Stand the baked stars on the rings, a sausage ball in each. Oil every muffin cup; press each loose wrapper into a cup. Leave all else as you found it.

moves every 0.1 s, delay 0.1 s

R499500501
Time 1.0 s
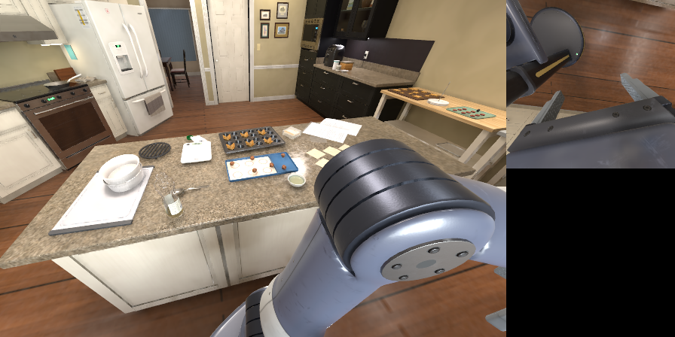C537 R611598282499600500577501563110e527530278 E461538

E509500
E533501
E566503
E598505
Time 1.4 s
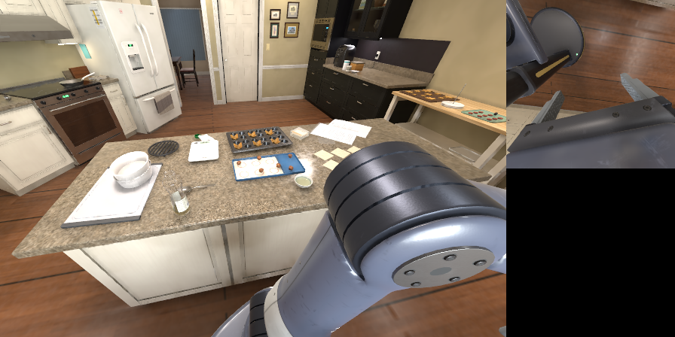C538 R614598274499600500582501557110e530530276 E465538

E621506
R500499500 E631506
E626505
E607504
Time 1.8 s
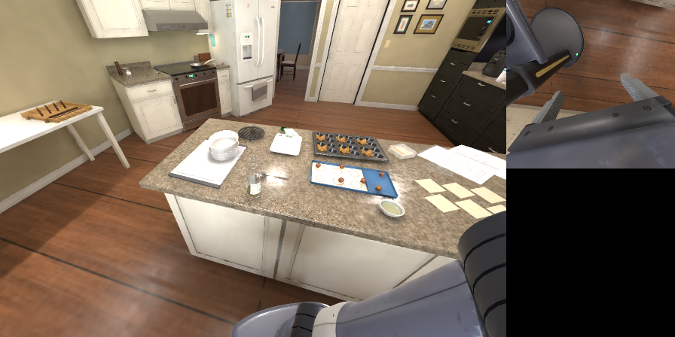C539 R621597212499600501599501510110e549529255 E494539

E574503
hold
hold
hold
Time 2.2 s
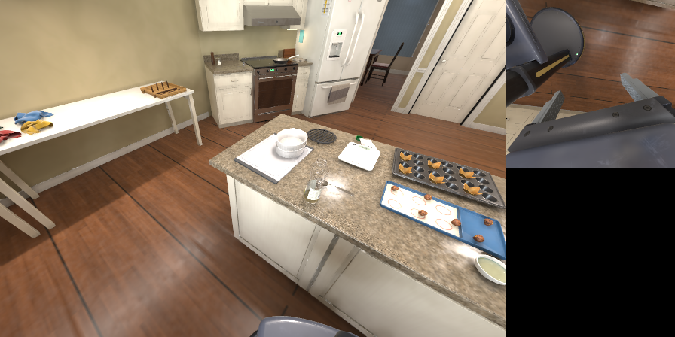C540 R610597175499600501598501479110e554529238 E512540

hold
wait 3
R500498501
R500492501e500493500
R500485501e500484500
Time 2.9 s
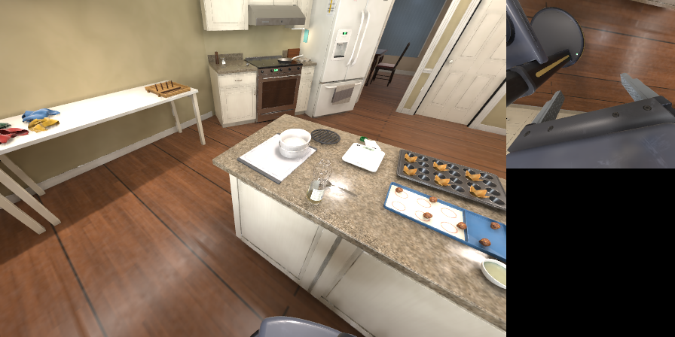C540 R609597174499600501597501478110e554529237 E513540

R500479501e500479500
R500474501e500479501
R500475501e500479501
R500478501e500480500
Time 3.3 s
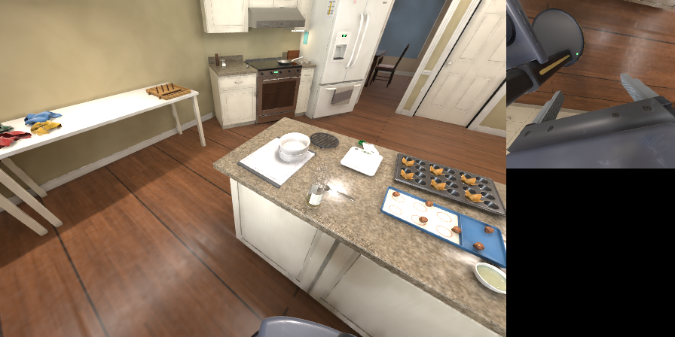C540 R609596174499600501597501478110e554528238 E513540

R500480501e500480500
R500480501e500480500
R500480501e500479500
R500479501e500479500
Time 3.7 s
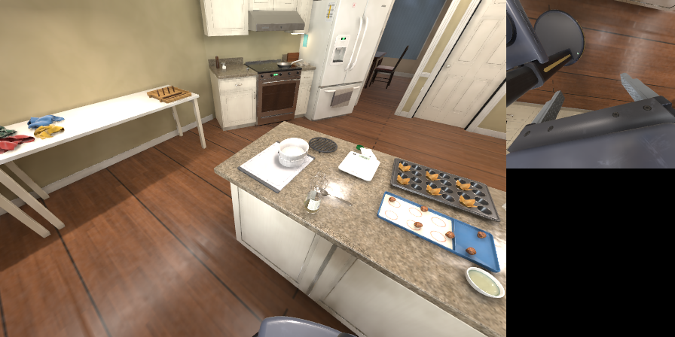C540 R609595174499600501597501478110e554529238 E513540

R500481501e500479500
R500487500e501481499
hold
R500500501
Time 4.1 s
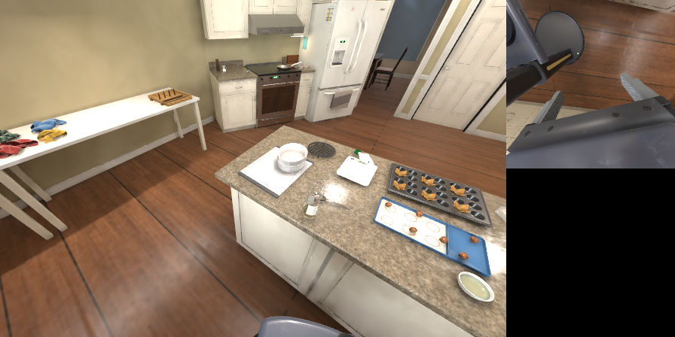C540 R609596174499600501597501478110e554529238 E513540

hold
hold
hold
hold
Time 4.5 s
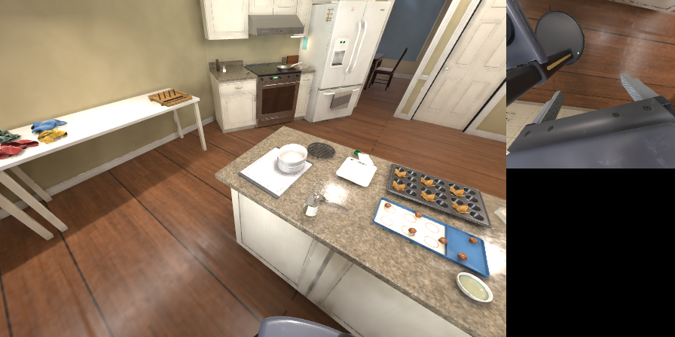C540 R609597174499600501597501478110e554529237 E513540

B501503499
B502508498
B504514496
B505520494
B507525493
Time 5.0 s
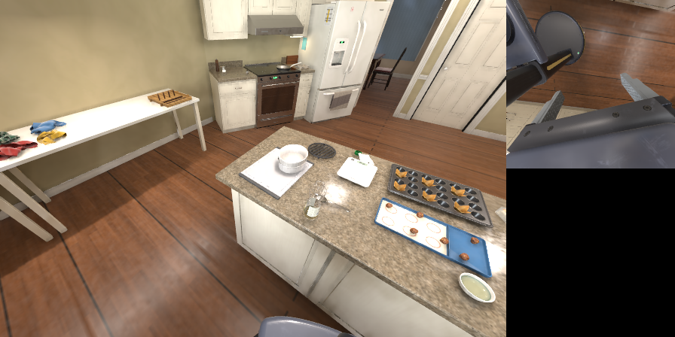C540 R609597174499600501597501478110e554529238 E513540

B508530492
R499499502 B509534490
B511540488
B513545487
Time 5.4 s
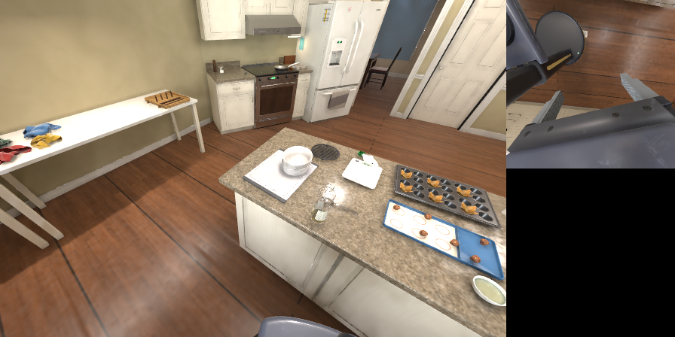C540 R609597174499600501597501478110e554529238 E513540

B514548486
B515552485
B516557483
B516559483
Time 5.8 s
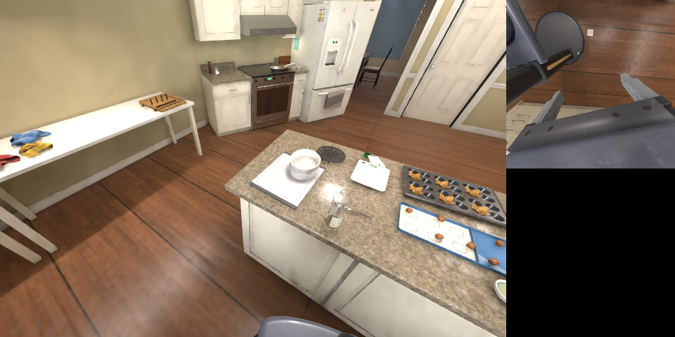C540 R609597174499600501597501478110e554529238 E513540

B517561482
B519565481
B519568480
B519568481
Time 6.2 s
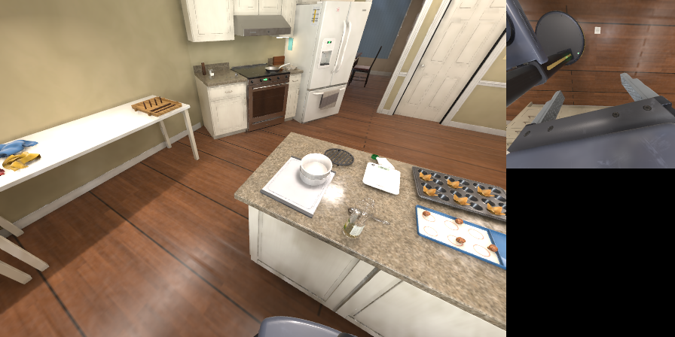C540 R609597174499600501597501478110e554529238 E513540

B520570480
B521571479
B520570479
B520570480
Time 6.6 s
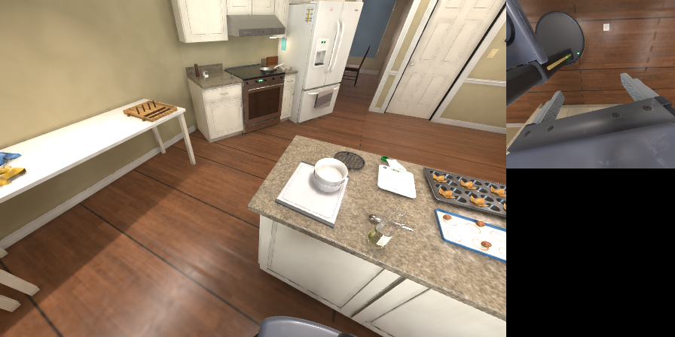C540 R609597174499600501597501478110e554529238 E513540

B520569480
B519568480
B519568480
B519566481
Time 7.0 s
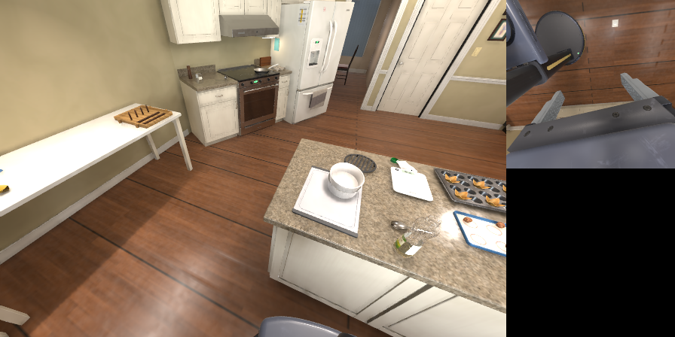C540 R609597174499600501597501478110e554529237 E513540

B519565481
B517561482
B516558483
B515556484
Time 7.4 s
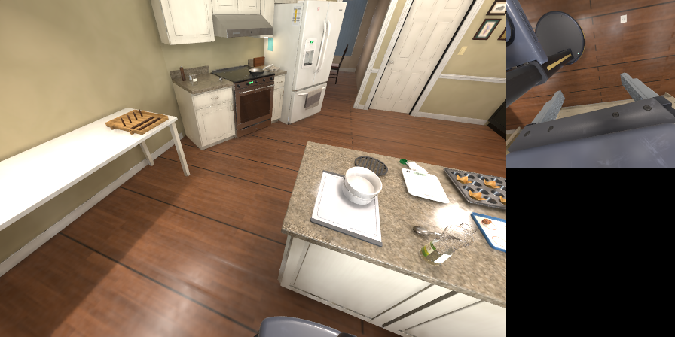C540 R609597174500600501597501478110e555529237 E513540

B514551485
B513547486
B512542488
B511538489
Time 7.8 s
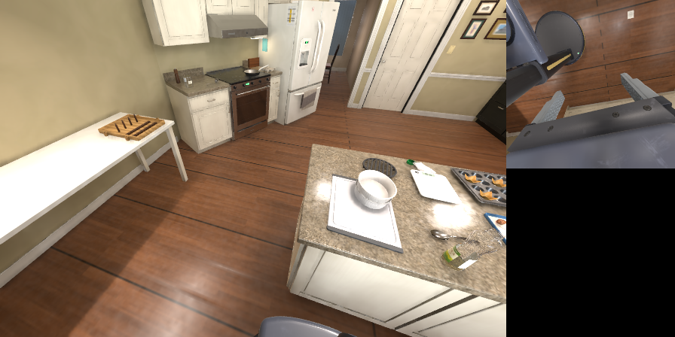C540 R609597174500600501597501478110e555529237 E513540

B509533490
B508529492
B506524494
B505518495
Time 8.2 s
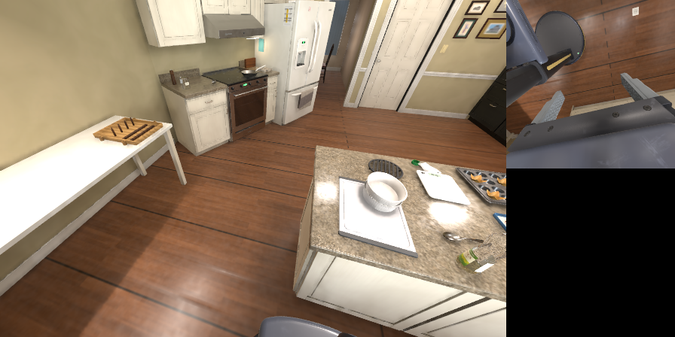C540 R609597174499600501597501478110e555529237 E513540

B503512496
B502506498
B501503498
B500504495
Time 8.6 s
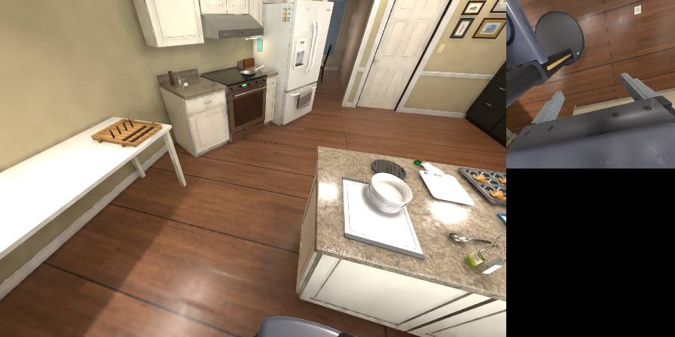C540 R609597174500600501597501478110e555529237 E513540

B500509488
B500514481
B500519474
B500524468
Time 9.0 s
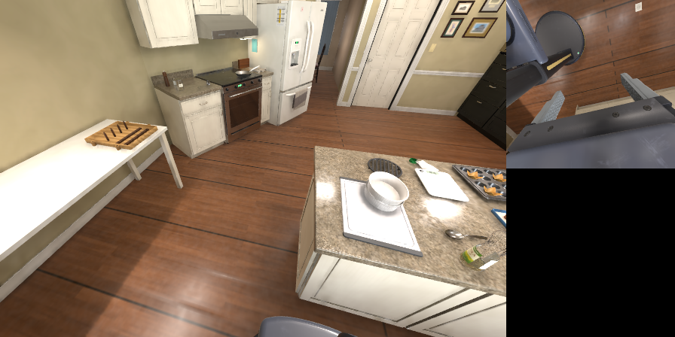C540 R609597174499600501597501478110e554529238 E513540

B501529462
B501533455
B501537450
B501541445
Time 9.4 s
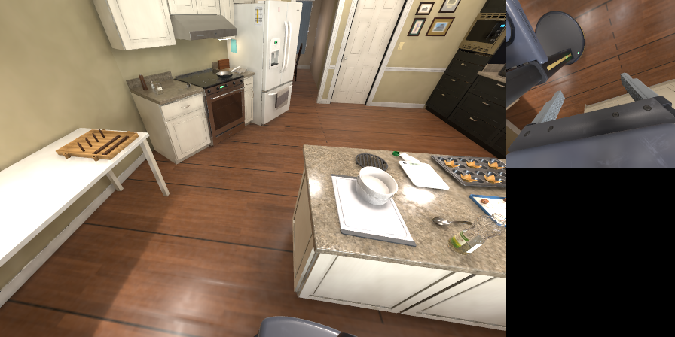C540 R609597174499600501597501478110e554529238 E513540

B502546438
B502547435
B503552429
B503555426
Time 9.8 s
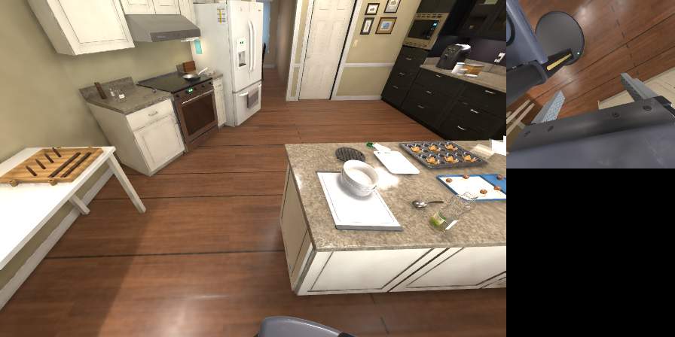C540 R609597174499600501597501478110e554529238 E513540

B503556424
B504558421
B504560419
B504561418
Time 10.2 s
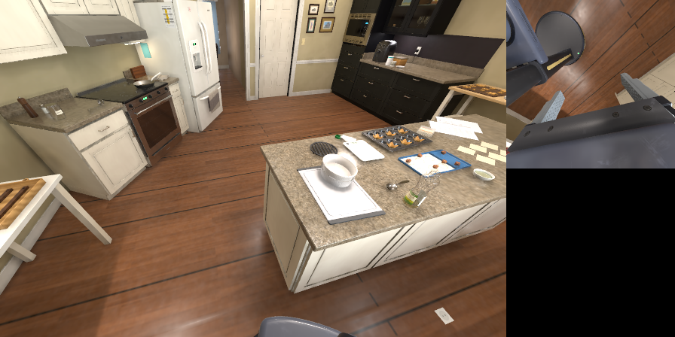C540 R609597174499600501597501478110e554529238 E513540

B504563415
B504563415
B504562416
B504561417
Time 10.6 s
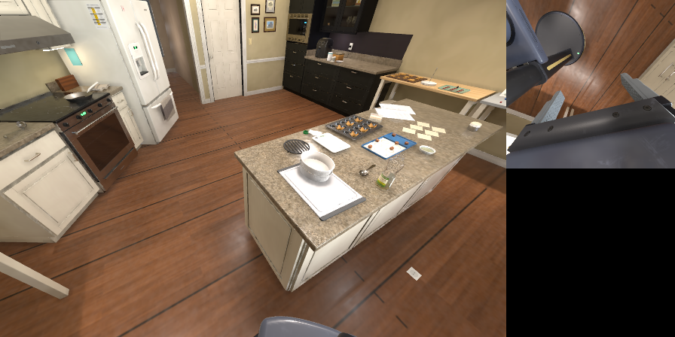C540 R609597174499600501597501478110e554529238 E513540

B504560419
B504560419
B504558421
B503554426
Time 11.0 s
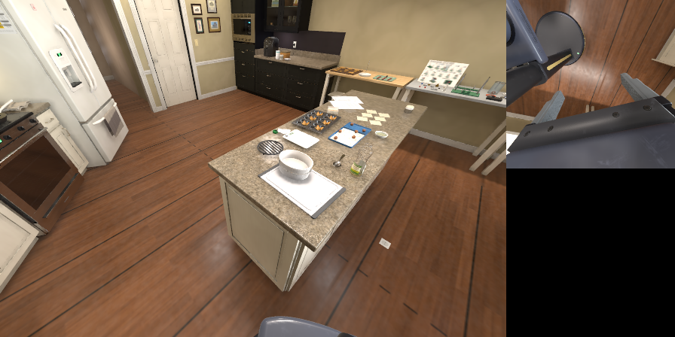C540 R609597174499600501597501478110e554529238 E513540

B503552429
B502550433
B502547437
B502543441
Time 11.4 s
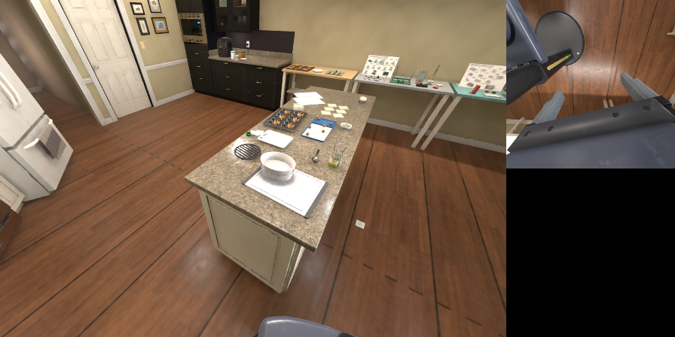C540 R609597174499600501597501478110e554529238 E513540

B502539447
B501536452
B500531458
B500526463
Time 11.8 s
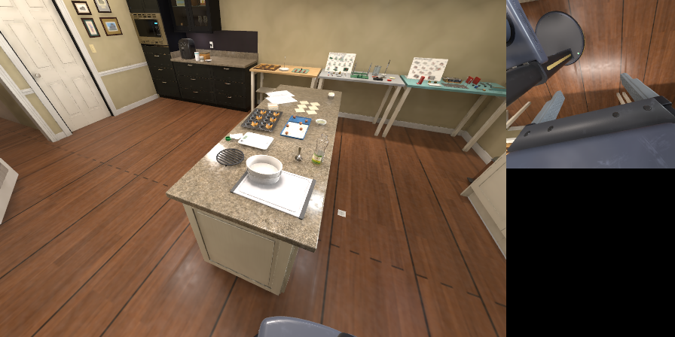C540 R609597174499600501597501478110e554529237 E513540

B501522470
B501517477
B500513483
B500507491
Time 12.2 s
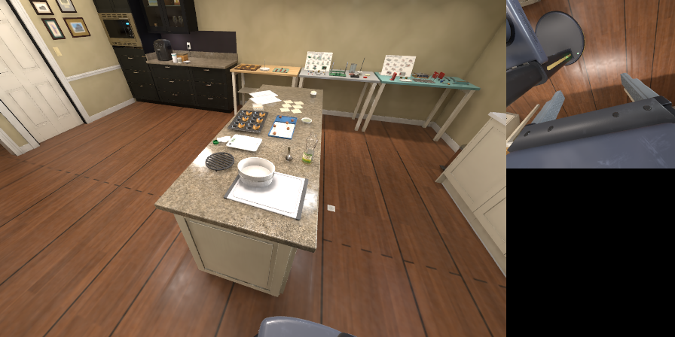C540 R609597174499600501597501478110e554529237 E513540

B500503497
B500504499
B499510500
B499517501
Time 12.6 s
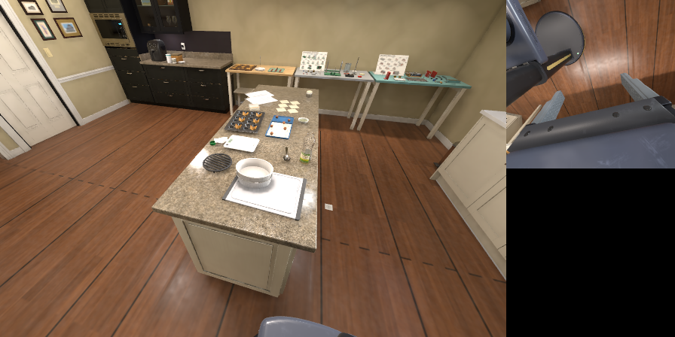C540 R609597174499600501597501478110e554529238 E513540

B499523501
B499529500
B498536500
B498541500
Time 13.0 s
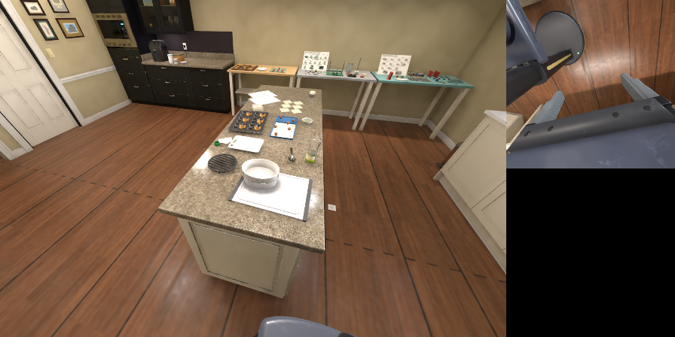C540 R609597174499600501597501478110e554529238 E513540

B498546500
B498550500
B498555500
B498560500
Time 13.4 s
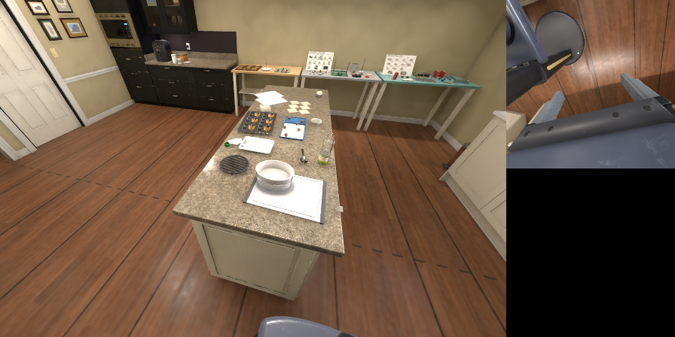C540 R609597174499600501597501478110e554529238 E513540

B497562500
B497565500
B497568500
B497571500
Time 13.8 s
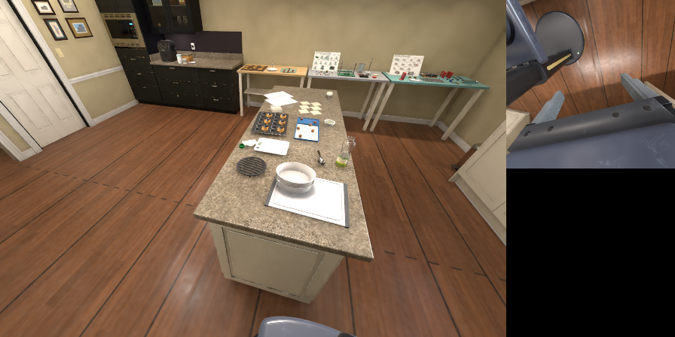C540 R609597174499600501597501478110e554529238 E513540

B497571500
B497572500
B497574499
B497572499
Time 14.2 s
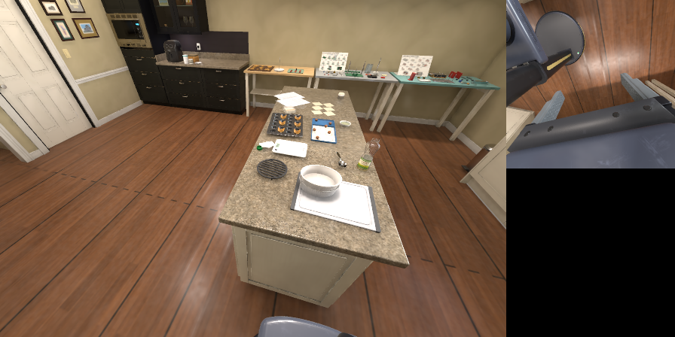C540 R609597174499600501597501478110e550529238 E513540

B497572500
B497569500
B497568500
B497567500
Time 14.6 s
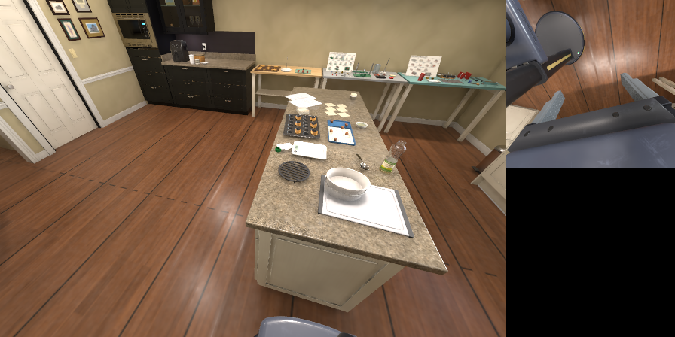C540 R609597174499600501597501478110e554529237 E513540

B498563500
B498558500
B498555500
B498550500
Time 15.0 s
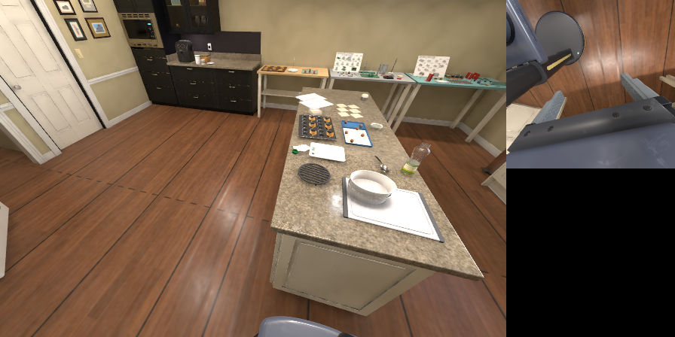C540 R609597174499600501597501478110e554529237 E513540

B498545500
B498540500
B498535500
B499529500
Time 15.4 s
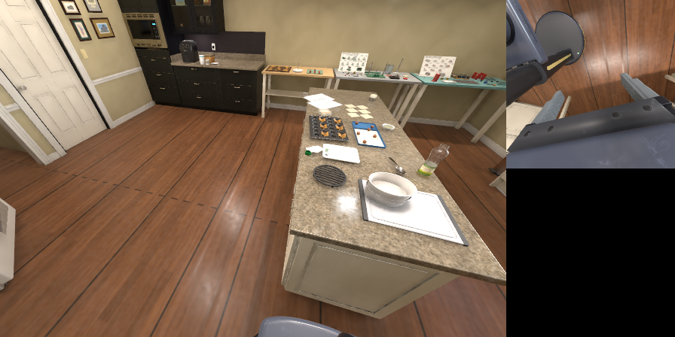C540 R609597174499600501597501478110e554529237 E513540

B499523500
B499516500
B499509500
B500504500
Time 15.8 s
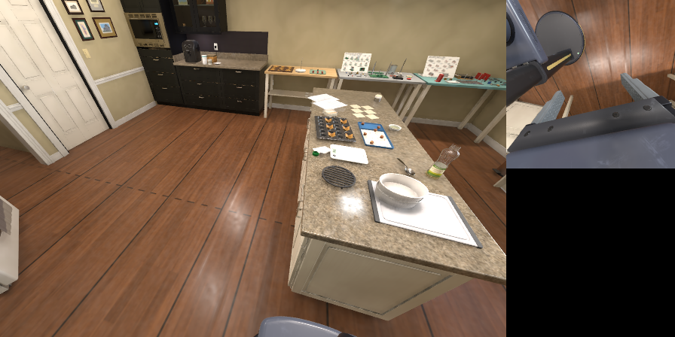C540 R609597174500600501597501478110e555529237 E513540

B500504496
B500509490
B500515483
B500521477
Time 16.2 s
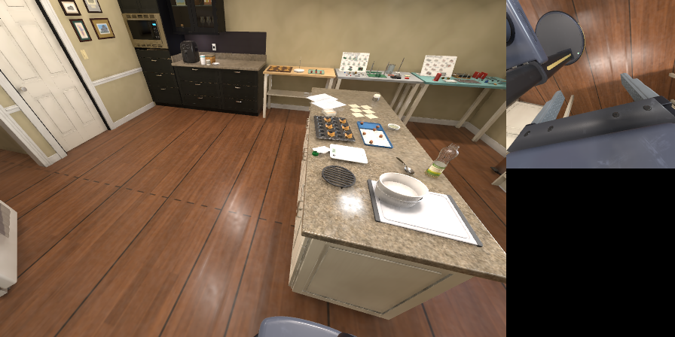C540 R609597174499600501597501478110e553529238 E513540

B501526470
B501532464
B501537458
B501542452
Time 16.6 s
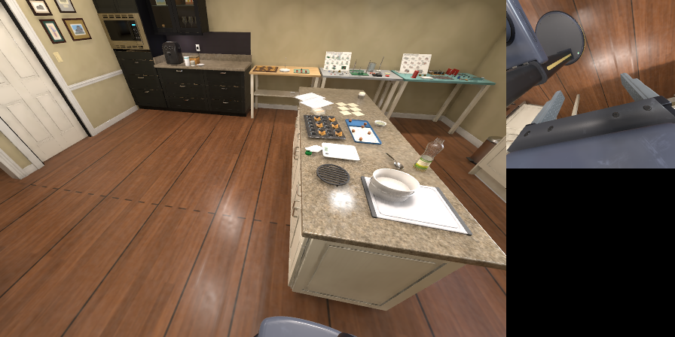C540 R609597174499600501597501478110e554529238 E513540

B502547447
B502553440
B503557435
B503559432
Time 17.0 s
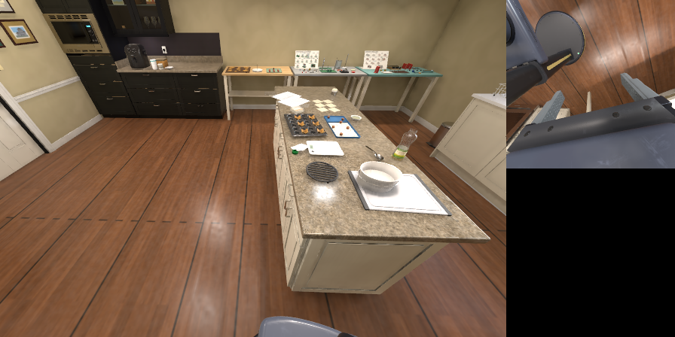C540 R609597174499600501597501478110e551529238 E513540

B504563428
B504566425
B504568423
B504569421
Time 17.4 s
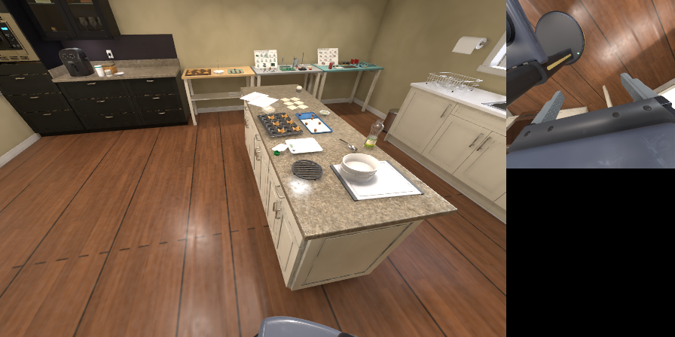C540 R609597174499600501597501478110e554529238 E513540

B505571419
B505573416
B505574416
B505572418
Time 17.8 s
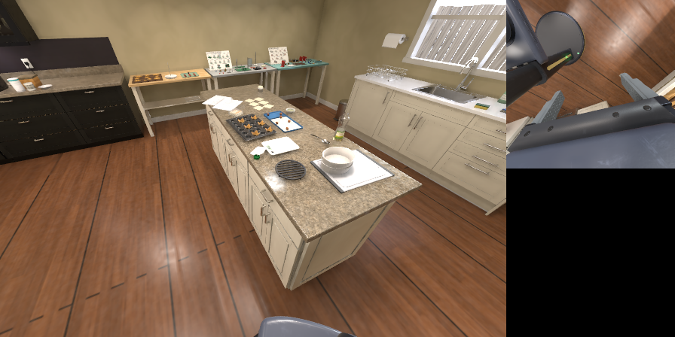C540 R609597174499600501597501478110e550529238 E513540

B505573416
B505573416
B504572419
B504568423
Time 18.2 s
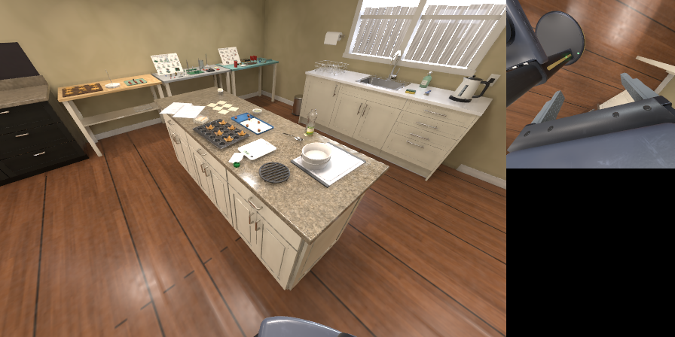C540 R609597174499600501597501478110e554529238 E513540

B504566424
B504564426
B503562430
B503557436
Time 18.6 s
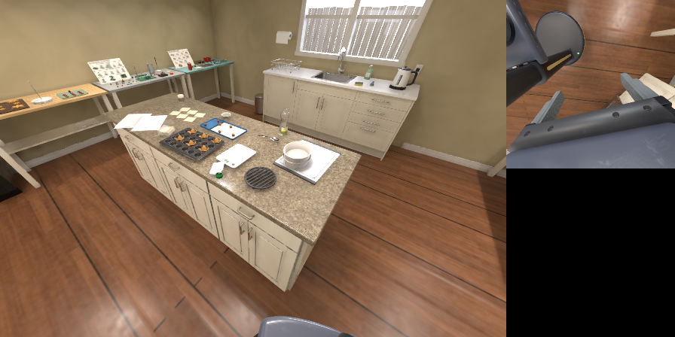C540 R609597174499600501597501478110e554529238 E513540

B503554439
B502548444
B501543451
B501539456
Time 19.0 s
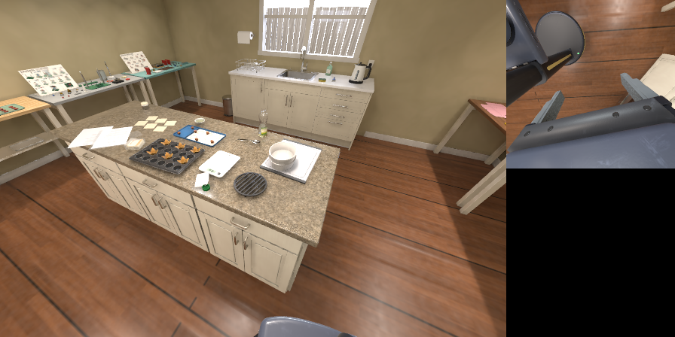C540 R609597174500600501597501478110e555529237 E513540

B501534461
B501528468
B500523474
B500517480
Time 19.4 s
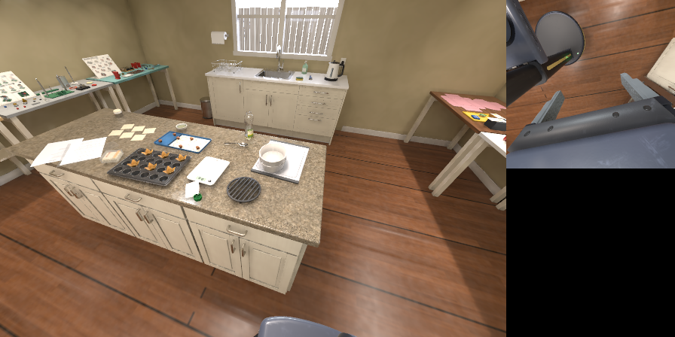C540 R609597174500600501597501478110e554529238 E513540

B500511488
B500505495
B500503499
B500506500
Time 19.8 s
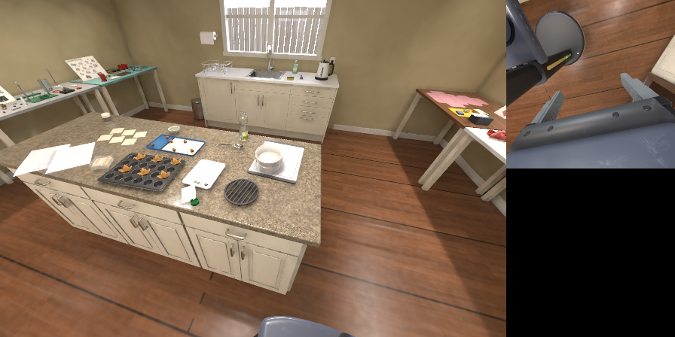C540 R609597174500600501597501478110e555529237 E513540

B500513500
B499519500
B499524501
B499529501
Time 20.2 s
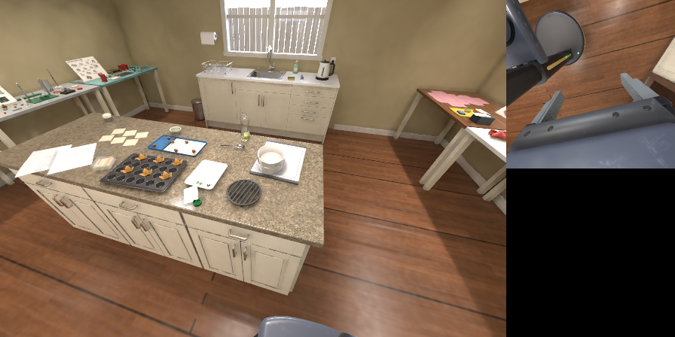C540 R609597174499600501597501478110e554529237 E513540

B499534500
B499540500
B499545500
B499549500
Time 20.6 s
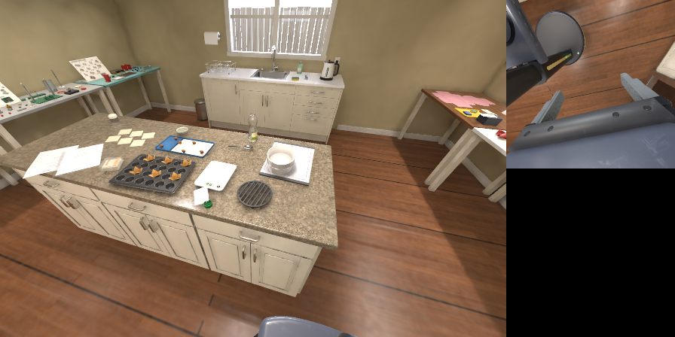C540 R609597174499600501597501478110e554529238 E513540

B499554500
B499557501
B498561501
B498564500
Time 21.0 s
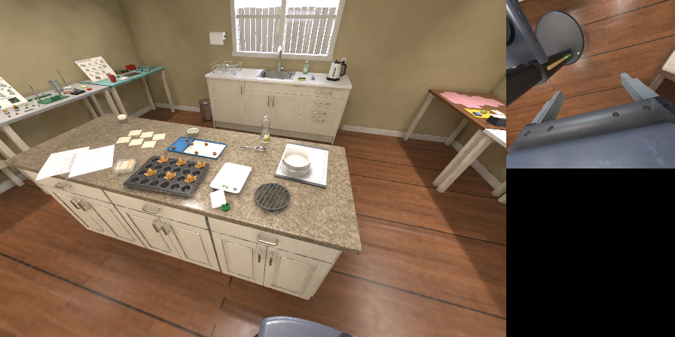C540 R609597174499600501597501478110e554529238 E513540

B499567500
B499568501
B498570501
B498572500
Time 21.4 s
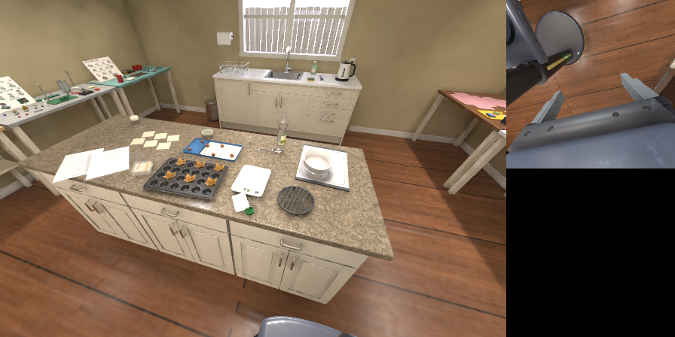C540 R609597174499600501597501478110e554529237 E513540

B498573500
B498575500
B498573501
B498574501
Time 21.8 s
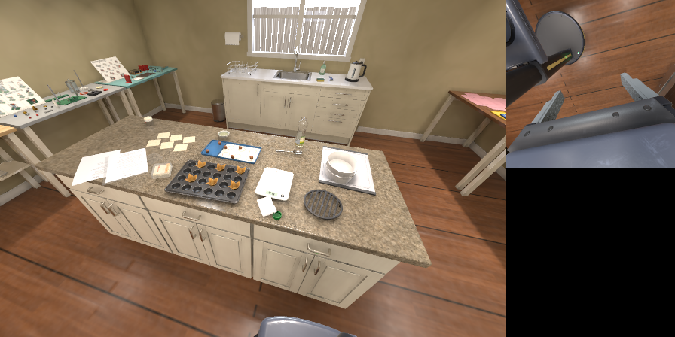C540 R609597174499600501597501478110e554529237 E513540

B498572500
B498571500
B498568501
B499565501
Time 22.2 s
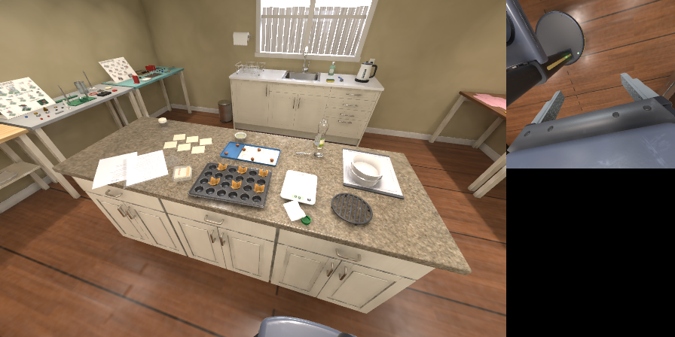C540 R609597174499600501597501478110e554529237 E513540

B499563500
B499561500
B498556500
B498554500
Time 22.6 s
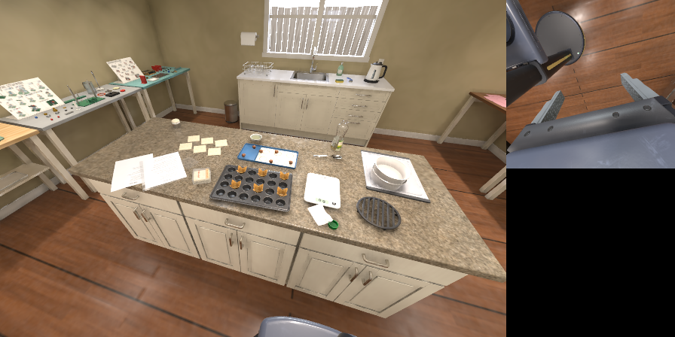C540 R609597174500600501597501478110e555529237 E513540

B499549500
B499545501
B499540501
B499535500
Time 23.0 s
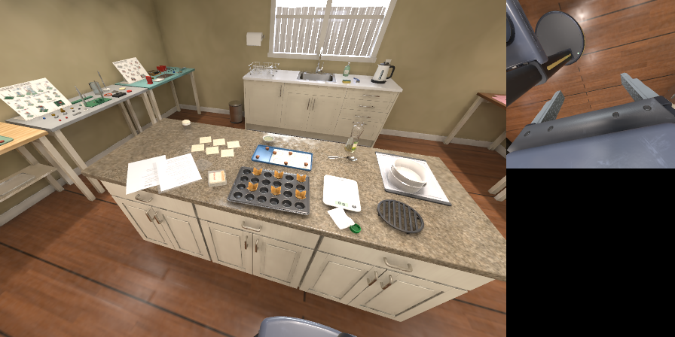C540 R609597174499600501597501478110e554529237 E513540

B499529500
B499524500
B500519500
B500512500
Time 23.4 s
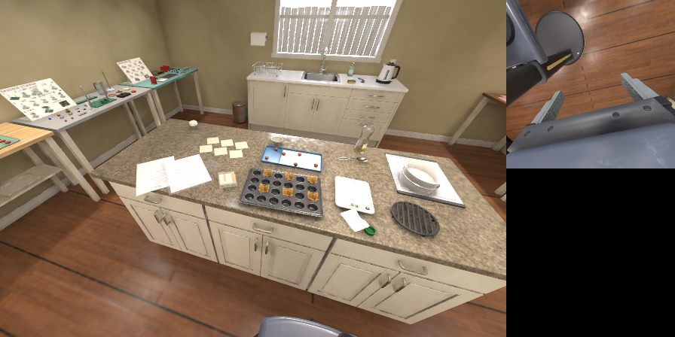C540 R609597174499600501597501478110e554529238 E513540

B500506500
hold
hold
hold
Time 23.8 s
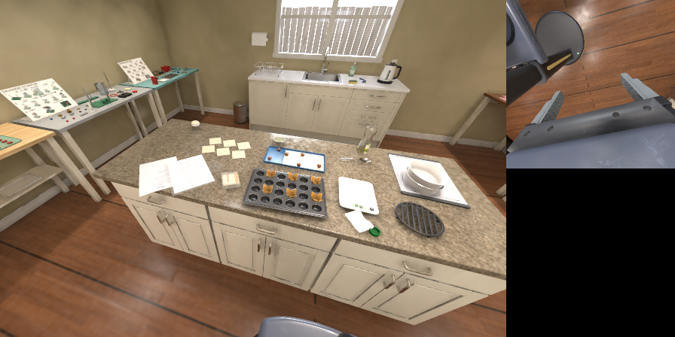C540 R609597174499600501597501478110e554529238 E513540

hold
E498501
E484512
E463529
E448541
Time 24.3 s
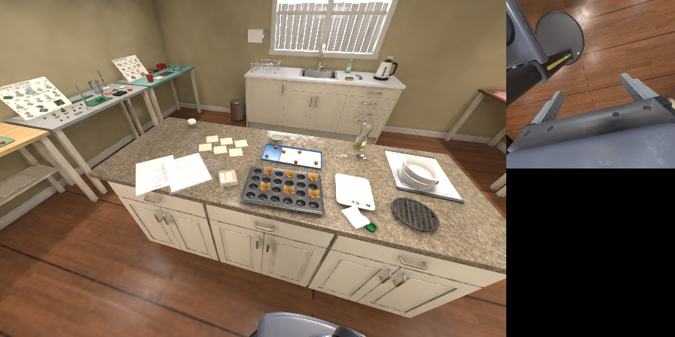C541 R611596178499600501598501481110e554529240 E511541

E453537
hold
hold
hold
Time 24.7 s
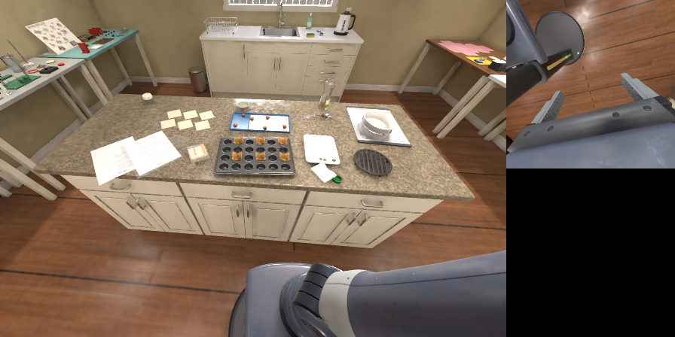C549 R618594201499600501600501499110e551526251 E501550

hold
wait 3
B502502500
B507508498
B515517496
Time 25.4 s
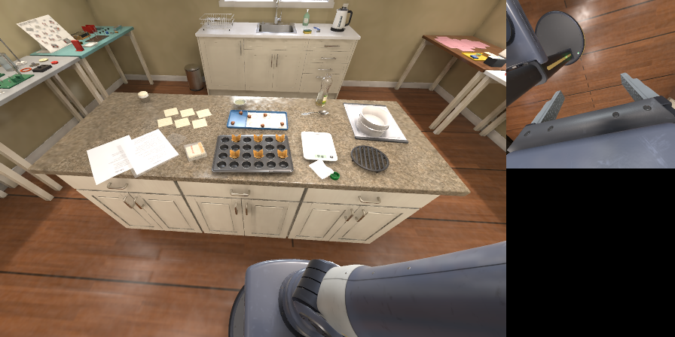C550 R619594202499600501600501500110e551526252 E500550

B524525495
B531532494
B536538492
B540543491
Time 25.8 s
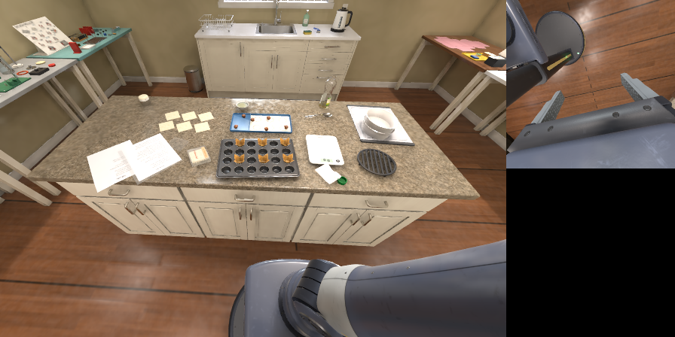C550 R618594202499600501600501500110e551526252 E500550

B544546491
B545547490
B543546490
B542545491
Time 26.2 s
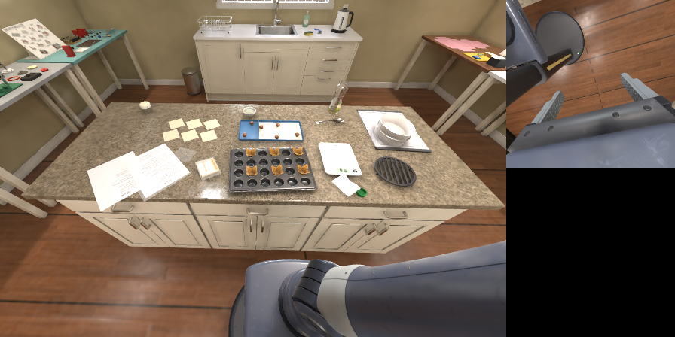C550 R619593202499600501600501500110e551526252 E500550

B539541492
B534536492
B528530494
B520522496
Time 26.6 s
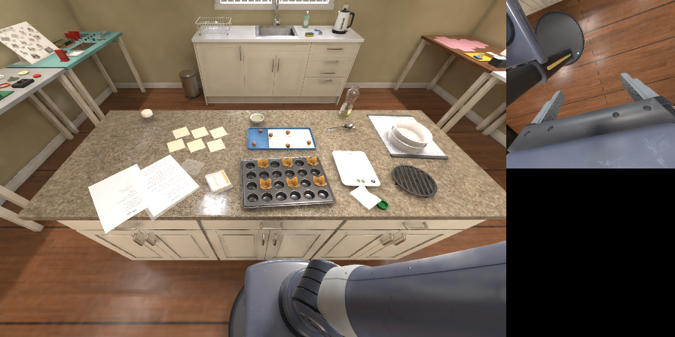C550 R619593202499600501600501500110e551526251 E500550

B512513497
hold
hold
R501501501500500500470
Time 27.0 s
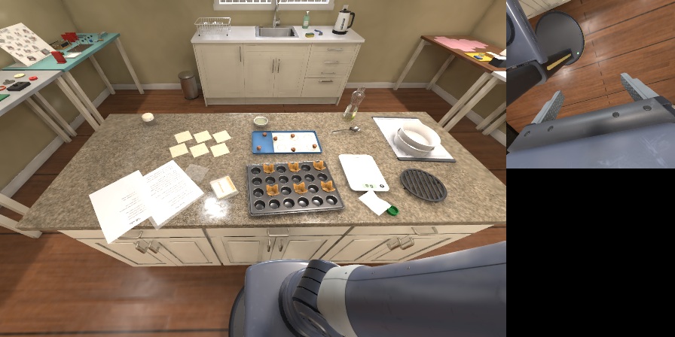C550 R619593202499600500600501500110e552526251 E500550

R497504514501501500500
R493508528502503499500
R490512540503504499500
R488514548503505499500
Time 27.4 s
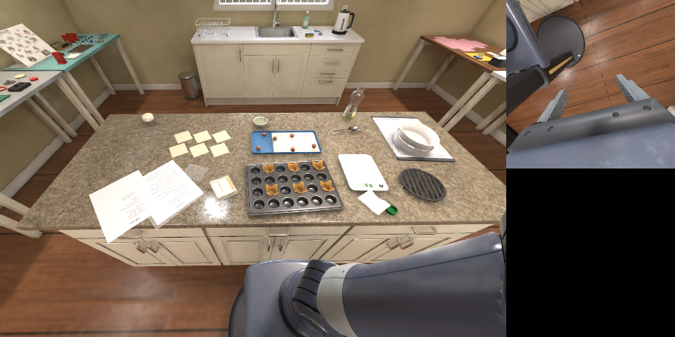C550 R617596208500600502600500498090e548525255 E500550

R488516551504505498500
R488516552504505498500
R488516552504506499500
R488516551505506499500
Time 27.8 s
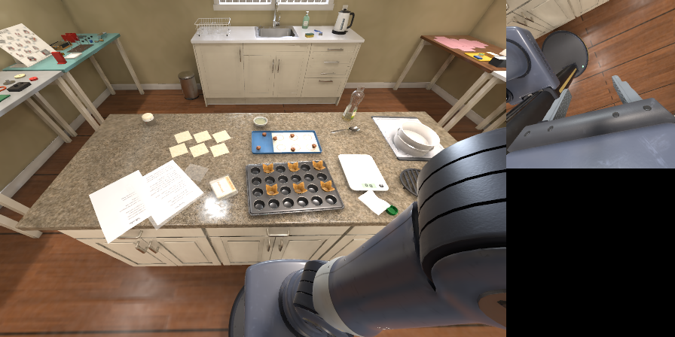C550 R612602229502600507599498490080e537524262 E500550

R488516552505505498500
R488516552504505498500
R488516552504505498500
R488516553505505498500
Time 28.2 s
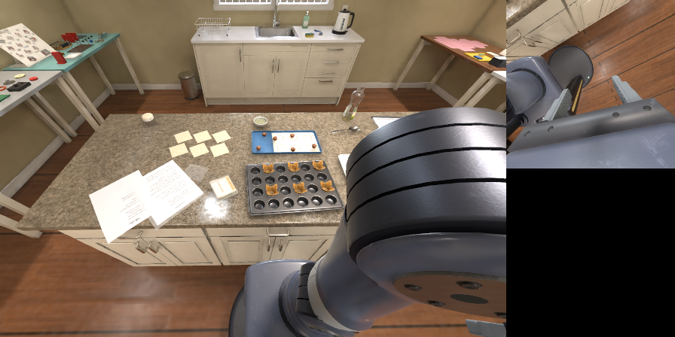C550 R607609251505599512598497482080e526525265 E500550

R489515551505505499500
R489516551505505499500
R489516552505506499500
R489515552505506498500
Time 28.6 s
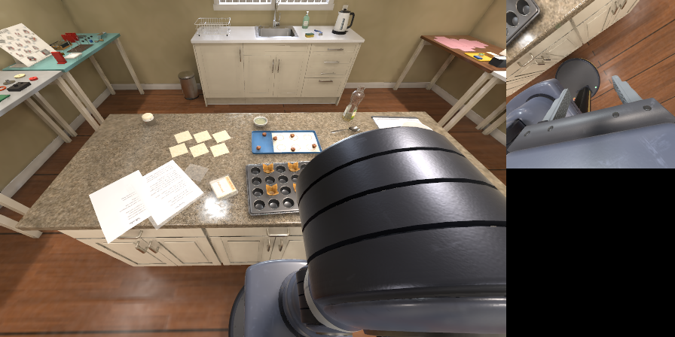C550 R601617274509598517596496474080e518526262 E500550

R489515551505505498500
R489516552505505499500
R489516553505505499500
R489515553505505499500
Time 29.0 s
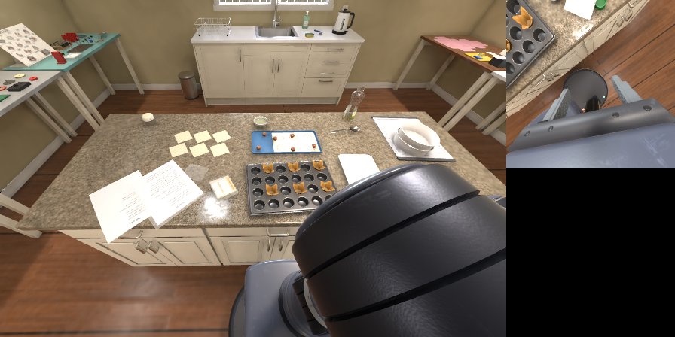C550 R596624296513597521594495465080e520526255 E500550

R489515552505505499500
R489516552505505499500
R488516553505505499500
R489515552505505499500
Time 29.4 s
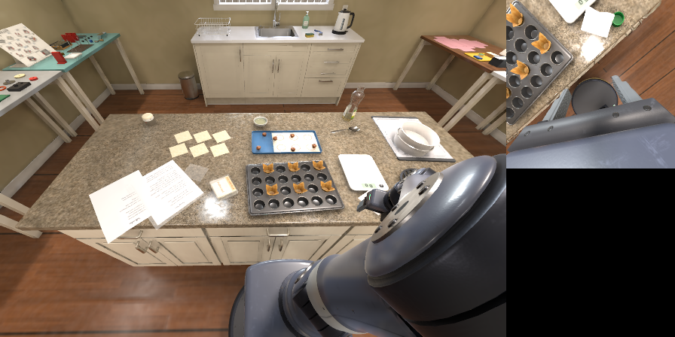C550 R591631318517595526590496458080e531524257 E500550

R489516554505505499500
R489516552505505499500
R488516553505505498500
R489515553505505498500
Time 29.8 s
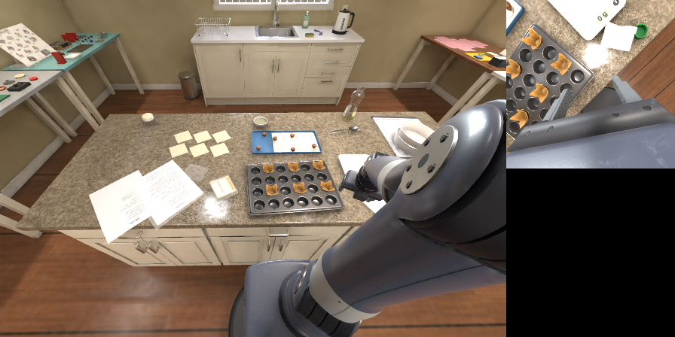C550 R586637338520593529587496451080e542525270 E500550

R489515553504505499500
R488516552504505499500
R488516552505505499500
R489516552505505499500
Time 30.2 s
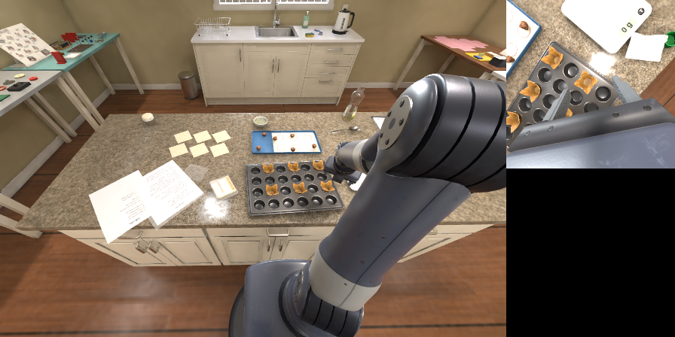C550 R580645362526591533582497443080e547529289 E500550

R490515551504505499500
R490514549504505499500
R491512540504504499500
R494509528503503499500
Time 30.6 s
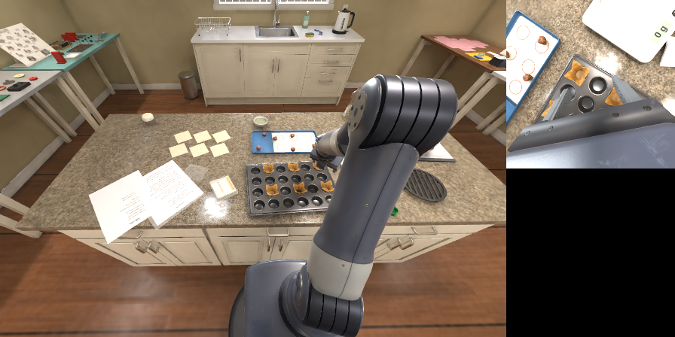C550 R575652384530588536577499437080e547537307 E500550

R498504514
hold
hold
R500499499
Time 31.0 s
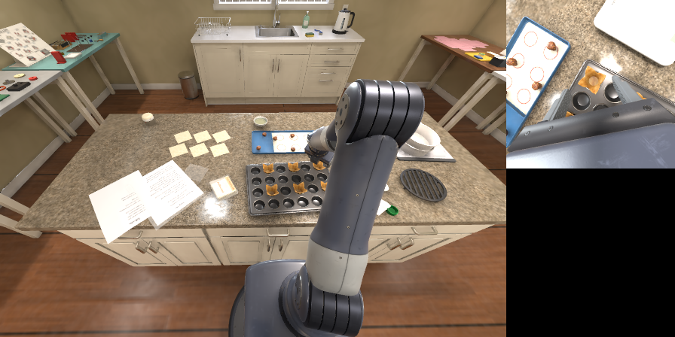C550 R574654392532587537575500434080e546540313 E500550

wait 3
R500499499
hold
hold
R503508502500498500500
R506517504500496500500
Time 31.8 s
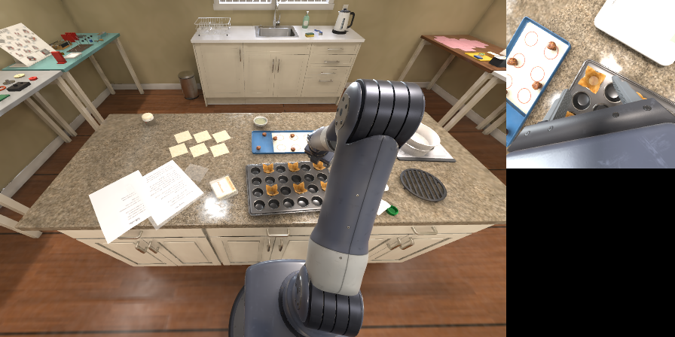C550 R574655392532587537576500435080e546540313 E500550

R507519505499496500500
R506516505
R505515505
R505513505
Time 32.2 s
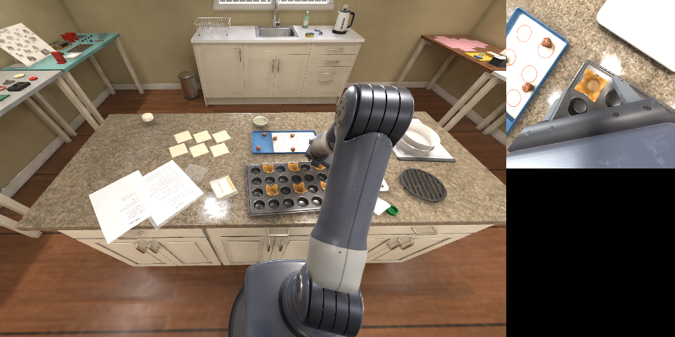C550 R576662394530588538579500438080e548545319 E500550

R503507503
hold
hold
R500499499500500500490
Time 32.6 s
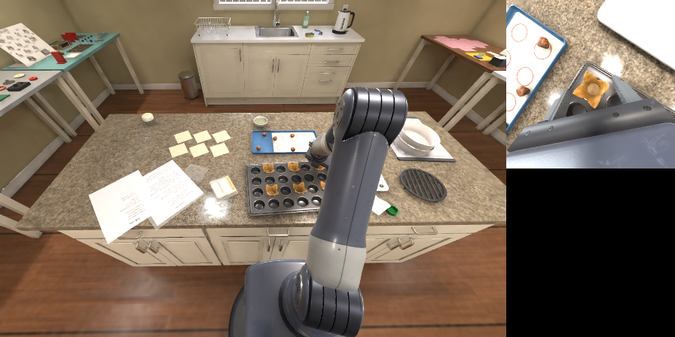C550 R577666396530588538579500438080e550547322 E500550

hold
hold
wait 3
R501499499501500500497
R501499499501500500496
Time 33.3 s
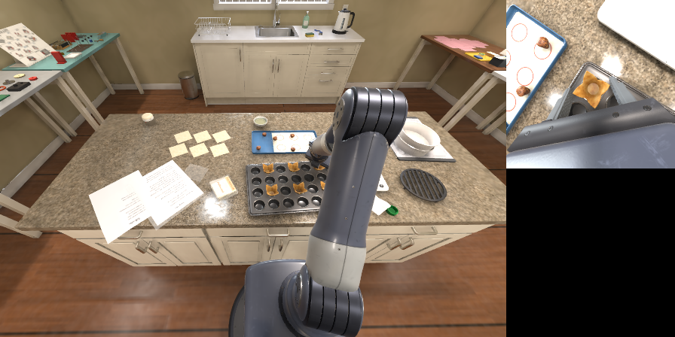C550 R577666396530588538579500438070e550547322 E500550

hold
hold
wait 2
R500486499
R500473500
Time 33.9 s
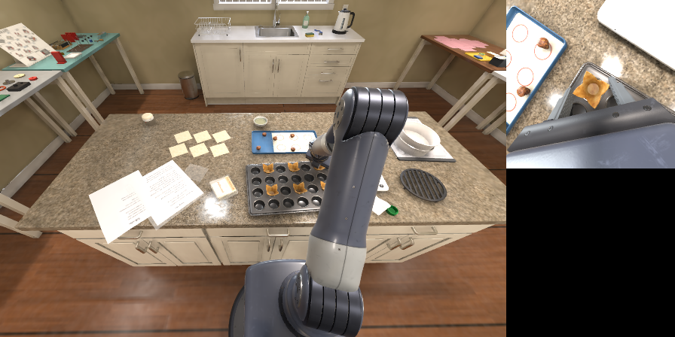C550 R577665396530587538579500438067e550547321 E500550

R500478499
hold
hold
hold
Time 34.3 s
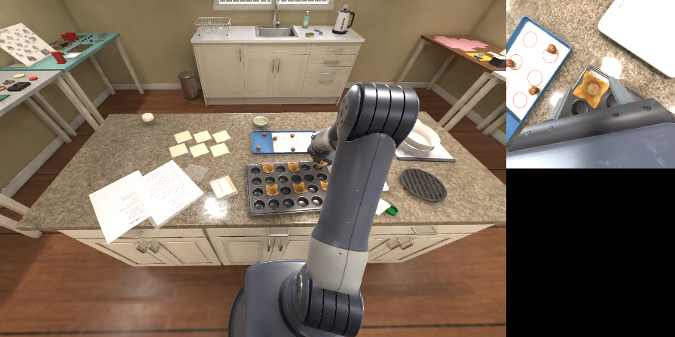C550 R577658396530587538579500438067e549544317 E500550

R500492502
R500485505
R500483507500499500500
R500486509
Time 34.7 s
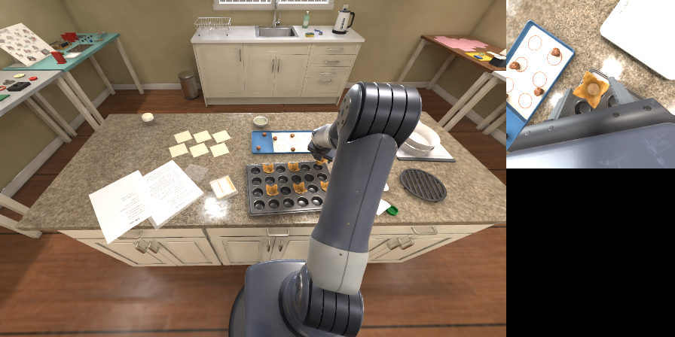C550 R577654398530587538579500438067e548543316 E500550

R500490526500498500500
R500494544500496500500
R500498553500495500500
R500498553500495500500
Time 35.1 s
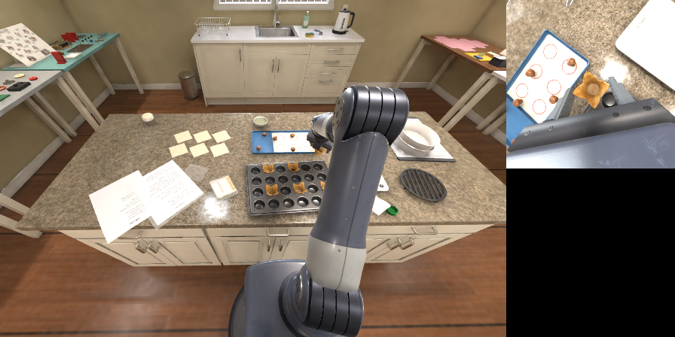C550 R577651412528588539581500442067e549546320 E500550

R500499554500495500500
R500499553501495500500
R501499554501495500500
R501499553501496500500
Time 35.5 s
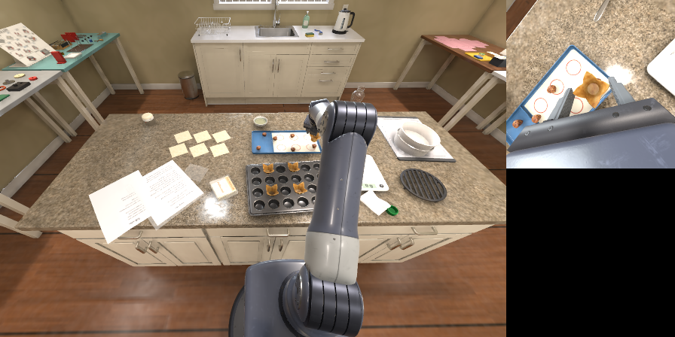C550 R577651436525588541586500448067e550561334 E500550

R500504546501496500500
R500511538501496500500
R500519521
R500523508
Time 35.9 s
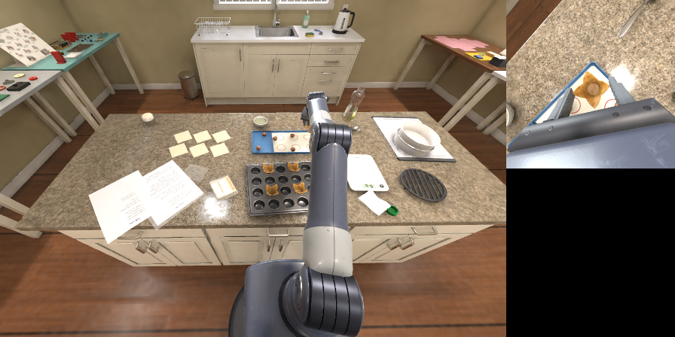C550 R577655454522588542588500453067e551584346 E500550

R500514501
hold
hold
hold
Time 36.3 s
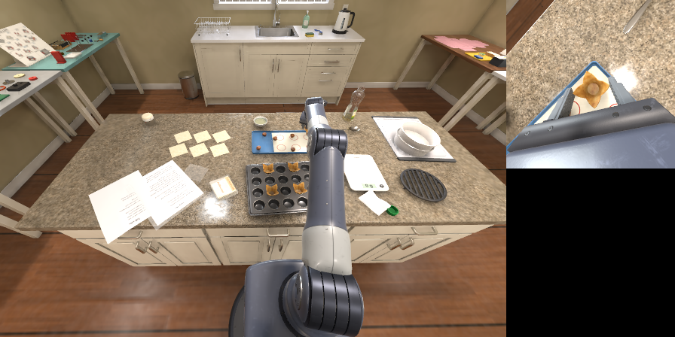C550 R577660455522588543588500453067e551589348 E500550

hold
hold
R501499499
hold
R501499498
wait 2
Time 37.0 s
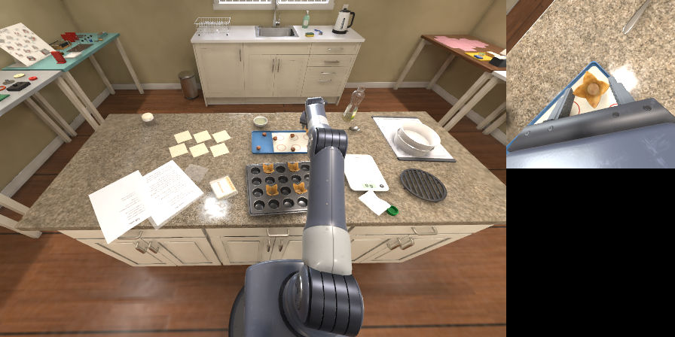C550 R577660455522588543588500453067e552589348 E500550

hold
R499504500
R499508500
R499511500
R499509500
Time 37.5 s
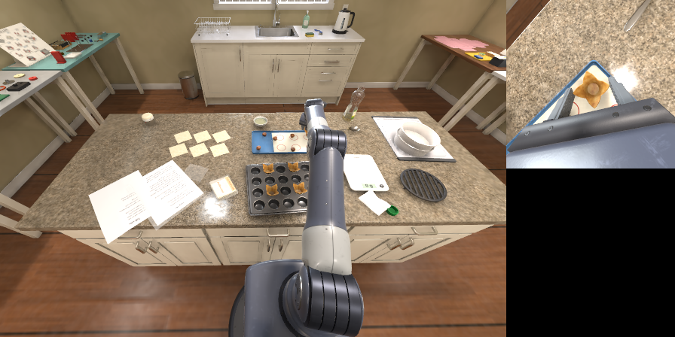C550 R577663455522588543588500453067e551590348 E500550

R499505500
R499501499500500500513
hold
R500499499
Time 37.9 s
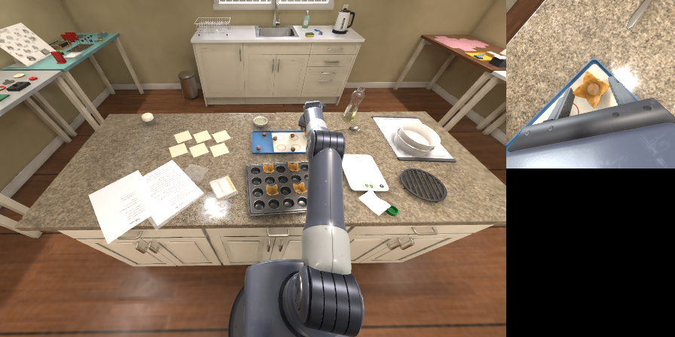C550 R577665455522588543588500453067e551592349 E500550

hold
hold
hold
hold
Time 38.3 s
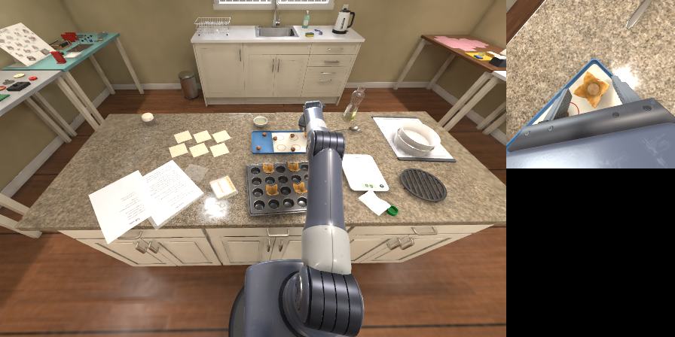C550 R577665455522588543588500453080e551592349 E500550

hold
R500497499
R501483498
R501471496500499500497
R502473489496495501500
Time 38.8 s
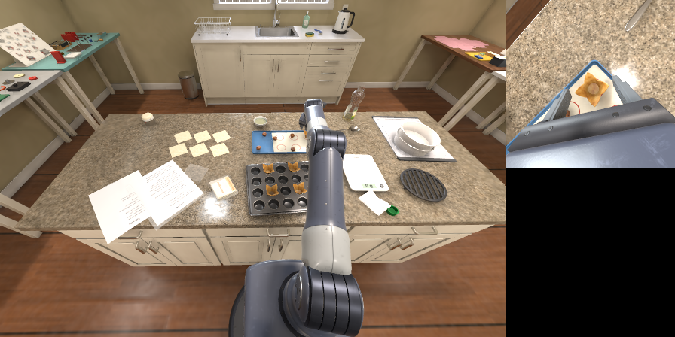C550 R577662455522588543588500453080e551591348 E500550

R502487483492490502497
R503496479490487502500
R504501476489486502497
R505502474488485503500
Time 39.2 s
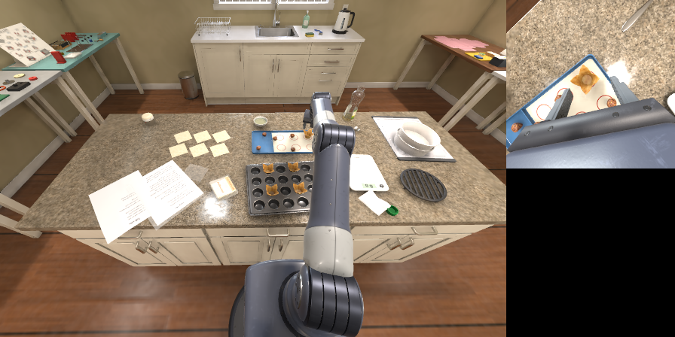C550 R578655448514593535595498468071e554584346 E500550

R504503475488485503497
R504502474489485503500
R504502475489486502497
R504501478490488502500
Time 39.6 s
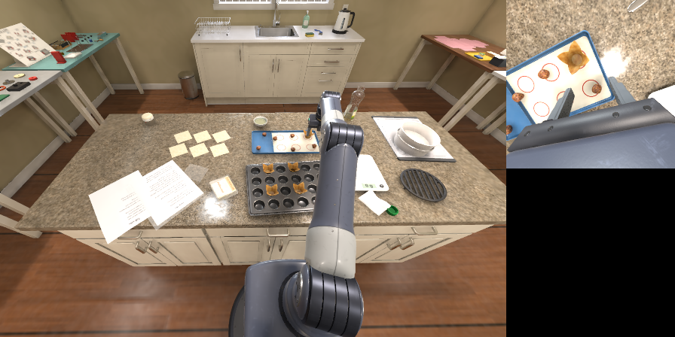C550 R579657437504598520600498490065e558582344 E500550

R503502483492491502497
R501500490496495501500
R500499496499499500497
R500499499
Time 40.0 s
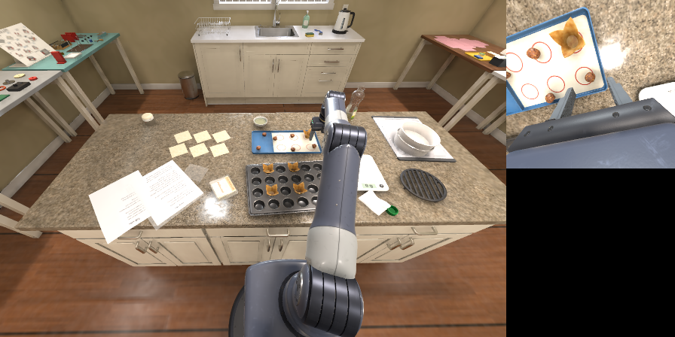C550 R580657431500599512600500502059e560583344 E500550

R500499500500500500497
R500499499
R500499499500500500497
hold
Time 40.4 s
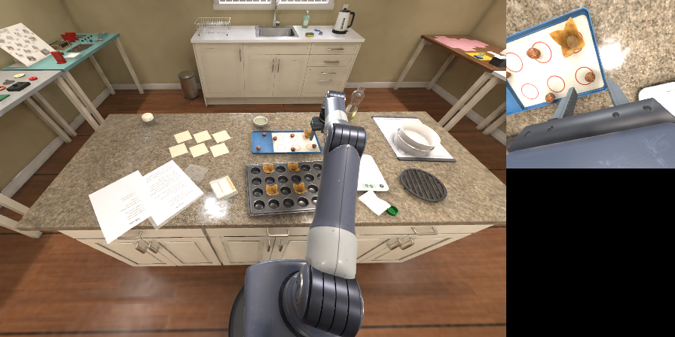C550 R581657431500599511600500502053e560583344 E500550

R500499499500500500497
hold
R500500499500500500497
R500505499
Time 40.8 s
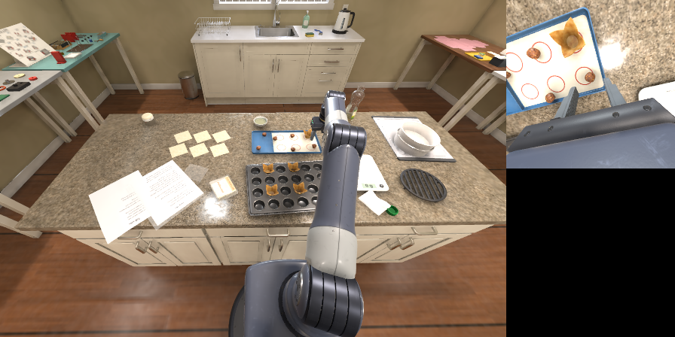C550 R581657432500599511600500502047e560583344 E500550

R500514500499500500497
R499520500
R499521501500501500497
R500519501
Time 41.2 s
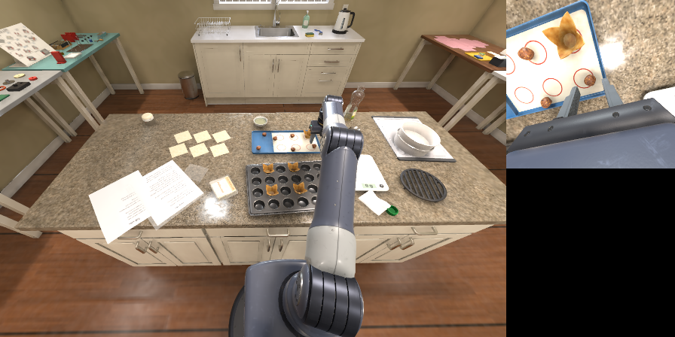C550 R580664432500599510600500502041e560587345 E500550

R500518501500500500497
R500513501
R500506500
hold
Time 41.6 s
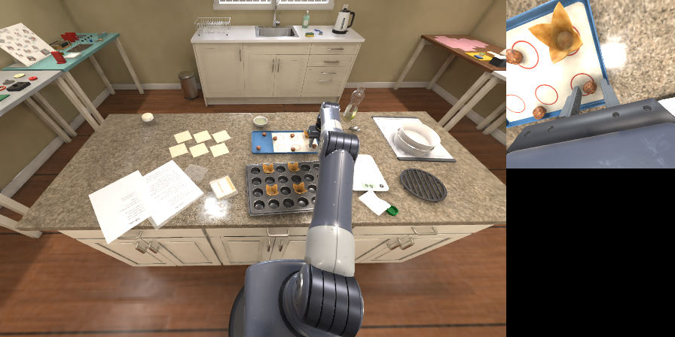C550 R580671433500599510600500501038e560592347 E500550

hold
R500499499500500500497
hold
R500499499500500500497
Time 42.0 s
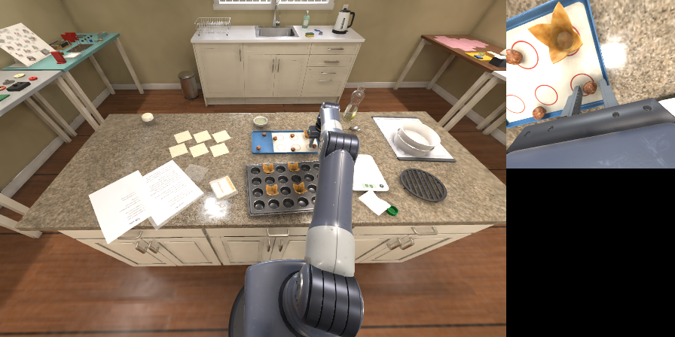C550 R580671433500599510600500501035e560592347 E500550

hold
R500499499500500500497
hold
R500499499501500500497
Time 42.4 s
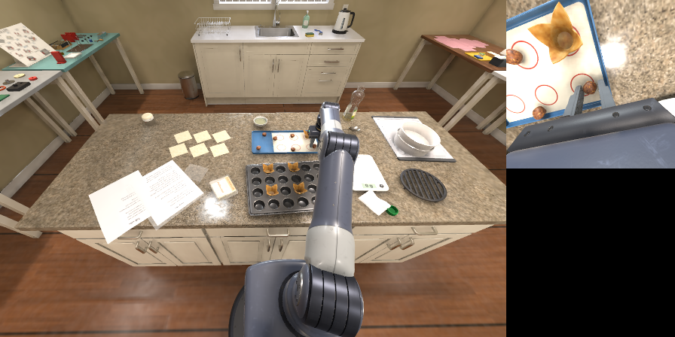C550 R580671433500599510600500501029e560592347 E500550

hold
R500499498500500500497
hold
R500499499500500500497
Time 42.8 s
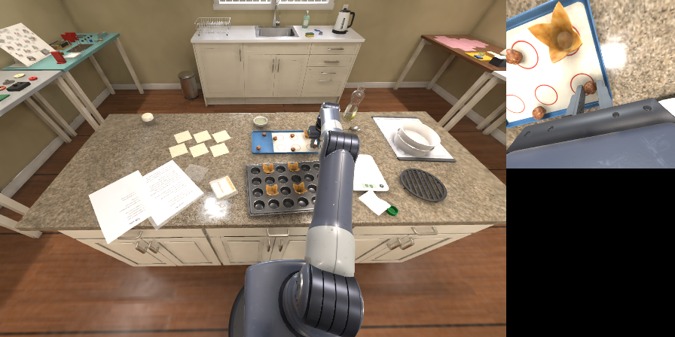C550 R580671433500599510600500501023e560591347 E500550

hold
R500497499
R500487498
R500476497
R499469500501499500500
R498469505502499500500
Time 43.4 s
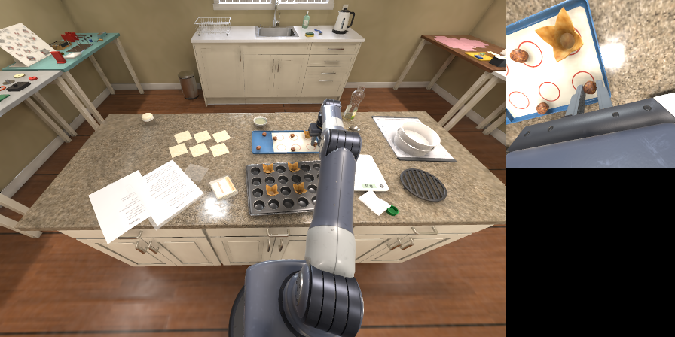C550 R580666432500599511600500501023e560588346 E500550

R497479513507496501500
R497492519512494502500
R497498524514493502500
R495499526514493501500
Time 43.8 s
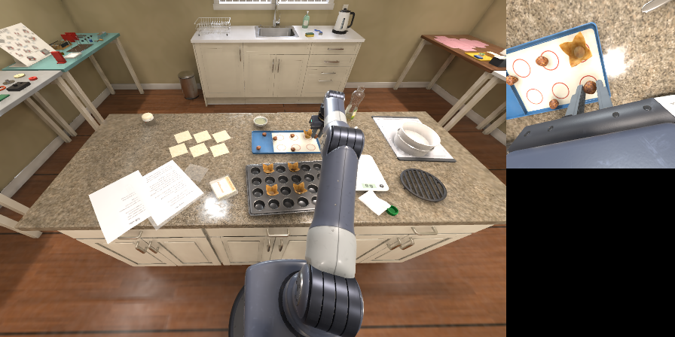C550 R579657438498598521600501507023e560585345 E500550

R495501527514492501500
R495500526514492502500
R496500521513494502500
R497499515510496501500
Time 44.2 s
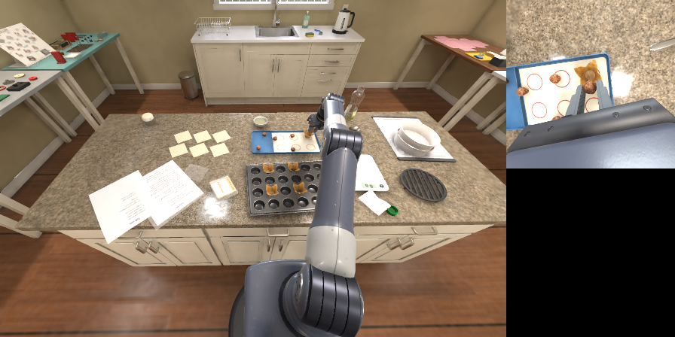C550 R577658450492592539598501518023e561589346 E500550

R499499508505498500500
R500499503502499500500
hold
hold
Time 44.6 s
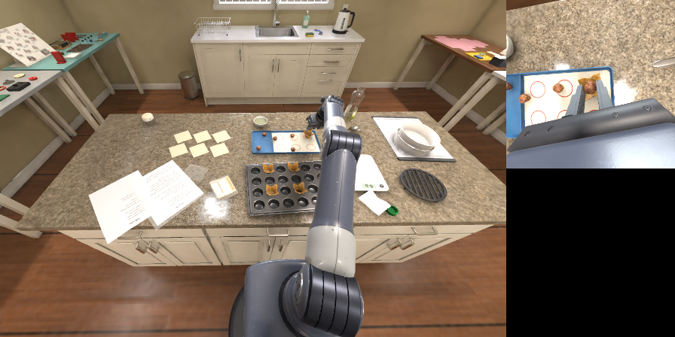C550 R576658454489588547597500522023e561590346 E500550

R500506499
R499513500
R499515500501499500500
R499512500
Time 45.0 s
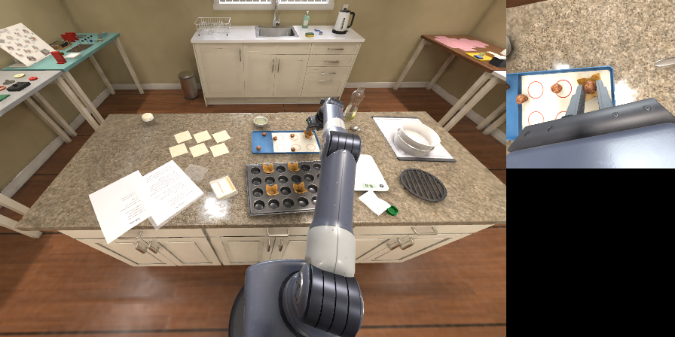C550 R576661455489587547597500522023e561592346 E500550

R500508499
R499503499500500500506
hold
hold
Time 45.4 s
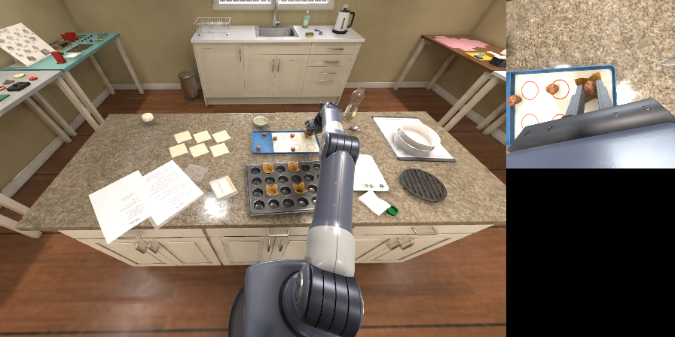C550 R576665455489587548597500523026e561593347 E500550

hold
R500496499500500500540
R499485497500500500540
R497474493500501501540
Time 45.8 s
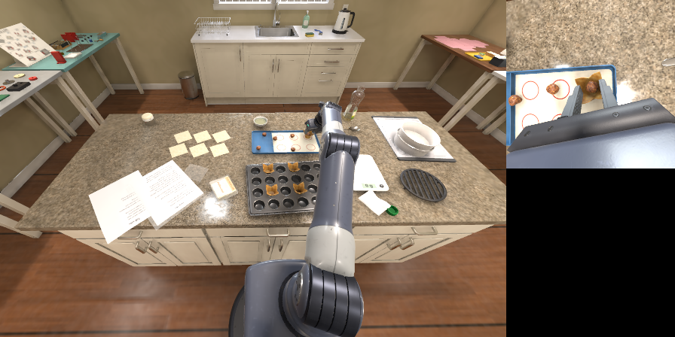C550 R576664455489587548597500523038e561593347 E500550

R492479482497507501533
R487490471495513501500
R483496464494515502500
R482498461493516502500
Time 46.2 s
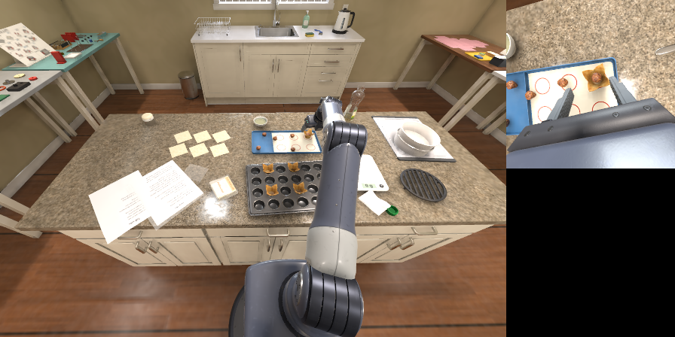C550 R573656448493589546599502513074e558578342 E500550

R482498460493517502500
R482498461493516501500
R483499461493516501500
R481499461493516502500
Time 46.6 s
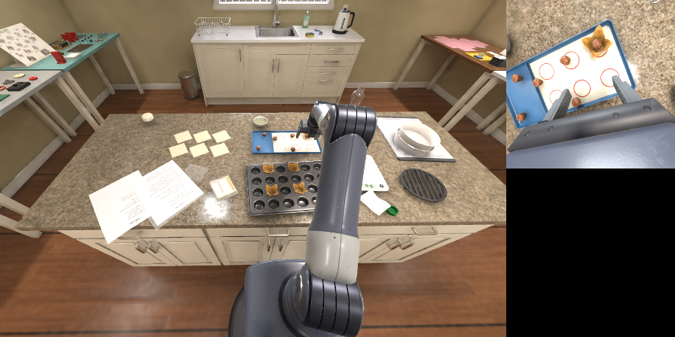C550 R566656433500592539600504491080e551562335 E500550

R482499461493516502500
R482499461493516502500
R482498462493516502500
R481498460493516502500
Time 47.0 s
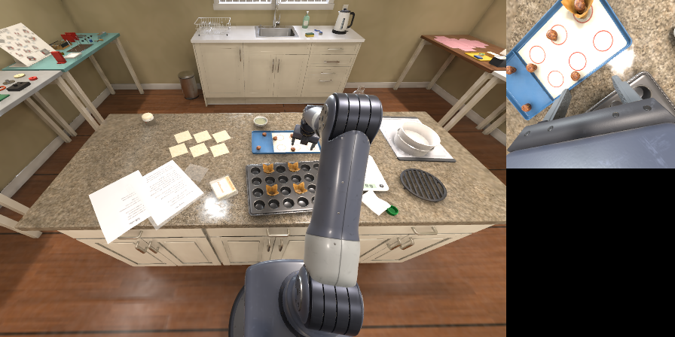C550 R557656415506596528593504464080e545553328 E500550

R481498460493516502500
R482499461493516502500
R485499469495513502500
R489499477496509501500
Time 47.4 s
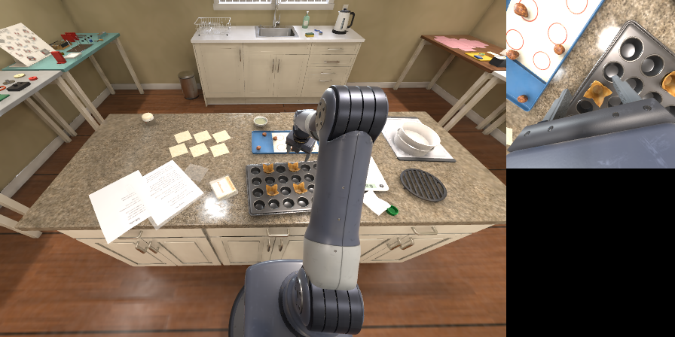C550 R549655398509598516582502442080e541546321 E500550

R494499487497505501500
hold
R501499499
R501499499500500500500
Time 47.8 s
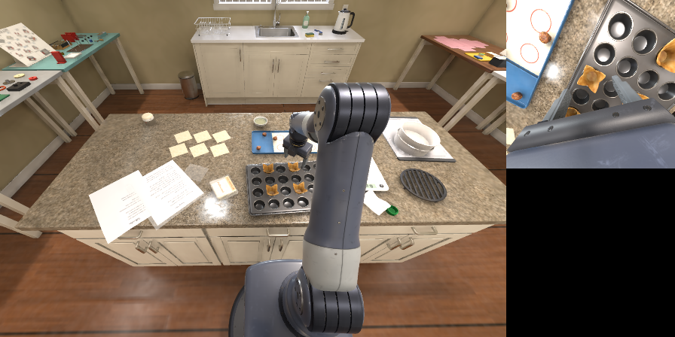C550 R546655392510599511576500435080e539544318 E500550

R501501499
R501507499500497500500
R501514499500494500500
R501516500500494500500
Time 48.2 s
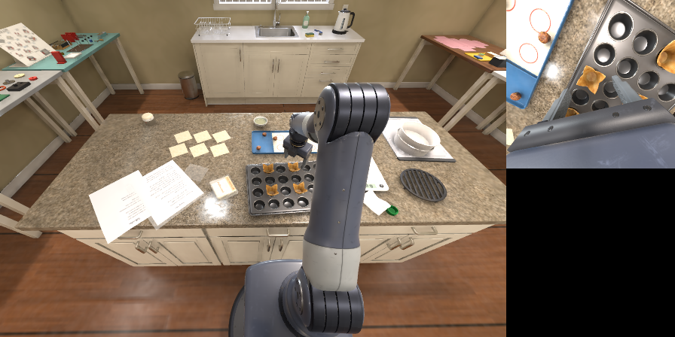C550 R546656392509599511577500436080e539544319 E500550

R501516501500496500500
R502515502
R502514501
R501509500
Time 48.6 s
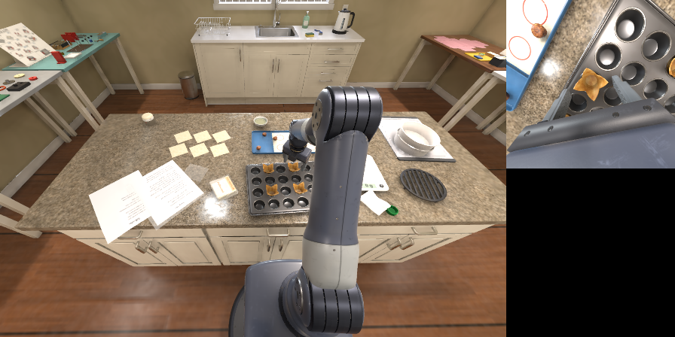C550 R546663392509599512581500441080e540547323 E500550

hold
hold
R500499499500500500490
hold
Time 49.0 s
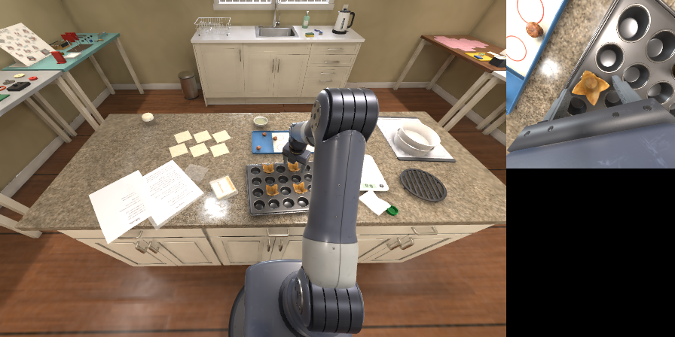C550 R547666392509599512581500441080e540549324 E500550

hold
R501499499
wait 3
R500499499501500500497
R500499499501500500496
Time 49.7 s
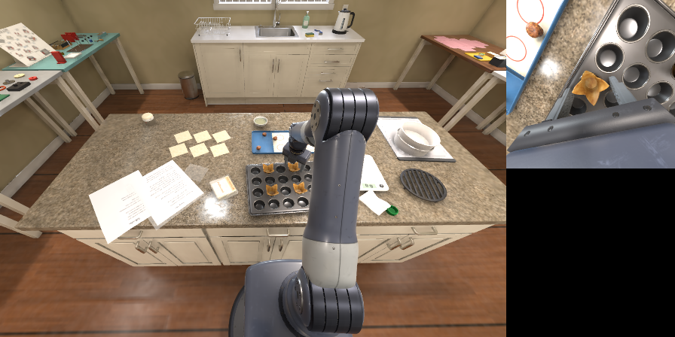C550 R547666392509599512581500441070e540549324 E500550

R500499499500500500500
hold
hold
hold
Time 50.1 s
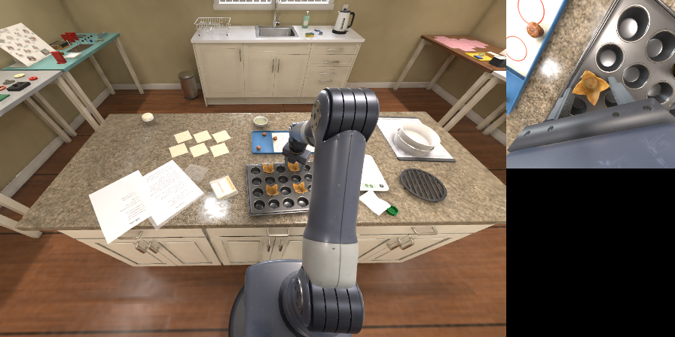C550 R547666392509599512581500441067e540549324 E500550

hold
R501487499
R501474500
R502467502
R506469506
R515478518500501500500
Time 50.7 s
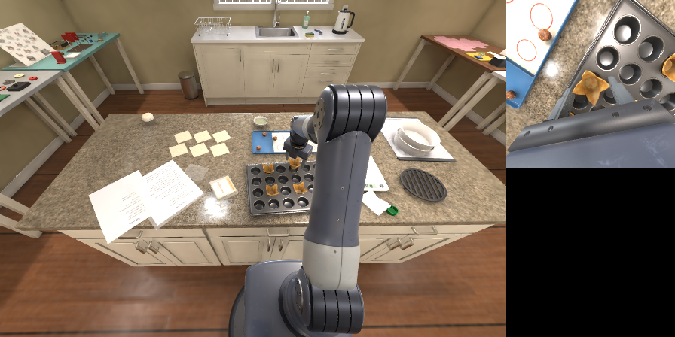C550 R547657393509599512581500441067e540545320 E500550

R523488530500502500500
R528496537500502500500
R530498540500502500500
R531499540500502500500
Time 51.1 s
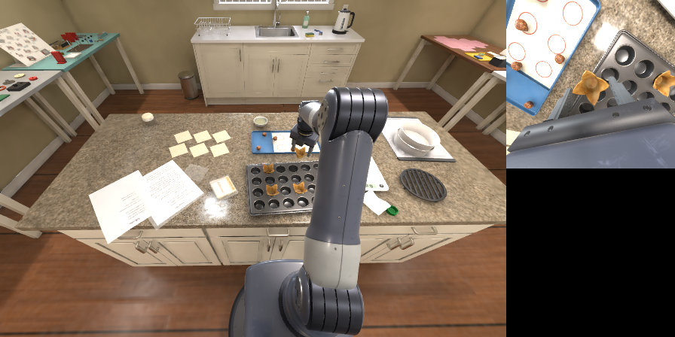C550 R556650405509599512580500440067e544549325 E500550

R531499540
R530499539501502500500
R529500539
R524506533501502499500
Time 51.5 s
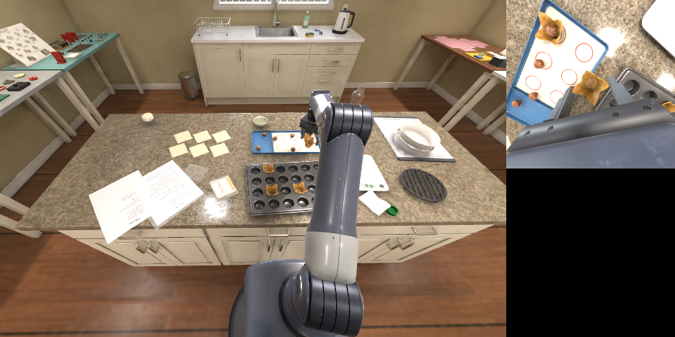C550 R567650420509599511578500438067e550565337 E500550

R518514524
R510519513
R504521505
R501514501
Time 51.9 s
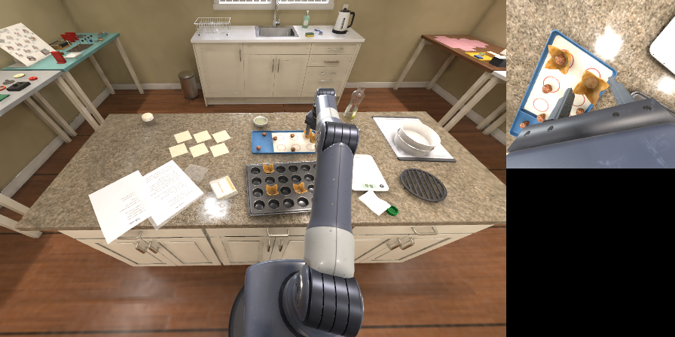C550 R576655433510599511577500436067e555583345 E500550

R500505499
hold
hold
hold
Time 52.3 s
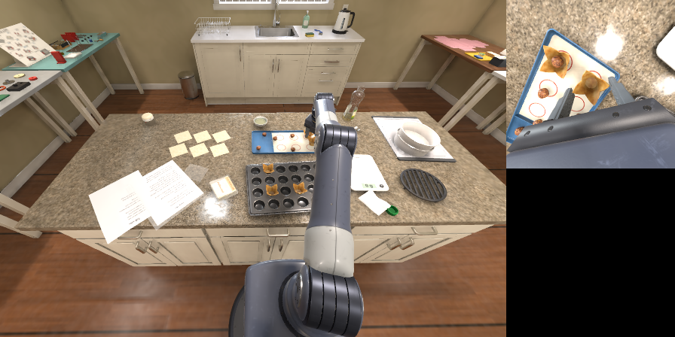C550 R577660434510599511577500436067e555585346 E500550

R500504499
R500508499
R499511498
R499509498
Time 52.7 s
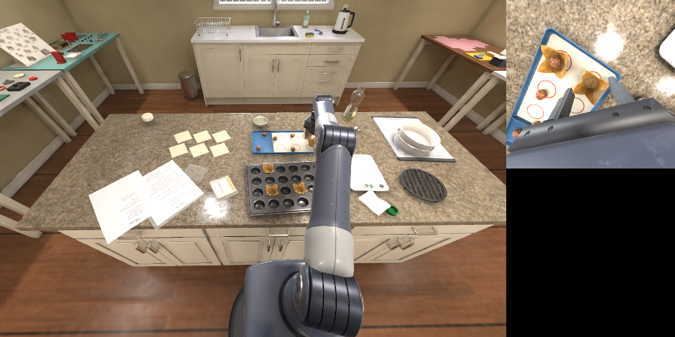C550 R577663434510599512577500436067e555585346 E500550

R500505499
R500501499500500500513
hold
hold
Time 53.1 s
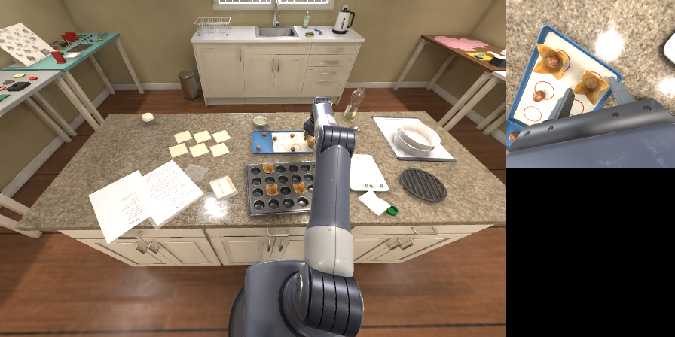C550 R577665434510599512577500436068e555586346 E500550

hold
R500497499
R500485499
R498472498500499500497
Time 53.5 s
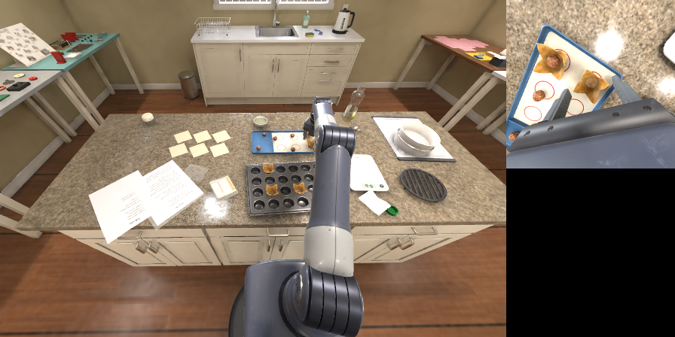C550 R577665434510599511577500436080e555586346 E500550

R492474497499494501500
R486485495497489501496
R482494494497485501500
R480499493497483501497
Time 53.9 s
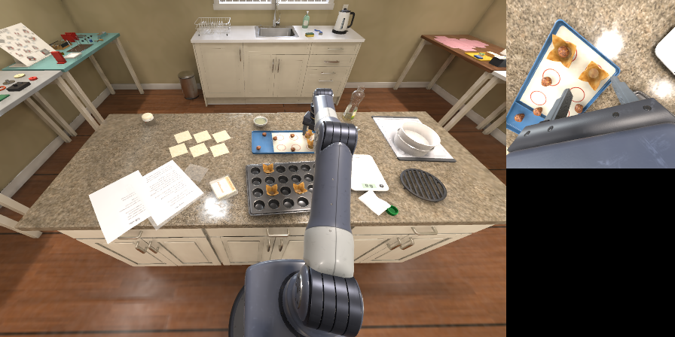C550 R572655433508599510584499445075e554582345 E500550

R479501493496483501500
R479501493496483501497
R479502493497483501500
R478502492497483502497
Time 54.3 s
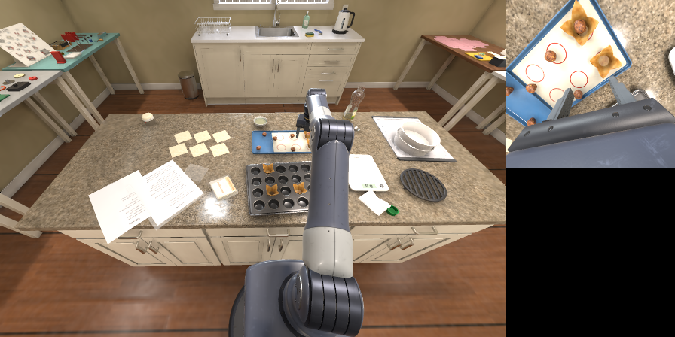C550 R563656430504600506595498469069e550579344 E500550

R479502492496483502500
R480501493496483501497
R483501494497486501500
R487501495498490501497
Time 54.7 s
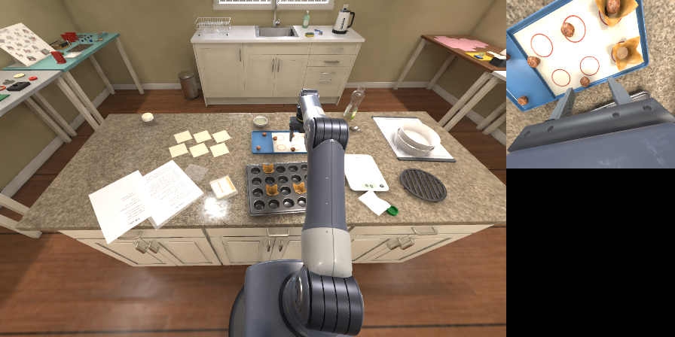C550 R554657427501600501600499494063e547578344 E500550

R493500497499494500500
R498499499500498500497
hold
R501499499500500500497
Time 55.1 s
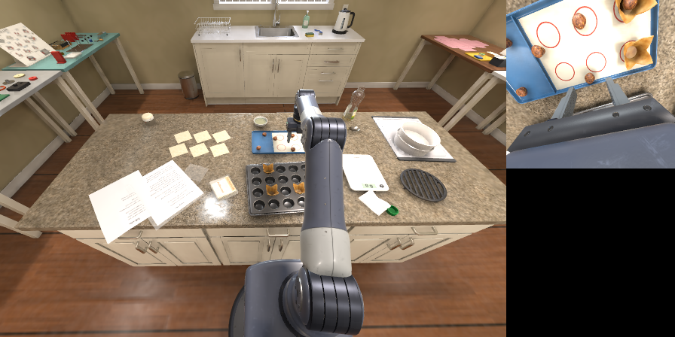C550 R552657427500600500600500502057e545578344 E500550

hold
R500500499500500500497
R500506498
R499516498500500500497
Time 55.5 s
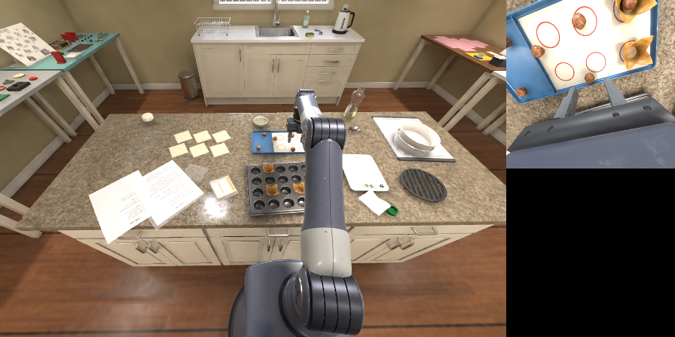C550 R552658427500600500600500502051e545578344 E500550

R499521499
R499521499500500500497
R500519499
R501517499501500500497
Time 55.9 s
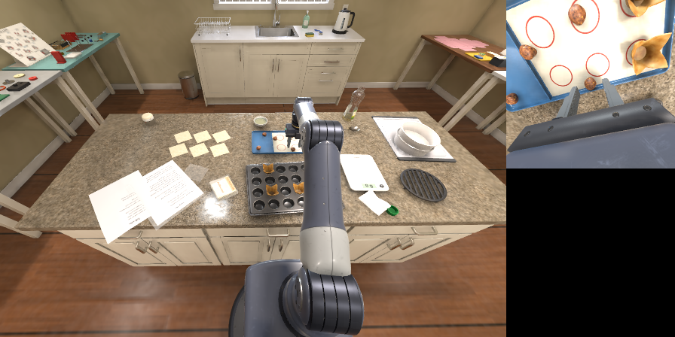C550 R551666426500600500600500502045e545581346 E500550

R501512499
R500504499500500500497
hold
hold
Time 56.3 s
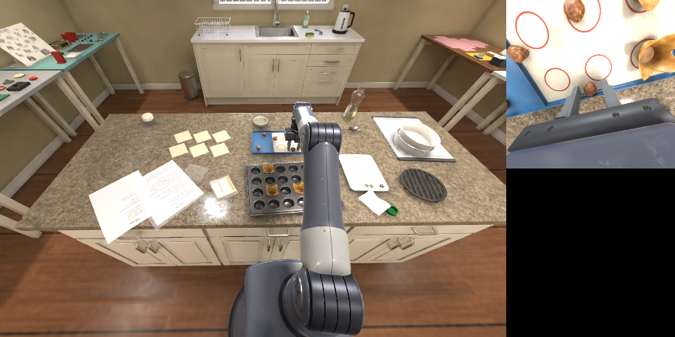C550 R551671426500600500600500502039e545583347 E500550

R501499499500500500497
hold
R500499499500500500497
R500499499
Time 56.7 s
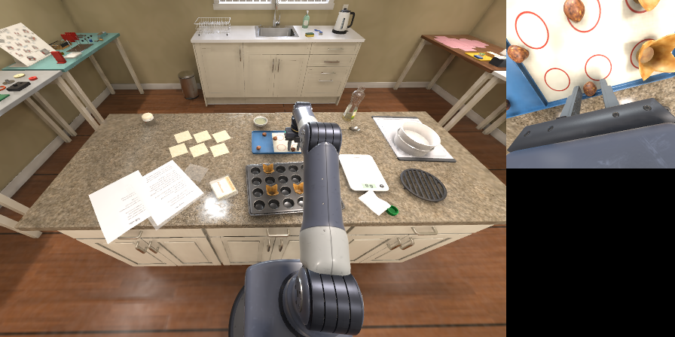C550 R551671426500600500600500502034e545583347 E500550

R500499499500500500497
hold
R500499499501500501497
hold
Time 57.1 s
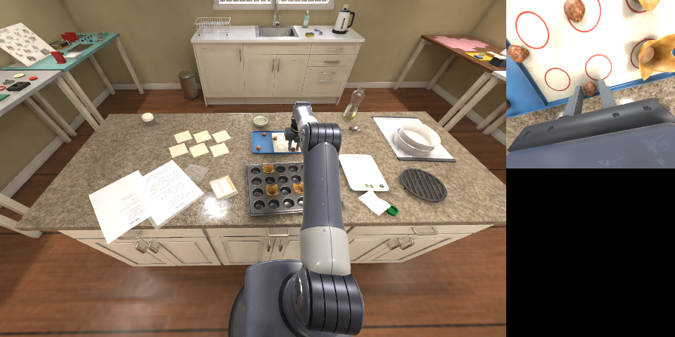C550 R551671426500600500600500502028e545583347 E500550

R501499499500500500497
hold
R500500499500500500497
hold
R500499499
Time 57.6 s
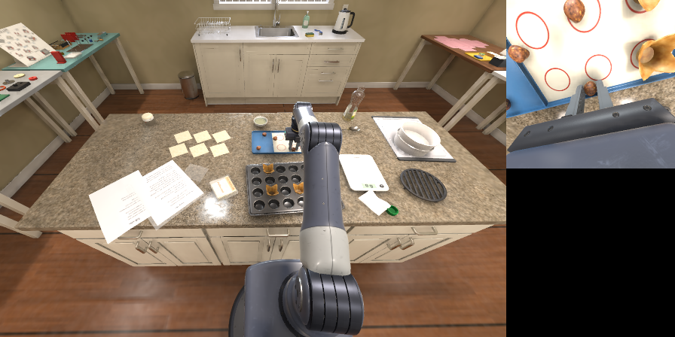C550 R551671427500600500600500502024e545583347 E500550

R500491499
R500480499
R502471499
R505467500
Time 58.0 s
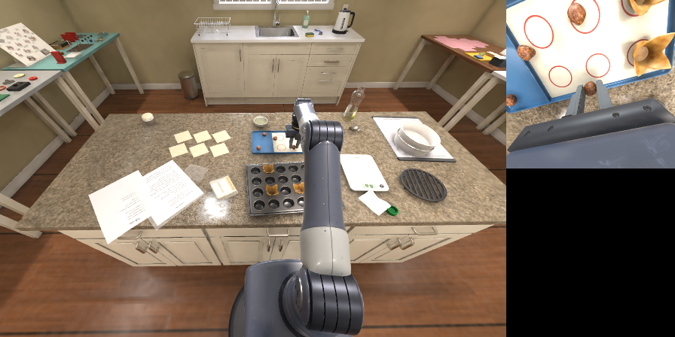C550 R551667426500600500600500502024e545581346 E500550

R518474504502500500500
R533488508504500500500
R542498510505500500500
R543501511505500500500
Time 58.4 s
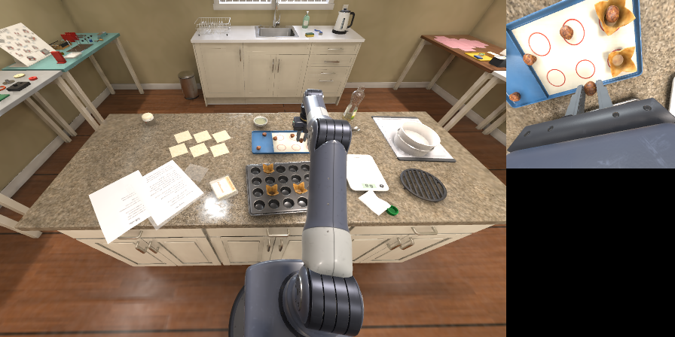C550 R561657429500600504600500502024e549579345 E500550

R538500509504500500500
R530501506504500500500
R518500504
hold
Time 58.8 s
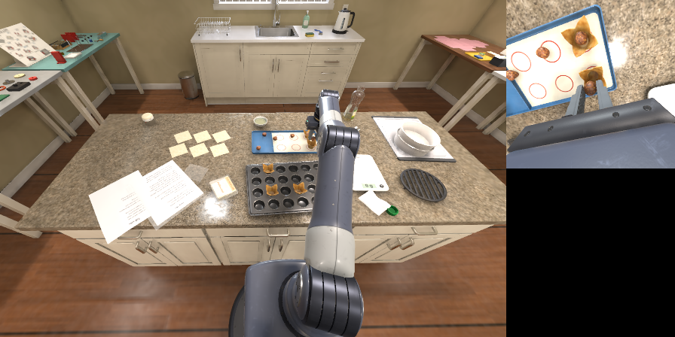C550 R576658433499599510600500502024e557585345 E500550

hold
R500499499
hold
R500502499
R500509499
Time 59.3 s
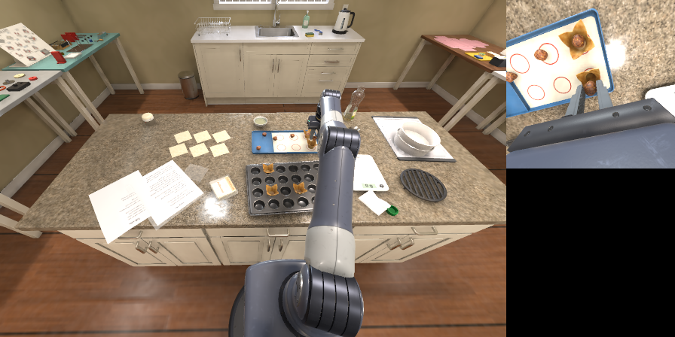C550 R577657434500599510600500502024e558587346 E500550

R500515500501500500500
R500517500
R500514500
hold
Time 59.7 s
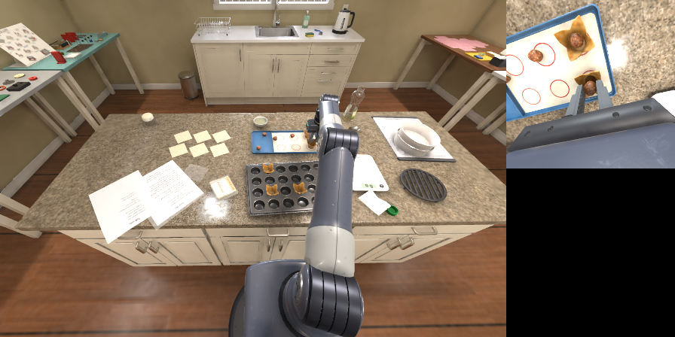C550 R577663434500599511600500502024e558588346 E500550

R499501499500501500505
hold
hold
hold
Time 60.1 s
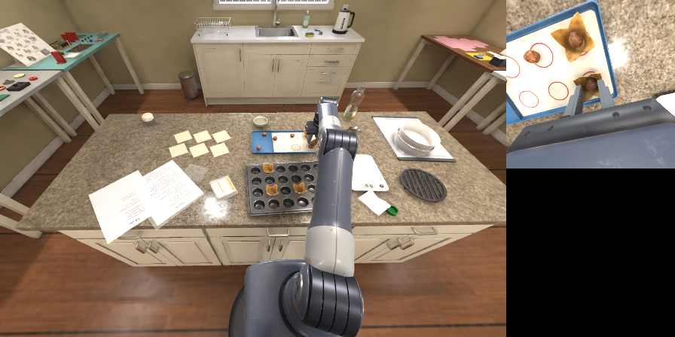C550 R577665434500599511600500501029e558589347 E500550

R500495499501500500540
R498482497501500500540
R492473492500502500540
R477480482500508500534
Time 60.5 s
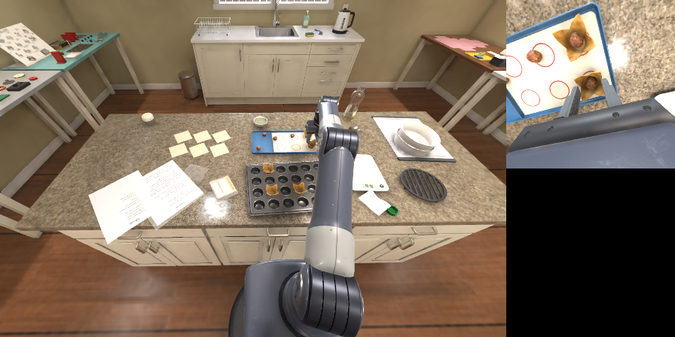C550 R576662434500599512600500501046e558586346 E500550

R463491473500512500500
R458495468500514500500
R458497467501514500500
R458498468501514500500
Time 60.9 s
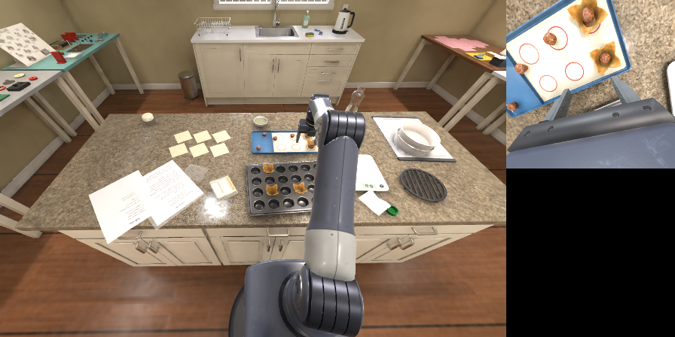C550 R563657424502599512599500485080e550568338 E500550

R458498468500514500500
R458497468500514500500
R459497468500514500500
R458497468500514501500
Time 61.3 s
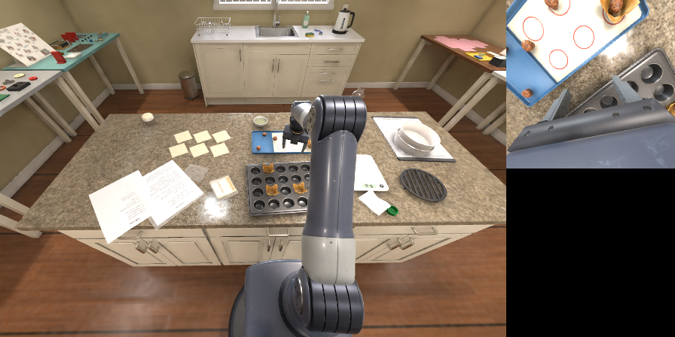C550 R545656410505599512593500464080e540554330 E500550

R458498467500514501500
R459498468500514500500
R460498469500513500500
R467498474500511501500
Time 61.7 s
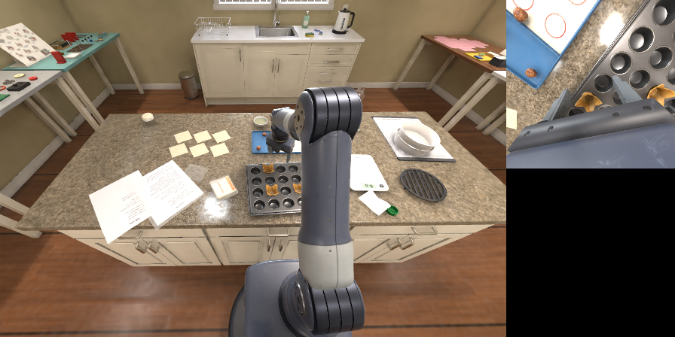C550 R526655397508599512584500445080e530547322 E500550

R477498481500508501500
R489499491
R497499497500501500500
hold
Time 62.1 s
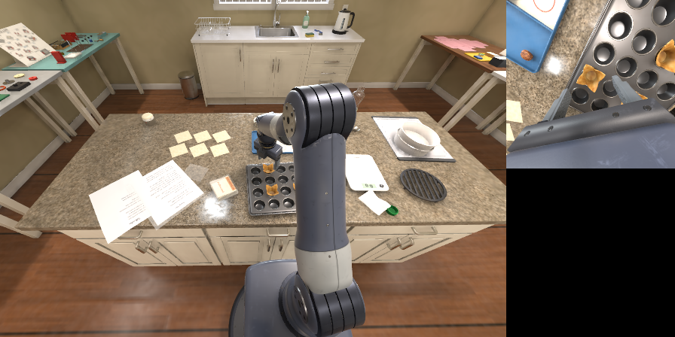C550 R516655389509599511577500436080e525544317 E500550

hold
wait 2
R502500499
hold
hold
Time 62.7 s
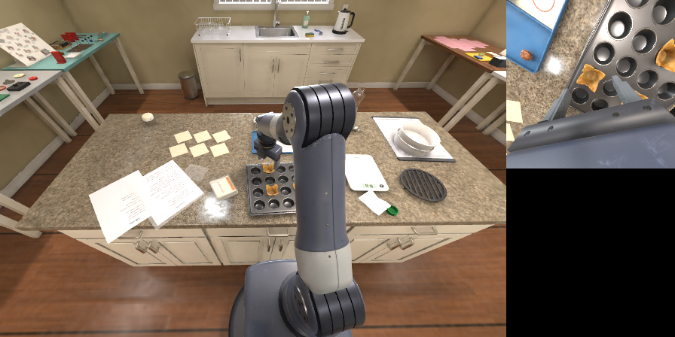C550 R516655389509599511576500436080e525544317 E500550

R502507501500497500500
R502515502500494500500
R502517502
R502516501500498500500
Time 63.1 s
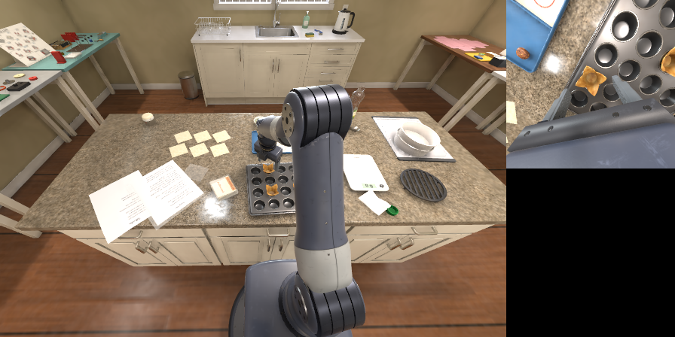C550 R516659389509599511580500440080e525545319 E500550

R503515501
R503514500
R501508500
hold
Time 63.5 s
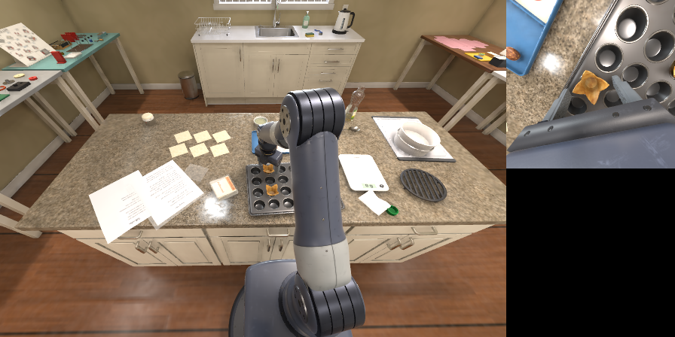C550 R517665390509599511580500440080e525548323 E500550

hold
R501499499500500500490
hold
R501499499
hold
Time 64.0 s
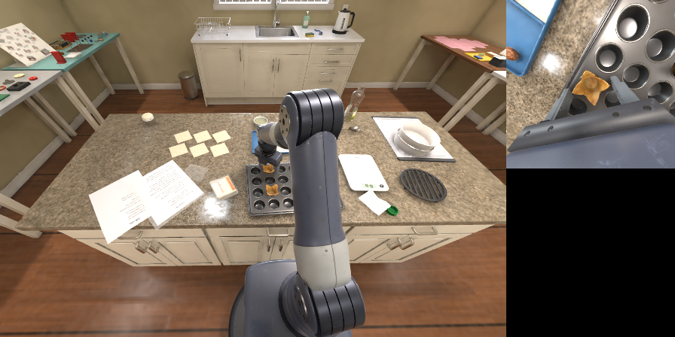C550 R517666390509599511580500440071e525549323 E500550

hold
hold
R501499499500500500497
R501499499500500500496
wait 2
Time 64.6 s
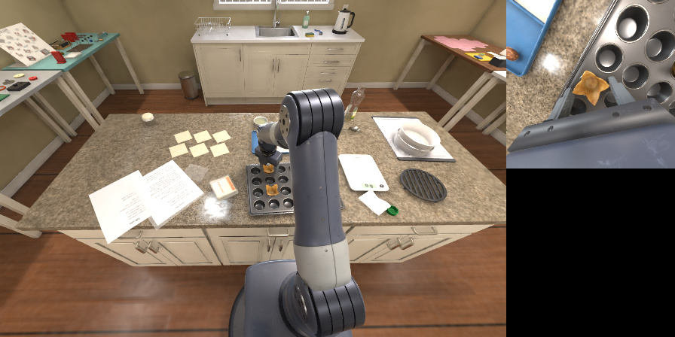C550 R517666390509599511580500440067e525549323 E500550

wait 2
R500487499
R501474499
R503469501
R507471505
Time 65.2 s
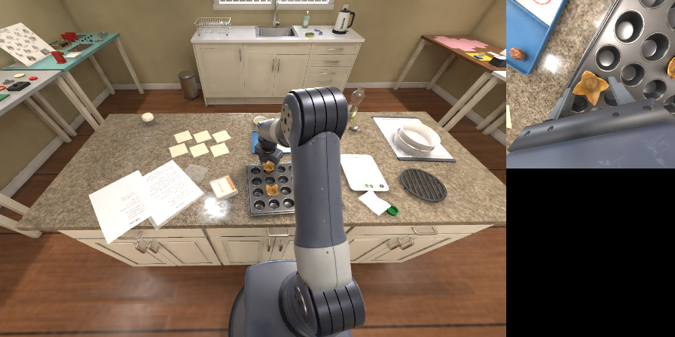C550 R517660390509599511580500440067e526546320 E500550

R516478516
R525486526500501500500
R531495532500502500500
R534498535
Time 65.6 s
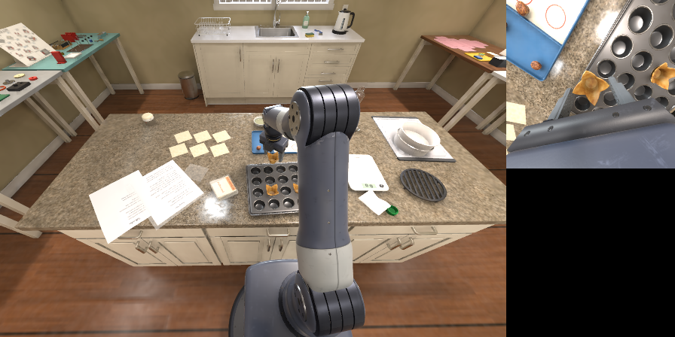C550 R523651397509599511580500440067e529546320 E500550

R533499534500501500500
R534499535
R533499534501502500500
R534499535
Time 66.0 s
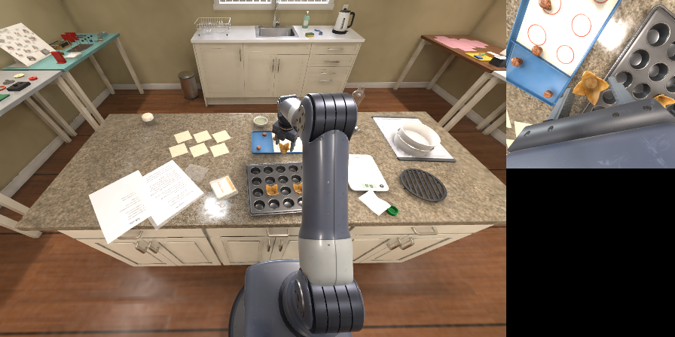C550 R536651410509599510579500438067e535555330 E500550

R534499535
R533501534500501500500
R527507527
R519514519501501499500
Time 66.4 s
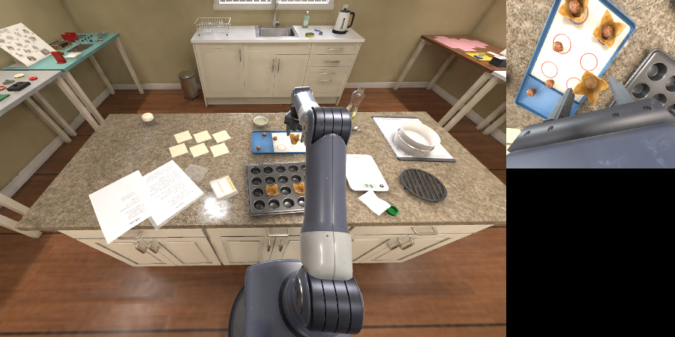C550 R552651428508599510577500437067e543569340 E500550

R511520511
R504521504
R501513500
hold
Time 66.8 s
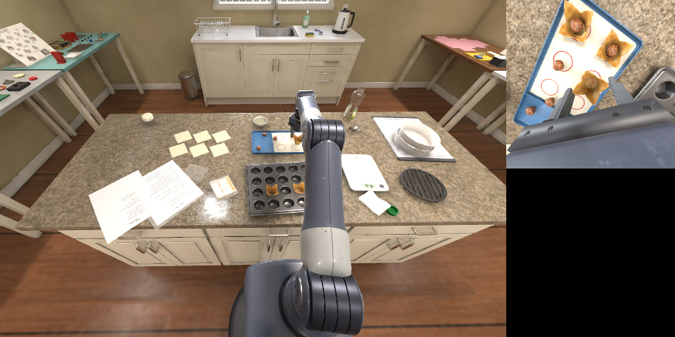C550 R557659434509599510577500436067e545580345 E500550

hold
hold
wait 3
R499499499
hold
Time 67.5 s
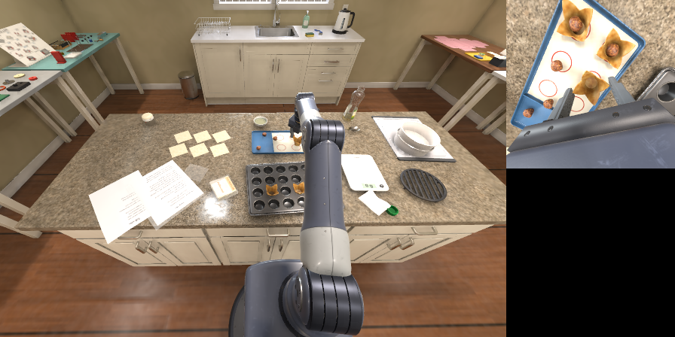C550 R557660434509599511577500436067e545580345 E500550

hold
hold
R500504498
R500508498
R500510498
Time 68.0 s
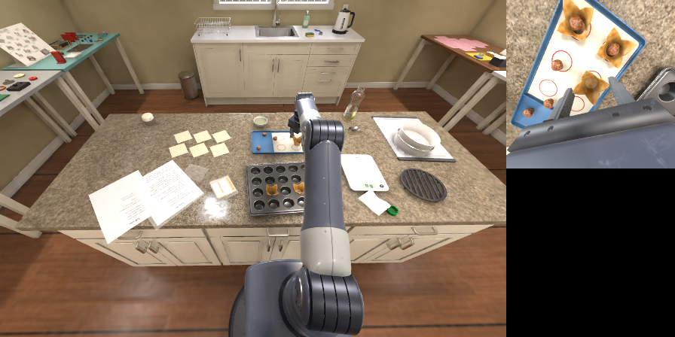C550 R557661434509599511577500436067e545580345 E500550

R500509499
R500506499
R500502499500500500513
hold
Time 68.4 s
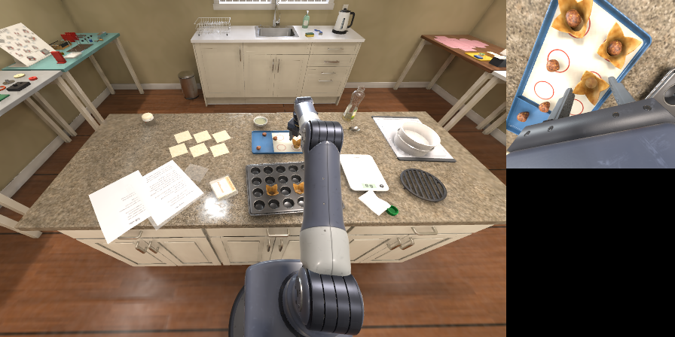C550 R557665433509599511577500436067e545582346 E500550

hold
hold
R501496499
R500483499
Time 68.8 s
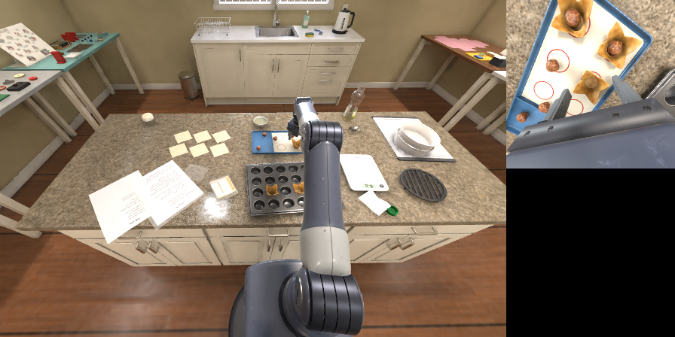C550 R557665433509599511577500436080e545582346 E500550

R500472501501499500497
R499476505502494500500
R499488508504488499500
R499496510506485498497
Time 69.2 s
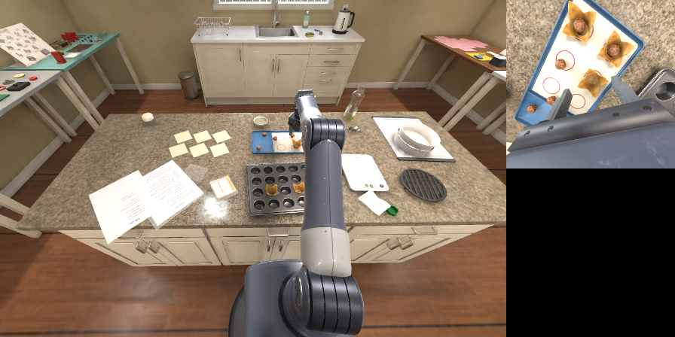C550 R557656435509599512579501439077e545579345 E500550

R499498510506484497500
R499500511506483497497
R498502512506483498500
R498503512506483498497
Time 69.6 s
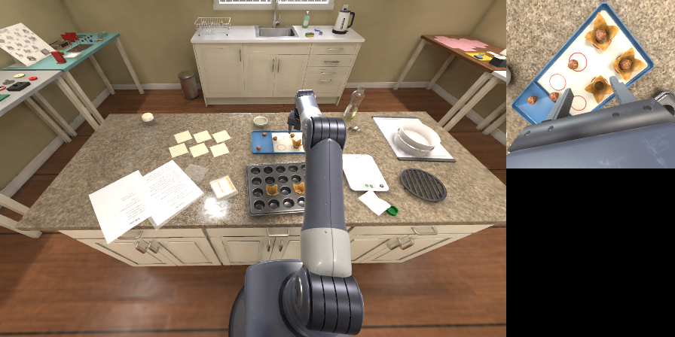C550 R556656440508597523592502460071e545577344 E500550

R498502511507483498500
R498502511507483498497
R498501511506484498500
R498502510505486498497
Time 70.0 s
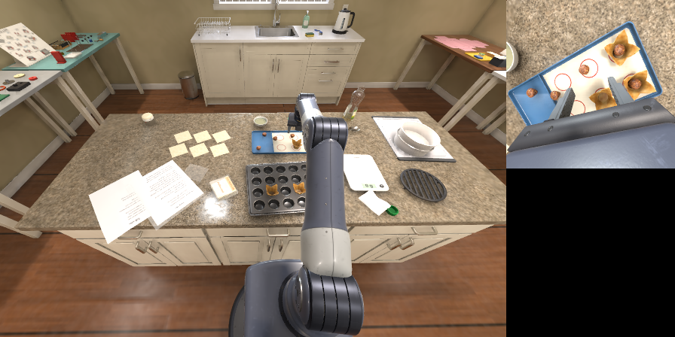C550 R555657445503594534599502485065e546578344 E500550

R498501507504489499500
R499500503502495499497
hold
R500499499501500500497
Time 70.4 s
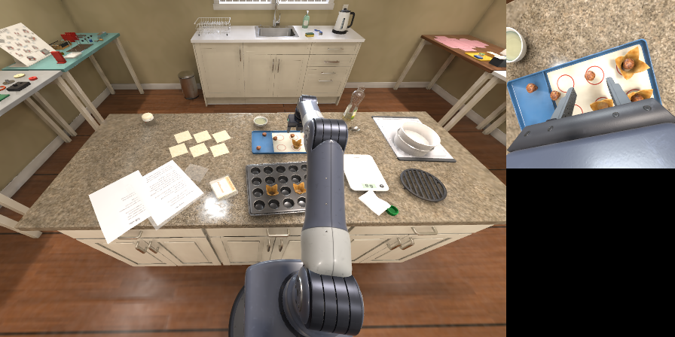C550 R554658449500592539600500501059e546579345 E500550

hold
R501499499500500500497
hold
R500499499500500500497
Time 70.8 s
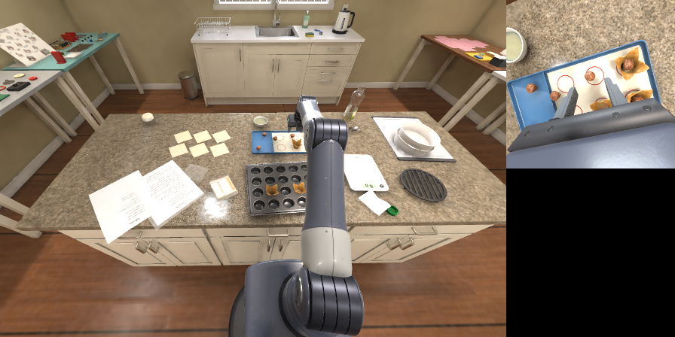C550 R554658449500592539600500501053e546579345 E500550

hold
R500499499500500500497
R500506502
R500515506500500500497
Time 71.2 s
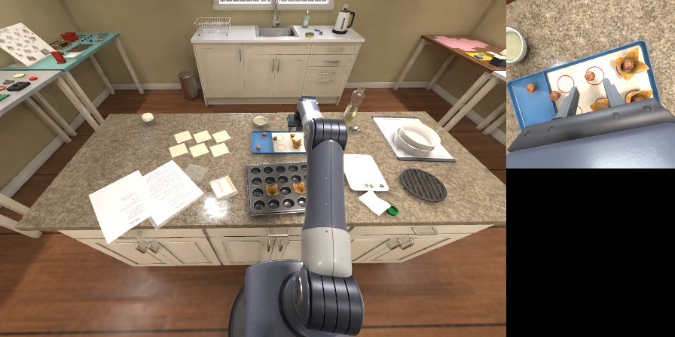C550 R554658449500592539600500501047e546579345 E500550

R500520508
R500519507500500500497
R500517506
R500516507501500500497
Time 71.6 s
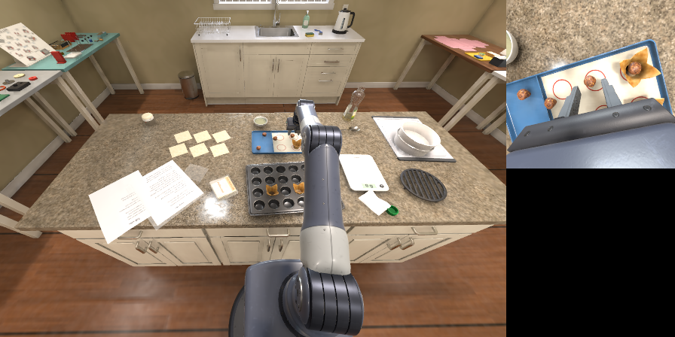C550 R554666452500592539600500501041e547587348 E500550

R500511505
hold
hold
hold
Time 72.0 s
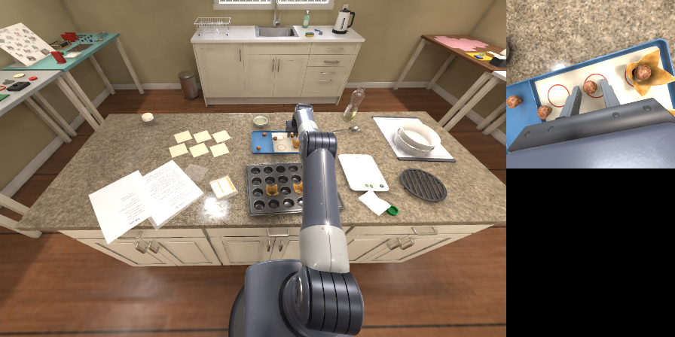C550 R554671454500592539600500501038e547593350 E500550

R501499499500500501497
hold
R500499499500500500497
R500499499
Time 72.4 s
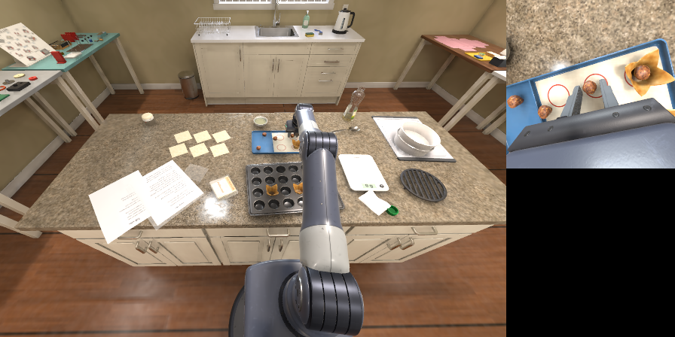C550 R554671454499592539600500501035e547593350 E500550

R500499499500500500497
hold
R500499499500500500497
hold
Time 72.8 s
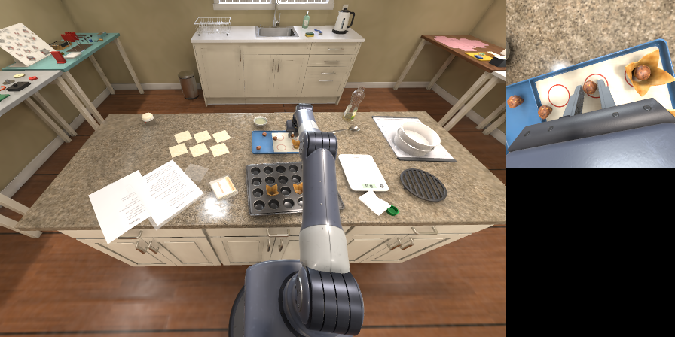C550 R554671454499592539600500501029e547594350 E500550

R500499499500500500497
hold
R500499499500500500497
hold
R501499498
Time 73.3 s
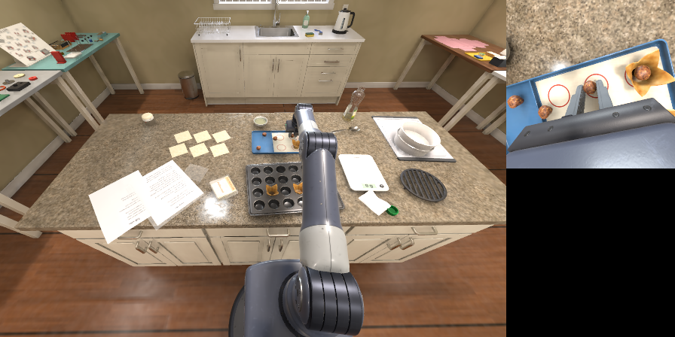C550 R554671454499592539600500501024e547594350 E500550

R501491495
R501479491
R501470488500500500500
R501467487498500500500
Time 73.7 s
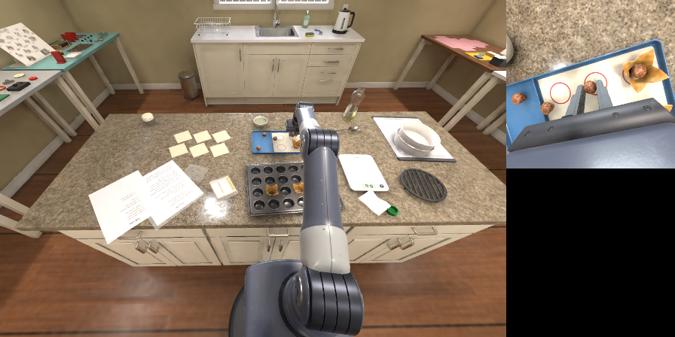C550 R554667453499592539600500501023e547589348 E500550

R502475483492500500500
R503490478486500500500
R505499474484499500500
R505501471483499500500
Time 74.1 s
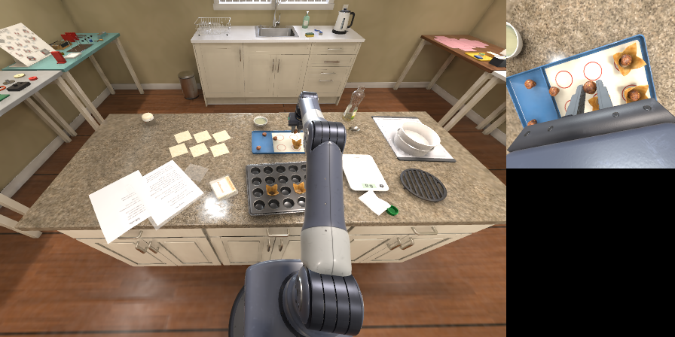C550 R555657446499596529600500502023e547582346 E500550

R504500472484500499500
R503501478488500499500
R502501486492500500500
R502500493
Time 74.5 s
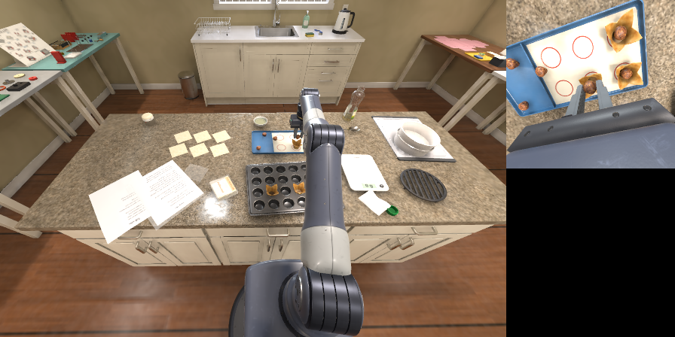C550 R557657435500600507600500502023e547585347 E500550

hold
hold
R500507499
R500515499
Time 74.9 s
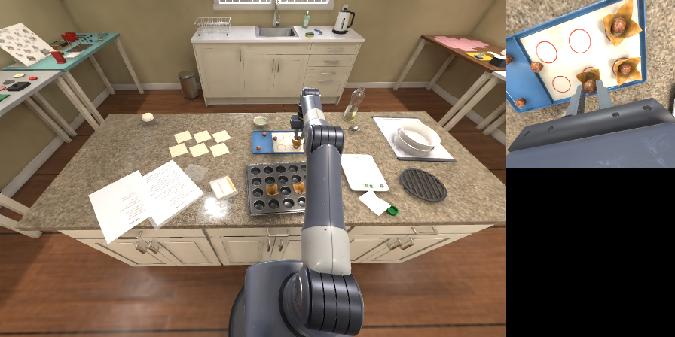C550 R557658433500600504600500502023e548586347 E500550

R500518499
R500516499
R500509499
R500502498500500500506
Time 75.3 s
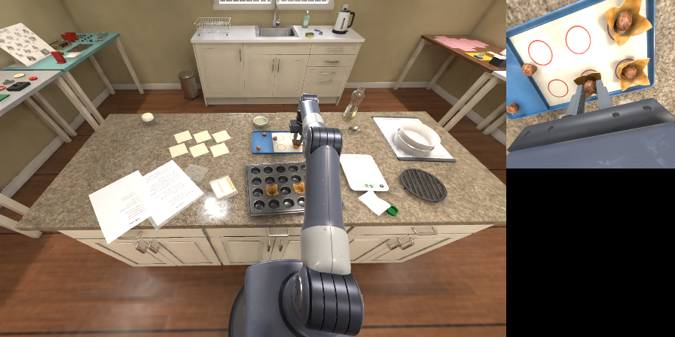C550 R557665433500600504600500502023e548589348 E500550

hold
hold
hold
R500497499500500500540
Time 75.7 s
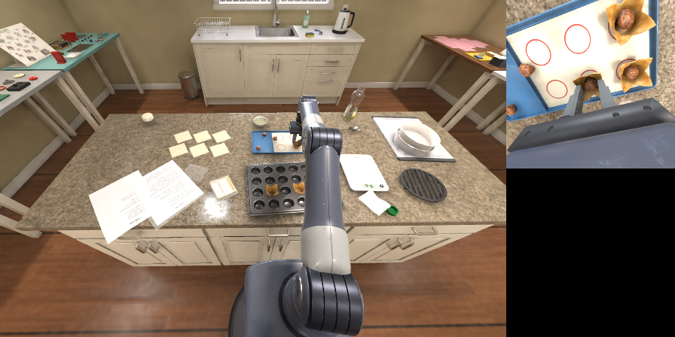C550 R557666433500600504600500502029e548589348 E500550

R500485497501501500540
R499473492501502500540
R498478482503504499533
R496491474505507498500
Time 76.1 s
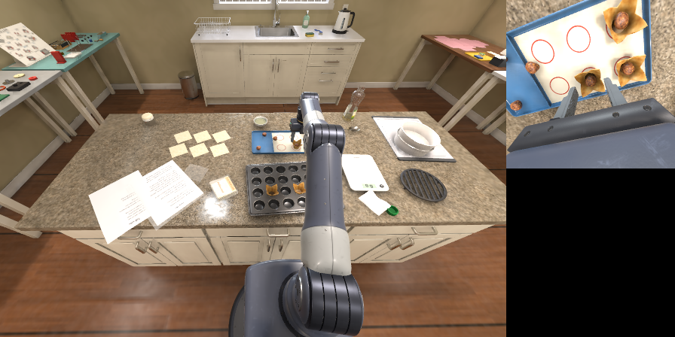C550 R557660432500600505600500501056e548583346 E500550

R495496468506509498500
R495498461506511498500
R494498452508513497500
R492498448509513497500
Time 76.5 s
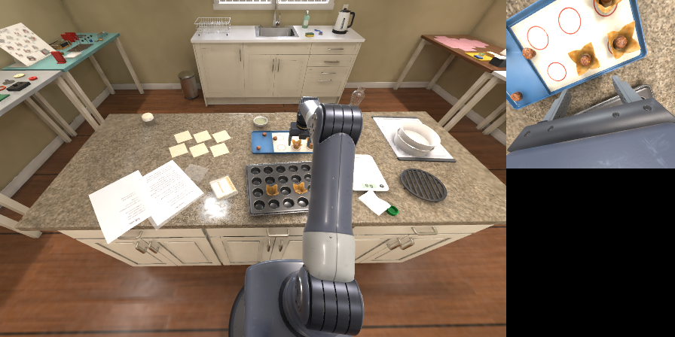C550 R555657421504599512599498490080e545561335 E500550

R492499446508514497500
R493500447508514497500
R493499447508514497500
R493499447508514497500
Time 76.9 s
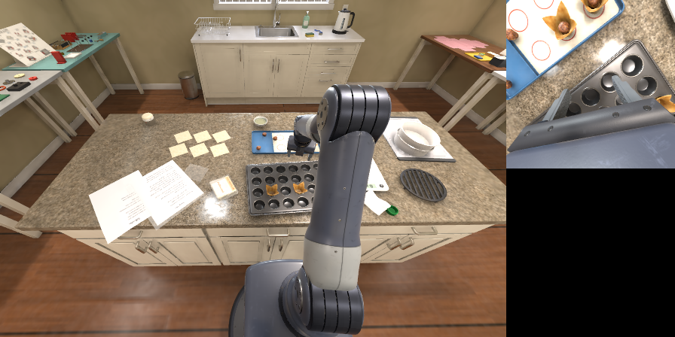C550 R552657397513596525594496467080e541544318 E500550

R493499447508514498500
R493499447509514498500
R493499447509514497500
R494499454507513497500
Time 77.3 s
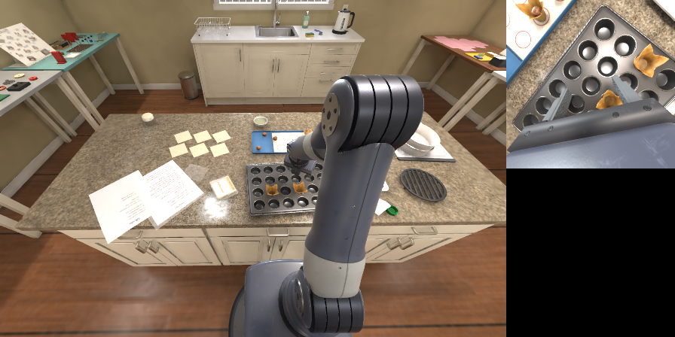C550 R549656374523591534585498448080e536534304 E500550

R496499464505511498500
R499499480503506499500
R500500492
hold
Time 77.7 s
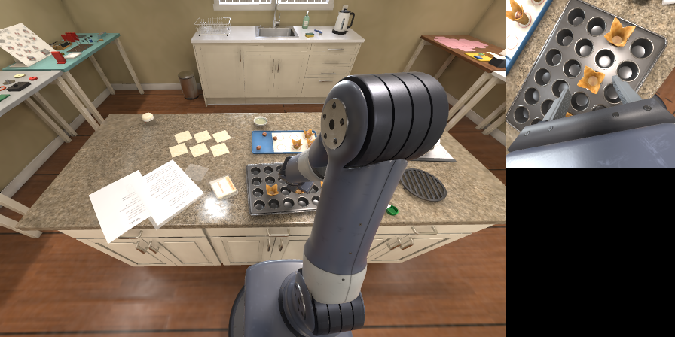C550 R547655359532587538577500436080e533530295 E500550

R501500500
hold
R501500500
R503504502500496500500
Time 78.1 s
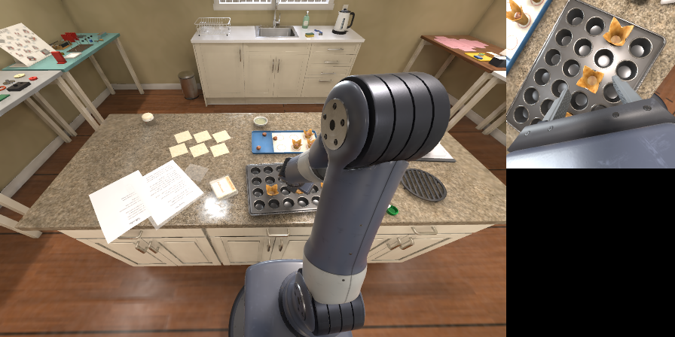C550 R547655359532587538577500436080e533530295 E500550

R505509504500491500500
R506513505500490500500
R506513506500491500500
R505515507
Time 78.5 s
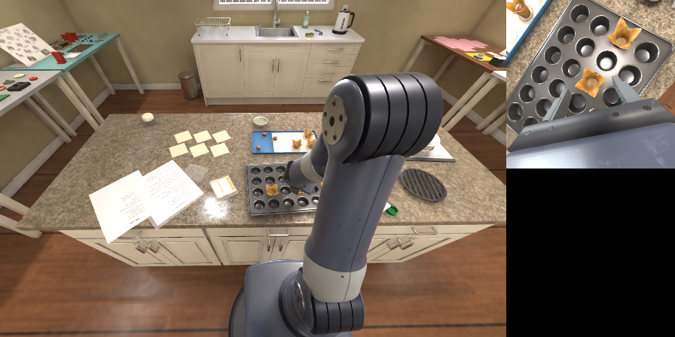C550 R548659360528587540583500444080e535532299 E500550

R505517508500498500500
R504512506
hold
hold
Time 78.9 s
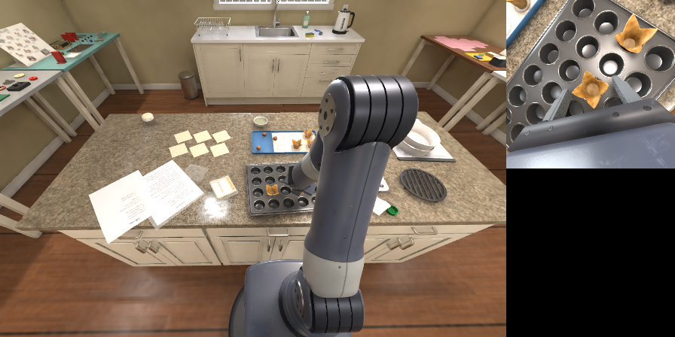C550 R550666363526587541585499448080e536536306 E500550

R500499499501500500490
hold
hold
hold
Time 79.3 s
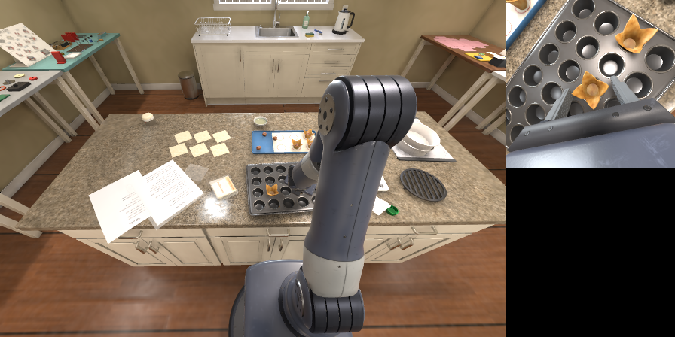C550 R550666363526587542585500448071e536536307 E500550

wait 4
R501499500
hold
hold
R501500500500500500497
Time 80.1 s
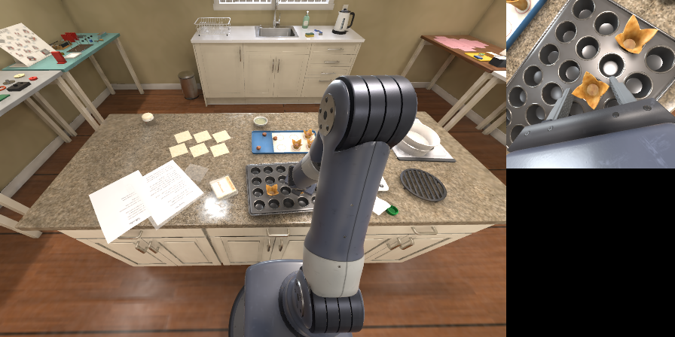C550 R550665363526587542585500448070e536536307 E500550

R501500500500500500496
hold
R500500499
hold
hold
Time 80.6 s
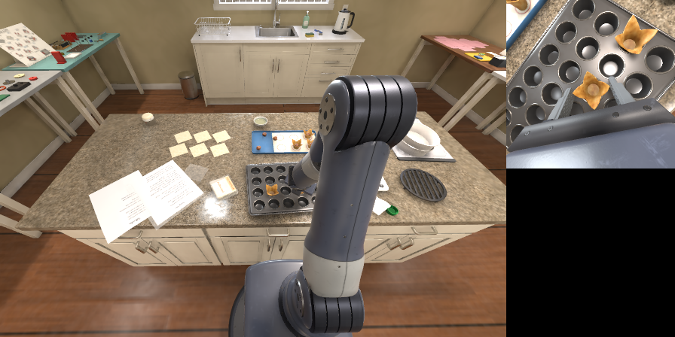C550 R550665363526587542585500448067e536536307 E500550

R500486500
R501472500
R501471502
R501485503
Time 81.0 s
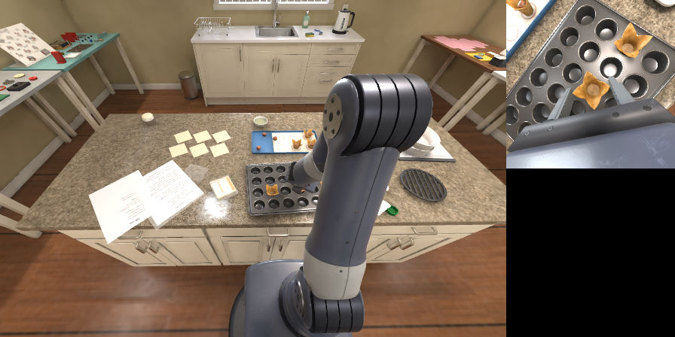C550 R550660363526587542585500448067e536533300 E500550

hold
R501500500
hold
hold
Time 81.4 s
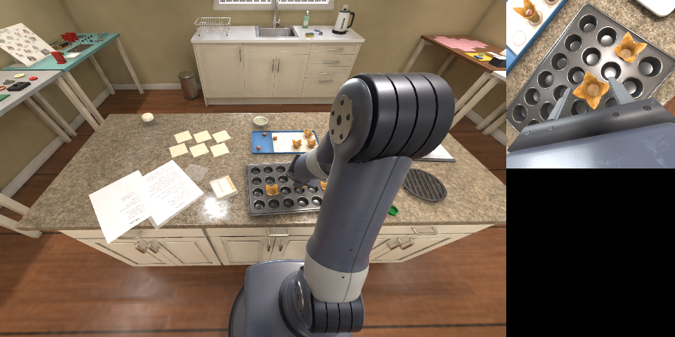C550 R550656364526587542585500448067e537531297 E500550

R500491503
R500483509
R501485525
R503492541500501500500
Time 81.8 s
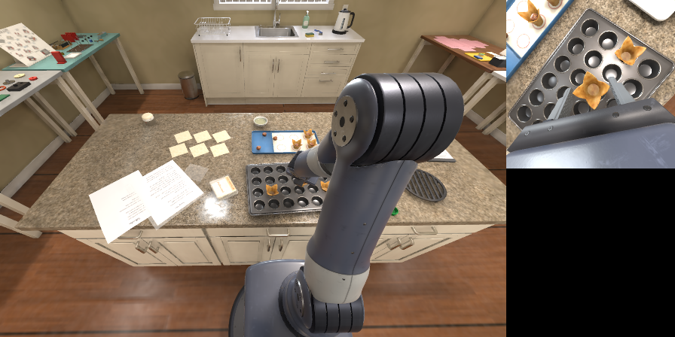C550 R550652366526587542585500448067e537530295 E500550

R505497551500502500500
R505499553
R505499552500501500500
R505499553
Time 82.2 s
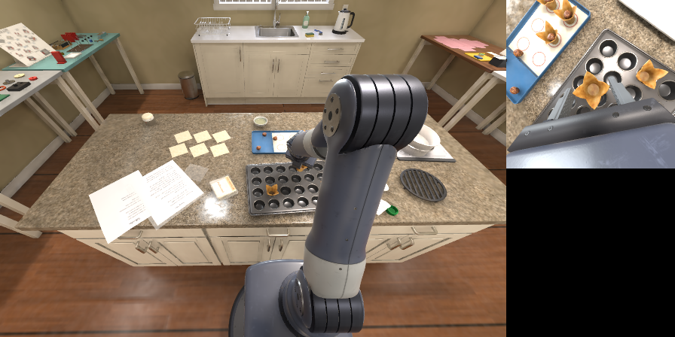C550 R552650387527587541584500446067e537535306 E500550

R505499553501501500500
R505499553501502500500
R505498552
R505499552501501500500
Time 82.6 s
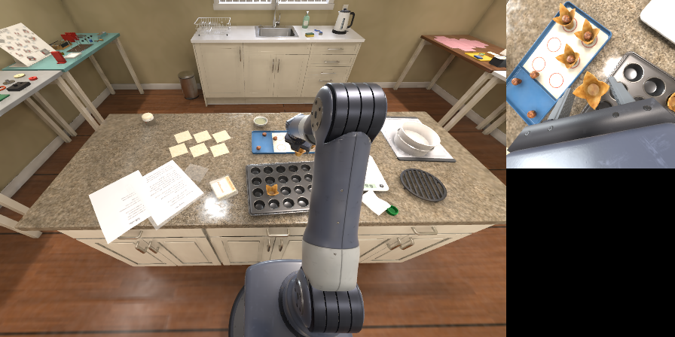C550 R554650410527587540583500444067e538545320 E500550

R504499552501501500500
R504498552501501500500
R505498552501501500500
R505499551501501500500
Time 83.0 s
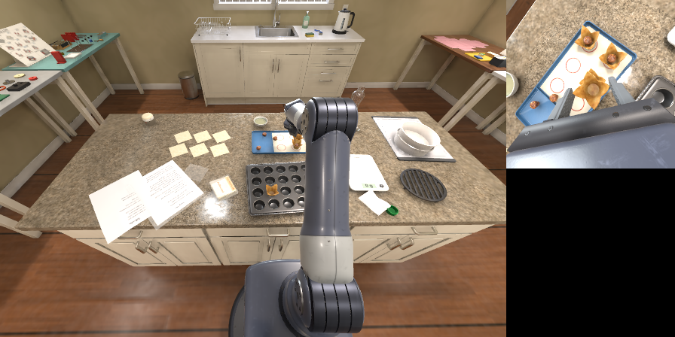C550 R555650433528587540582500443067e539560334 E500550

R505505545501501500500
R504512535
R502519520
R501521507
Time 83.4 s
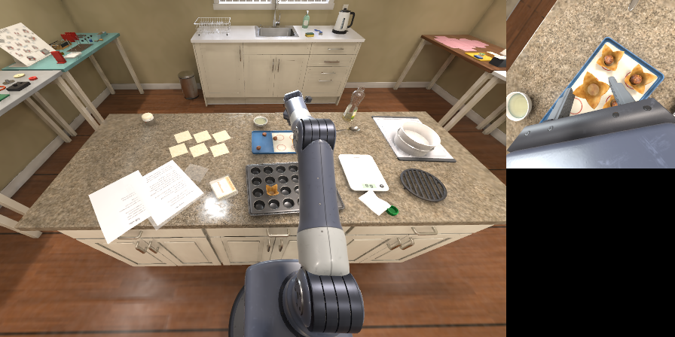C550 R557654452528587539581500442067e539582347 E500550

R501513501
hold
hold
R500499499500501500500
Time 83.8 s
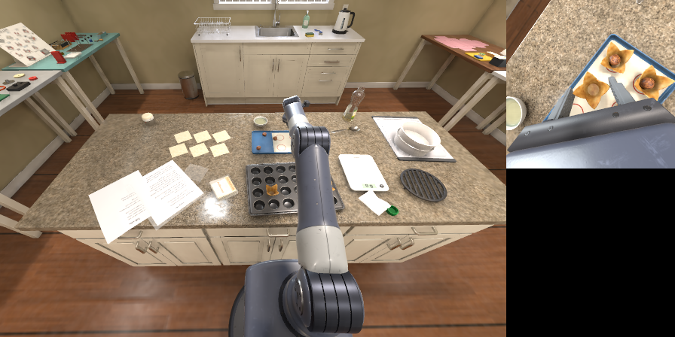C550 R557660455528587540581500442067e539588349 E500550

hold
R500499499
hold
hold
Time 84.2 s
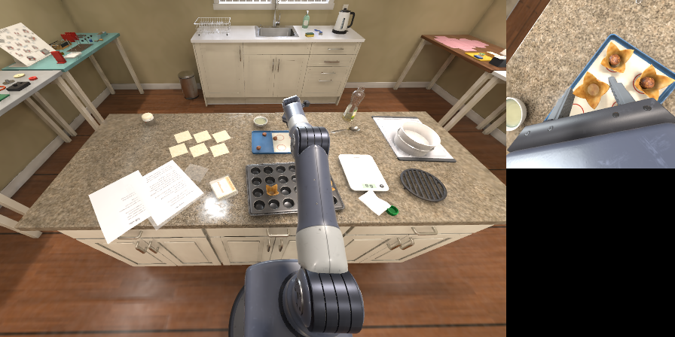C550 R557660455529587540581500441067e539588349 E500550

hold
R500498498
hold
hold
hold
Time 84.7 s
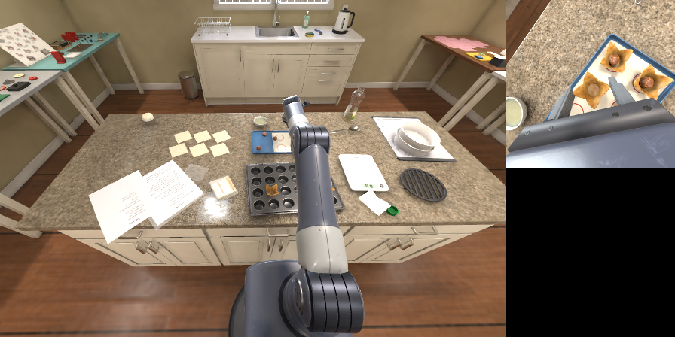C550 R557660454529587540581500441067e539588349 E500550

R501503499
R501506499
R501507499
R500507499
R500507499
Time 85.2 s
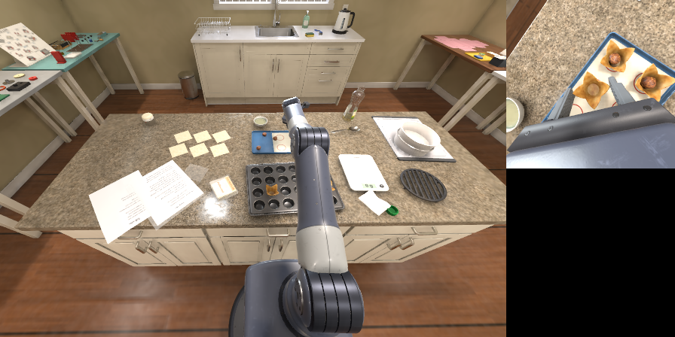C550 R557662454529587540581500441067e539589349 E500550

R500507500
hold
R500501499500500500513
hold
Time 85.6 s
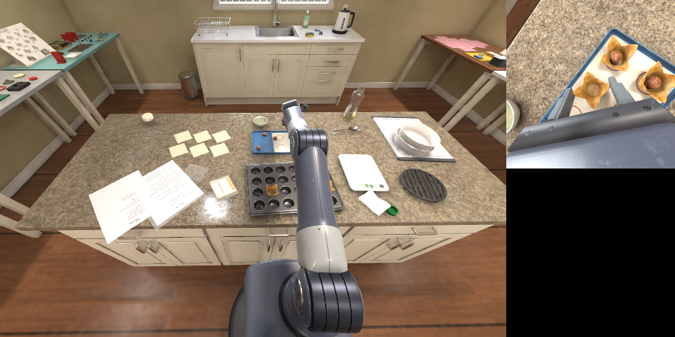C550 R557665455529587540581500441067e539591349 E500550

hold
hold
R501496499
R500483498
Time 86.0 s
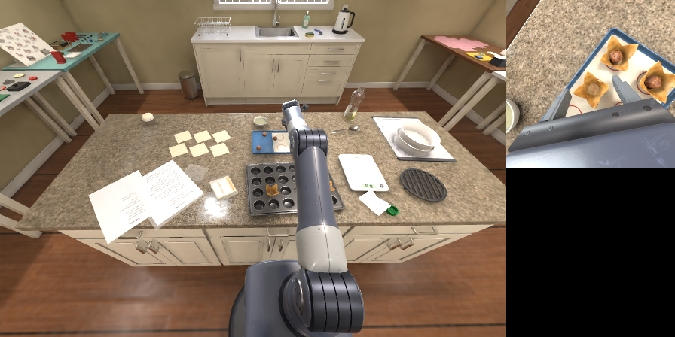C550 R557665455529587540581500441080e539591349 E500550

R498471498500501501497
R494475496500505504500
R490486494500509507496
R486495493500513509500
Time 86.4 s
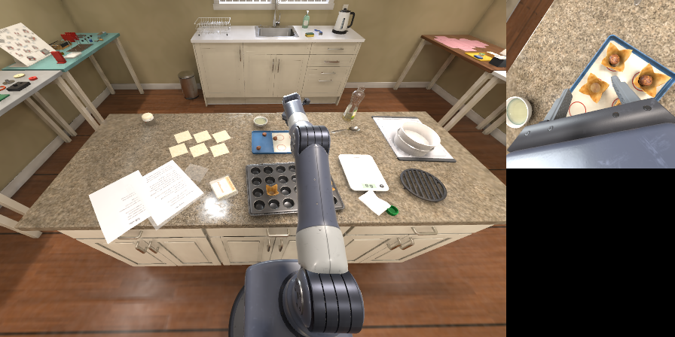C550 R556657455528587539580501440077e539587348 E500550

R484498493500514511497
R484501492500515511500
R484501492501515511497
R483501493501514511500
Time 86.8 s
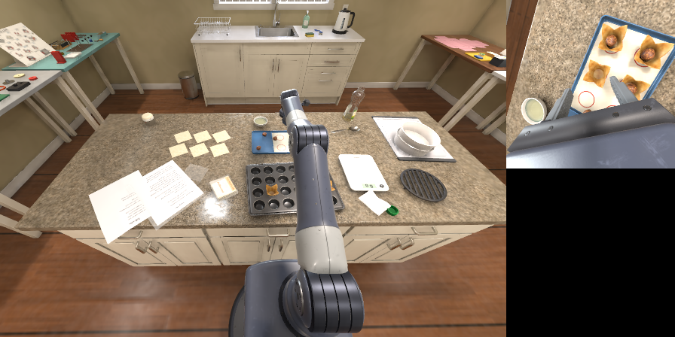C550 R549655451522592534563513424072e537586348 E500550

R484500493500514511497
R484501492500514511500
R483501492500515511497
R483501492500515511500
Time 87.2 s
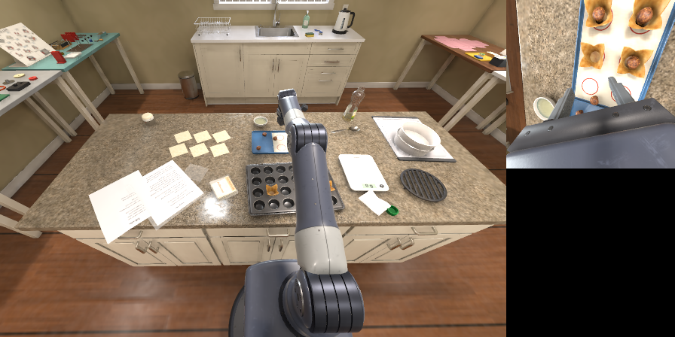C550 R542656449514594530542522412066e536584347 E500550

R483501493500514511497
R483500493500514511500
R484500493500514511497
R487500494500512509500
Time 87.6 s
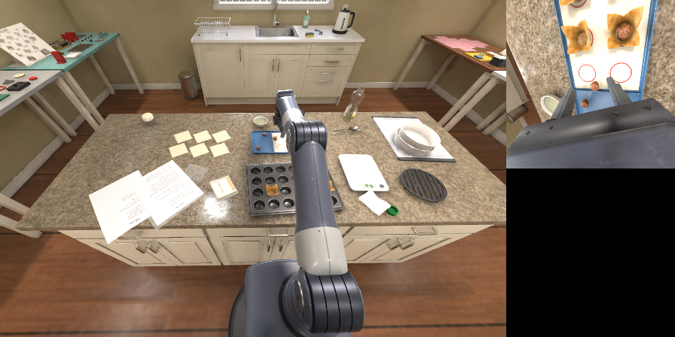C550 R534657446505596528517527405060e535582346 E500550

R490500496501509507497
hold
R499499498500501501497
hold
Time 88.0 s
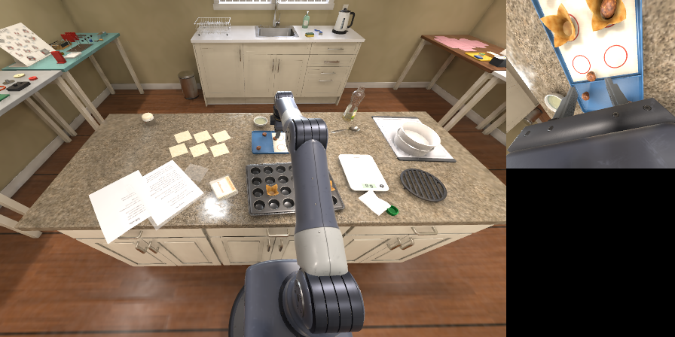C550 R530657444499596529502529404054e534579345 E500550

R501499499500500500497
R501499499
R501499499500500500497
hold
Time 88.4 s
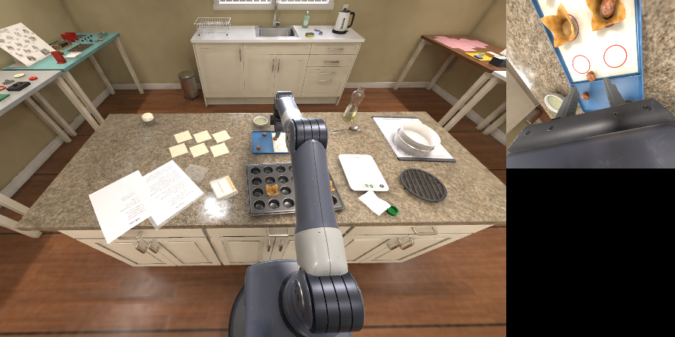C550 R530657444499596528501528404048e534579345 E500550

R500502500500500500497
R500512502
R500520504500500500497
R500520506
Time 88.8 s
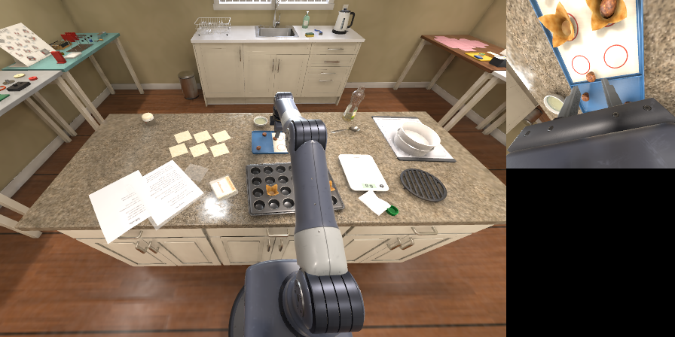C550 R529659445499596528501528404042e534581346 E500550

R500519505
R500518505
R500515504
R500508502
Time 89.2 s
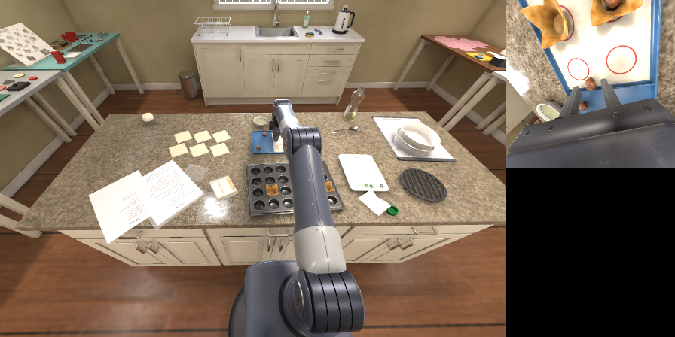C550 R529668448499596528501528404039e534590349 E500550

R501501500501500501497
R501499499
R501499498500500500500
hold
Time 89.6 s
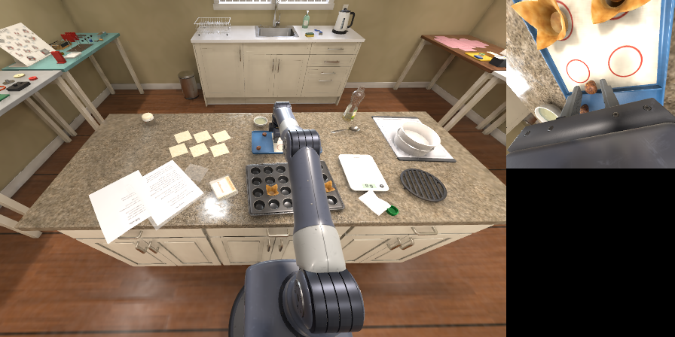C550 R529671448498596529501529404036e534591350 E500550

R500499499500500500497
hold
R500499499500500500497
hold
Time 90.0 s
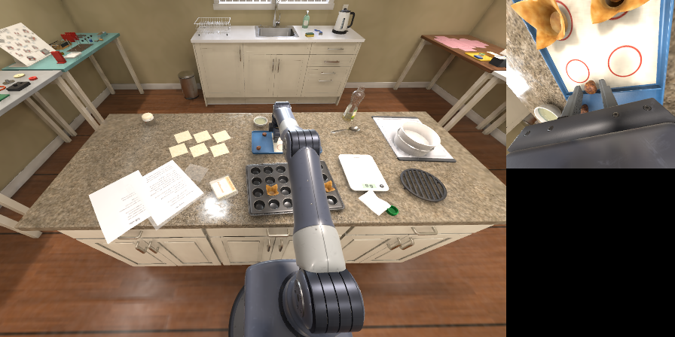C550 R529671448499596528501528404033e534592350 E500550

R501499499500500500497
R501499499
R501499499500500500497
hold
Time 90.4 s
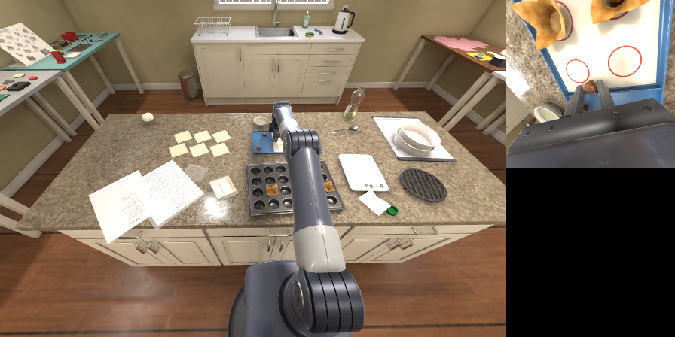C550 R529671448499596528501528404027e534592350 E500550

R500499499500500500497
hold
hold
hold
R501495498500500500497
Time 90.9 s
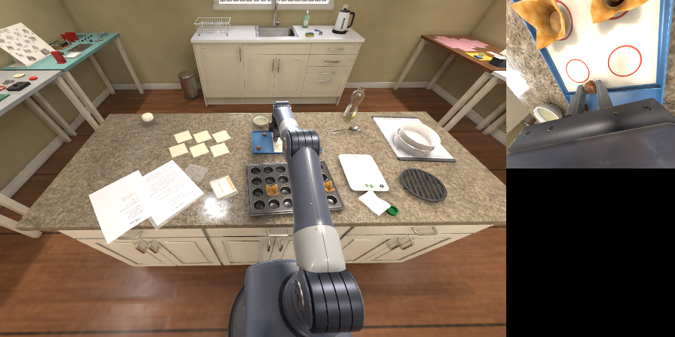C550 R529671448499596528501528404023e534592350 E500550

R501483495
R502472493501499500500
R504468494501497499500
R507472498500494498500
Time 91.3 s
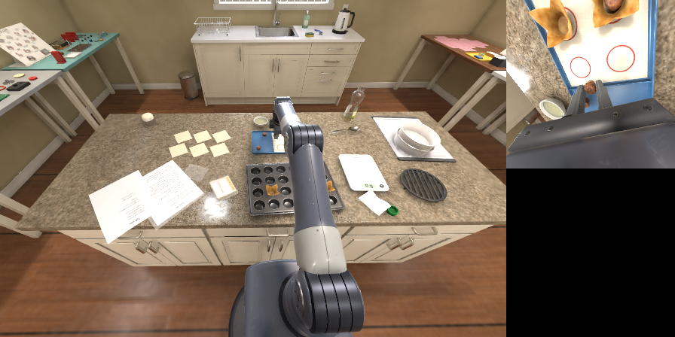C550 R530663447499596529502529404022e534586348 E500550

R508483500500489496500
R508493501501485495500
R509497501501483494500
R510499502501483494500
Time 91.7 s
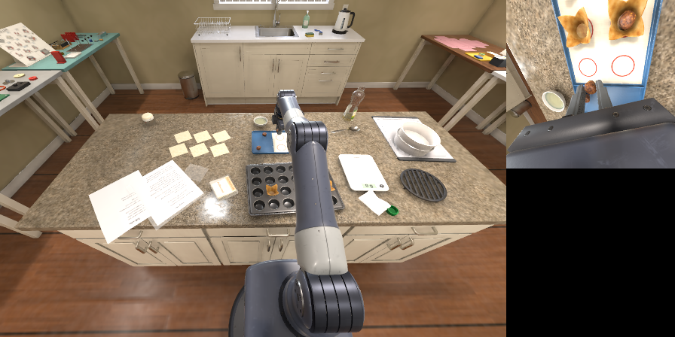C550 R533657447499596529521529407022e536582347 E500550

R511500502502483494500
R511500502502483494500
R511499502501483494500
R511499502501483494500
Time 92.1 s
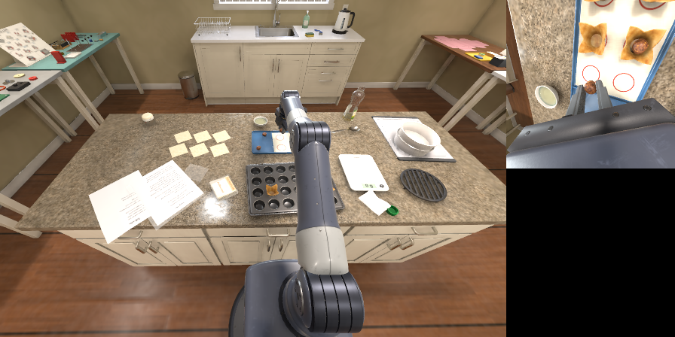C550 R537657448500595531547528416022e538583347 E500550

R511499502502483494500
R511500502502483494500
R511500502501483494500
R511499502501484494500
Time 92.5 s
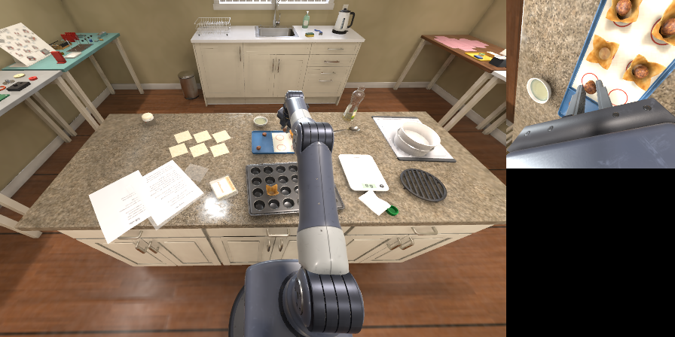C550 R542657450500594533570524432022e540583347 E500550

R511499502501483494500
R511499502502483494500
R511500502502483494500
R511499502501483494500
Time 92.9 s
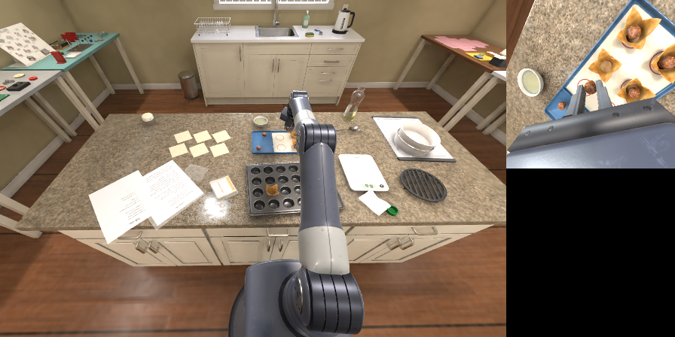C550 R546657451500594535585519450022e542585347 E500550

R510500502501483494500
R510500502502483494500
R511499502502483494500
R511499501501483494500
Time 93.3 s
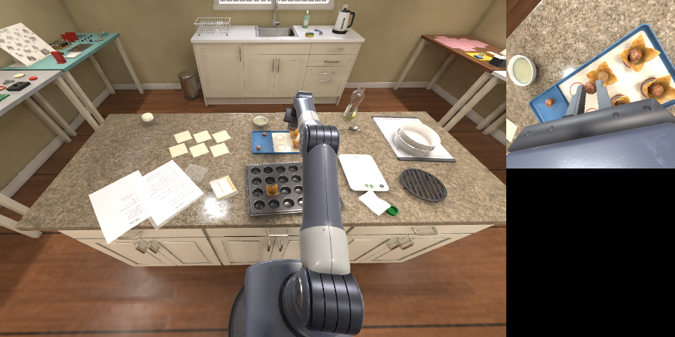C550 R550657452499593537596512474022e545586348 E500550

R511500501501483494500
R509500502501484494500
R508499501501488495500
R506499500501492497500
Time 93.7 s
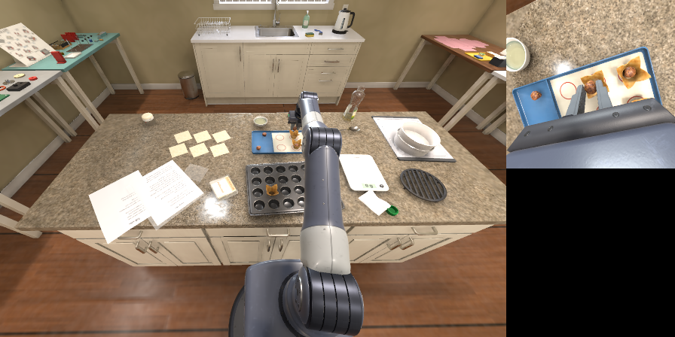C550 R555658454497593538600502502022e547588348 E500550

R503499500501496499500
hold
R500499499
hold
R500501499
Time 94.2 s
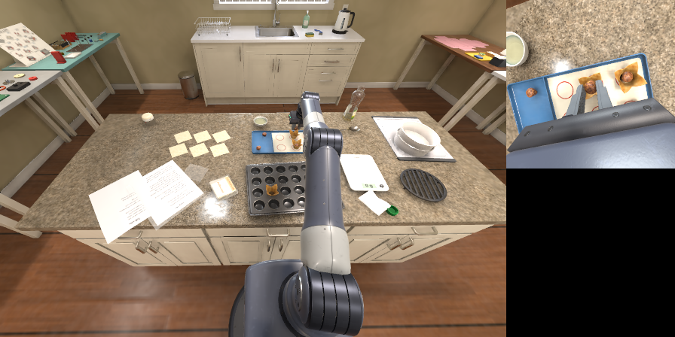C550 R556658454497592538600500507022e548589348 E500550

R500507499
R500513499
R500516499501500500500
R500513499
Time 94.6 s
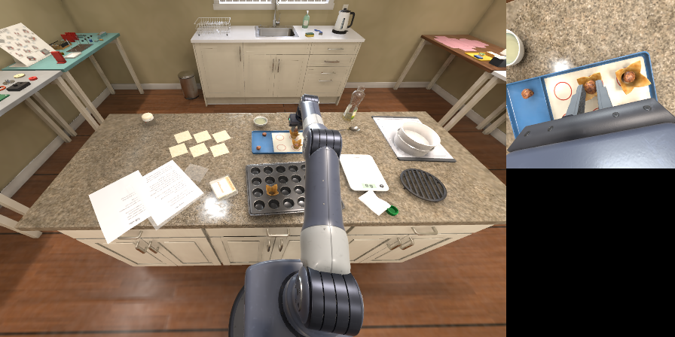C550 R556661454497592538600500507022e548590349 E500550

R500507499
R500501499500500500507
hold
hold
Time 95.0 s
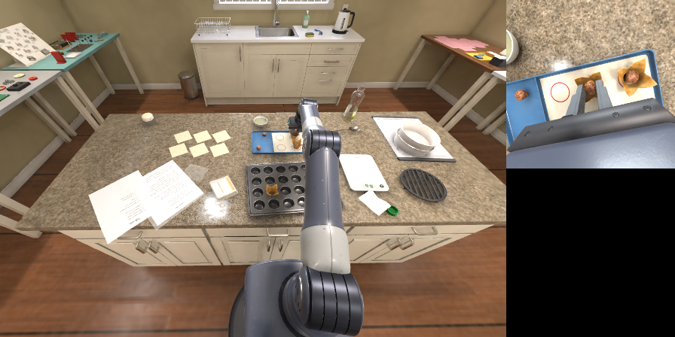C550 R556665454497592539600500507022e548591349 E500550

hold
hold
hold
R500495498500500500540
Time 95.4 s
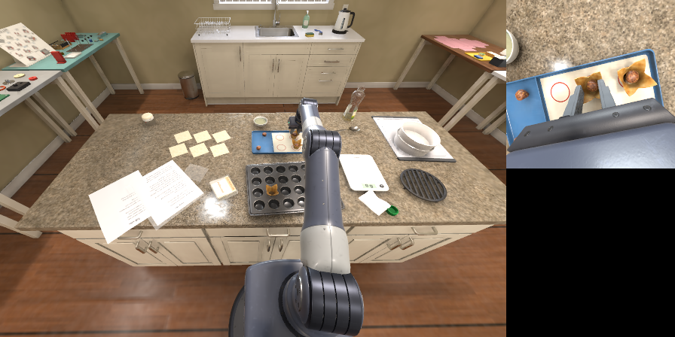C550 R556665454497592539600500507029e548591349 E500550

R501482496500500500540
R503473488500502500540
R508480471498507501533
R511491456496511501500
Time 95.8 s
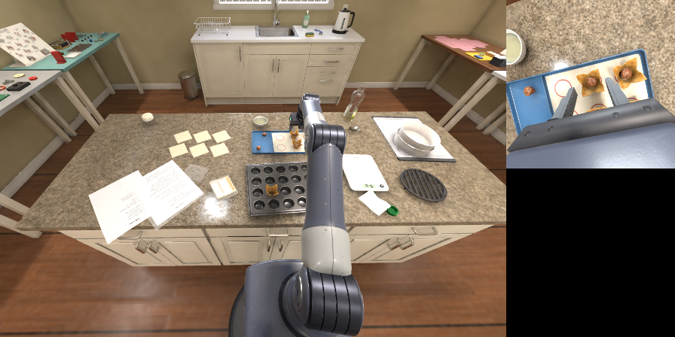C550 R557657450498592539600500505061e548585347 E500550

R513497449495513501500
R514498446495513502500
R515499445495513502500
R514499446495513501500
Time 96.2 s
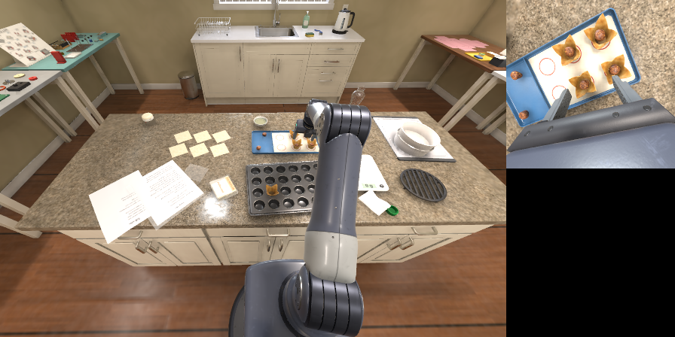C550 R563656428502595532599502485080e549564336 E500550

R513499445495513501500
R514499444495513502500
R514499445495513502500
R514498445495514502500
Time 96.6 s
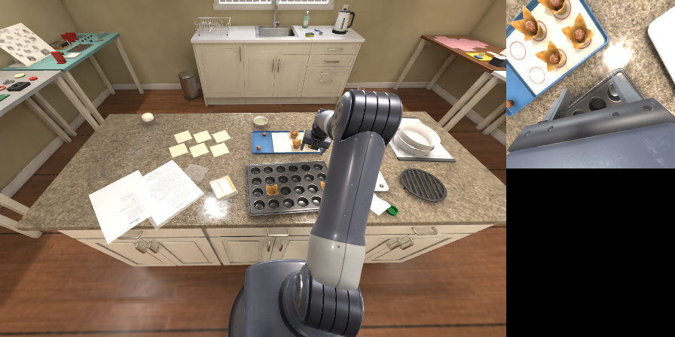C550 R569656405506597525594503466080e551550324 E500550

R513498446495513501500
R514499446495513501500
R514499445495513502500
R513499448495513502500
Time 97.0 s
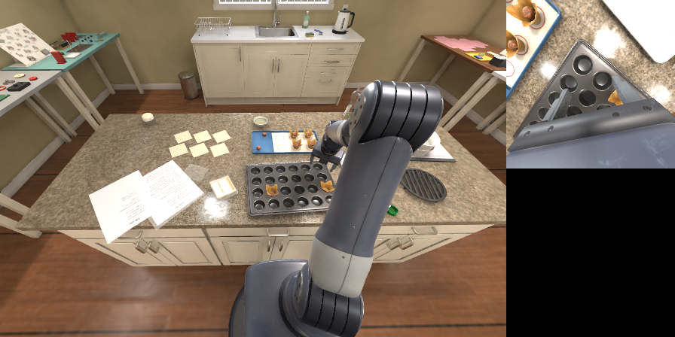C550 R575655381508598518585502447080e552541312 E500550

R510499456496511501500
R508499465496508500500
R505499481498504500500
hold
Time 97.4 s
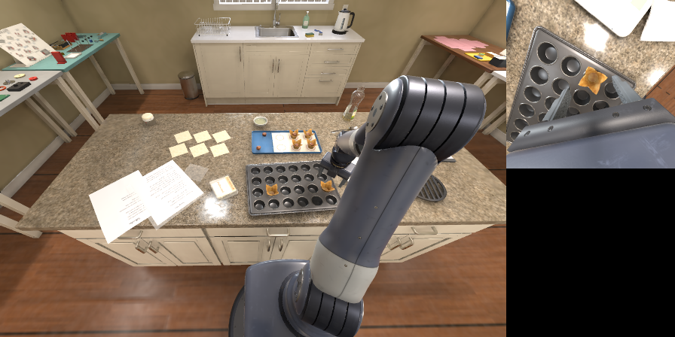C550 R579654364509599511577500436080e553535303 E500550

hold
hold
hold
hold
hold
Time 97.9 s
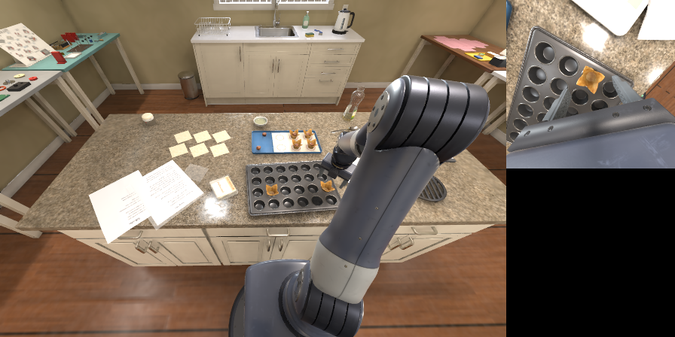C550 R579655364509599511577500436080e553535302 E500550

R500500500
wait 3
R500508500500497500500
R500517500500494500500
R500519500500495500500
R500516501
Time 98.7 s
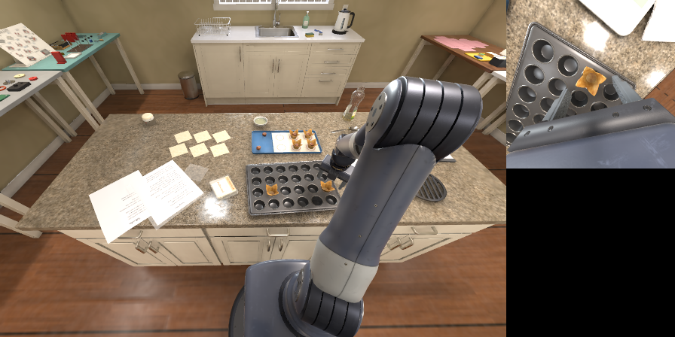C550 R579658364509599511579500439080e554537305 E500550

R501515501
R502514501
R501508501
R500503500
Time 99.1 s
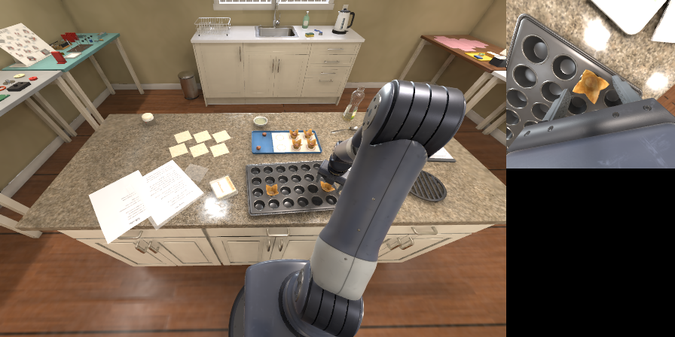C550 R579665365508599511580500441080e556540310 E500550

hold
R500499499
R500499500500500500490
hold
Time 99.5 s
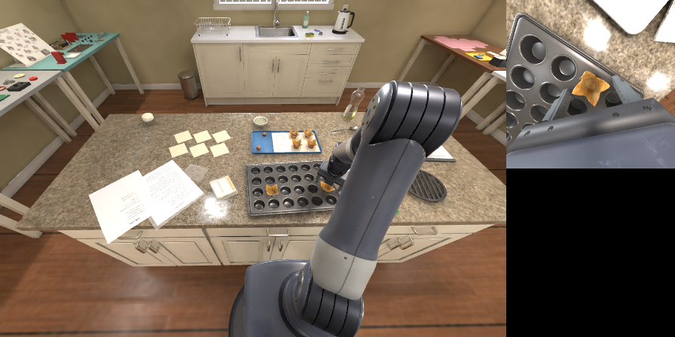C550 R579666365508599511580500441080e556540310 E500550

hold
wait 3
R500499499500500500497
R500499499500500500496
hold
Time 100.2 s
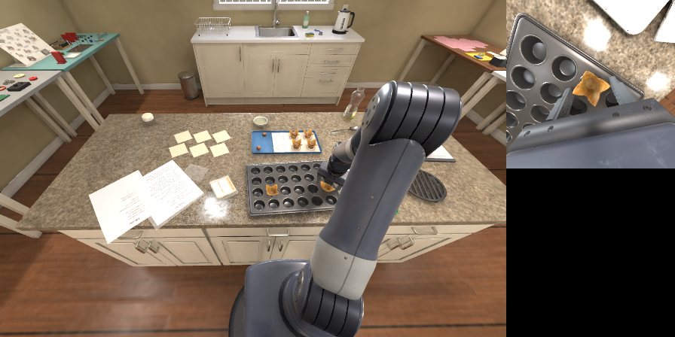C550 R579666365508599511580500441070e556540310 E500550

hold
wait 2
R500486499
R500472500
R499473501
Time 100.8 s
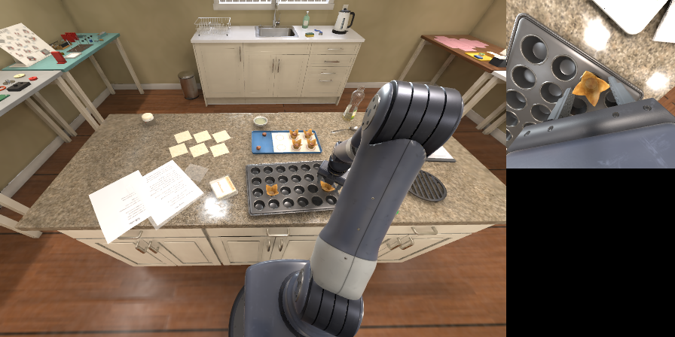C550 R579664365508599511580500441067e555539308 E500550

R499487501
hold
R500500500
hold
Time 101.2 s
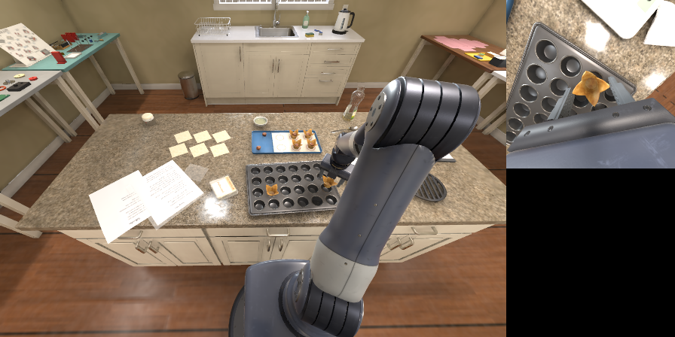C550 R579657366508599511580500441067e554536305 E500550

R499493501
R497484504
R490482516
R480488531
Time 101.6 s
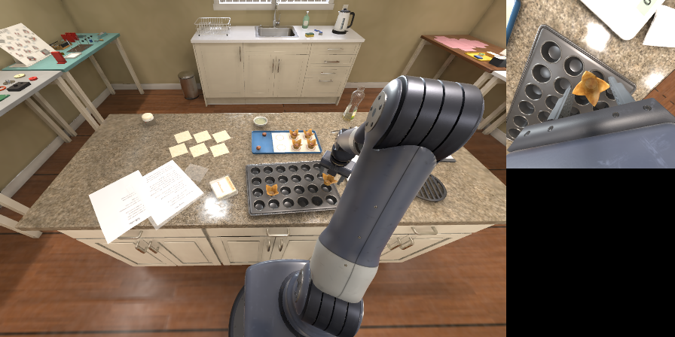C550 R578653368509599511580500441067e553536303 E500550

R474495542500501500500
R472498545
R472499546500501501500
R472500546500502501500
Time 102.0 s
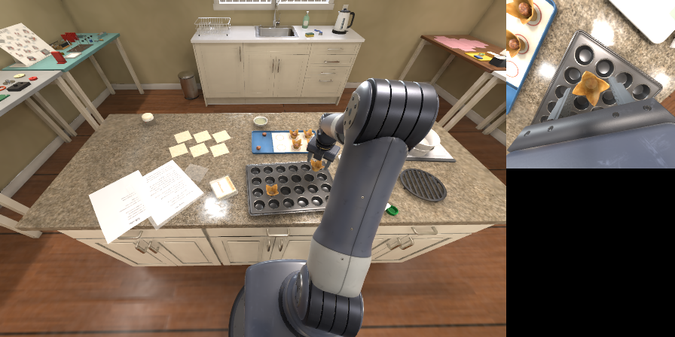C550 R568650383509599511580499440067e549539311 E500550

R472500545
R472499544501501500500
R472499545
R472499545501501500500
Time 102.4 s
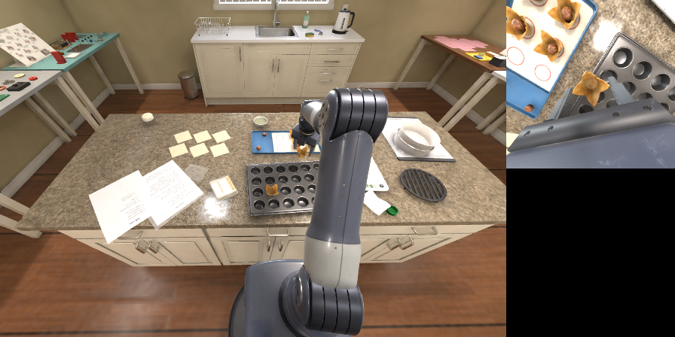C550 R556651403509599510578500438067e544549324 E500550

R473499544
R473499544501501501500
R474503541
R479509535500501500500
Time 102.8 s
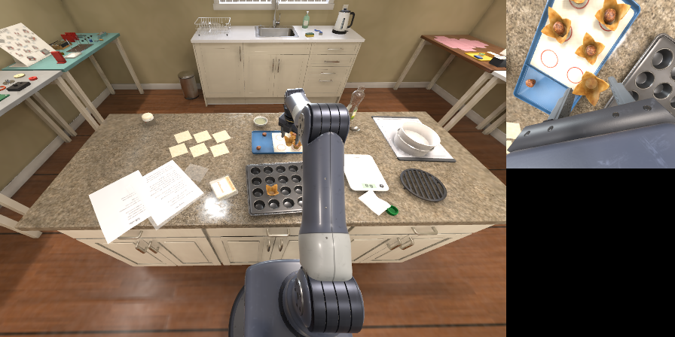C550 R542651425509599511577500437067e538563337 E500550

R487516522
R494523510
R499518502
R500508500
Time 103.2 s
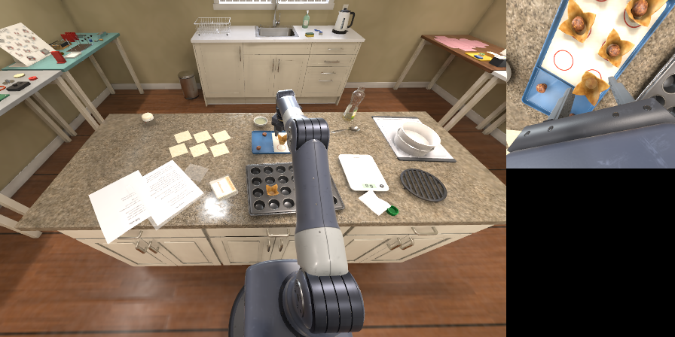C550 R537659434509599510577499436067e535579345 E500550

R501501499
hold
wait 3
R501498499
hold
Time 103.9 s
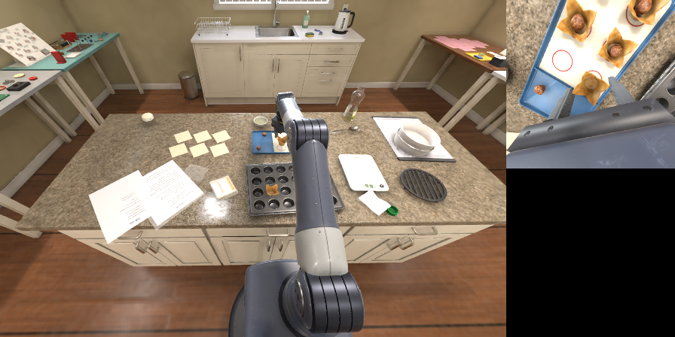C550 R537660434509599510577500436067e535580346 E500550

hold
R500500498
R500503498
R500505498
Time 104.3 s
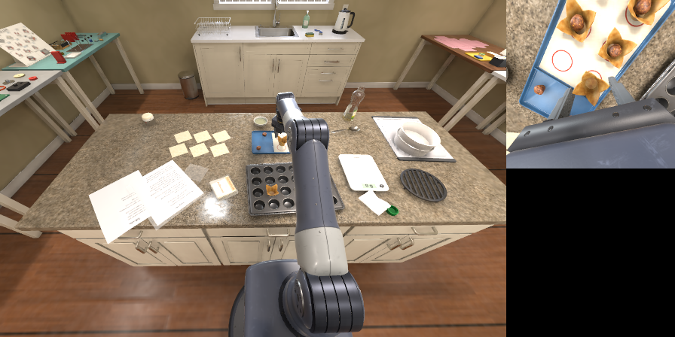C550 R537660433509599510577500436067e535579345 E500550

R500507498
R500507498
R501507498
R501507499
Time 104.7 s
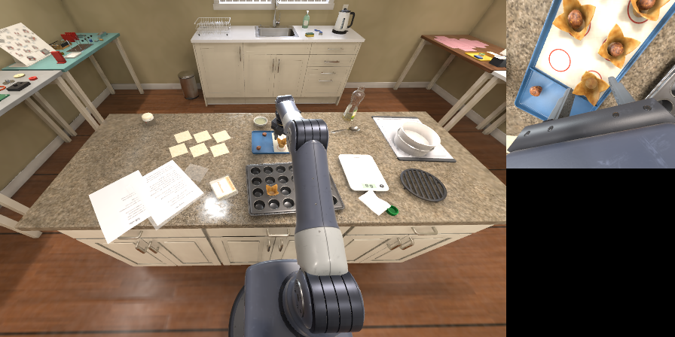C550 R537664433509599510577500436067e535580346 E500550

hold
R500500499501500500513
hold
hold
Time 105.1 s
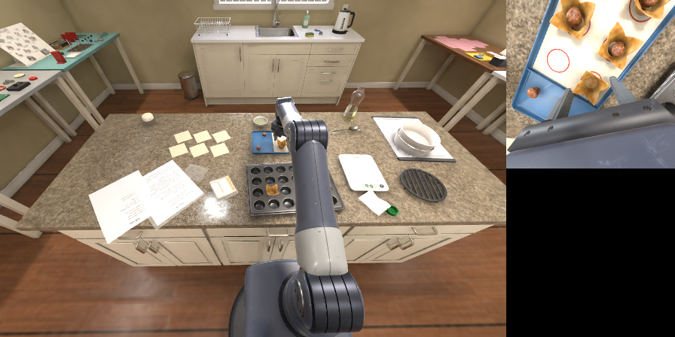C550 R537665433509599511577500436076e535580346 E500550

hold
R500497499
R500484499
R495471498499501501497
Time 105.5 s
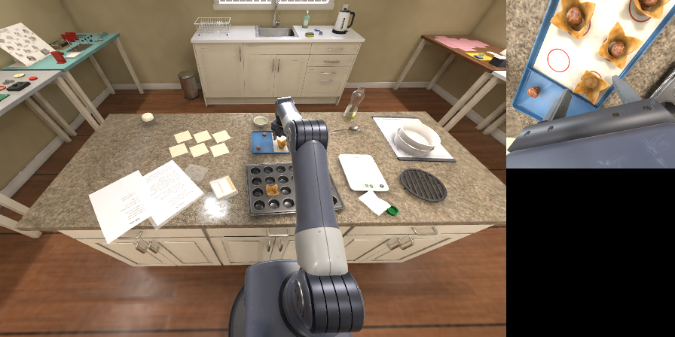C550 R537664433509599511577500436080e535580346 E500550

R478474496498503502500
R459487494497506503500
R449497493496508504497
R448502492495508504500
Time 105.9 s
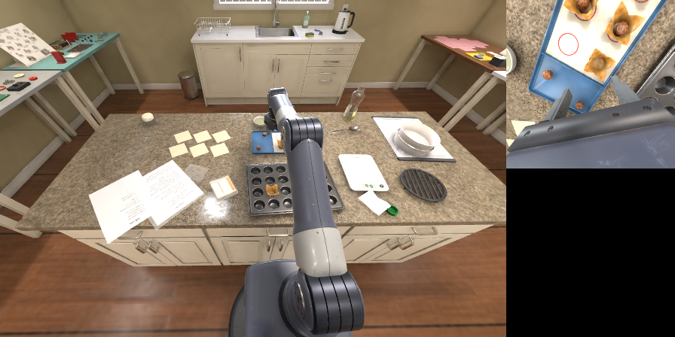C550 R524656432506600507573501431074e531578345 E500550

R454503493496507504497
R464502495497505504500
R481500497498503502497
R495500498
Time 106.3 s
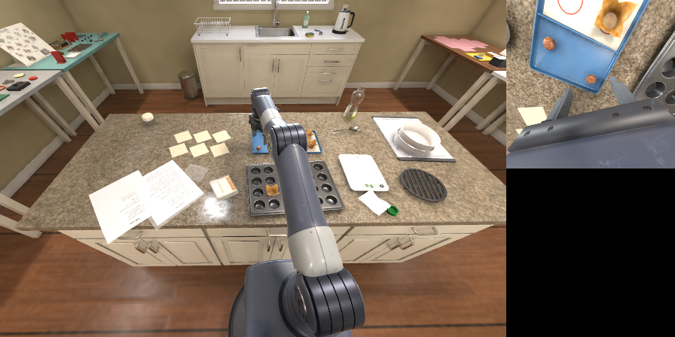C550 R506657429502600501566500425068e522584346 E500550

R500499499500500501497
hold
R501499499501500500497
hold
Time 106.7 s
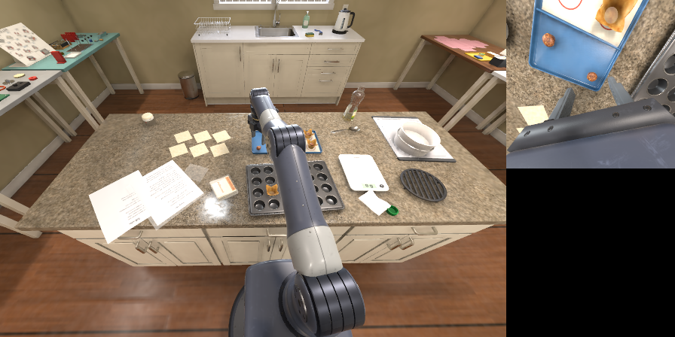C550 R506657429501600501565500424062e521586346 E500550

R501498499500500500497
hold
R501500499500500500497
hold
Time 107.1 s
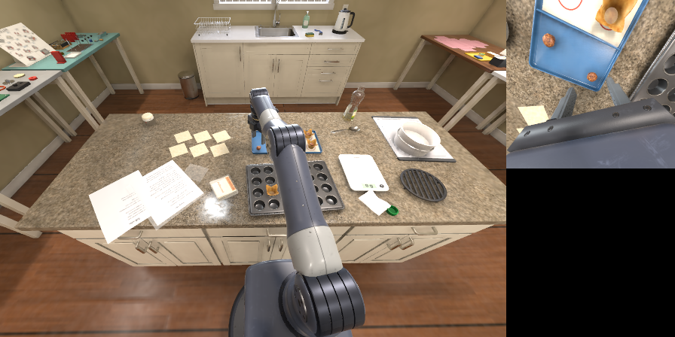C550 R506657429501600501565500424056e521585346 E500550

R501499499500500500497
R502506498500500501500
R503516497499500501497
R502521497499500501500
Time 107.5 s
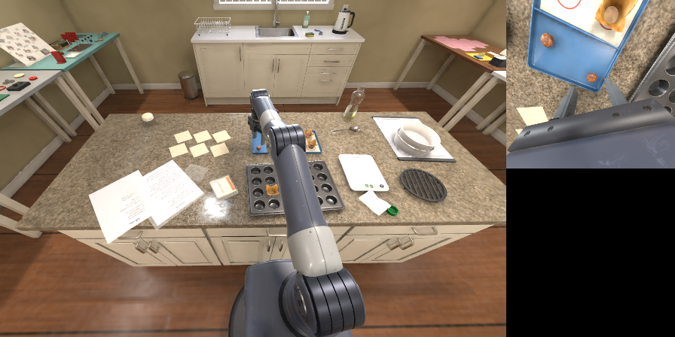C550 R506659429501600501565500424050e522585346 E500550

R501521498500500501497
R501519498
R501518499500500500497
R500512499
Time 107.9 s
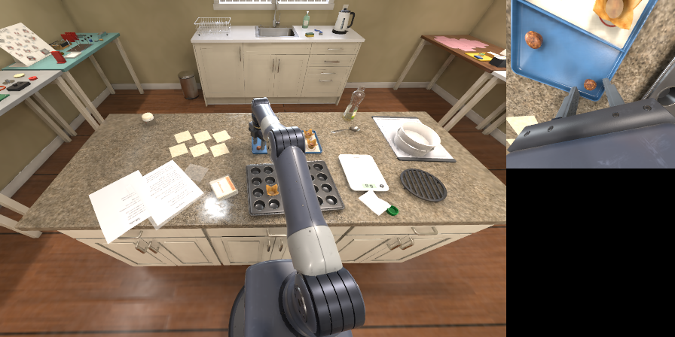C550 R506668429500600500565500424044e522588347 E500550

R500504499500500500497
hold
R501499499500500500497
hold
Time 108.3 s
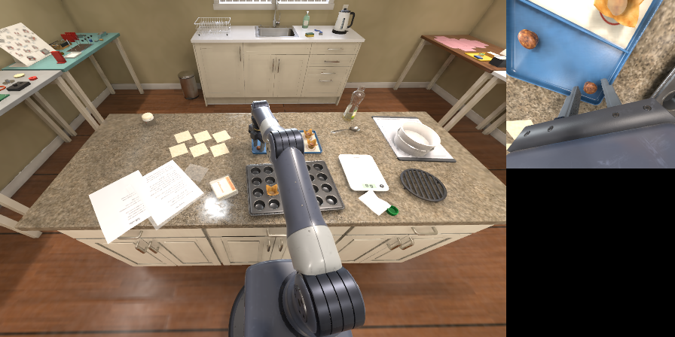C550 R506671429500600500565500424038e522590348 E500550

R501499499500500500497
hold
R501499499500500500497
hold
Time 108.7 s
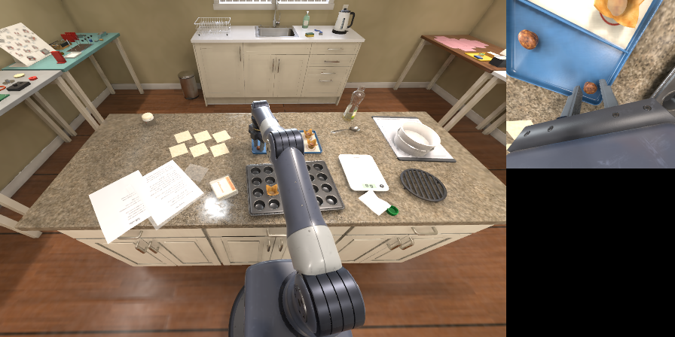C550 R506671429500600500565500424032e522590348 E500550

R501499499500500500497
hold
R500499499500500501497
hold
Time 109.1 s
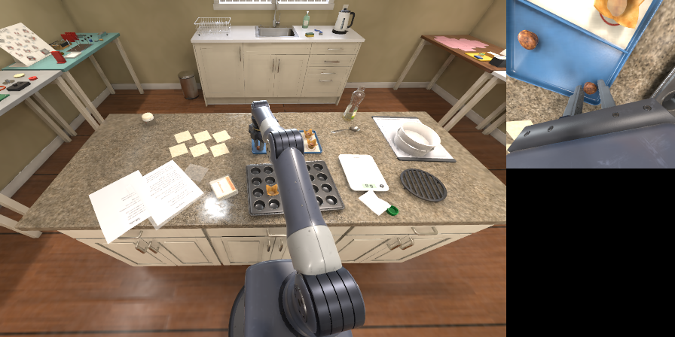C550 R506671429500600500565500424026e522590348 E500550

R501499499501500500497
hold
R501499499500500500497
hold
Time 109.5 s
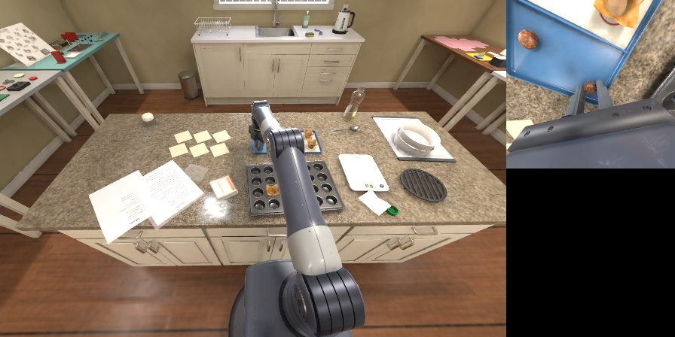C550 R506671429500600500565500424024e522590348 E500550

hold
R500495498
R500484498
R502473499500499500500
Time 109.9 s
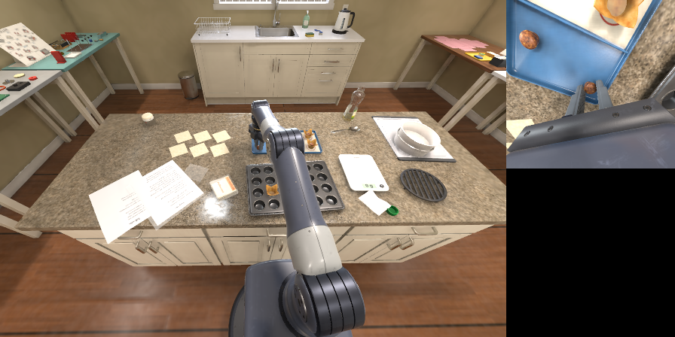C550 R506669428500600500565500424023e522590348 E500550

R505468500500498500500
R509471500500495500500
R514482500500490500500
R518493501500485500500
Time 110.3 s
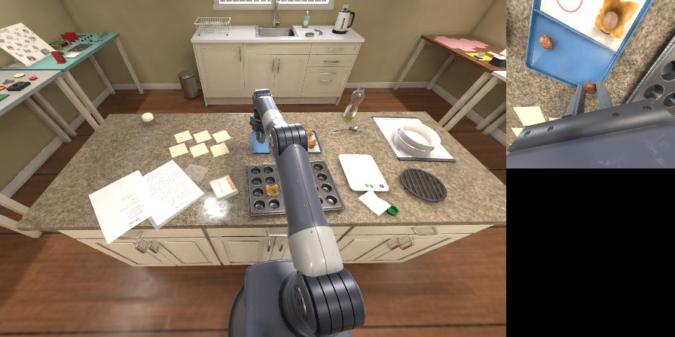C550 R509657429500600500570500428023e523585346 E500550

R521499502500483500500
R521500502501483499500
R522500501501483499500
R521499502501483500500
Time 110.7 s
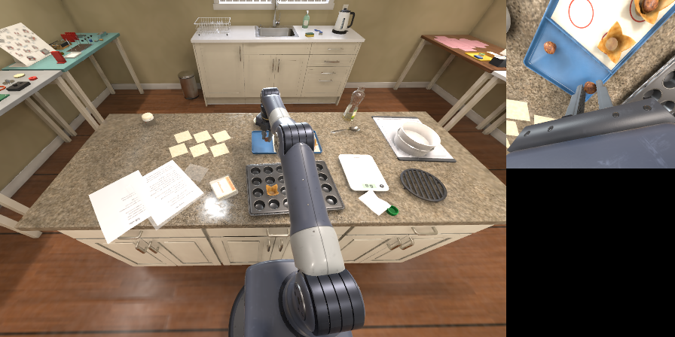C550 R517657430500600501585500448023e527584347 E500550

R522500502500483500500
R522500502500483499500
R521500502501483499500
R521500502501483500500
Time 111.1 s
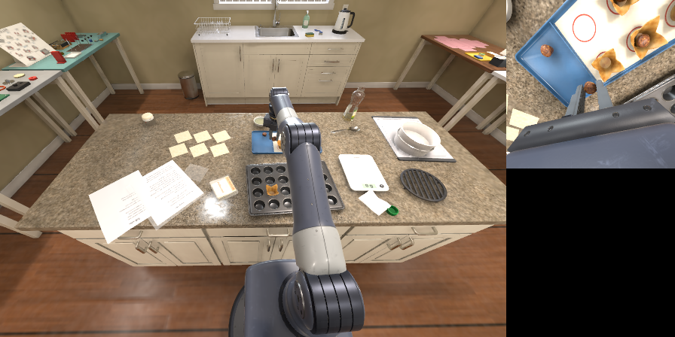C550 R526657432500600501596500472023e532584347 E500550

R522499502500483500500
R521500502500484500500
R517500501500487500500
R511499500501491499500
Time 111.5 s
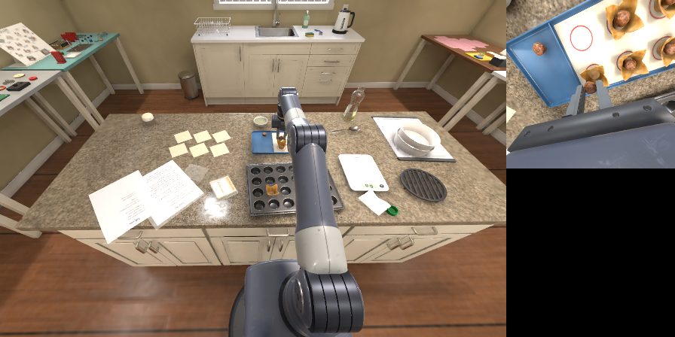C550 R535658433500600501600500496023e536586348 E500550

R506499499
R502499499500499500500
hold
hold
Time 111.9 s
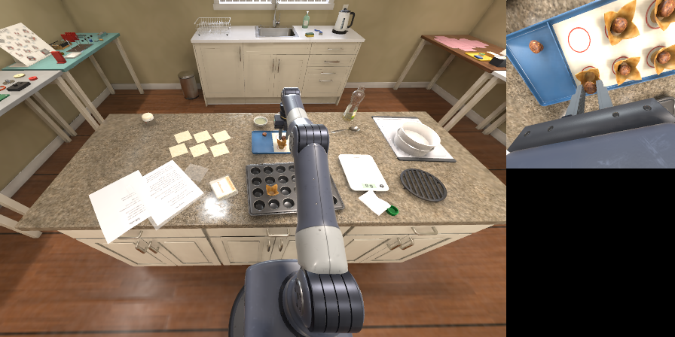C550 R537657433500600502600500502023e538586348 E500550

R499507499
R499515499
R499518499
R499516499
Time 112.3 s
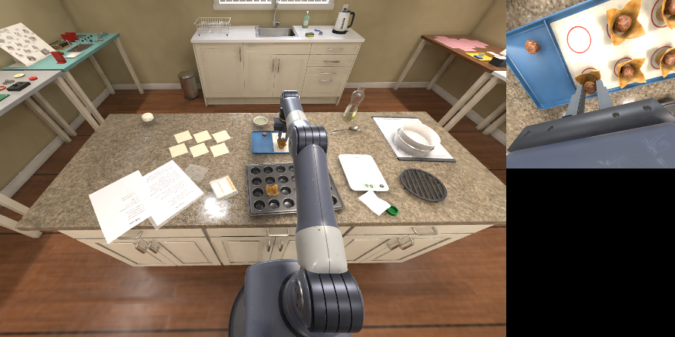C550 R537662433500600502600500502023e538587348 E500550

R499509499
R500502499500500500506
hold
hold
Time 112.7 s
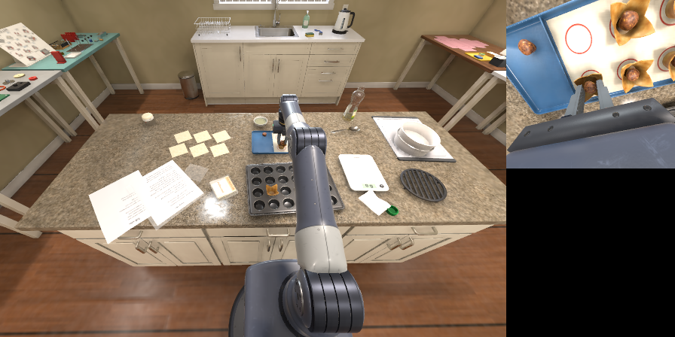C550 R536665433500600502600500502029e537589349 E500550

hold
R501497498500500500540
R500486497500500500540
R499475494501500500540
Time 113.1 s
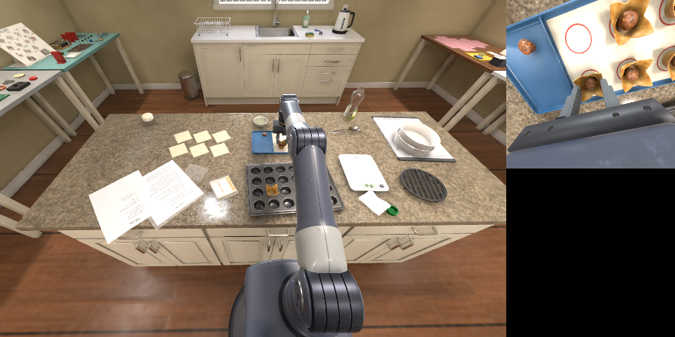C550 R537664433500600501600500502043e537589349 E500550

R496479484503503499533
R493490474505507499500
R491495468506509498500
R490497462507511498500
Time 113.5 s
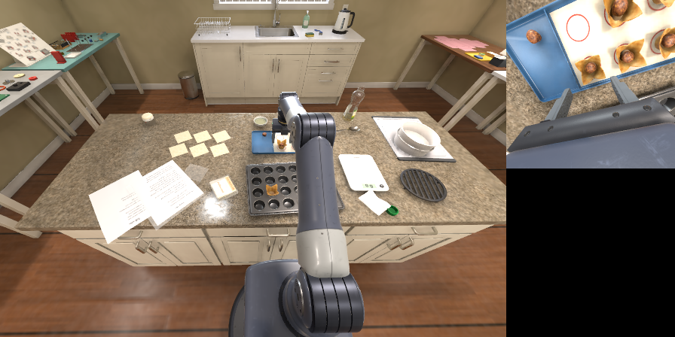C550 R534658425502600507600499496079e536573343 E500550

R488498456507512498500
R488499451508513497500
R487499451508512497500
R488499452507512497500
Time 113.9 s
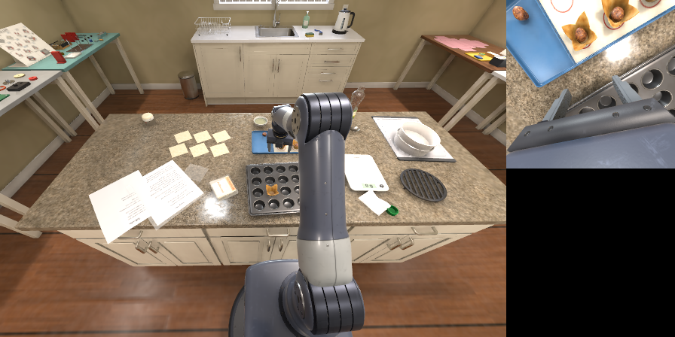C550 R529657407508598518597496477080e532553328 E500550

R488499452507513497500
R488499453508512498500
R488499452508512498500
R488499453507513498500
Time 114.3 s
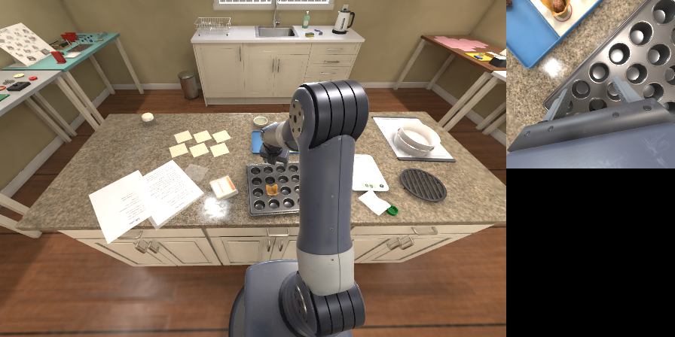C550 R524656386516595528591496459080e527541314 E500550

R488499453507513497500
R488499453508513497500
R489499454508512498500
R492499463506510499500
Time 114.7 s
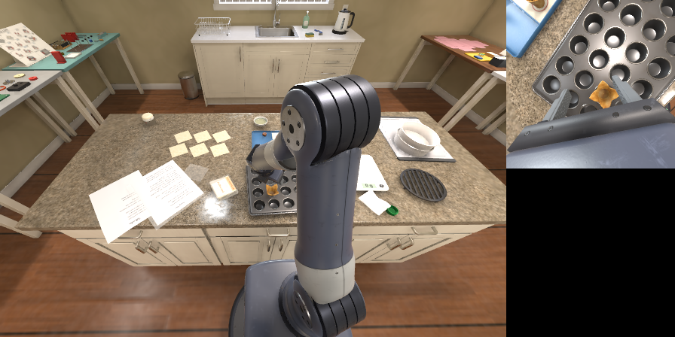C550 R518656366527590535582498443080e522534302 E500550

R495499473504508499500
R497499486502505499500
hold
R501500499
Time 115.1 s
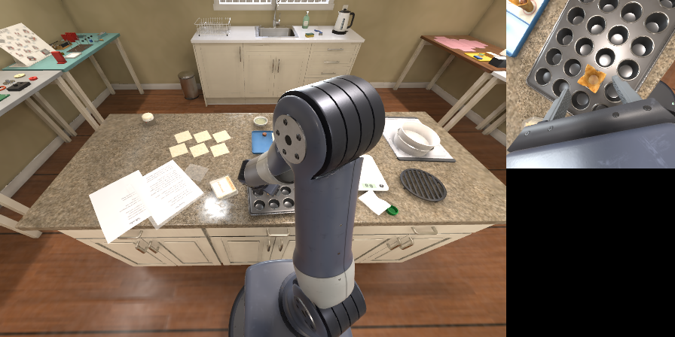C550 R516655357532587538576500435080e520532295 E500550

hold
R502502500
R505508503500498500500
R508513506500497500500
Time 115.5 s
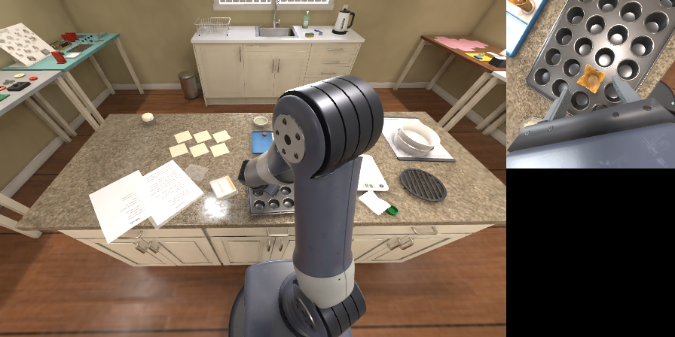C550 R516656357531587537577500436080e519532296 E500550

R508514507
R507514506500499500500
R506513505
R505511504
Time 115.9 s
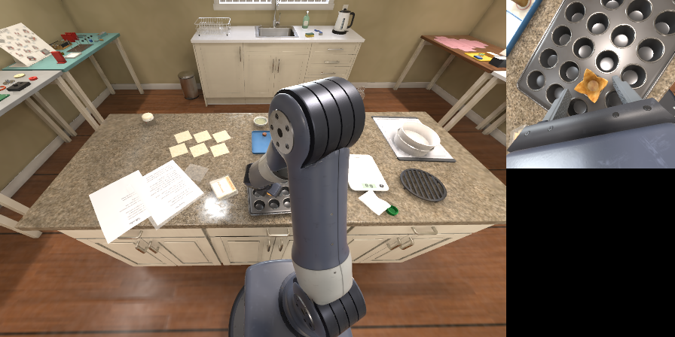C550 R519663360530587538578500438080e519535302 E500550

R503506503
hold
hold
R501499499500500500490
hold
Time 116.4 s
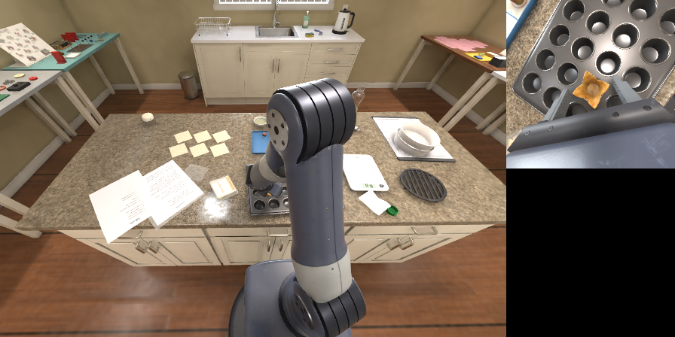C550 R520665361530587538578500438080e518537305 E500550

hold
hold
hold
hold
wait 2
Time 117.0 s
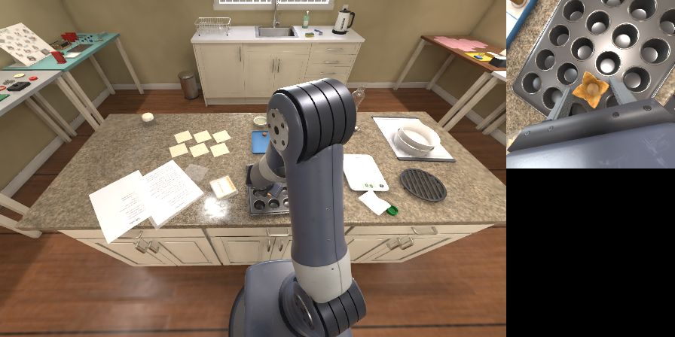C550 R520665361530587538578500438070e518537305 E500550

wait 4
R501500500
hold
hold
R500500500500500500497
R500500500500500500496
hold
hold
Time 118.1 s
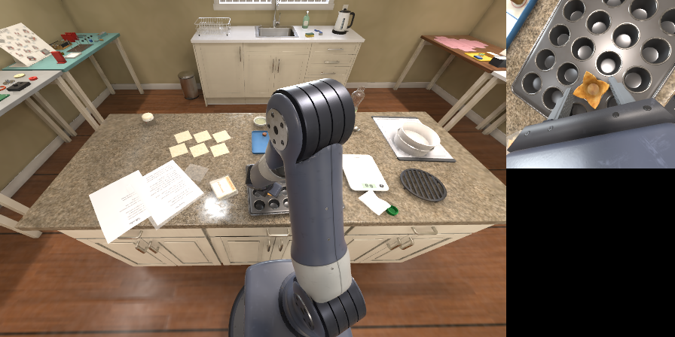C550 R520665361531587538578500438067e518537305 E500550

R501486499
R501472500
R502466505
R504469513
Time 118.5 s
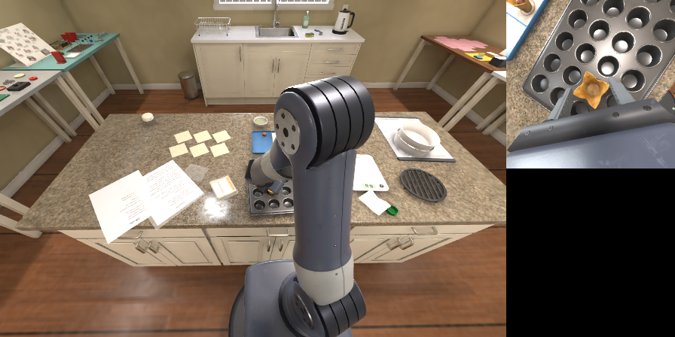C550 R520658361530587538578500438067e520534300 E500550

R507479530500499500500
R509490545500498500500
R511497553500498500500
R511499553501498500500
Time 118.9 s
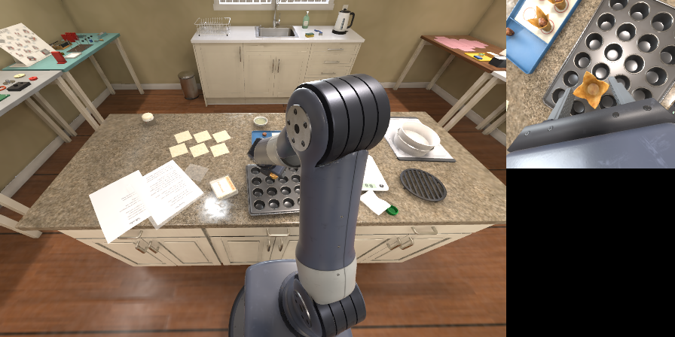C550 R523650376530588538579500439067e524534300 E500550

R511499555501498500500
R511499553501498500500
R511499553501498500500
R510499553501498500500
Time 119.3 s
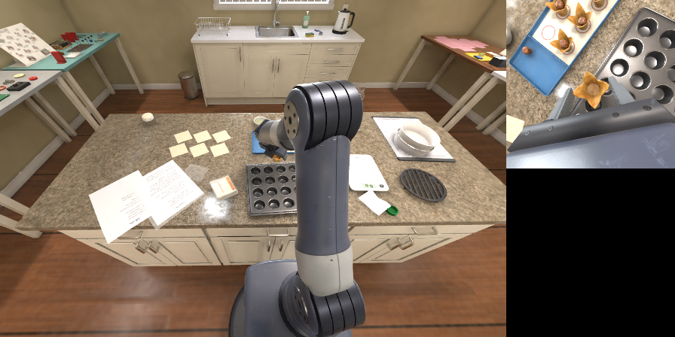C550 R527650400528588539581500441067e525541313 E500550

R510499553500498500500
R511499553500498500500
R511499552501498500500
R510499550501498500500
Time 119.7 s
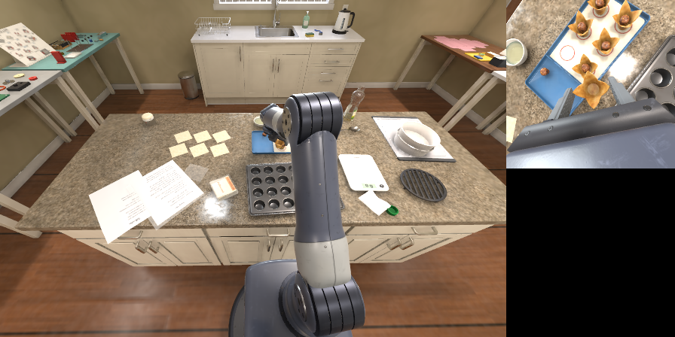C550 R532650423527588539583500444067e527552327 E500550

R506499532
hold
R500497499
hold
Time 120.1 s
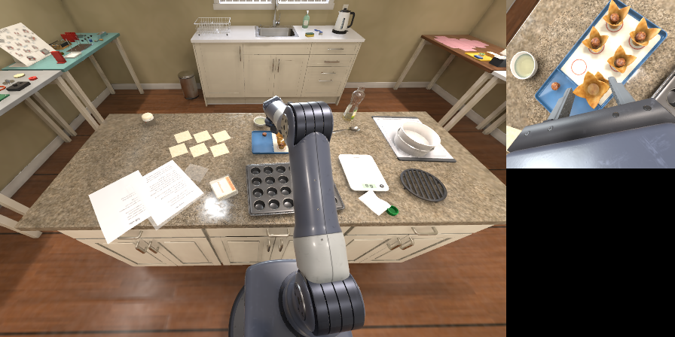C550 R534650435526588540583500445067e528562335 E500550

hold
R503499511
R505499522500499500500
R506500526
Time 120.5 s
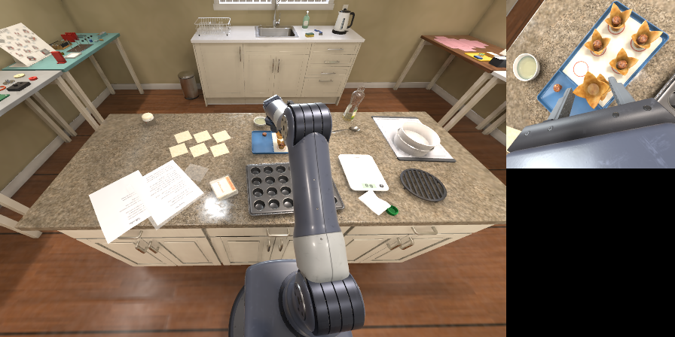C550 R534650438526588540584500445067e529563336 E500550

R505501525501499500500
R506505528501498500500
R507512531
R505520521
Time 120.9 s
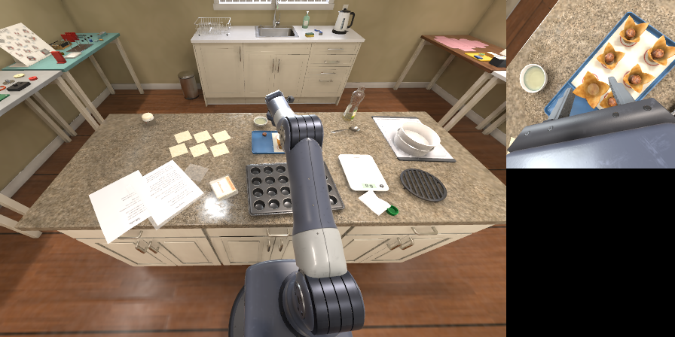C550 R537652451525588541585500447067e530576344 E500550

R502523507
R501514501
hold
R500499499
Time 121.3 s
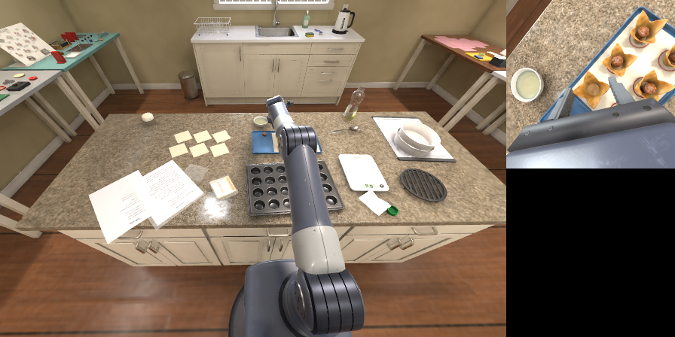C550 R537660454525588541585500447067e530587348 E500550

hold
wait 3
R500498498
hold
hold
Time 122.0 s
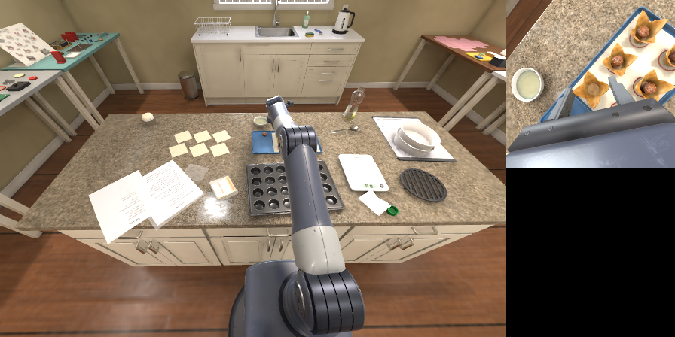C550 R537660454525587541585500447067e530587348 E500550

hold
R500503499
R500506499
R501507499
R501507499
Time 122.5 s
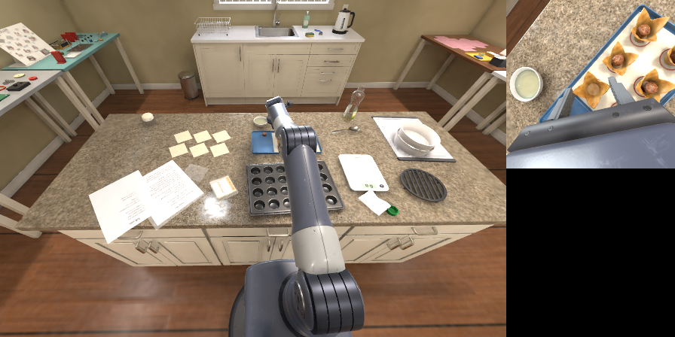C550 R537661454525588541585500447067e530588348 E500550

R501507499
R500506499
R500503499
R500501499500500500513
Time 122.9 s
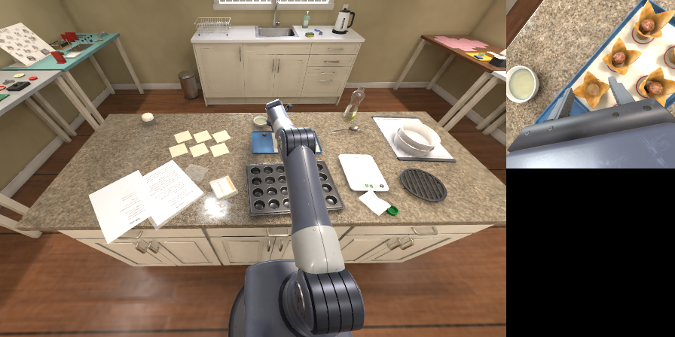C550 R537664454525588541585500447067e530589349 E500550

hold
hold
hold
R501496499
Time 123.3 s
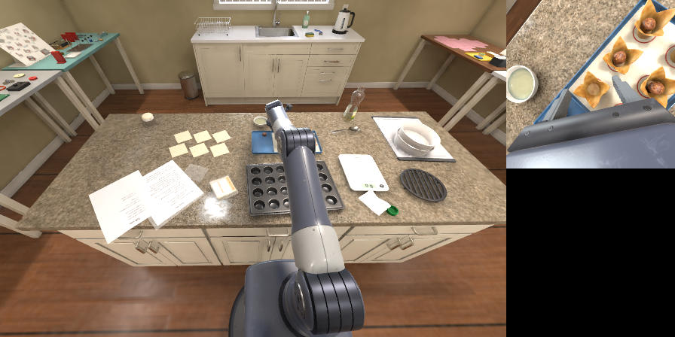C550 R537665454525588541585500447080e530590349 E500550

R500484499
R499473498500499500497
R493475497500494500500
R486485497500489500500
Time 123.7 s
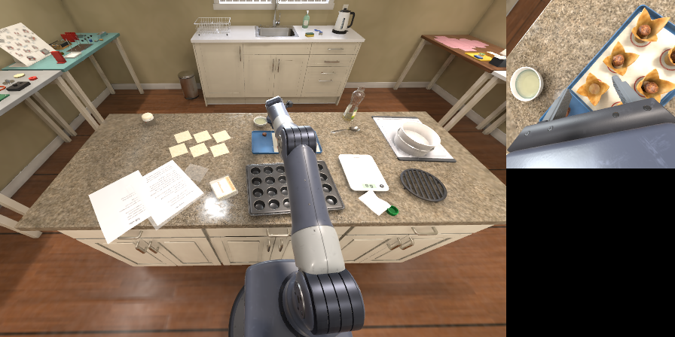C550 R537659454525587541585500448078e530587348 E500550

R481494497499486500497
R478500496499484500500
R477502496499482500497
R478502495499483500500
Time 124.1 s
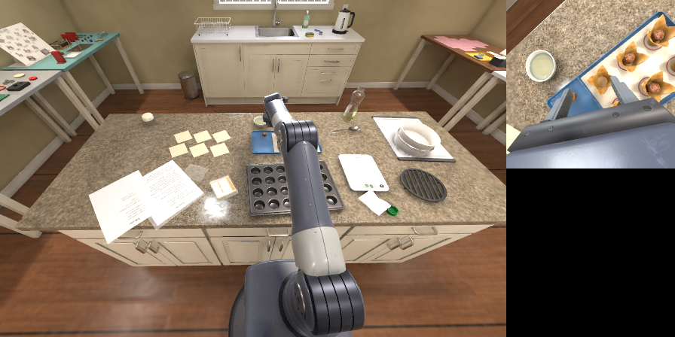C550 R529656453516588545594500466074e528581346 E500550

R477502495499483501497
R477502495499483501500
R481502496499486500497
R486502497499489500500
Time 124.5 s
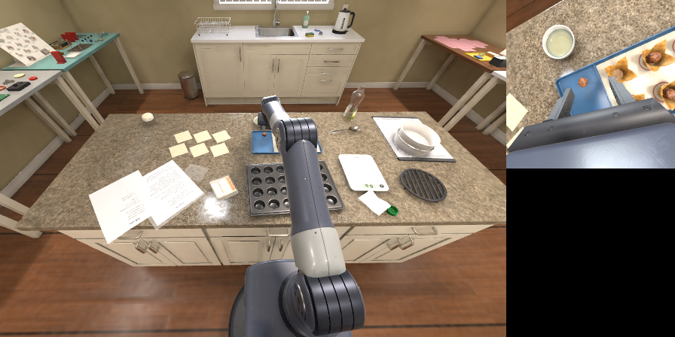C550 R519657452504589546600500491068e527578344 E500550

R493501498500494500497
hold
R501499498500500501497
R501499499
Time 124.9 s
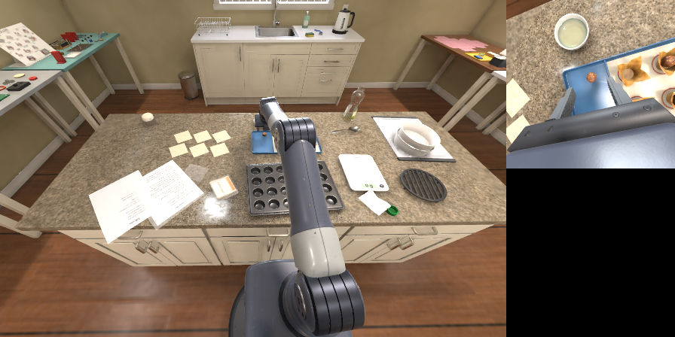C550 R514658451500589546600500502062e526578344 E500550

R501499499500500500497
hold
R501499499500500500497
R501505502
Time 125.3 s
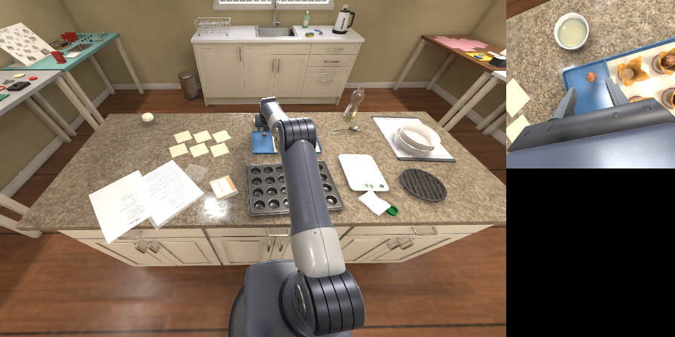C550 R514658451499589545600500502056e526578344 E500550

R501514506499500500497
R501520508
R501519509500500500497
R501517508
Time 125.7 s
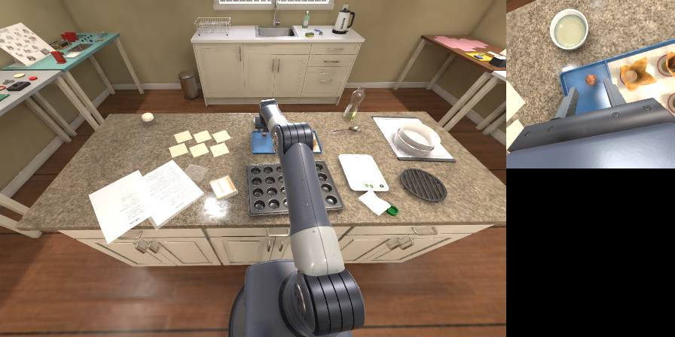C550 R515663453499590544600500502050e526585347 E500550

R500516508501500500497
R500511505
R500504501500500500497
R501499500
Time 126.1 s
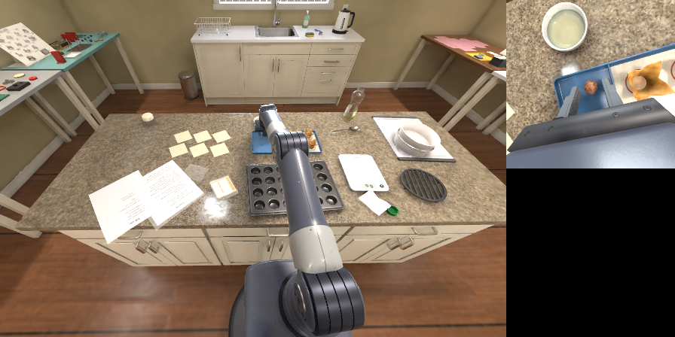C550 R515671457499589545600500502044e526594350 E500550

R501499499500500500497
hold
R500499499500500500497
hold
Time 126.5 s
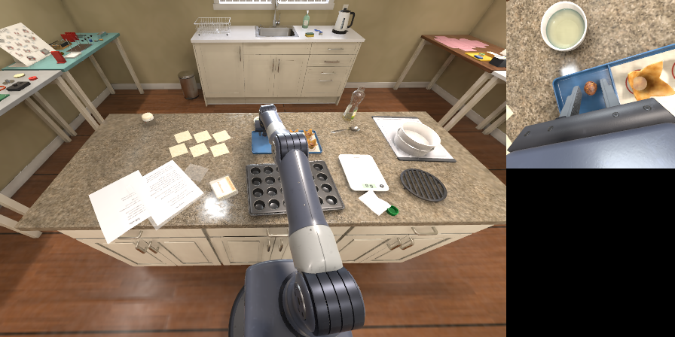C550 R515671457500590544600500502038e526595350 E500550

R501499499500500500497
hold
R501499499501500501497
hold
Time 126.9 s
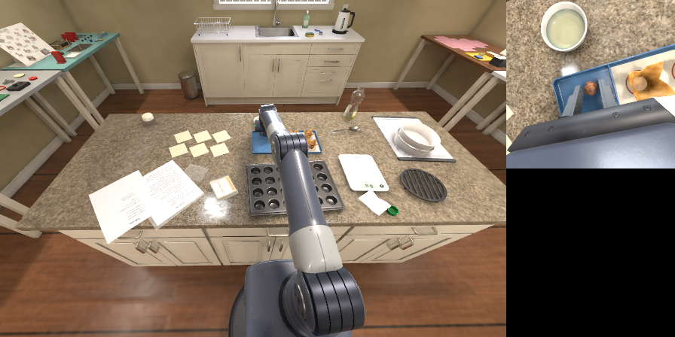C550 R515671457500590544600500502032e526595350 E500550

R501499499500500500497
hold
R500499499500500500497
hold
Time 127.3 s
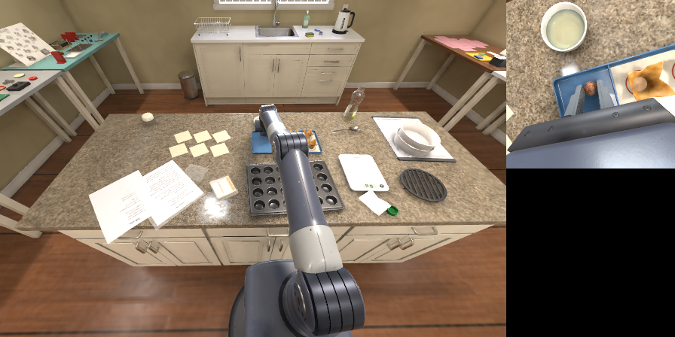C550 R515671457499589545600500502026e526595350 E500550

R500499498500500500497
hold
R501496498
R501486493
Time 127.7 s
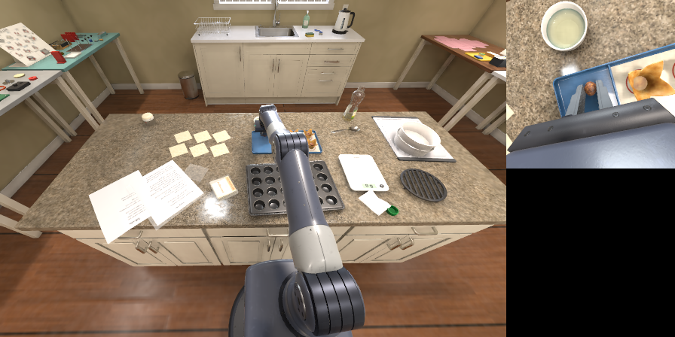C550 R514671457499589545600500502023e526594350 E500550

R503474489
R508466491499499500500
R518469495498497500500
R534482498496495500500
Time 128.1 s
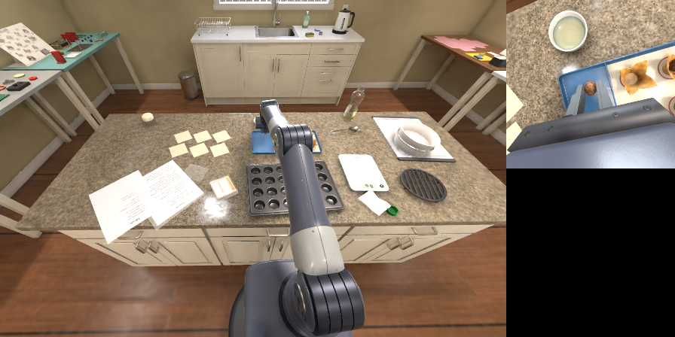C550 R516661454499590544600500502023e527585347 E500550

R545495499495494499500
R542501499495494499500
R533501499496495500500
R518500499498497500500
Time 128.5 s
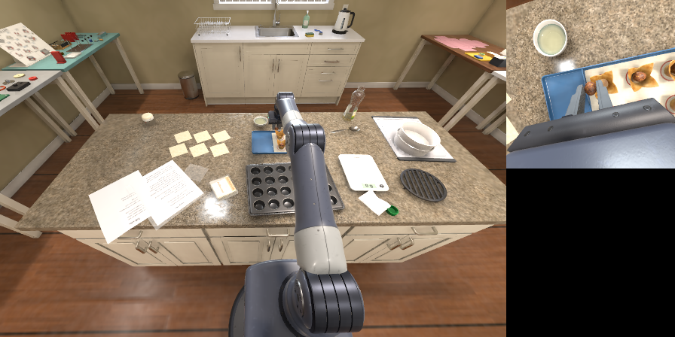C550 R532657454496592538599500510023e536586348 E500550

hold
hold
hold
R500506499
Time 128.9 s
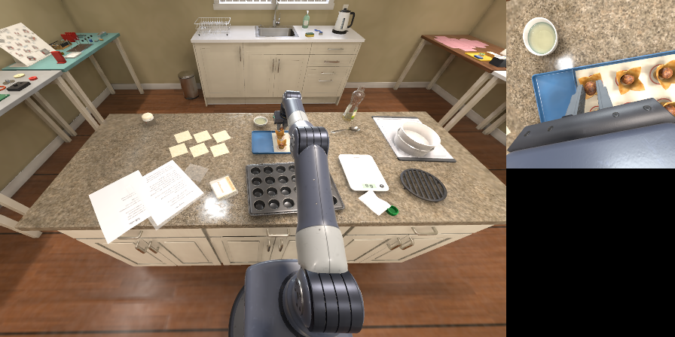C550 R536658454495593536599500513023e539588349 E500550

R500513498
R500516498499501500500
R500514499
R500508499
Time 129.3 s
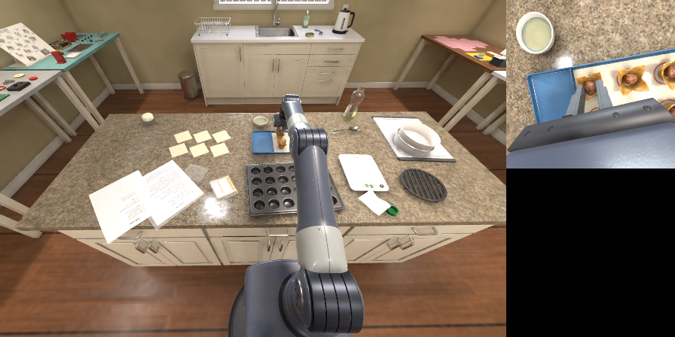C550 R536662454496593536599500512023e539590349 E500550

R500502499500500500506
hold
hold
hold
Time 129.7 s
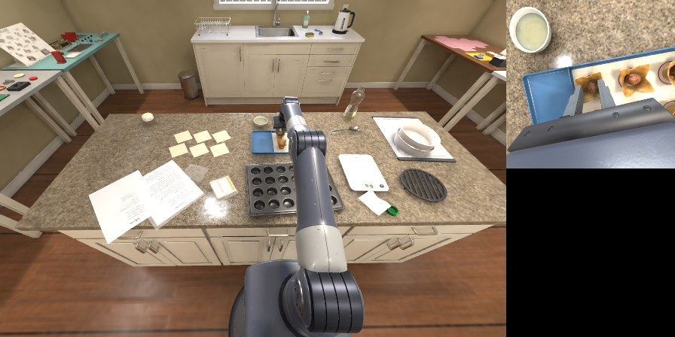C550 R536665454496593535599500512029e539592350 E500550

R501497498500500500535
R502484496
R506473492500502500500
R518477479499506501500
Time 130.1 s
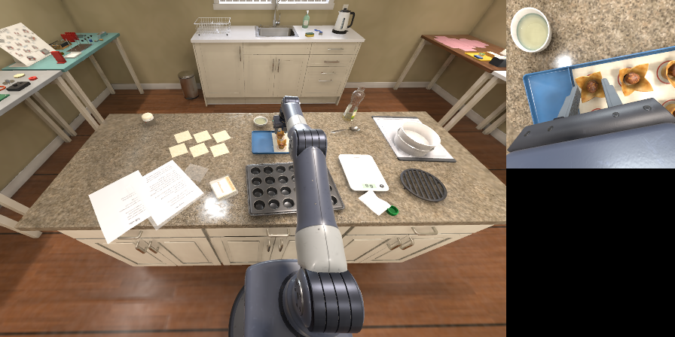C550 R536662453496594535599500512047e539590349 E500550

R530489465497511502500
R535495458496513502500
R536497457496513502500
R535498458496512502500
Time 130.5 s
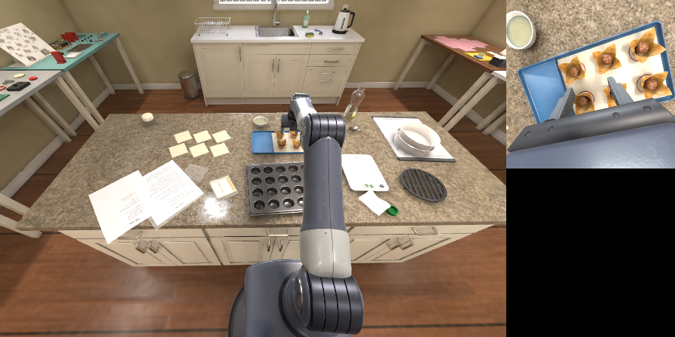C550 R547656440499595532600502498064e543571341 E500550

R536498457495513502500
R534498458495513502500
R535498458496513502500
R536498457496513502500
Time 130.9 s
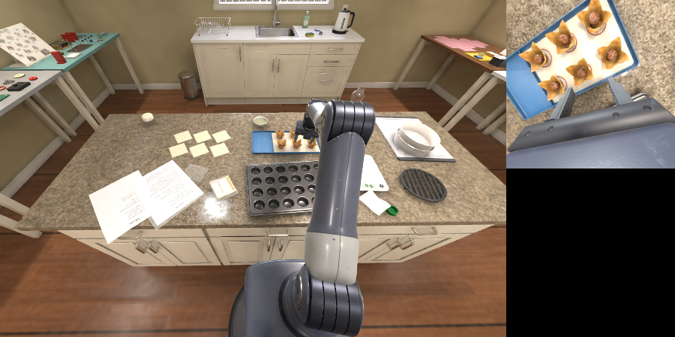C550 R562655423501596527598505479064e550559332 E500550

R535498458495512502500
R534498458495512502500
R535498457496513502500
R535497457496513502500
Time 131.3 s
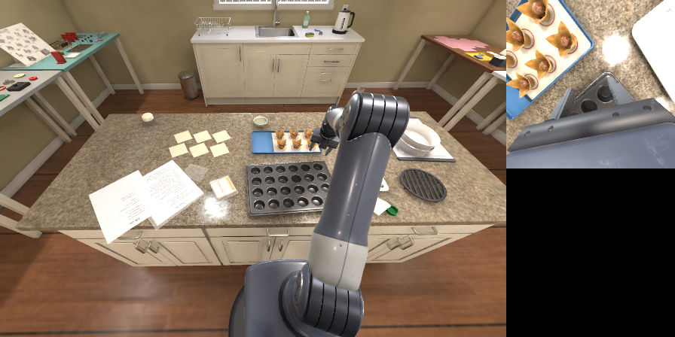C550 R578655404503598520592506460064e556551324 E500550

R535498457495513502500
R535498457495513501500
R535498458496512501500
R534498458496512502500
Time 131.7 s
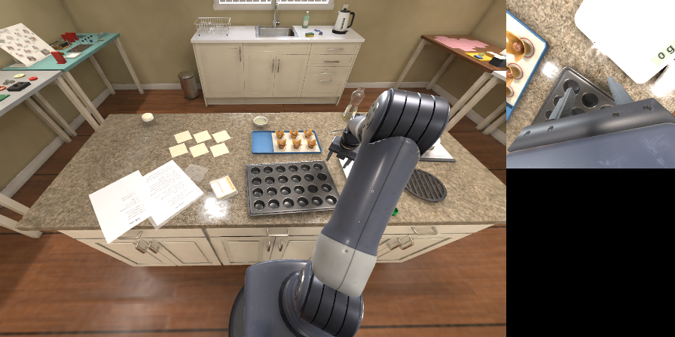C550 R593654386503599514582505443064e562546315 E500550

R534498458496513502500
R533498457496513502500
R534497457495513502500
R534498458495512502500
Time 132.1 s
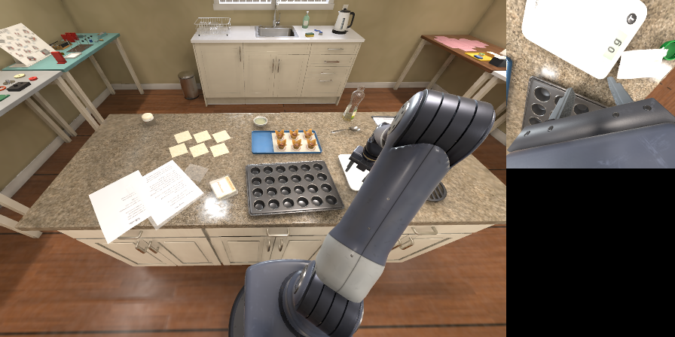C550 R608653368502600508569504428064e569543307 E500550

R533498459496512501500
R527498466497510501500
R519498475497507501500
R510499487498504500500
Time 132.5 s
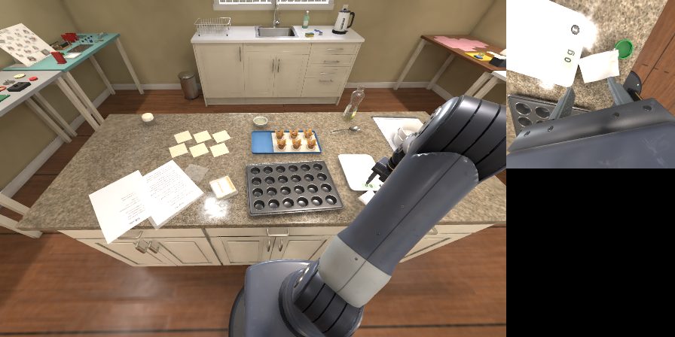C550 R621652351500600502556502417064e575542301 E500550

hold
hold
hold
hold
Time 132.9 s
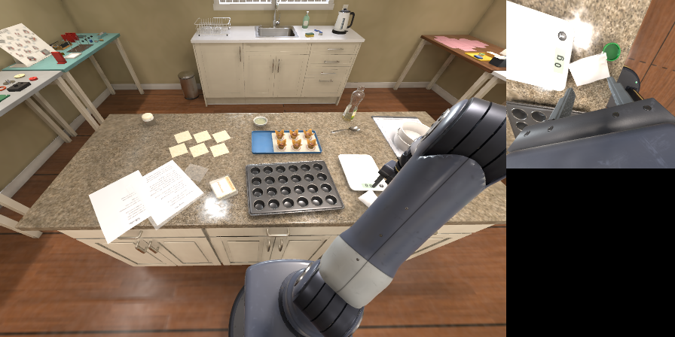C550 R624652348500600500553500415064e576542300 E500550

hold
R499500500
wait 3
R501511500500500500504
R502523501
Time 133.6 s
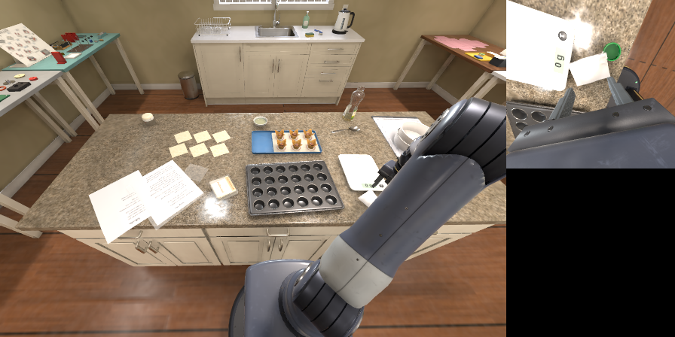C550 R624653348500600500553500415064e576542300 E500550

R503531501
R502533500
R501530500
R500524500
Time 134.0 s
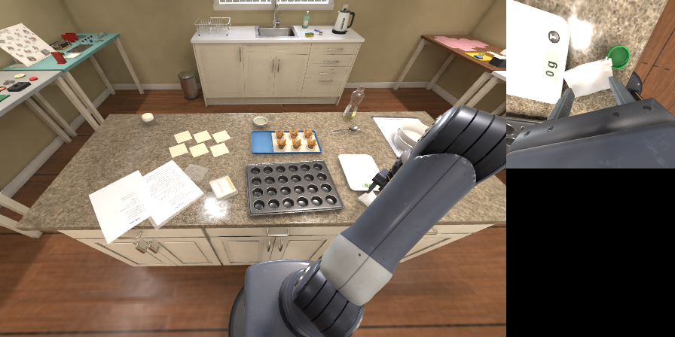C550 R625665349500600500553500415068e581548305 E500550

R500517500
R500511499
R500505499
hold
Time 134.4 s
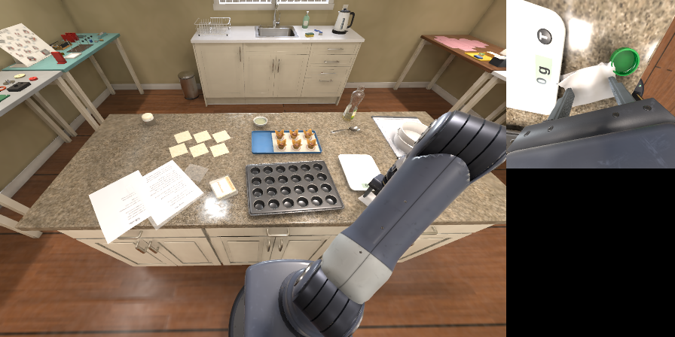C550 R625673349500600500553500415068e584552308 E500550

R499502499500500500494
hold
R499502499500500500494
R499502499500500500494
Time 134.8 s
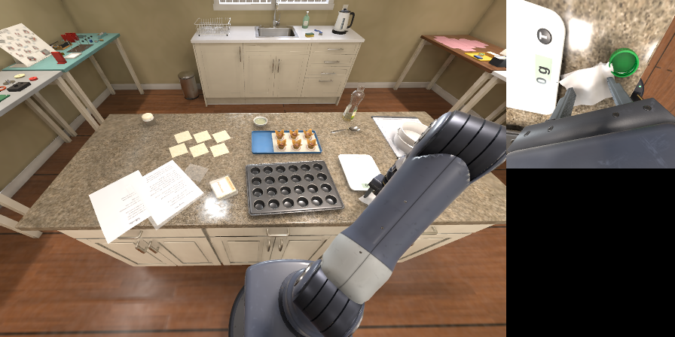C550 R625673349500600500553500415059e584552308 E500550

R499502499500500500494
R500502499500500500494
R500502499500500501494
R499502500500500501494
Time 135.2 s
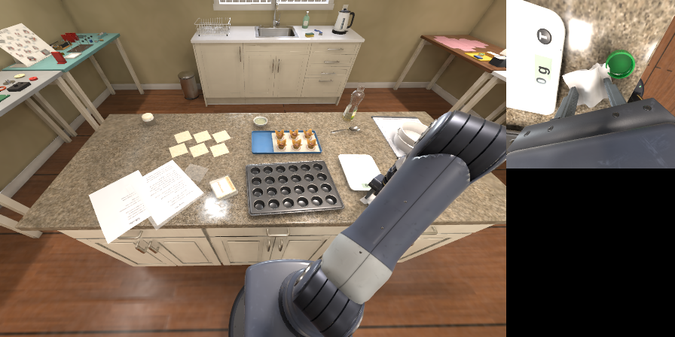C550 R625673349500600500553500415051e584552308 E500550

R499502500500500500494
R499502499500500500494
R499502499500500500494
R499502499500500500494
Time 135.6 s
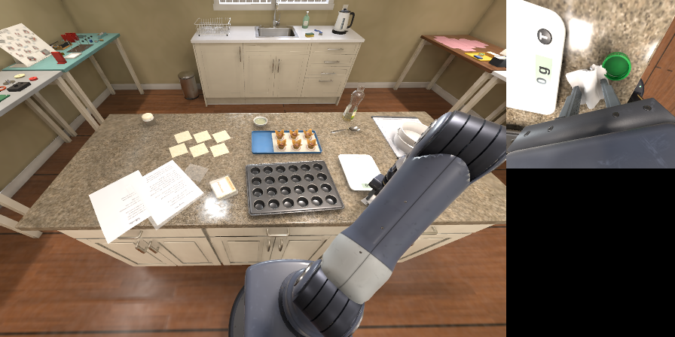C550 R625673349500600500553500415036e584552308 E500550

R499502499500500500494
R499502499500500500494
R499502499500500500494
R499502499500500500494
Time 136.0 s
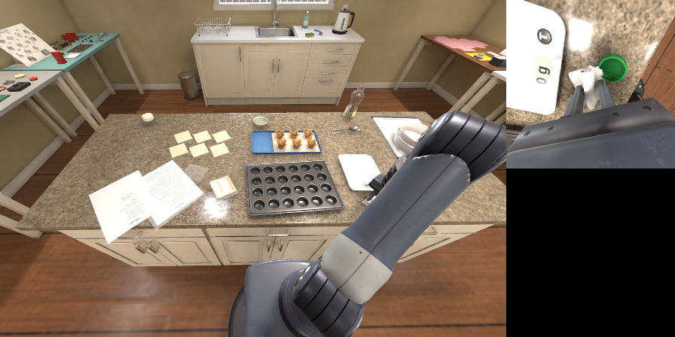C550 R625673349500600500553500415025e584552308 E500550

R499502499500500501494
R499502499500500501494
R500502499500500500494
hold
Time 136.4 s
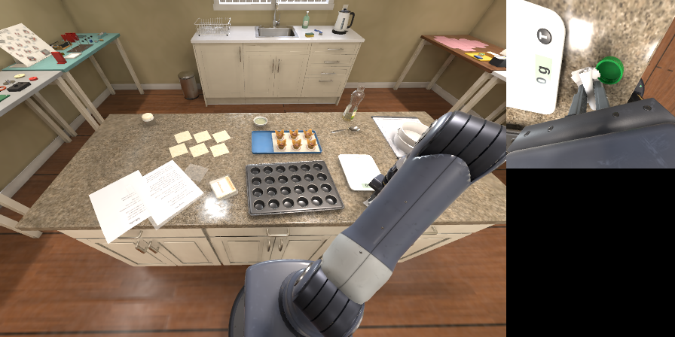C550 R625673349500600501553501415014e584552308 E500550

R499502500500500500495
hold
R499502499499500500497
hold
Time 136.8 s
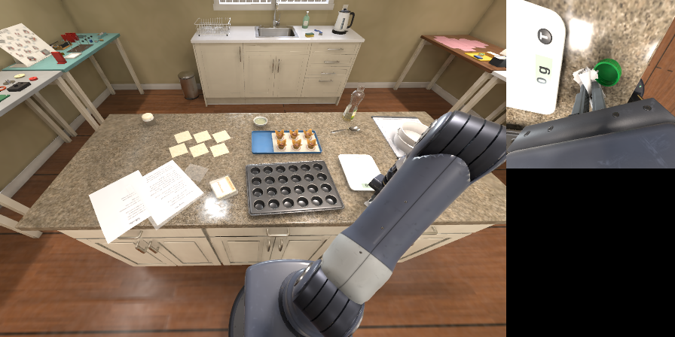C550 R625673349500600500553500415006e584552308 E500550

R499500499
R496490497
R493478496500500500497
R494464496501500500504
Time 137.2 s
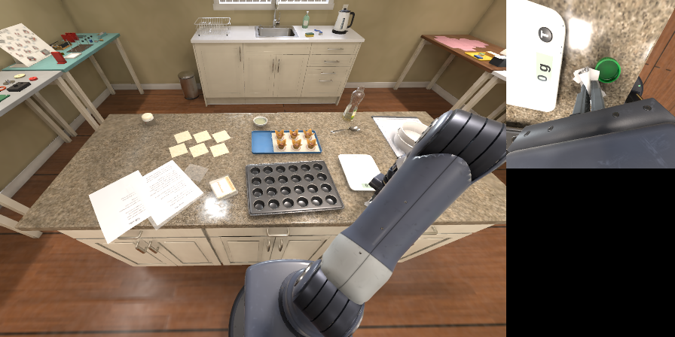C550 R624670348500600500553500415005e583551307 E500550

R497456496
R495457490
R490460481
R484469468
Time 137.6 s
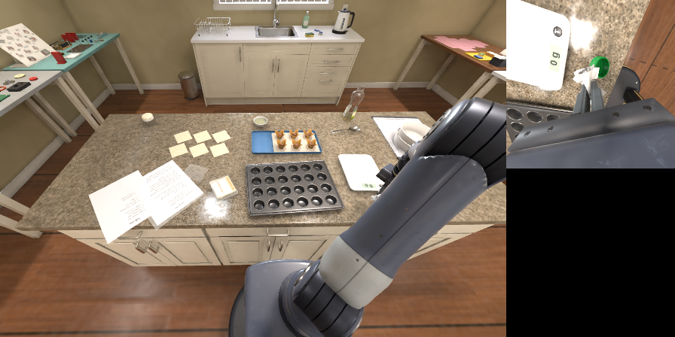C550 R622653345500600501553501415006e576542299 E500550

R479477457
R477481453
R477482454
R476482454
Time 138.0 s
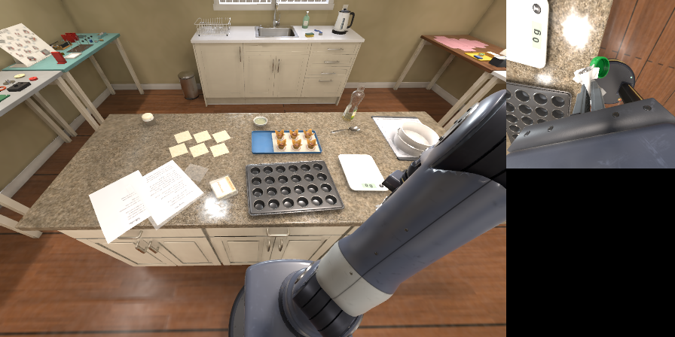C550 R614643330500600501553501415006e564531285 E500550

R477482454
R481485460
R485489470
R491493483
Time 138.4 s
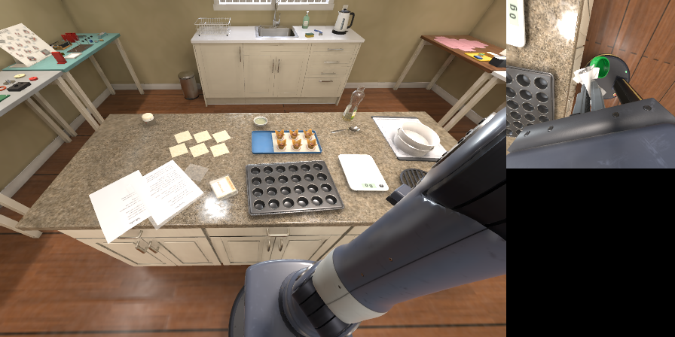C550 R605636311500600501553501415006e550525271 E500550

R497498495
hold
R501500500499500500500
hold
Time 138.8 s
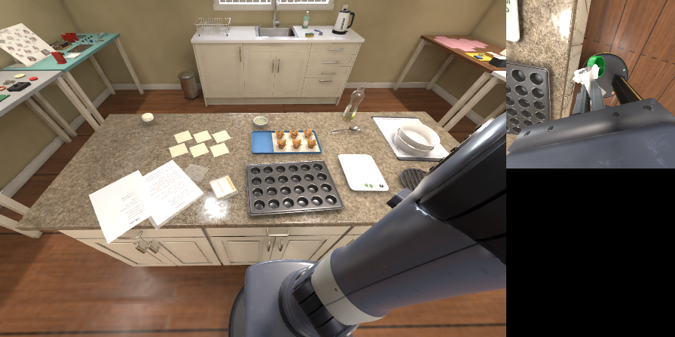C550 R603634306500600501553501415006e546525268 E500550

R500500500
hold
hold
hold
R508504510
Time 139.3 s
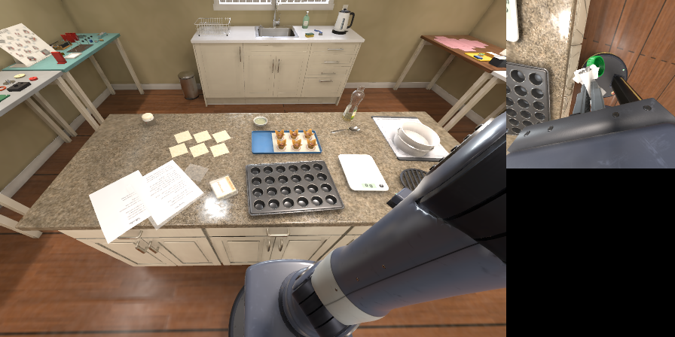C550 R603634306500600500553500415006e546525268 E500550

R516508519
R520510524
R520510524
R520511525
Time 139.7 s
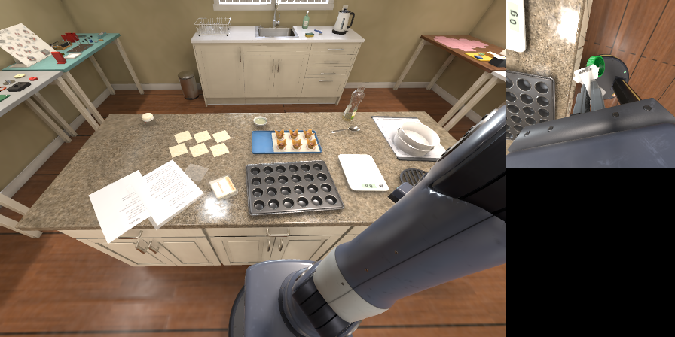C550 R609638314500600500553500415006e554526274 E500550

R520511525
R520510525
R520510524
R520510525
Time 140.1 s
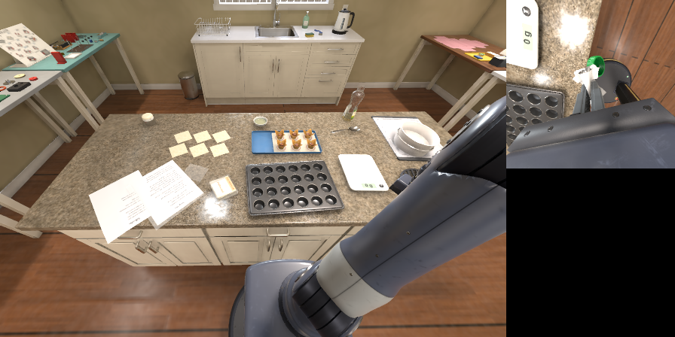C550 R617642324500600500553500415006e564531283 E500550

R520510524
R519512522
R516515520
R513516516
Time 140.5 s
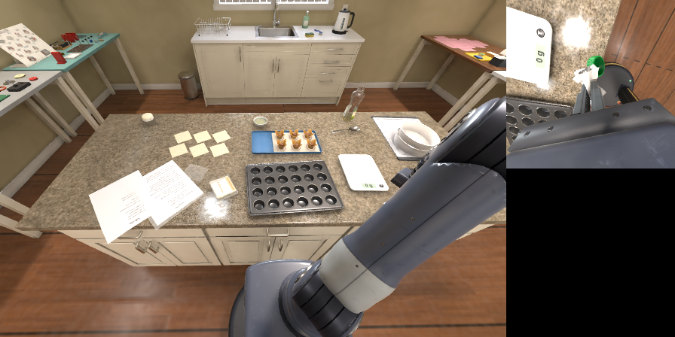C550 R627648336500600500553500415006e573537291 E500550

R510515512
R508516510
R506515508
R503509504
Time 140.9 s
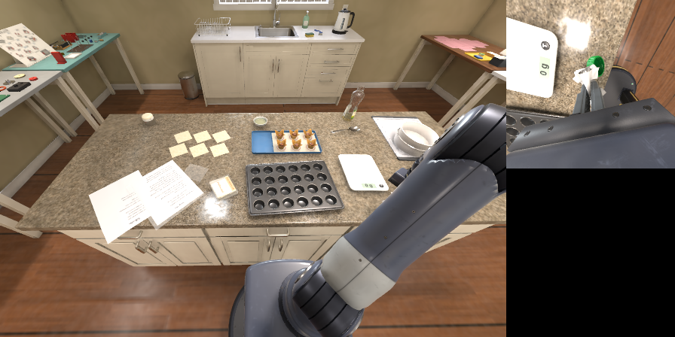C550 R631655341500600500553500415006e580543297 E500550

hold
hold
hold
hold
R500507499
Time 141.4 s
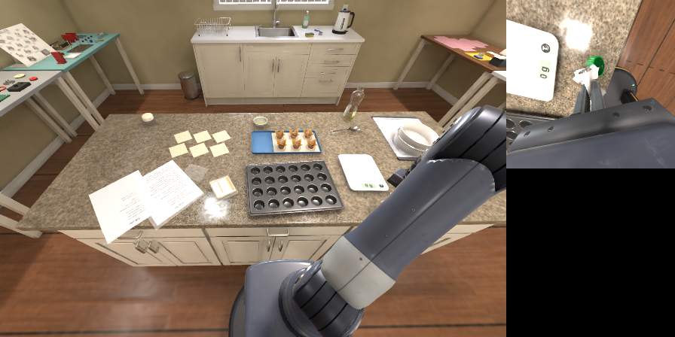C550 R632657342500600500553500415006e581544299 E500550

R499514500
R498516501
R498514503
R497512504
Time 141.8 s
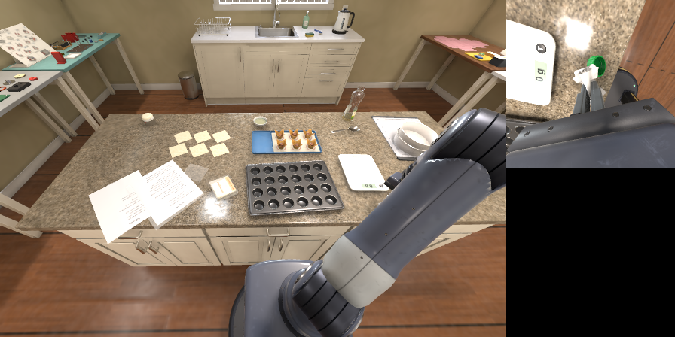C550 R631662342500600500553500415006e583546300 E500550

R496511505
R496510505
R496510506
R496510506
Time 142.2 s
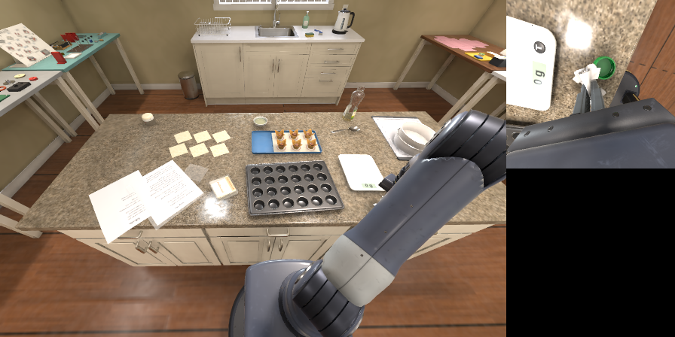C550 R630667344500600500553500415006e584549303 E500550

R496509505
R497506503
hold
hold
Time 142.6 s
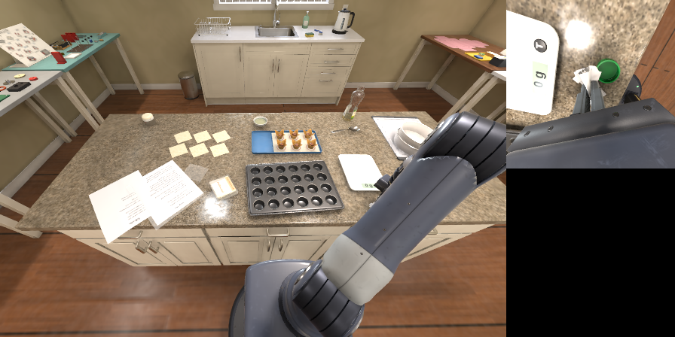C550 R629671346500600500553500415006e585551306 E500550

hold
R495499499
R490499498
R488499498
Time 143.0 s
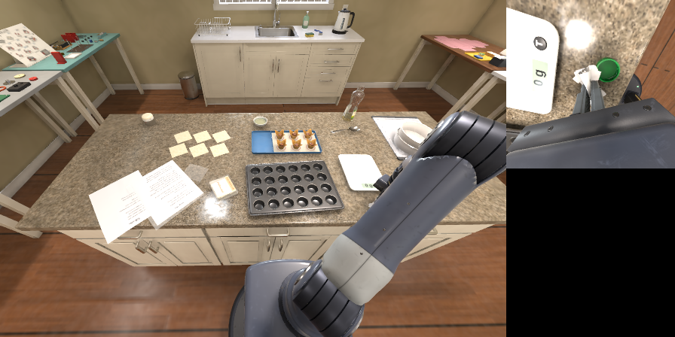C550 R627671346500600500553500415006e584551306 E500550

R489500498
R493500498
hold
hold
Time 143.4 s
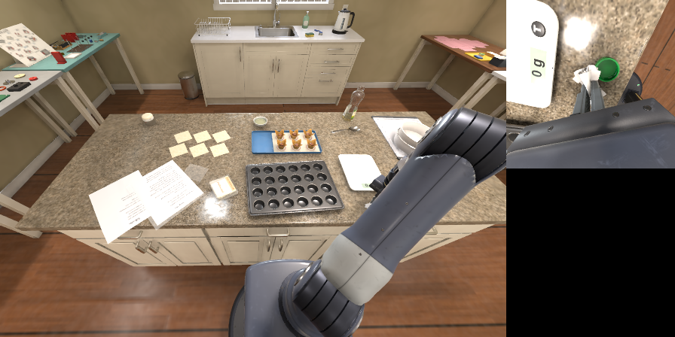C550 R624671345500600500553500415006e582549305 E500550

R500499500
R500500500
R500503500
R500506499500500500516
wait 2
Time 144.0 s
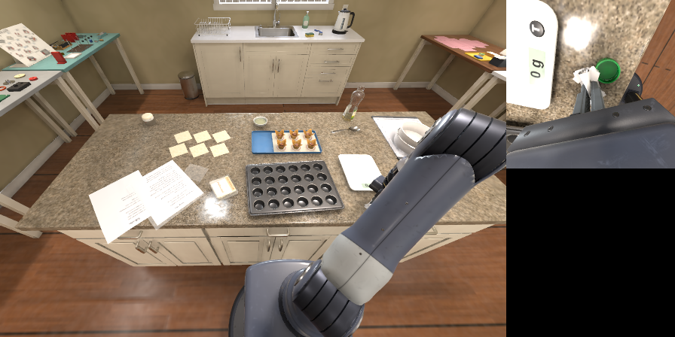C550 R624672346500600500553500415006e583550306 E500550

hold
R499499500
hold
R500497500
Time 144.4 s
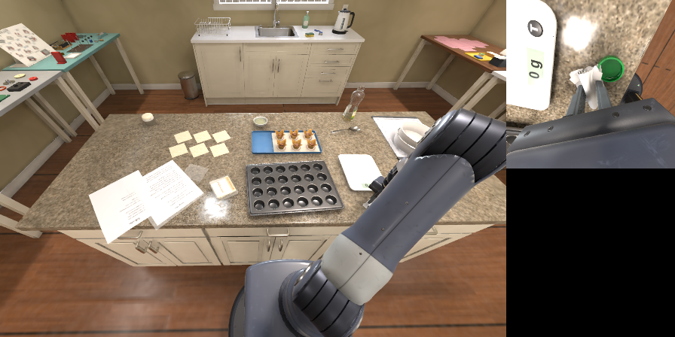C550 R624672346500600500553500415022e583550306 E500550

R500489499
R500481499501500500518
R500480499501498500500
R501483498500495500500
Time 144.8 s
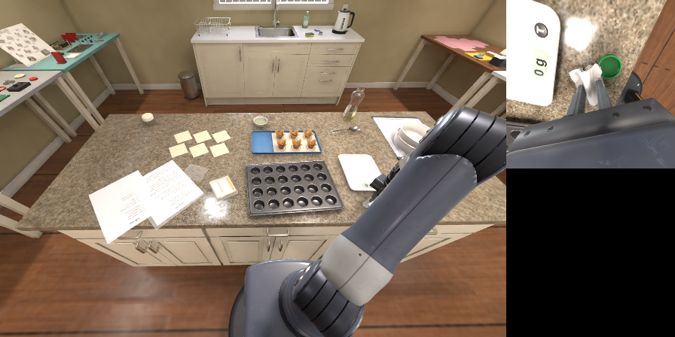C550 R624668346500600500553500415023e581548304 E500550

R503487498499490500500
R504491498499486500500
R504493498500484500500
R504493497500483500500
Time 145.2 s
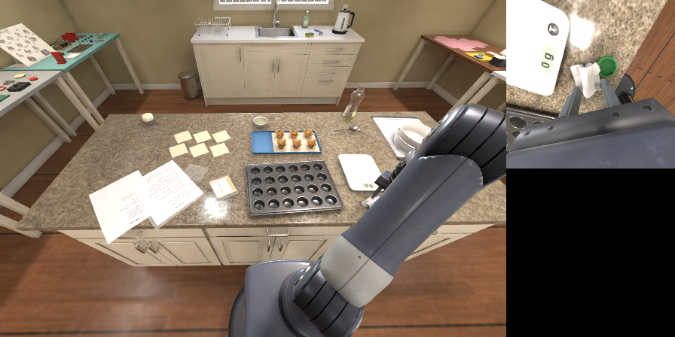C550 R625662345500600500562500422040e580546302 E500550

R504492497500483500500
R504493498500483500500
R504493497500483500500
R504493497500484500500
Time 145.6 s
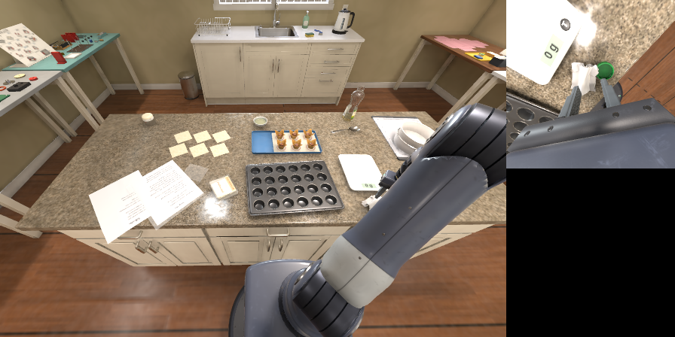C550 R627659344500600500582500442040e580545301 E500550

R504494498500487500500
R503495498500489500500
hold
hold
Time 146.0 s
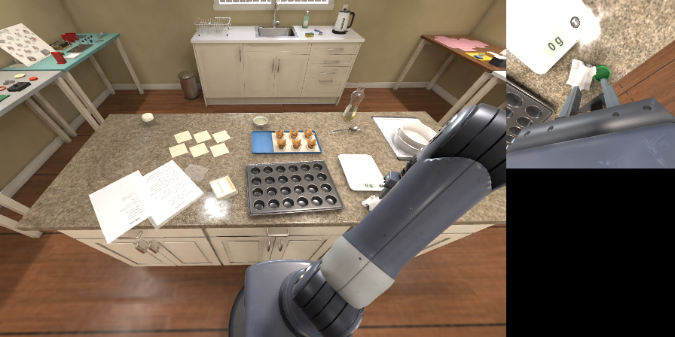C550 R629657343499600500592501461040e580544299 E500550

hold
R502512499499504498495
R504523499498508496500
R504526499499508496500
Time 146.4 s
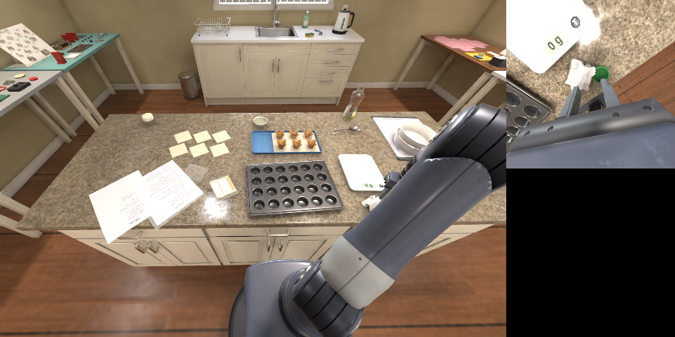C550 R629658343501600500592499460038e581545300 E500550

R503523499499506497500
R501520498
R500517500500501500500
R500513499
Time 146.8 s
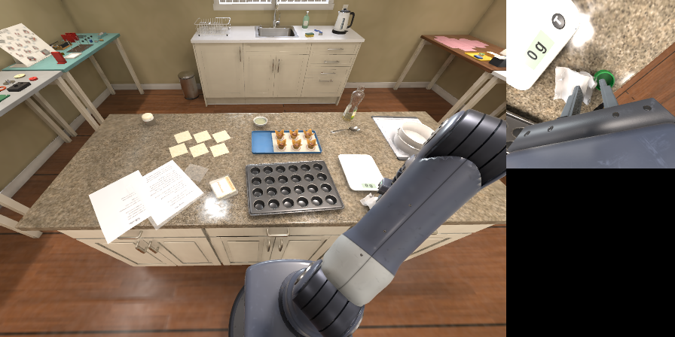C550 R631669343505600497588495452035e584550304 E500550

R500510499
R499505499
hold
hold
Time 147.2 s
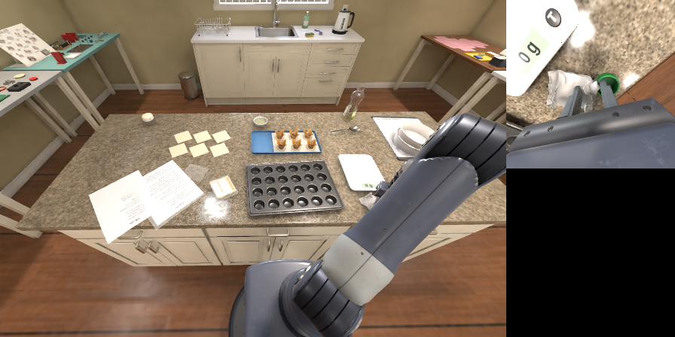C550 R631673343504600498587495452035e586552305 E500550

hold
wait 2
R501502498500500500508
R503502498500500500516
R504502497
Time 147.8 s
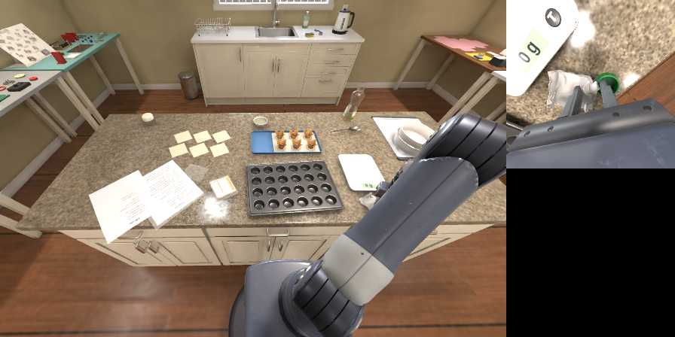C550 R631673343504600498587496452038e586552305 E500550

R503502497499500499512
R503502497
R503502497500500500508
R503502497
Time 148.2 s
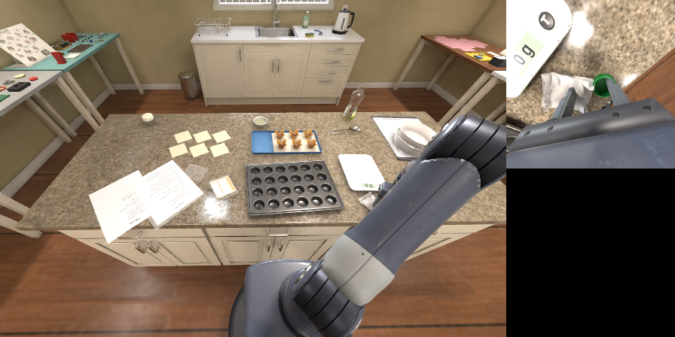C550 R633673342504600498587495451059e587552305 E500550

R503502497499500499509
R504502497
R504502497
hold
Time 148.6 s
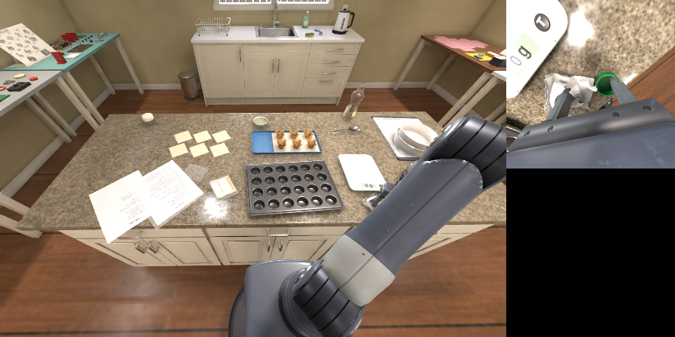C550 R634673341504600498587496451072e588552304 E500550

hold
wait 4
R499502499499500499508
R497502500499500499515
R496502501
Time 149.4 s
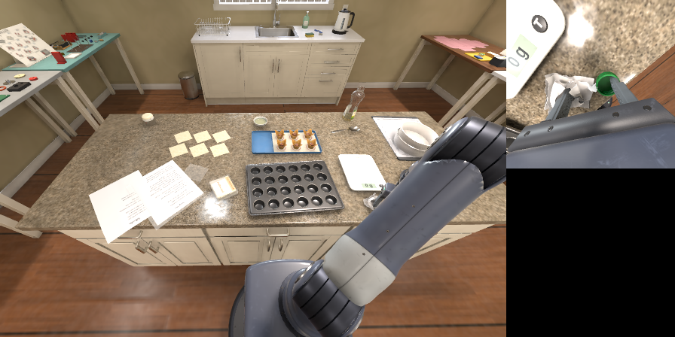C550 R635673341504600498587496451077e588552304 E500550

R496502501500500499508
R496502501
R497502501499500499506
R497502501
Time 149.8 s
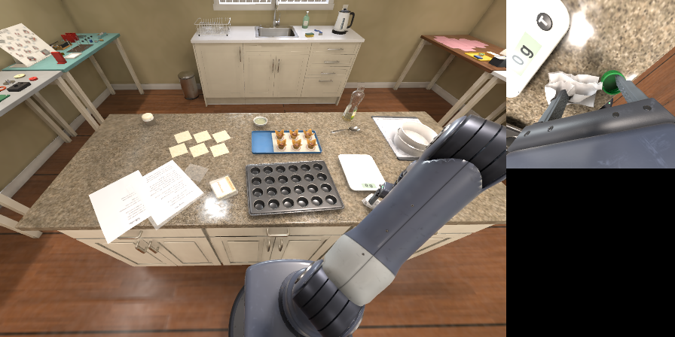C550 R633673342504600499587496451092e587552304 E500550

R497502501
hold
hold
hold
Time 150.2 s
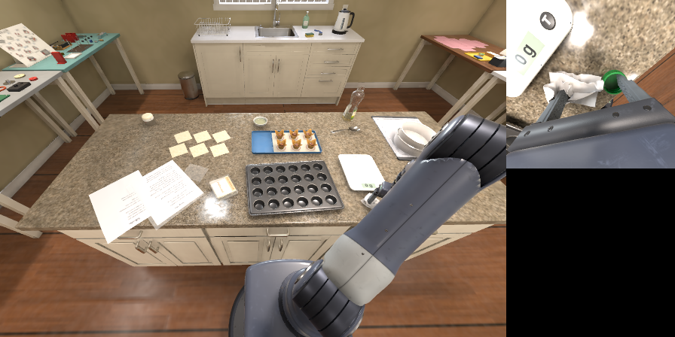C550 R632673342504600498587496451096e586552305 E500550

R500502499499498499507
R502502500499496499511
R502502500500496499500
R502502500500496499505
R503502499499496499500
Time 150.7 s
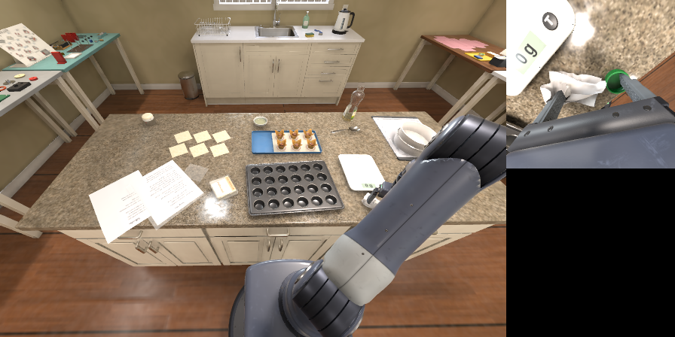C550 R633673342504600499589496455106e587552305 E500550

R503502499499497499500
hold
hold
hold
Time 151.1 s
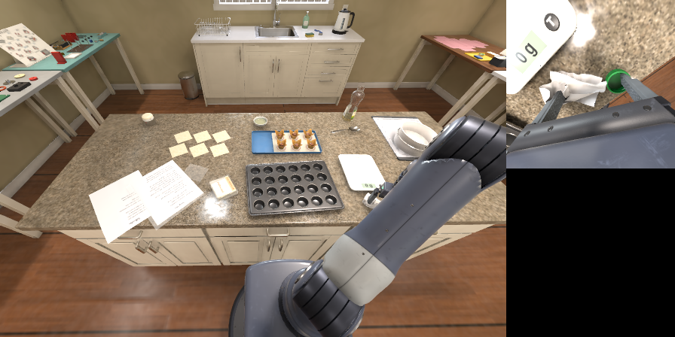C550 R634673343504600499591496458109e587552305 E500550

R498502500499500499494
R497500501
R497491500
R499482499499500499494
R503483499
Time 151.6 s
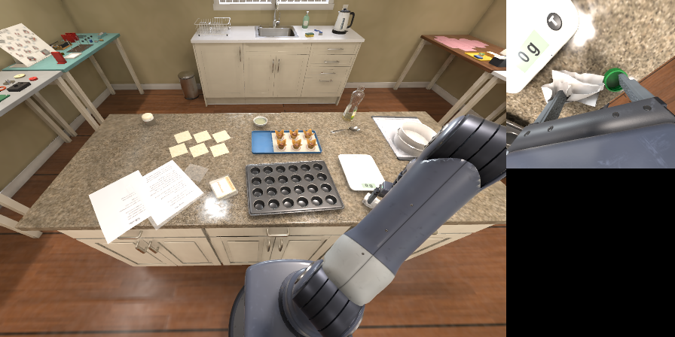C550 R633672343504600498591496458103e586551304 E500550

R507489498500501499494
R510495497500503500500
R510497496500503500494
R511498496500503500500
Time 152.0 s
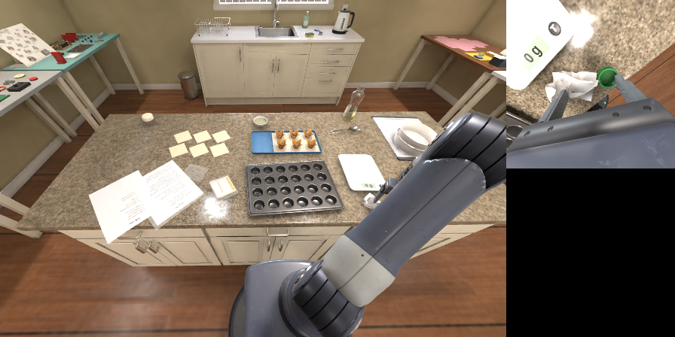C550 R636666342504600498590495456090e586550303 E500550

R510498496500503500494
R510498497500503500500
R509498497500502499494
R505499498
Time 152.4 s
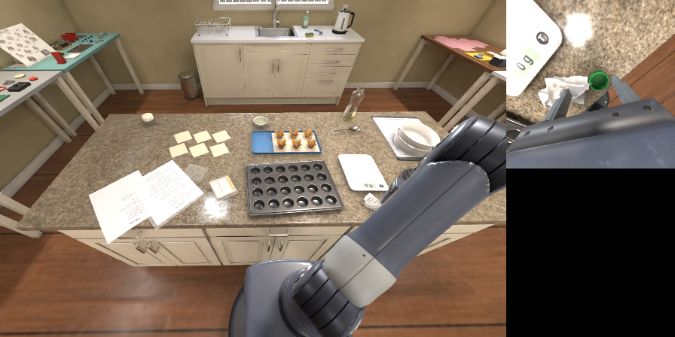C550 R640665341504600498588495452078e588551302 E500550

R502499499500501500494
hold
R499499499500500500494
hold
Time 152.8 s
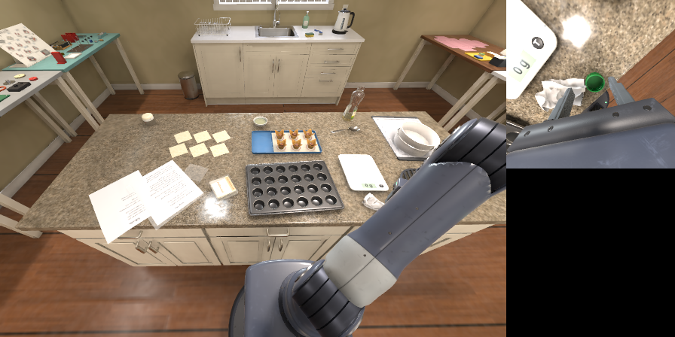C550 R642665340504600497587495451066e588551302 E500550

R499500500500500500494
hold
R500500500500500500494
hold
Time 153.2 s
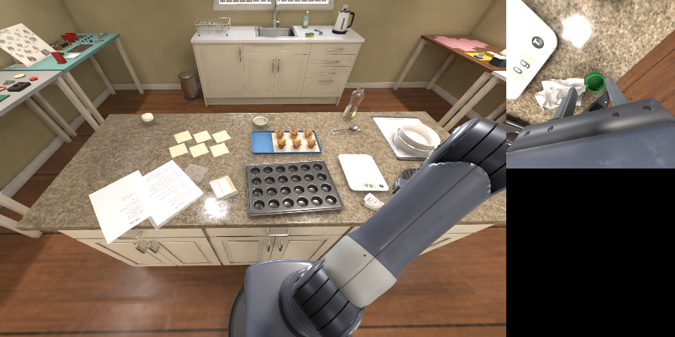C550 R642665340504600497587495451054e588551302 E500550

R499499499500500500494
hold
R499499500501500500494
hold
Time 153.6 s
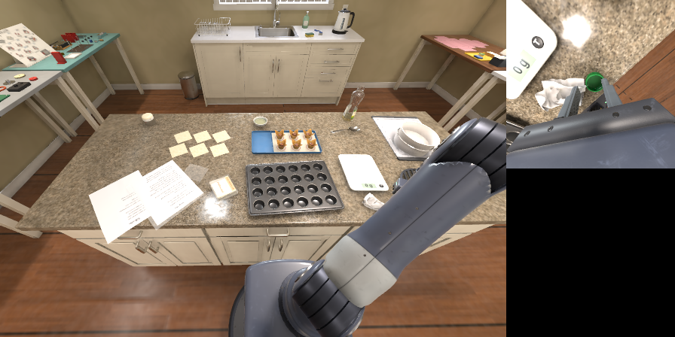C550 R642665340504600497587495451042e588551302 E500550

hold
R497503499500497500500
R494507499500495500500
R493509499500495499500
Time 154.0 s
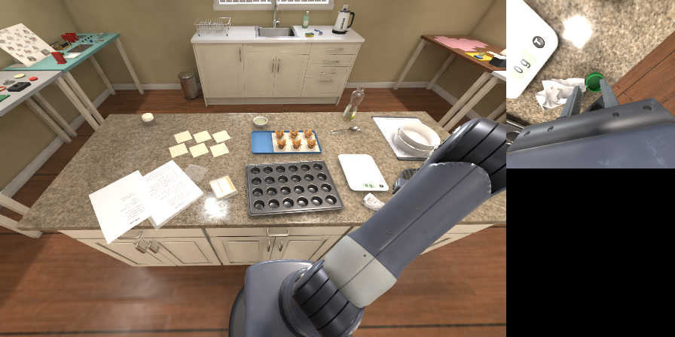C550 R641666340504600498588495453036e588551302 E500550

R495511499500496499500
R498511499500498500500
R499511499
R499510500
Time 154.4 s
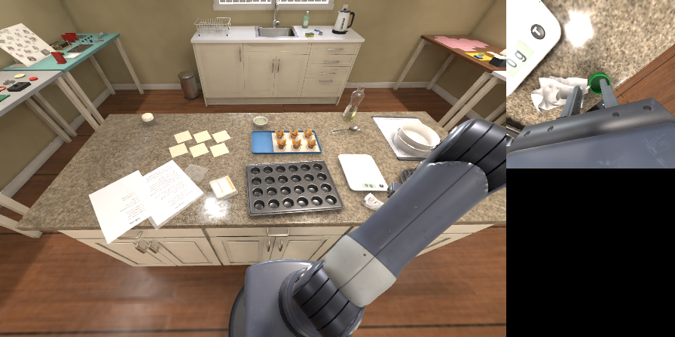C550 R639670340505600498590495458036e589553303 E500550

R499507500
R498504500
R495504502
R492503503
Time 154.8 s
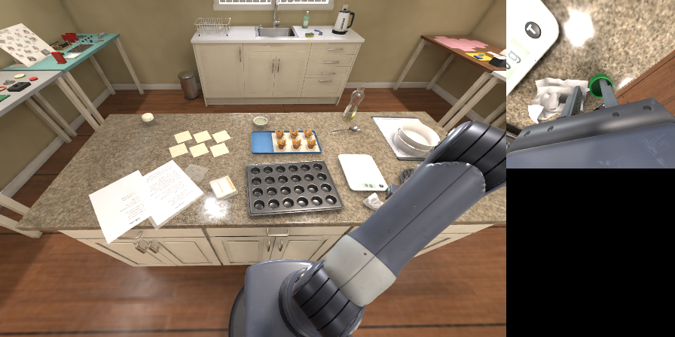C550 R639673340505600498590495458036e590554304 E500550

R491503503
hold
R496503500
hold
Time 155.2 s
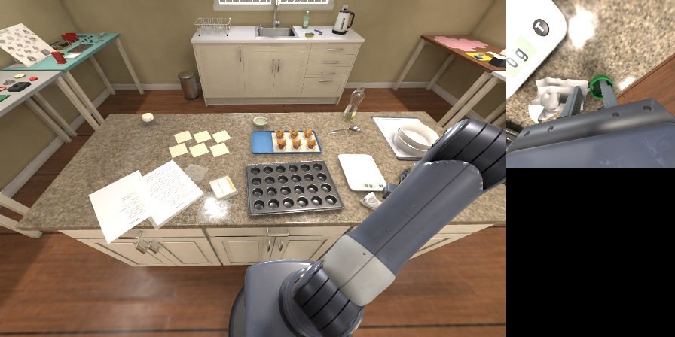C550 R637673342505600498590495458036e589553304 E500550

hold
R500504499499500500507
R502504498499500500514
R503504498
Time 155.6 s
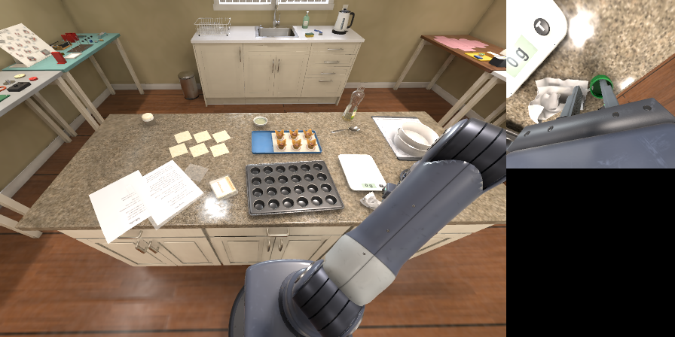C550 R637673342504600498590495457037e589553305 E500550

R502504498500500500512
R502504498
R502504497499500499507
R503504497
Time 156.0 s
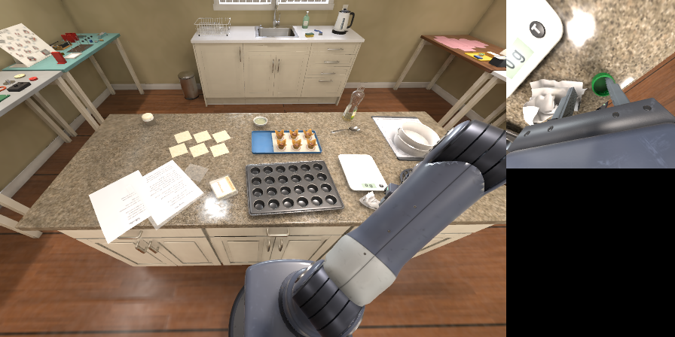C550 R638673341504600499590496458057e590554304 E500550

R503504497
hold
hold
hold
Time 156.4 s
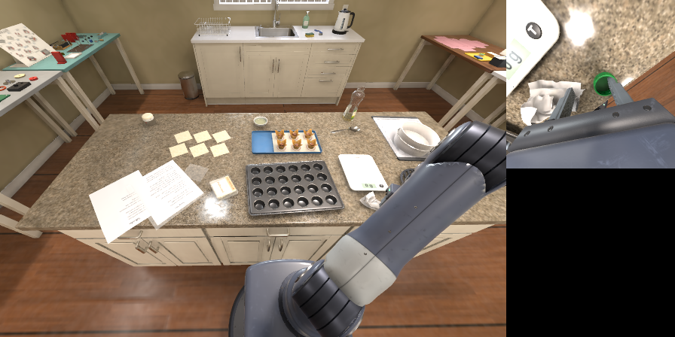C550 R639673340504600498590496458064e590554304 E500550

R499502499500500499494
R498499499
R500489499499500499495
R502481499499499499500
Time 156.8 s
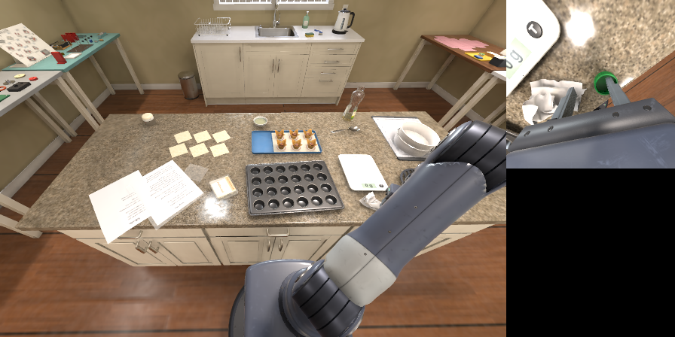C550 R639672340504600498590496457055e590554303 E500550

R505483498500494500500
R507492496500489501500
R510496495501486502500
R511497495501485502500
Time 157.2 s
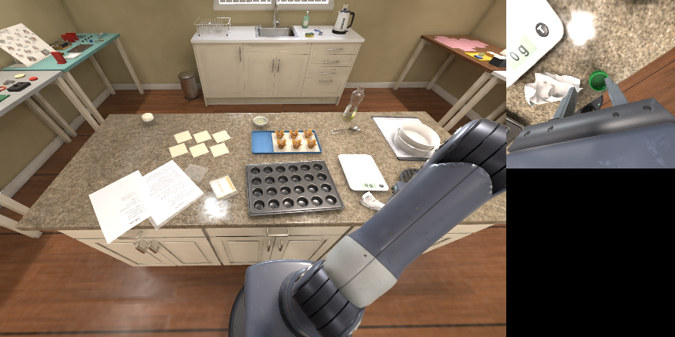C550 R641667339503600499595497468054e589552301 E500550

R510498496501487502500
R507499497500490502500
R504499498500494501500
hold
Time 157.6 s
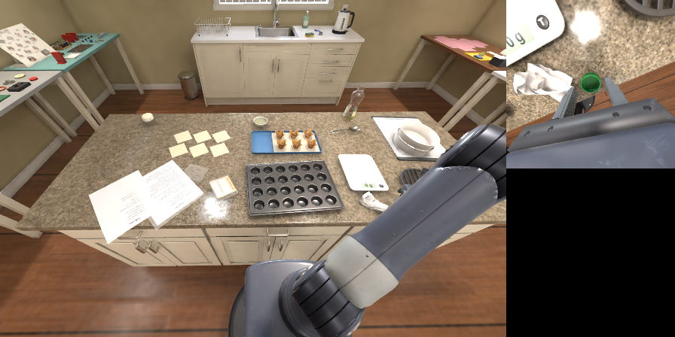C550 R645666338500600500599500484054e592553300 E500550

hold
hold
R499507500
R499514500
R499516500
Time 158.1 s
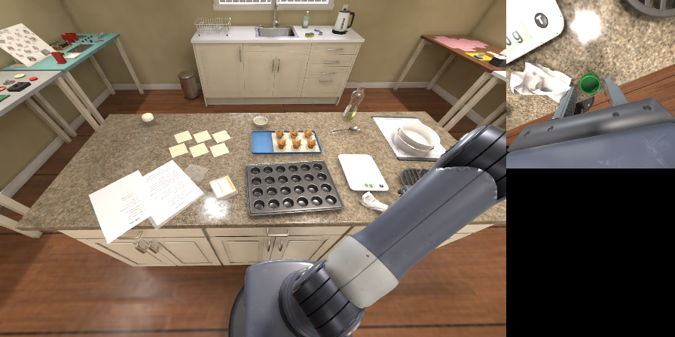C550 R646668338500600500599500486054e592554300 E500550

R499514500
R499509499
hold
hold
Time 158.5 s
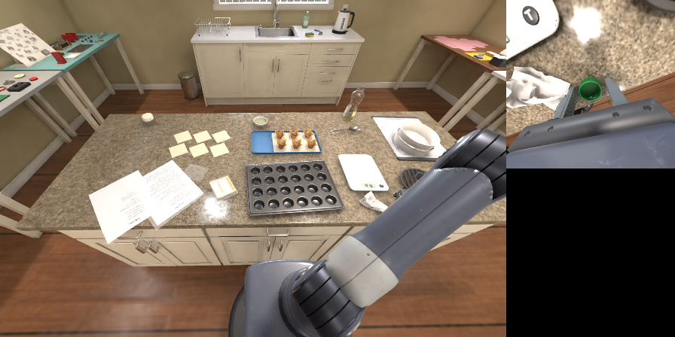C550 R645673338500600500599500486054e594557302 E500550

R499499500500500500497
hold
R500500500500500500497
hold
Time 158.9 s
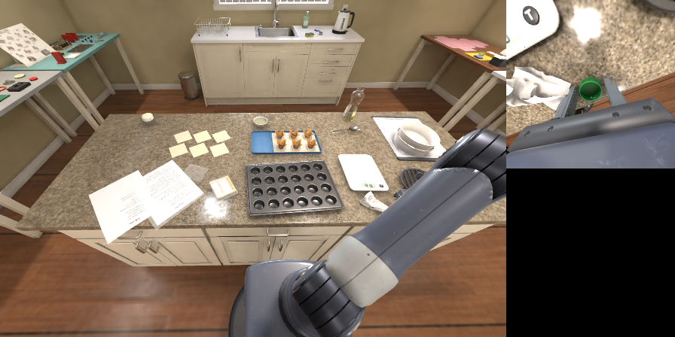C550 R645673338500600500599500486050e594557302 E500550

R499500499500500500497
R499499499
R499499499500500500497
hold
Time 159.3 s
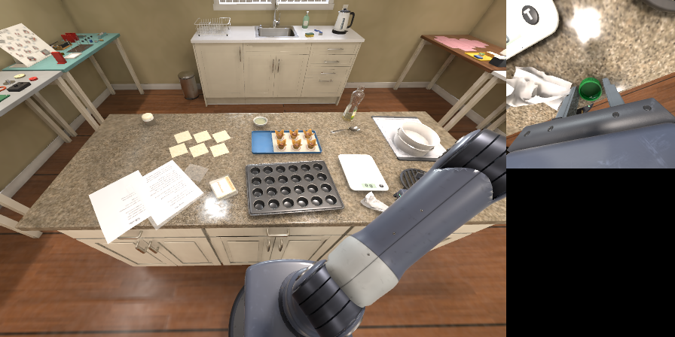C550 R645673338500600500599500486044e595557302 E500550

R500499500500500500497
hold
R499500500500500499497
hold
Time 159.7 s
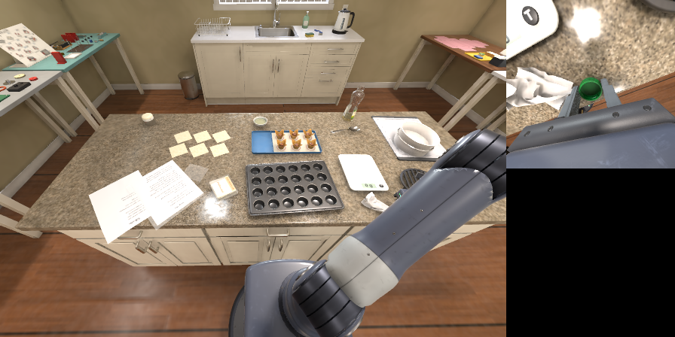C550 R646673338500600500599500486039e595557302 E500550

R499500499500500500497
hold
R499500499500501500500
R499498500500504500500
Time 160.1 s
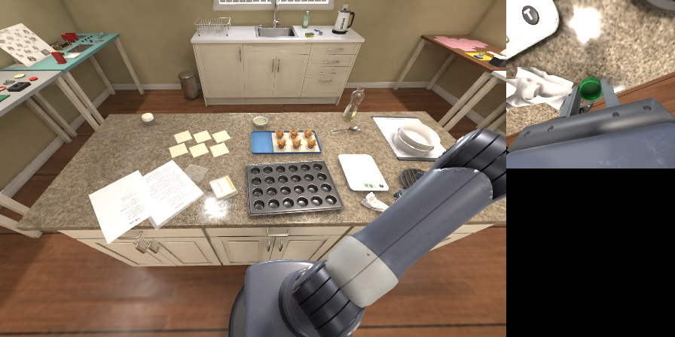C550 R645673338500600500599500486039e594557302 E500550

R498496500500508500500
R498496500501513500500
R498498500501516500500
R499499500500518500500
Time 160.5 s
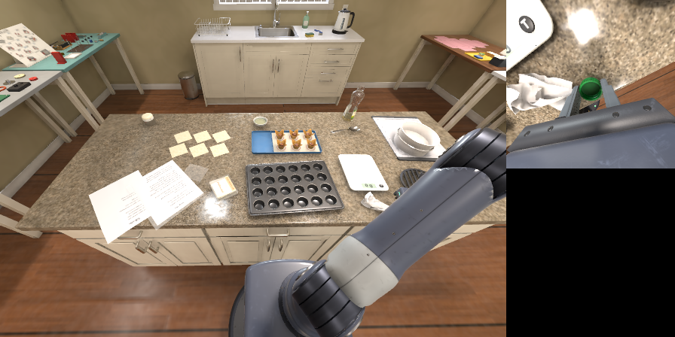C550 R645672338500600500596500471039e594556302 E500550

R498499500500519500500
R498499500500519500500
R498499500500519500500
R498499500500518500500
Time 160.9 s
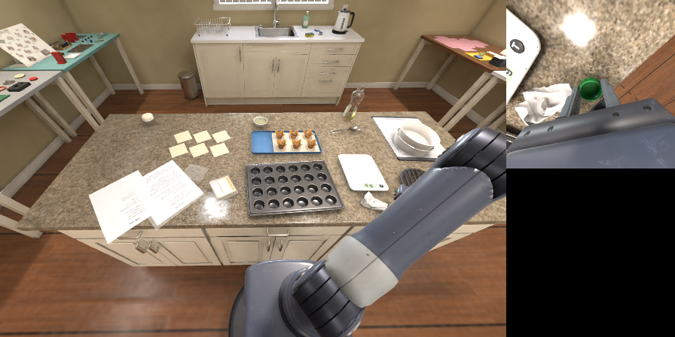C550 R644672338500600500584500445039e594556302 E500550

R498499500501518500500
R498499500501518500500
R498499500500519500500
R498500500500518500500
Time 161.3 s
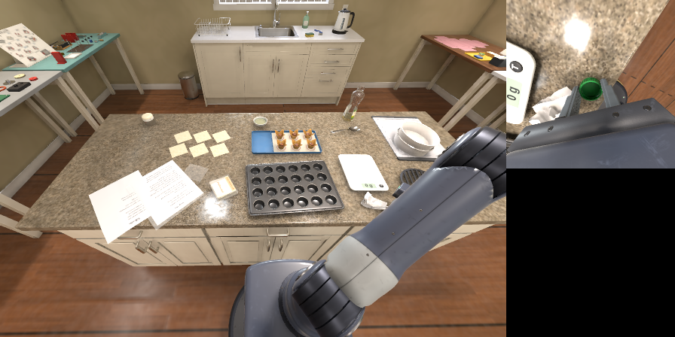C550 R644672338500600500565500424039e593555302 E500550

R498501500500517500500
R498502500500513501500
R498503500500508501500
hold
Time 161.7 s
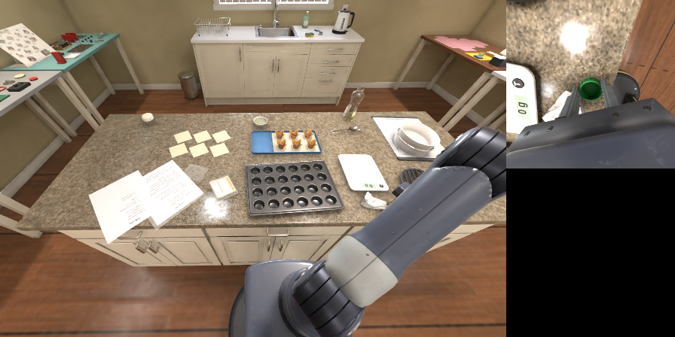C550 R643673339500600500547500412039e593556302 E500550

R499500499500501499513
hold
hold
hold
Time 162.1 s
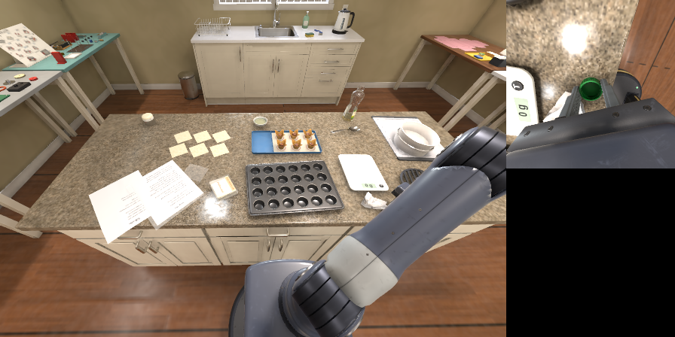C550 R643673338500600500545500411039e593556302 E500550

hold
hold
hold
hold
R499497500
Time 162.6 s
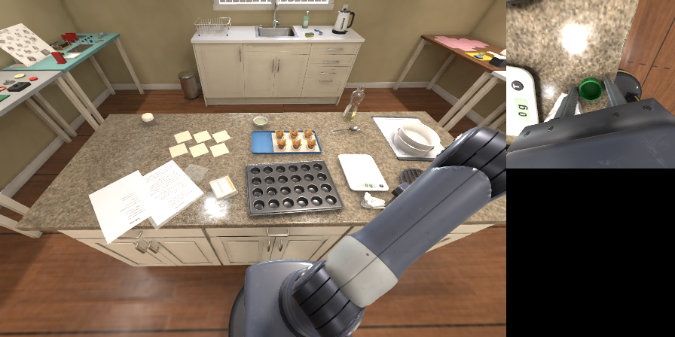C550 R643673338500600500545500411052e593556302 E500550

R499487500
R498478500500499500518
R492476503500496500500
R484478507500492500500
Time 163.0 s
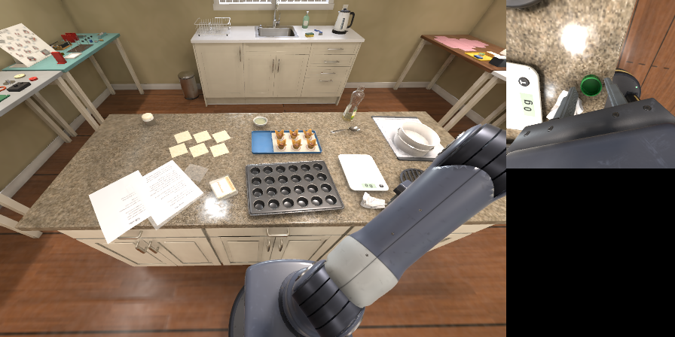C550 R643668339500600500545500411057e591553301 E500550

R477482511500488500500
R473485514500485500500
R471487515500484500500
R472487515500485500500
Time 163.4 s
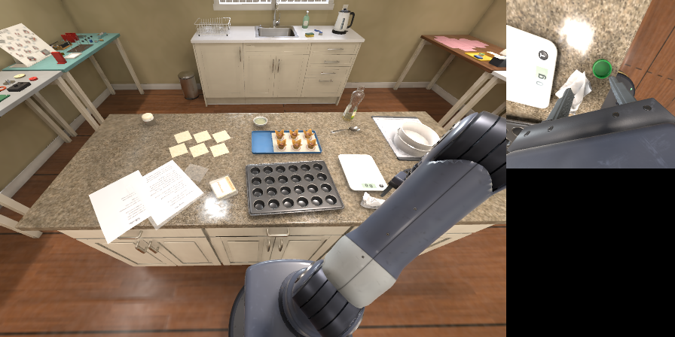C550 R634660343500600500560500420070e584547301 E500550

R476489513500487501500
R482491509500490501500
R490495504500495500500
hold
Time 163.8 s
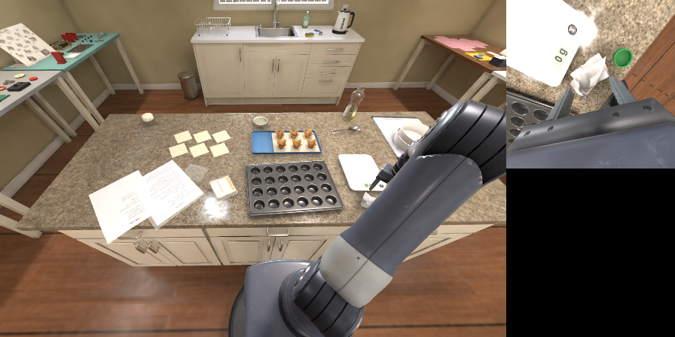C550 R624656349500600500574500433070e577544302 E500550

hold
R500500500
R500500500500499500496
R501505500500496500500
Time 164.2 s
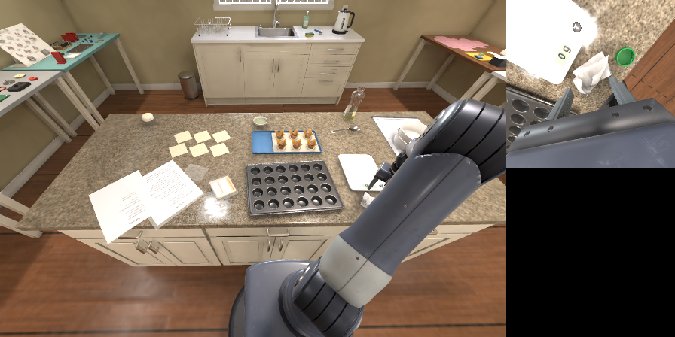C550 R623655349500600500575500434070e577543302 E500550

R502510499500492500500
R503514499500488500500
R503516500500486500500
R503518500500485500500
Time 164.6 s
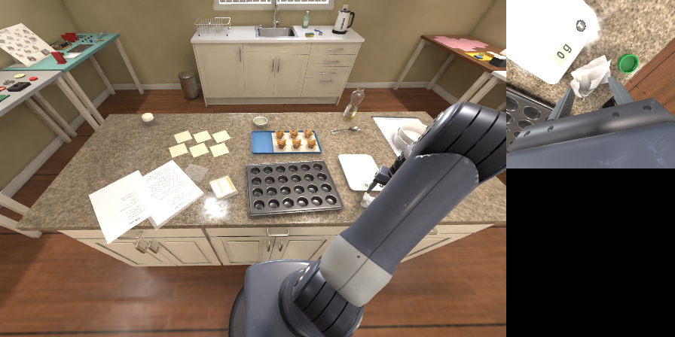C550 R624660349500600500584500445066e578545303 E500550

R502518499500486500500
R501520499500491500500
R500522500
R500518500
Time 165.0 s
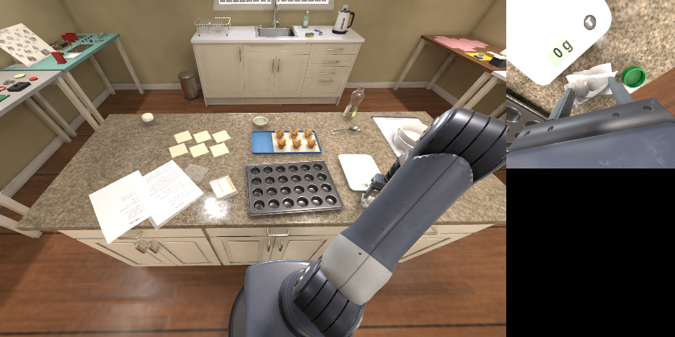C550 R625669349500600500592500460066e582550306 E500550

R500512499
R500505499
hold
R500502499500500499494
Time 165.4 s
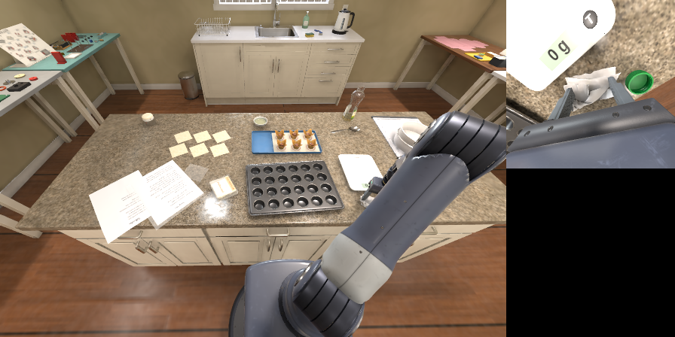C550 R625673349499600500592501460066e584552308 E500550

hold
R499502499500500500494
hold
R500502499500500500494
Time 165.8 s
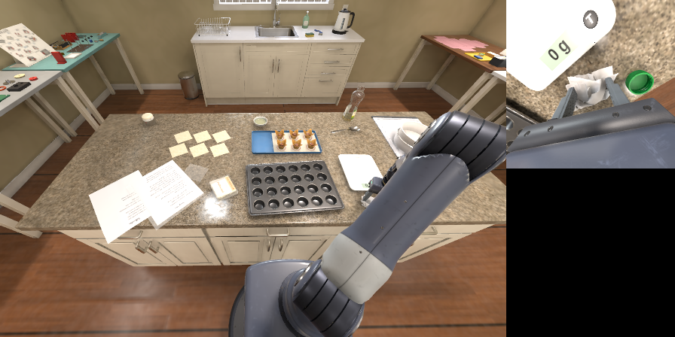C550 R625673349499600501592501460057e584552308 E500550

hold
R500502499499500499494
hold
R500502499500500500494
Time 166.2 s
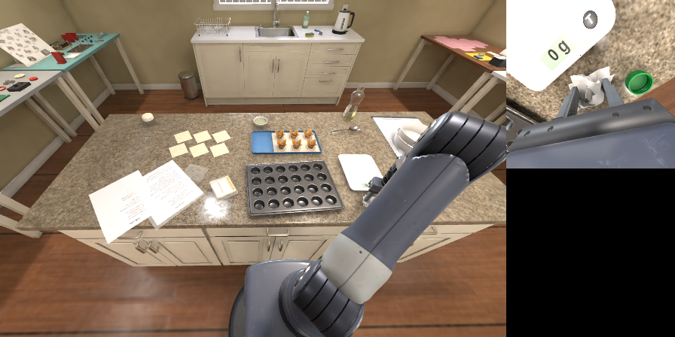C550 R625673349500600500592500460046e584552308 E500550

R500502499500500500500
R500502499500500500494
hold
R500502499500500499494
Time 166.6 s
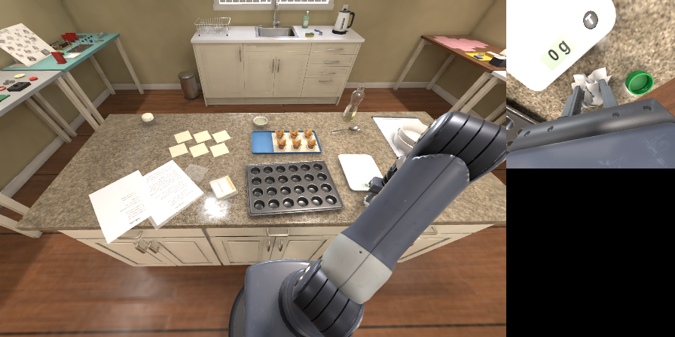C550 R625673350499600501592501461034e584552308 E500550

hold
R499502499499500500494
hold
R500502499500500500494
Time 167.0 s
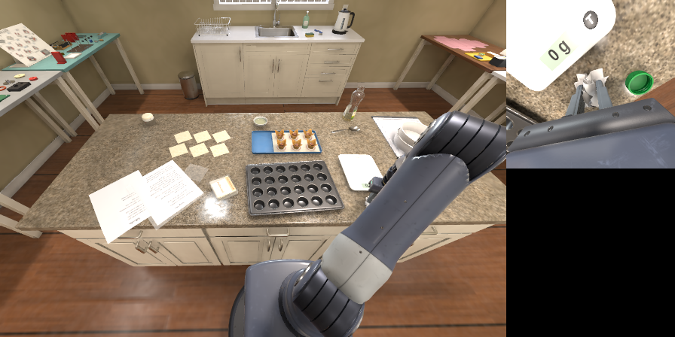C550 R625673350500600500592500461023e584552308 E500550

hold
R499502499500500500494
hold
R500502499499500500496
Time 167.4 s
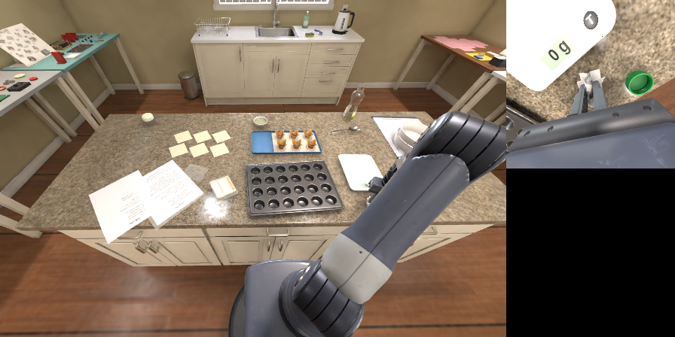C550 R625673350500600501592501461012e584552308 E500550

hold
R499502499500500500497
hold
hold
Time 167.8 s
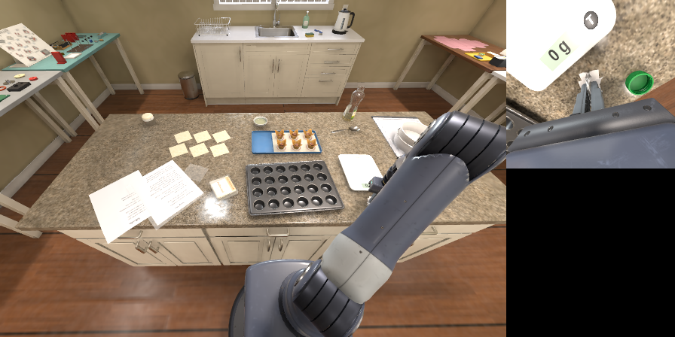C550 R625673350500600500592501461006e584552308 E500550

hold
R498497498
R494488497
R493476497
R496465498
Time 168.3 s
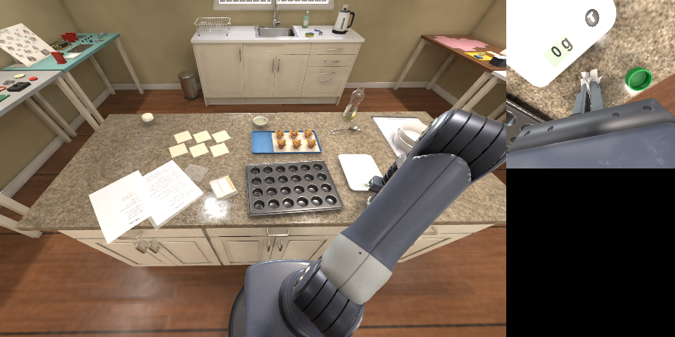C550 R624670349500600500592500461006e583551307 E500550

R497460497
R497460494
R492465484
R486472472
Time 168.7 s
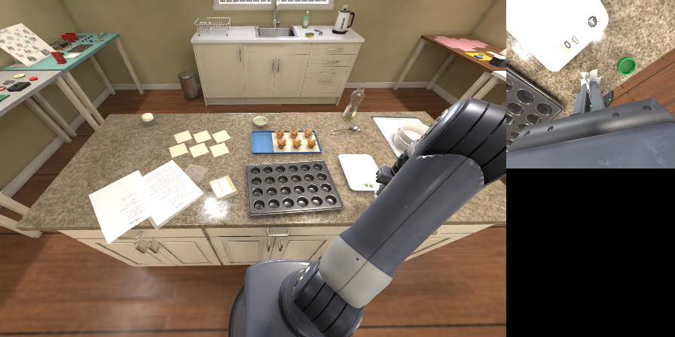C550 R622653347500600500592500461006e576543301 E500550

R482478463
R481482460
R480484458
R480485458
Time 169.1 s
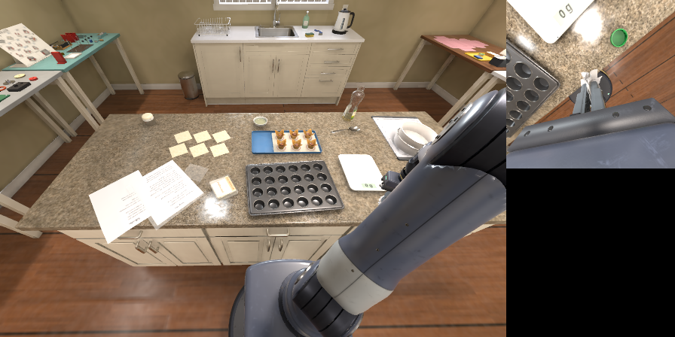C550 R615644331500600501592501461006e566533288 E500550

R480484458
R480484458
R482486463499500500500
R485489470
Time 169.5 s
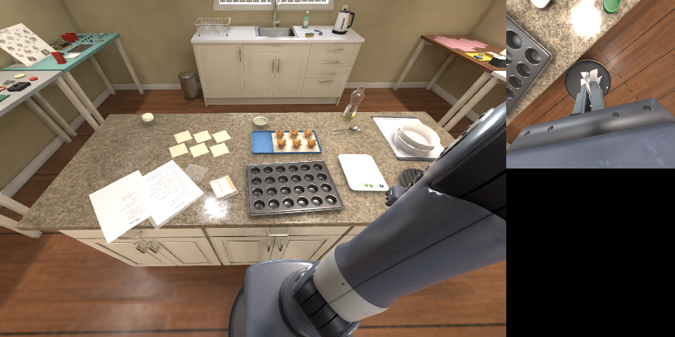C550 R607638315500600501592501461006e554526275 E500550

R490493480
R496497492
R500499499
hold
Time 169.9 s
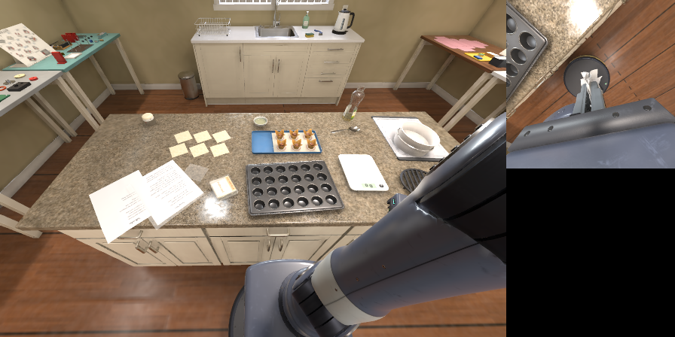C550 R603634306500600500592500461006e546525268 E500550

hold
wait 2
B500497500
B499493500
B499488500
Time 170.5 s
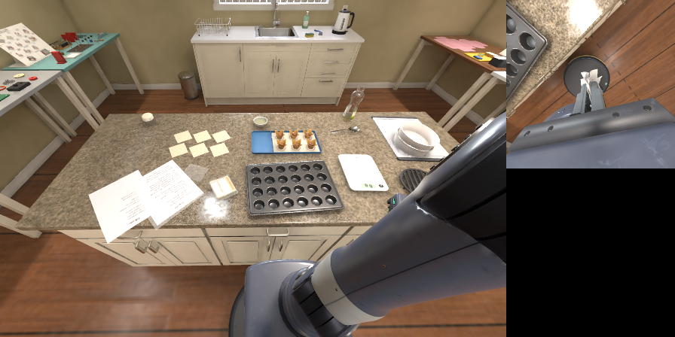C550 R603634306500600500592500461006e547525268 E500550

B498483500
B498478500
B498473500
B497469499
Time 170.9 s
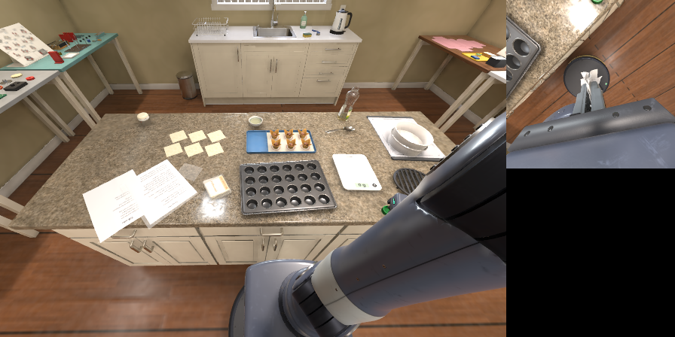C550 R603634306500600500592500461006e545525269 E500550

B496464499
B496460500
B496455500
B496451500
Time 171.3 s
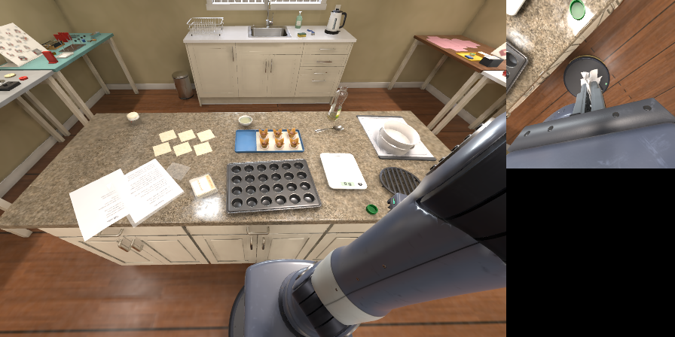C550 R603634306500600500592500461006e544525269 E500550

B495447500
B495445499
B494441499
B494439500
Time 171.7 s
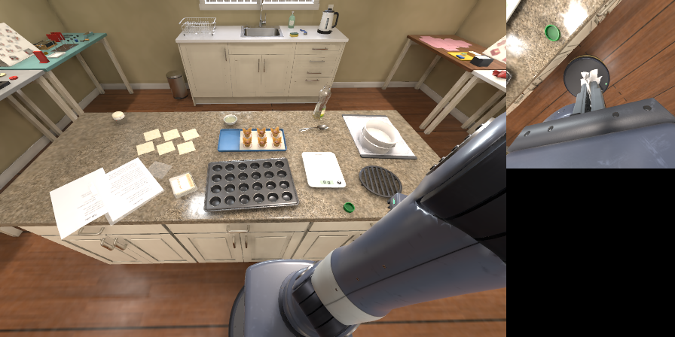C550 R603634306500600500592500461006e543525269 E500550

B494434500
B494432499
B494431499
B493429499
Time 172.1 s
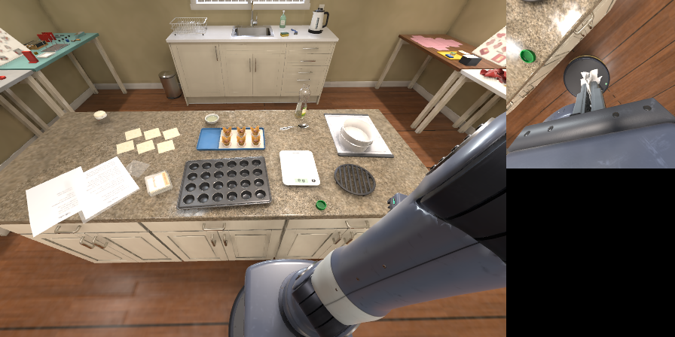C550 R603634306500600500592500461006e543525269 E500550

B493428500
B493427500
B493425499
B493427499
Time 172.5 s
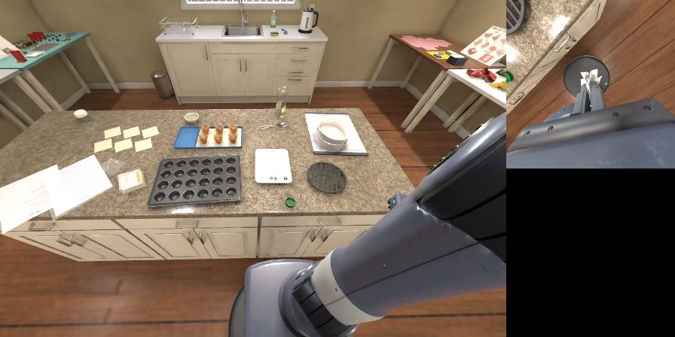C550 R603634306500600500592500461006e547525268 E500550

B493425499
B493426499
B493426500
B494428500
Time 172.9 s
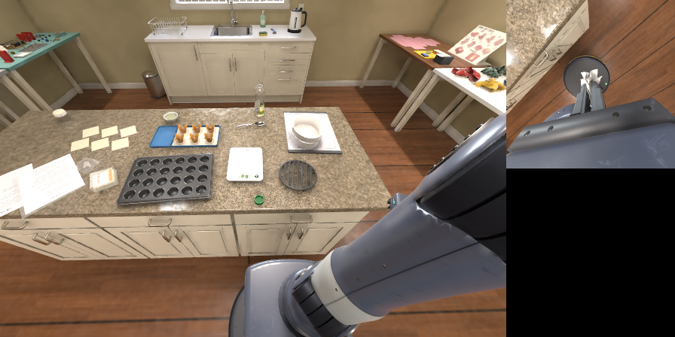C550 R603634306500600500592500461006e547525268 E500550

B494430499
B493431499
B493432500
B494435500
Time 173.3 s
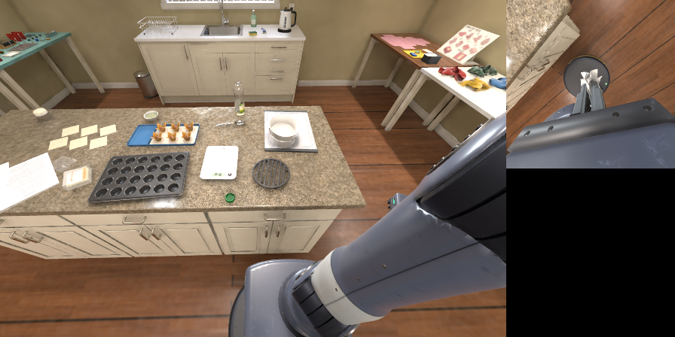C550 R603634306500600500592500461006e543525269 E500550

B495438499
B495441499
B494443500
B495448500
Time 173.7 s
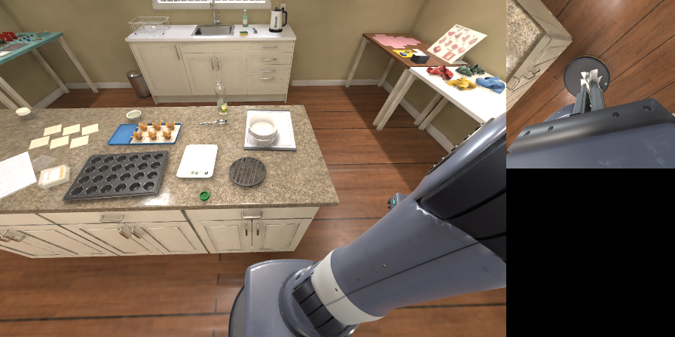C550 R603634306500600500592500461006e543525269 E500550

B495451499
B496454499
B496459500
B497463500
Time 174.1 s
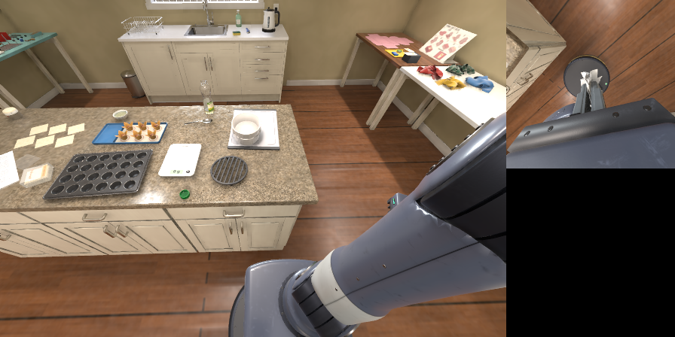C550 R603634306500600500592500461006e544525269 E500550

B497469500
B498473500
B498478500
B498482500
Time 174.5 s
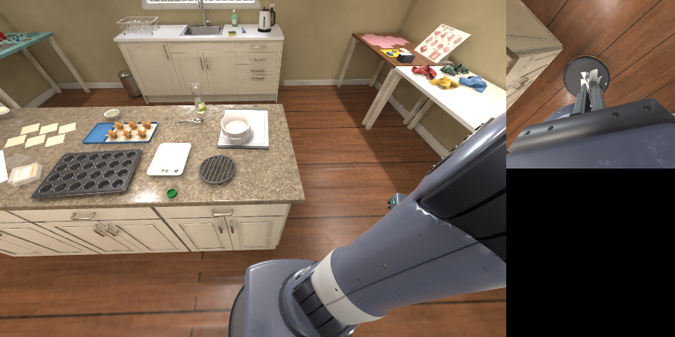C550 R603634306500600500592500461006e545525269 E500550

B498487500
B499492500
hold
B500497504
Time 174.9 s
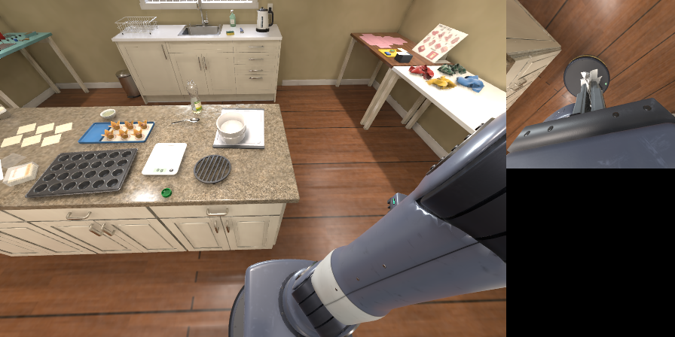C550 R603634306500600500592501461006e546525269 E500550

B500492510
B501486517
B501480524
B501475531
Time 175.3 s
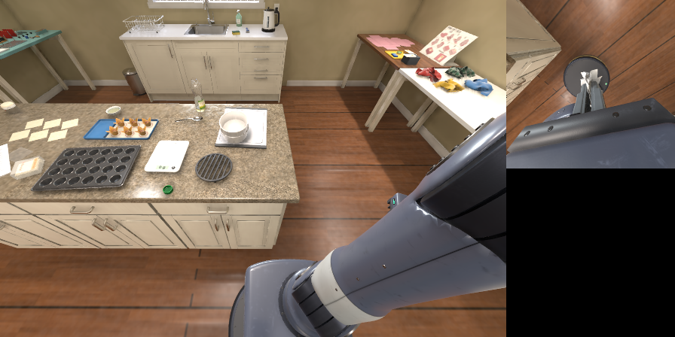C550 R603634306500600500592500461006e546525268 E500550

B501469537
B501464543
B501459550
B502455556
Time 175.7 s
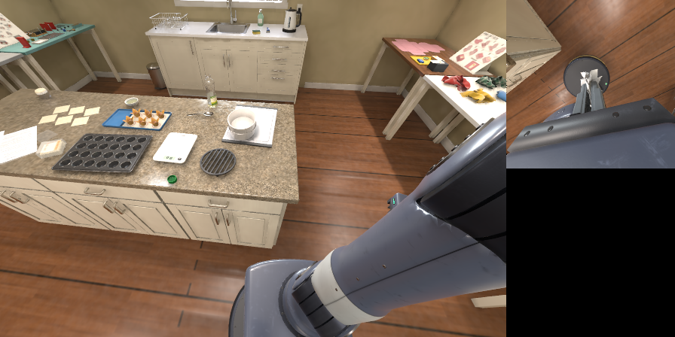C550 R603634306500600500592500461006e545525268 E500550

B503451560
B503447565
B503444568
B504440573
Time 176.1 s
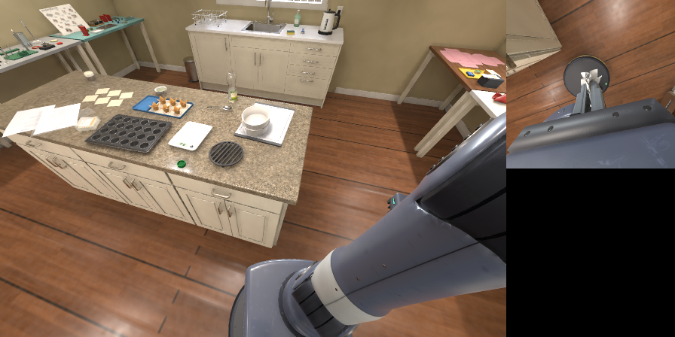C550 R603634306500600500592500461006e544525268 E500550

B505439575
B505436578
B505435580
B505433582
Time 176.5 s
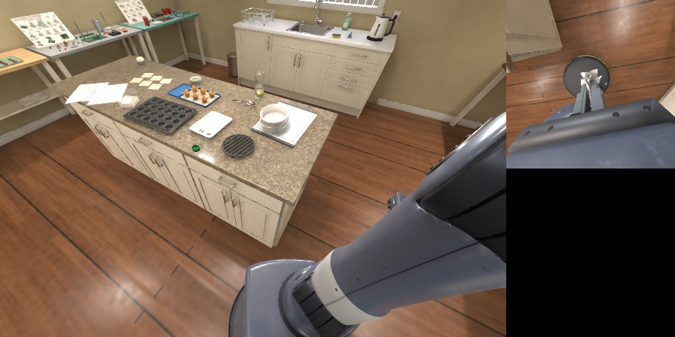C550 R603634306500600500592500460006e544525268 E500550

B505431585
B505431585
B506431585
B505432583
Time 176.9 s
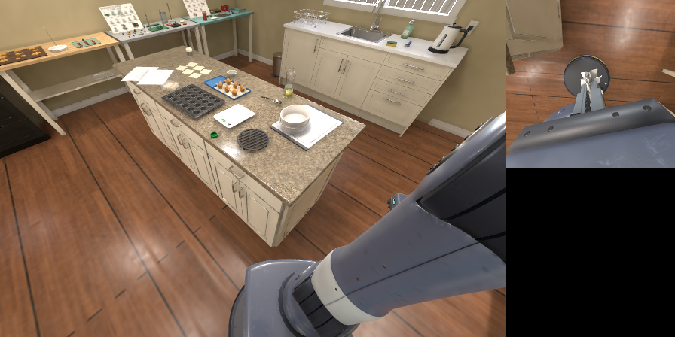C550 R603634307500600500592500460006e543525269 E500550

B505433582
B505435580
B505438576
B504439575
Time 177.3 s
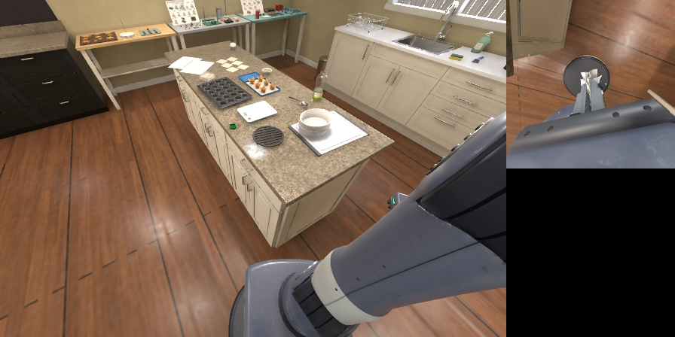C550 R603634306500600500592500461006e544525268 E500550

B503442571
B503445568
B503450562
B503453557
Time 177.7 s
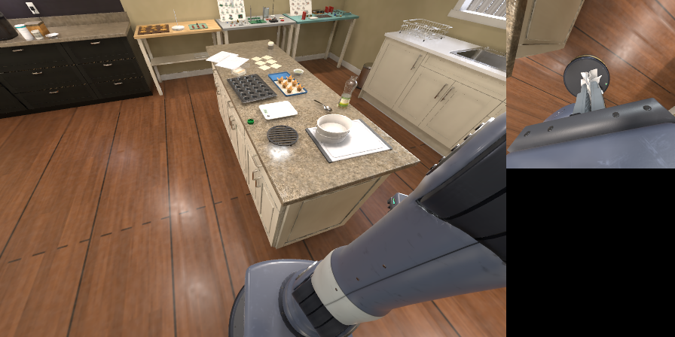C550 R603634307500600500592500461006e546525269 E500550

B502457553
B502462547
B501468539
B501473533
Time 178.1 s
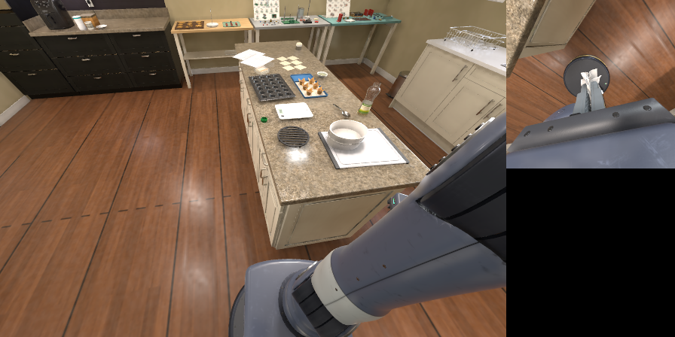C550 R603634306500600500592500461006e545525268 E500550

B500478527
B500483520
B500489513
B500495506
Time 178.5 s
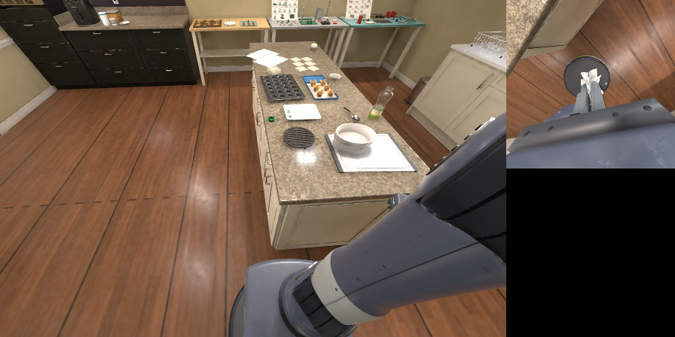C550 R603634306500600500592500460006e546525268 E500550

B500497502
B500493500
B500486500
B499479500
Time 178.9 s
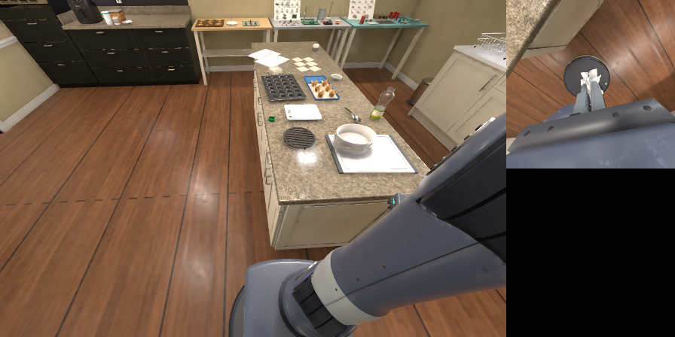C550 R603634306500600500592500460006e546525268 E500550

B499474500
B498468500
B498461500
B498456500
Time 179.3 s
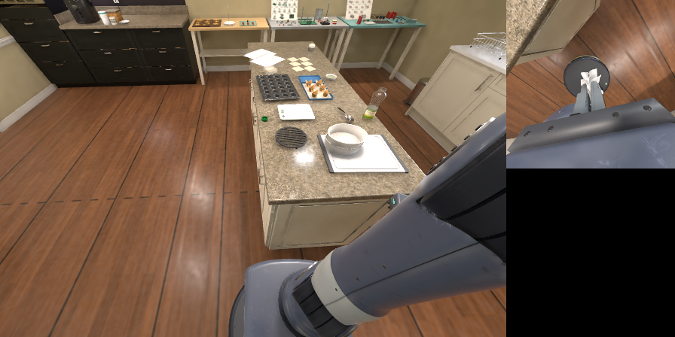C550 R603634306500600500592500460006e545525268 E500550

B498451500
B498447500
B498442500
B497438500
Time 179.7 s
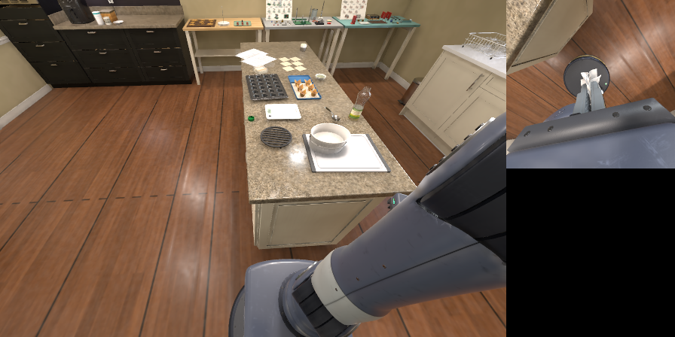C550 R603634306500600500592500460006e544525269 E500550

B497435500
B497432500
B497430500
B497428500
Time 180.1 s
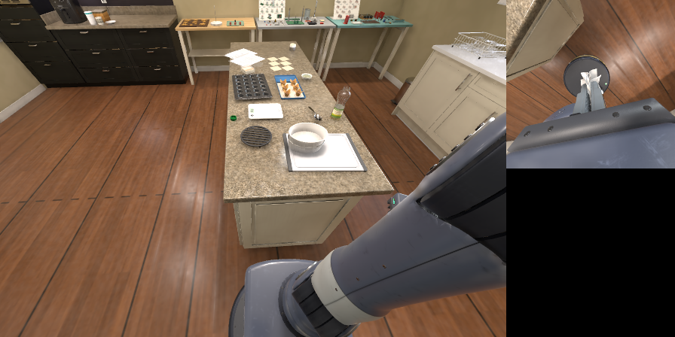C550 R603634306500600500592500460006e543525269 E500550

B497427500
B497426500
B497427500
B497429500
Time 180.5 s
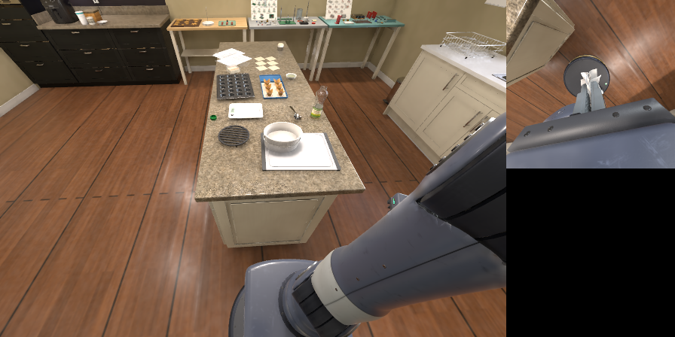C550 R603634306500600500592500460006e542525269 E500550

B497431500
B497431501
B497435501
B497438500
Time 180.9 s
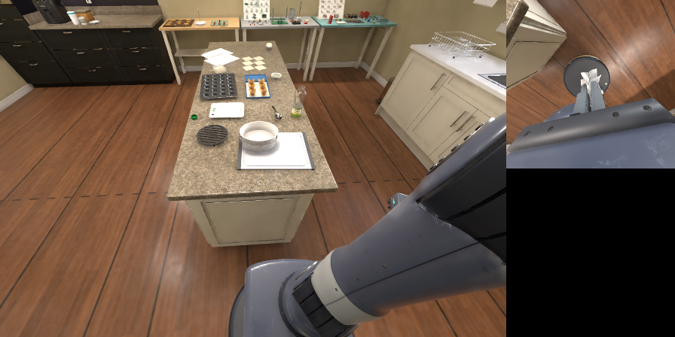C550 R603634306500600500592500461006e543525269 E500550

B497441500
B498445500
B498451500
B498455500
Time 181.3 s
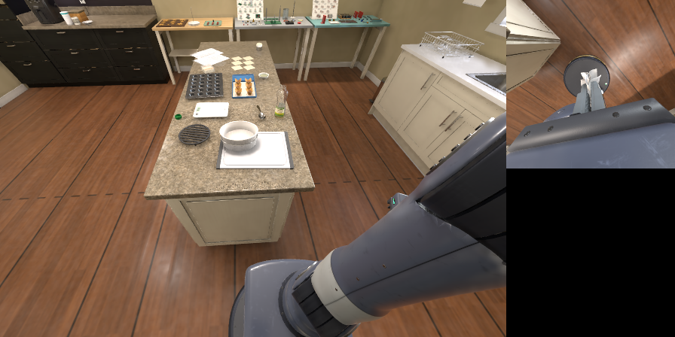C550 R603634306500600500592500461006e544525269 E500550

B498461500
B499467500
B499473500
B499479500
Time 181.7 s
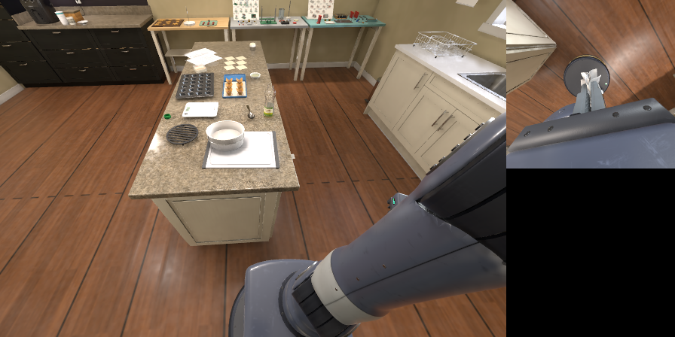C550 R603634306500600500592500461006e545525269 E500550

B499486500
B500492500
B500496501
B501495505
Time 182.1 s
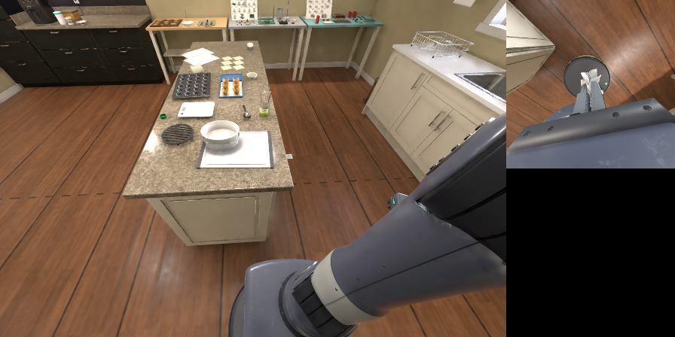C550 R603634306500600500592500461006e546525268 E500550

B502489512
B504482519
B505475526
B507469532
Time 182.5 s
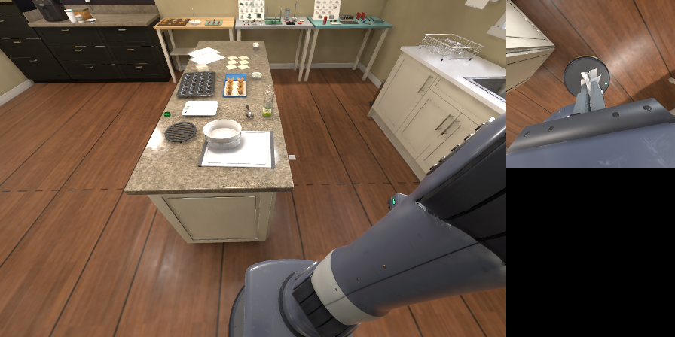C550 R603634306500600500592500460006e546525268 E500550

B508464538
B510458544
B511454548
B512449553
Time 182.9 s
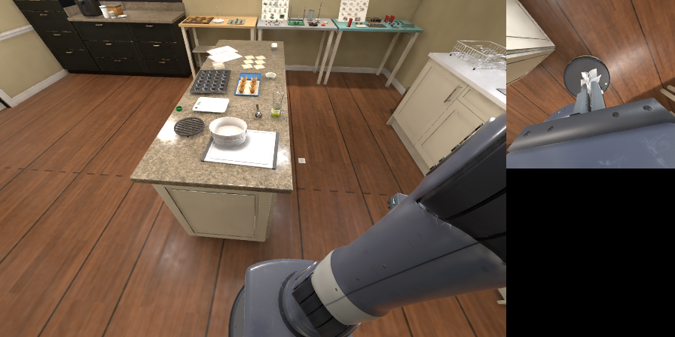C550 R603634306500600500592500460006e545525268 E500550

B513445558
B515440563
B516437567
B517434569
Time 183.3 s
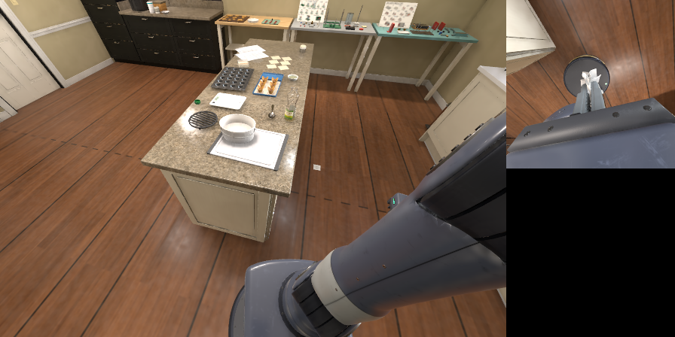C550 R603634306500600500592500460006e544525268 E500550

B517434570
B517432572
B518430573
B518429574
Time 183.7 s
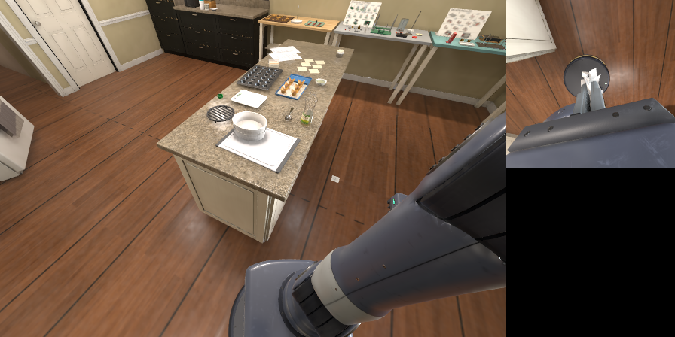C550 R603634306500600500592500460006e543525268 E500550

B518430574
B518431573
B518431573
B517433570
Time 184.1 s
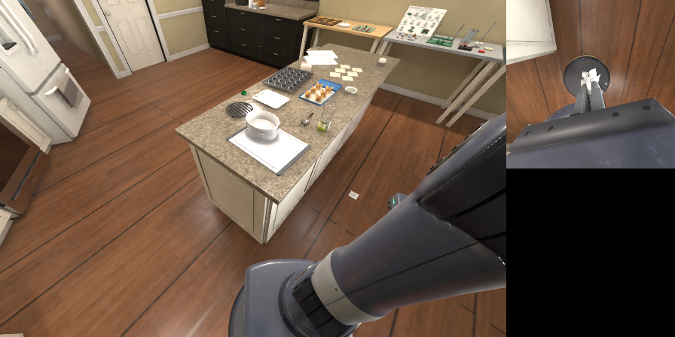C550 R603634306500600500592500460006e547525269 E500550

B516437567
B515440563
B514443560
B513447556
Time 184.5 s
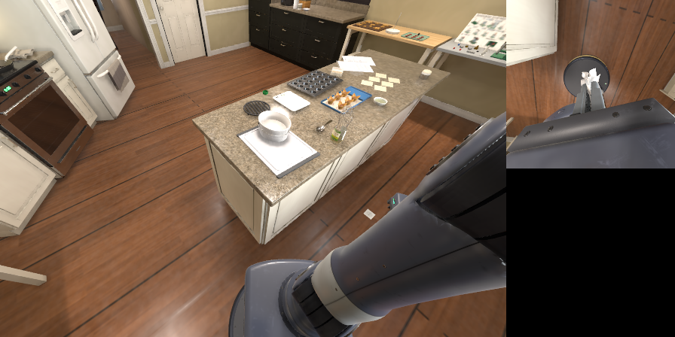C550 R603634306500600500592500460006e544525268 E500550

B511451551
B510456546
B509461541
B508467535
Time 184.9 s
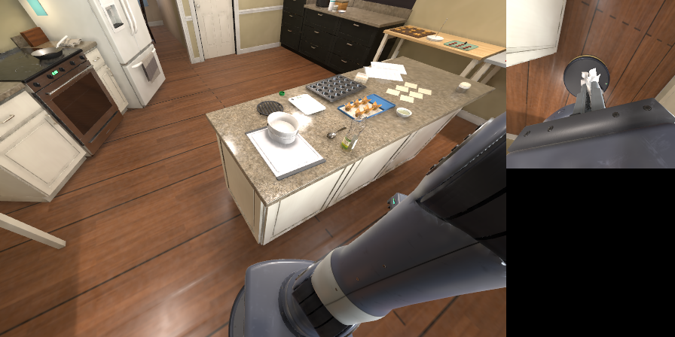C550 R603634306500600500592500461006e544525268 E500550

B506472529
B504479521
B503485515
B502493508
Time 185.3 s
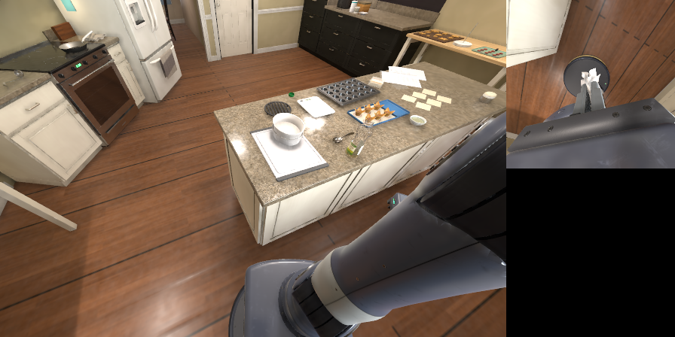C550 R603634306500600500592500461006e545525268 E500550

B501497503
B502496499
B504490498
B507484497
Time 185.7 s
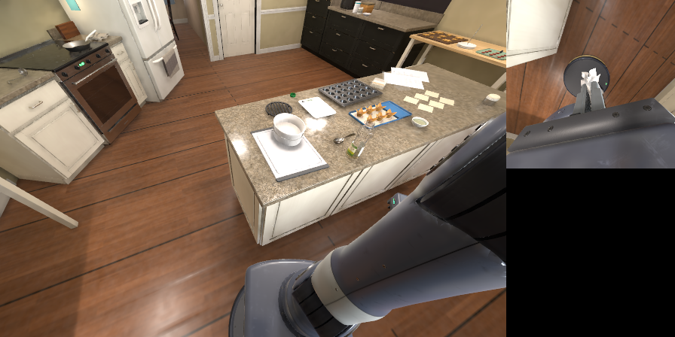C550 R603634306500600500592500460006e546525268 E500550

B510479495
B513474494
B515468494
B517464493
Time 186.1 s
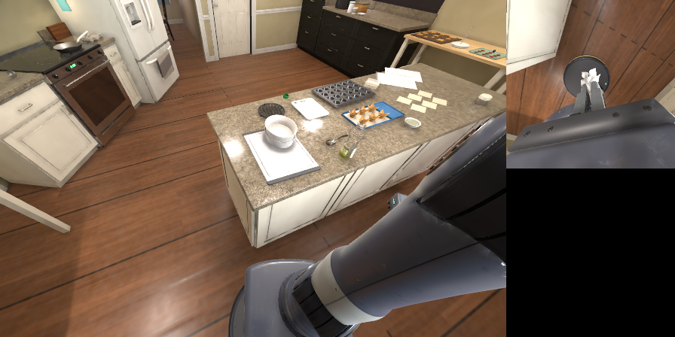C550 R603634306500600500592500460006e545525268 E500550

B520459491
B522455491
B524450490
B524447489
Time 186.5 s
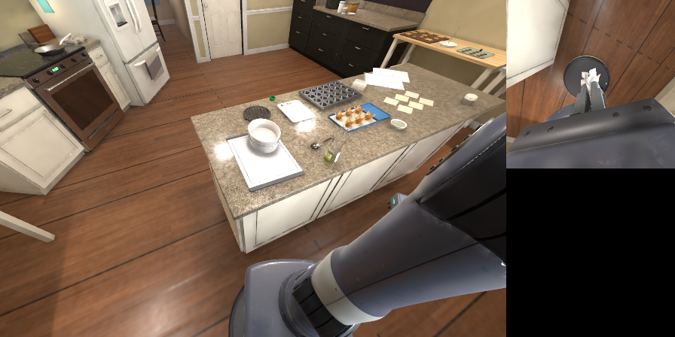C550 R603634306500600500592500460006e544525267 E500550

B526444489
B528441488
B529440488
B530436487
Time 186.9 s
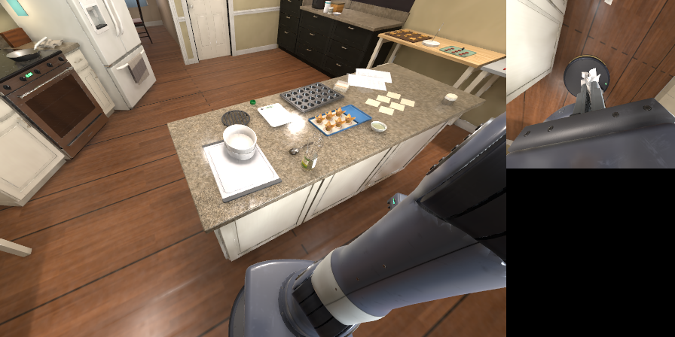C550 R603634306500600500592500460006e543525267 E500550

B530434487
B530435487
B531434486
B531433486
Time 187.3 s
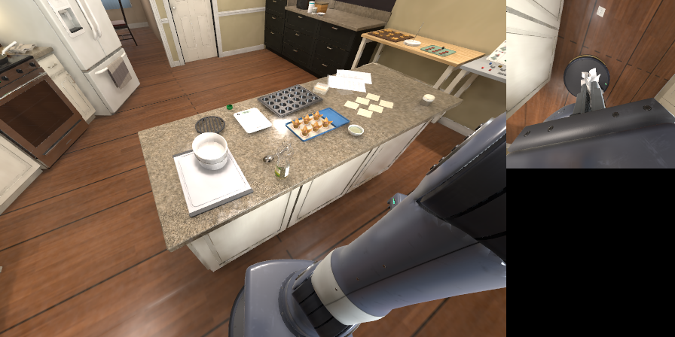C550 R603634306500600500592500461006e543525267 E500550

B530435487
B530436487
B530436487
B530438487
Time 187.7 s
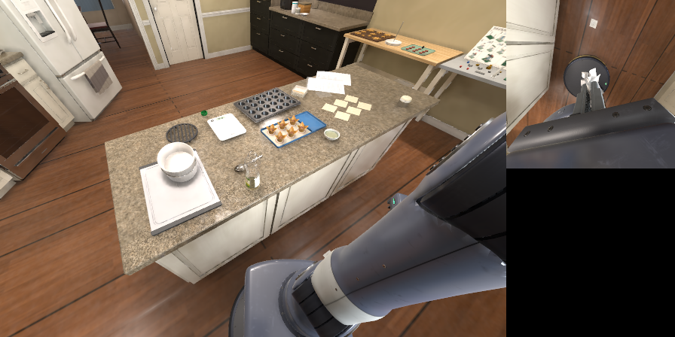C550 R603634306500600500592500461006e543525267 E500550

B528441488
B527443489
B525447490
B523451490
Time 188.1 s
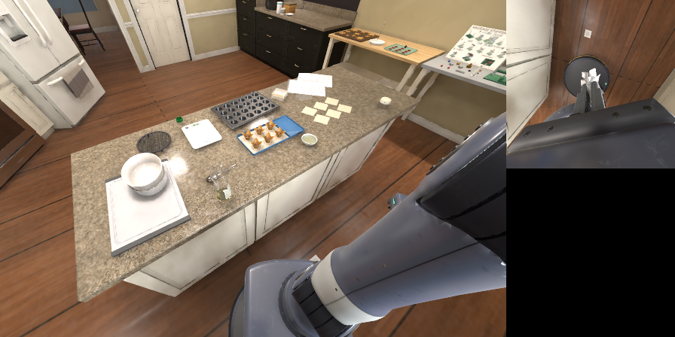C550 R603634306500600500592500461006e543525267 E500550

B521454490
B520458491
B518463493
B515468494
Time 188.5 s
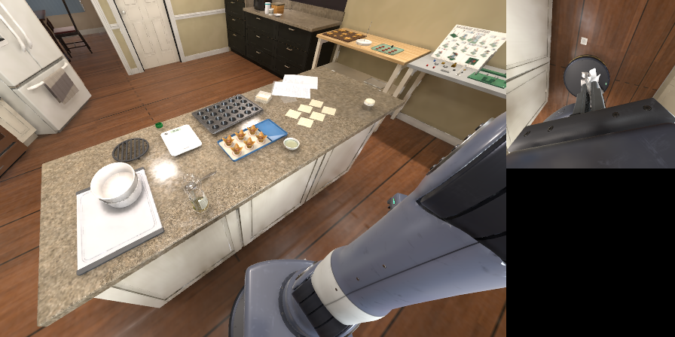C550 R603634306500600500592500461006e544525267 E500550

B512473494
B510479495
B508485497
B505490498
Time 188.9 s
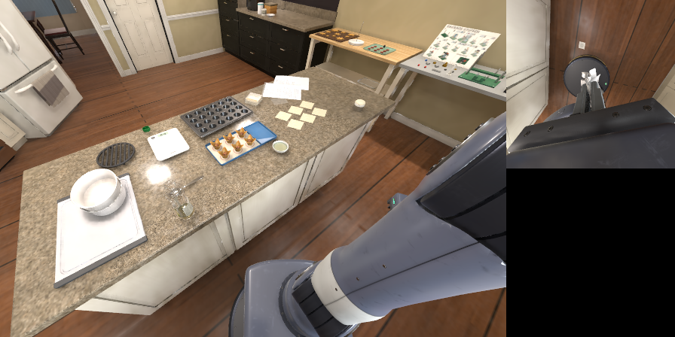C550 R603634306500600500592500461006e545525268 E500550

B502495499
hold
hold
hold
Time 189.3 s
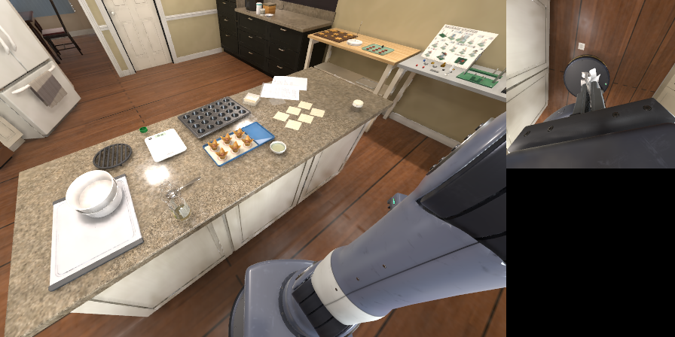C550 R603634306500600500592500461006e547525268 E500550

hold
R492500513
R484500527
R478500539
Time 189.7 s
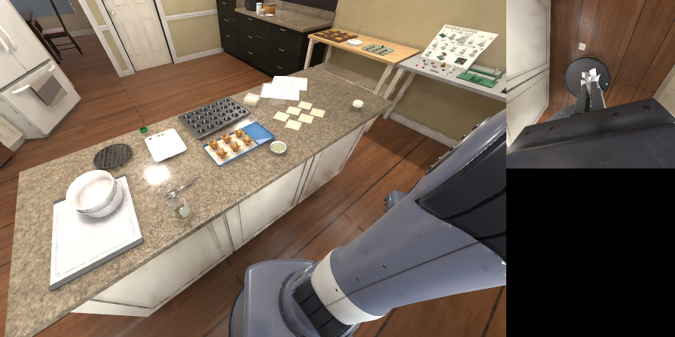C550 R600634310500600500592500460006e546525269 E500550

R474500545
R472500546
R472499547501500501500
R472499547
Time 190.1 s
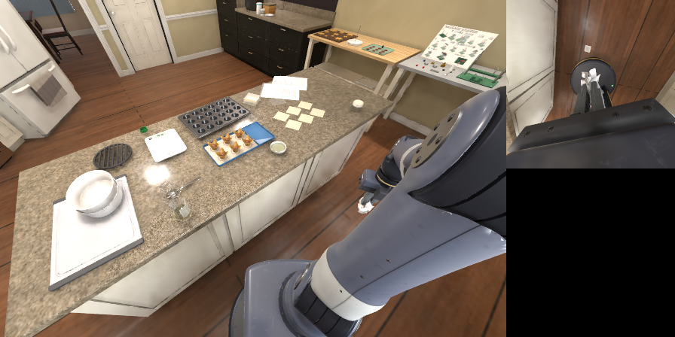C550 R589634329500600499592499461006e547525274 E500550

R472500546
R472500546
R472500547
R473500547
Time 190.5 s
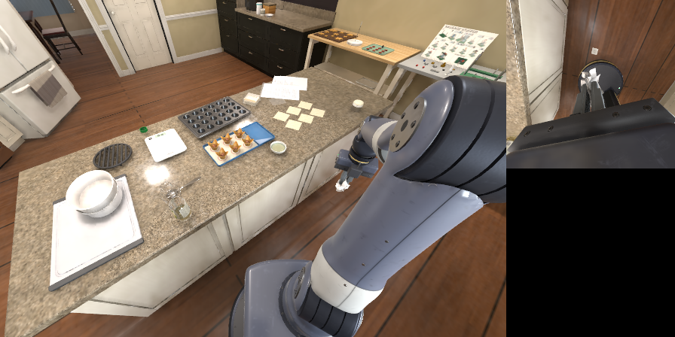C550 R577634349500600499592500460006e548527284 E500550

R473499547
R473499547
R473500546
R473500546
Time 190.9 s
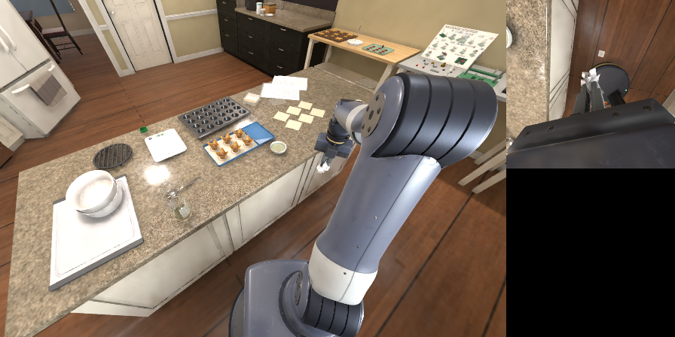C550 R565634370500600499592500460006e547532297 E500550

R473500546
R473501546
R473504545
R473508544
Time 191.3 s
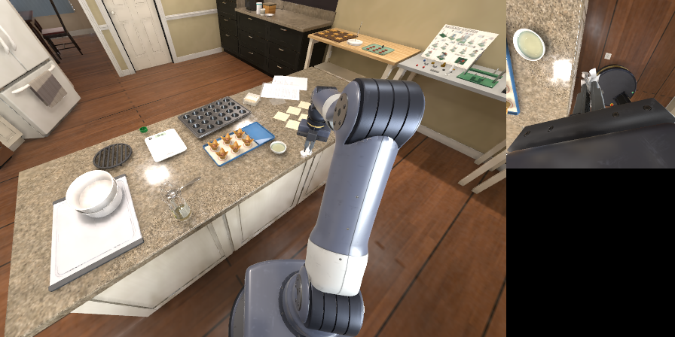C550 R553635390500600499592499460006e544539312 E500550

R475513543
R475518543
R476521541
R476524540
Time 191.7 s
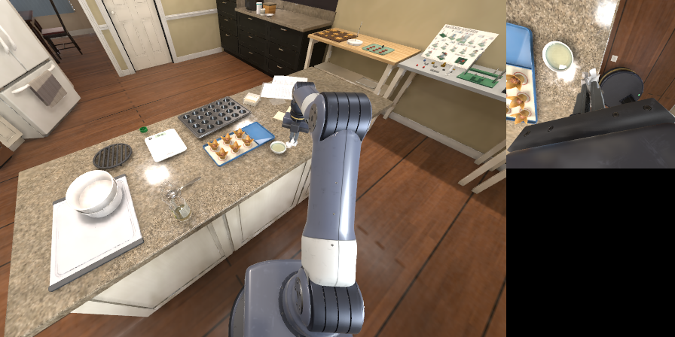C550 R542642410500600499592499460006e540552328 E500550

R477523538
R480520534
R485516527
R492509514
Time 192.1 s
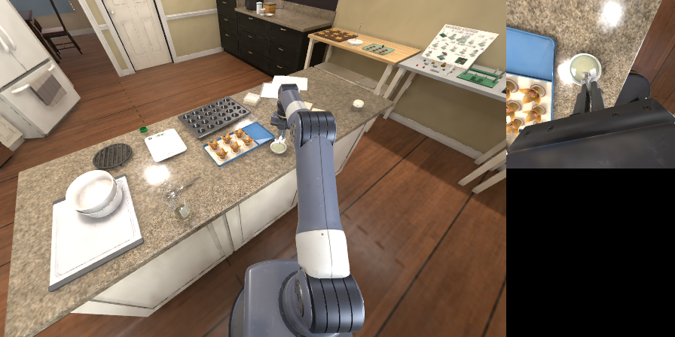C550 R533650424500600499592499460006e536571342 E500550

hold
hold
hold
hold
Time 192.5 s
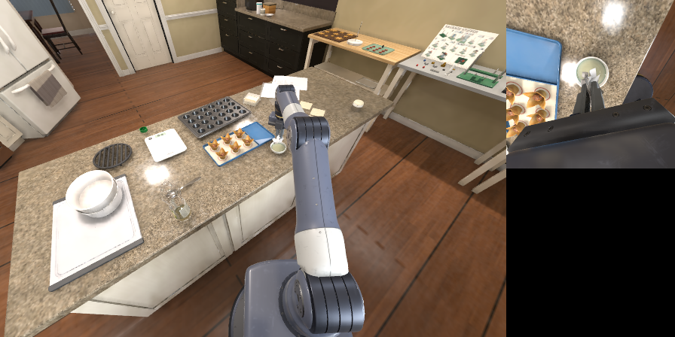C550 R531653428500600500592500460006e535577344 E500550

hold
R502499499
hold
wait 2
R502511499500500500490
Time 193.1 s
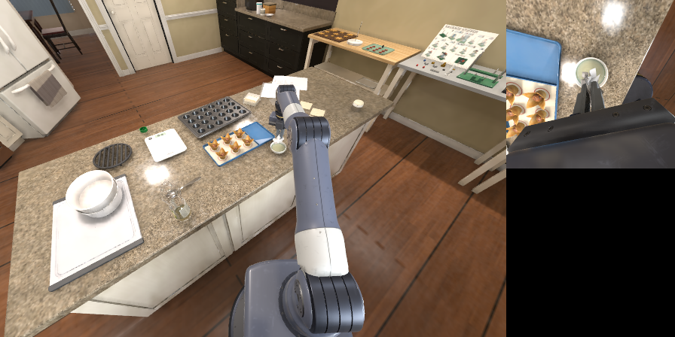C550 R531653428500600500592500460006e535577345 E500550

R503523500
R503527501
R502526501
R501520500
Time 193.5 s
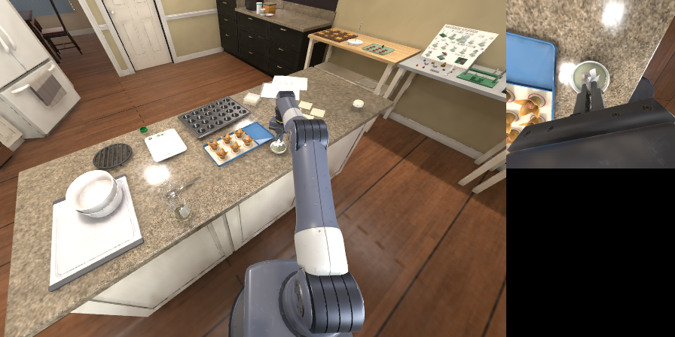C550 R532661428500600499592500460005e535581346 E500550

R501516499
R501513499
R501513499
R500508499
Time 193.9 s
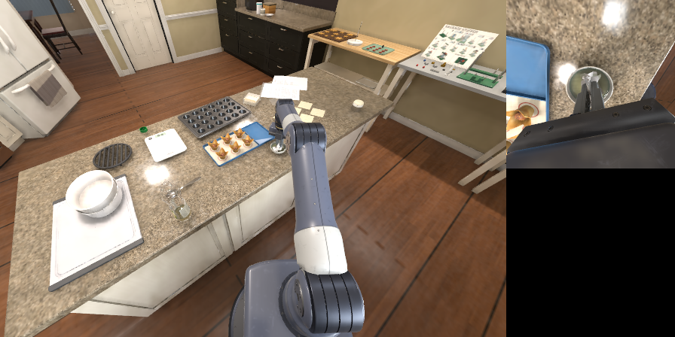C550 R532669428500600500592500460005e535584347 E500550

R500502499
hold
hold
hold
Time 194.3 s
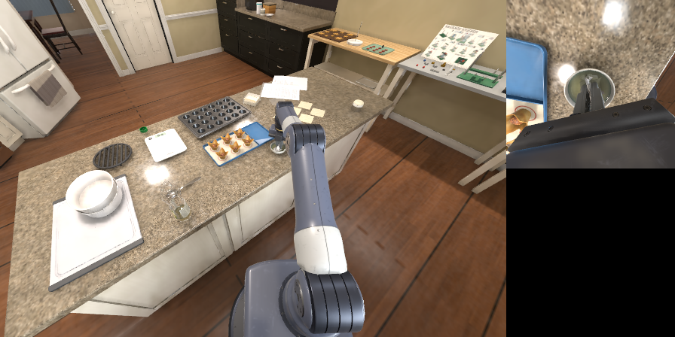C550 R532671428500600500592500460005e535585348 E500550

hold
hold
hold
hold
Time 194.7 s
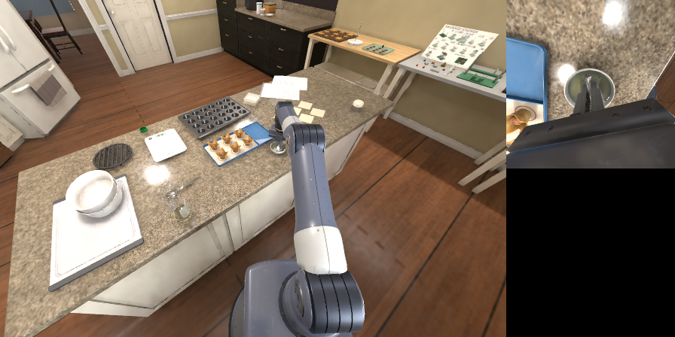C550 R532671428500600500592500460005e535585348 E500550

hold
hold
hold
hold
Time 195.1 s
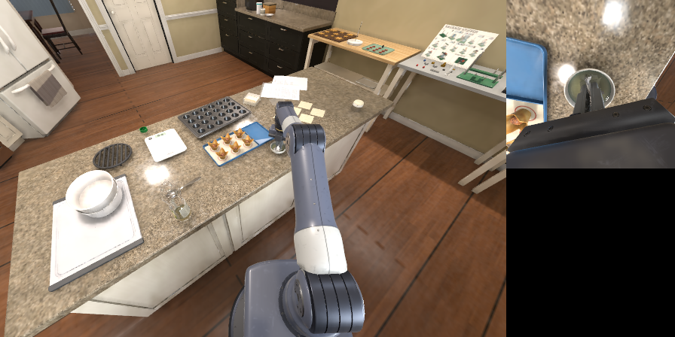C550 R532671428500600500592500460005e535585348 E500550

R500488499
R500475499
R500468499
R501468498
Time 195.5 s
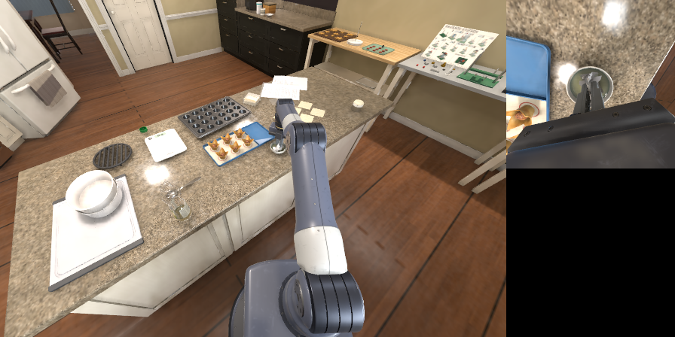C550 R532666428500600500592500460005e535583347 E500550

R502469497
R504471493
R511477480
R518483468
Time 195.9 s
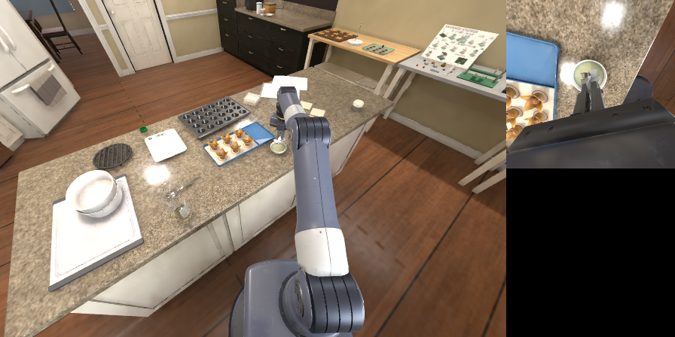C550 R533653427500600500592500460005e536576344 E500550

R524488460
R526491455
R527493453
R526494454
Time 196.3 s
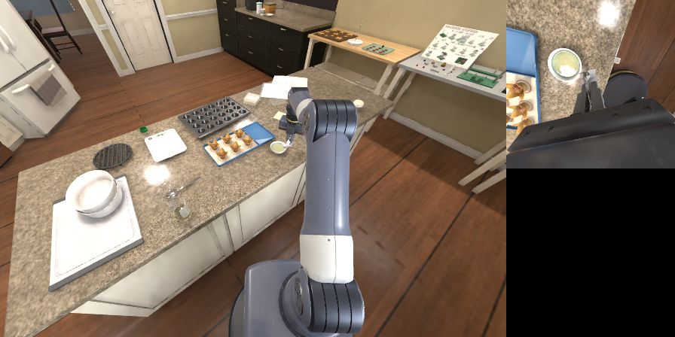C550 R542648411500600500592500460005e540557332 E500550

R526494455
R526494455
R526493454
R527493454
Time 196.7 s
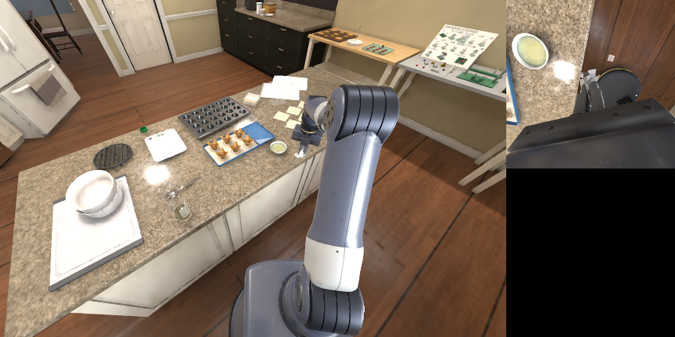C550 R554645392500600500592500460005e545544318 E500550

R527493454
R526494454
R526494454
R527494454
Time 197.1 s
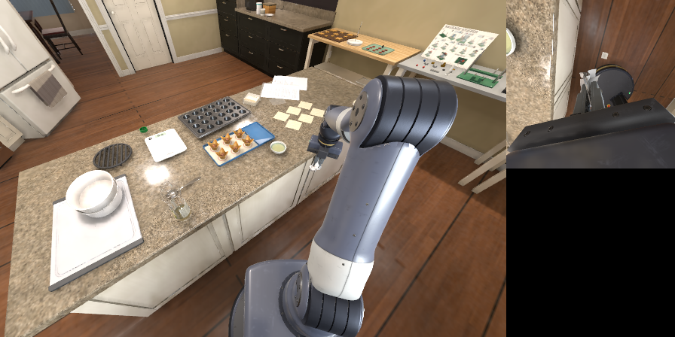C550 R565643372500600500592500460005e548535304 E500550

R527494454
R526494454
R526494454
R526494455
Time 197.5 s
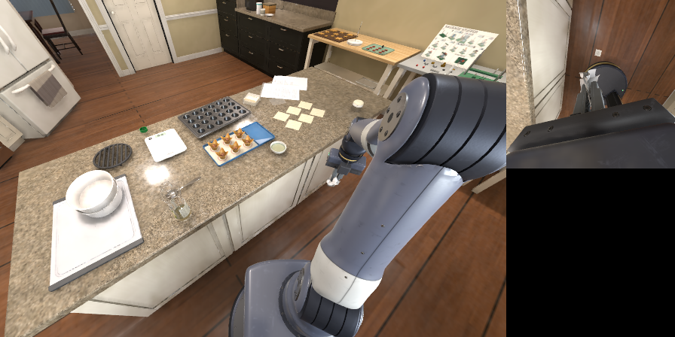C550 R577640352499600501592501460005e550529290 E500550

R527493455
R526493455
R526494455499500499500
R526494455
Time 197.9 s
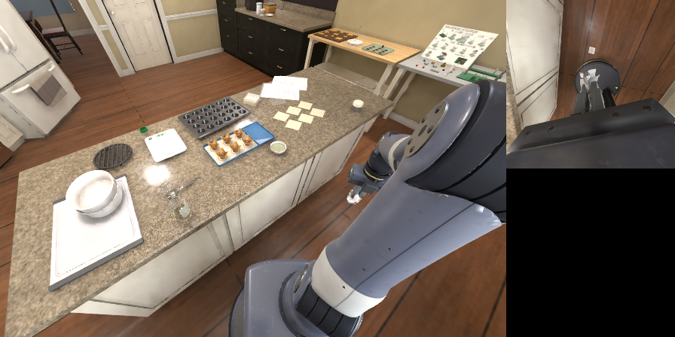C550 R588637333499600501592501460005e549526278 E500550

R527494456
R526494457
R521495463
R515497474
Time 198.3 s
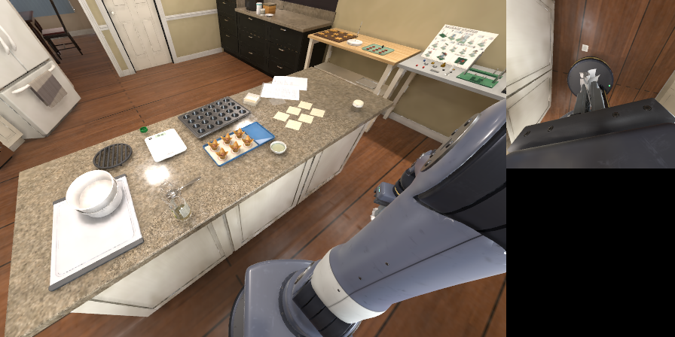C550 R599635314499600501592501460005e547525270 E500550

R509498487
hold
hold
hold
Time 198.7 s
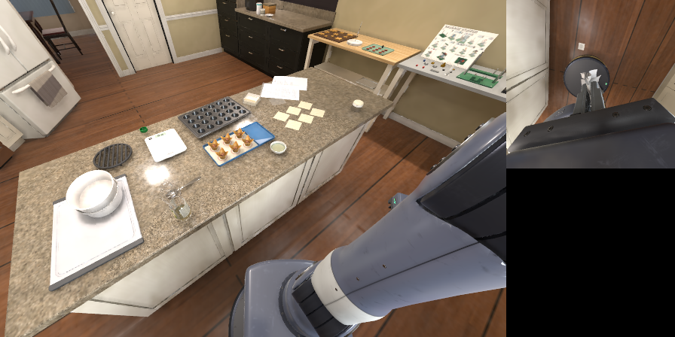C550 R603634306500600500592500460005e547525268 E500550

hold
hold
R500500501
hold
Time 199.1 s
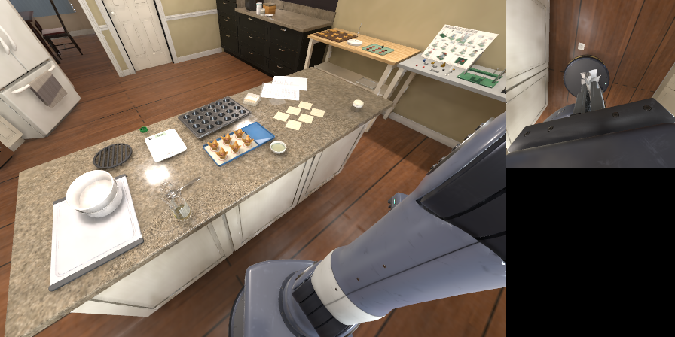C550 R603634307500600500592500460005e547525268 E500550

hold
hold
R499500500 B499501500
B498505501
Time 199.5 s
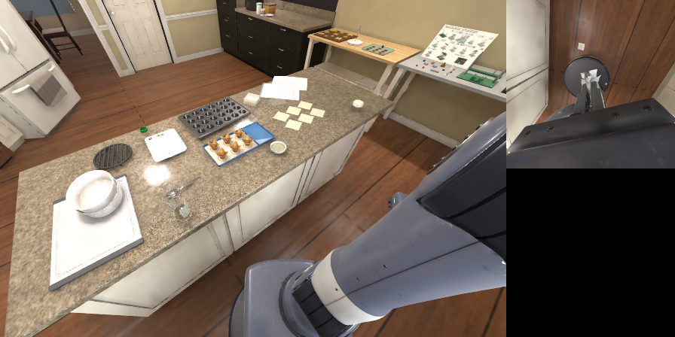C550 R603634307500600500592500460005e547525269 E500550

B496511502
R499500500 B493517503
B490523503
B488529504
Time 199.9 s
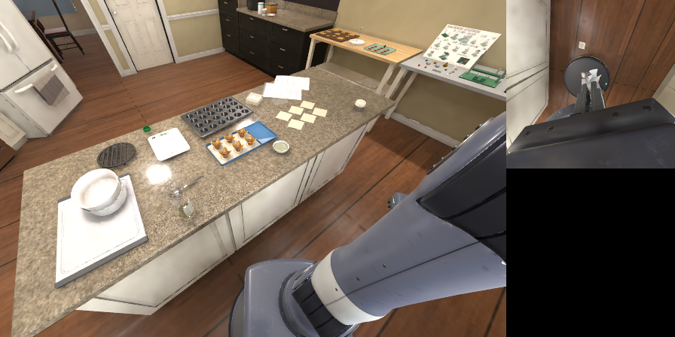C550 R603634307500600500592500460005e546525268 E500550

B485534505
B483538506
B481544507
B480548507
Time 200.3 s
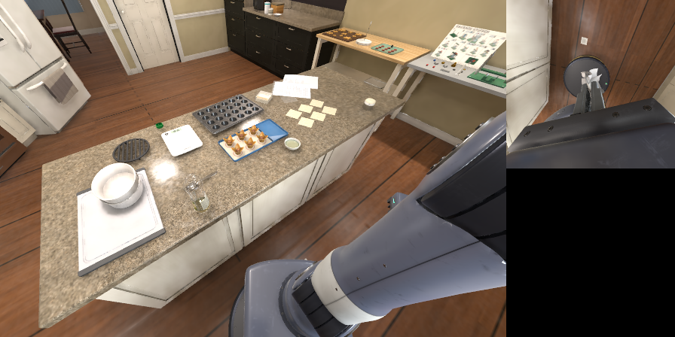C550 R603634307500600500592500460005e546525269 E500550

B478552508
B476555508
B475557509
B474561509
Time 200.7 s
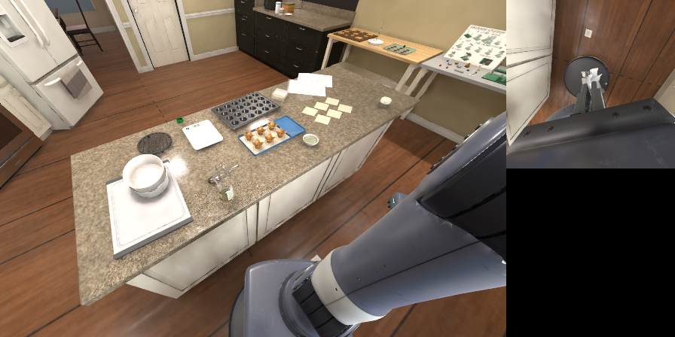C550 R603634307500600500592500460005e547525269 E500550

B473563510
B472564510
B471566510
B471568510
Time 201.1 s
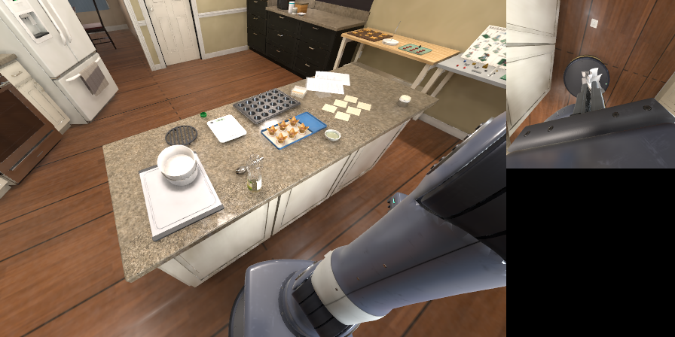C550 R603634307500600500592500460005e543525267 E500550

B471566510
B471567510
B472565510
B472564510
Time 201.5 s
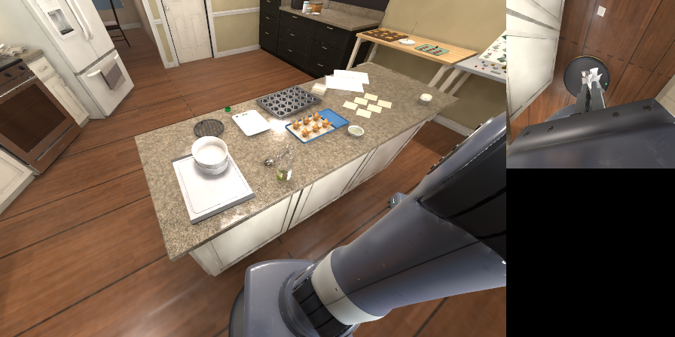C550 R603634307500600500592500460005e547525269 E500550

B473562510
B475559509
B475558509
B477553508
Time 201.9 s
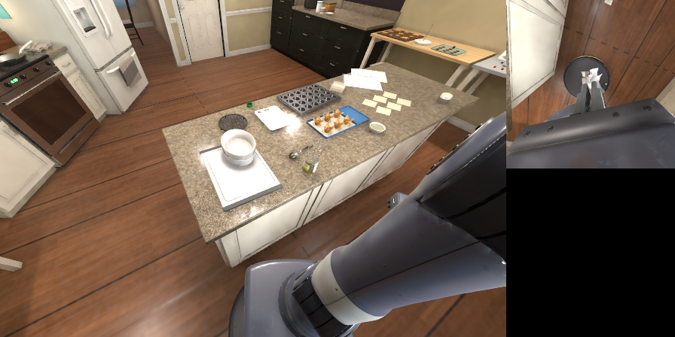C550 R603634307500600500592500460005e547525269 E500550

B479549507
B481544507
B482541506
B484536505
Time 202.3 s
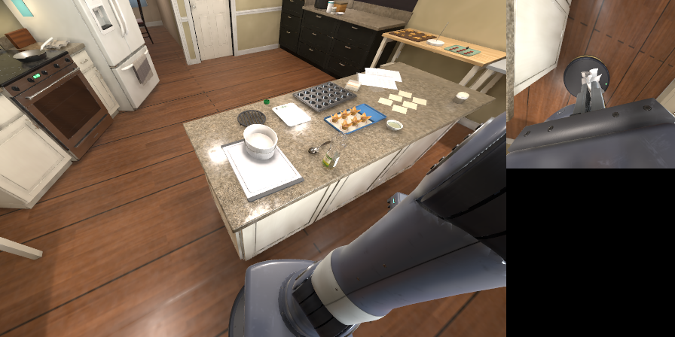C550 R603634307500600500592500460005e547525269 E500550

B487531505
B490525504
B492520503
B494514502
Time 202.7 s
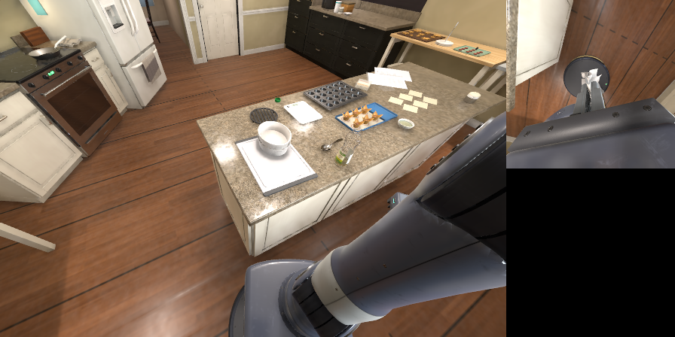C550 R603634307500600500592500460005e547525269 E500550

B497508501
B499504500
B499505495
B497511488
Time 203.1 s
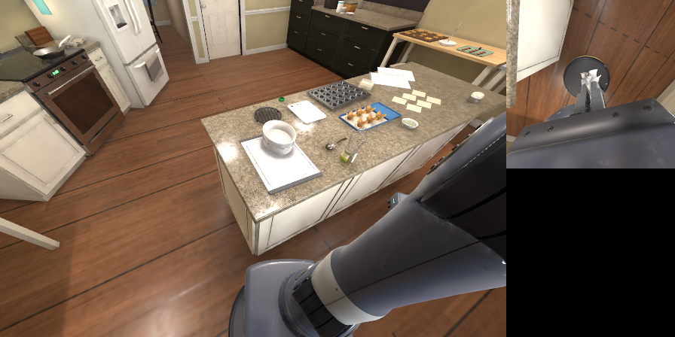C550 R603634307500600500592500460005e547525269 E500550

B496518481
B495525474
B494531467
B492538460
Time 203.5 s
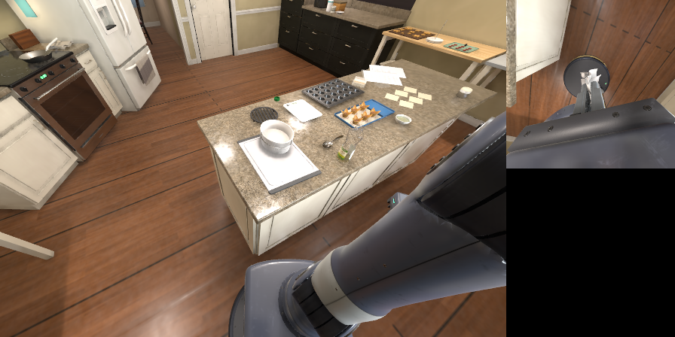C550 R603634307500600500592500460005e546525269 E500550

B491544454
B491550449
B491554444
B490558439
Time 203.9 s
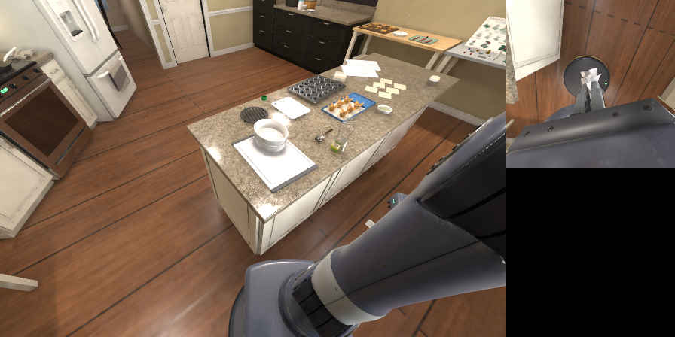C550 R603634307500600500592500460005e547525269 E500550

B489562436
B489566432
B489568430
B489569428
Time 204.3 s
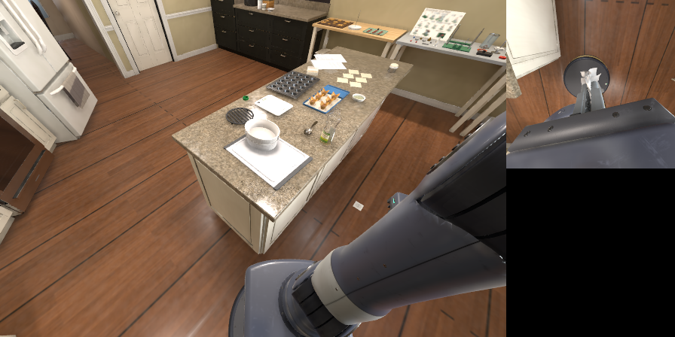C550 R603634307500600500592500461005e547525269 E500550

B488570427
B488572425
B488572426
B489569428
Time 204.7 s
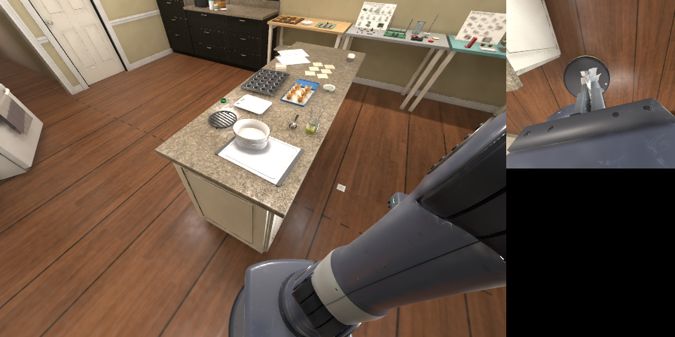C550 R603634307500600500592500461005e547525269 E500550

B489569428
B489567430
B489565433
B490560438
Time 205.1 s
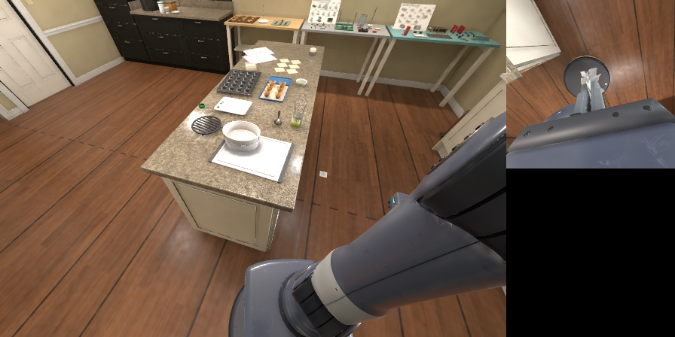C550 R603634307500600500592500461005e547525269 E500550

B490556442
R501500501 B491551446
B492545453
B492541458
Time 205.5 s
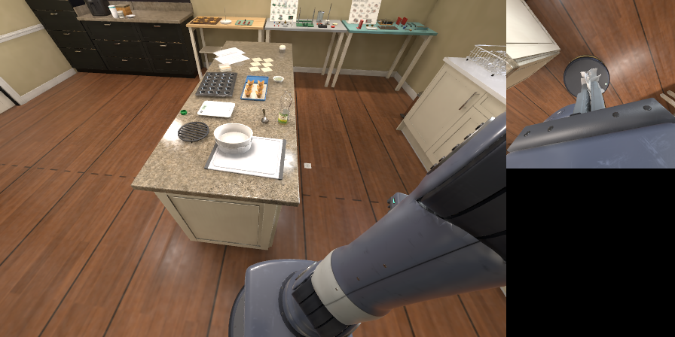C550 R603634307500600500592500461005e547525269 E500550

B493535464
B494527471
B496521477
B497515485
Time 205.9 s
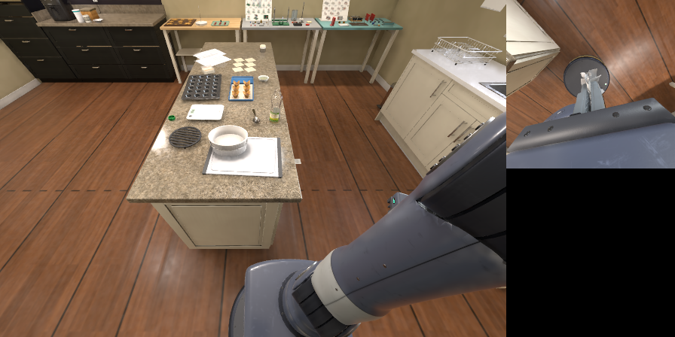C550 R603634307500600500592500461005e547525269 E500550

B498508492
B499504497
B500505500
B500511500
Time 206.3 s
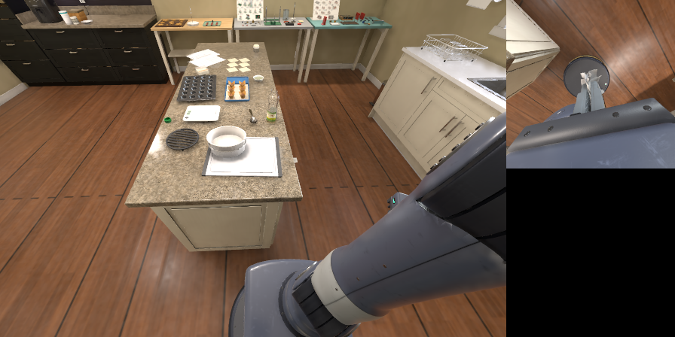C550 R603634307500600500592500461005e547525269 E500550

B499519500
B499525500
B499531500
B498537500
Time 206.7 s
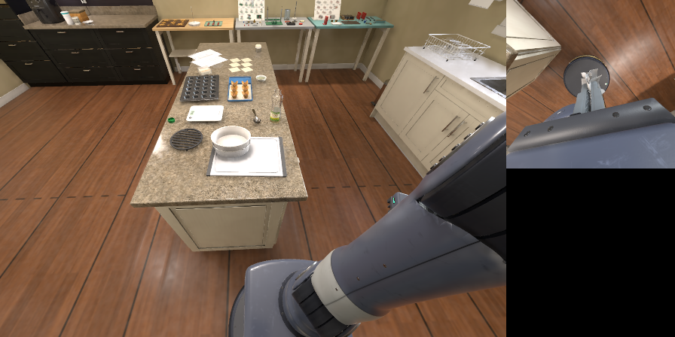C550 R603634307500600500592500461005e547525269 E500550

B498542500
B498548499
B498552499
B498555500
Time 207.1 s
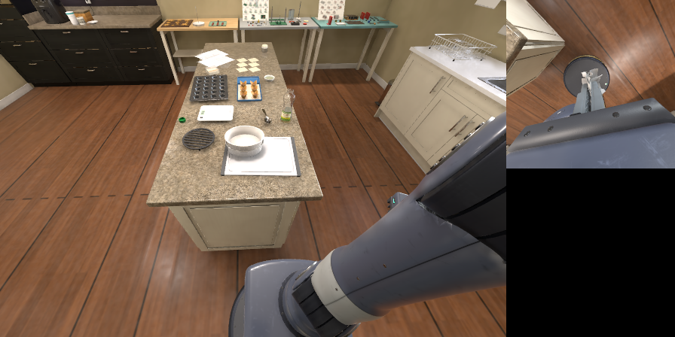C550 R603634307500600500592500461005e546525269 E500550

B498560500
B497563499
B497566499
B497570499
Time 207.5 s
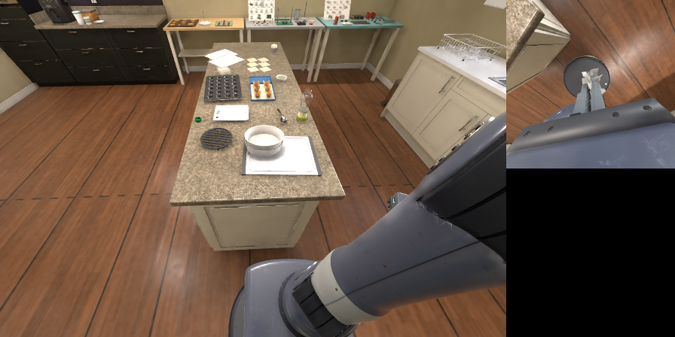C550 R603634307500600500592500461005e547525268 E500550

B497570499
B497571499
B497573499
B497572499
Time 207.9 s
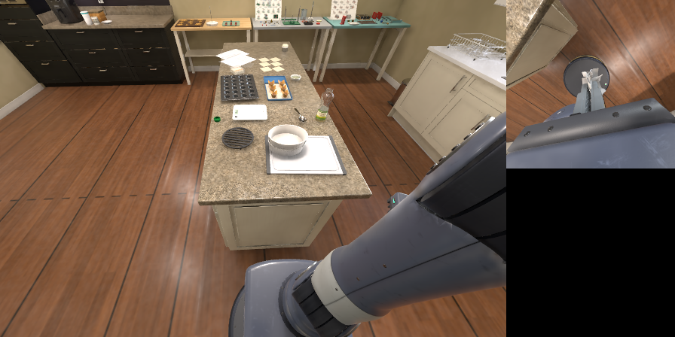C550 R603634307500600500592500461005e546525269 E500550

B497571499
B497570499
B498569500
B498568500
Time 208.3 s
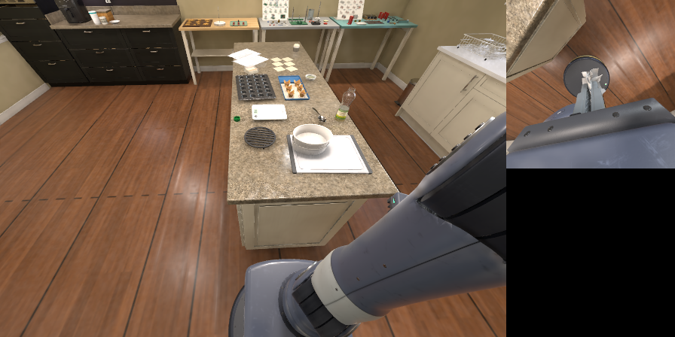C550 R603634307500600500592500461005e543525268 E500550

B497565499
B497561499
B498557499
B498554499
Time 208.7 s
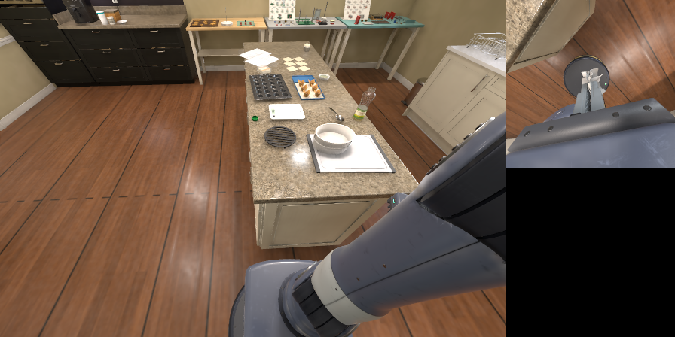C550 R603634307500600500592500461005e547525269 E500550

B498549500
B498544500
B498537500
B499533499
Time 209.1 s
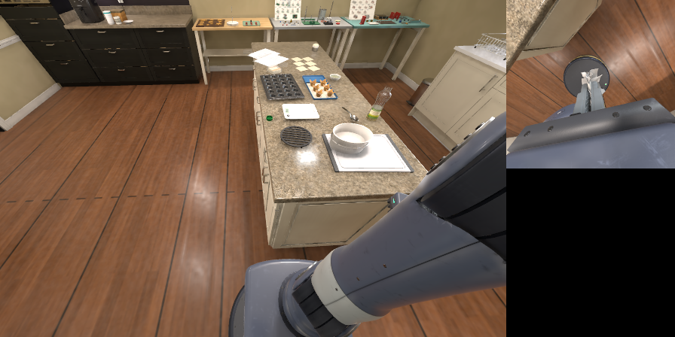C550 R603634307500600500592500461005e545525269 E500550

B499526499
B499520500
B499514500
B500507500
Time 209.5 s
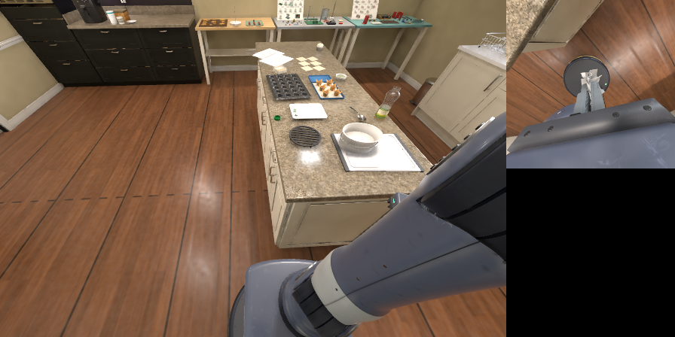C550 R603634307500600500592500461005e547525269 E500550

B500503498
B500505494
B500511487
B500517480
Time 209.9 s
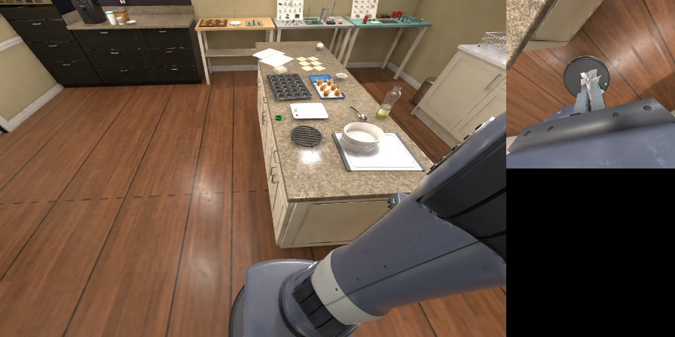C550 R603634307500600500592500461005e546525269 E500550

B500523474
B501529467
B501534461
B501539454
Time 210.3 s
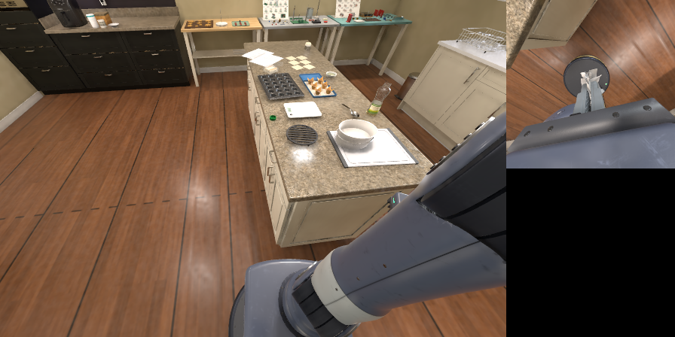C550 R603634307500600500592500461005e546525269 E500550

B501544448
B502549443
B503553439
B503557433
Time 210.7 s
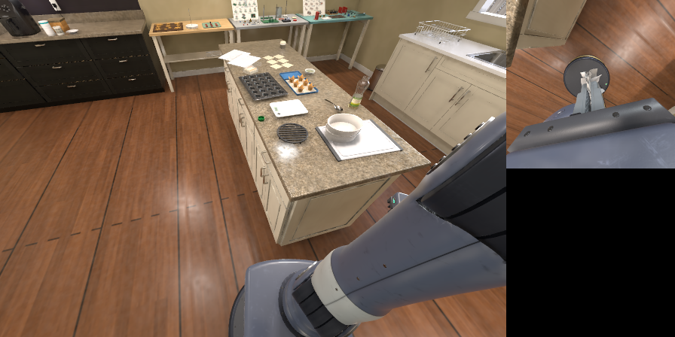C550 R603634307500600500592500461005e546525269 E500550

B503559431
B504564425
B504567422
B504568421
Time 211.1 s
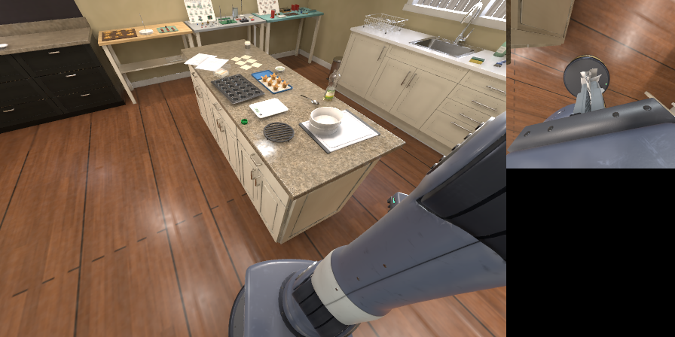C550 R603634307500600500592500461005e543525269 E500550

B504569420
B505570418
B505572416
B505572417
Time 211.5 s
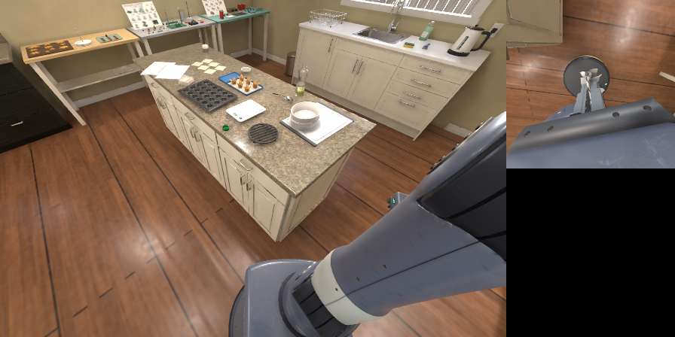C550 R603634307500600500592500461005e546525269 E500550

B505573415
B505572416
B504569418
B504567421
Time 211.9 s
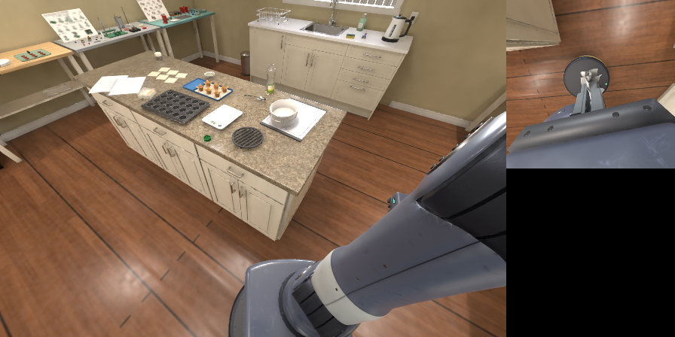C550 R603634307500600500592500461005e547525269 E500550

B504566423
B504563427
B503559431
B503558432
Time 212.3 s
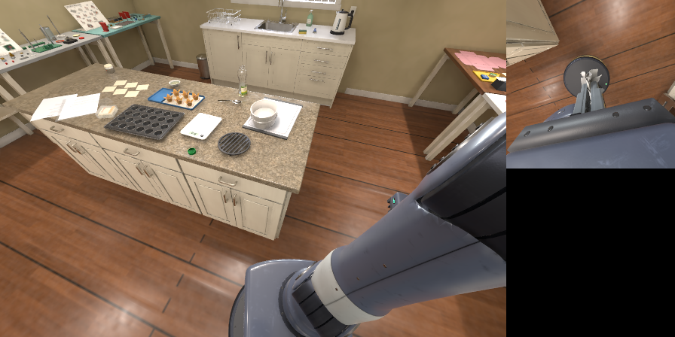C550 R603634307500600500592500461005e547525269 E500550

B502554437
B502549443
B502543449
B501538455
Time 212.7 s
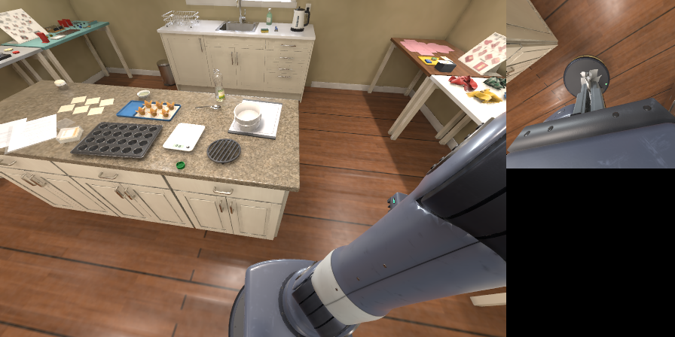C550 R603634307500600500592500461005e547525269 E500550

B501534461
B501529466
B500524472
B500517481
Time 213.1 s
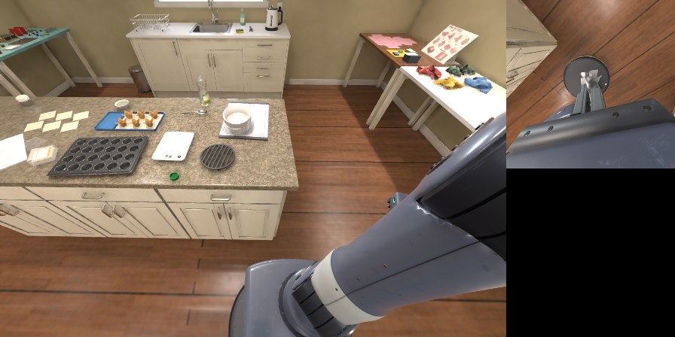C550 R603634307500600500592500461005e547525269 E500550

B500511487
B500505494
B500503498
B500506500
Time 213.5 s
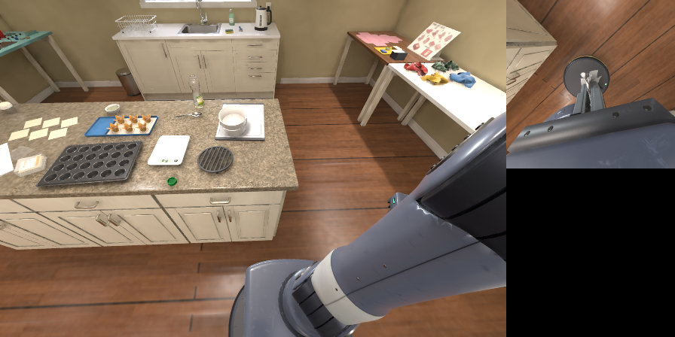C550 R603634307500600500592500461005e547525269 E500550

B500511500
B501516500
B501521500
B501527500
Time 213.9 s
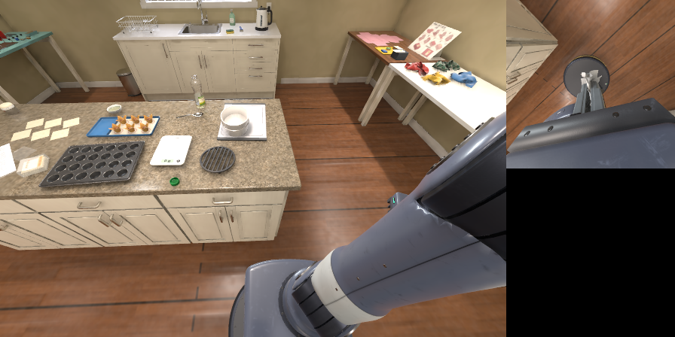C550 R603634307500600500592500461005e546525269 E500550

B501531500
B501536500
B501541500
B501546500
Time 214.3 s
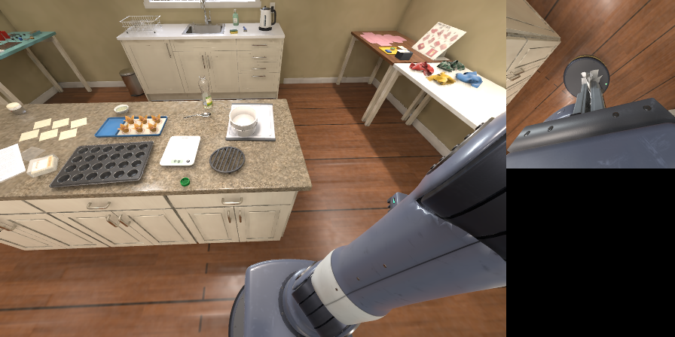C550 R603634307500600500592500461005e547525269 E500550

B502549500
B502553500
B502556500
B502561500
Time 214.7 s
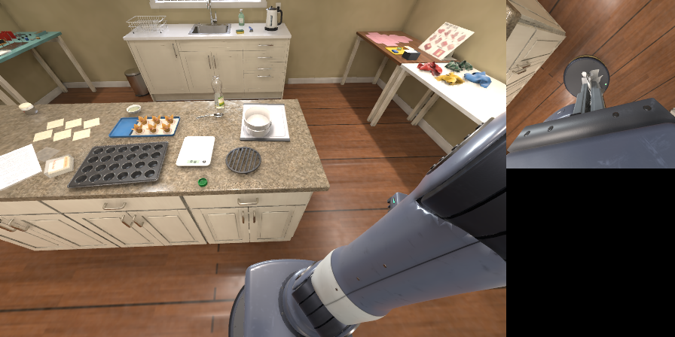C550 R603634307500600500592500461005e547525269 E500550

B502563500
B502565500
B502567500
B502570500
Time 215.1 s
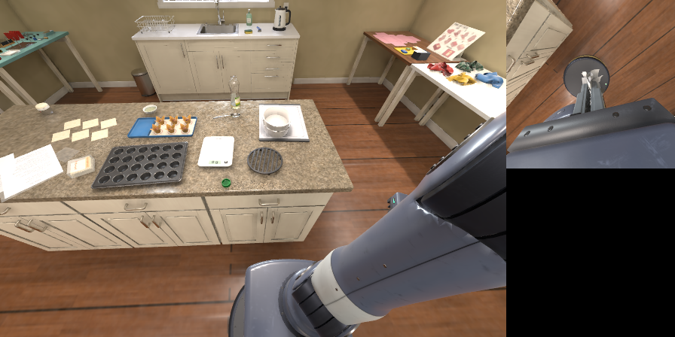C550 R603634307500600500592500461005e547525269 E500550

B502570500
B503574499
B503574499
B503575500
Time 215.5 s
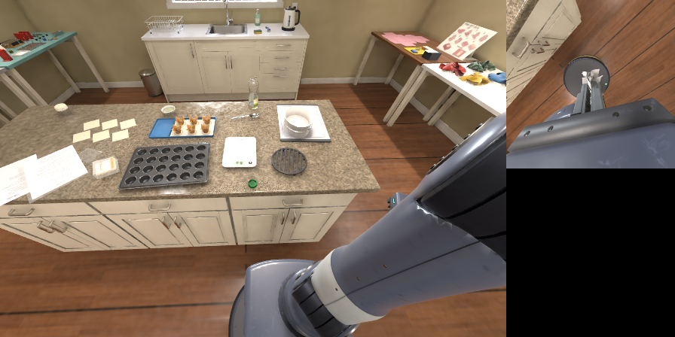C550 R603634307500600500592500461005e547525269 E500550

B502575500
B502573500
B502574500
B503571500
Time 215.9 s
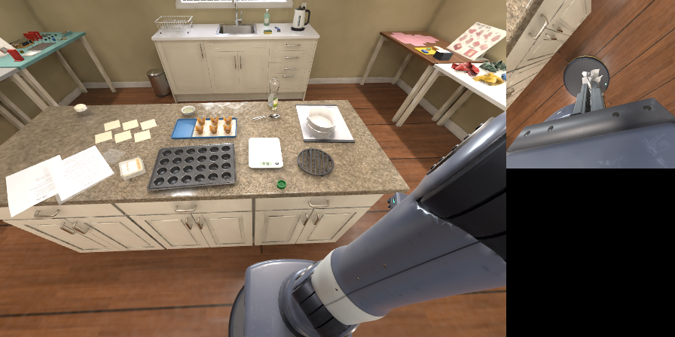C550 R603634307500600500592500461005e546525269 E500550

B503572500
B502569500
B502567499
B502565499
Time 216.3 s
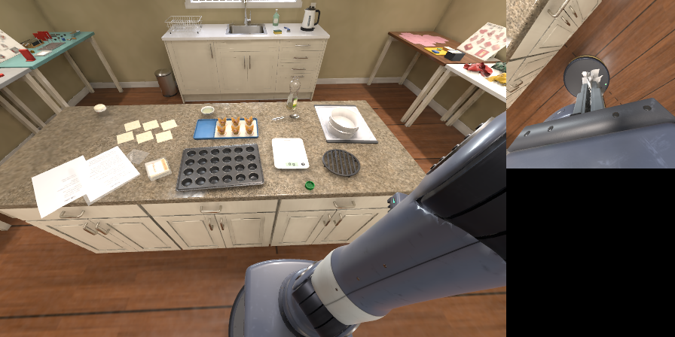C550 R603634307500600500592500461005e547525268 E500550

B502562500
B502558500
B502555500
B502551500
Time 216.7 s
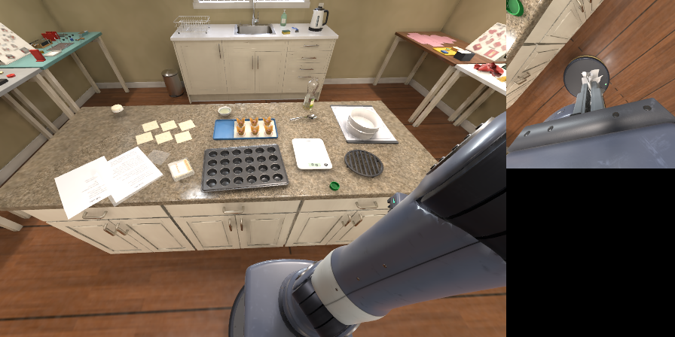C550 R603634307500600500592500461005e544525269 E500550

B501547500
B501544500
B501539500
B501534500
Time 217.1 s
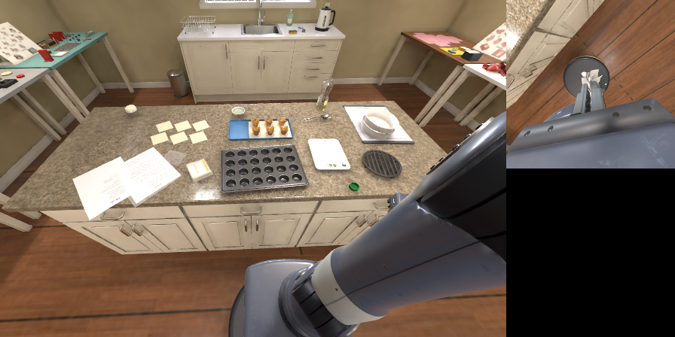C550 R603634307500600500592500461005e547525269 E500550

B501530500
B501526500
B501520500
B501514500
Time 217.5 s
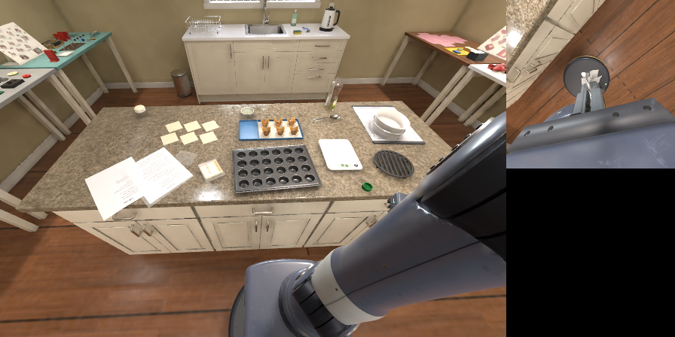C550 R603634307500600500592500461005e547525269 E500550

B500509500
B500504500
hold
hold
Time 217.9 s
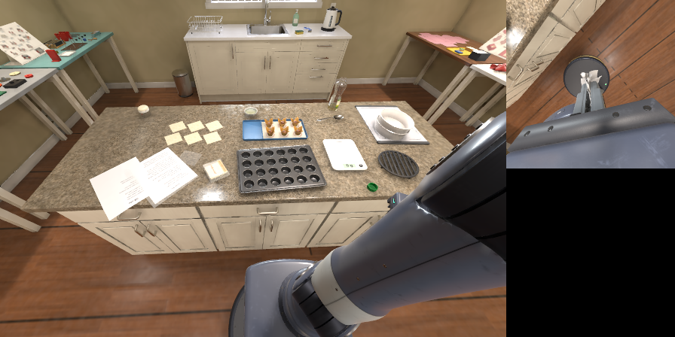C550 R603634307500600500592500461005e547525269 E500550

hold
hold
R495502509500496500500
R491504519500490500500
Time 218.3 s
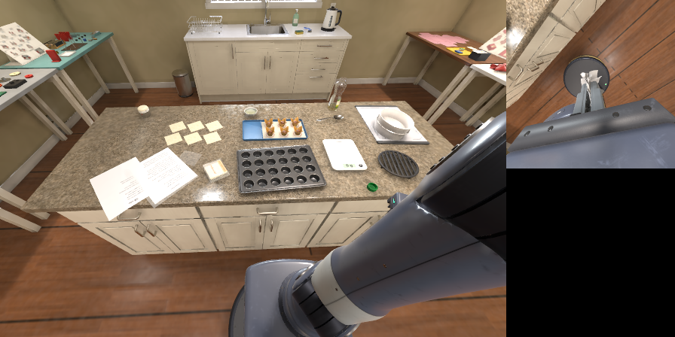C550 R603634307500600500592500461005e547525269 E500550

R487505526500486500500
R485506531500484500500
R483508534500482500500
R483508533501482500500
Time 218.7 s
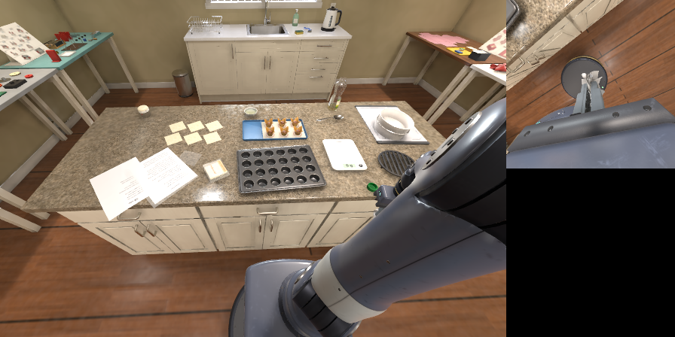C550 R598636317500600499598500479005e549525273 E500550

R484507533501482500500
R484506533501483501500
R484507533500483501500
R483507533500482500500
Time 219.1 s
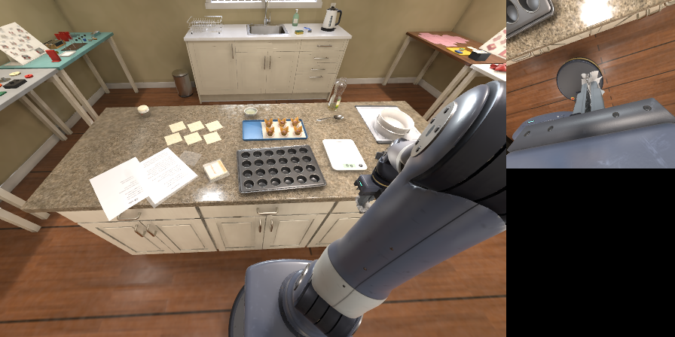C550 R591640332500600500600500506005e551527280 E500550

R483507533501481500500
R483507533501482500500
R484507533500482500500
R484507533500482500500
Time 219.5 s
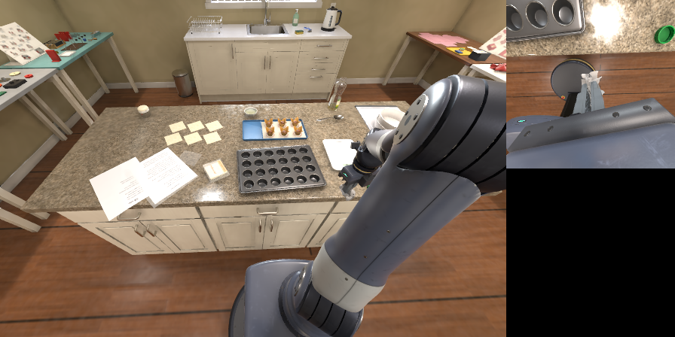C550 R583643346500600500594500533005e552530289 E500550

R484507533501482500500
R484507533501482500500
R484507532500482500500
R484507532500482500500
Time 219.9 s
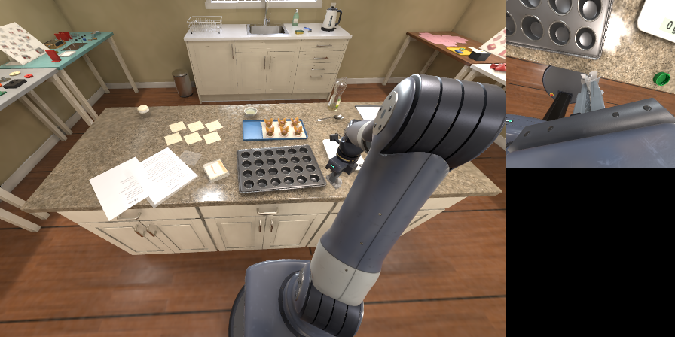C550 R576646361500600500582500557005e552534300 E500550

R485509531501482500500
R487512527501483501500
R490519519500489501500
R494523511500495500500
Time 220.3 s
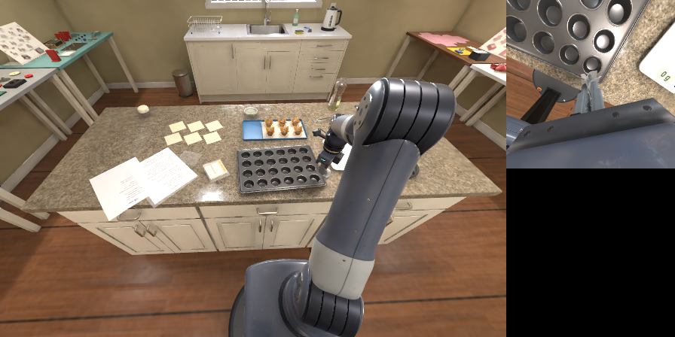C550 R570651374500600500564500577005e552539310 E500550

R498516504
R500505500501500500500
hold
hold
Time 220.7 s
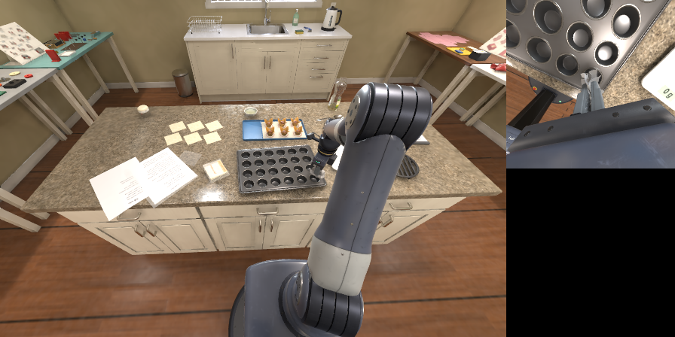C550 R568658377500600500561500579005e552543315 E500550

hold
R500499498
hold
R500499498
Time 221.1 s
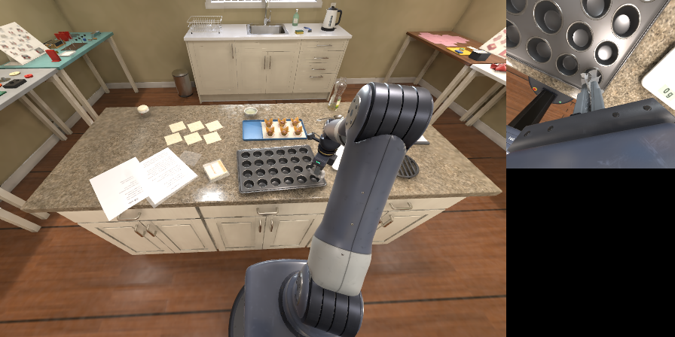C550 R568657377500600500561500579005e552543315 E500550

R500499498500499500500
R500499499
hold
R500501500
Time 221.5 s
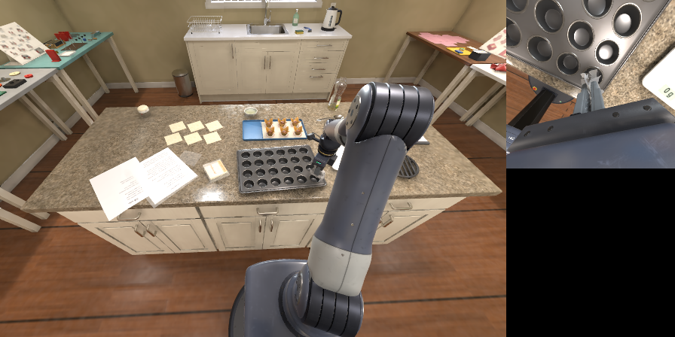C550 R568657377500600500561500579005e552542315 E500550

R501510500
R501519501
R501521502
R501519501
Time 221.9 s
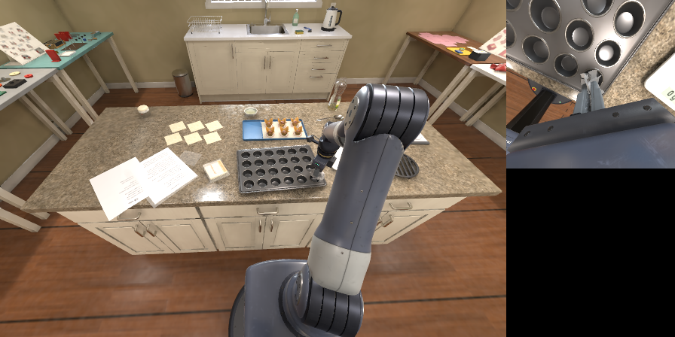C550 R568662377500600500561500579005e553545317 E500550

R500516500
R500513499
R500512499
R500512499500497500500
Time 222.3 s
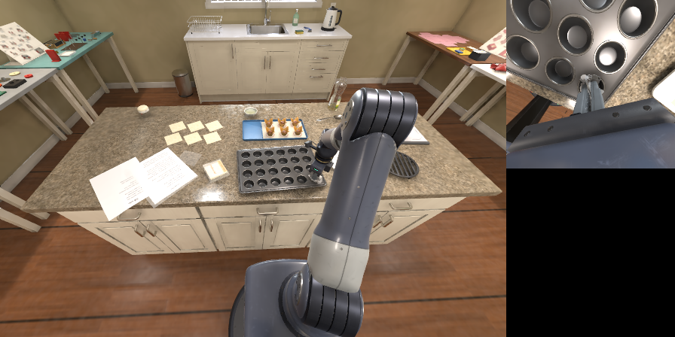C550 R568669378500600500561500579005e554548321 E500550

R500508499500481500500
R500503499500464500500
R499502499500456500500
R499501499500454500500
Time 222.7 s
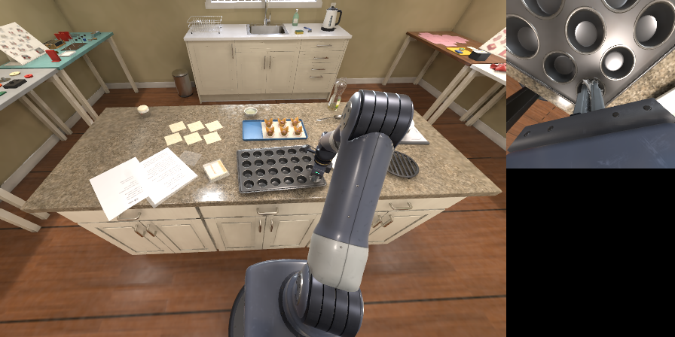C550 R569672378500600500537500593005e554550323 E500550

R500501499500453499500
R500501499500454499500
R499501499500453500500
R499501499500453500500
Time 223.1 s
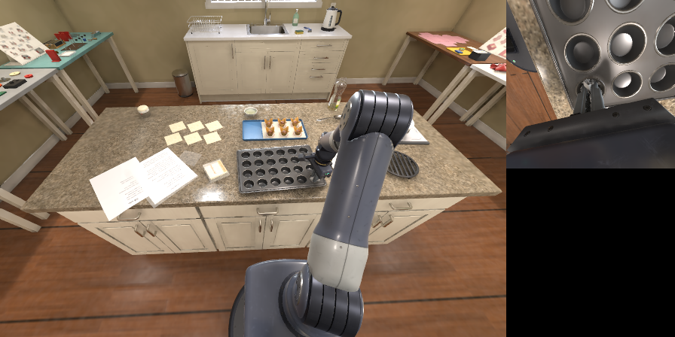C550 R569672378501600500470500596005e554550323 E500550

R499501499500453500500
R499501499500456500500
R499501499500472500500
hold
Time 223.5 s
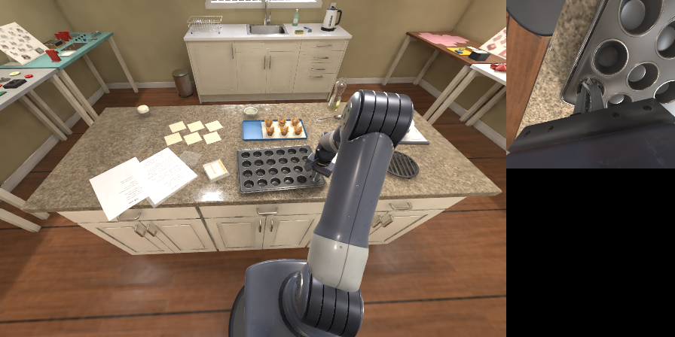C550 R569672378500600500418500557005e554550323 E500550

hold
hold
R499501498500524501500
R498501497500549501500
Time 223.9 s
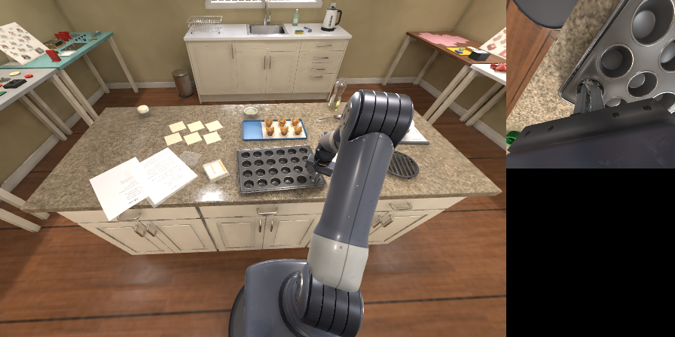C550 R569672378500600500413500549005e554550323 E500550

R497501498500557501500
R497501499500560501500
R497501500500561501500
R497501501500560501500
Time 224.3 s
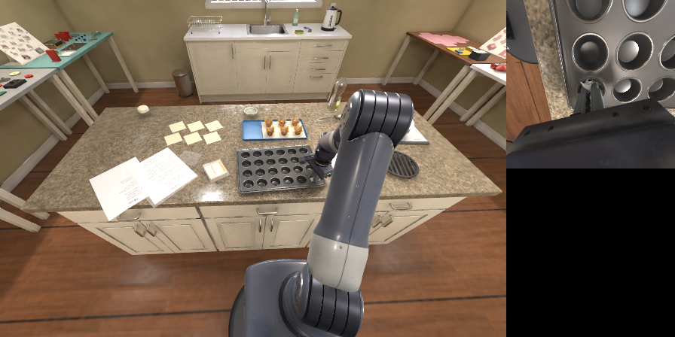C550 R568672377500600500463500593005e554549323 E500550

R498501501500559501500
R499501502500561501500
R500501502500560501500
R500501502501561501500
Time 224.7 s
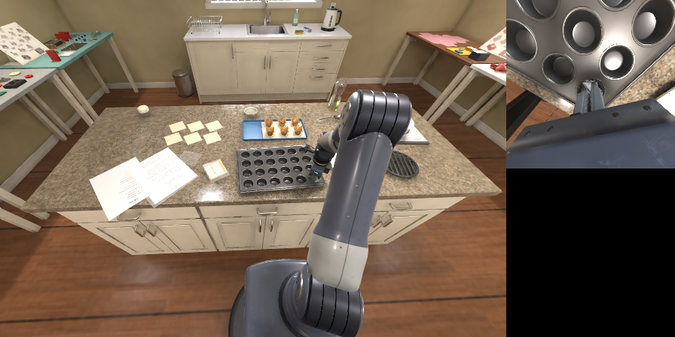C550 R568672378501600500549500587005e554550323 E500550

R501500502501560501500
R502500502501560501500
R502501501501561500500
R502501500500559500500
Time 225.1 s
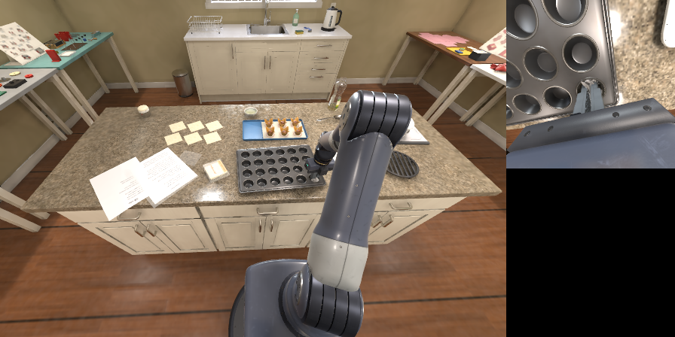C550 R568672379500600500600500504005e554550324 E500550

R503501499500559501500
R503501498501560500500
R503500497500560500500
R502500497500560500500
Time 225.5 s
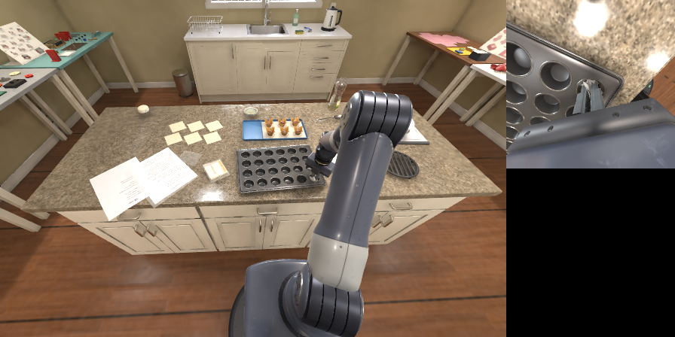C550 R569672378500600500567500426005e555550323 E500550

R501501496500560500500
R501501496500560501500
R500501496500560501500
R499501496500560501500
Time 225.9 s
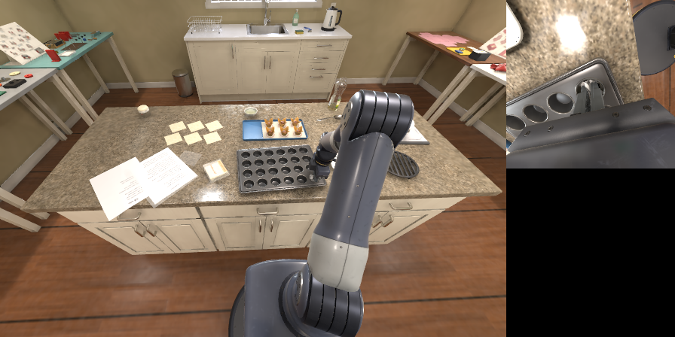C550 R569672378500600500495500400005e555550323 E500550

R499500496500559500500
R498500497499561501500
R498501498499561501500
R498501499500556501500
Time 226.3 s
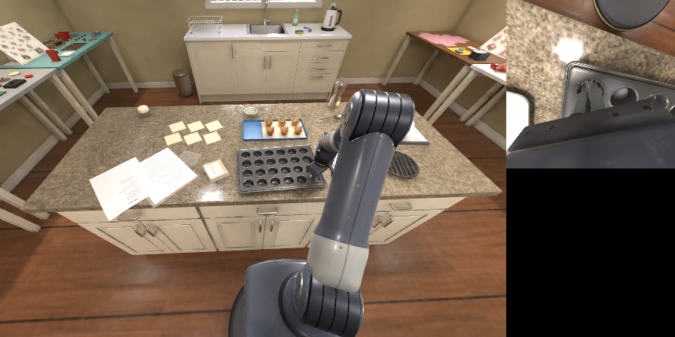C550 R569672377500600500413500451005e554549323 E500550

R498500498500535500500
hold
hold
hold
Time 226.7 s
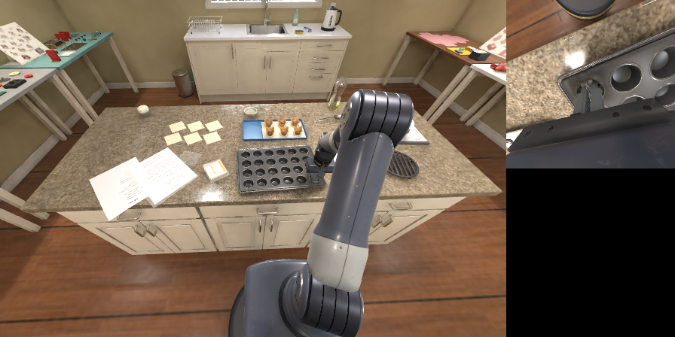C550 R568672377500600500400500502005e554549323 E500550

hold
hold
R499488499
R497477498
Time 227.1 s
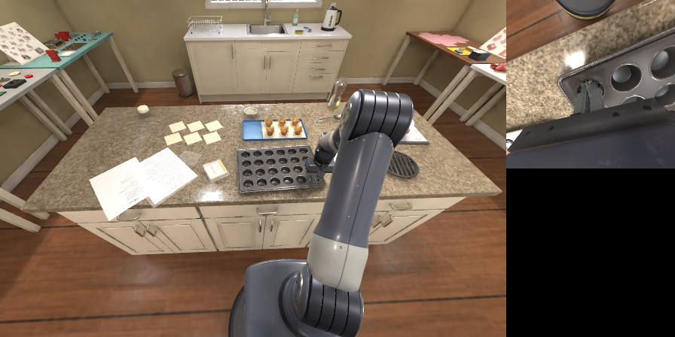C550 R568672377500600500400500502005e554549323 E500550

R485477497500497500500
R472486497500494500500
R466498497500492500500
R468509497500492501500
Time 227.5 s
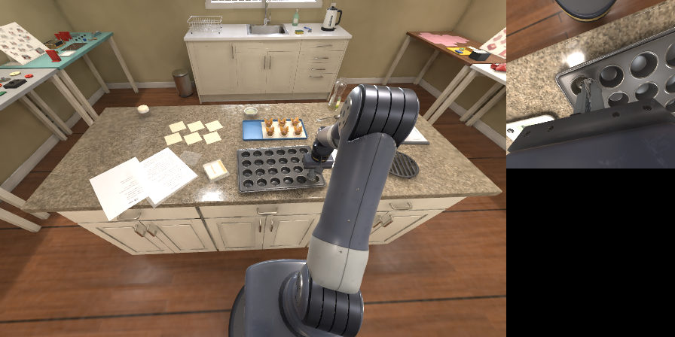C550 R562664376500600500400500497005e550545318 E500550

R480519498
R493522499500495500500
R500515501500475500500
R501505503501453500500
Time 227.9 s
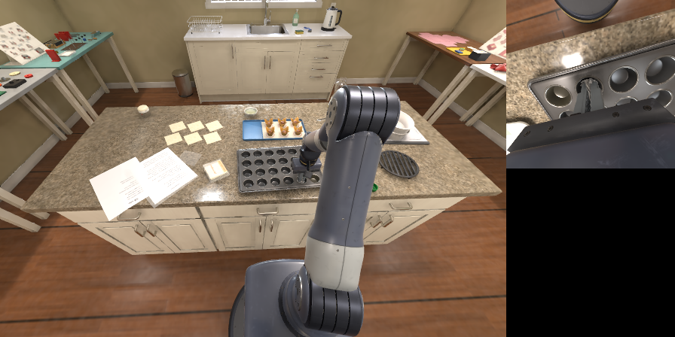C550 R553671376500600499401500487005e546547322 E500550

R499501502501443500500
R498501501500440500500
R498501500500440500500
R498501499500440500500
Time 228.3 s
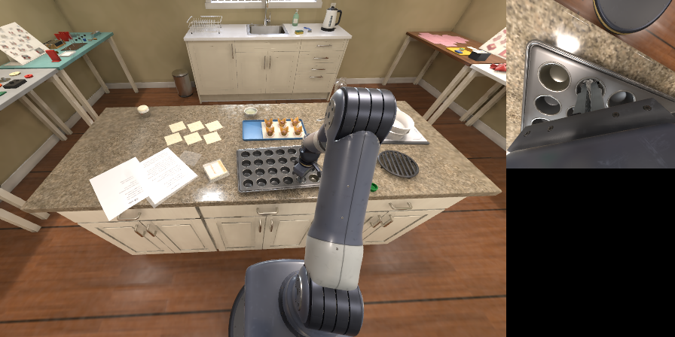C550 R553672376500600500438500422005e546548323 E500550

R498500498500441500500
R498501497500440500500
R499501496500439500500
R500500496500439500500
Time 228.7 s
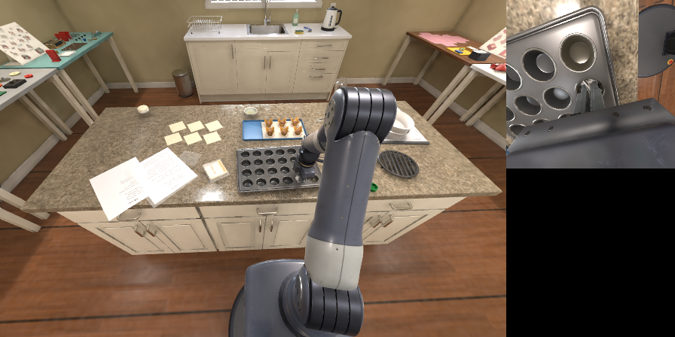C550 R553672376500600500521500402005e546548322 E500550

R500501496499440499500
R501501497499441499500
R502501497499441499500
R502501497500440500500
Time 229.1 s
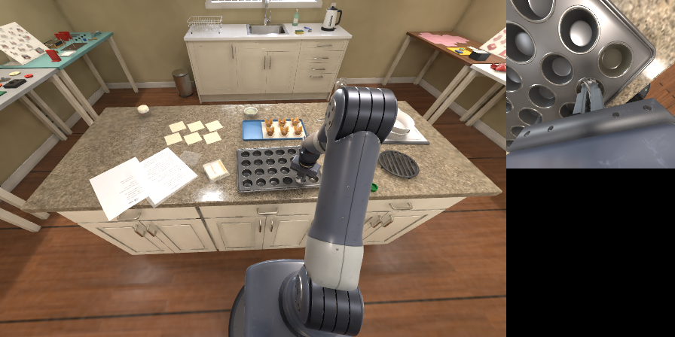C550 R553672375500600500590500456005e546547322 E500550

R503501497500440500500
R504501498499440499500
R503500499499440498500
R503501500500440499500
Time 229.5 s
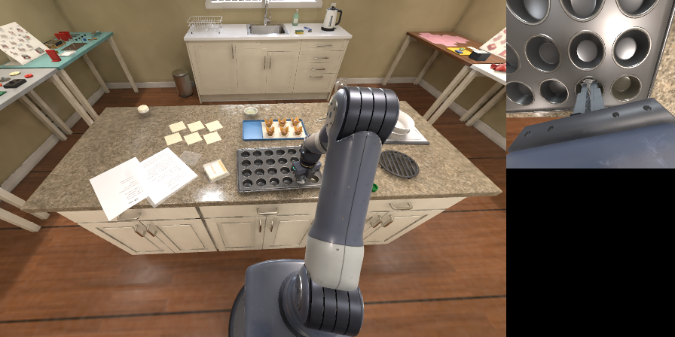C550 R553672375499600500591501542005e546547322 E500550

R503501500500440499500
R503501500500439499500
R502501500500439499500
R501500501500439499500
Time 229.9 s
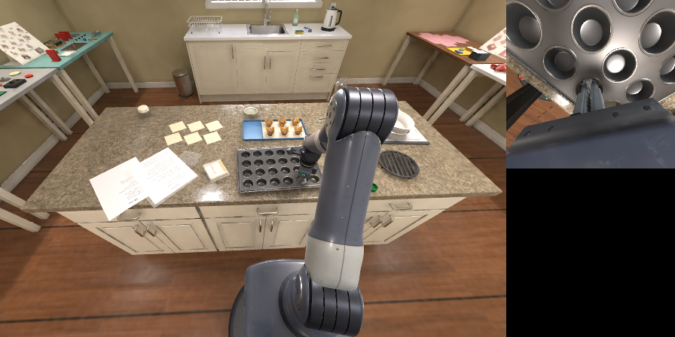C550 R554672376500600500525500597005e547548323 E500550

R501500501500439499500
R501501501500440499500
R500501501500441500500
R499500501500445500500
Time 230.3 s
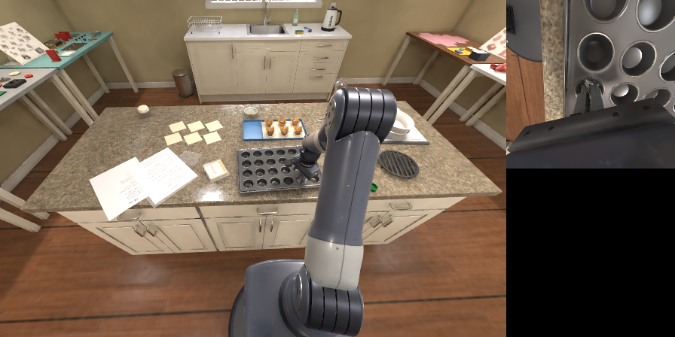C550 R553672376500600500439501580005e546548323 E500550

R500500501501463500500
hold
hold
hold
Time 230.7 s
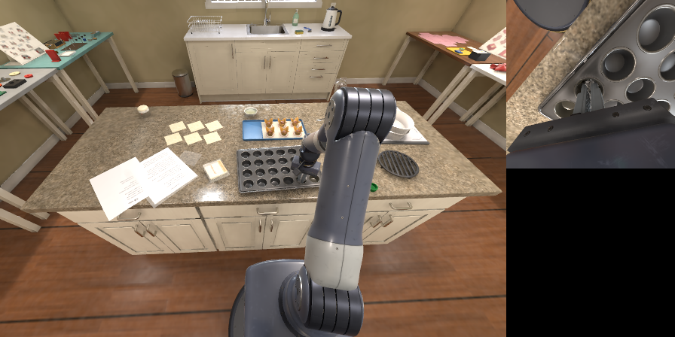C550 R553672376500600500408500538005e546548323 E500550

hold
hold
hold
hold
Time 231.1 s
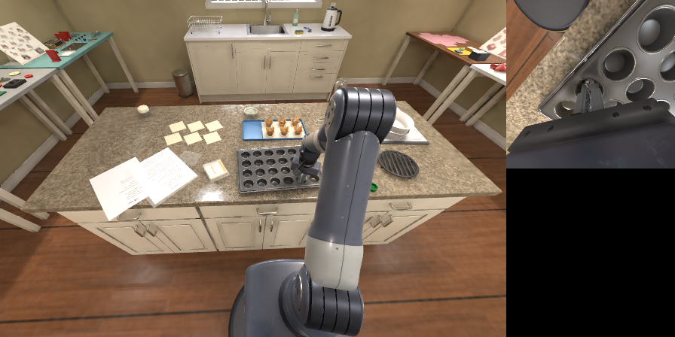C550 R553672376500600500408500538005e546548323 E500550

hold
hold
hold
R500488498
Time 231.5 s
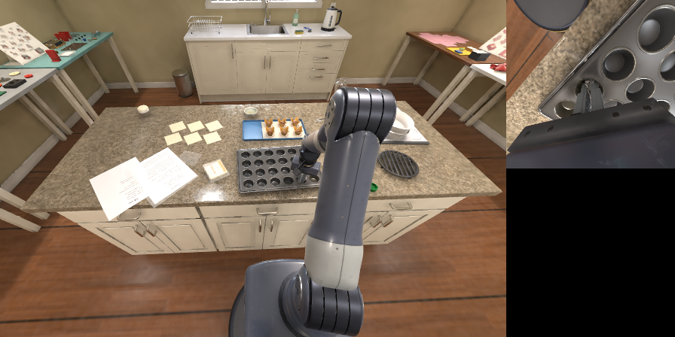C550 R553672376500600500408500538005e546548323 E500550

R498477497500499500500
R486477496500496500500
R473486495500492500500
R466498495500491500500
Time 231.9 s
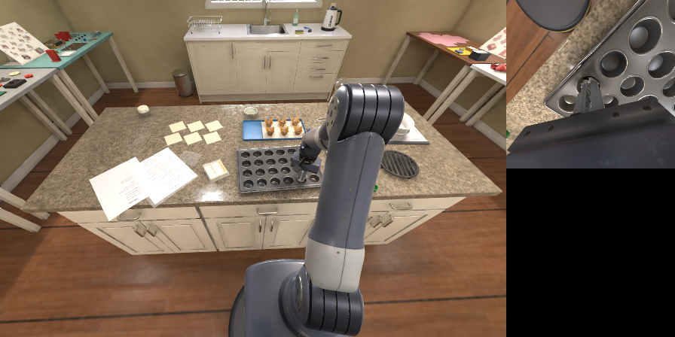C550 R550665376500600500407500536005e544544318 E500550

R468509497500492500500
R480520498500495500500
R494523499500502501500
R501515501500524501500
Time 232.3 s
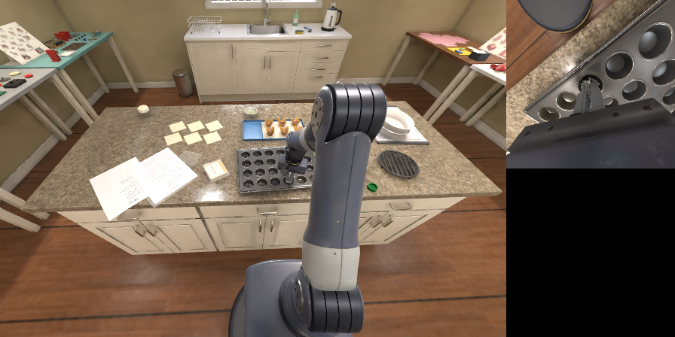C550 R538669374501600500403501526005e538545320 E500550

R502505502500547501500
R502501501500556500500
R502501500500560500500
R502501499501560500500
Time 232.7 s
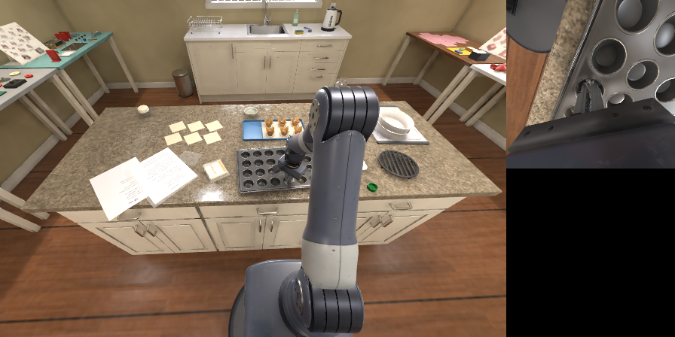C550 R538672375500600499432500574005e538547323 E500550

R502501498501559501500
R502501497500560501500
R502501497499560501500
R501501497499559501500
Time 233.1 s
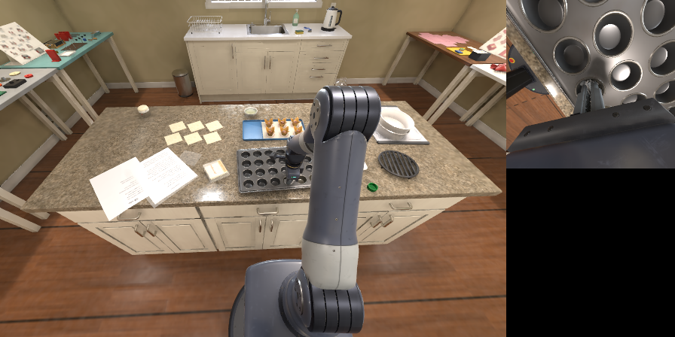C550 R539672375500600501516500599005e539547322 E500550

R500501496500560500500
R500501496500560500500
R499501496499561501500
R498501497499560501500
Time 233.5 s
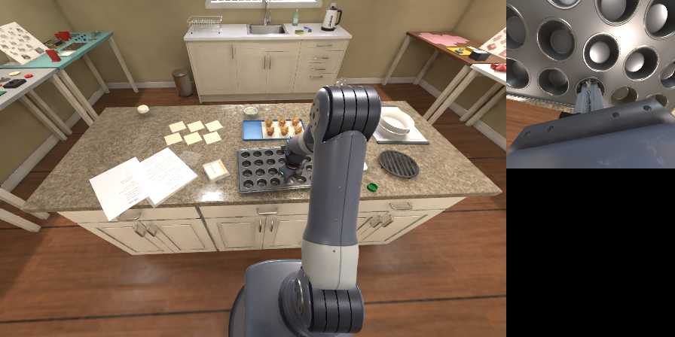C550 R539672374500600501586499551005e538546321 E500550

R498501497500561501500
R498501498500560501500
R497501499500561501500
R497501500500560501500
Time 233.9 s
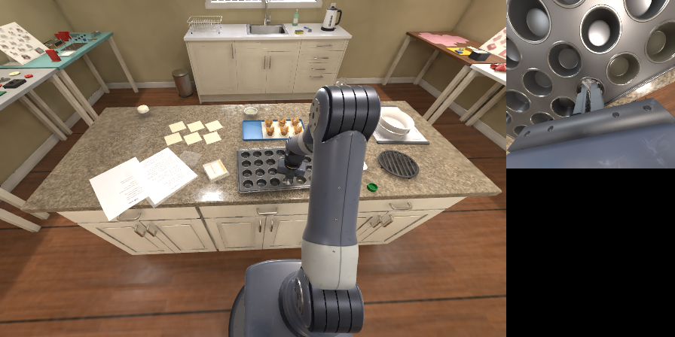C550 R538672374500600500593500464005e538546322 E500550

R498501500500559501500
R499501501500559501500
R499501502500559501500
R500501502500561501500
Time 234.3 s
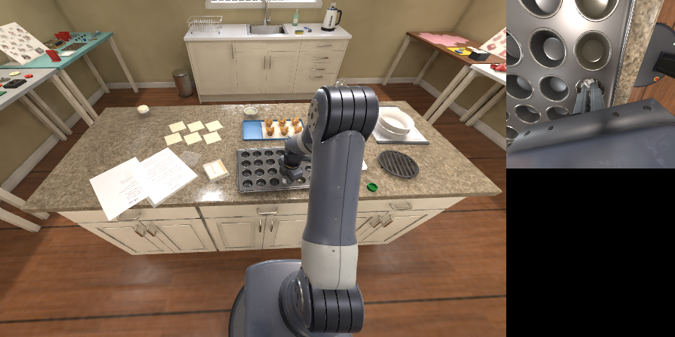C550 R537672374501600500542500409005e537547322 E500550

R501501502501561501500
R501501502501560501500
R502501502501560501500
R502501502500561500500
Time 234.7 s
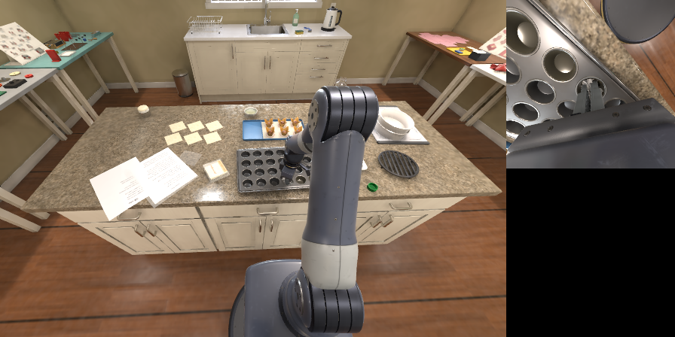C550 R538672375500600500456500410005e538547322 E500550

R503501501500556500500
R502501501501535500500
R502501501501513500500
hold
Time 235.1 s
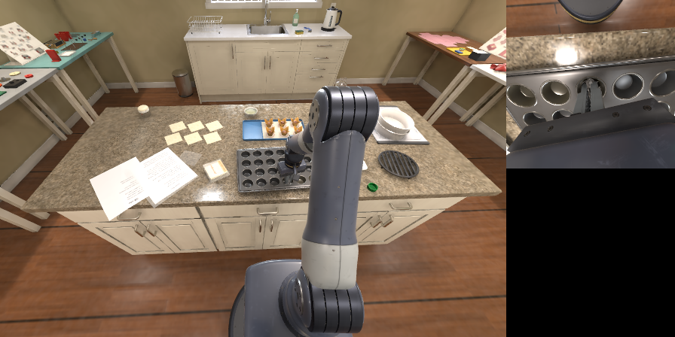C550 R538672375500600500403500475005e538547322 E500550

hold
hold
hold
hold
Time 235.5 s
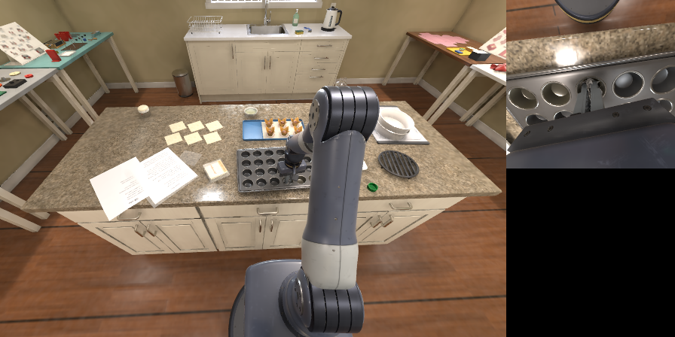C550 R538672375500600500403500477005e538547322 E500550

hold
hold
R499488498
R495477496500499500500
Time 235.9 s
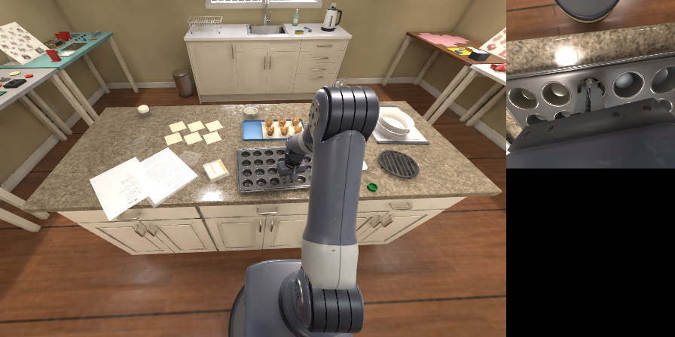C550 R538672375500600500403500477005e538547322 E500550

R484478495500496500500
R472485496500493500500
R466498496500492500500
R468509497500492500500
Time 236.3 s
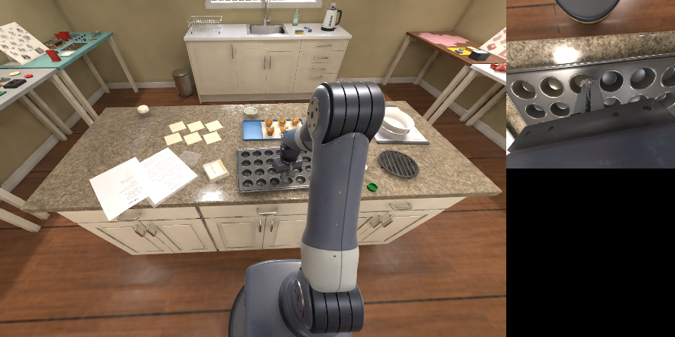C550 R531664374500600500404500471005e534542317 E500550

R480519498
R494523499500494501500
R501515501500475501500
R500505503500454500500
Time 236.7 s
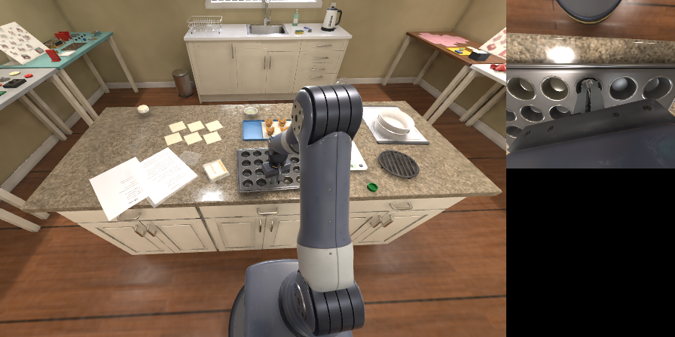C550 R522671373500600500408500461005e530546321 E500550

R499501501500443500500
R498501499500440500500
R498501498501440500500
R499501498501440500500
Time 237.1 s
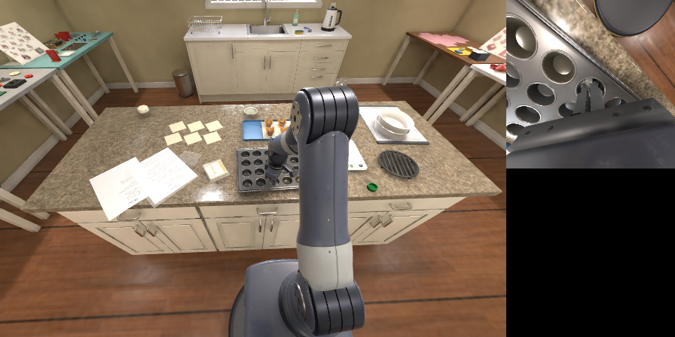C550 R522672373500600500461500408005e529547322 E500550

R499501497500439500500
R500501497499441500500
R500501497500441499500
R501501496500441499500
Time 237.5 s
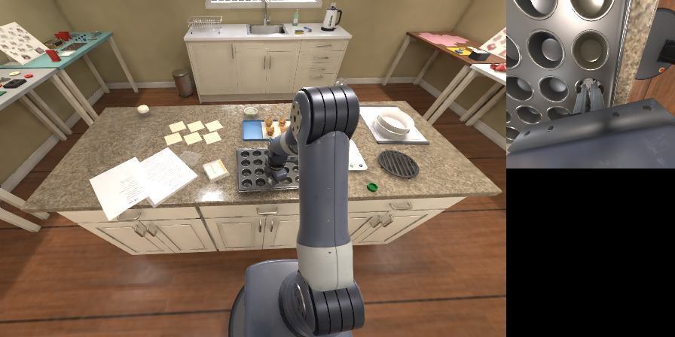C550 R522672373500600500548500412005e529546321 E500550

R501501496499441500500
R502501497499440500500
R502501497500440499500
R503501498500440499500
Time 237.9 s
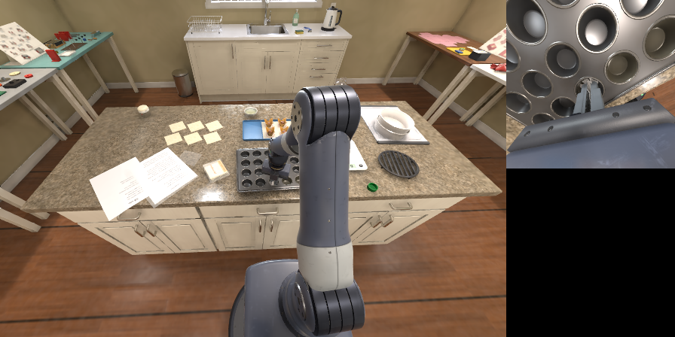C550 R522672372500600500598500481005e530546321 E500550

R503501498499439499500
R503501498499440499500
R503501499500440499500
R503501499500440499500
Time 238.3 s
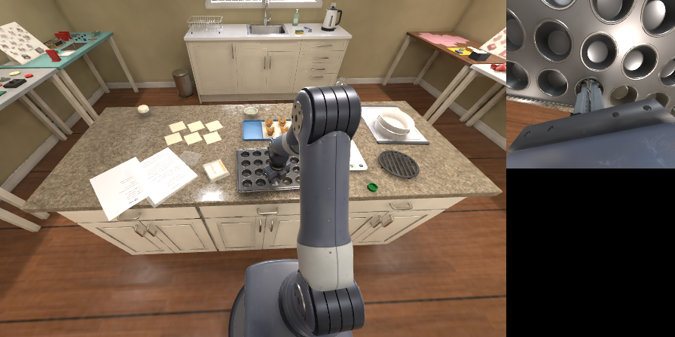C550 R523672373500600500576500565005e530546321 E500550

R502501500500440499500
R502501501500439499500
R501501501500440499500
R501501501500439499500
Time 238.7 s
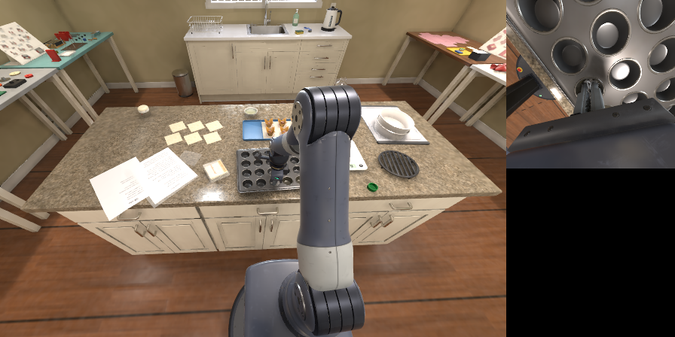C550 R523672373500600500498500600005e530546321 E500550

R500501501500440499500
R500501501500440500500
R499501501500439500500
R499501501501444499500
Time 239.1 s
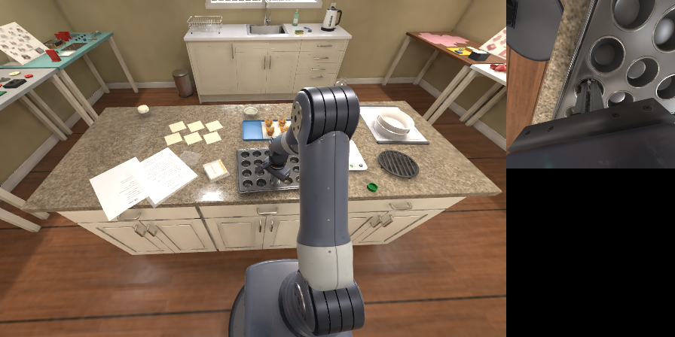C550 R523672373500600500421500561005e530547322 E500550

R499501501501464500500
R500501500
R500501500500497500500
hold
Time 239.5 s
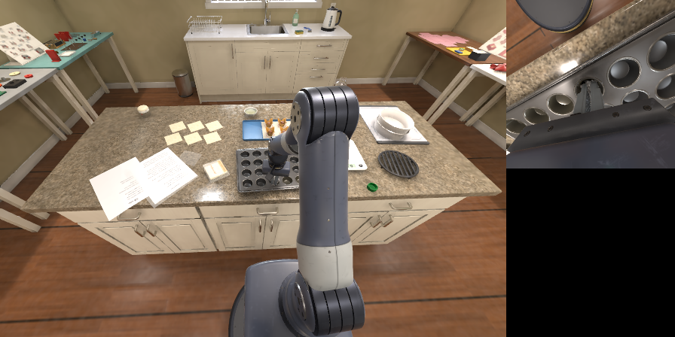C550 R522672374500600500401500513005e530547322 E500550

hold
hold
hold
R500489498
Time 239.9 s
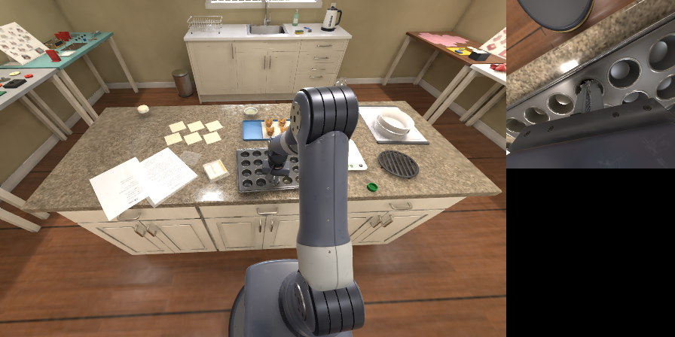C550 R522672374500600500401500512005e529547322 E500550

R498477496
R486477495500496500500
R473486496500492500500
R466498497500491500500
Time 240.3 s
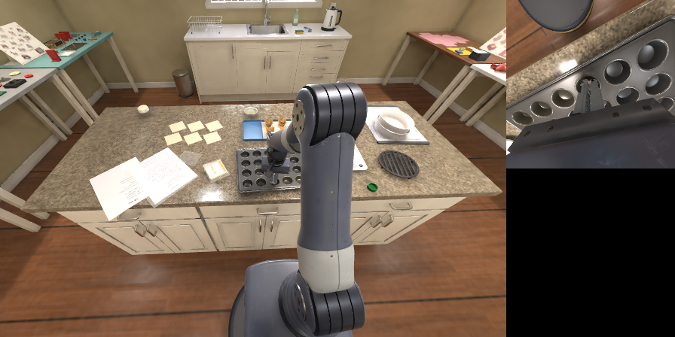C550 R520665372500600500400500510005e529543317 E500550

R468509496500492501500
R481519497500495501500
R494523499500502500500
R501516502500524501500
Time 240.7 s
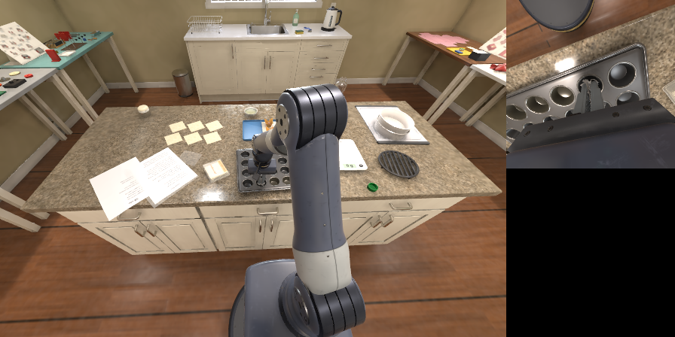C550 R507669371500600500400500499005e522545318 E500550

R502505502500547501500
R502501501500557501500
R503501500500559500500
R504501499500559500500
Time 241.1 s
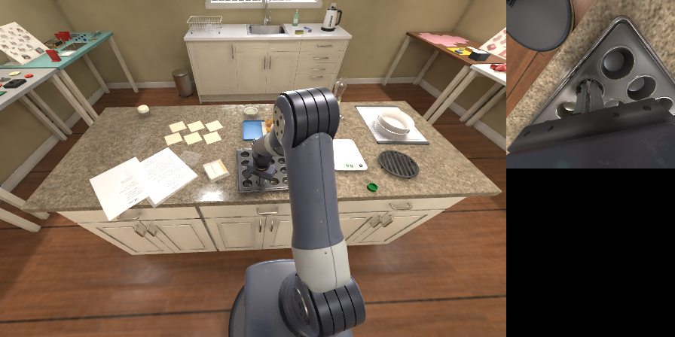C550 R507672372500600500416500554005e522547321 E500550

R503501498500560500500
R503501498500560501500
R503501497500560501500
R502501496499560501500
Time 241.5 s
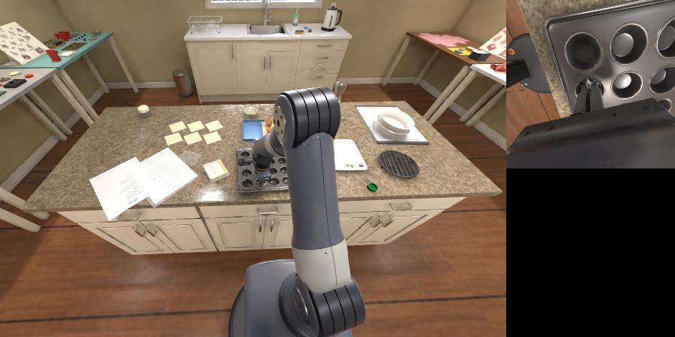C550 R508672372500600501488499599005e522547321 E500550

R502501496499561500500
R501501496499560500500
R501501496499561501500
R500501496499560501500
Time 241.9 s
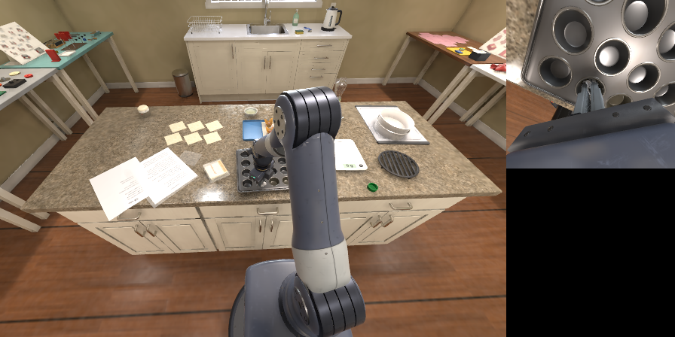C550 R508672371500600501569499572005e522547320 E500550

R500501496499560501500
R499501496499560501500
R498501497499560501500
R499501498499561501500
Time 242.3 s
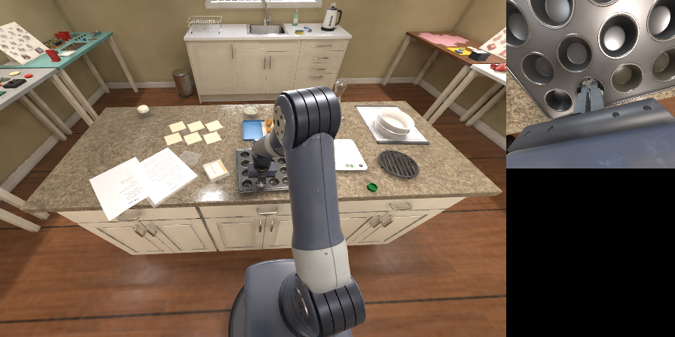C550 R507672371500600501600500492005e522547320 E500550

R499501499500560501500
R499501499500560501500
R499501500500560501500
R499501501499561501500
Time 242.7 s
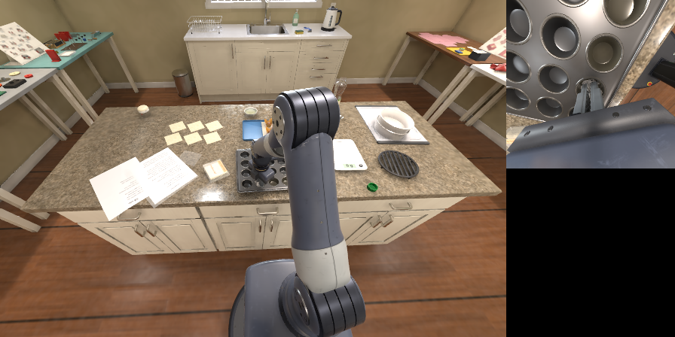C550 R507672371500600501556500417005e521547320 E500550

R500501501500561501500
R501501502500561501500
R502501501500560501500
R502501502500562501500
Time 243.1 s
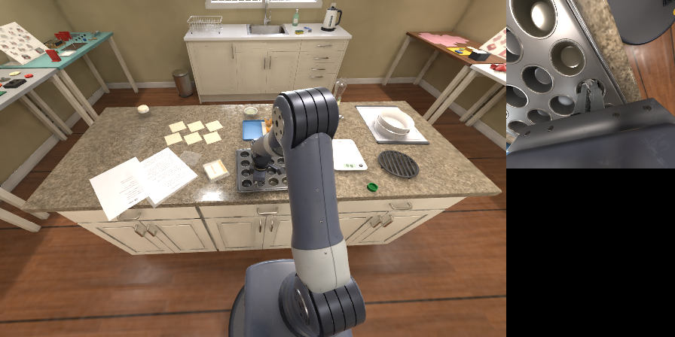C550 R507672372500600500472500404005e521547321 E500550

R503501501501556500500
R503501500500535500500
R502501500500513500500
hold
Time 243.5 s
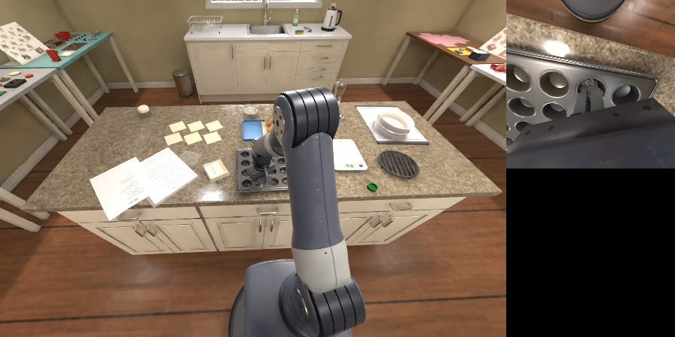C550 R507672372500600500414500449005e522547321 E500550

hold
hold
hold
hold
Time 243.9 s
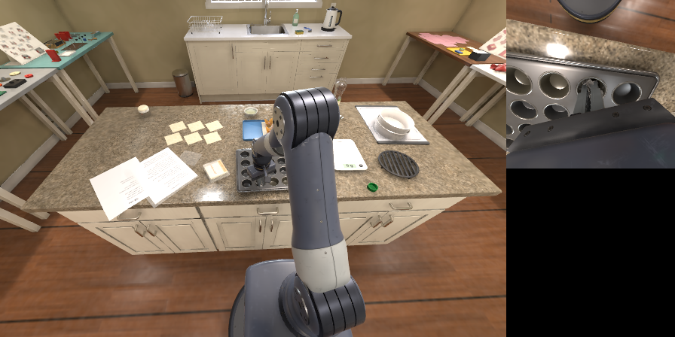C550 R507672372500600500413500451005e522547321 E500550

hold
hold
R501488499
R498477497
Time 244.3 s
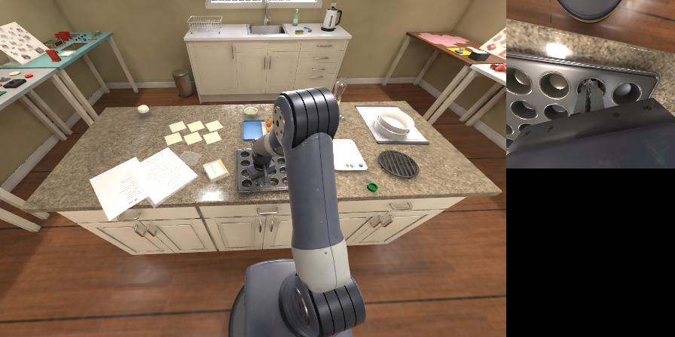C550 R507672372500600500413500451005e522547321 E500550

R486477495500497500500
R473485496500493500500
R466498497500492500500
R468509496500493500500
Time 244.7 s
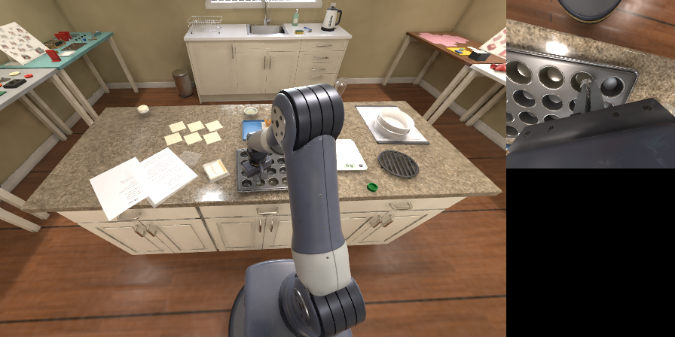C550 R501664371500600500415500447005e520544316 E500550

R480519497500495501500
R495522499500494501500
R501515501500476500500
R500504502501454500500
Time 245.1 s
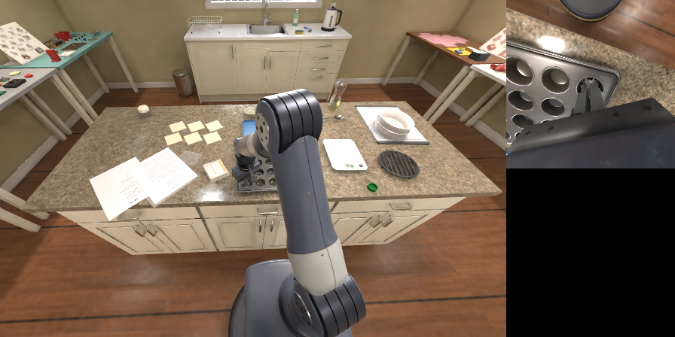C550 R492671370500600500421500438005e514548319 E500550

R500501500501443500500
R500501498500441500500
R499501498500441500500
R500501498500440500500
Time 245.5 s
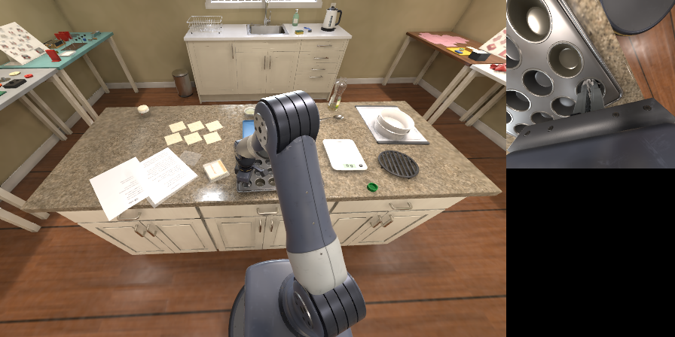C550 R492672370500600500486500401005e513549320 E500550

R500501497500439500500
R501501497500440499500
R502501496500441499500
R502501496500441500500
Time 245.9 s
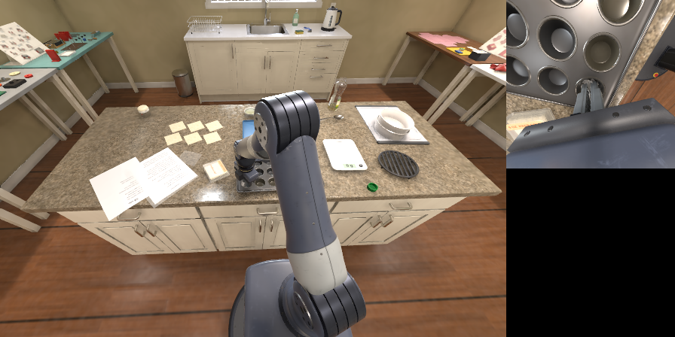C550 R492672370500600500569500428005e513549319 E500550

R502501497500440500500
R502501497500440499500
R503501498500439499500
R503501498499439499500
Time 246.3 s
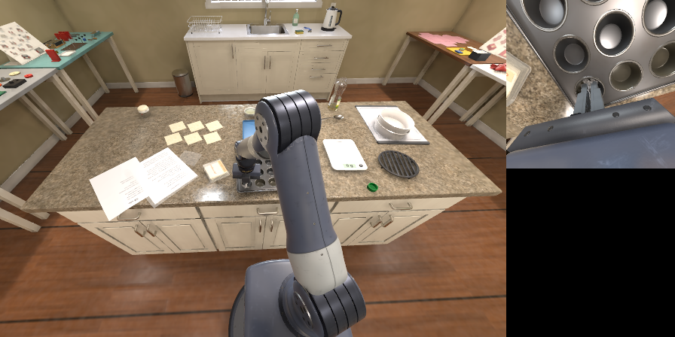C550 R492672370500600501600500507005e514548319 E500550

R503501499500440499500
R503501499500440499500
R503501499500440499500
R503501501500441499500
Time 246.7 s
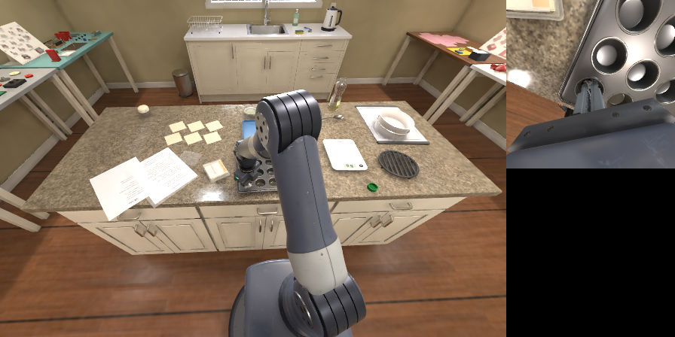C550 R493672370500600500556500583005e514548319 E500550

R503501501500440499500
R502501502501440499500
R501501501501441499500
R501501501500440499500
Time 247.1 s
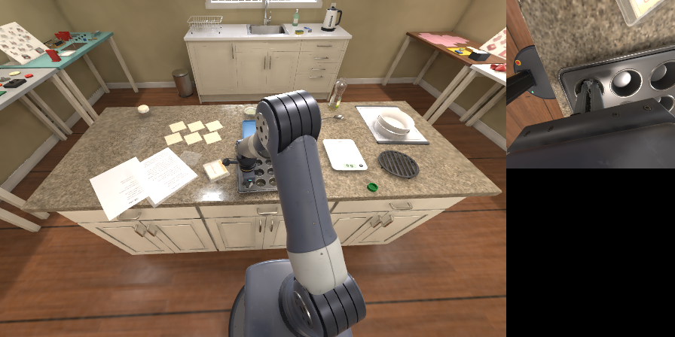C550 R493672370500600500471500596005e514549320 E500550

R500501501500440500500
R500501501500440500500
R500501501501440500500
R500501500501444500500
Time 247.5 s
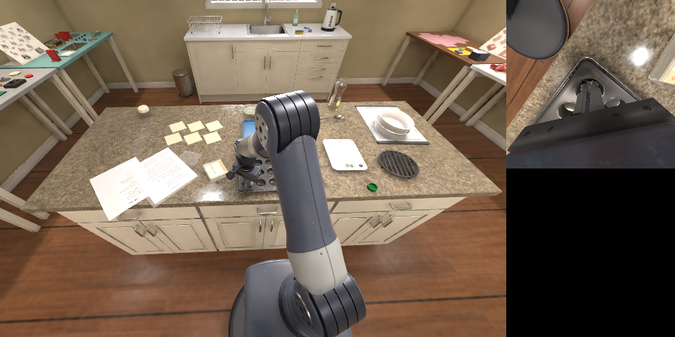C550 R492672371500600499407500538005e514549320 E500550

R500501500501466500500
R500501500501488500500
hold
hold
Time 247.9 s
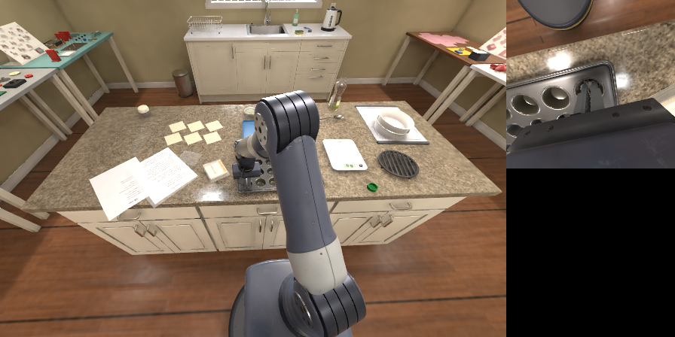C550 R492672371500600500401500486005e514549320 E500550

hold
hold
R501488499
R501477500
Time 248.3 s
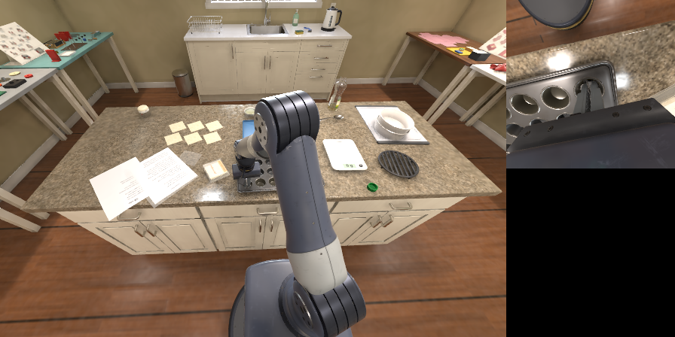C550 R492672370500600500401500486005e513549320 E500550

R501477512500501500500
R499486526
R498498534500502500500
R498509533500502500500
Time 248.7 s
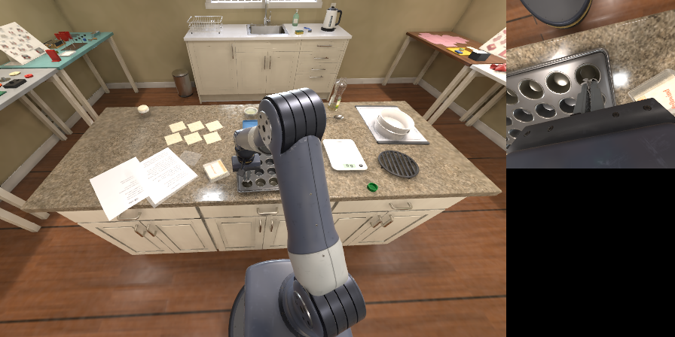C550 R491664376500600500401500487005e515547319 E500550

R499519519
R500522506501504500500
R501514501501525500500
R502505501500547501500
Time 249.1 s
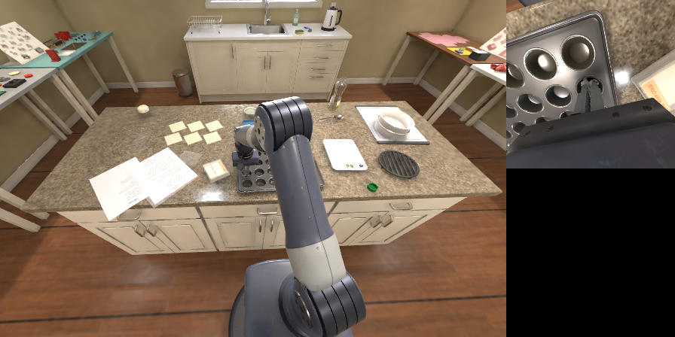C550 R491671385500600500400500491005e513555326 E500550

R502500501500556501500
R503500500500560501500
R504500499500559500500
R503500498500560500500
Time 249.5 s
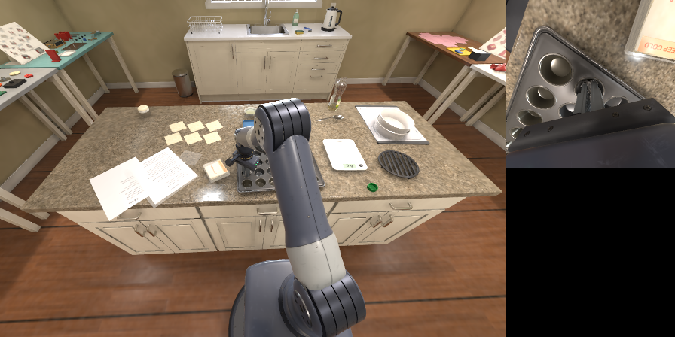C550 R491672386500600500423500563005e514556327 E500550

R503500498500560500500
R503500497500559501500
R502500496499560501500
R502501496499559500500
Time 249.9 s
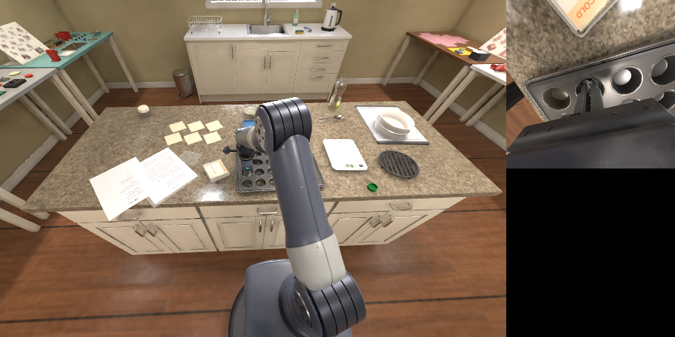C550 R492672385500600501501499600005e514556327 E500550

R501501496499560500500
R501500496500559501500
R500500496500560501500
R499501496499559501500
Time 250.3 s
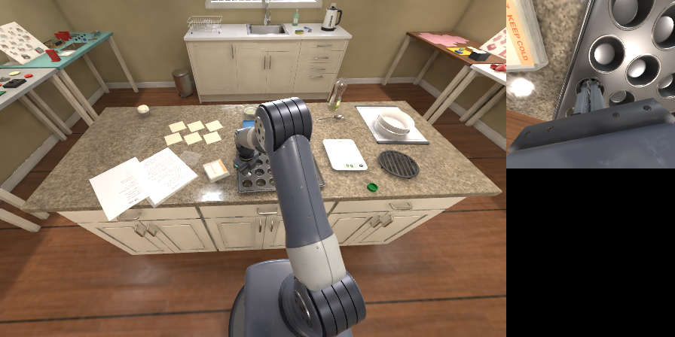C550 R491672385500600501579500561005e514555326 E500550

R499501497499559501500
R498500498499559501500
R498500498499559501500
R498500499500559501500
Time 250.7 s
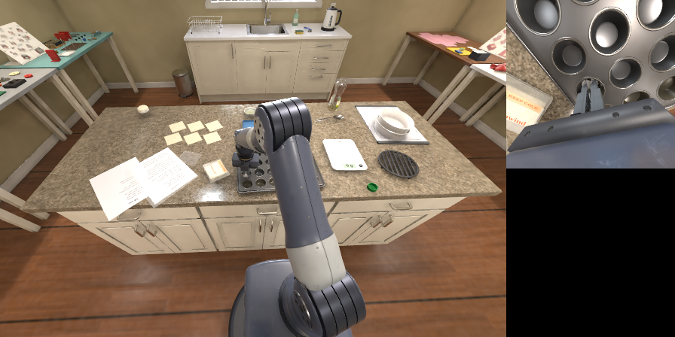C550 R491672385500600500597500477005e513555326 E500550

R498500500500560501500
R499500501500559501500
R500500501500559501500
R500500501500559501500
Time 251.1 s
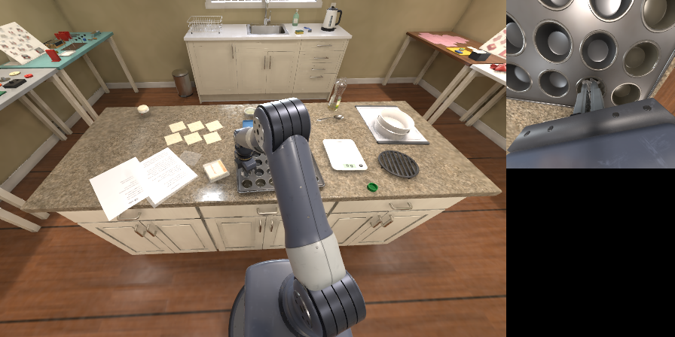C550 R490672385500600500544500410005e513556327 E500550

R500500501500559501500
R501500501500559501500
R502500501500560501500
R502500501500556500500
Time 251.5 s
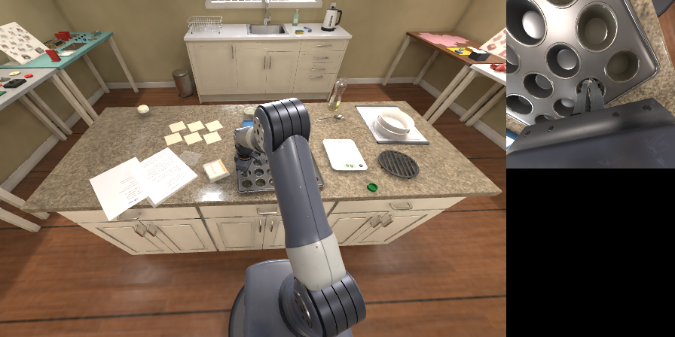C550 R490672386500600500458500409005e513556327 E500550

R502500500500534500500
R501501500501513500500
hold
R501500500500500500500
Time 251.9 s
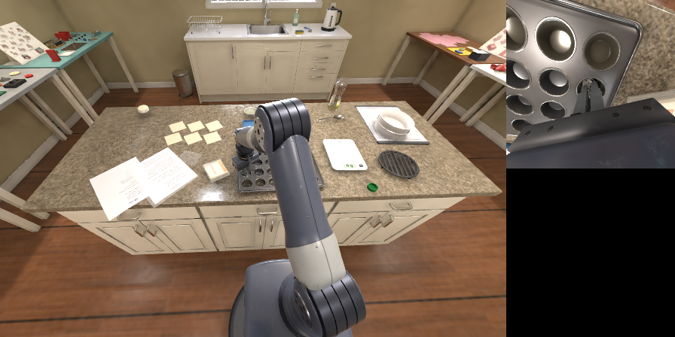C550 R491673386500600500418500443005e513556327 E500550

hold
hold
hold
R499487498
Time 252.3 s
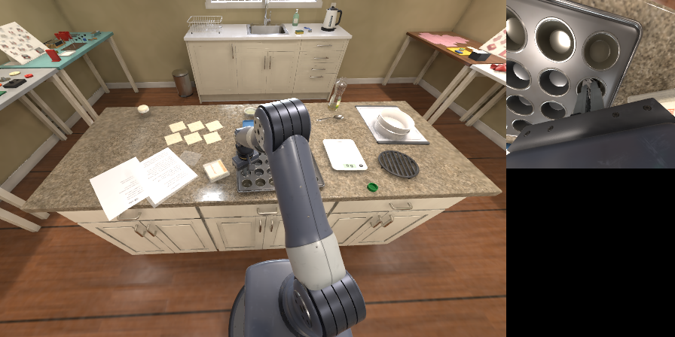C550 R491672386500600500417500444005e513556327 E500550

R500476497
R513476497500502500500
R529485500500506500500
R536498502500508500500
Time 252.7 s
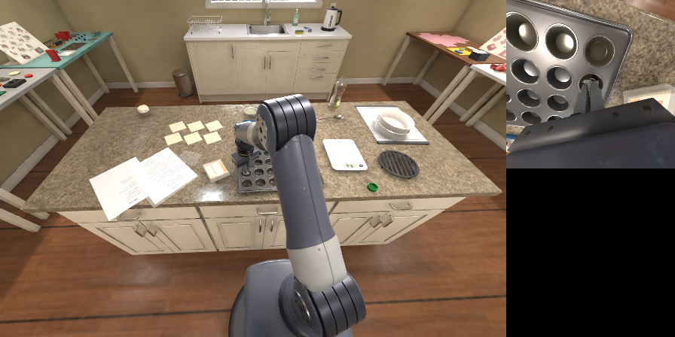C550 R493665385500600500417500444005e515552324 E500550

R533509502500507500500
R520519501500504500500
R507523500500497500500
R501516501501476500500
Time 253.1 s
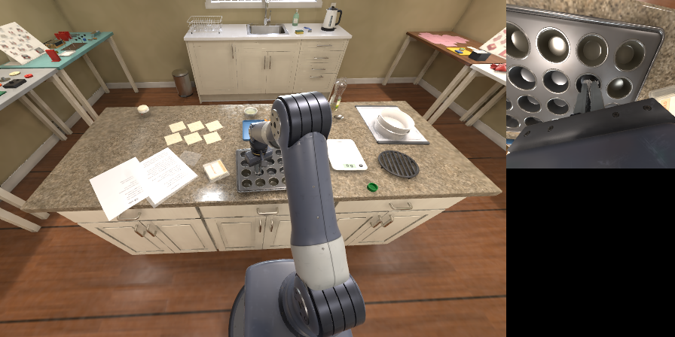C550 R505669386500600500412500452005e521552326 E500550

R500505502501454500500
R499500500500443500500
R498500499500439499500
R498500498501439500500
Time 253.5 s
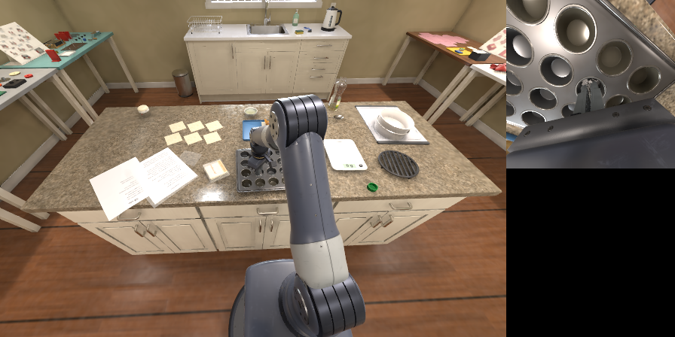C550 R505672387500600500451500413005e521555328 E500550

R499500497500440500500
R499501497500440500500
R499500497500440500500
R500500496500441500500
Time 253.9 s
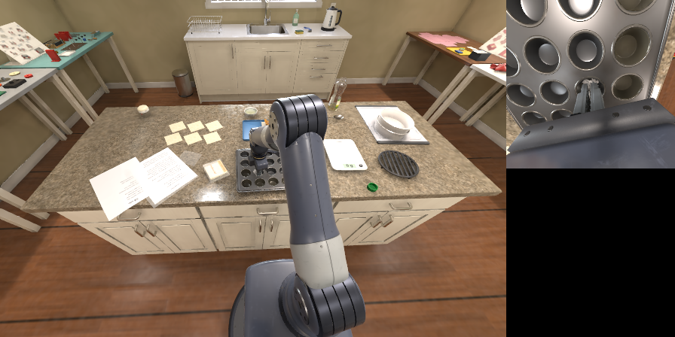C550 R505673386500600500538500408005e521554328 E500550

R500501496500440499500
R501500497500439499500
R501500497500440499500
R502500498500440500500
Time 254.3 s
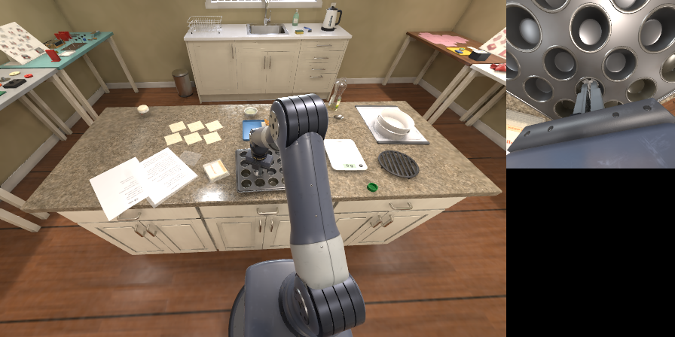C550 R505672386500600501596500472005e521554327 E500550

R502500498499439499500
R502500498500441499500
R502500499500440499500
R503500500500440499500
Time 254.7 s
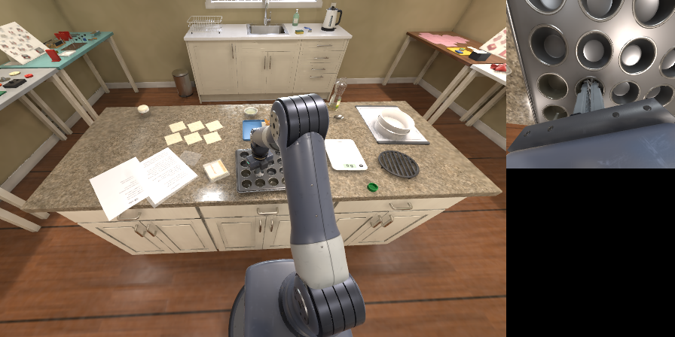C550 R506672386500600501583500556005e521554327 E500550

R502500501500439499500
R502501501500440499500
R501500501500440499500
R500500501500440499500
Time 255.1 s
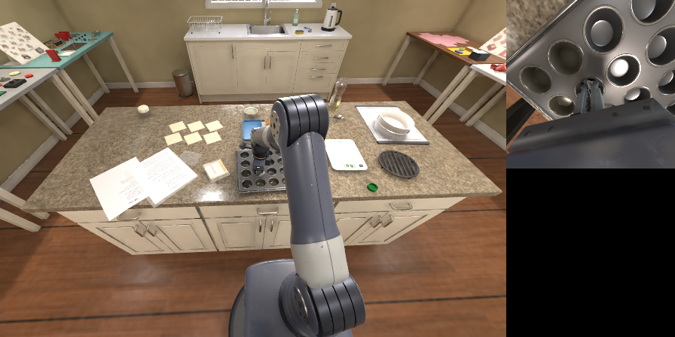C550 R506672386500600500507500600005e522554328 E500550

R500501501500440500500
R499501501501439500500
R499500501501439500500
R499500501501440499500
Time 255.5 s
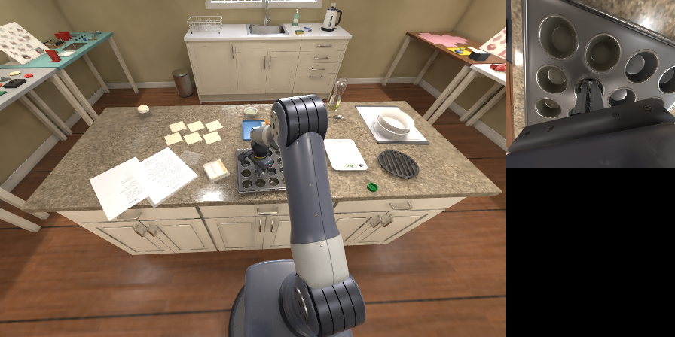C550 R506673387500600499427500569005e521555328 E500550

R499501500501443499500
R499500500500464500500
R499500500500486500500
hold
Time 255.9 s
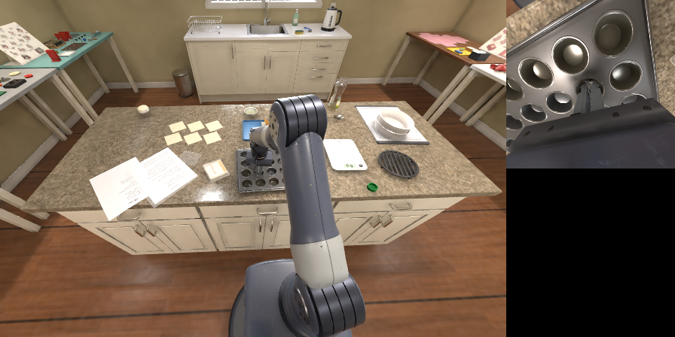C550 R505672387500600500400500502005e521555328 E500550

hold
R500487499
R503476497501500501500
R515476498500503501500
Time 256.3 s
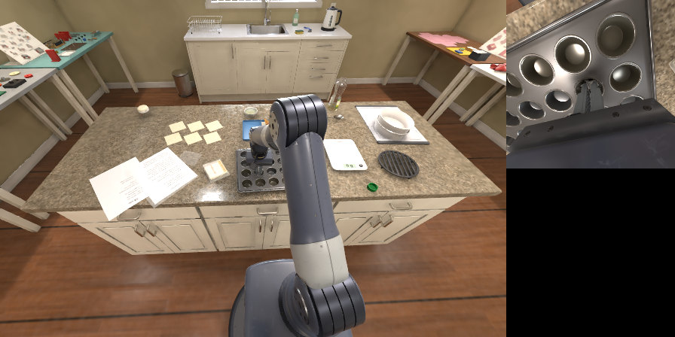C550 R505671387500600500400500500005e521553327 E500550

R528485500500506500500
R535498502500508500500
R533509502500507500500
R520520501500504500500
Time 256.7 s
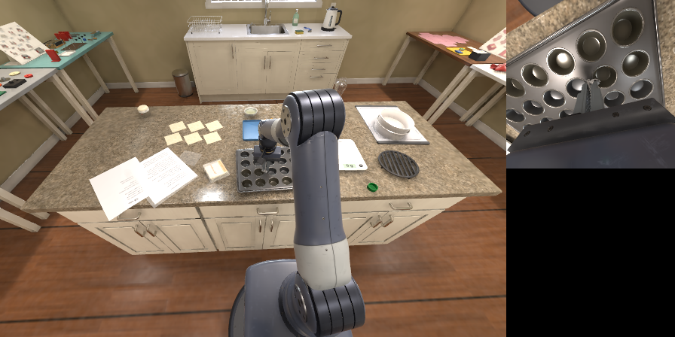C550 R515664387500600500400500508005e527549324 E500550

R507524500500505499500
R502516501500525500500
R502505503500547500500
R502501501500557501500
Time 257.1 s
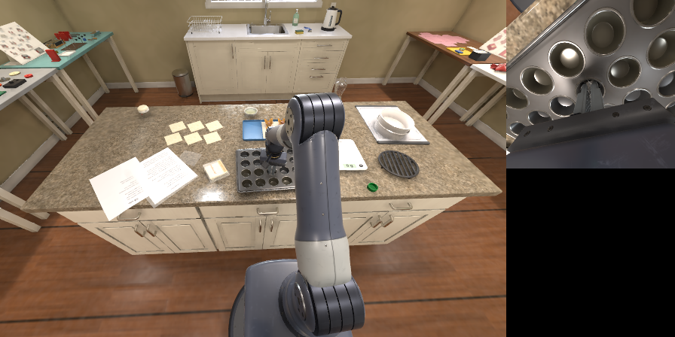C550 R520673388500600500404500527005e529553328 E500550

R503501499500559500500
R503501498500560500500
R502501498500560500500
R502501497500560501500
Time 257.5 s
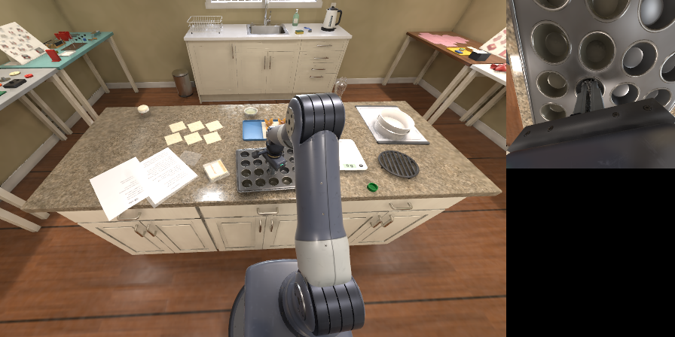C550 R521673388500600500458500591005e529554329 E500550

R502501496500560501500
R502501496499561501500
R500501496499559501500
R500501496499559500500
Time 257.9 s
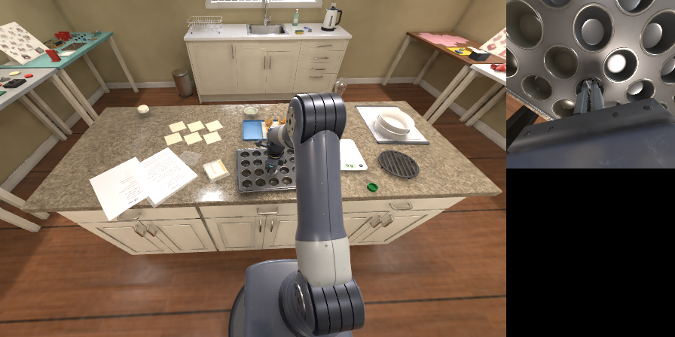C550 R521672388500600501545500589005e530553328 E500550

R499501496499560500500
R499501496499560501500
R499501497500560501500
R498501497500559501500
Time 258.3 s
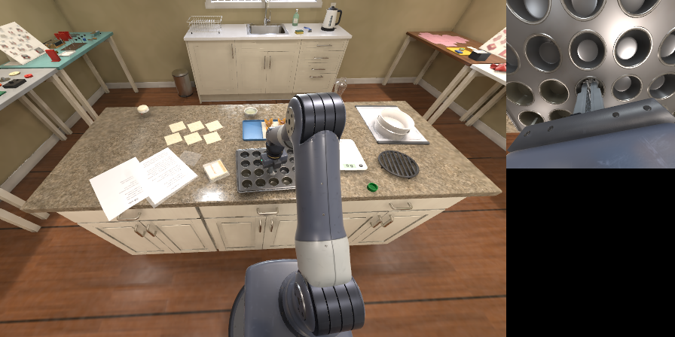C550 R521672387500600500598500521005e529553328 E500550

R498501498499559501500
R498501499499561501500
R497501499500561501500
R498501500500560501500
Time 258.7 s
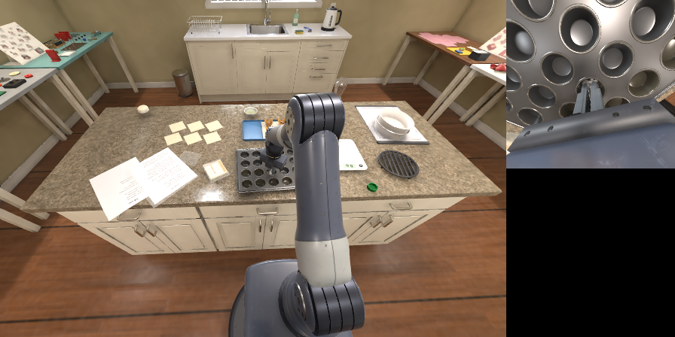C550 R520673387500600500578500438005e529553328 E500550

R499501501500559501500
R499501501500560501500
R500501501500559501500
R500501501500560501500
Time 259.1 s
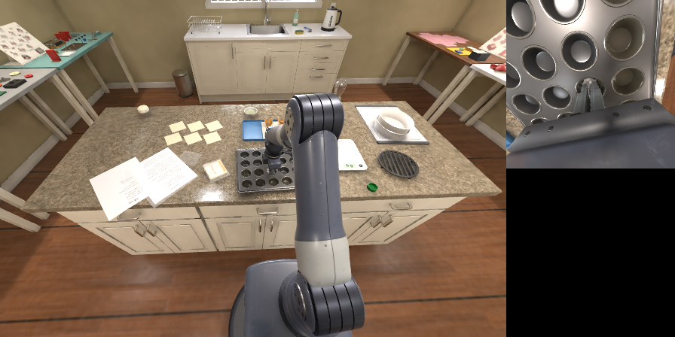C550 R520673388500600500501500400005e528554329 E500550

R501501501500561501500
R501501501500561501500
R501501501501556500500
R501501501501535500500
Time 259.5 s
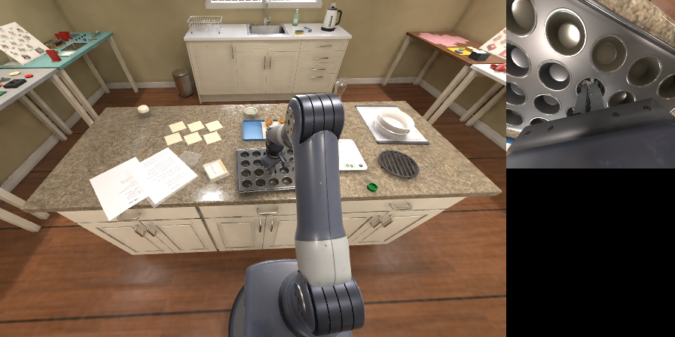C550 R521673388500600499423499437005e529554329 E500550

R500501500500513500500
hold
hold
hold
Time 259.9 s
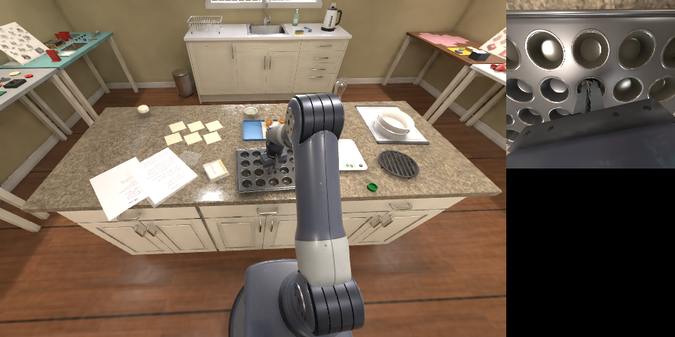C550 R521673388500600500407500463005e529554329 E500550

hold
hold
hold
hold
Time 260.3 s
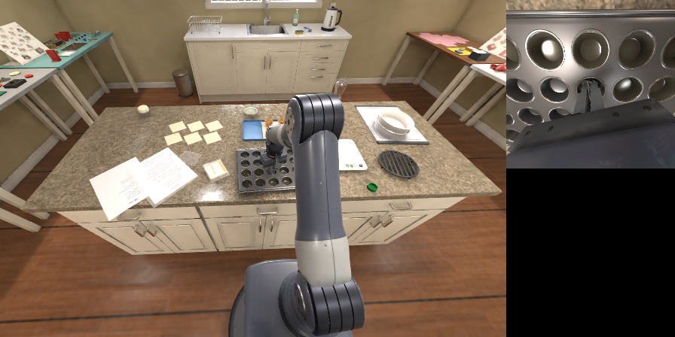C550 R521673388500600499407500463005e529554329 E500550

R499488498
R501476496
R514477498501503500500
R528486500500507500500
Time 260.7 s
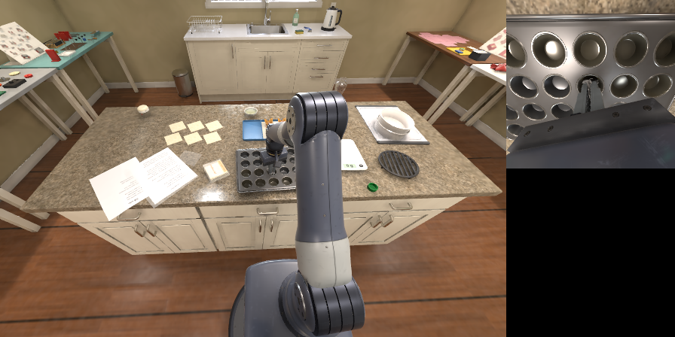C550 R521668388500600500407500463005e529551326 E500550

R535498502500508500500
R533509502500507500500
R520519501500505500500
R507523500500498500500
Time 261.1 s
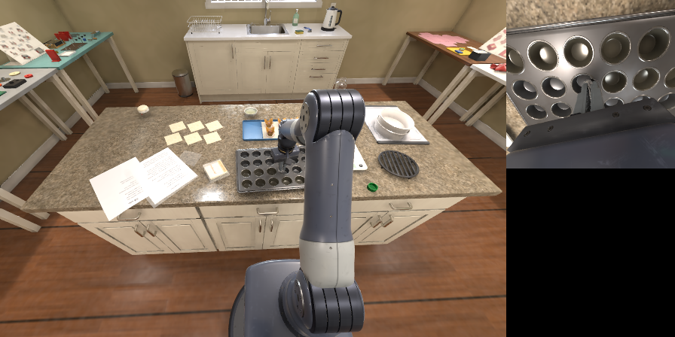C550 R534666388500600500404500473005e536550326 E500550

R501515501500476500500
R500505503500453499500
R499501502501442499500
R499501500500441500500
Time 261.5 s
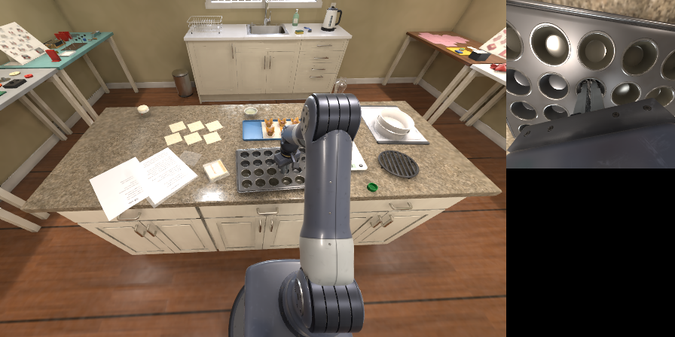C550 R535673390500600500419500442005e537554329 E500550

R498501499500440500500
R498501498500441500500
R498501498500440500500
R499501497500441500500
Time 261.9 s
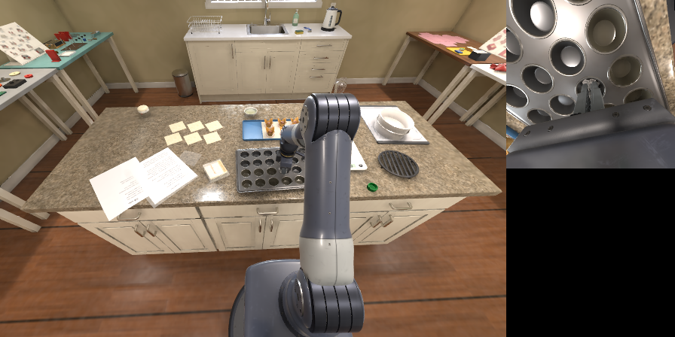C550 R535673389500600500494500400005e536554329 E500550

R499501497500441500500
R500501497500439500500
R500501497500439500500
R500501497500440499500
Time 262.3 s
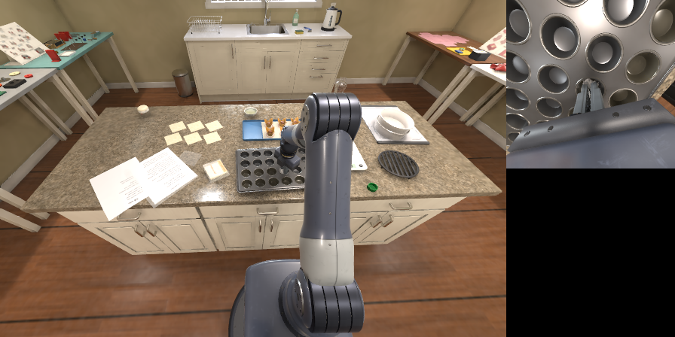C550 R535673389500600500573500432005e537553329 E500550

R501501497499440499500
R501501497499440499500
R502501498499439500500
R502501498499439500500
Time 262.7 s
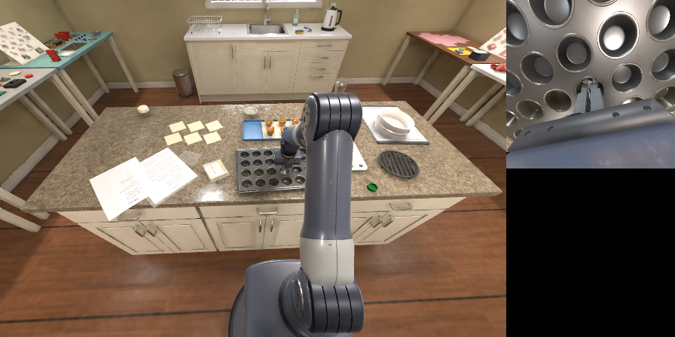C550 R536673389500600500599500513005e537553328 E500550

R502501498500440499500
R502501499500440499500
R501501499500440499500
R501501500500440499500
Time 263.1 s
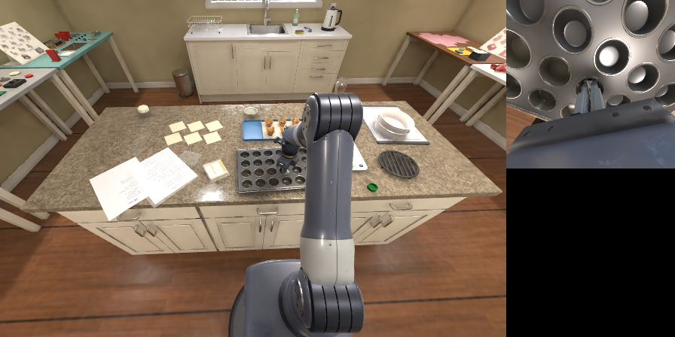C550 R536673389500600500551500586005e537553329 E500550

R501501500500440499500
R501501501500440499500
R500501500500441499500
R500501500500441500500
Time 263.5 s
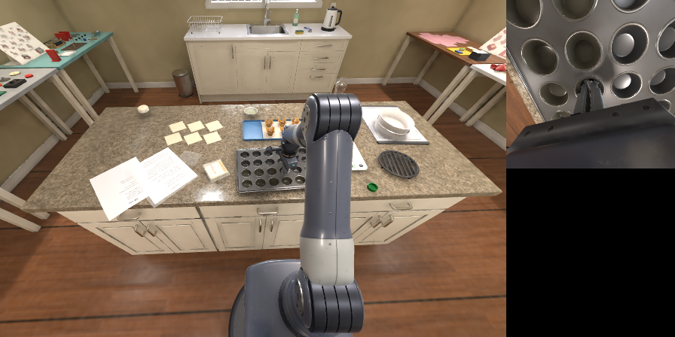C550 R536673389500600500465500594005e537554329 E500550

R500501500500440500500
R499501500501444499500
R499501501501465499500
R500501500500486500500
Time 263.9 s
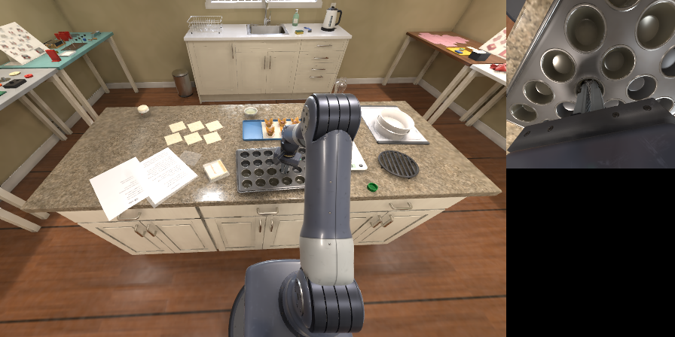C550 R535673390500600500406500535005e537554329 E500550

hold
hold
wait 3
R500488498
R502477497
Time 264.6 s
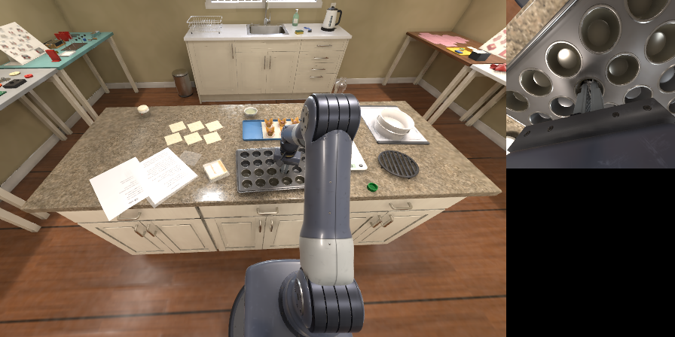C550 R535673390500600500403500524005e537554330 E500550

R515476498501503500500
R528486500500506500500
R534498502500507500500
R533509502500507500500
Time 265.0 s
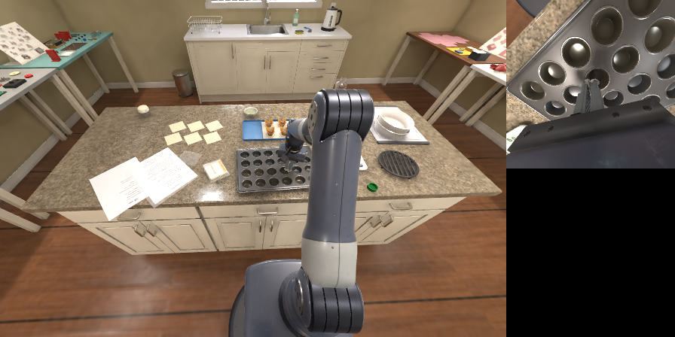C550 R541665389500600500404500528005e540550325 E500550

R521519501
R507523500500505500500
R502515502500525500500
R502505503500547500500
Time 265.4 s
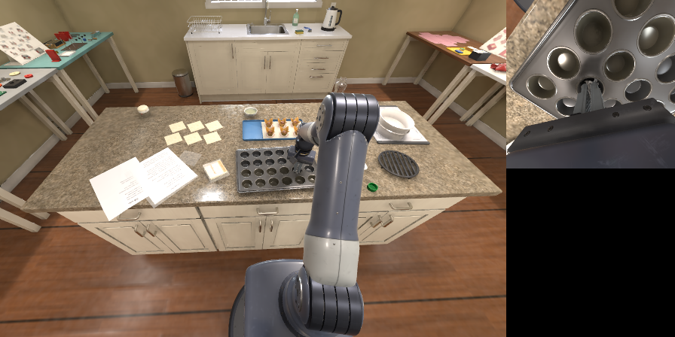C550 R550672390499600500407500536005e545554329 E500550

R503501501500557500500
R503501499500559500500
R503501498500560500500
R502501498500560500500
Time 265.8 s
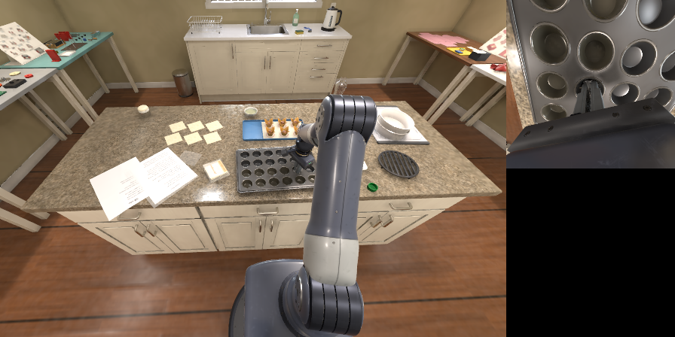C550 R551673391500600500459500591005e545555330 E500550

R501501497500561500500
R501501497500560501500
R500501496500559501500
R500501496500559500500
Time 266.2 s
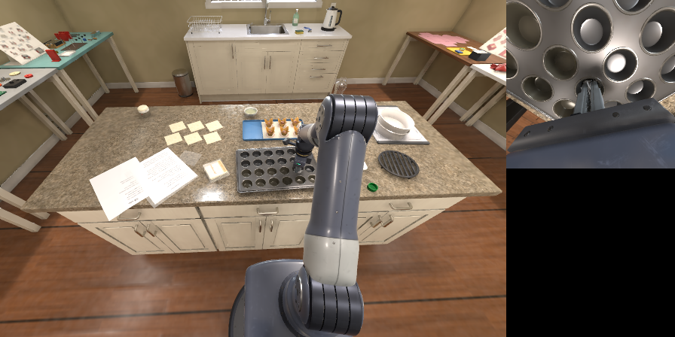C550 R551673390500600500546500589005e545555329 E500550

R499501496500560500500
R499501496499560501500
R499501497499560501500
R498501497500560501500
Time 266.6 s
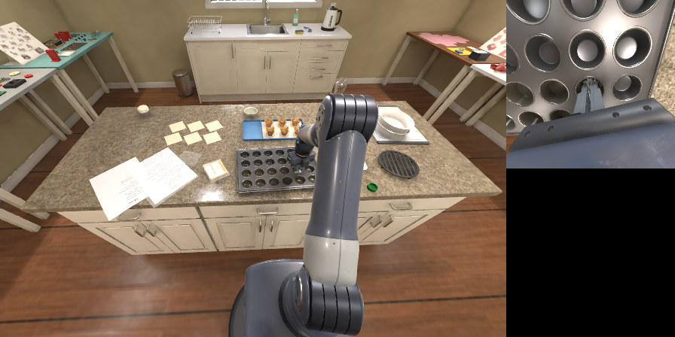C550 R551673390500600501598499521005e545554329 E500550

R498501498500560501500
R498501499500559501500
R498501499500559501500
R498501500500559501500
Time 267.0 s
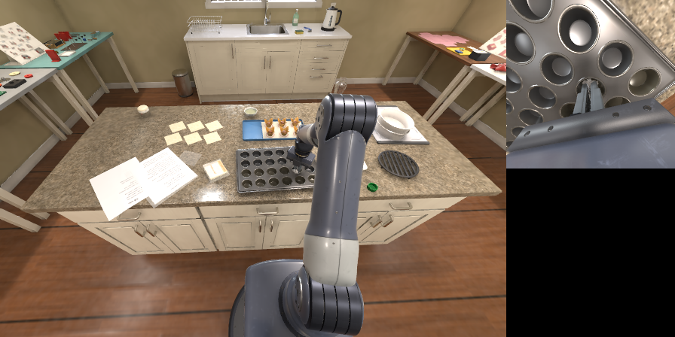C550 R550673390500600500584500446005e544554329 E500550

R498501500500560501500
R499501501500560501500
R499501501500559501500
R500501501500560501500
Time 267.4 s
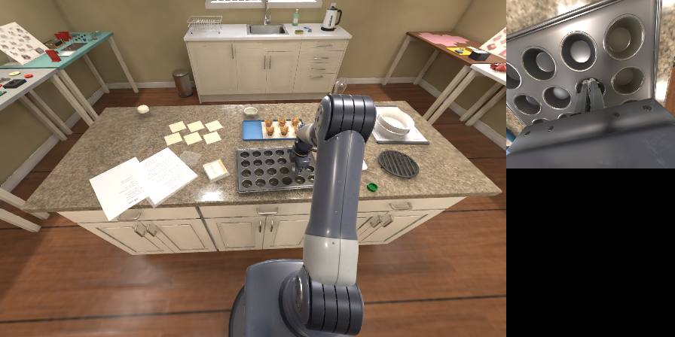C550 R550673391500600500500500400005e544555330 E500550

R501501501501561501500
R501501501501561501500
R501501501500561500500
R501501500500555500500
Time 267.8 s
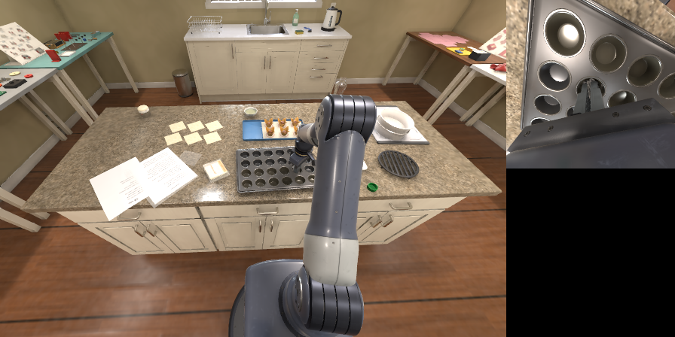C550 R551673391500600500422500438005e545555330 E500550

R501501500501535500500
hold
R500501501500503500500
hold
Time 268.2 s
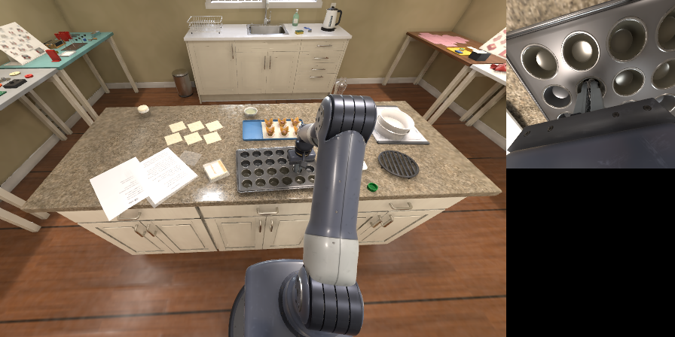C550 R551673391500600500401500485005e545555330 E500550

hold
R500501500
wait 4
R499488498
R500476497
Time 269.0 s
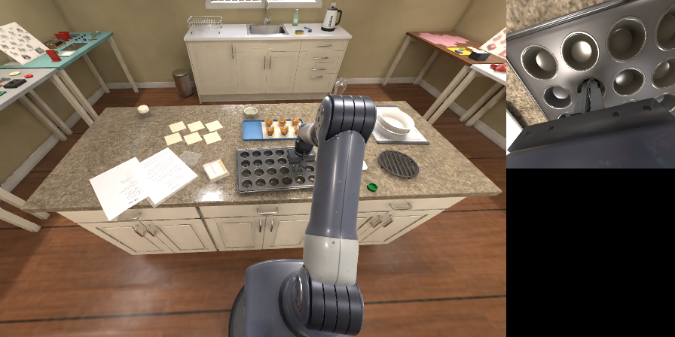C550 R551672391500600499401500486005e545555330 E500550

R513476498500503500500
R527485500500506500500
R535498502500508501500
R533509502500507500500
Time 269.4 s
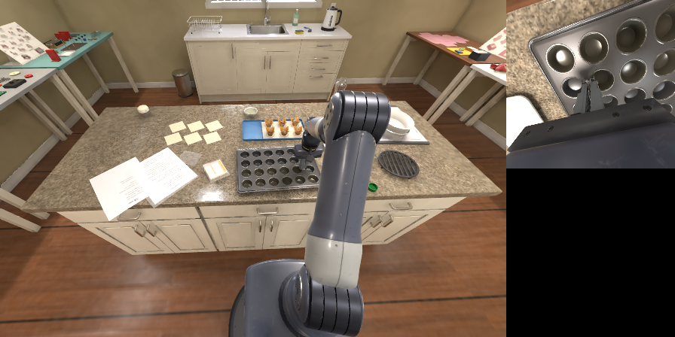C550 R558664391500600500400500492005e547551326 E500550

R520519501500504500500
R507523500500498500500
R501516502501476499500
R501505503501453499500
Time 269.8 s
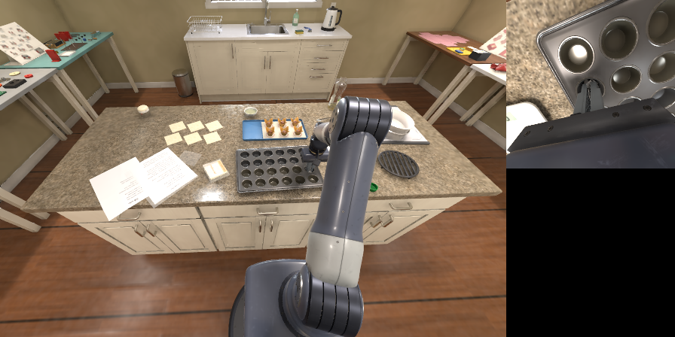C550 R566672392500600499401499490005e553556329 E500550

R499500502500443500500
R498500500500441500500
R497501499500440500500
R498501498500440499500
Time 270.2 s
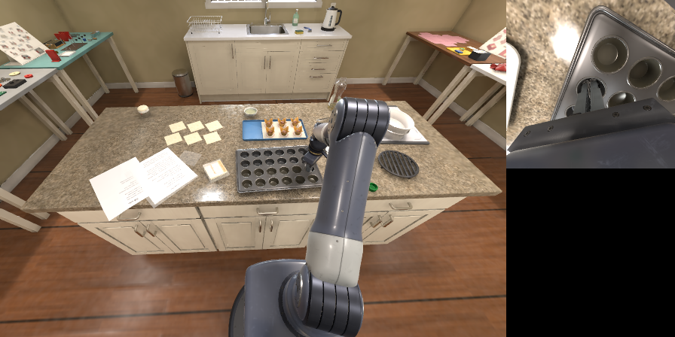C550 R565673393500600500441500419005e552557330 E500550

R498500497500440499500
R498500497500441500500
R499501497500440500500
R500501496499440500500
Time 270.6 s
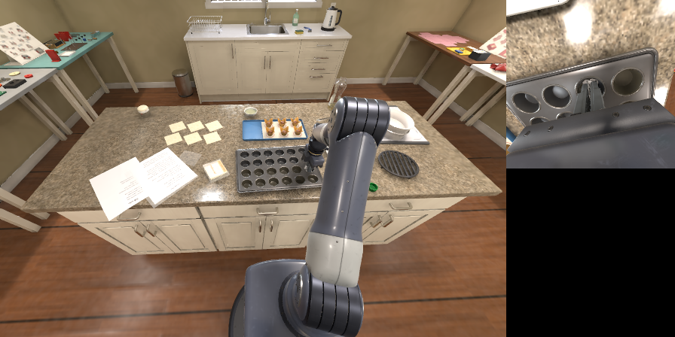C550 R565673392500600500526500404005e552557330 E500550

R501500496499441499500
R501501497500441500500
R501501497500440500500
R501501497499441499500
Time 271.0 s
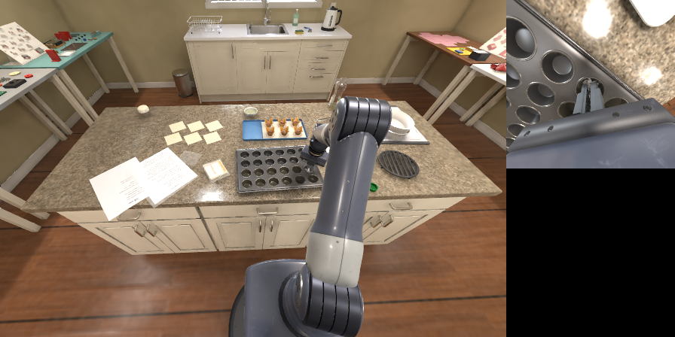C550 R565673392500600501587500450005e553556330 E500550

R502501497499440499500
R502501498499440499500
R502501498500441499500
R502501499500441499500
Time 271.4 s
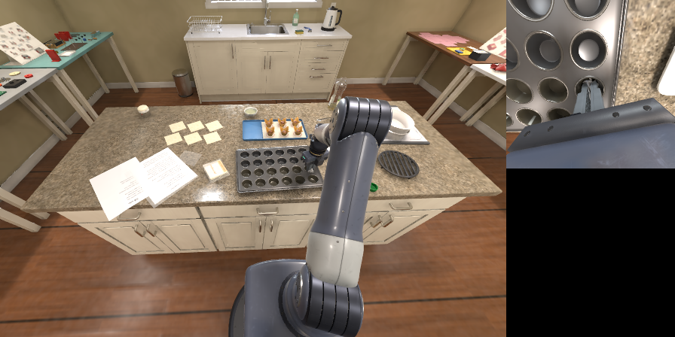C550 R566673391500600500589500546005e553556330 E500550

R502501499499441499500
R501501500499441499500
R501501501500440499500
R501500500500441500500
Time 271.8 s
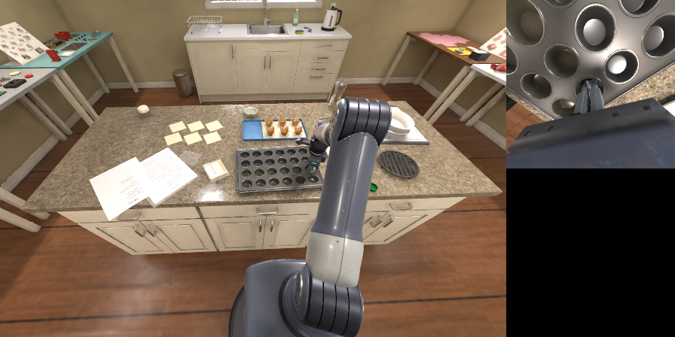C550 R566673392500600500521500598005e553557330 E500550

R500500501500440500500
R500501501500440499500
R499501500501441499500
R499500500501444499500
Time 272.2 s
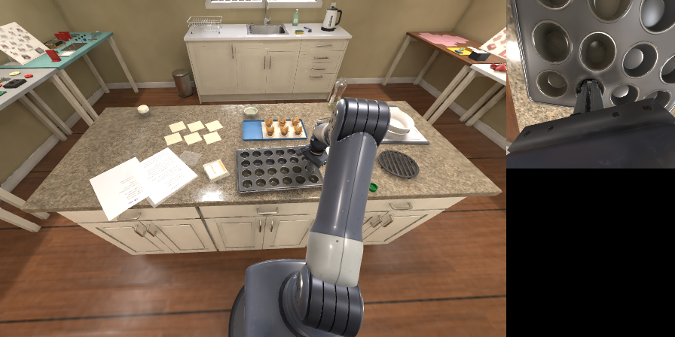C550 R566673393500600500436500577005e553557331 E500550

R499500500500466500500
R500501500500488500500
hold
hold
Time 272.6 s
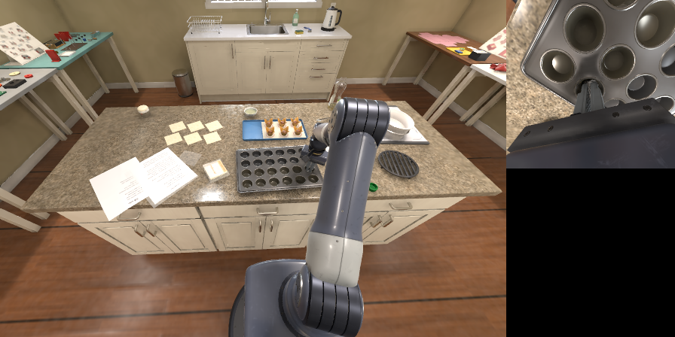C550 R566673393500600500410500544005e553557331 E500550

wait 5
R500488498
R499476499
R498476511500499500500
R497485526
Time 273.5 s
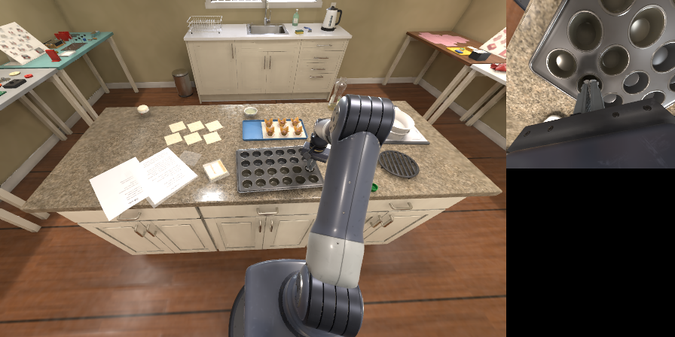C550 R566668392500600500410500544005e552554328 E500550

R497499533500498500500
R497510532500498500500
R498519519
R500523506501503500500
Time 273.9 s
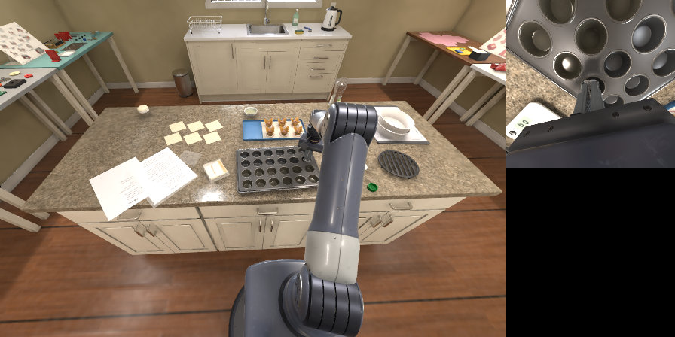C550 R564668406500600499409500542005e551562334 E500550

R502515501501524500500
R503504502500547500500
R503501501500557501500
R503501499500559501500
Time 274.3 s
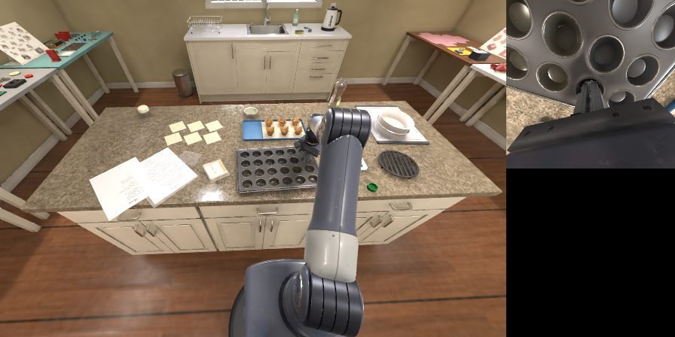C550 R565673408500600499438500578005e552567338 E500550

R503501498500560500500
R501501497500560500500
R501500497500559500500
R501500496500560500500
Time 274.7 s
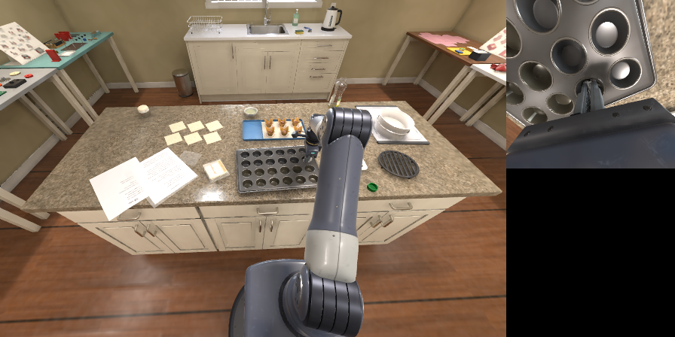C550 R565673407500600500522500598005e552567338 E500550

R500501496500559501500
R499501496500560501500
R499501496499560501500
R498501496499560501500
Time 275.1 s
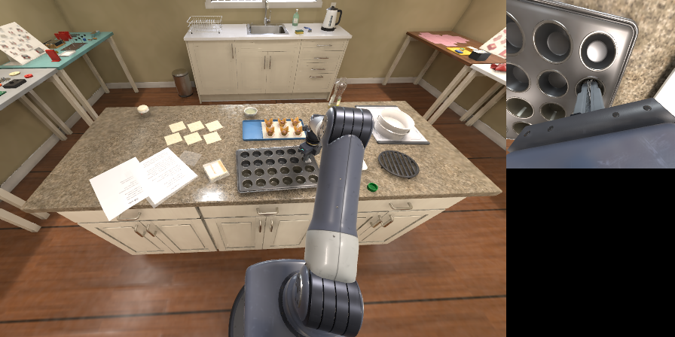C550 R565673407500600501590500544005e552566337 E500550

R498501497500559501500
R497501497500559501500
R497501498499560501500
R498501499499560501500
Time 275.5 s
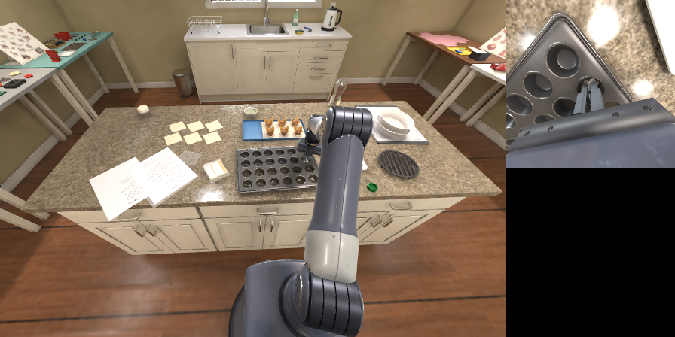C550 R564673407500600501591500459005e552566337 E500550

R498501500500560501500
R498501500500560501500
R499501500500560501500
R499501501500560501500
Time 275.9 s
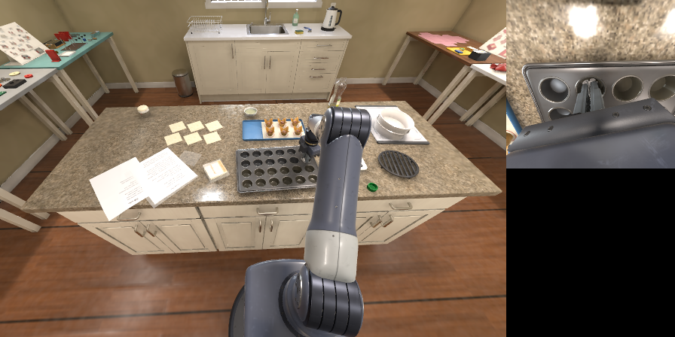C550 R564673407500600500525500403005e551567338 E500550

R500501501500560501500
R500501500501560500500
R501501500501559500500
R501500500500559501500
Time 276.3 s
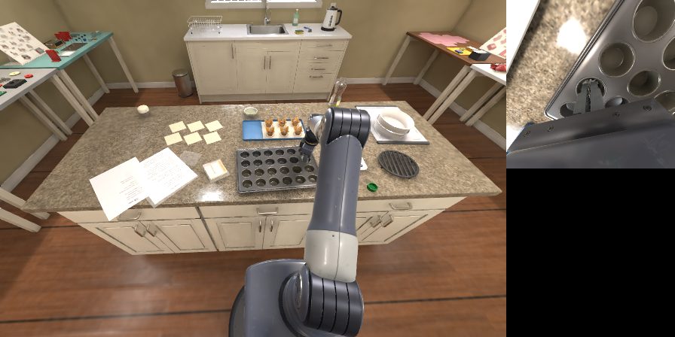C550 R564673408500600500440500420005e552567338 E500550

R501501500500560501500
R501501500500556501500
R501500499501535500500
R501501499501513500500
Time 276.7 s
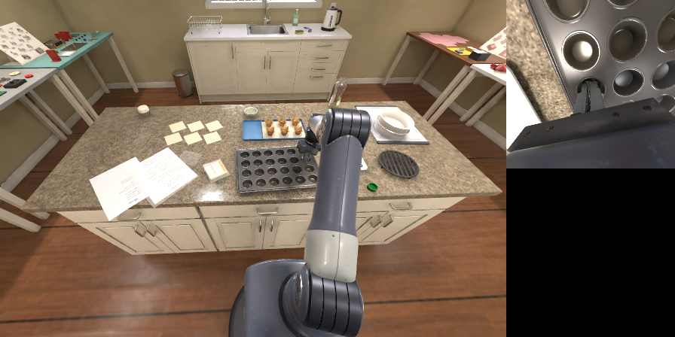C550 R565673408500600500401500490004e552567338 E500550

hold
hold
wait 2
R499488498
R495476496
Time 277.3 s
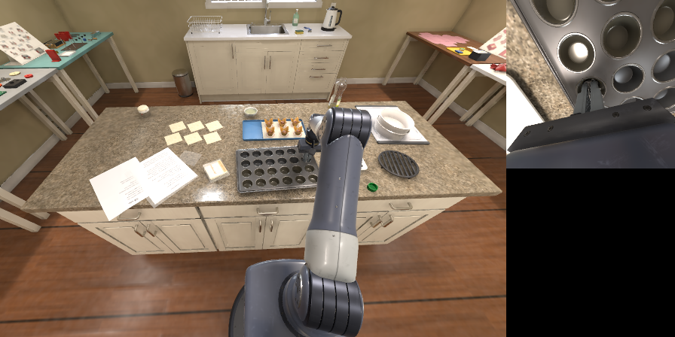C550 R565672408500600500400500494004e552567338 E500550

R483475495500497500500
R471485495499494500500
R466498496500493500500
R468509496500494500500
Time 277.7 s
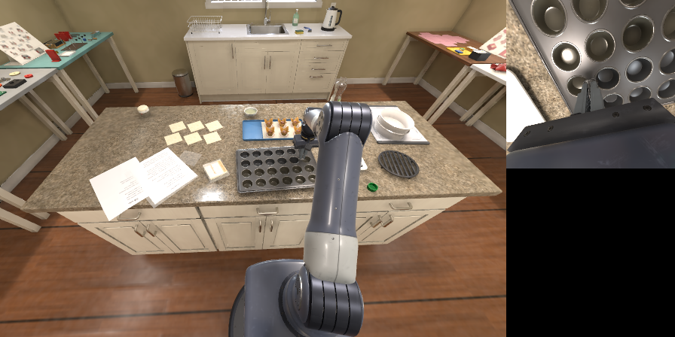C550 R556664406500600500401500488005e548561335 E500550

R480519497
R493523499500495500500
R501515501500475500500
R501504503500453500500
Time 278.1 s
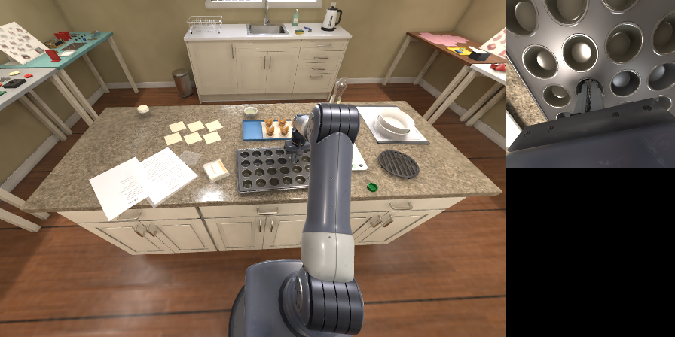C550 R549672406500600500403500477004e544563336 E500550

R499501502500443500500
R498501500500441500500
R497500498501440500500
R498500497500440500500
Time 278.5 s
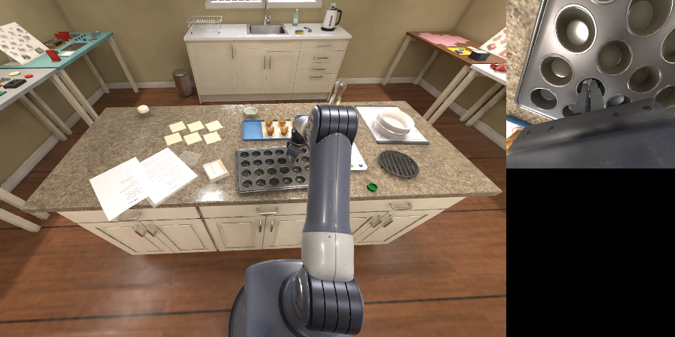C550 R549673407500600500451500413005e544565338 E500550

R498500497500439500500
R499501497500441500500
R499501496500440500500
R500500496499441500500
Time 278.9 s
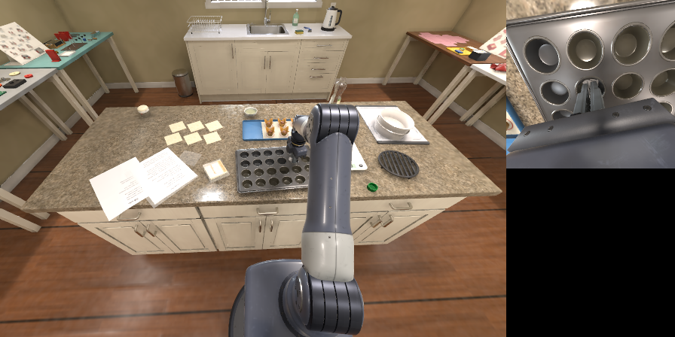C550 R548673406500600501538501407005e543564337 E500550

R501500496499440499500
R502501496500440499500
R502501496500440500500
R502500497499439500500
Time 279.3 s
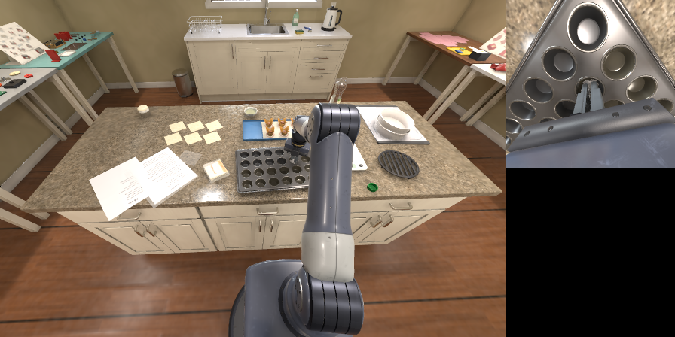C550 R549673405500600501596500471005e544563336 E500550

R502501498499441499500
R503501499500441499500
R503500499500440499500
R503501500500439499500
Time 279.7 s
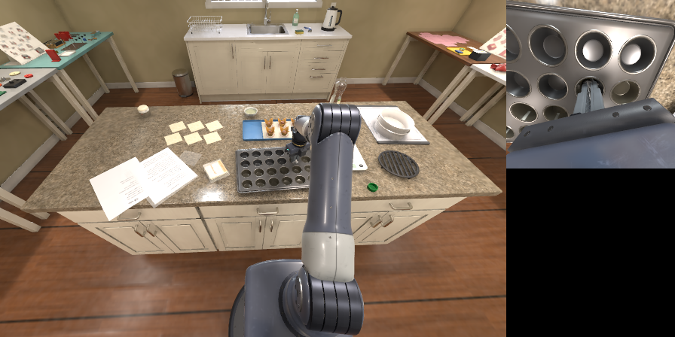C550 R550673405500600500582500557004e544564337 E500550

R502501500500440499500
R502500501500440499500
R502501501500441499500
R501500502500440499500
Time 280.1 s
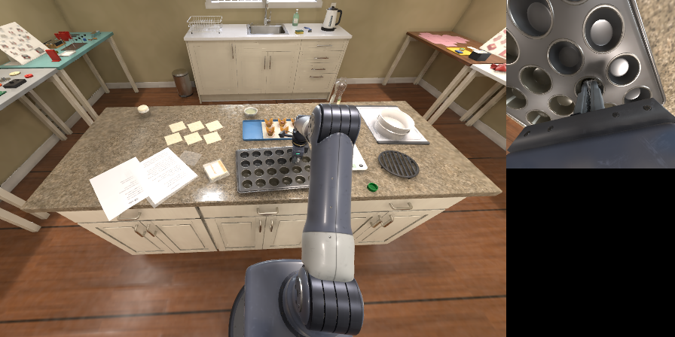C550 R550673406500600500508500600004e544564337 E500550

R501500502500440499500
R500500501500441500500
R499500501501440500500
R499500500501445500500
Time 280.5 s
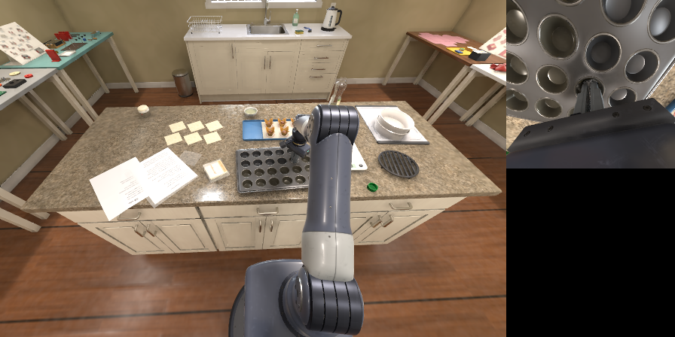C550 R550673407500600499435500576004e544565338 E500550

R499500500501465500500
hold
hold
hold
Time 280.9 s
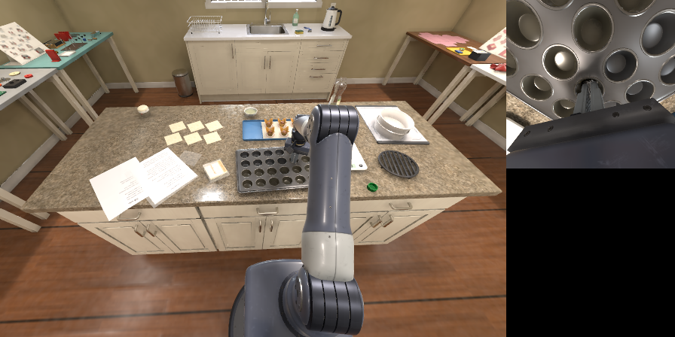C550 R549673407500600500406500533004e544565337 E500550

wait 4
R500488498
R497476496500499500500
R485476495500497500500
R473485495500494500500
R466499495500493500500
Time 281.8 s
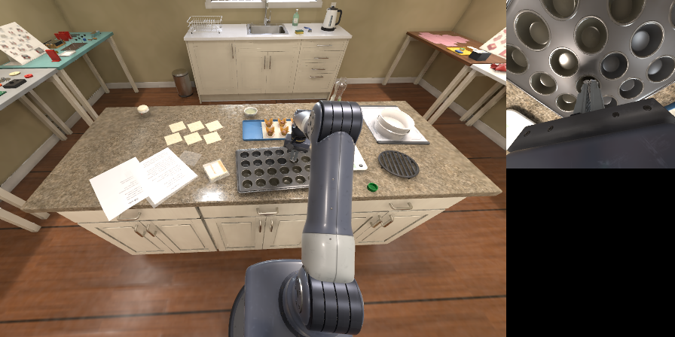C550 R546666406499600500405499531004e542560334 E500550

R468509496500494500500
R480519497500496500500
R494523499500502500500
R501516502500524501500
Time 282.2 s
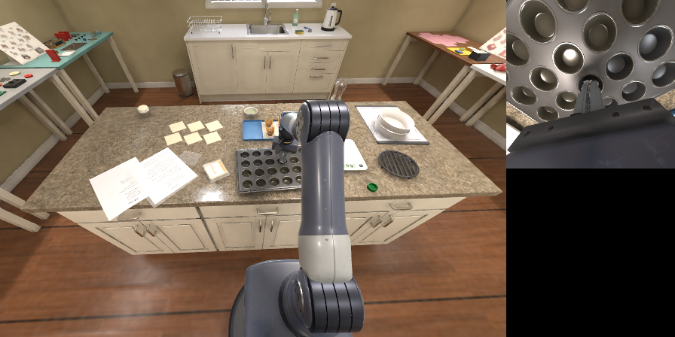C550 R534669404500600500403500523004e536561335 E500550

R503505503500547501500
R503501501500558500500
R503501500500559500500
R503501498500560500500
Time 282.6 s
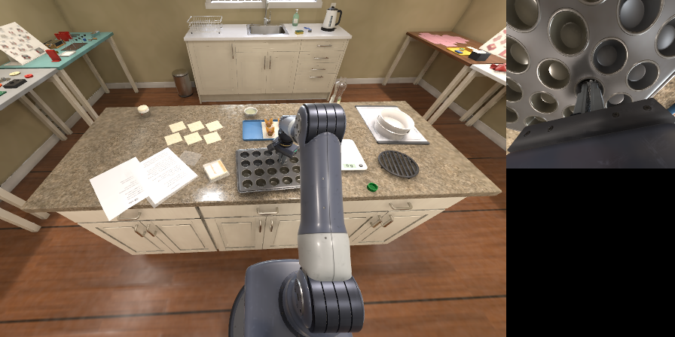C550 R534673405500600500430500572004e536564337 E500550

R503501497500559500500
R503501497500560501500
R502501496500561501500
R501501495500560501500
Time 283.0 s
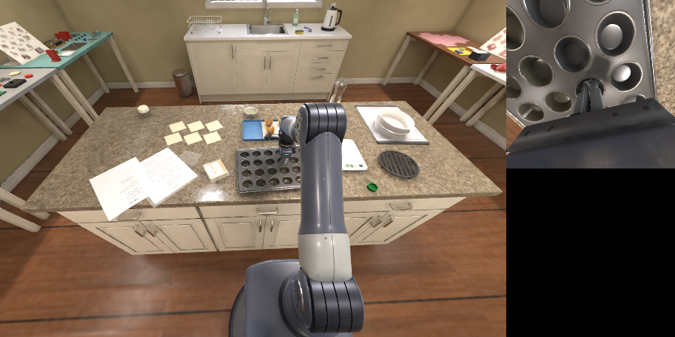C550 R535673405500600500501500600004e537563336 E500550

R500501495499560500500
R499501495499560501500
R498501495499560501500
R498501496499560501500
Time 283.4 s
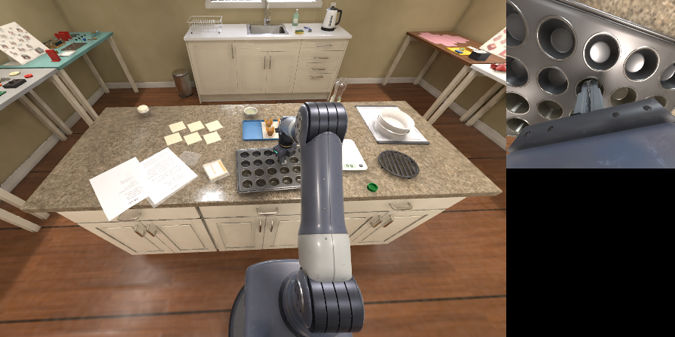C550 R535673404500600501585499553004e536562336 E500550

R497502497499560501500
R497502498499560501500
R497501499500561501500
R497501499500560501500
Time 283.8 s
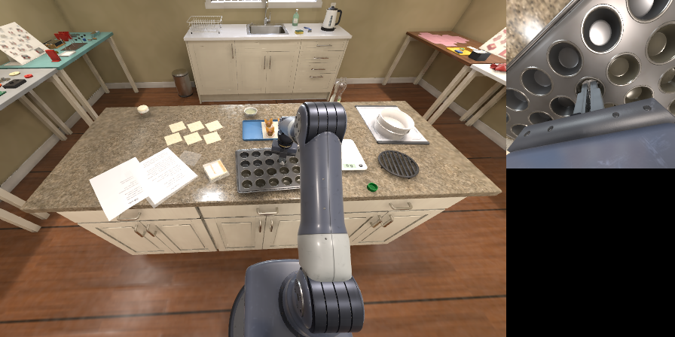C550 R534673404501600500594499467004e536562336 E500550

R497501500500559502500
R497501502500559501500
R498501502500559501500
R499501502501560501500
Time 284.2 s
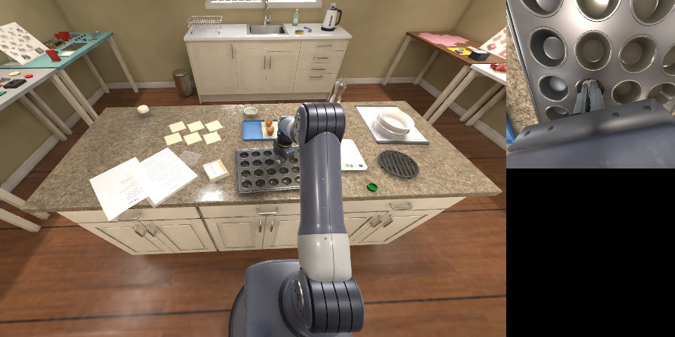C550 R533673404500600500544500410004e535563337 E500550

R501501502501561501500
R501501502501560501500
R502501503501560500500
R503501502500560500500
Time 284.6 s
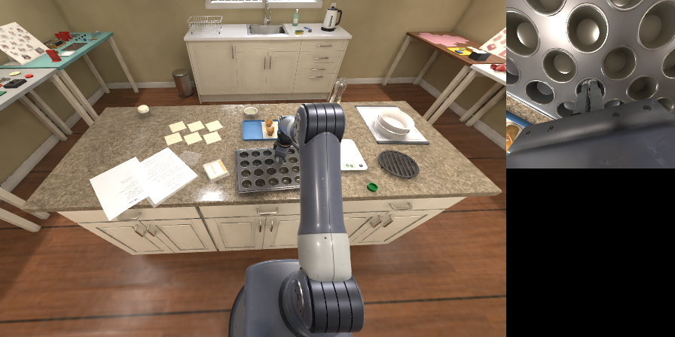C550 R533673405500600500448500415004e536563337 E500550

R504501502500557501500
R503501501501535500500
R503501500501513500500
R502501500500503500500
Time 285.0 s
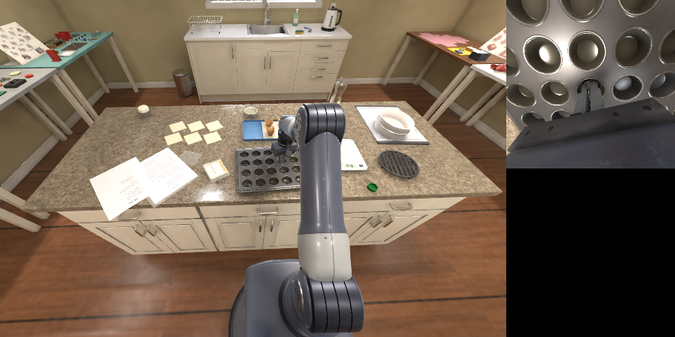C550 R534673405500600500404500471004e536563337 E500550

hold
hold
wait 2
R501488499
R497476497
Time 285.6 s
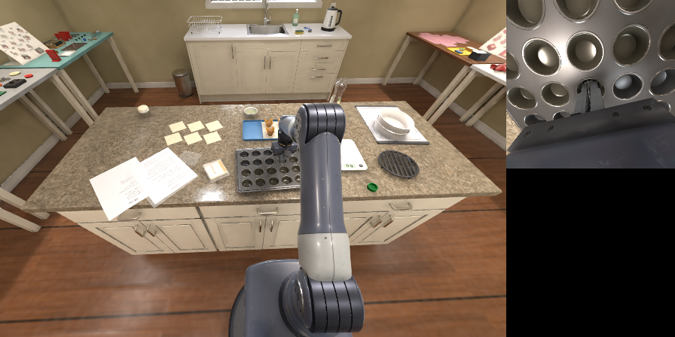C550 R534673405499600500404499473004e536564337 E500550

R484476496500497500500
R471485495500494500500
R465498496500493500500
R467509496500494500500
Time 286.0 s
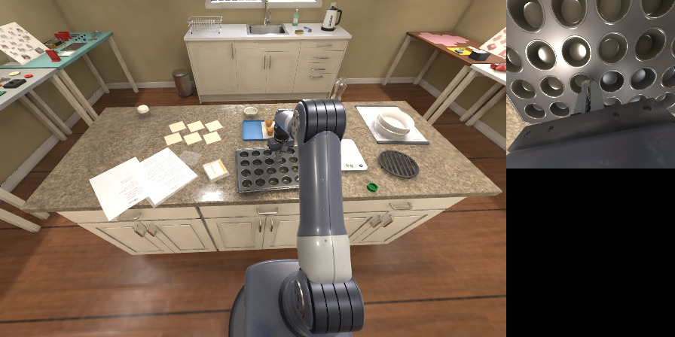C550 R529665404500600500405500470004e533559333 E500550

R480519497
R495522499500495500500
R501515501501475500500
R501505502501453500500
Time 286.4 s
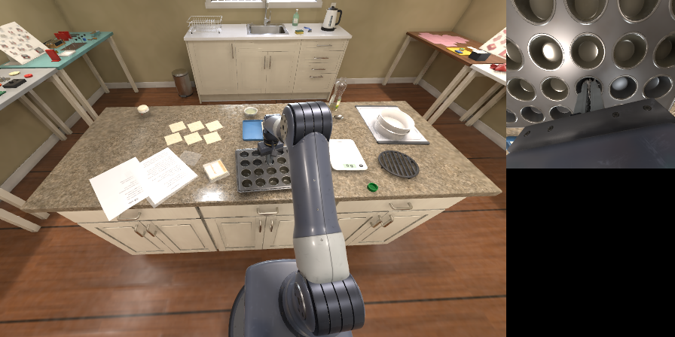C550 R518671403500600499408500461004e528562336 E500550

R499501501500443500500
R498501500500441500500
R498501499500441500500
R498501498500440500500
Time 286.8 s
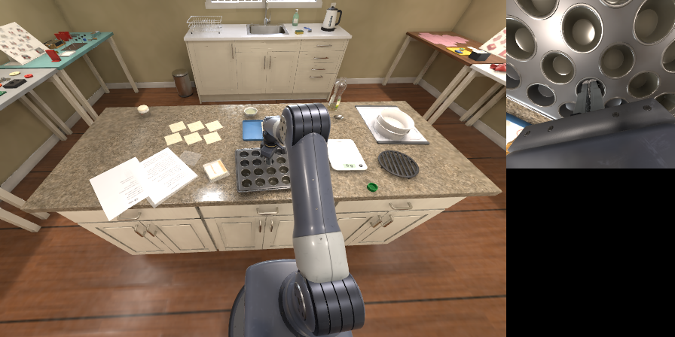C550 R518673404500600500461500408004e528563336 E500550

R499501497500439500500
R499501496500441500500
R500501496500439500500
R501501496500440500500
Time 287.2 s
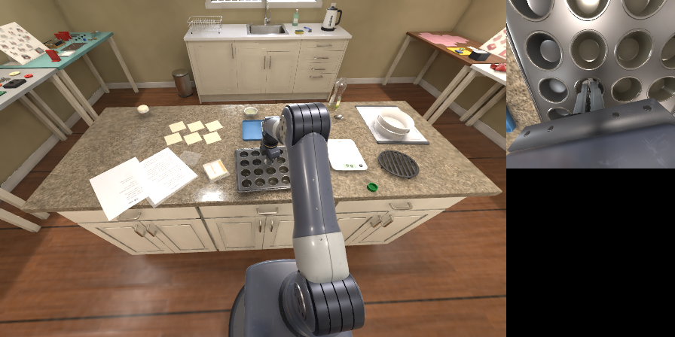C550 R518673403501600500547500412004e527563336 E500550

R502501496500441500500
R503501496499441500500
R503501496499439499500
R504501497500441499500
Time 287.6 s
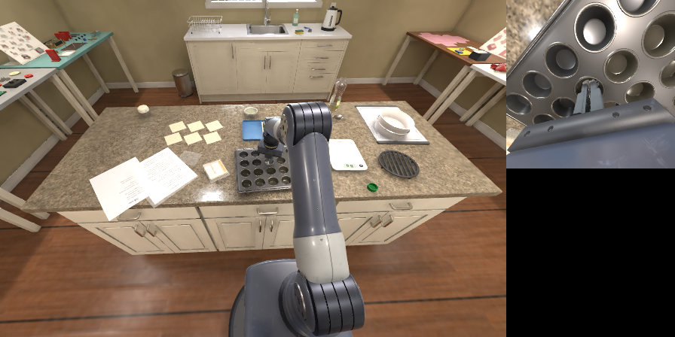C550 R518673403500600501598501482004e528562335 E500550

R504501498500441499500
R504501499499439499500
R504501500500440499500
R504501500500439499500
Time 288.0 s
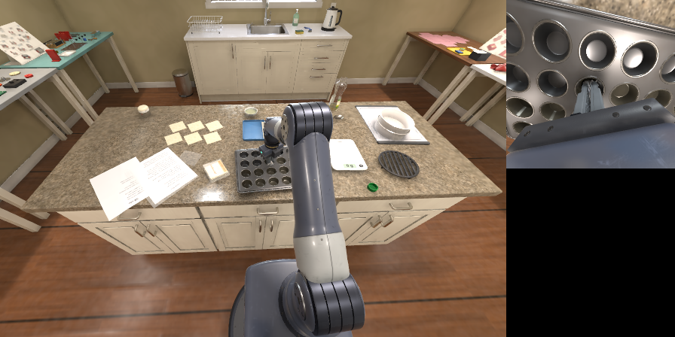C550 R519673403500600500577500564004e529562336 E500550

R503501501500440499500
R502501501500440499500
R501501502501441499500
R501501502501439499500
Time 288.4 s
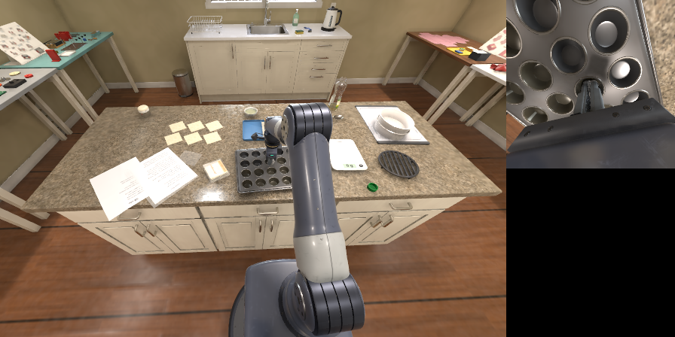C550 R519673404500600500498500600004e529563336 E500550

R500501501500439499500
R500501501500441500500
R499501501500439500500
R498501500501444500500
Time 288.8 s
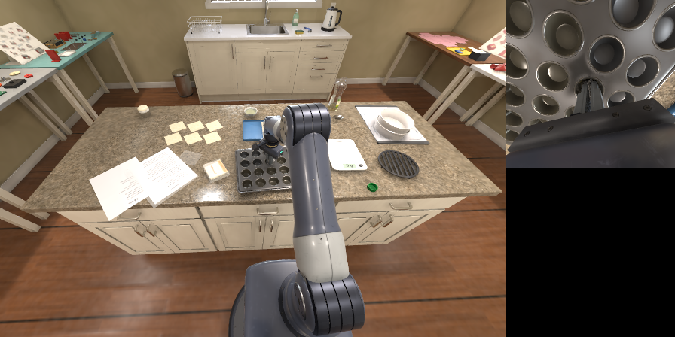C550 R519673404500600499420500561004e528564337 E500550

R499501500501464500500
hold
hold
hold
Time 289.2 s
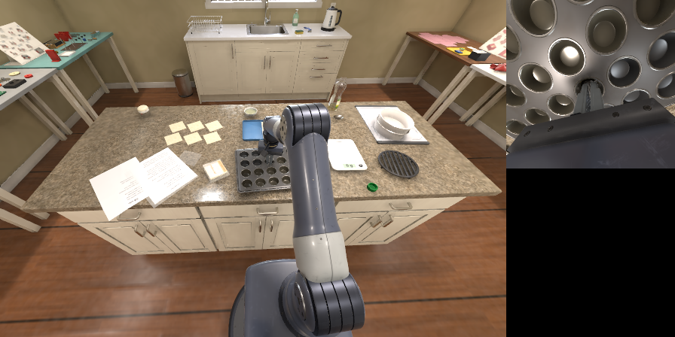C550 R518673404500600500401500512004e528564336 E500550

R500488498
R498476496500499500500
R486476495500496500500
R473486495500494500500
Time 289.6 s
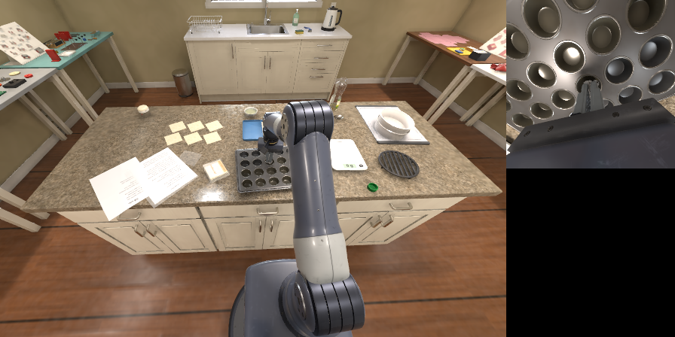C550 R517667403500600500401500511004e528561334 E500550

R467498495500493500500
R468509495500493500500
R481519497
R493522499501503501500
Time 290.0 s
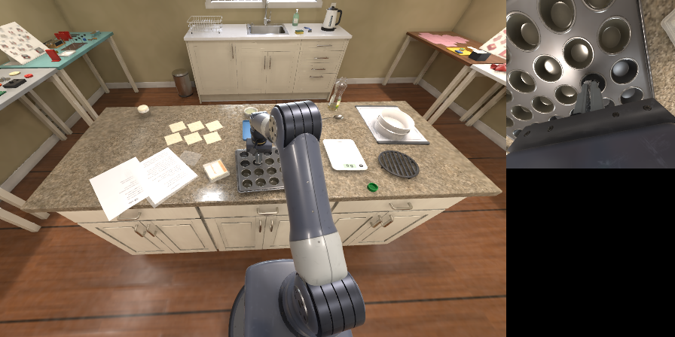C550 R504668402500600499400500501004e522561333 E500550

R502515501501524501500
R503505503500546501500
R503501502499557501500
R504501500500560500500
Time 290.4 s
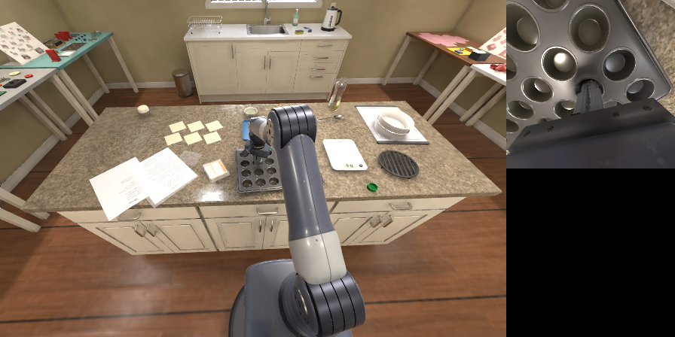C550 R504673403499600500411500545004e520564336 E500550

R504501498500561500500
R503501497499560500500
R503501496499560501500
R503501496500560501500
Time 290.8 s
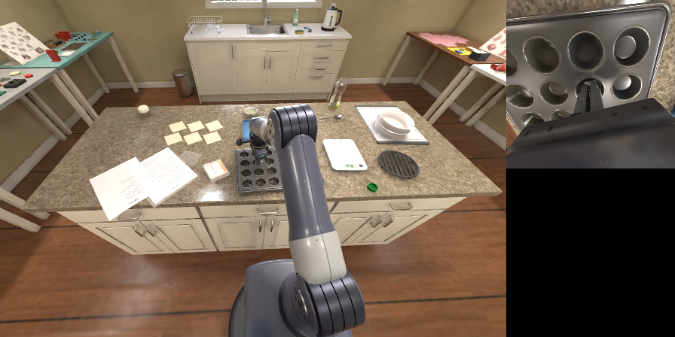C550 R504673402500600500480500598004e521564335 E500550

R502501495499560500500
R501501495499559500500
R501501495499559501500
R500501495499560501500
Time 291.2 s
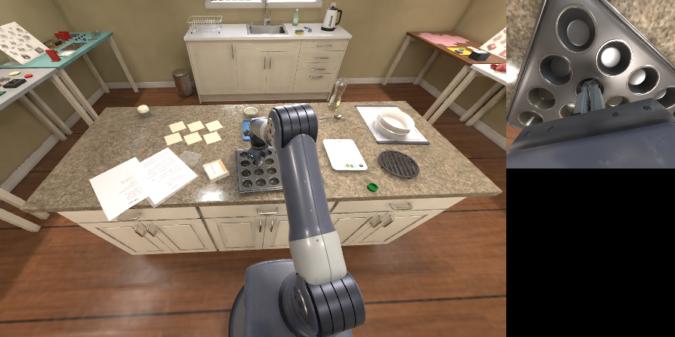C550 R504673401500600501563499578004e521563335 E500550

R499501495499561501500
R498501496499560501500
R498501497499560501500
R498501498499560501500
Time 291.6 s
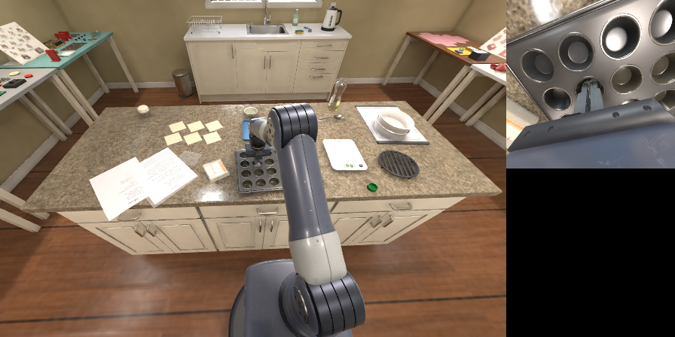C550 R504673401500600500600500500004e520563334 E500550

R497501499500561501500
R497501500500560501500
R498501500500560501500
R498501501500561501500
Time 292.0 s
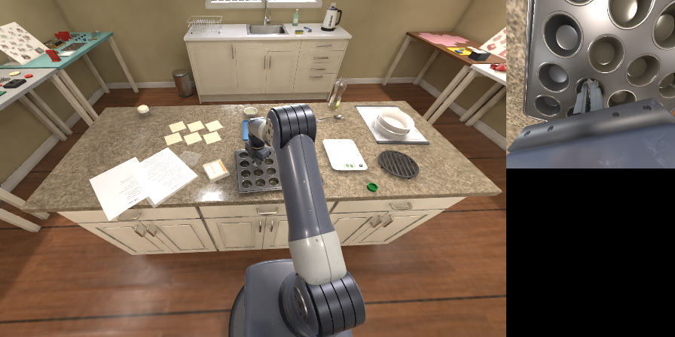C550 R503673401500600500562500422004e520563335 E500550

R499501502500560501500
R500501503500560501500
R501501502500560501500
R502501502500560501500
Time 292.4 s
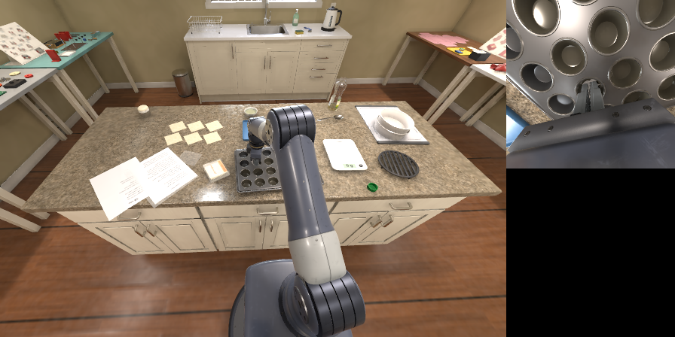C550 R503673402500600499478499402004e520564335 E500550

R503501502501560500500
R504501501501557500500
R504501501500536500500
hold
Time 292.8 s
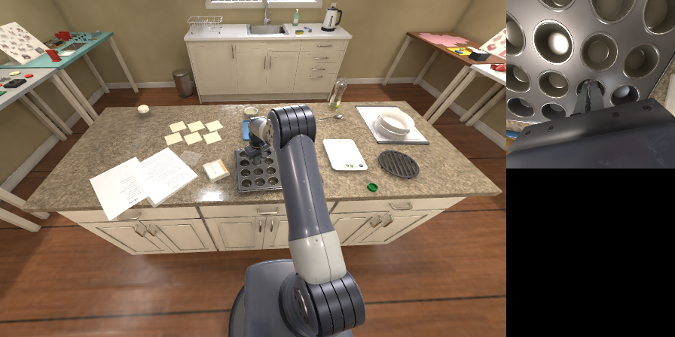C550 R503673402500600500417500444004e520564336 E500550

hold
R502501500501501500500
hold
hold
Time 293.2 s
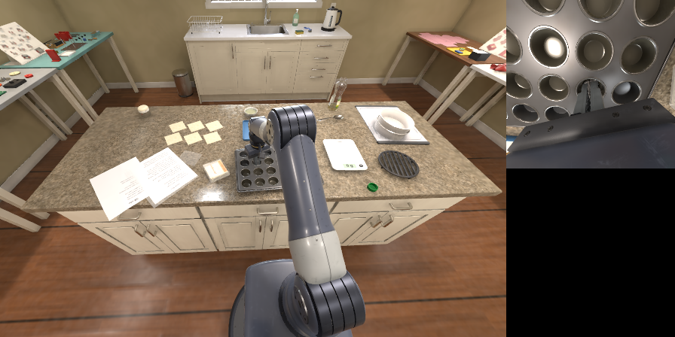C550 R503673403499600500411499453004e520564336 E500550

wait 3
R501488499
R497476497500500499500
R484477496500497500500
R472485495500495500500
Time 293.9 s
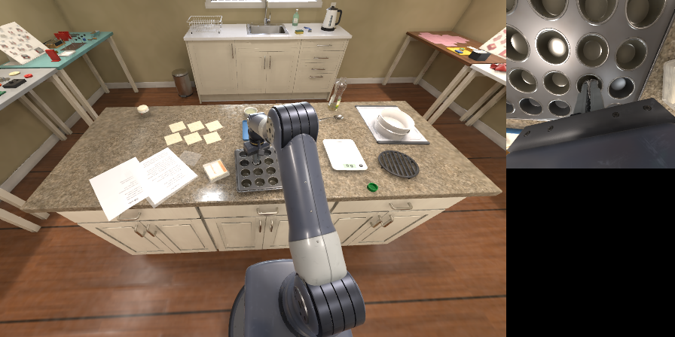C550 R503668402500600500412500453004e520562333 E500550

R466498495500494500500
R469509496500494500500
R481519497
R494522499500495500500
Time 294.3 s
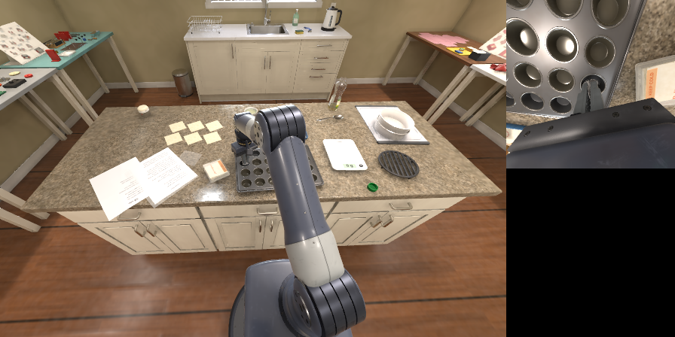C550 R488668401500600500416500445004e514563333 E500550

R502515497500475500500
R504505497501453501500
R504501497500443500500
R503501498500441499500
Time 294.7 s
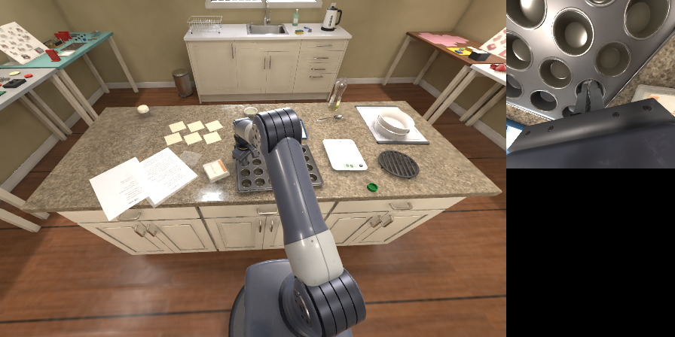C550 R488673400500600501450500413004e512566334 E500550

R503501499500440499500
R503501499500442499500
R502501500500440499500
R501501500500440499500
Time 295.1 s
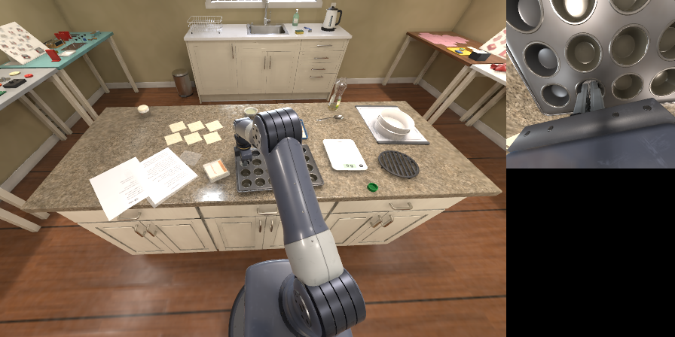C550 R489673401500600500536500407004e513566334 E500550

R501501500500440500500
R500501500500440500500
R500501500500440499500
R500501499500441499500
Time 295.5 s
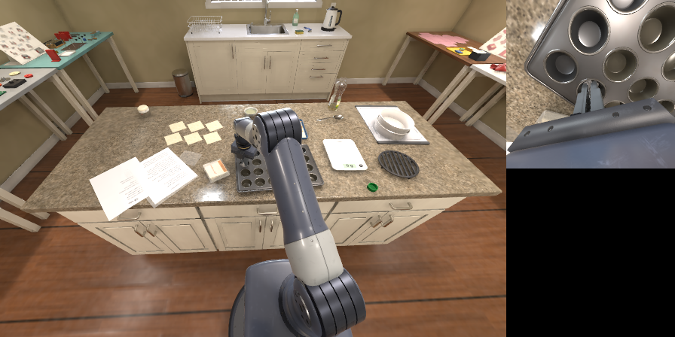C550 R488673401499600500591501459004e513566335 E500550

R500501498500440499500
R499501498500440500500
R499501498500439500500
R500501498501440500500
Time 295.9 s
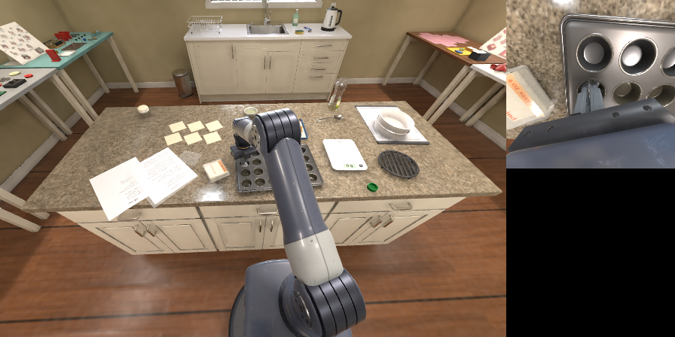C550 R488673401500600499584501555004e512566335 E500550

R500501498501440499500
R500501497500439499500
R500501497500440500500
R501501497500440500500
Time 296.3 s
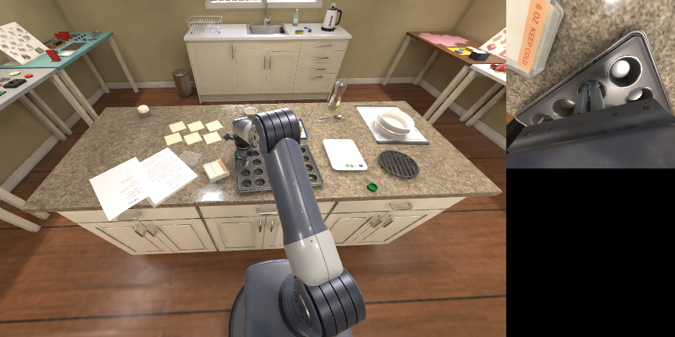C550 R487673401500600500510500599004e512566334 E500550

R501501497501439500500
R502501497501440500500
R503501497500440499500
R502501498500441499500
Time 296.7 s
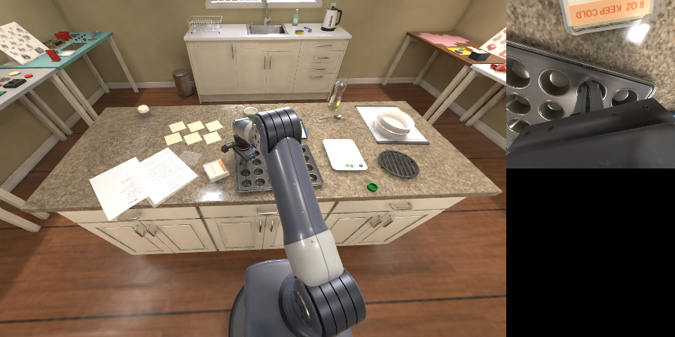C550 R488673400500600500429499570004e512565334 E500550

R503501499500440499500
R503501498500444500500
R502501499500466500500
R501501499500487500500
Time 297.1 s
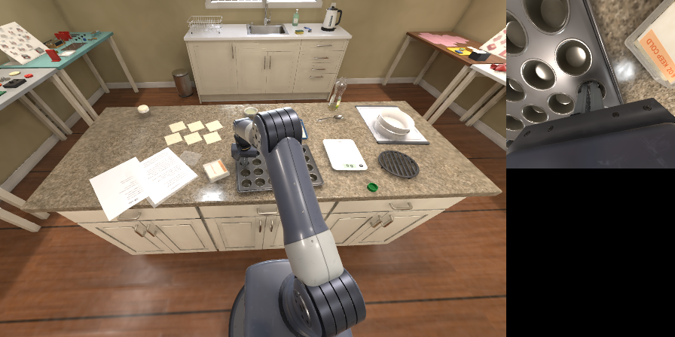C550 R489673400500600500400500496004e512565334 E500550

R501501498
hold
hold
R499488500
R498476503
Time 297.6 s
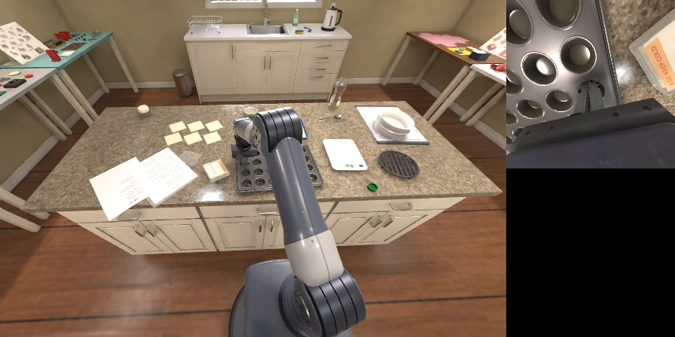C550 R489673400500600500400500491004e512565334 E500550

R497476515500501500500
R498485527
R498499533500501500500
R498509532500501500500
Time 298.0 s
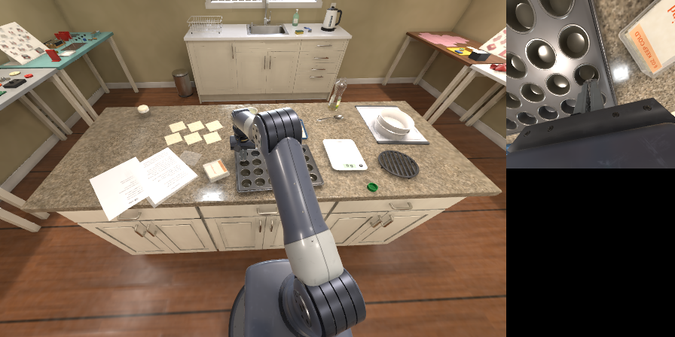C550 R487664407500600500400500492004e513567335 E500550

R499519519500501500500
R500523506501505500500
R502515498501525500500
R503504496500546501500
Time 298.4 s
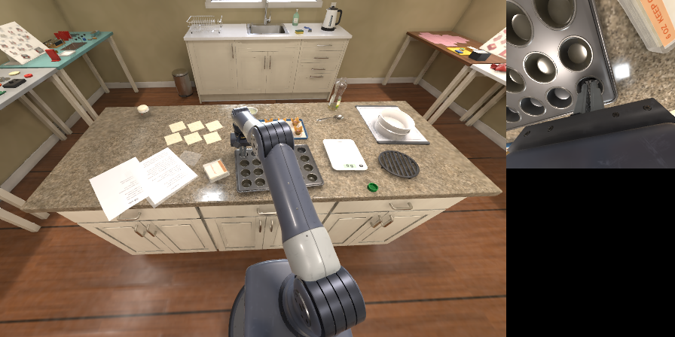C550 R486672415500600500400500496004e511579341 E500550

R501501496500557501500
R500501498500559500500
R499501498499559500500
R499501499499559501500
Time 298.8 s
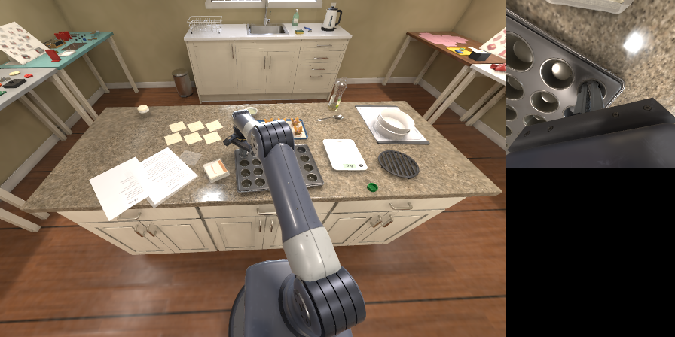C550 R486673415500600500426500567004e511579341 E500550

R499501500500559501500
R500501500500559501500
R500501501500559501500
R501501501499559501500
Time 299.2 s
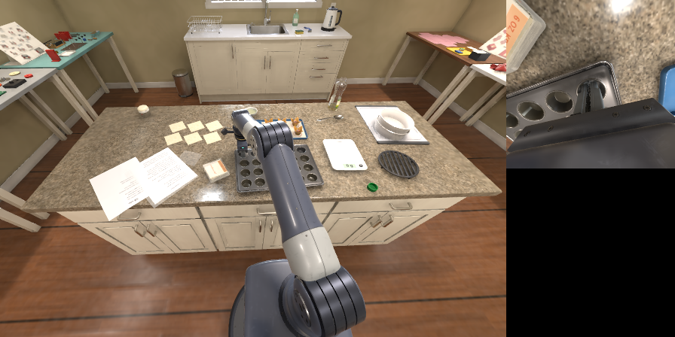C550 R486673415500600500506500600004e511580342 E500550

R502501501500561501500
R502501501500559500500
R502501500500559500500
R503501501500561501500
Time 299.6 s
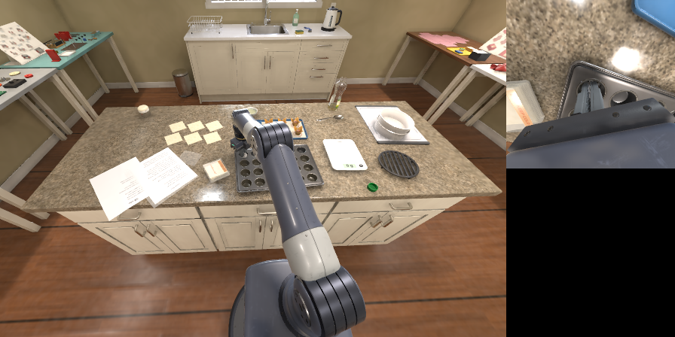C550 R486673416500600500580500559004e511581342 E500550

R504501500500561501500
R504501499500560501500
R504501498500560500500
R504501497499559500500
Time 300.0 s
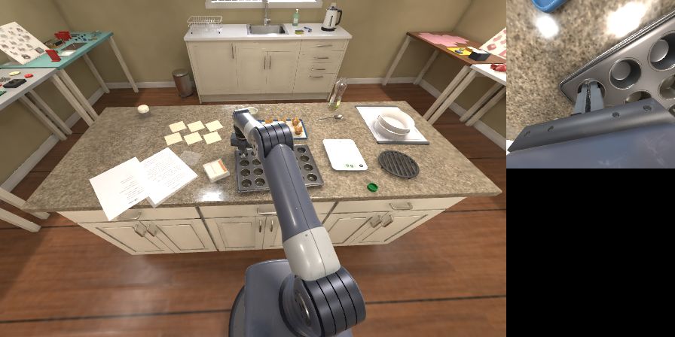C550 R487673416500600500596501473004e512580342 E500550

R504501497499559500500
R503501496500559500500
R503501496500560500500
R502501495499559501500
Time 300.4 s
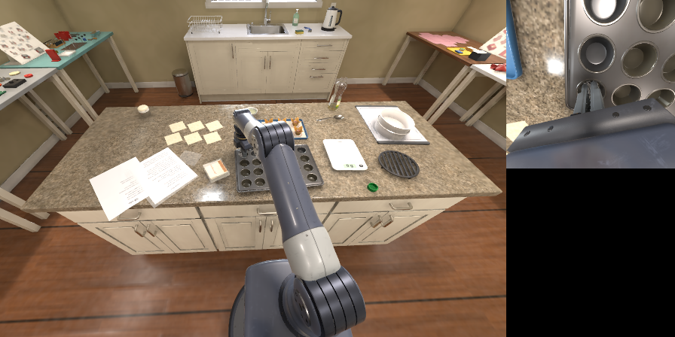C550 R487673416500600500540500408004e512580342 E500550

R501501496499560501500
R500501496500560500500
R499501496499559500500
R499501497499556501500
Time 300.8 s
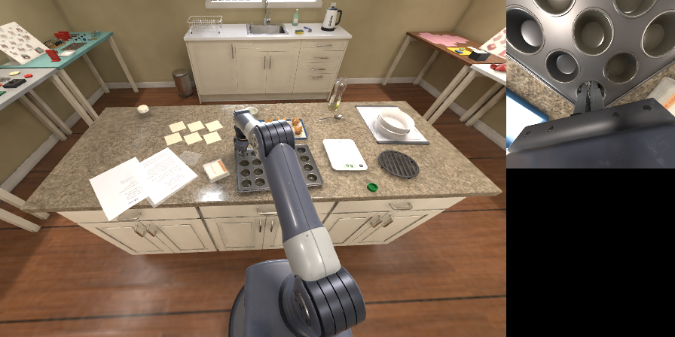C550 R487673415500600500455500411004e512579341 E500550

R499501497500535500500
R500501497500513500500
R500501498
hold
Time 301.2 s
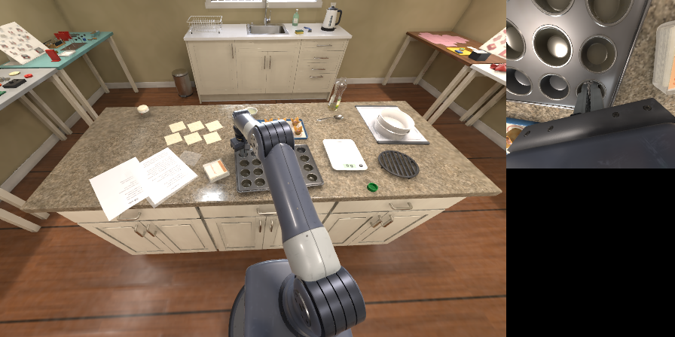C550 R487673415500600501416500446004e512578341 E500550

hold
hold
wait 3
R498487500
R499475501
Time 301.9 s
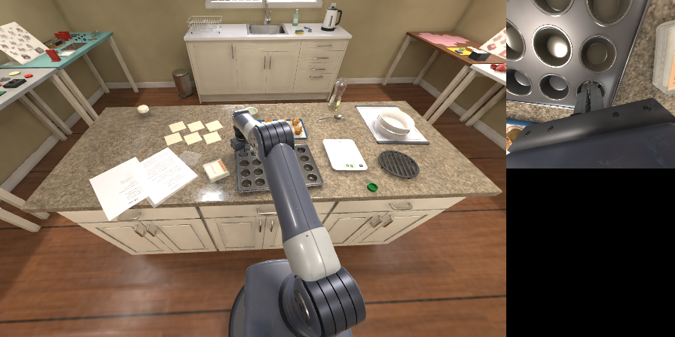C550 R487672415500600500415500447004e512579341 E500550

R513476502500503500500
R528485503500505500500
R535498503500506500500
R534509502500506500500
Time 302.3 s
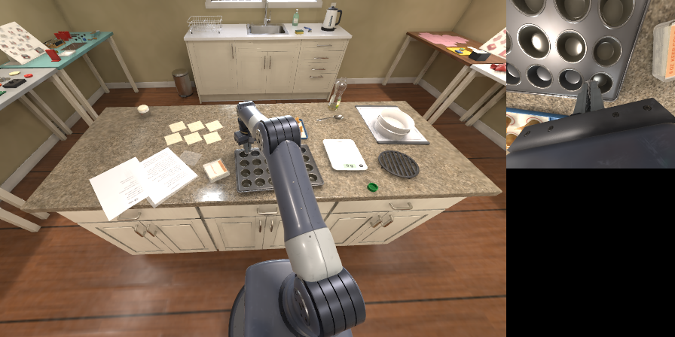C550 R494664416500600500413500451004e515575340 E500550

R521519501500504500500
R507523500500497500500
R503516497500476499500
R504505496501454499500
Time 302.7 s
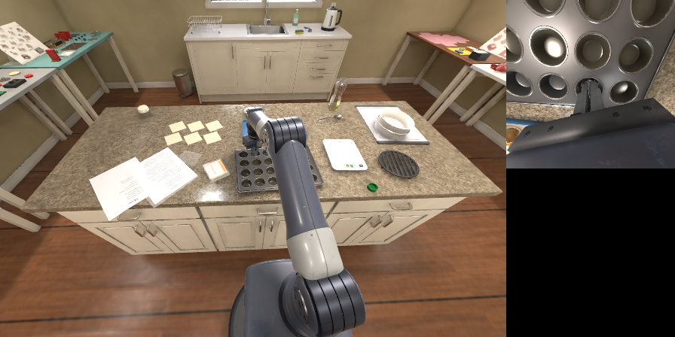C550 R501673417500600499415500448004e519577342 E500550

R503501496500443500500
R503501499500441500500
R503501500500441499500
R502500500500441499500
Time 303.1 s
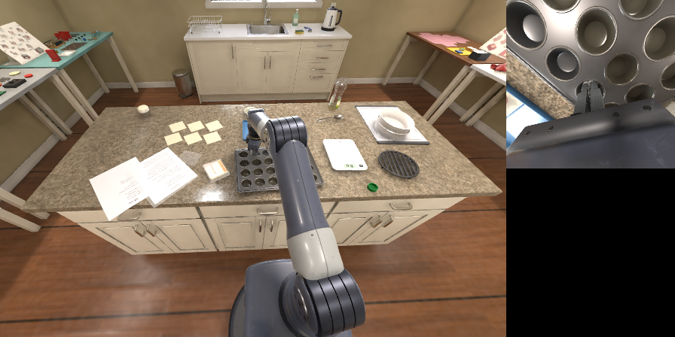C550 R502673417500600500481500402004e520576342 E500550

R501501500500440499500
R502501501500440499500
R501500501500440499500
R500501501500441499500
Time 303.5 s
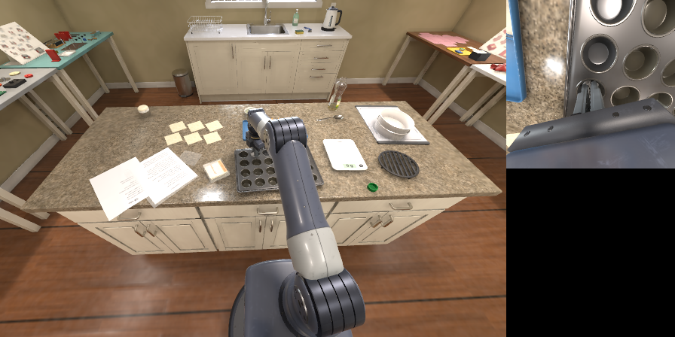C550 R502673418500600500565500424004e520577343 E500550

R500501500500440499500
R499500500500440499500
R499501500500441499500
R499501499500439499500
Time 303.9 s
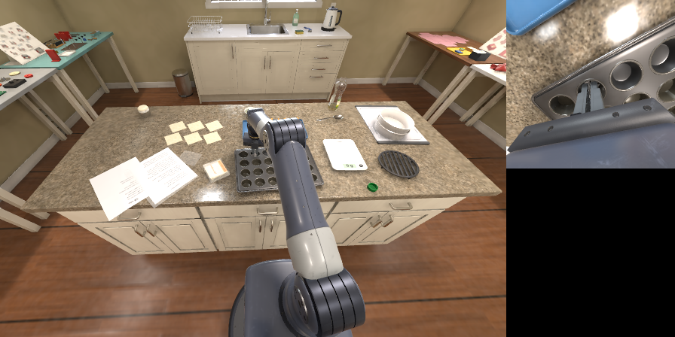C550 R501673418500600500600500501004e519578343 E500550

R498501499501439500500
R498501498501440500500
R498501498500440500500
R499501497500440499500
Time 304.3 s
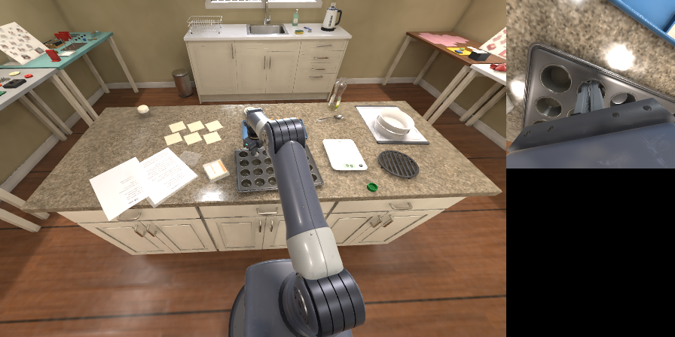C550 R500673418500600500562500579004e519578343 E500550

R499501496500439500500
R500501496500440500500
R501501496500440500500
R501501497500440500500
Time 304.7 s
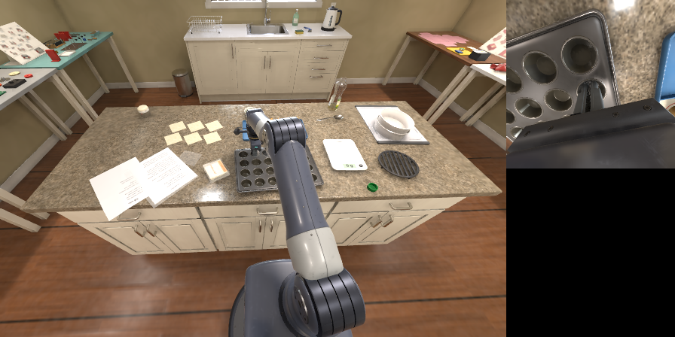C550 R501673417500600500477500597004e519577342 E500550

R502501497500441499500
R502501497500440499500
R502501498500441500500
R503501498500445500500
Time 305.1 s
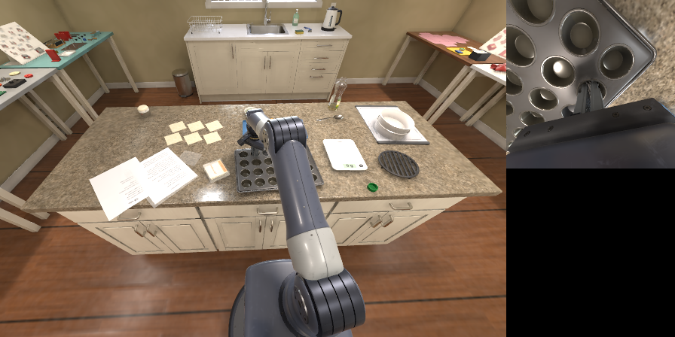C550 R501673416500600500410500543004e519576342 E500550

R502501498500465500500
hold
hold
R502501498500499500500
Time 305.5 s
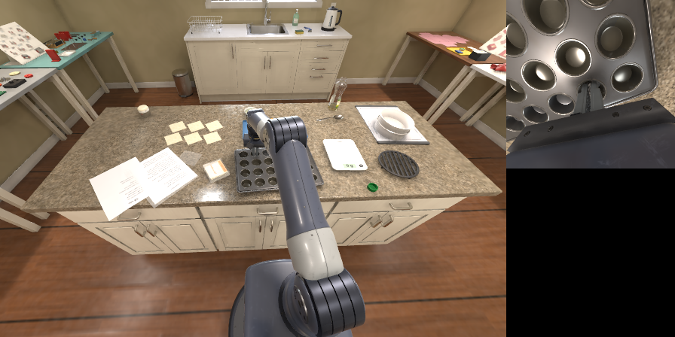C550 R501673416500600500400500503004e519576342 E500550

hold
hold
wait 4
R499488500
R500476501
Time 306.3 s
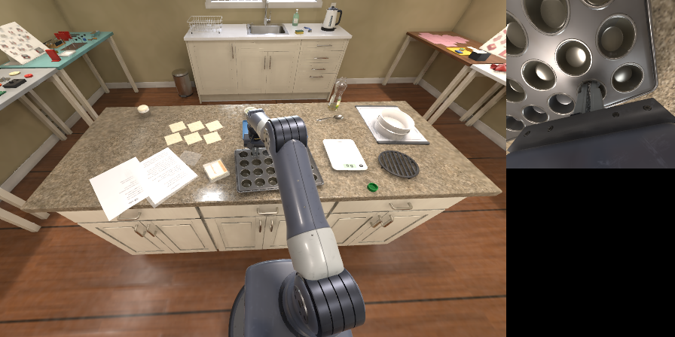C550 R502673416500600500400500502004e519576342 E500550

R512475502500503500500
R528485503500505500500
R535498503500506500500
R533509503500505500500
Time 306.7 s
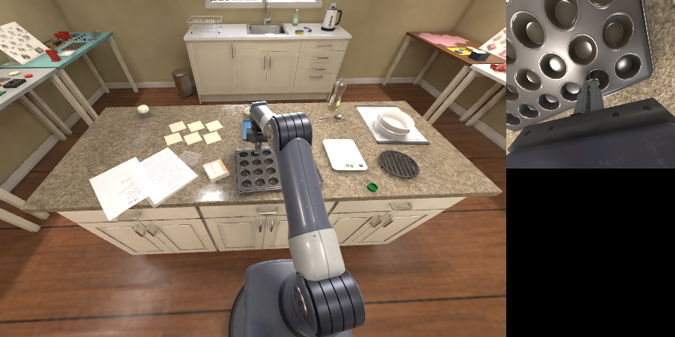C550 R507665418500600500400500506004e523572341 E500550

R521520501500503500500
R508524500500505500500
R501516497500525500500
R501504496500547500500
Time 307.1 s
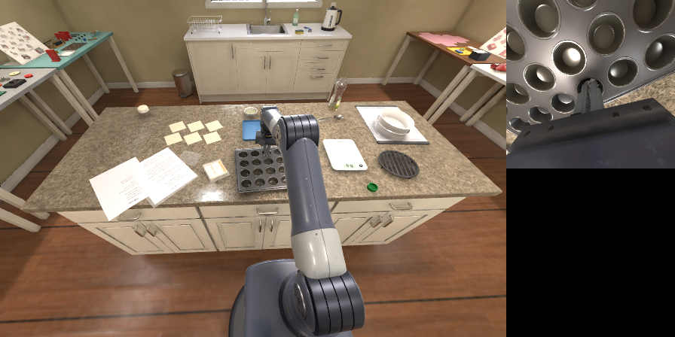C550 R516671418500600500401500512004e527575343 E500550

R500502496500557500500
R499502498500560501500
R498501499500560501500
R498502499499560501500
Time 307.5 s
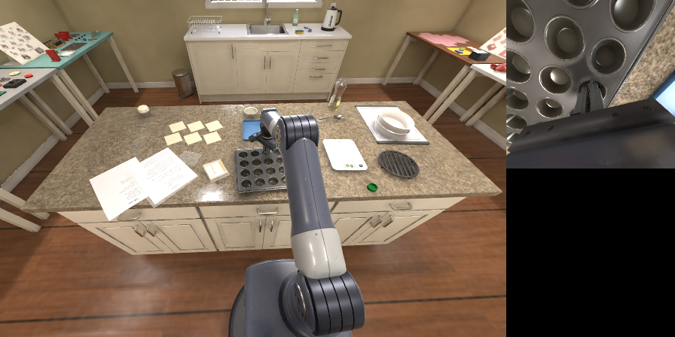C550 R516673418500600501438500579004e527575343 E500550

R499502500499560501500
R499501501500560501500
R500501501500560501500
R500502501500559501500
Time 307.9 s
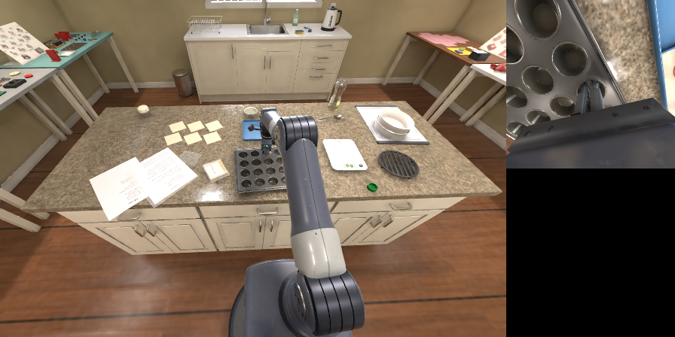C550 R515673419500600500523500597004e526576343 E500550

R501502501500560501500
R502501501500561500500
R503502501500560500500
R503502500500560501500
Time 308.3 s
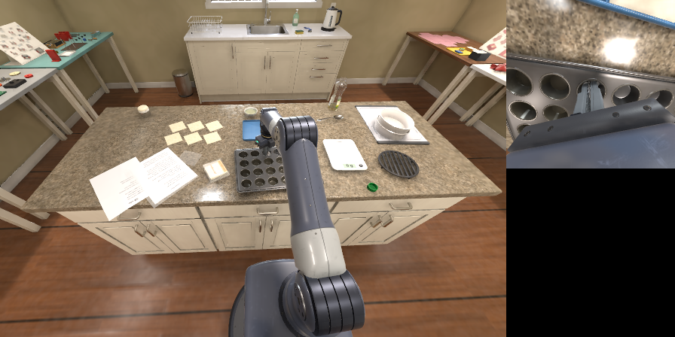C550 R516673419500600500590500543004e527577344 E500550

R503501499500559501500
R503501498500559501500
R503502498500561500500
R503502497500559500500
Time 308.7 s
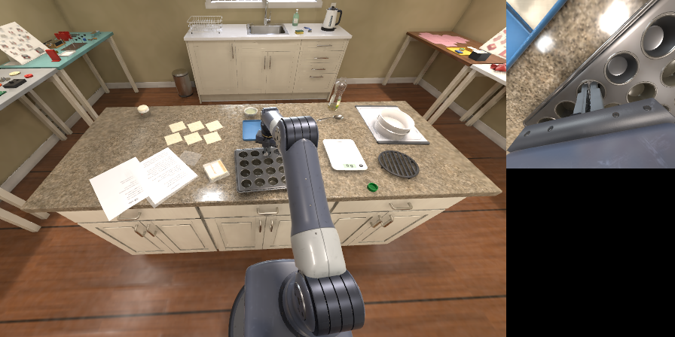C550 R517673419500600500590500457004e527577344 E500550

R502502496500561500500
R502502496500561501500
R501502496500559501500
R501502495499559500500
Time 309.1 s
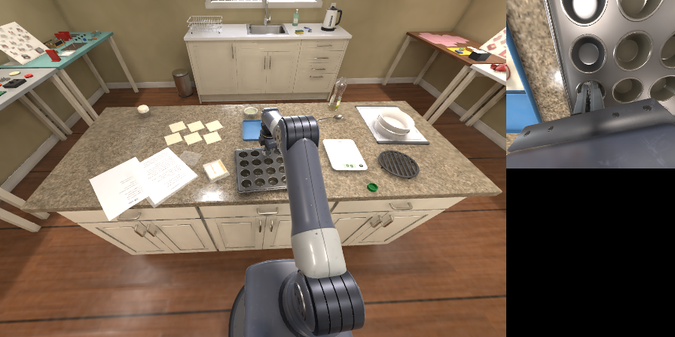C550 R517673419500600500523500403004e527576343 E500550

R500502495499560500500
R499502495499560500500
R498502496500561501500
R498502497500556501500
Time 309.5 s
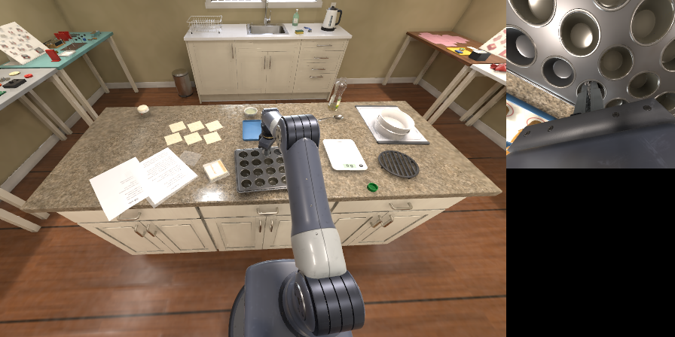C550 R517673418500600500439500421004e527575343 E500550

R498502497499534500500
R499502497499512500500
hold
hold
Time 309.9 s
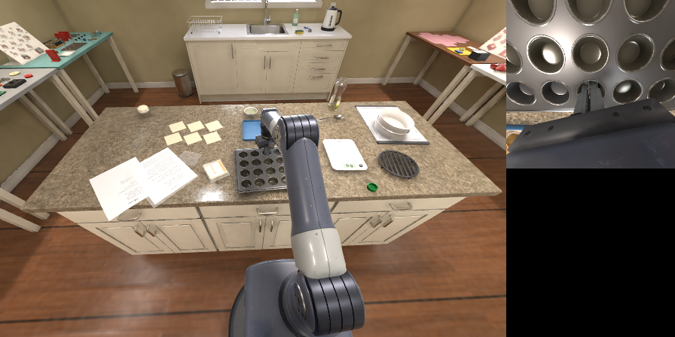C550 R516673418501600500407501463004e527575343 E500550

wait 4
R499499497
R498488499
R500477501
R514477502500503500500
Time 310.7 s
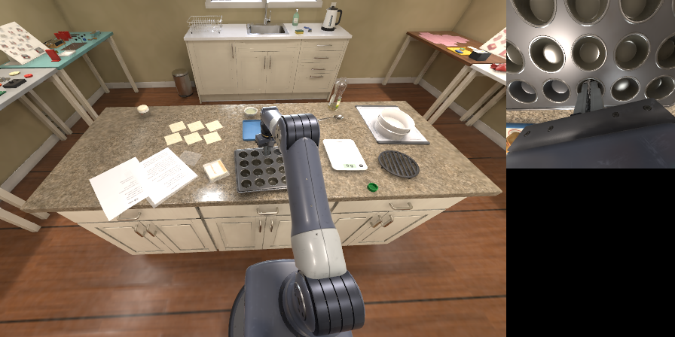C550 R516669418500600500407500463004e527574342 E500550

R529485503500506500500
R535498503500507500500
R533509503500506500500
R520519501
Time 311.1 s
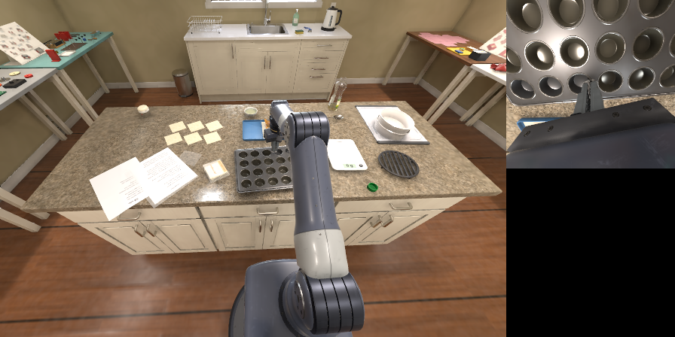C550 R527666420500600500404500470004e532572342 E500550

R507523500500497500500
R501516501500476500500
R501505503501454500500
R500502501501443500500
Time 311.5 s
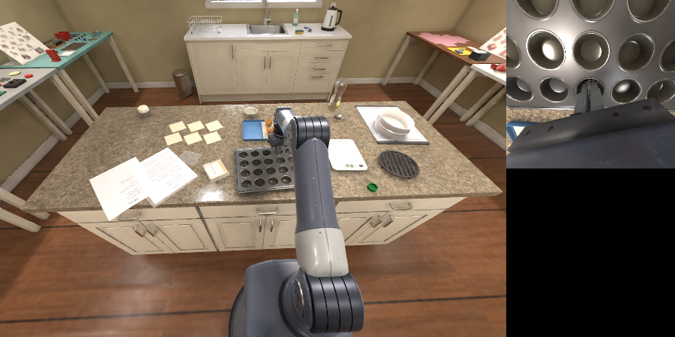C550 R531673420500600499409500458004e534576344 E500550

R499501500501440499500
R498501499500440499500
R498501497500439500500
R498501497500440500500
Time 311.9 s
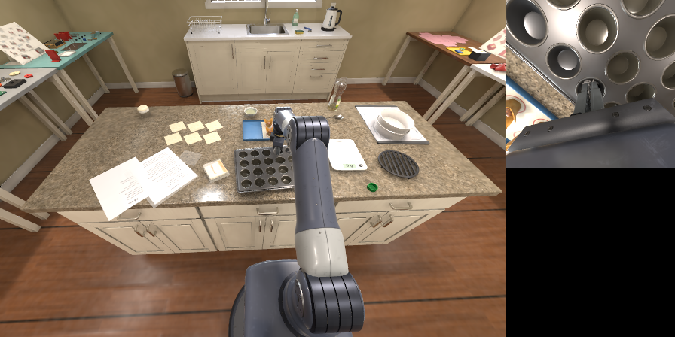C550 R531673421501600500485500401004e534577344 E500550

R499501496500441500500
R500501496499440499500
R501501495499440499500
R501501495500441500500
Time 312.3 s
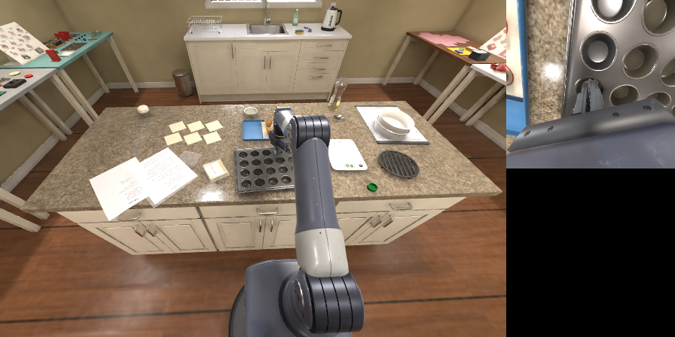C550 R531673420501600500567500426004e534576344 E500550

R502501496500440500500
R502502496499440499500
R503502497499439499500
R503501498499441499500
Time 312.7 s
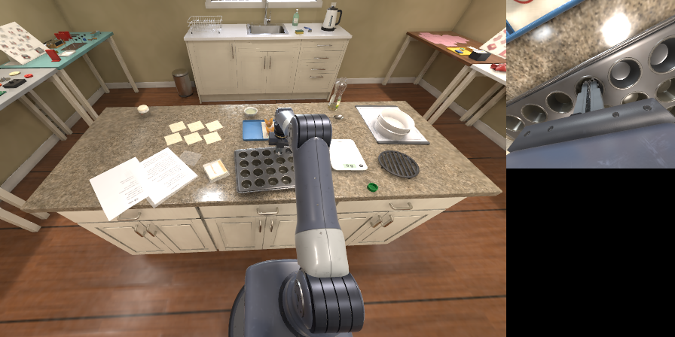C550 R531673419500600501600500506004e535575343 E500550

R503501498499441499500
R503502499500440499500
R503502500500440499500
R502501500500441499500
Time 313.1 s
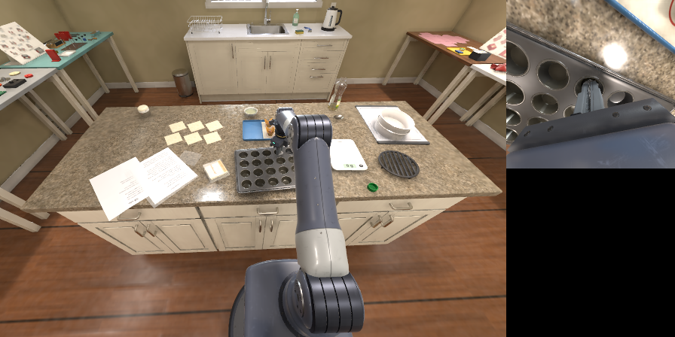C550 R532673420500600500558500581004e535575344 E500550

R502501501500441499500
R501501501500440499500
R501502502500440499500
R500501501500439499500
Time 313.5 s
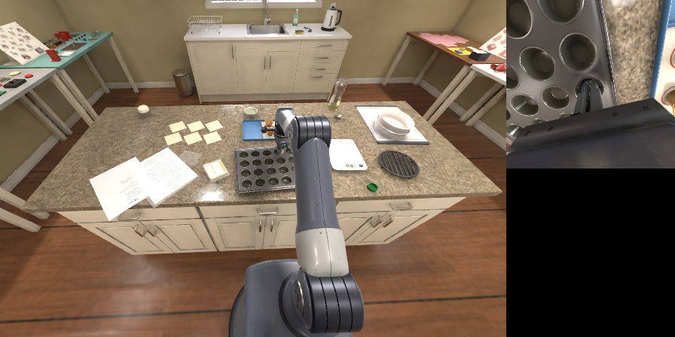C550 R532673421500600500475500597004e535576344 E500550

R499501501500439499500
R498501500501441499500
R498501500501444500500
R499501500500465500500
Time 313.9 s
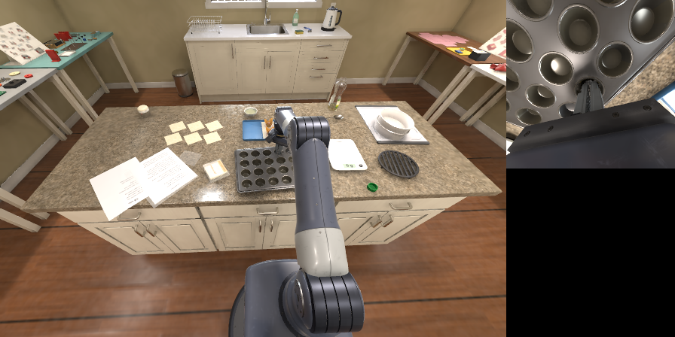C550 R531673421500600500409500542004e535577345 E500550

R499501500500486500500
hold
hold
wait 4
R500488498
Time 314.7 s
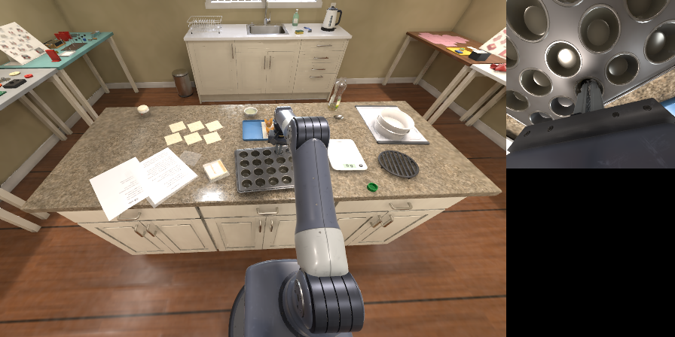C550 R531673421500600500402501521004e534577345 E500550

R502476496
R515476498500502500500
R529485501500505500500
R535498503500506500500
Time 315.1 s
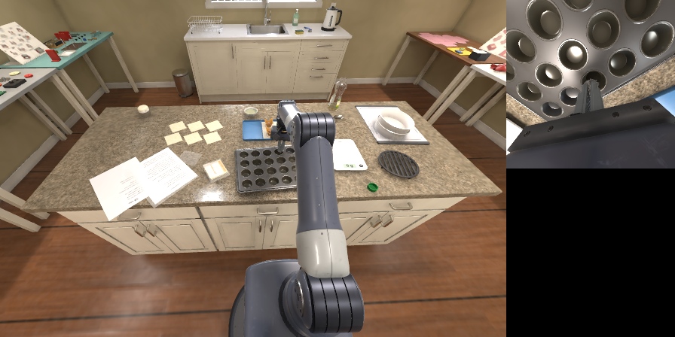C550 R535665421500600500403500523004e536573343 E500550

R533509503500506500500
R520519501
R507523500500505500500
R502516501500525500500
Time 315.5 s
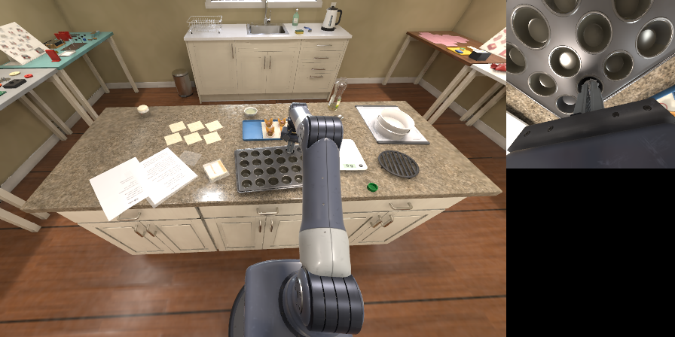C550 R546670422500600500405500531004e542576344 E500550

R503505502501546500500
R504502501501557500500
R504501499500559501500
R503501497500561501500
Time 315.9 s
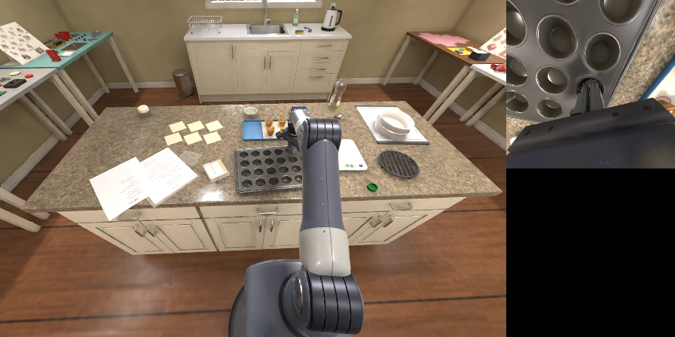C550 R547673423500600500446500584004e543579345 E500550

R503501496500559500500
R502501496499560500500
R501501495499561501500
R500502495500560501500
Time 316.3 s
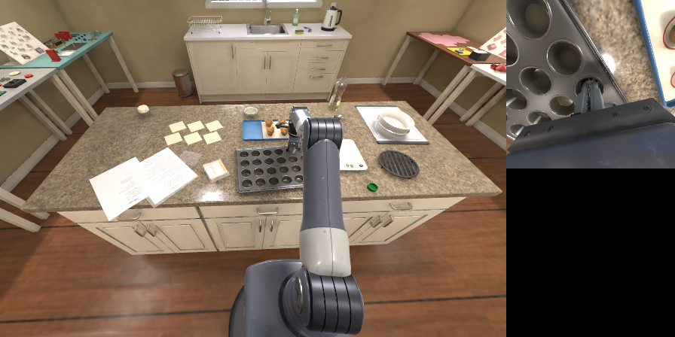C550 R548673422500600500531500595004e543578345 E500550

R500502495500559500500
R499501495499560501500
R498501496499560501500
R497502496499561501500
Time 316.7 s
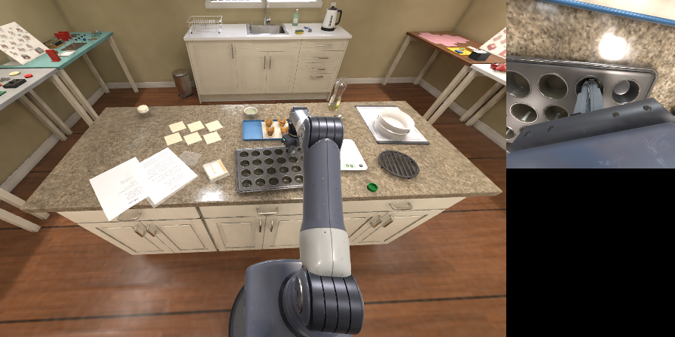C550 R547673421500600501593500536004e543577344 E500550

R496502497500559501500
R496501498500560501500
R496502499499560501500
R496502500500559501500
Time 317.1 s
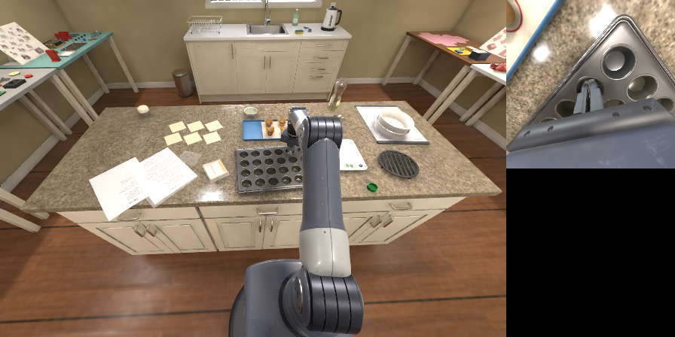C550 R546673421501600500586500449004e542577344 E500550

R497501500500559501500
R497501501500560501500
R498501501500559501500
R499502502501560501500
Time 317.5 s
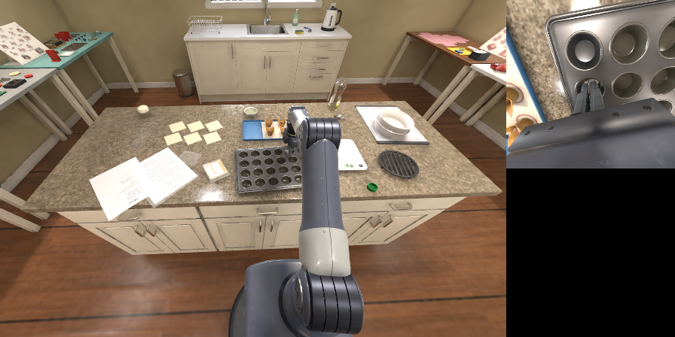C550 R546673422501600499515499401004e542578345 E500550

R500502502501559501500
R501501502501559501500
R502501501501561501500
R503501501500561500500
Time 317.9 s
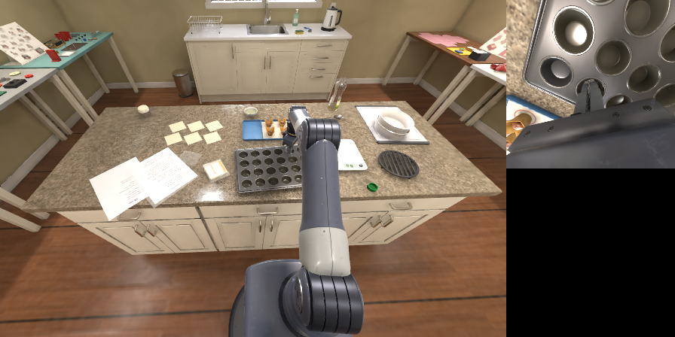C550 R546673423500600500433500426004e542579346 E500550

R503501500500555500500
R502501500501534500500
R502502500501513500500
hold
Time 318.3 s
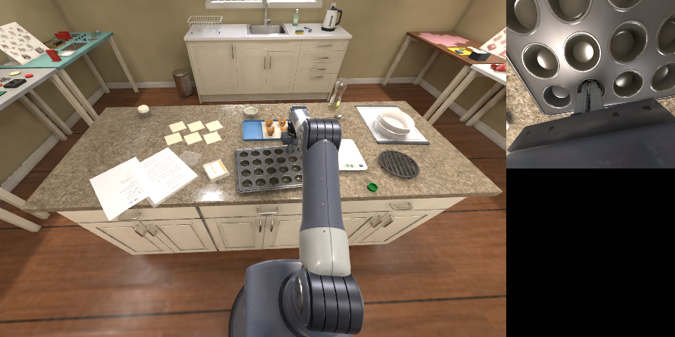C550 R547673423500600500402500480004e543579345 E500550

R502501500500501499500
hold
hold
R499488499
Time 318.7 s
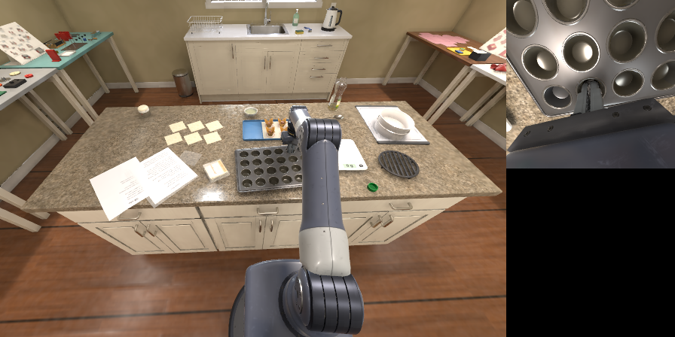C550 R547673423500600500402500481004e543579346 E500550

R500477498500501500500
R512477499500503500500
R528485502500505500500
R535498503500506501500
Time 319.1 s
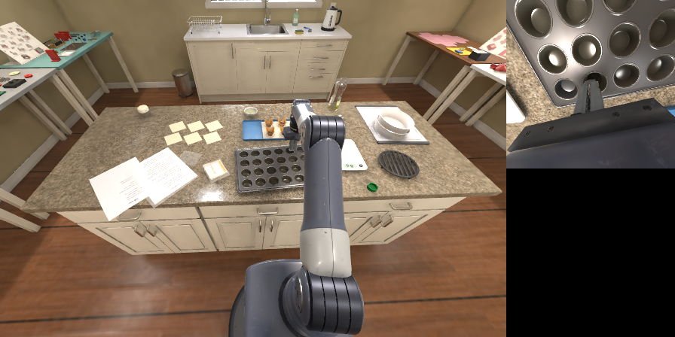C550 R550665423501600500401501484004e544576344 E500550

R533509503500505500500
R519518501500503500500
R507523500500497500500
R501515501501476499500
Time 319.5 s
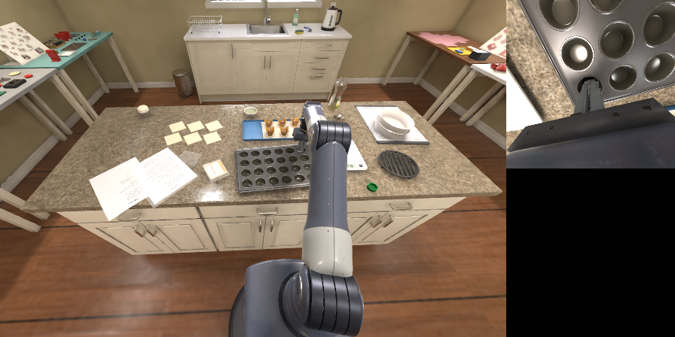C550 R561670424500600499401500490004e550581345 E500550

R501505502501454499500
R499502501500443500500
R498502500500440500500
R497501498500440500500
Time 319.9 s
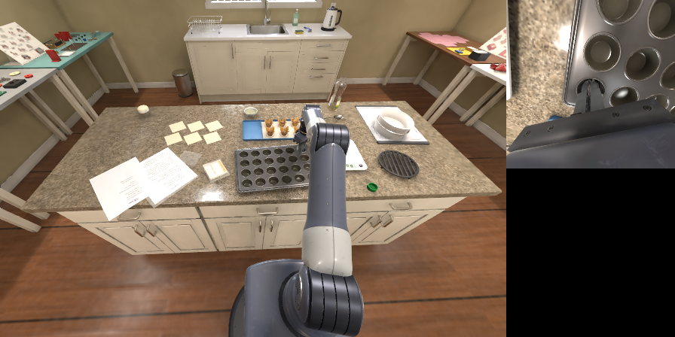C550 R561673425500600500429500429004e550584347 E500550

R497501497500440499500
R498502497500440499500
R498502496499441500500
R499501495499441500500
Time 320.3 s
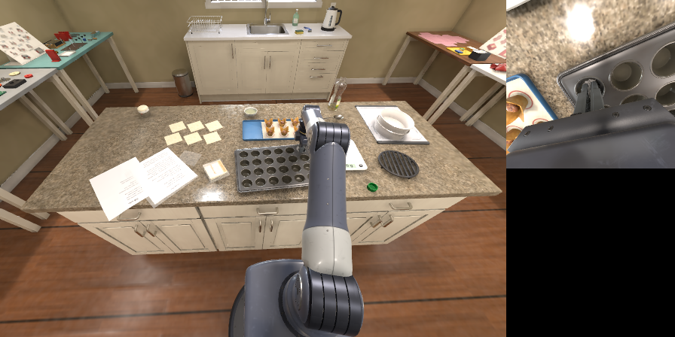C550 R561673425501600501510501401004e550583346 E500550

R499502495499439500500
R500502495499441500500
R501502495499440500500
R501502496499440499500
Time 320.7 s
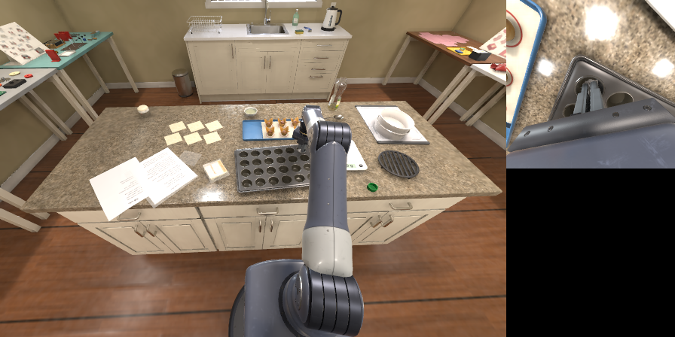C550 R561673424500600500584500445004e550582345 E500550

R502502497500440499500
R502502497500440499500
R503502497499441499500
R502502499499441499500
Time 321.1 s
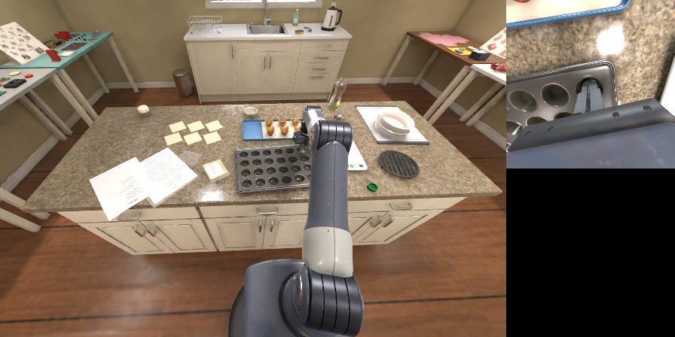C550 R562673423500600501595499531004e550581345 E500550

R502502500499440499500
R502502500499441499500
R502502501500441499500
R501502501500440499500
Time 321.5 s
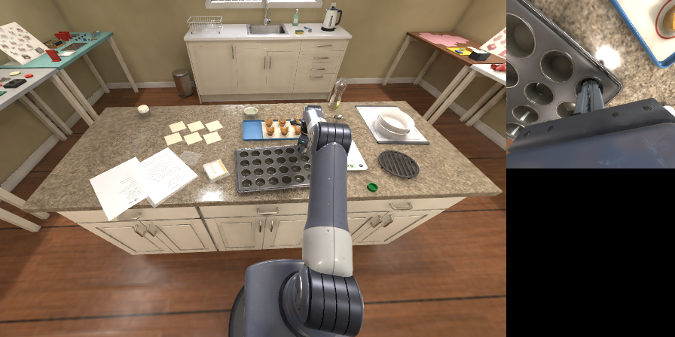C550 R562673424500600500535500594004e551583346 E500550

R501501501500441499500
R500502502500441499500
R499502502500440500500
R498502501500440500500
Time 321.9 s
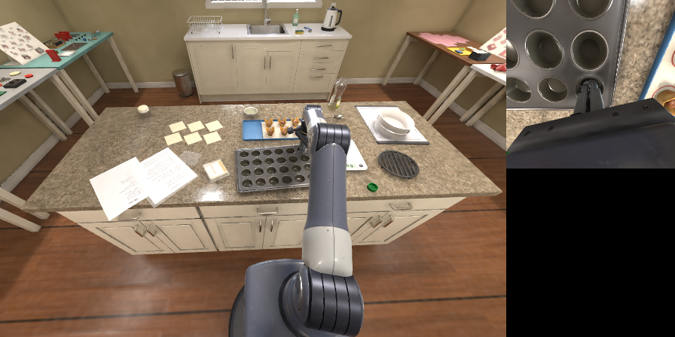C550 R562673425500600500449500586004e551584347 E500550

R498502500500445499500
R499501500501465500500
hold
R500502500500497500500
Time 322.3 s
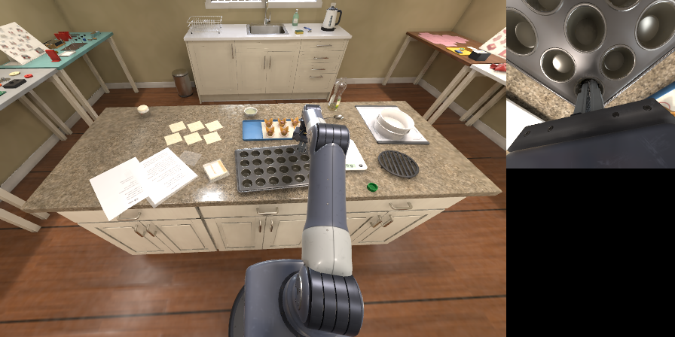C550 R561673425500600500408500539004e550584347 E500550

hold
hold
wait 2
R499488497
R496477496
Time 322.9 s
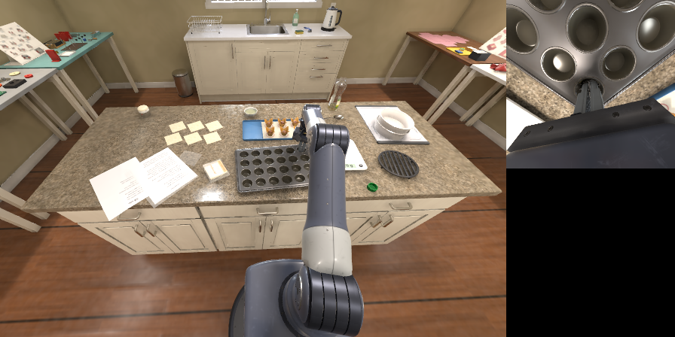C550 R561672425500600499408500538004e550584347 E500550

R482476495501497500500
R466484493500494500500
R458491494500493500500
R459497494500493500500
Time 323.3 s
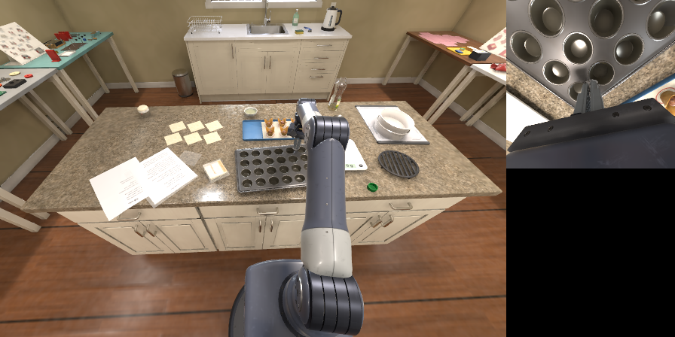C550 R551664423500600500406500533004e546576344 E500550

R459499494500492500500
R459499494500492500500
R460500494500493501500
R459500495500493501500
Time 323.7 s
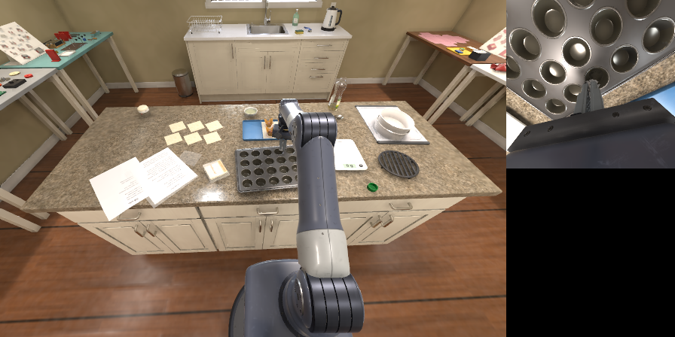C550 R533664421501600500402501522004e537573342 E500550

R458504495500492500500
R461511495500492500500
R477519496
R494523498500503501500
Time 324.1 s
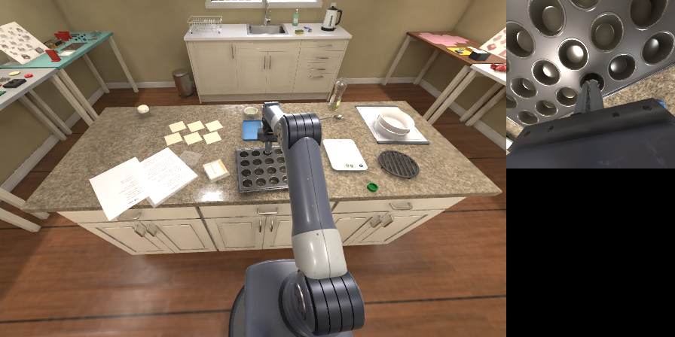C550 R517668419501600500401501512004e528573342 E500550

R502515501500524501500
R503505502500546501500
R503501501500558500500
R504501500500560500500
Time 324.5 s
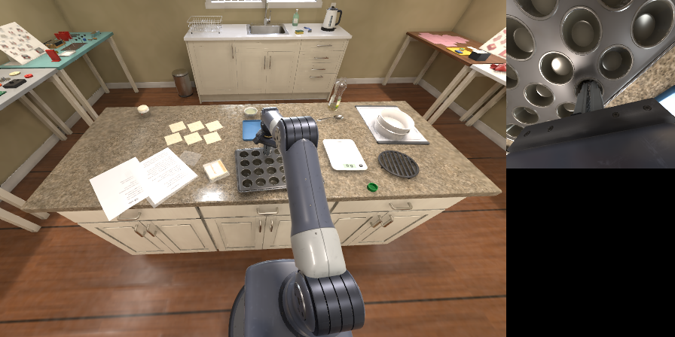C550 R516673420500600500416500554004e527577344 E500550

R504501498500561500500
R504501497500560501500
R503501496500561501500
R502501496499560501500
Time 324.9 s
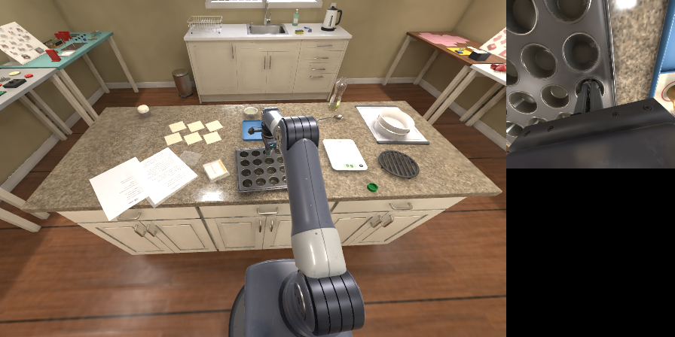C550 R517673420500600500490500599004e528576344 E500550

R501501495499560500500
R501501495499559500500
R500501495499560501500
R499501495499560501500
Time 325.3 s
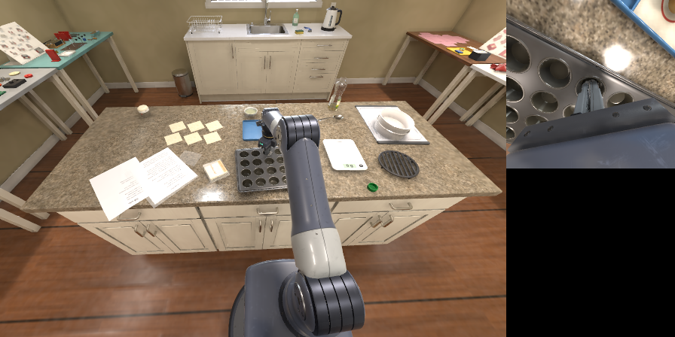C550 R517673419500600500571500570004e527575343 E500550

R498501496499559501500
R497501497499560501500
R497501497500560501500
R497501498500561501500
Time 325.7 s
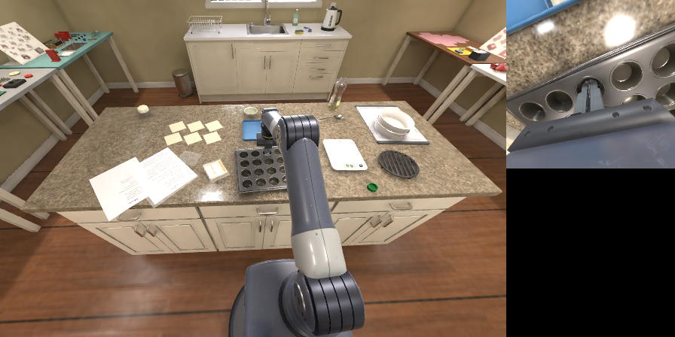C550 R516673418500600500599500489004e527575343 E500550

R497501499499560501500
R498501500499560501500
R498501501500560501500
R499501502500560501500
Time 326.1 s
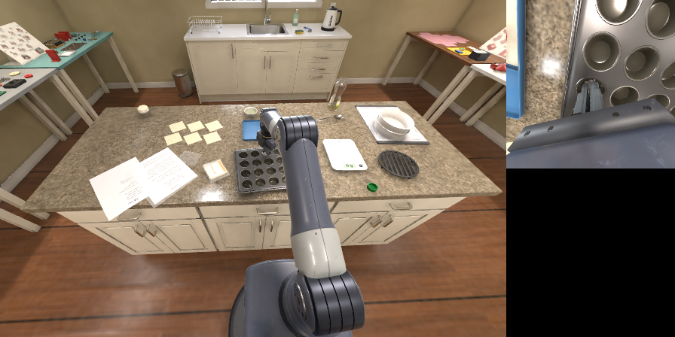C550 R516673419500600500554499416004e526576343 E500550

R500501502500560501500
R500501502501561501500
R501501502501560500500
R502501502500560500500
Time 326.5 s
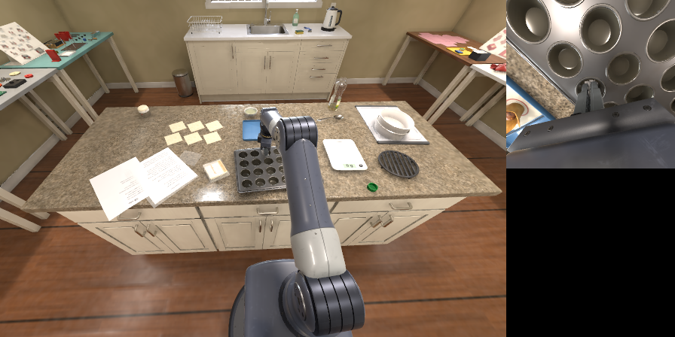C550 R516673419500600500468500405004e527577344 E500550

R503501502500560501500
R504501501501556501500
R504501501501536500500
R503501500500514500500
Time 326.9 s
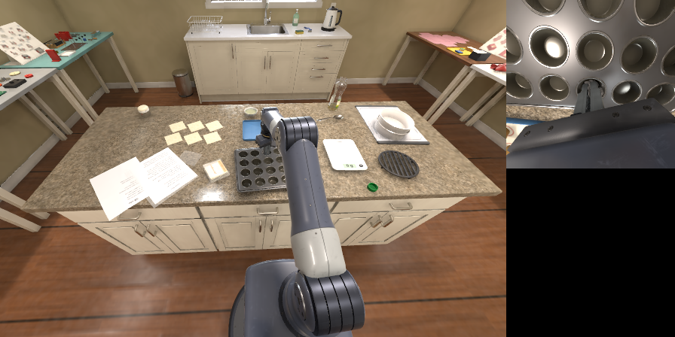C550 R516673420499600500409499458004e527577344 E500550

hold
hold
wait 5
R500488498
R497476497
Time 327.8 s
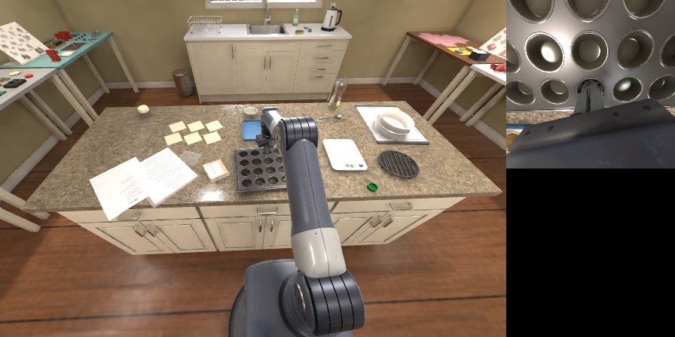C550 R516673420499600500407499463004e527577344 E500550

R484476496500498499500
R472485495500495500500
R466499495500494500500
R469509495500494500500
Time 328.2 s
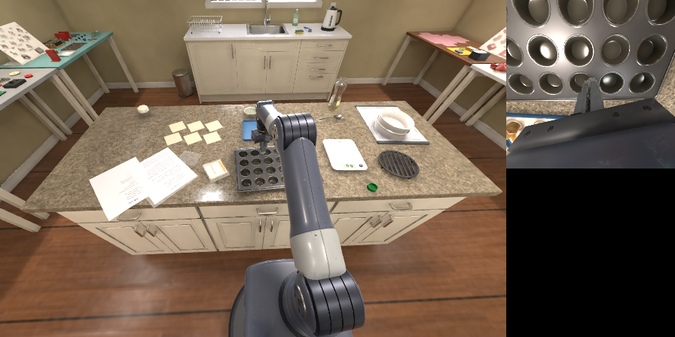C550 R511665419500600500408500461004e524573342 E500550

R481519496
R493522498500495501500
R499514498500475501500
R498505498501454500500
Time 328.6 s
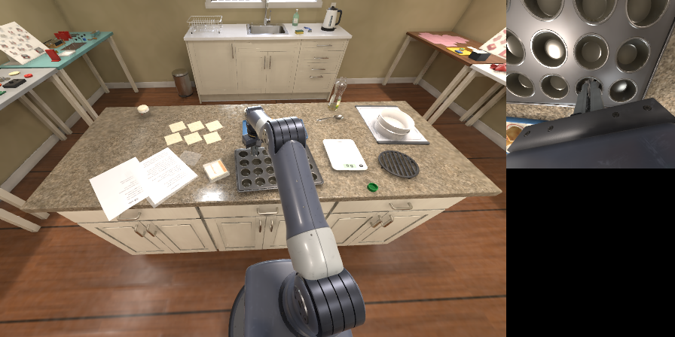C550 R501672417500600499412500452004e519577343 E500550

R497501497501443500500
R498501497500440500500
R500501498499440500500
R500501498500439499500
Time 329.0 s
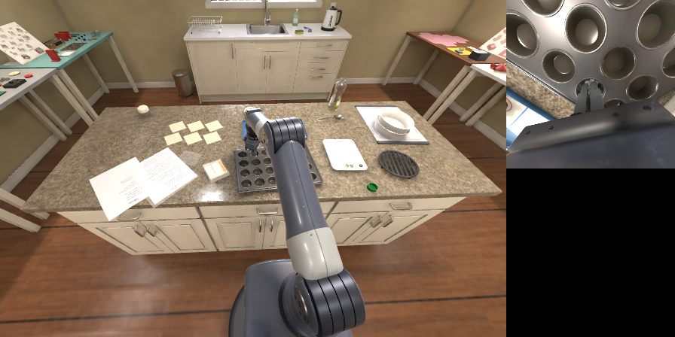C550 R500673417500600501470501405004e518577342 E500550

R500501498500439499500
R500501498500439500500
R500501498499440500500
R500501498500441500500
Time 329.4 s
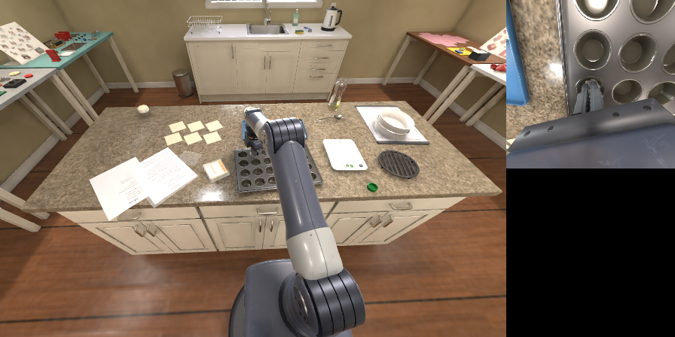C550 R500673417500600500546500411004e518577343 E500550

R500501498500440500500
R500501498500440499500
R501501498500441499500
R501501497500439499500
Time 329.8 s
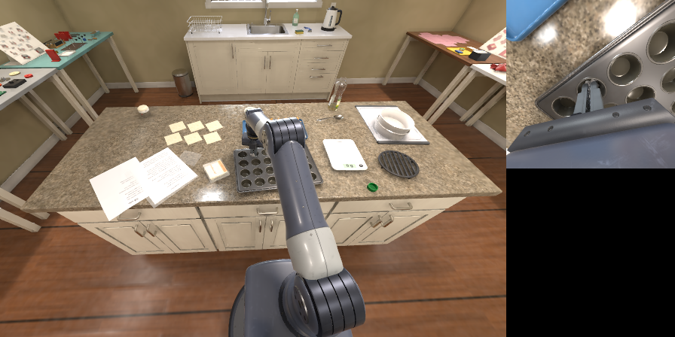C550 R500673417500600500600500490004e518577343 E500550

R503501497500440500500
R504501497500440499500
R504501497500440499500
R503501497500440499500
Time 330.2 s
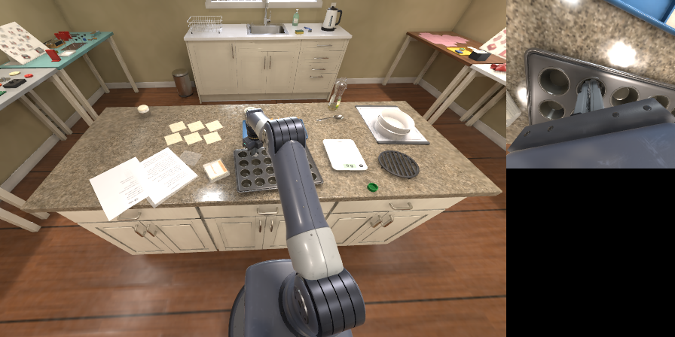C550 R500673417500600501570500572004e519577342 E500550

R502501498500440499500
R503501498500441499500
R503501498500440499500
R502501498500441499500
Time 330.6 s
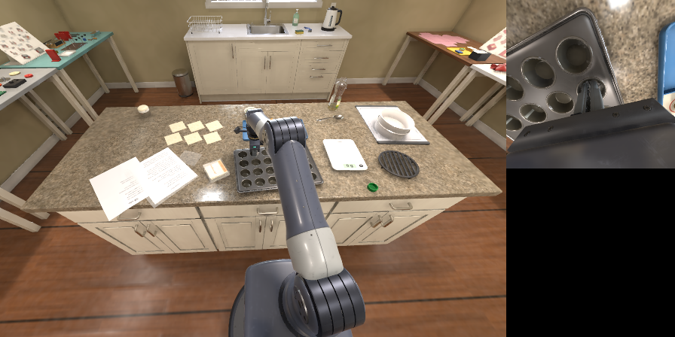C550 R500673417500600500487500599004e519577342 E500550

R503501499500440499500
R503501499500439499500
R502501499500440499500
R502501499500444499500
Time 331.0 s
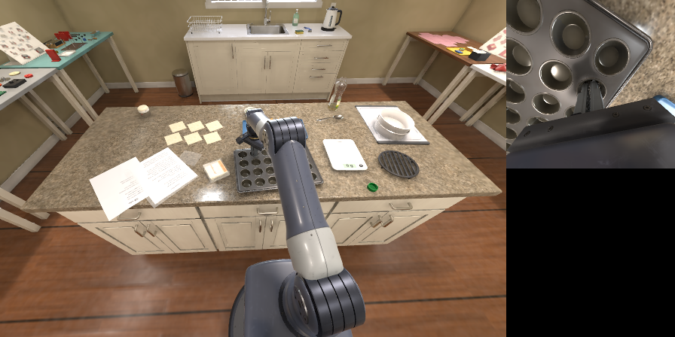C550 R500673417500600500415500553004e519577342 E500550

R502500499500465500500
R502500499500487500500
hold
hold
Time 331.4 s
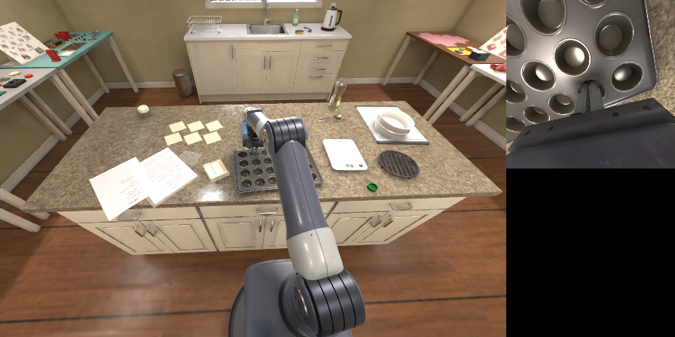C550 R500673417500600500400500502004e519577342 E500550

R500488499
R496476499500499500500
R484475498500496500500
R472485496500494500500
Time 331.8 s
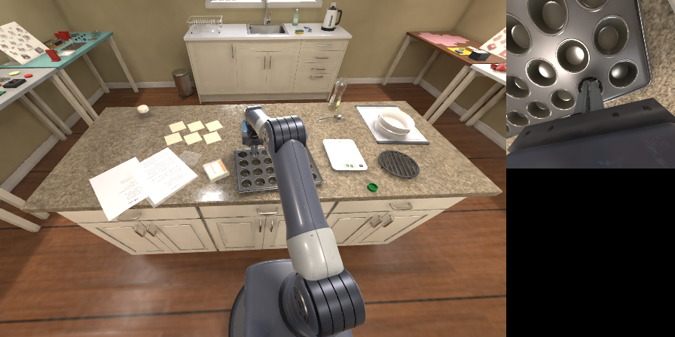C550 R500668417500600500400500502004e518575341 E500550

R467498495500494500500
R469509494500495501500
R480519496500496501500
R493524498500502500500
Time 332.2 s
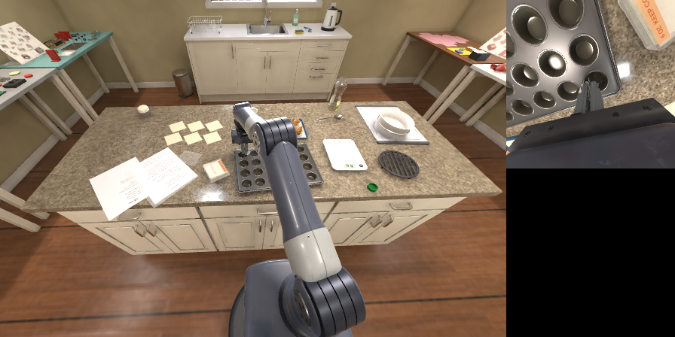C550 R487666415500600500400500493004e512576340 E500550

R499515501501525500500
R498504501501547501500
R498501500500557501500
R499501500500558501500
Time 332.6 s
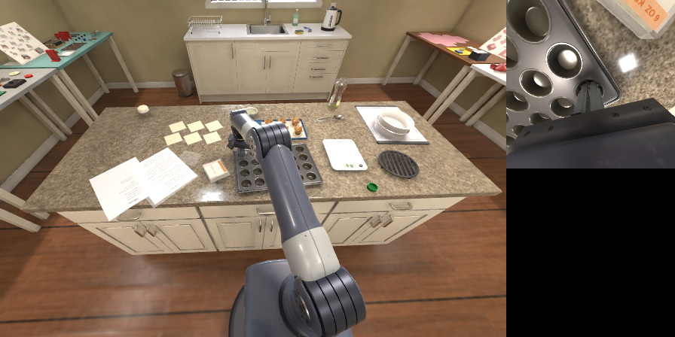C550 R484673415500600500404500528004e510580342 E500550

R500500499500559501500
R500500499500561501500
R500500499499559500500
R501500499499559500500
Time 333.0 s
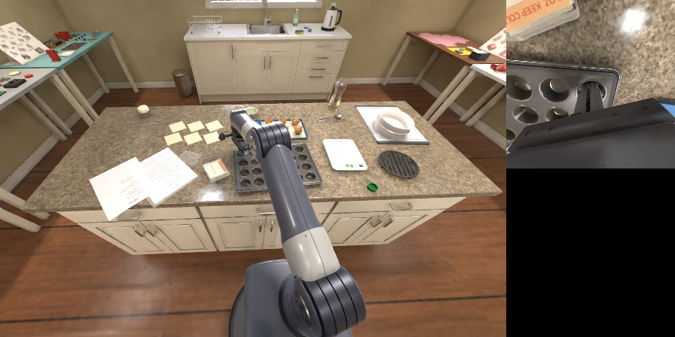C550 R484673415500600500461500592004e510580342 E500550

R501500498500560501500
R501500498500560501500
R501500498500560501500
R500500499500560501500
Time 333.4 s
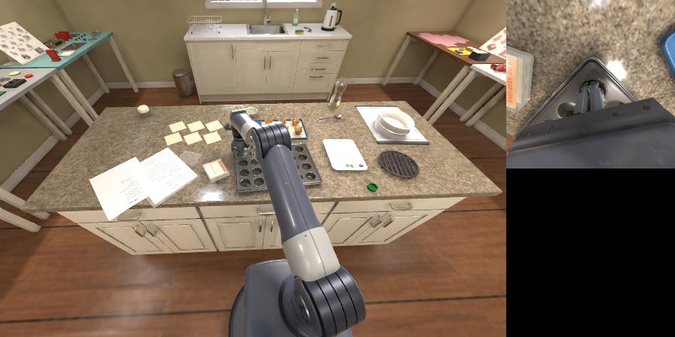C550 R484673415500600500537500593004e510580342 E500550

R500500498499559501500
R501500498499560501500
R503500495499560501500
R504500493500560501500
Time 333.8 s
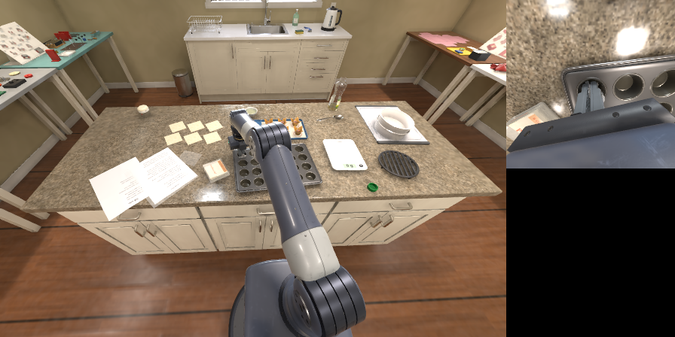C550 R484673415500600500598500519004e510581342 E500550

R504500494500559500500
R503500497499559500500
R502501498499559501500
R501500499500559501500
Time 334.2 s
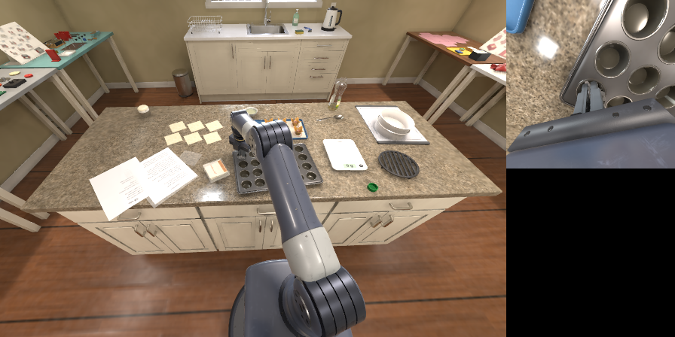C550 R485673414500600500576500435004e511579341 E500550

R501500499500559500500
R501500499500559500500
R501500499500559501500
R501500499500560501500
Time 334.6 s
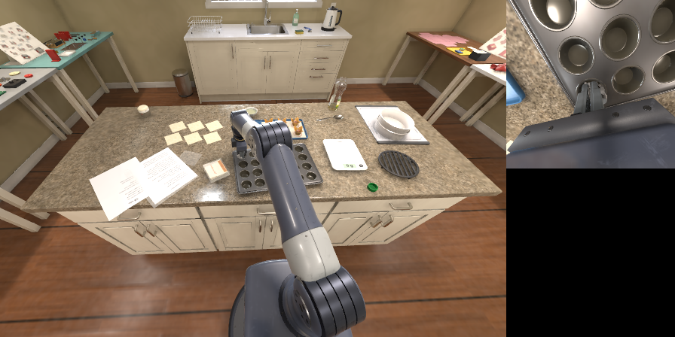C550 R485673414500600500498500400004e511579341 E500550

R501500499500559500500
R501500499500555500500
R501500500500535500500
hold
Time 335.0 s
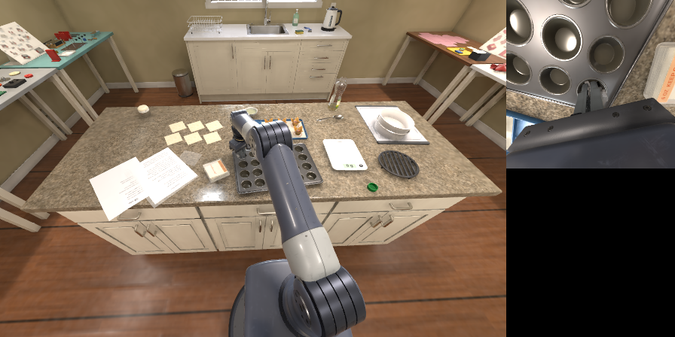C550 R485673414500600499423500436004e511579341 E500550

R502500500501502500500
hold
hold
R499487499
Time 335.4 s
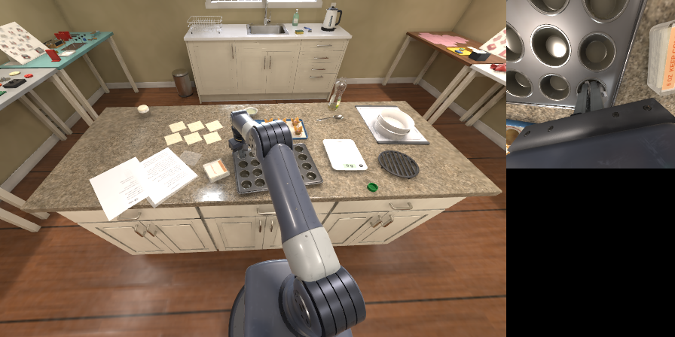C550 R485673414500600500416500446004e511579341 E500550

R497475496500499500500
R499475484500498500500
R504484471
R506497465500499500500
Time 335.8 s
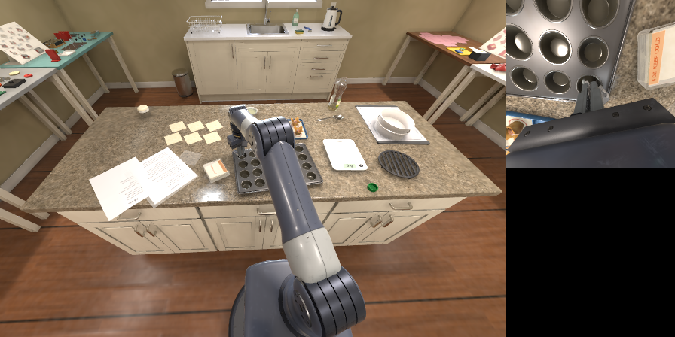C550 R484667413500600500416500445004e511573338 E500550

R506509467500499500500
R504519480
R502524493500496500500
R501517497500475500500
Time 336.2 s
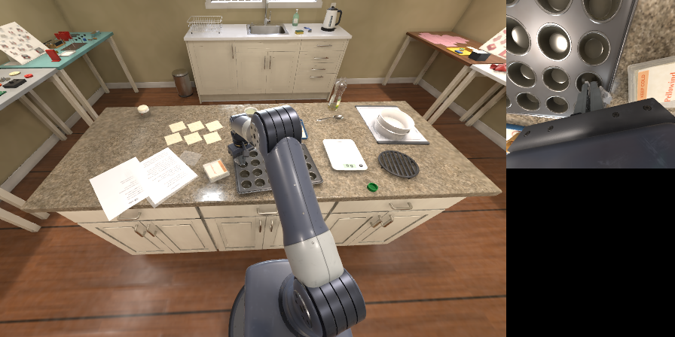C550 R486669399500600500417500444004e511563332 E500550

R501505496500453500500
R500501496500442500500
R500501497499441500500
R500501498499441499500
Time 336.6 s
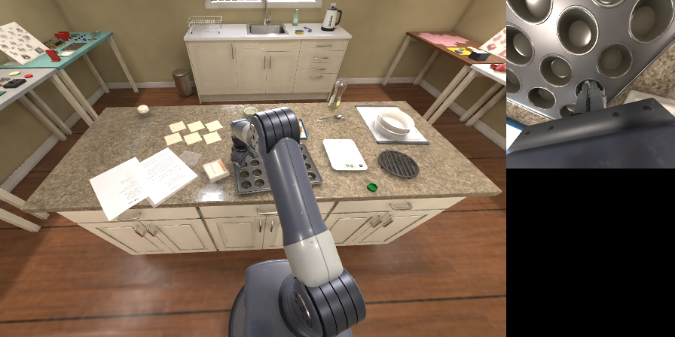C550 R486673398500600501462501407004e511565333 E500550

R500501498500440499500
R501501498500440500500
R501501498500439500500
R501501498500441499500
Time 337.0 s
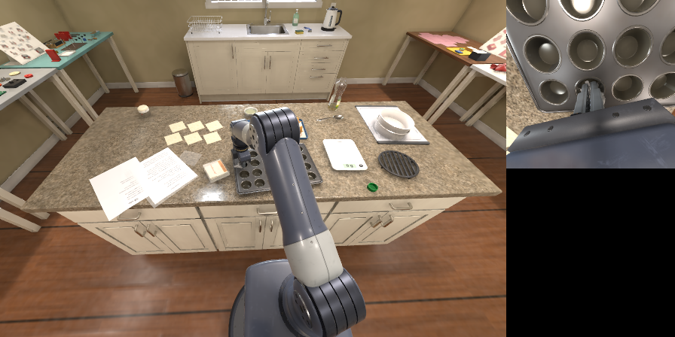C550 R486673398500600500548500412004e511565333 E500550

R501501498500440499500
R500501498499440500500
R500501498499440500500
R500501498500439499500
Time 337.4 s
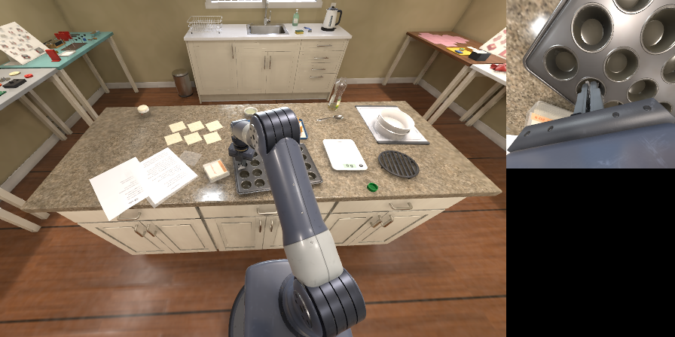C550 R486673398500600500598500481004e511565333 E500550

R501501498500439499500
R501501498500439500500
R501501498500440500500
R501501499500440499500
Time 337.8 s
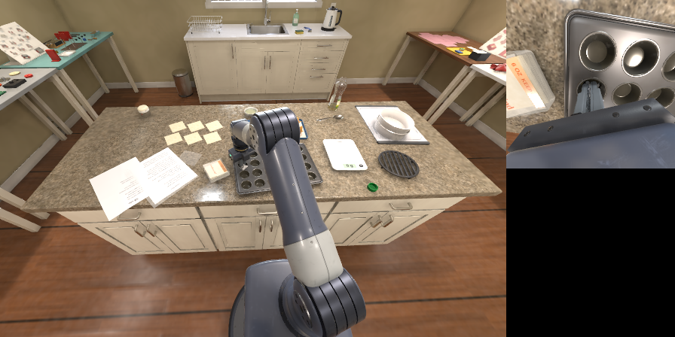C550 R486673398500600500576500565004e511565333 E500550

R501501499500440499500
R501501499500440500500
R502501499500441500500
R502501499500439499500
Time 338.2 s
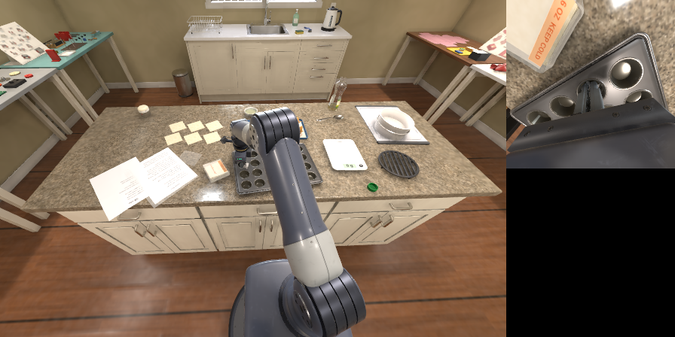C550 R486673398500600500498500600004e511565333 E500550

R501501499501440499500
R501501500501441500500
R501501500500441500500
R501501500500440500500
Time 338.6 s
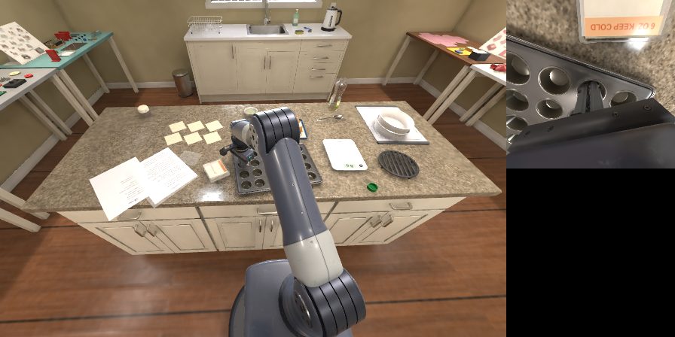C550 R486673398500600500421500561004e511565333 E500550

R501501499500444500500
R501501499500465500500
R500501499500487500500
R500501500500497500500
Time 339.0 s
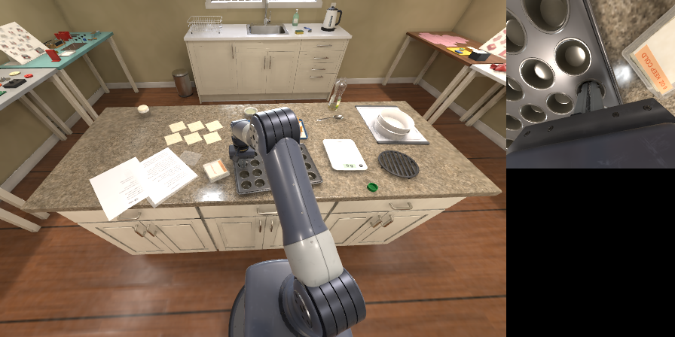C550 R486673398500600500400500492004e511565333 E500550

hold
hold
hold
R501501502500524501500
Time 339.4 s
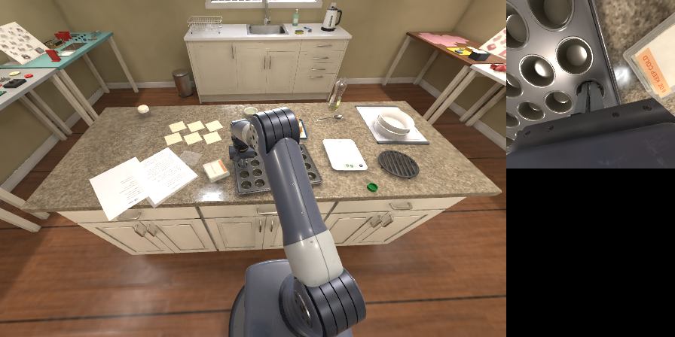C550 R486673398500600500401500489004e511565333 E500550

R501500504500549501500
R503500503500558500500
R504500501500560500500
R504500500500560500500
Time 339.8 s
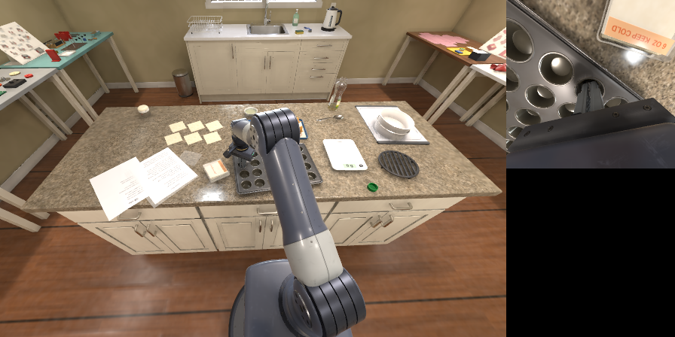C550 R486673399500600500411500545004e511566334 E500550

R503500499500559500500
R503501498500560500500
R503501497500560501500
R503500497500560501500
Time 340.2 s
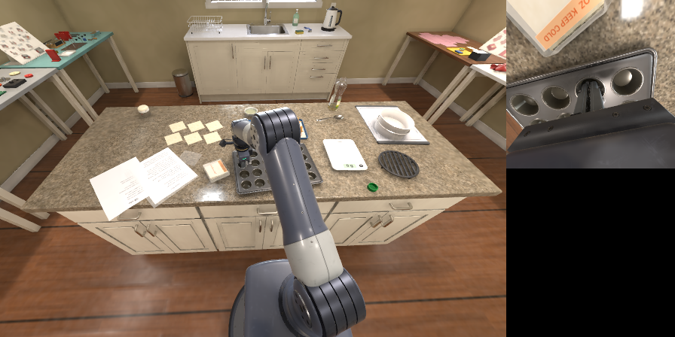C550 R487673399500600500490500600004e511565333 E500550

R502500496499560500500
R502501496499560500500
R501501496499560500500
R500501496499561501500
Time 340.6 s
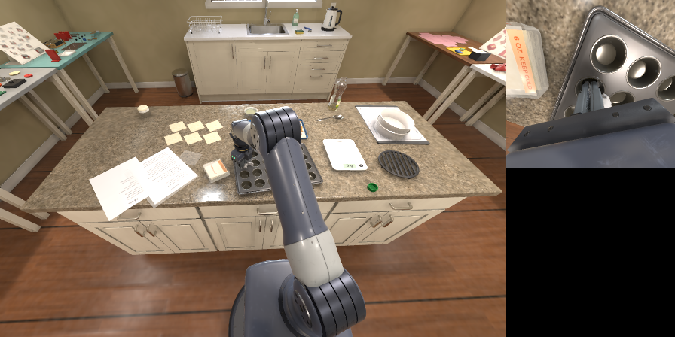C550 R487673398500600500570500571004e512564333 E500550

R499501497499561501500
R498500497500560501500
R498501498500559500500
R498501499499560501500
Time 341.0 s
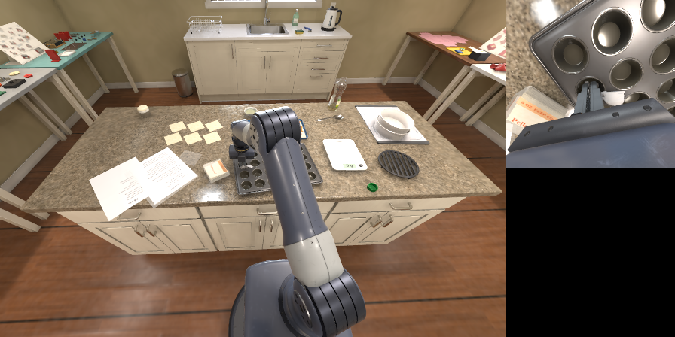C550 R486673397500600500600500500004e511564333 E500550

R497500500499561501500
R497500501500559501500
R498501502501559501500
R499501502500559501500
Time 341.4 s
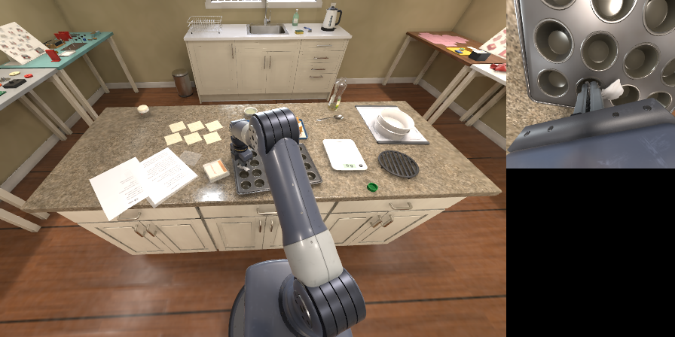C550 R485673398501600500554499416004e511565333 E500550

R500500502500560501500
R500500503500560501500
R501500503500561500500
R503500502500560500500
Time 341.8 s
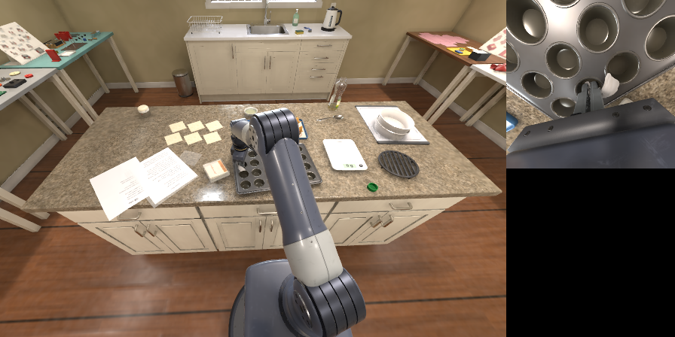C550 R485673399500600499469499405004e511566334 E500550

R503501501501557500500
R503500501501534500500
R503500501500513500500
R502501501500503500500
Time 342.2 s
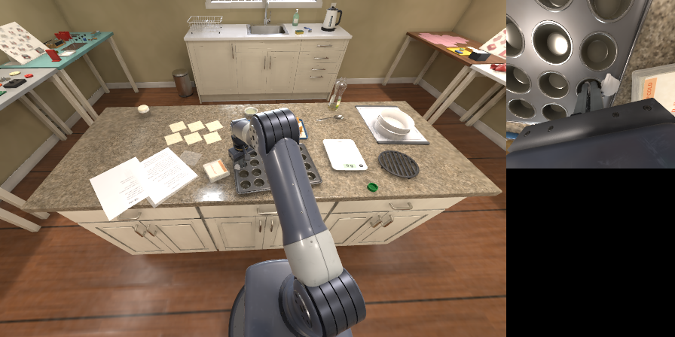C550 R486673399500600500418500442004e511566334 E500550

hold
R502500500
hold
R501494500
R499482498
R497475504
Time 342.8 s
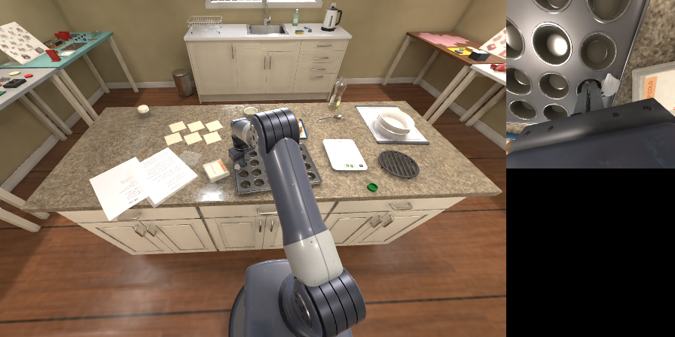C550 R486672399500600500418500443004e511565333 E500550

R496478518
R496490529500501500500
R496503534500502500500
R497514527
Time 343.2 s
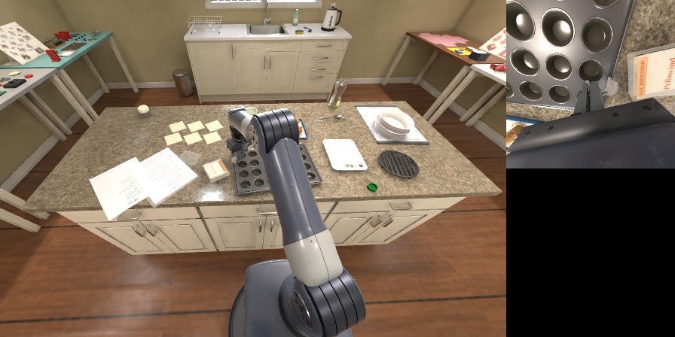C550 R484664406500600500417500444004e511568335 E500550

R498523513
R499521504501489500500
R500510502501466500500
R500502501500448500500
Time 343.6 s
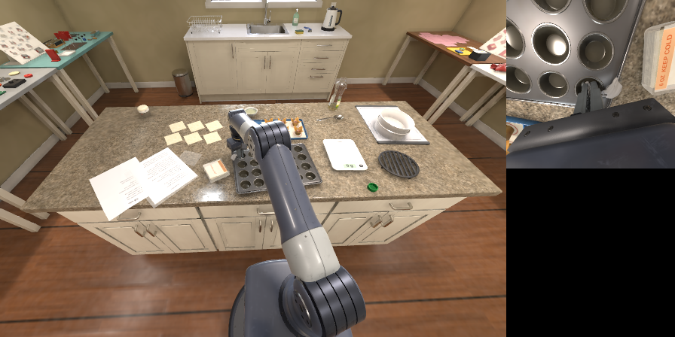C550 R483672414501600500420500439004e509579341 E500550

R499500500500442500500
R498500499500441500500
R498500497500440501500
R499500496500440501500
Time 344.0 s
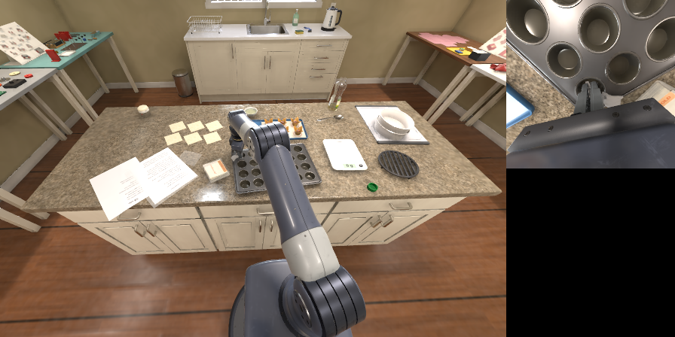C550 R482673414501600499490500400004e509580341 E500550

R500500496500440500500
R501500496500440500500
R502500495500440500500
R502501496500441500500
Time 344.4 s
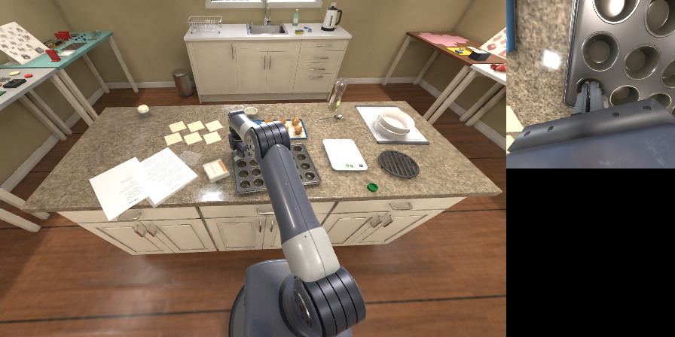C550 R482673413500600500572500430004e509579341 E500550

R503501496500441499500
R504500497500441499500
R504500498500441499500
R505501499500441499500
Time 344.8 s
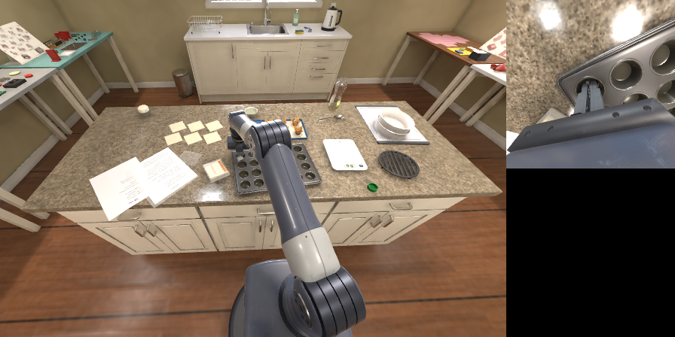C550 R483673413500600500599500512004e510578340 E500550

R505501500500441499500
R504500500500440499500
R503500501500441499500
R503501501500441499500
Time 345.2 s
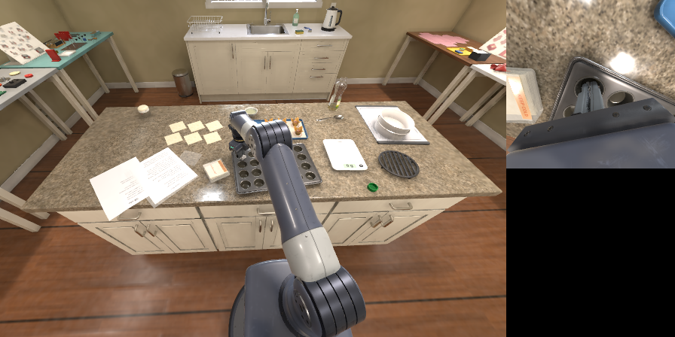C550 R484673413500600500553500585004e510578341 E500550

R502501501500441500500
R501500502500440500500
R501500502501441499500
R500500501501440499500
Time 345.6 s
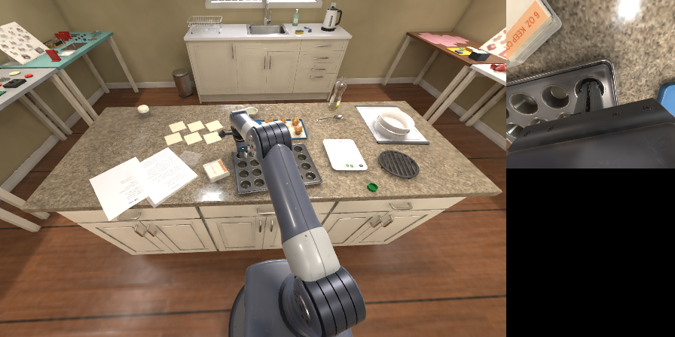C550 R484673414500600499468501595004e510580341 E500550

R499500500501441500500
R499500500500441500500
R498500499500441500500
R498500499501451500500
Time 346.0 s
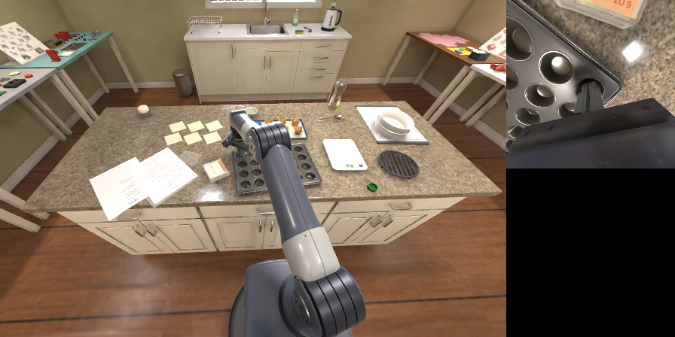C550 R483673415500600499406500535004e510580342 E500550

R499500499501475500500
hold
hold
hold
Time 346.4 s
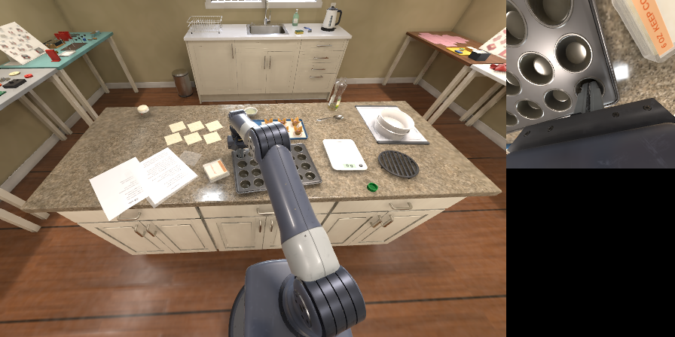C550 R483673415501600500400501490004e509580341 E500550

R500487498
R502474498
R514474500500503501500
R528484502500505500500
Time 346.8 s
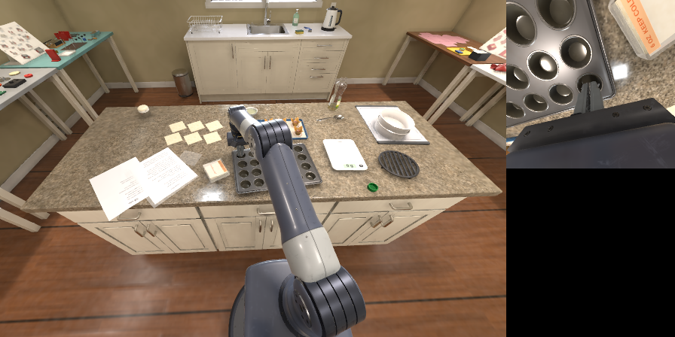C550 R484666414500600500400500491004e510577340 E500550

R536498504500506500500
R533509504500506500500
R520520502
R507524500500505500500
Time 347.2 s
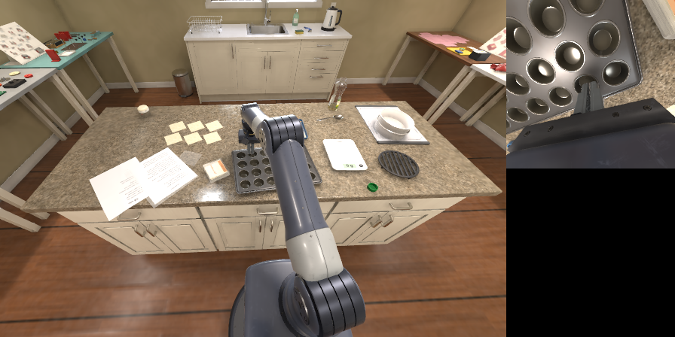C550 R497667416500600500400500500004e517574341 E500550

R502516501500525500500
R503505503500547500500
R503500502501557500500
R503500500500559500500
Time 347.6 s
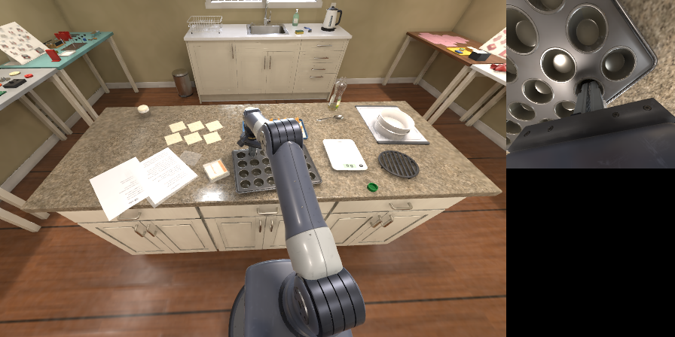C550 R498673417500600499406500535004e517578343 E500550

R503500498500560501500
R503500497500559501500
R503500496500558500500
R502500496499560500500
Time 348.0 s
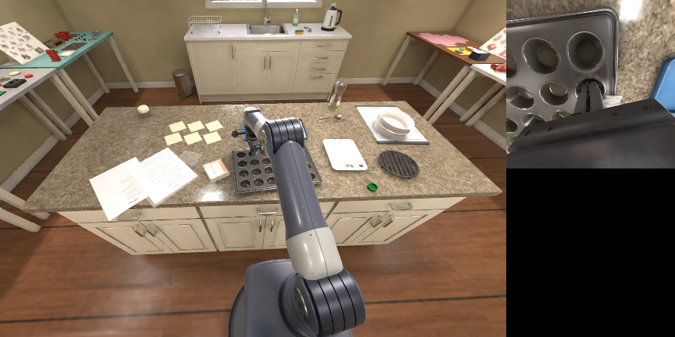C550 R499673417500600500478500598004e518577342 E500550

R501500495499560501500
R501500495500559501500
R500500495500560501500
R499501496499559501500
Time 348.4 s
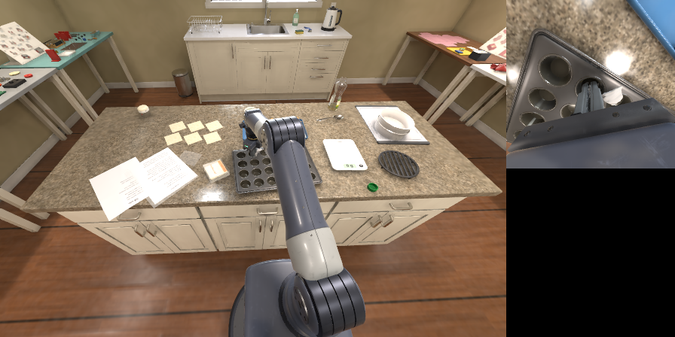C550 R499673416500600501563499578004e518576342 E500550

R499501496499559501500
R498500496499560501500
R497500497499560501500
R497501498499560501500
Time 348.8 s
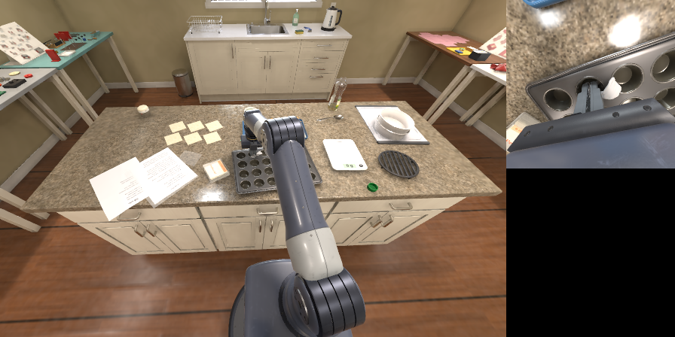C550 R498673415500600500600500499004e518576341 E500550

R497500499500559501500
R497500500500560501500
R498500501500559501500
R498500502500559501500
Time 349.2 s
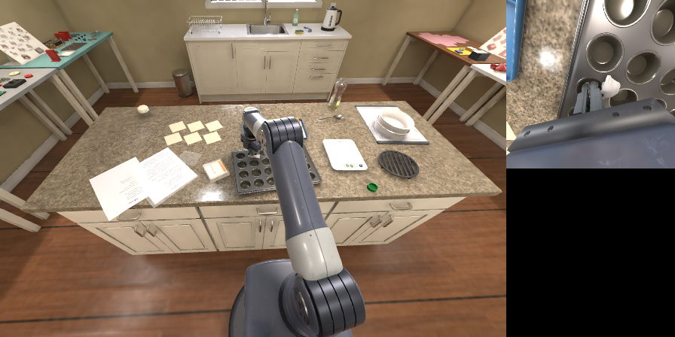C550 R497673416500600500562500422004e517577342 E500550

R499500502500558501500
R500500502500559501500
R501500502501559501500
R502500503501559500500
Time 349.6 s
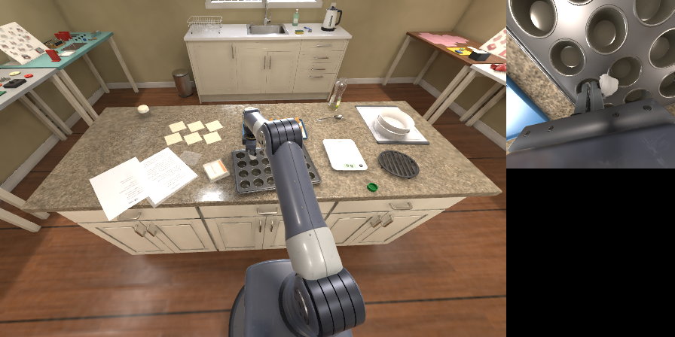C550 R497673417500600499480499402004e517578343 E500550

R502500502500560500500
R503500501500556500500
R503500500501534500500
R502500500501513500500
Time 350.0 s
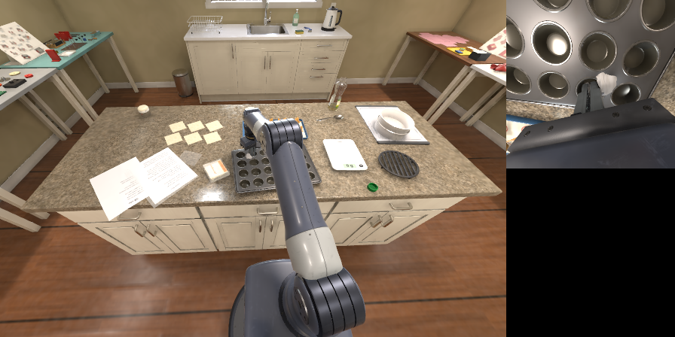C550 R498673417500600499414500448004e517579343 E500550

hold
hold
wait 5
R500488499
R499475497500496500500
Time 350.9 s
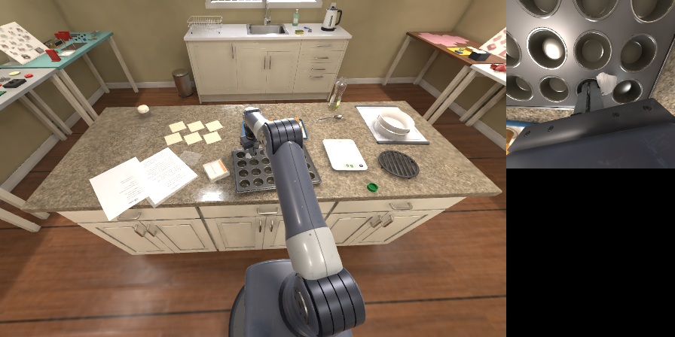C550 R498673417500600500412500453004e518578343 E500550

R499468497500475500500
R500470498500454500500
R500472499500444500500
R501476499500443499500
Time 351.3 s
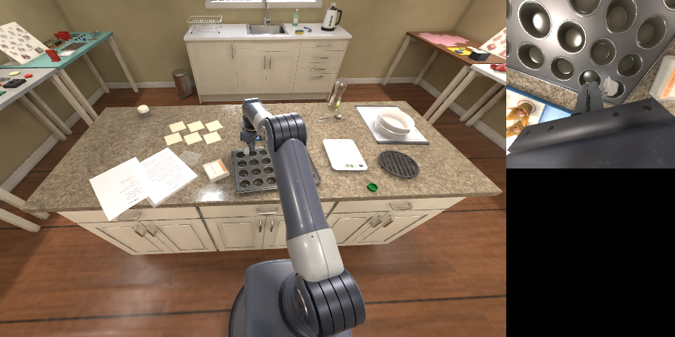C550 R497660417500600500443500418004e518572340 E500550

R501480499500442499500
R501484499500440500500
R501488499500442500500
R501491499500442500500
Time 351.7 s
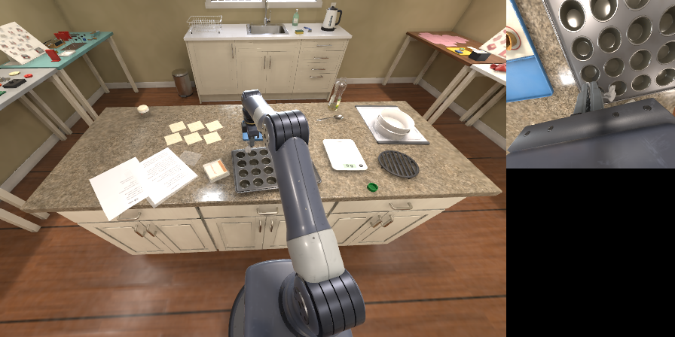C550 R497652417500600500526500404004e518569338 E500550

R501494499500442500500
R501497499500446500500
R501498499500466500500
R501499499500488500500
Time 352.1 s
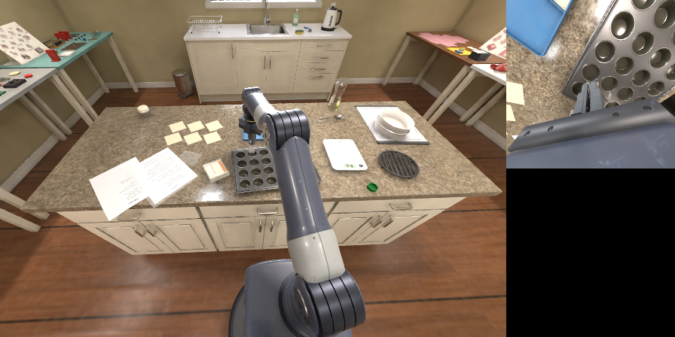C550 R497650417500600500588500452004e518569338 E500550

hold
hold
hold
R511494488
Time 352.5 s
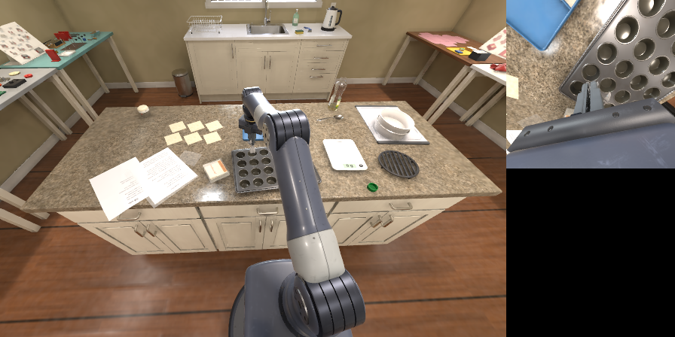C550 R497650417500600499590500456004e518569338 E500550

R522489476
R530483467
R533483464
R535483463500499499500
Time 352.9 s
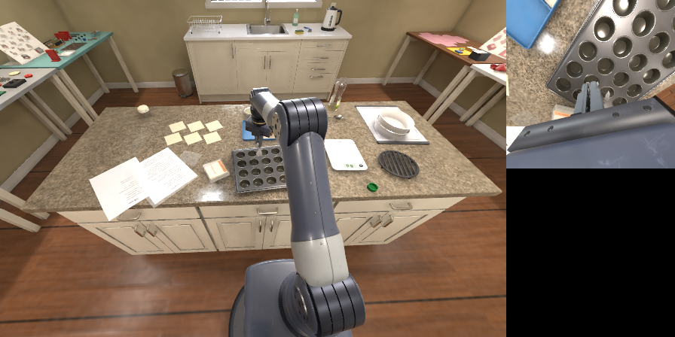C550 R507645407499600500590501456004e523557331 E500550

R536483462
R536484461
R536488462
R537491462
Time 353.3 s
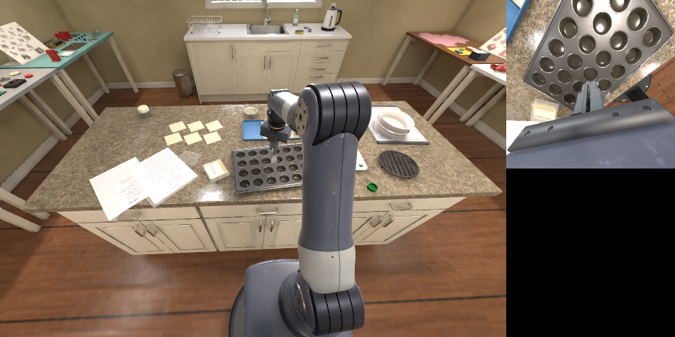C550 R522639390500600500590500457004e531543317 E500550

R537494461
R536497460
R536498461
R537498461
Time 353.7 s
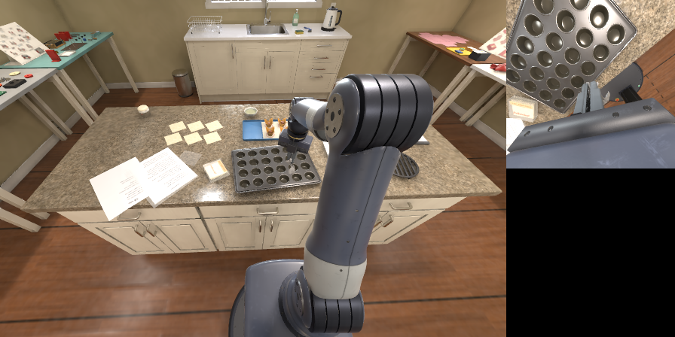C550 R538637374500600500590500457004e537534303 E500550

R537498461
R536498461
R537498461
R538498460
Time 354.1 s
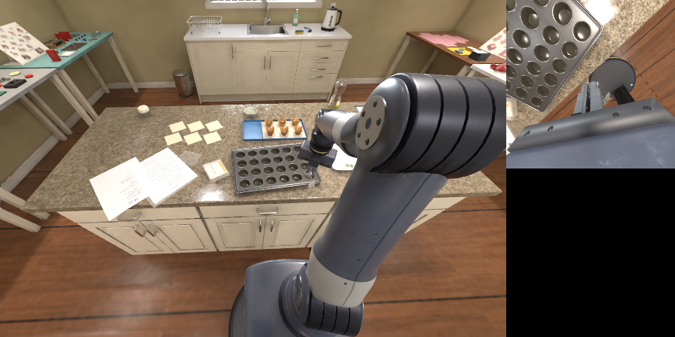C550 R554636357500600500590501457004e542529290 E500550

R537498460
R537498461
R538498461
R538498461
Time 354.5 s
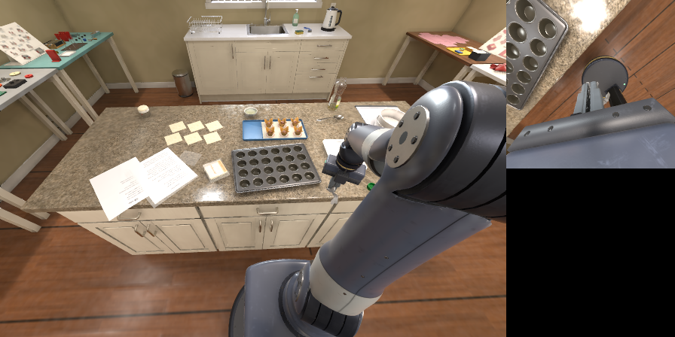C550 R570635340499600500590501457004e544526278 E500550

R537498461499500499500
R537498461
R537498462
R536499462
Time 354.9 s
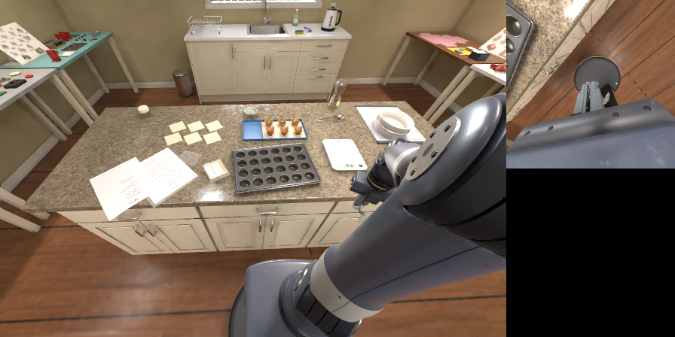C550 R586634323499600501590501457004e544525271 E500550

R536499463
R531498468
R523498478
R513499488
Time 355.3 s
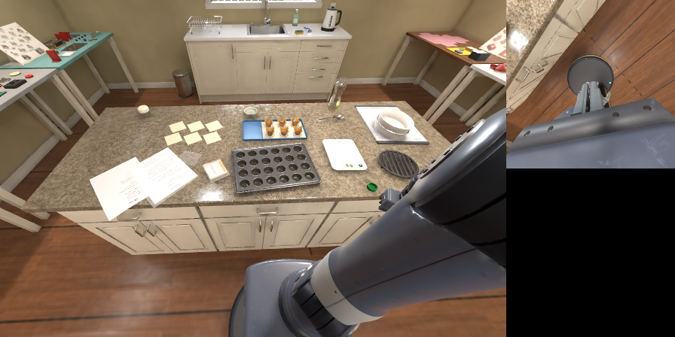C550 R599634308499600501590501456004e545525268 E500550

hold
R501500500
hold
hold
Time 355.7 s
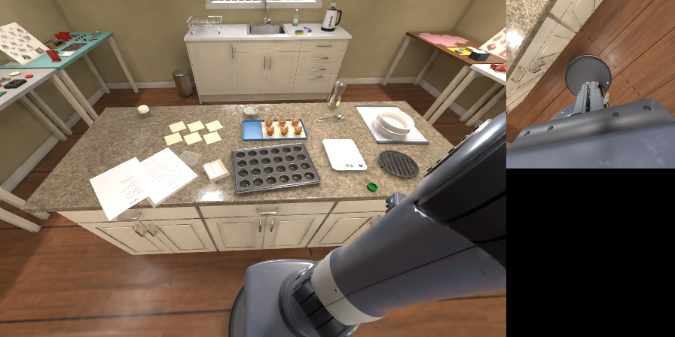C550 R601634307500600500590500457004e546525268 E500550

hold
hold
R500500501
hold
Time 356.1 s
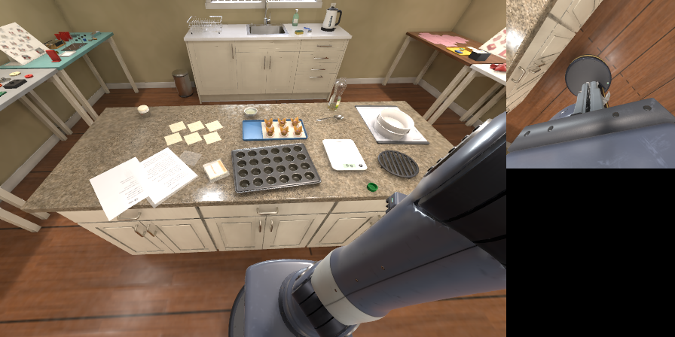C550 R602634307500600500590500457004e546525268 E500550

hold
hold
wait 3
B500498500
B500493500
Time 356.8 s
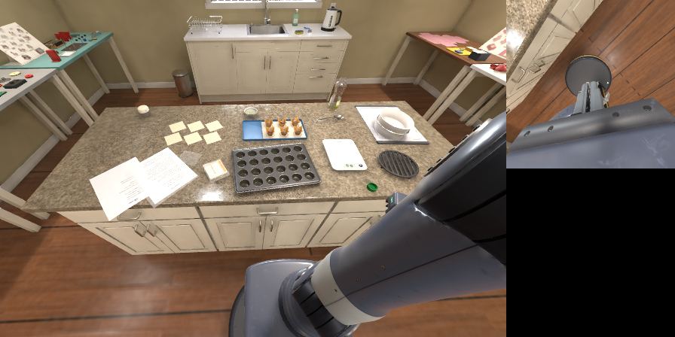C550 R602634307500600500590500457004e546525268 E500550

R500500500 B500487500
B501482501
B501476501
B501472501
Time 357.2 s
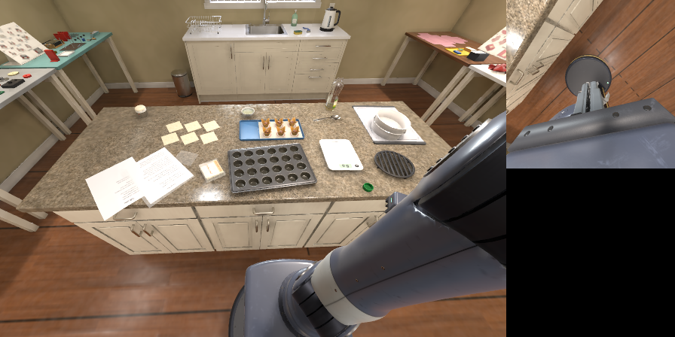C550 R601634307500600500590500457004e545525268 E500550

B501467501
B501463501
B502457501
B502454501
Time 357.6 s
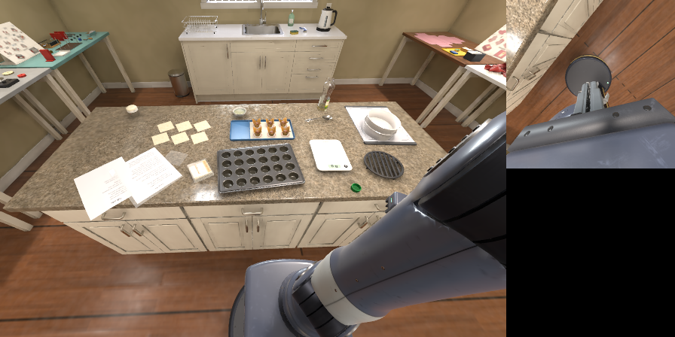C550 R601634307500600500590500457004e544525268 E500550

B502449502
R501500500 B502446502
B502441502
B502439501
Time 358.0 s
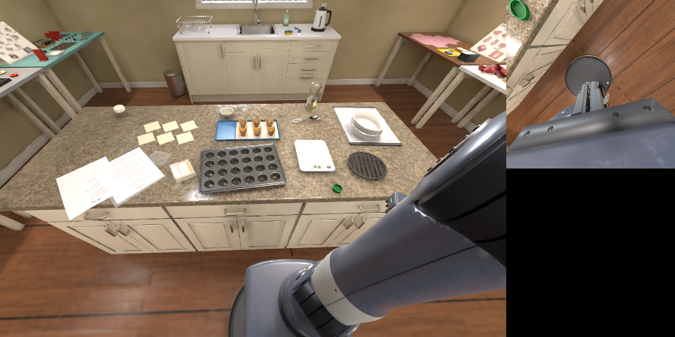C550 R601634307500600500590500457004e543525268 E500550

B502436502
B502433502
B502430502
B503429502
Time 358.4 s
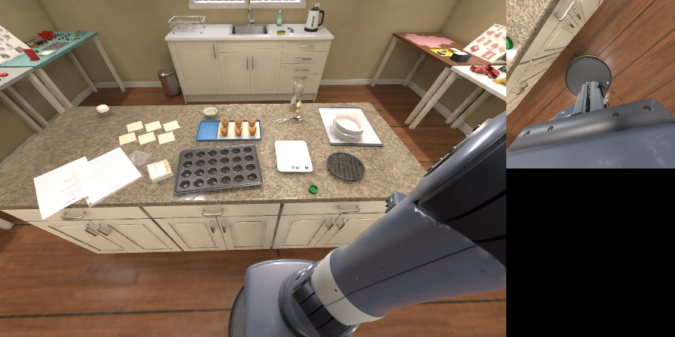C550 R601634307500600500590500457004e542525268 E500550

B503427502
B502427502
B502425502
B503426502
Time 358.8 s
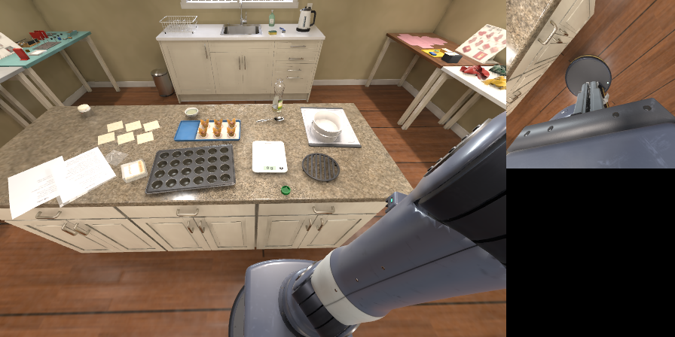C550 R601634307500600500590500457004e542525268 E500550

B503425503
B503425503
B502427502
B502428502
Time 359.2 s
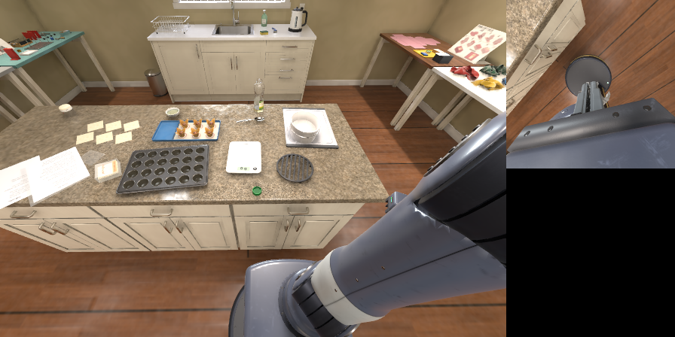C550 R601634307500600500590500457004e542525268 E500550

B503429502
B503432502
B502434502
B502437502
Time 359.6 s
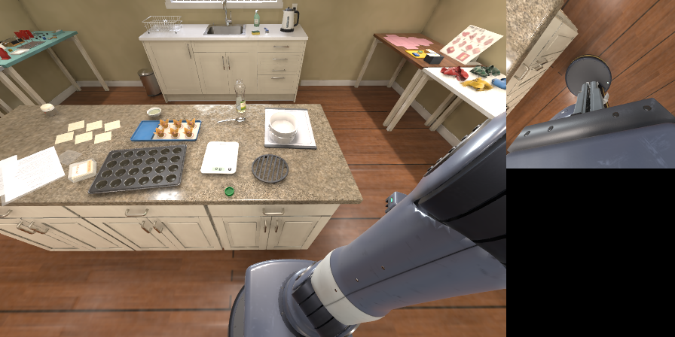C550 R601634307499600500590500457004e542525268 E500550

B502439502
B502443501
B502448501
B502450502
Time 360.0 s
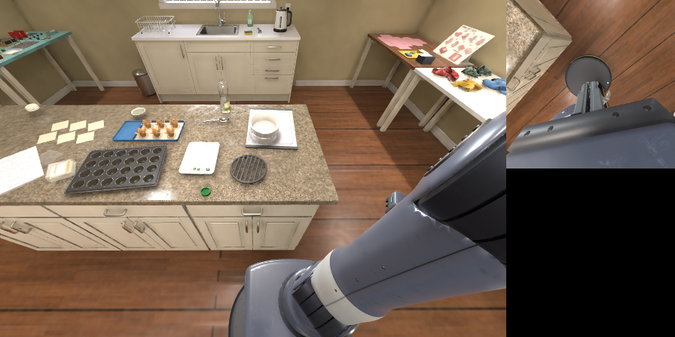C550 R601634307499600500590500457004e543525268 E500550

B501454502
B501458501
B501464501
B501468501
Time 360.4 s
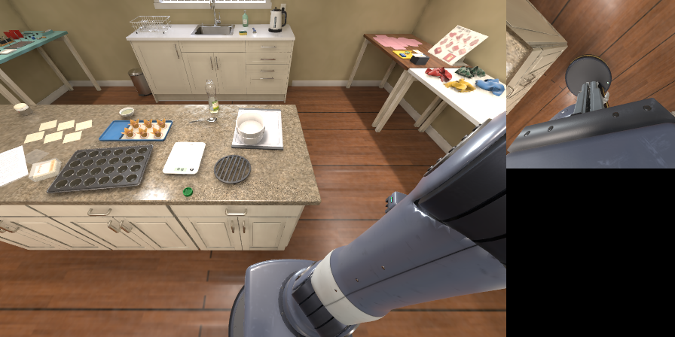C550 R601634307499600500590501457004e545525268 E500550

B501473501
B501478500
B501483500
B501489500
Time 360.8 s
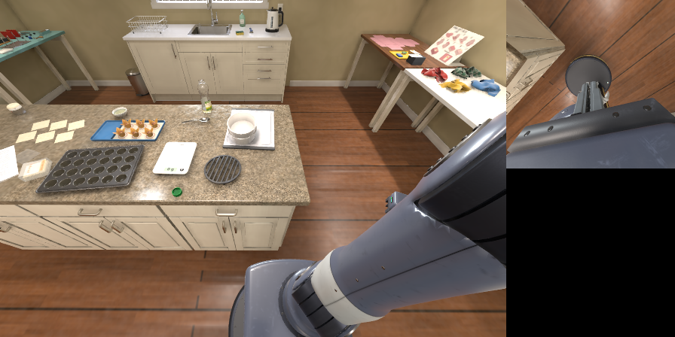C550 R601634307500600500590500457004e545525268 E500550

B500495501
B500497502
B500495506
B500491512
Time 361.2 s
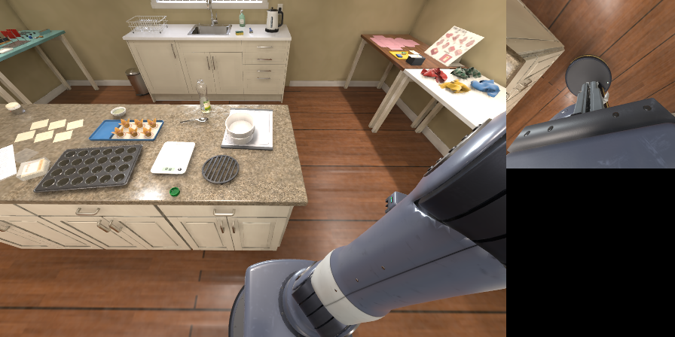C550 R602634307500600500590500457004e546525268 E500550

B500486519
B500481526
B501475533
B501470538
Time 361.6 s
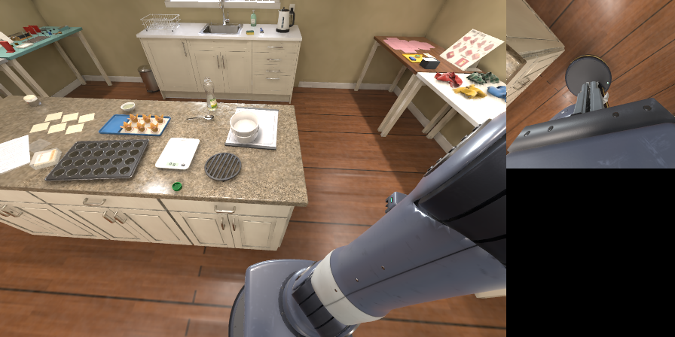C550 R602634307500600500590500457004e545525268 E500550

B501466544
B502462551
B502459555
B503454561
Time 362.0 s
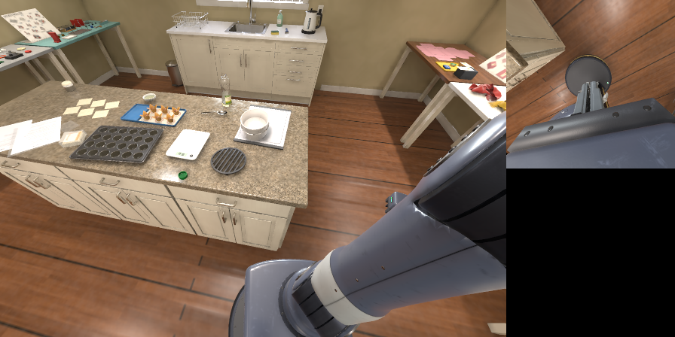C550 R602634307500600500590500457004e544525268 E500550

B503451564
B503448569
B503445573
B504443575
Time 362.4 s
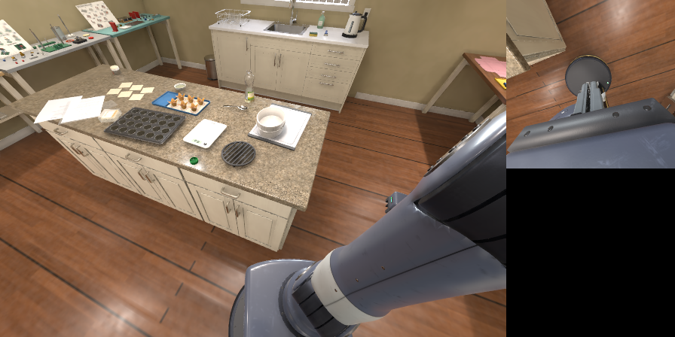C550 R601634307500600500590500457004e543525268 E500550

B505440579
B505439582
B505438583
B505438582
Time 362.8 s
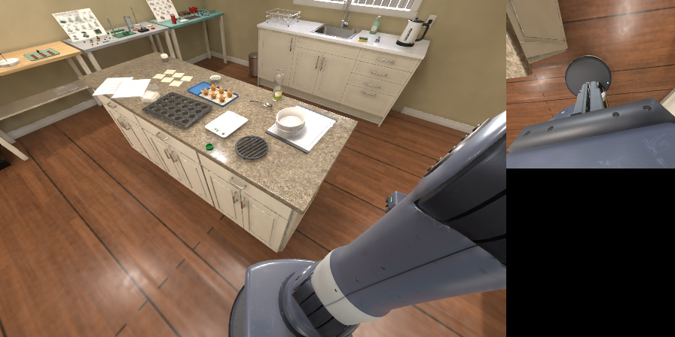C550 R601634307500600500590500457004e543525268 E500550

B505436584
B505436585
B504437584
B504439582
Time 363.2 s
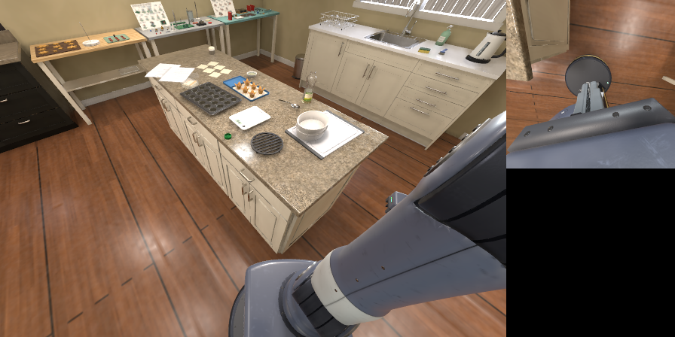C550 R601634307500600500590500457004e543525268 E500550

B505439581
B505439580
B504442576
B504444574
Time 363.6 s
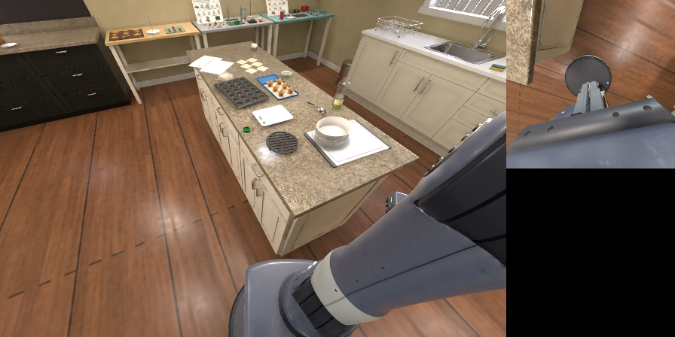C550 R601634307500600500590500457004e543525268 E500550

B503448570
B503450566
B503453561
B502458556
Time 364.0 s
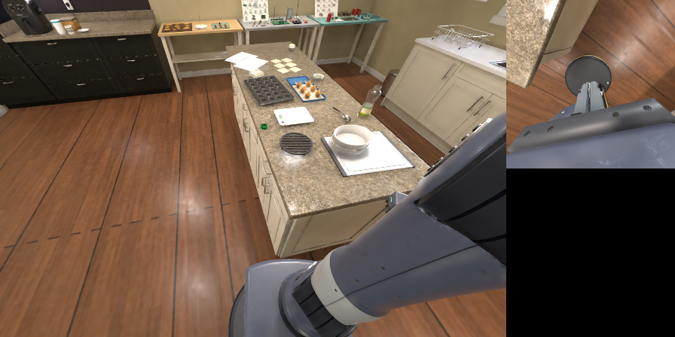C550 R601634307500600500590500457004e544525268 E500550

B502462552
B501465547
B501470539
B501474534
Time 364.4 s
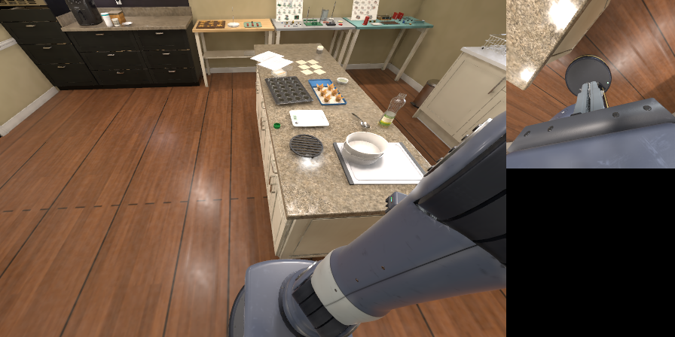C550 R601634307500600500590500457004e545525268 E500550

B501479528
B500484521
B500490514
B500495507
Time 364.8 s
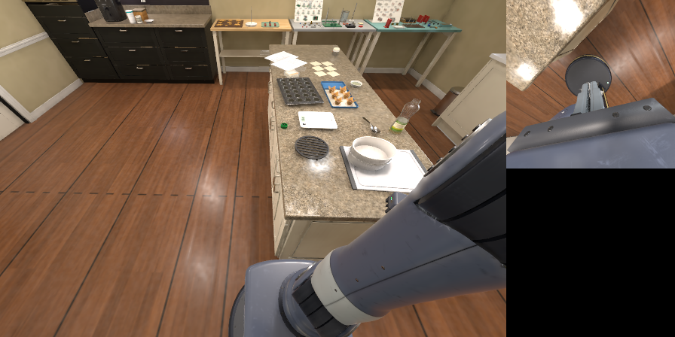C550 R601634307500600500590500457004e545525268 E500550

B500497502
B500494500
B499488500
B499481500
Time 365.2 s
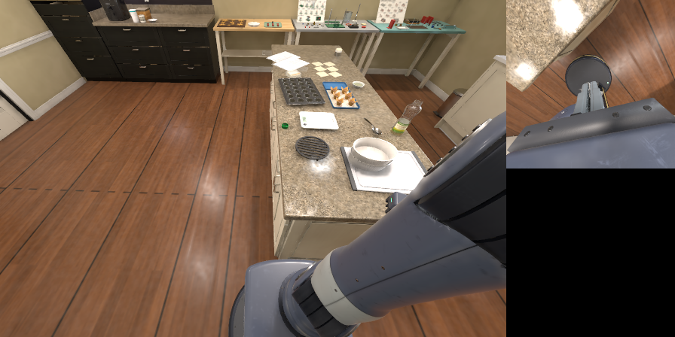C550 R602634307500600500590500456004e546525268 E500550

R501500500500500500500 B499474500
B499469500
R501500500 B498463500
B498458500
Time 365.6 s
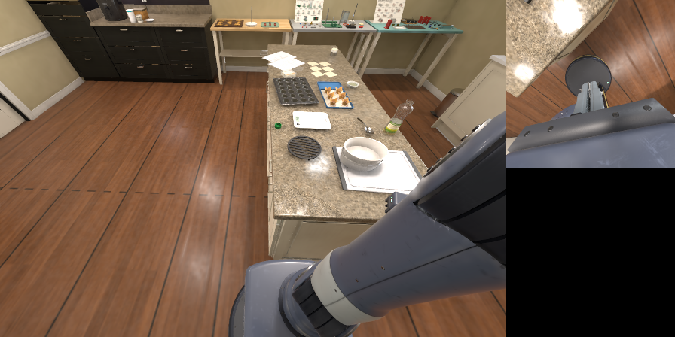C550 R601634307500600500590500456004e546525268 E500550

B498453500
B498447500
B498442499
B497439500
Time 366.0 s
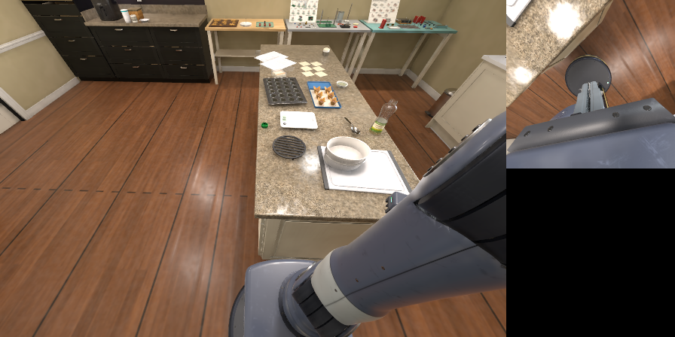C550 R602634307500600500590500456004e543525268 E500550

B497436500
B497434500
B497430500
B497428500
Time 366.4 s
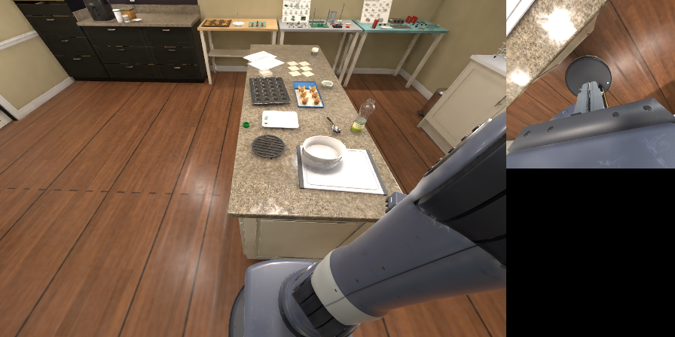C550 R602634307500600500590500456004e542525268 E500550

B497429500
B497427500
B497427500
B497428500
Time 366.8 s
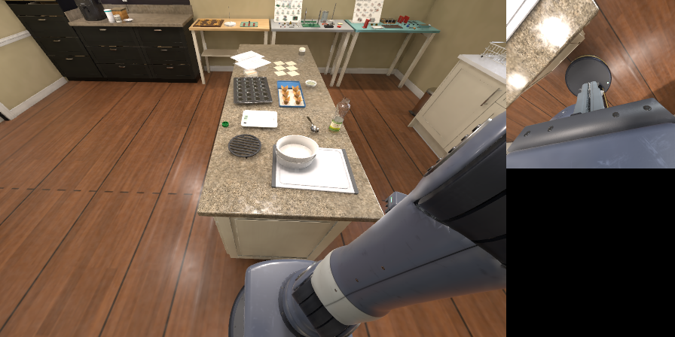C550 R601634307500600500590500456004e542525268 E500550

B497429500
B497430500
B497433500
B497436500
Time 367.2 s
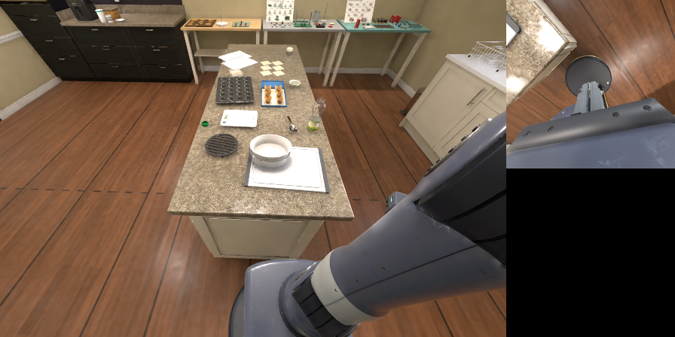C550 R601634307500600500590500456004e542525268 E500550

B497439500
B498443500
B498447500
B498454500
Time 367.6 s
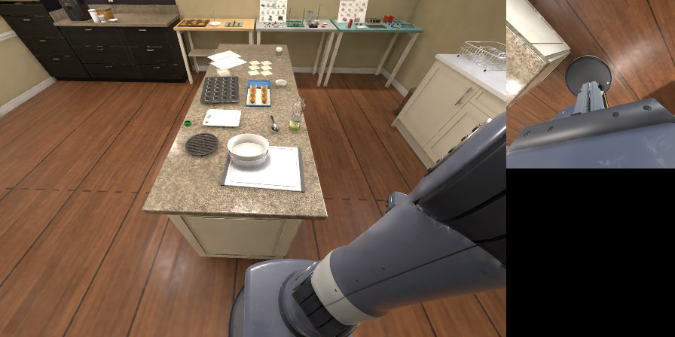C550 R601634307500600500590500456004e542525268 E500550

B498458500
B498463500
B499470500
B499476500
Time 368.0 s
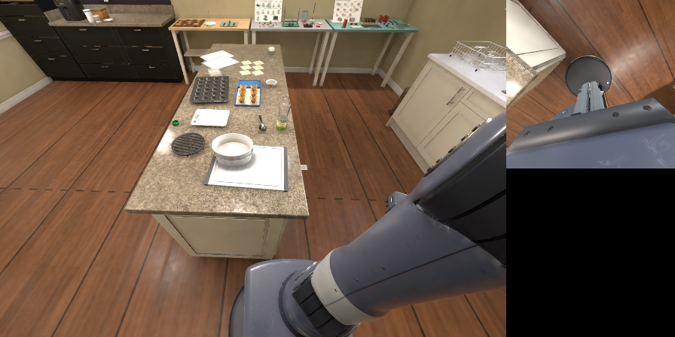C550 R601634307500600500590500456004e545525268 E500550

B499482500
B499488500
B500494500
B501496502
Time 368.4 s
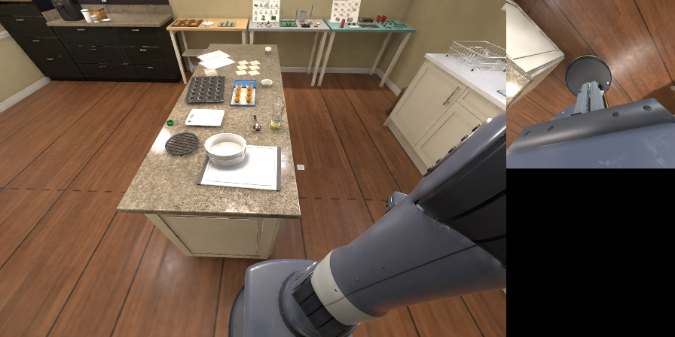C550 R601634307500600500590500456004e545525268 E500550

B502493508
B503486515
B504479521
B505473528
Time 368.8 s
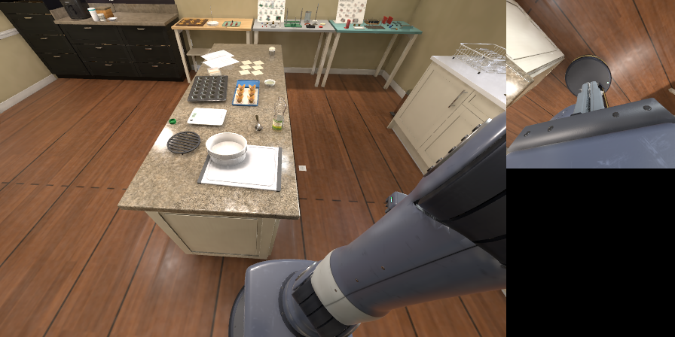C550 R602634307500600500590500456004e545525268 E500550

B507467534
B509461540
B510456546
B511451551
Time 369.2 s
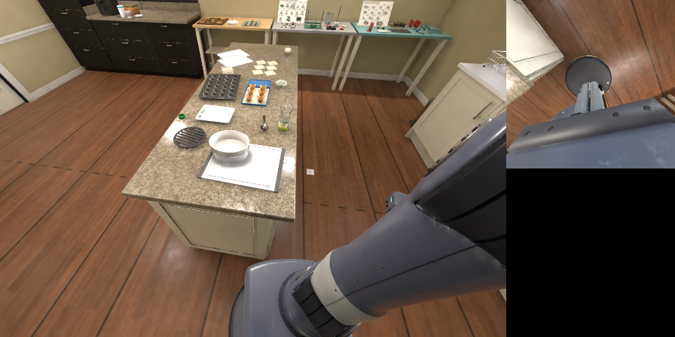C550 R602634307500600500590500456004e544525268 E500550

B512447555
B514442560
B515440563
B516436567
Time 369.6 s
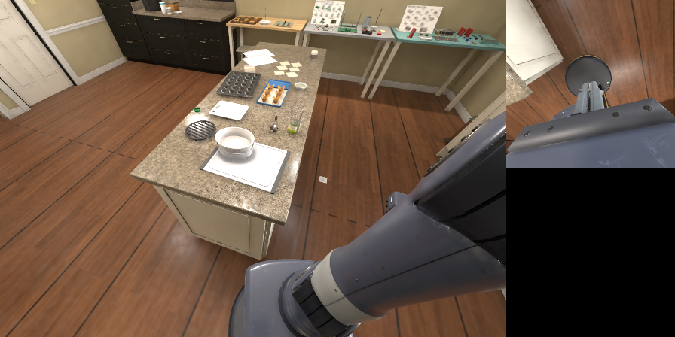C550 R602634307500600500590500456004e543525268 E500550

B517433570
B517431572
B517431572
B518431573
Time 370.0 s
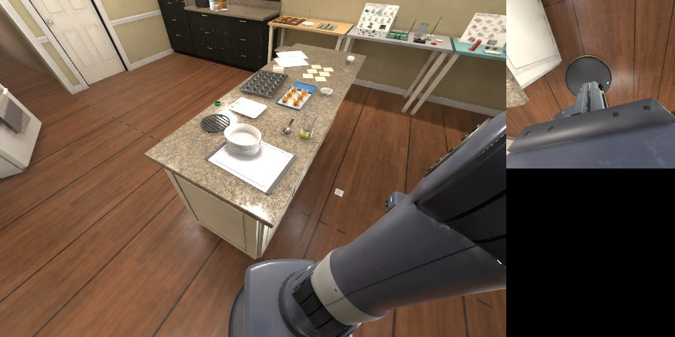C550 R601634307500600500590500456004e542525267 E500550

B518429574
B517431572
B518431572
B517434569
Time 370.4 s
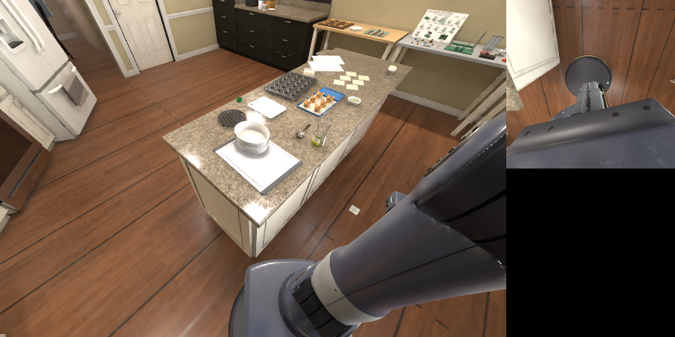C550 R601634307500600500590500456004e542525268 E500550

B516434569
B515439564
B515441562
B513445558
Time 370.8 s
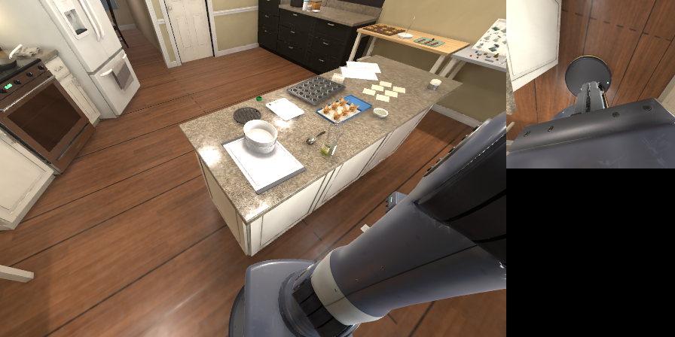C550 R601634307500600500590500456004e543525268 E500550

B512449553
B510454548
B509459543
B508465536
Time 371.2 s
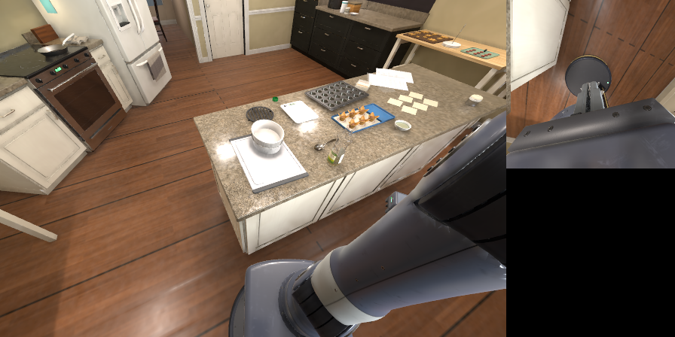C550 R601634307500600500590500456004e543525268 E500550

B507470530
B505476524
B503483518
B502490511
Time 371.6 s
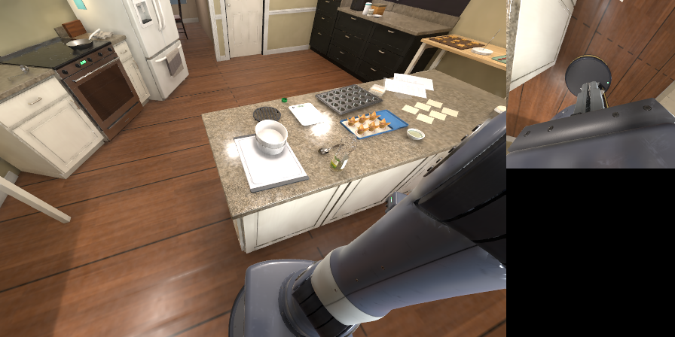C550 R601634307500600500590500456004e545525268 E500550

hold
B501497500
B503492498
B507486497
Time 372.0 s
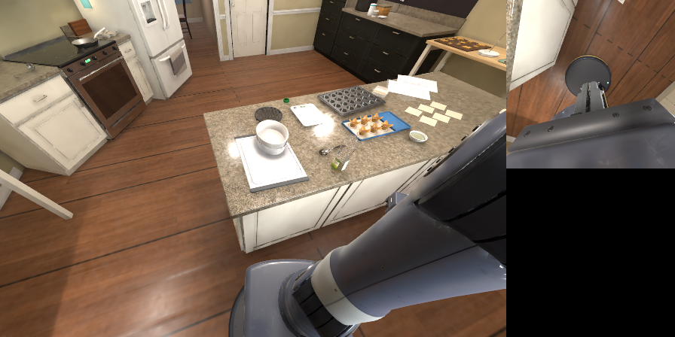C550 R602634307500600500590500456004e546525268 E500550

B510481496
B512475494
B514469493
B516465492
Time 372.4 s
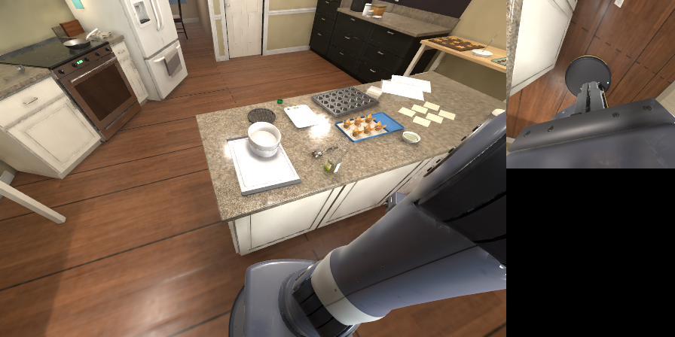C550 R602634307500600500590500456004e544525267 E500550

B518461492
B521455490
B523451489
B524448489
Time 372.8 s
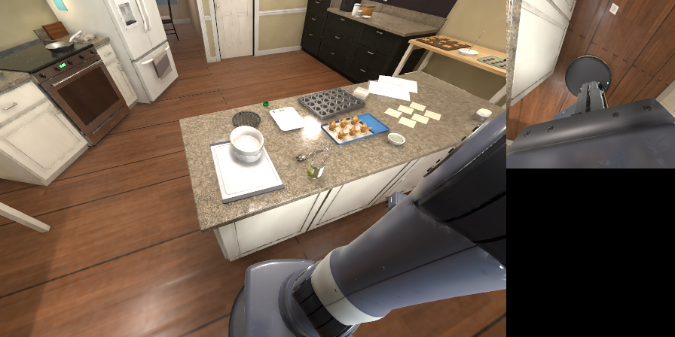C550 R601634307500600500590500456004e543525267 E500550

B526443488
B527442487
B528439487
B529437487
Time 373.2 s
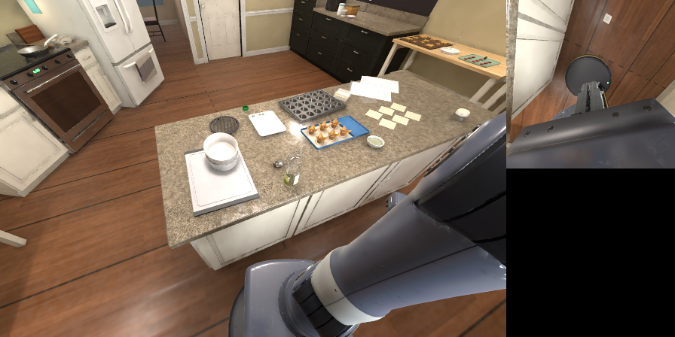C550 R601634307500600500590500456004e542525267 E500550

B530434486
B530435485
B530435485
B531433486
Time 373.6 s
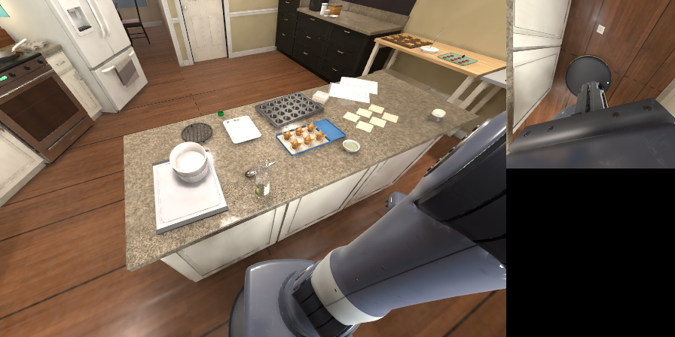C550 R602634307500600500590500456004e542525267 E500550

B530434486
B530435486
B529438486
B528439487
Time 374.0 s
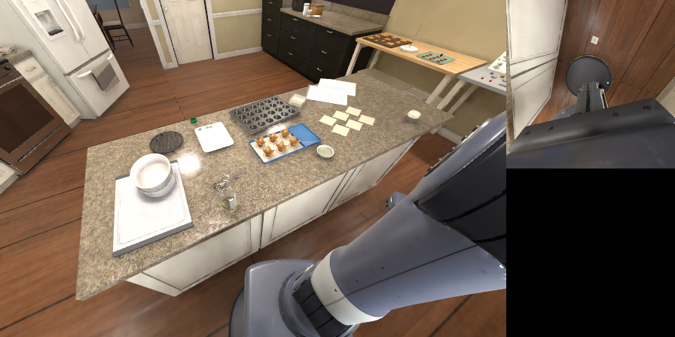C550 R601634307500600500590500456004e542525266 E500550

B527441487
B526445488
B524448489
B522452490
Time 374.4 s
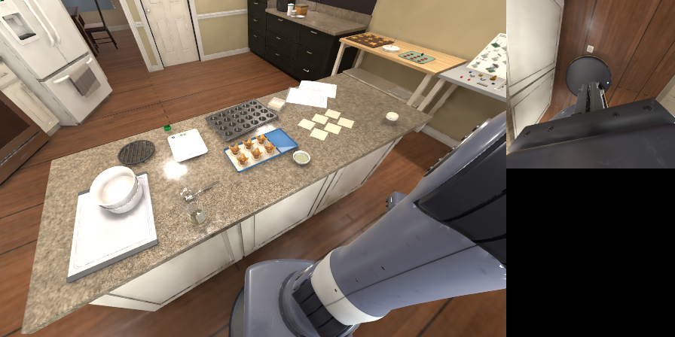C550 R601634307500600500590500457004e543525267 E500550

B521454490
B519460491
B517464492
B515469493
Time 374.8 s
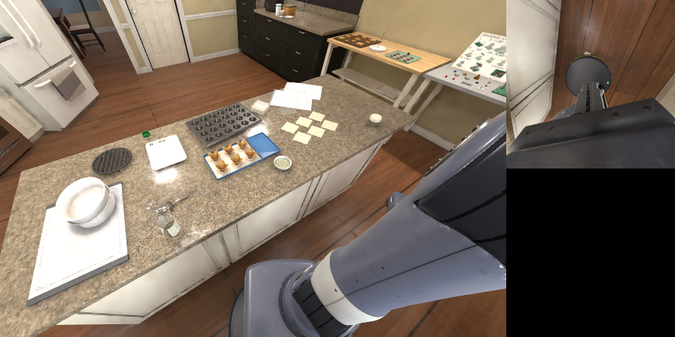C550 R601634307500600500590500457004e543525267 E500550

B512475495
B509480496
B507485497
B504492498
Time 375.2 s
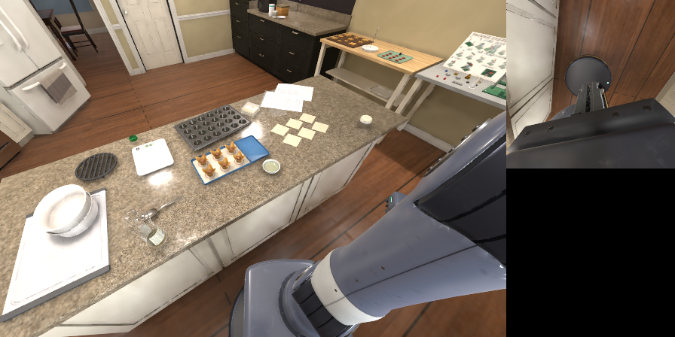C550 R601634307500600500590500457004e545525268 E500550

hold
hold
hold
hold
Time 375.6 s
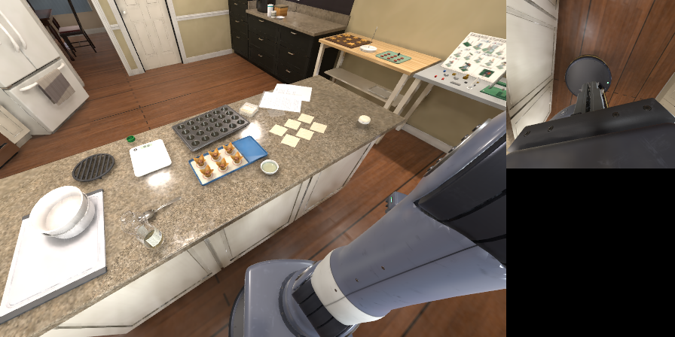C550 R601634307500600500590500457004e546525268 E500550

R499500502
R490500510
R480500520
R472500529
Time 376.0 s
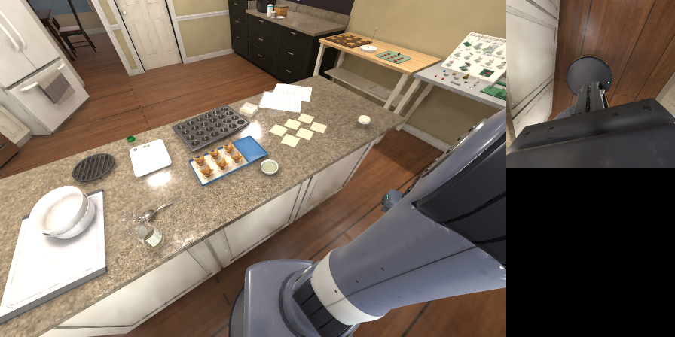C550 R598634310500600500590500456004e545525268 E500550

R467500535
R464499538
R464499537501500501500
R464500537
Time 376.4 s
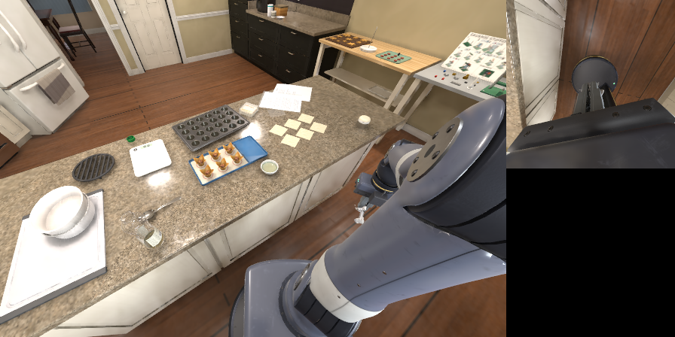C550 R584634325501600499590499456004e544525270 E500550

R465500537
R465500537
R464500538
R464500537
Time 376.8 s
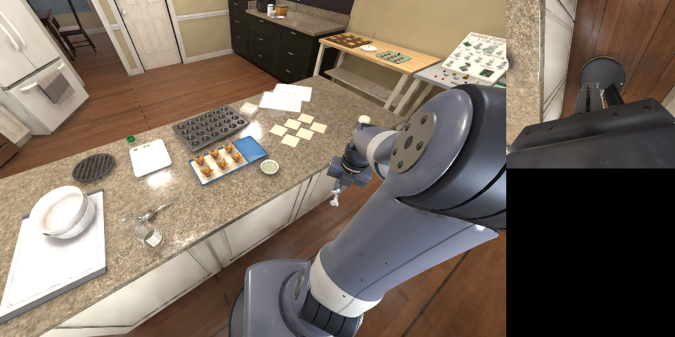C550 R569634341501600499590499456004e543525276 E500550

R464499537
R464499537
R465500537
R465502537
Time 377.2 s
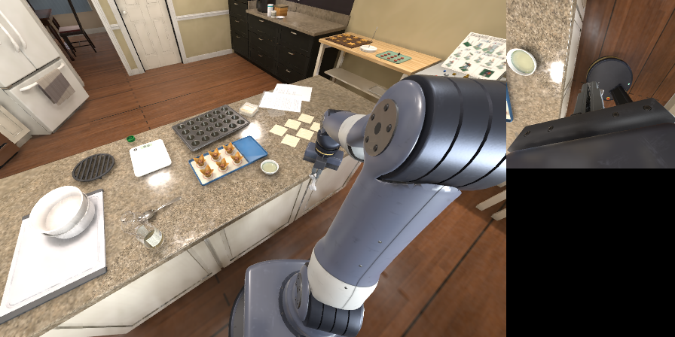C550 R553634357501600500590499456004e542527286 E500550

R466503536
R466507536
R467512535
R468518534
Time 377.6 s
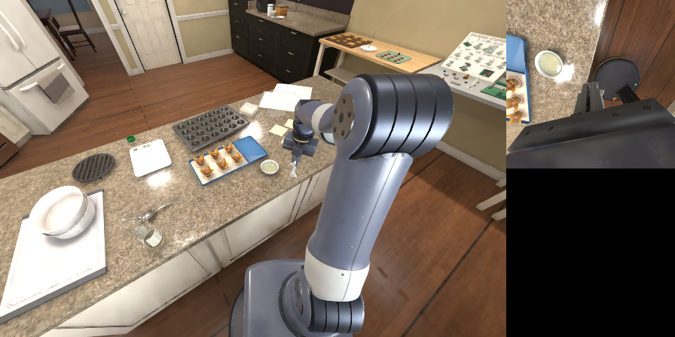C550 R538637373501600499590499456004e538532299 E500550

R469522533501500501500
R469525532
R470525530
R476522525
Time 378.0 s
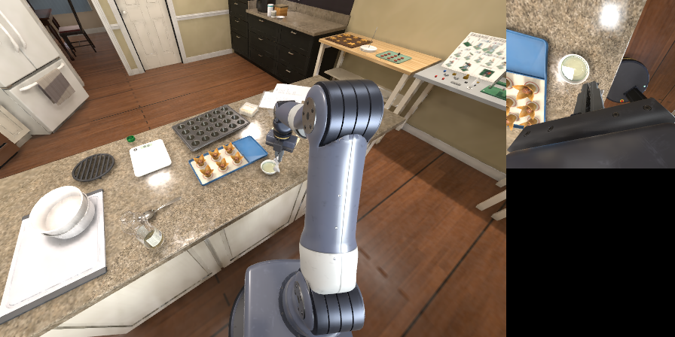C550 R524647387500600499590499456004e533541314 E500550

R482517520
R490509510
hold
hold
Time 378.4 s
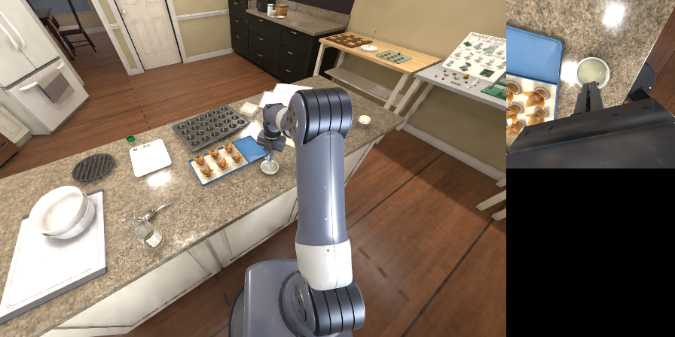C550 R517653394500600500590500456004e529548323 E500550

hold
R501499500
hold
R501500499
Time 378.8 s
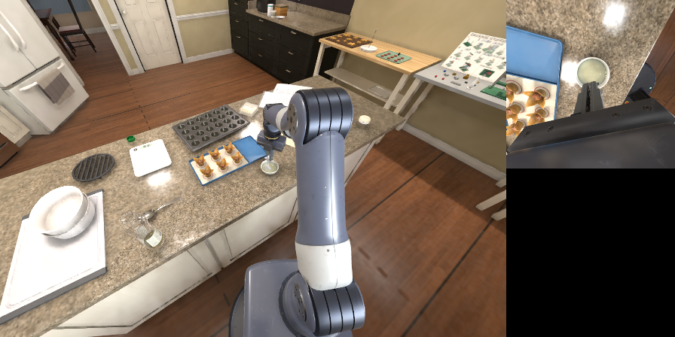C550 R517653394500600500590500456004e528548323 E500550

R502510499
R503521499
R503527500
R503526500
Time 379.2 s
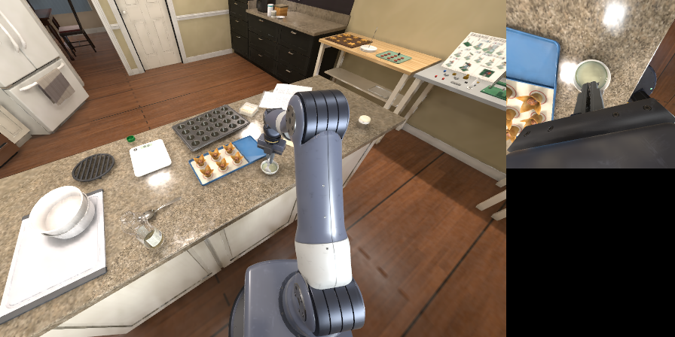C550 R518659394500600500590500456004e528550325 E500550

R502522500
R502517499
R501513499
R501513499
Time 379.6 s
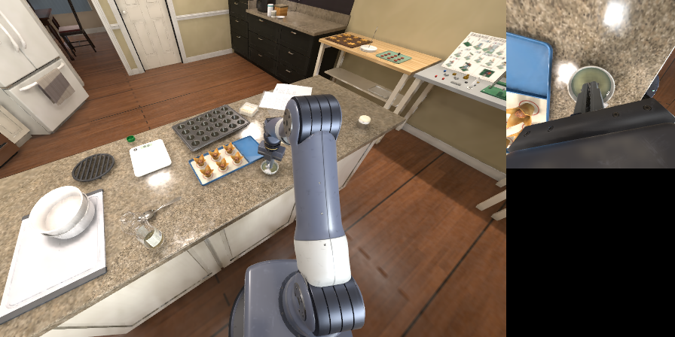C550 R519668394500600500590500456004e528555329 E500550

R500508499
hold
hold
hold
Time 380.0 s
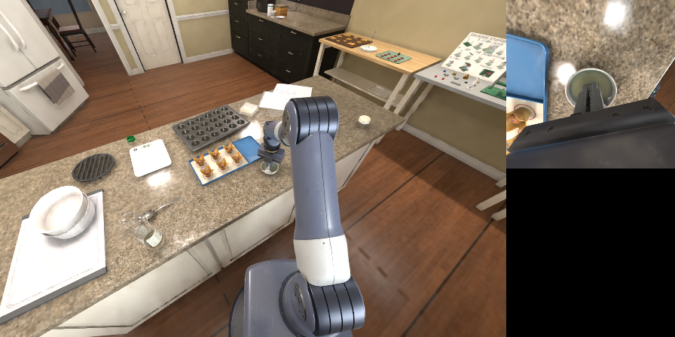C550 R519671394500600500590500456004e528556331 E500550

R501500499
hold
hold
hold
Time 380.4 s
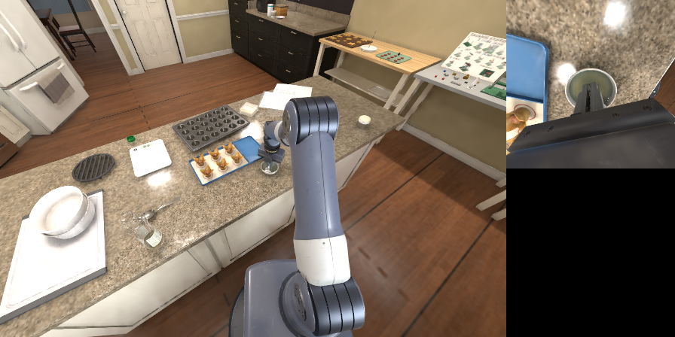C550 R519671394500600500590500456004e528556331 E500550

hold
hold
hold
hold
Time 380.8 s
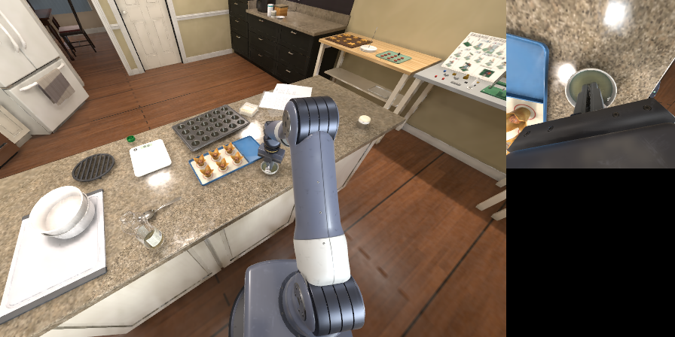C550 R519671394500600500590500456004e528556331 E500550

hold
R500488499
R500475499
R501468499
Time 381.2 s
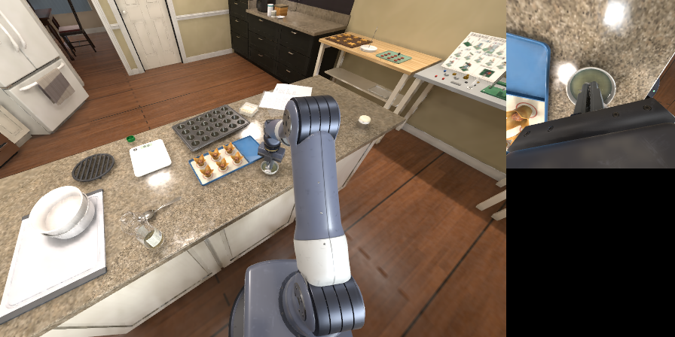C550 R519670394500600500590500456004e528556330 E500550

R501468498
R503469497
R506471493
R516476482
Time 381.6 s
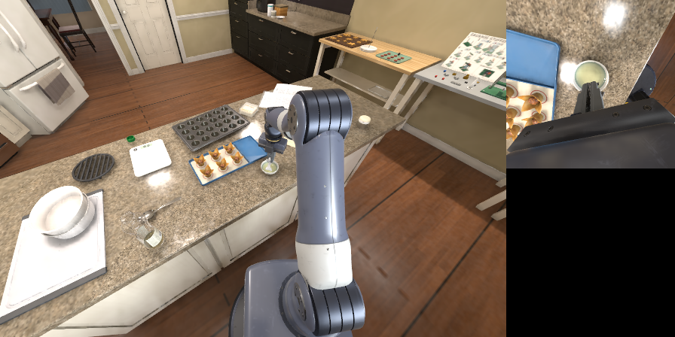C550 R519655394500600500590500456004e529549324 E500550

R527483471
R534488465
R536491462
R538493461
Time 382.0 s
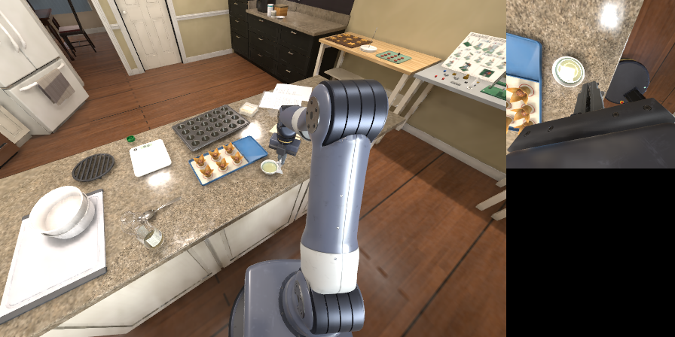C550 R531648382500600500590501456004e534540314 E500550

R537493462
R537493461
R538493461
R537493461
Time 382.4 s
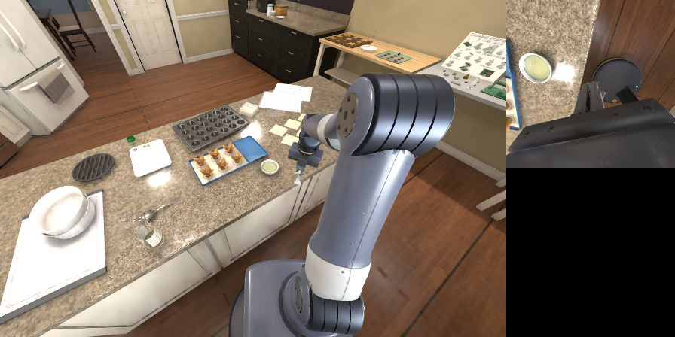C550 R547645365499600501590501456004e541533301 E500550

R538492461499500499500
R538492461
R537493461
R537493461
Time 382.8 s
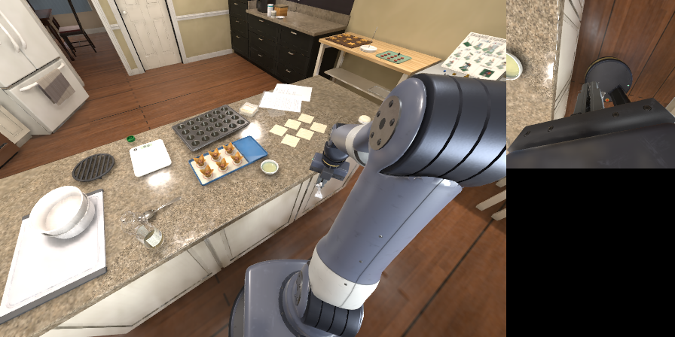C550 R563642348500600500590501456004e544528288 E500550

R538493462
R538493461
R538493461
R538493462
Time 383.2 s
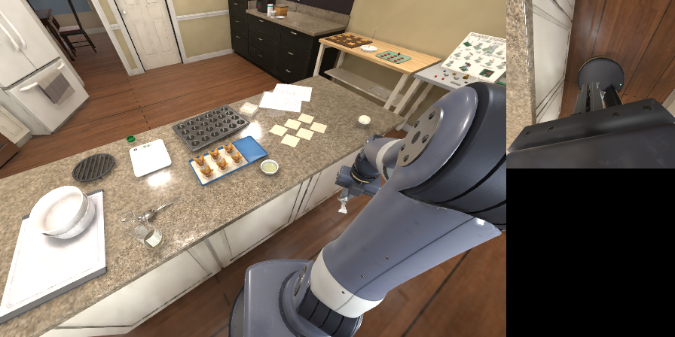C550 R579639332499600500590501456004e546526277 E500550

R538493462
R537493462499500499500
R536492462
R531493469
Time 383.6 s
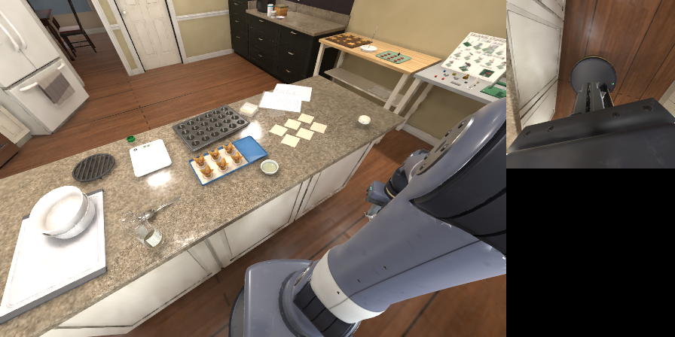C550 R595636315499600501590501456004e546525270 E500550

R524495477
R513498489
hold
R500500500
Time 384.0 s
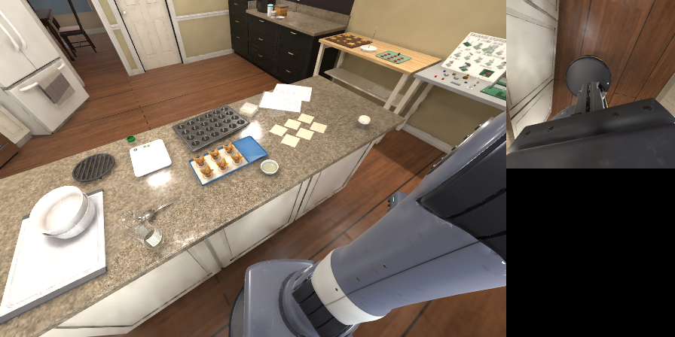C550 R603634307500600500590500456004e547525269 E500550

hold
hold
hold
hold
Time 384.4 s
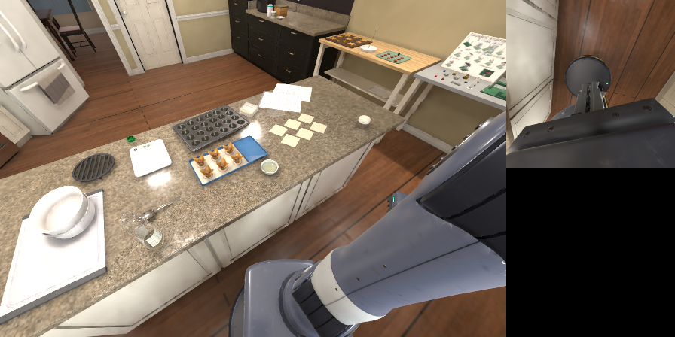C550 R603634307500600500590500456004e547525269 E500550

B499502500
B497506500
B495510501
B493515502
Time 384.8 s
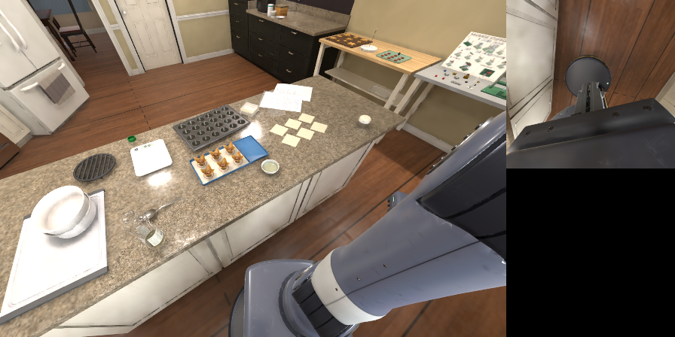C550 R603634307500600500590500456004e547525269 E500550

B490520502
B488526501
B486530502
B483533503
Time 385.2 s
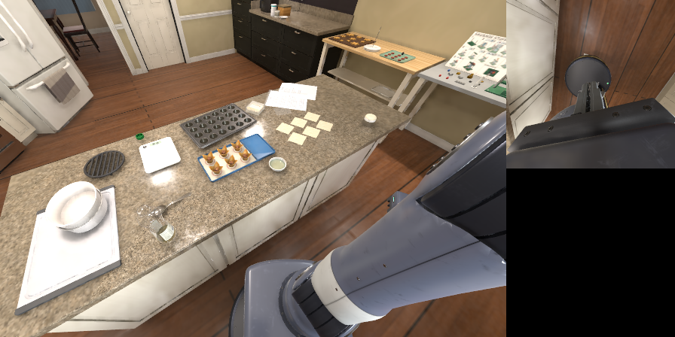C550 R603634307500600500590500456004e548525269 E500550

B481537503
B480542503
B478545503
B476550504
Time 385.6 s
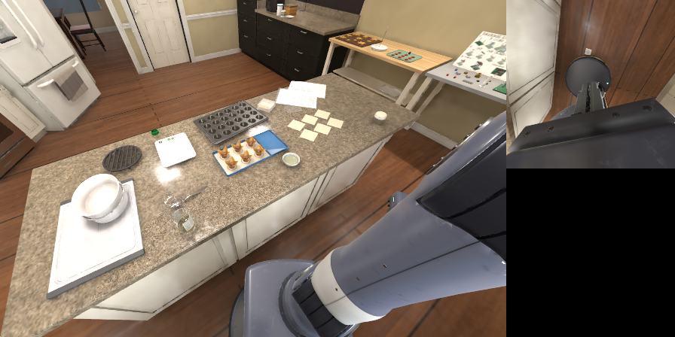C550 R603634307500600500590500456004e547525269 E500550

B475552504
B473555504
B472557504
B471559504
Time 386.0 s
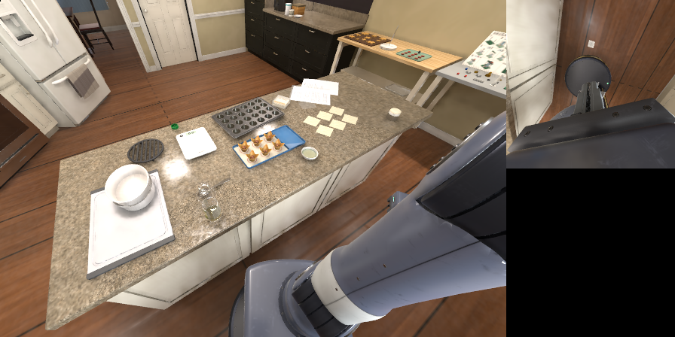C550 R603634307500600500590500456004e550525270 E500550

B469562505
B469563505
B468564505
B468565505
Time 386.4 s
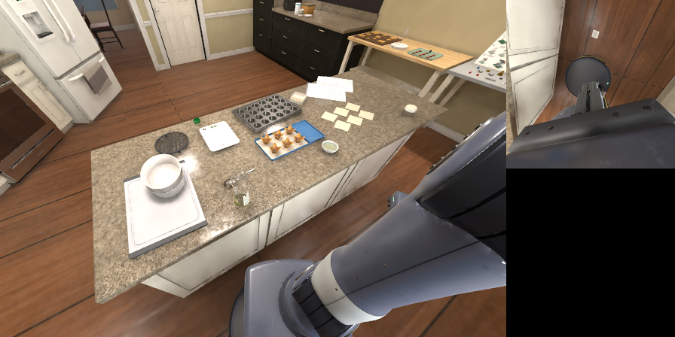C550 R603634307500600500590500456004e550525270 E500550

B467566505
B468567505
B468566505
B468566505
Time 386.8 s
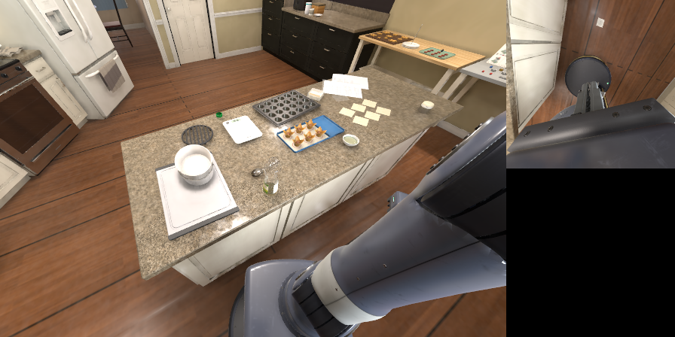C550 R603634307500600500590500456004e547525269 E500550

B467565505
B468564505
R501500500 B470562505
B471560504
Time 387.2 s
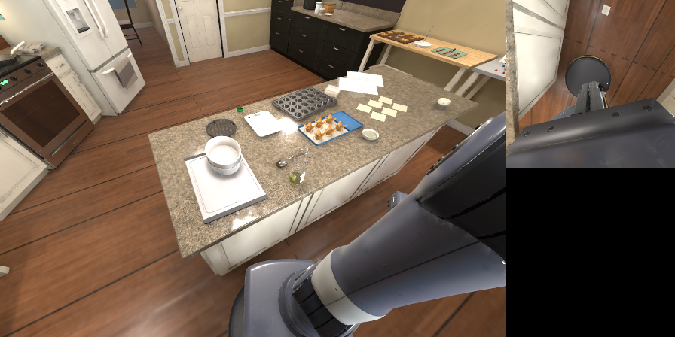C550 R603634307500600500590500456004e550525270 E500550

B471558504
B472556504
B475552504
B476550504
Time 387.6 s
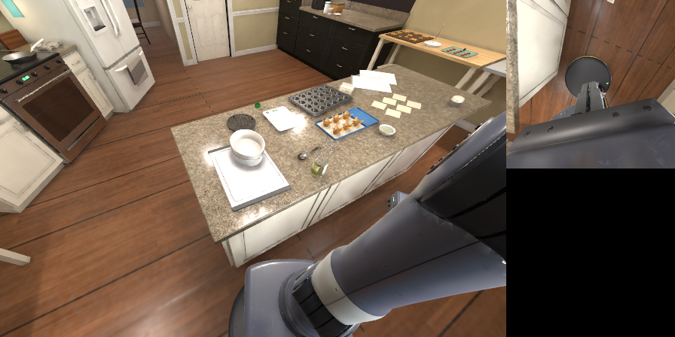C550 R603634307500600500590500456004e547525269 E500550

B477547504
B479542503
B481539503
B483535503
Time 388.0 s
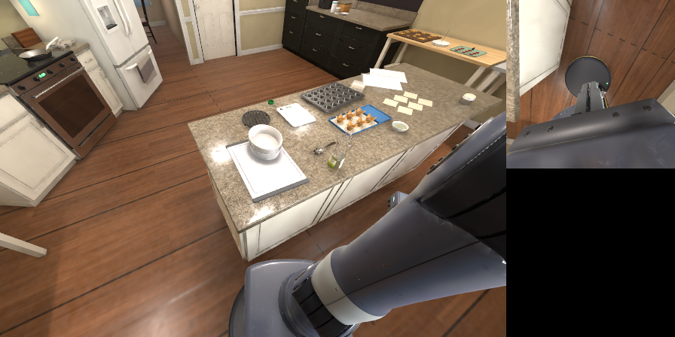C550 R603634307500600500590500456004e549525270 E500550

B485531502
B487527502
B489522502
B491517501
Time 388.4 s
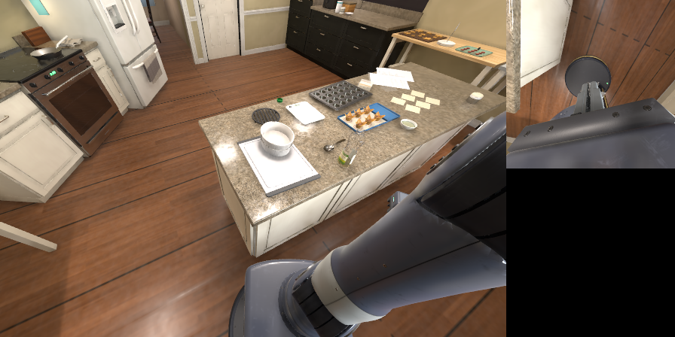C550 R603634307500600500590500456004e548525269 E500550

B494512500
B497507501
B499503500
B499504496
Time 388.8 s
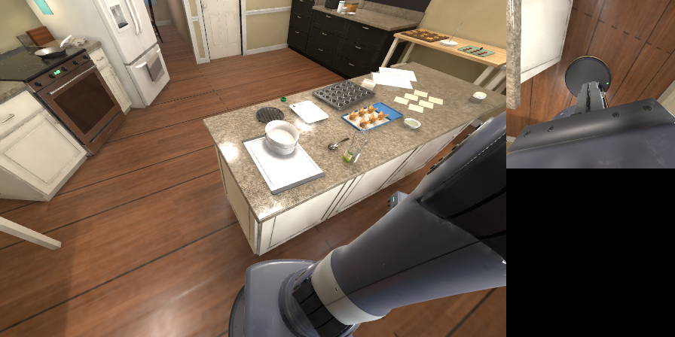C550 R603634307500600500590500456004e547525269 E500550

B498510489
B496518482
B495524475
B494531468
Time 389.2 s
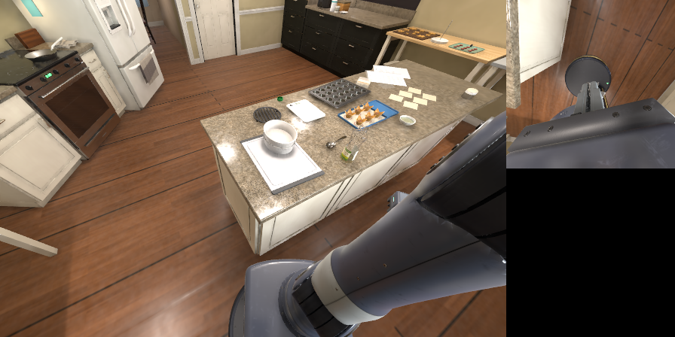C550 R603634307500600500590500456004e548525269 E500550

B492537461
B491542455
B491548449
B491553444
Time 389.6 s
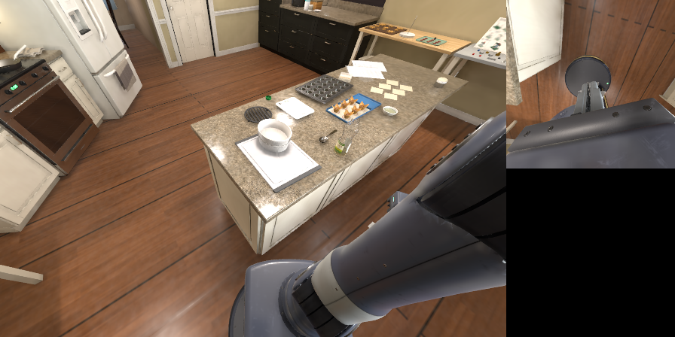C550 R603634307500600500590500456004e546525269 E500550

B490558439
B489562435
B488564433
B488568428
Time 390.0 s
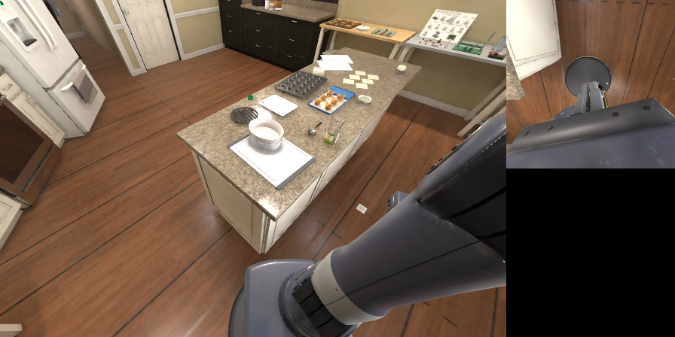C550 R603634307500600500590500457004e549525270 E500550

B489569428
B489571426
B488572425
B488571425
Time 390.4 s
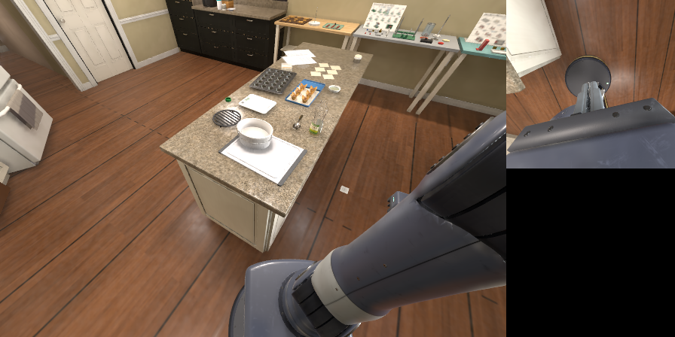C550 R603634307500600500590500457004e550525270 E500550

B488570427
B488569427
B489565432
B489563433
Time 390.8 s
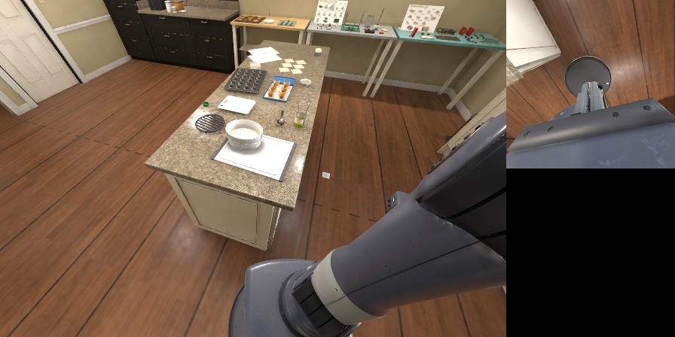C550 R603634307500600500590500457004e550525270 E500550

B490560437
B490555442
B490551447
B491545453
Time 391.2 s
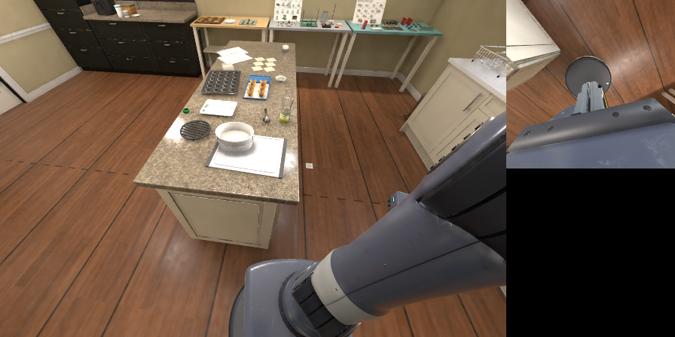C550 R603634307500600500590500457004e550525270 E500550

B492541457
B494534464
B495527471
B495521478
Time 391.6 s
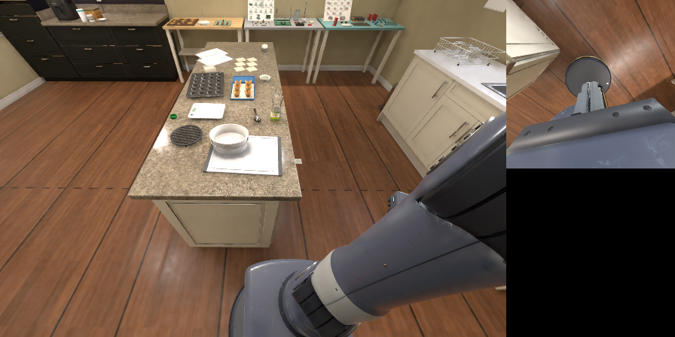C550 R603634307500600500590500457004e549525269 E500550

B496514485
B498507492
B500504498
B500506500
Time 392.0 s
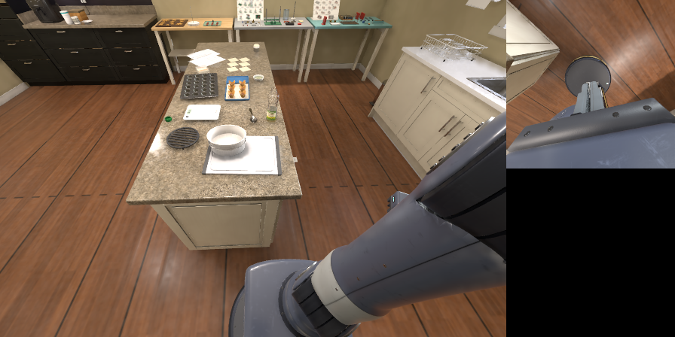C550 R603634307500600500590500457004e547525269 E500550

B500512500
B499518500
B499524500
B499530500
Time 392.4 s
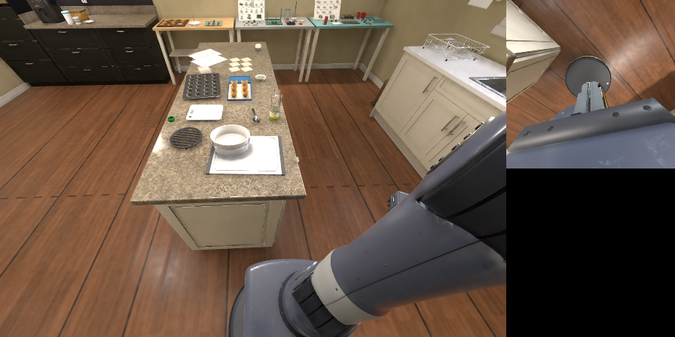C550 R603634307500600500590500457004e548525269 E500550

B499537500
B498542500
B498546500
B498550500
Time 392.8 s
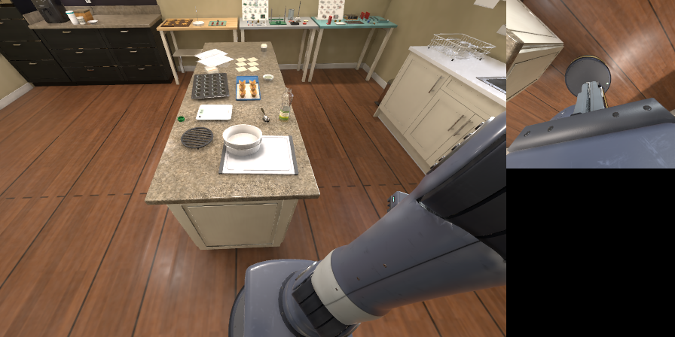C550 R603634307500600500590500457004e549525269 E500550

B498556499
B497561499
B497562500
B498565500
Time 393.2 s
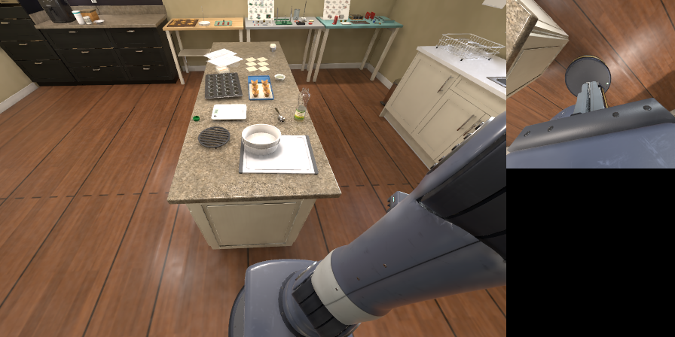C550 R603634307500600500590500457004e550525269 E500550

B498568499
B497569499
B497571499
B497573500
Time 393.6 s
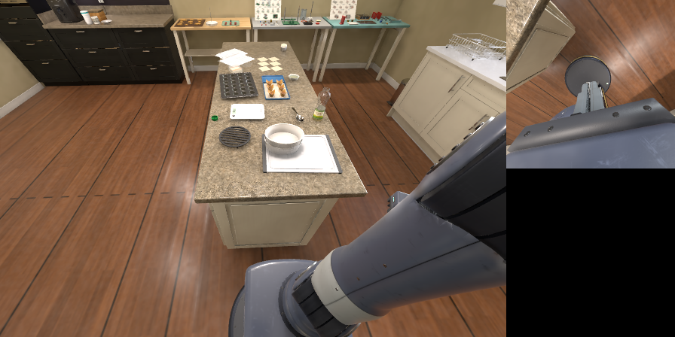C550 R603634307500600500590500457004e551525269 E500550

B497573500
B497572499
B497571499
B497570500
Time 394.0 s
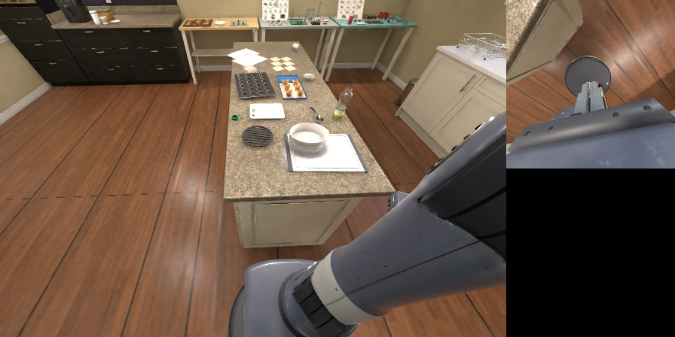C550 R603634307500600500590500457004e547525269 E500550

B497568500
B497568499
B498565499
B498562499
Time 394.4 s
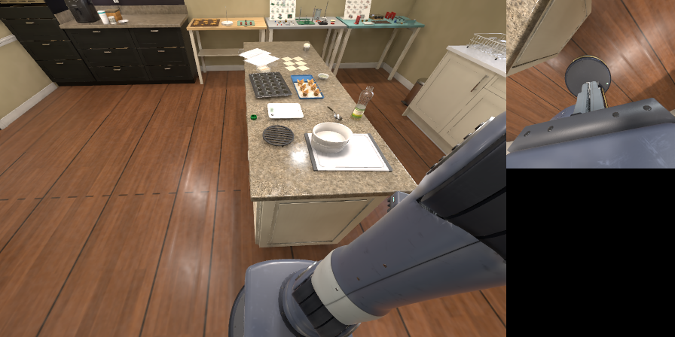C550 R603634307500600500590500457004e550525269 E500550

B498558500
B498553500
B498548500
B498543499
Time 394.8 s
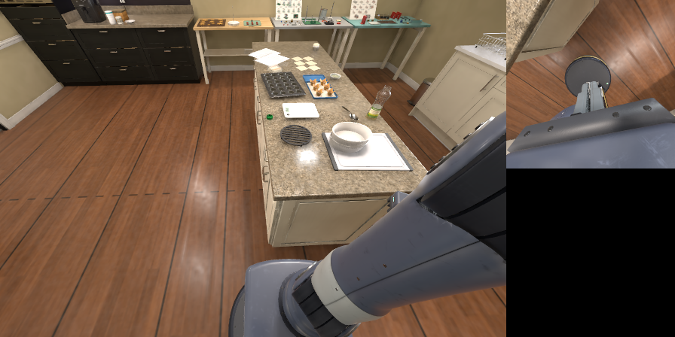C550 R603634307500600500590500457004e550525269 E500550

B498538499
B499534500
B499527500
B499520500
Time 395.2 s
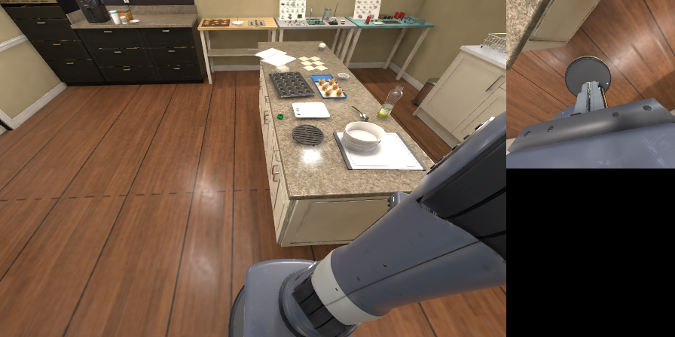C550 R603634307500600500590500457004e549525269 E500550

B499515500
B500509500
hold
B500504496
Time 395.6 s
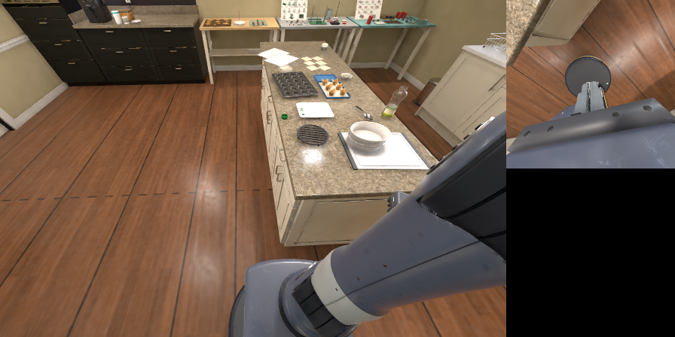C550 R603634307500600500590500457004e547525269 E500550

B500509489
B500516482
B500521475
B500527468
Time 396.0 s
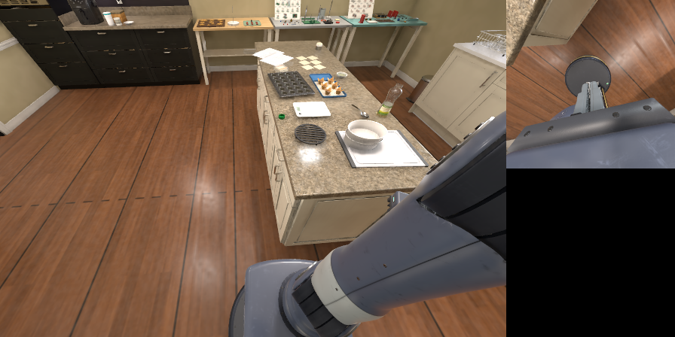C550 R603634307500600500590500457004e547525269 E500550

B501532463
B501538456
B501543451
B502547445
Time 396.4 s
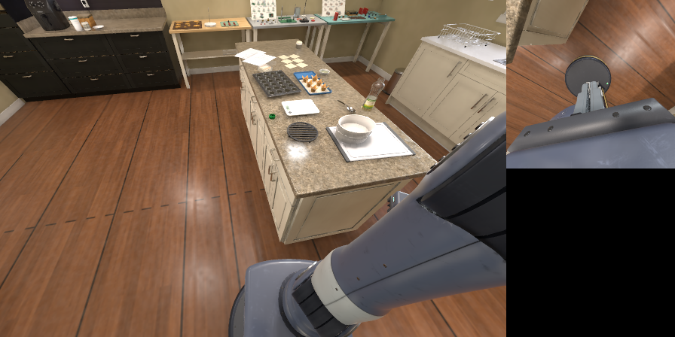C550 R603634307500600500590500457004e549525269 E500550

B503552439
B503556434
B503559432
B503563428
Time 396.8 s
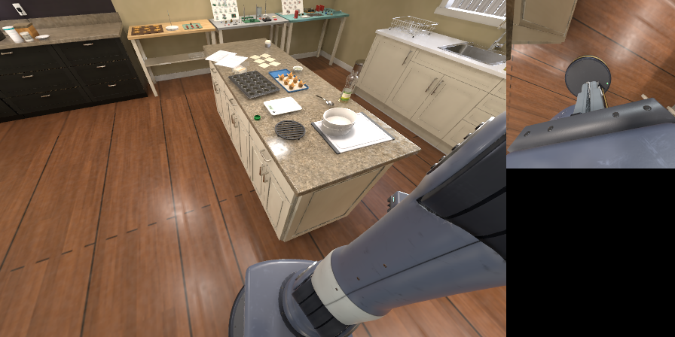C550 R603634307500600500590500457004e549525269 E500550

B504566423
B504568420
B504570419
B504570419
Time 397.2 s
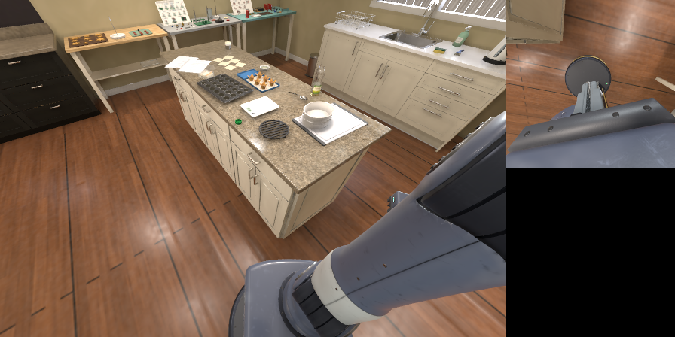C550 R603634307500600500590500457004e547525269 E500550

B505572416
B505573415
B505572417
B505573415
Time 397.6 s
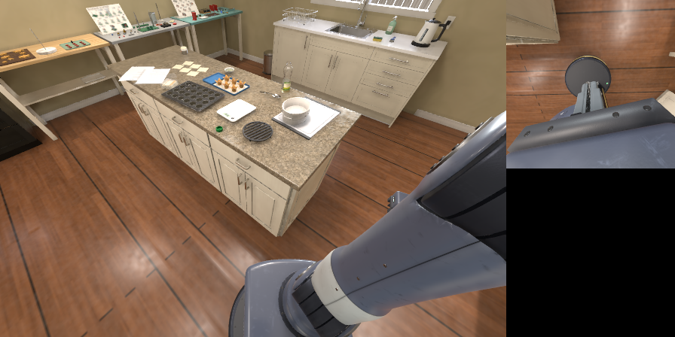C550 R603634307500600500590500457004e550525269 E500550

B505571418
B504568421
B504567422
B504565424
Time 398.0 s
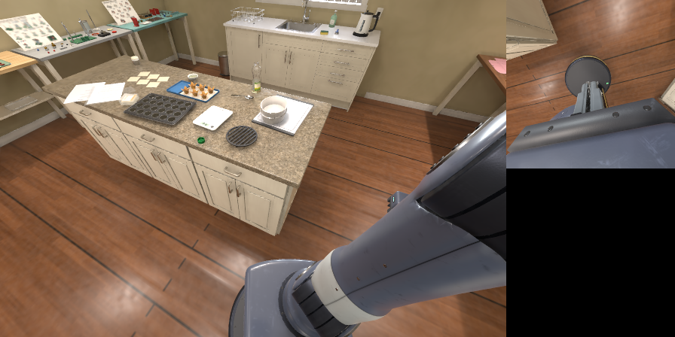C550 R603634307500600500590500457004e547525269 E500550

B504562427
B503557433
B503555436
B502550442
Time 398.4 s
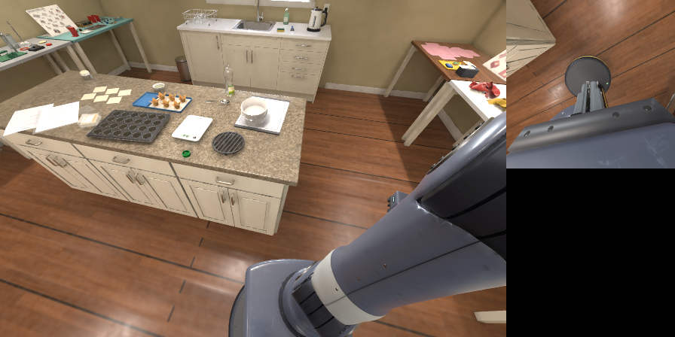C550 R603634307500600500590500457004e549525269 E500550

B502545447
B501541452
B501536459
B501531465
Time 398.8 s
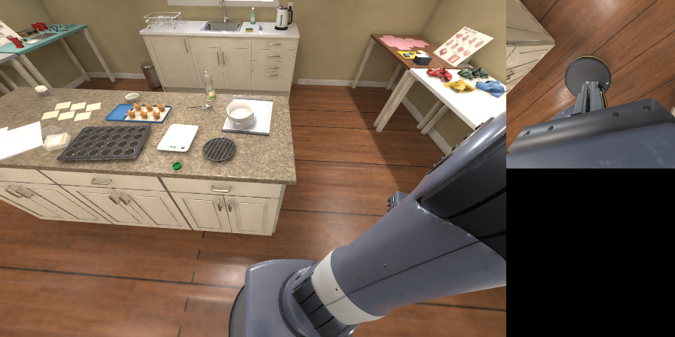C550 R603634307500600500590500457004e547525269 E500550

B500526470
B500519477
B500513484
B500508491
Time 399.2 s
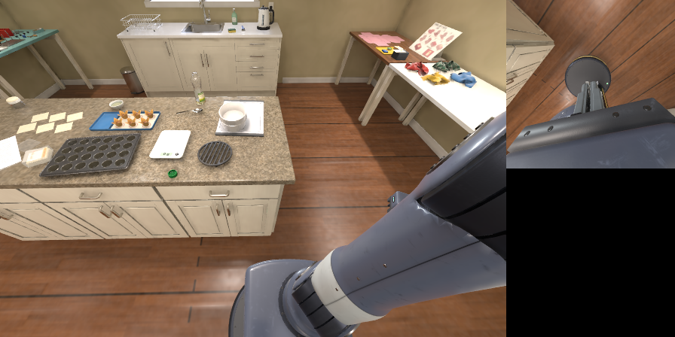C550 R603634307500600500590500457004e548525269 E500550

hold
B500504500
B500508500
B501514500
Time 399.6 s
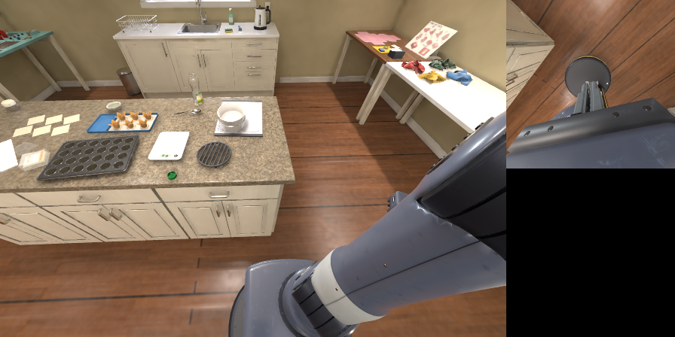C550 R603634307500600500590500457004e547525269 E500550

B501519501
B501524501
B501529501
B501534500
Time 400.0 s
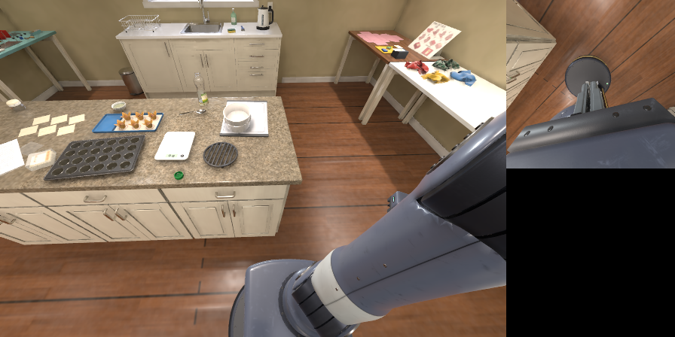C550 R603634307500600500590500457004e548525269 E500550

B501538500
B501543501
B501546501
B502550501
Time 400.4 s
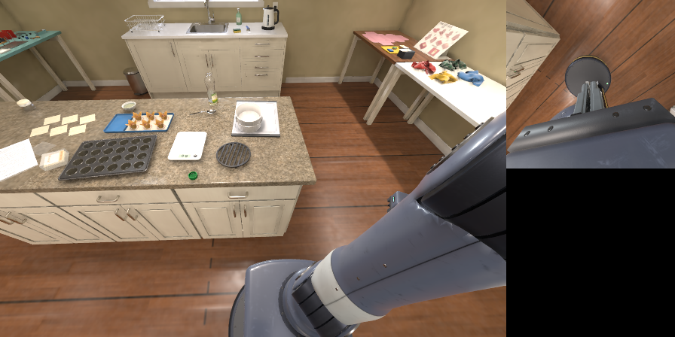C550 R603634307500600500590500457004e547525269 E500550

B502555501
B502558501
B502561501
B502563501
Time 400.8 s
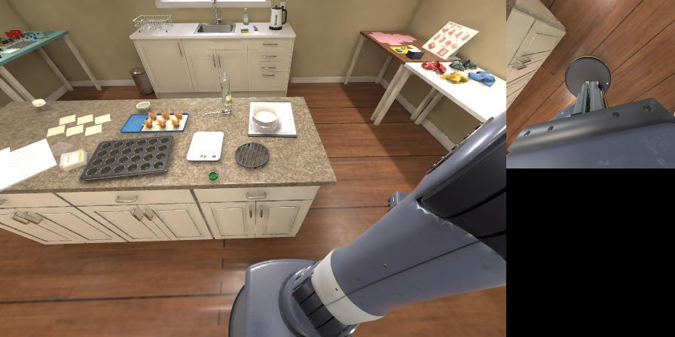C550 R603634307500600500590500457004e550525269 E500550

B502566501
B502568501
B502569501
B502571501
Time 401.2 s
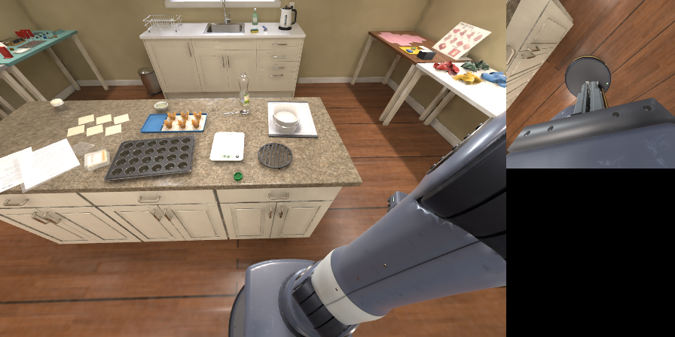C550 R603634307500600500590500457004e547525269 E500550

B502574501
B502575501
B502573501
B502576501
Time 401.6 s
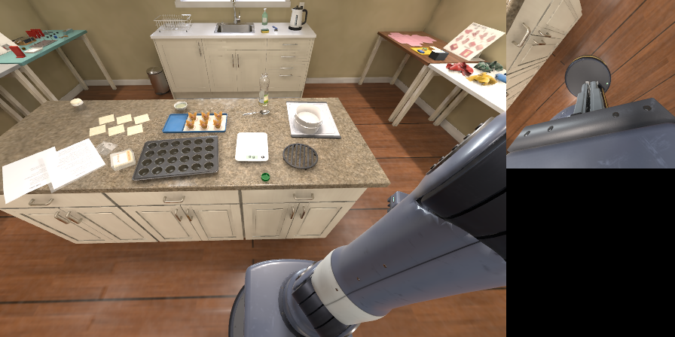C550 R603634307500600500590500457004e551525269 E500550

B502574501
B503575501
B503573501
B502571501
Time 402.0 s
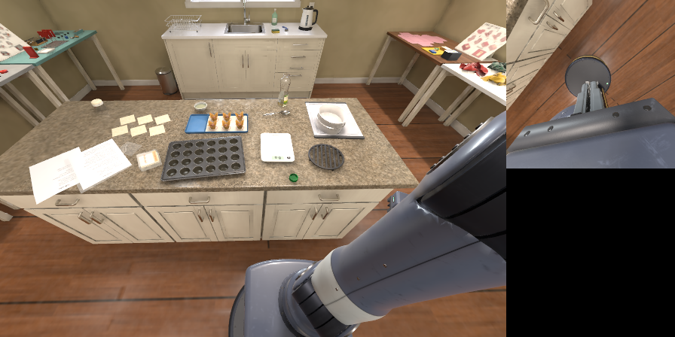C550 R603634307500600500590500457004e551525269 E500550

B502568501
B502566501
B502566501
B502562501
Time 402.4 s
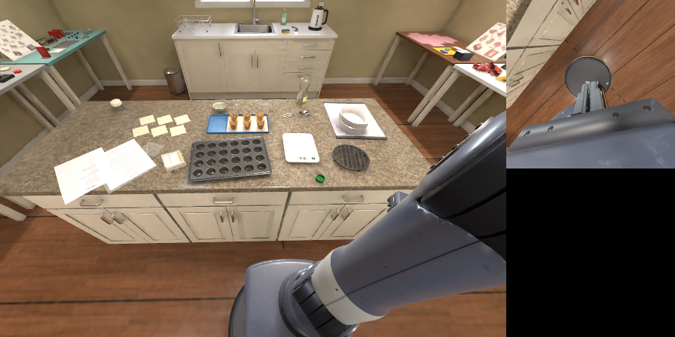C550 R603634307500600500590500457004e551525269 E500550

B502560501
B501555501
B501552501
B501548501
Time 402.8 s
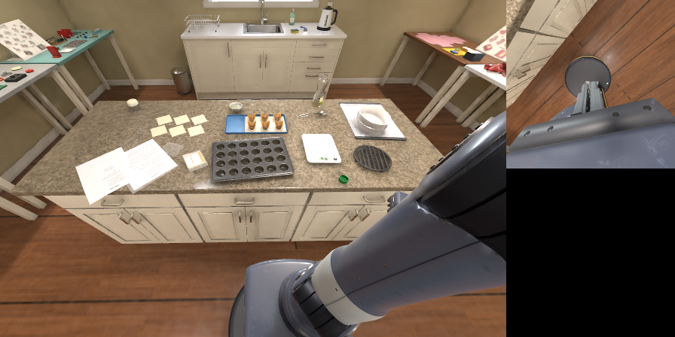C550 R603634307500600500590500457004e550525269 E500550

B502545501
B502540501
B501536501
B500531500
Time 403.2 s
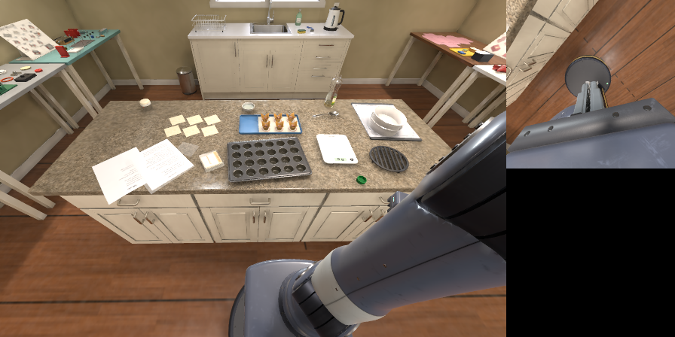C550 R603634307500600500590500457004e549525269 E500550

B501527500
B501522500
B501516500
B500511500
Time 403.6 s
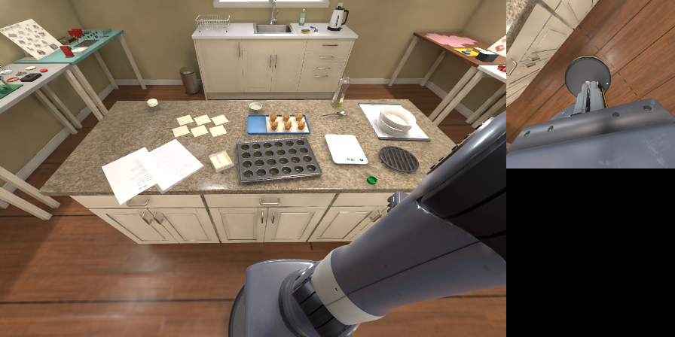C550 R603634307500600500590500457004e548525269 E500550

B500506500
hold
hold
hold
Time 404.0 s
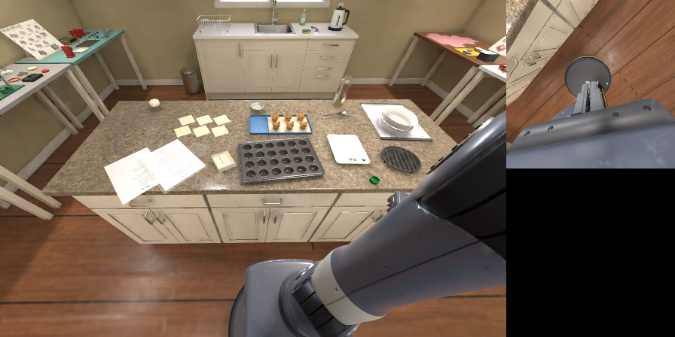C550 R603634307500600500590500457004e547525269 E500550

hold
hold
B501502500
B503508500
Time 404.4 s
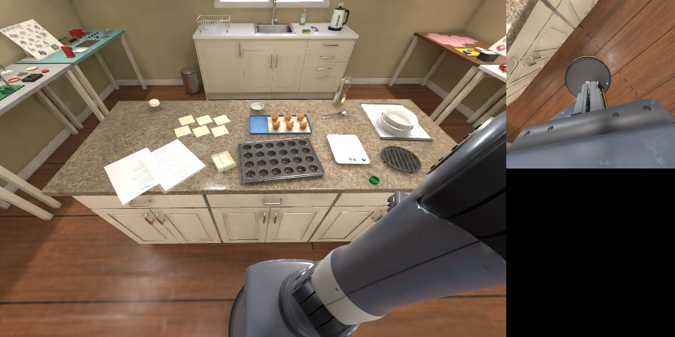C550 R603634307500600500590500457004e547525269 E500550

B506516500
B510525500
B513533500
B516541500
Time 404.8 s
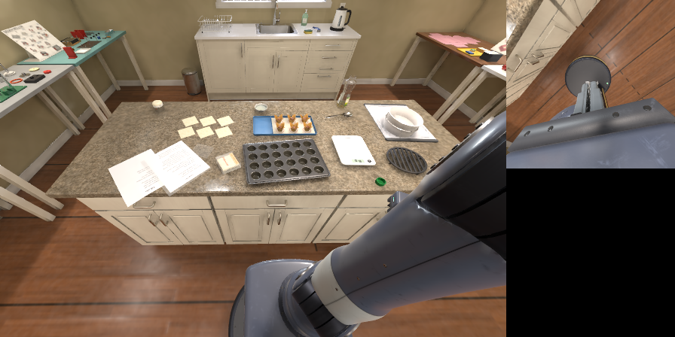C550 R603634307500600500590500457004e548525268 E500550

B519548500
B521553500
B523556500
B524560500
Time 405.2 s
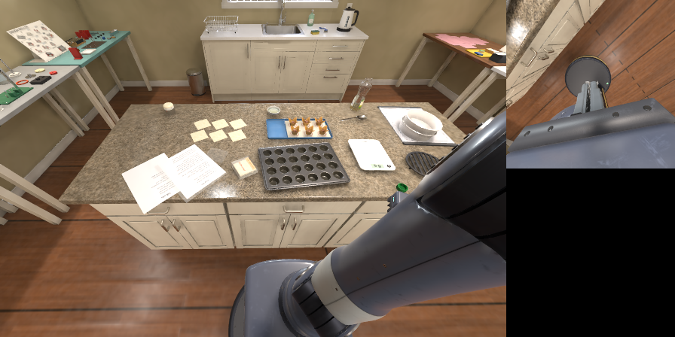C550 R603634307500600500590500457004e550525268 E500550

B525562500
B525564499
B526564499
B525563500
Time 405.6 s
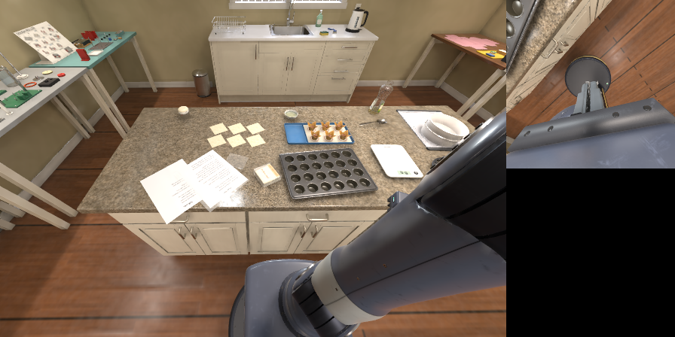C550 R603634307500600500590500457004e550525267 E500550

B524559500
B522556500
B520551500
B518546500
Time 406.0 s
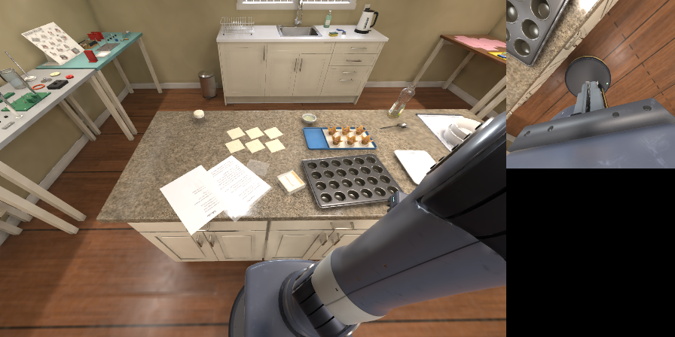C550 R603634307500600500590500457004e550525267 E500550

B516539500
B513531500
B510524500
B506515500
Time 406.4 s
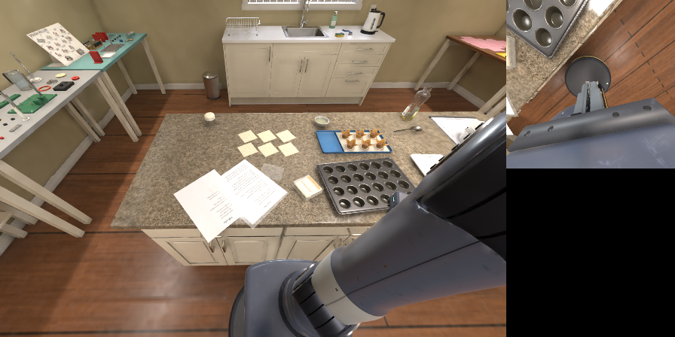C550 R603634307500600500590500457004e548525268 E500550

B502507500
hold
hold
hold
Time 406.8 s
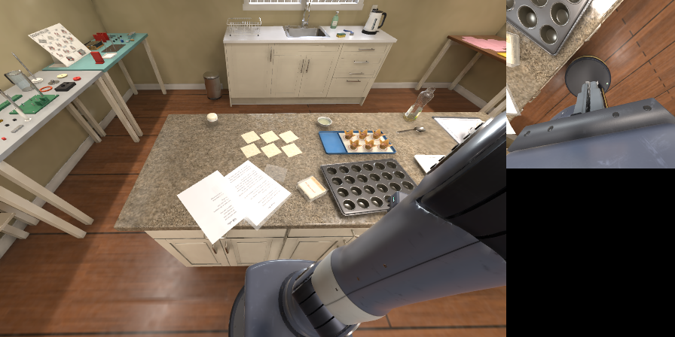C550 R603634307500600500590500457004e547525269 E500550

hold
hold
hold
R500500501500499500500
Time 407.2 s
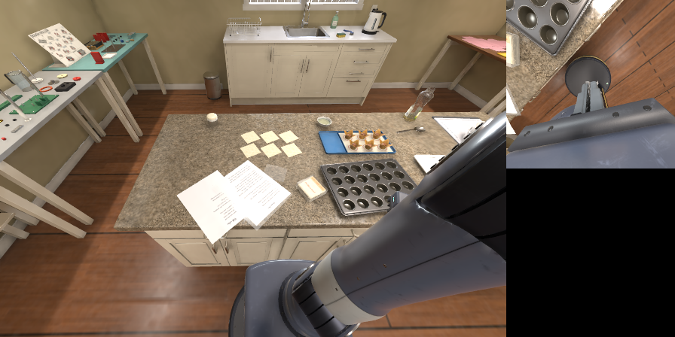C550 R603634307500600500590500457004e547525269 E500550

R498502509500496500500
R497504519500491500500
R495507528500487500500
R494508533500484500500
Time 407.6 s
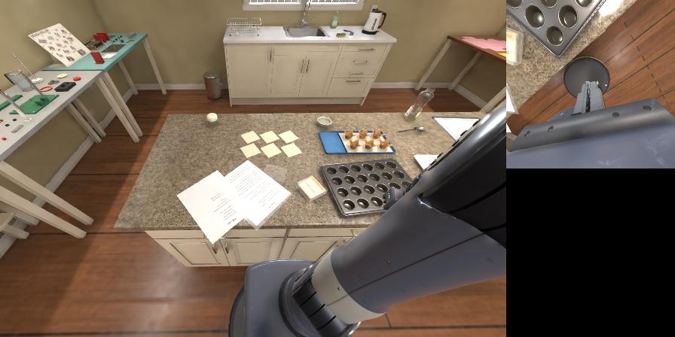C550 R602635311500600500593500463004e548525271 E500550

R494508534500483500500
R494508535501483500500
R494508535501483500500
R494508534501484500500
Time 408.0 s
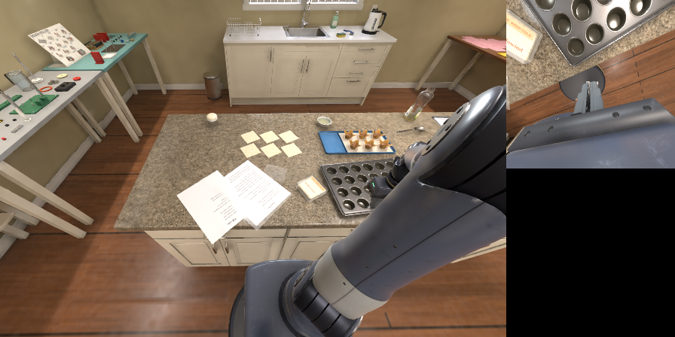C550 R599639328500600500600500490004e553527279 E500550

R494508534500483500500
R494508535500483500500
R494508534501483500500
R494508534501483500500
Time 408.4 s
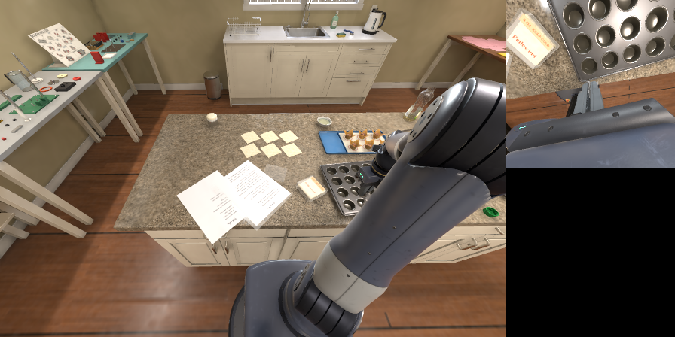C550 R597643343500600499599500516004e557530289 E500550

R494508534500483500500
R493508535500483500500
R493508534501483500500
R494508533501483500500
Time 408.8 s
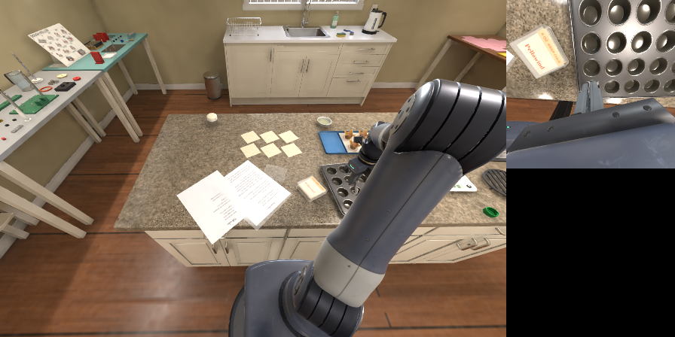C550 R594647358500600499591500541004e560535299 E500550

R495510531500483500500
R495513527500484500500
R497519518501490500500
R498523511501496500500
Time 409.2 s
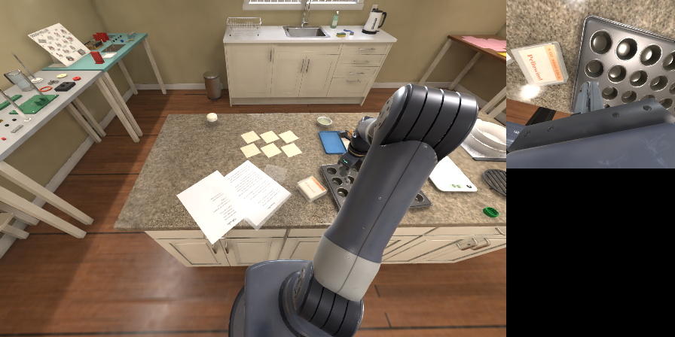C550 R592652371500600499579500561004e561541309 E500550

R499516505
R500505500
R500500498
hold
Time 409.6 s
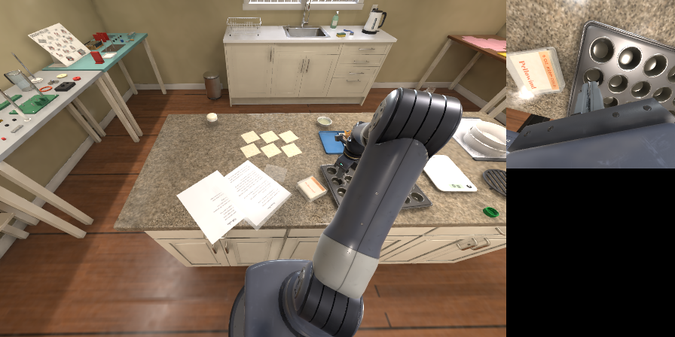C550 R591658373500600500578500562004e563545314 E500550

hold
hold
R500499498
hold
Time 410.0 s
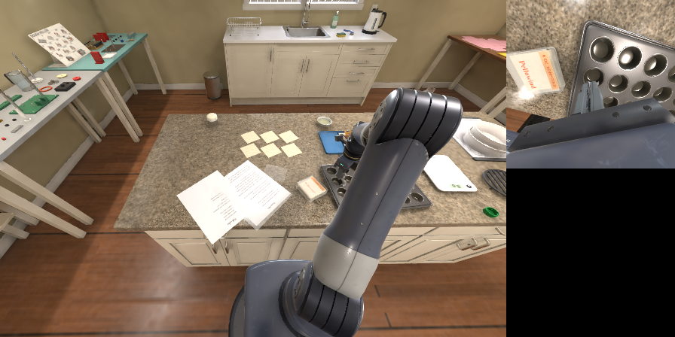C550 R591658373500600500578500562004e563545314 E500550

hold
hold
hold
hold
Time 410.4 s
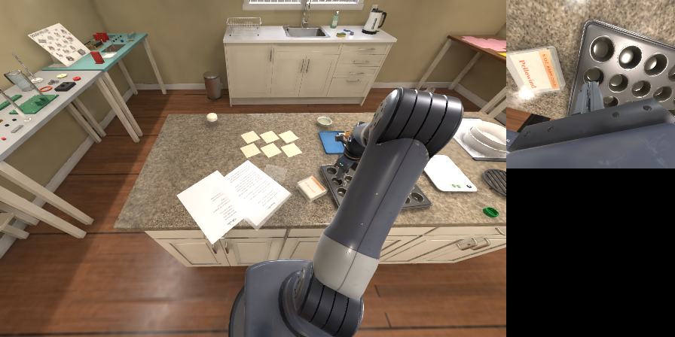C550 R591658373500600500578500562004e563545314 E500550

hold
R502510501
R504521502
R504523503
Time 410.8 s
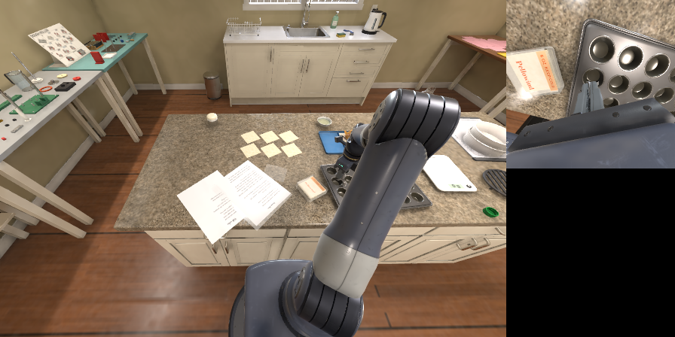C550 R592661373500600500578500562004e564546315 E500550

R502518502
R501515501
R500513499
R500513499
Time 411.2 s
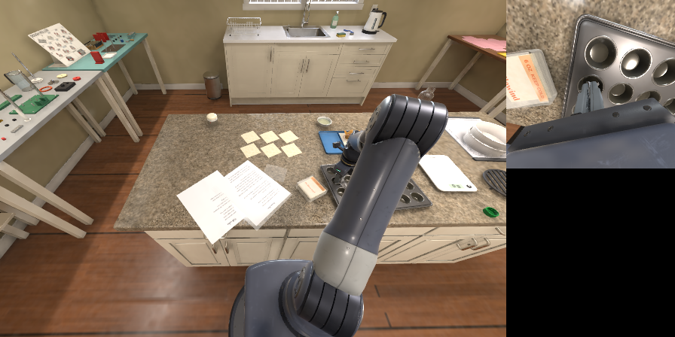C550 R593669374500600500578500562004e566550319 E500550

R500512499500497500500
R500507499500481500500
R500502499500463500500
R500502499500454499500
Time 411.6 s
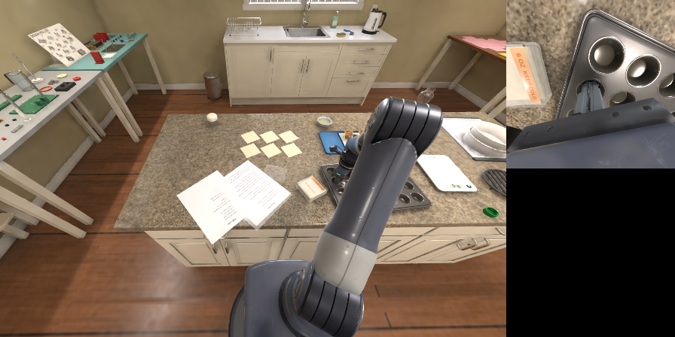C550 R593673374500600500565500576004e567553321 E500550

R500502500500453499500
R500501500500452500500
R500501499500452500500
R500502499500453500500
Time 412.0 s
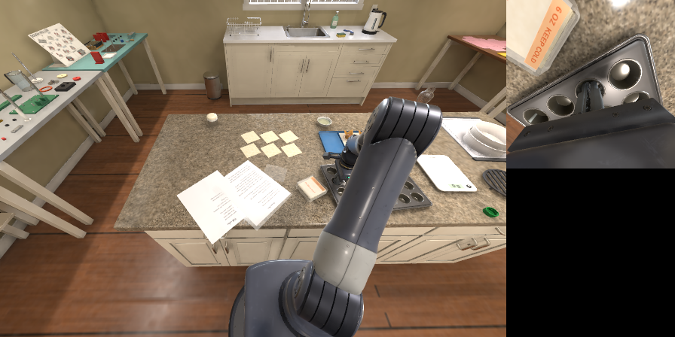C550 R593673374500600500500500600004e567553321 E500550

R499502499500453500500
R499501499500453500500
R500501499500456499500
R500502500500471499500
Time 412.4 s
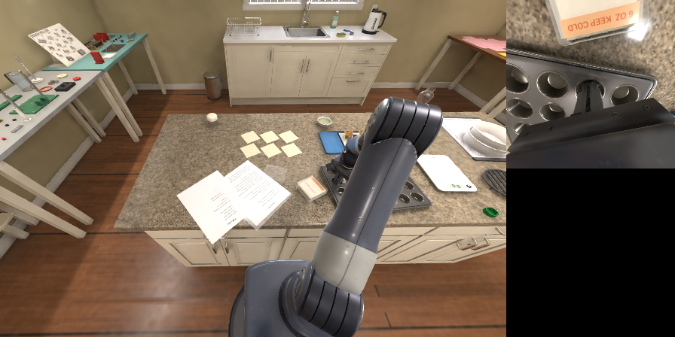C550 R593673374500600500436500577004e567553321 E500550

hold
R499501499
hold
hold
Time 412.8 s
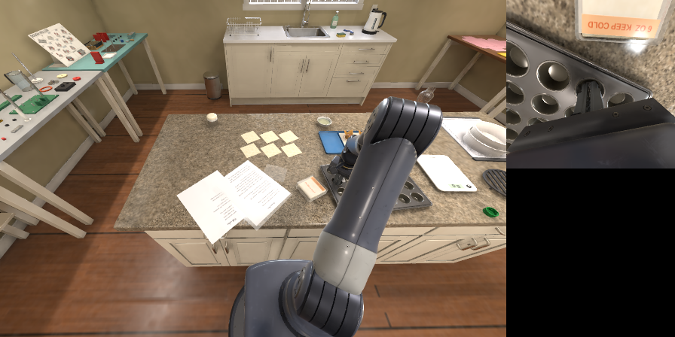C550 R593673374501600500424500565004e567553321 E500550

R502501500500524501500
R504501501500549501500
R504501500500558501500
R503501499500559500500
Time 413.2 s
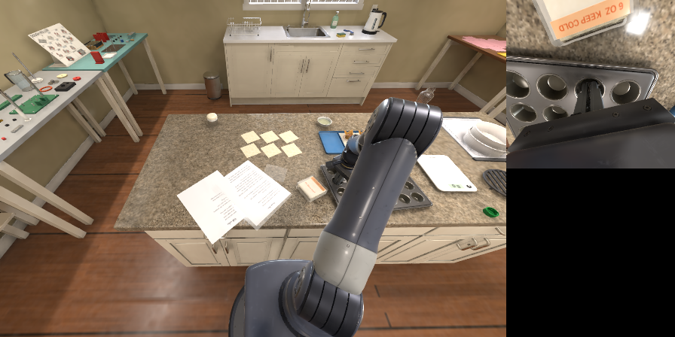C550 R594673374500600500462500592004e568553321 E500550

R502501498500559500500
R501501497500560500500
R500501496500561501500
R500501496500561501500
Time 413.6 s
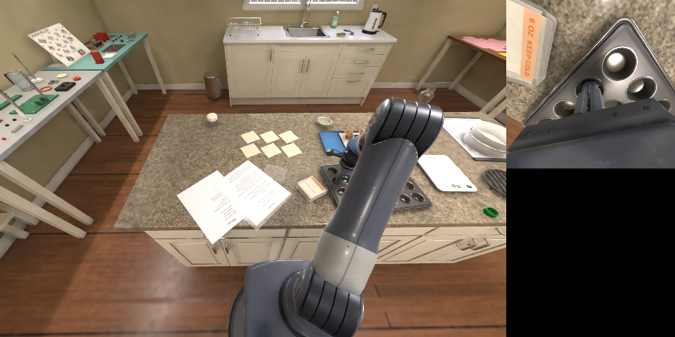C550 R594673374500600500548500588004e568553321 E500550

R499501496500559500500
R498501496500560500500
R497501497500560501500
R496501497500560502500
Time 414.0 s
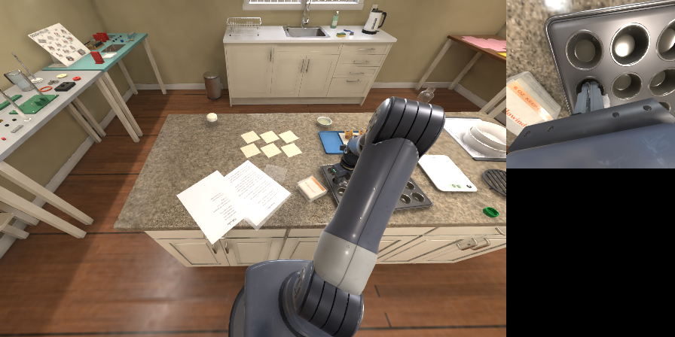C550 R594673373501600501598499518004e567552320 E500550

R496501498500559501500
R496501499500559501500
R496501500500560501500
R496501501500560501500
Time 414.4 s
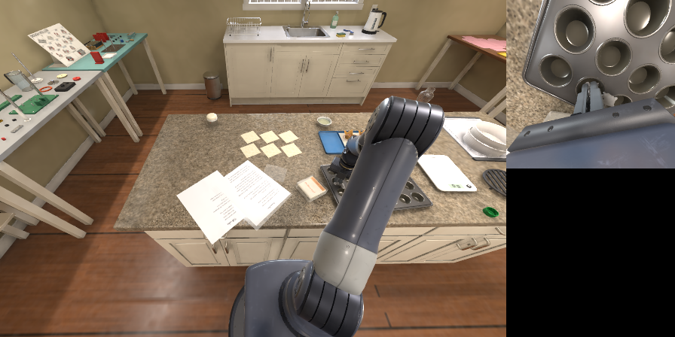C550 R593673373501600500576500435004e567552321 E500550

R497501501500560501500
R498501501501561501500
R499501502501559501500
R499501502501560501500
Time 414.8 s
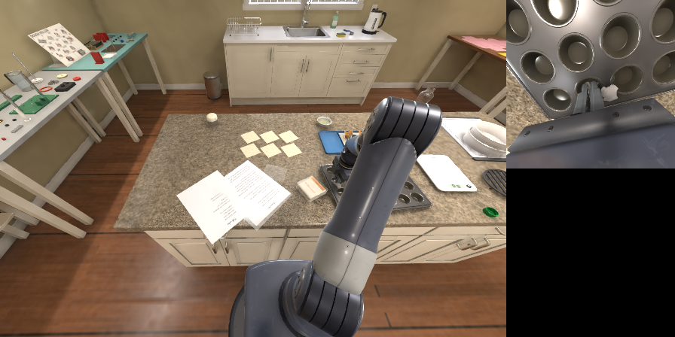C550 R593673374501600500509500400004e567552321 E500550

R500501502501559501500
R501501502501560501500
R502501501500560501500
R503501501500560500500
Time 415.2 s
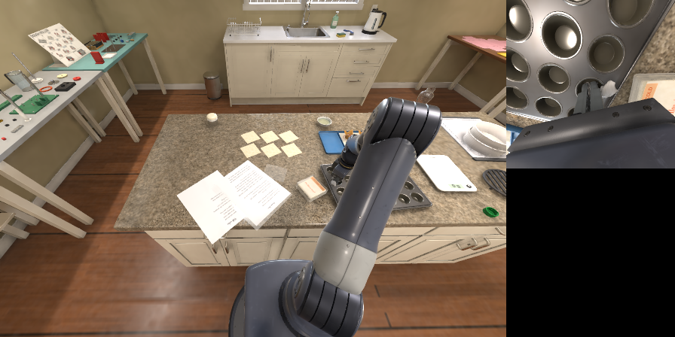C550 R593673375500600500421500439004e567553322 E500550

R503501500500560500500
R503501499501556500500
R502501499501535500500
R502501499500514499500
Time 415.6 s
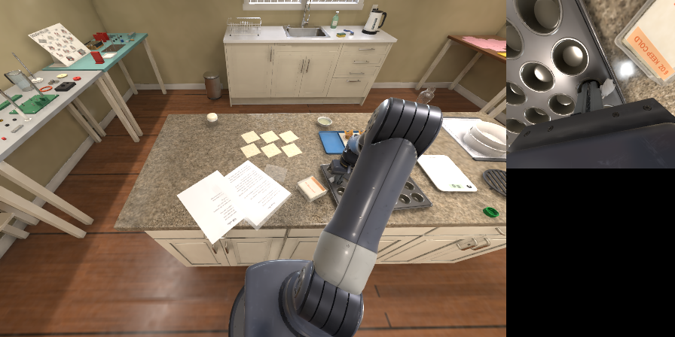C550 R594673375499600500401499516004e568553321 E500550

hold
hold
R501501500
R501495499
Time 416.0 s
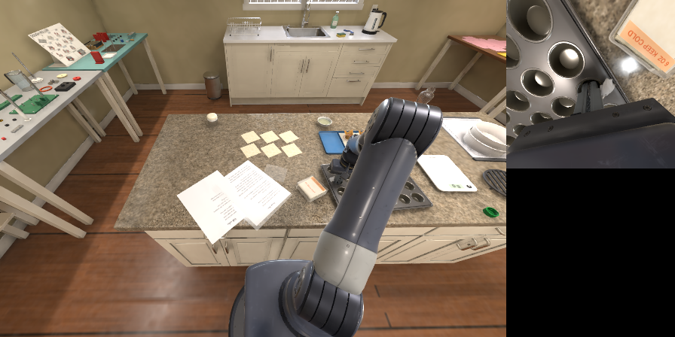C550 R594673375500600500402500521004e568553321 E500550

R499483499500501500500
R497476505500500500500
R496479519500498500500
R496491530500497500500
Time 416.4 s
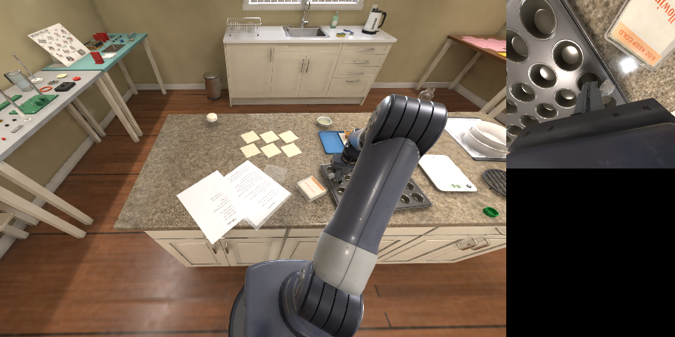C550 R593667376500600500402500521004e566550319 E500550

R496503534500496500500
R497513527500497500500
R499522514
R500521504501489500500
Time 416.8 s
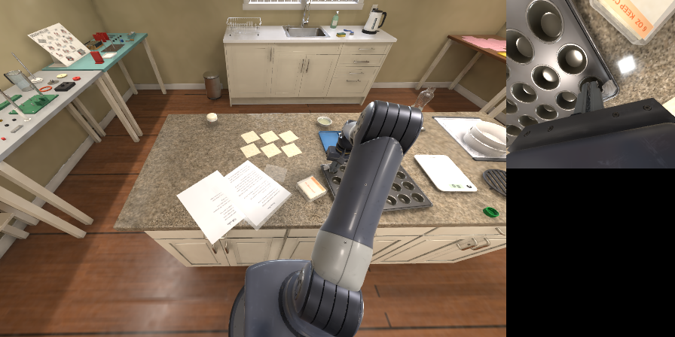C550 R592669389500600499401500516004e565557326 E500550

R502510501501466500500
R502502501500448500500
R500501501500442499500
R498500500500441499500
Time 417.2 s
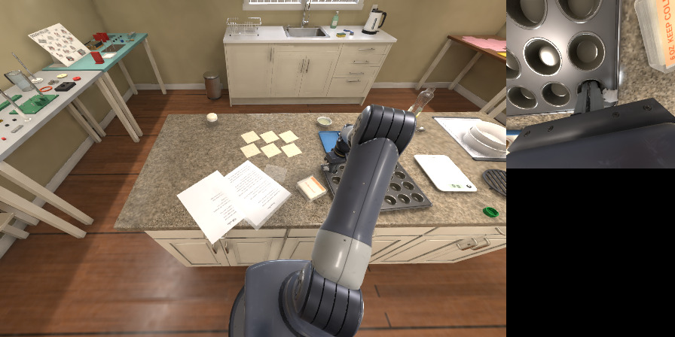C550 R592673390500600500408500461004e567561329 E500550

R497500498500441500500
R497501498500440500500
R498500497500441500500
R498500496499440500500
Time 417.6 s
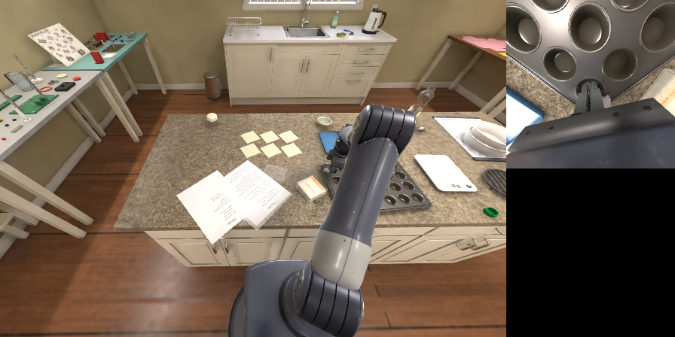C550 R592673390500600500472500404004e566561329 E500550

R499501496499441499500
R499501496500441500500
R500500496500440500500
R501500496499441500500
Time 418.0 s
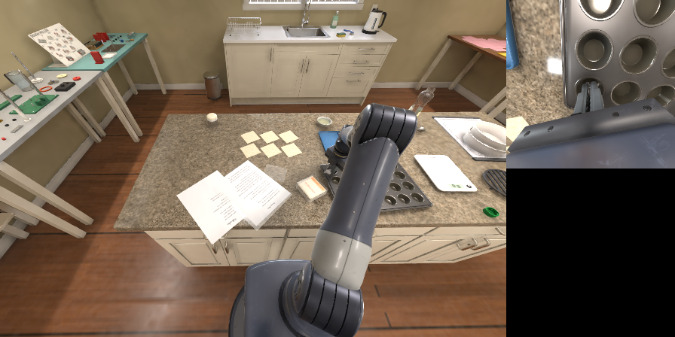C550 R591673389500600500557500418004e566560328 E500550

R502501496499441499500
R502501497500441499500
R502500497500440499500
R503500498499441499500
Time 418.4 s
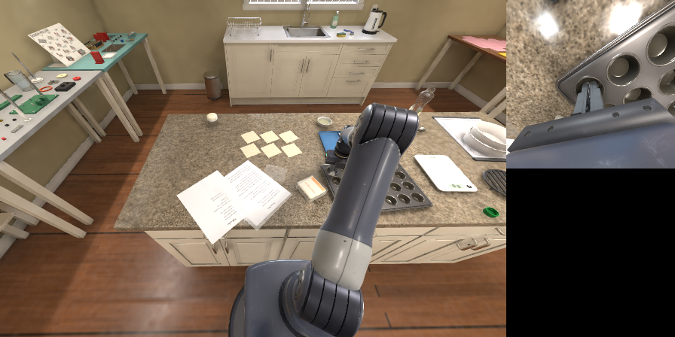C550 R592673389500600500598500482004e566560328 E500550

R503501499499441499500
R503501500500440500500
R503500501500441499500
R502500501500441499500
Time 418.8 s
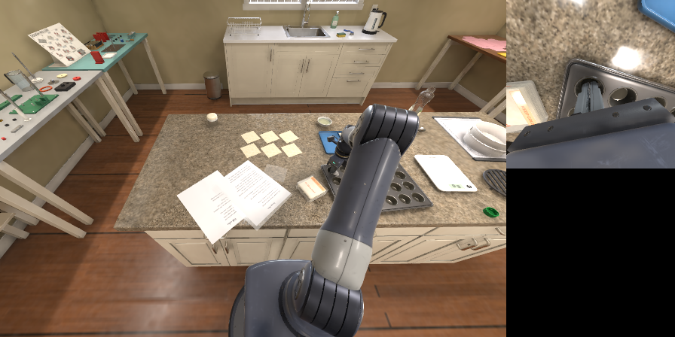C550 R593673389499600500569501573004e567560328 E500550

R502501502500440499500
R501501502500440499500
R500500502501441499500
R499500501500440499500
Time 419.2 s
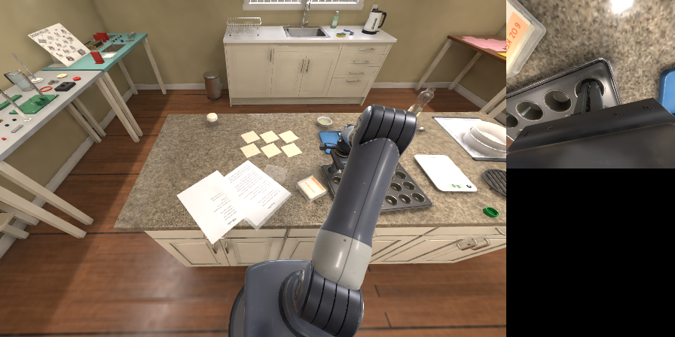C550 R593673390500600500486500599004e567561329 E500550

R498500501500440500500
R498500501500451500500
R499501501501475500500
hold
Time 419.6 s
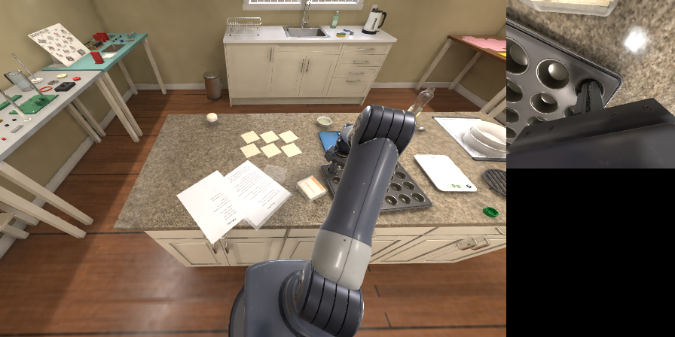C550 R592673390500600500422500562004e566561329 E500550

R499500500500499500500
hold
hold
R499488498
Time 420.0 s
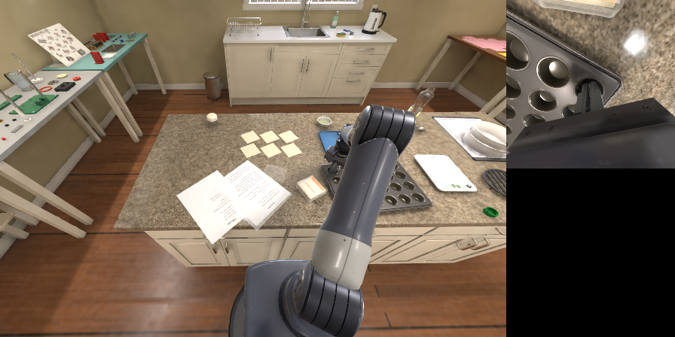C550 R592673390500600499420501561004e566561329 E500550

R501476496501501500500
R514475498501503500500
R528485501500505500500
R535499502499506500500
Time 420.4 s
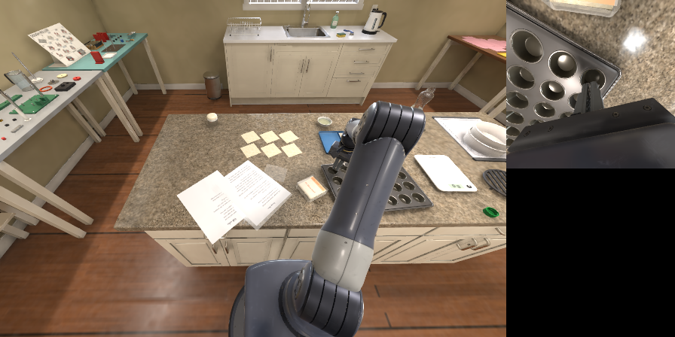C550 R596665390500600500422500563004e567557326 E500550

R532509502500506500500
R520519501
R507524500500505500500
R503517501500525500500
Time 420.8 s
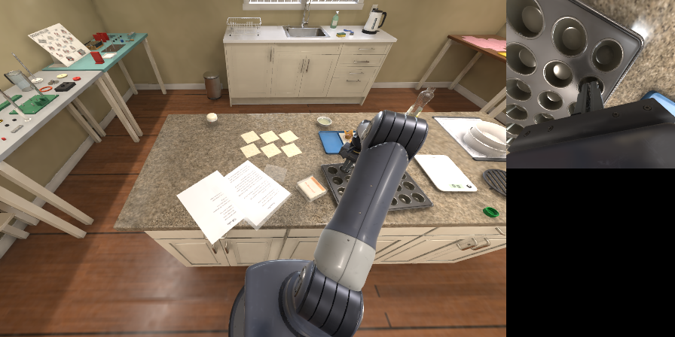C550 R607671391500600500427500568004e573564328 E500550

R503504502501546500500
R504501499501557500500
R503501497500560500500
R502501496500559500500
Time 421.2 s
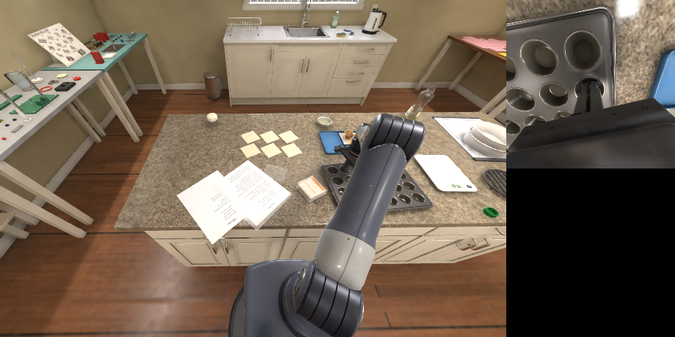C550 R609673391500600501487499599004e575567329 E500550

R501501495500559501500
R500501495500560501500
R499501495499560501500
R498501496499559501500
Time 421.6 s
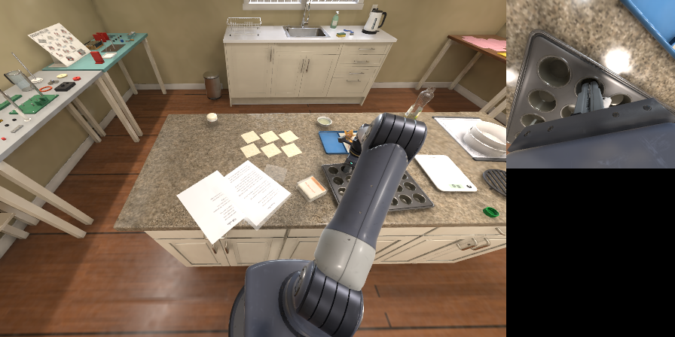C550 R609673390500600501568499573004e575566329 E500550

R497501496500561501500
R496501496500560501500
R496501497500560501500
R496501498500560501500
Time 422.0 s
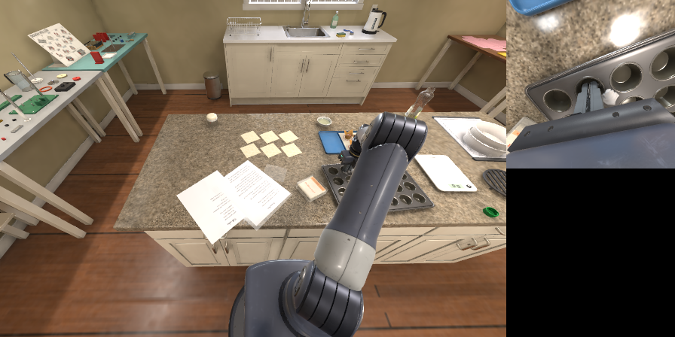C550 R608673390500600500600500492004e574565328 E500550

R495501499500559501500
R495501500500560501500
R496501501500559501500
R497501502501560501500
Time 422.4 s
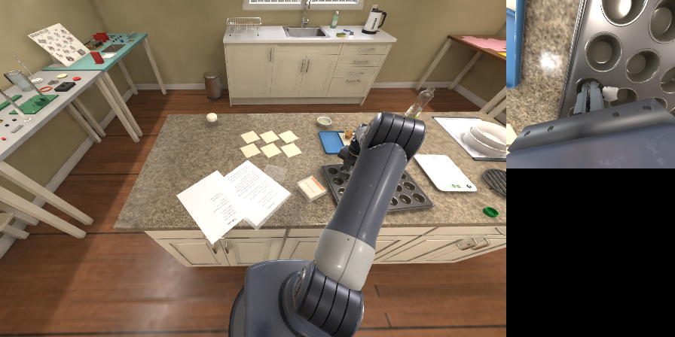C550 R607673390501600500556499417004e574565329 E500550

R497501502501559501500
R498501502501560501500
R499501503501560501500
R500501503501560501500
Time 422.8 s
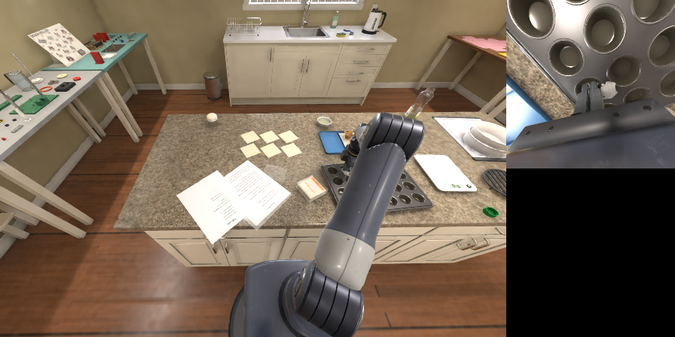C550 R607673391500600500472500404004e574566329 E500550

R500501502500559501500
R501501501500560500500
R502501500501559500500
R502501500501560500500
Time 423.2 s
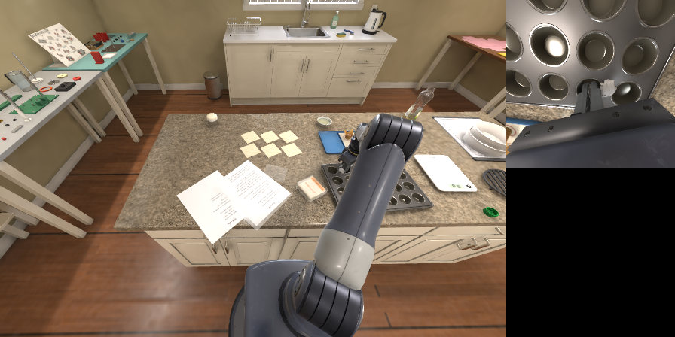C550 R608673392500600499412499452004e574567330 E500550

R503501499501556500500
R502501499500536500500
R502501499500514500500
hold
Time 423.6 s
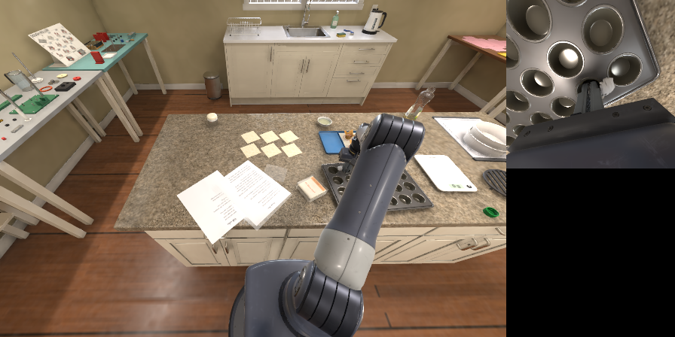C550 R608673391499600500403499524004e575567329 E500550

hold
R499488499
R501475499500501499500
R512475500500503499500
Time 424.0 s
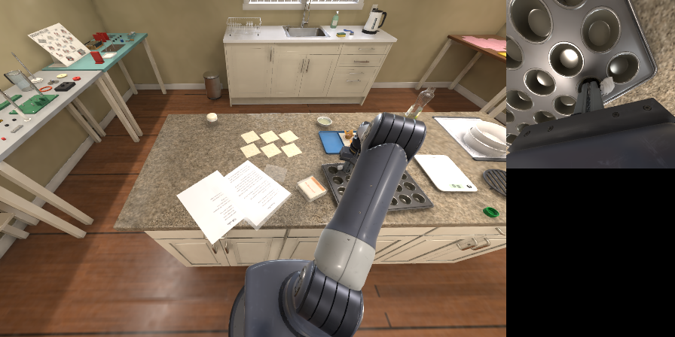C550 R608671391499600500403499525004e574566329 E500550

R526485501500504500500
R534499501500505501500
R532509501500505500500
R520520501
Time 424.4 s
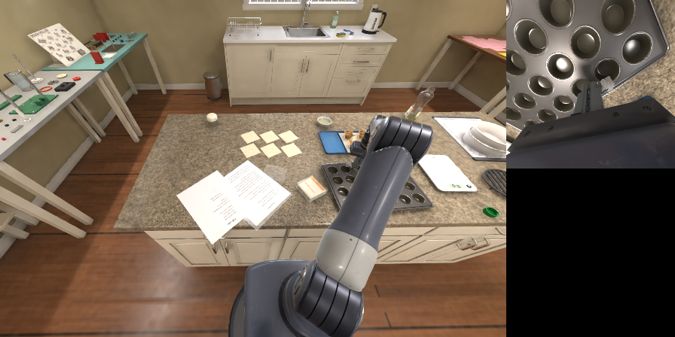C550 R619666392499600500405499531004e578567327 E500550

R507524501500497499500
R502516501500476499500
R501505501500454500500
R500501501500443500500
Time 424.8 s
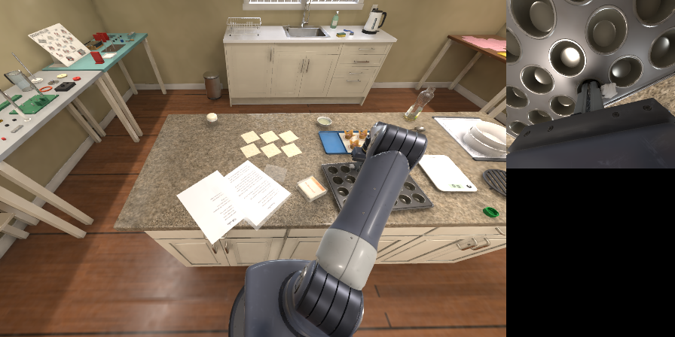C550 R623673393500600500400500509004e582575330 E500550

R499501501500440500500
R497501500500440500500
R496501499500441500500
R496501498500441500500
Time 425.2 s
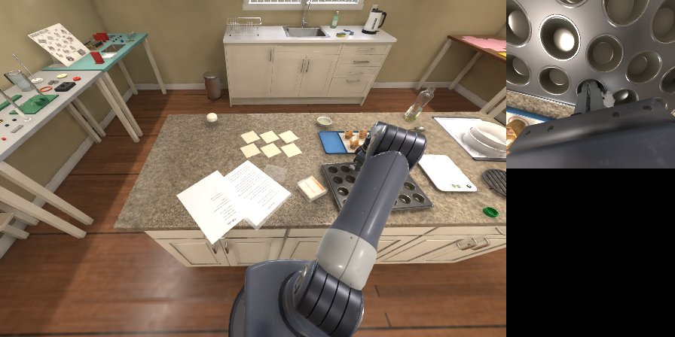C550 R623673393500600500430500428004e582575330 E500550

R497501497500440500500
R498501496500440500500
R498501496500441500500
R499501496499440499500
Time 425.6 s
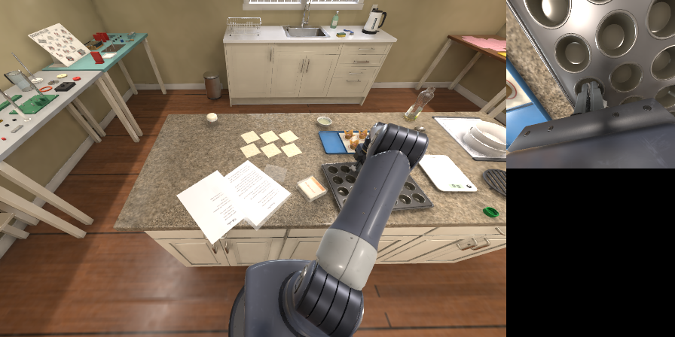C550 R622673393500600501512501401004e582574329 E500550

R499501495499441499500
R500501495499440500500
R501501496499441500500
R502501496499441499500
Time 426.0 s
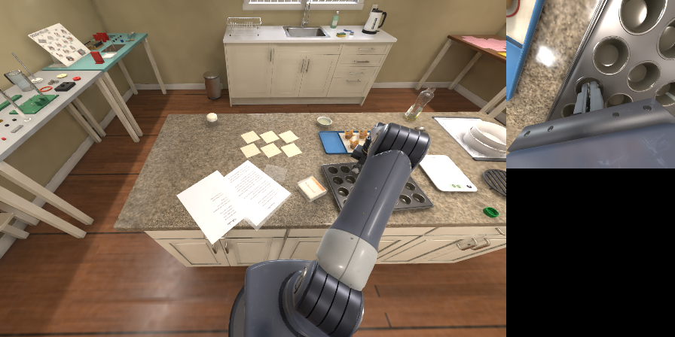C550 R623673392500600501585500447004e582573329 E500550

R502501497499441499500
R502501498499440500500
R502501498499440500500
R502501499500440499500
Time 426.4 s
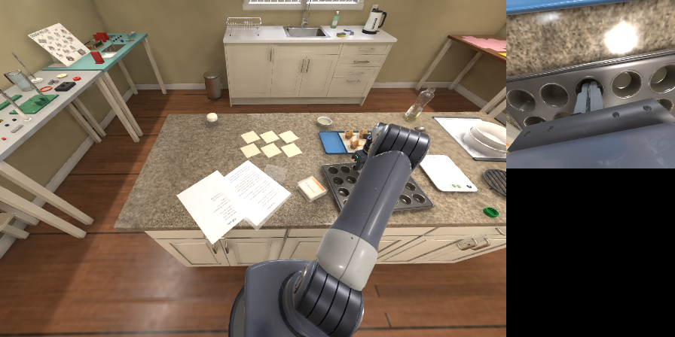C550 R624673392499600500595501532004e583574329 E500550

R502501499500440499500
R502501500499439499500
R502501501500440499500
R500501502500440499500
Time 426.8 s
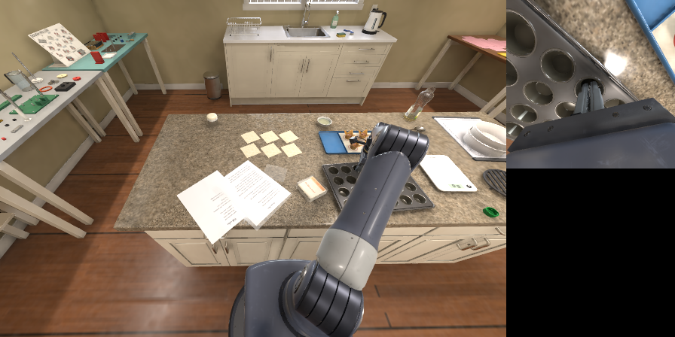C550 R624673392500600500534500594004e583575329 E500550

R499501502500441499500
R499501502500441499500
R498501501500444500500
R498501501500464500500
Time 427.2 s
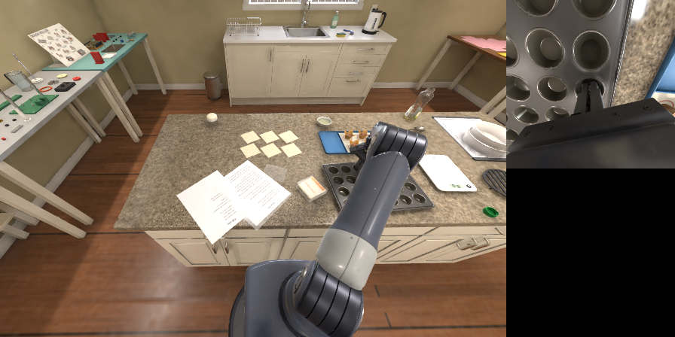C550 R624673393500600500450500587004e583575330 E500550

R499501500500486500500
R499501500
hold
hold
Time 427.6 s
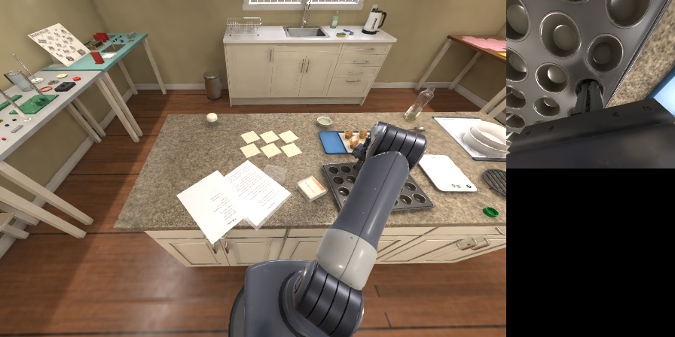C550 R624673393500600500433500574004e583575330 E500550

R499488498
R499475496500504500500
R499468496501525500500
R499469498501547501500
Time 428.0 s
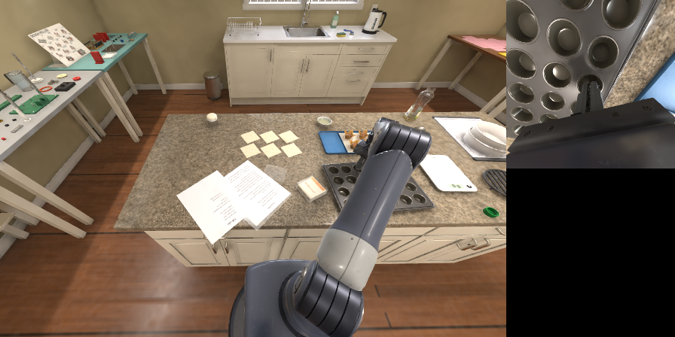C550 R624666392500600500438500578004e582572329 E500550

R499472499500556501500
R500476499500557501500
R499480499500559500500
R499484499500557500500
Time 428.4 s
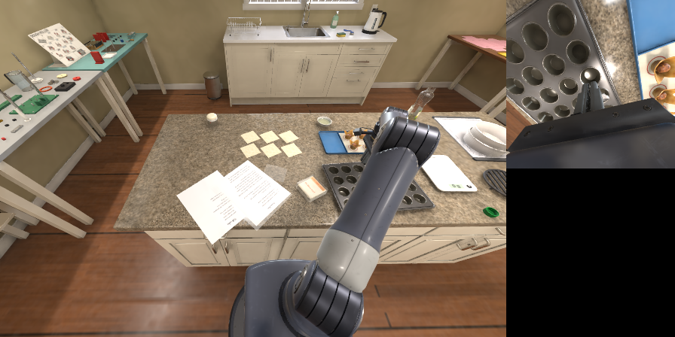C550 R624655392500600500517500599004e580567326 E500550

R499488499500559501500
R500492499500559501500
R500495499500559501500
R500496499500555500500
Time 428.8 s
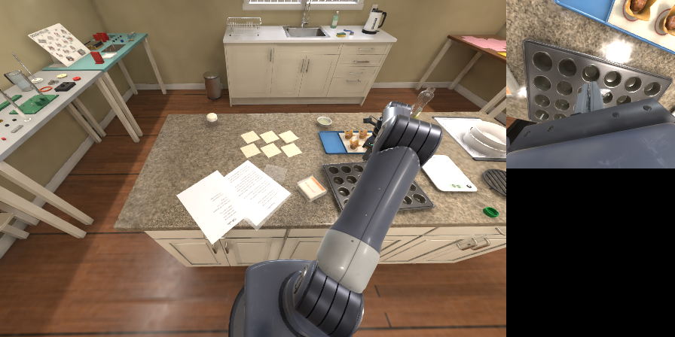C550 R624651393500600500587500550004e579565325 E500550

R500497499500534500500
hold
hold
hold
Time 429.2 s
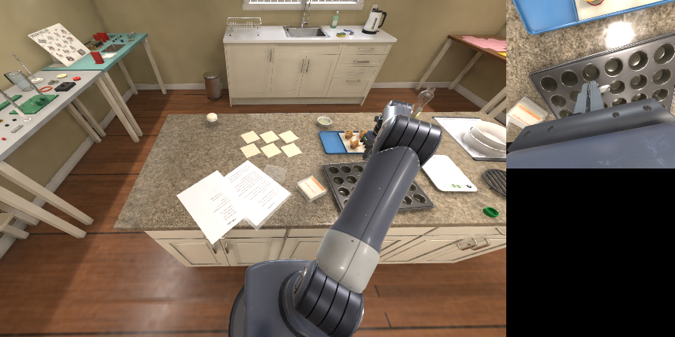C550 R624650393500600499599500511004e579565325 E500550

hold
R499499499501501500500
hold
R500499498
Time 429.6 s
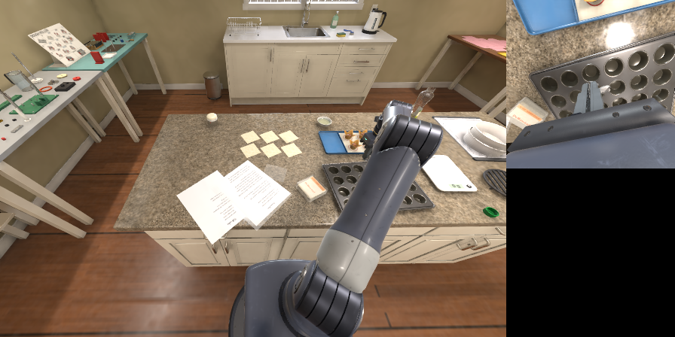C550 R623650393500600500599500511004e579565325 E500550

hold
R506500496501502499500
R516500491502506498500
R528500485504511498500
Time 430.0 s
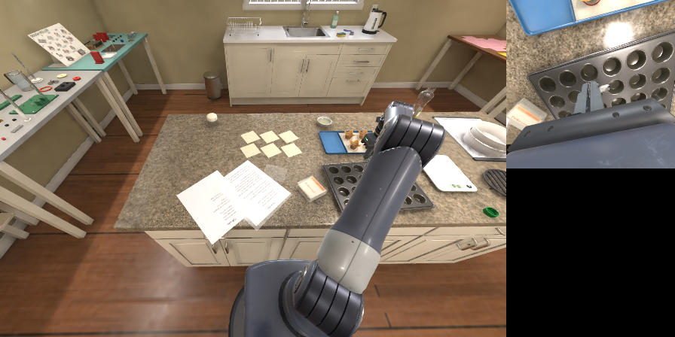C550 R626650391501600501600499509004e580564324 E500550

R536500481506514497500
R541501479507515496500
R542501478506516496500
R543500477506516496500
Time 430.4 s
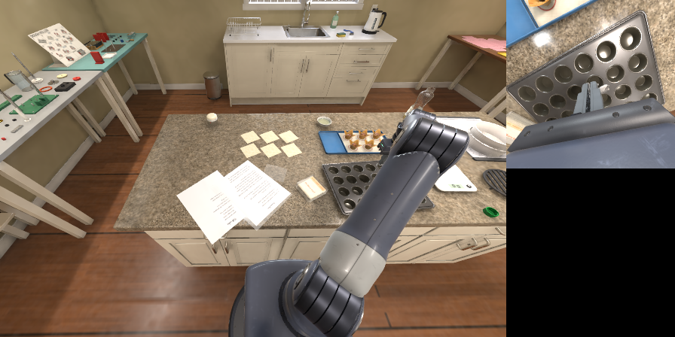C550 R639651385505600508599495491004e585563319 E500550

R542500478506516496500
R543500478507516496500
R542501478507516496500
R541501478506516496500
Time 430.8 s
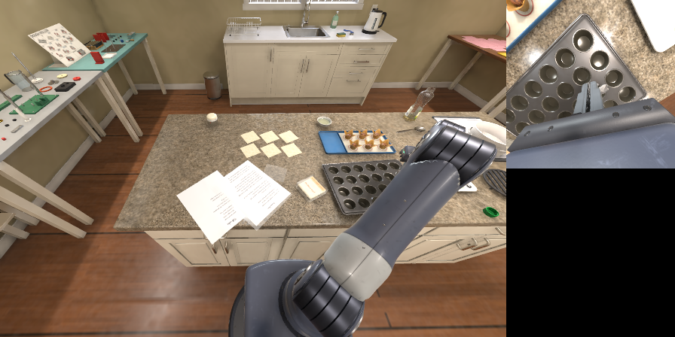C550 R661652374514598516593492463004e592564312 E500550

R542500478506516496500
R542499478507516496500
R542500477507516496500
R543500477506516496500
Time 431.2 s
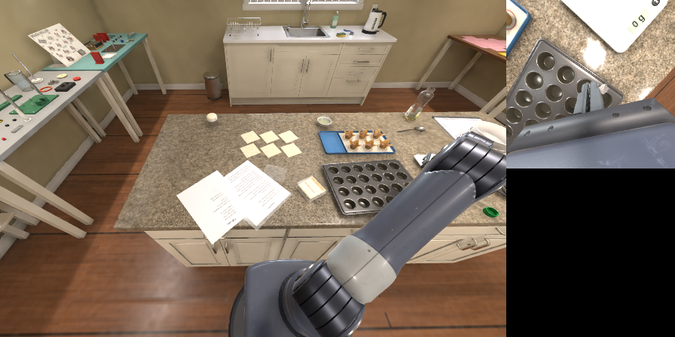C550 R679652365524595521581492441004e599566307 E500550

R542500478506516496500
R541500478507516496500
R542500477507516495500
R542500477506515495500
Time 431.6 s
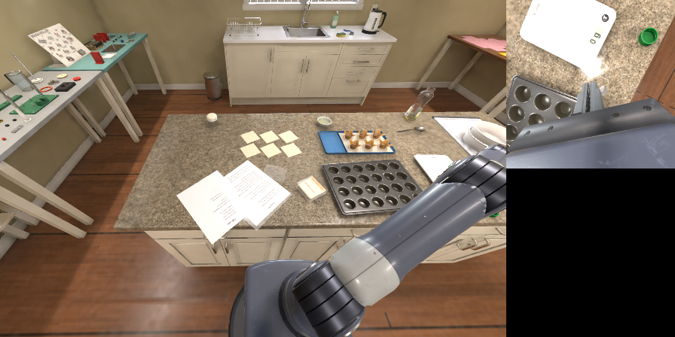C550 R698653356534591523564495423004e607573302 E500550

R541500477506515496500
R536499480506514496500
R529499484505512497500
R518499490503507498500
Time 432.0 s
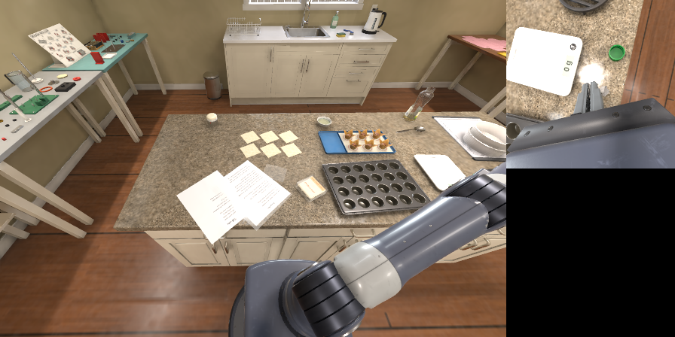C550 R715653347544587522546499411004e614583298 E500550

R507500495501503499500
hold
hold
hold
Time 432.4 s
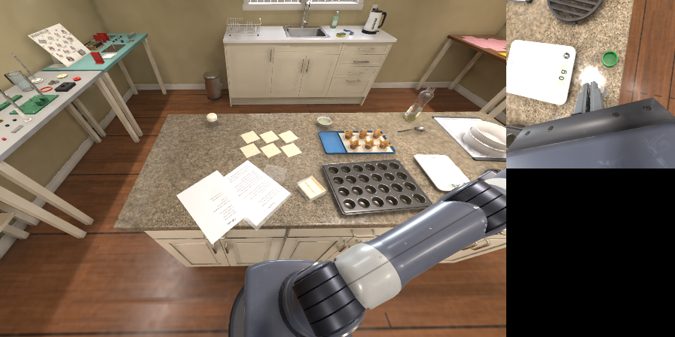C550 R719653345546586521542500409004e616587297 E500550

hold
hold
R498498500
hold
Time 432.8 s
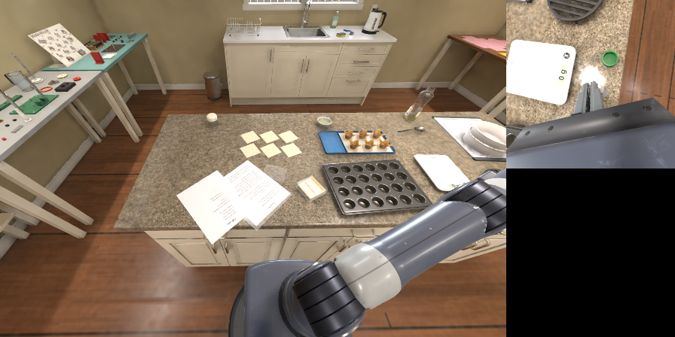C550 R718653345546586521542500409004e616587297 E500550

hold
R499499500
hold
hold
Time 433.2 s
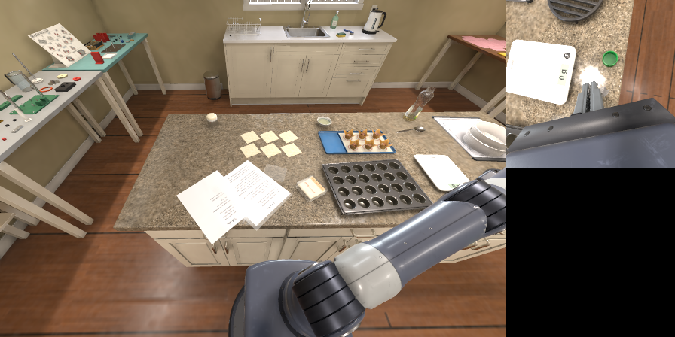C550 R718653345546586521542500409004e616586297 E500550

R499509504501500499500
R500520508501500497500
R501526509501500497500
R501522509501500497500
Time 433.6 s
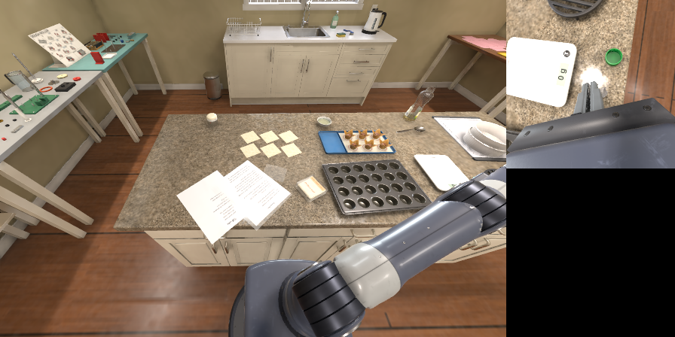C550 R719659347548585522542500409004e616589298 E500550

R500520506501501498500
R499516503
R499514500
R499513499500500499500
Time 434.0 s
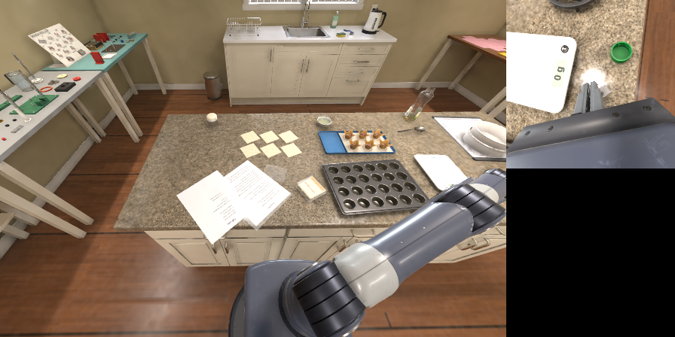C550 R719667350550584522541500409004e617594300 E500550

R500507499
R499502499500500500536
hold
hold
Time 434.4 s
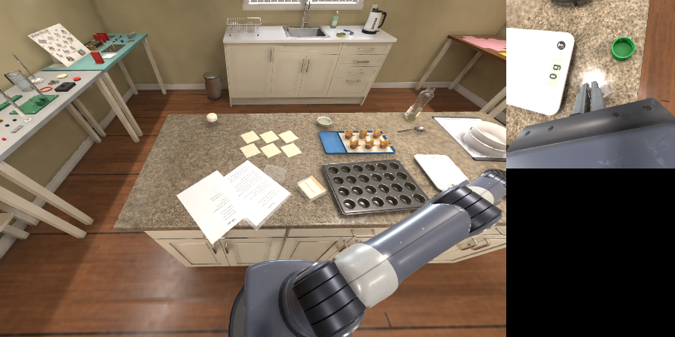C550 R719671349550584523541500409011e617596300 E500550

hold
hold
hold
R499496500
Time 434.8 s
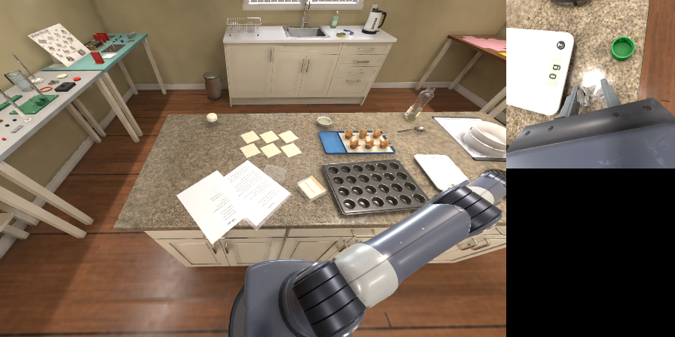C550 R719671349550584522541500409040e617596300 E500550

R498485499
R496474498
R488468494
R479469491
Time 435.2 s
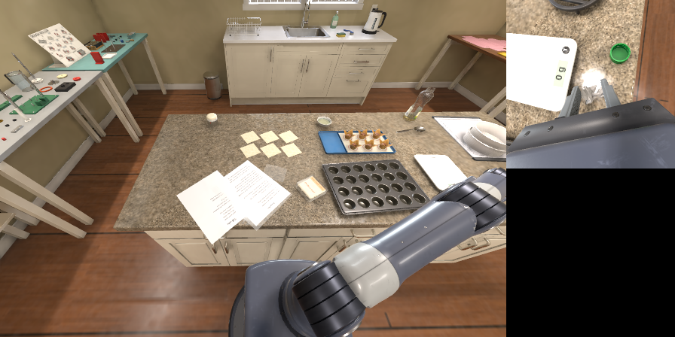C550 R718664349550583523541500409040e616591300 E500550

R476471490
R478475490
R487486493
R495495497
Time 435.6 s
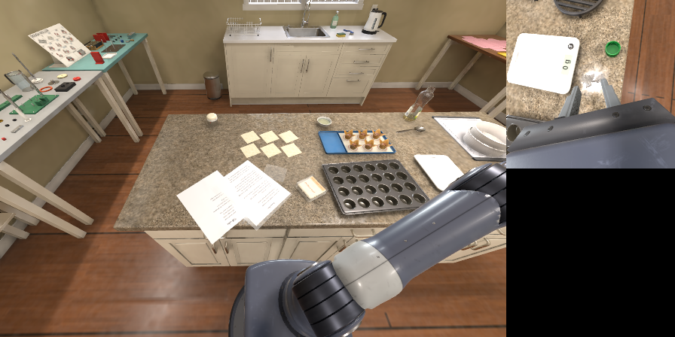C550 R709652345550583523541500409040e610573297 E500550

hold
hold
R487500507499496500490
R473500515497493501500
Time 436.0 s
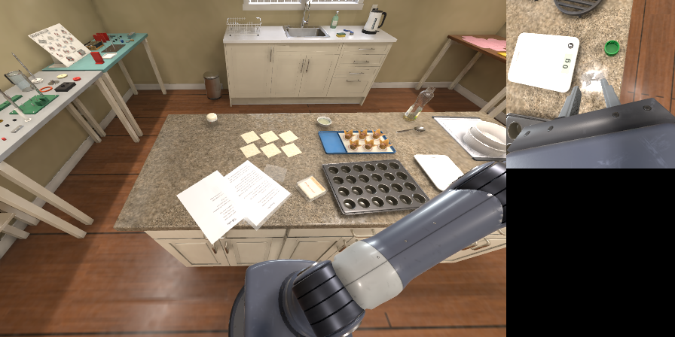C550 R708652345550584523542500409040e609571297 E500550

R461500521496490502500
R453501525495487502500
R451502526495487502500
R450502527495487502500
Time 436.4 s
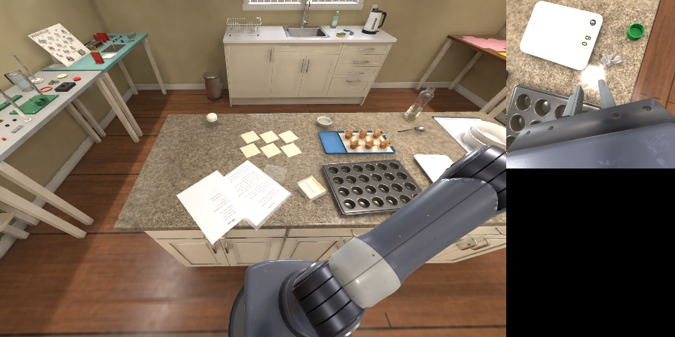C550 R691653355544586525556495418030e602564300 E500550

R451502526495487502500
R451501526495487502500
R450501526494487503500
R451502526494487503500
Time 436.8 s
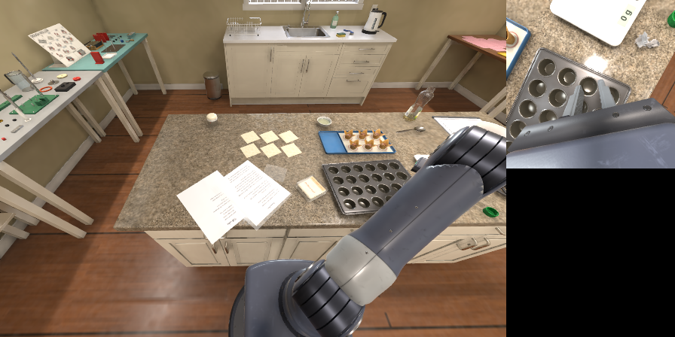C550 R670654366537589526572491431030e593557305 E500550

R450503526495486502500
R452501525495487502500
R450501525495487503500
R450502525495487503500
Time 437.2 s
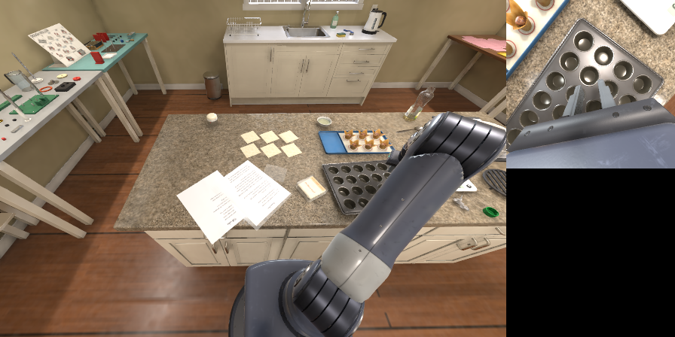C550 R649655378529593525584488447030e584554310 E500550

R451502526495486502500
R452501525495487502500
R452501525495487502500
R451501525495487502500
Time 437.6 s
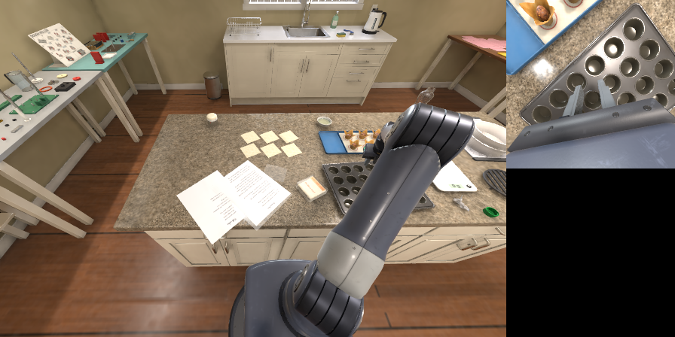C550 R630656387522595523592488464030e576553316 E500550

R450502525495487503500
R451502524495487503500
R451502525495486502500
R452502524495487502500
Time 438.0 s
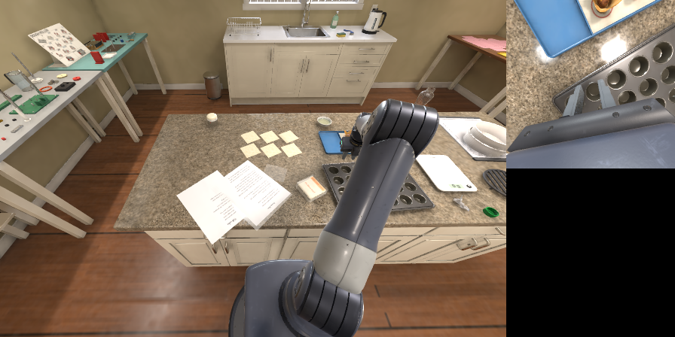C550 R606657400514597518598489487030e568555322 E500550

R452501524495487502500
R452501525495487503500
R452501524495487503500
R453501523495487502500
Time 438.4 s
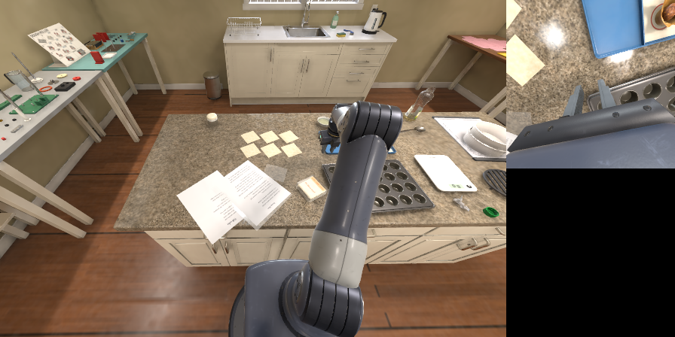C550 R585658411507599512599492507030e560560330 E500550

R453501524495487502500
R452502524495487502500
R452501524495487502500
R454501523495487502500
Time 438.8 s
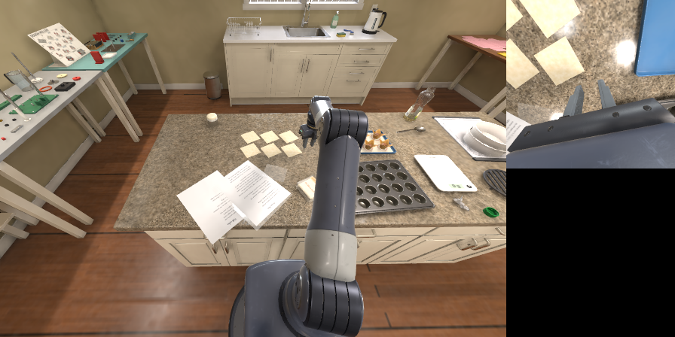C550 R564659422503600505596496527030e551568339 E500550

R463501518496490502500
R473501513498493502500
R487499506499496501500
hold
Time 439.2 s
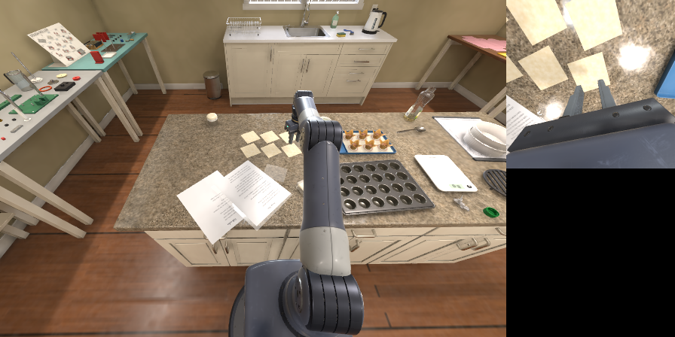C550 R550659429500600500592500540030e544581346 E500550

hold
hold
hold
hold
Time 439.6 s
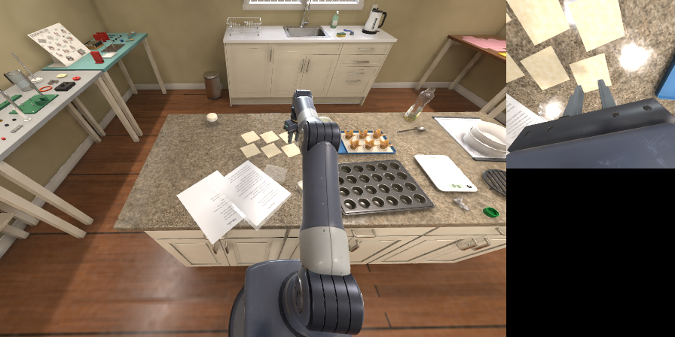C550 R549659429500600499591500541030e544582346 E500550

R502499499
hold
hold
hold
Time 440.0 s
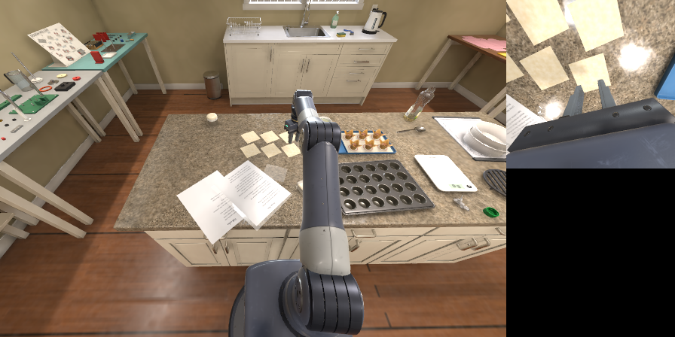C550 R550659429500600499591500541030e544582346 E500550

R501512499
R501525500501499500500
R501530500
R501526499
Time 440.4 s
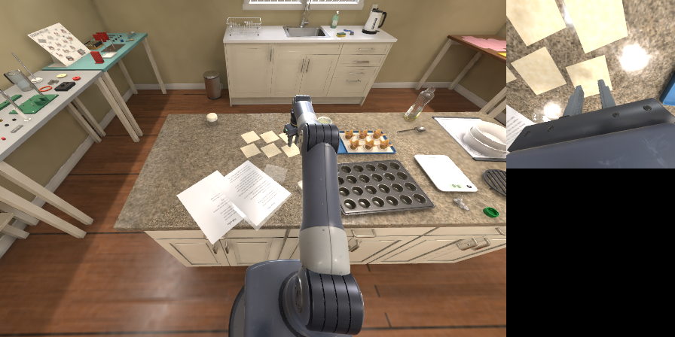C550 R550666429500600500591500542030e544584347 E500550

R500520499
R500512499500500500500
R500505499
R501501499500500500470
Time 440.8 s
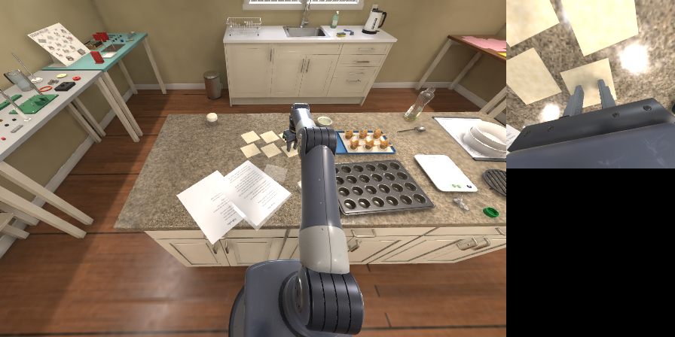C550 R550674429500600500591500542030e544589349 E500550

hold
R501502498
hold
hold
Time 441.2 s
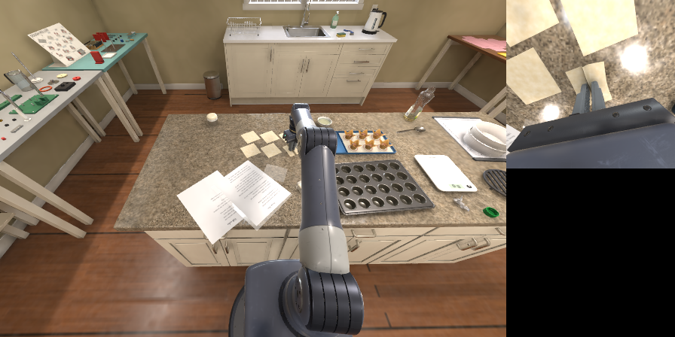C550 R550674429500600500591500542003e544589349 E500550

hold
hold
hold
R501499497
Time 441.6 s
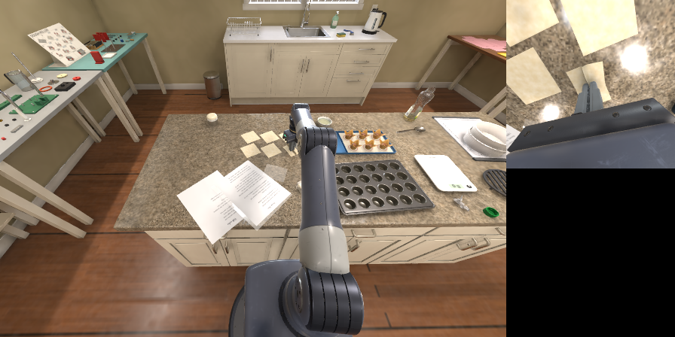C550 R550674429500600500591500542002e544589349 E500550

R500487495
R500473492
R500462490
R504461488
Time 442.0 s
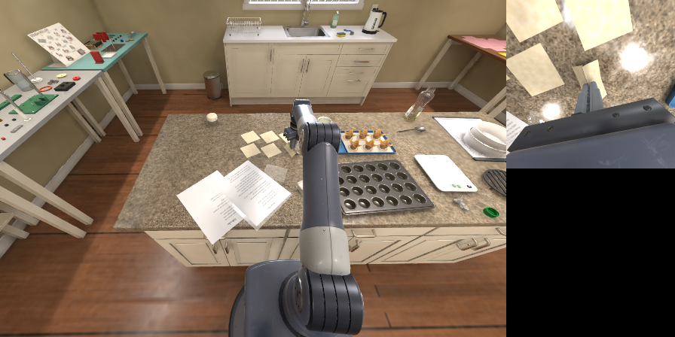C550 R550666427500600500591500542002e544583347 E500550

R516466485500501500500
R529474481500503500500
R539486479499504500500
R545495480499504500500
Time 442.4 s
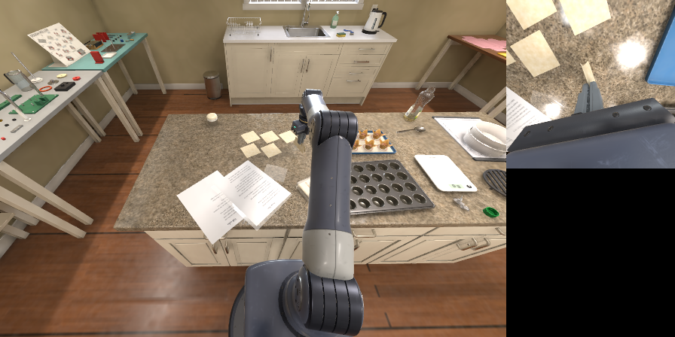C550 R559654421500600500592500539002e547571341 E500550

R548499480500505500500
R547500479500504500500
R547500479500504500500
R546500479500505500500
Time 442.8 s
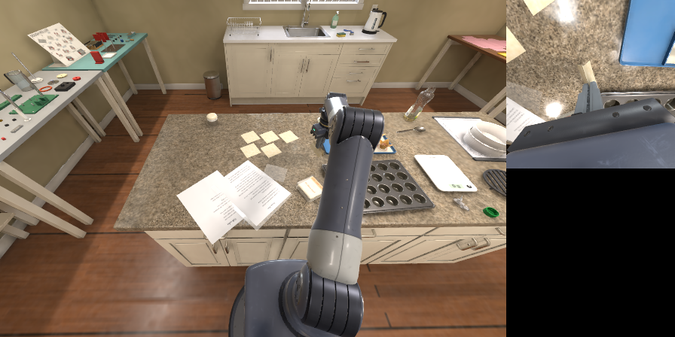C550 R577653413500600500594500534002e557566336 E500550

R547499480500505499500
R547500480500504499500
R547500479500504500500
R546500479500504500500
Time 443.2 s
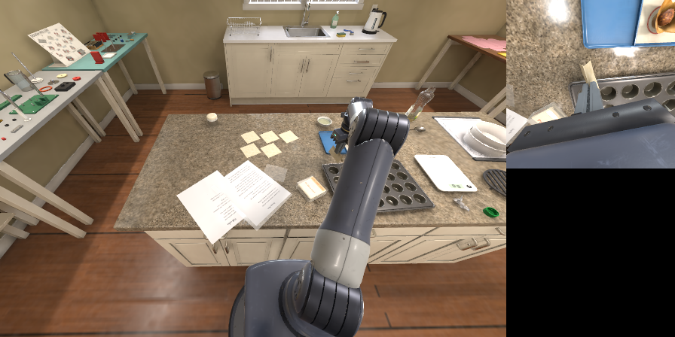C550 R600654404500600500596500527002e567564331 E500550

R547499479500505500500
R546499480500505499500
R546500479500504499500
R547500479500504500500
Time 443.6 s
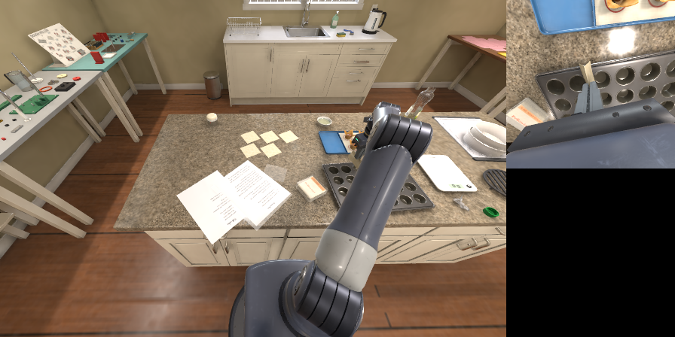C550 R620654395500600500598500520002e577566327 E500550

R547500479500505500500
R546499480500505500500
R546500480500504499500
R544501480500504499500
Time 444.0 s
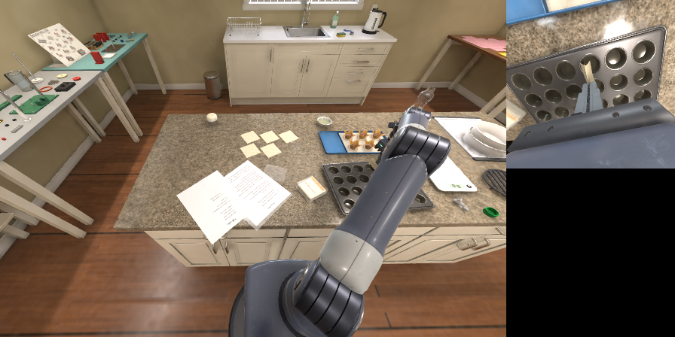C550 R641654387499600500599501513002e588572324 E500550

R536505483500503500500
R527509487500503500500
R513507494
hold
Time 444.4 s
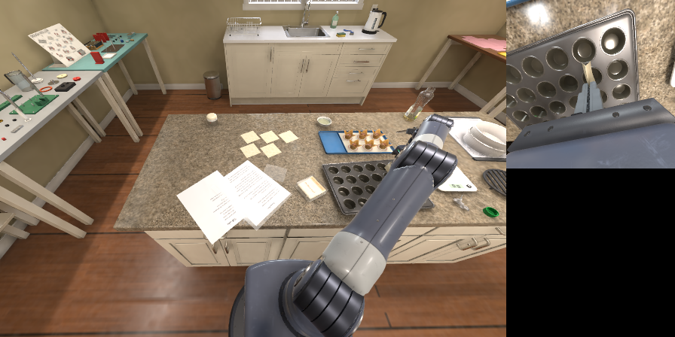C550 R654657381499600500600501509002e596580321 E500550

R499499499
R499499499
hold
hold
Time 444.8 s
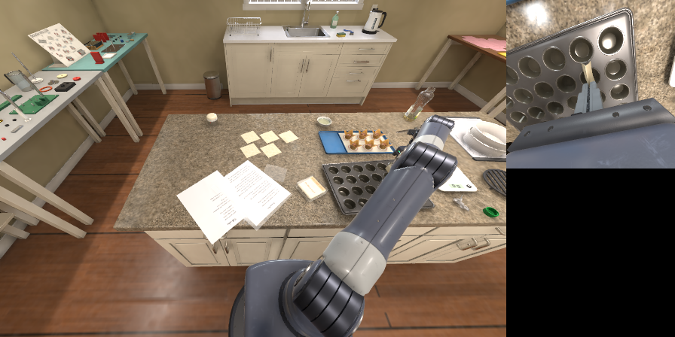C550 R655657380500600500600500509002e597581321 E500550

R498499499
hold
R498499500
hold
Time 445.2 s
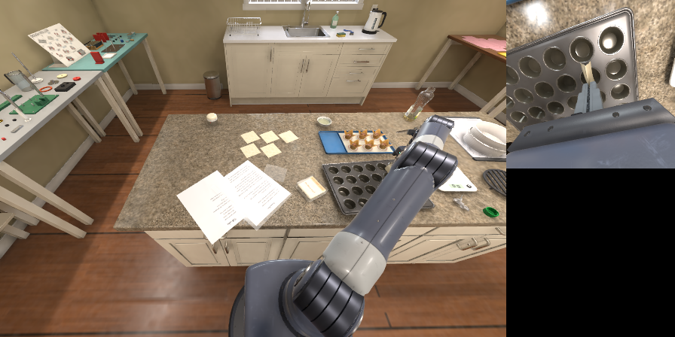C550 R655657380500600500600500509002e597581321 E500550

R499499499
hold
hold
R499511499
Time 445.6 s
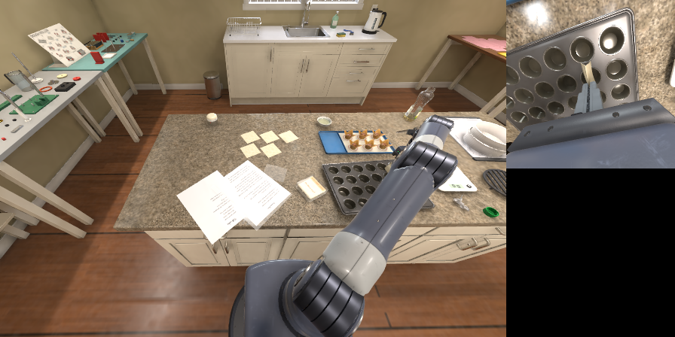C550 R655657380500600500600500509002e597581321 E500550

R499522500
R499526500
R500523500
R499513500
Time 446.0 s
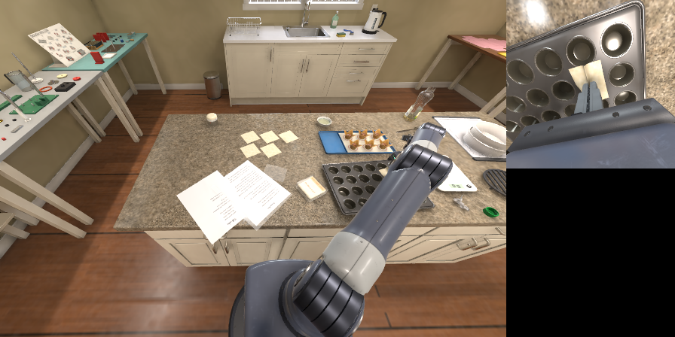C550 R655665380500600500600500509002e598584322 E500550

R499504499500500500528
R499499499
hold
hold
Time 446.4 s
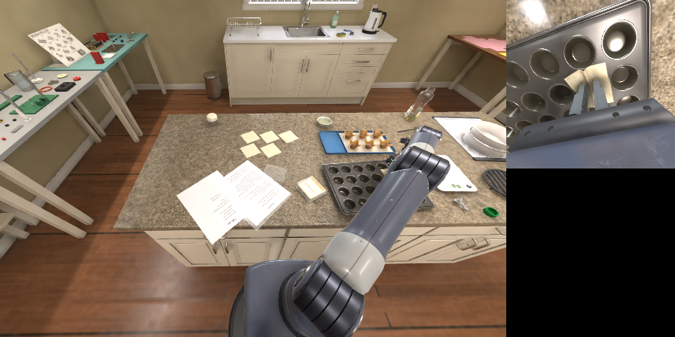C550 R655669381500600500600500509018e598586323 E500550

R498501499500500500500
hold
R499500499
R499492499
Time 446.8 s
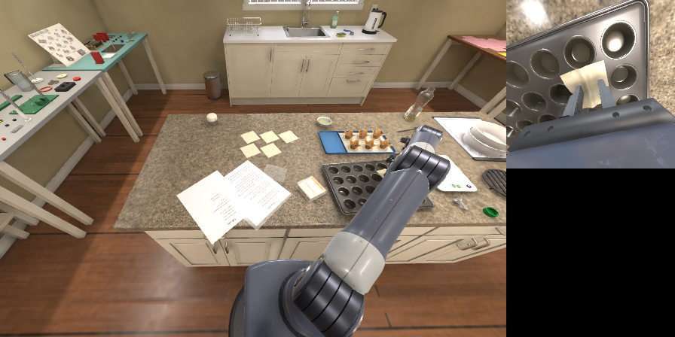C550 R655668381500600500600500509030e598585323 E500550

R499484499500500500470
R499484499
R499492499
hold
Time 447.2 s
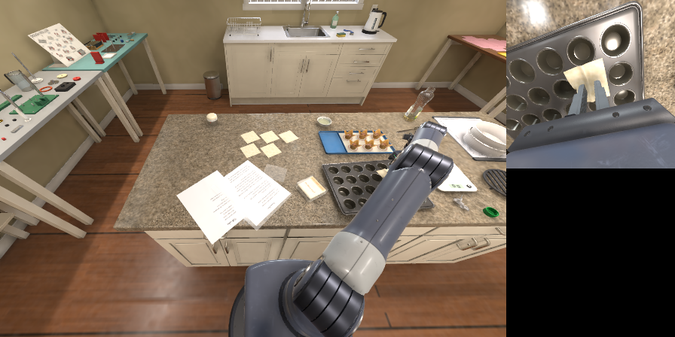C550 R655664380500600500600500509017e597583322 E500550

hold
hold
R500500499
R500508500
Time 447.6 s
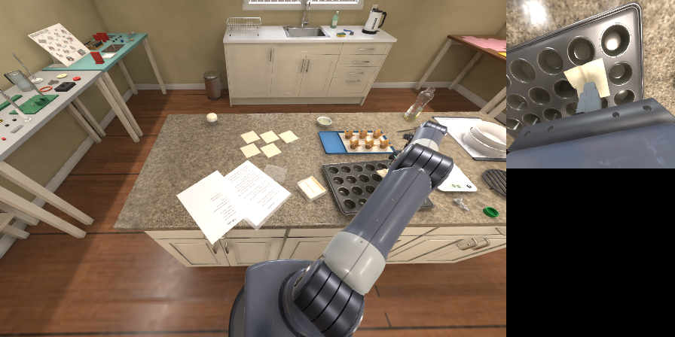C550 R655663380500600500600500509000e597583322 E500550

R499516499
R499518499
R500516499
R500515499
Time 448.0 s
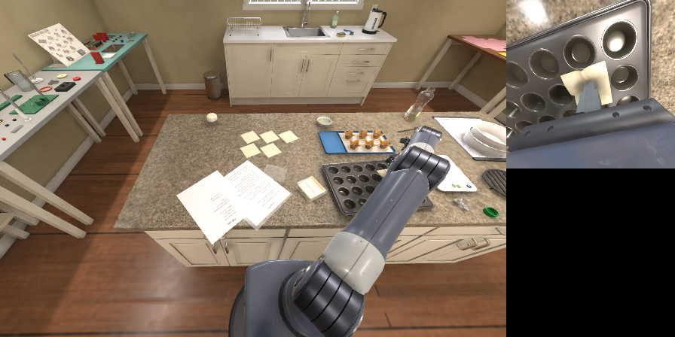C550 R655669380500600500600500509000e598586323 E500550

R499514499
R499508500
R499505499500504500500
R499505499500522500500
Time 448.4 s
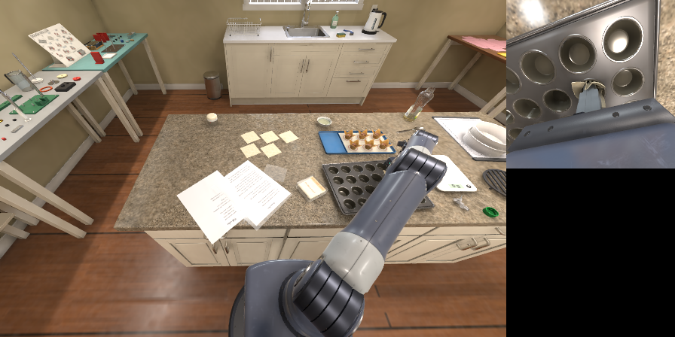C550 R655673381500600500600500508000e599588323 E500550

R499505499500538500500
R498505500500529500500
R498505500500512501500
hold
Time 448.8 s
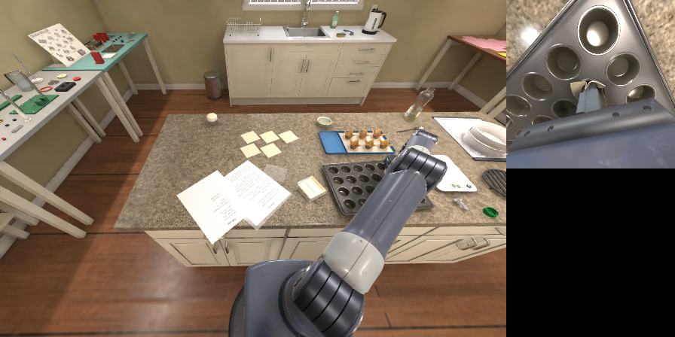C550 R655673381500600500595499470000e599588323 E500550

hold
R498490499500500500500
R498475499
R499462500
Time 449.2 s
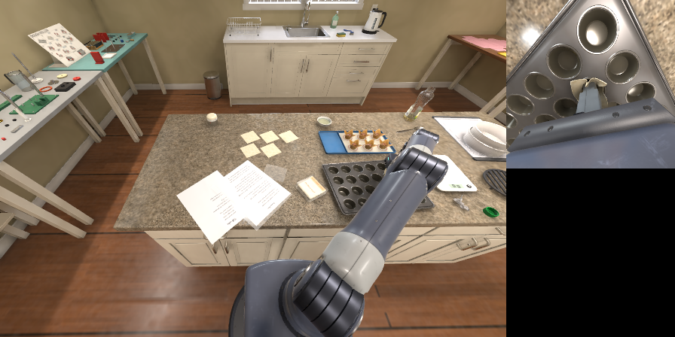C550 R655671380500600500595500469000e598587323 E500550

R496462501501500500530
R483470510503497500500
R469483520505493500500
R459493528506491500500
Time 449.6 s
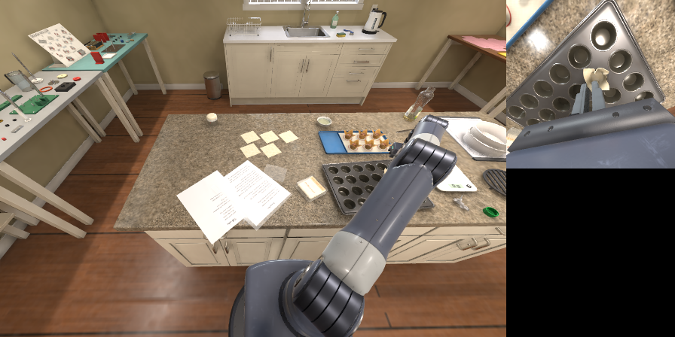C550 R650657384500600503596501472013e595579322 E500550

R456499530507490501500
R455501531507490501500
R454501531507490501500
R453501531508490501500
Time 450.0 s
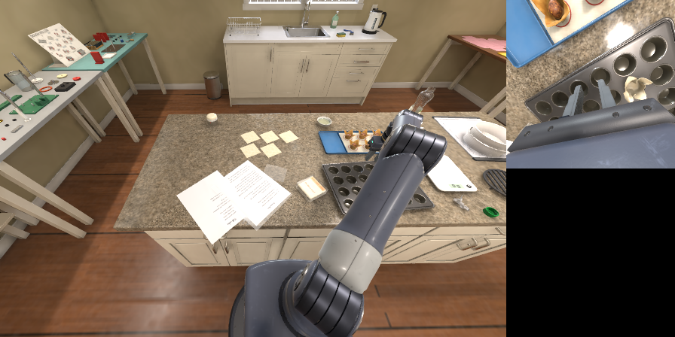C550 R631657397498599512599504487030e586571325 E500550

R454501530508491501500
R454501530508490501500
R455501530507490501500
R454501531508490500500
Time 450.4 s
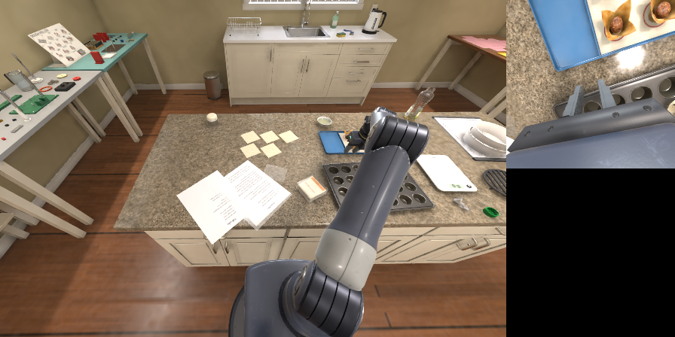C550 R611658411494597523600506502030e577568328 E500550

R454501530508490501500
R454501530508490501500
R454501531507490501500
R455501530507491501500
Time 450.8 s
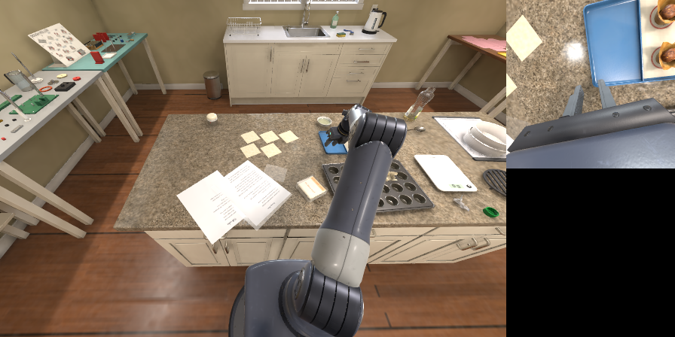C550 R592659424489594532598505518030e569568333 E500550

R454501530508491501500
R454500530508490500500
R454500531508490500500
R455501529508490501500
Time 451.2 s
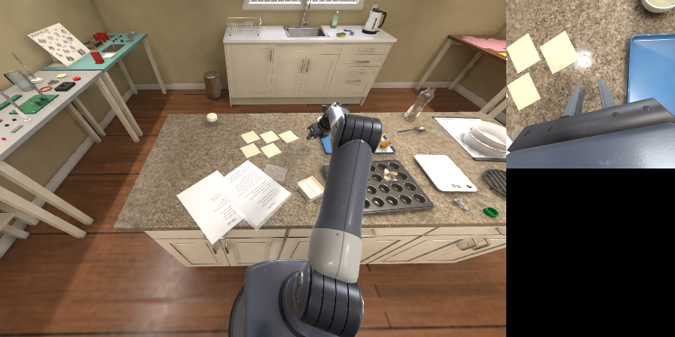C550 R572660438483590540595503532030e561572338 E500550

R456501528507490501500
R464500523506492501500
R473500517505495501500
R486499509503497501500
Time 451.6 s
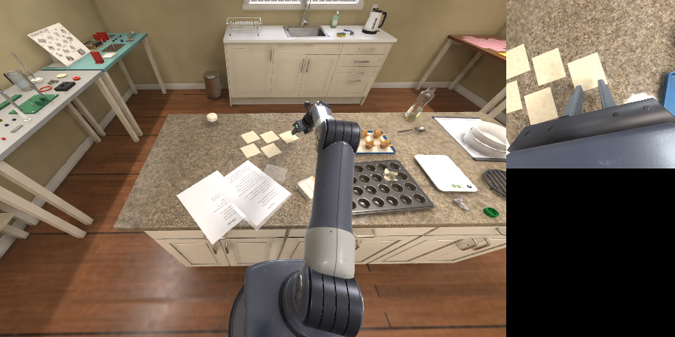C550 R554660449477586546590501544030e554579344 E500550

R496499502
hold
hold
hold
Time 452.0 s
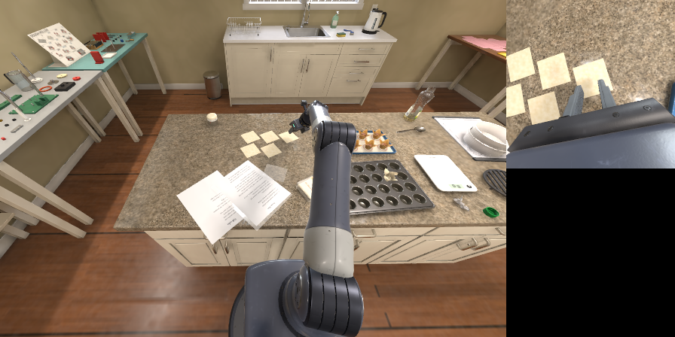C550 R552660451475585547589500546030e553581345 E500550

hold
R501499498
hold
R501499499
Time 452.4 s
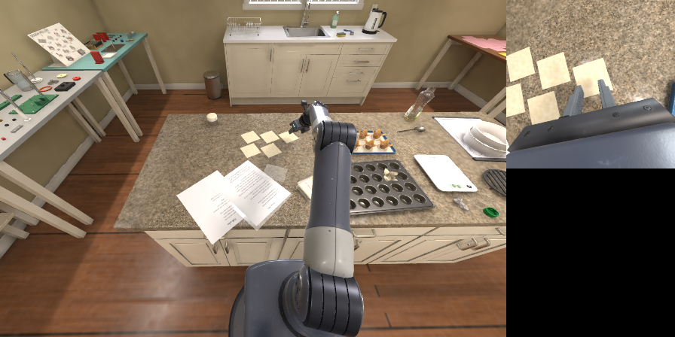C550 R552660451475585547589500546030e553581345 E500550

hold
hold
R497510505501499500500
R493521512502498500500
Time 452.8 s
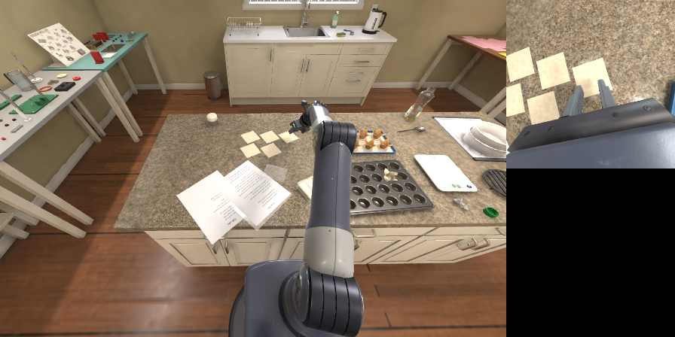C550 R552661451475585547589500546030e553581345 E500550

R491526515501498501500
R492521514
R495516509
R497511504
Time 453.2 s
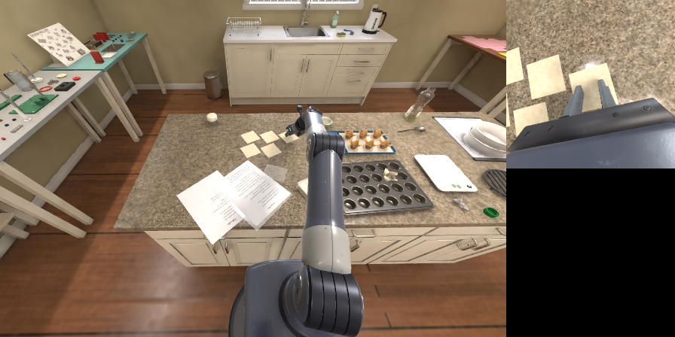C550 R549671457473584547588501548030e552595349 E500550

R499505501
R500502499501500500470
hold
R501502498
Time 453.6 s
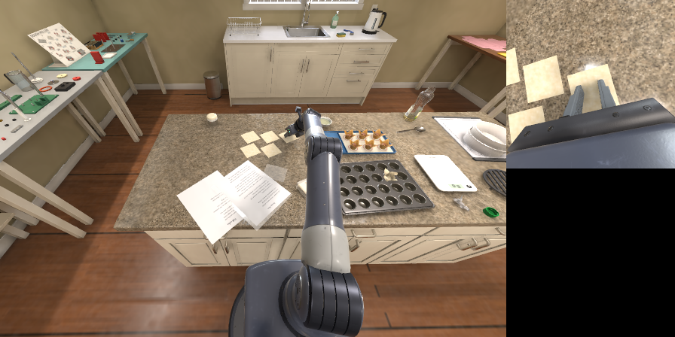C550 R548673459474584548588500548029e552598350 E500550

hold
hold
R500502498
hold
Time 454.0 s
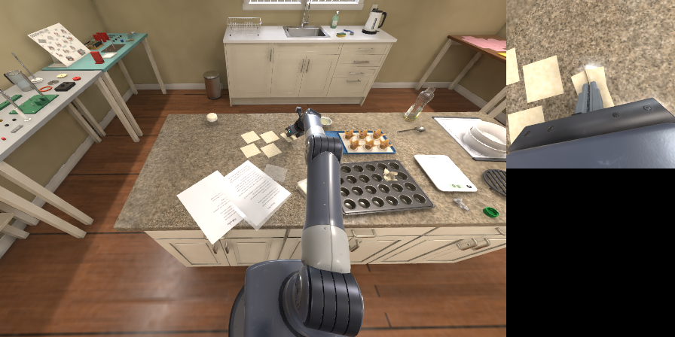C550 R549673458474583548588500548002e552598350 E500550

hold
R500499497
R499486494
R499471492
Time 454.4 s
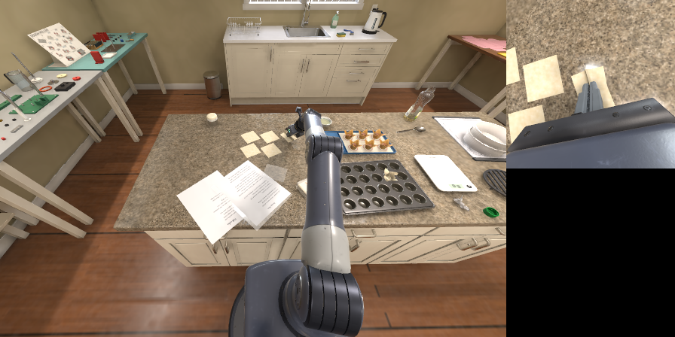C550 R549672458473584548588500548002e552597350 E500550

R501459489
R505459484
R516466476499501500500
R527478469499503500500
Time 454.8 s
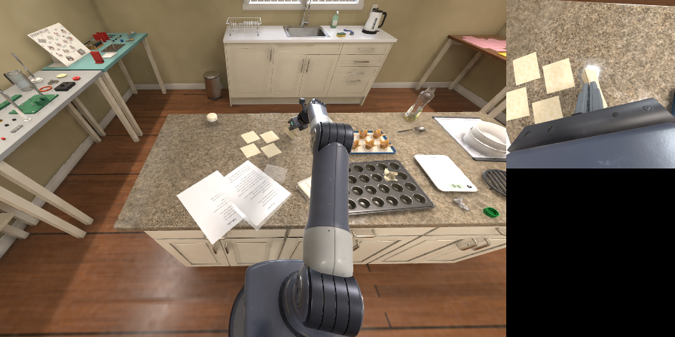C550 R550656452474584548588500548002e552582345 E500550

R536489464500504500500
R539496462500504500500
R541499461500505500500
R540500463499505499500
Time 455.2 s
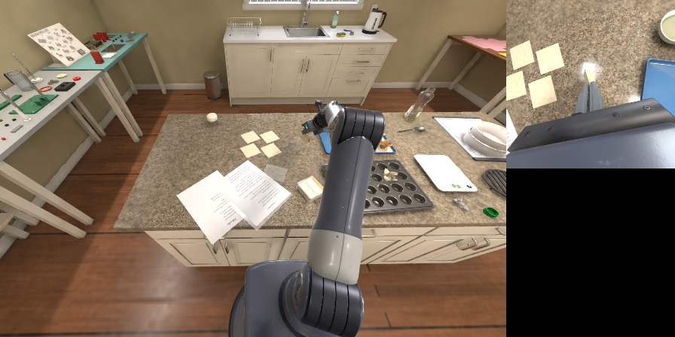C550 R566652437476583550591500542002e558566336 E500550

R540500462499504499500
R540500462500504500500
R540500463500504500500
R540500462500505500500
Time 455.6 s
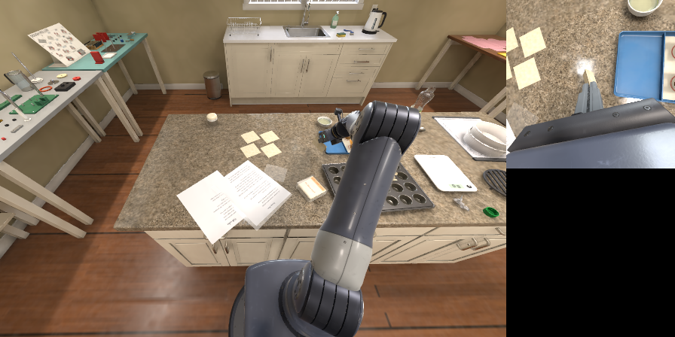C550 R583652421480584551593500536002e565558327 E500550

R539500462499505500500
R540500462499504500500
R541500461500504500500
R539500462500505500500
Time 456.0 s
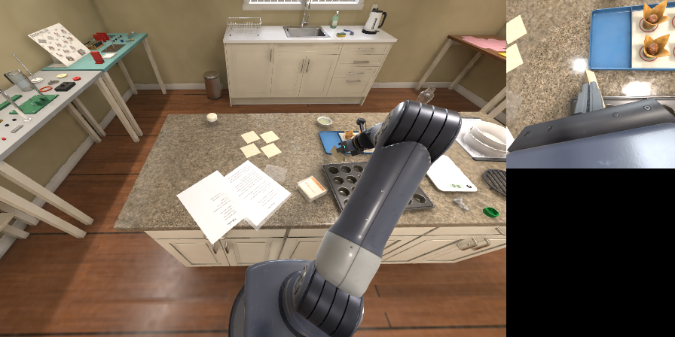C550 R601653405483584552595500530002e573553318 E500550

R540500461500505499500
R539499463500504499500
R541500461499504500500
R540500461499505500500
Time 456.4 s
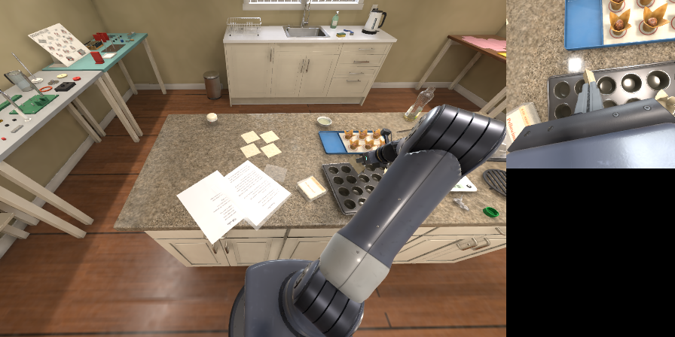C550 R618653389487584553597500524002e580550309 E500550

R539500462500505500500
R540500462500504500500
R541500462500504500500
R540500462500505500500
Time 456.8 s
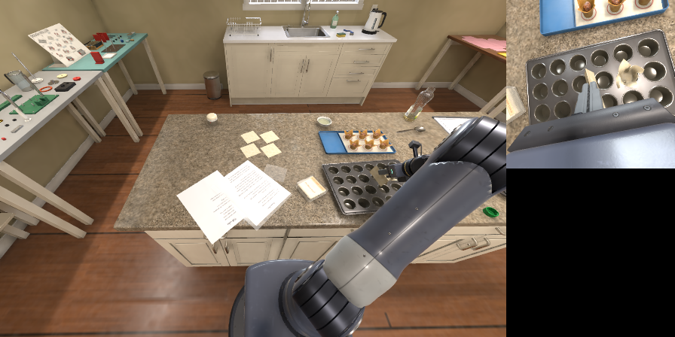C550 R636653372490584554599500517002e588550301 E500550

R539500463500505499500
R538501464499504499500
R531505470499503500500
R524510476500503500500
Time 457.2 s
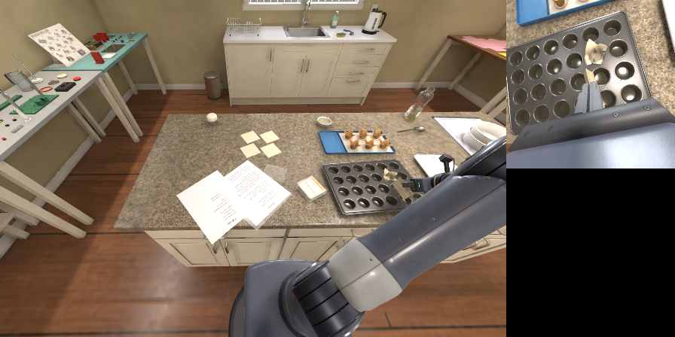C550 R653653357494584554599500511002e595553294 E500550

R512507488
hold
R499499500
hold
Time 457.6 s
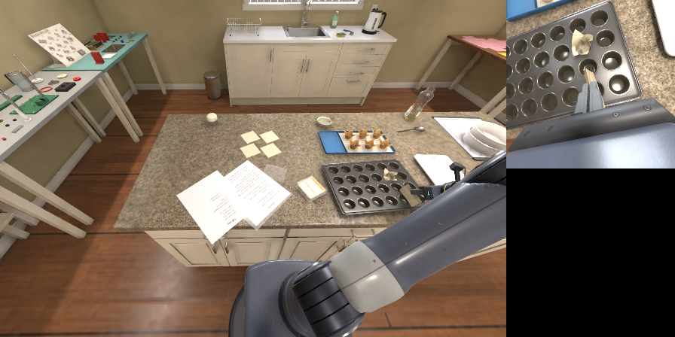C550 R658656352495584554600500509002e599555291 E500550

hold
hold
hold
R498499501
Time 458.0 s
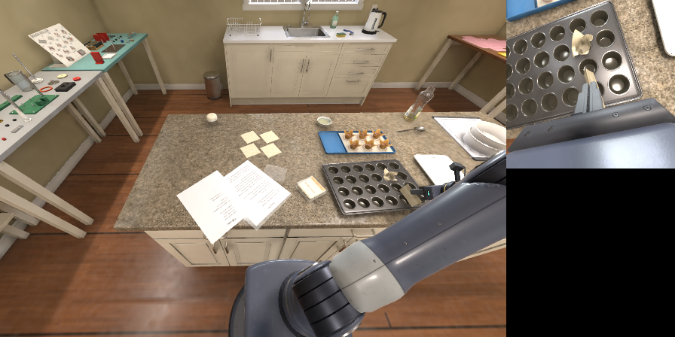C550 R658656352495584554600500509002e599555291 E500550

hold
hold
hold
R499511500
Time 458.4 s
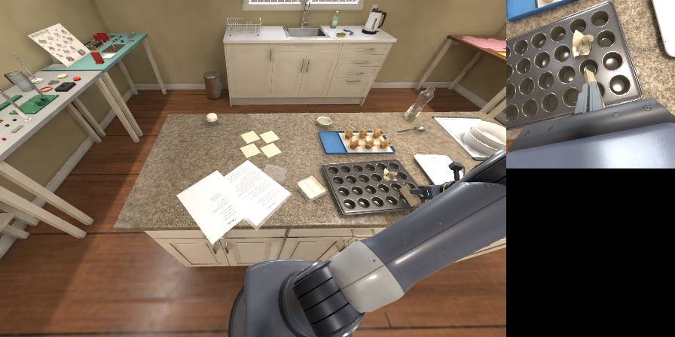C550 R657656352495584554600500509002e599555291 E500550

R499522500
R499525501
R499522501
R499512500
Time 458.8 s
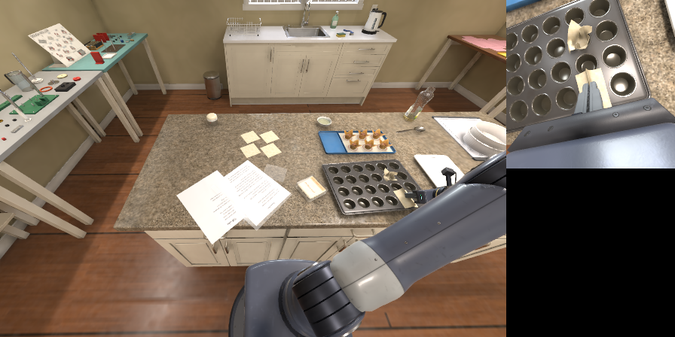C550 R657665353495584554600500509002e602559292 E500550

R499503499500500500528
hold
hold
hold
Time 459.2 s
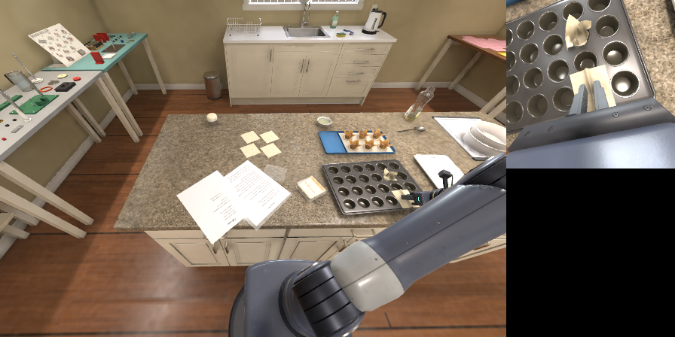C550 R657667353495584554600500509020e603561293 E500550

hold
hold
R499499500499500500470
R499493500498500500500
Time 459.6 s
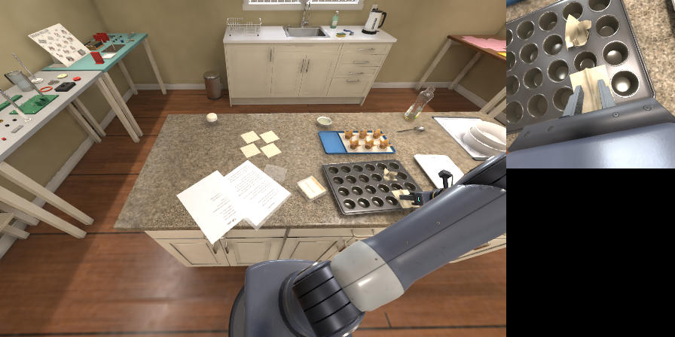C550 R657667353495584554600500509030e603561293 E500550

R499488500496500499500
R499490499491500499500
R499496499487500499500
R499499499485500499500
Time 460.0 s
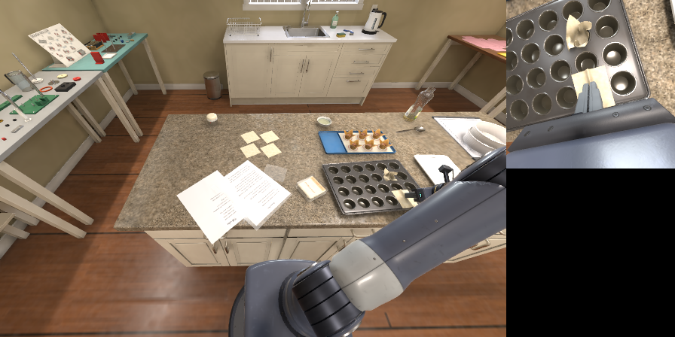C550 R657663353496589546600500509000e601559294 E500550

R500500498484500498500
R499500498484500498500
R499499498484501499500
R499499498484501499500
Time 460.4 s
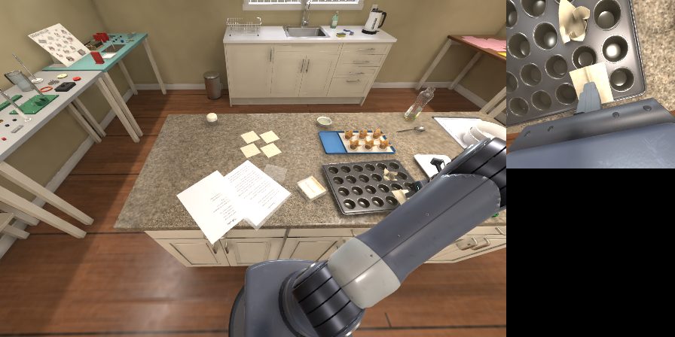C550 R657663352498597523600500509000e598559299 E500550

R499499498485500499500
R499499498488500499500
R500499498490500499500
hold
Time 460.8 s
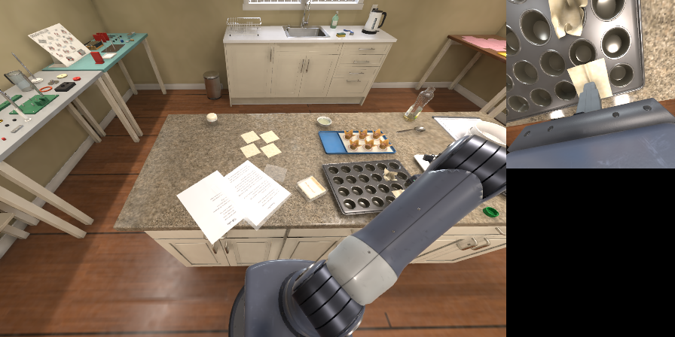C550 R657663351499600503600500508000e598563305 E500550

hold
hold
R499499499
R499500499
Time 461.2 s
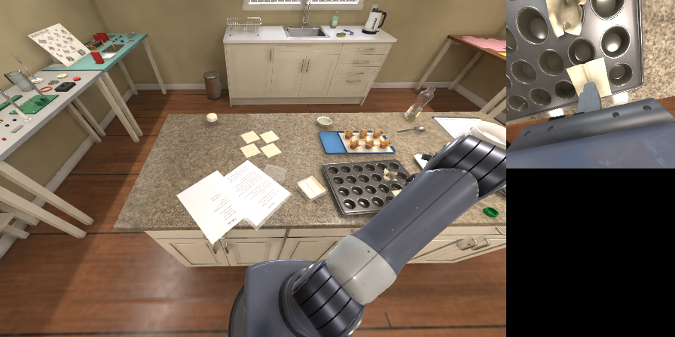C550 R657663351500600500600500508000e598564306 E500550

R499508499
R500517498
R500519499
R500515500
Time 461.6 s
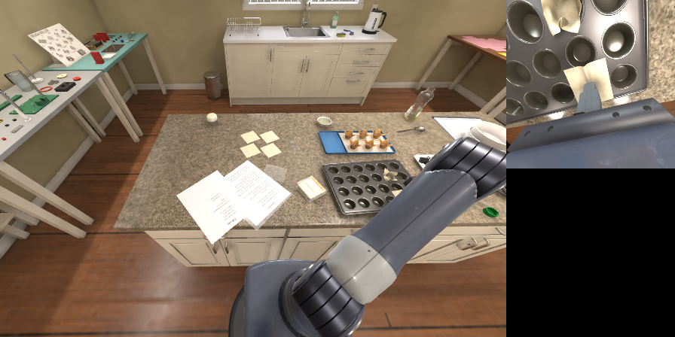C550 R657668351499600500600501508000e599565307 E500550

R499514500
R500513499
R499508499
R499504499499504500500
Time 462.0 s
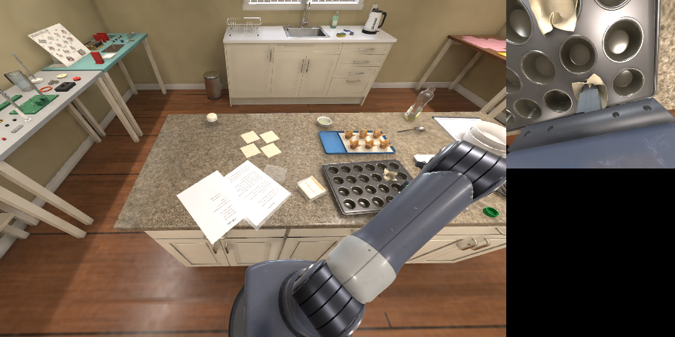C550 R658673351500600500600500508000e600568308 E500550

R499504499499522500500
R499504499500538500500
R498504499501529500500
R498504499500511500500
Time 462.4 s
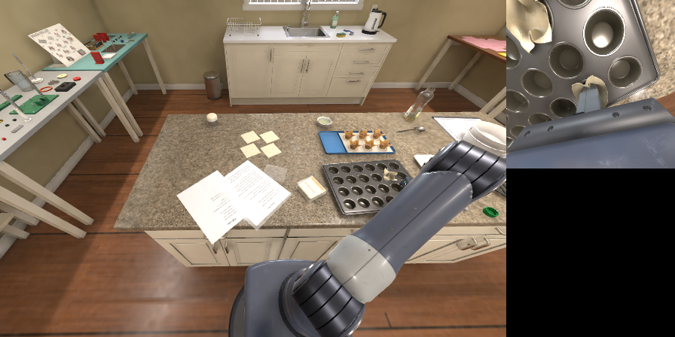C550 R658673351500600500596500474000e600569308 E500550

R498504499500503501500
hold
hold
R498489499
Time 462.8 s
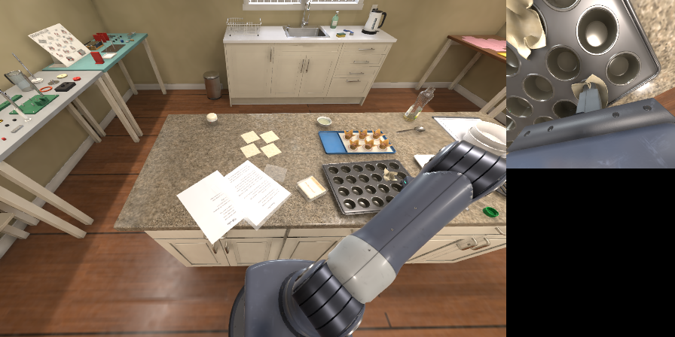C550 R658673351500600500595500469000e600569308 E500550

R498474499
R499463500
R496462502500499500530
R483470510500497500500
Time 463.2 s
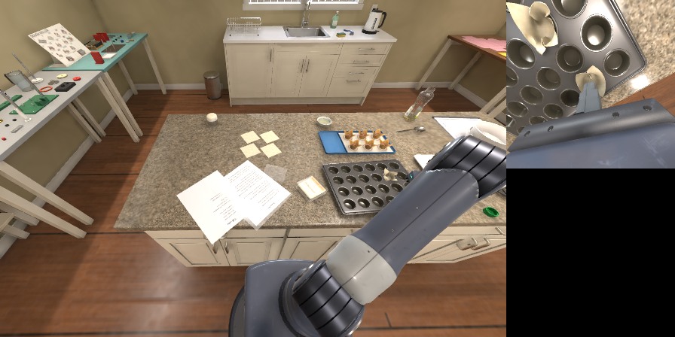C550 R657664351500600500595500469000e598564306 E500550

R468482518500495500500
R458493523500493500500
R454498525500492500500
R453501527500492500500
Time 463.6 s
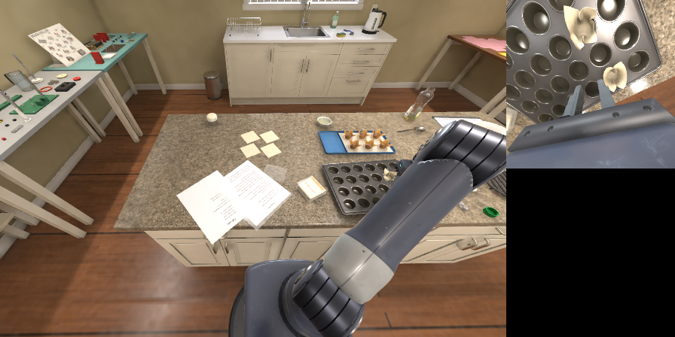C550 R643656359500600500597500477030e590557308 E500550

R453501527500492500500
R453501527500492500500
R453500526500492500500
R454501526500492501500
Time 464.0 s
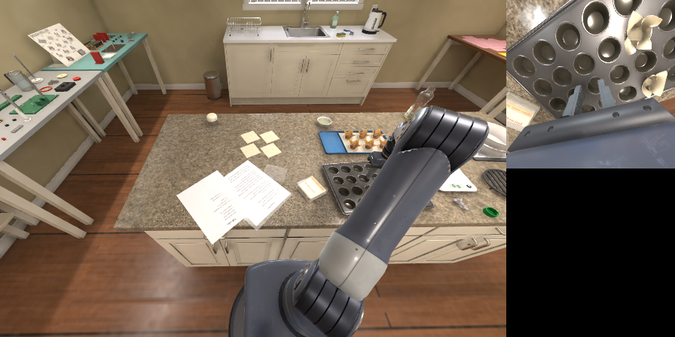C550 R623656371500600500599499489030e579553313 E500550

R453501526501492501500
R453501526501492500500
R453500526500492500500
R453501527500492501500
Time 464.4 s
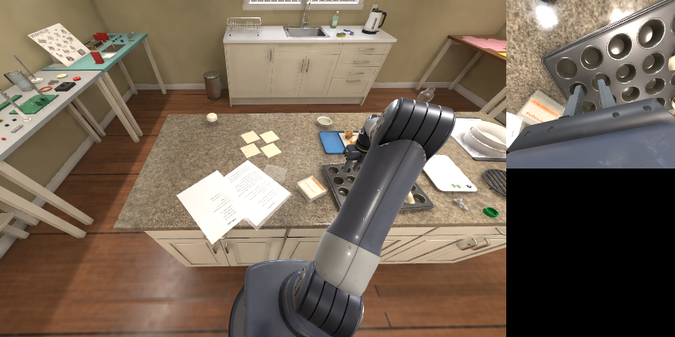C550 R602657383501600500600499502030e570552319 E500550

R454501526500493501500
R453501526500492500500
R455500526501492500500
R454500526501492500500
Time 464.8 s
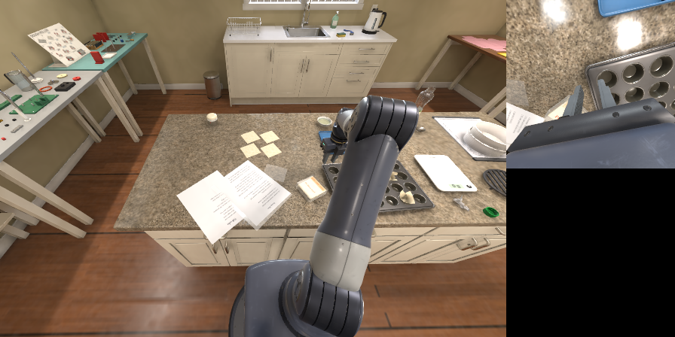C550 R585657393500600499599500512030e560554325 E500550

R453501526500492501500
R454501526500492501500
R455500526501492500500
R454500525501492500500
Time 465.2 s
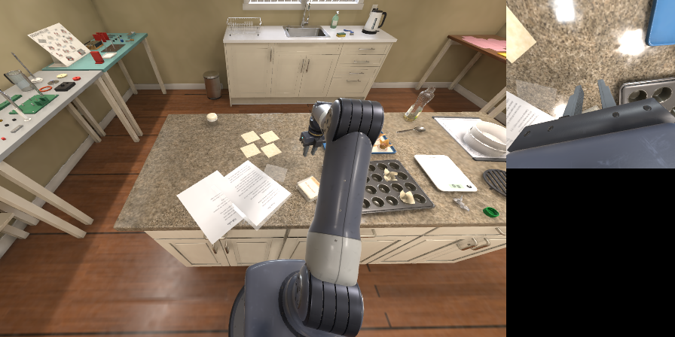C550 R562658406500600500597500526030e551558332 E500550

R454501525500492500500
R453501526500492501500
R454500526500493501500
R455500526500493500500
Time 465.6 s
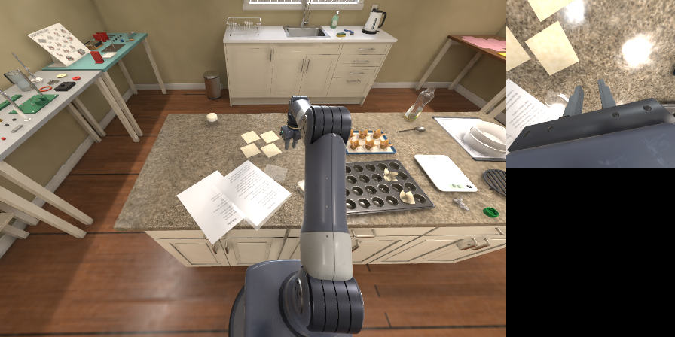C550 R542659418500600499593500537030e541566338 E500550

R456501525501492500500
R464501520501493500500
R474500514501495501500
R488499507
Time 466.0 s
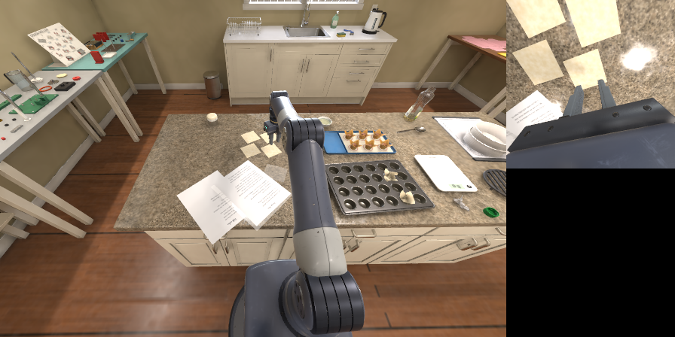C550 R526659427501600500589500546030e532579345 E500550

R497499502
R500499499500500500500
hold
hold
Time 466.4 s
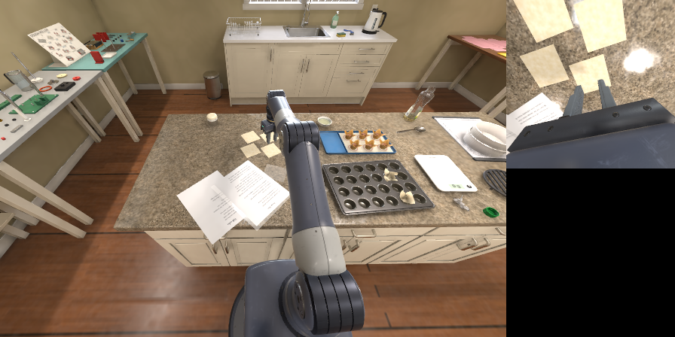C550 R522659429500600500588500547030e530582346 E500550

hold
hold
R502499499
hold
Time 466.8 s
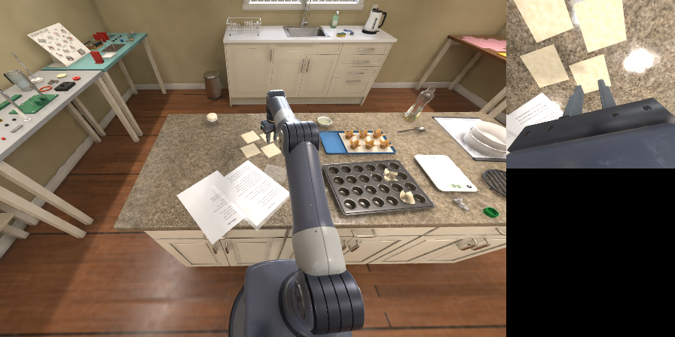C550 R522659429500600500588500547030e530582346 E500550

R502499499
hold
hold
hold
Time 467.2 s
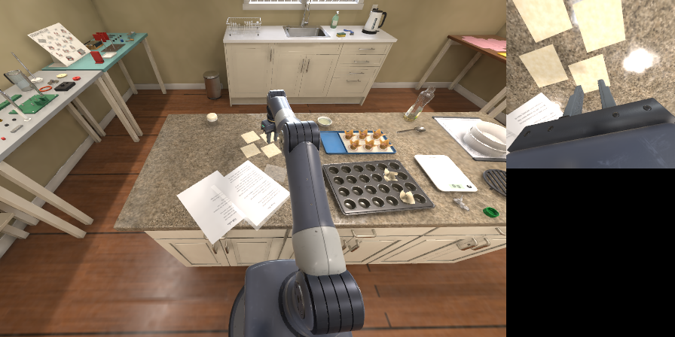C550 R523659429500600500588500547030e530582346 E500550

R500512498500499500500
R501525498500498500500
R501531498
R501526499
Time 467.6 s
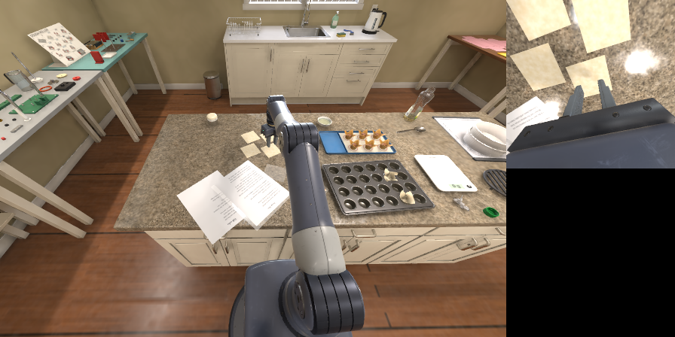C550 R523666429500600500587500549030e530584347 E500550

R500520499
R500512499
R500506499
R501501499500500500470
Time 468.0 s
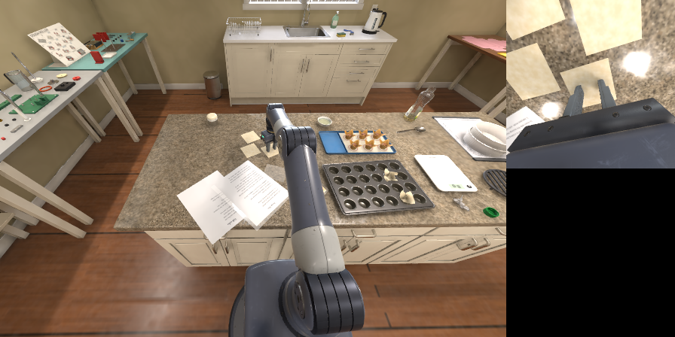C550 R523674429500600500587500549030e530588349 E500550

hold
R501501498
hold
R501501498
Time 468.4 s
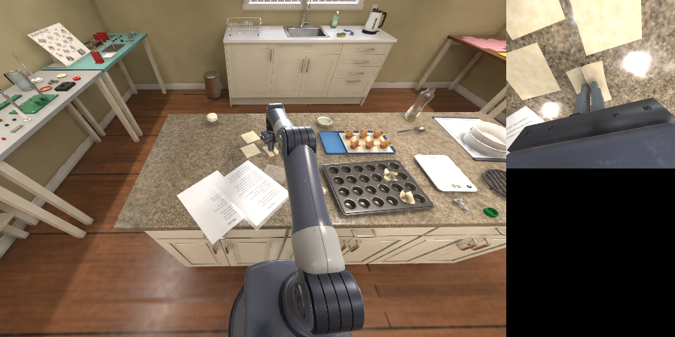C550 R523674429500600500587500549003e530588349 E500550

hold
hold
hold
R501499498
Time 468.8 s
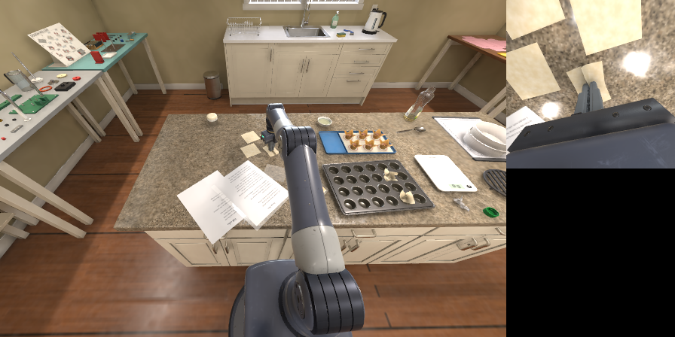C550 R523674429500600500587500549002e530588349 E500550

R501486495
R502471492
R503459489
R508459486
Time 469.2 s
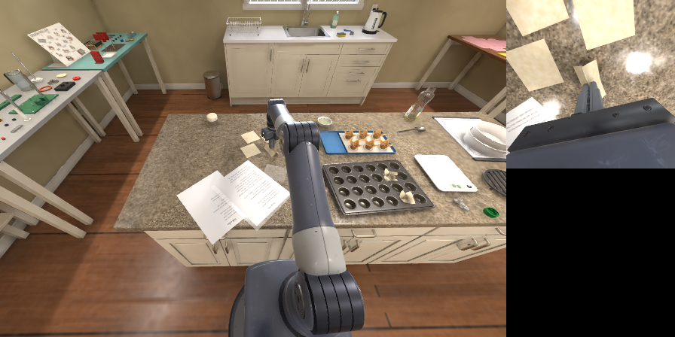C550 R523666427500600500587500549002e530583347 E500550

R521467483500502500500
R535478479500504500500
R545488477500506500500
R548496477500506500500
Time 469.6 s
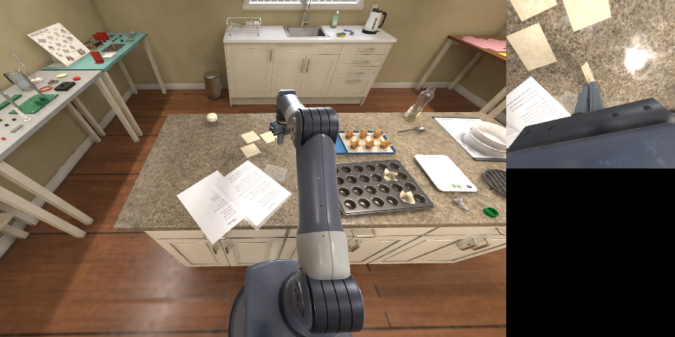C550 R534653419500600500589500545002e535568340 E500550

R550500477499506500500
R550500477499506500500
R550500477500506500500
R549499477500506500500
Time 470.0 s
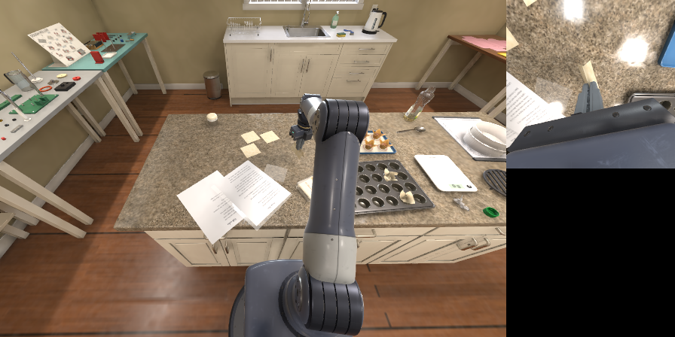C550 R555653410499600500593501537002e545560334 E500550

R550500476500506499500
R550500477500506499500
R549500477500506500500
R549499477500506500500
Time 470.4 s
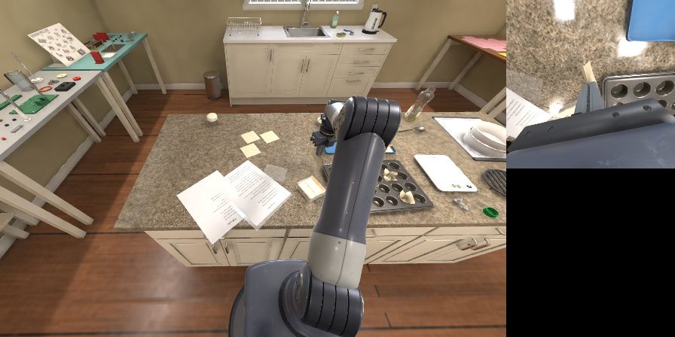C550 R577654400500600500596500528002e555555328 E500550

R550499476500506499500
R550500476500506499500
R550500476500506500500
R549499477500506500500
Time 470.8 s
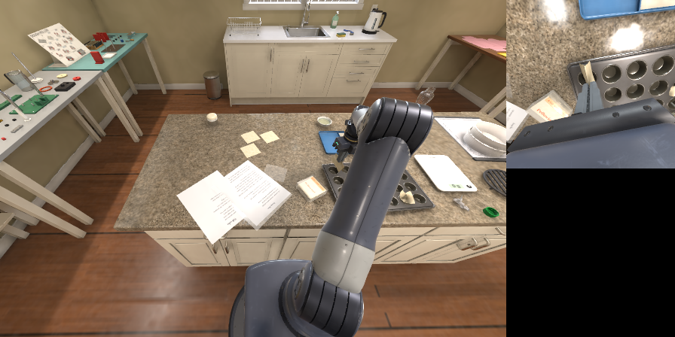C550 R596654391500600500598500521002e565554323 E500550

R549499477500506499500
R547501478499506499500
R540506481499505500500
R529510486500504500500
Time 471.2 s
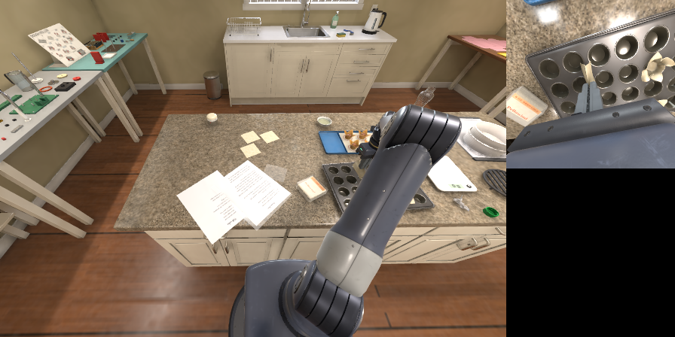C550 R619654381500600500599500511002e576556319 E500550

R515507492
hold
R500499499
hold
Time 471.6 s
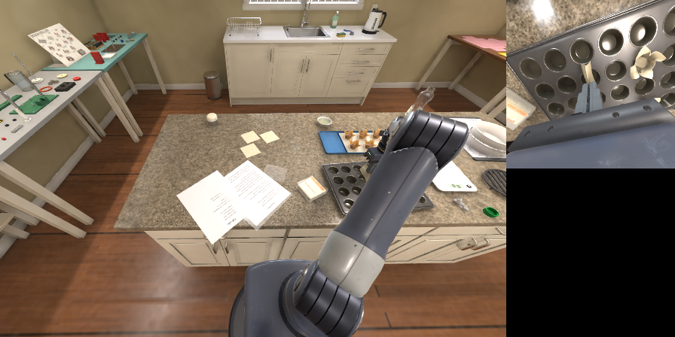C550 R625657378500600500600500508002e580558318 E500550

hold
hold
R499499499
R498499499
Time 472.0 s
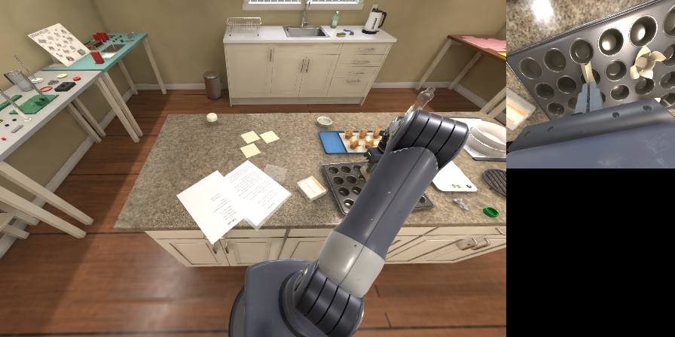C550 R625657378500600500600500508002e580558318 E500550

hold
hold
hold
hold
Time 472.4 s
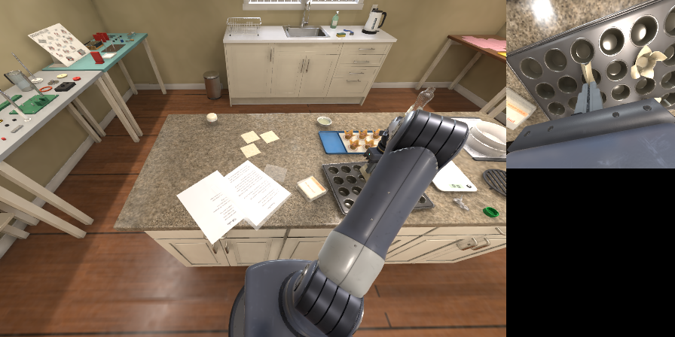C550 R625657378500600500600500508002e580558318 E500550

R500511499
R500523499
R500528498
R499524498
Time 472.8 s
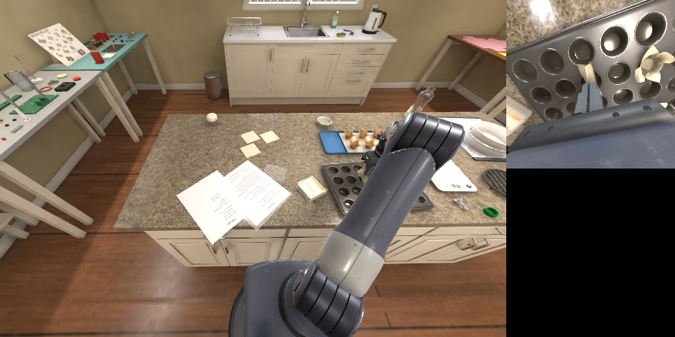C550 R625662378500600500600500508002e581560319 E500550

R499514498
R499504499500500500528
hold
hold
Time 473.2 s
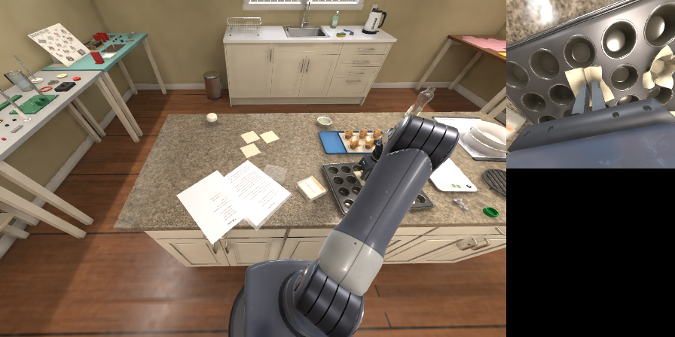C550 R625669378500600500600500508013e582563321 E500550

hold
hold
hold
R500500499
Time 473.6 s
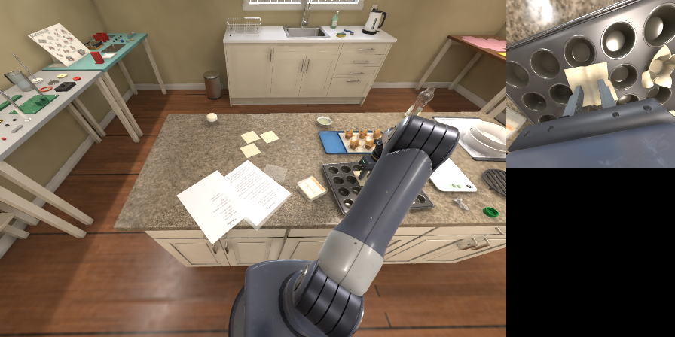C550 R625668378500600500600500508030e582563321 E500550

R500492499
R500483499500500500490
R499485499500500500470
R499492499
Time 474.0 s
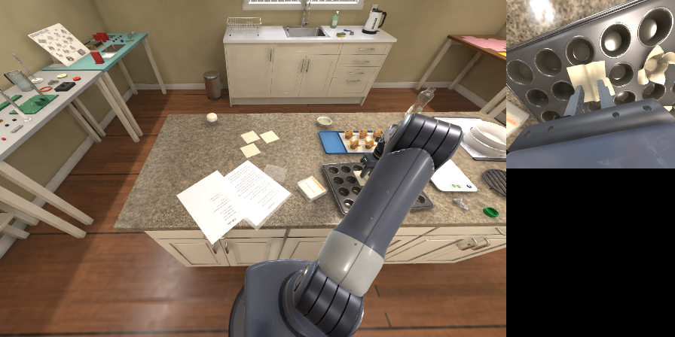C550 R625664378500600500600500508023e582561320 E500550

hold
hold
hold
R500501499
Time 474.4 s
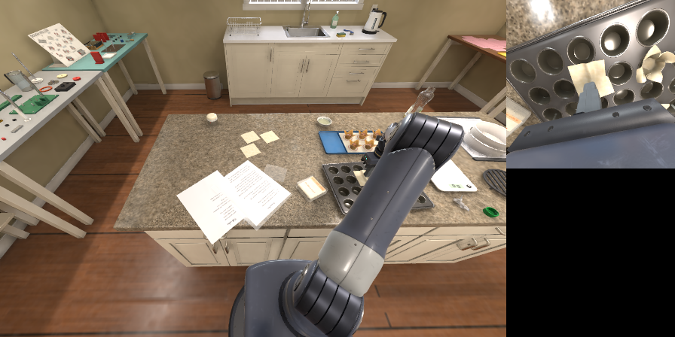C550 R625663378500600500600500508000e581560320 E500550

R500509499
R500517499
R499518499
R499516499
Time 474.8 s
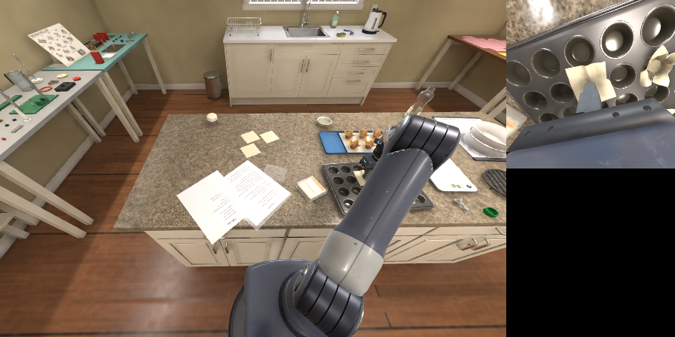C550 R625668378500600499600500508000e582562321 E500550

R500515500
R500514499
R500508499
R499505499500504500500
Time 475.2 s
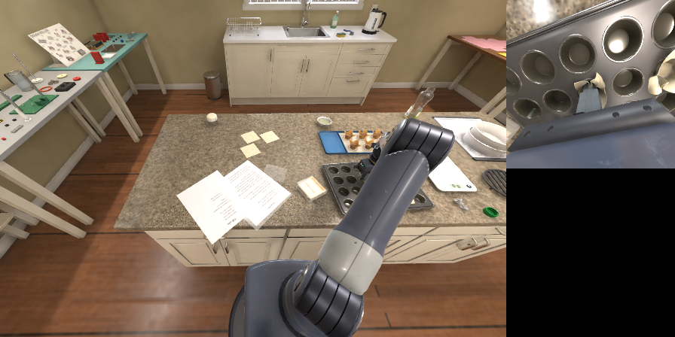C550 R625673378500600500600500508000e584565323 E500550

R499505499500522500500
R499505499500538500500
R499505499500530500500
hold
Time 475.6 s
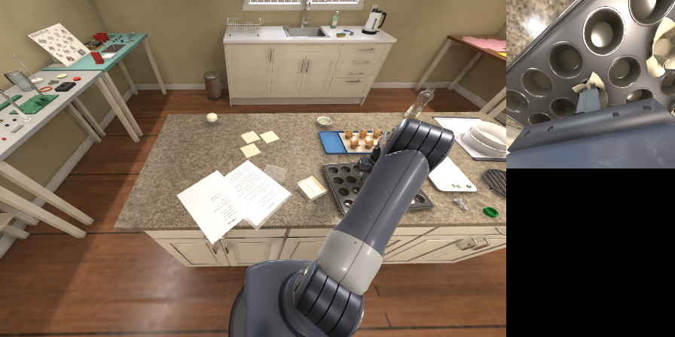C550 R625673378500600500596500473000e584565323 E500550

R499505499500502500500
hold
R499503499
R499490499
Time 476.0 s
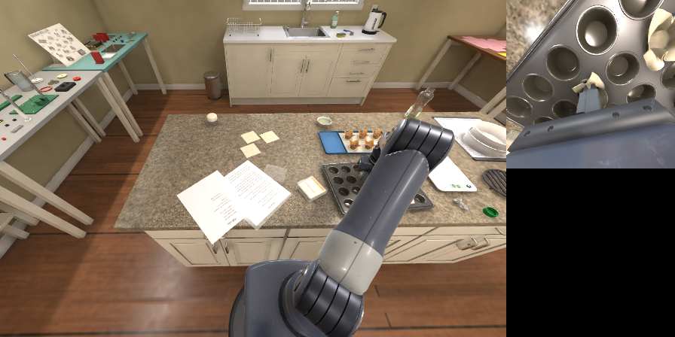C550 R625673378500600500595499469000e583565323 E500550

R498475499
R499462499
R496461501501500500530
R484472511503497501500
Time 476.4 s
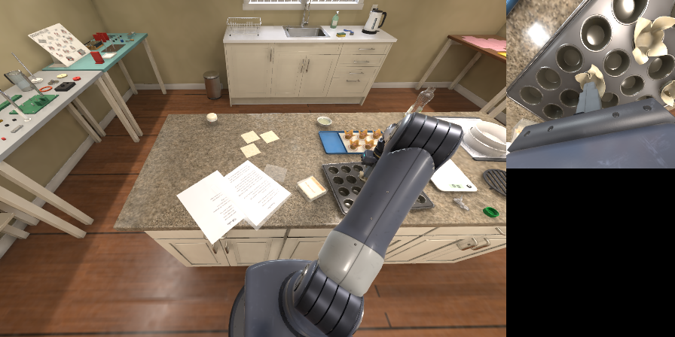C550 R625662378500600500595500469000e581561320 E500550

R470483522504493501500
R461494528505491500500
R456499532507490500500
R455501532507490501500
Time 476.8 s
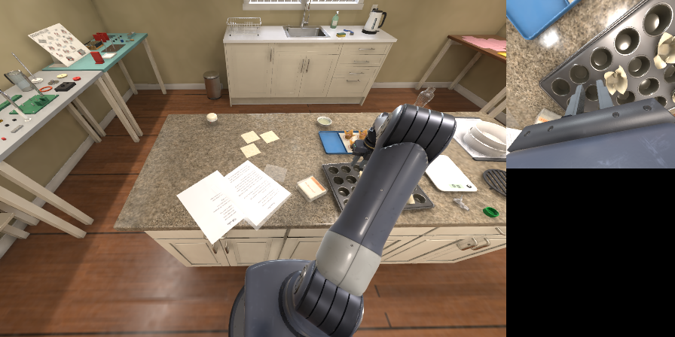C550 R611656388499600507598502479029e574556320 E500550

R456501532507490501500
R456502532507491501500
R456502532507491501500
R456501532507490501500
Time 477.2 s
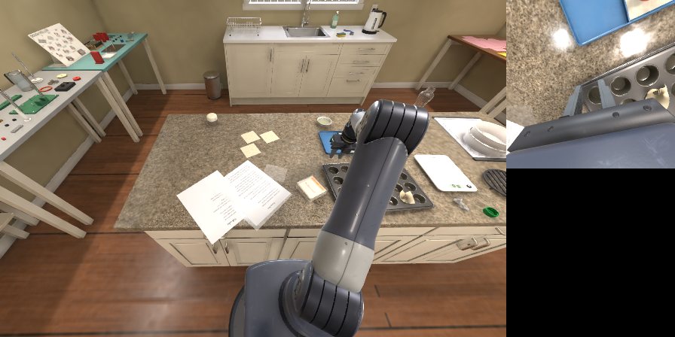C550 R592657402497599516600505494030e566556325 E500550

R456501532507490501500
R456501532507490500500
R456501532508490500500
R456500531507491501500
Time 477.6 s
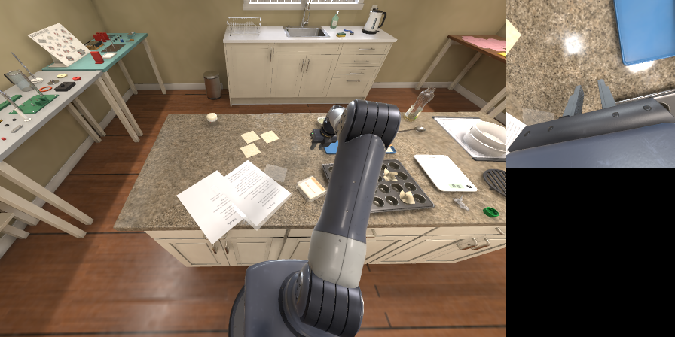C550 R573658417493596525599505509030e558559330 E500550

R456501531507491501500
R456501532507490501500
R457501531507490501500
R455500531507490501500
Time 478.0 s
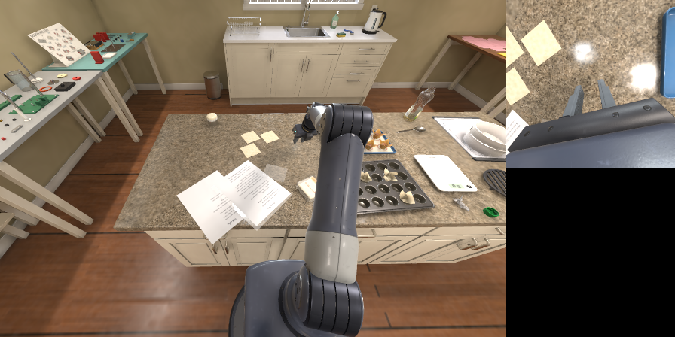C550 R553659431488593534597504524030e550564336 E500550

R457500530507491501500
R456501531508490501500
R458501530507490501500
R464500525506492500500
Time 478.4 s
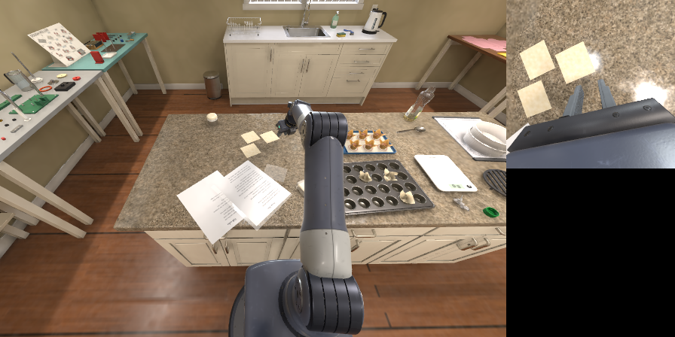C550 R534660445481589541592502539030e543572342 E500550

R473500519505495500500
R487499509503497501500
R497499502501499501500
hold
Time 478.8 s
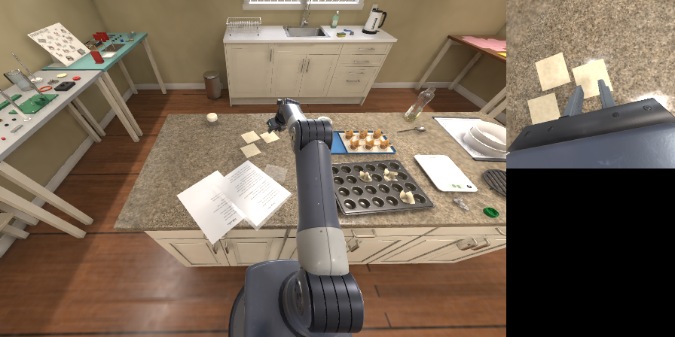C550 R524660452478587544589500545030e538580346 E500550

hold
hold
hold
hold
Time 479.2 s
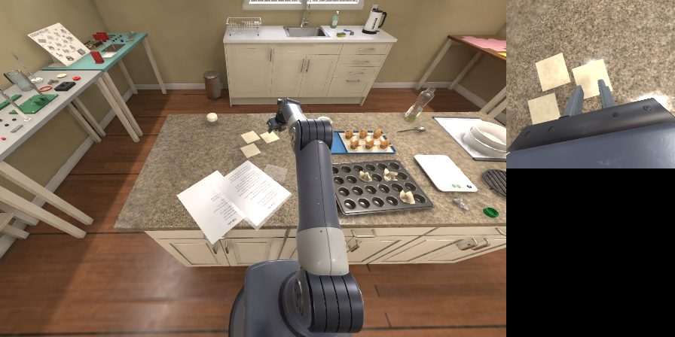C550 R524660452478587544589500545030e538580346 E500550

R501499499
hold
hold
R501499499
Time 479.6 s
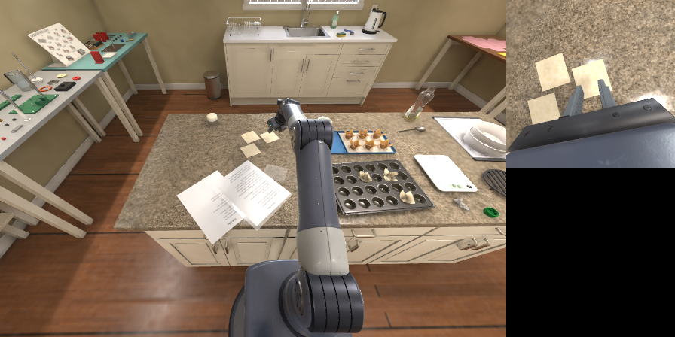C550 R525660452478587544589500545030e538580346 E500550

hold
R499505501500499500500
R496516506500498500500
R493524511500498500500
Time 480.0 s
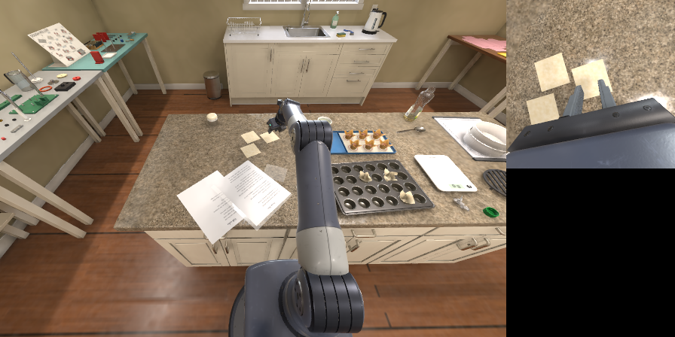C550 R524662453477587544589500546030e538581346 E500550

R492525513500498500500
R494521511
R497515506
R499508502
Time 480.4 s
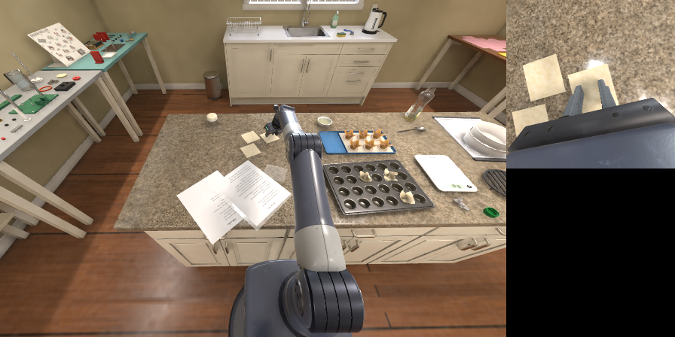C550 R521672458476587543588500548030e537596351 E500550

hold
R501501498500500500490
R501501498500500500490
R501501498500500500490
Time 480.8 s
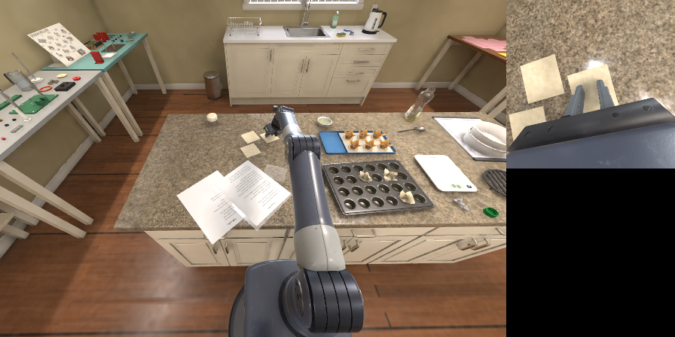C550 R521673458476587543588500548022e537598351 E500550

R501501498500500500490
R501501498500500500492
R501501498500500500495
hold
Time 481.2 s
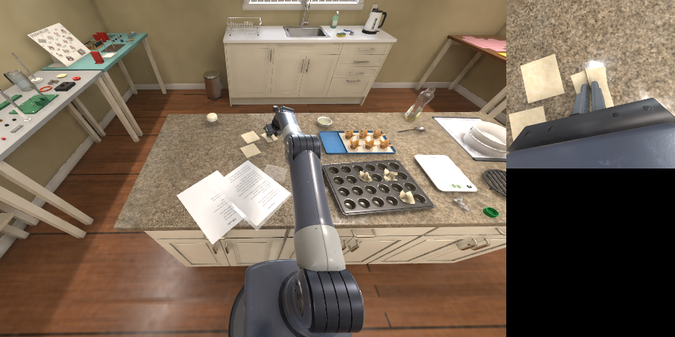C550 R521673458476587543588500548008e537598351 E500550

hold
R501493496
R501479493
R502464490
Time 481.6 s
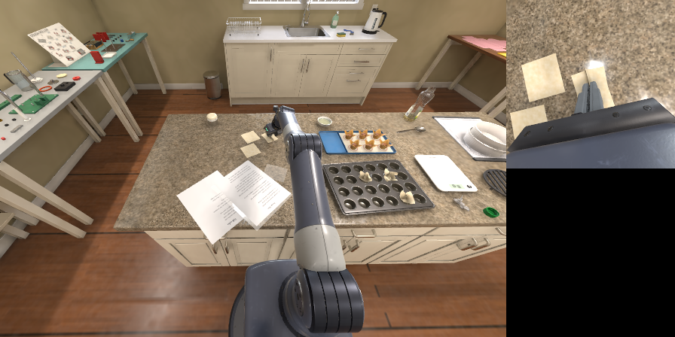C550 R521671457476587543588500548002e537596351 E500550

R504457487
R511461481500501500500
R522472472500503500500
R531484466499504500500
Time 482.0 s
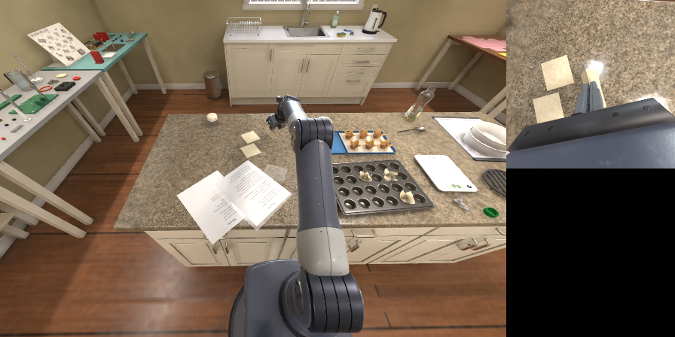C550 R525655451477587544588500547002e538579345 E500550

R537492462499504500500
R538499461500504500500
R540500461500504500500
R540500461499504500500
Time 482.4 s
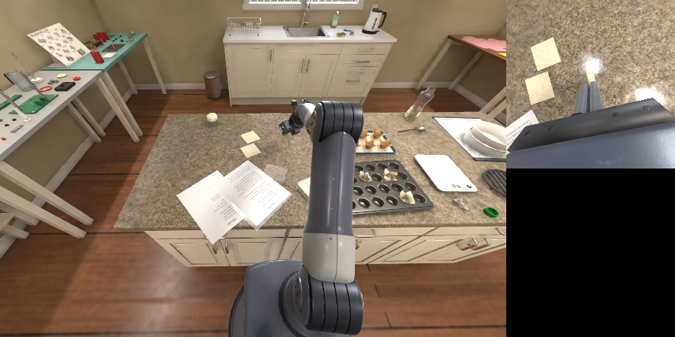C550 R540652435480587545591500541002e544561335 E500550

R540500461499504500500
R539500461500505500500
R539500461500505500500
R538500461499504499500
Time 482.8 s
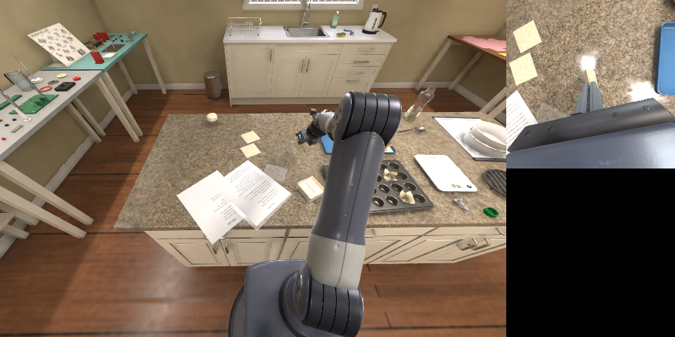C550 R558652418482587547594500535002e552551325 E500550

R539500461499504499500
R540500461500504500500
R540500461500505500500
R539500461500505500500
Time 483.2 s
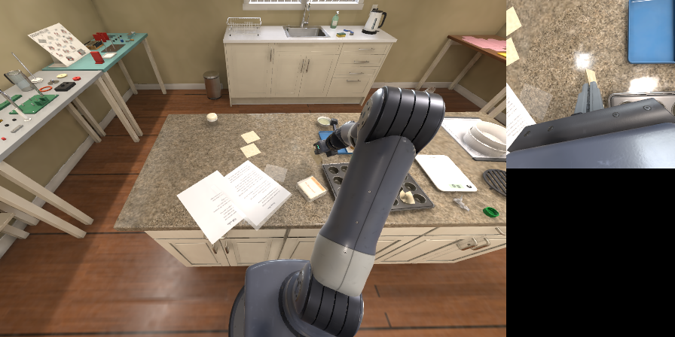C550 R575652401486587547596500529002e559545316 E500550

R538500461499504500500
R538500461499504500500
R539500461500504500500
R539500461500504499500
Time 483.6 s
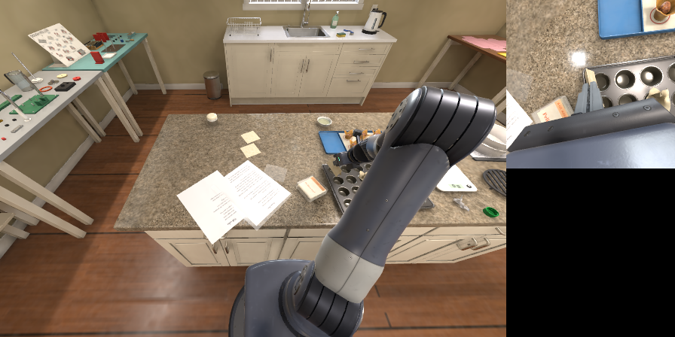C550 R591653385488587548597501523002e565541307 E500550

R539500461499505499500
R539500461499505500500
R539501461500504500500
R539500461500504500500
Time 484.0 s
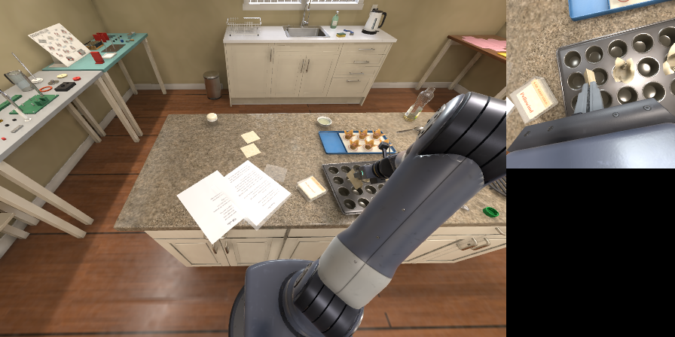C550 R609653368492587549599500516002e572539299 E500550

R538500461499505500500
R534503466499504499500
R528509472500503499500
R517510483500502500500
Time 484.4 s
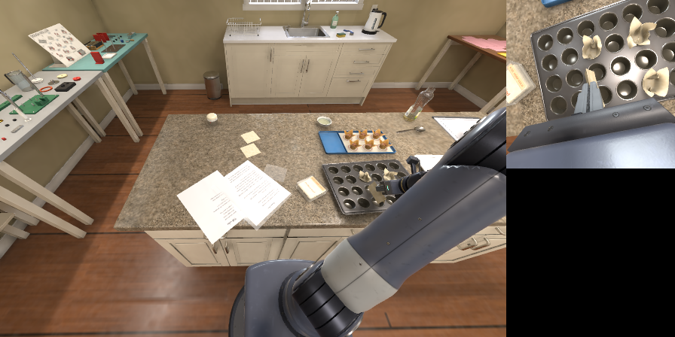C550 R624654353495587549599500510002e579540291 E500550

R507505493
hold
hold
hold
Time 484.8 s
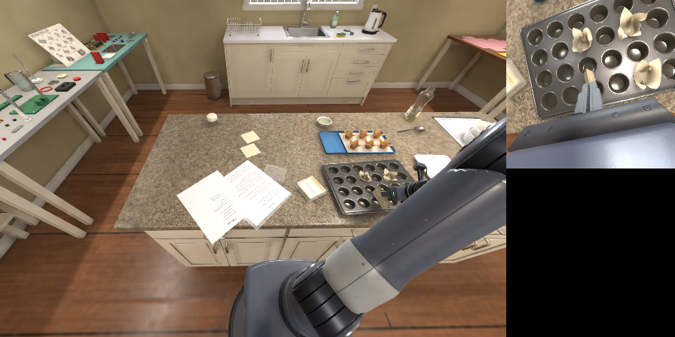C550 R628656349495587549600500509002e582541290 E500550

hold
hold
R498500500
hold
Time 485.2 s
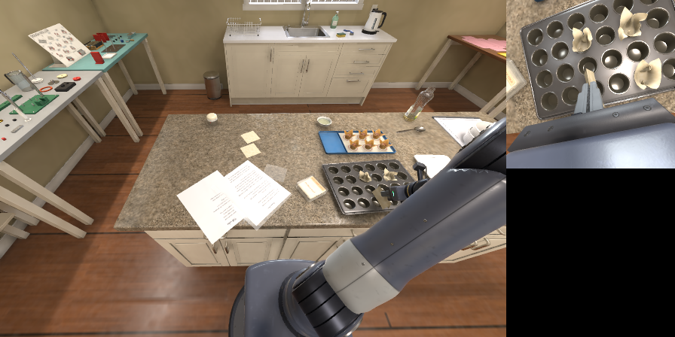C550 R627656350495587549600500509002e582541290 E500550

hold
hold
R500511501
R499522502
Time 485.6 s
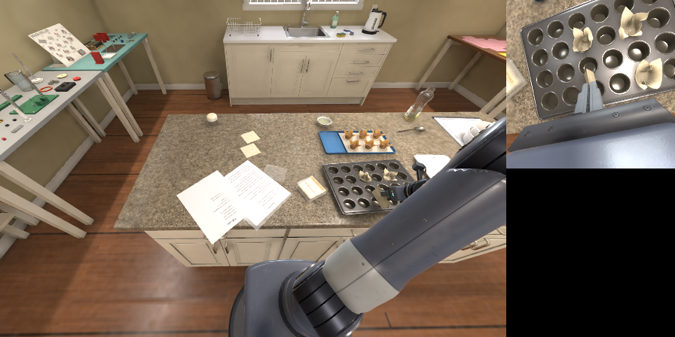C550 R627656350495587549600500509002e582541290 E500550

R499526502
R499523501
R499514500
R500504500500501500528
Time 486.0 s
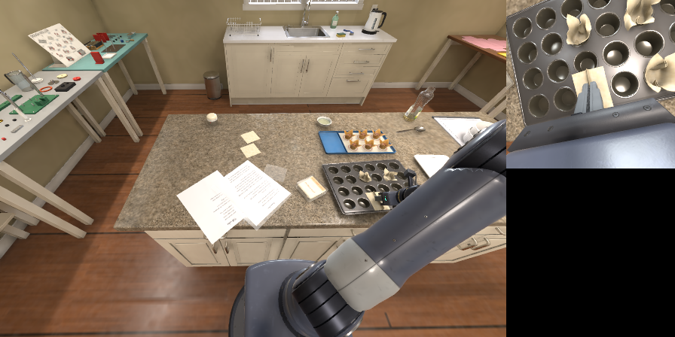C550 R627667350495587549600500509002e587546294 E500550

hold
hold
hold
hold
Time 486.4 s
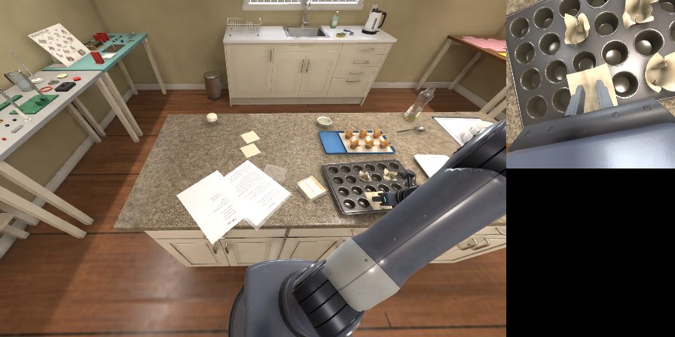C550 R627667351496587549600500508025e588547294 E500550

hold
hold
hold
hold
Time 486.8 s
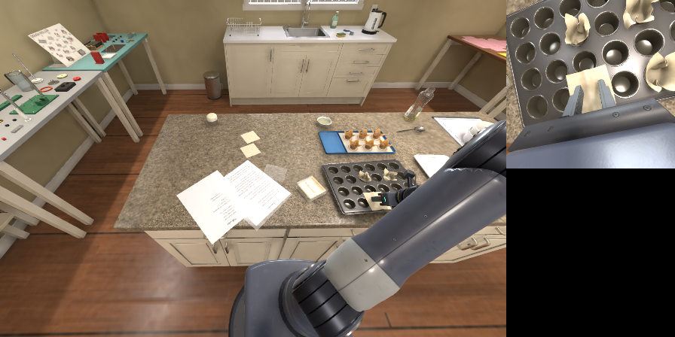C550 R627667351496587549600500508030e588547294 E500550

hold
hold
hold
hold
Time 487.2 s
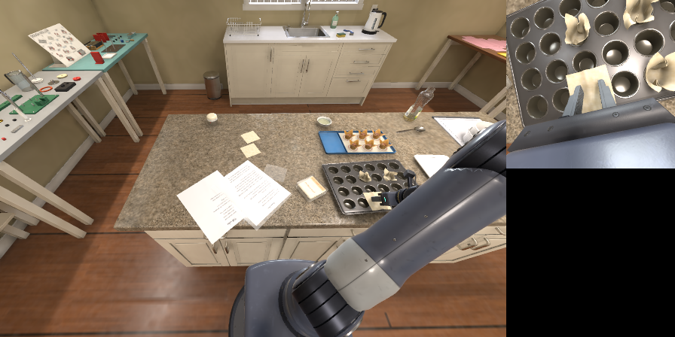C550 R627667351496587549600500508030e588547294 E500550

hold
hold
hold
hold
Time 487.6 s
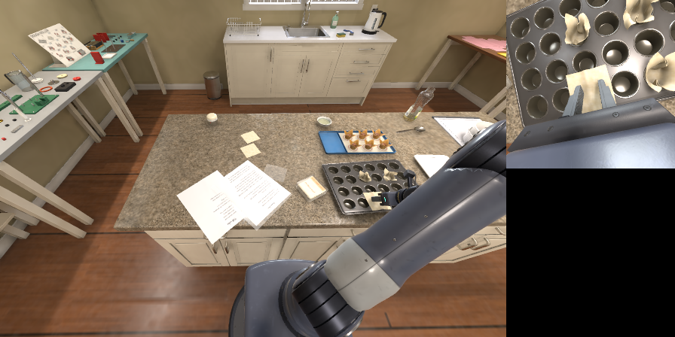C550 R627667351496587549600500508030e588547294 E500550

hold
hold
hold
hold
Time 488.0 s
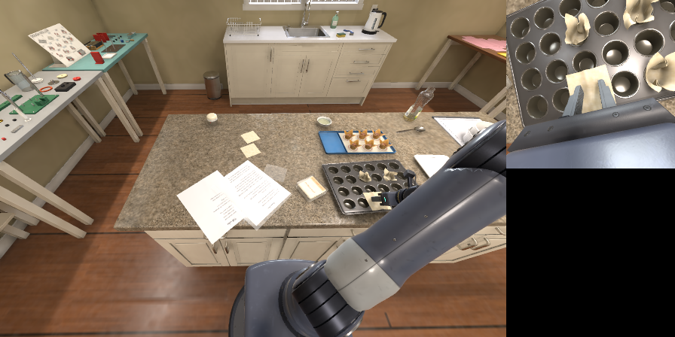C550 R627667351496587549600500508030e588547294 E500550

hold
hold
hold
hold
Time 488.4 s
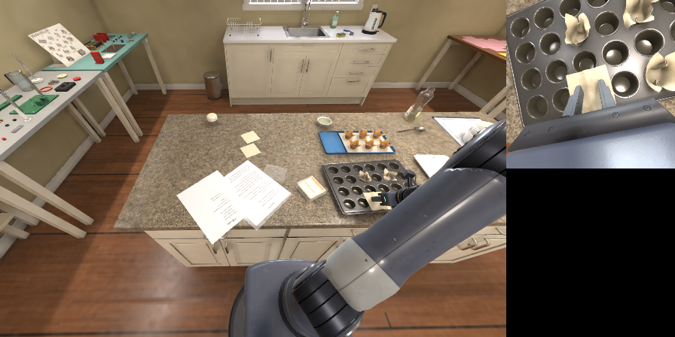C550 R627667351496587549600500508030e588547294 E500550

hold
hold
hold
hold
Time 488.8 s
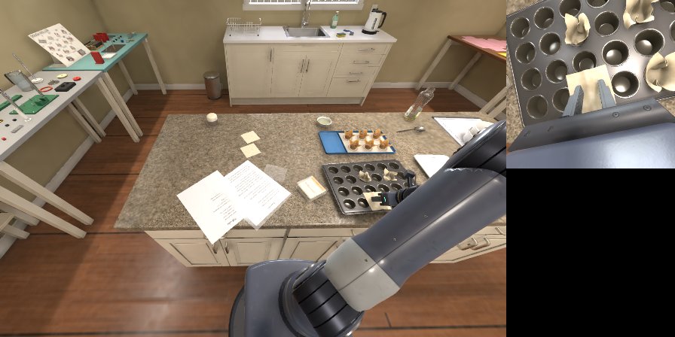C550 R627667351496587549600500508030e588547294 E500550

hold
hold
hold
hold
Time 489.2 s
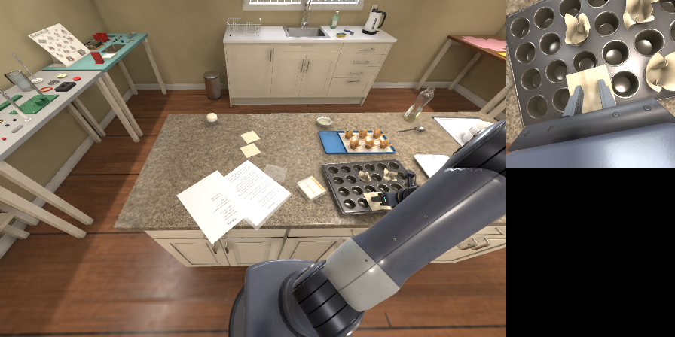C550 R627667351496587549600500508030e588547294 E500550

hold
hold
hold
hold
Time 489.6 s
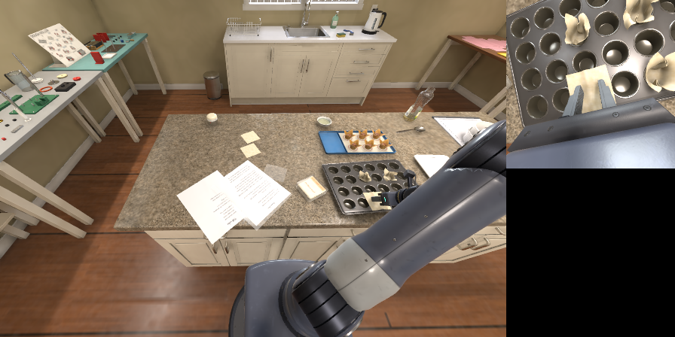C550 R627667351496587549600500508030e588547294 E500550

hold
hold
hold
hold
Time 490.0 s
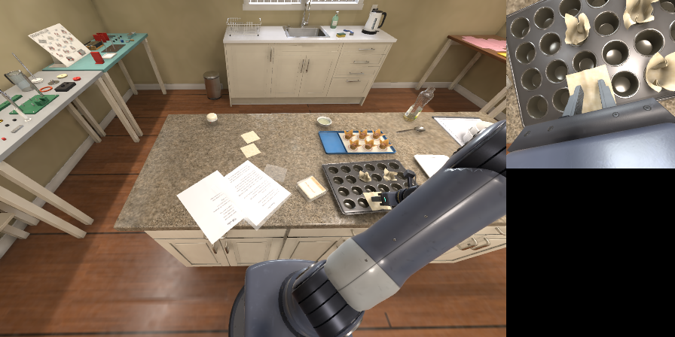C550 R627667351496587549600500508030e588547294 E500550

hold
hold
hold
hold
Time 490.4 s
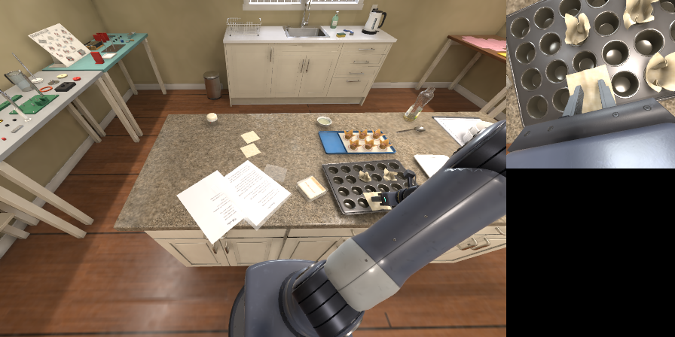C550 R627667351496587549600500508030e588547294 E500550

hold
hold
hold
hold
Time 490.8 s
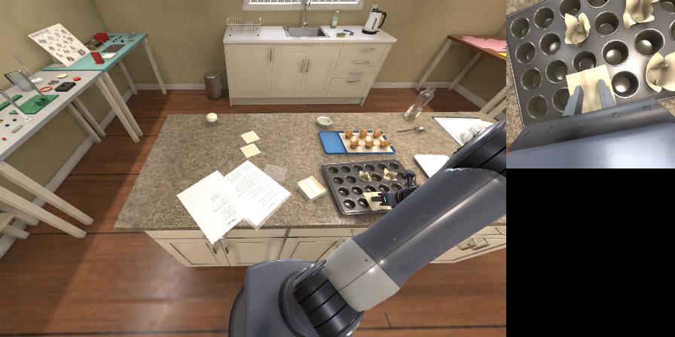C550 R627667351496587549600500508030e588547294 E500550

hold
R499500500500500499490
R499494500498500499490
R499489499494499500490
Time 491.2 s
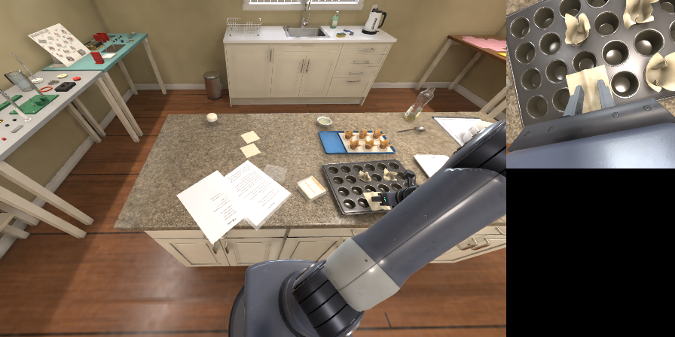C550 R627667350496587549600500508024e588547294 E500550

R499491499489500500479
R499496498485500499500
R499499498484500498500
R500499498483500498500
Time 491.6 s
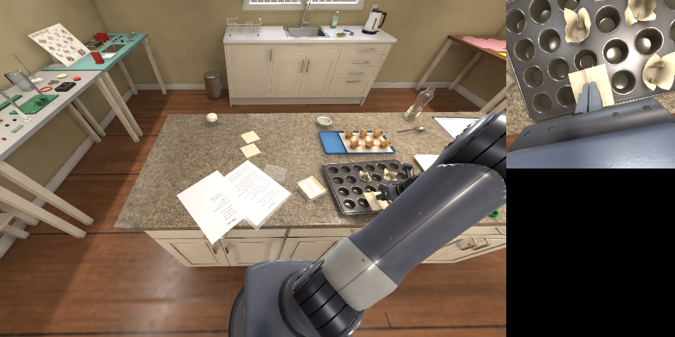C550 R627664350497595533600501509000e584545296 E500550

R500500498482500498500
R500499497483500498500
R500499497486500499500
R500499498489501499500
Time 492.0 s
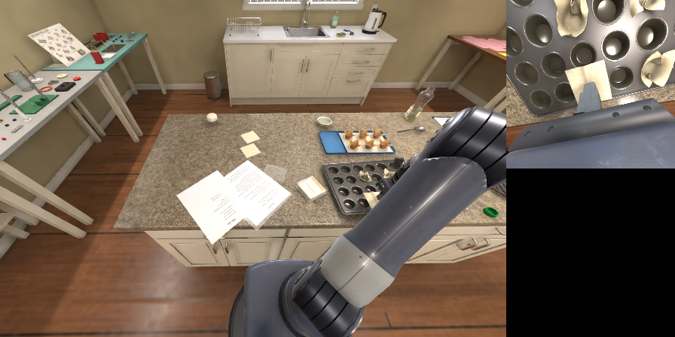C550 R627664349499600508600500509000e582546302 E500550

R500499499494501499500
R499499499498500500500
hold
hold
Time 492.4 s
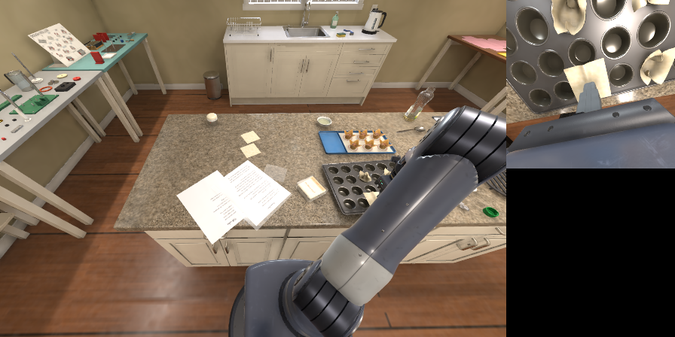C550 R627663349500600500600500508000e582548304 E500550

R500508498
R500517497
R500519498
R500515499
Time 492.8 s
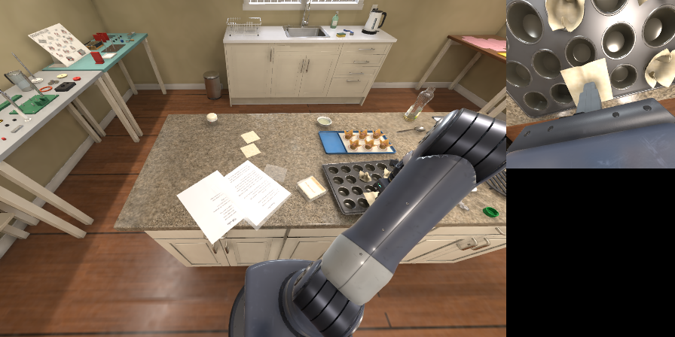C550 R627668348500600500600500508000e583550305 E500550

R499514499
R499514499
R499509500
R499506500500503500500
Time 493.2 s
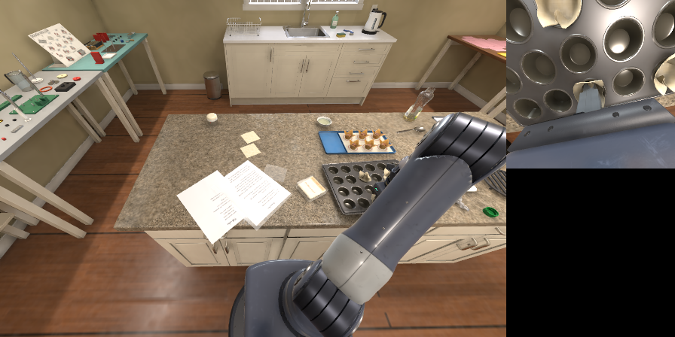C550 R627673348500600500600500508000e585553308 E500550

R499506500500522500500
R499506500500539501500
R499506499500529501500
R499506499500512500500
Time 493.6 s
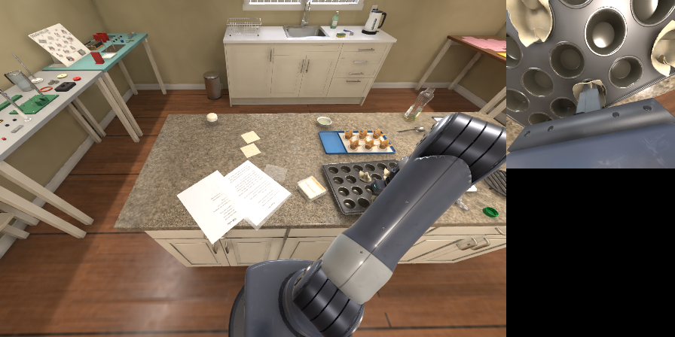C550 R628673348500600500596500473000e585553308 E500550

hold
hold
R498491499
R498476499
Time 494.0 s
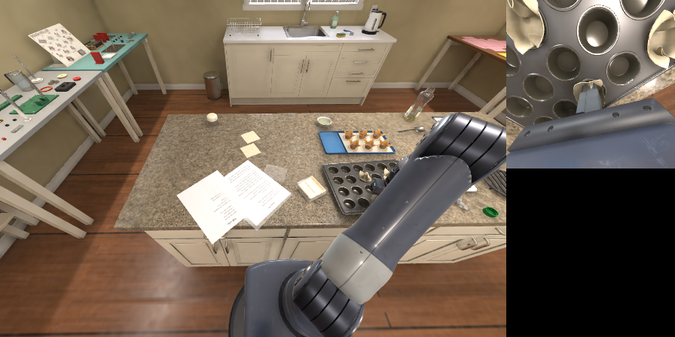C550 R627673348500600500595500469000e585553308 E500550

R499464500
R496462501500500500530
R484471509500497500500
R470482518501495500500
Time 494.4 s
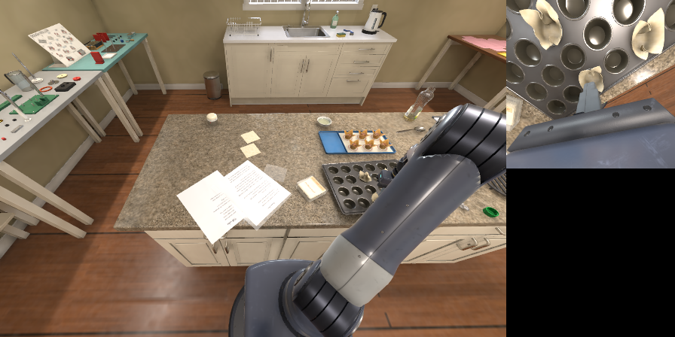C550 R626659349500600500595500470002e580546303 E500550

R459493525501493501500
R455498527500492501500
R454501528500492500500
R454501528501492500500
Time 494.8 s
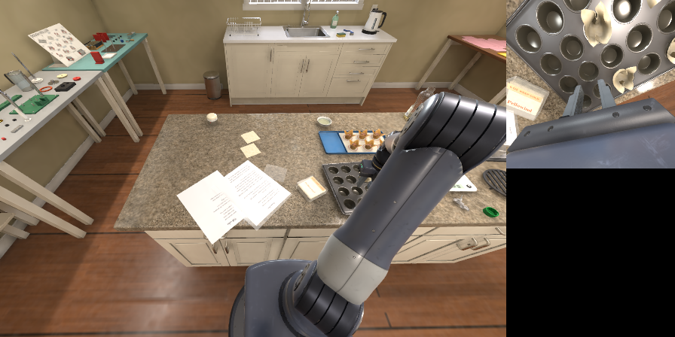C550 R608656359500600500598500480030e571543306 E500550

R455501527501492500500
R455501527501493501500
R455501527501493501500
R455501527501492501500
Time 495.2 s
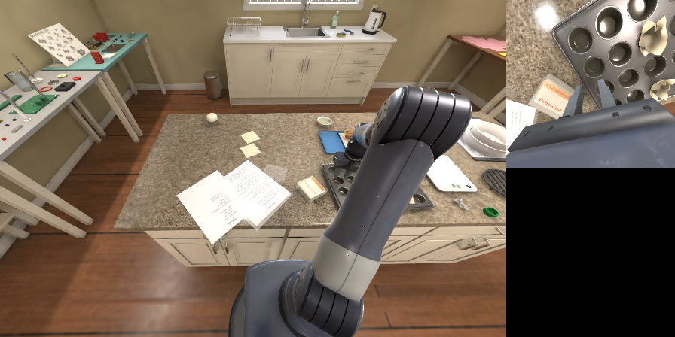C550 R591656370500600501600500490030e562543311 E500550

R454501528501492500500
R455500527501492500500
R455500527501492501500
R455501527501492501500
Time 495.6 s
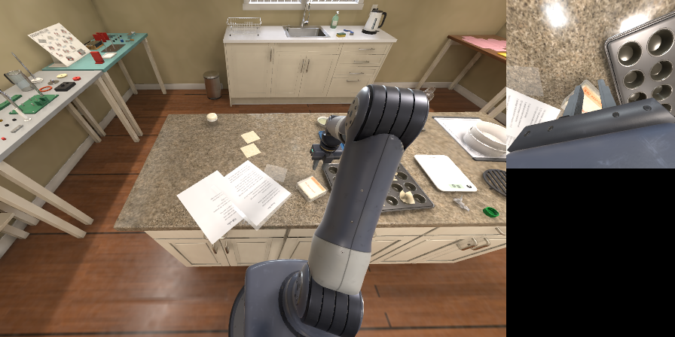C550 R568657384500600502600500504030e553545317 E500550

R455501527501493500500
R454500528501492500500
R455500527501492501500
R455501527501492501500
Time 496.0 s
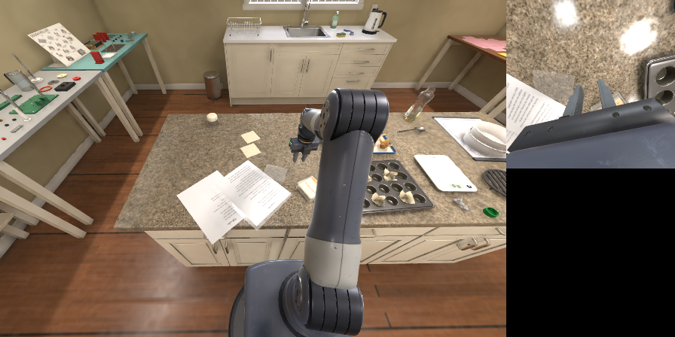C550 R551657395500600503599500514030e544549324 E500550

R454501527501492501500
R455500527501492500500
R455500527501492500500
R454500527501493501500
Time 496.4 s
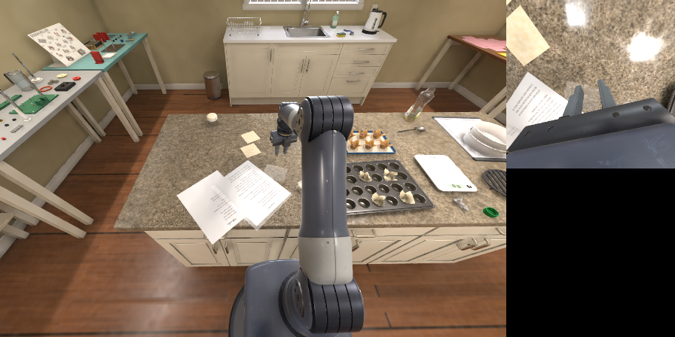C550 R529658408499600503596500527030e535556331 E500550

R455501527502493501500
R455500527502492500500
R455500527501492500500
R458500525501493501500
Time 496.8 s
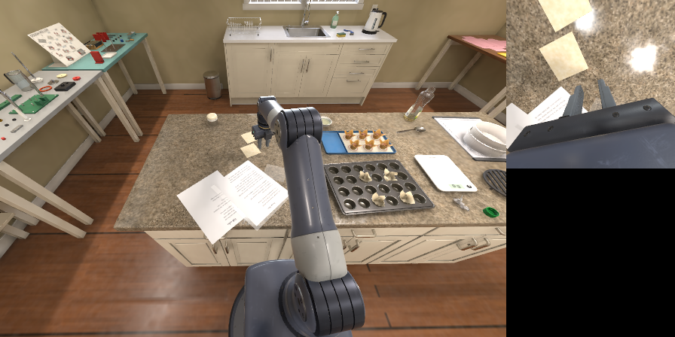C550 R509658421498600505592500538030e525568339 E500550

R466501521501494501500
R475500515501495500500
R488500507
R496499502
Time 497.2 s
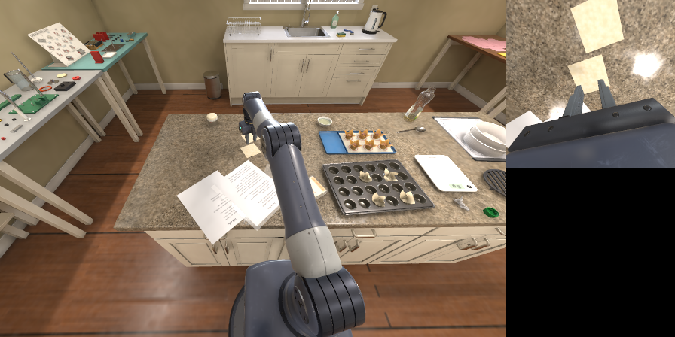C550 R495659429498600505589500546030e518583345 E500550

hold
R501499499
hold
hold
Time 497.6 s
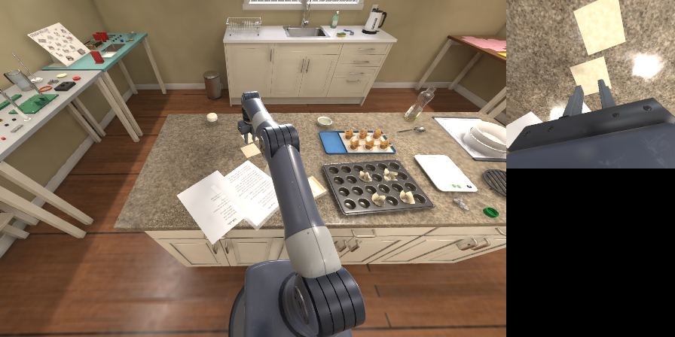C550 R495659429498600505589500546030e517584345 E500550

R502499498
R503499498
hold
hold
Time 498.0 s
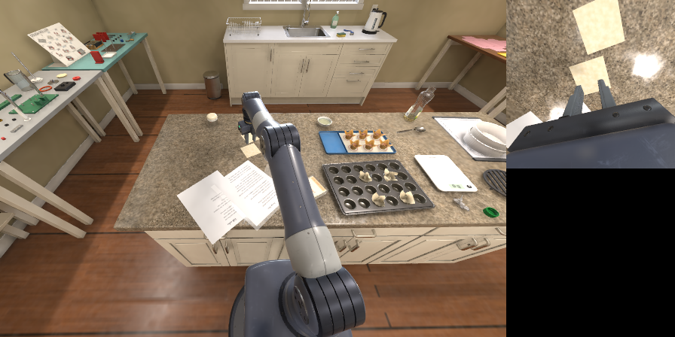C550 R495659429498600505589500546030e517584345 E500550

R501498499
hold
R501503499
R501515498500499500500
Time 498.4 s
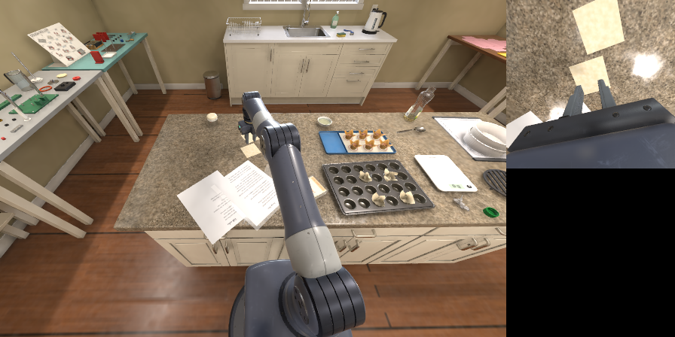C550 R495659429498600506589500546030e517584345 E500550

R501525498499498500500
R500529499
R500526500
R500518500
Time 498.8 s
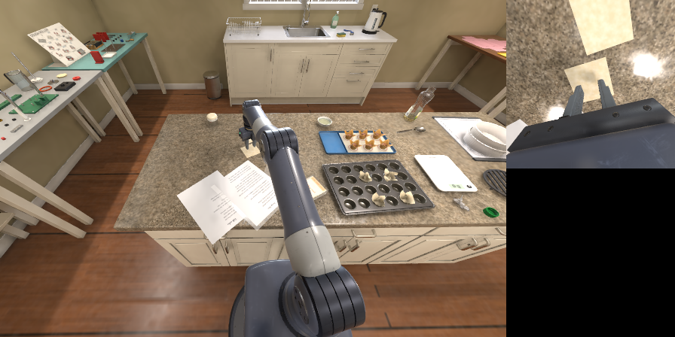C550 R495670429498600504588500547030e517588346 E500550

R500511499
R501504499
R501501499500500500490
R501501498500500500490
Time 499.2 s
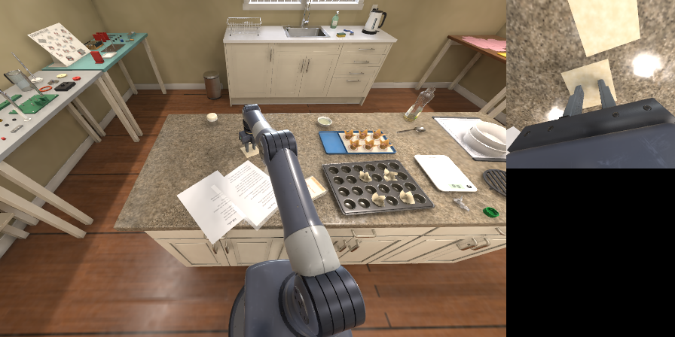C550 R495674429497600505588500547030e517591347 E500550

R501501498500500500490
R501501498500500500490
R501501498500500500492
R501501499500500500495
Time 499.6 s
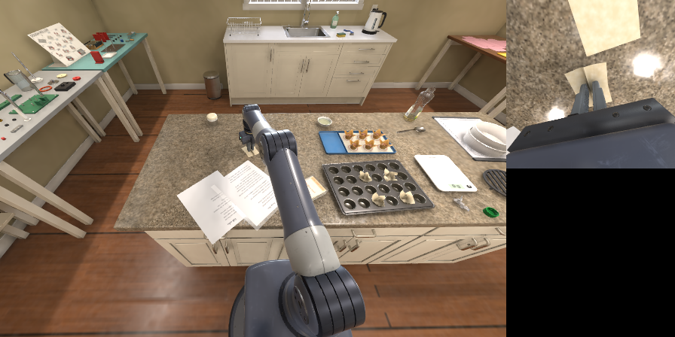C550 R495674429498600504588500547010e517591347 E500550

hold
hold
R502497498
R502483495
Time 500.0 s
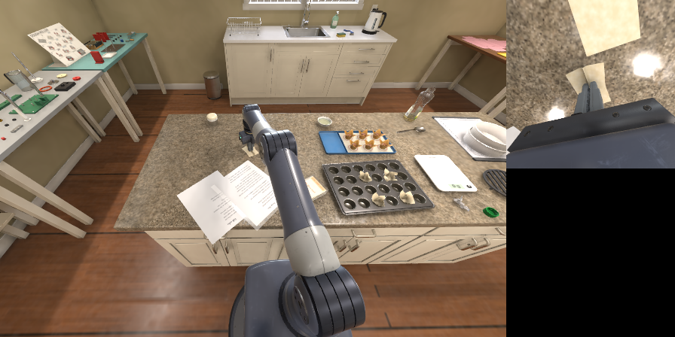C550 R495674429498600504588500547003e517591347 E500550

R503468492
R505459489
R511461486500501500500
R524468482500503500500
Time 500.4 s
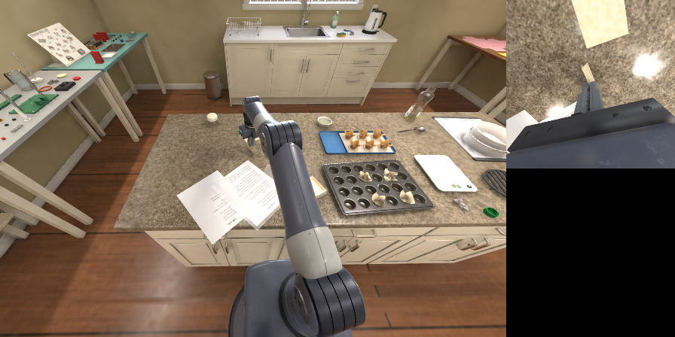C550 R497661425498600505588500547003e518581344 E500550

R536478478500504500500
R544490476500505500500
R547497476499505500500
R549500475499506500500
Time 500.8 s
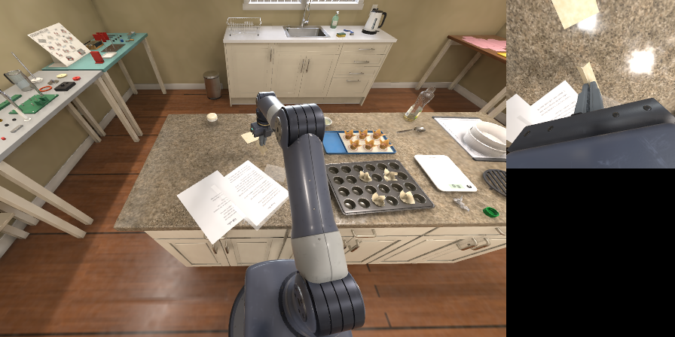C550 R512653416498600505591500541003e525564336 E500550

R549500475500506500500
R549499475500506500500
R549499476500505500500
R548500476500505499500
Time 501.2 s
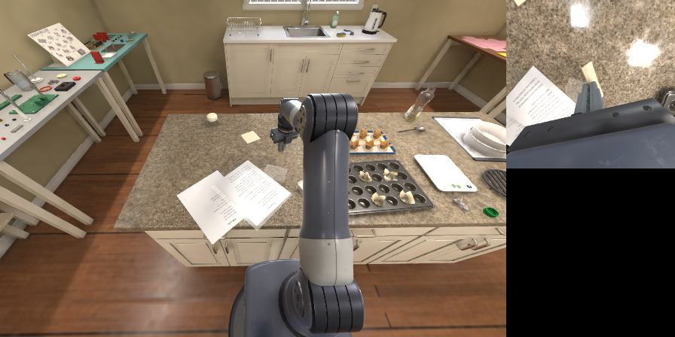C550 R531653407498600505594500534003e535554329 E500550

R548500475500506499500
R547500476500506500500
R548500476499506500500
R549500475499506500500
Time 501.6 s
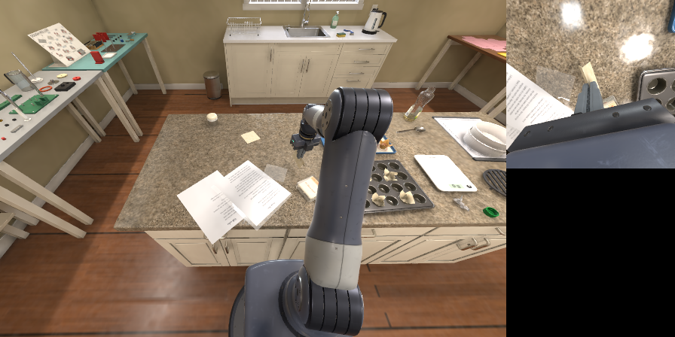C550 R554654396498600505597500525003e545548323 E500550

R549499475500506499500
R548499475500505499500
R547500476500505500500
R548500476500506500500
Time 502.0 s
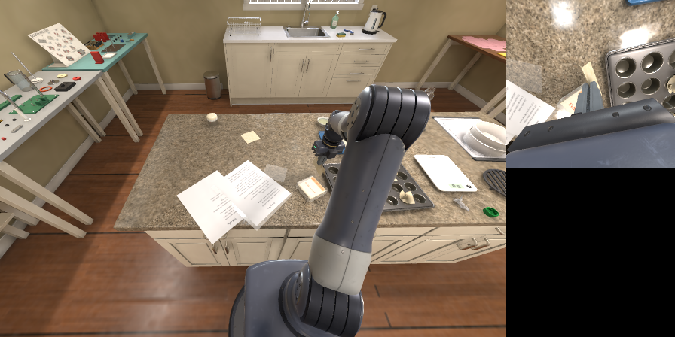C550 R575654385499600505599500517003e554545317 E500550

R545502477500506499500
R536507481500504499500
R525510486500503500500
R512506493
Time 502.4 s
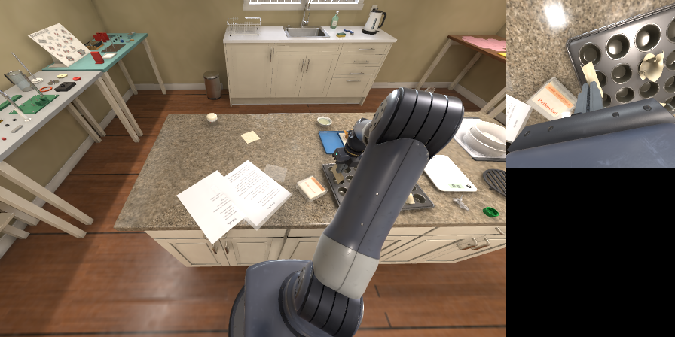C550 R593656377499600506600500509003e563545314 E500550

hold
R500499500
hold
hold
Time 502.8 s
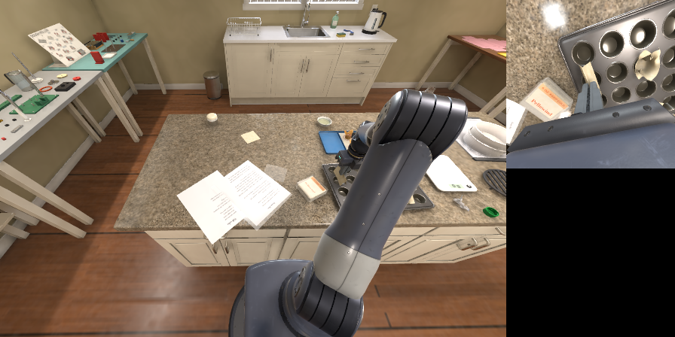C550 R595657376499600506600500508003e565545313 E500550

R500511499
R500522498
R501526499
R501523499
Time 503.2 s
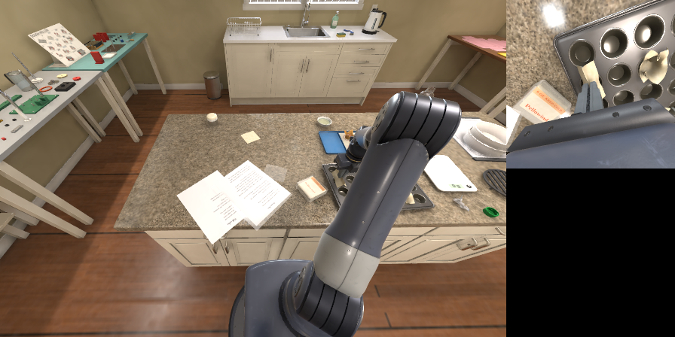C550 R595663376499600505600500509003e566547315 E500550

R500514499
R500504499500500500527
hold
hold
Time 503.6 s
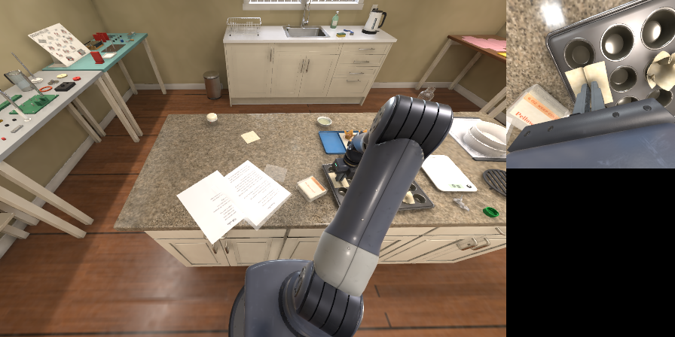C550 R595668376499600505600500509011e567550318 E500550

hold
hold
hold
R500500499
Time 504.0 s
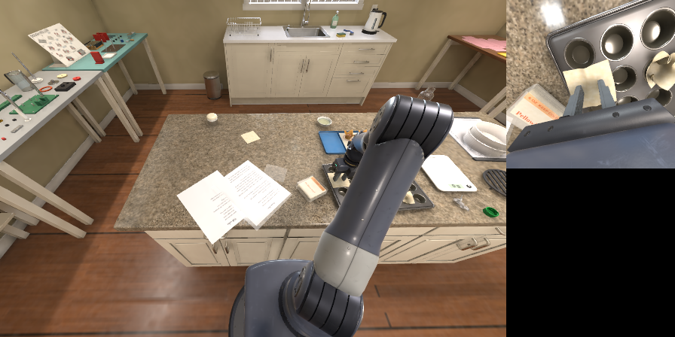C550 R595668376499600505600500509029e567550318 E500550

R500494499
R500487498499500499500
R500487498497500499500
R500491498495500500470
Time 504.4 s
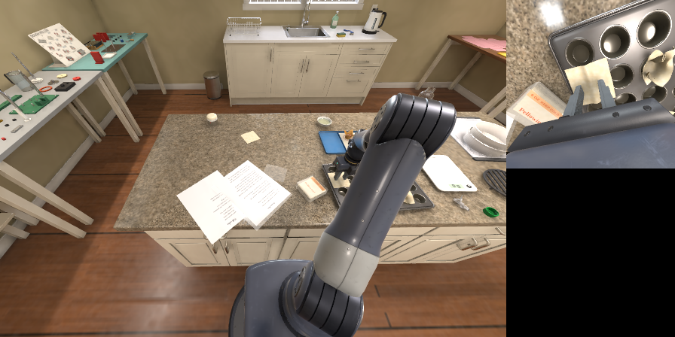C550 R595665375500600504600500508030e567549317 E500550

R500495499
hold
R499498499
hold
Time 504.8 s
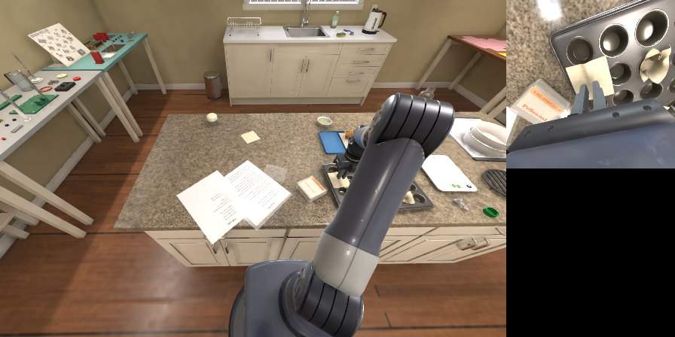C550 R595663375500600500600500508006e566549317 E500550

hold
R500501499
R500509499
R500517499
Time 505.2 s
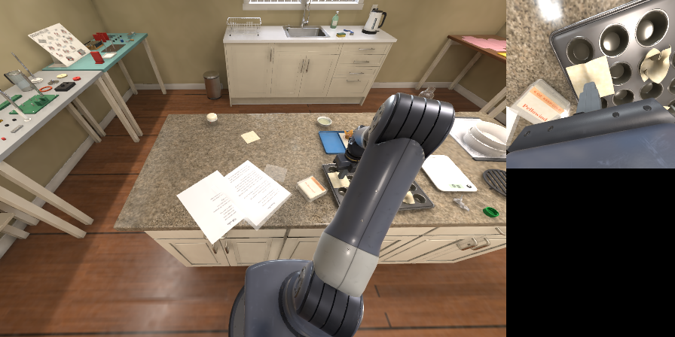C550 R595663375500600500600500509000e566549317 E500550

R500519500
R500516500
R500514499
R500513499
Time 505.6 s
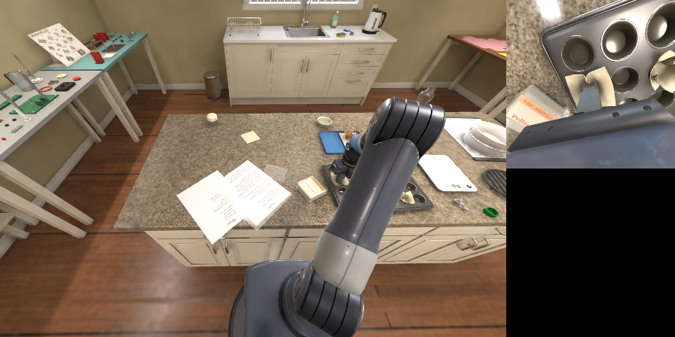C550 R595671375500600500600500508000e568553320 E500550

R500509499
R500505499500504500500
R500505499500522500500
R500505499500538500500
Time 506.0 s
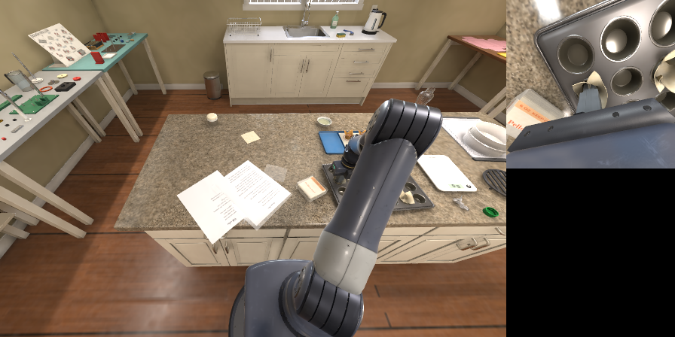C550 R595673375500600500600500502000e569554322 E500550

R499505499500529500500
hold
R499505499500502501500
hold
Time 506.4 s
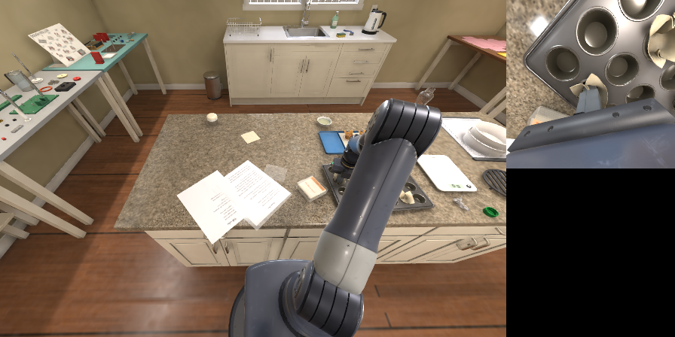C550 R595673375500600500595500470000e568554322 E500550

hold
R499490499
R499475499
R499463499
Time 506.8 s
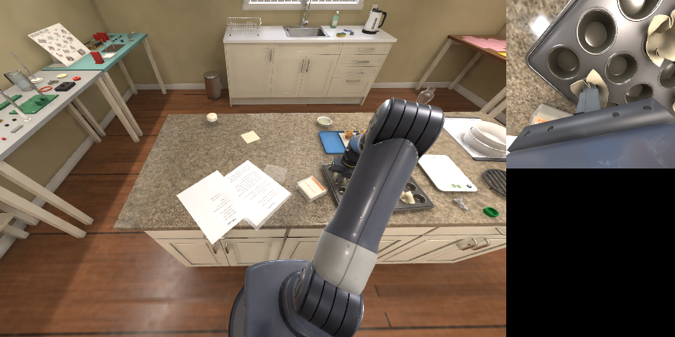C550 R595670375500600500595500469000e568553321 E500550

R497462501500500500530
R485472511502497500500
R472483522505493500500
R463493529507491500500
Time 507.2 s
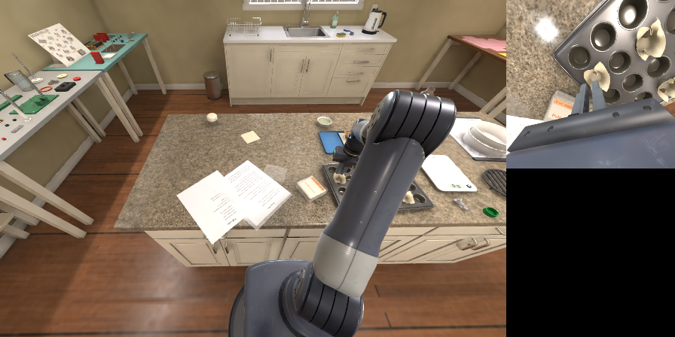C550 R591657379500600502596501472014e563547316 E500550

R459499532507491501500
R458502533507490501500
R458503533508490501500
R457502534509490501500
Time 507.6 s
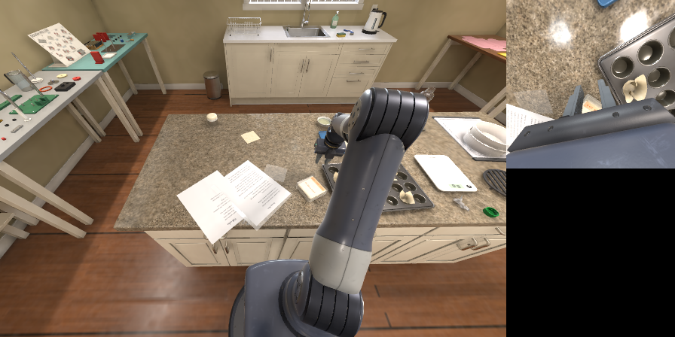C550 R573657393498599513599504487030e556547319 E500550

R457501534508490501500
R456501533508490501500
R456502533508490501500
R457501533508490501500
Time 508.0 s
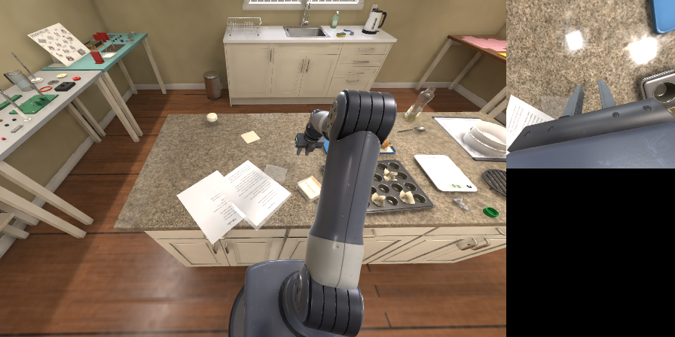C550 R554658408494597524600505503030e548550325 E500550

R458501533508490501500
R458501533508490501500
R457501532508490501500
R457501533508489501500
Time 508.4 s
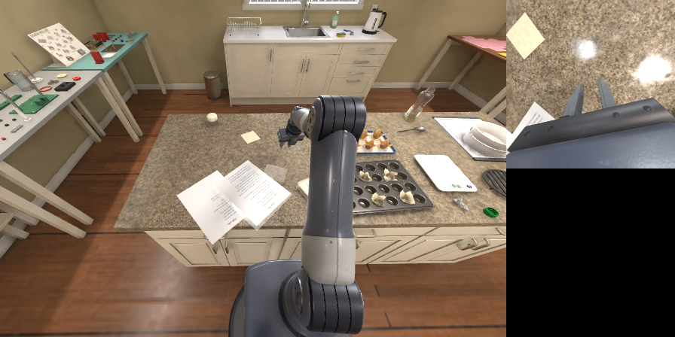C550 R535659423489594533598505518030e541556331 E500550

R458501532508490501500
R457501532508490501500
R457500532508490501500
R458500532508490501500
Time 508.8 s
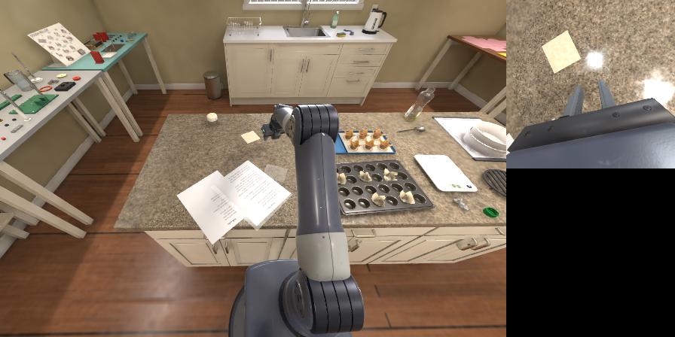C550 R516660437482590541594503534030e533565338 E500550

R459501532508490501500
R466500526507492501500
R475500519505494501500
R488499509503497501500
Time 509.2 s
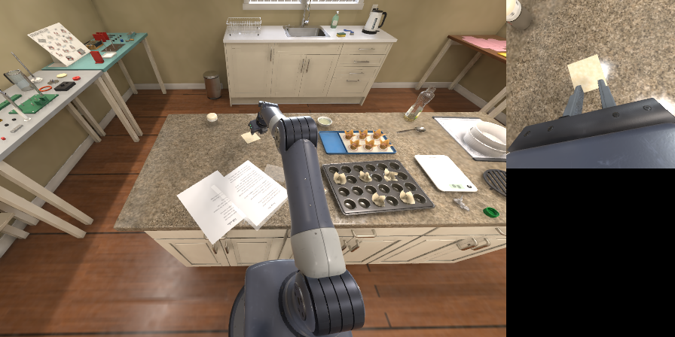C550 R500660449475585547589500546030e527577344 E500550

R497499502
hold
hold
R498510504500499500500
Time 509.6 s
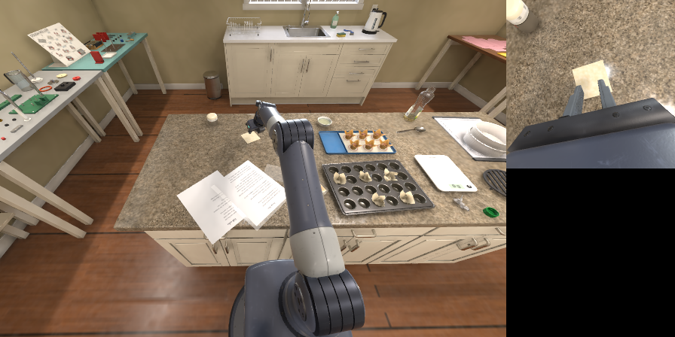C550 R498660451474584548588500548030e525580345 E500550

R494522510499498499500
R492526513
R492522513
R495516508
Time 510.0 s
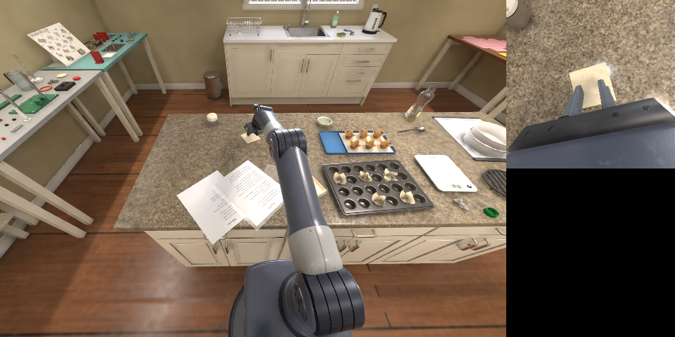C550 R495669456474585546587500549030e524590348 E500550

R498511503
R500504500
R501501499500500500470
hold
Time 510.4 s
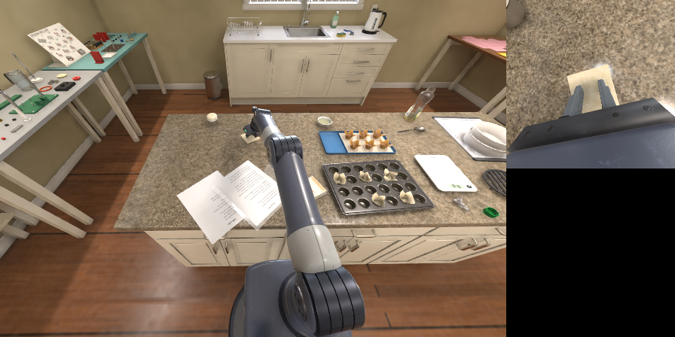C550 R494673458474585547587500549030e523598350 E500550

R502501498
hold
hold
hold
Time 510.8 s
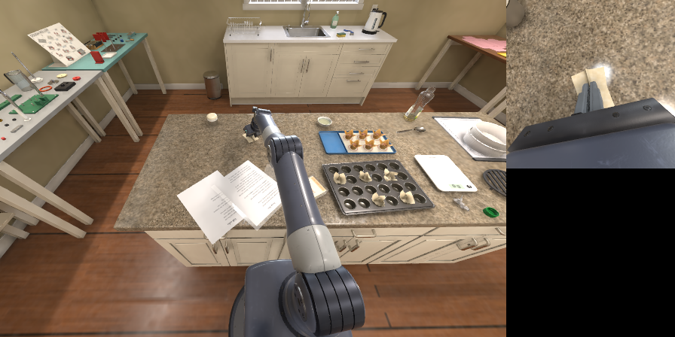C550 R494673458474585546587500549002e523598350 E500550

hold
hold
R501499498
R502486495
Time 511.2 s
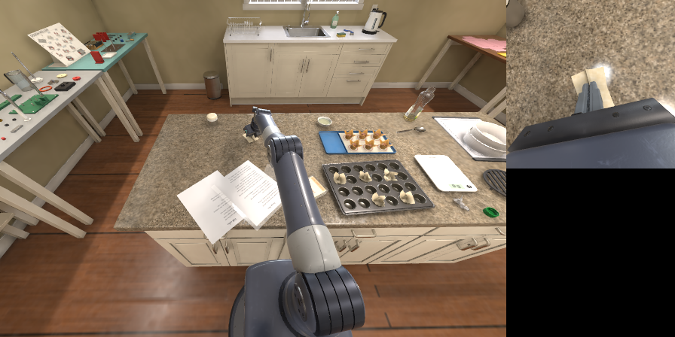C550 R494673457474585546587500549002e523598350 E500550

R502470491
R504458488
R507459485
R517467477500502500500
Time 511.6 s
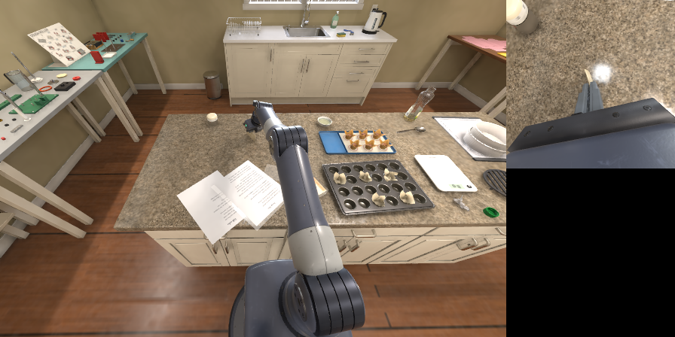C550 R495660454474585547587500549002e524587347 E500550

R527478468499503500500
R534488463499504500500
R538496461500504500500
R538500460500504500500
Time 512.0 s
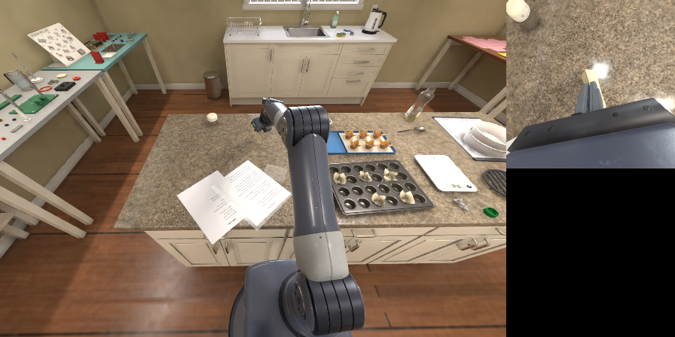C550 R507652440476585548589500545002e529566338 E500550

R539500460499505500500
R539500459499505500500
R539500460500505500500
R538500461500504500500
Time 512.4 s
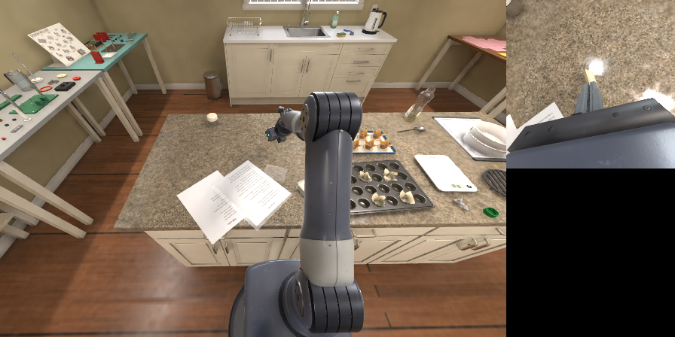C550 R524652423479585549592500539002e536552328 E500550

R538500460499504500500
R538500460499505499500
R538500460500505499500
R539500460500505500500
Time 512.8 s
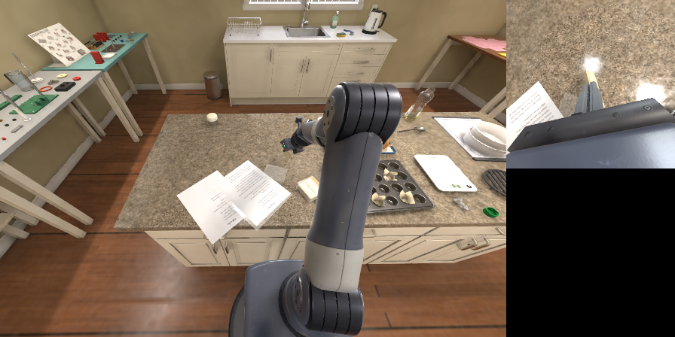C550 R540652406483585550595500532002e543543318 E500550

R538500461500504500500
R538500460499504500500
R538501460499505500500
R538501461500505500500
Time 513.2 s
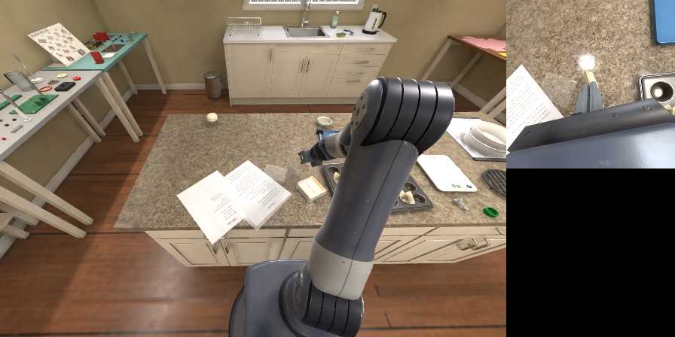C550 R557652389486585551597500526002e550537308 E500550

R538500461500504499500
R538500460499504499500
R537501460499505500500
R538501460500505500500
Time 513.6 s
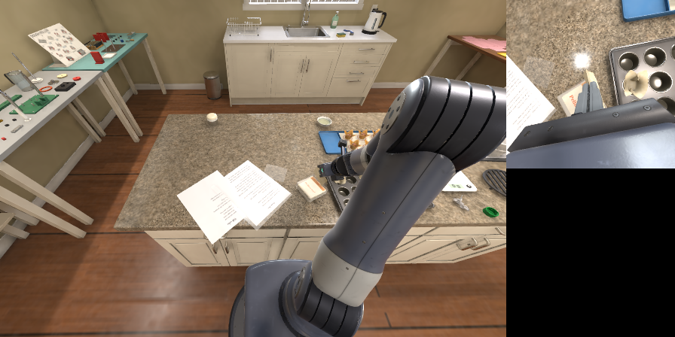C550 R571652374489585552598500520002e556534299 E500550

R538501460500505500500
R538501460499505500500
R536501463499504499500
R531506468499504499500
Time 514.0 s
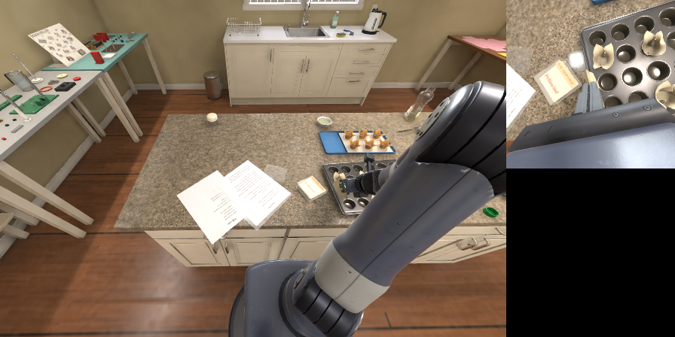C550 R590653355493585553599500512002e562532290 E500550

R523510476500503500500
R513508488
R504503496
hold
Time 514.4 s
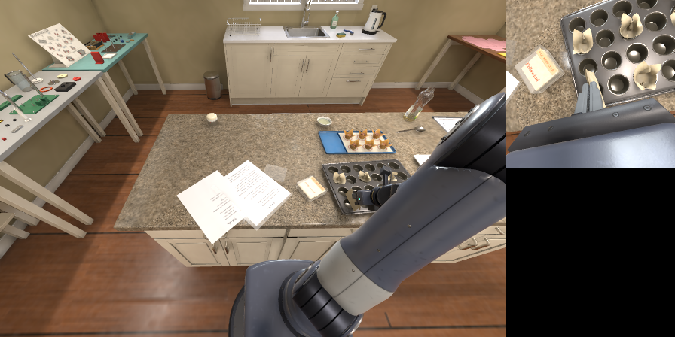C550 R598656347495585553600500509002e567533287 E500550

hold
hold
hold
R499500501
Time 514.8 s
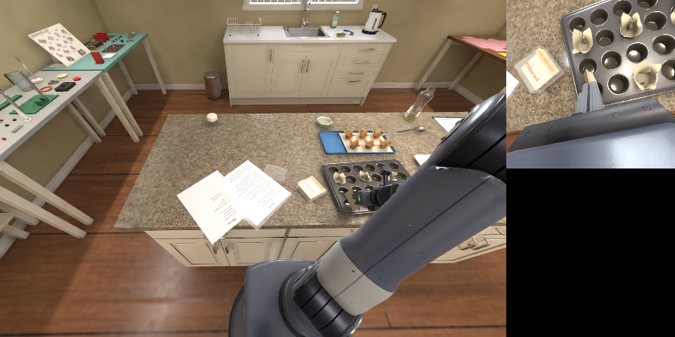C550 R598656347495585553600500509002e567533287 E500550

R498500501
hold
hold
R500500500
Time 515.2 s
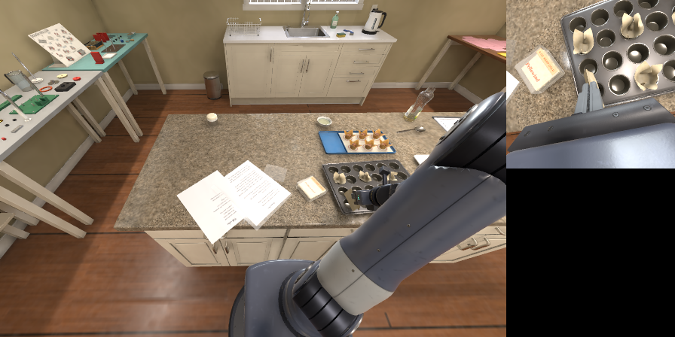C550 R597656347495585553600500509002e567533287 E500550

hold
R500506500
R500517501
R499524502
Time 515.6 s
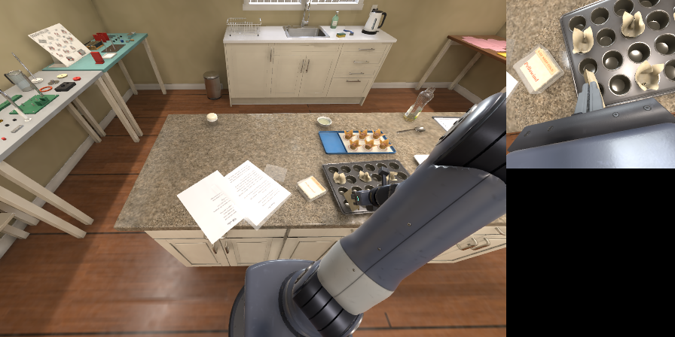C550 R597658347495585553600500509002e568534288 E500550

R499525502
R499520501
R500509500
R500501499500500500528
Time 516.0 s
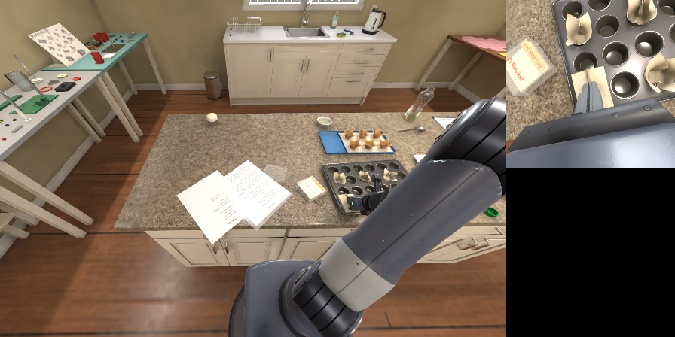C550 R597667348495585553600500509002e575539294 E500550

hold
hold
hold
hold
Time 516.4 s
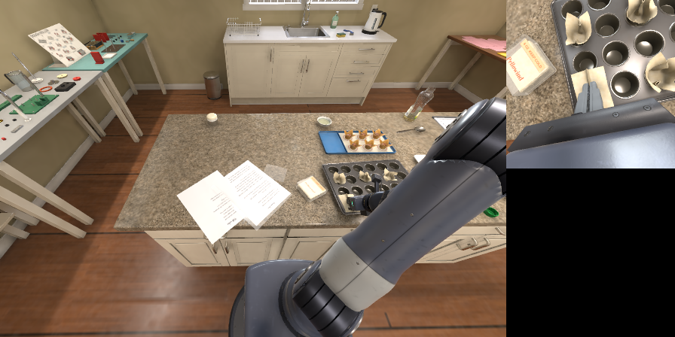C550 R597667348495585553600500509006e575539295 E500550

hold
hold
hold
R499498501498500500490
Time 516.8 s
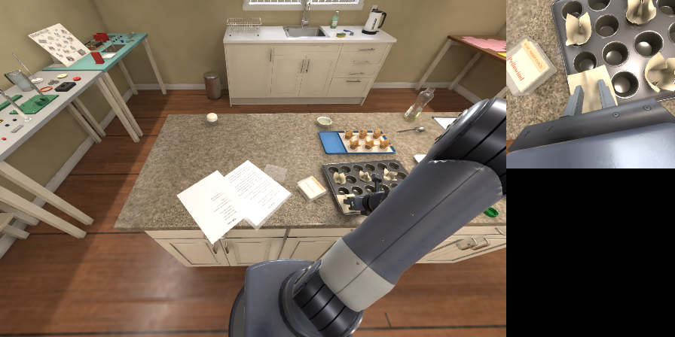C550 R597667348495585553600500509030e575539295 E500550

R499492501495500499490
R499490500491500499473
R499494498486500499500
R500498498483500498500
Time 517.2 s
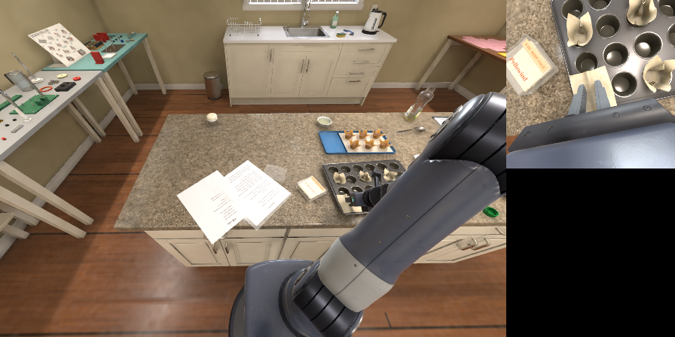C550 R597664348495590544600500509014e571537294 E500550

R501500498482501498500
R501500498481501498500
R500499497481500499500
R501499497483500498500
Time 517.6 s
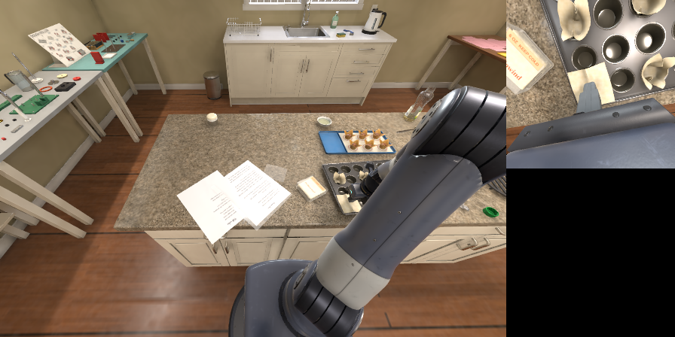C550 R597664347498598518600500509000e567537297 E500550

R501499497486501498500
R500499498490501499500
hold
hold
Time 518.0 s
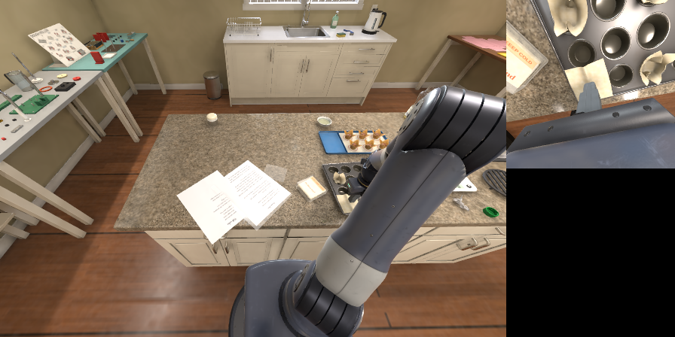C550 R597663346500600500600500509000e566539302 E500550

hold
hold
R500508498
R501517496
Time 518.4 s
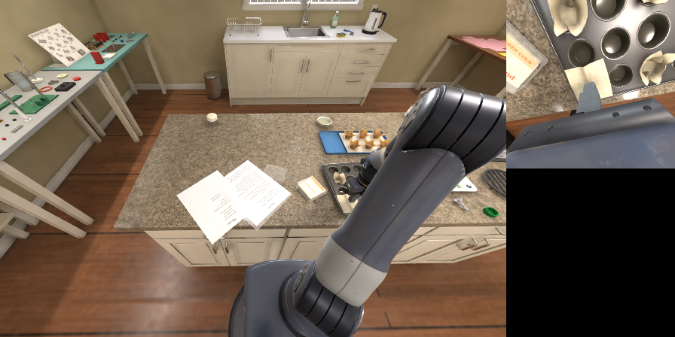C550 R597663346500600500600500509000e566539302 E500550

R501519497
R500516499
R499514500
R500513500
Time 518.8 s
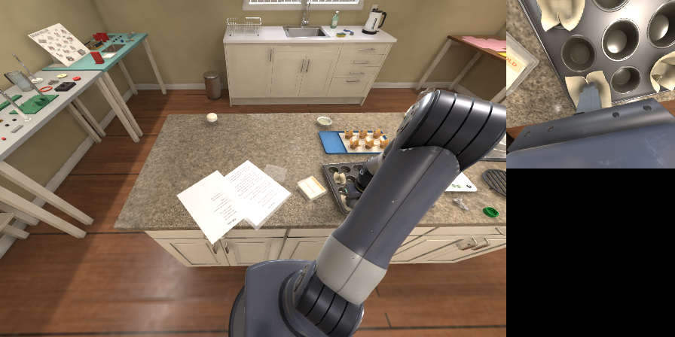C550 R598672345500600500600500508000e569542306 E500550

R500509500
R500506499500503500500
R500506499500522500500
R500506499500539501500
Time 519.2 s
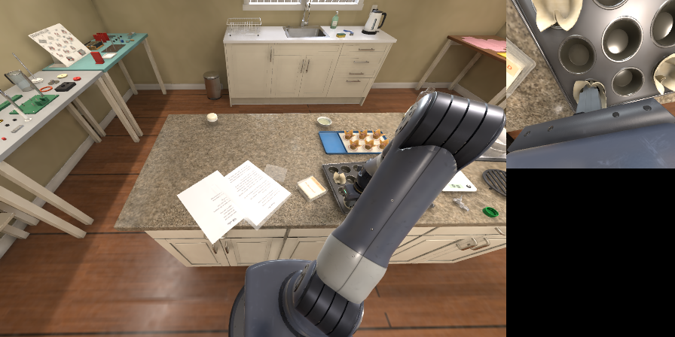C550 R598673345500600500600500502000e571543308 E500550

R499506499500529501500
hold
R499506499500502500500
hold
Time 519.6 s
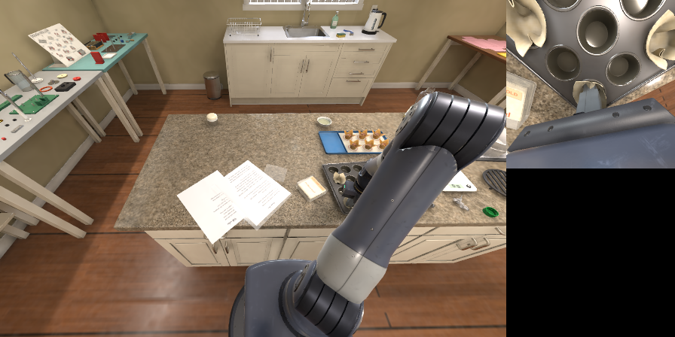C550 R598673345500600500595500470000e571543307 E500550

R499504500
R499492499
R499477499
R500465499
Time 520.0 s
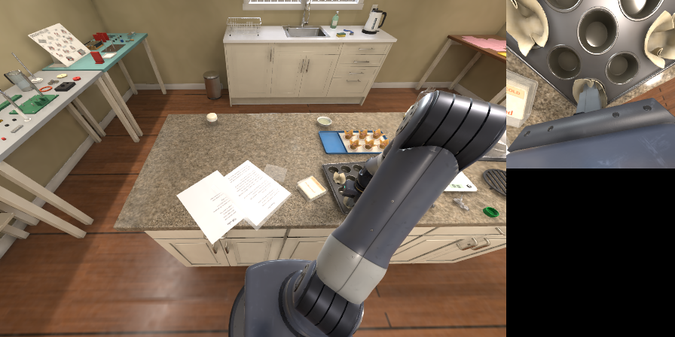C550 R597670345500600500595500469000e570543306 E500550

R500460501500499500540
R500458505500496500540
R499456510500492500540
R500454516500488500540
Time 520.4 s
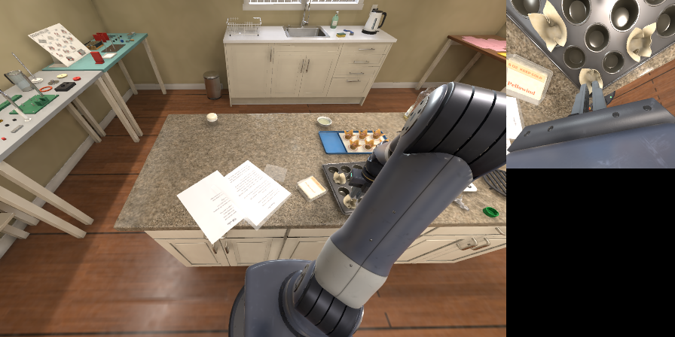C550 R598656346500600500596500472009e563536298 E500550

R500453519500486500540
R500452520500485500540
R500453520500485500540
R500460517500487500540
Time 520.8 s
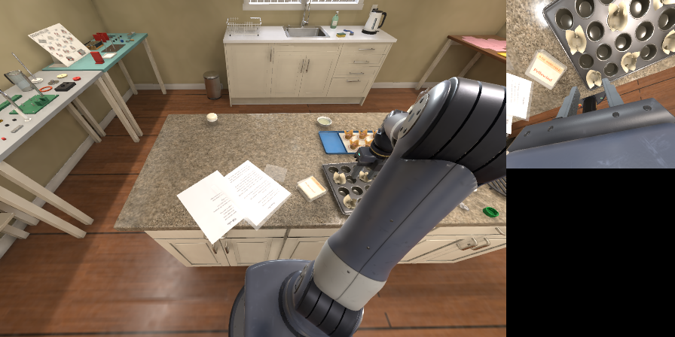C550 R598632355500600500600500495050e558532293 E500550

R500470513500490500536
R500484507500494500500
R500495502
hold
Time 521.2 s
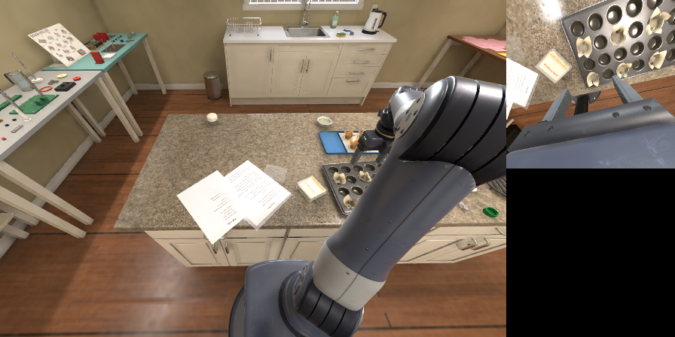C550 R598621360500600500600500507086e556531292 E500550

hold
hold
hold
R500500499
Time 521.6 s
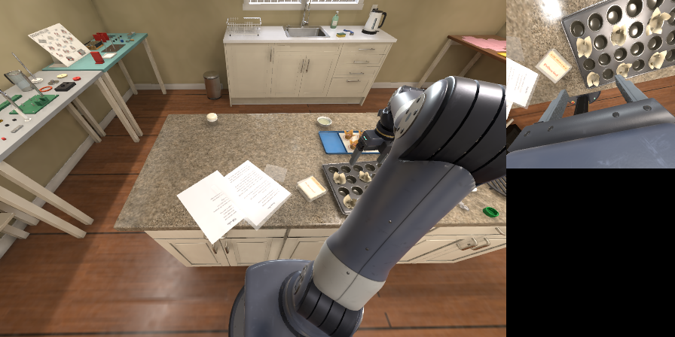C550 R598621360500600500600500507090e556531293 E500550

hold
R500500499
hold
hold
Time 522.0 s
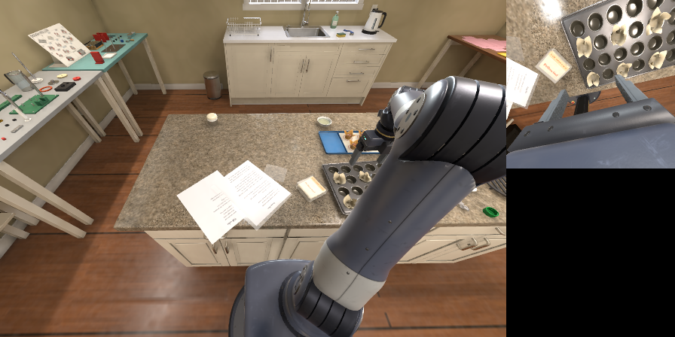C550 R598622360500600500600500507090e556531293 E500550

hold
hold
hold
hold
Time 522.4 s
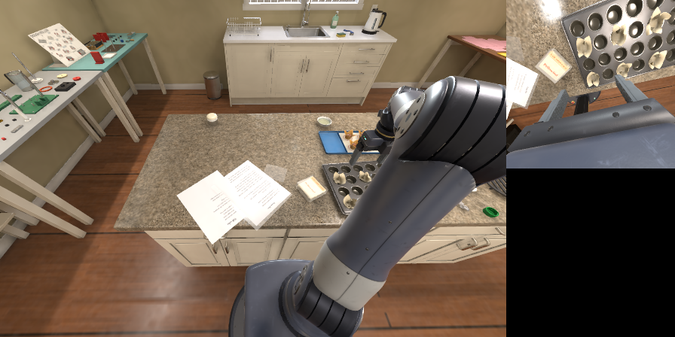C550 R598622360500600500600500507090e556531293 E500550

hold
hold
hold
hold
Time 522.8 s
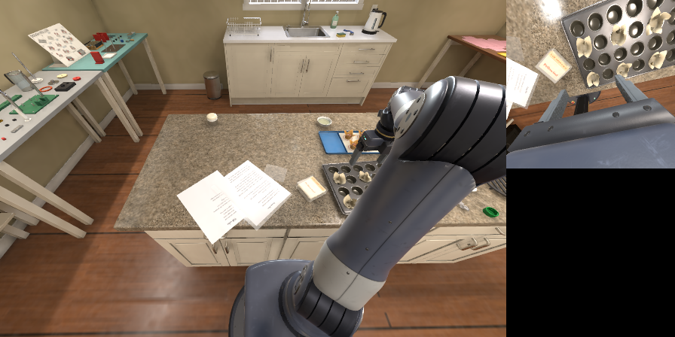C550 R598622360500600500600500507090e556531293 E500550

hold
hold
hold
hold
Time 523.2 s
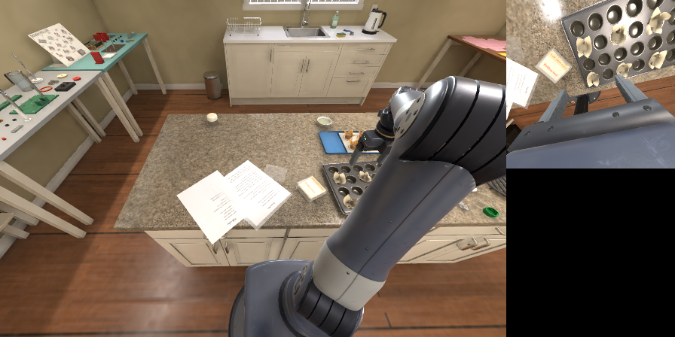C550 R598622360500600500600500507090e556531293 E500550

done
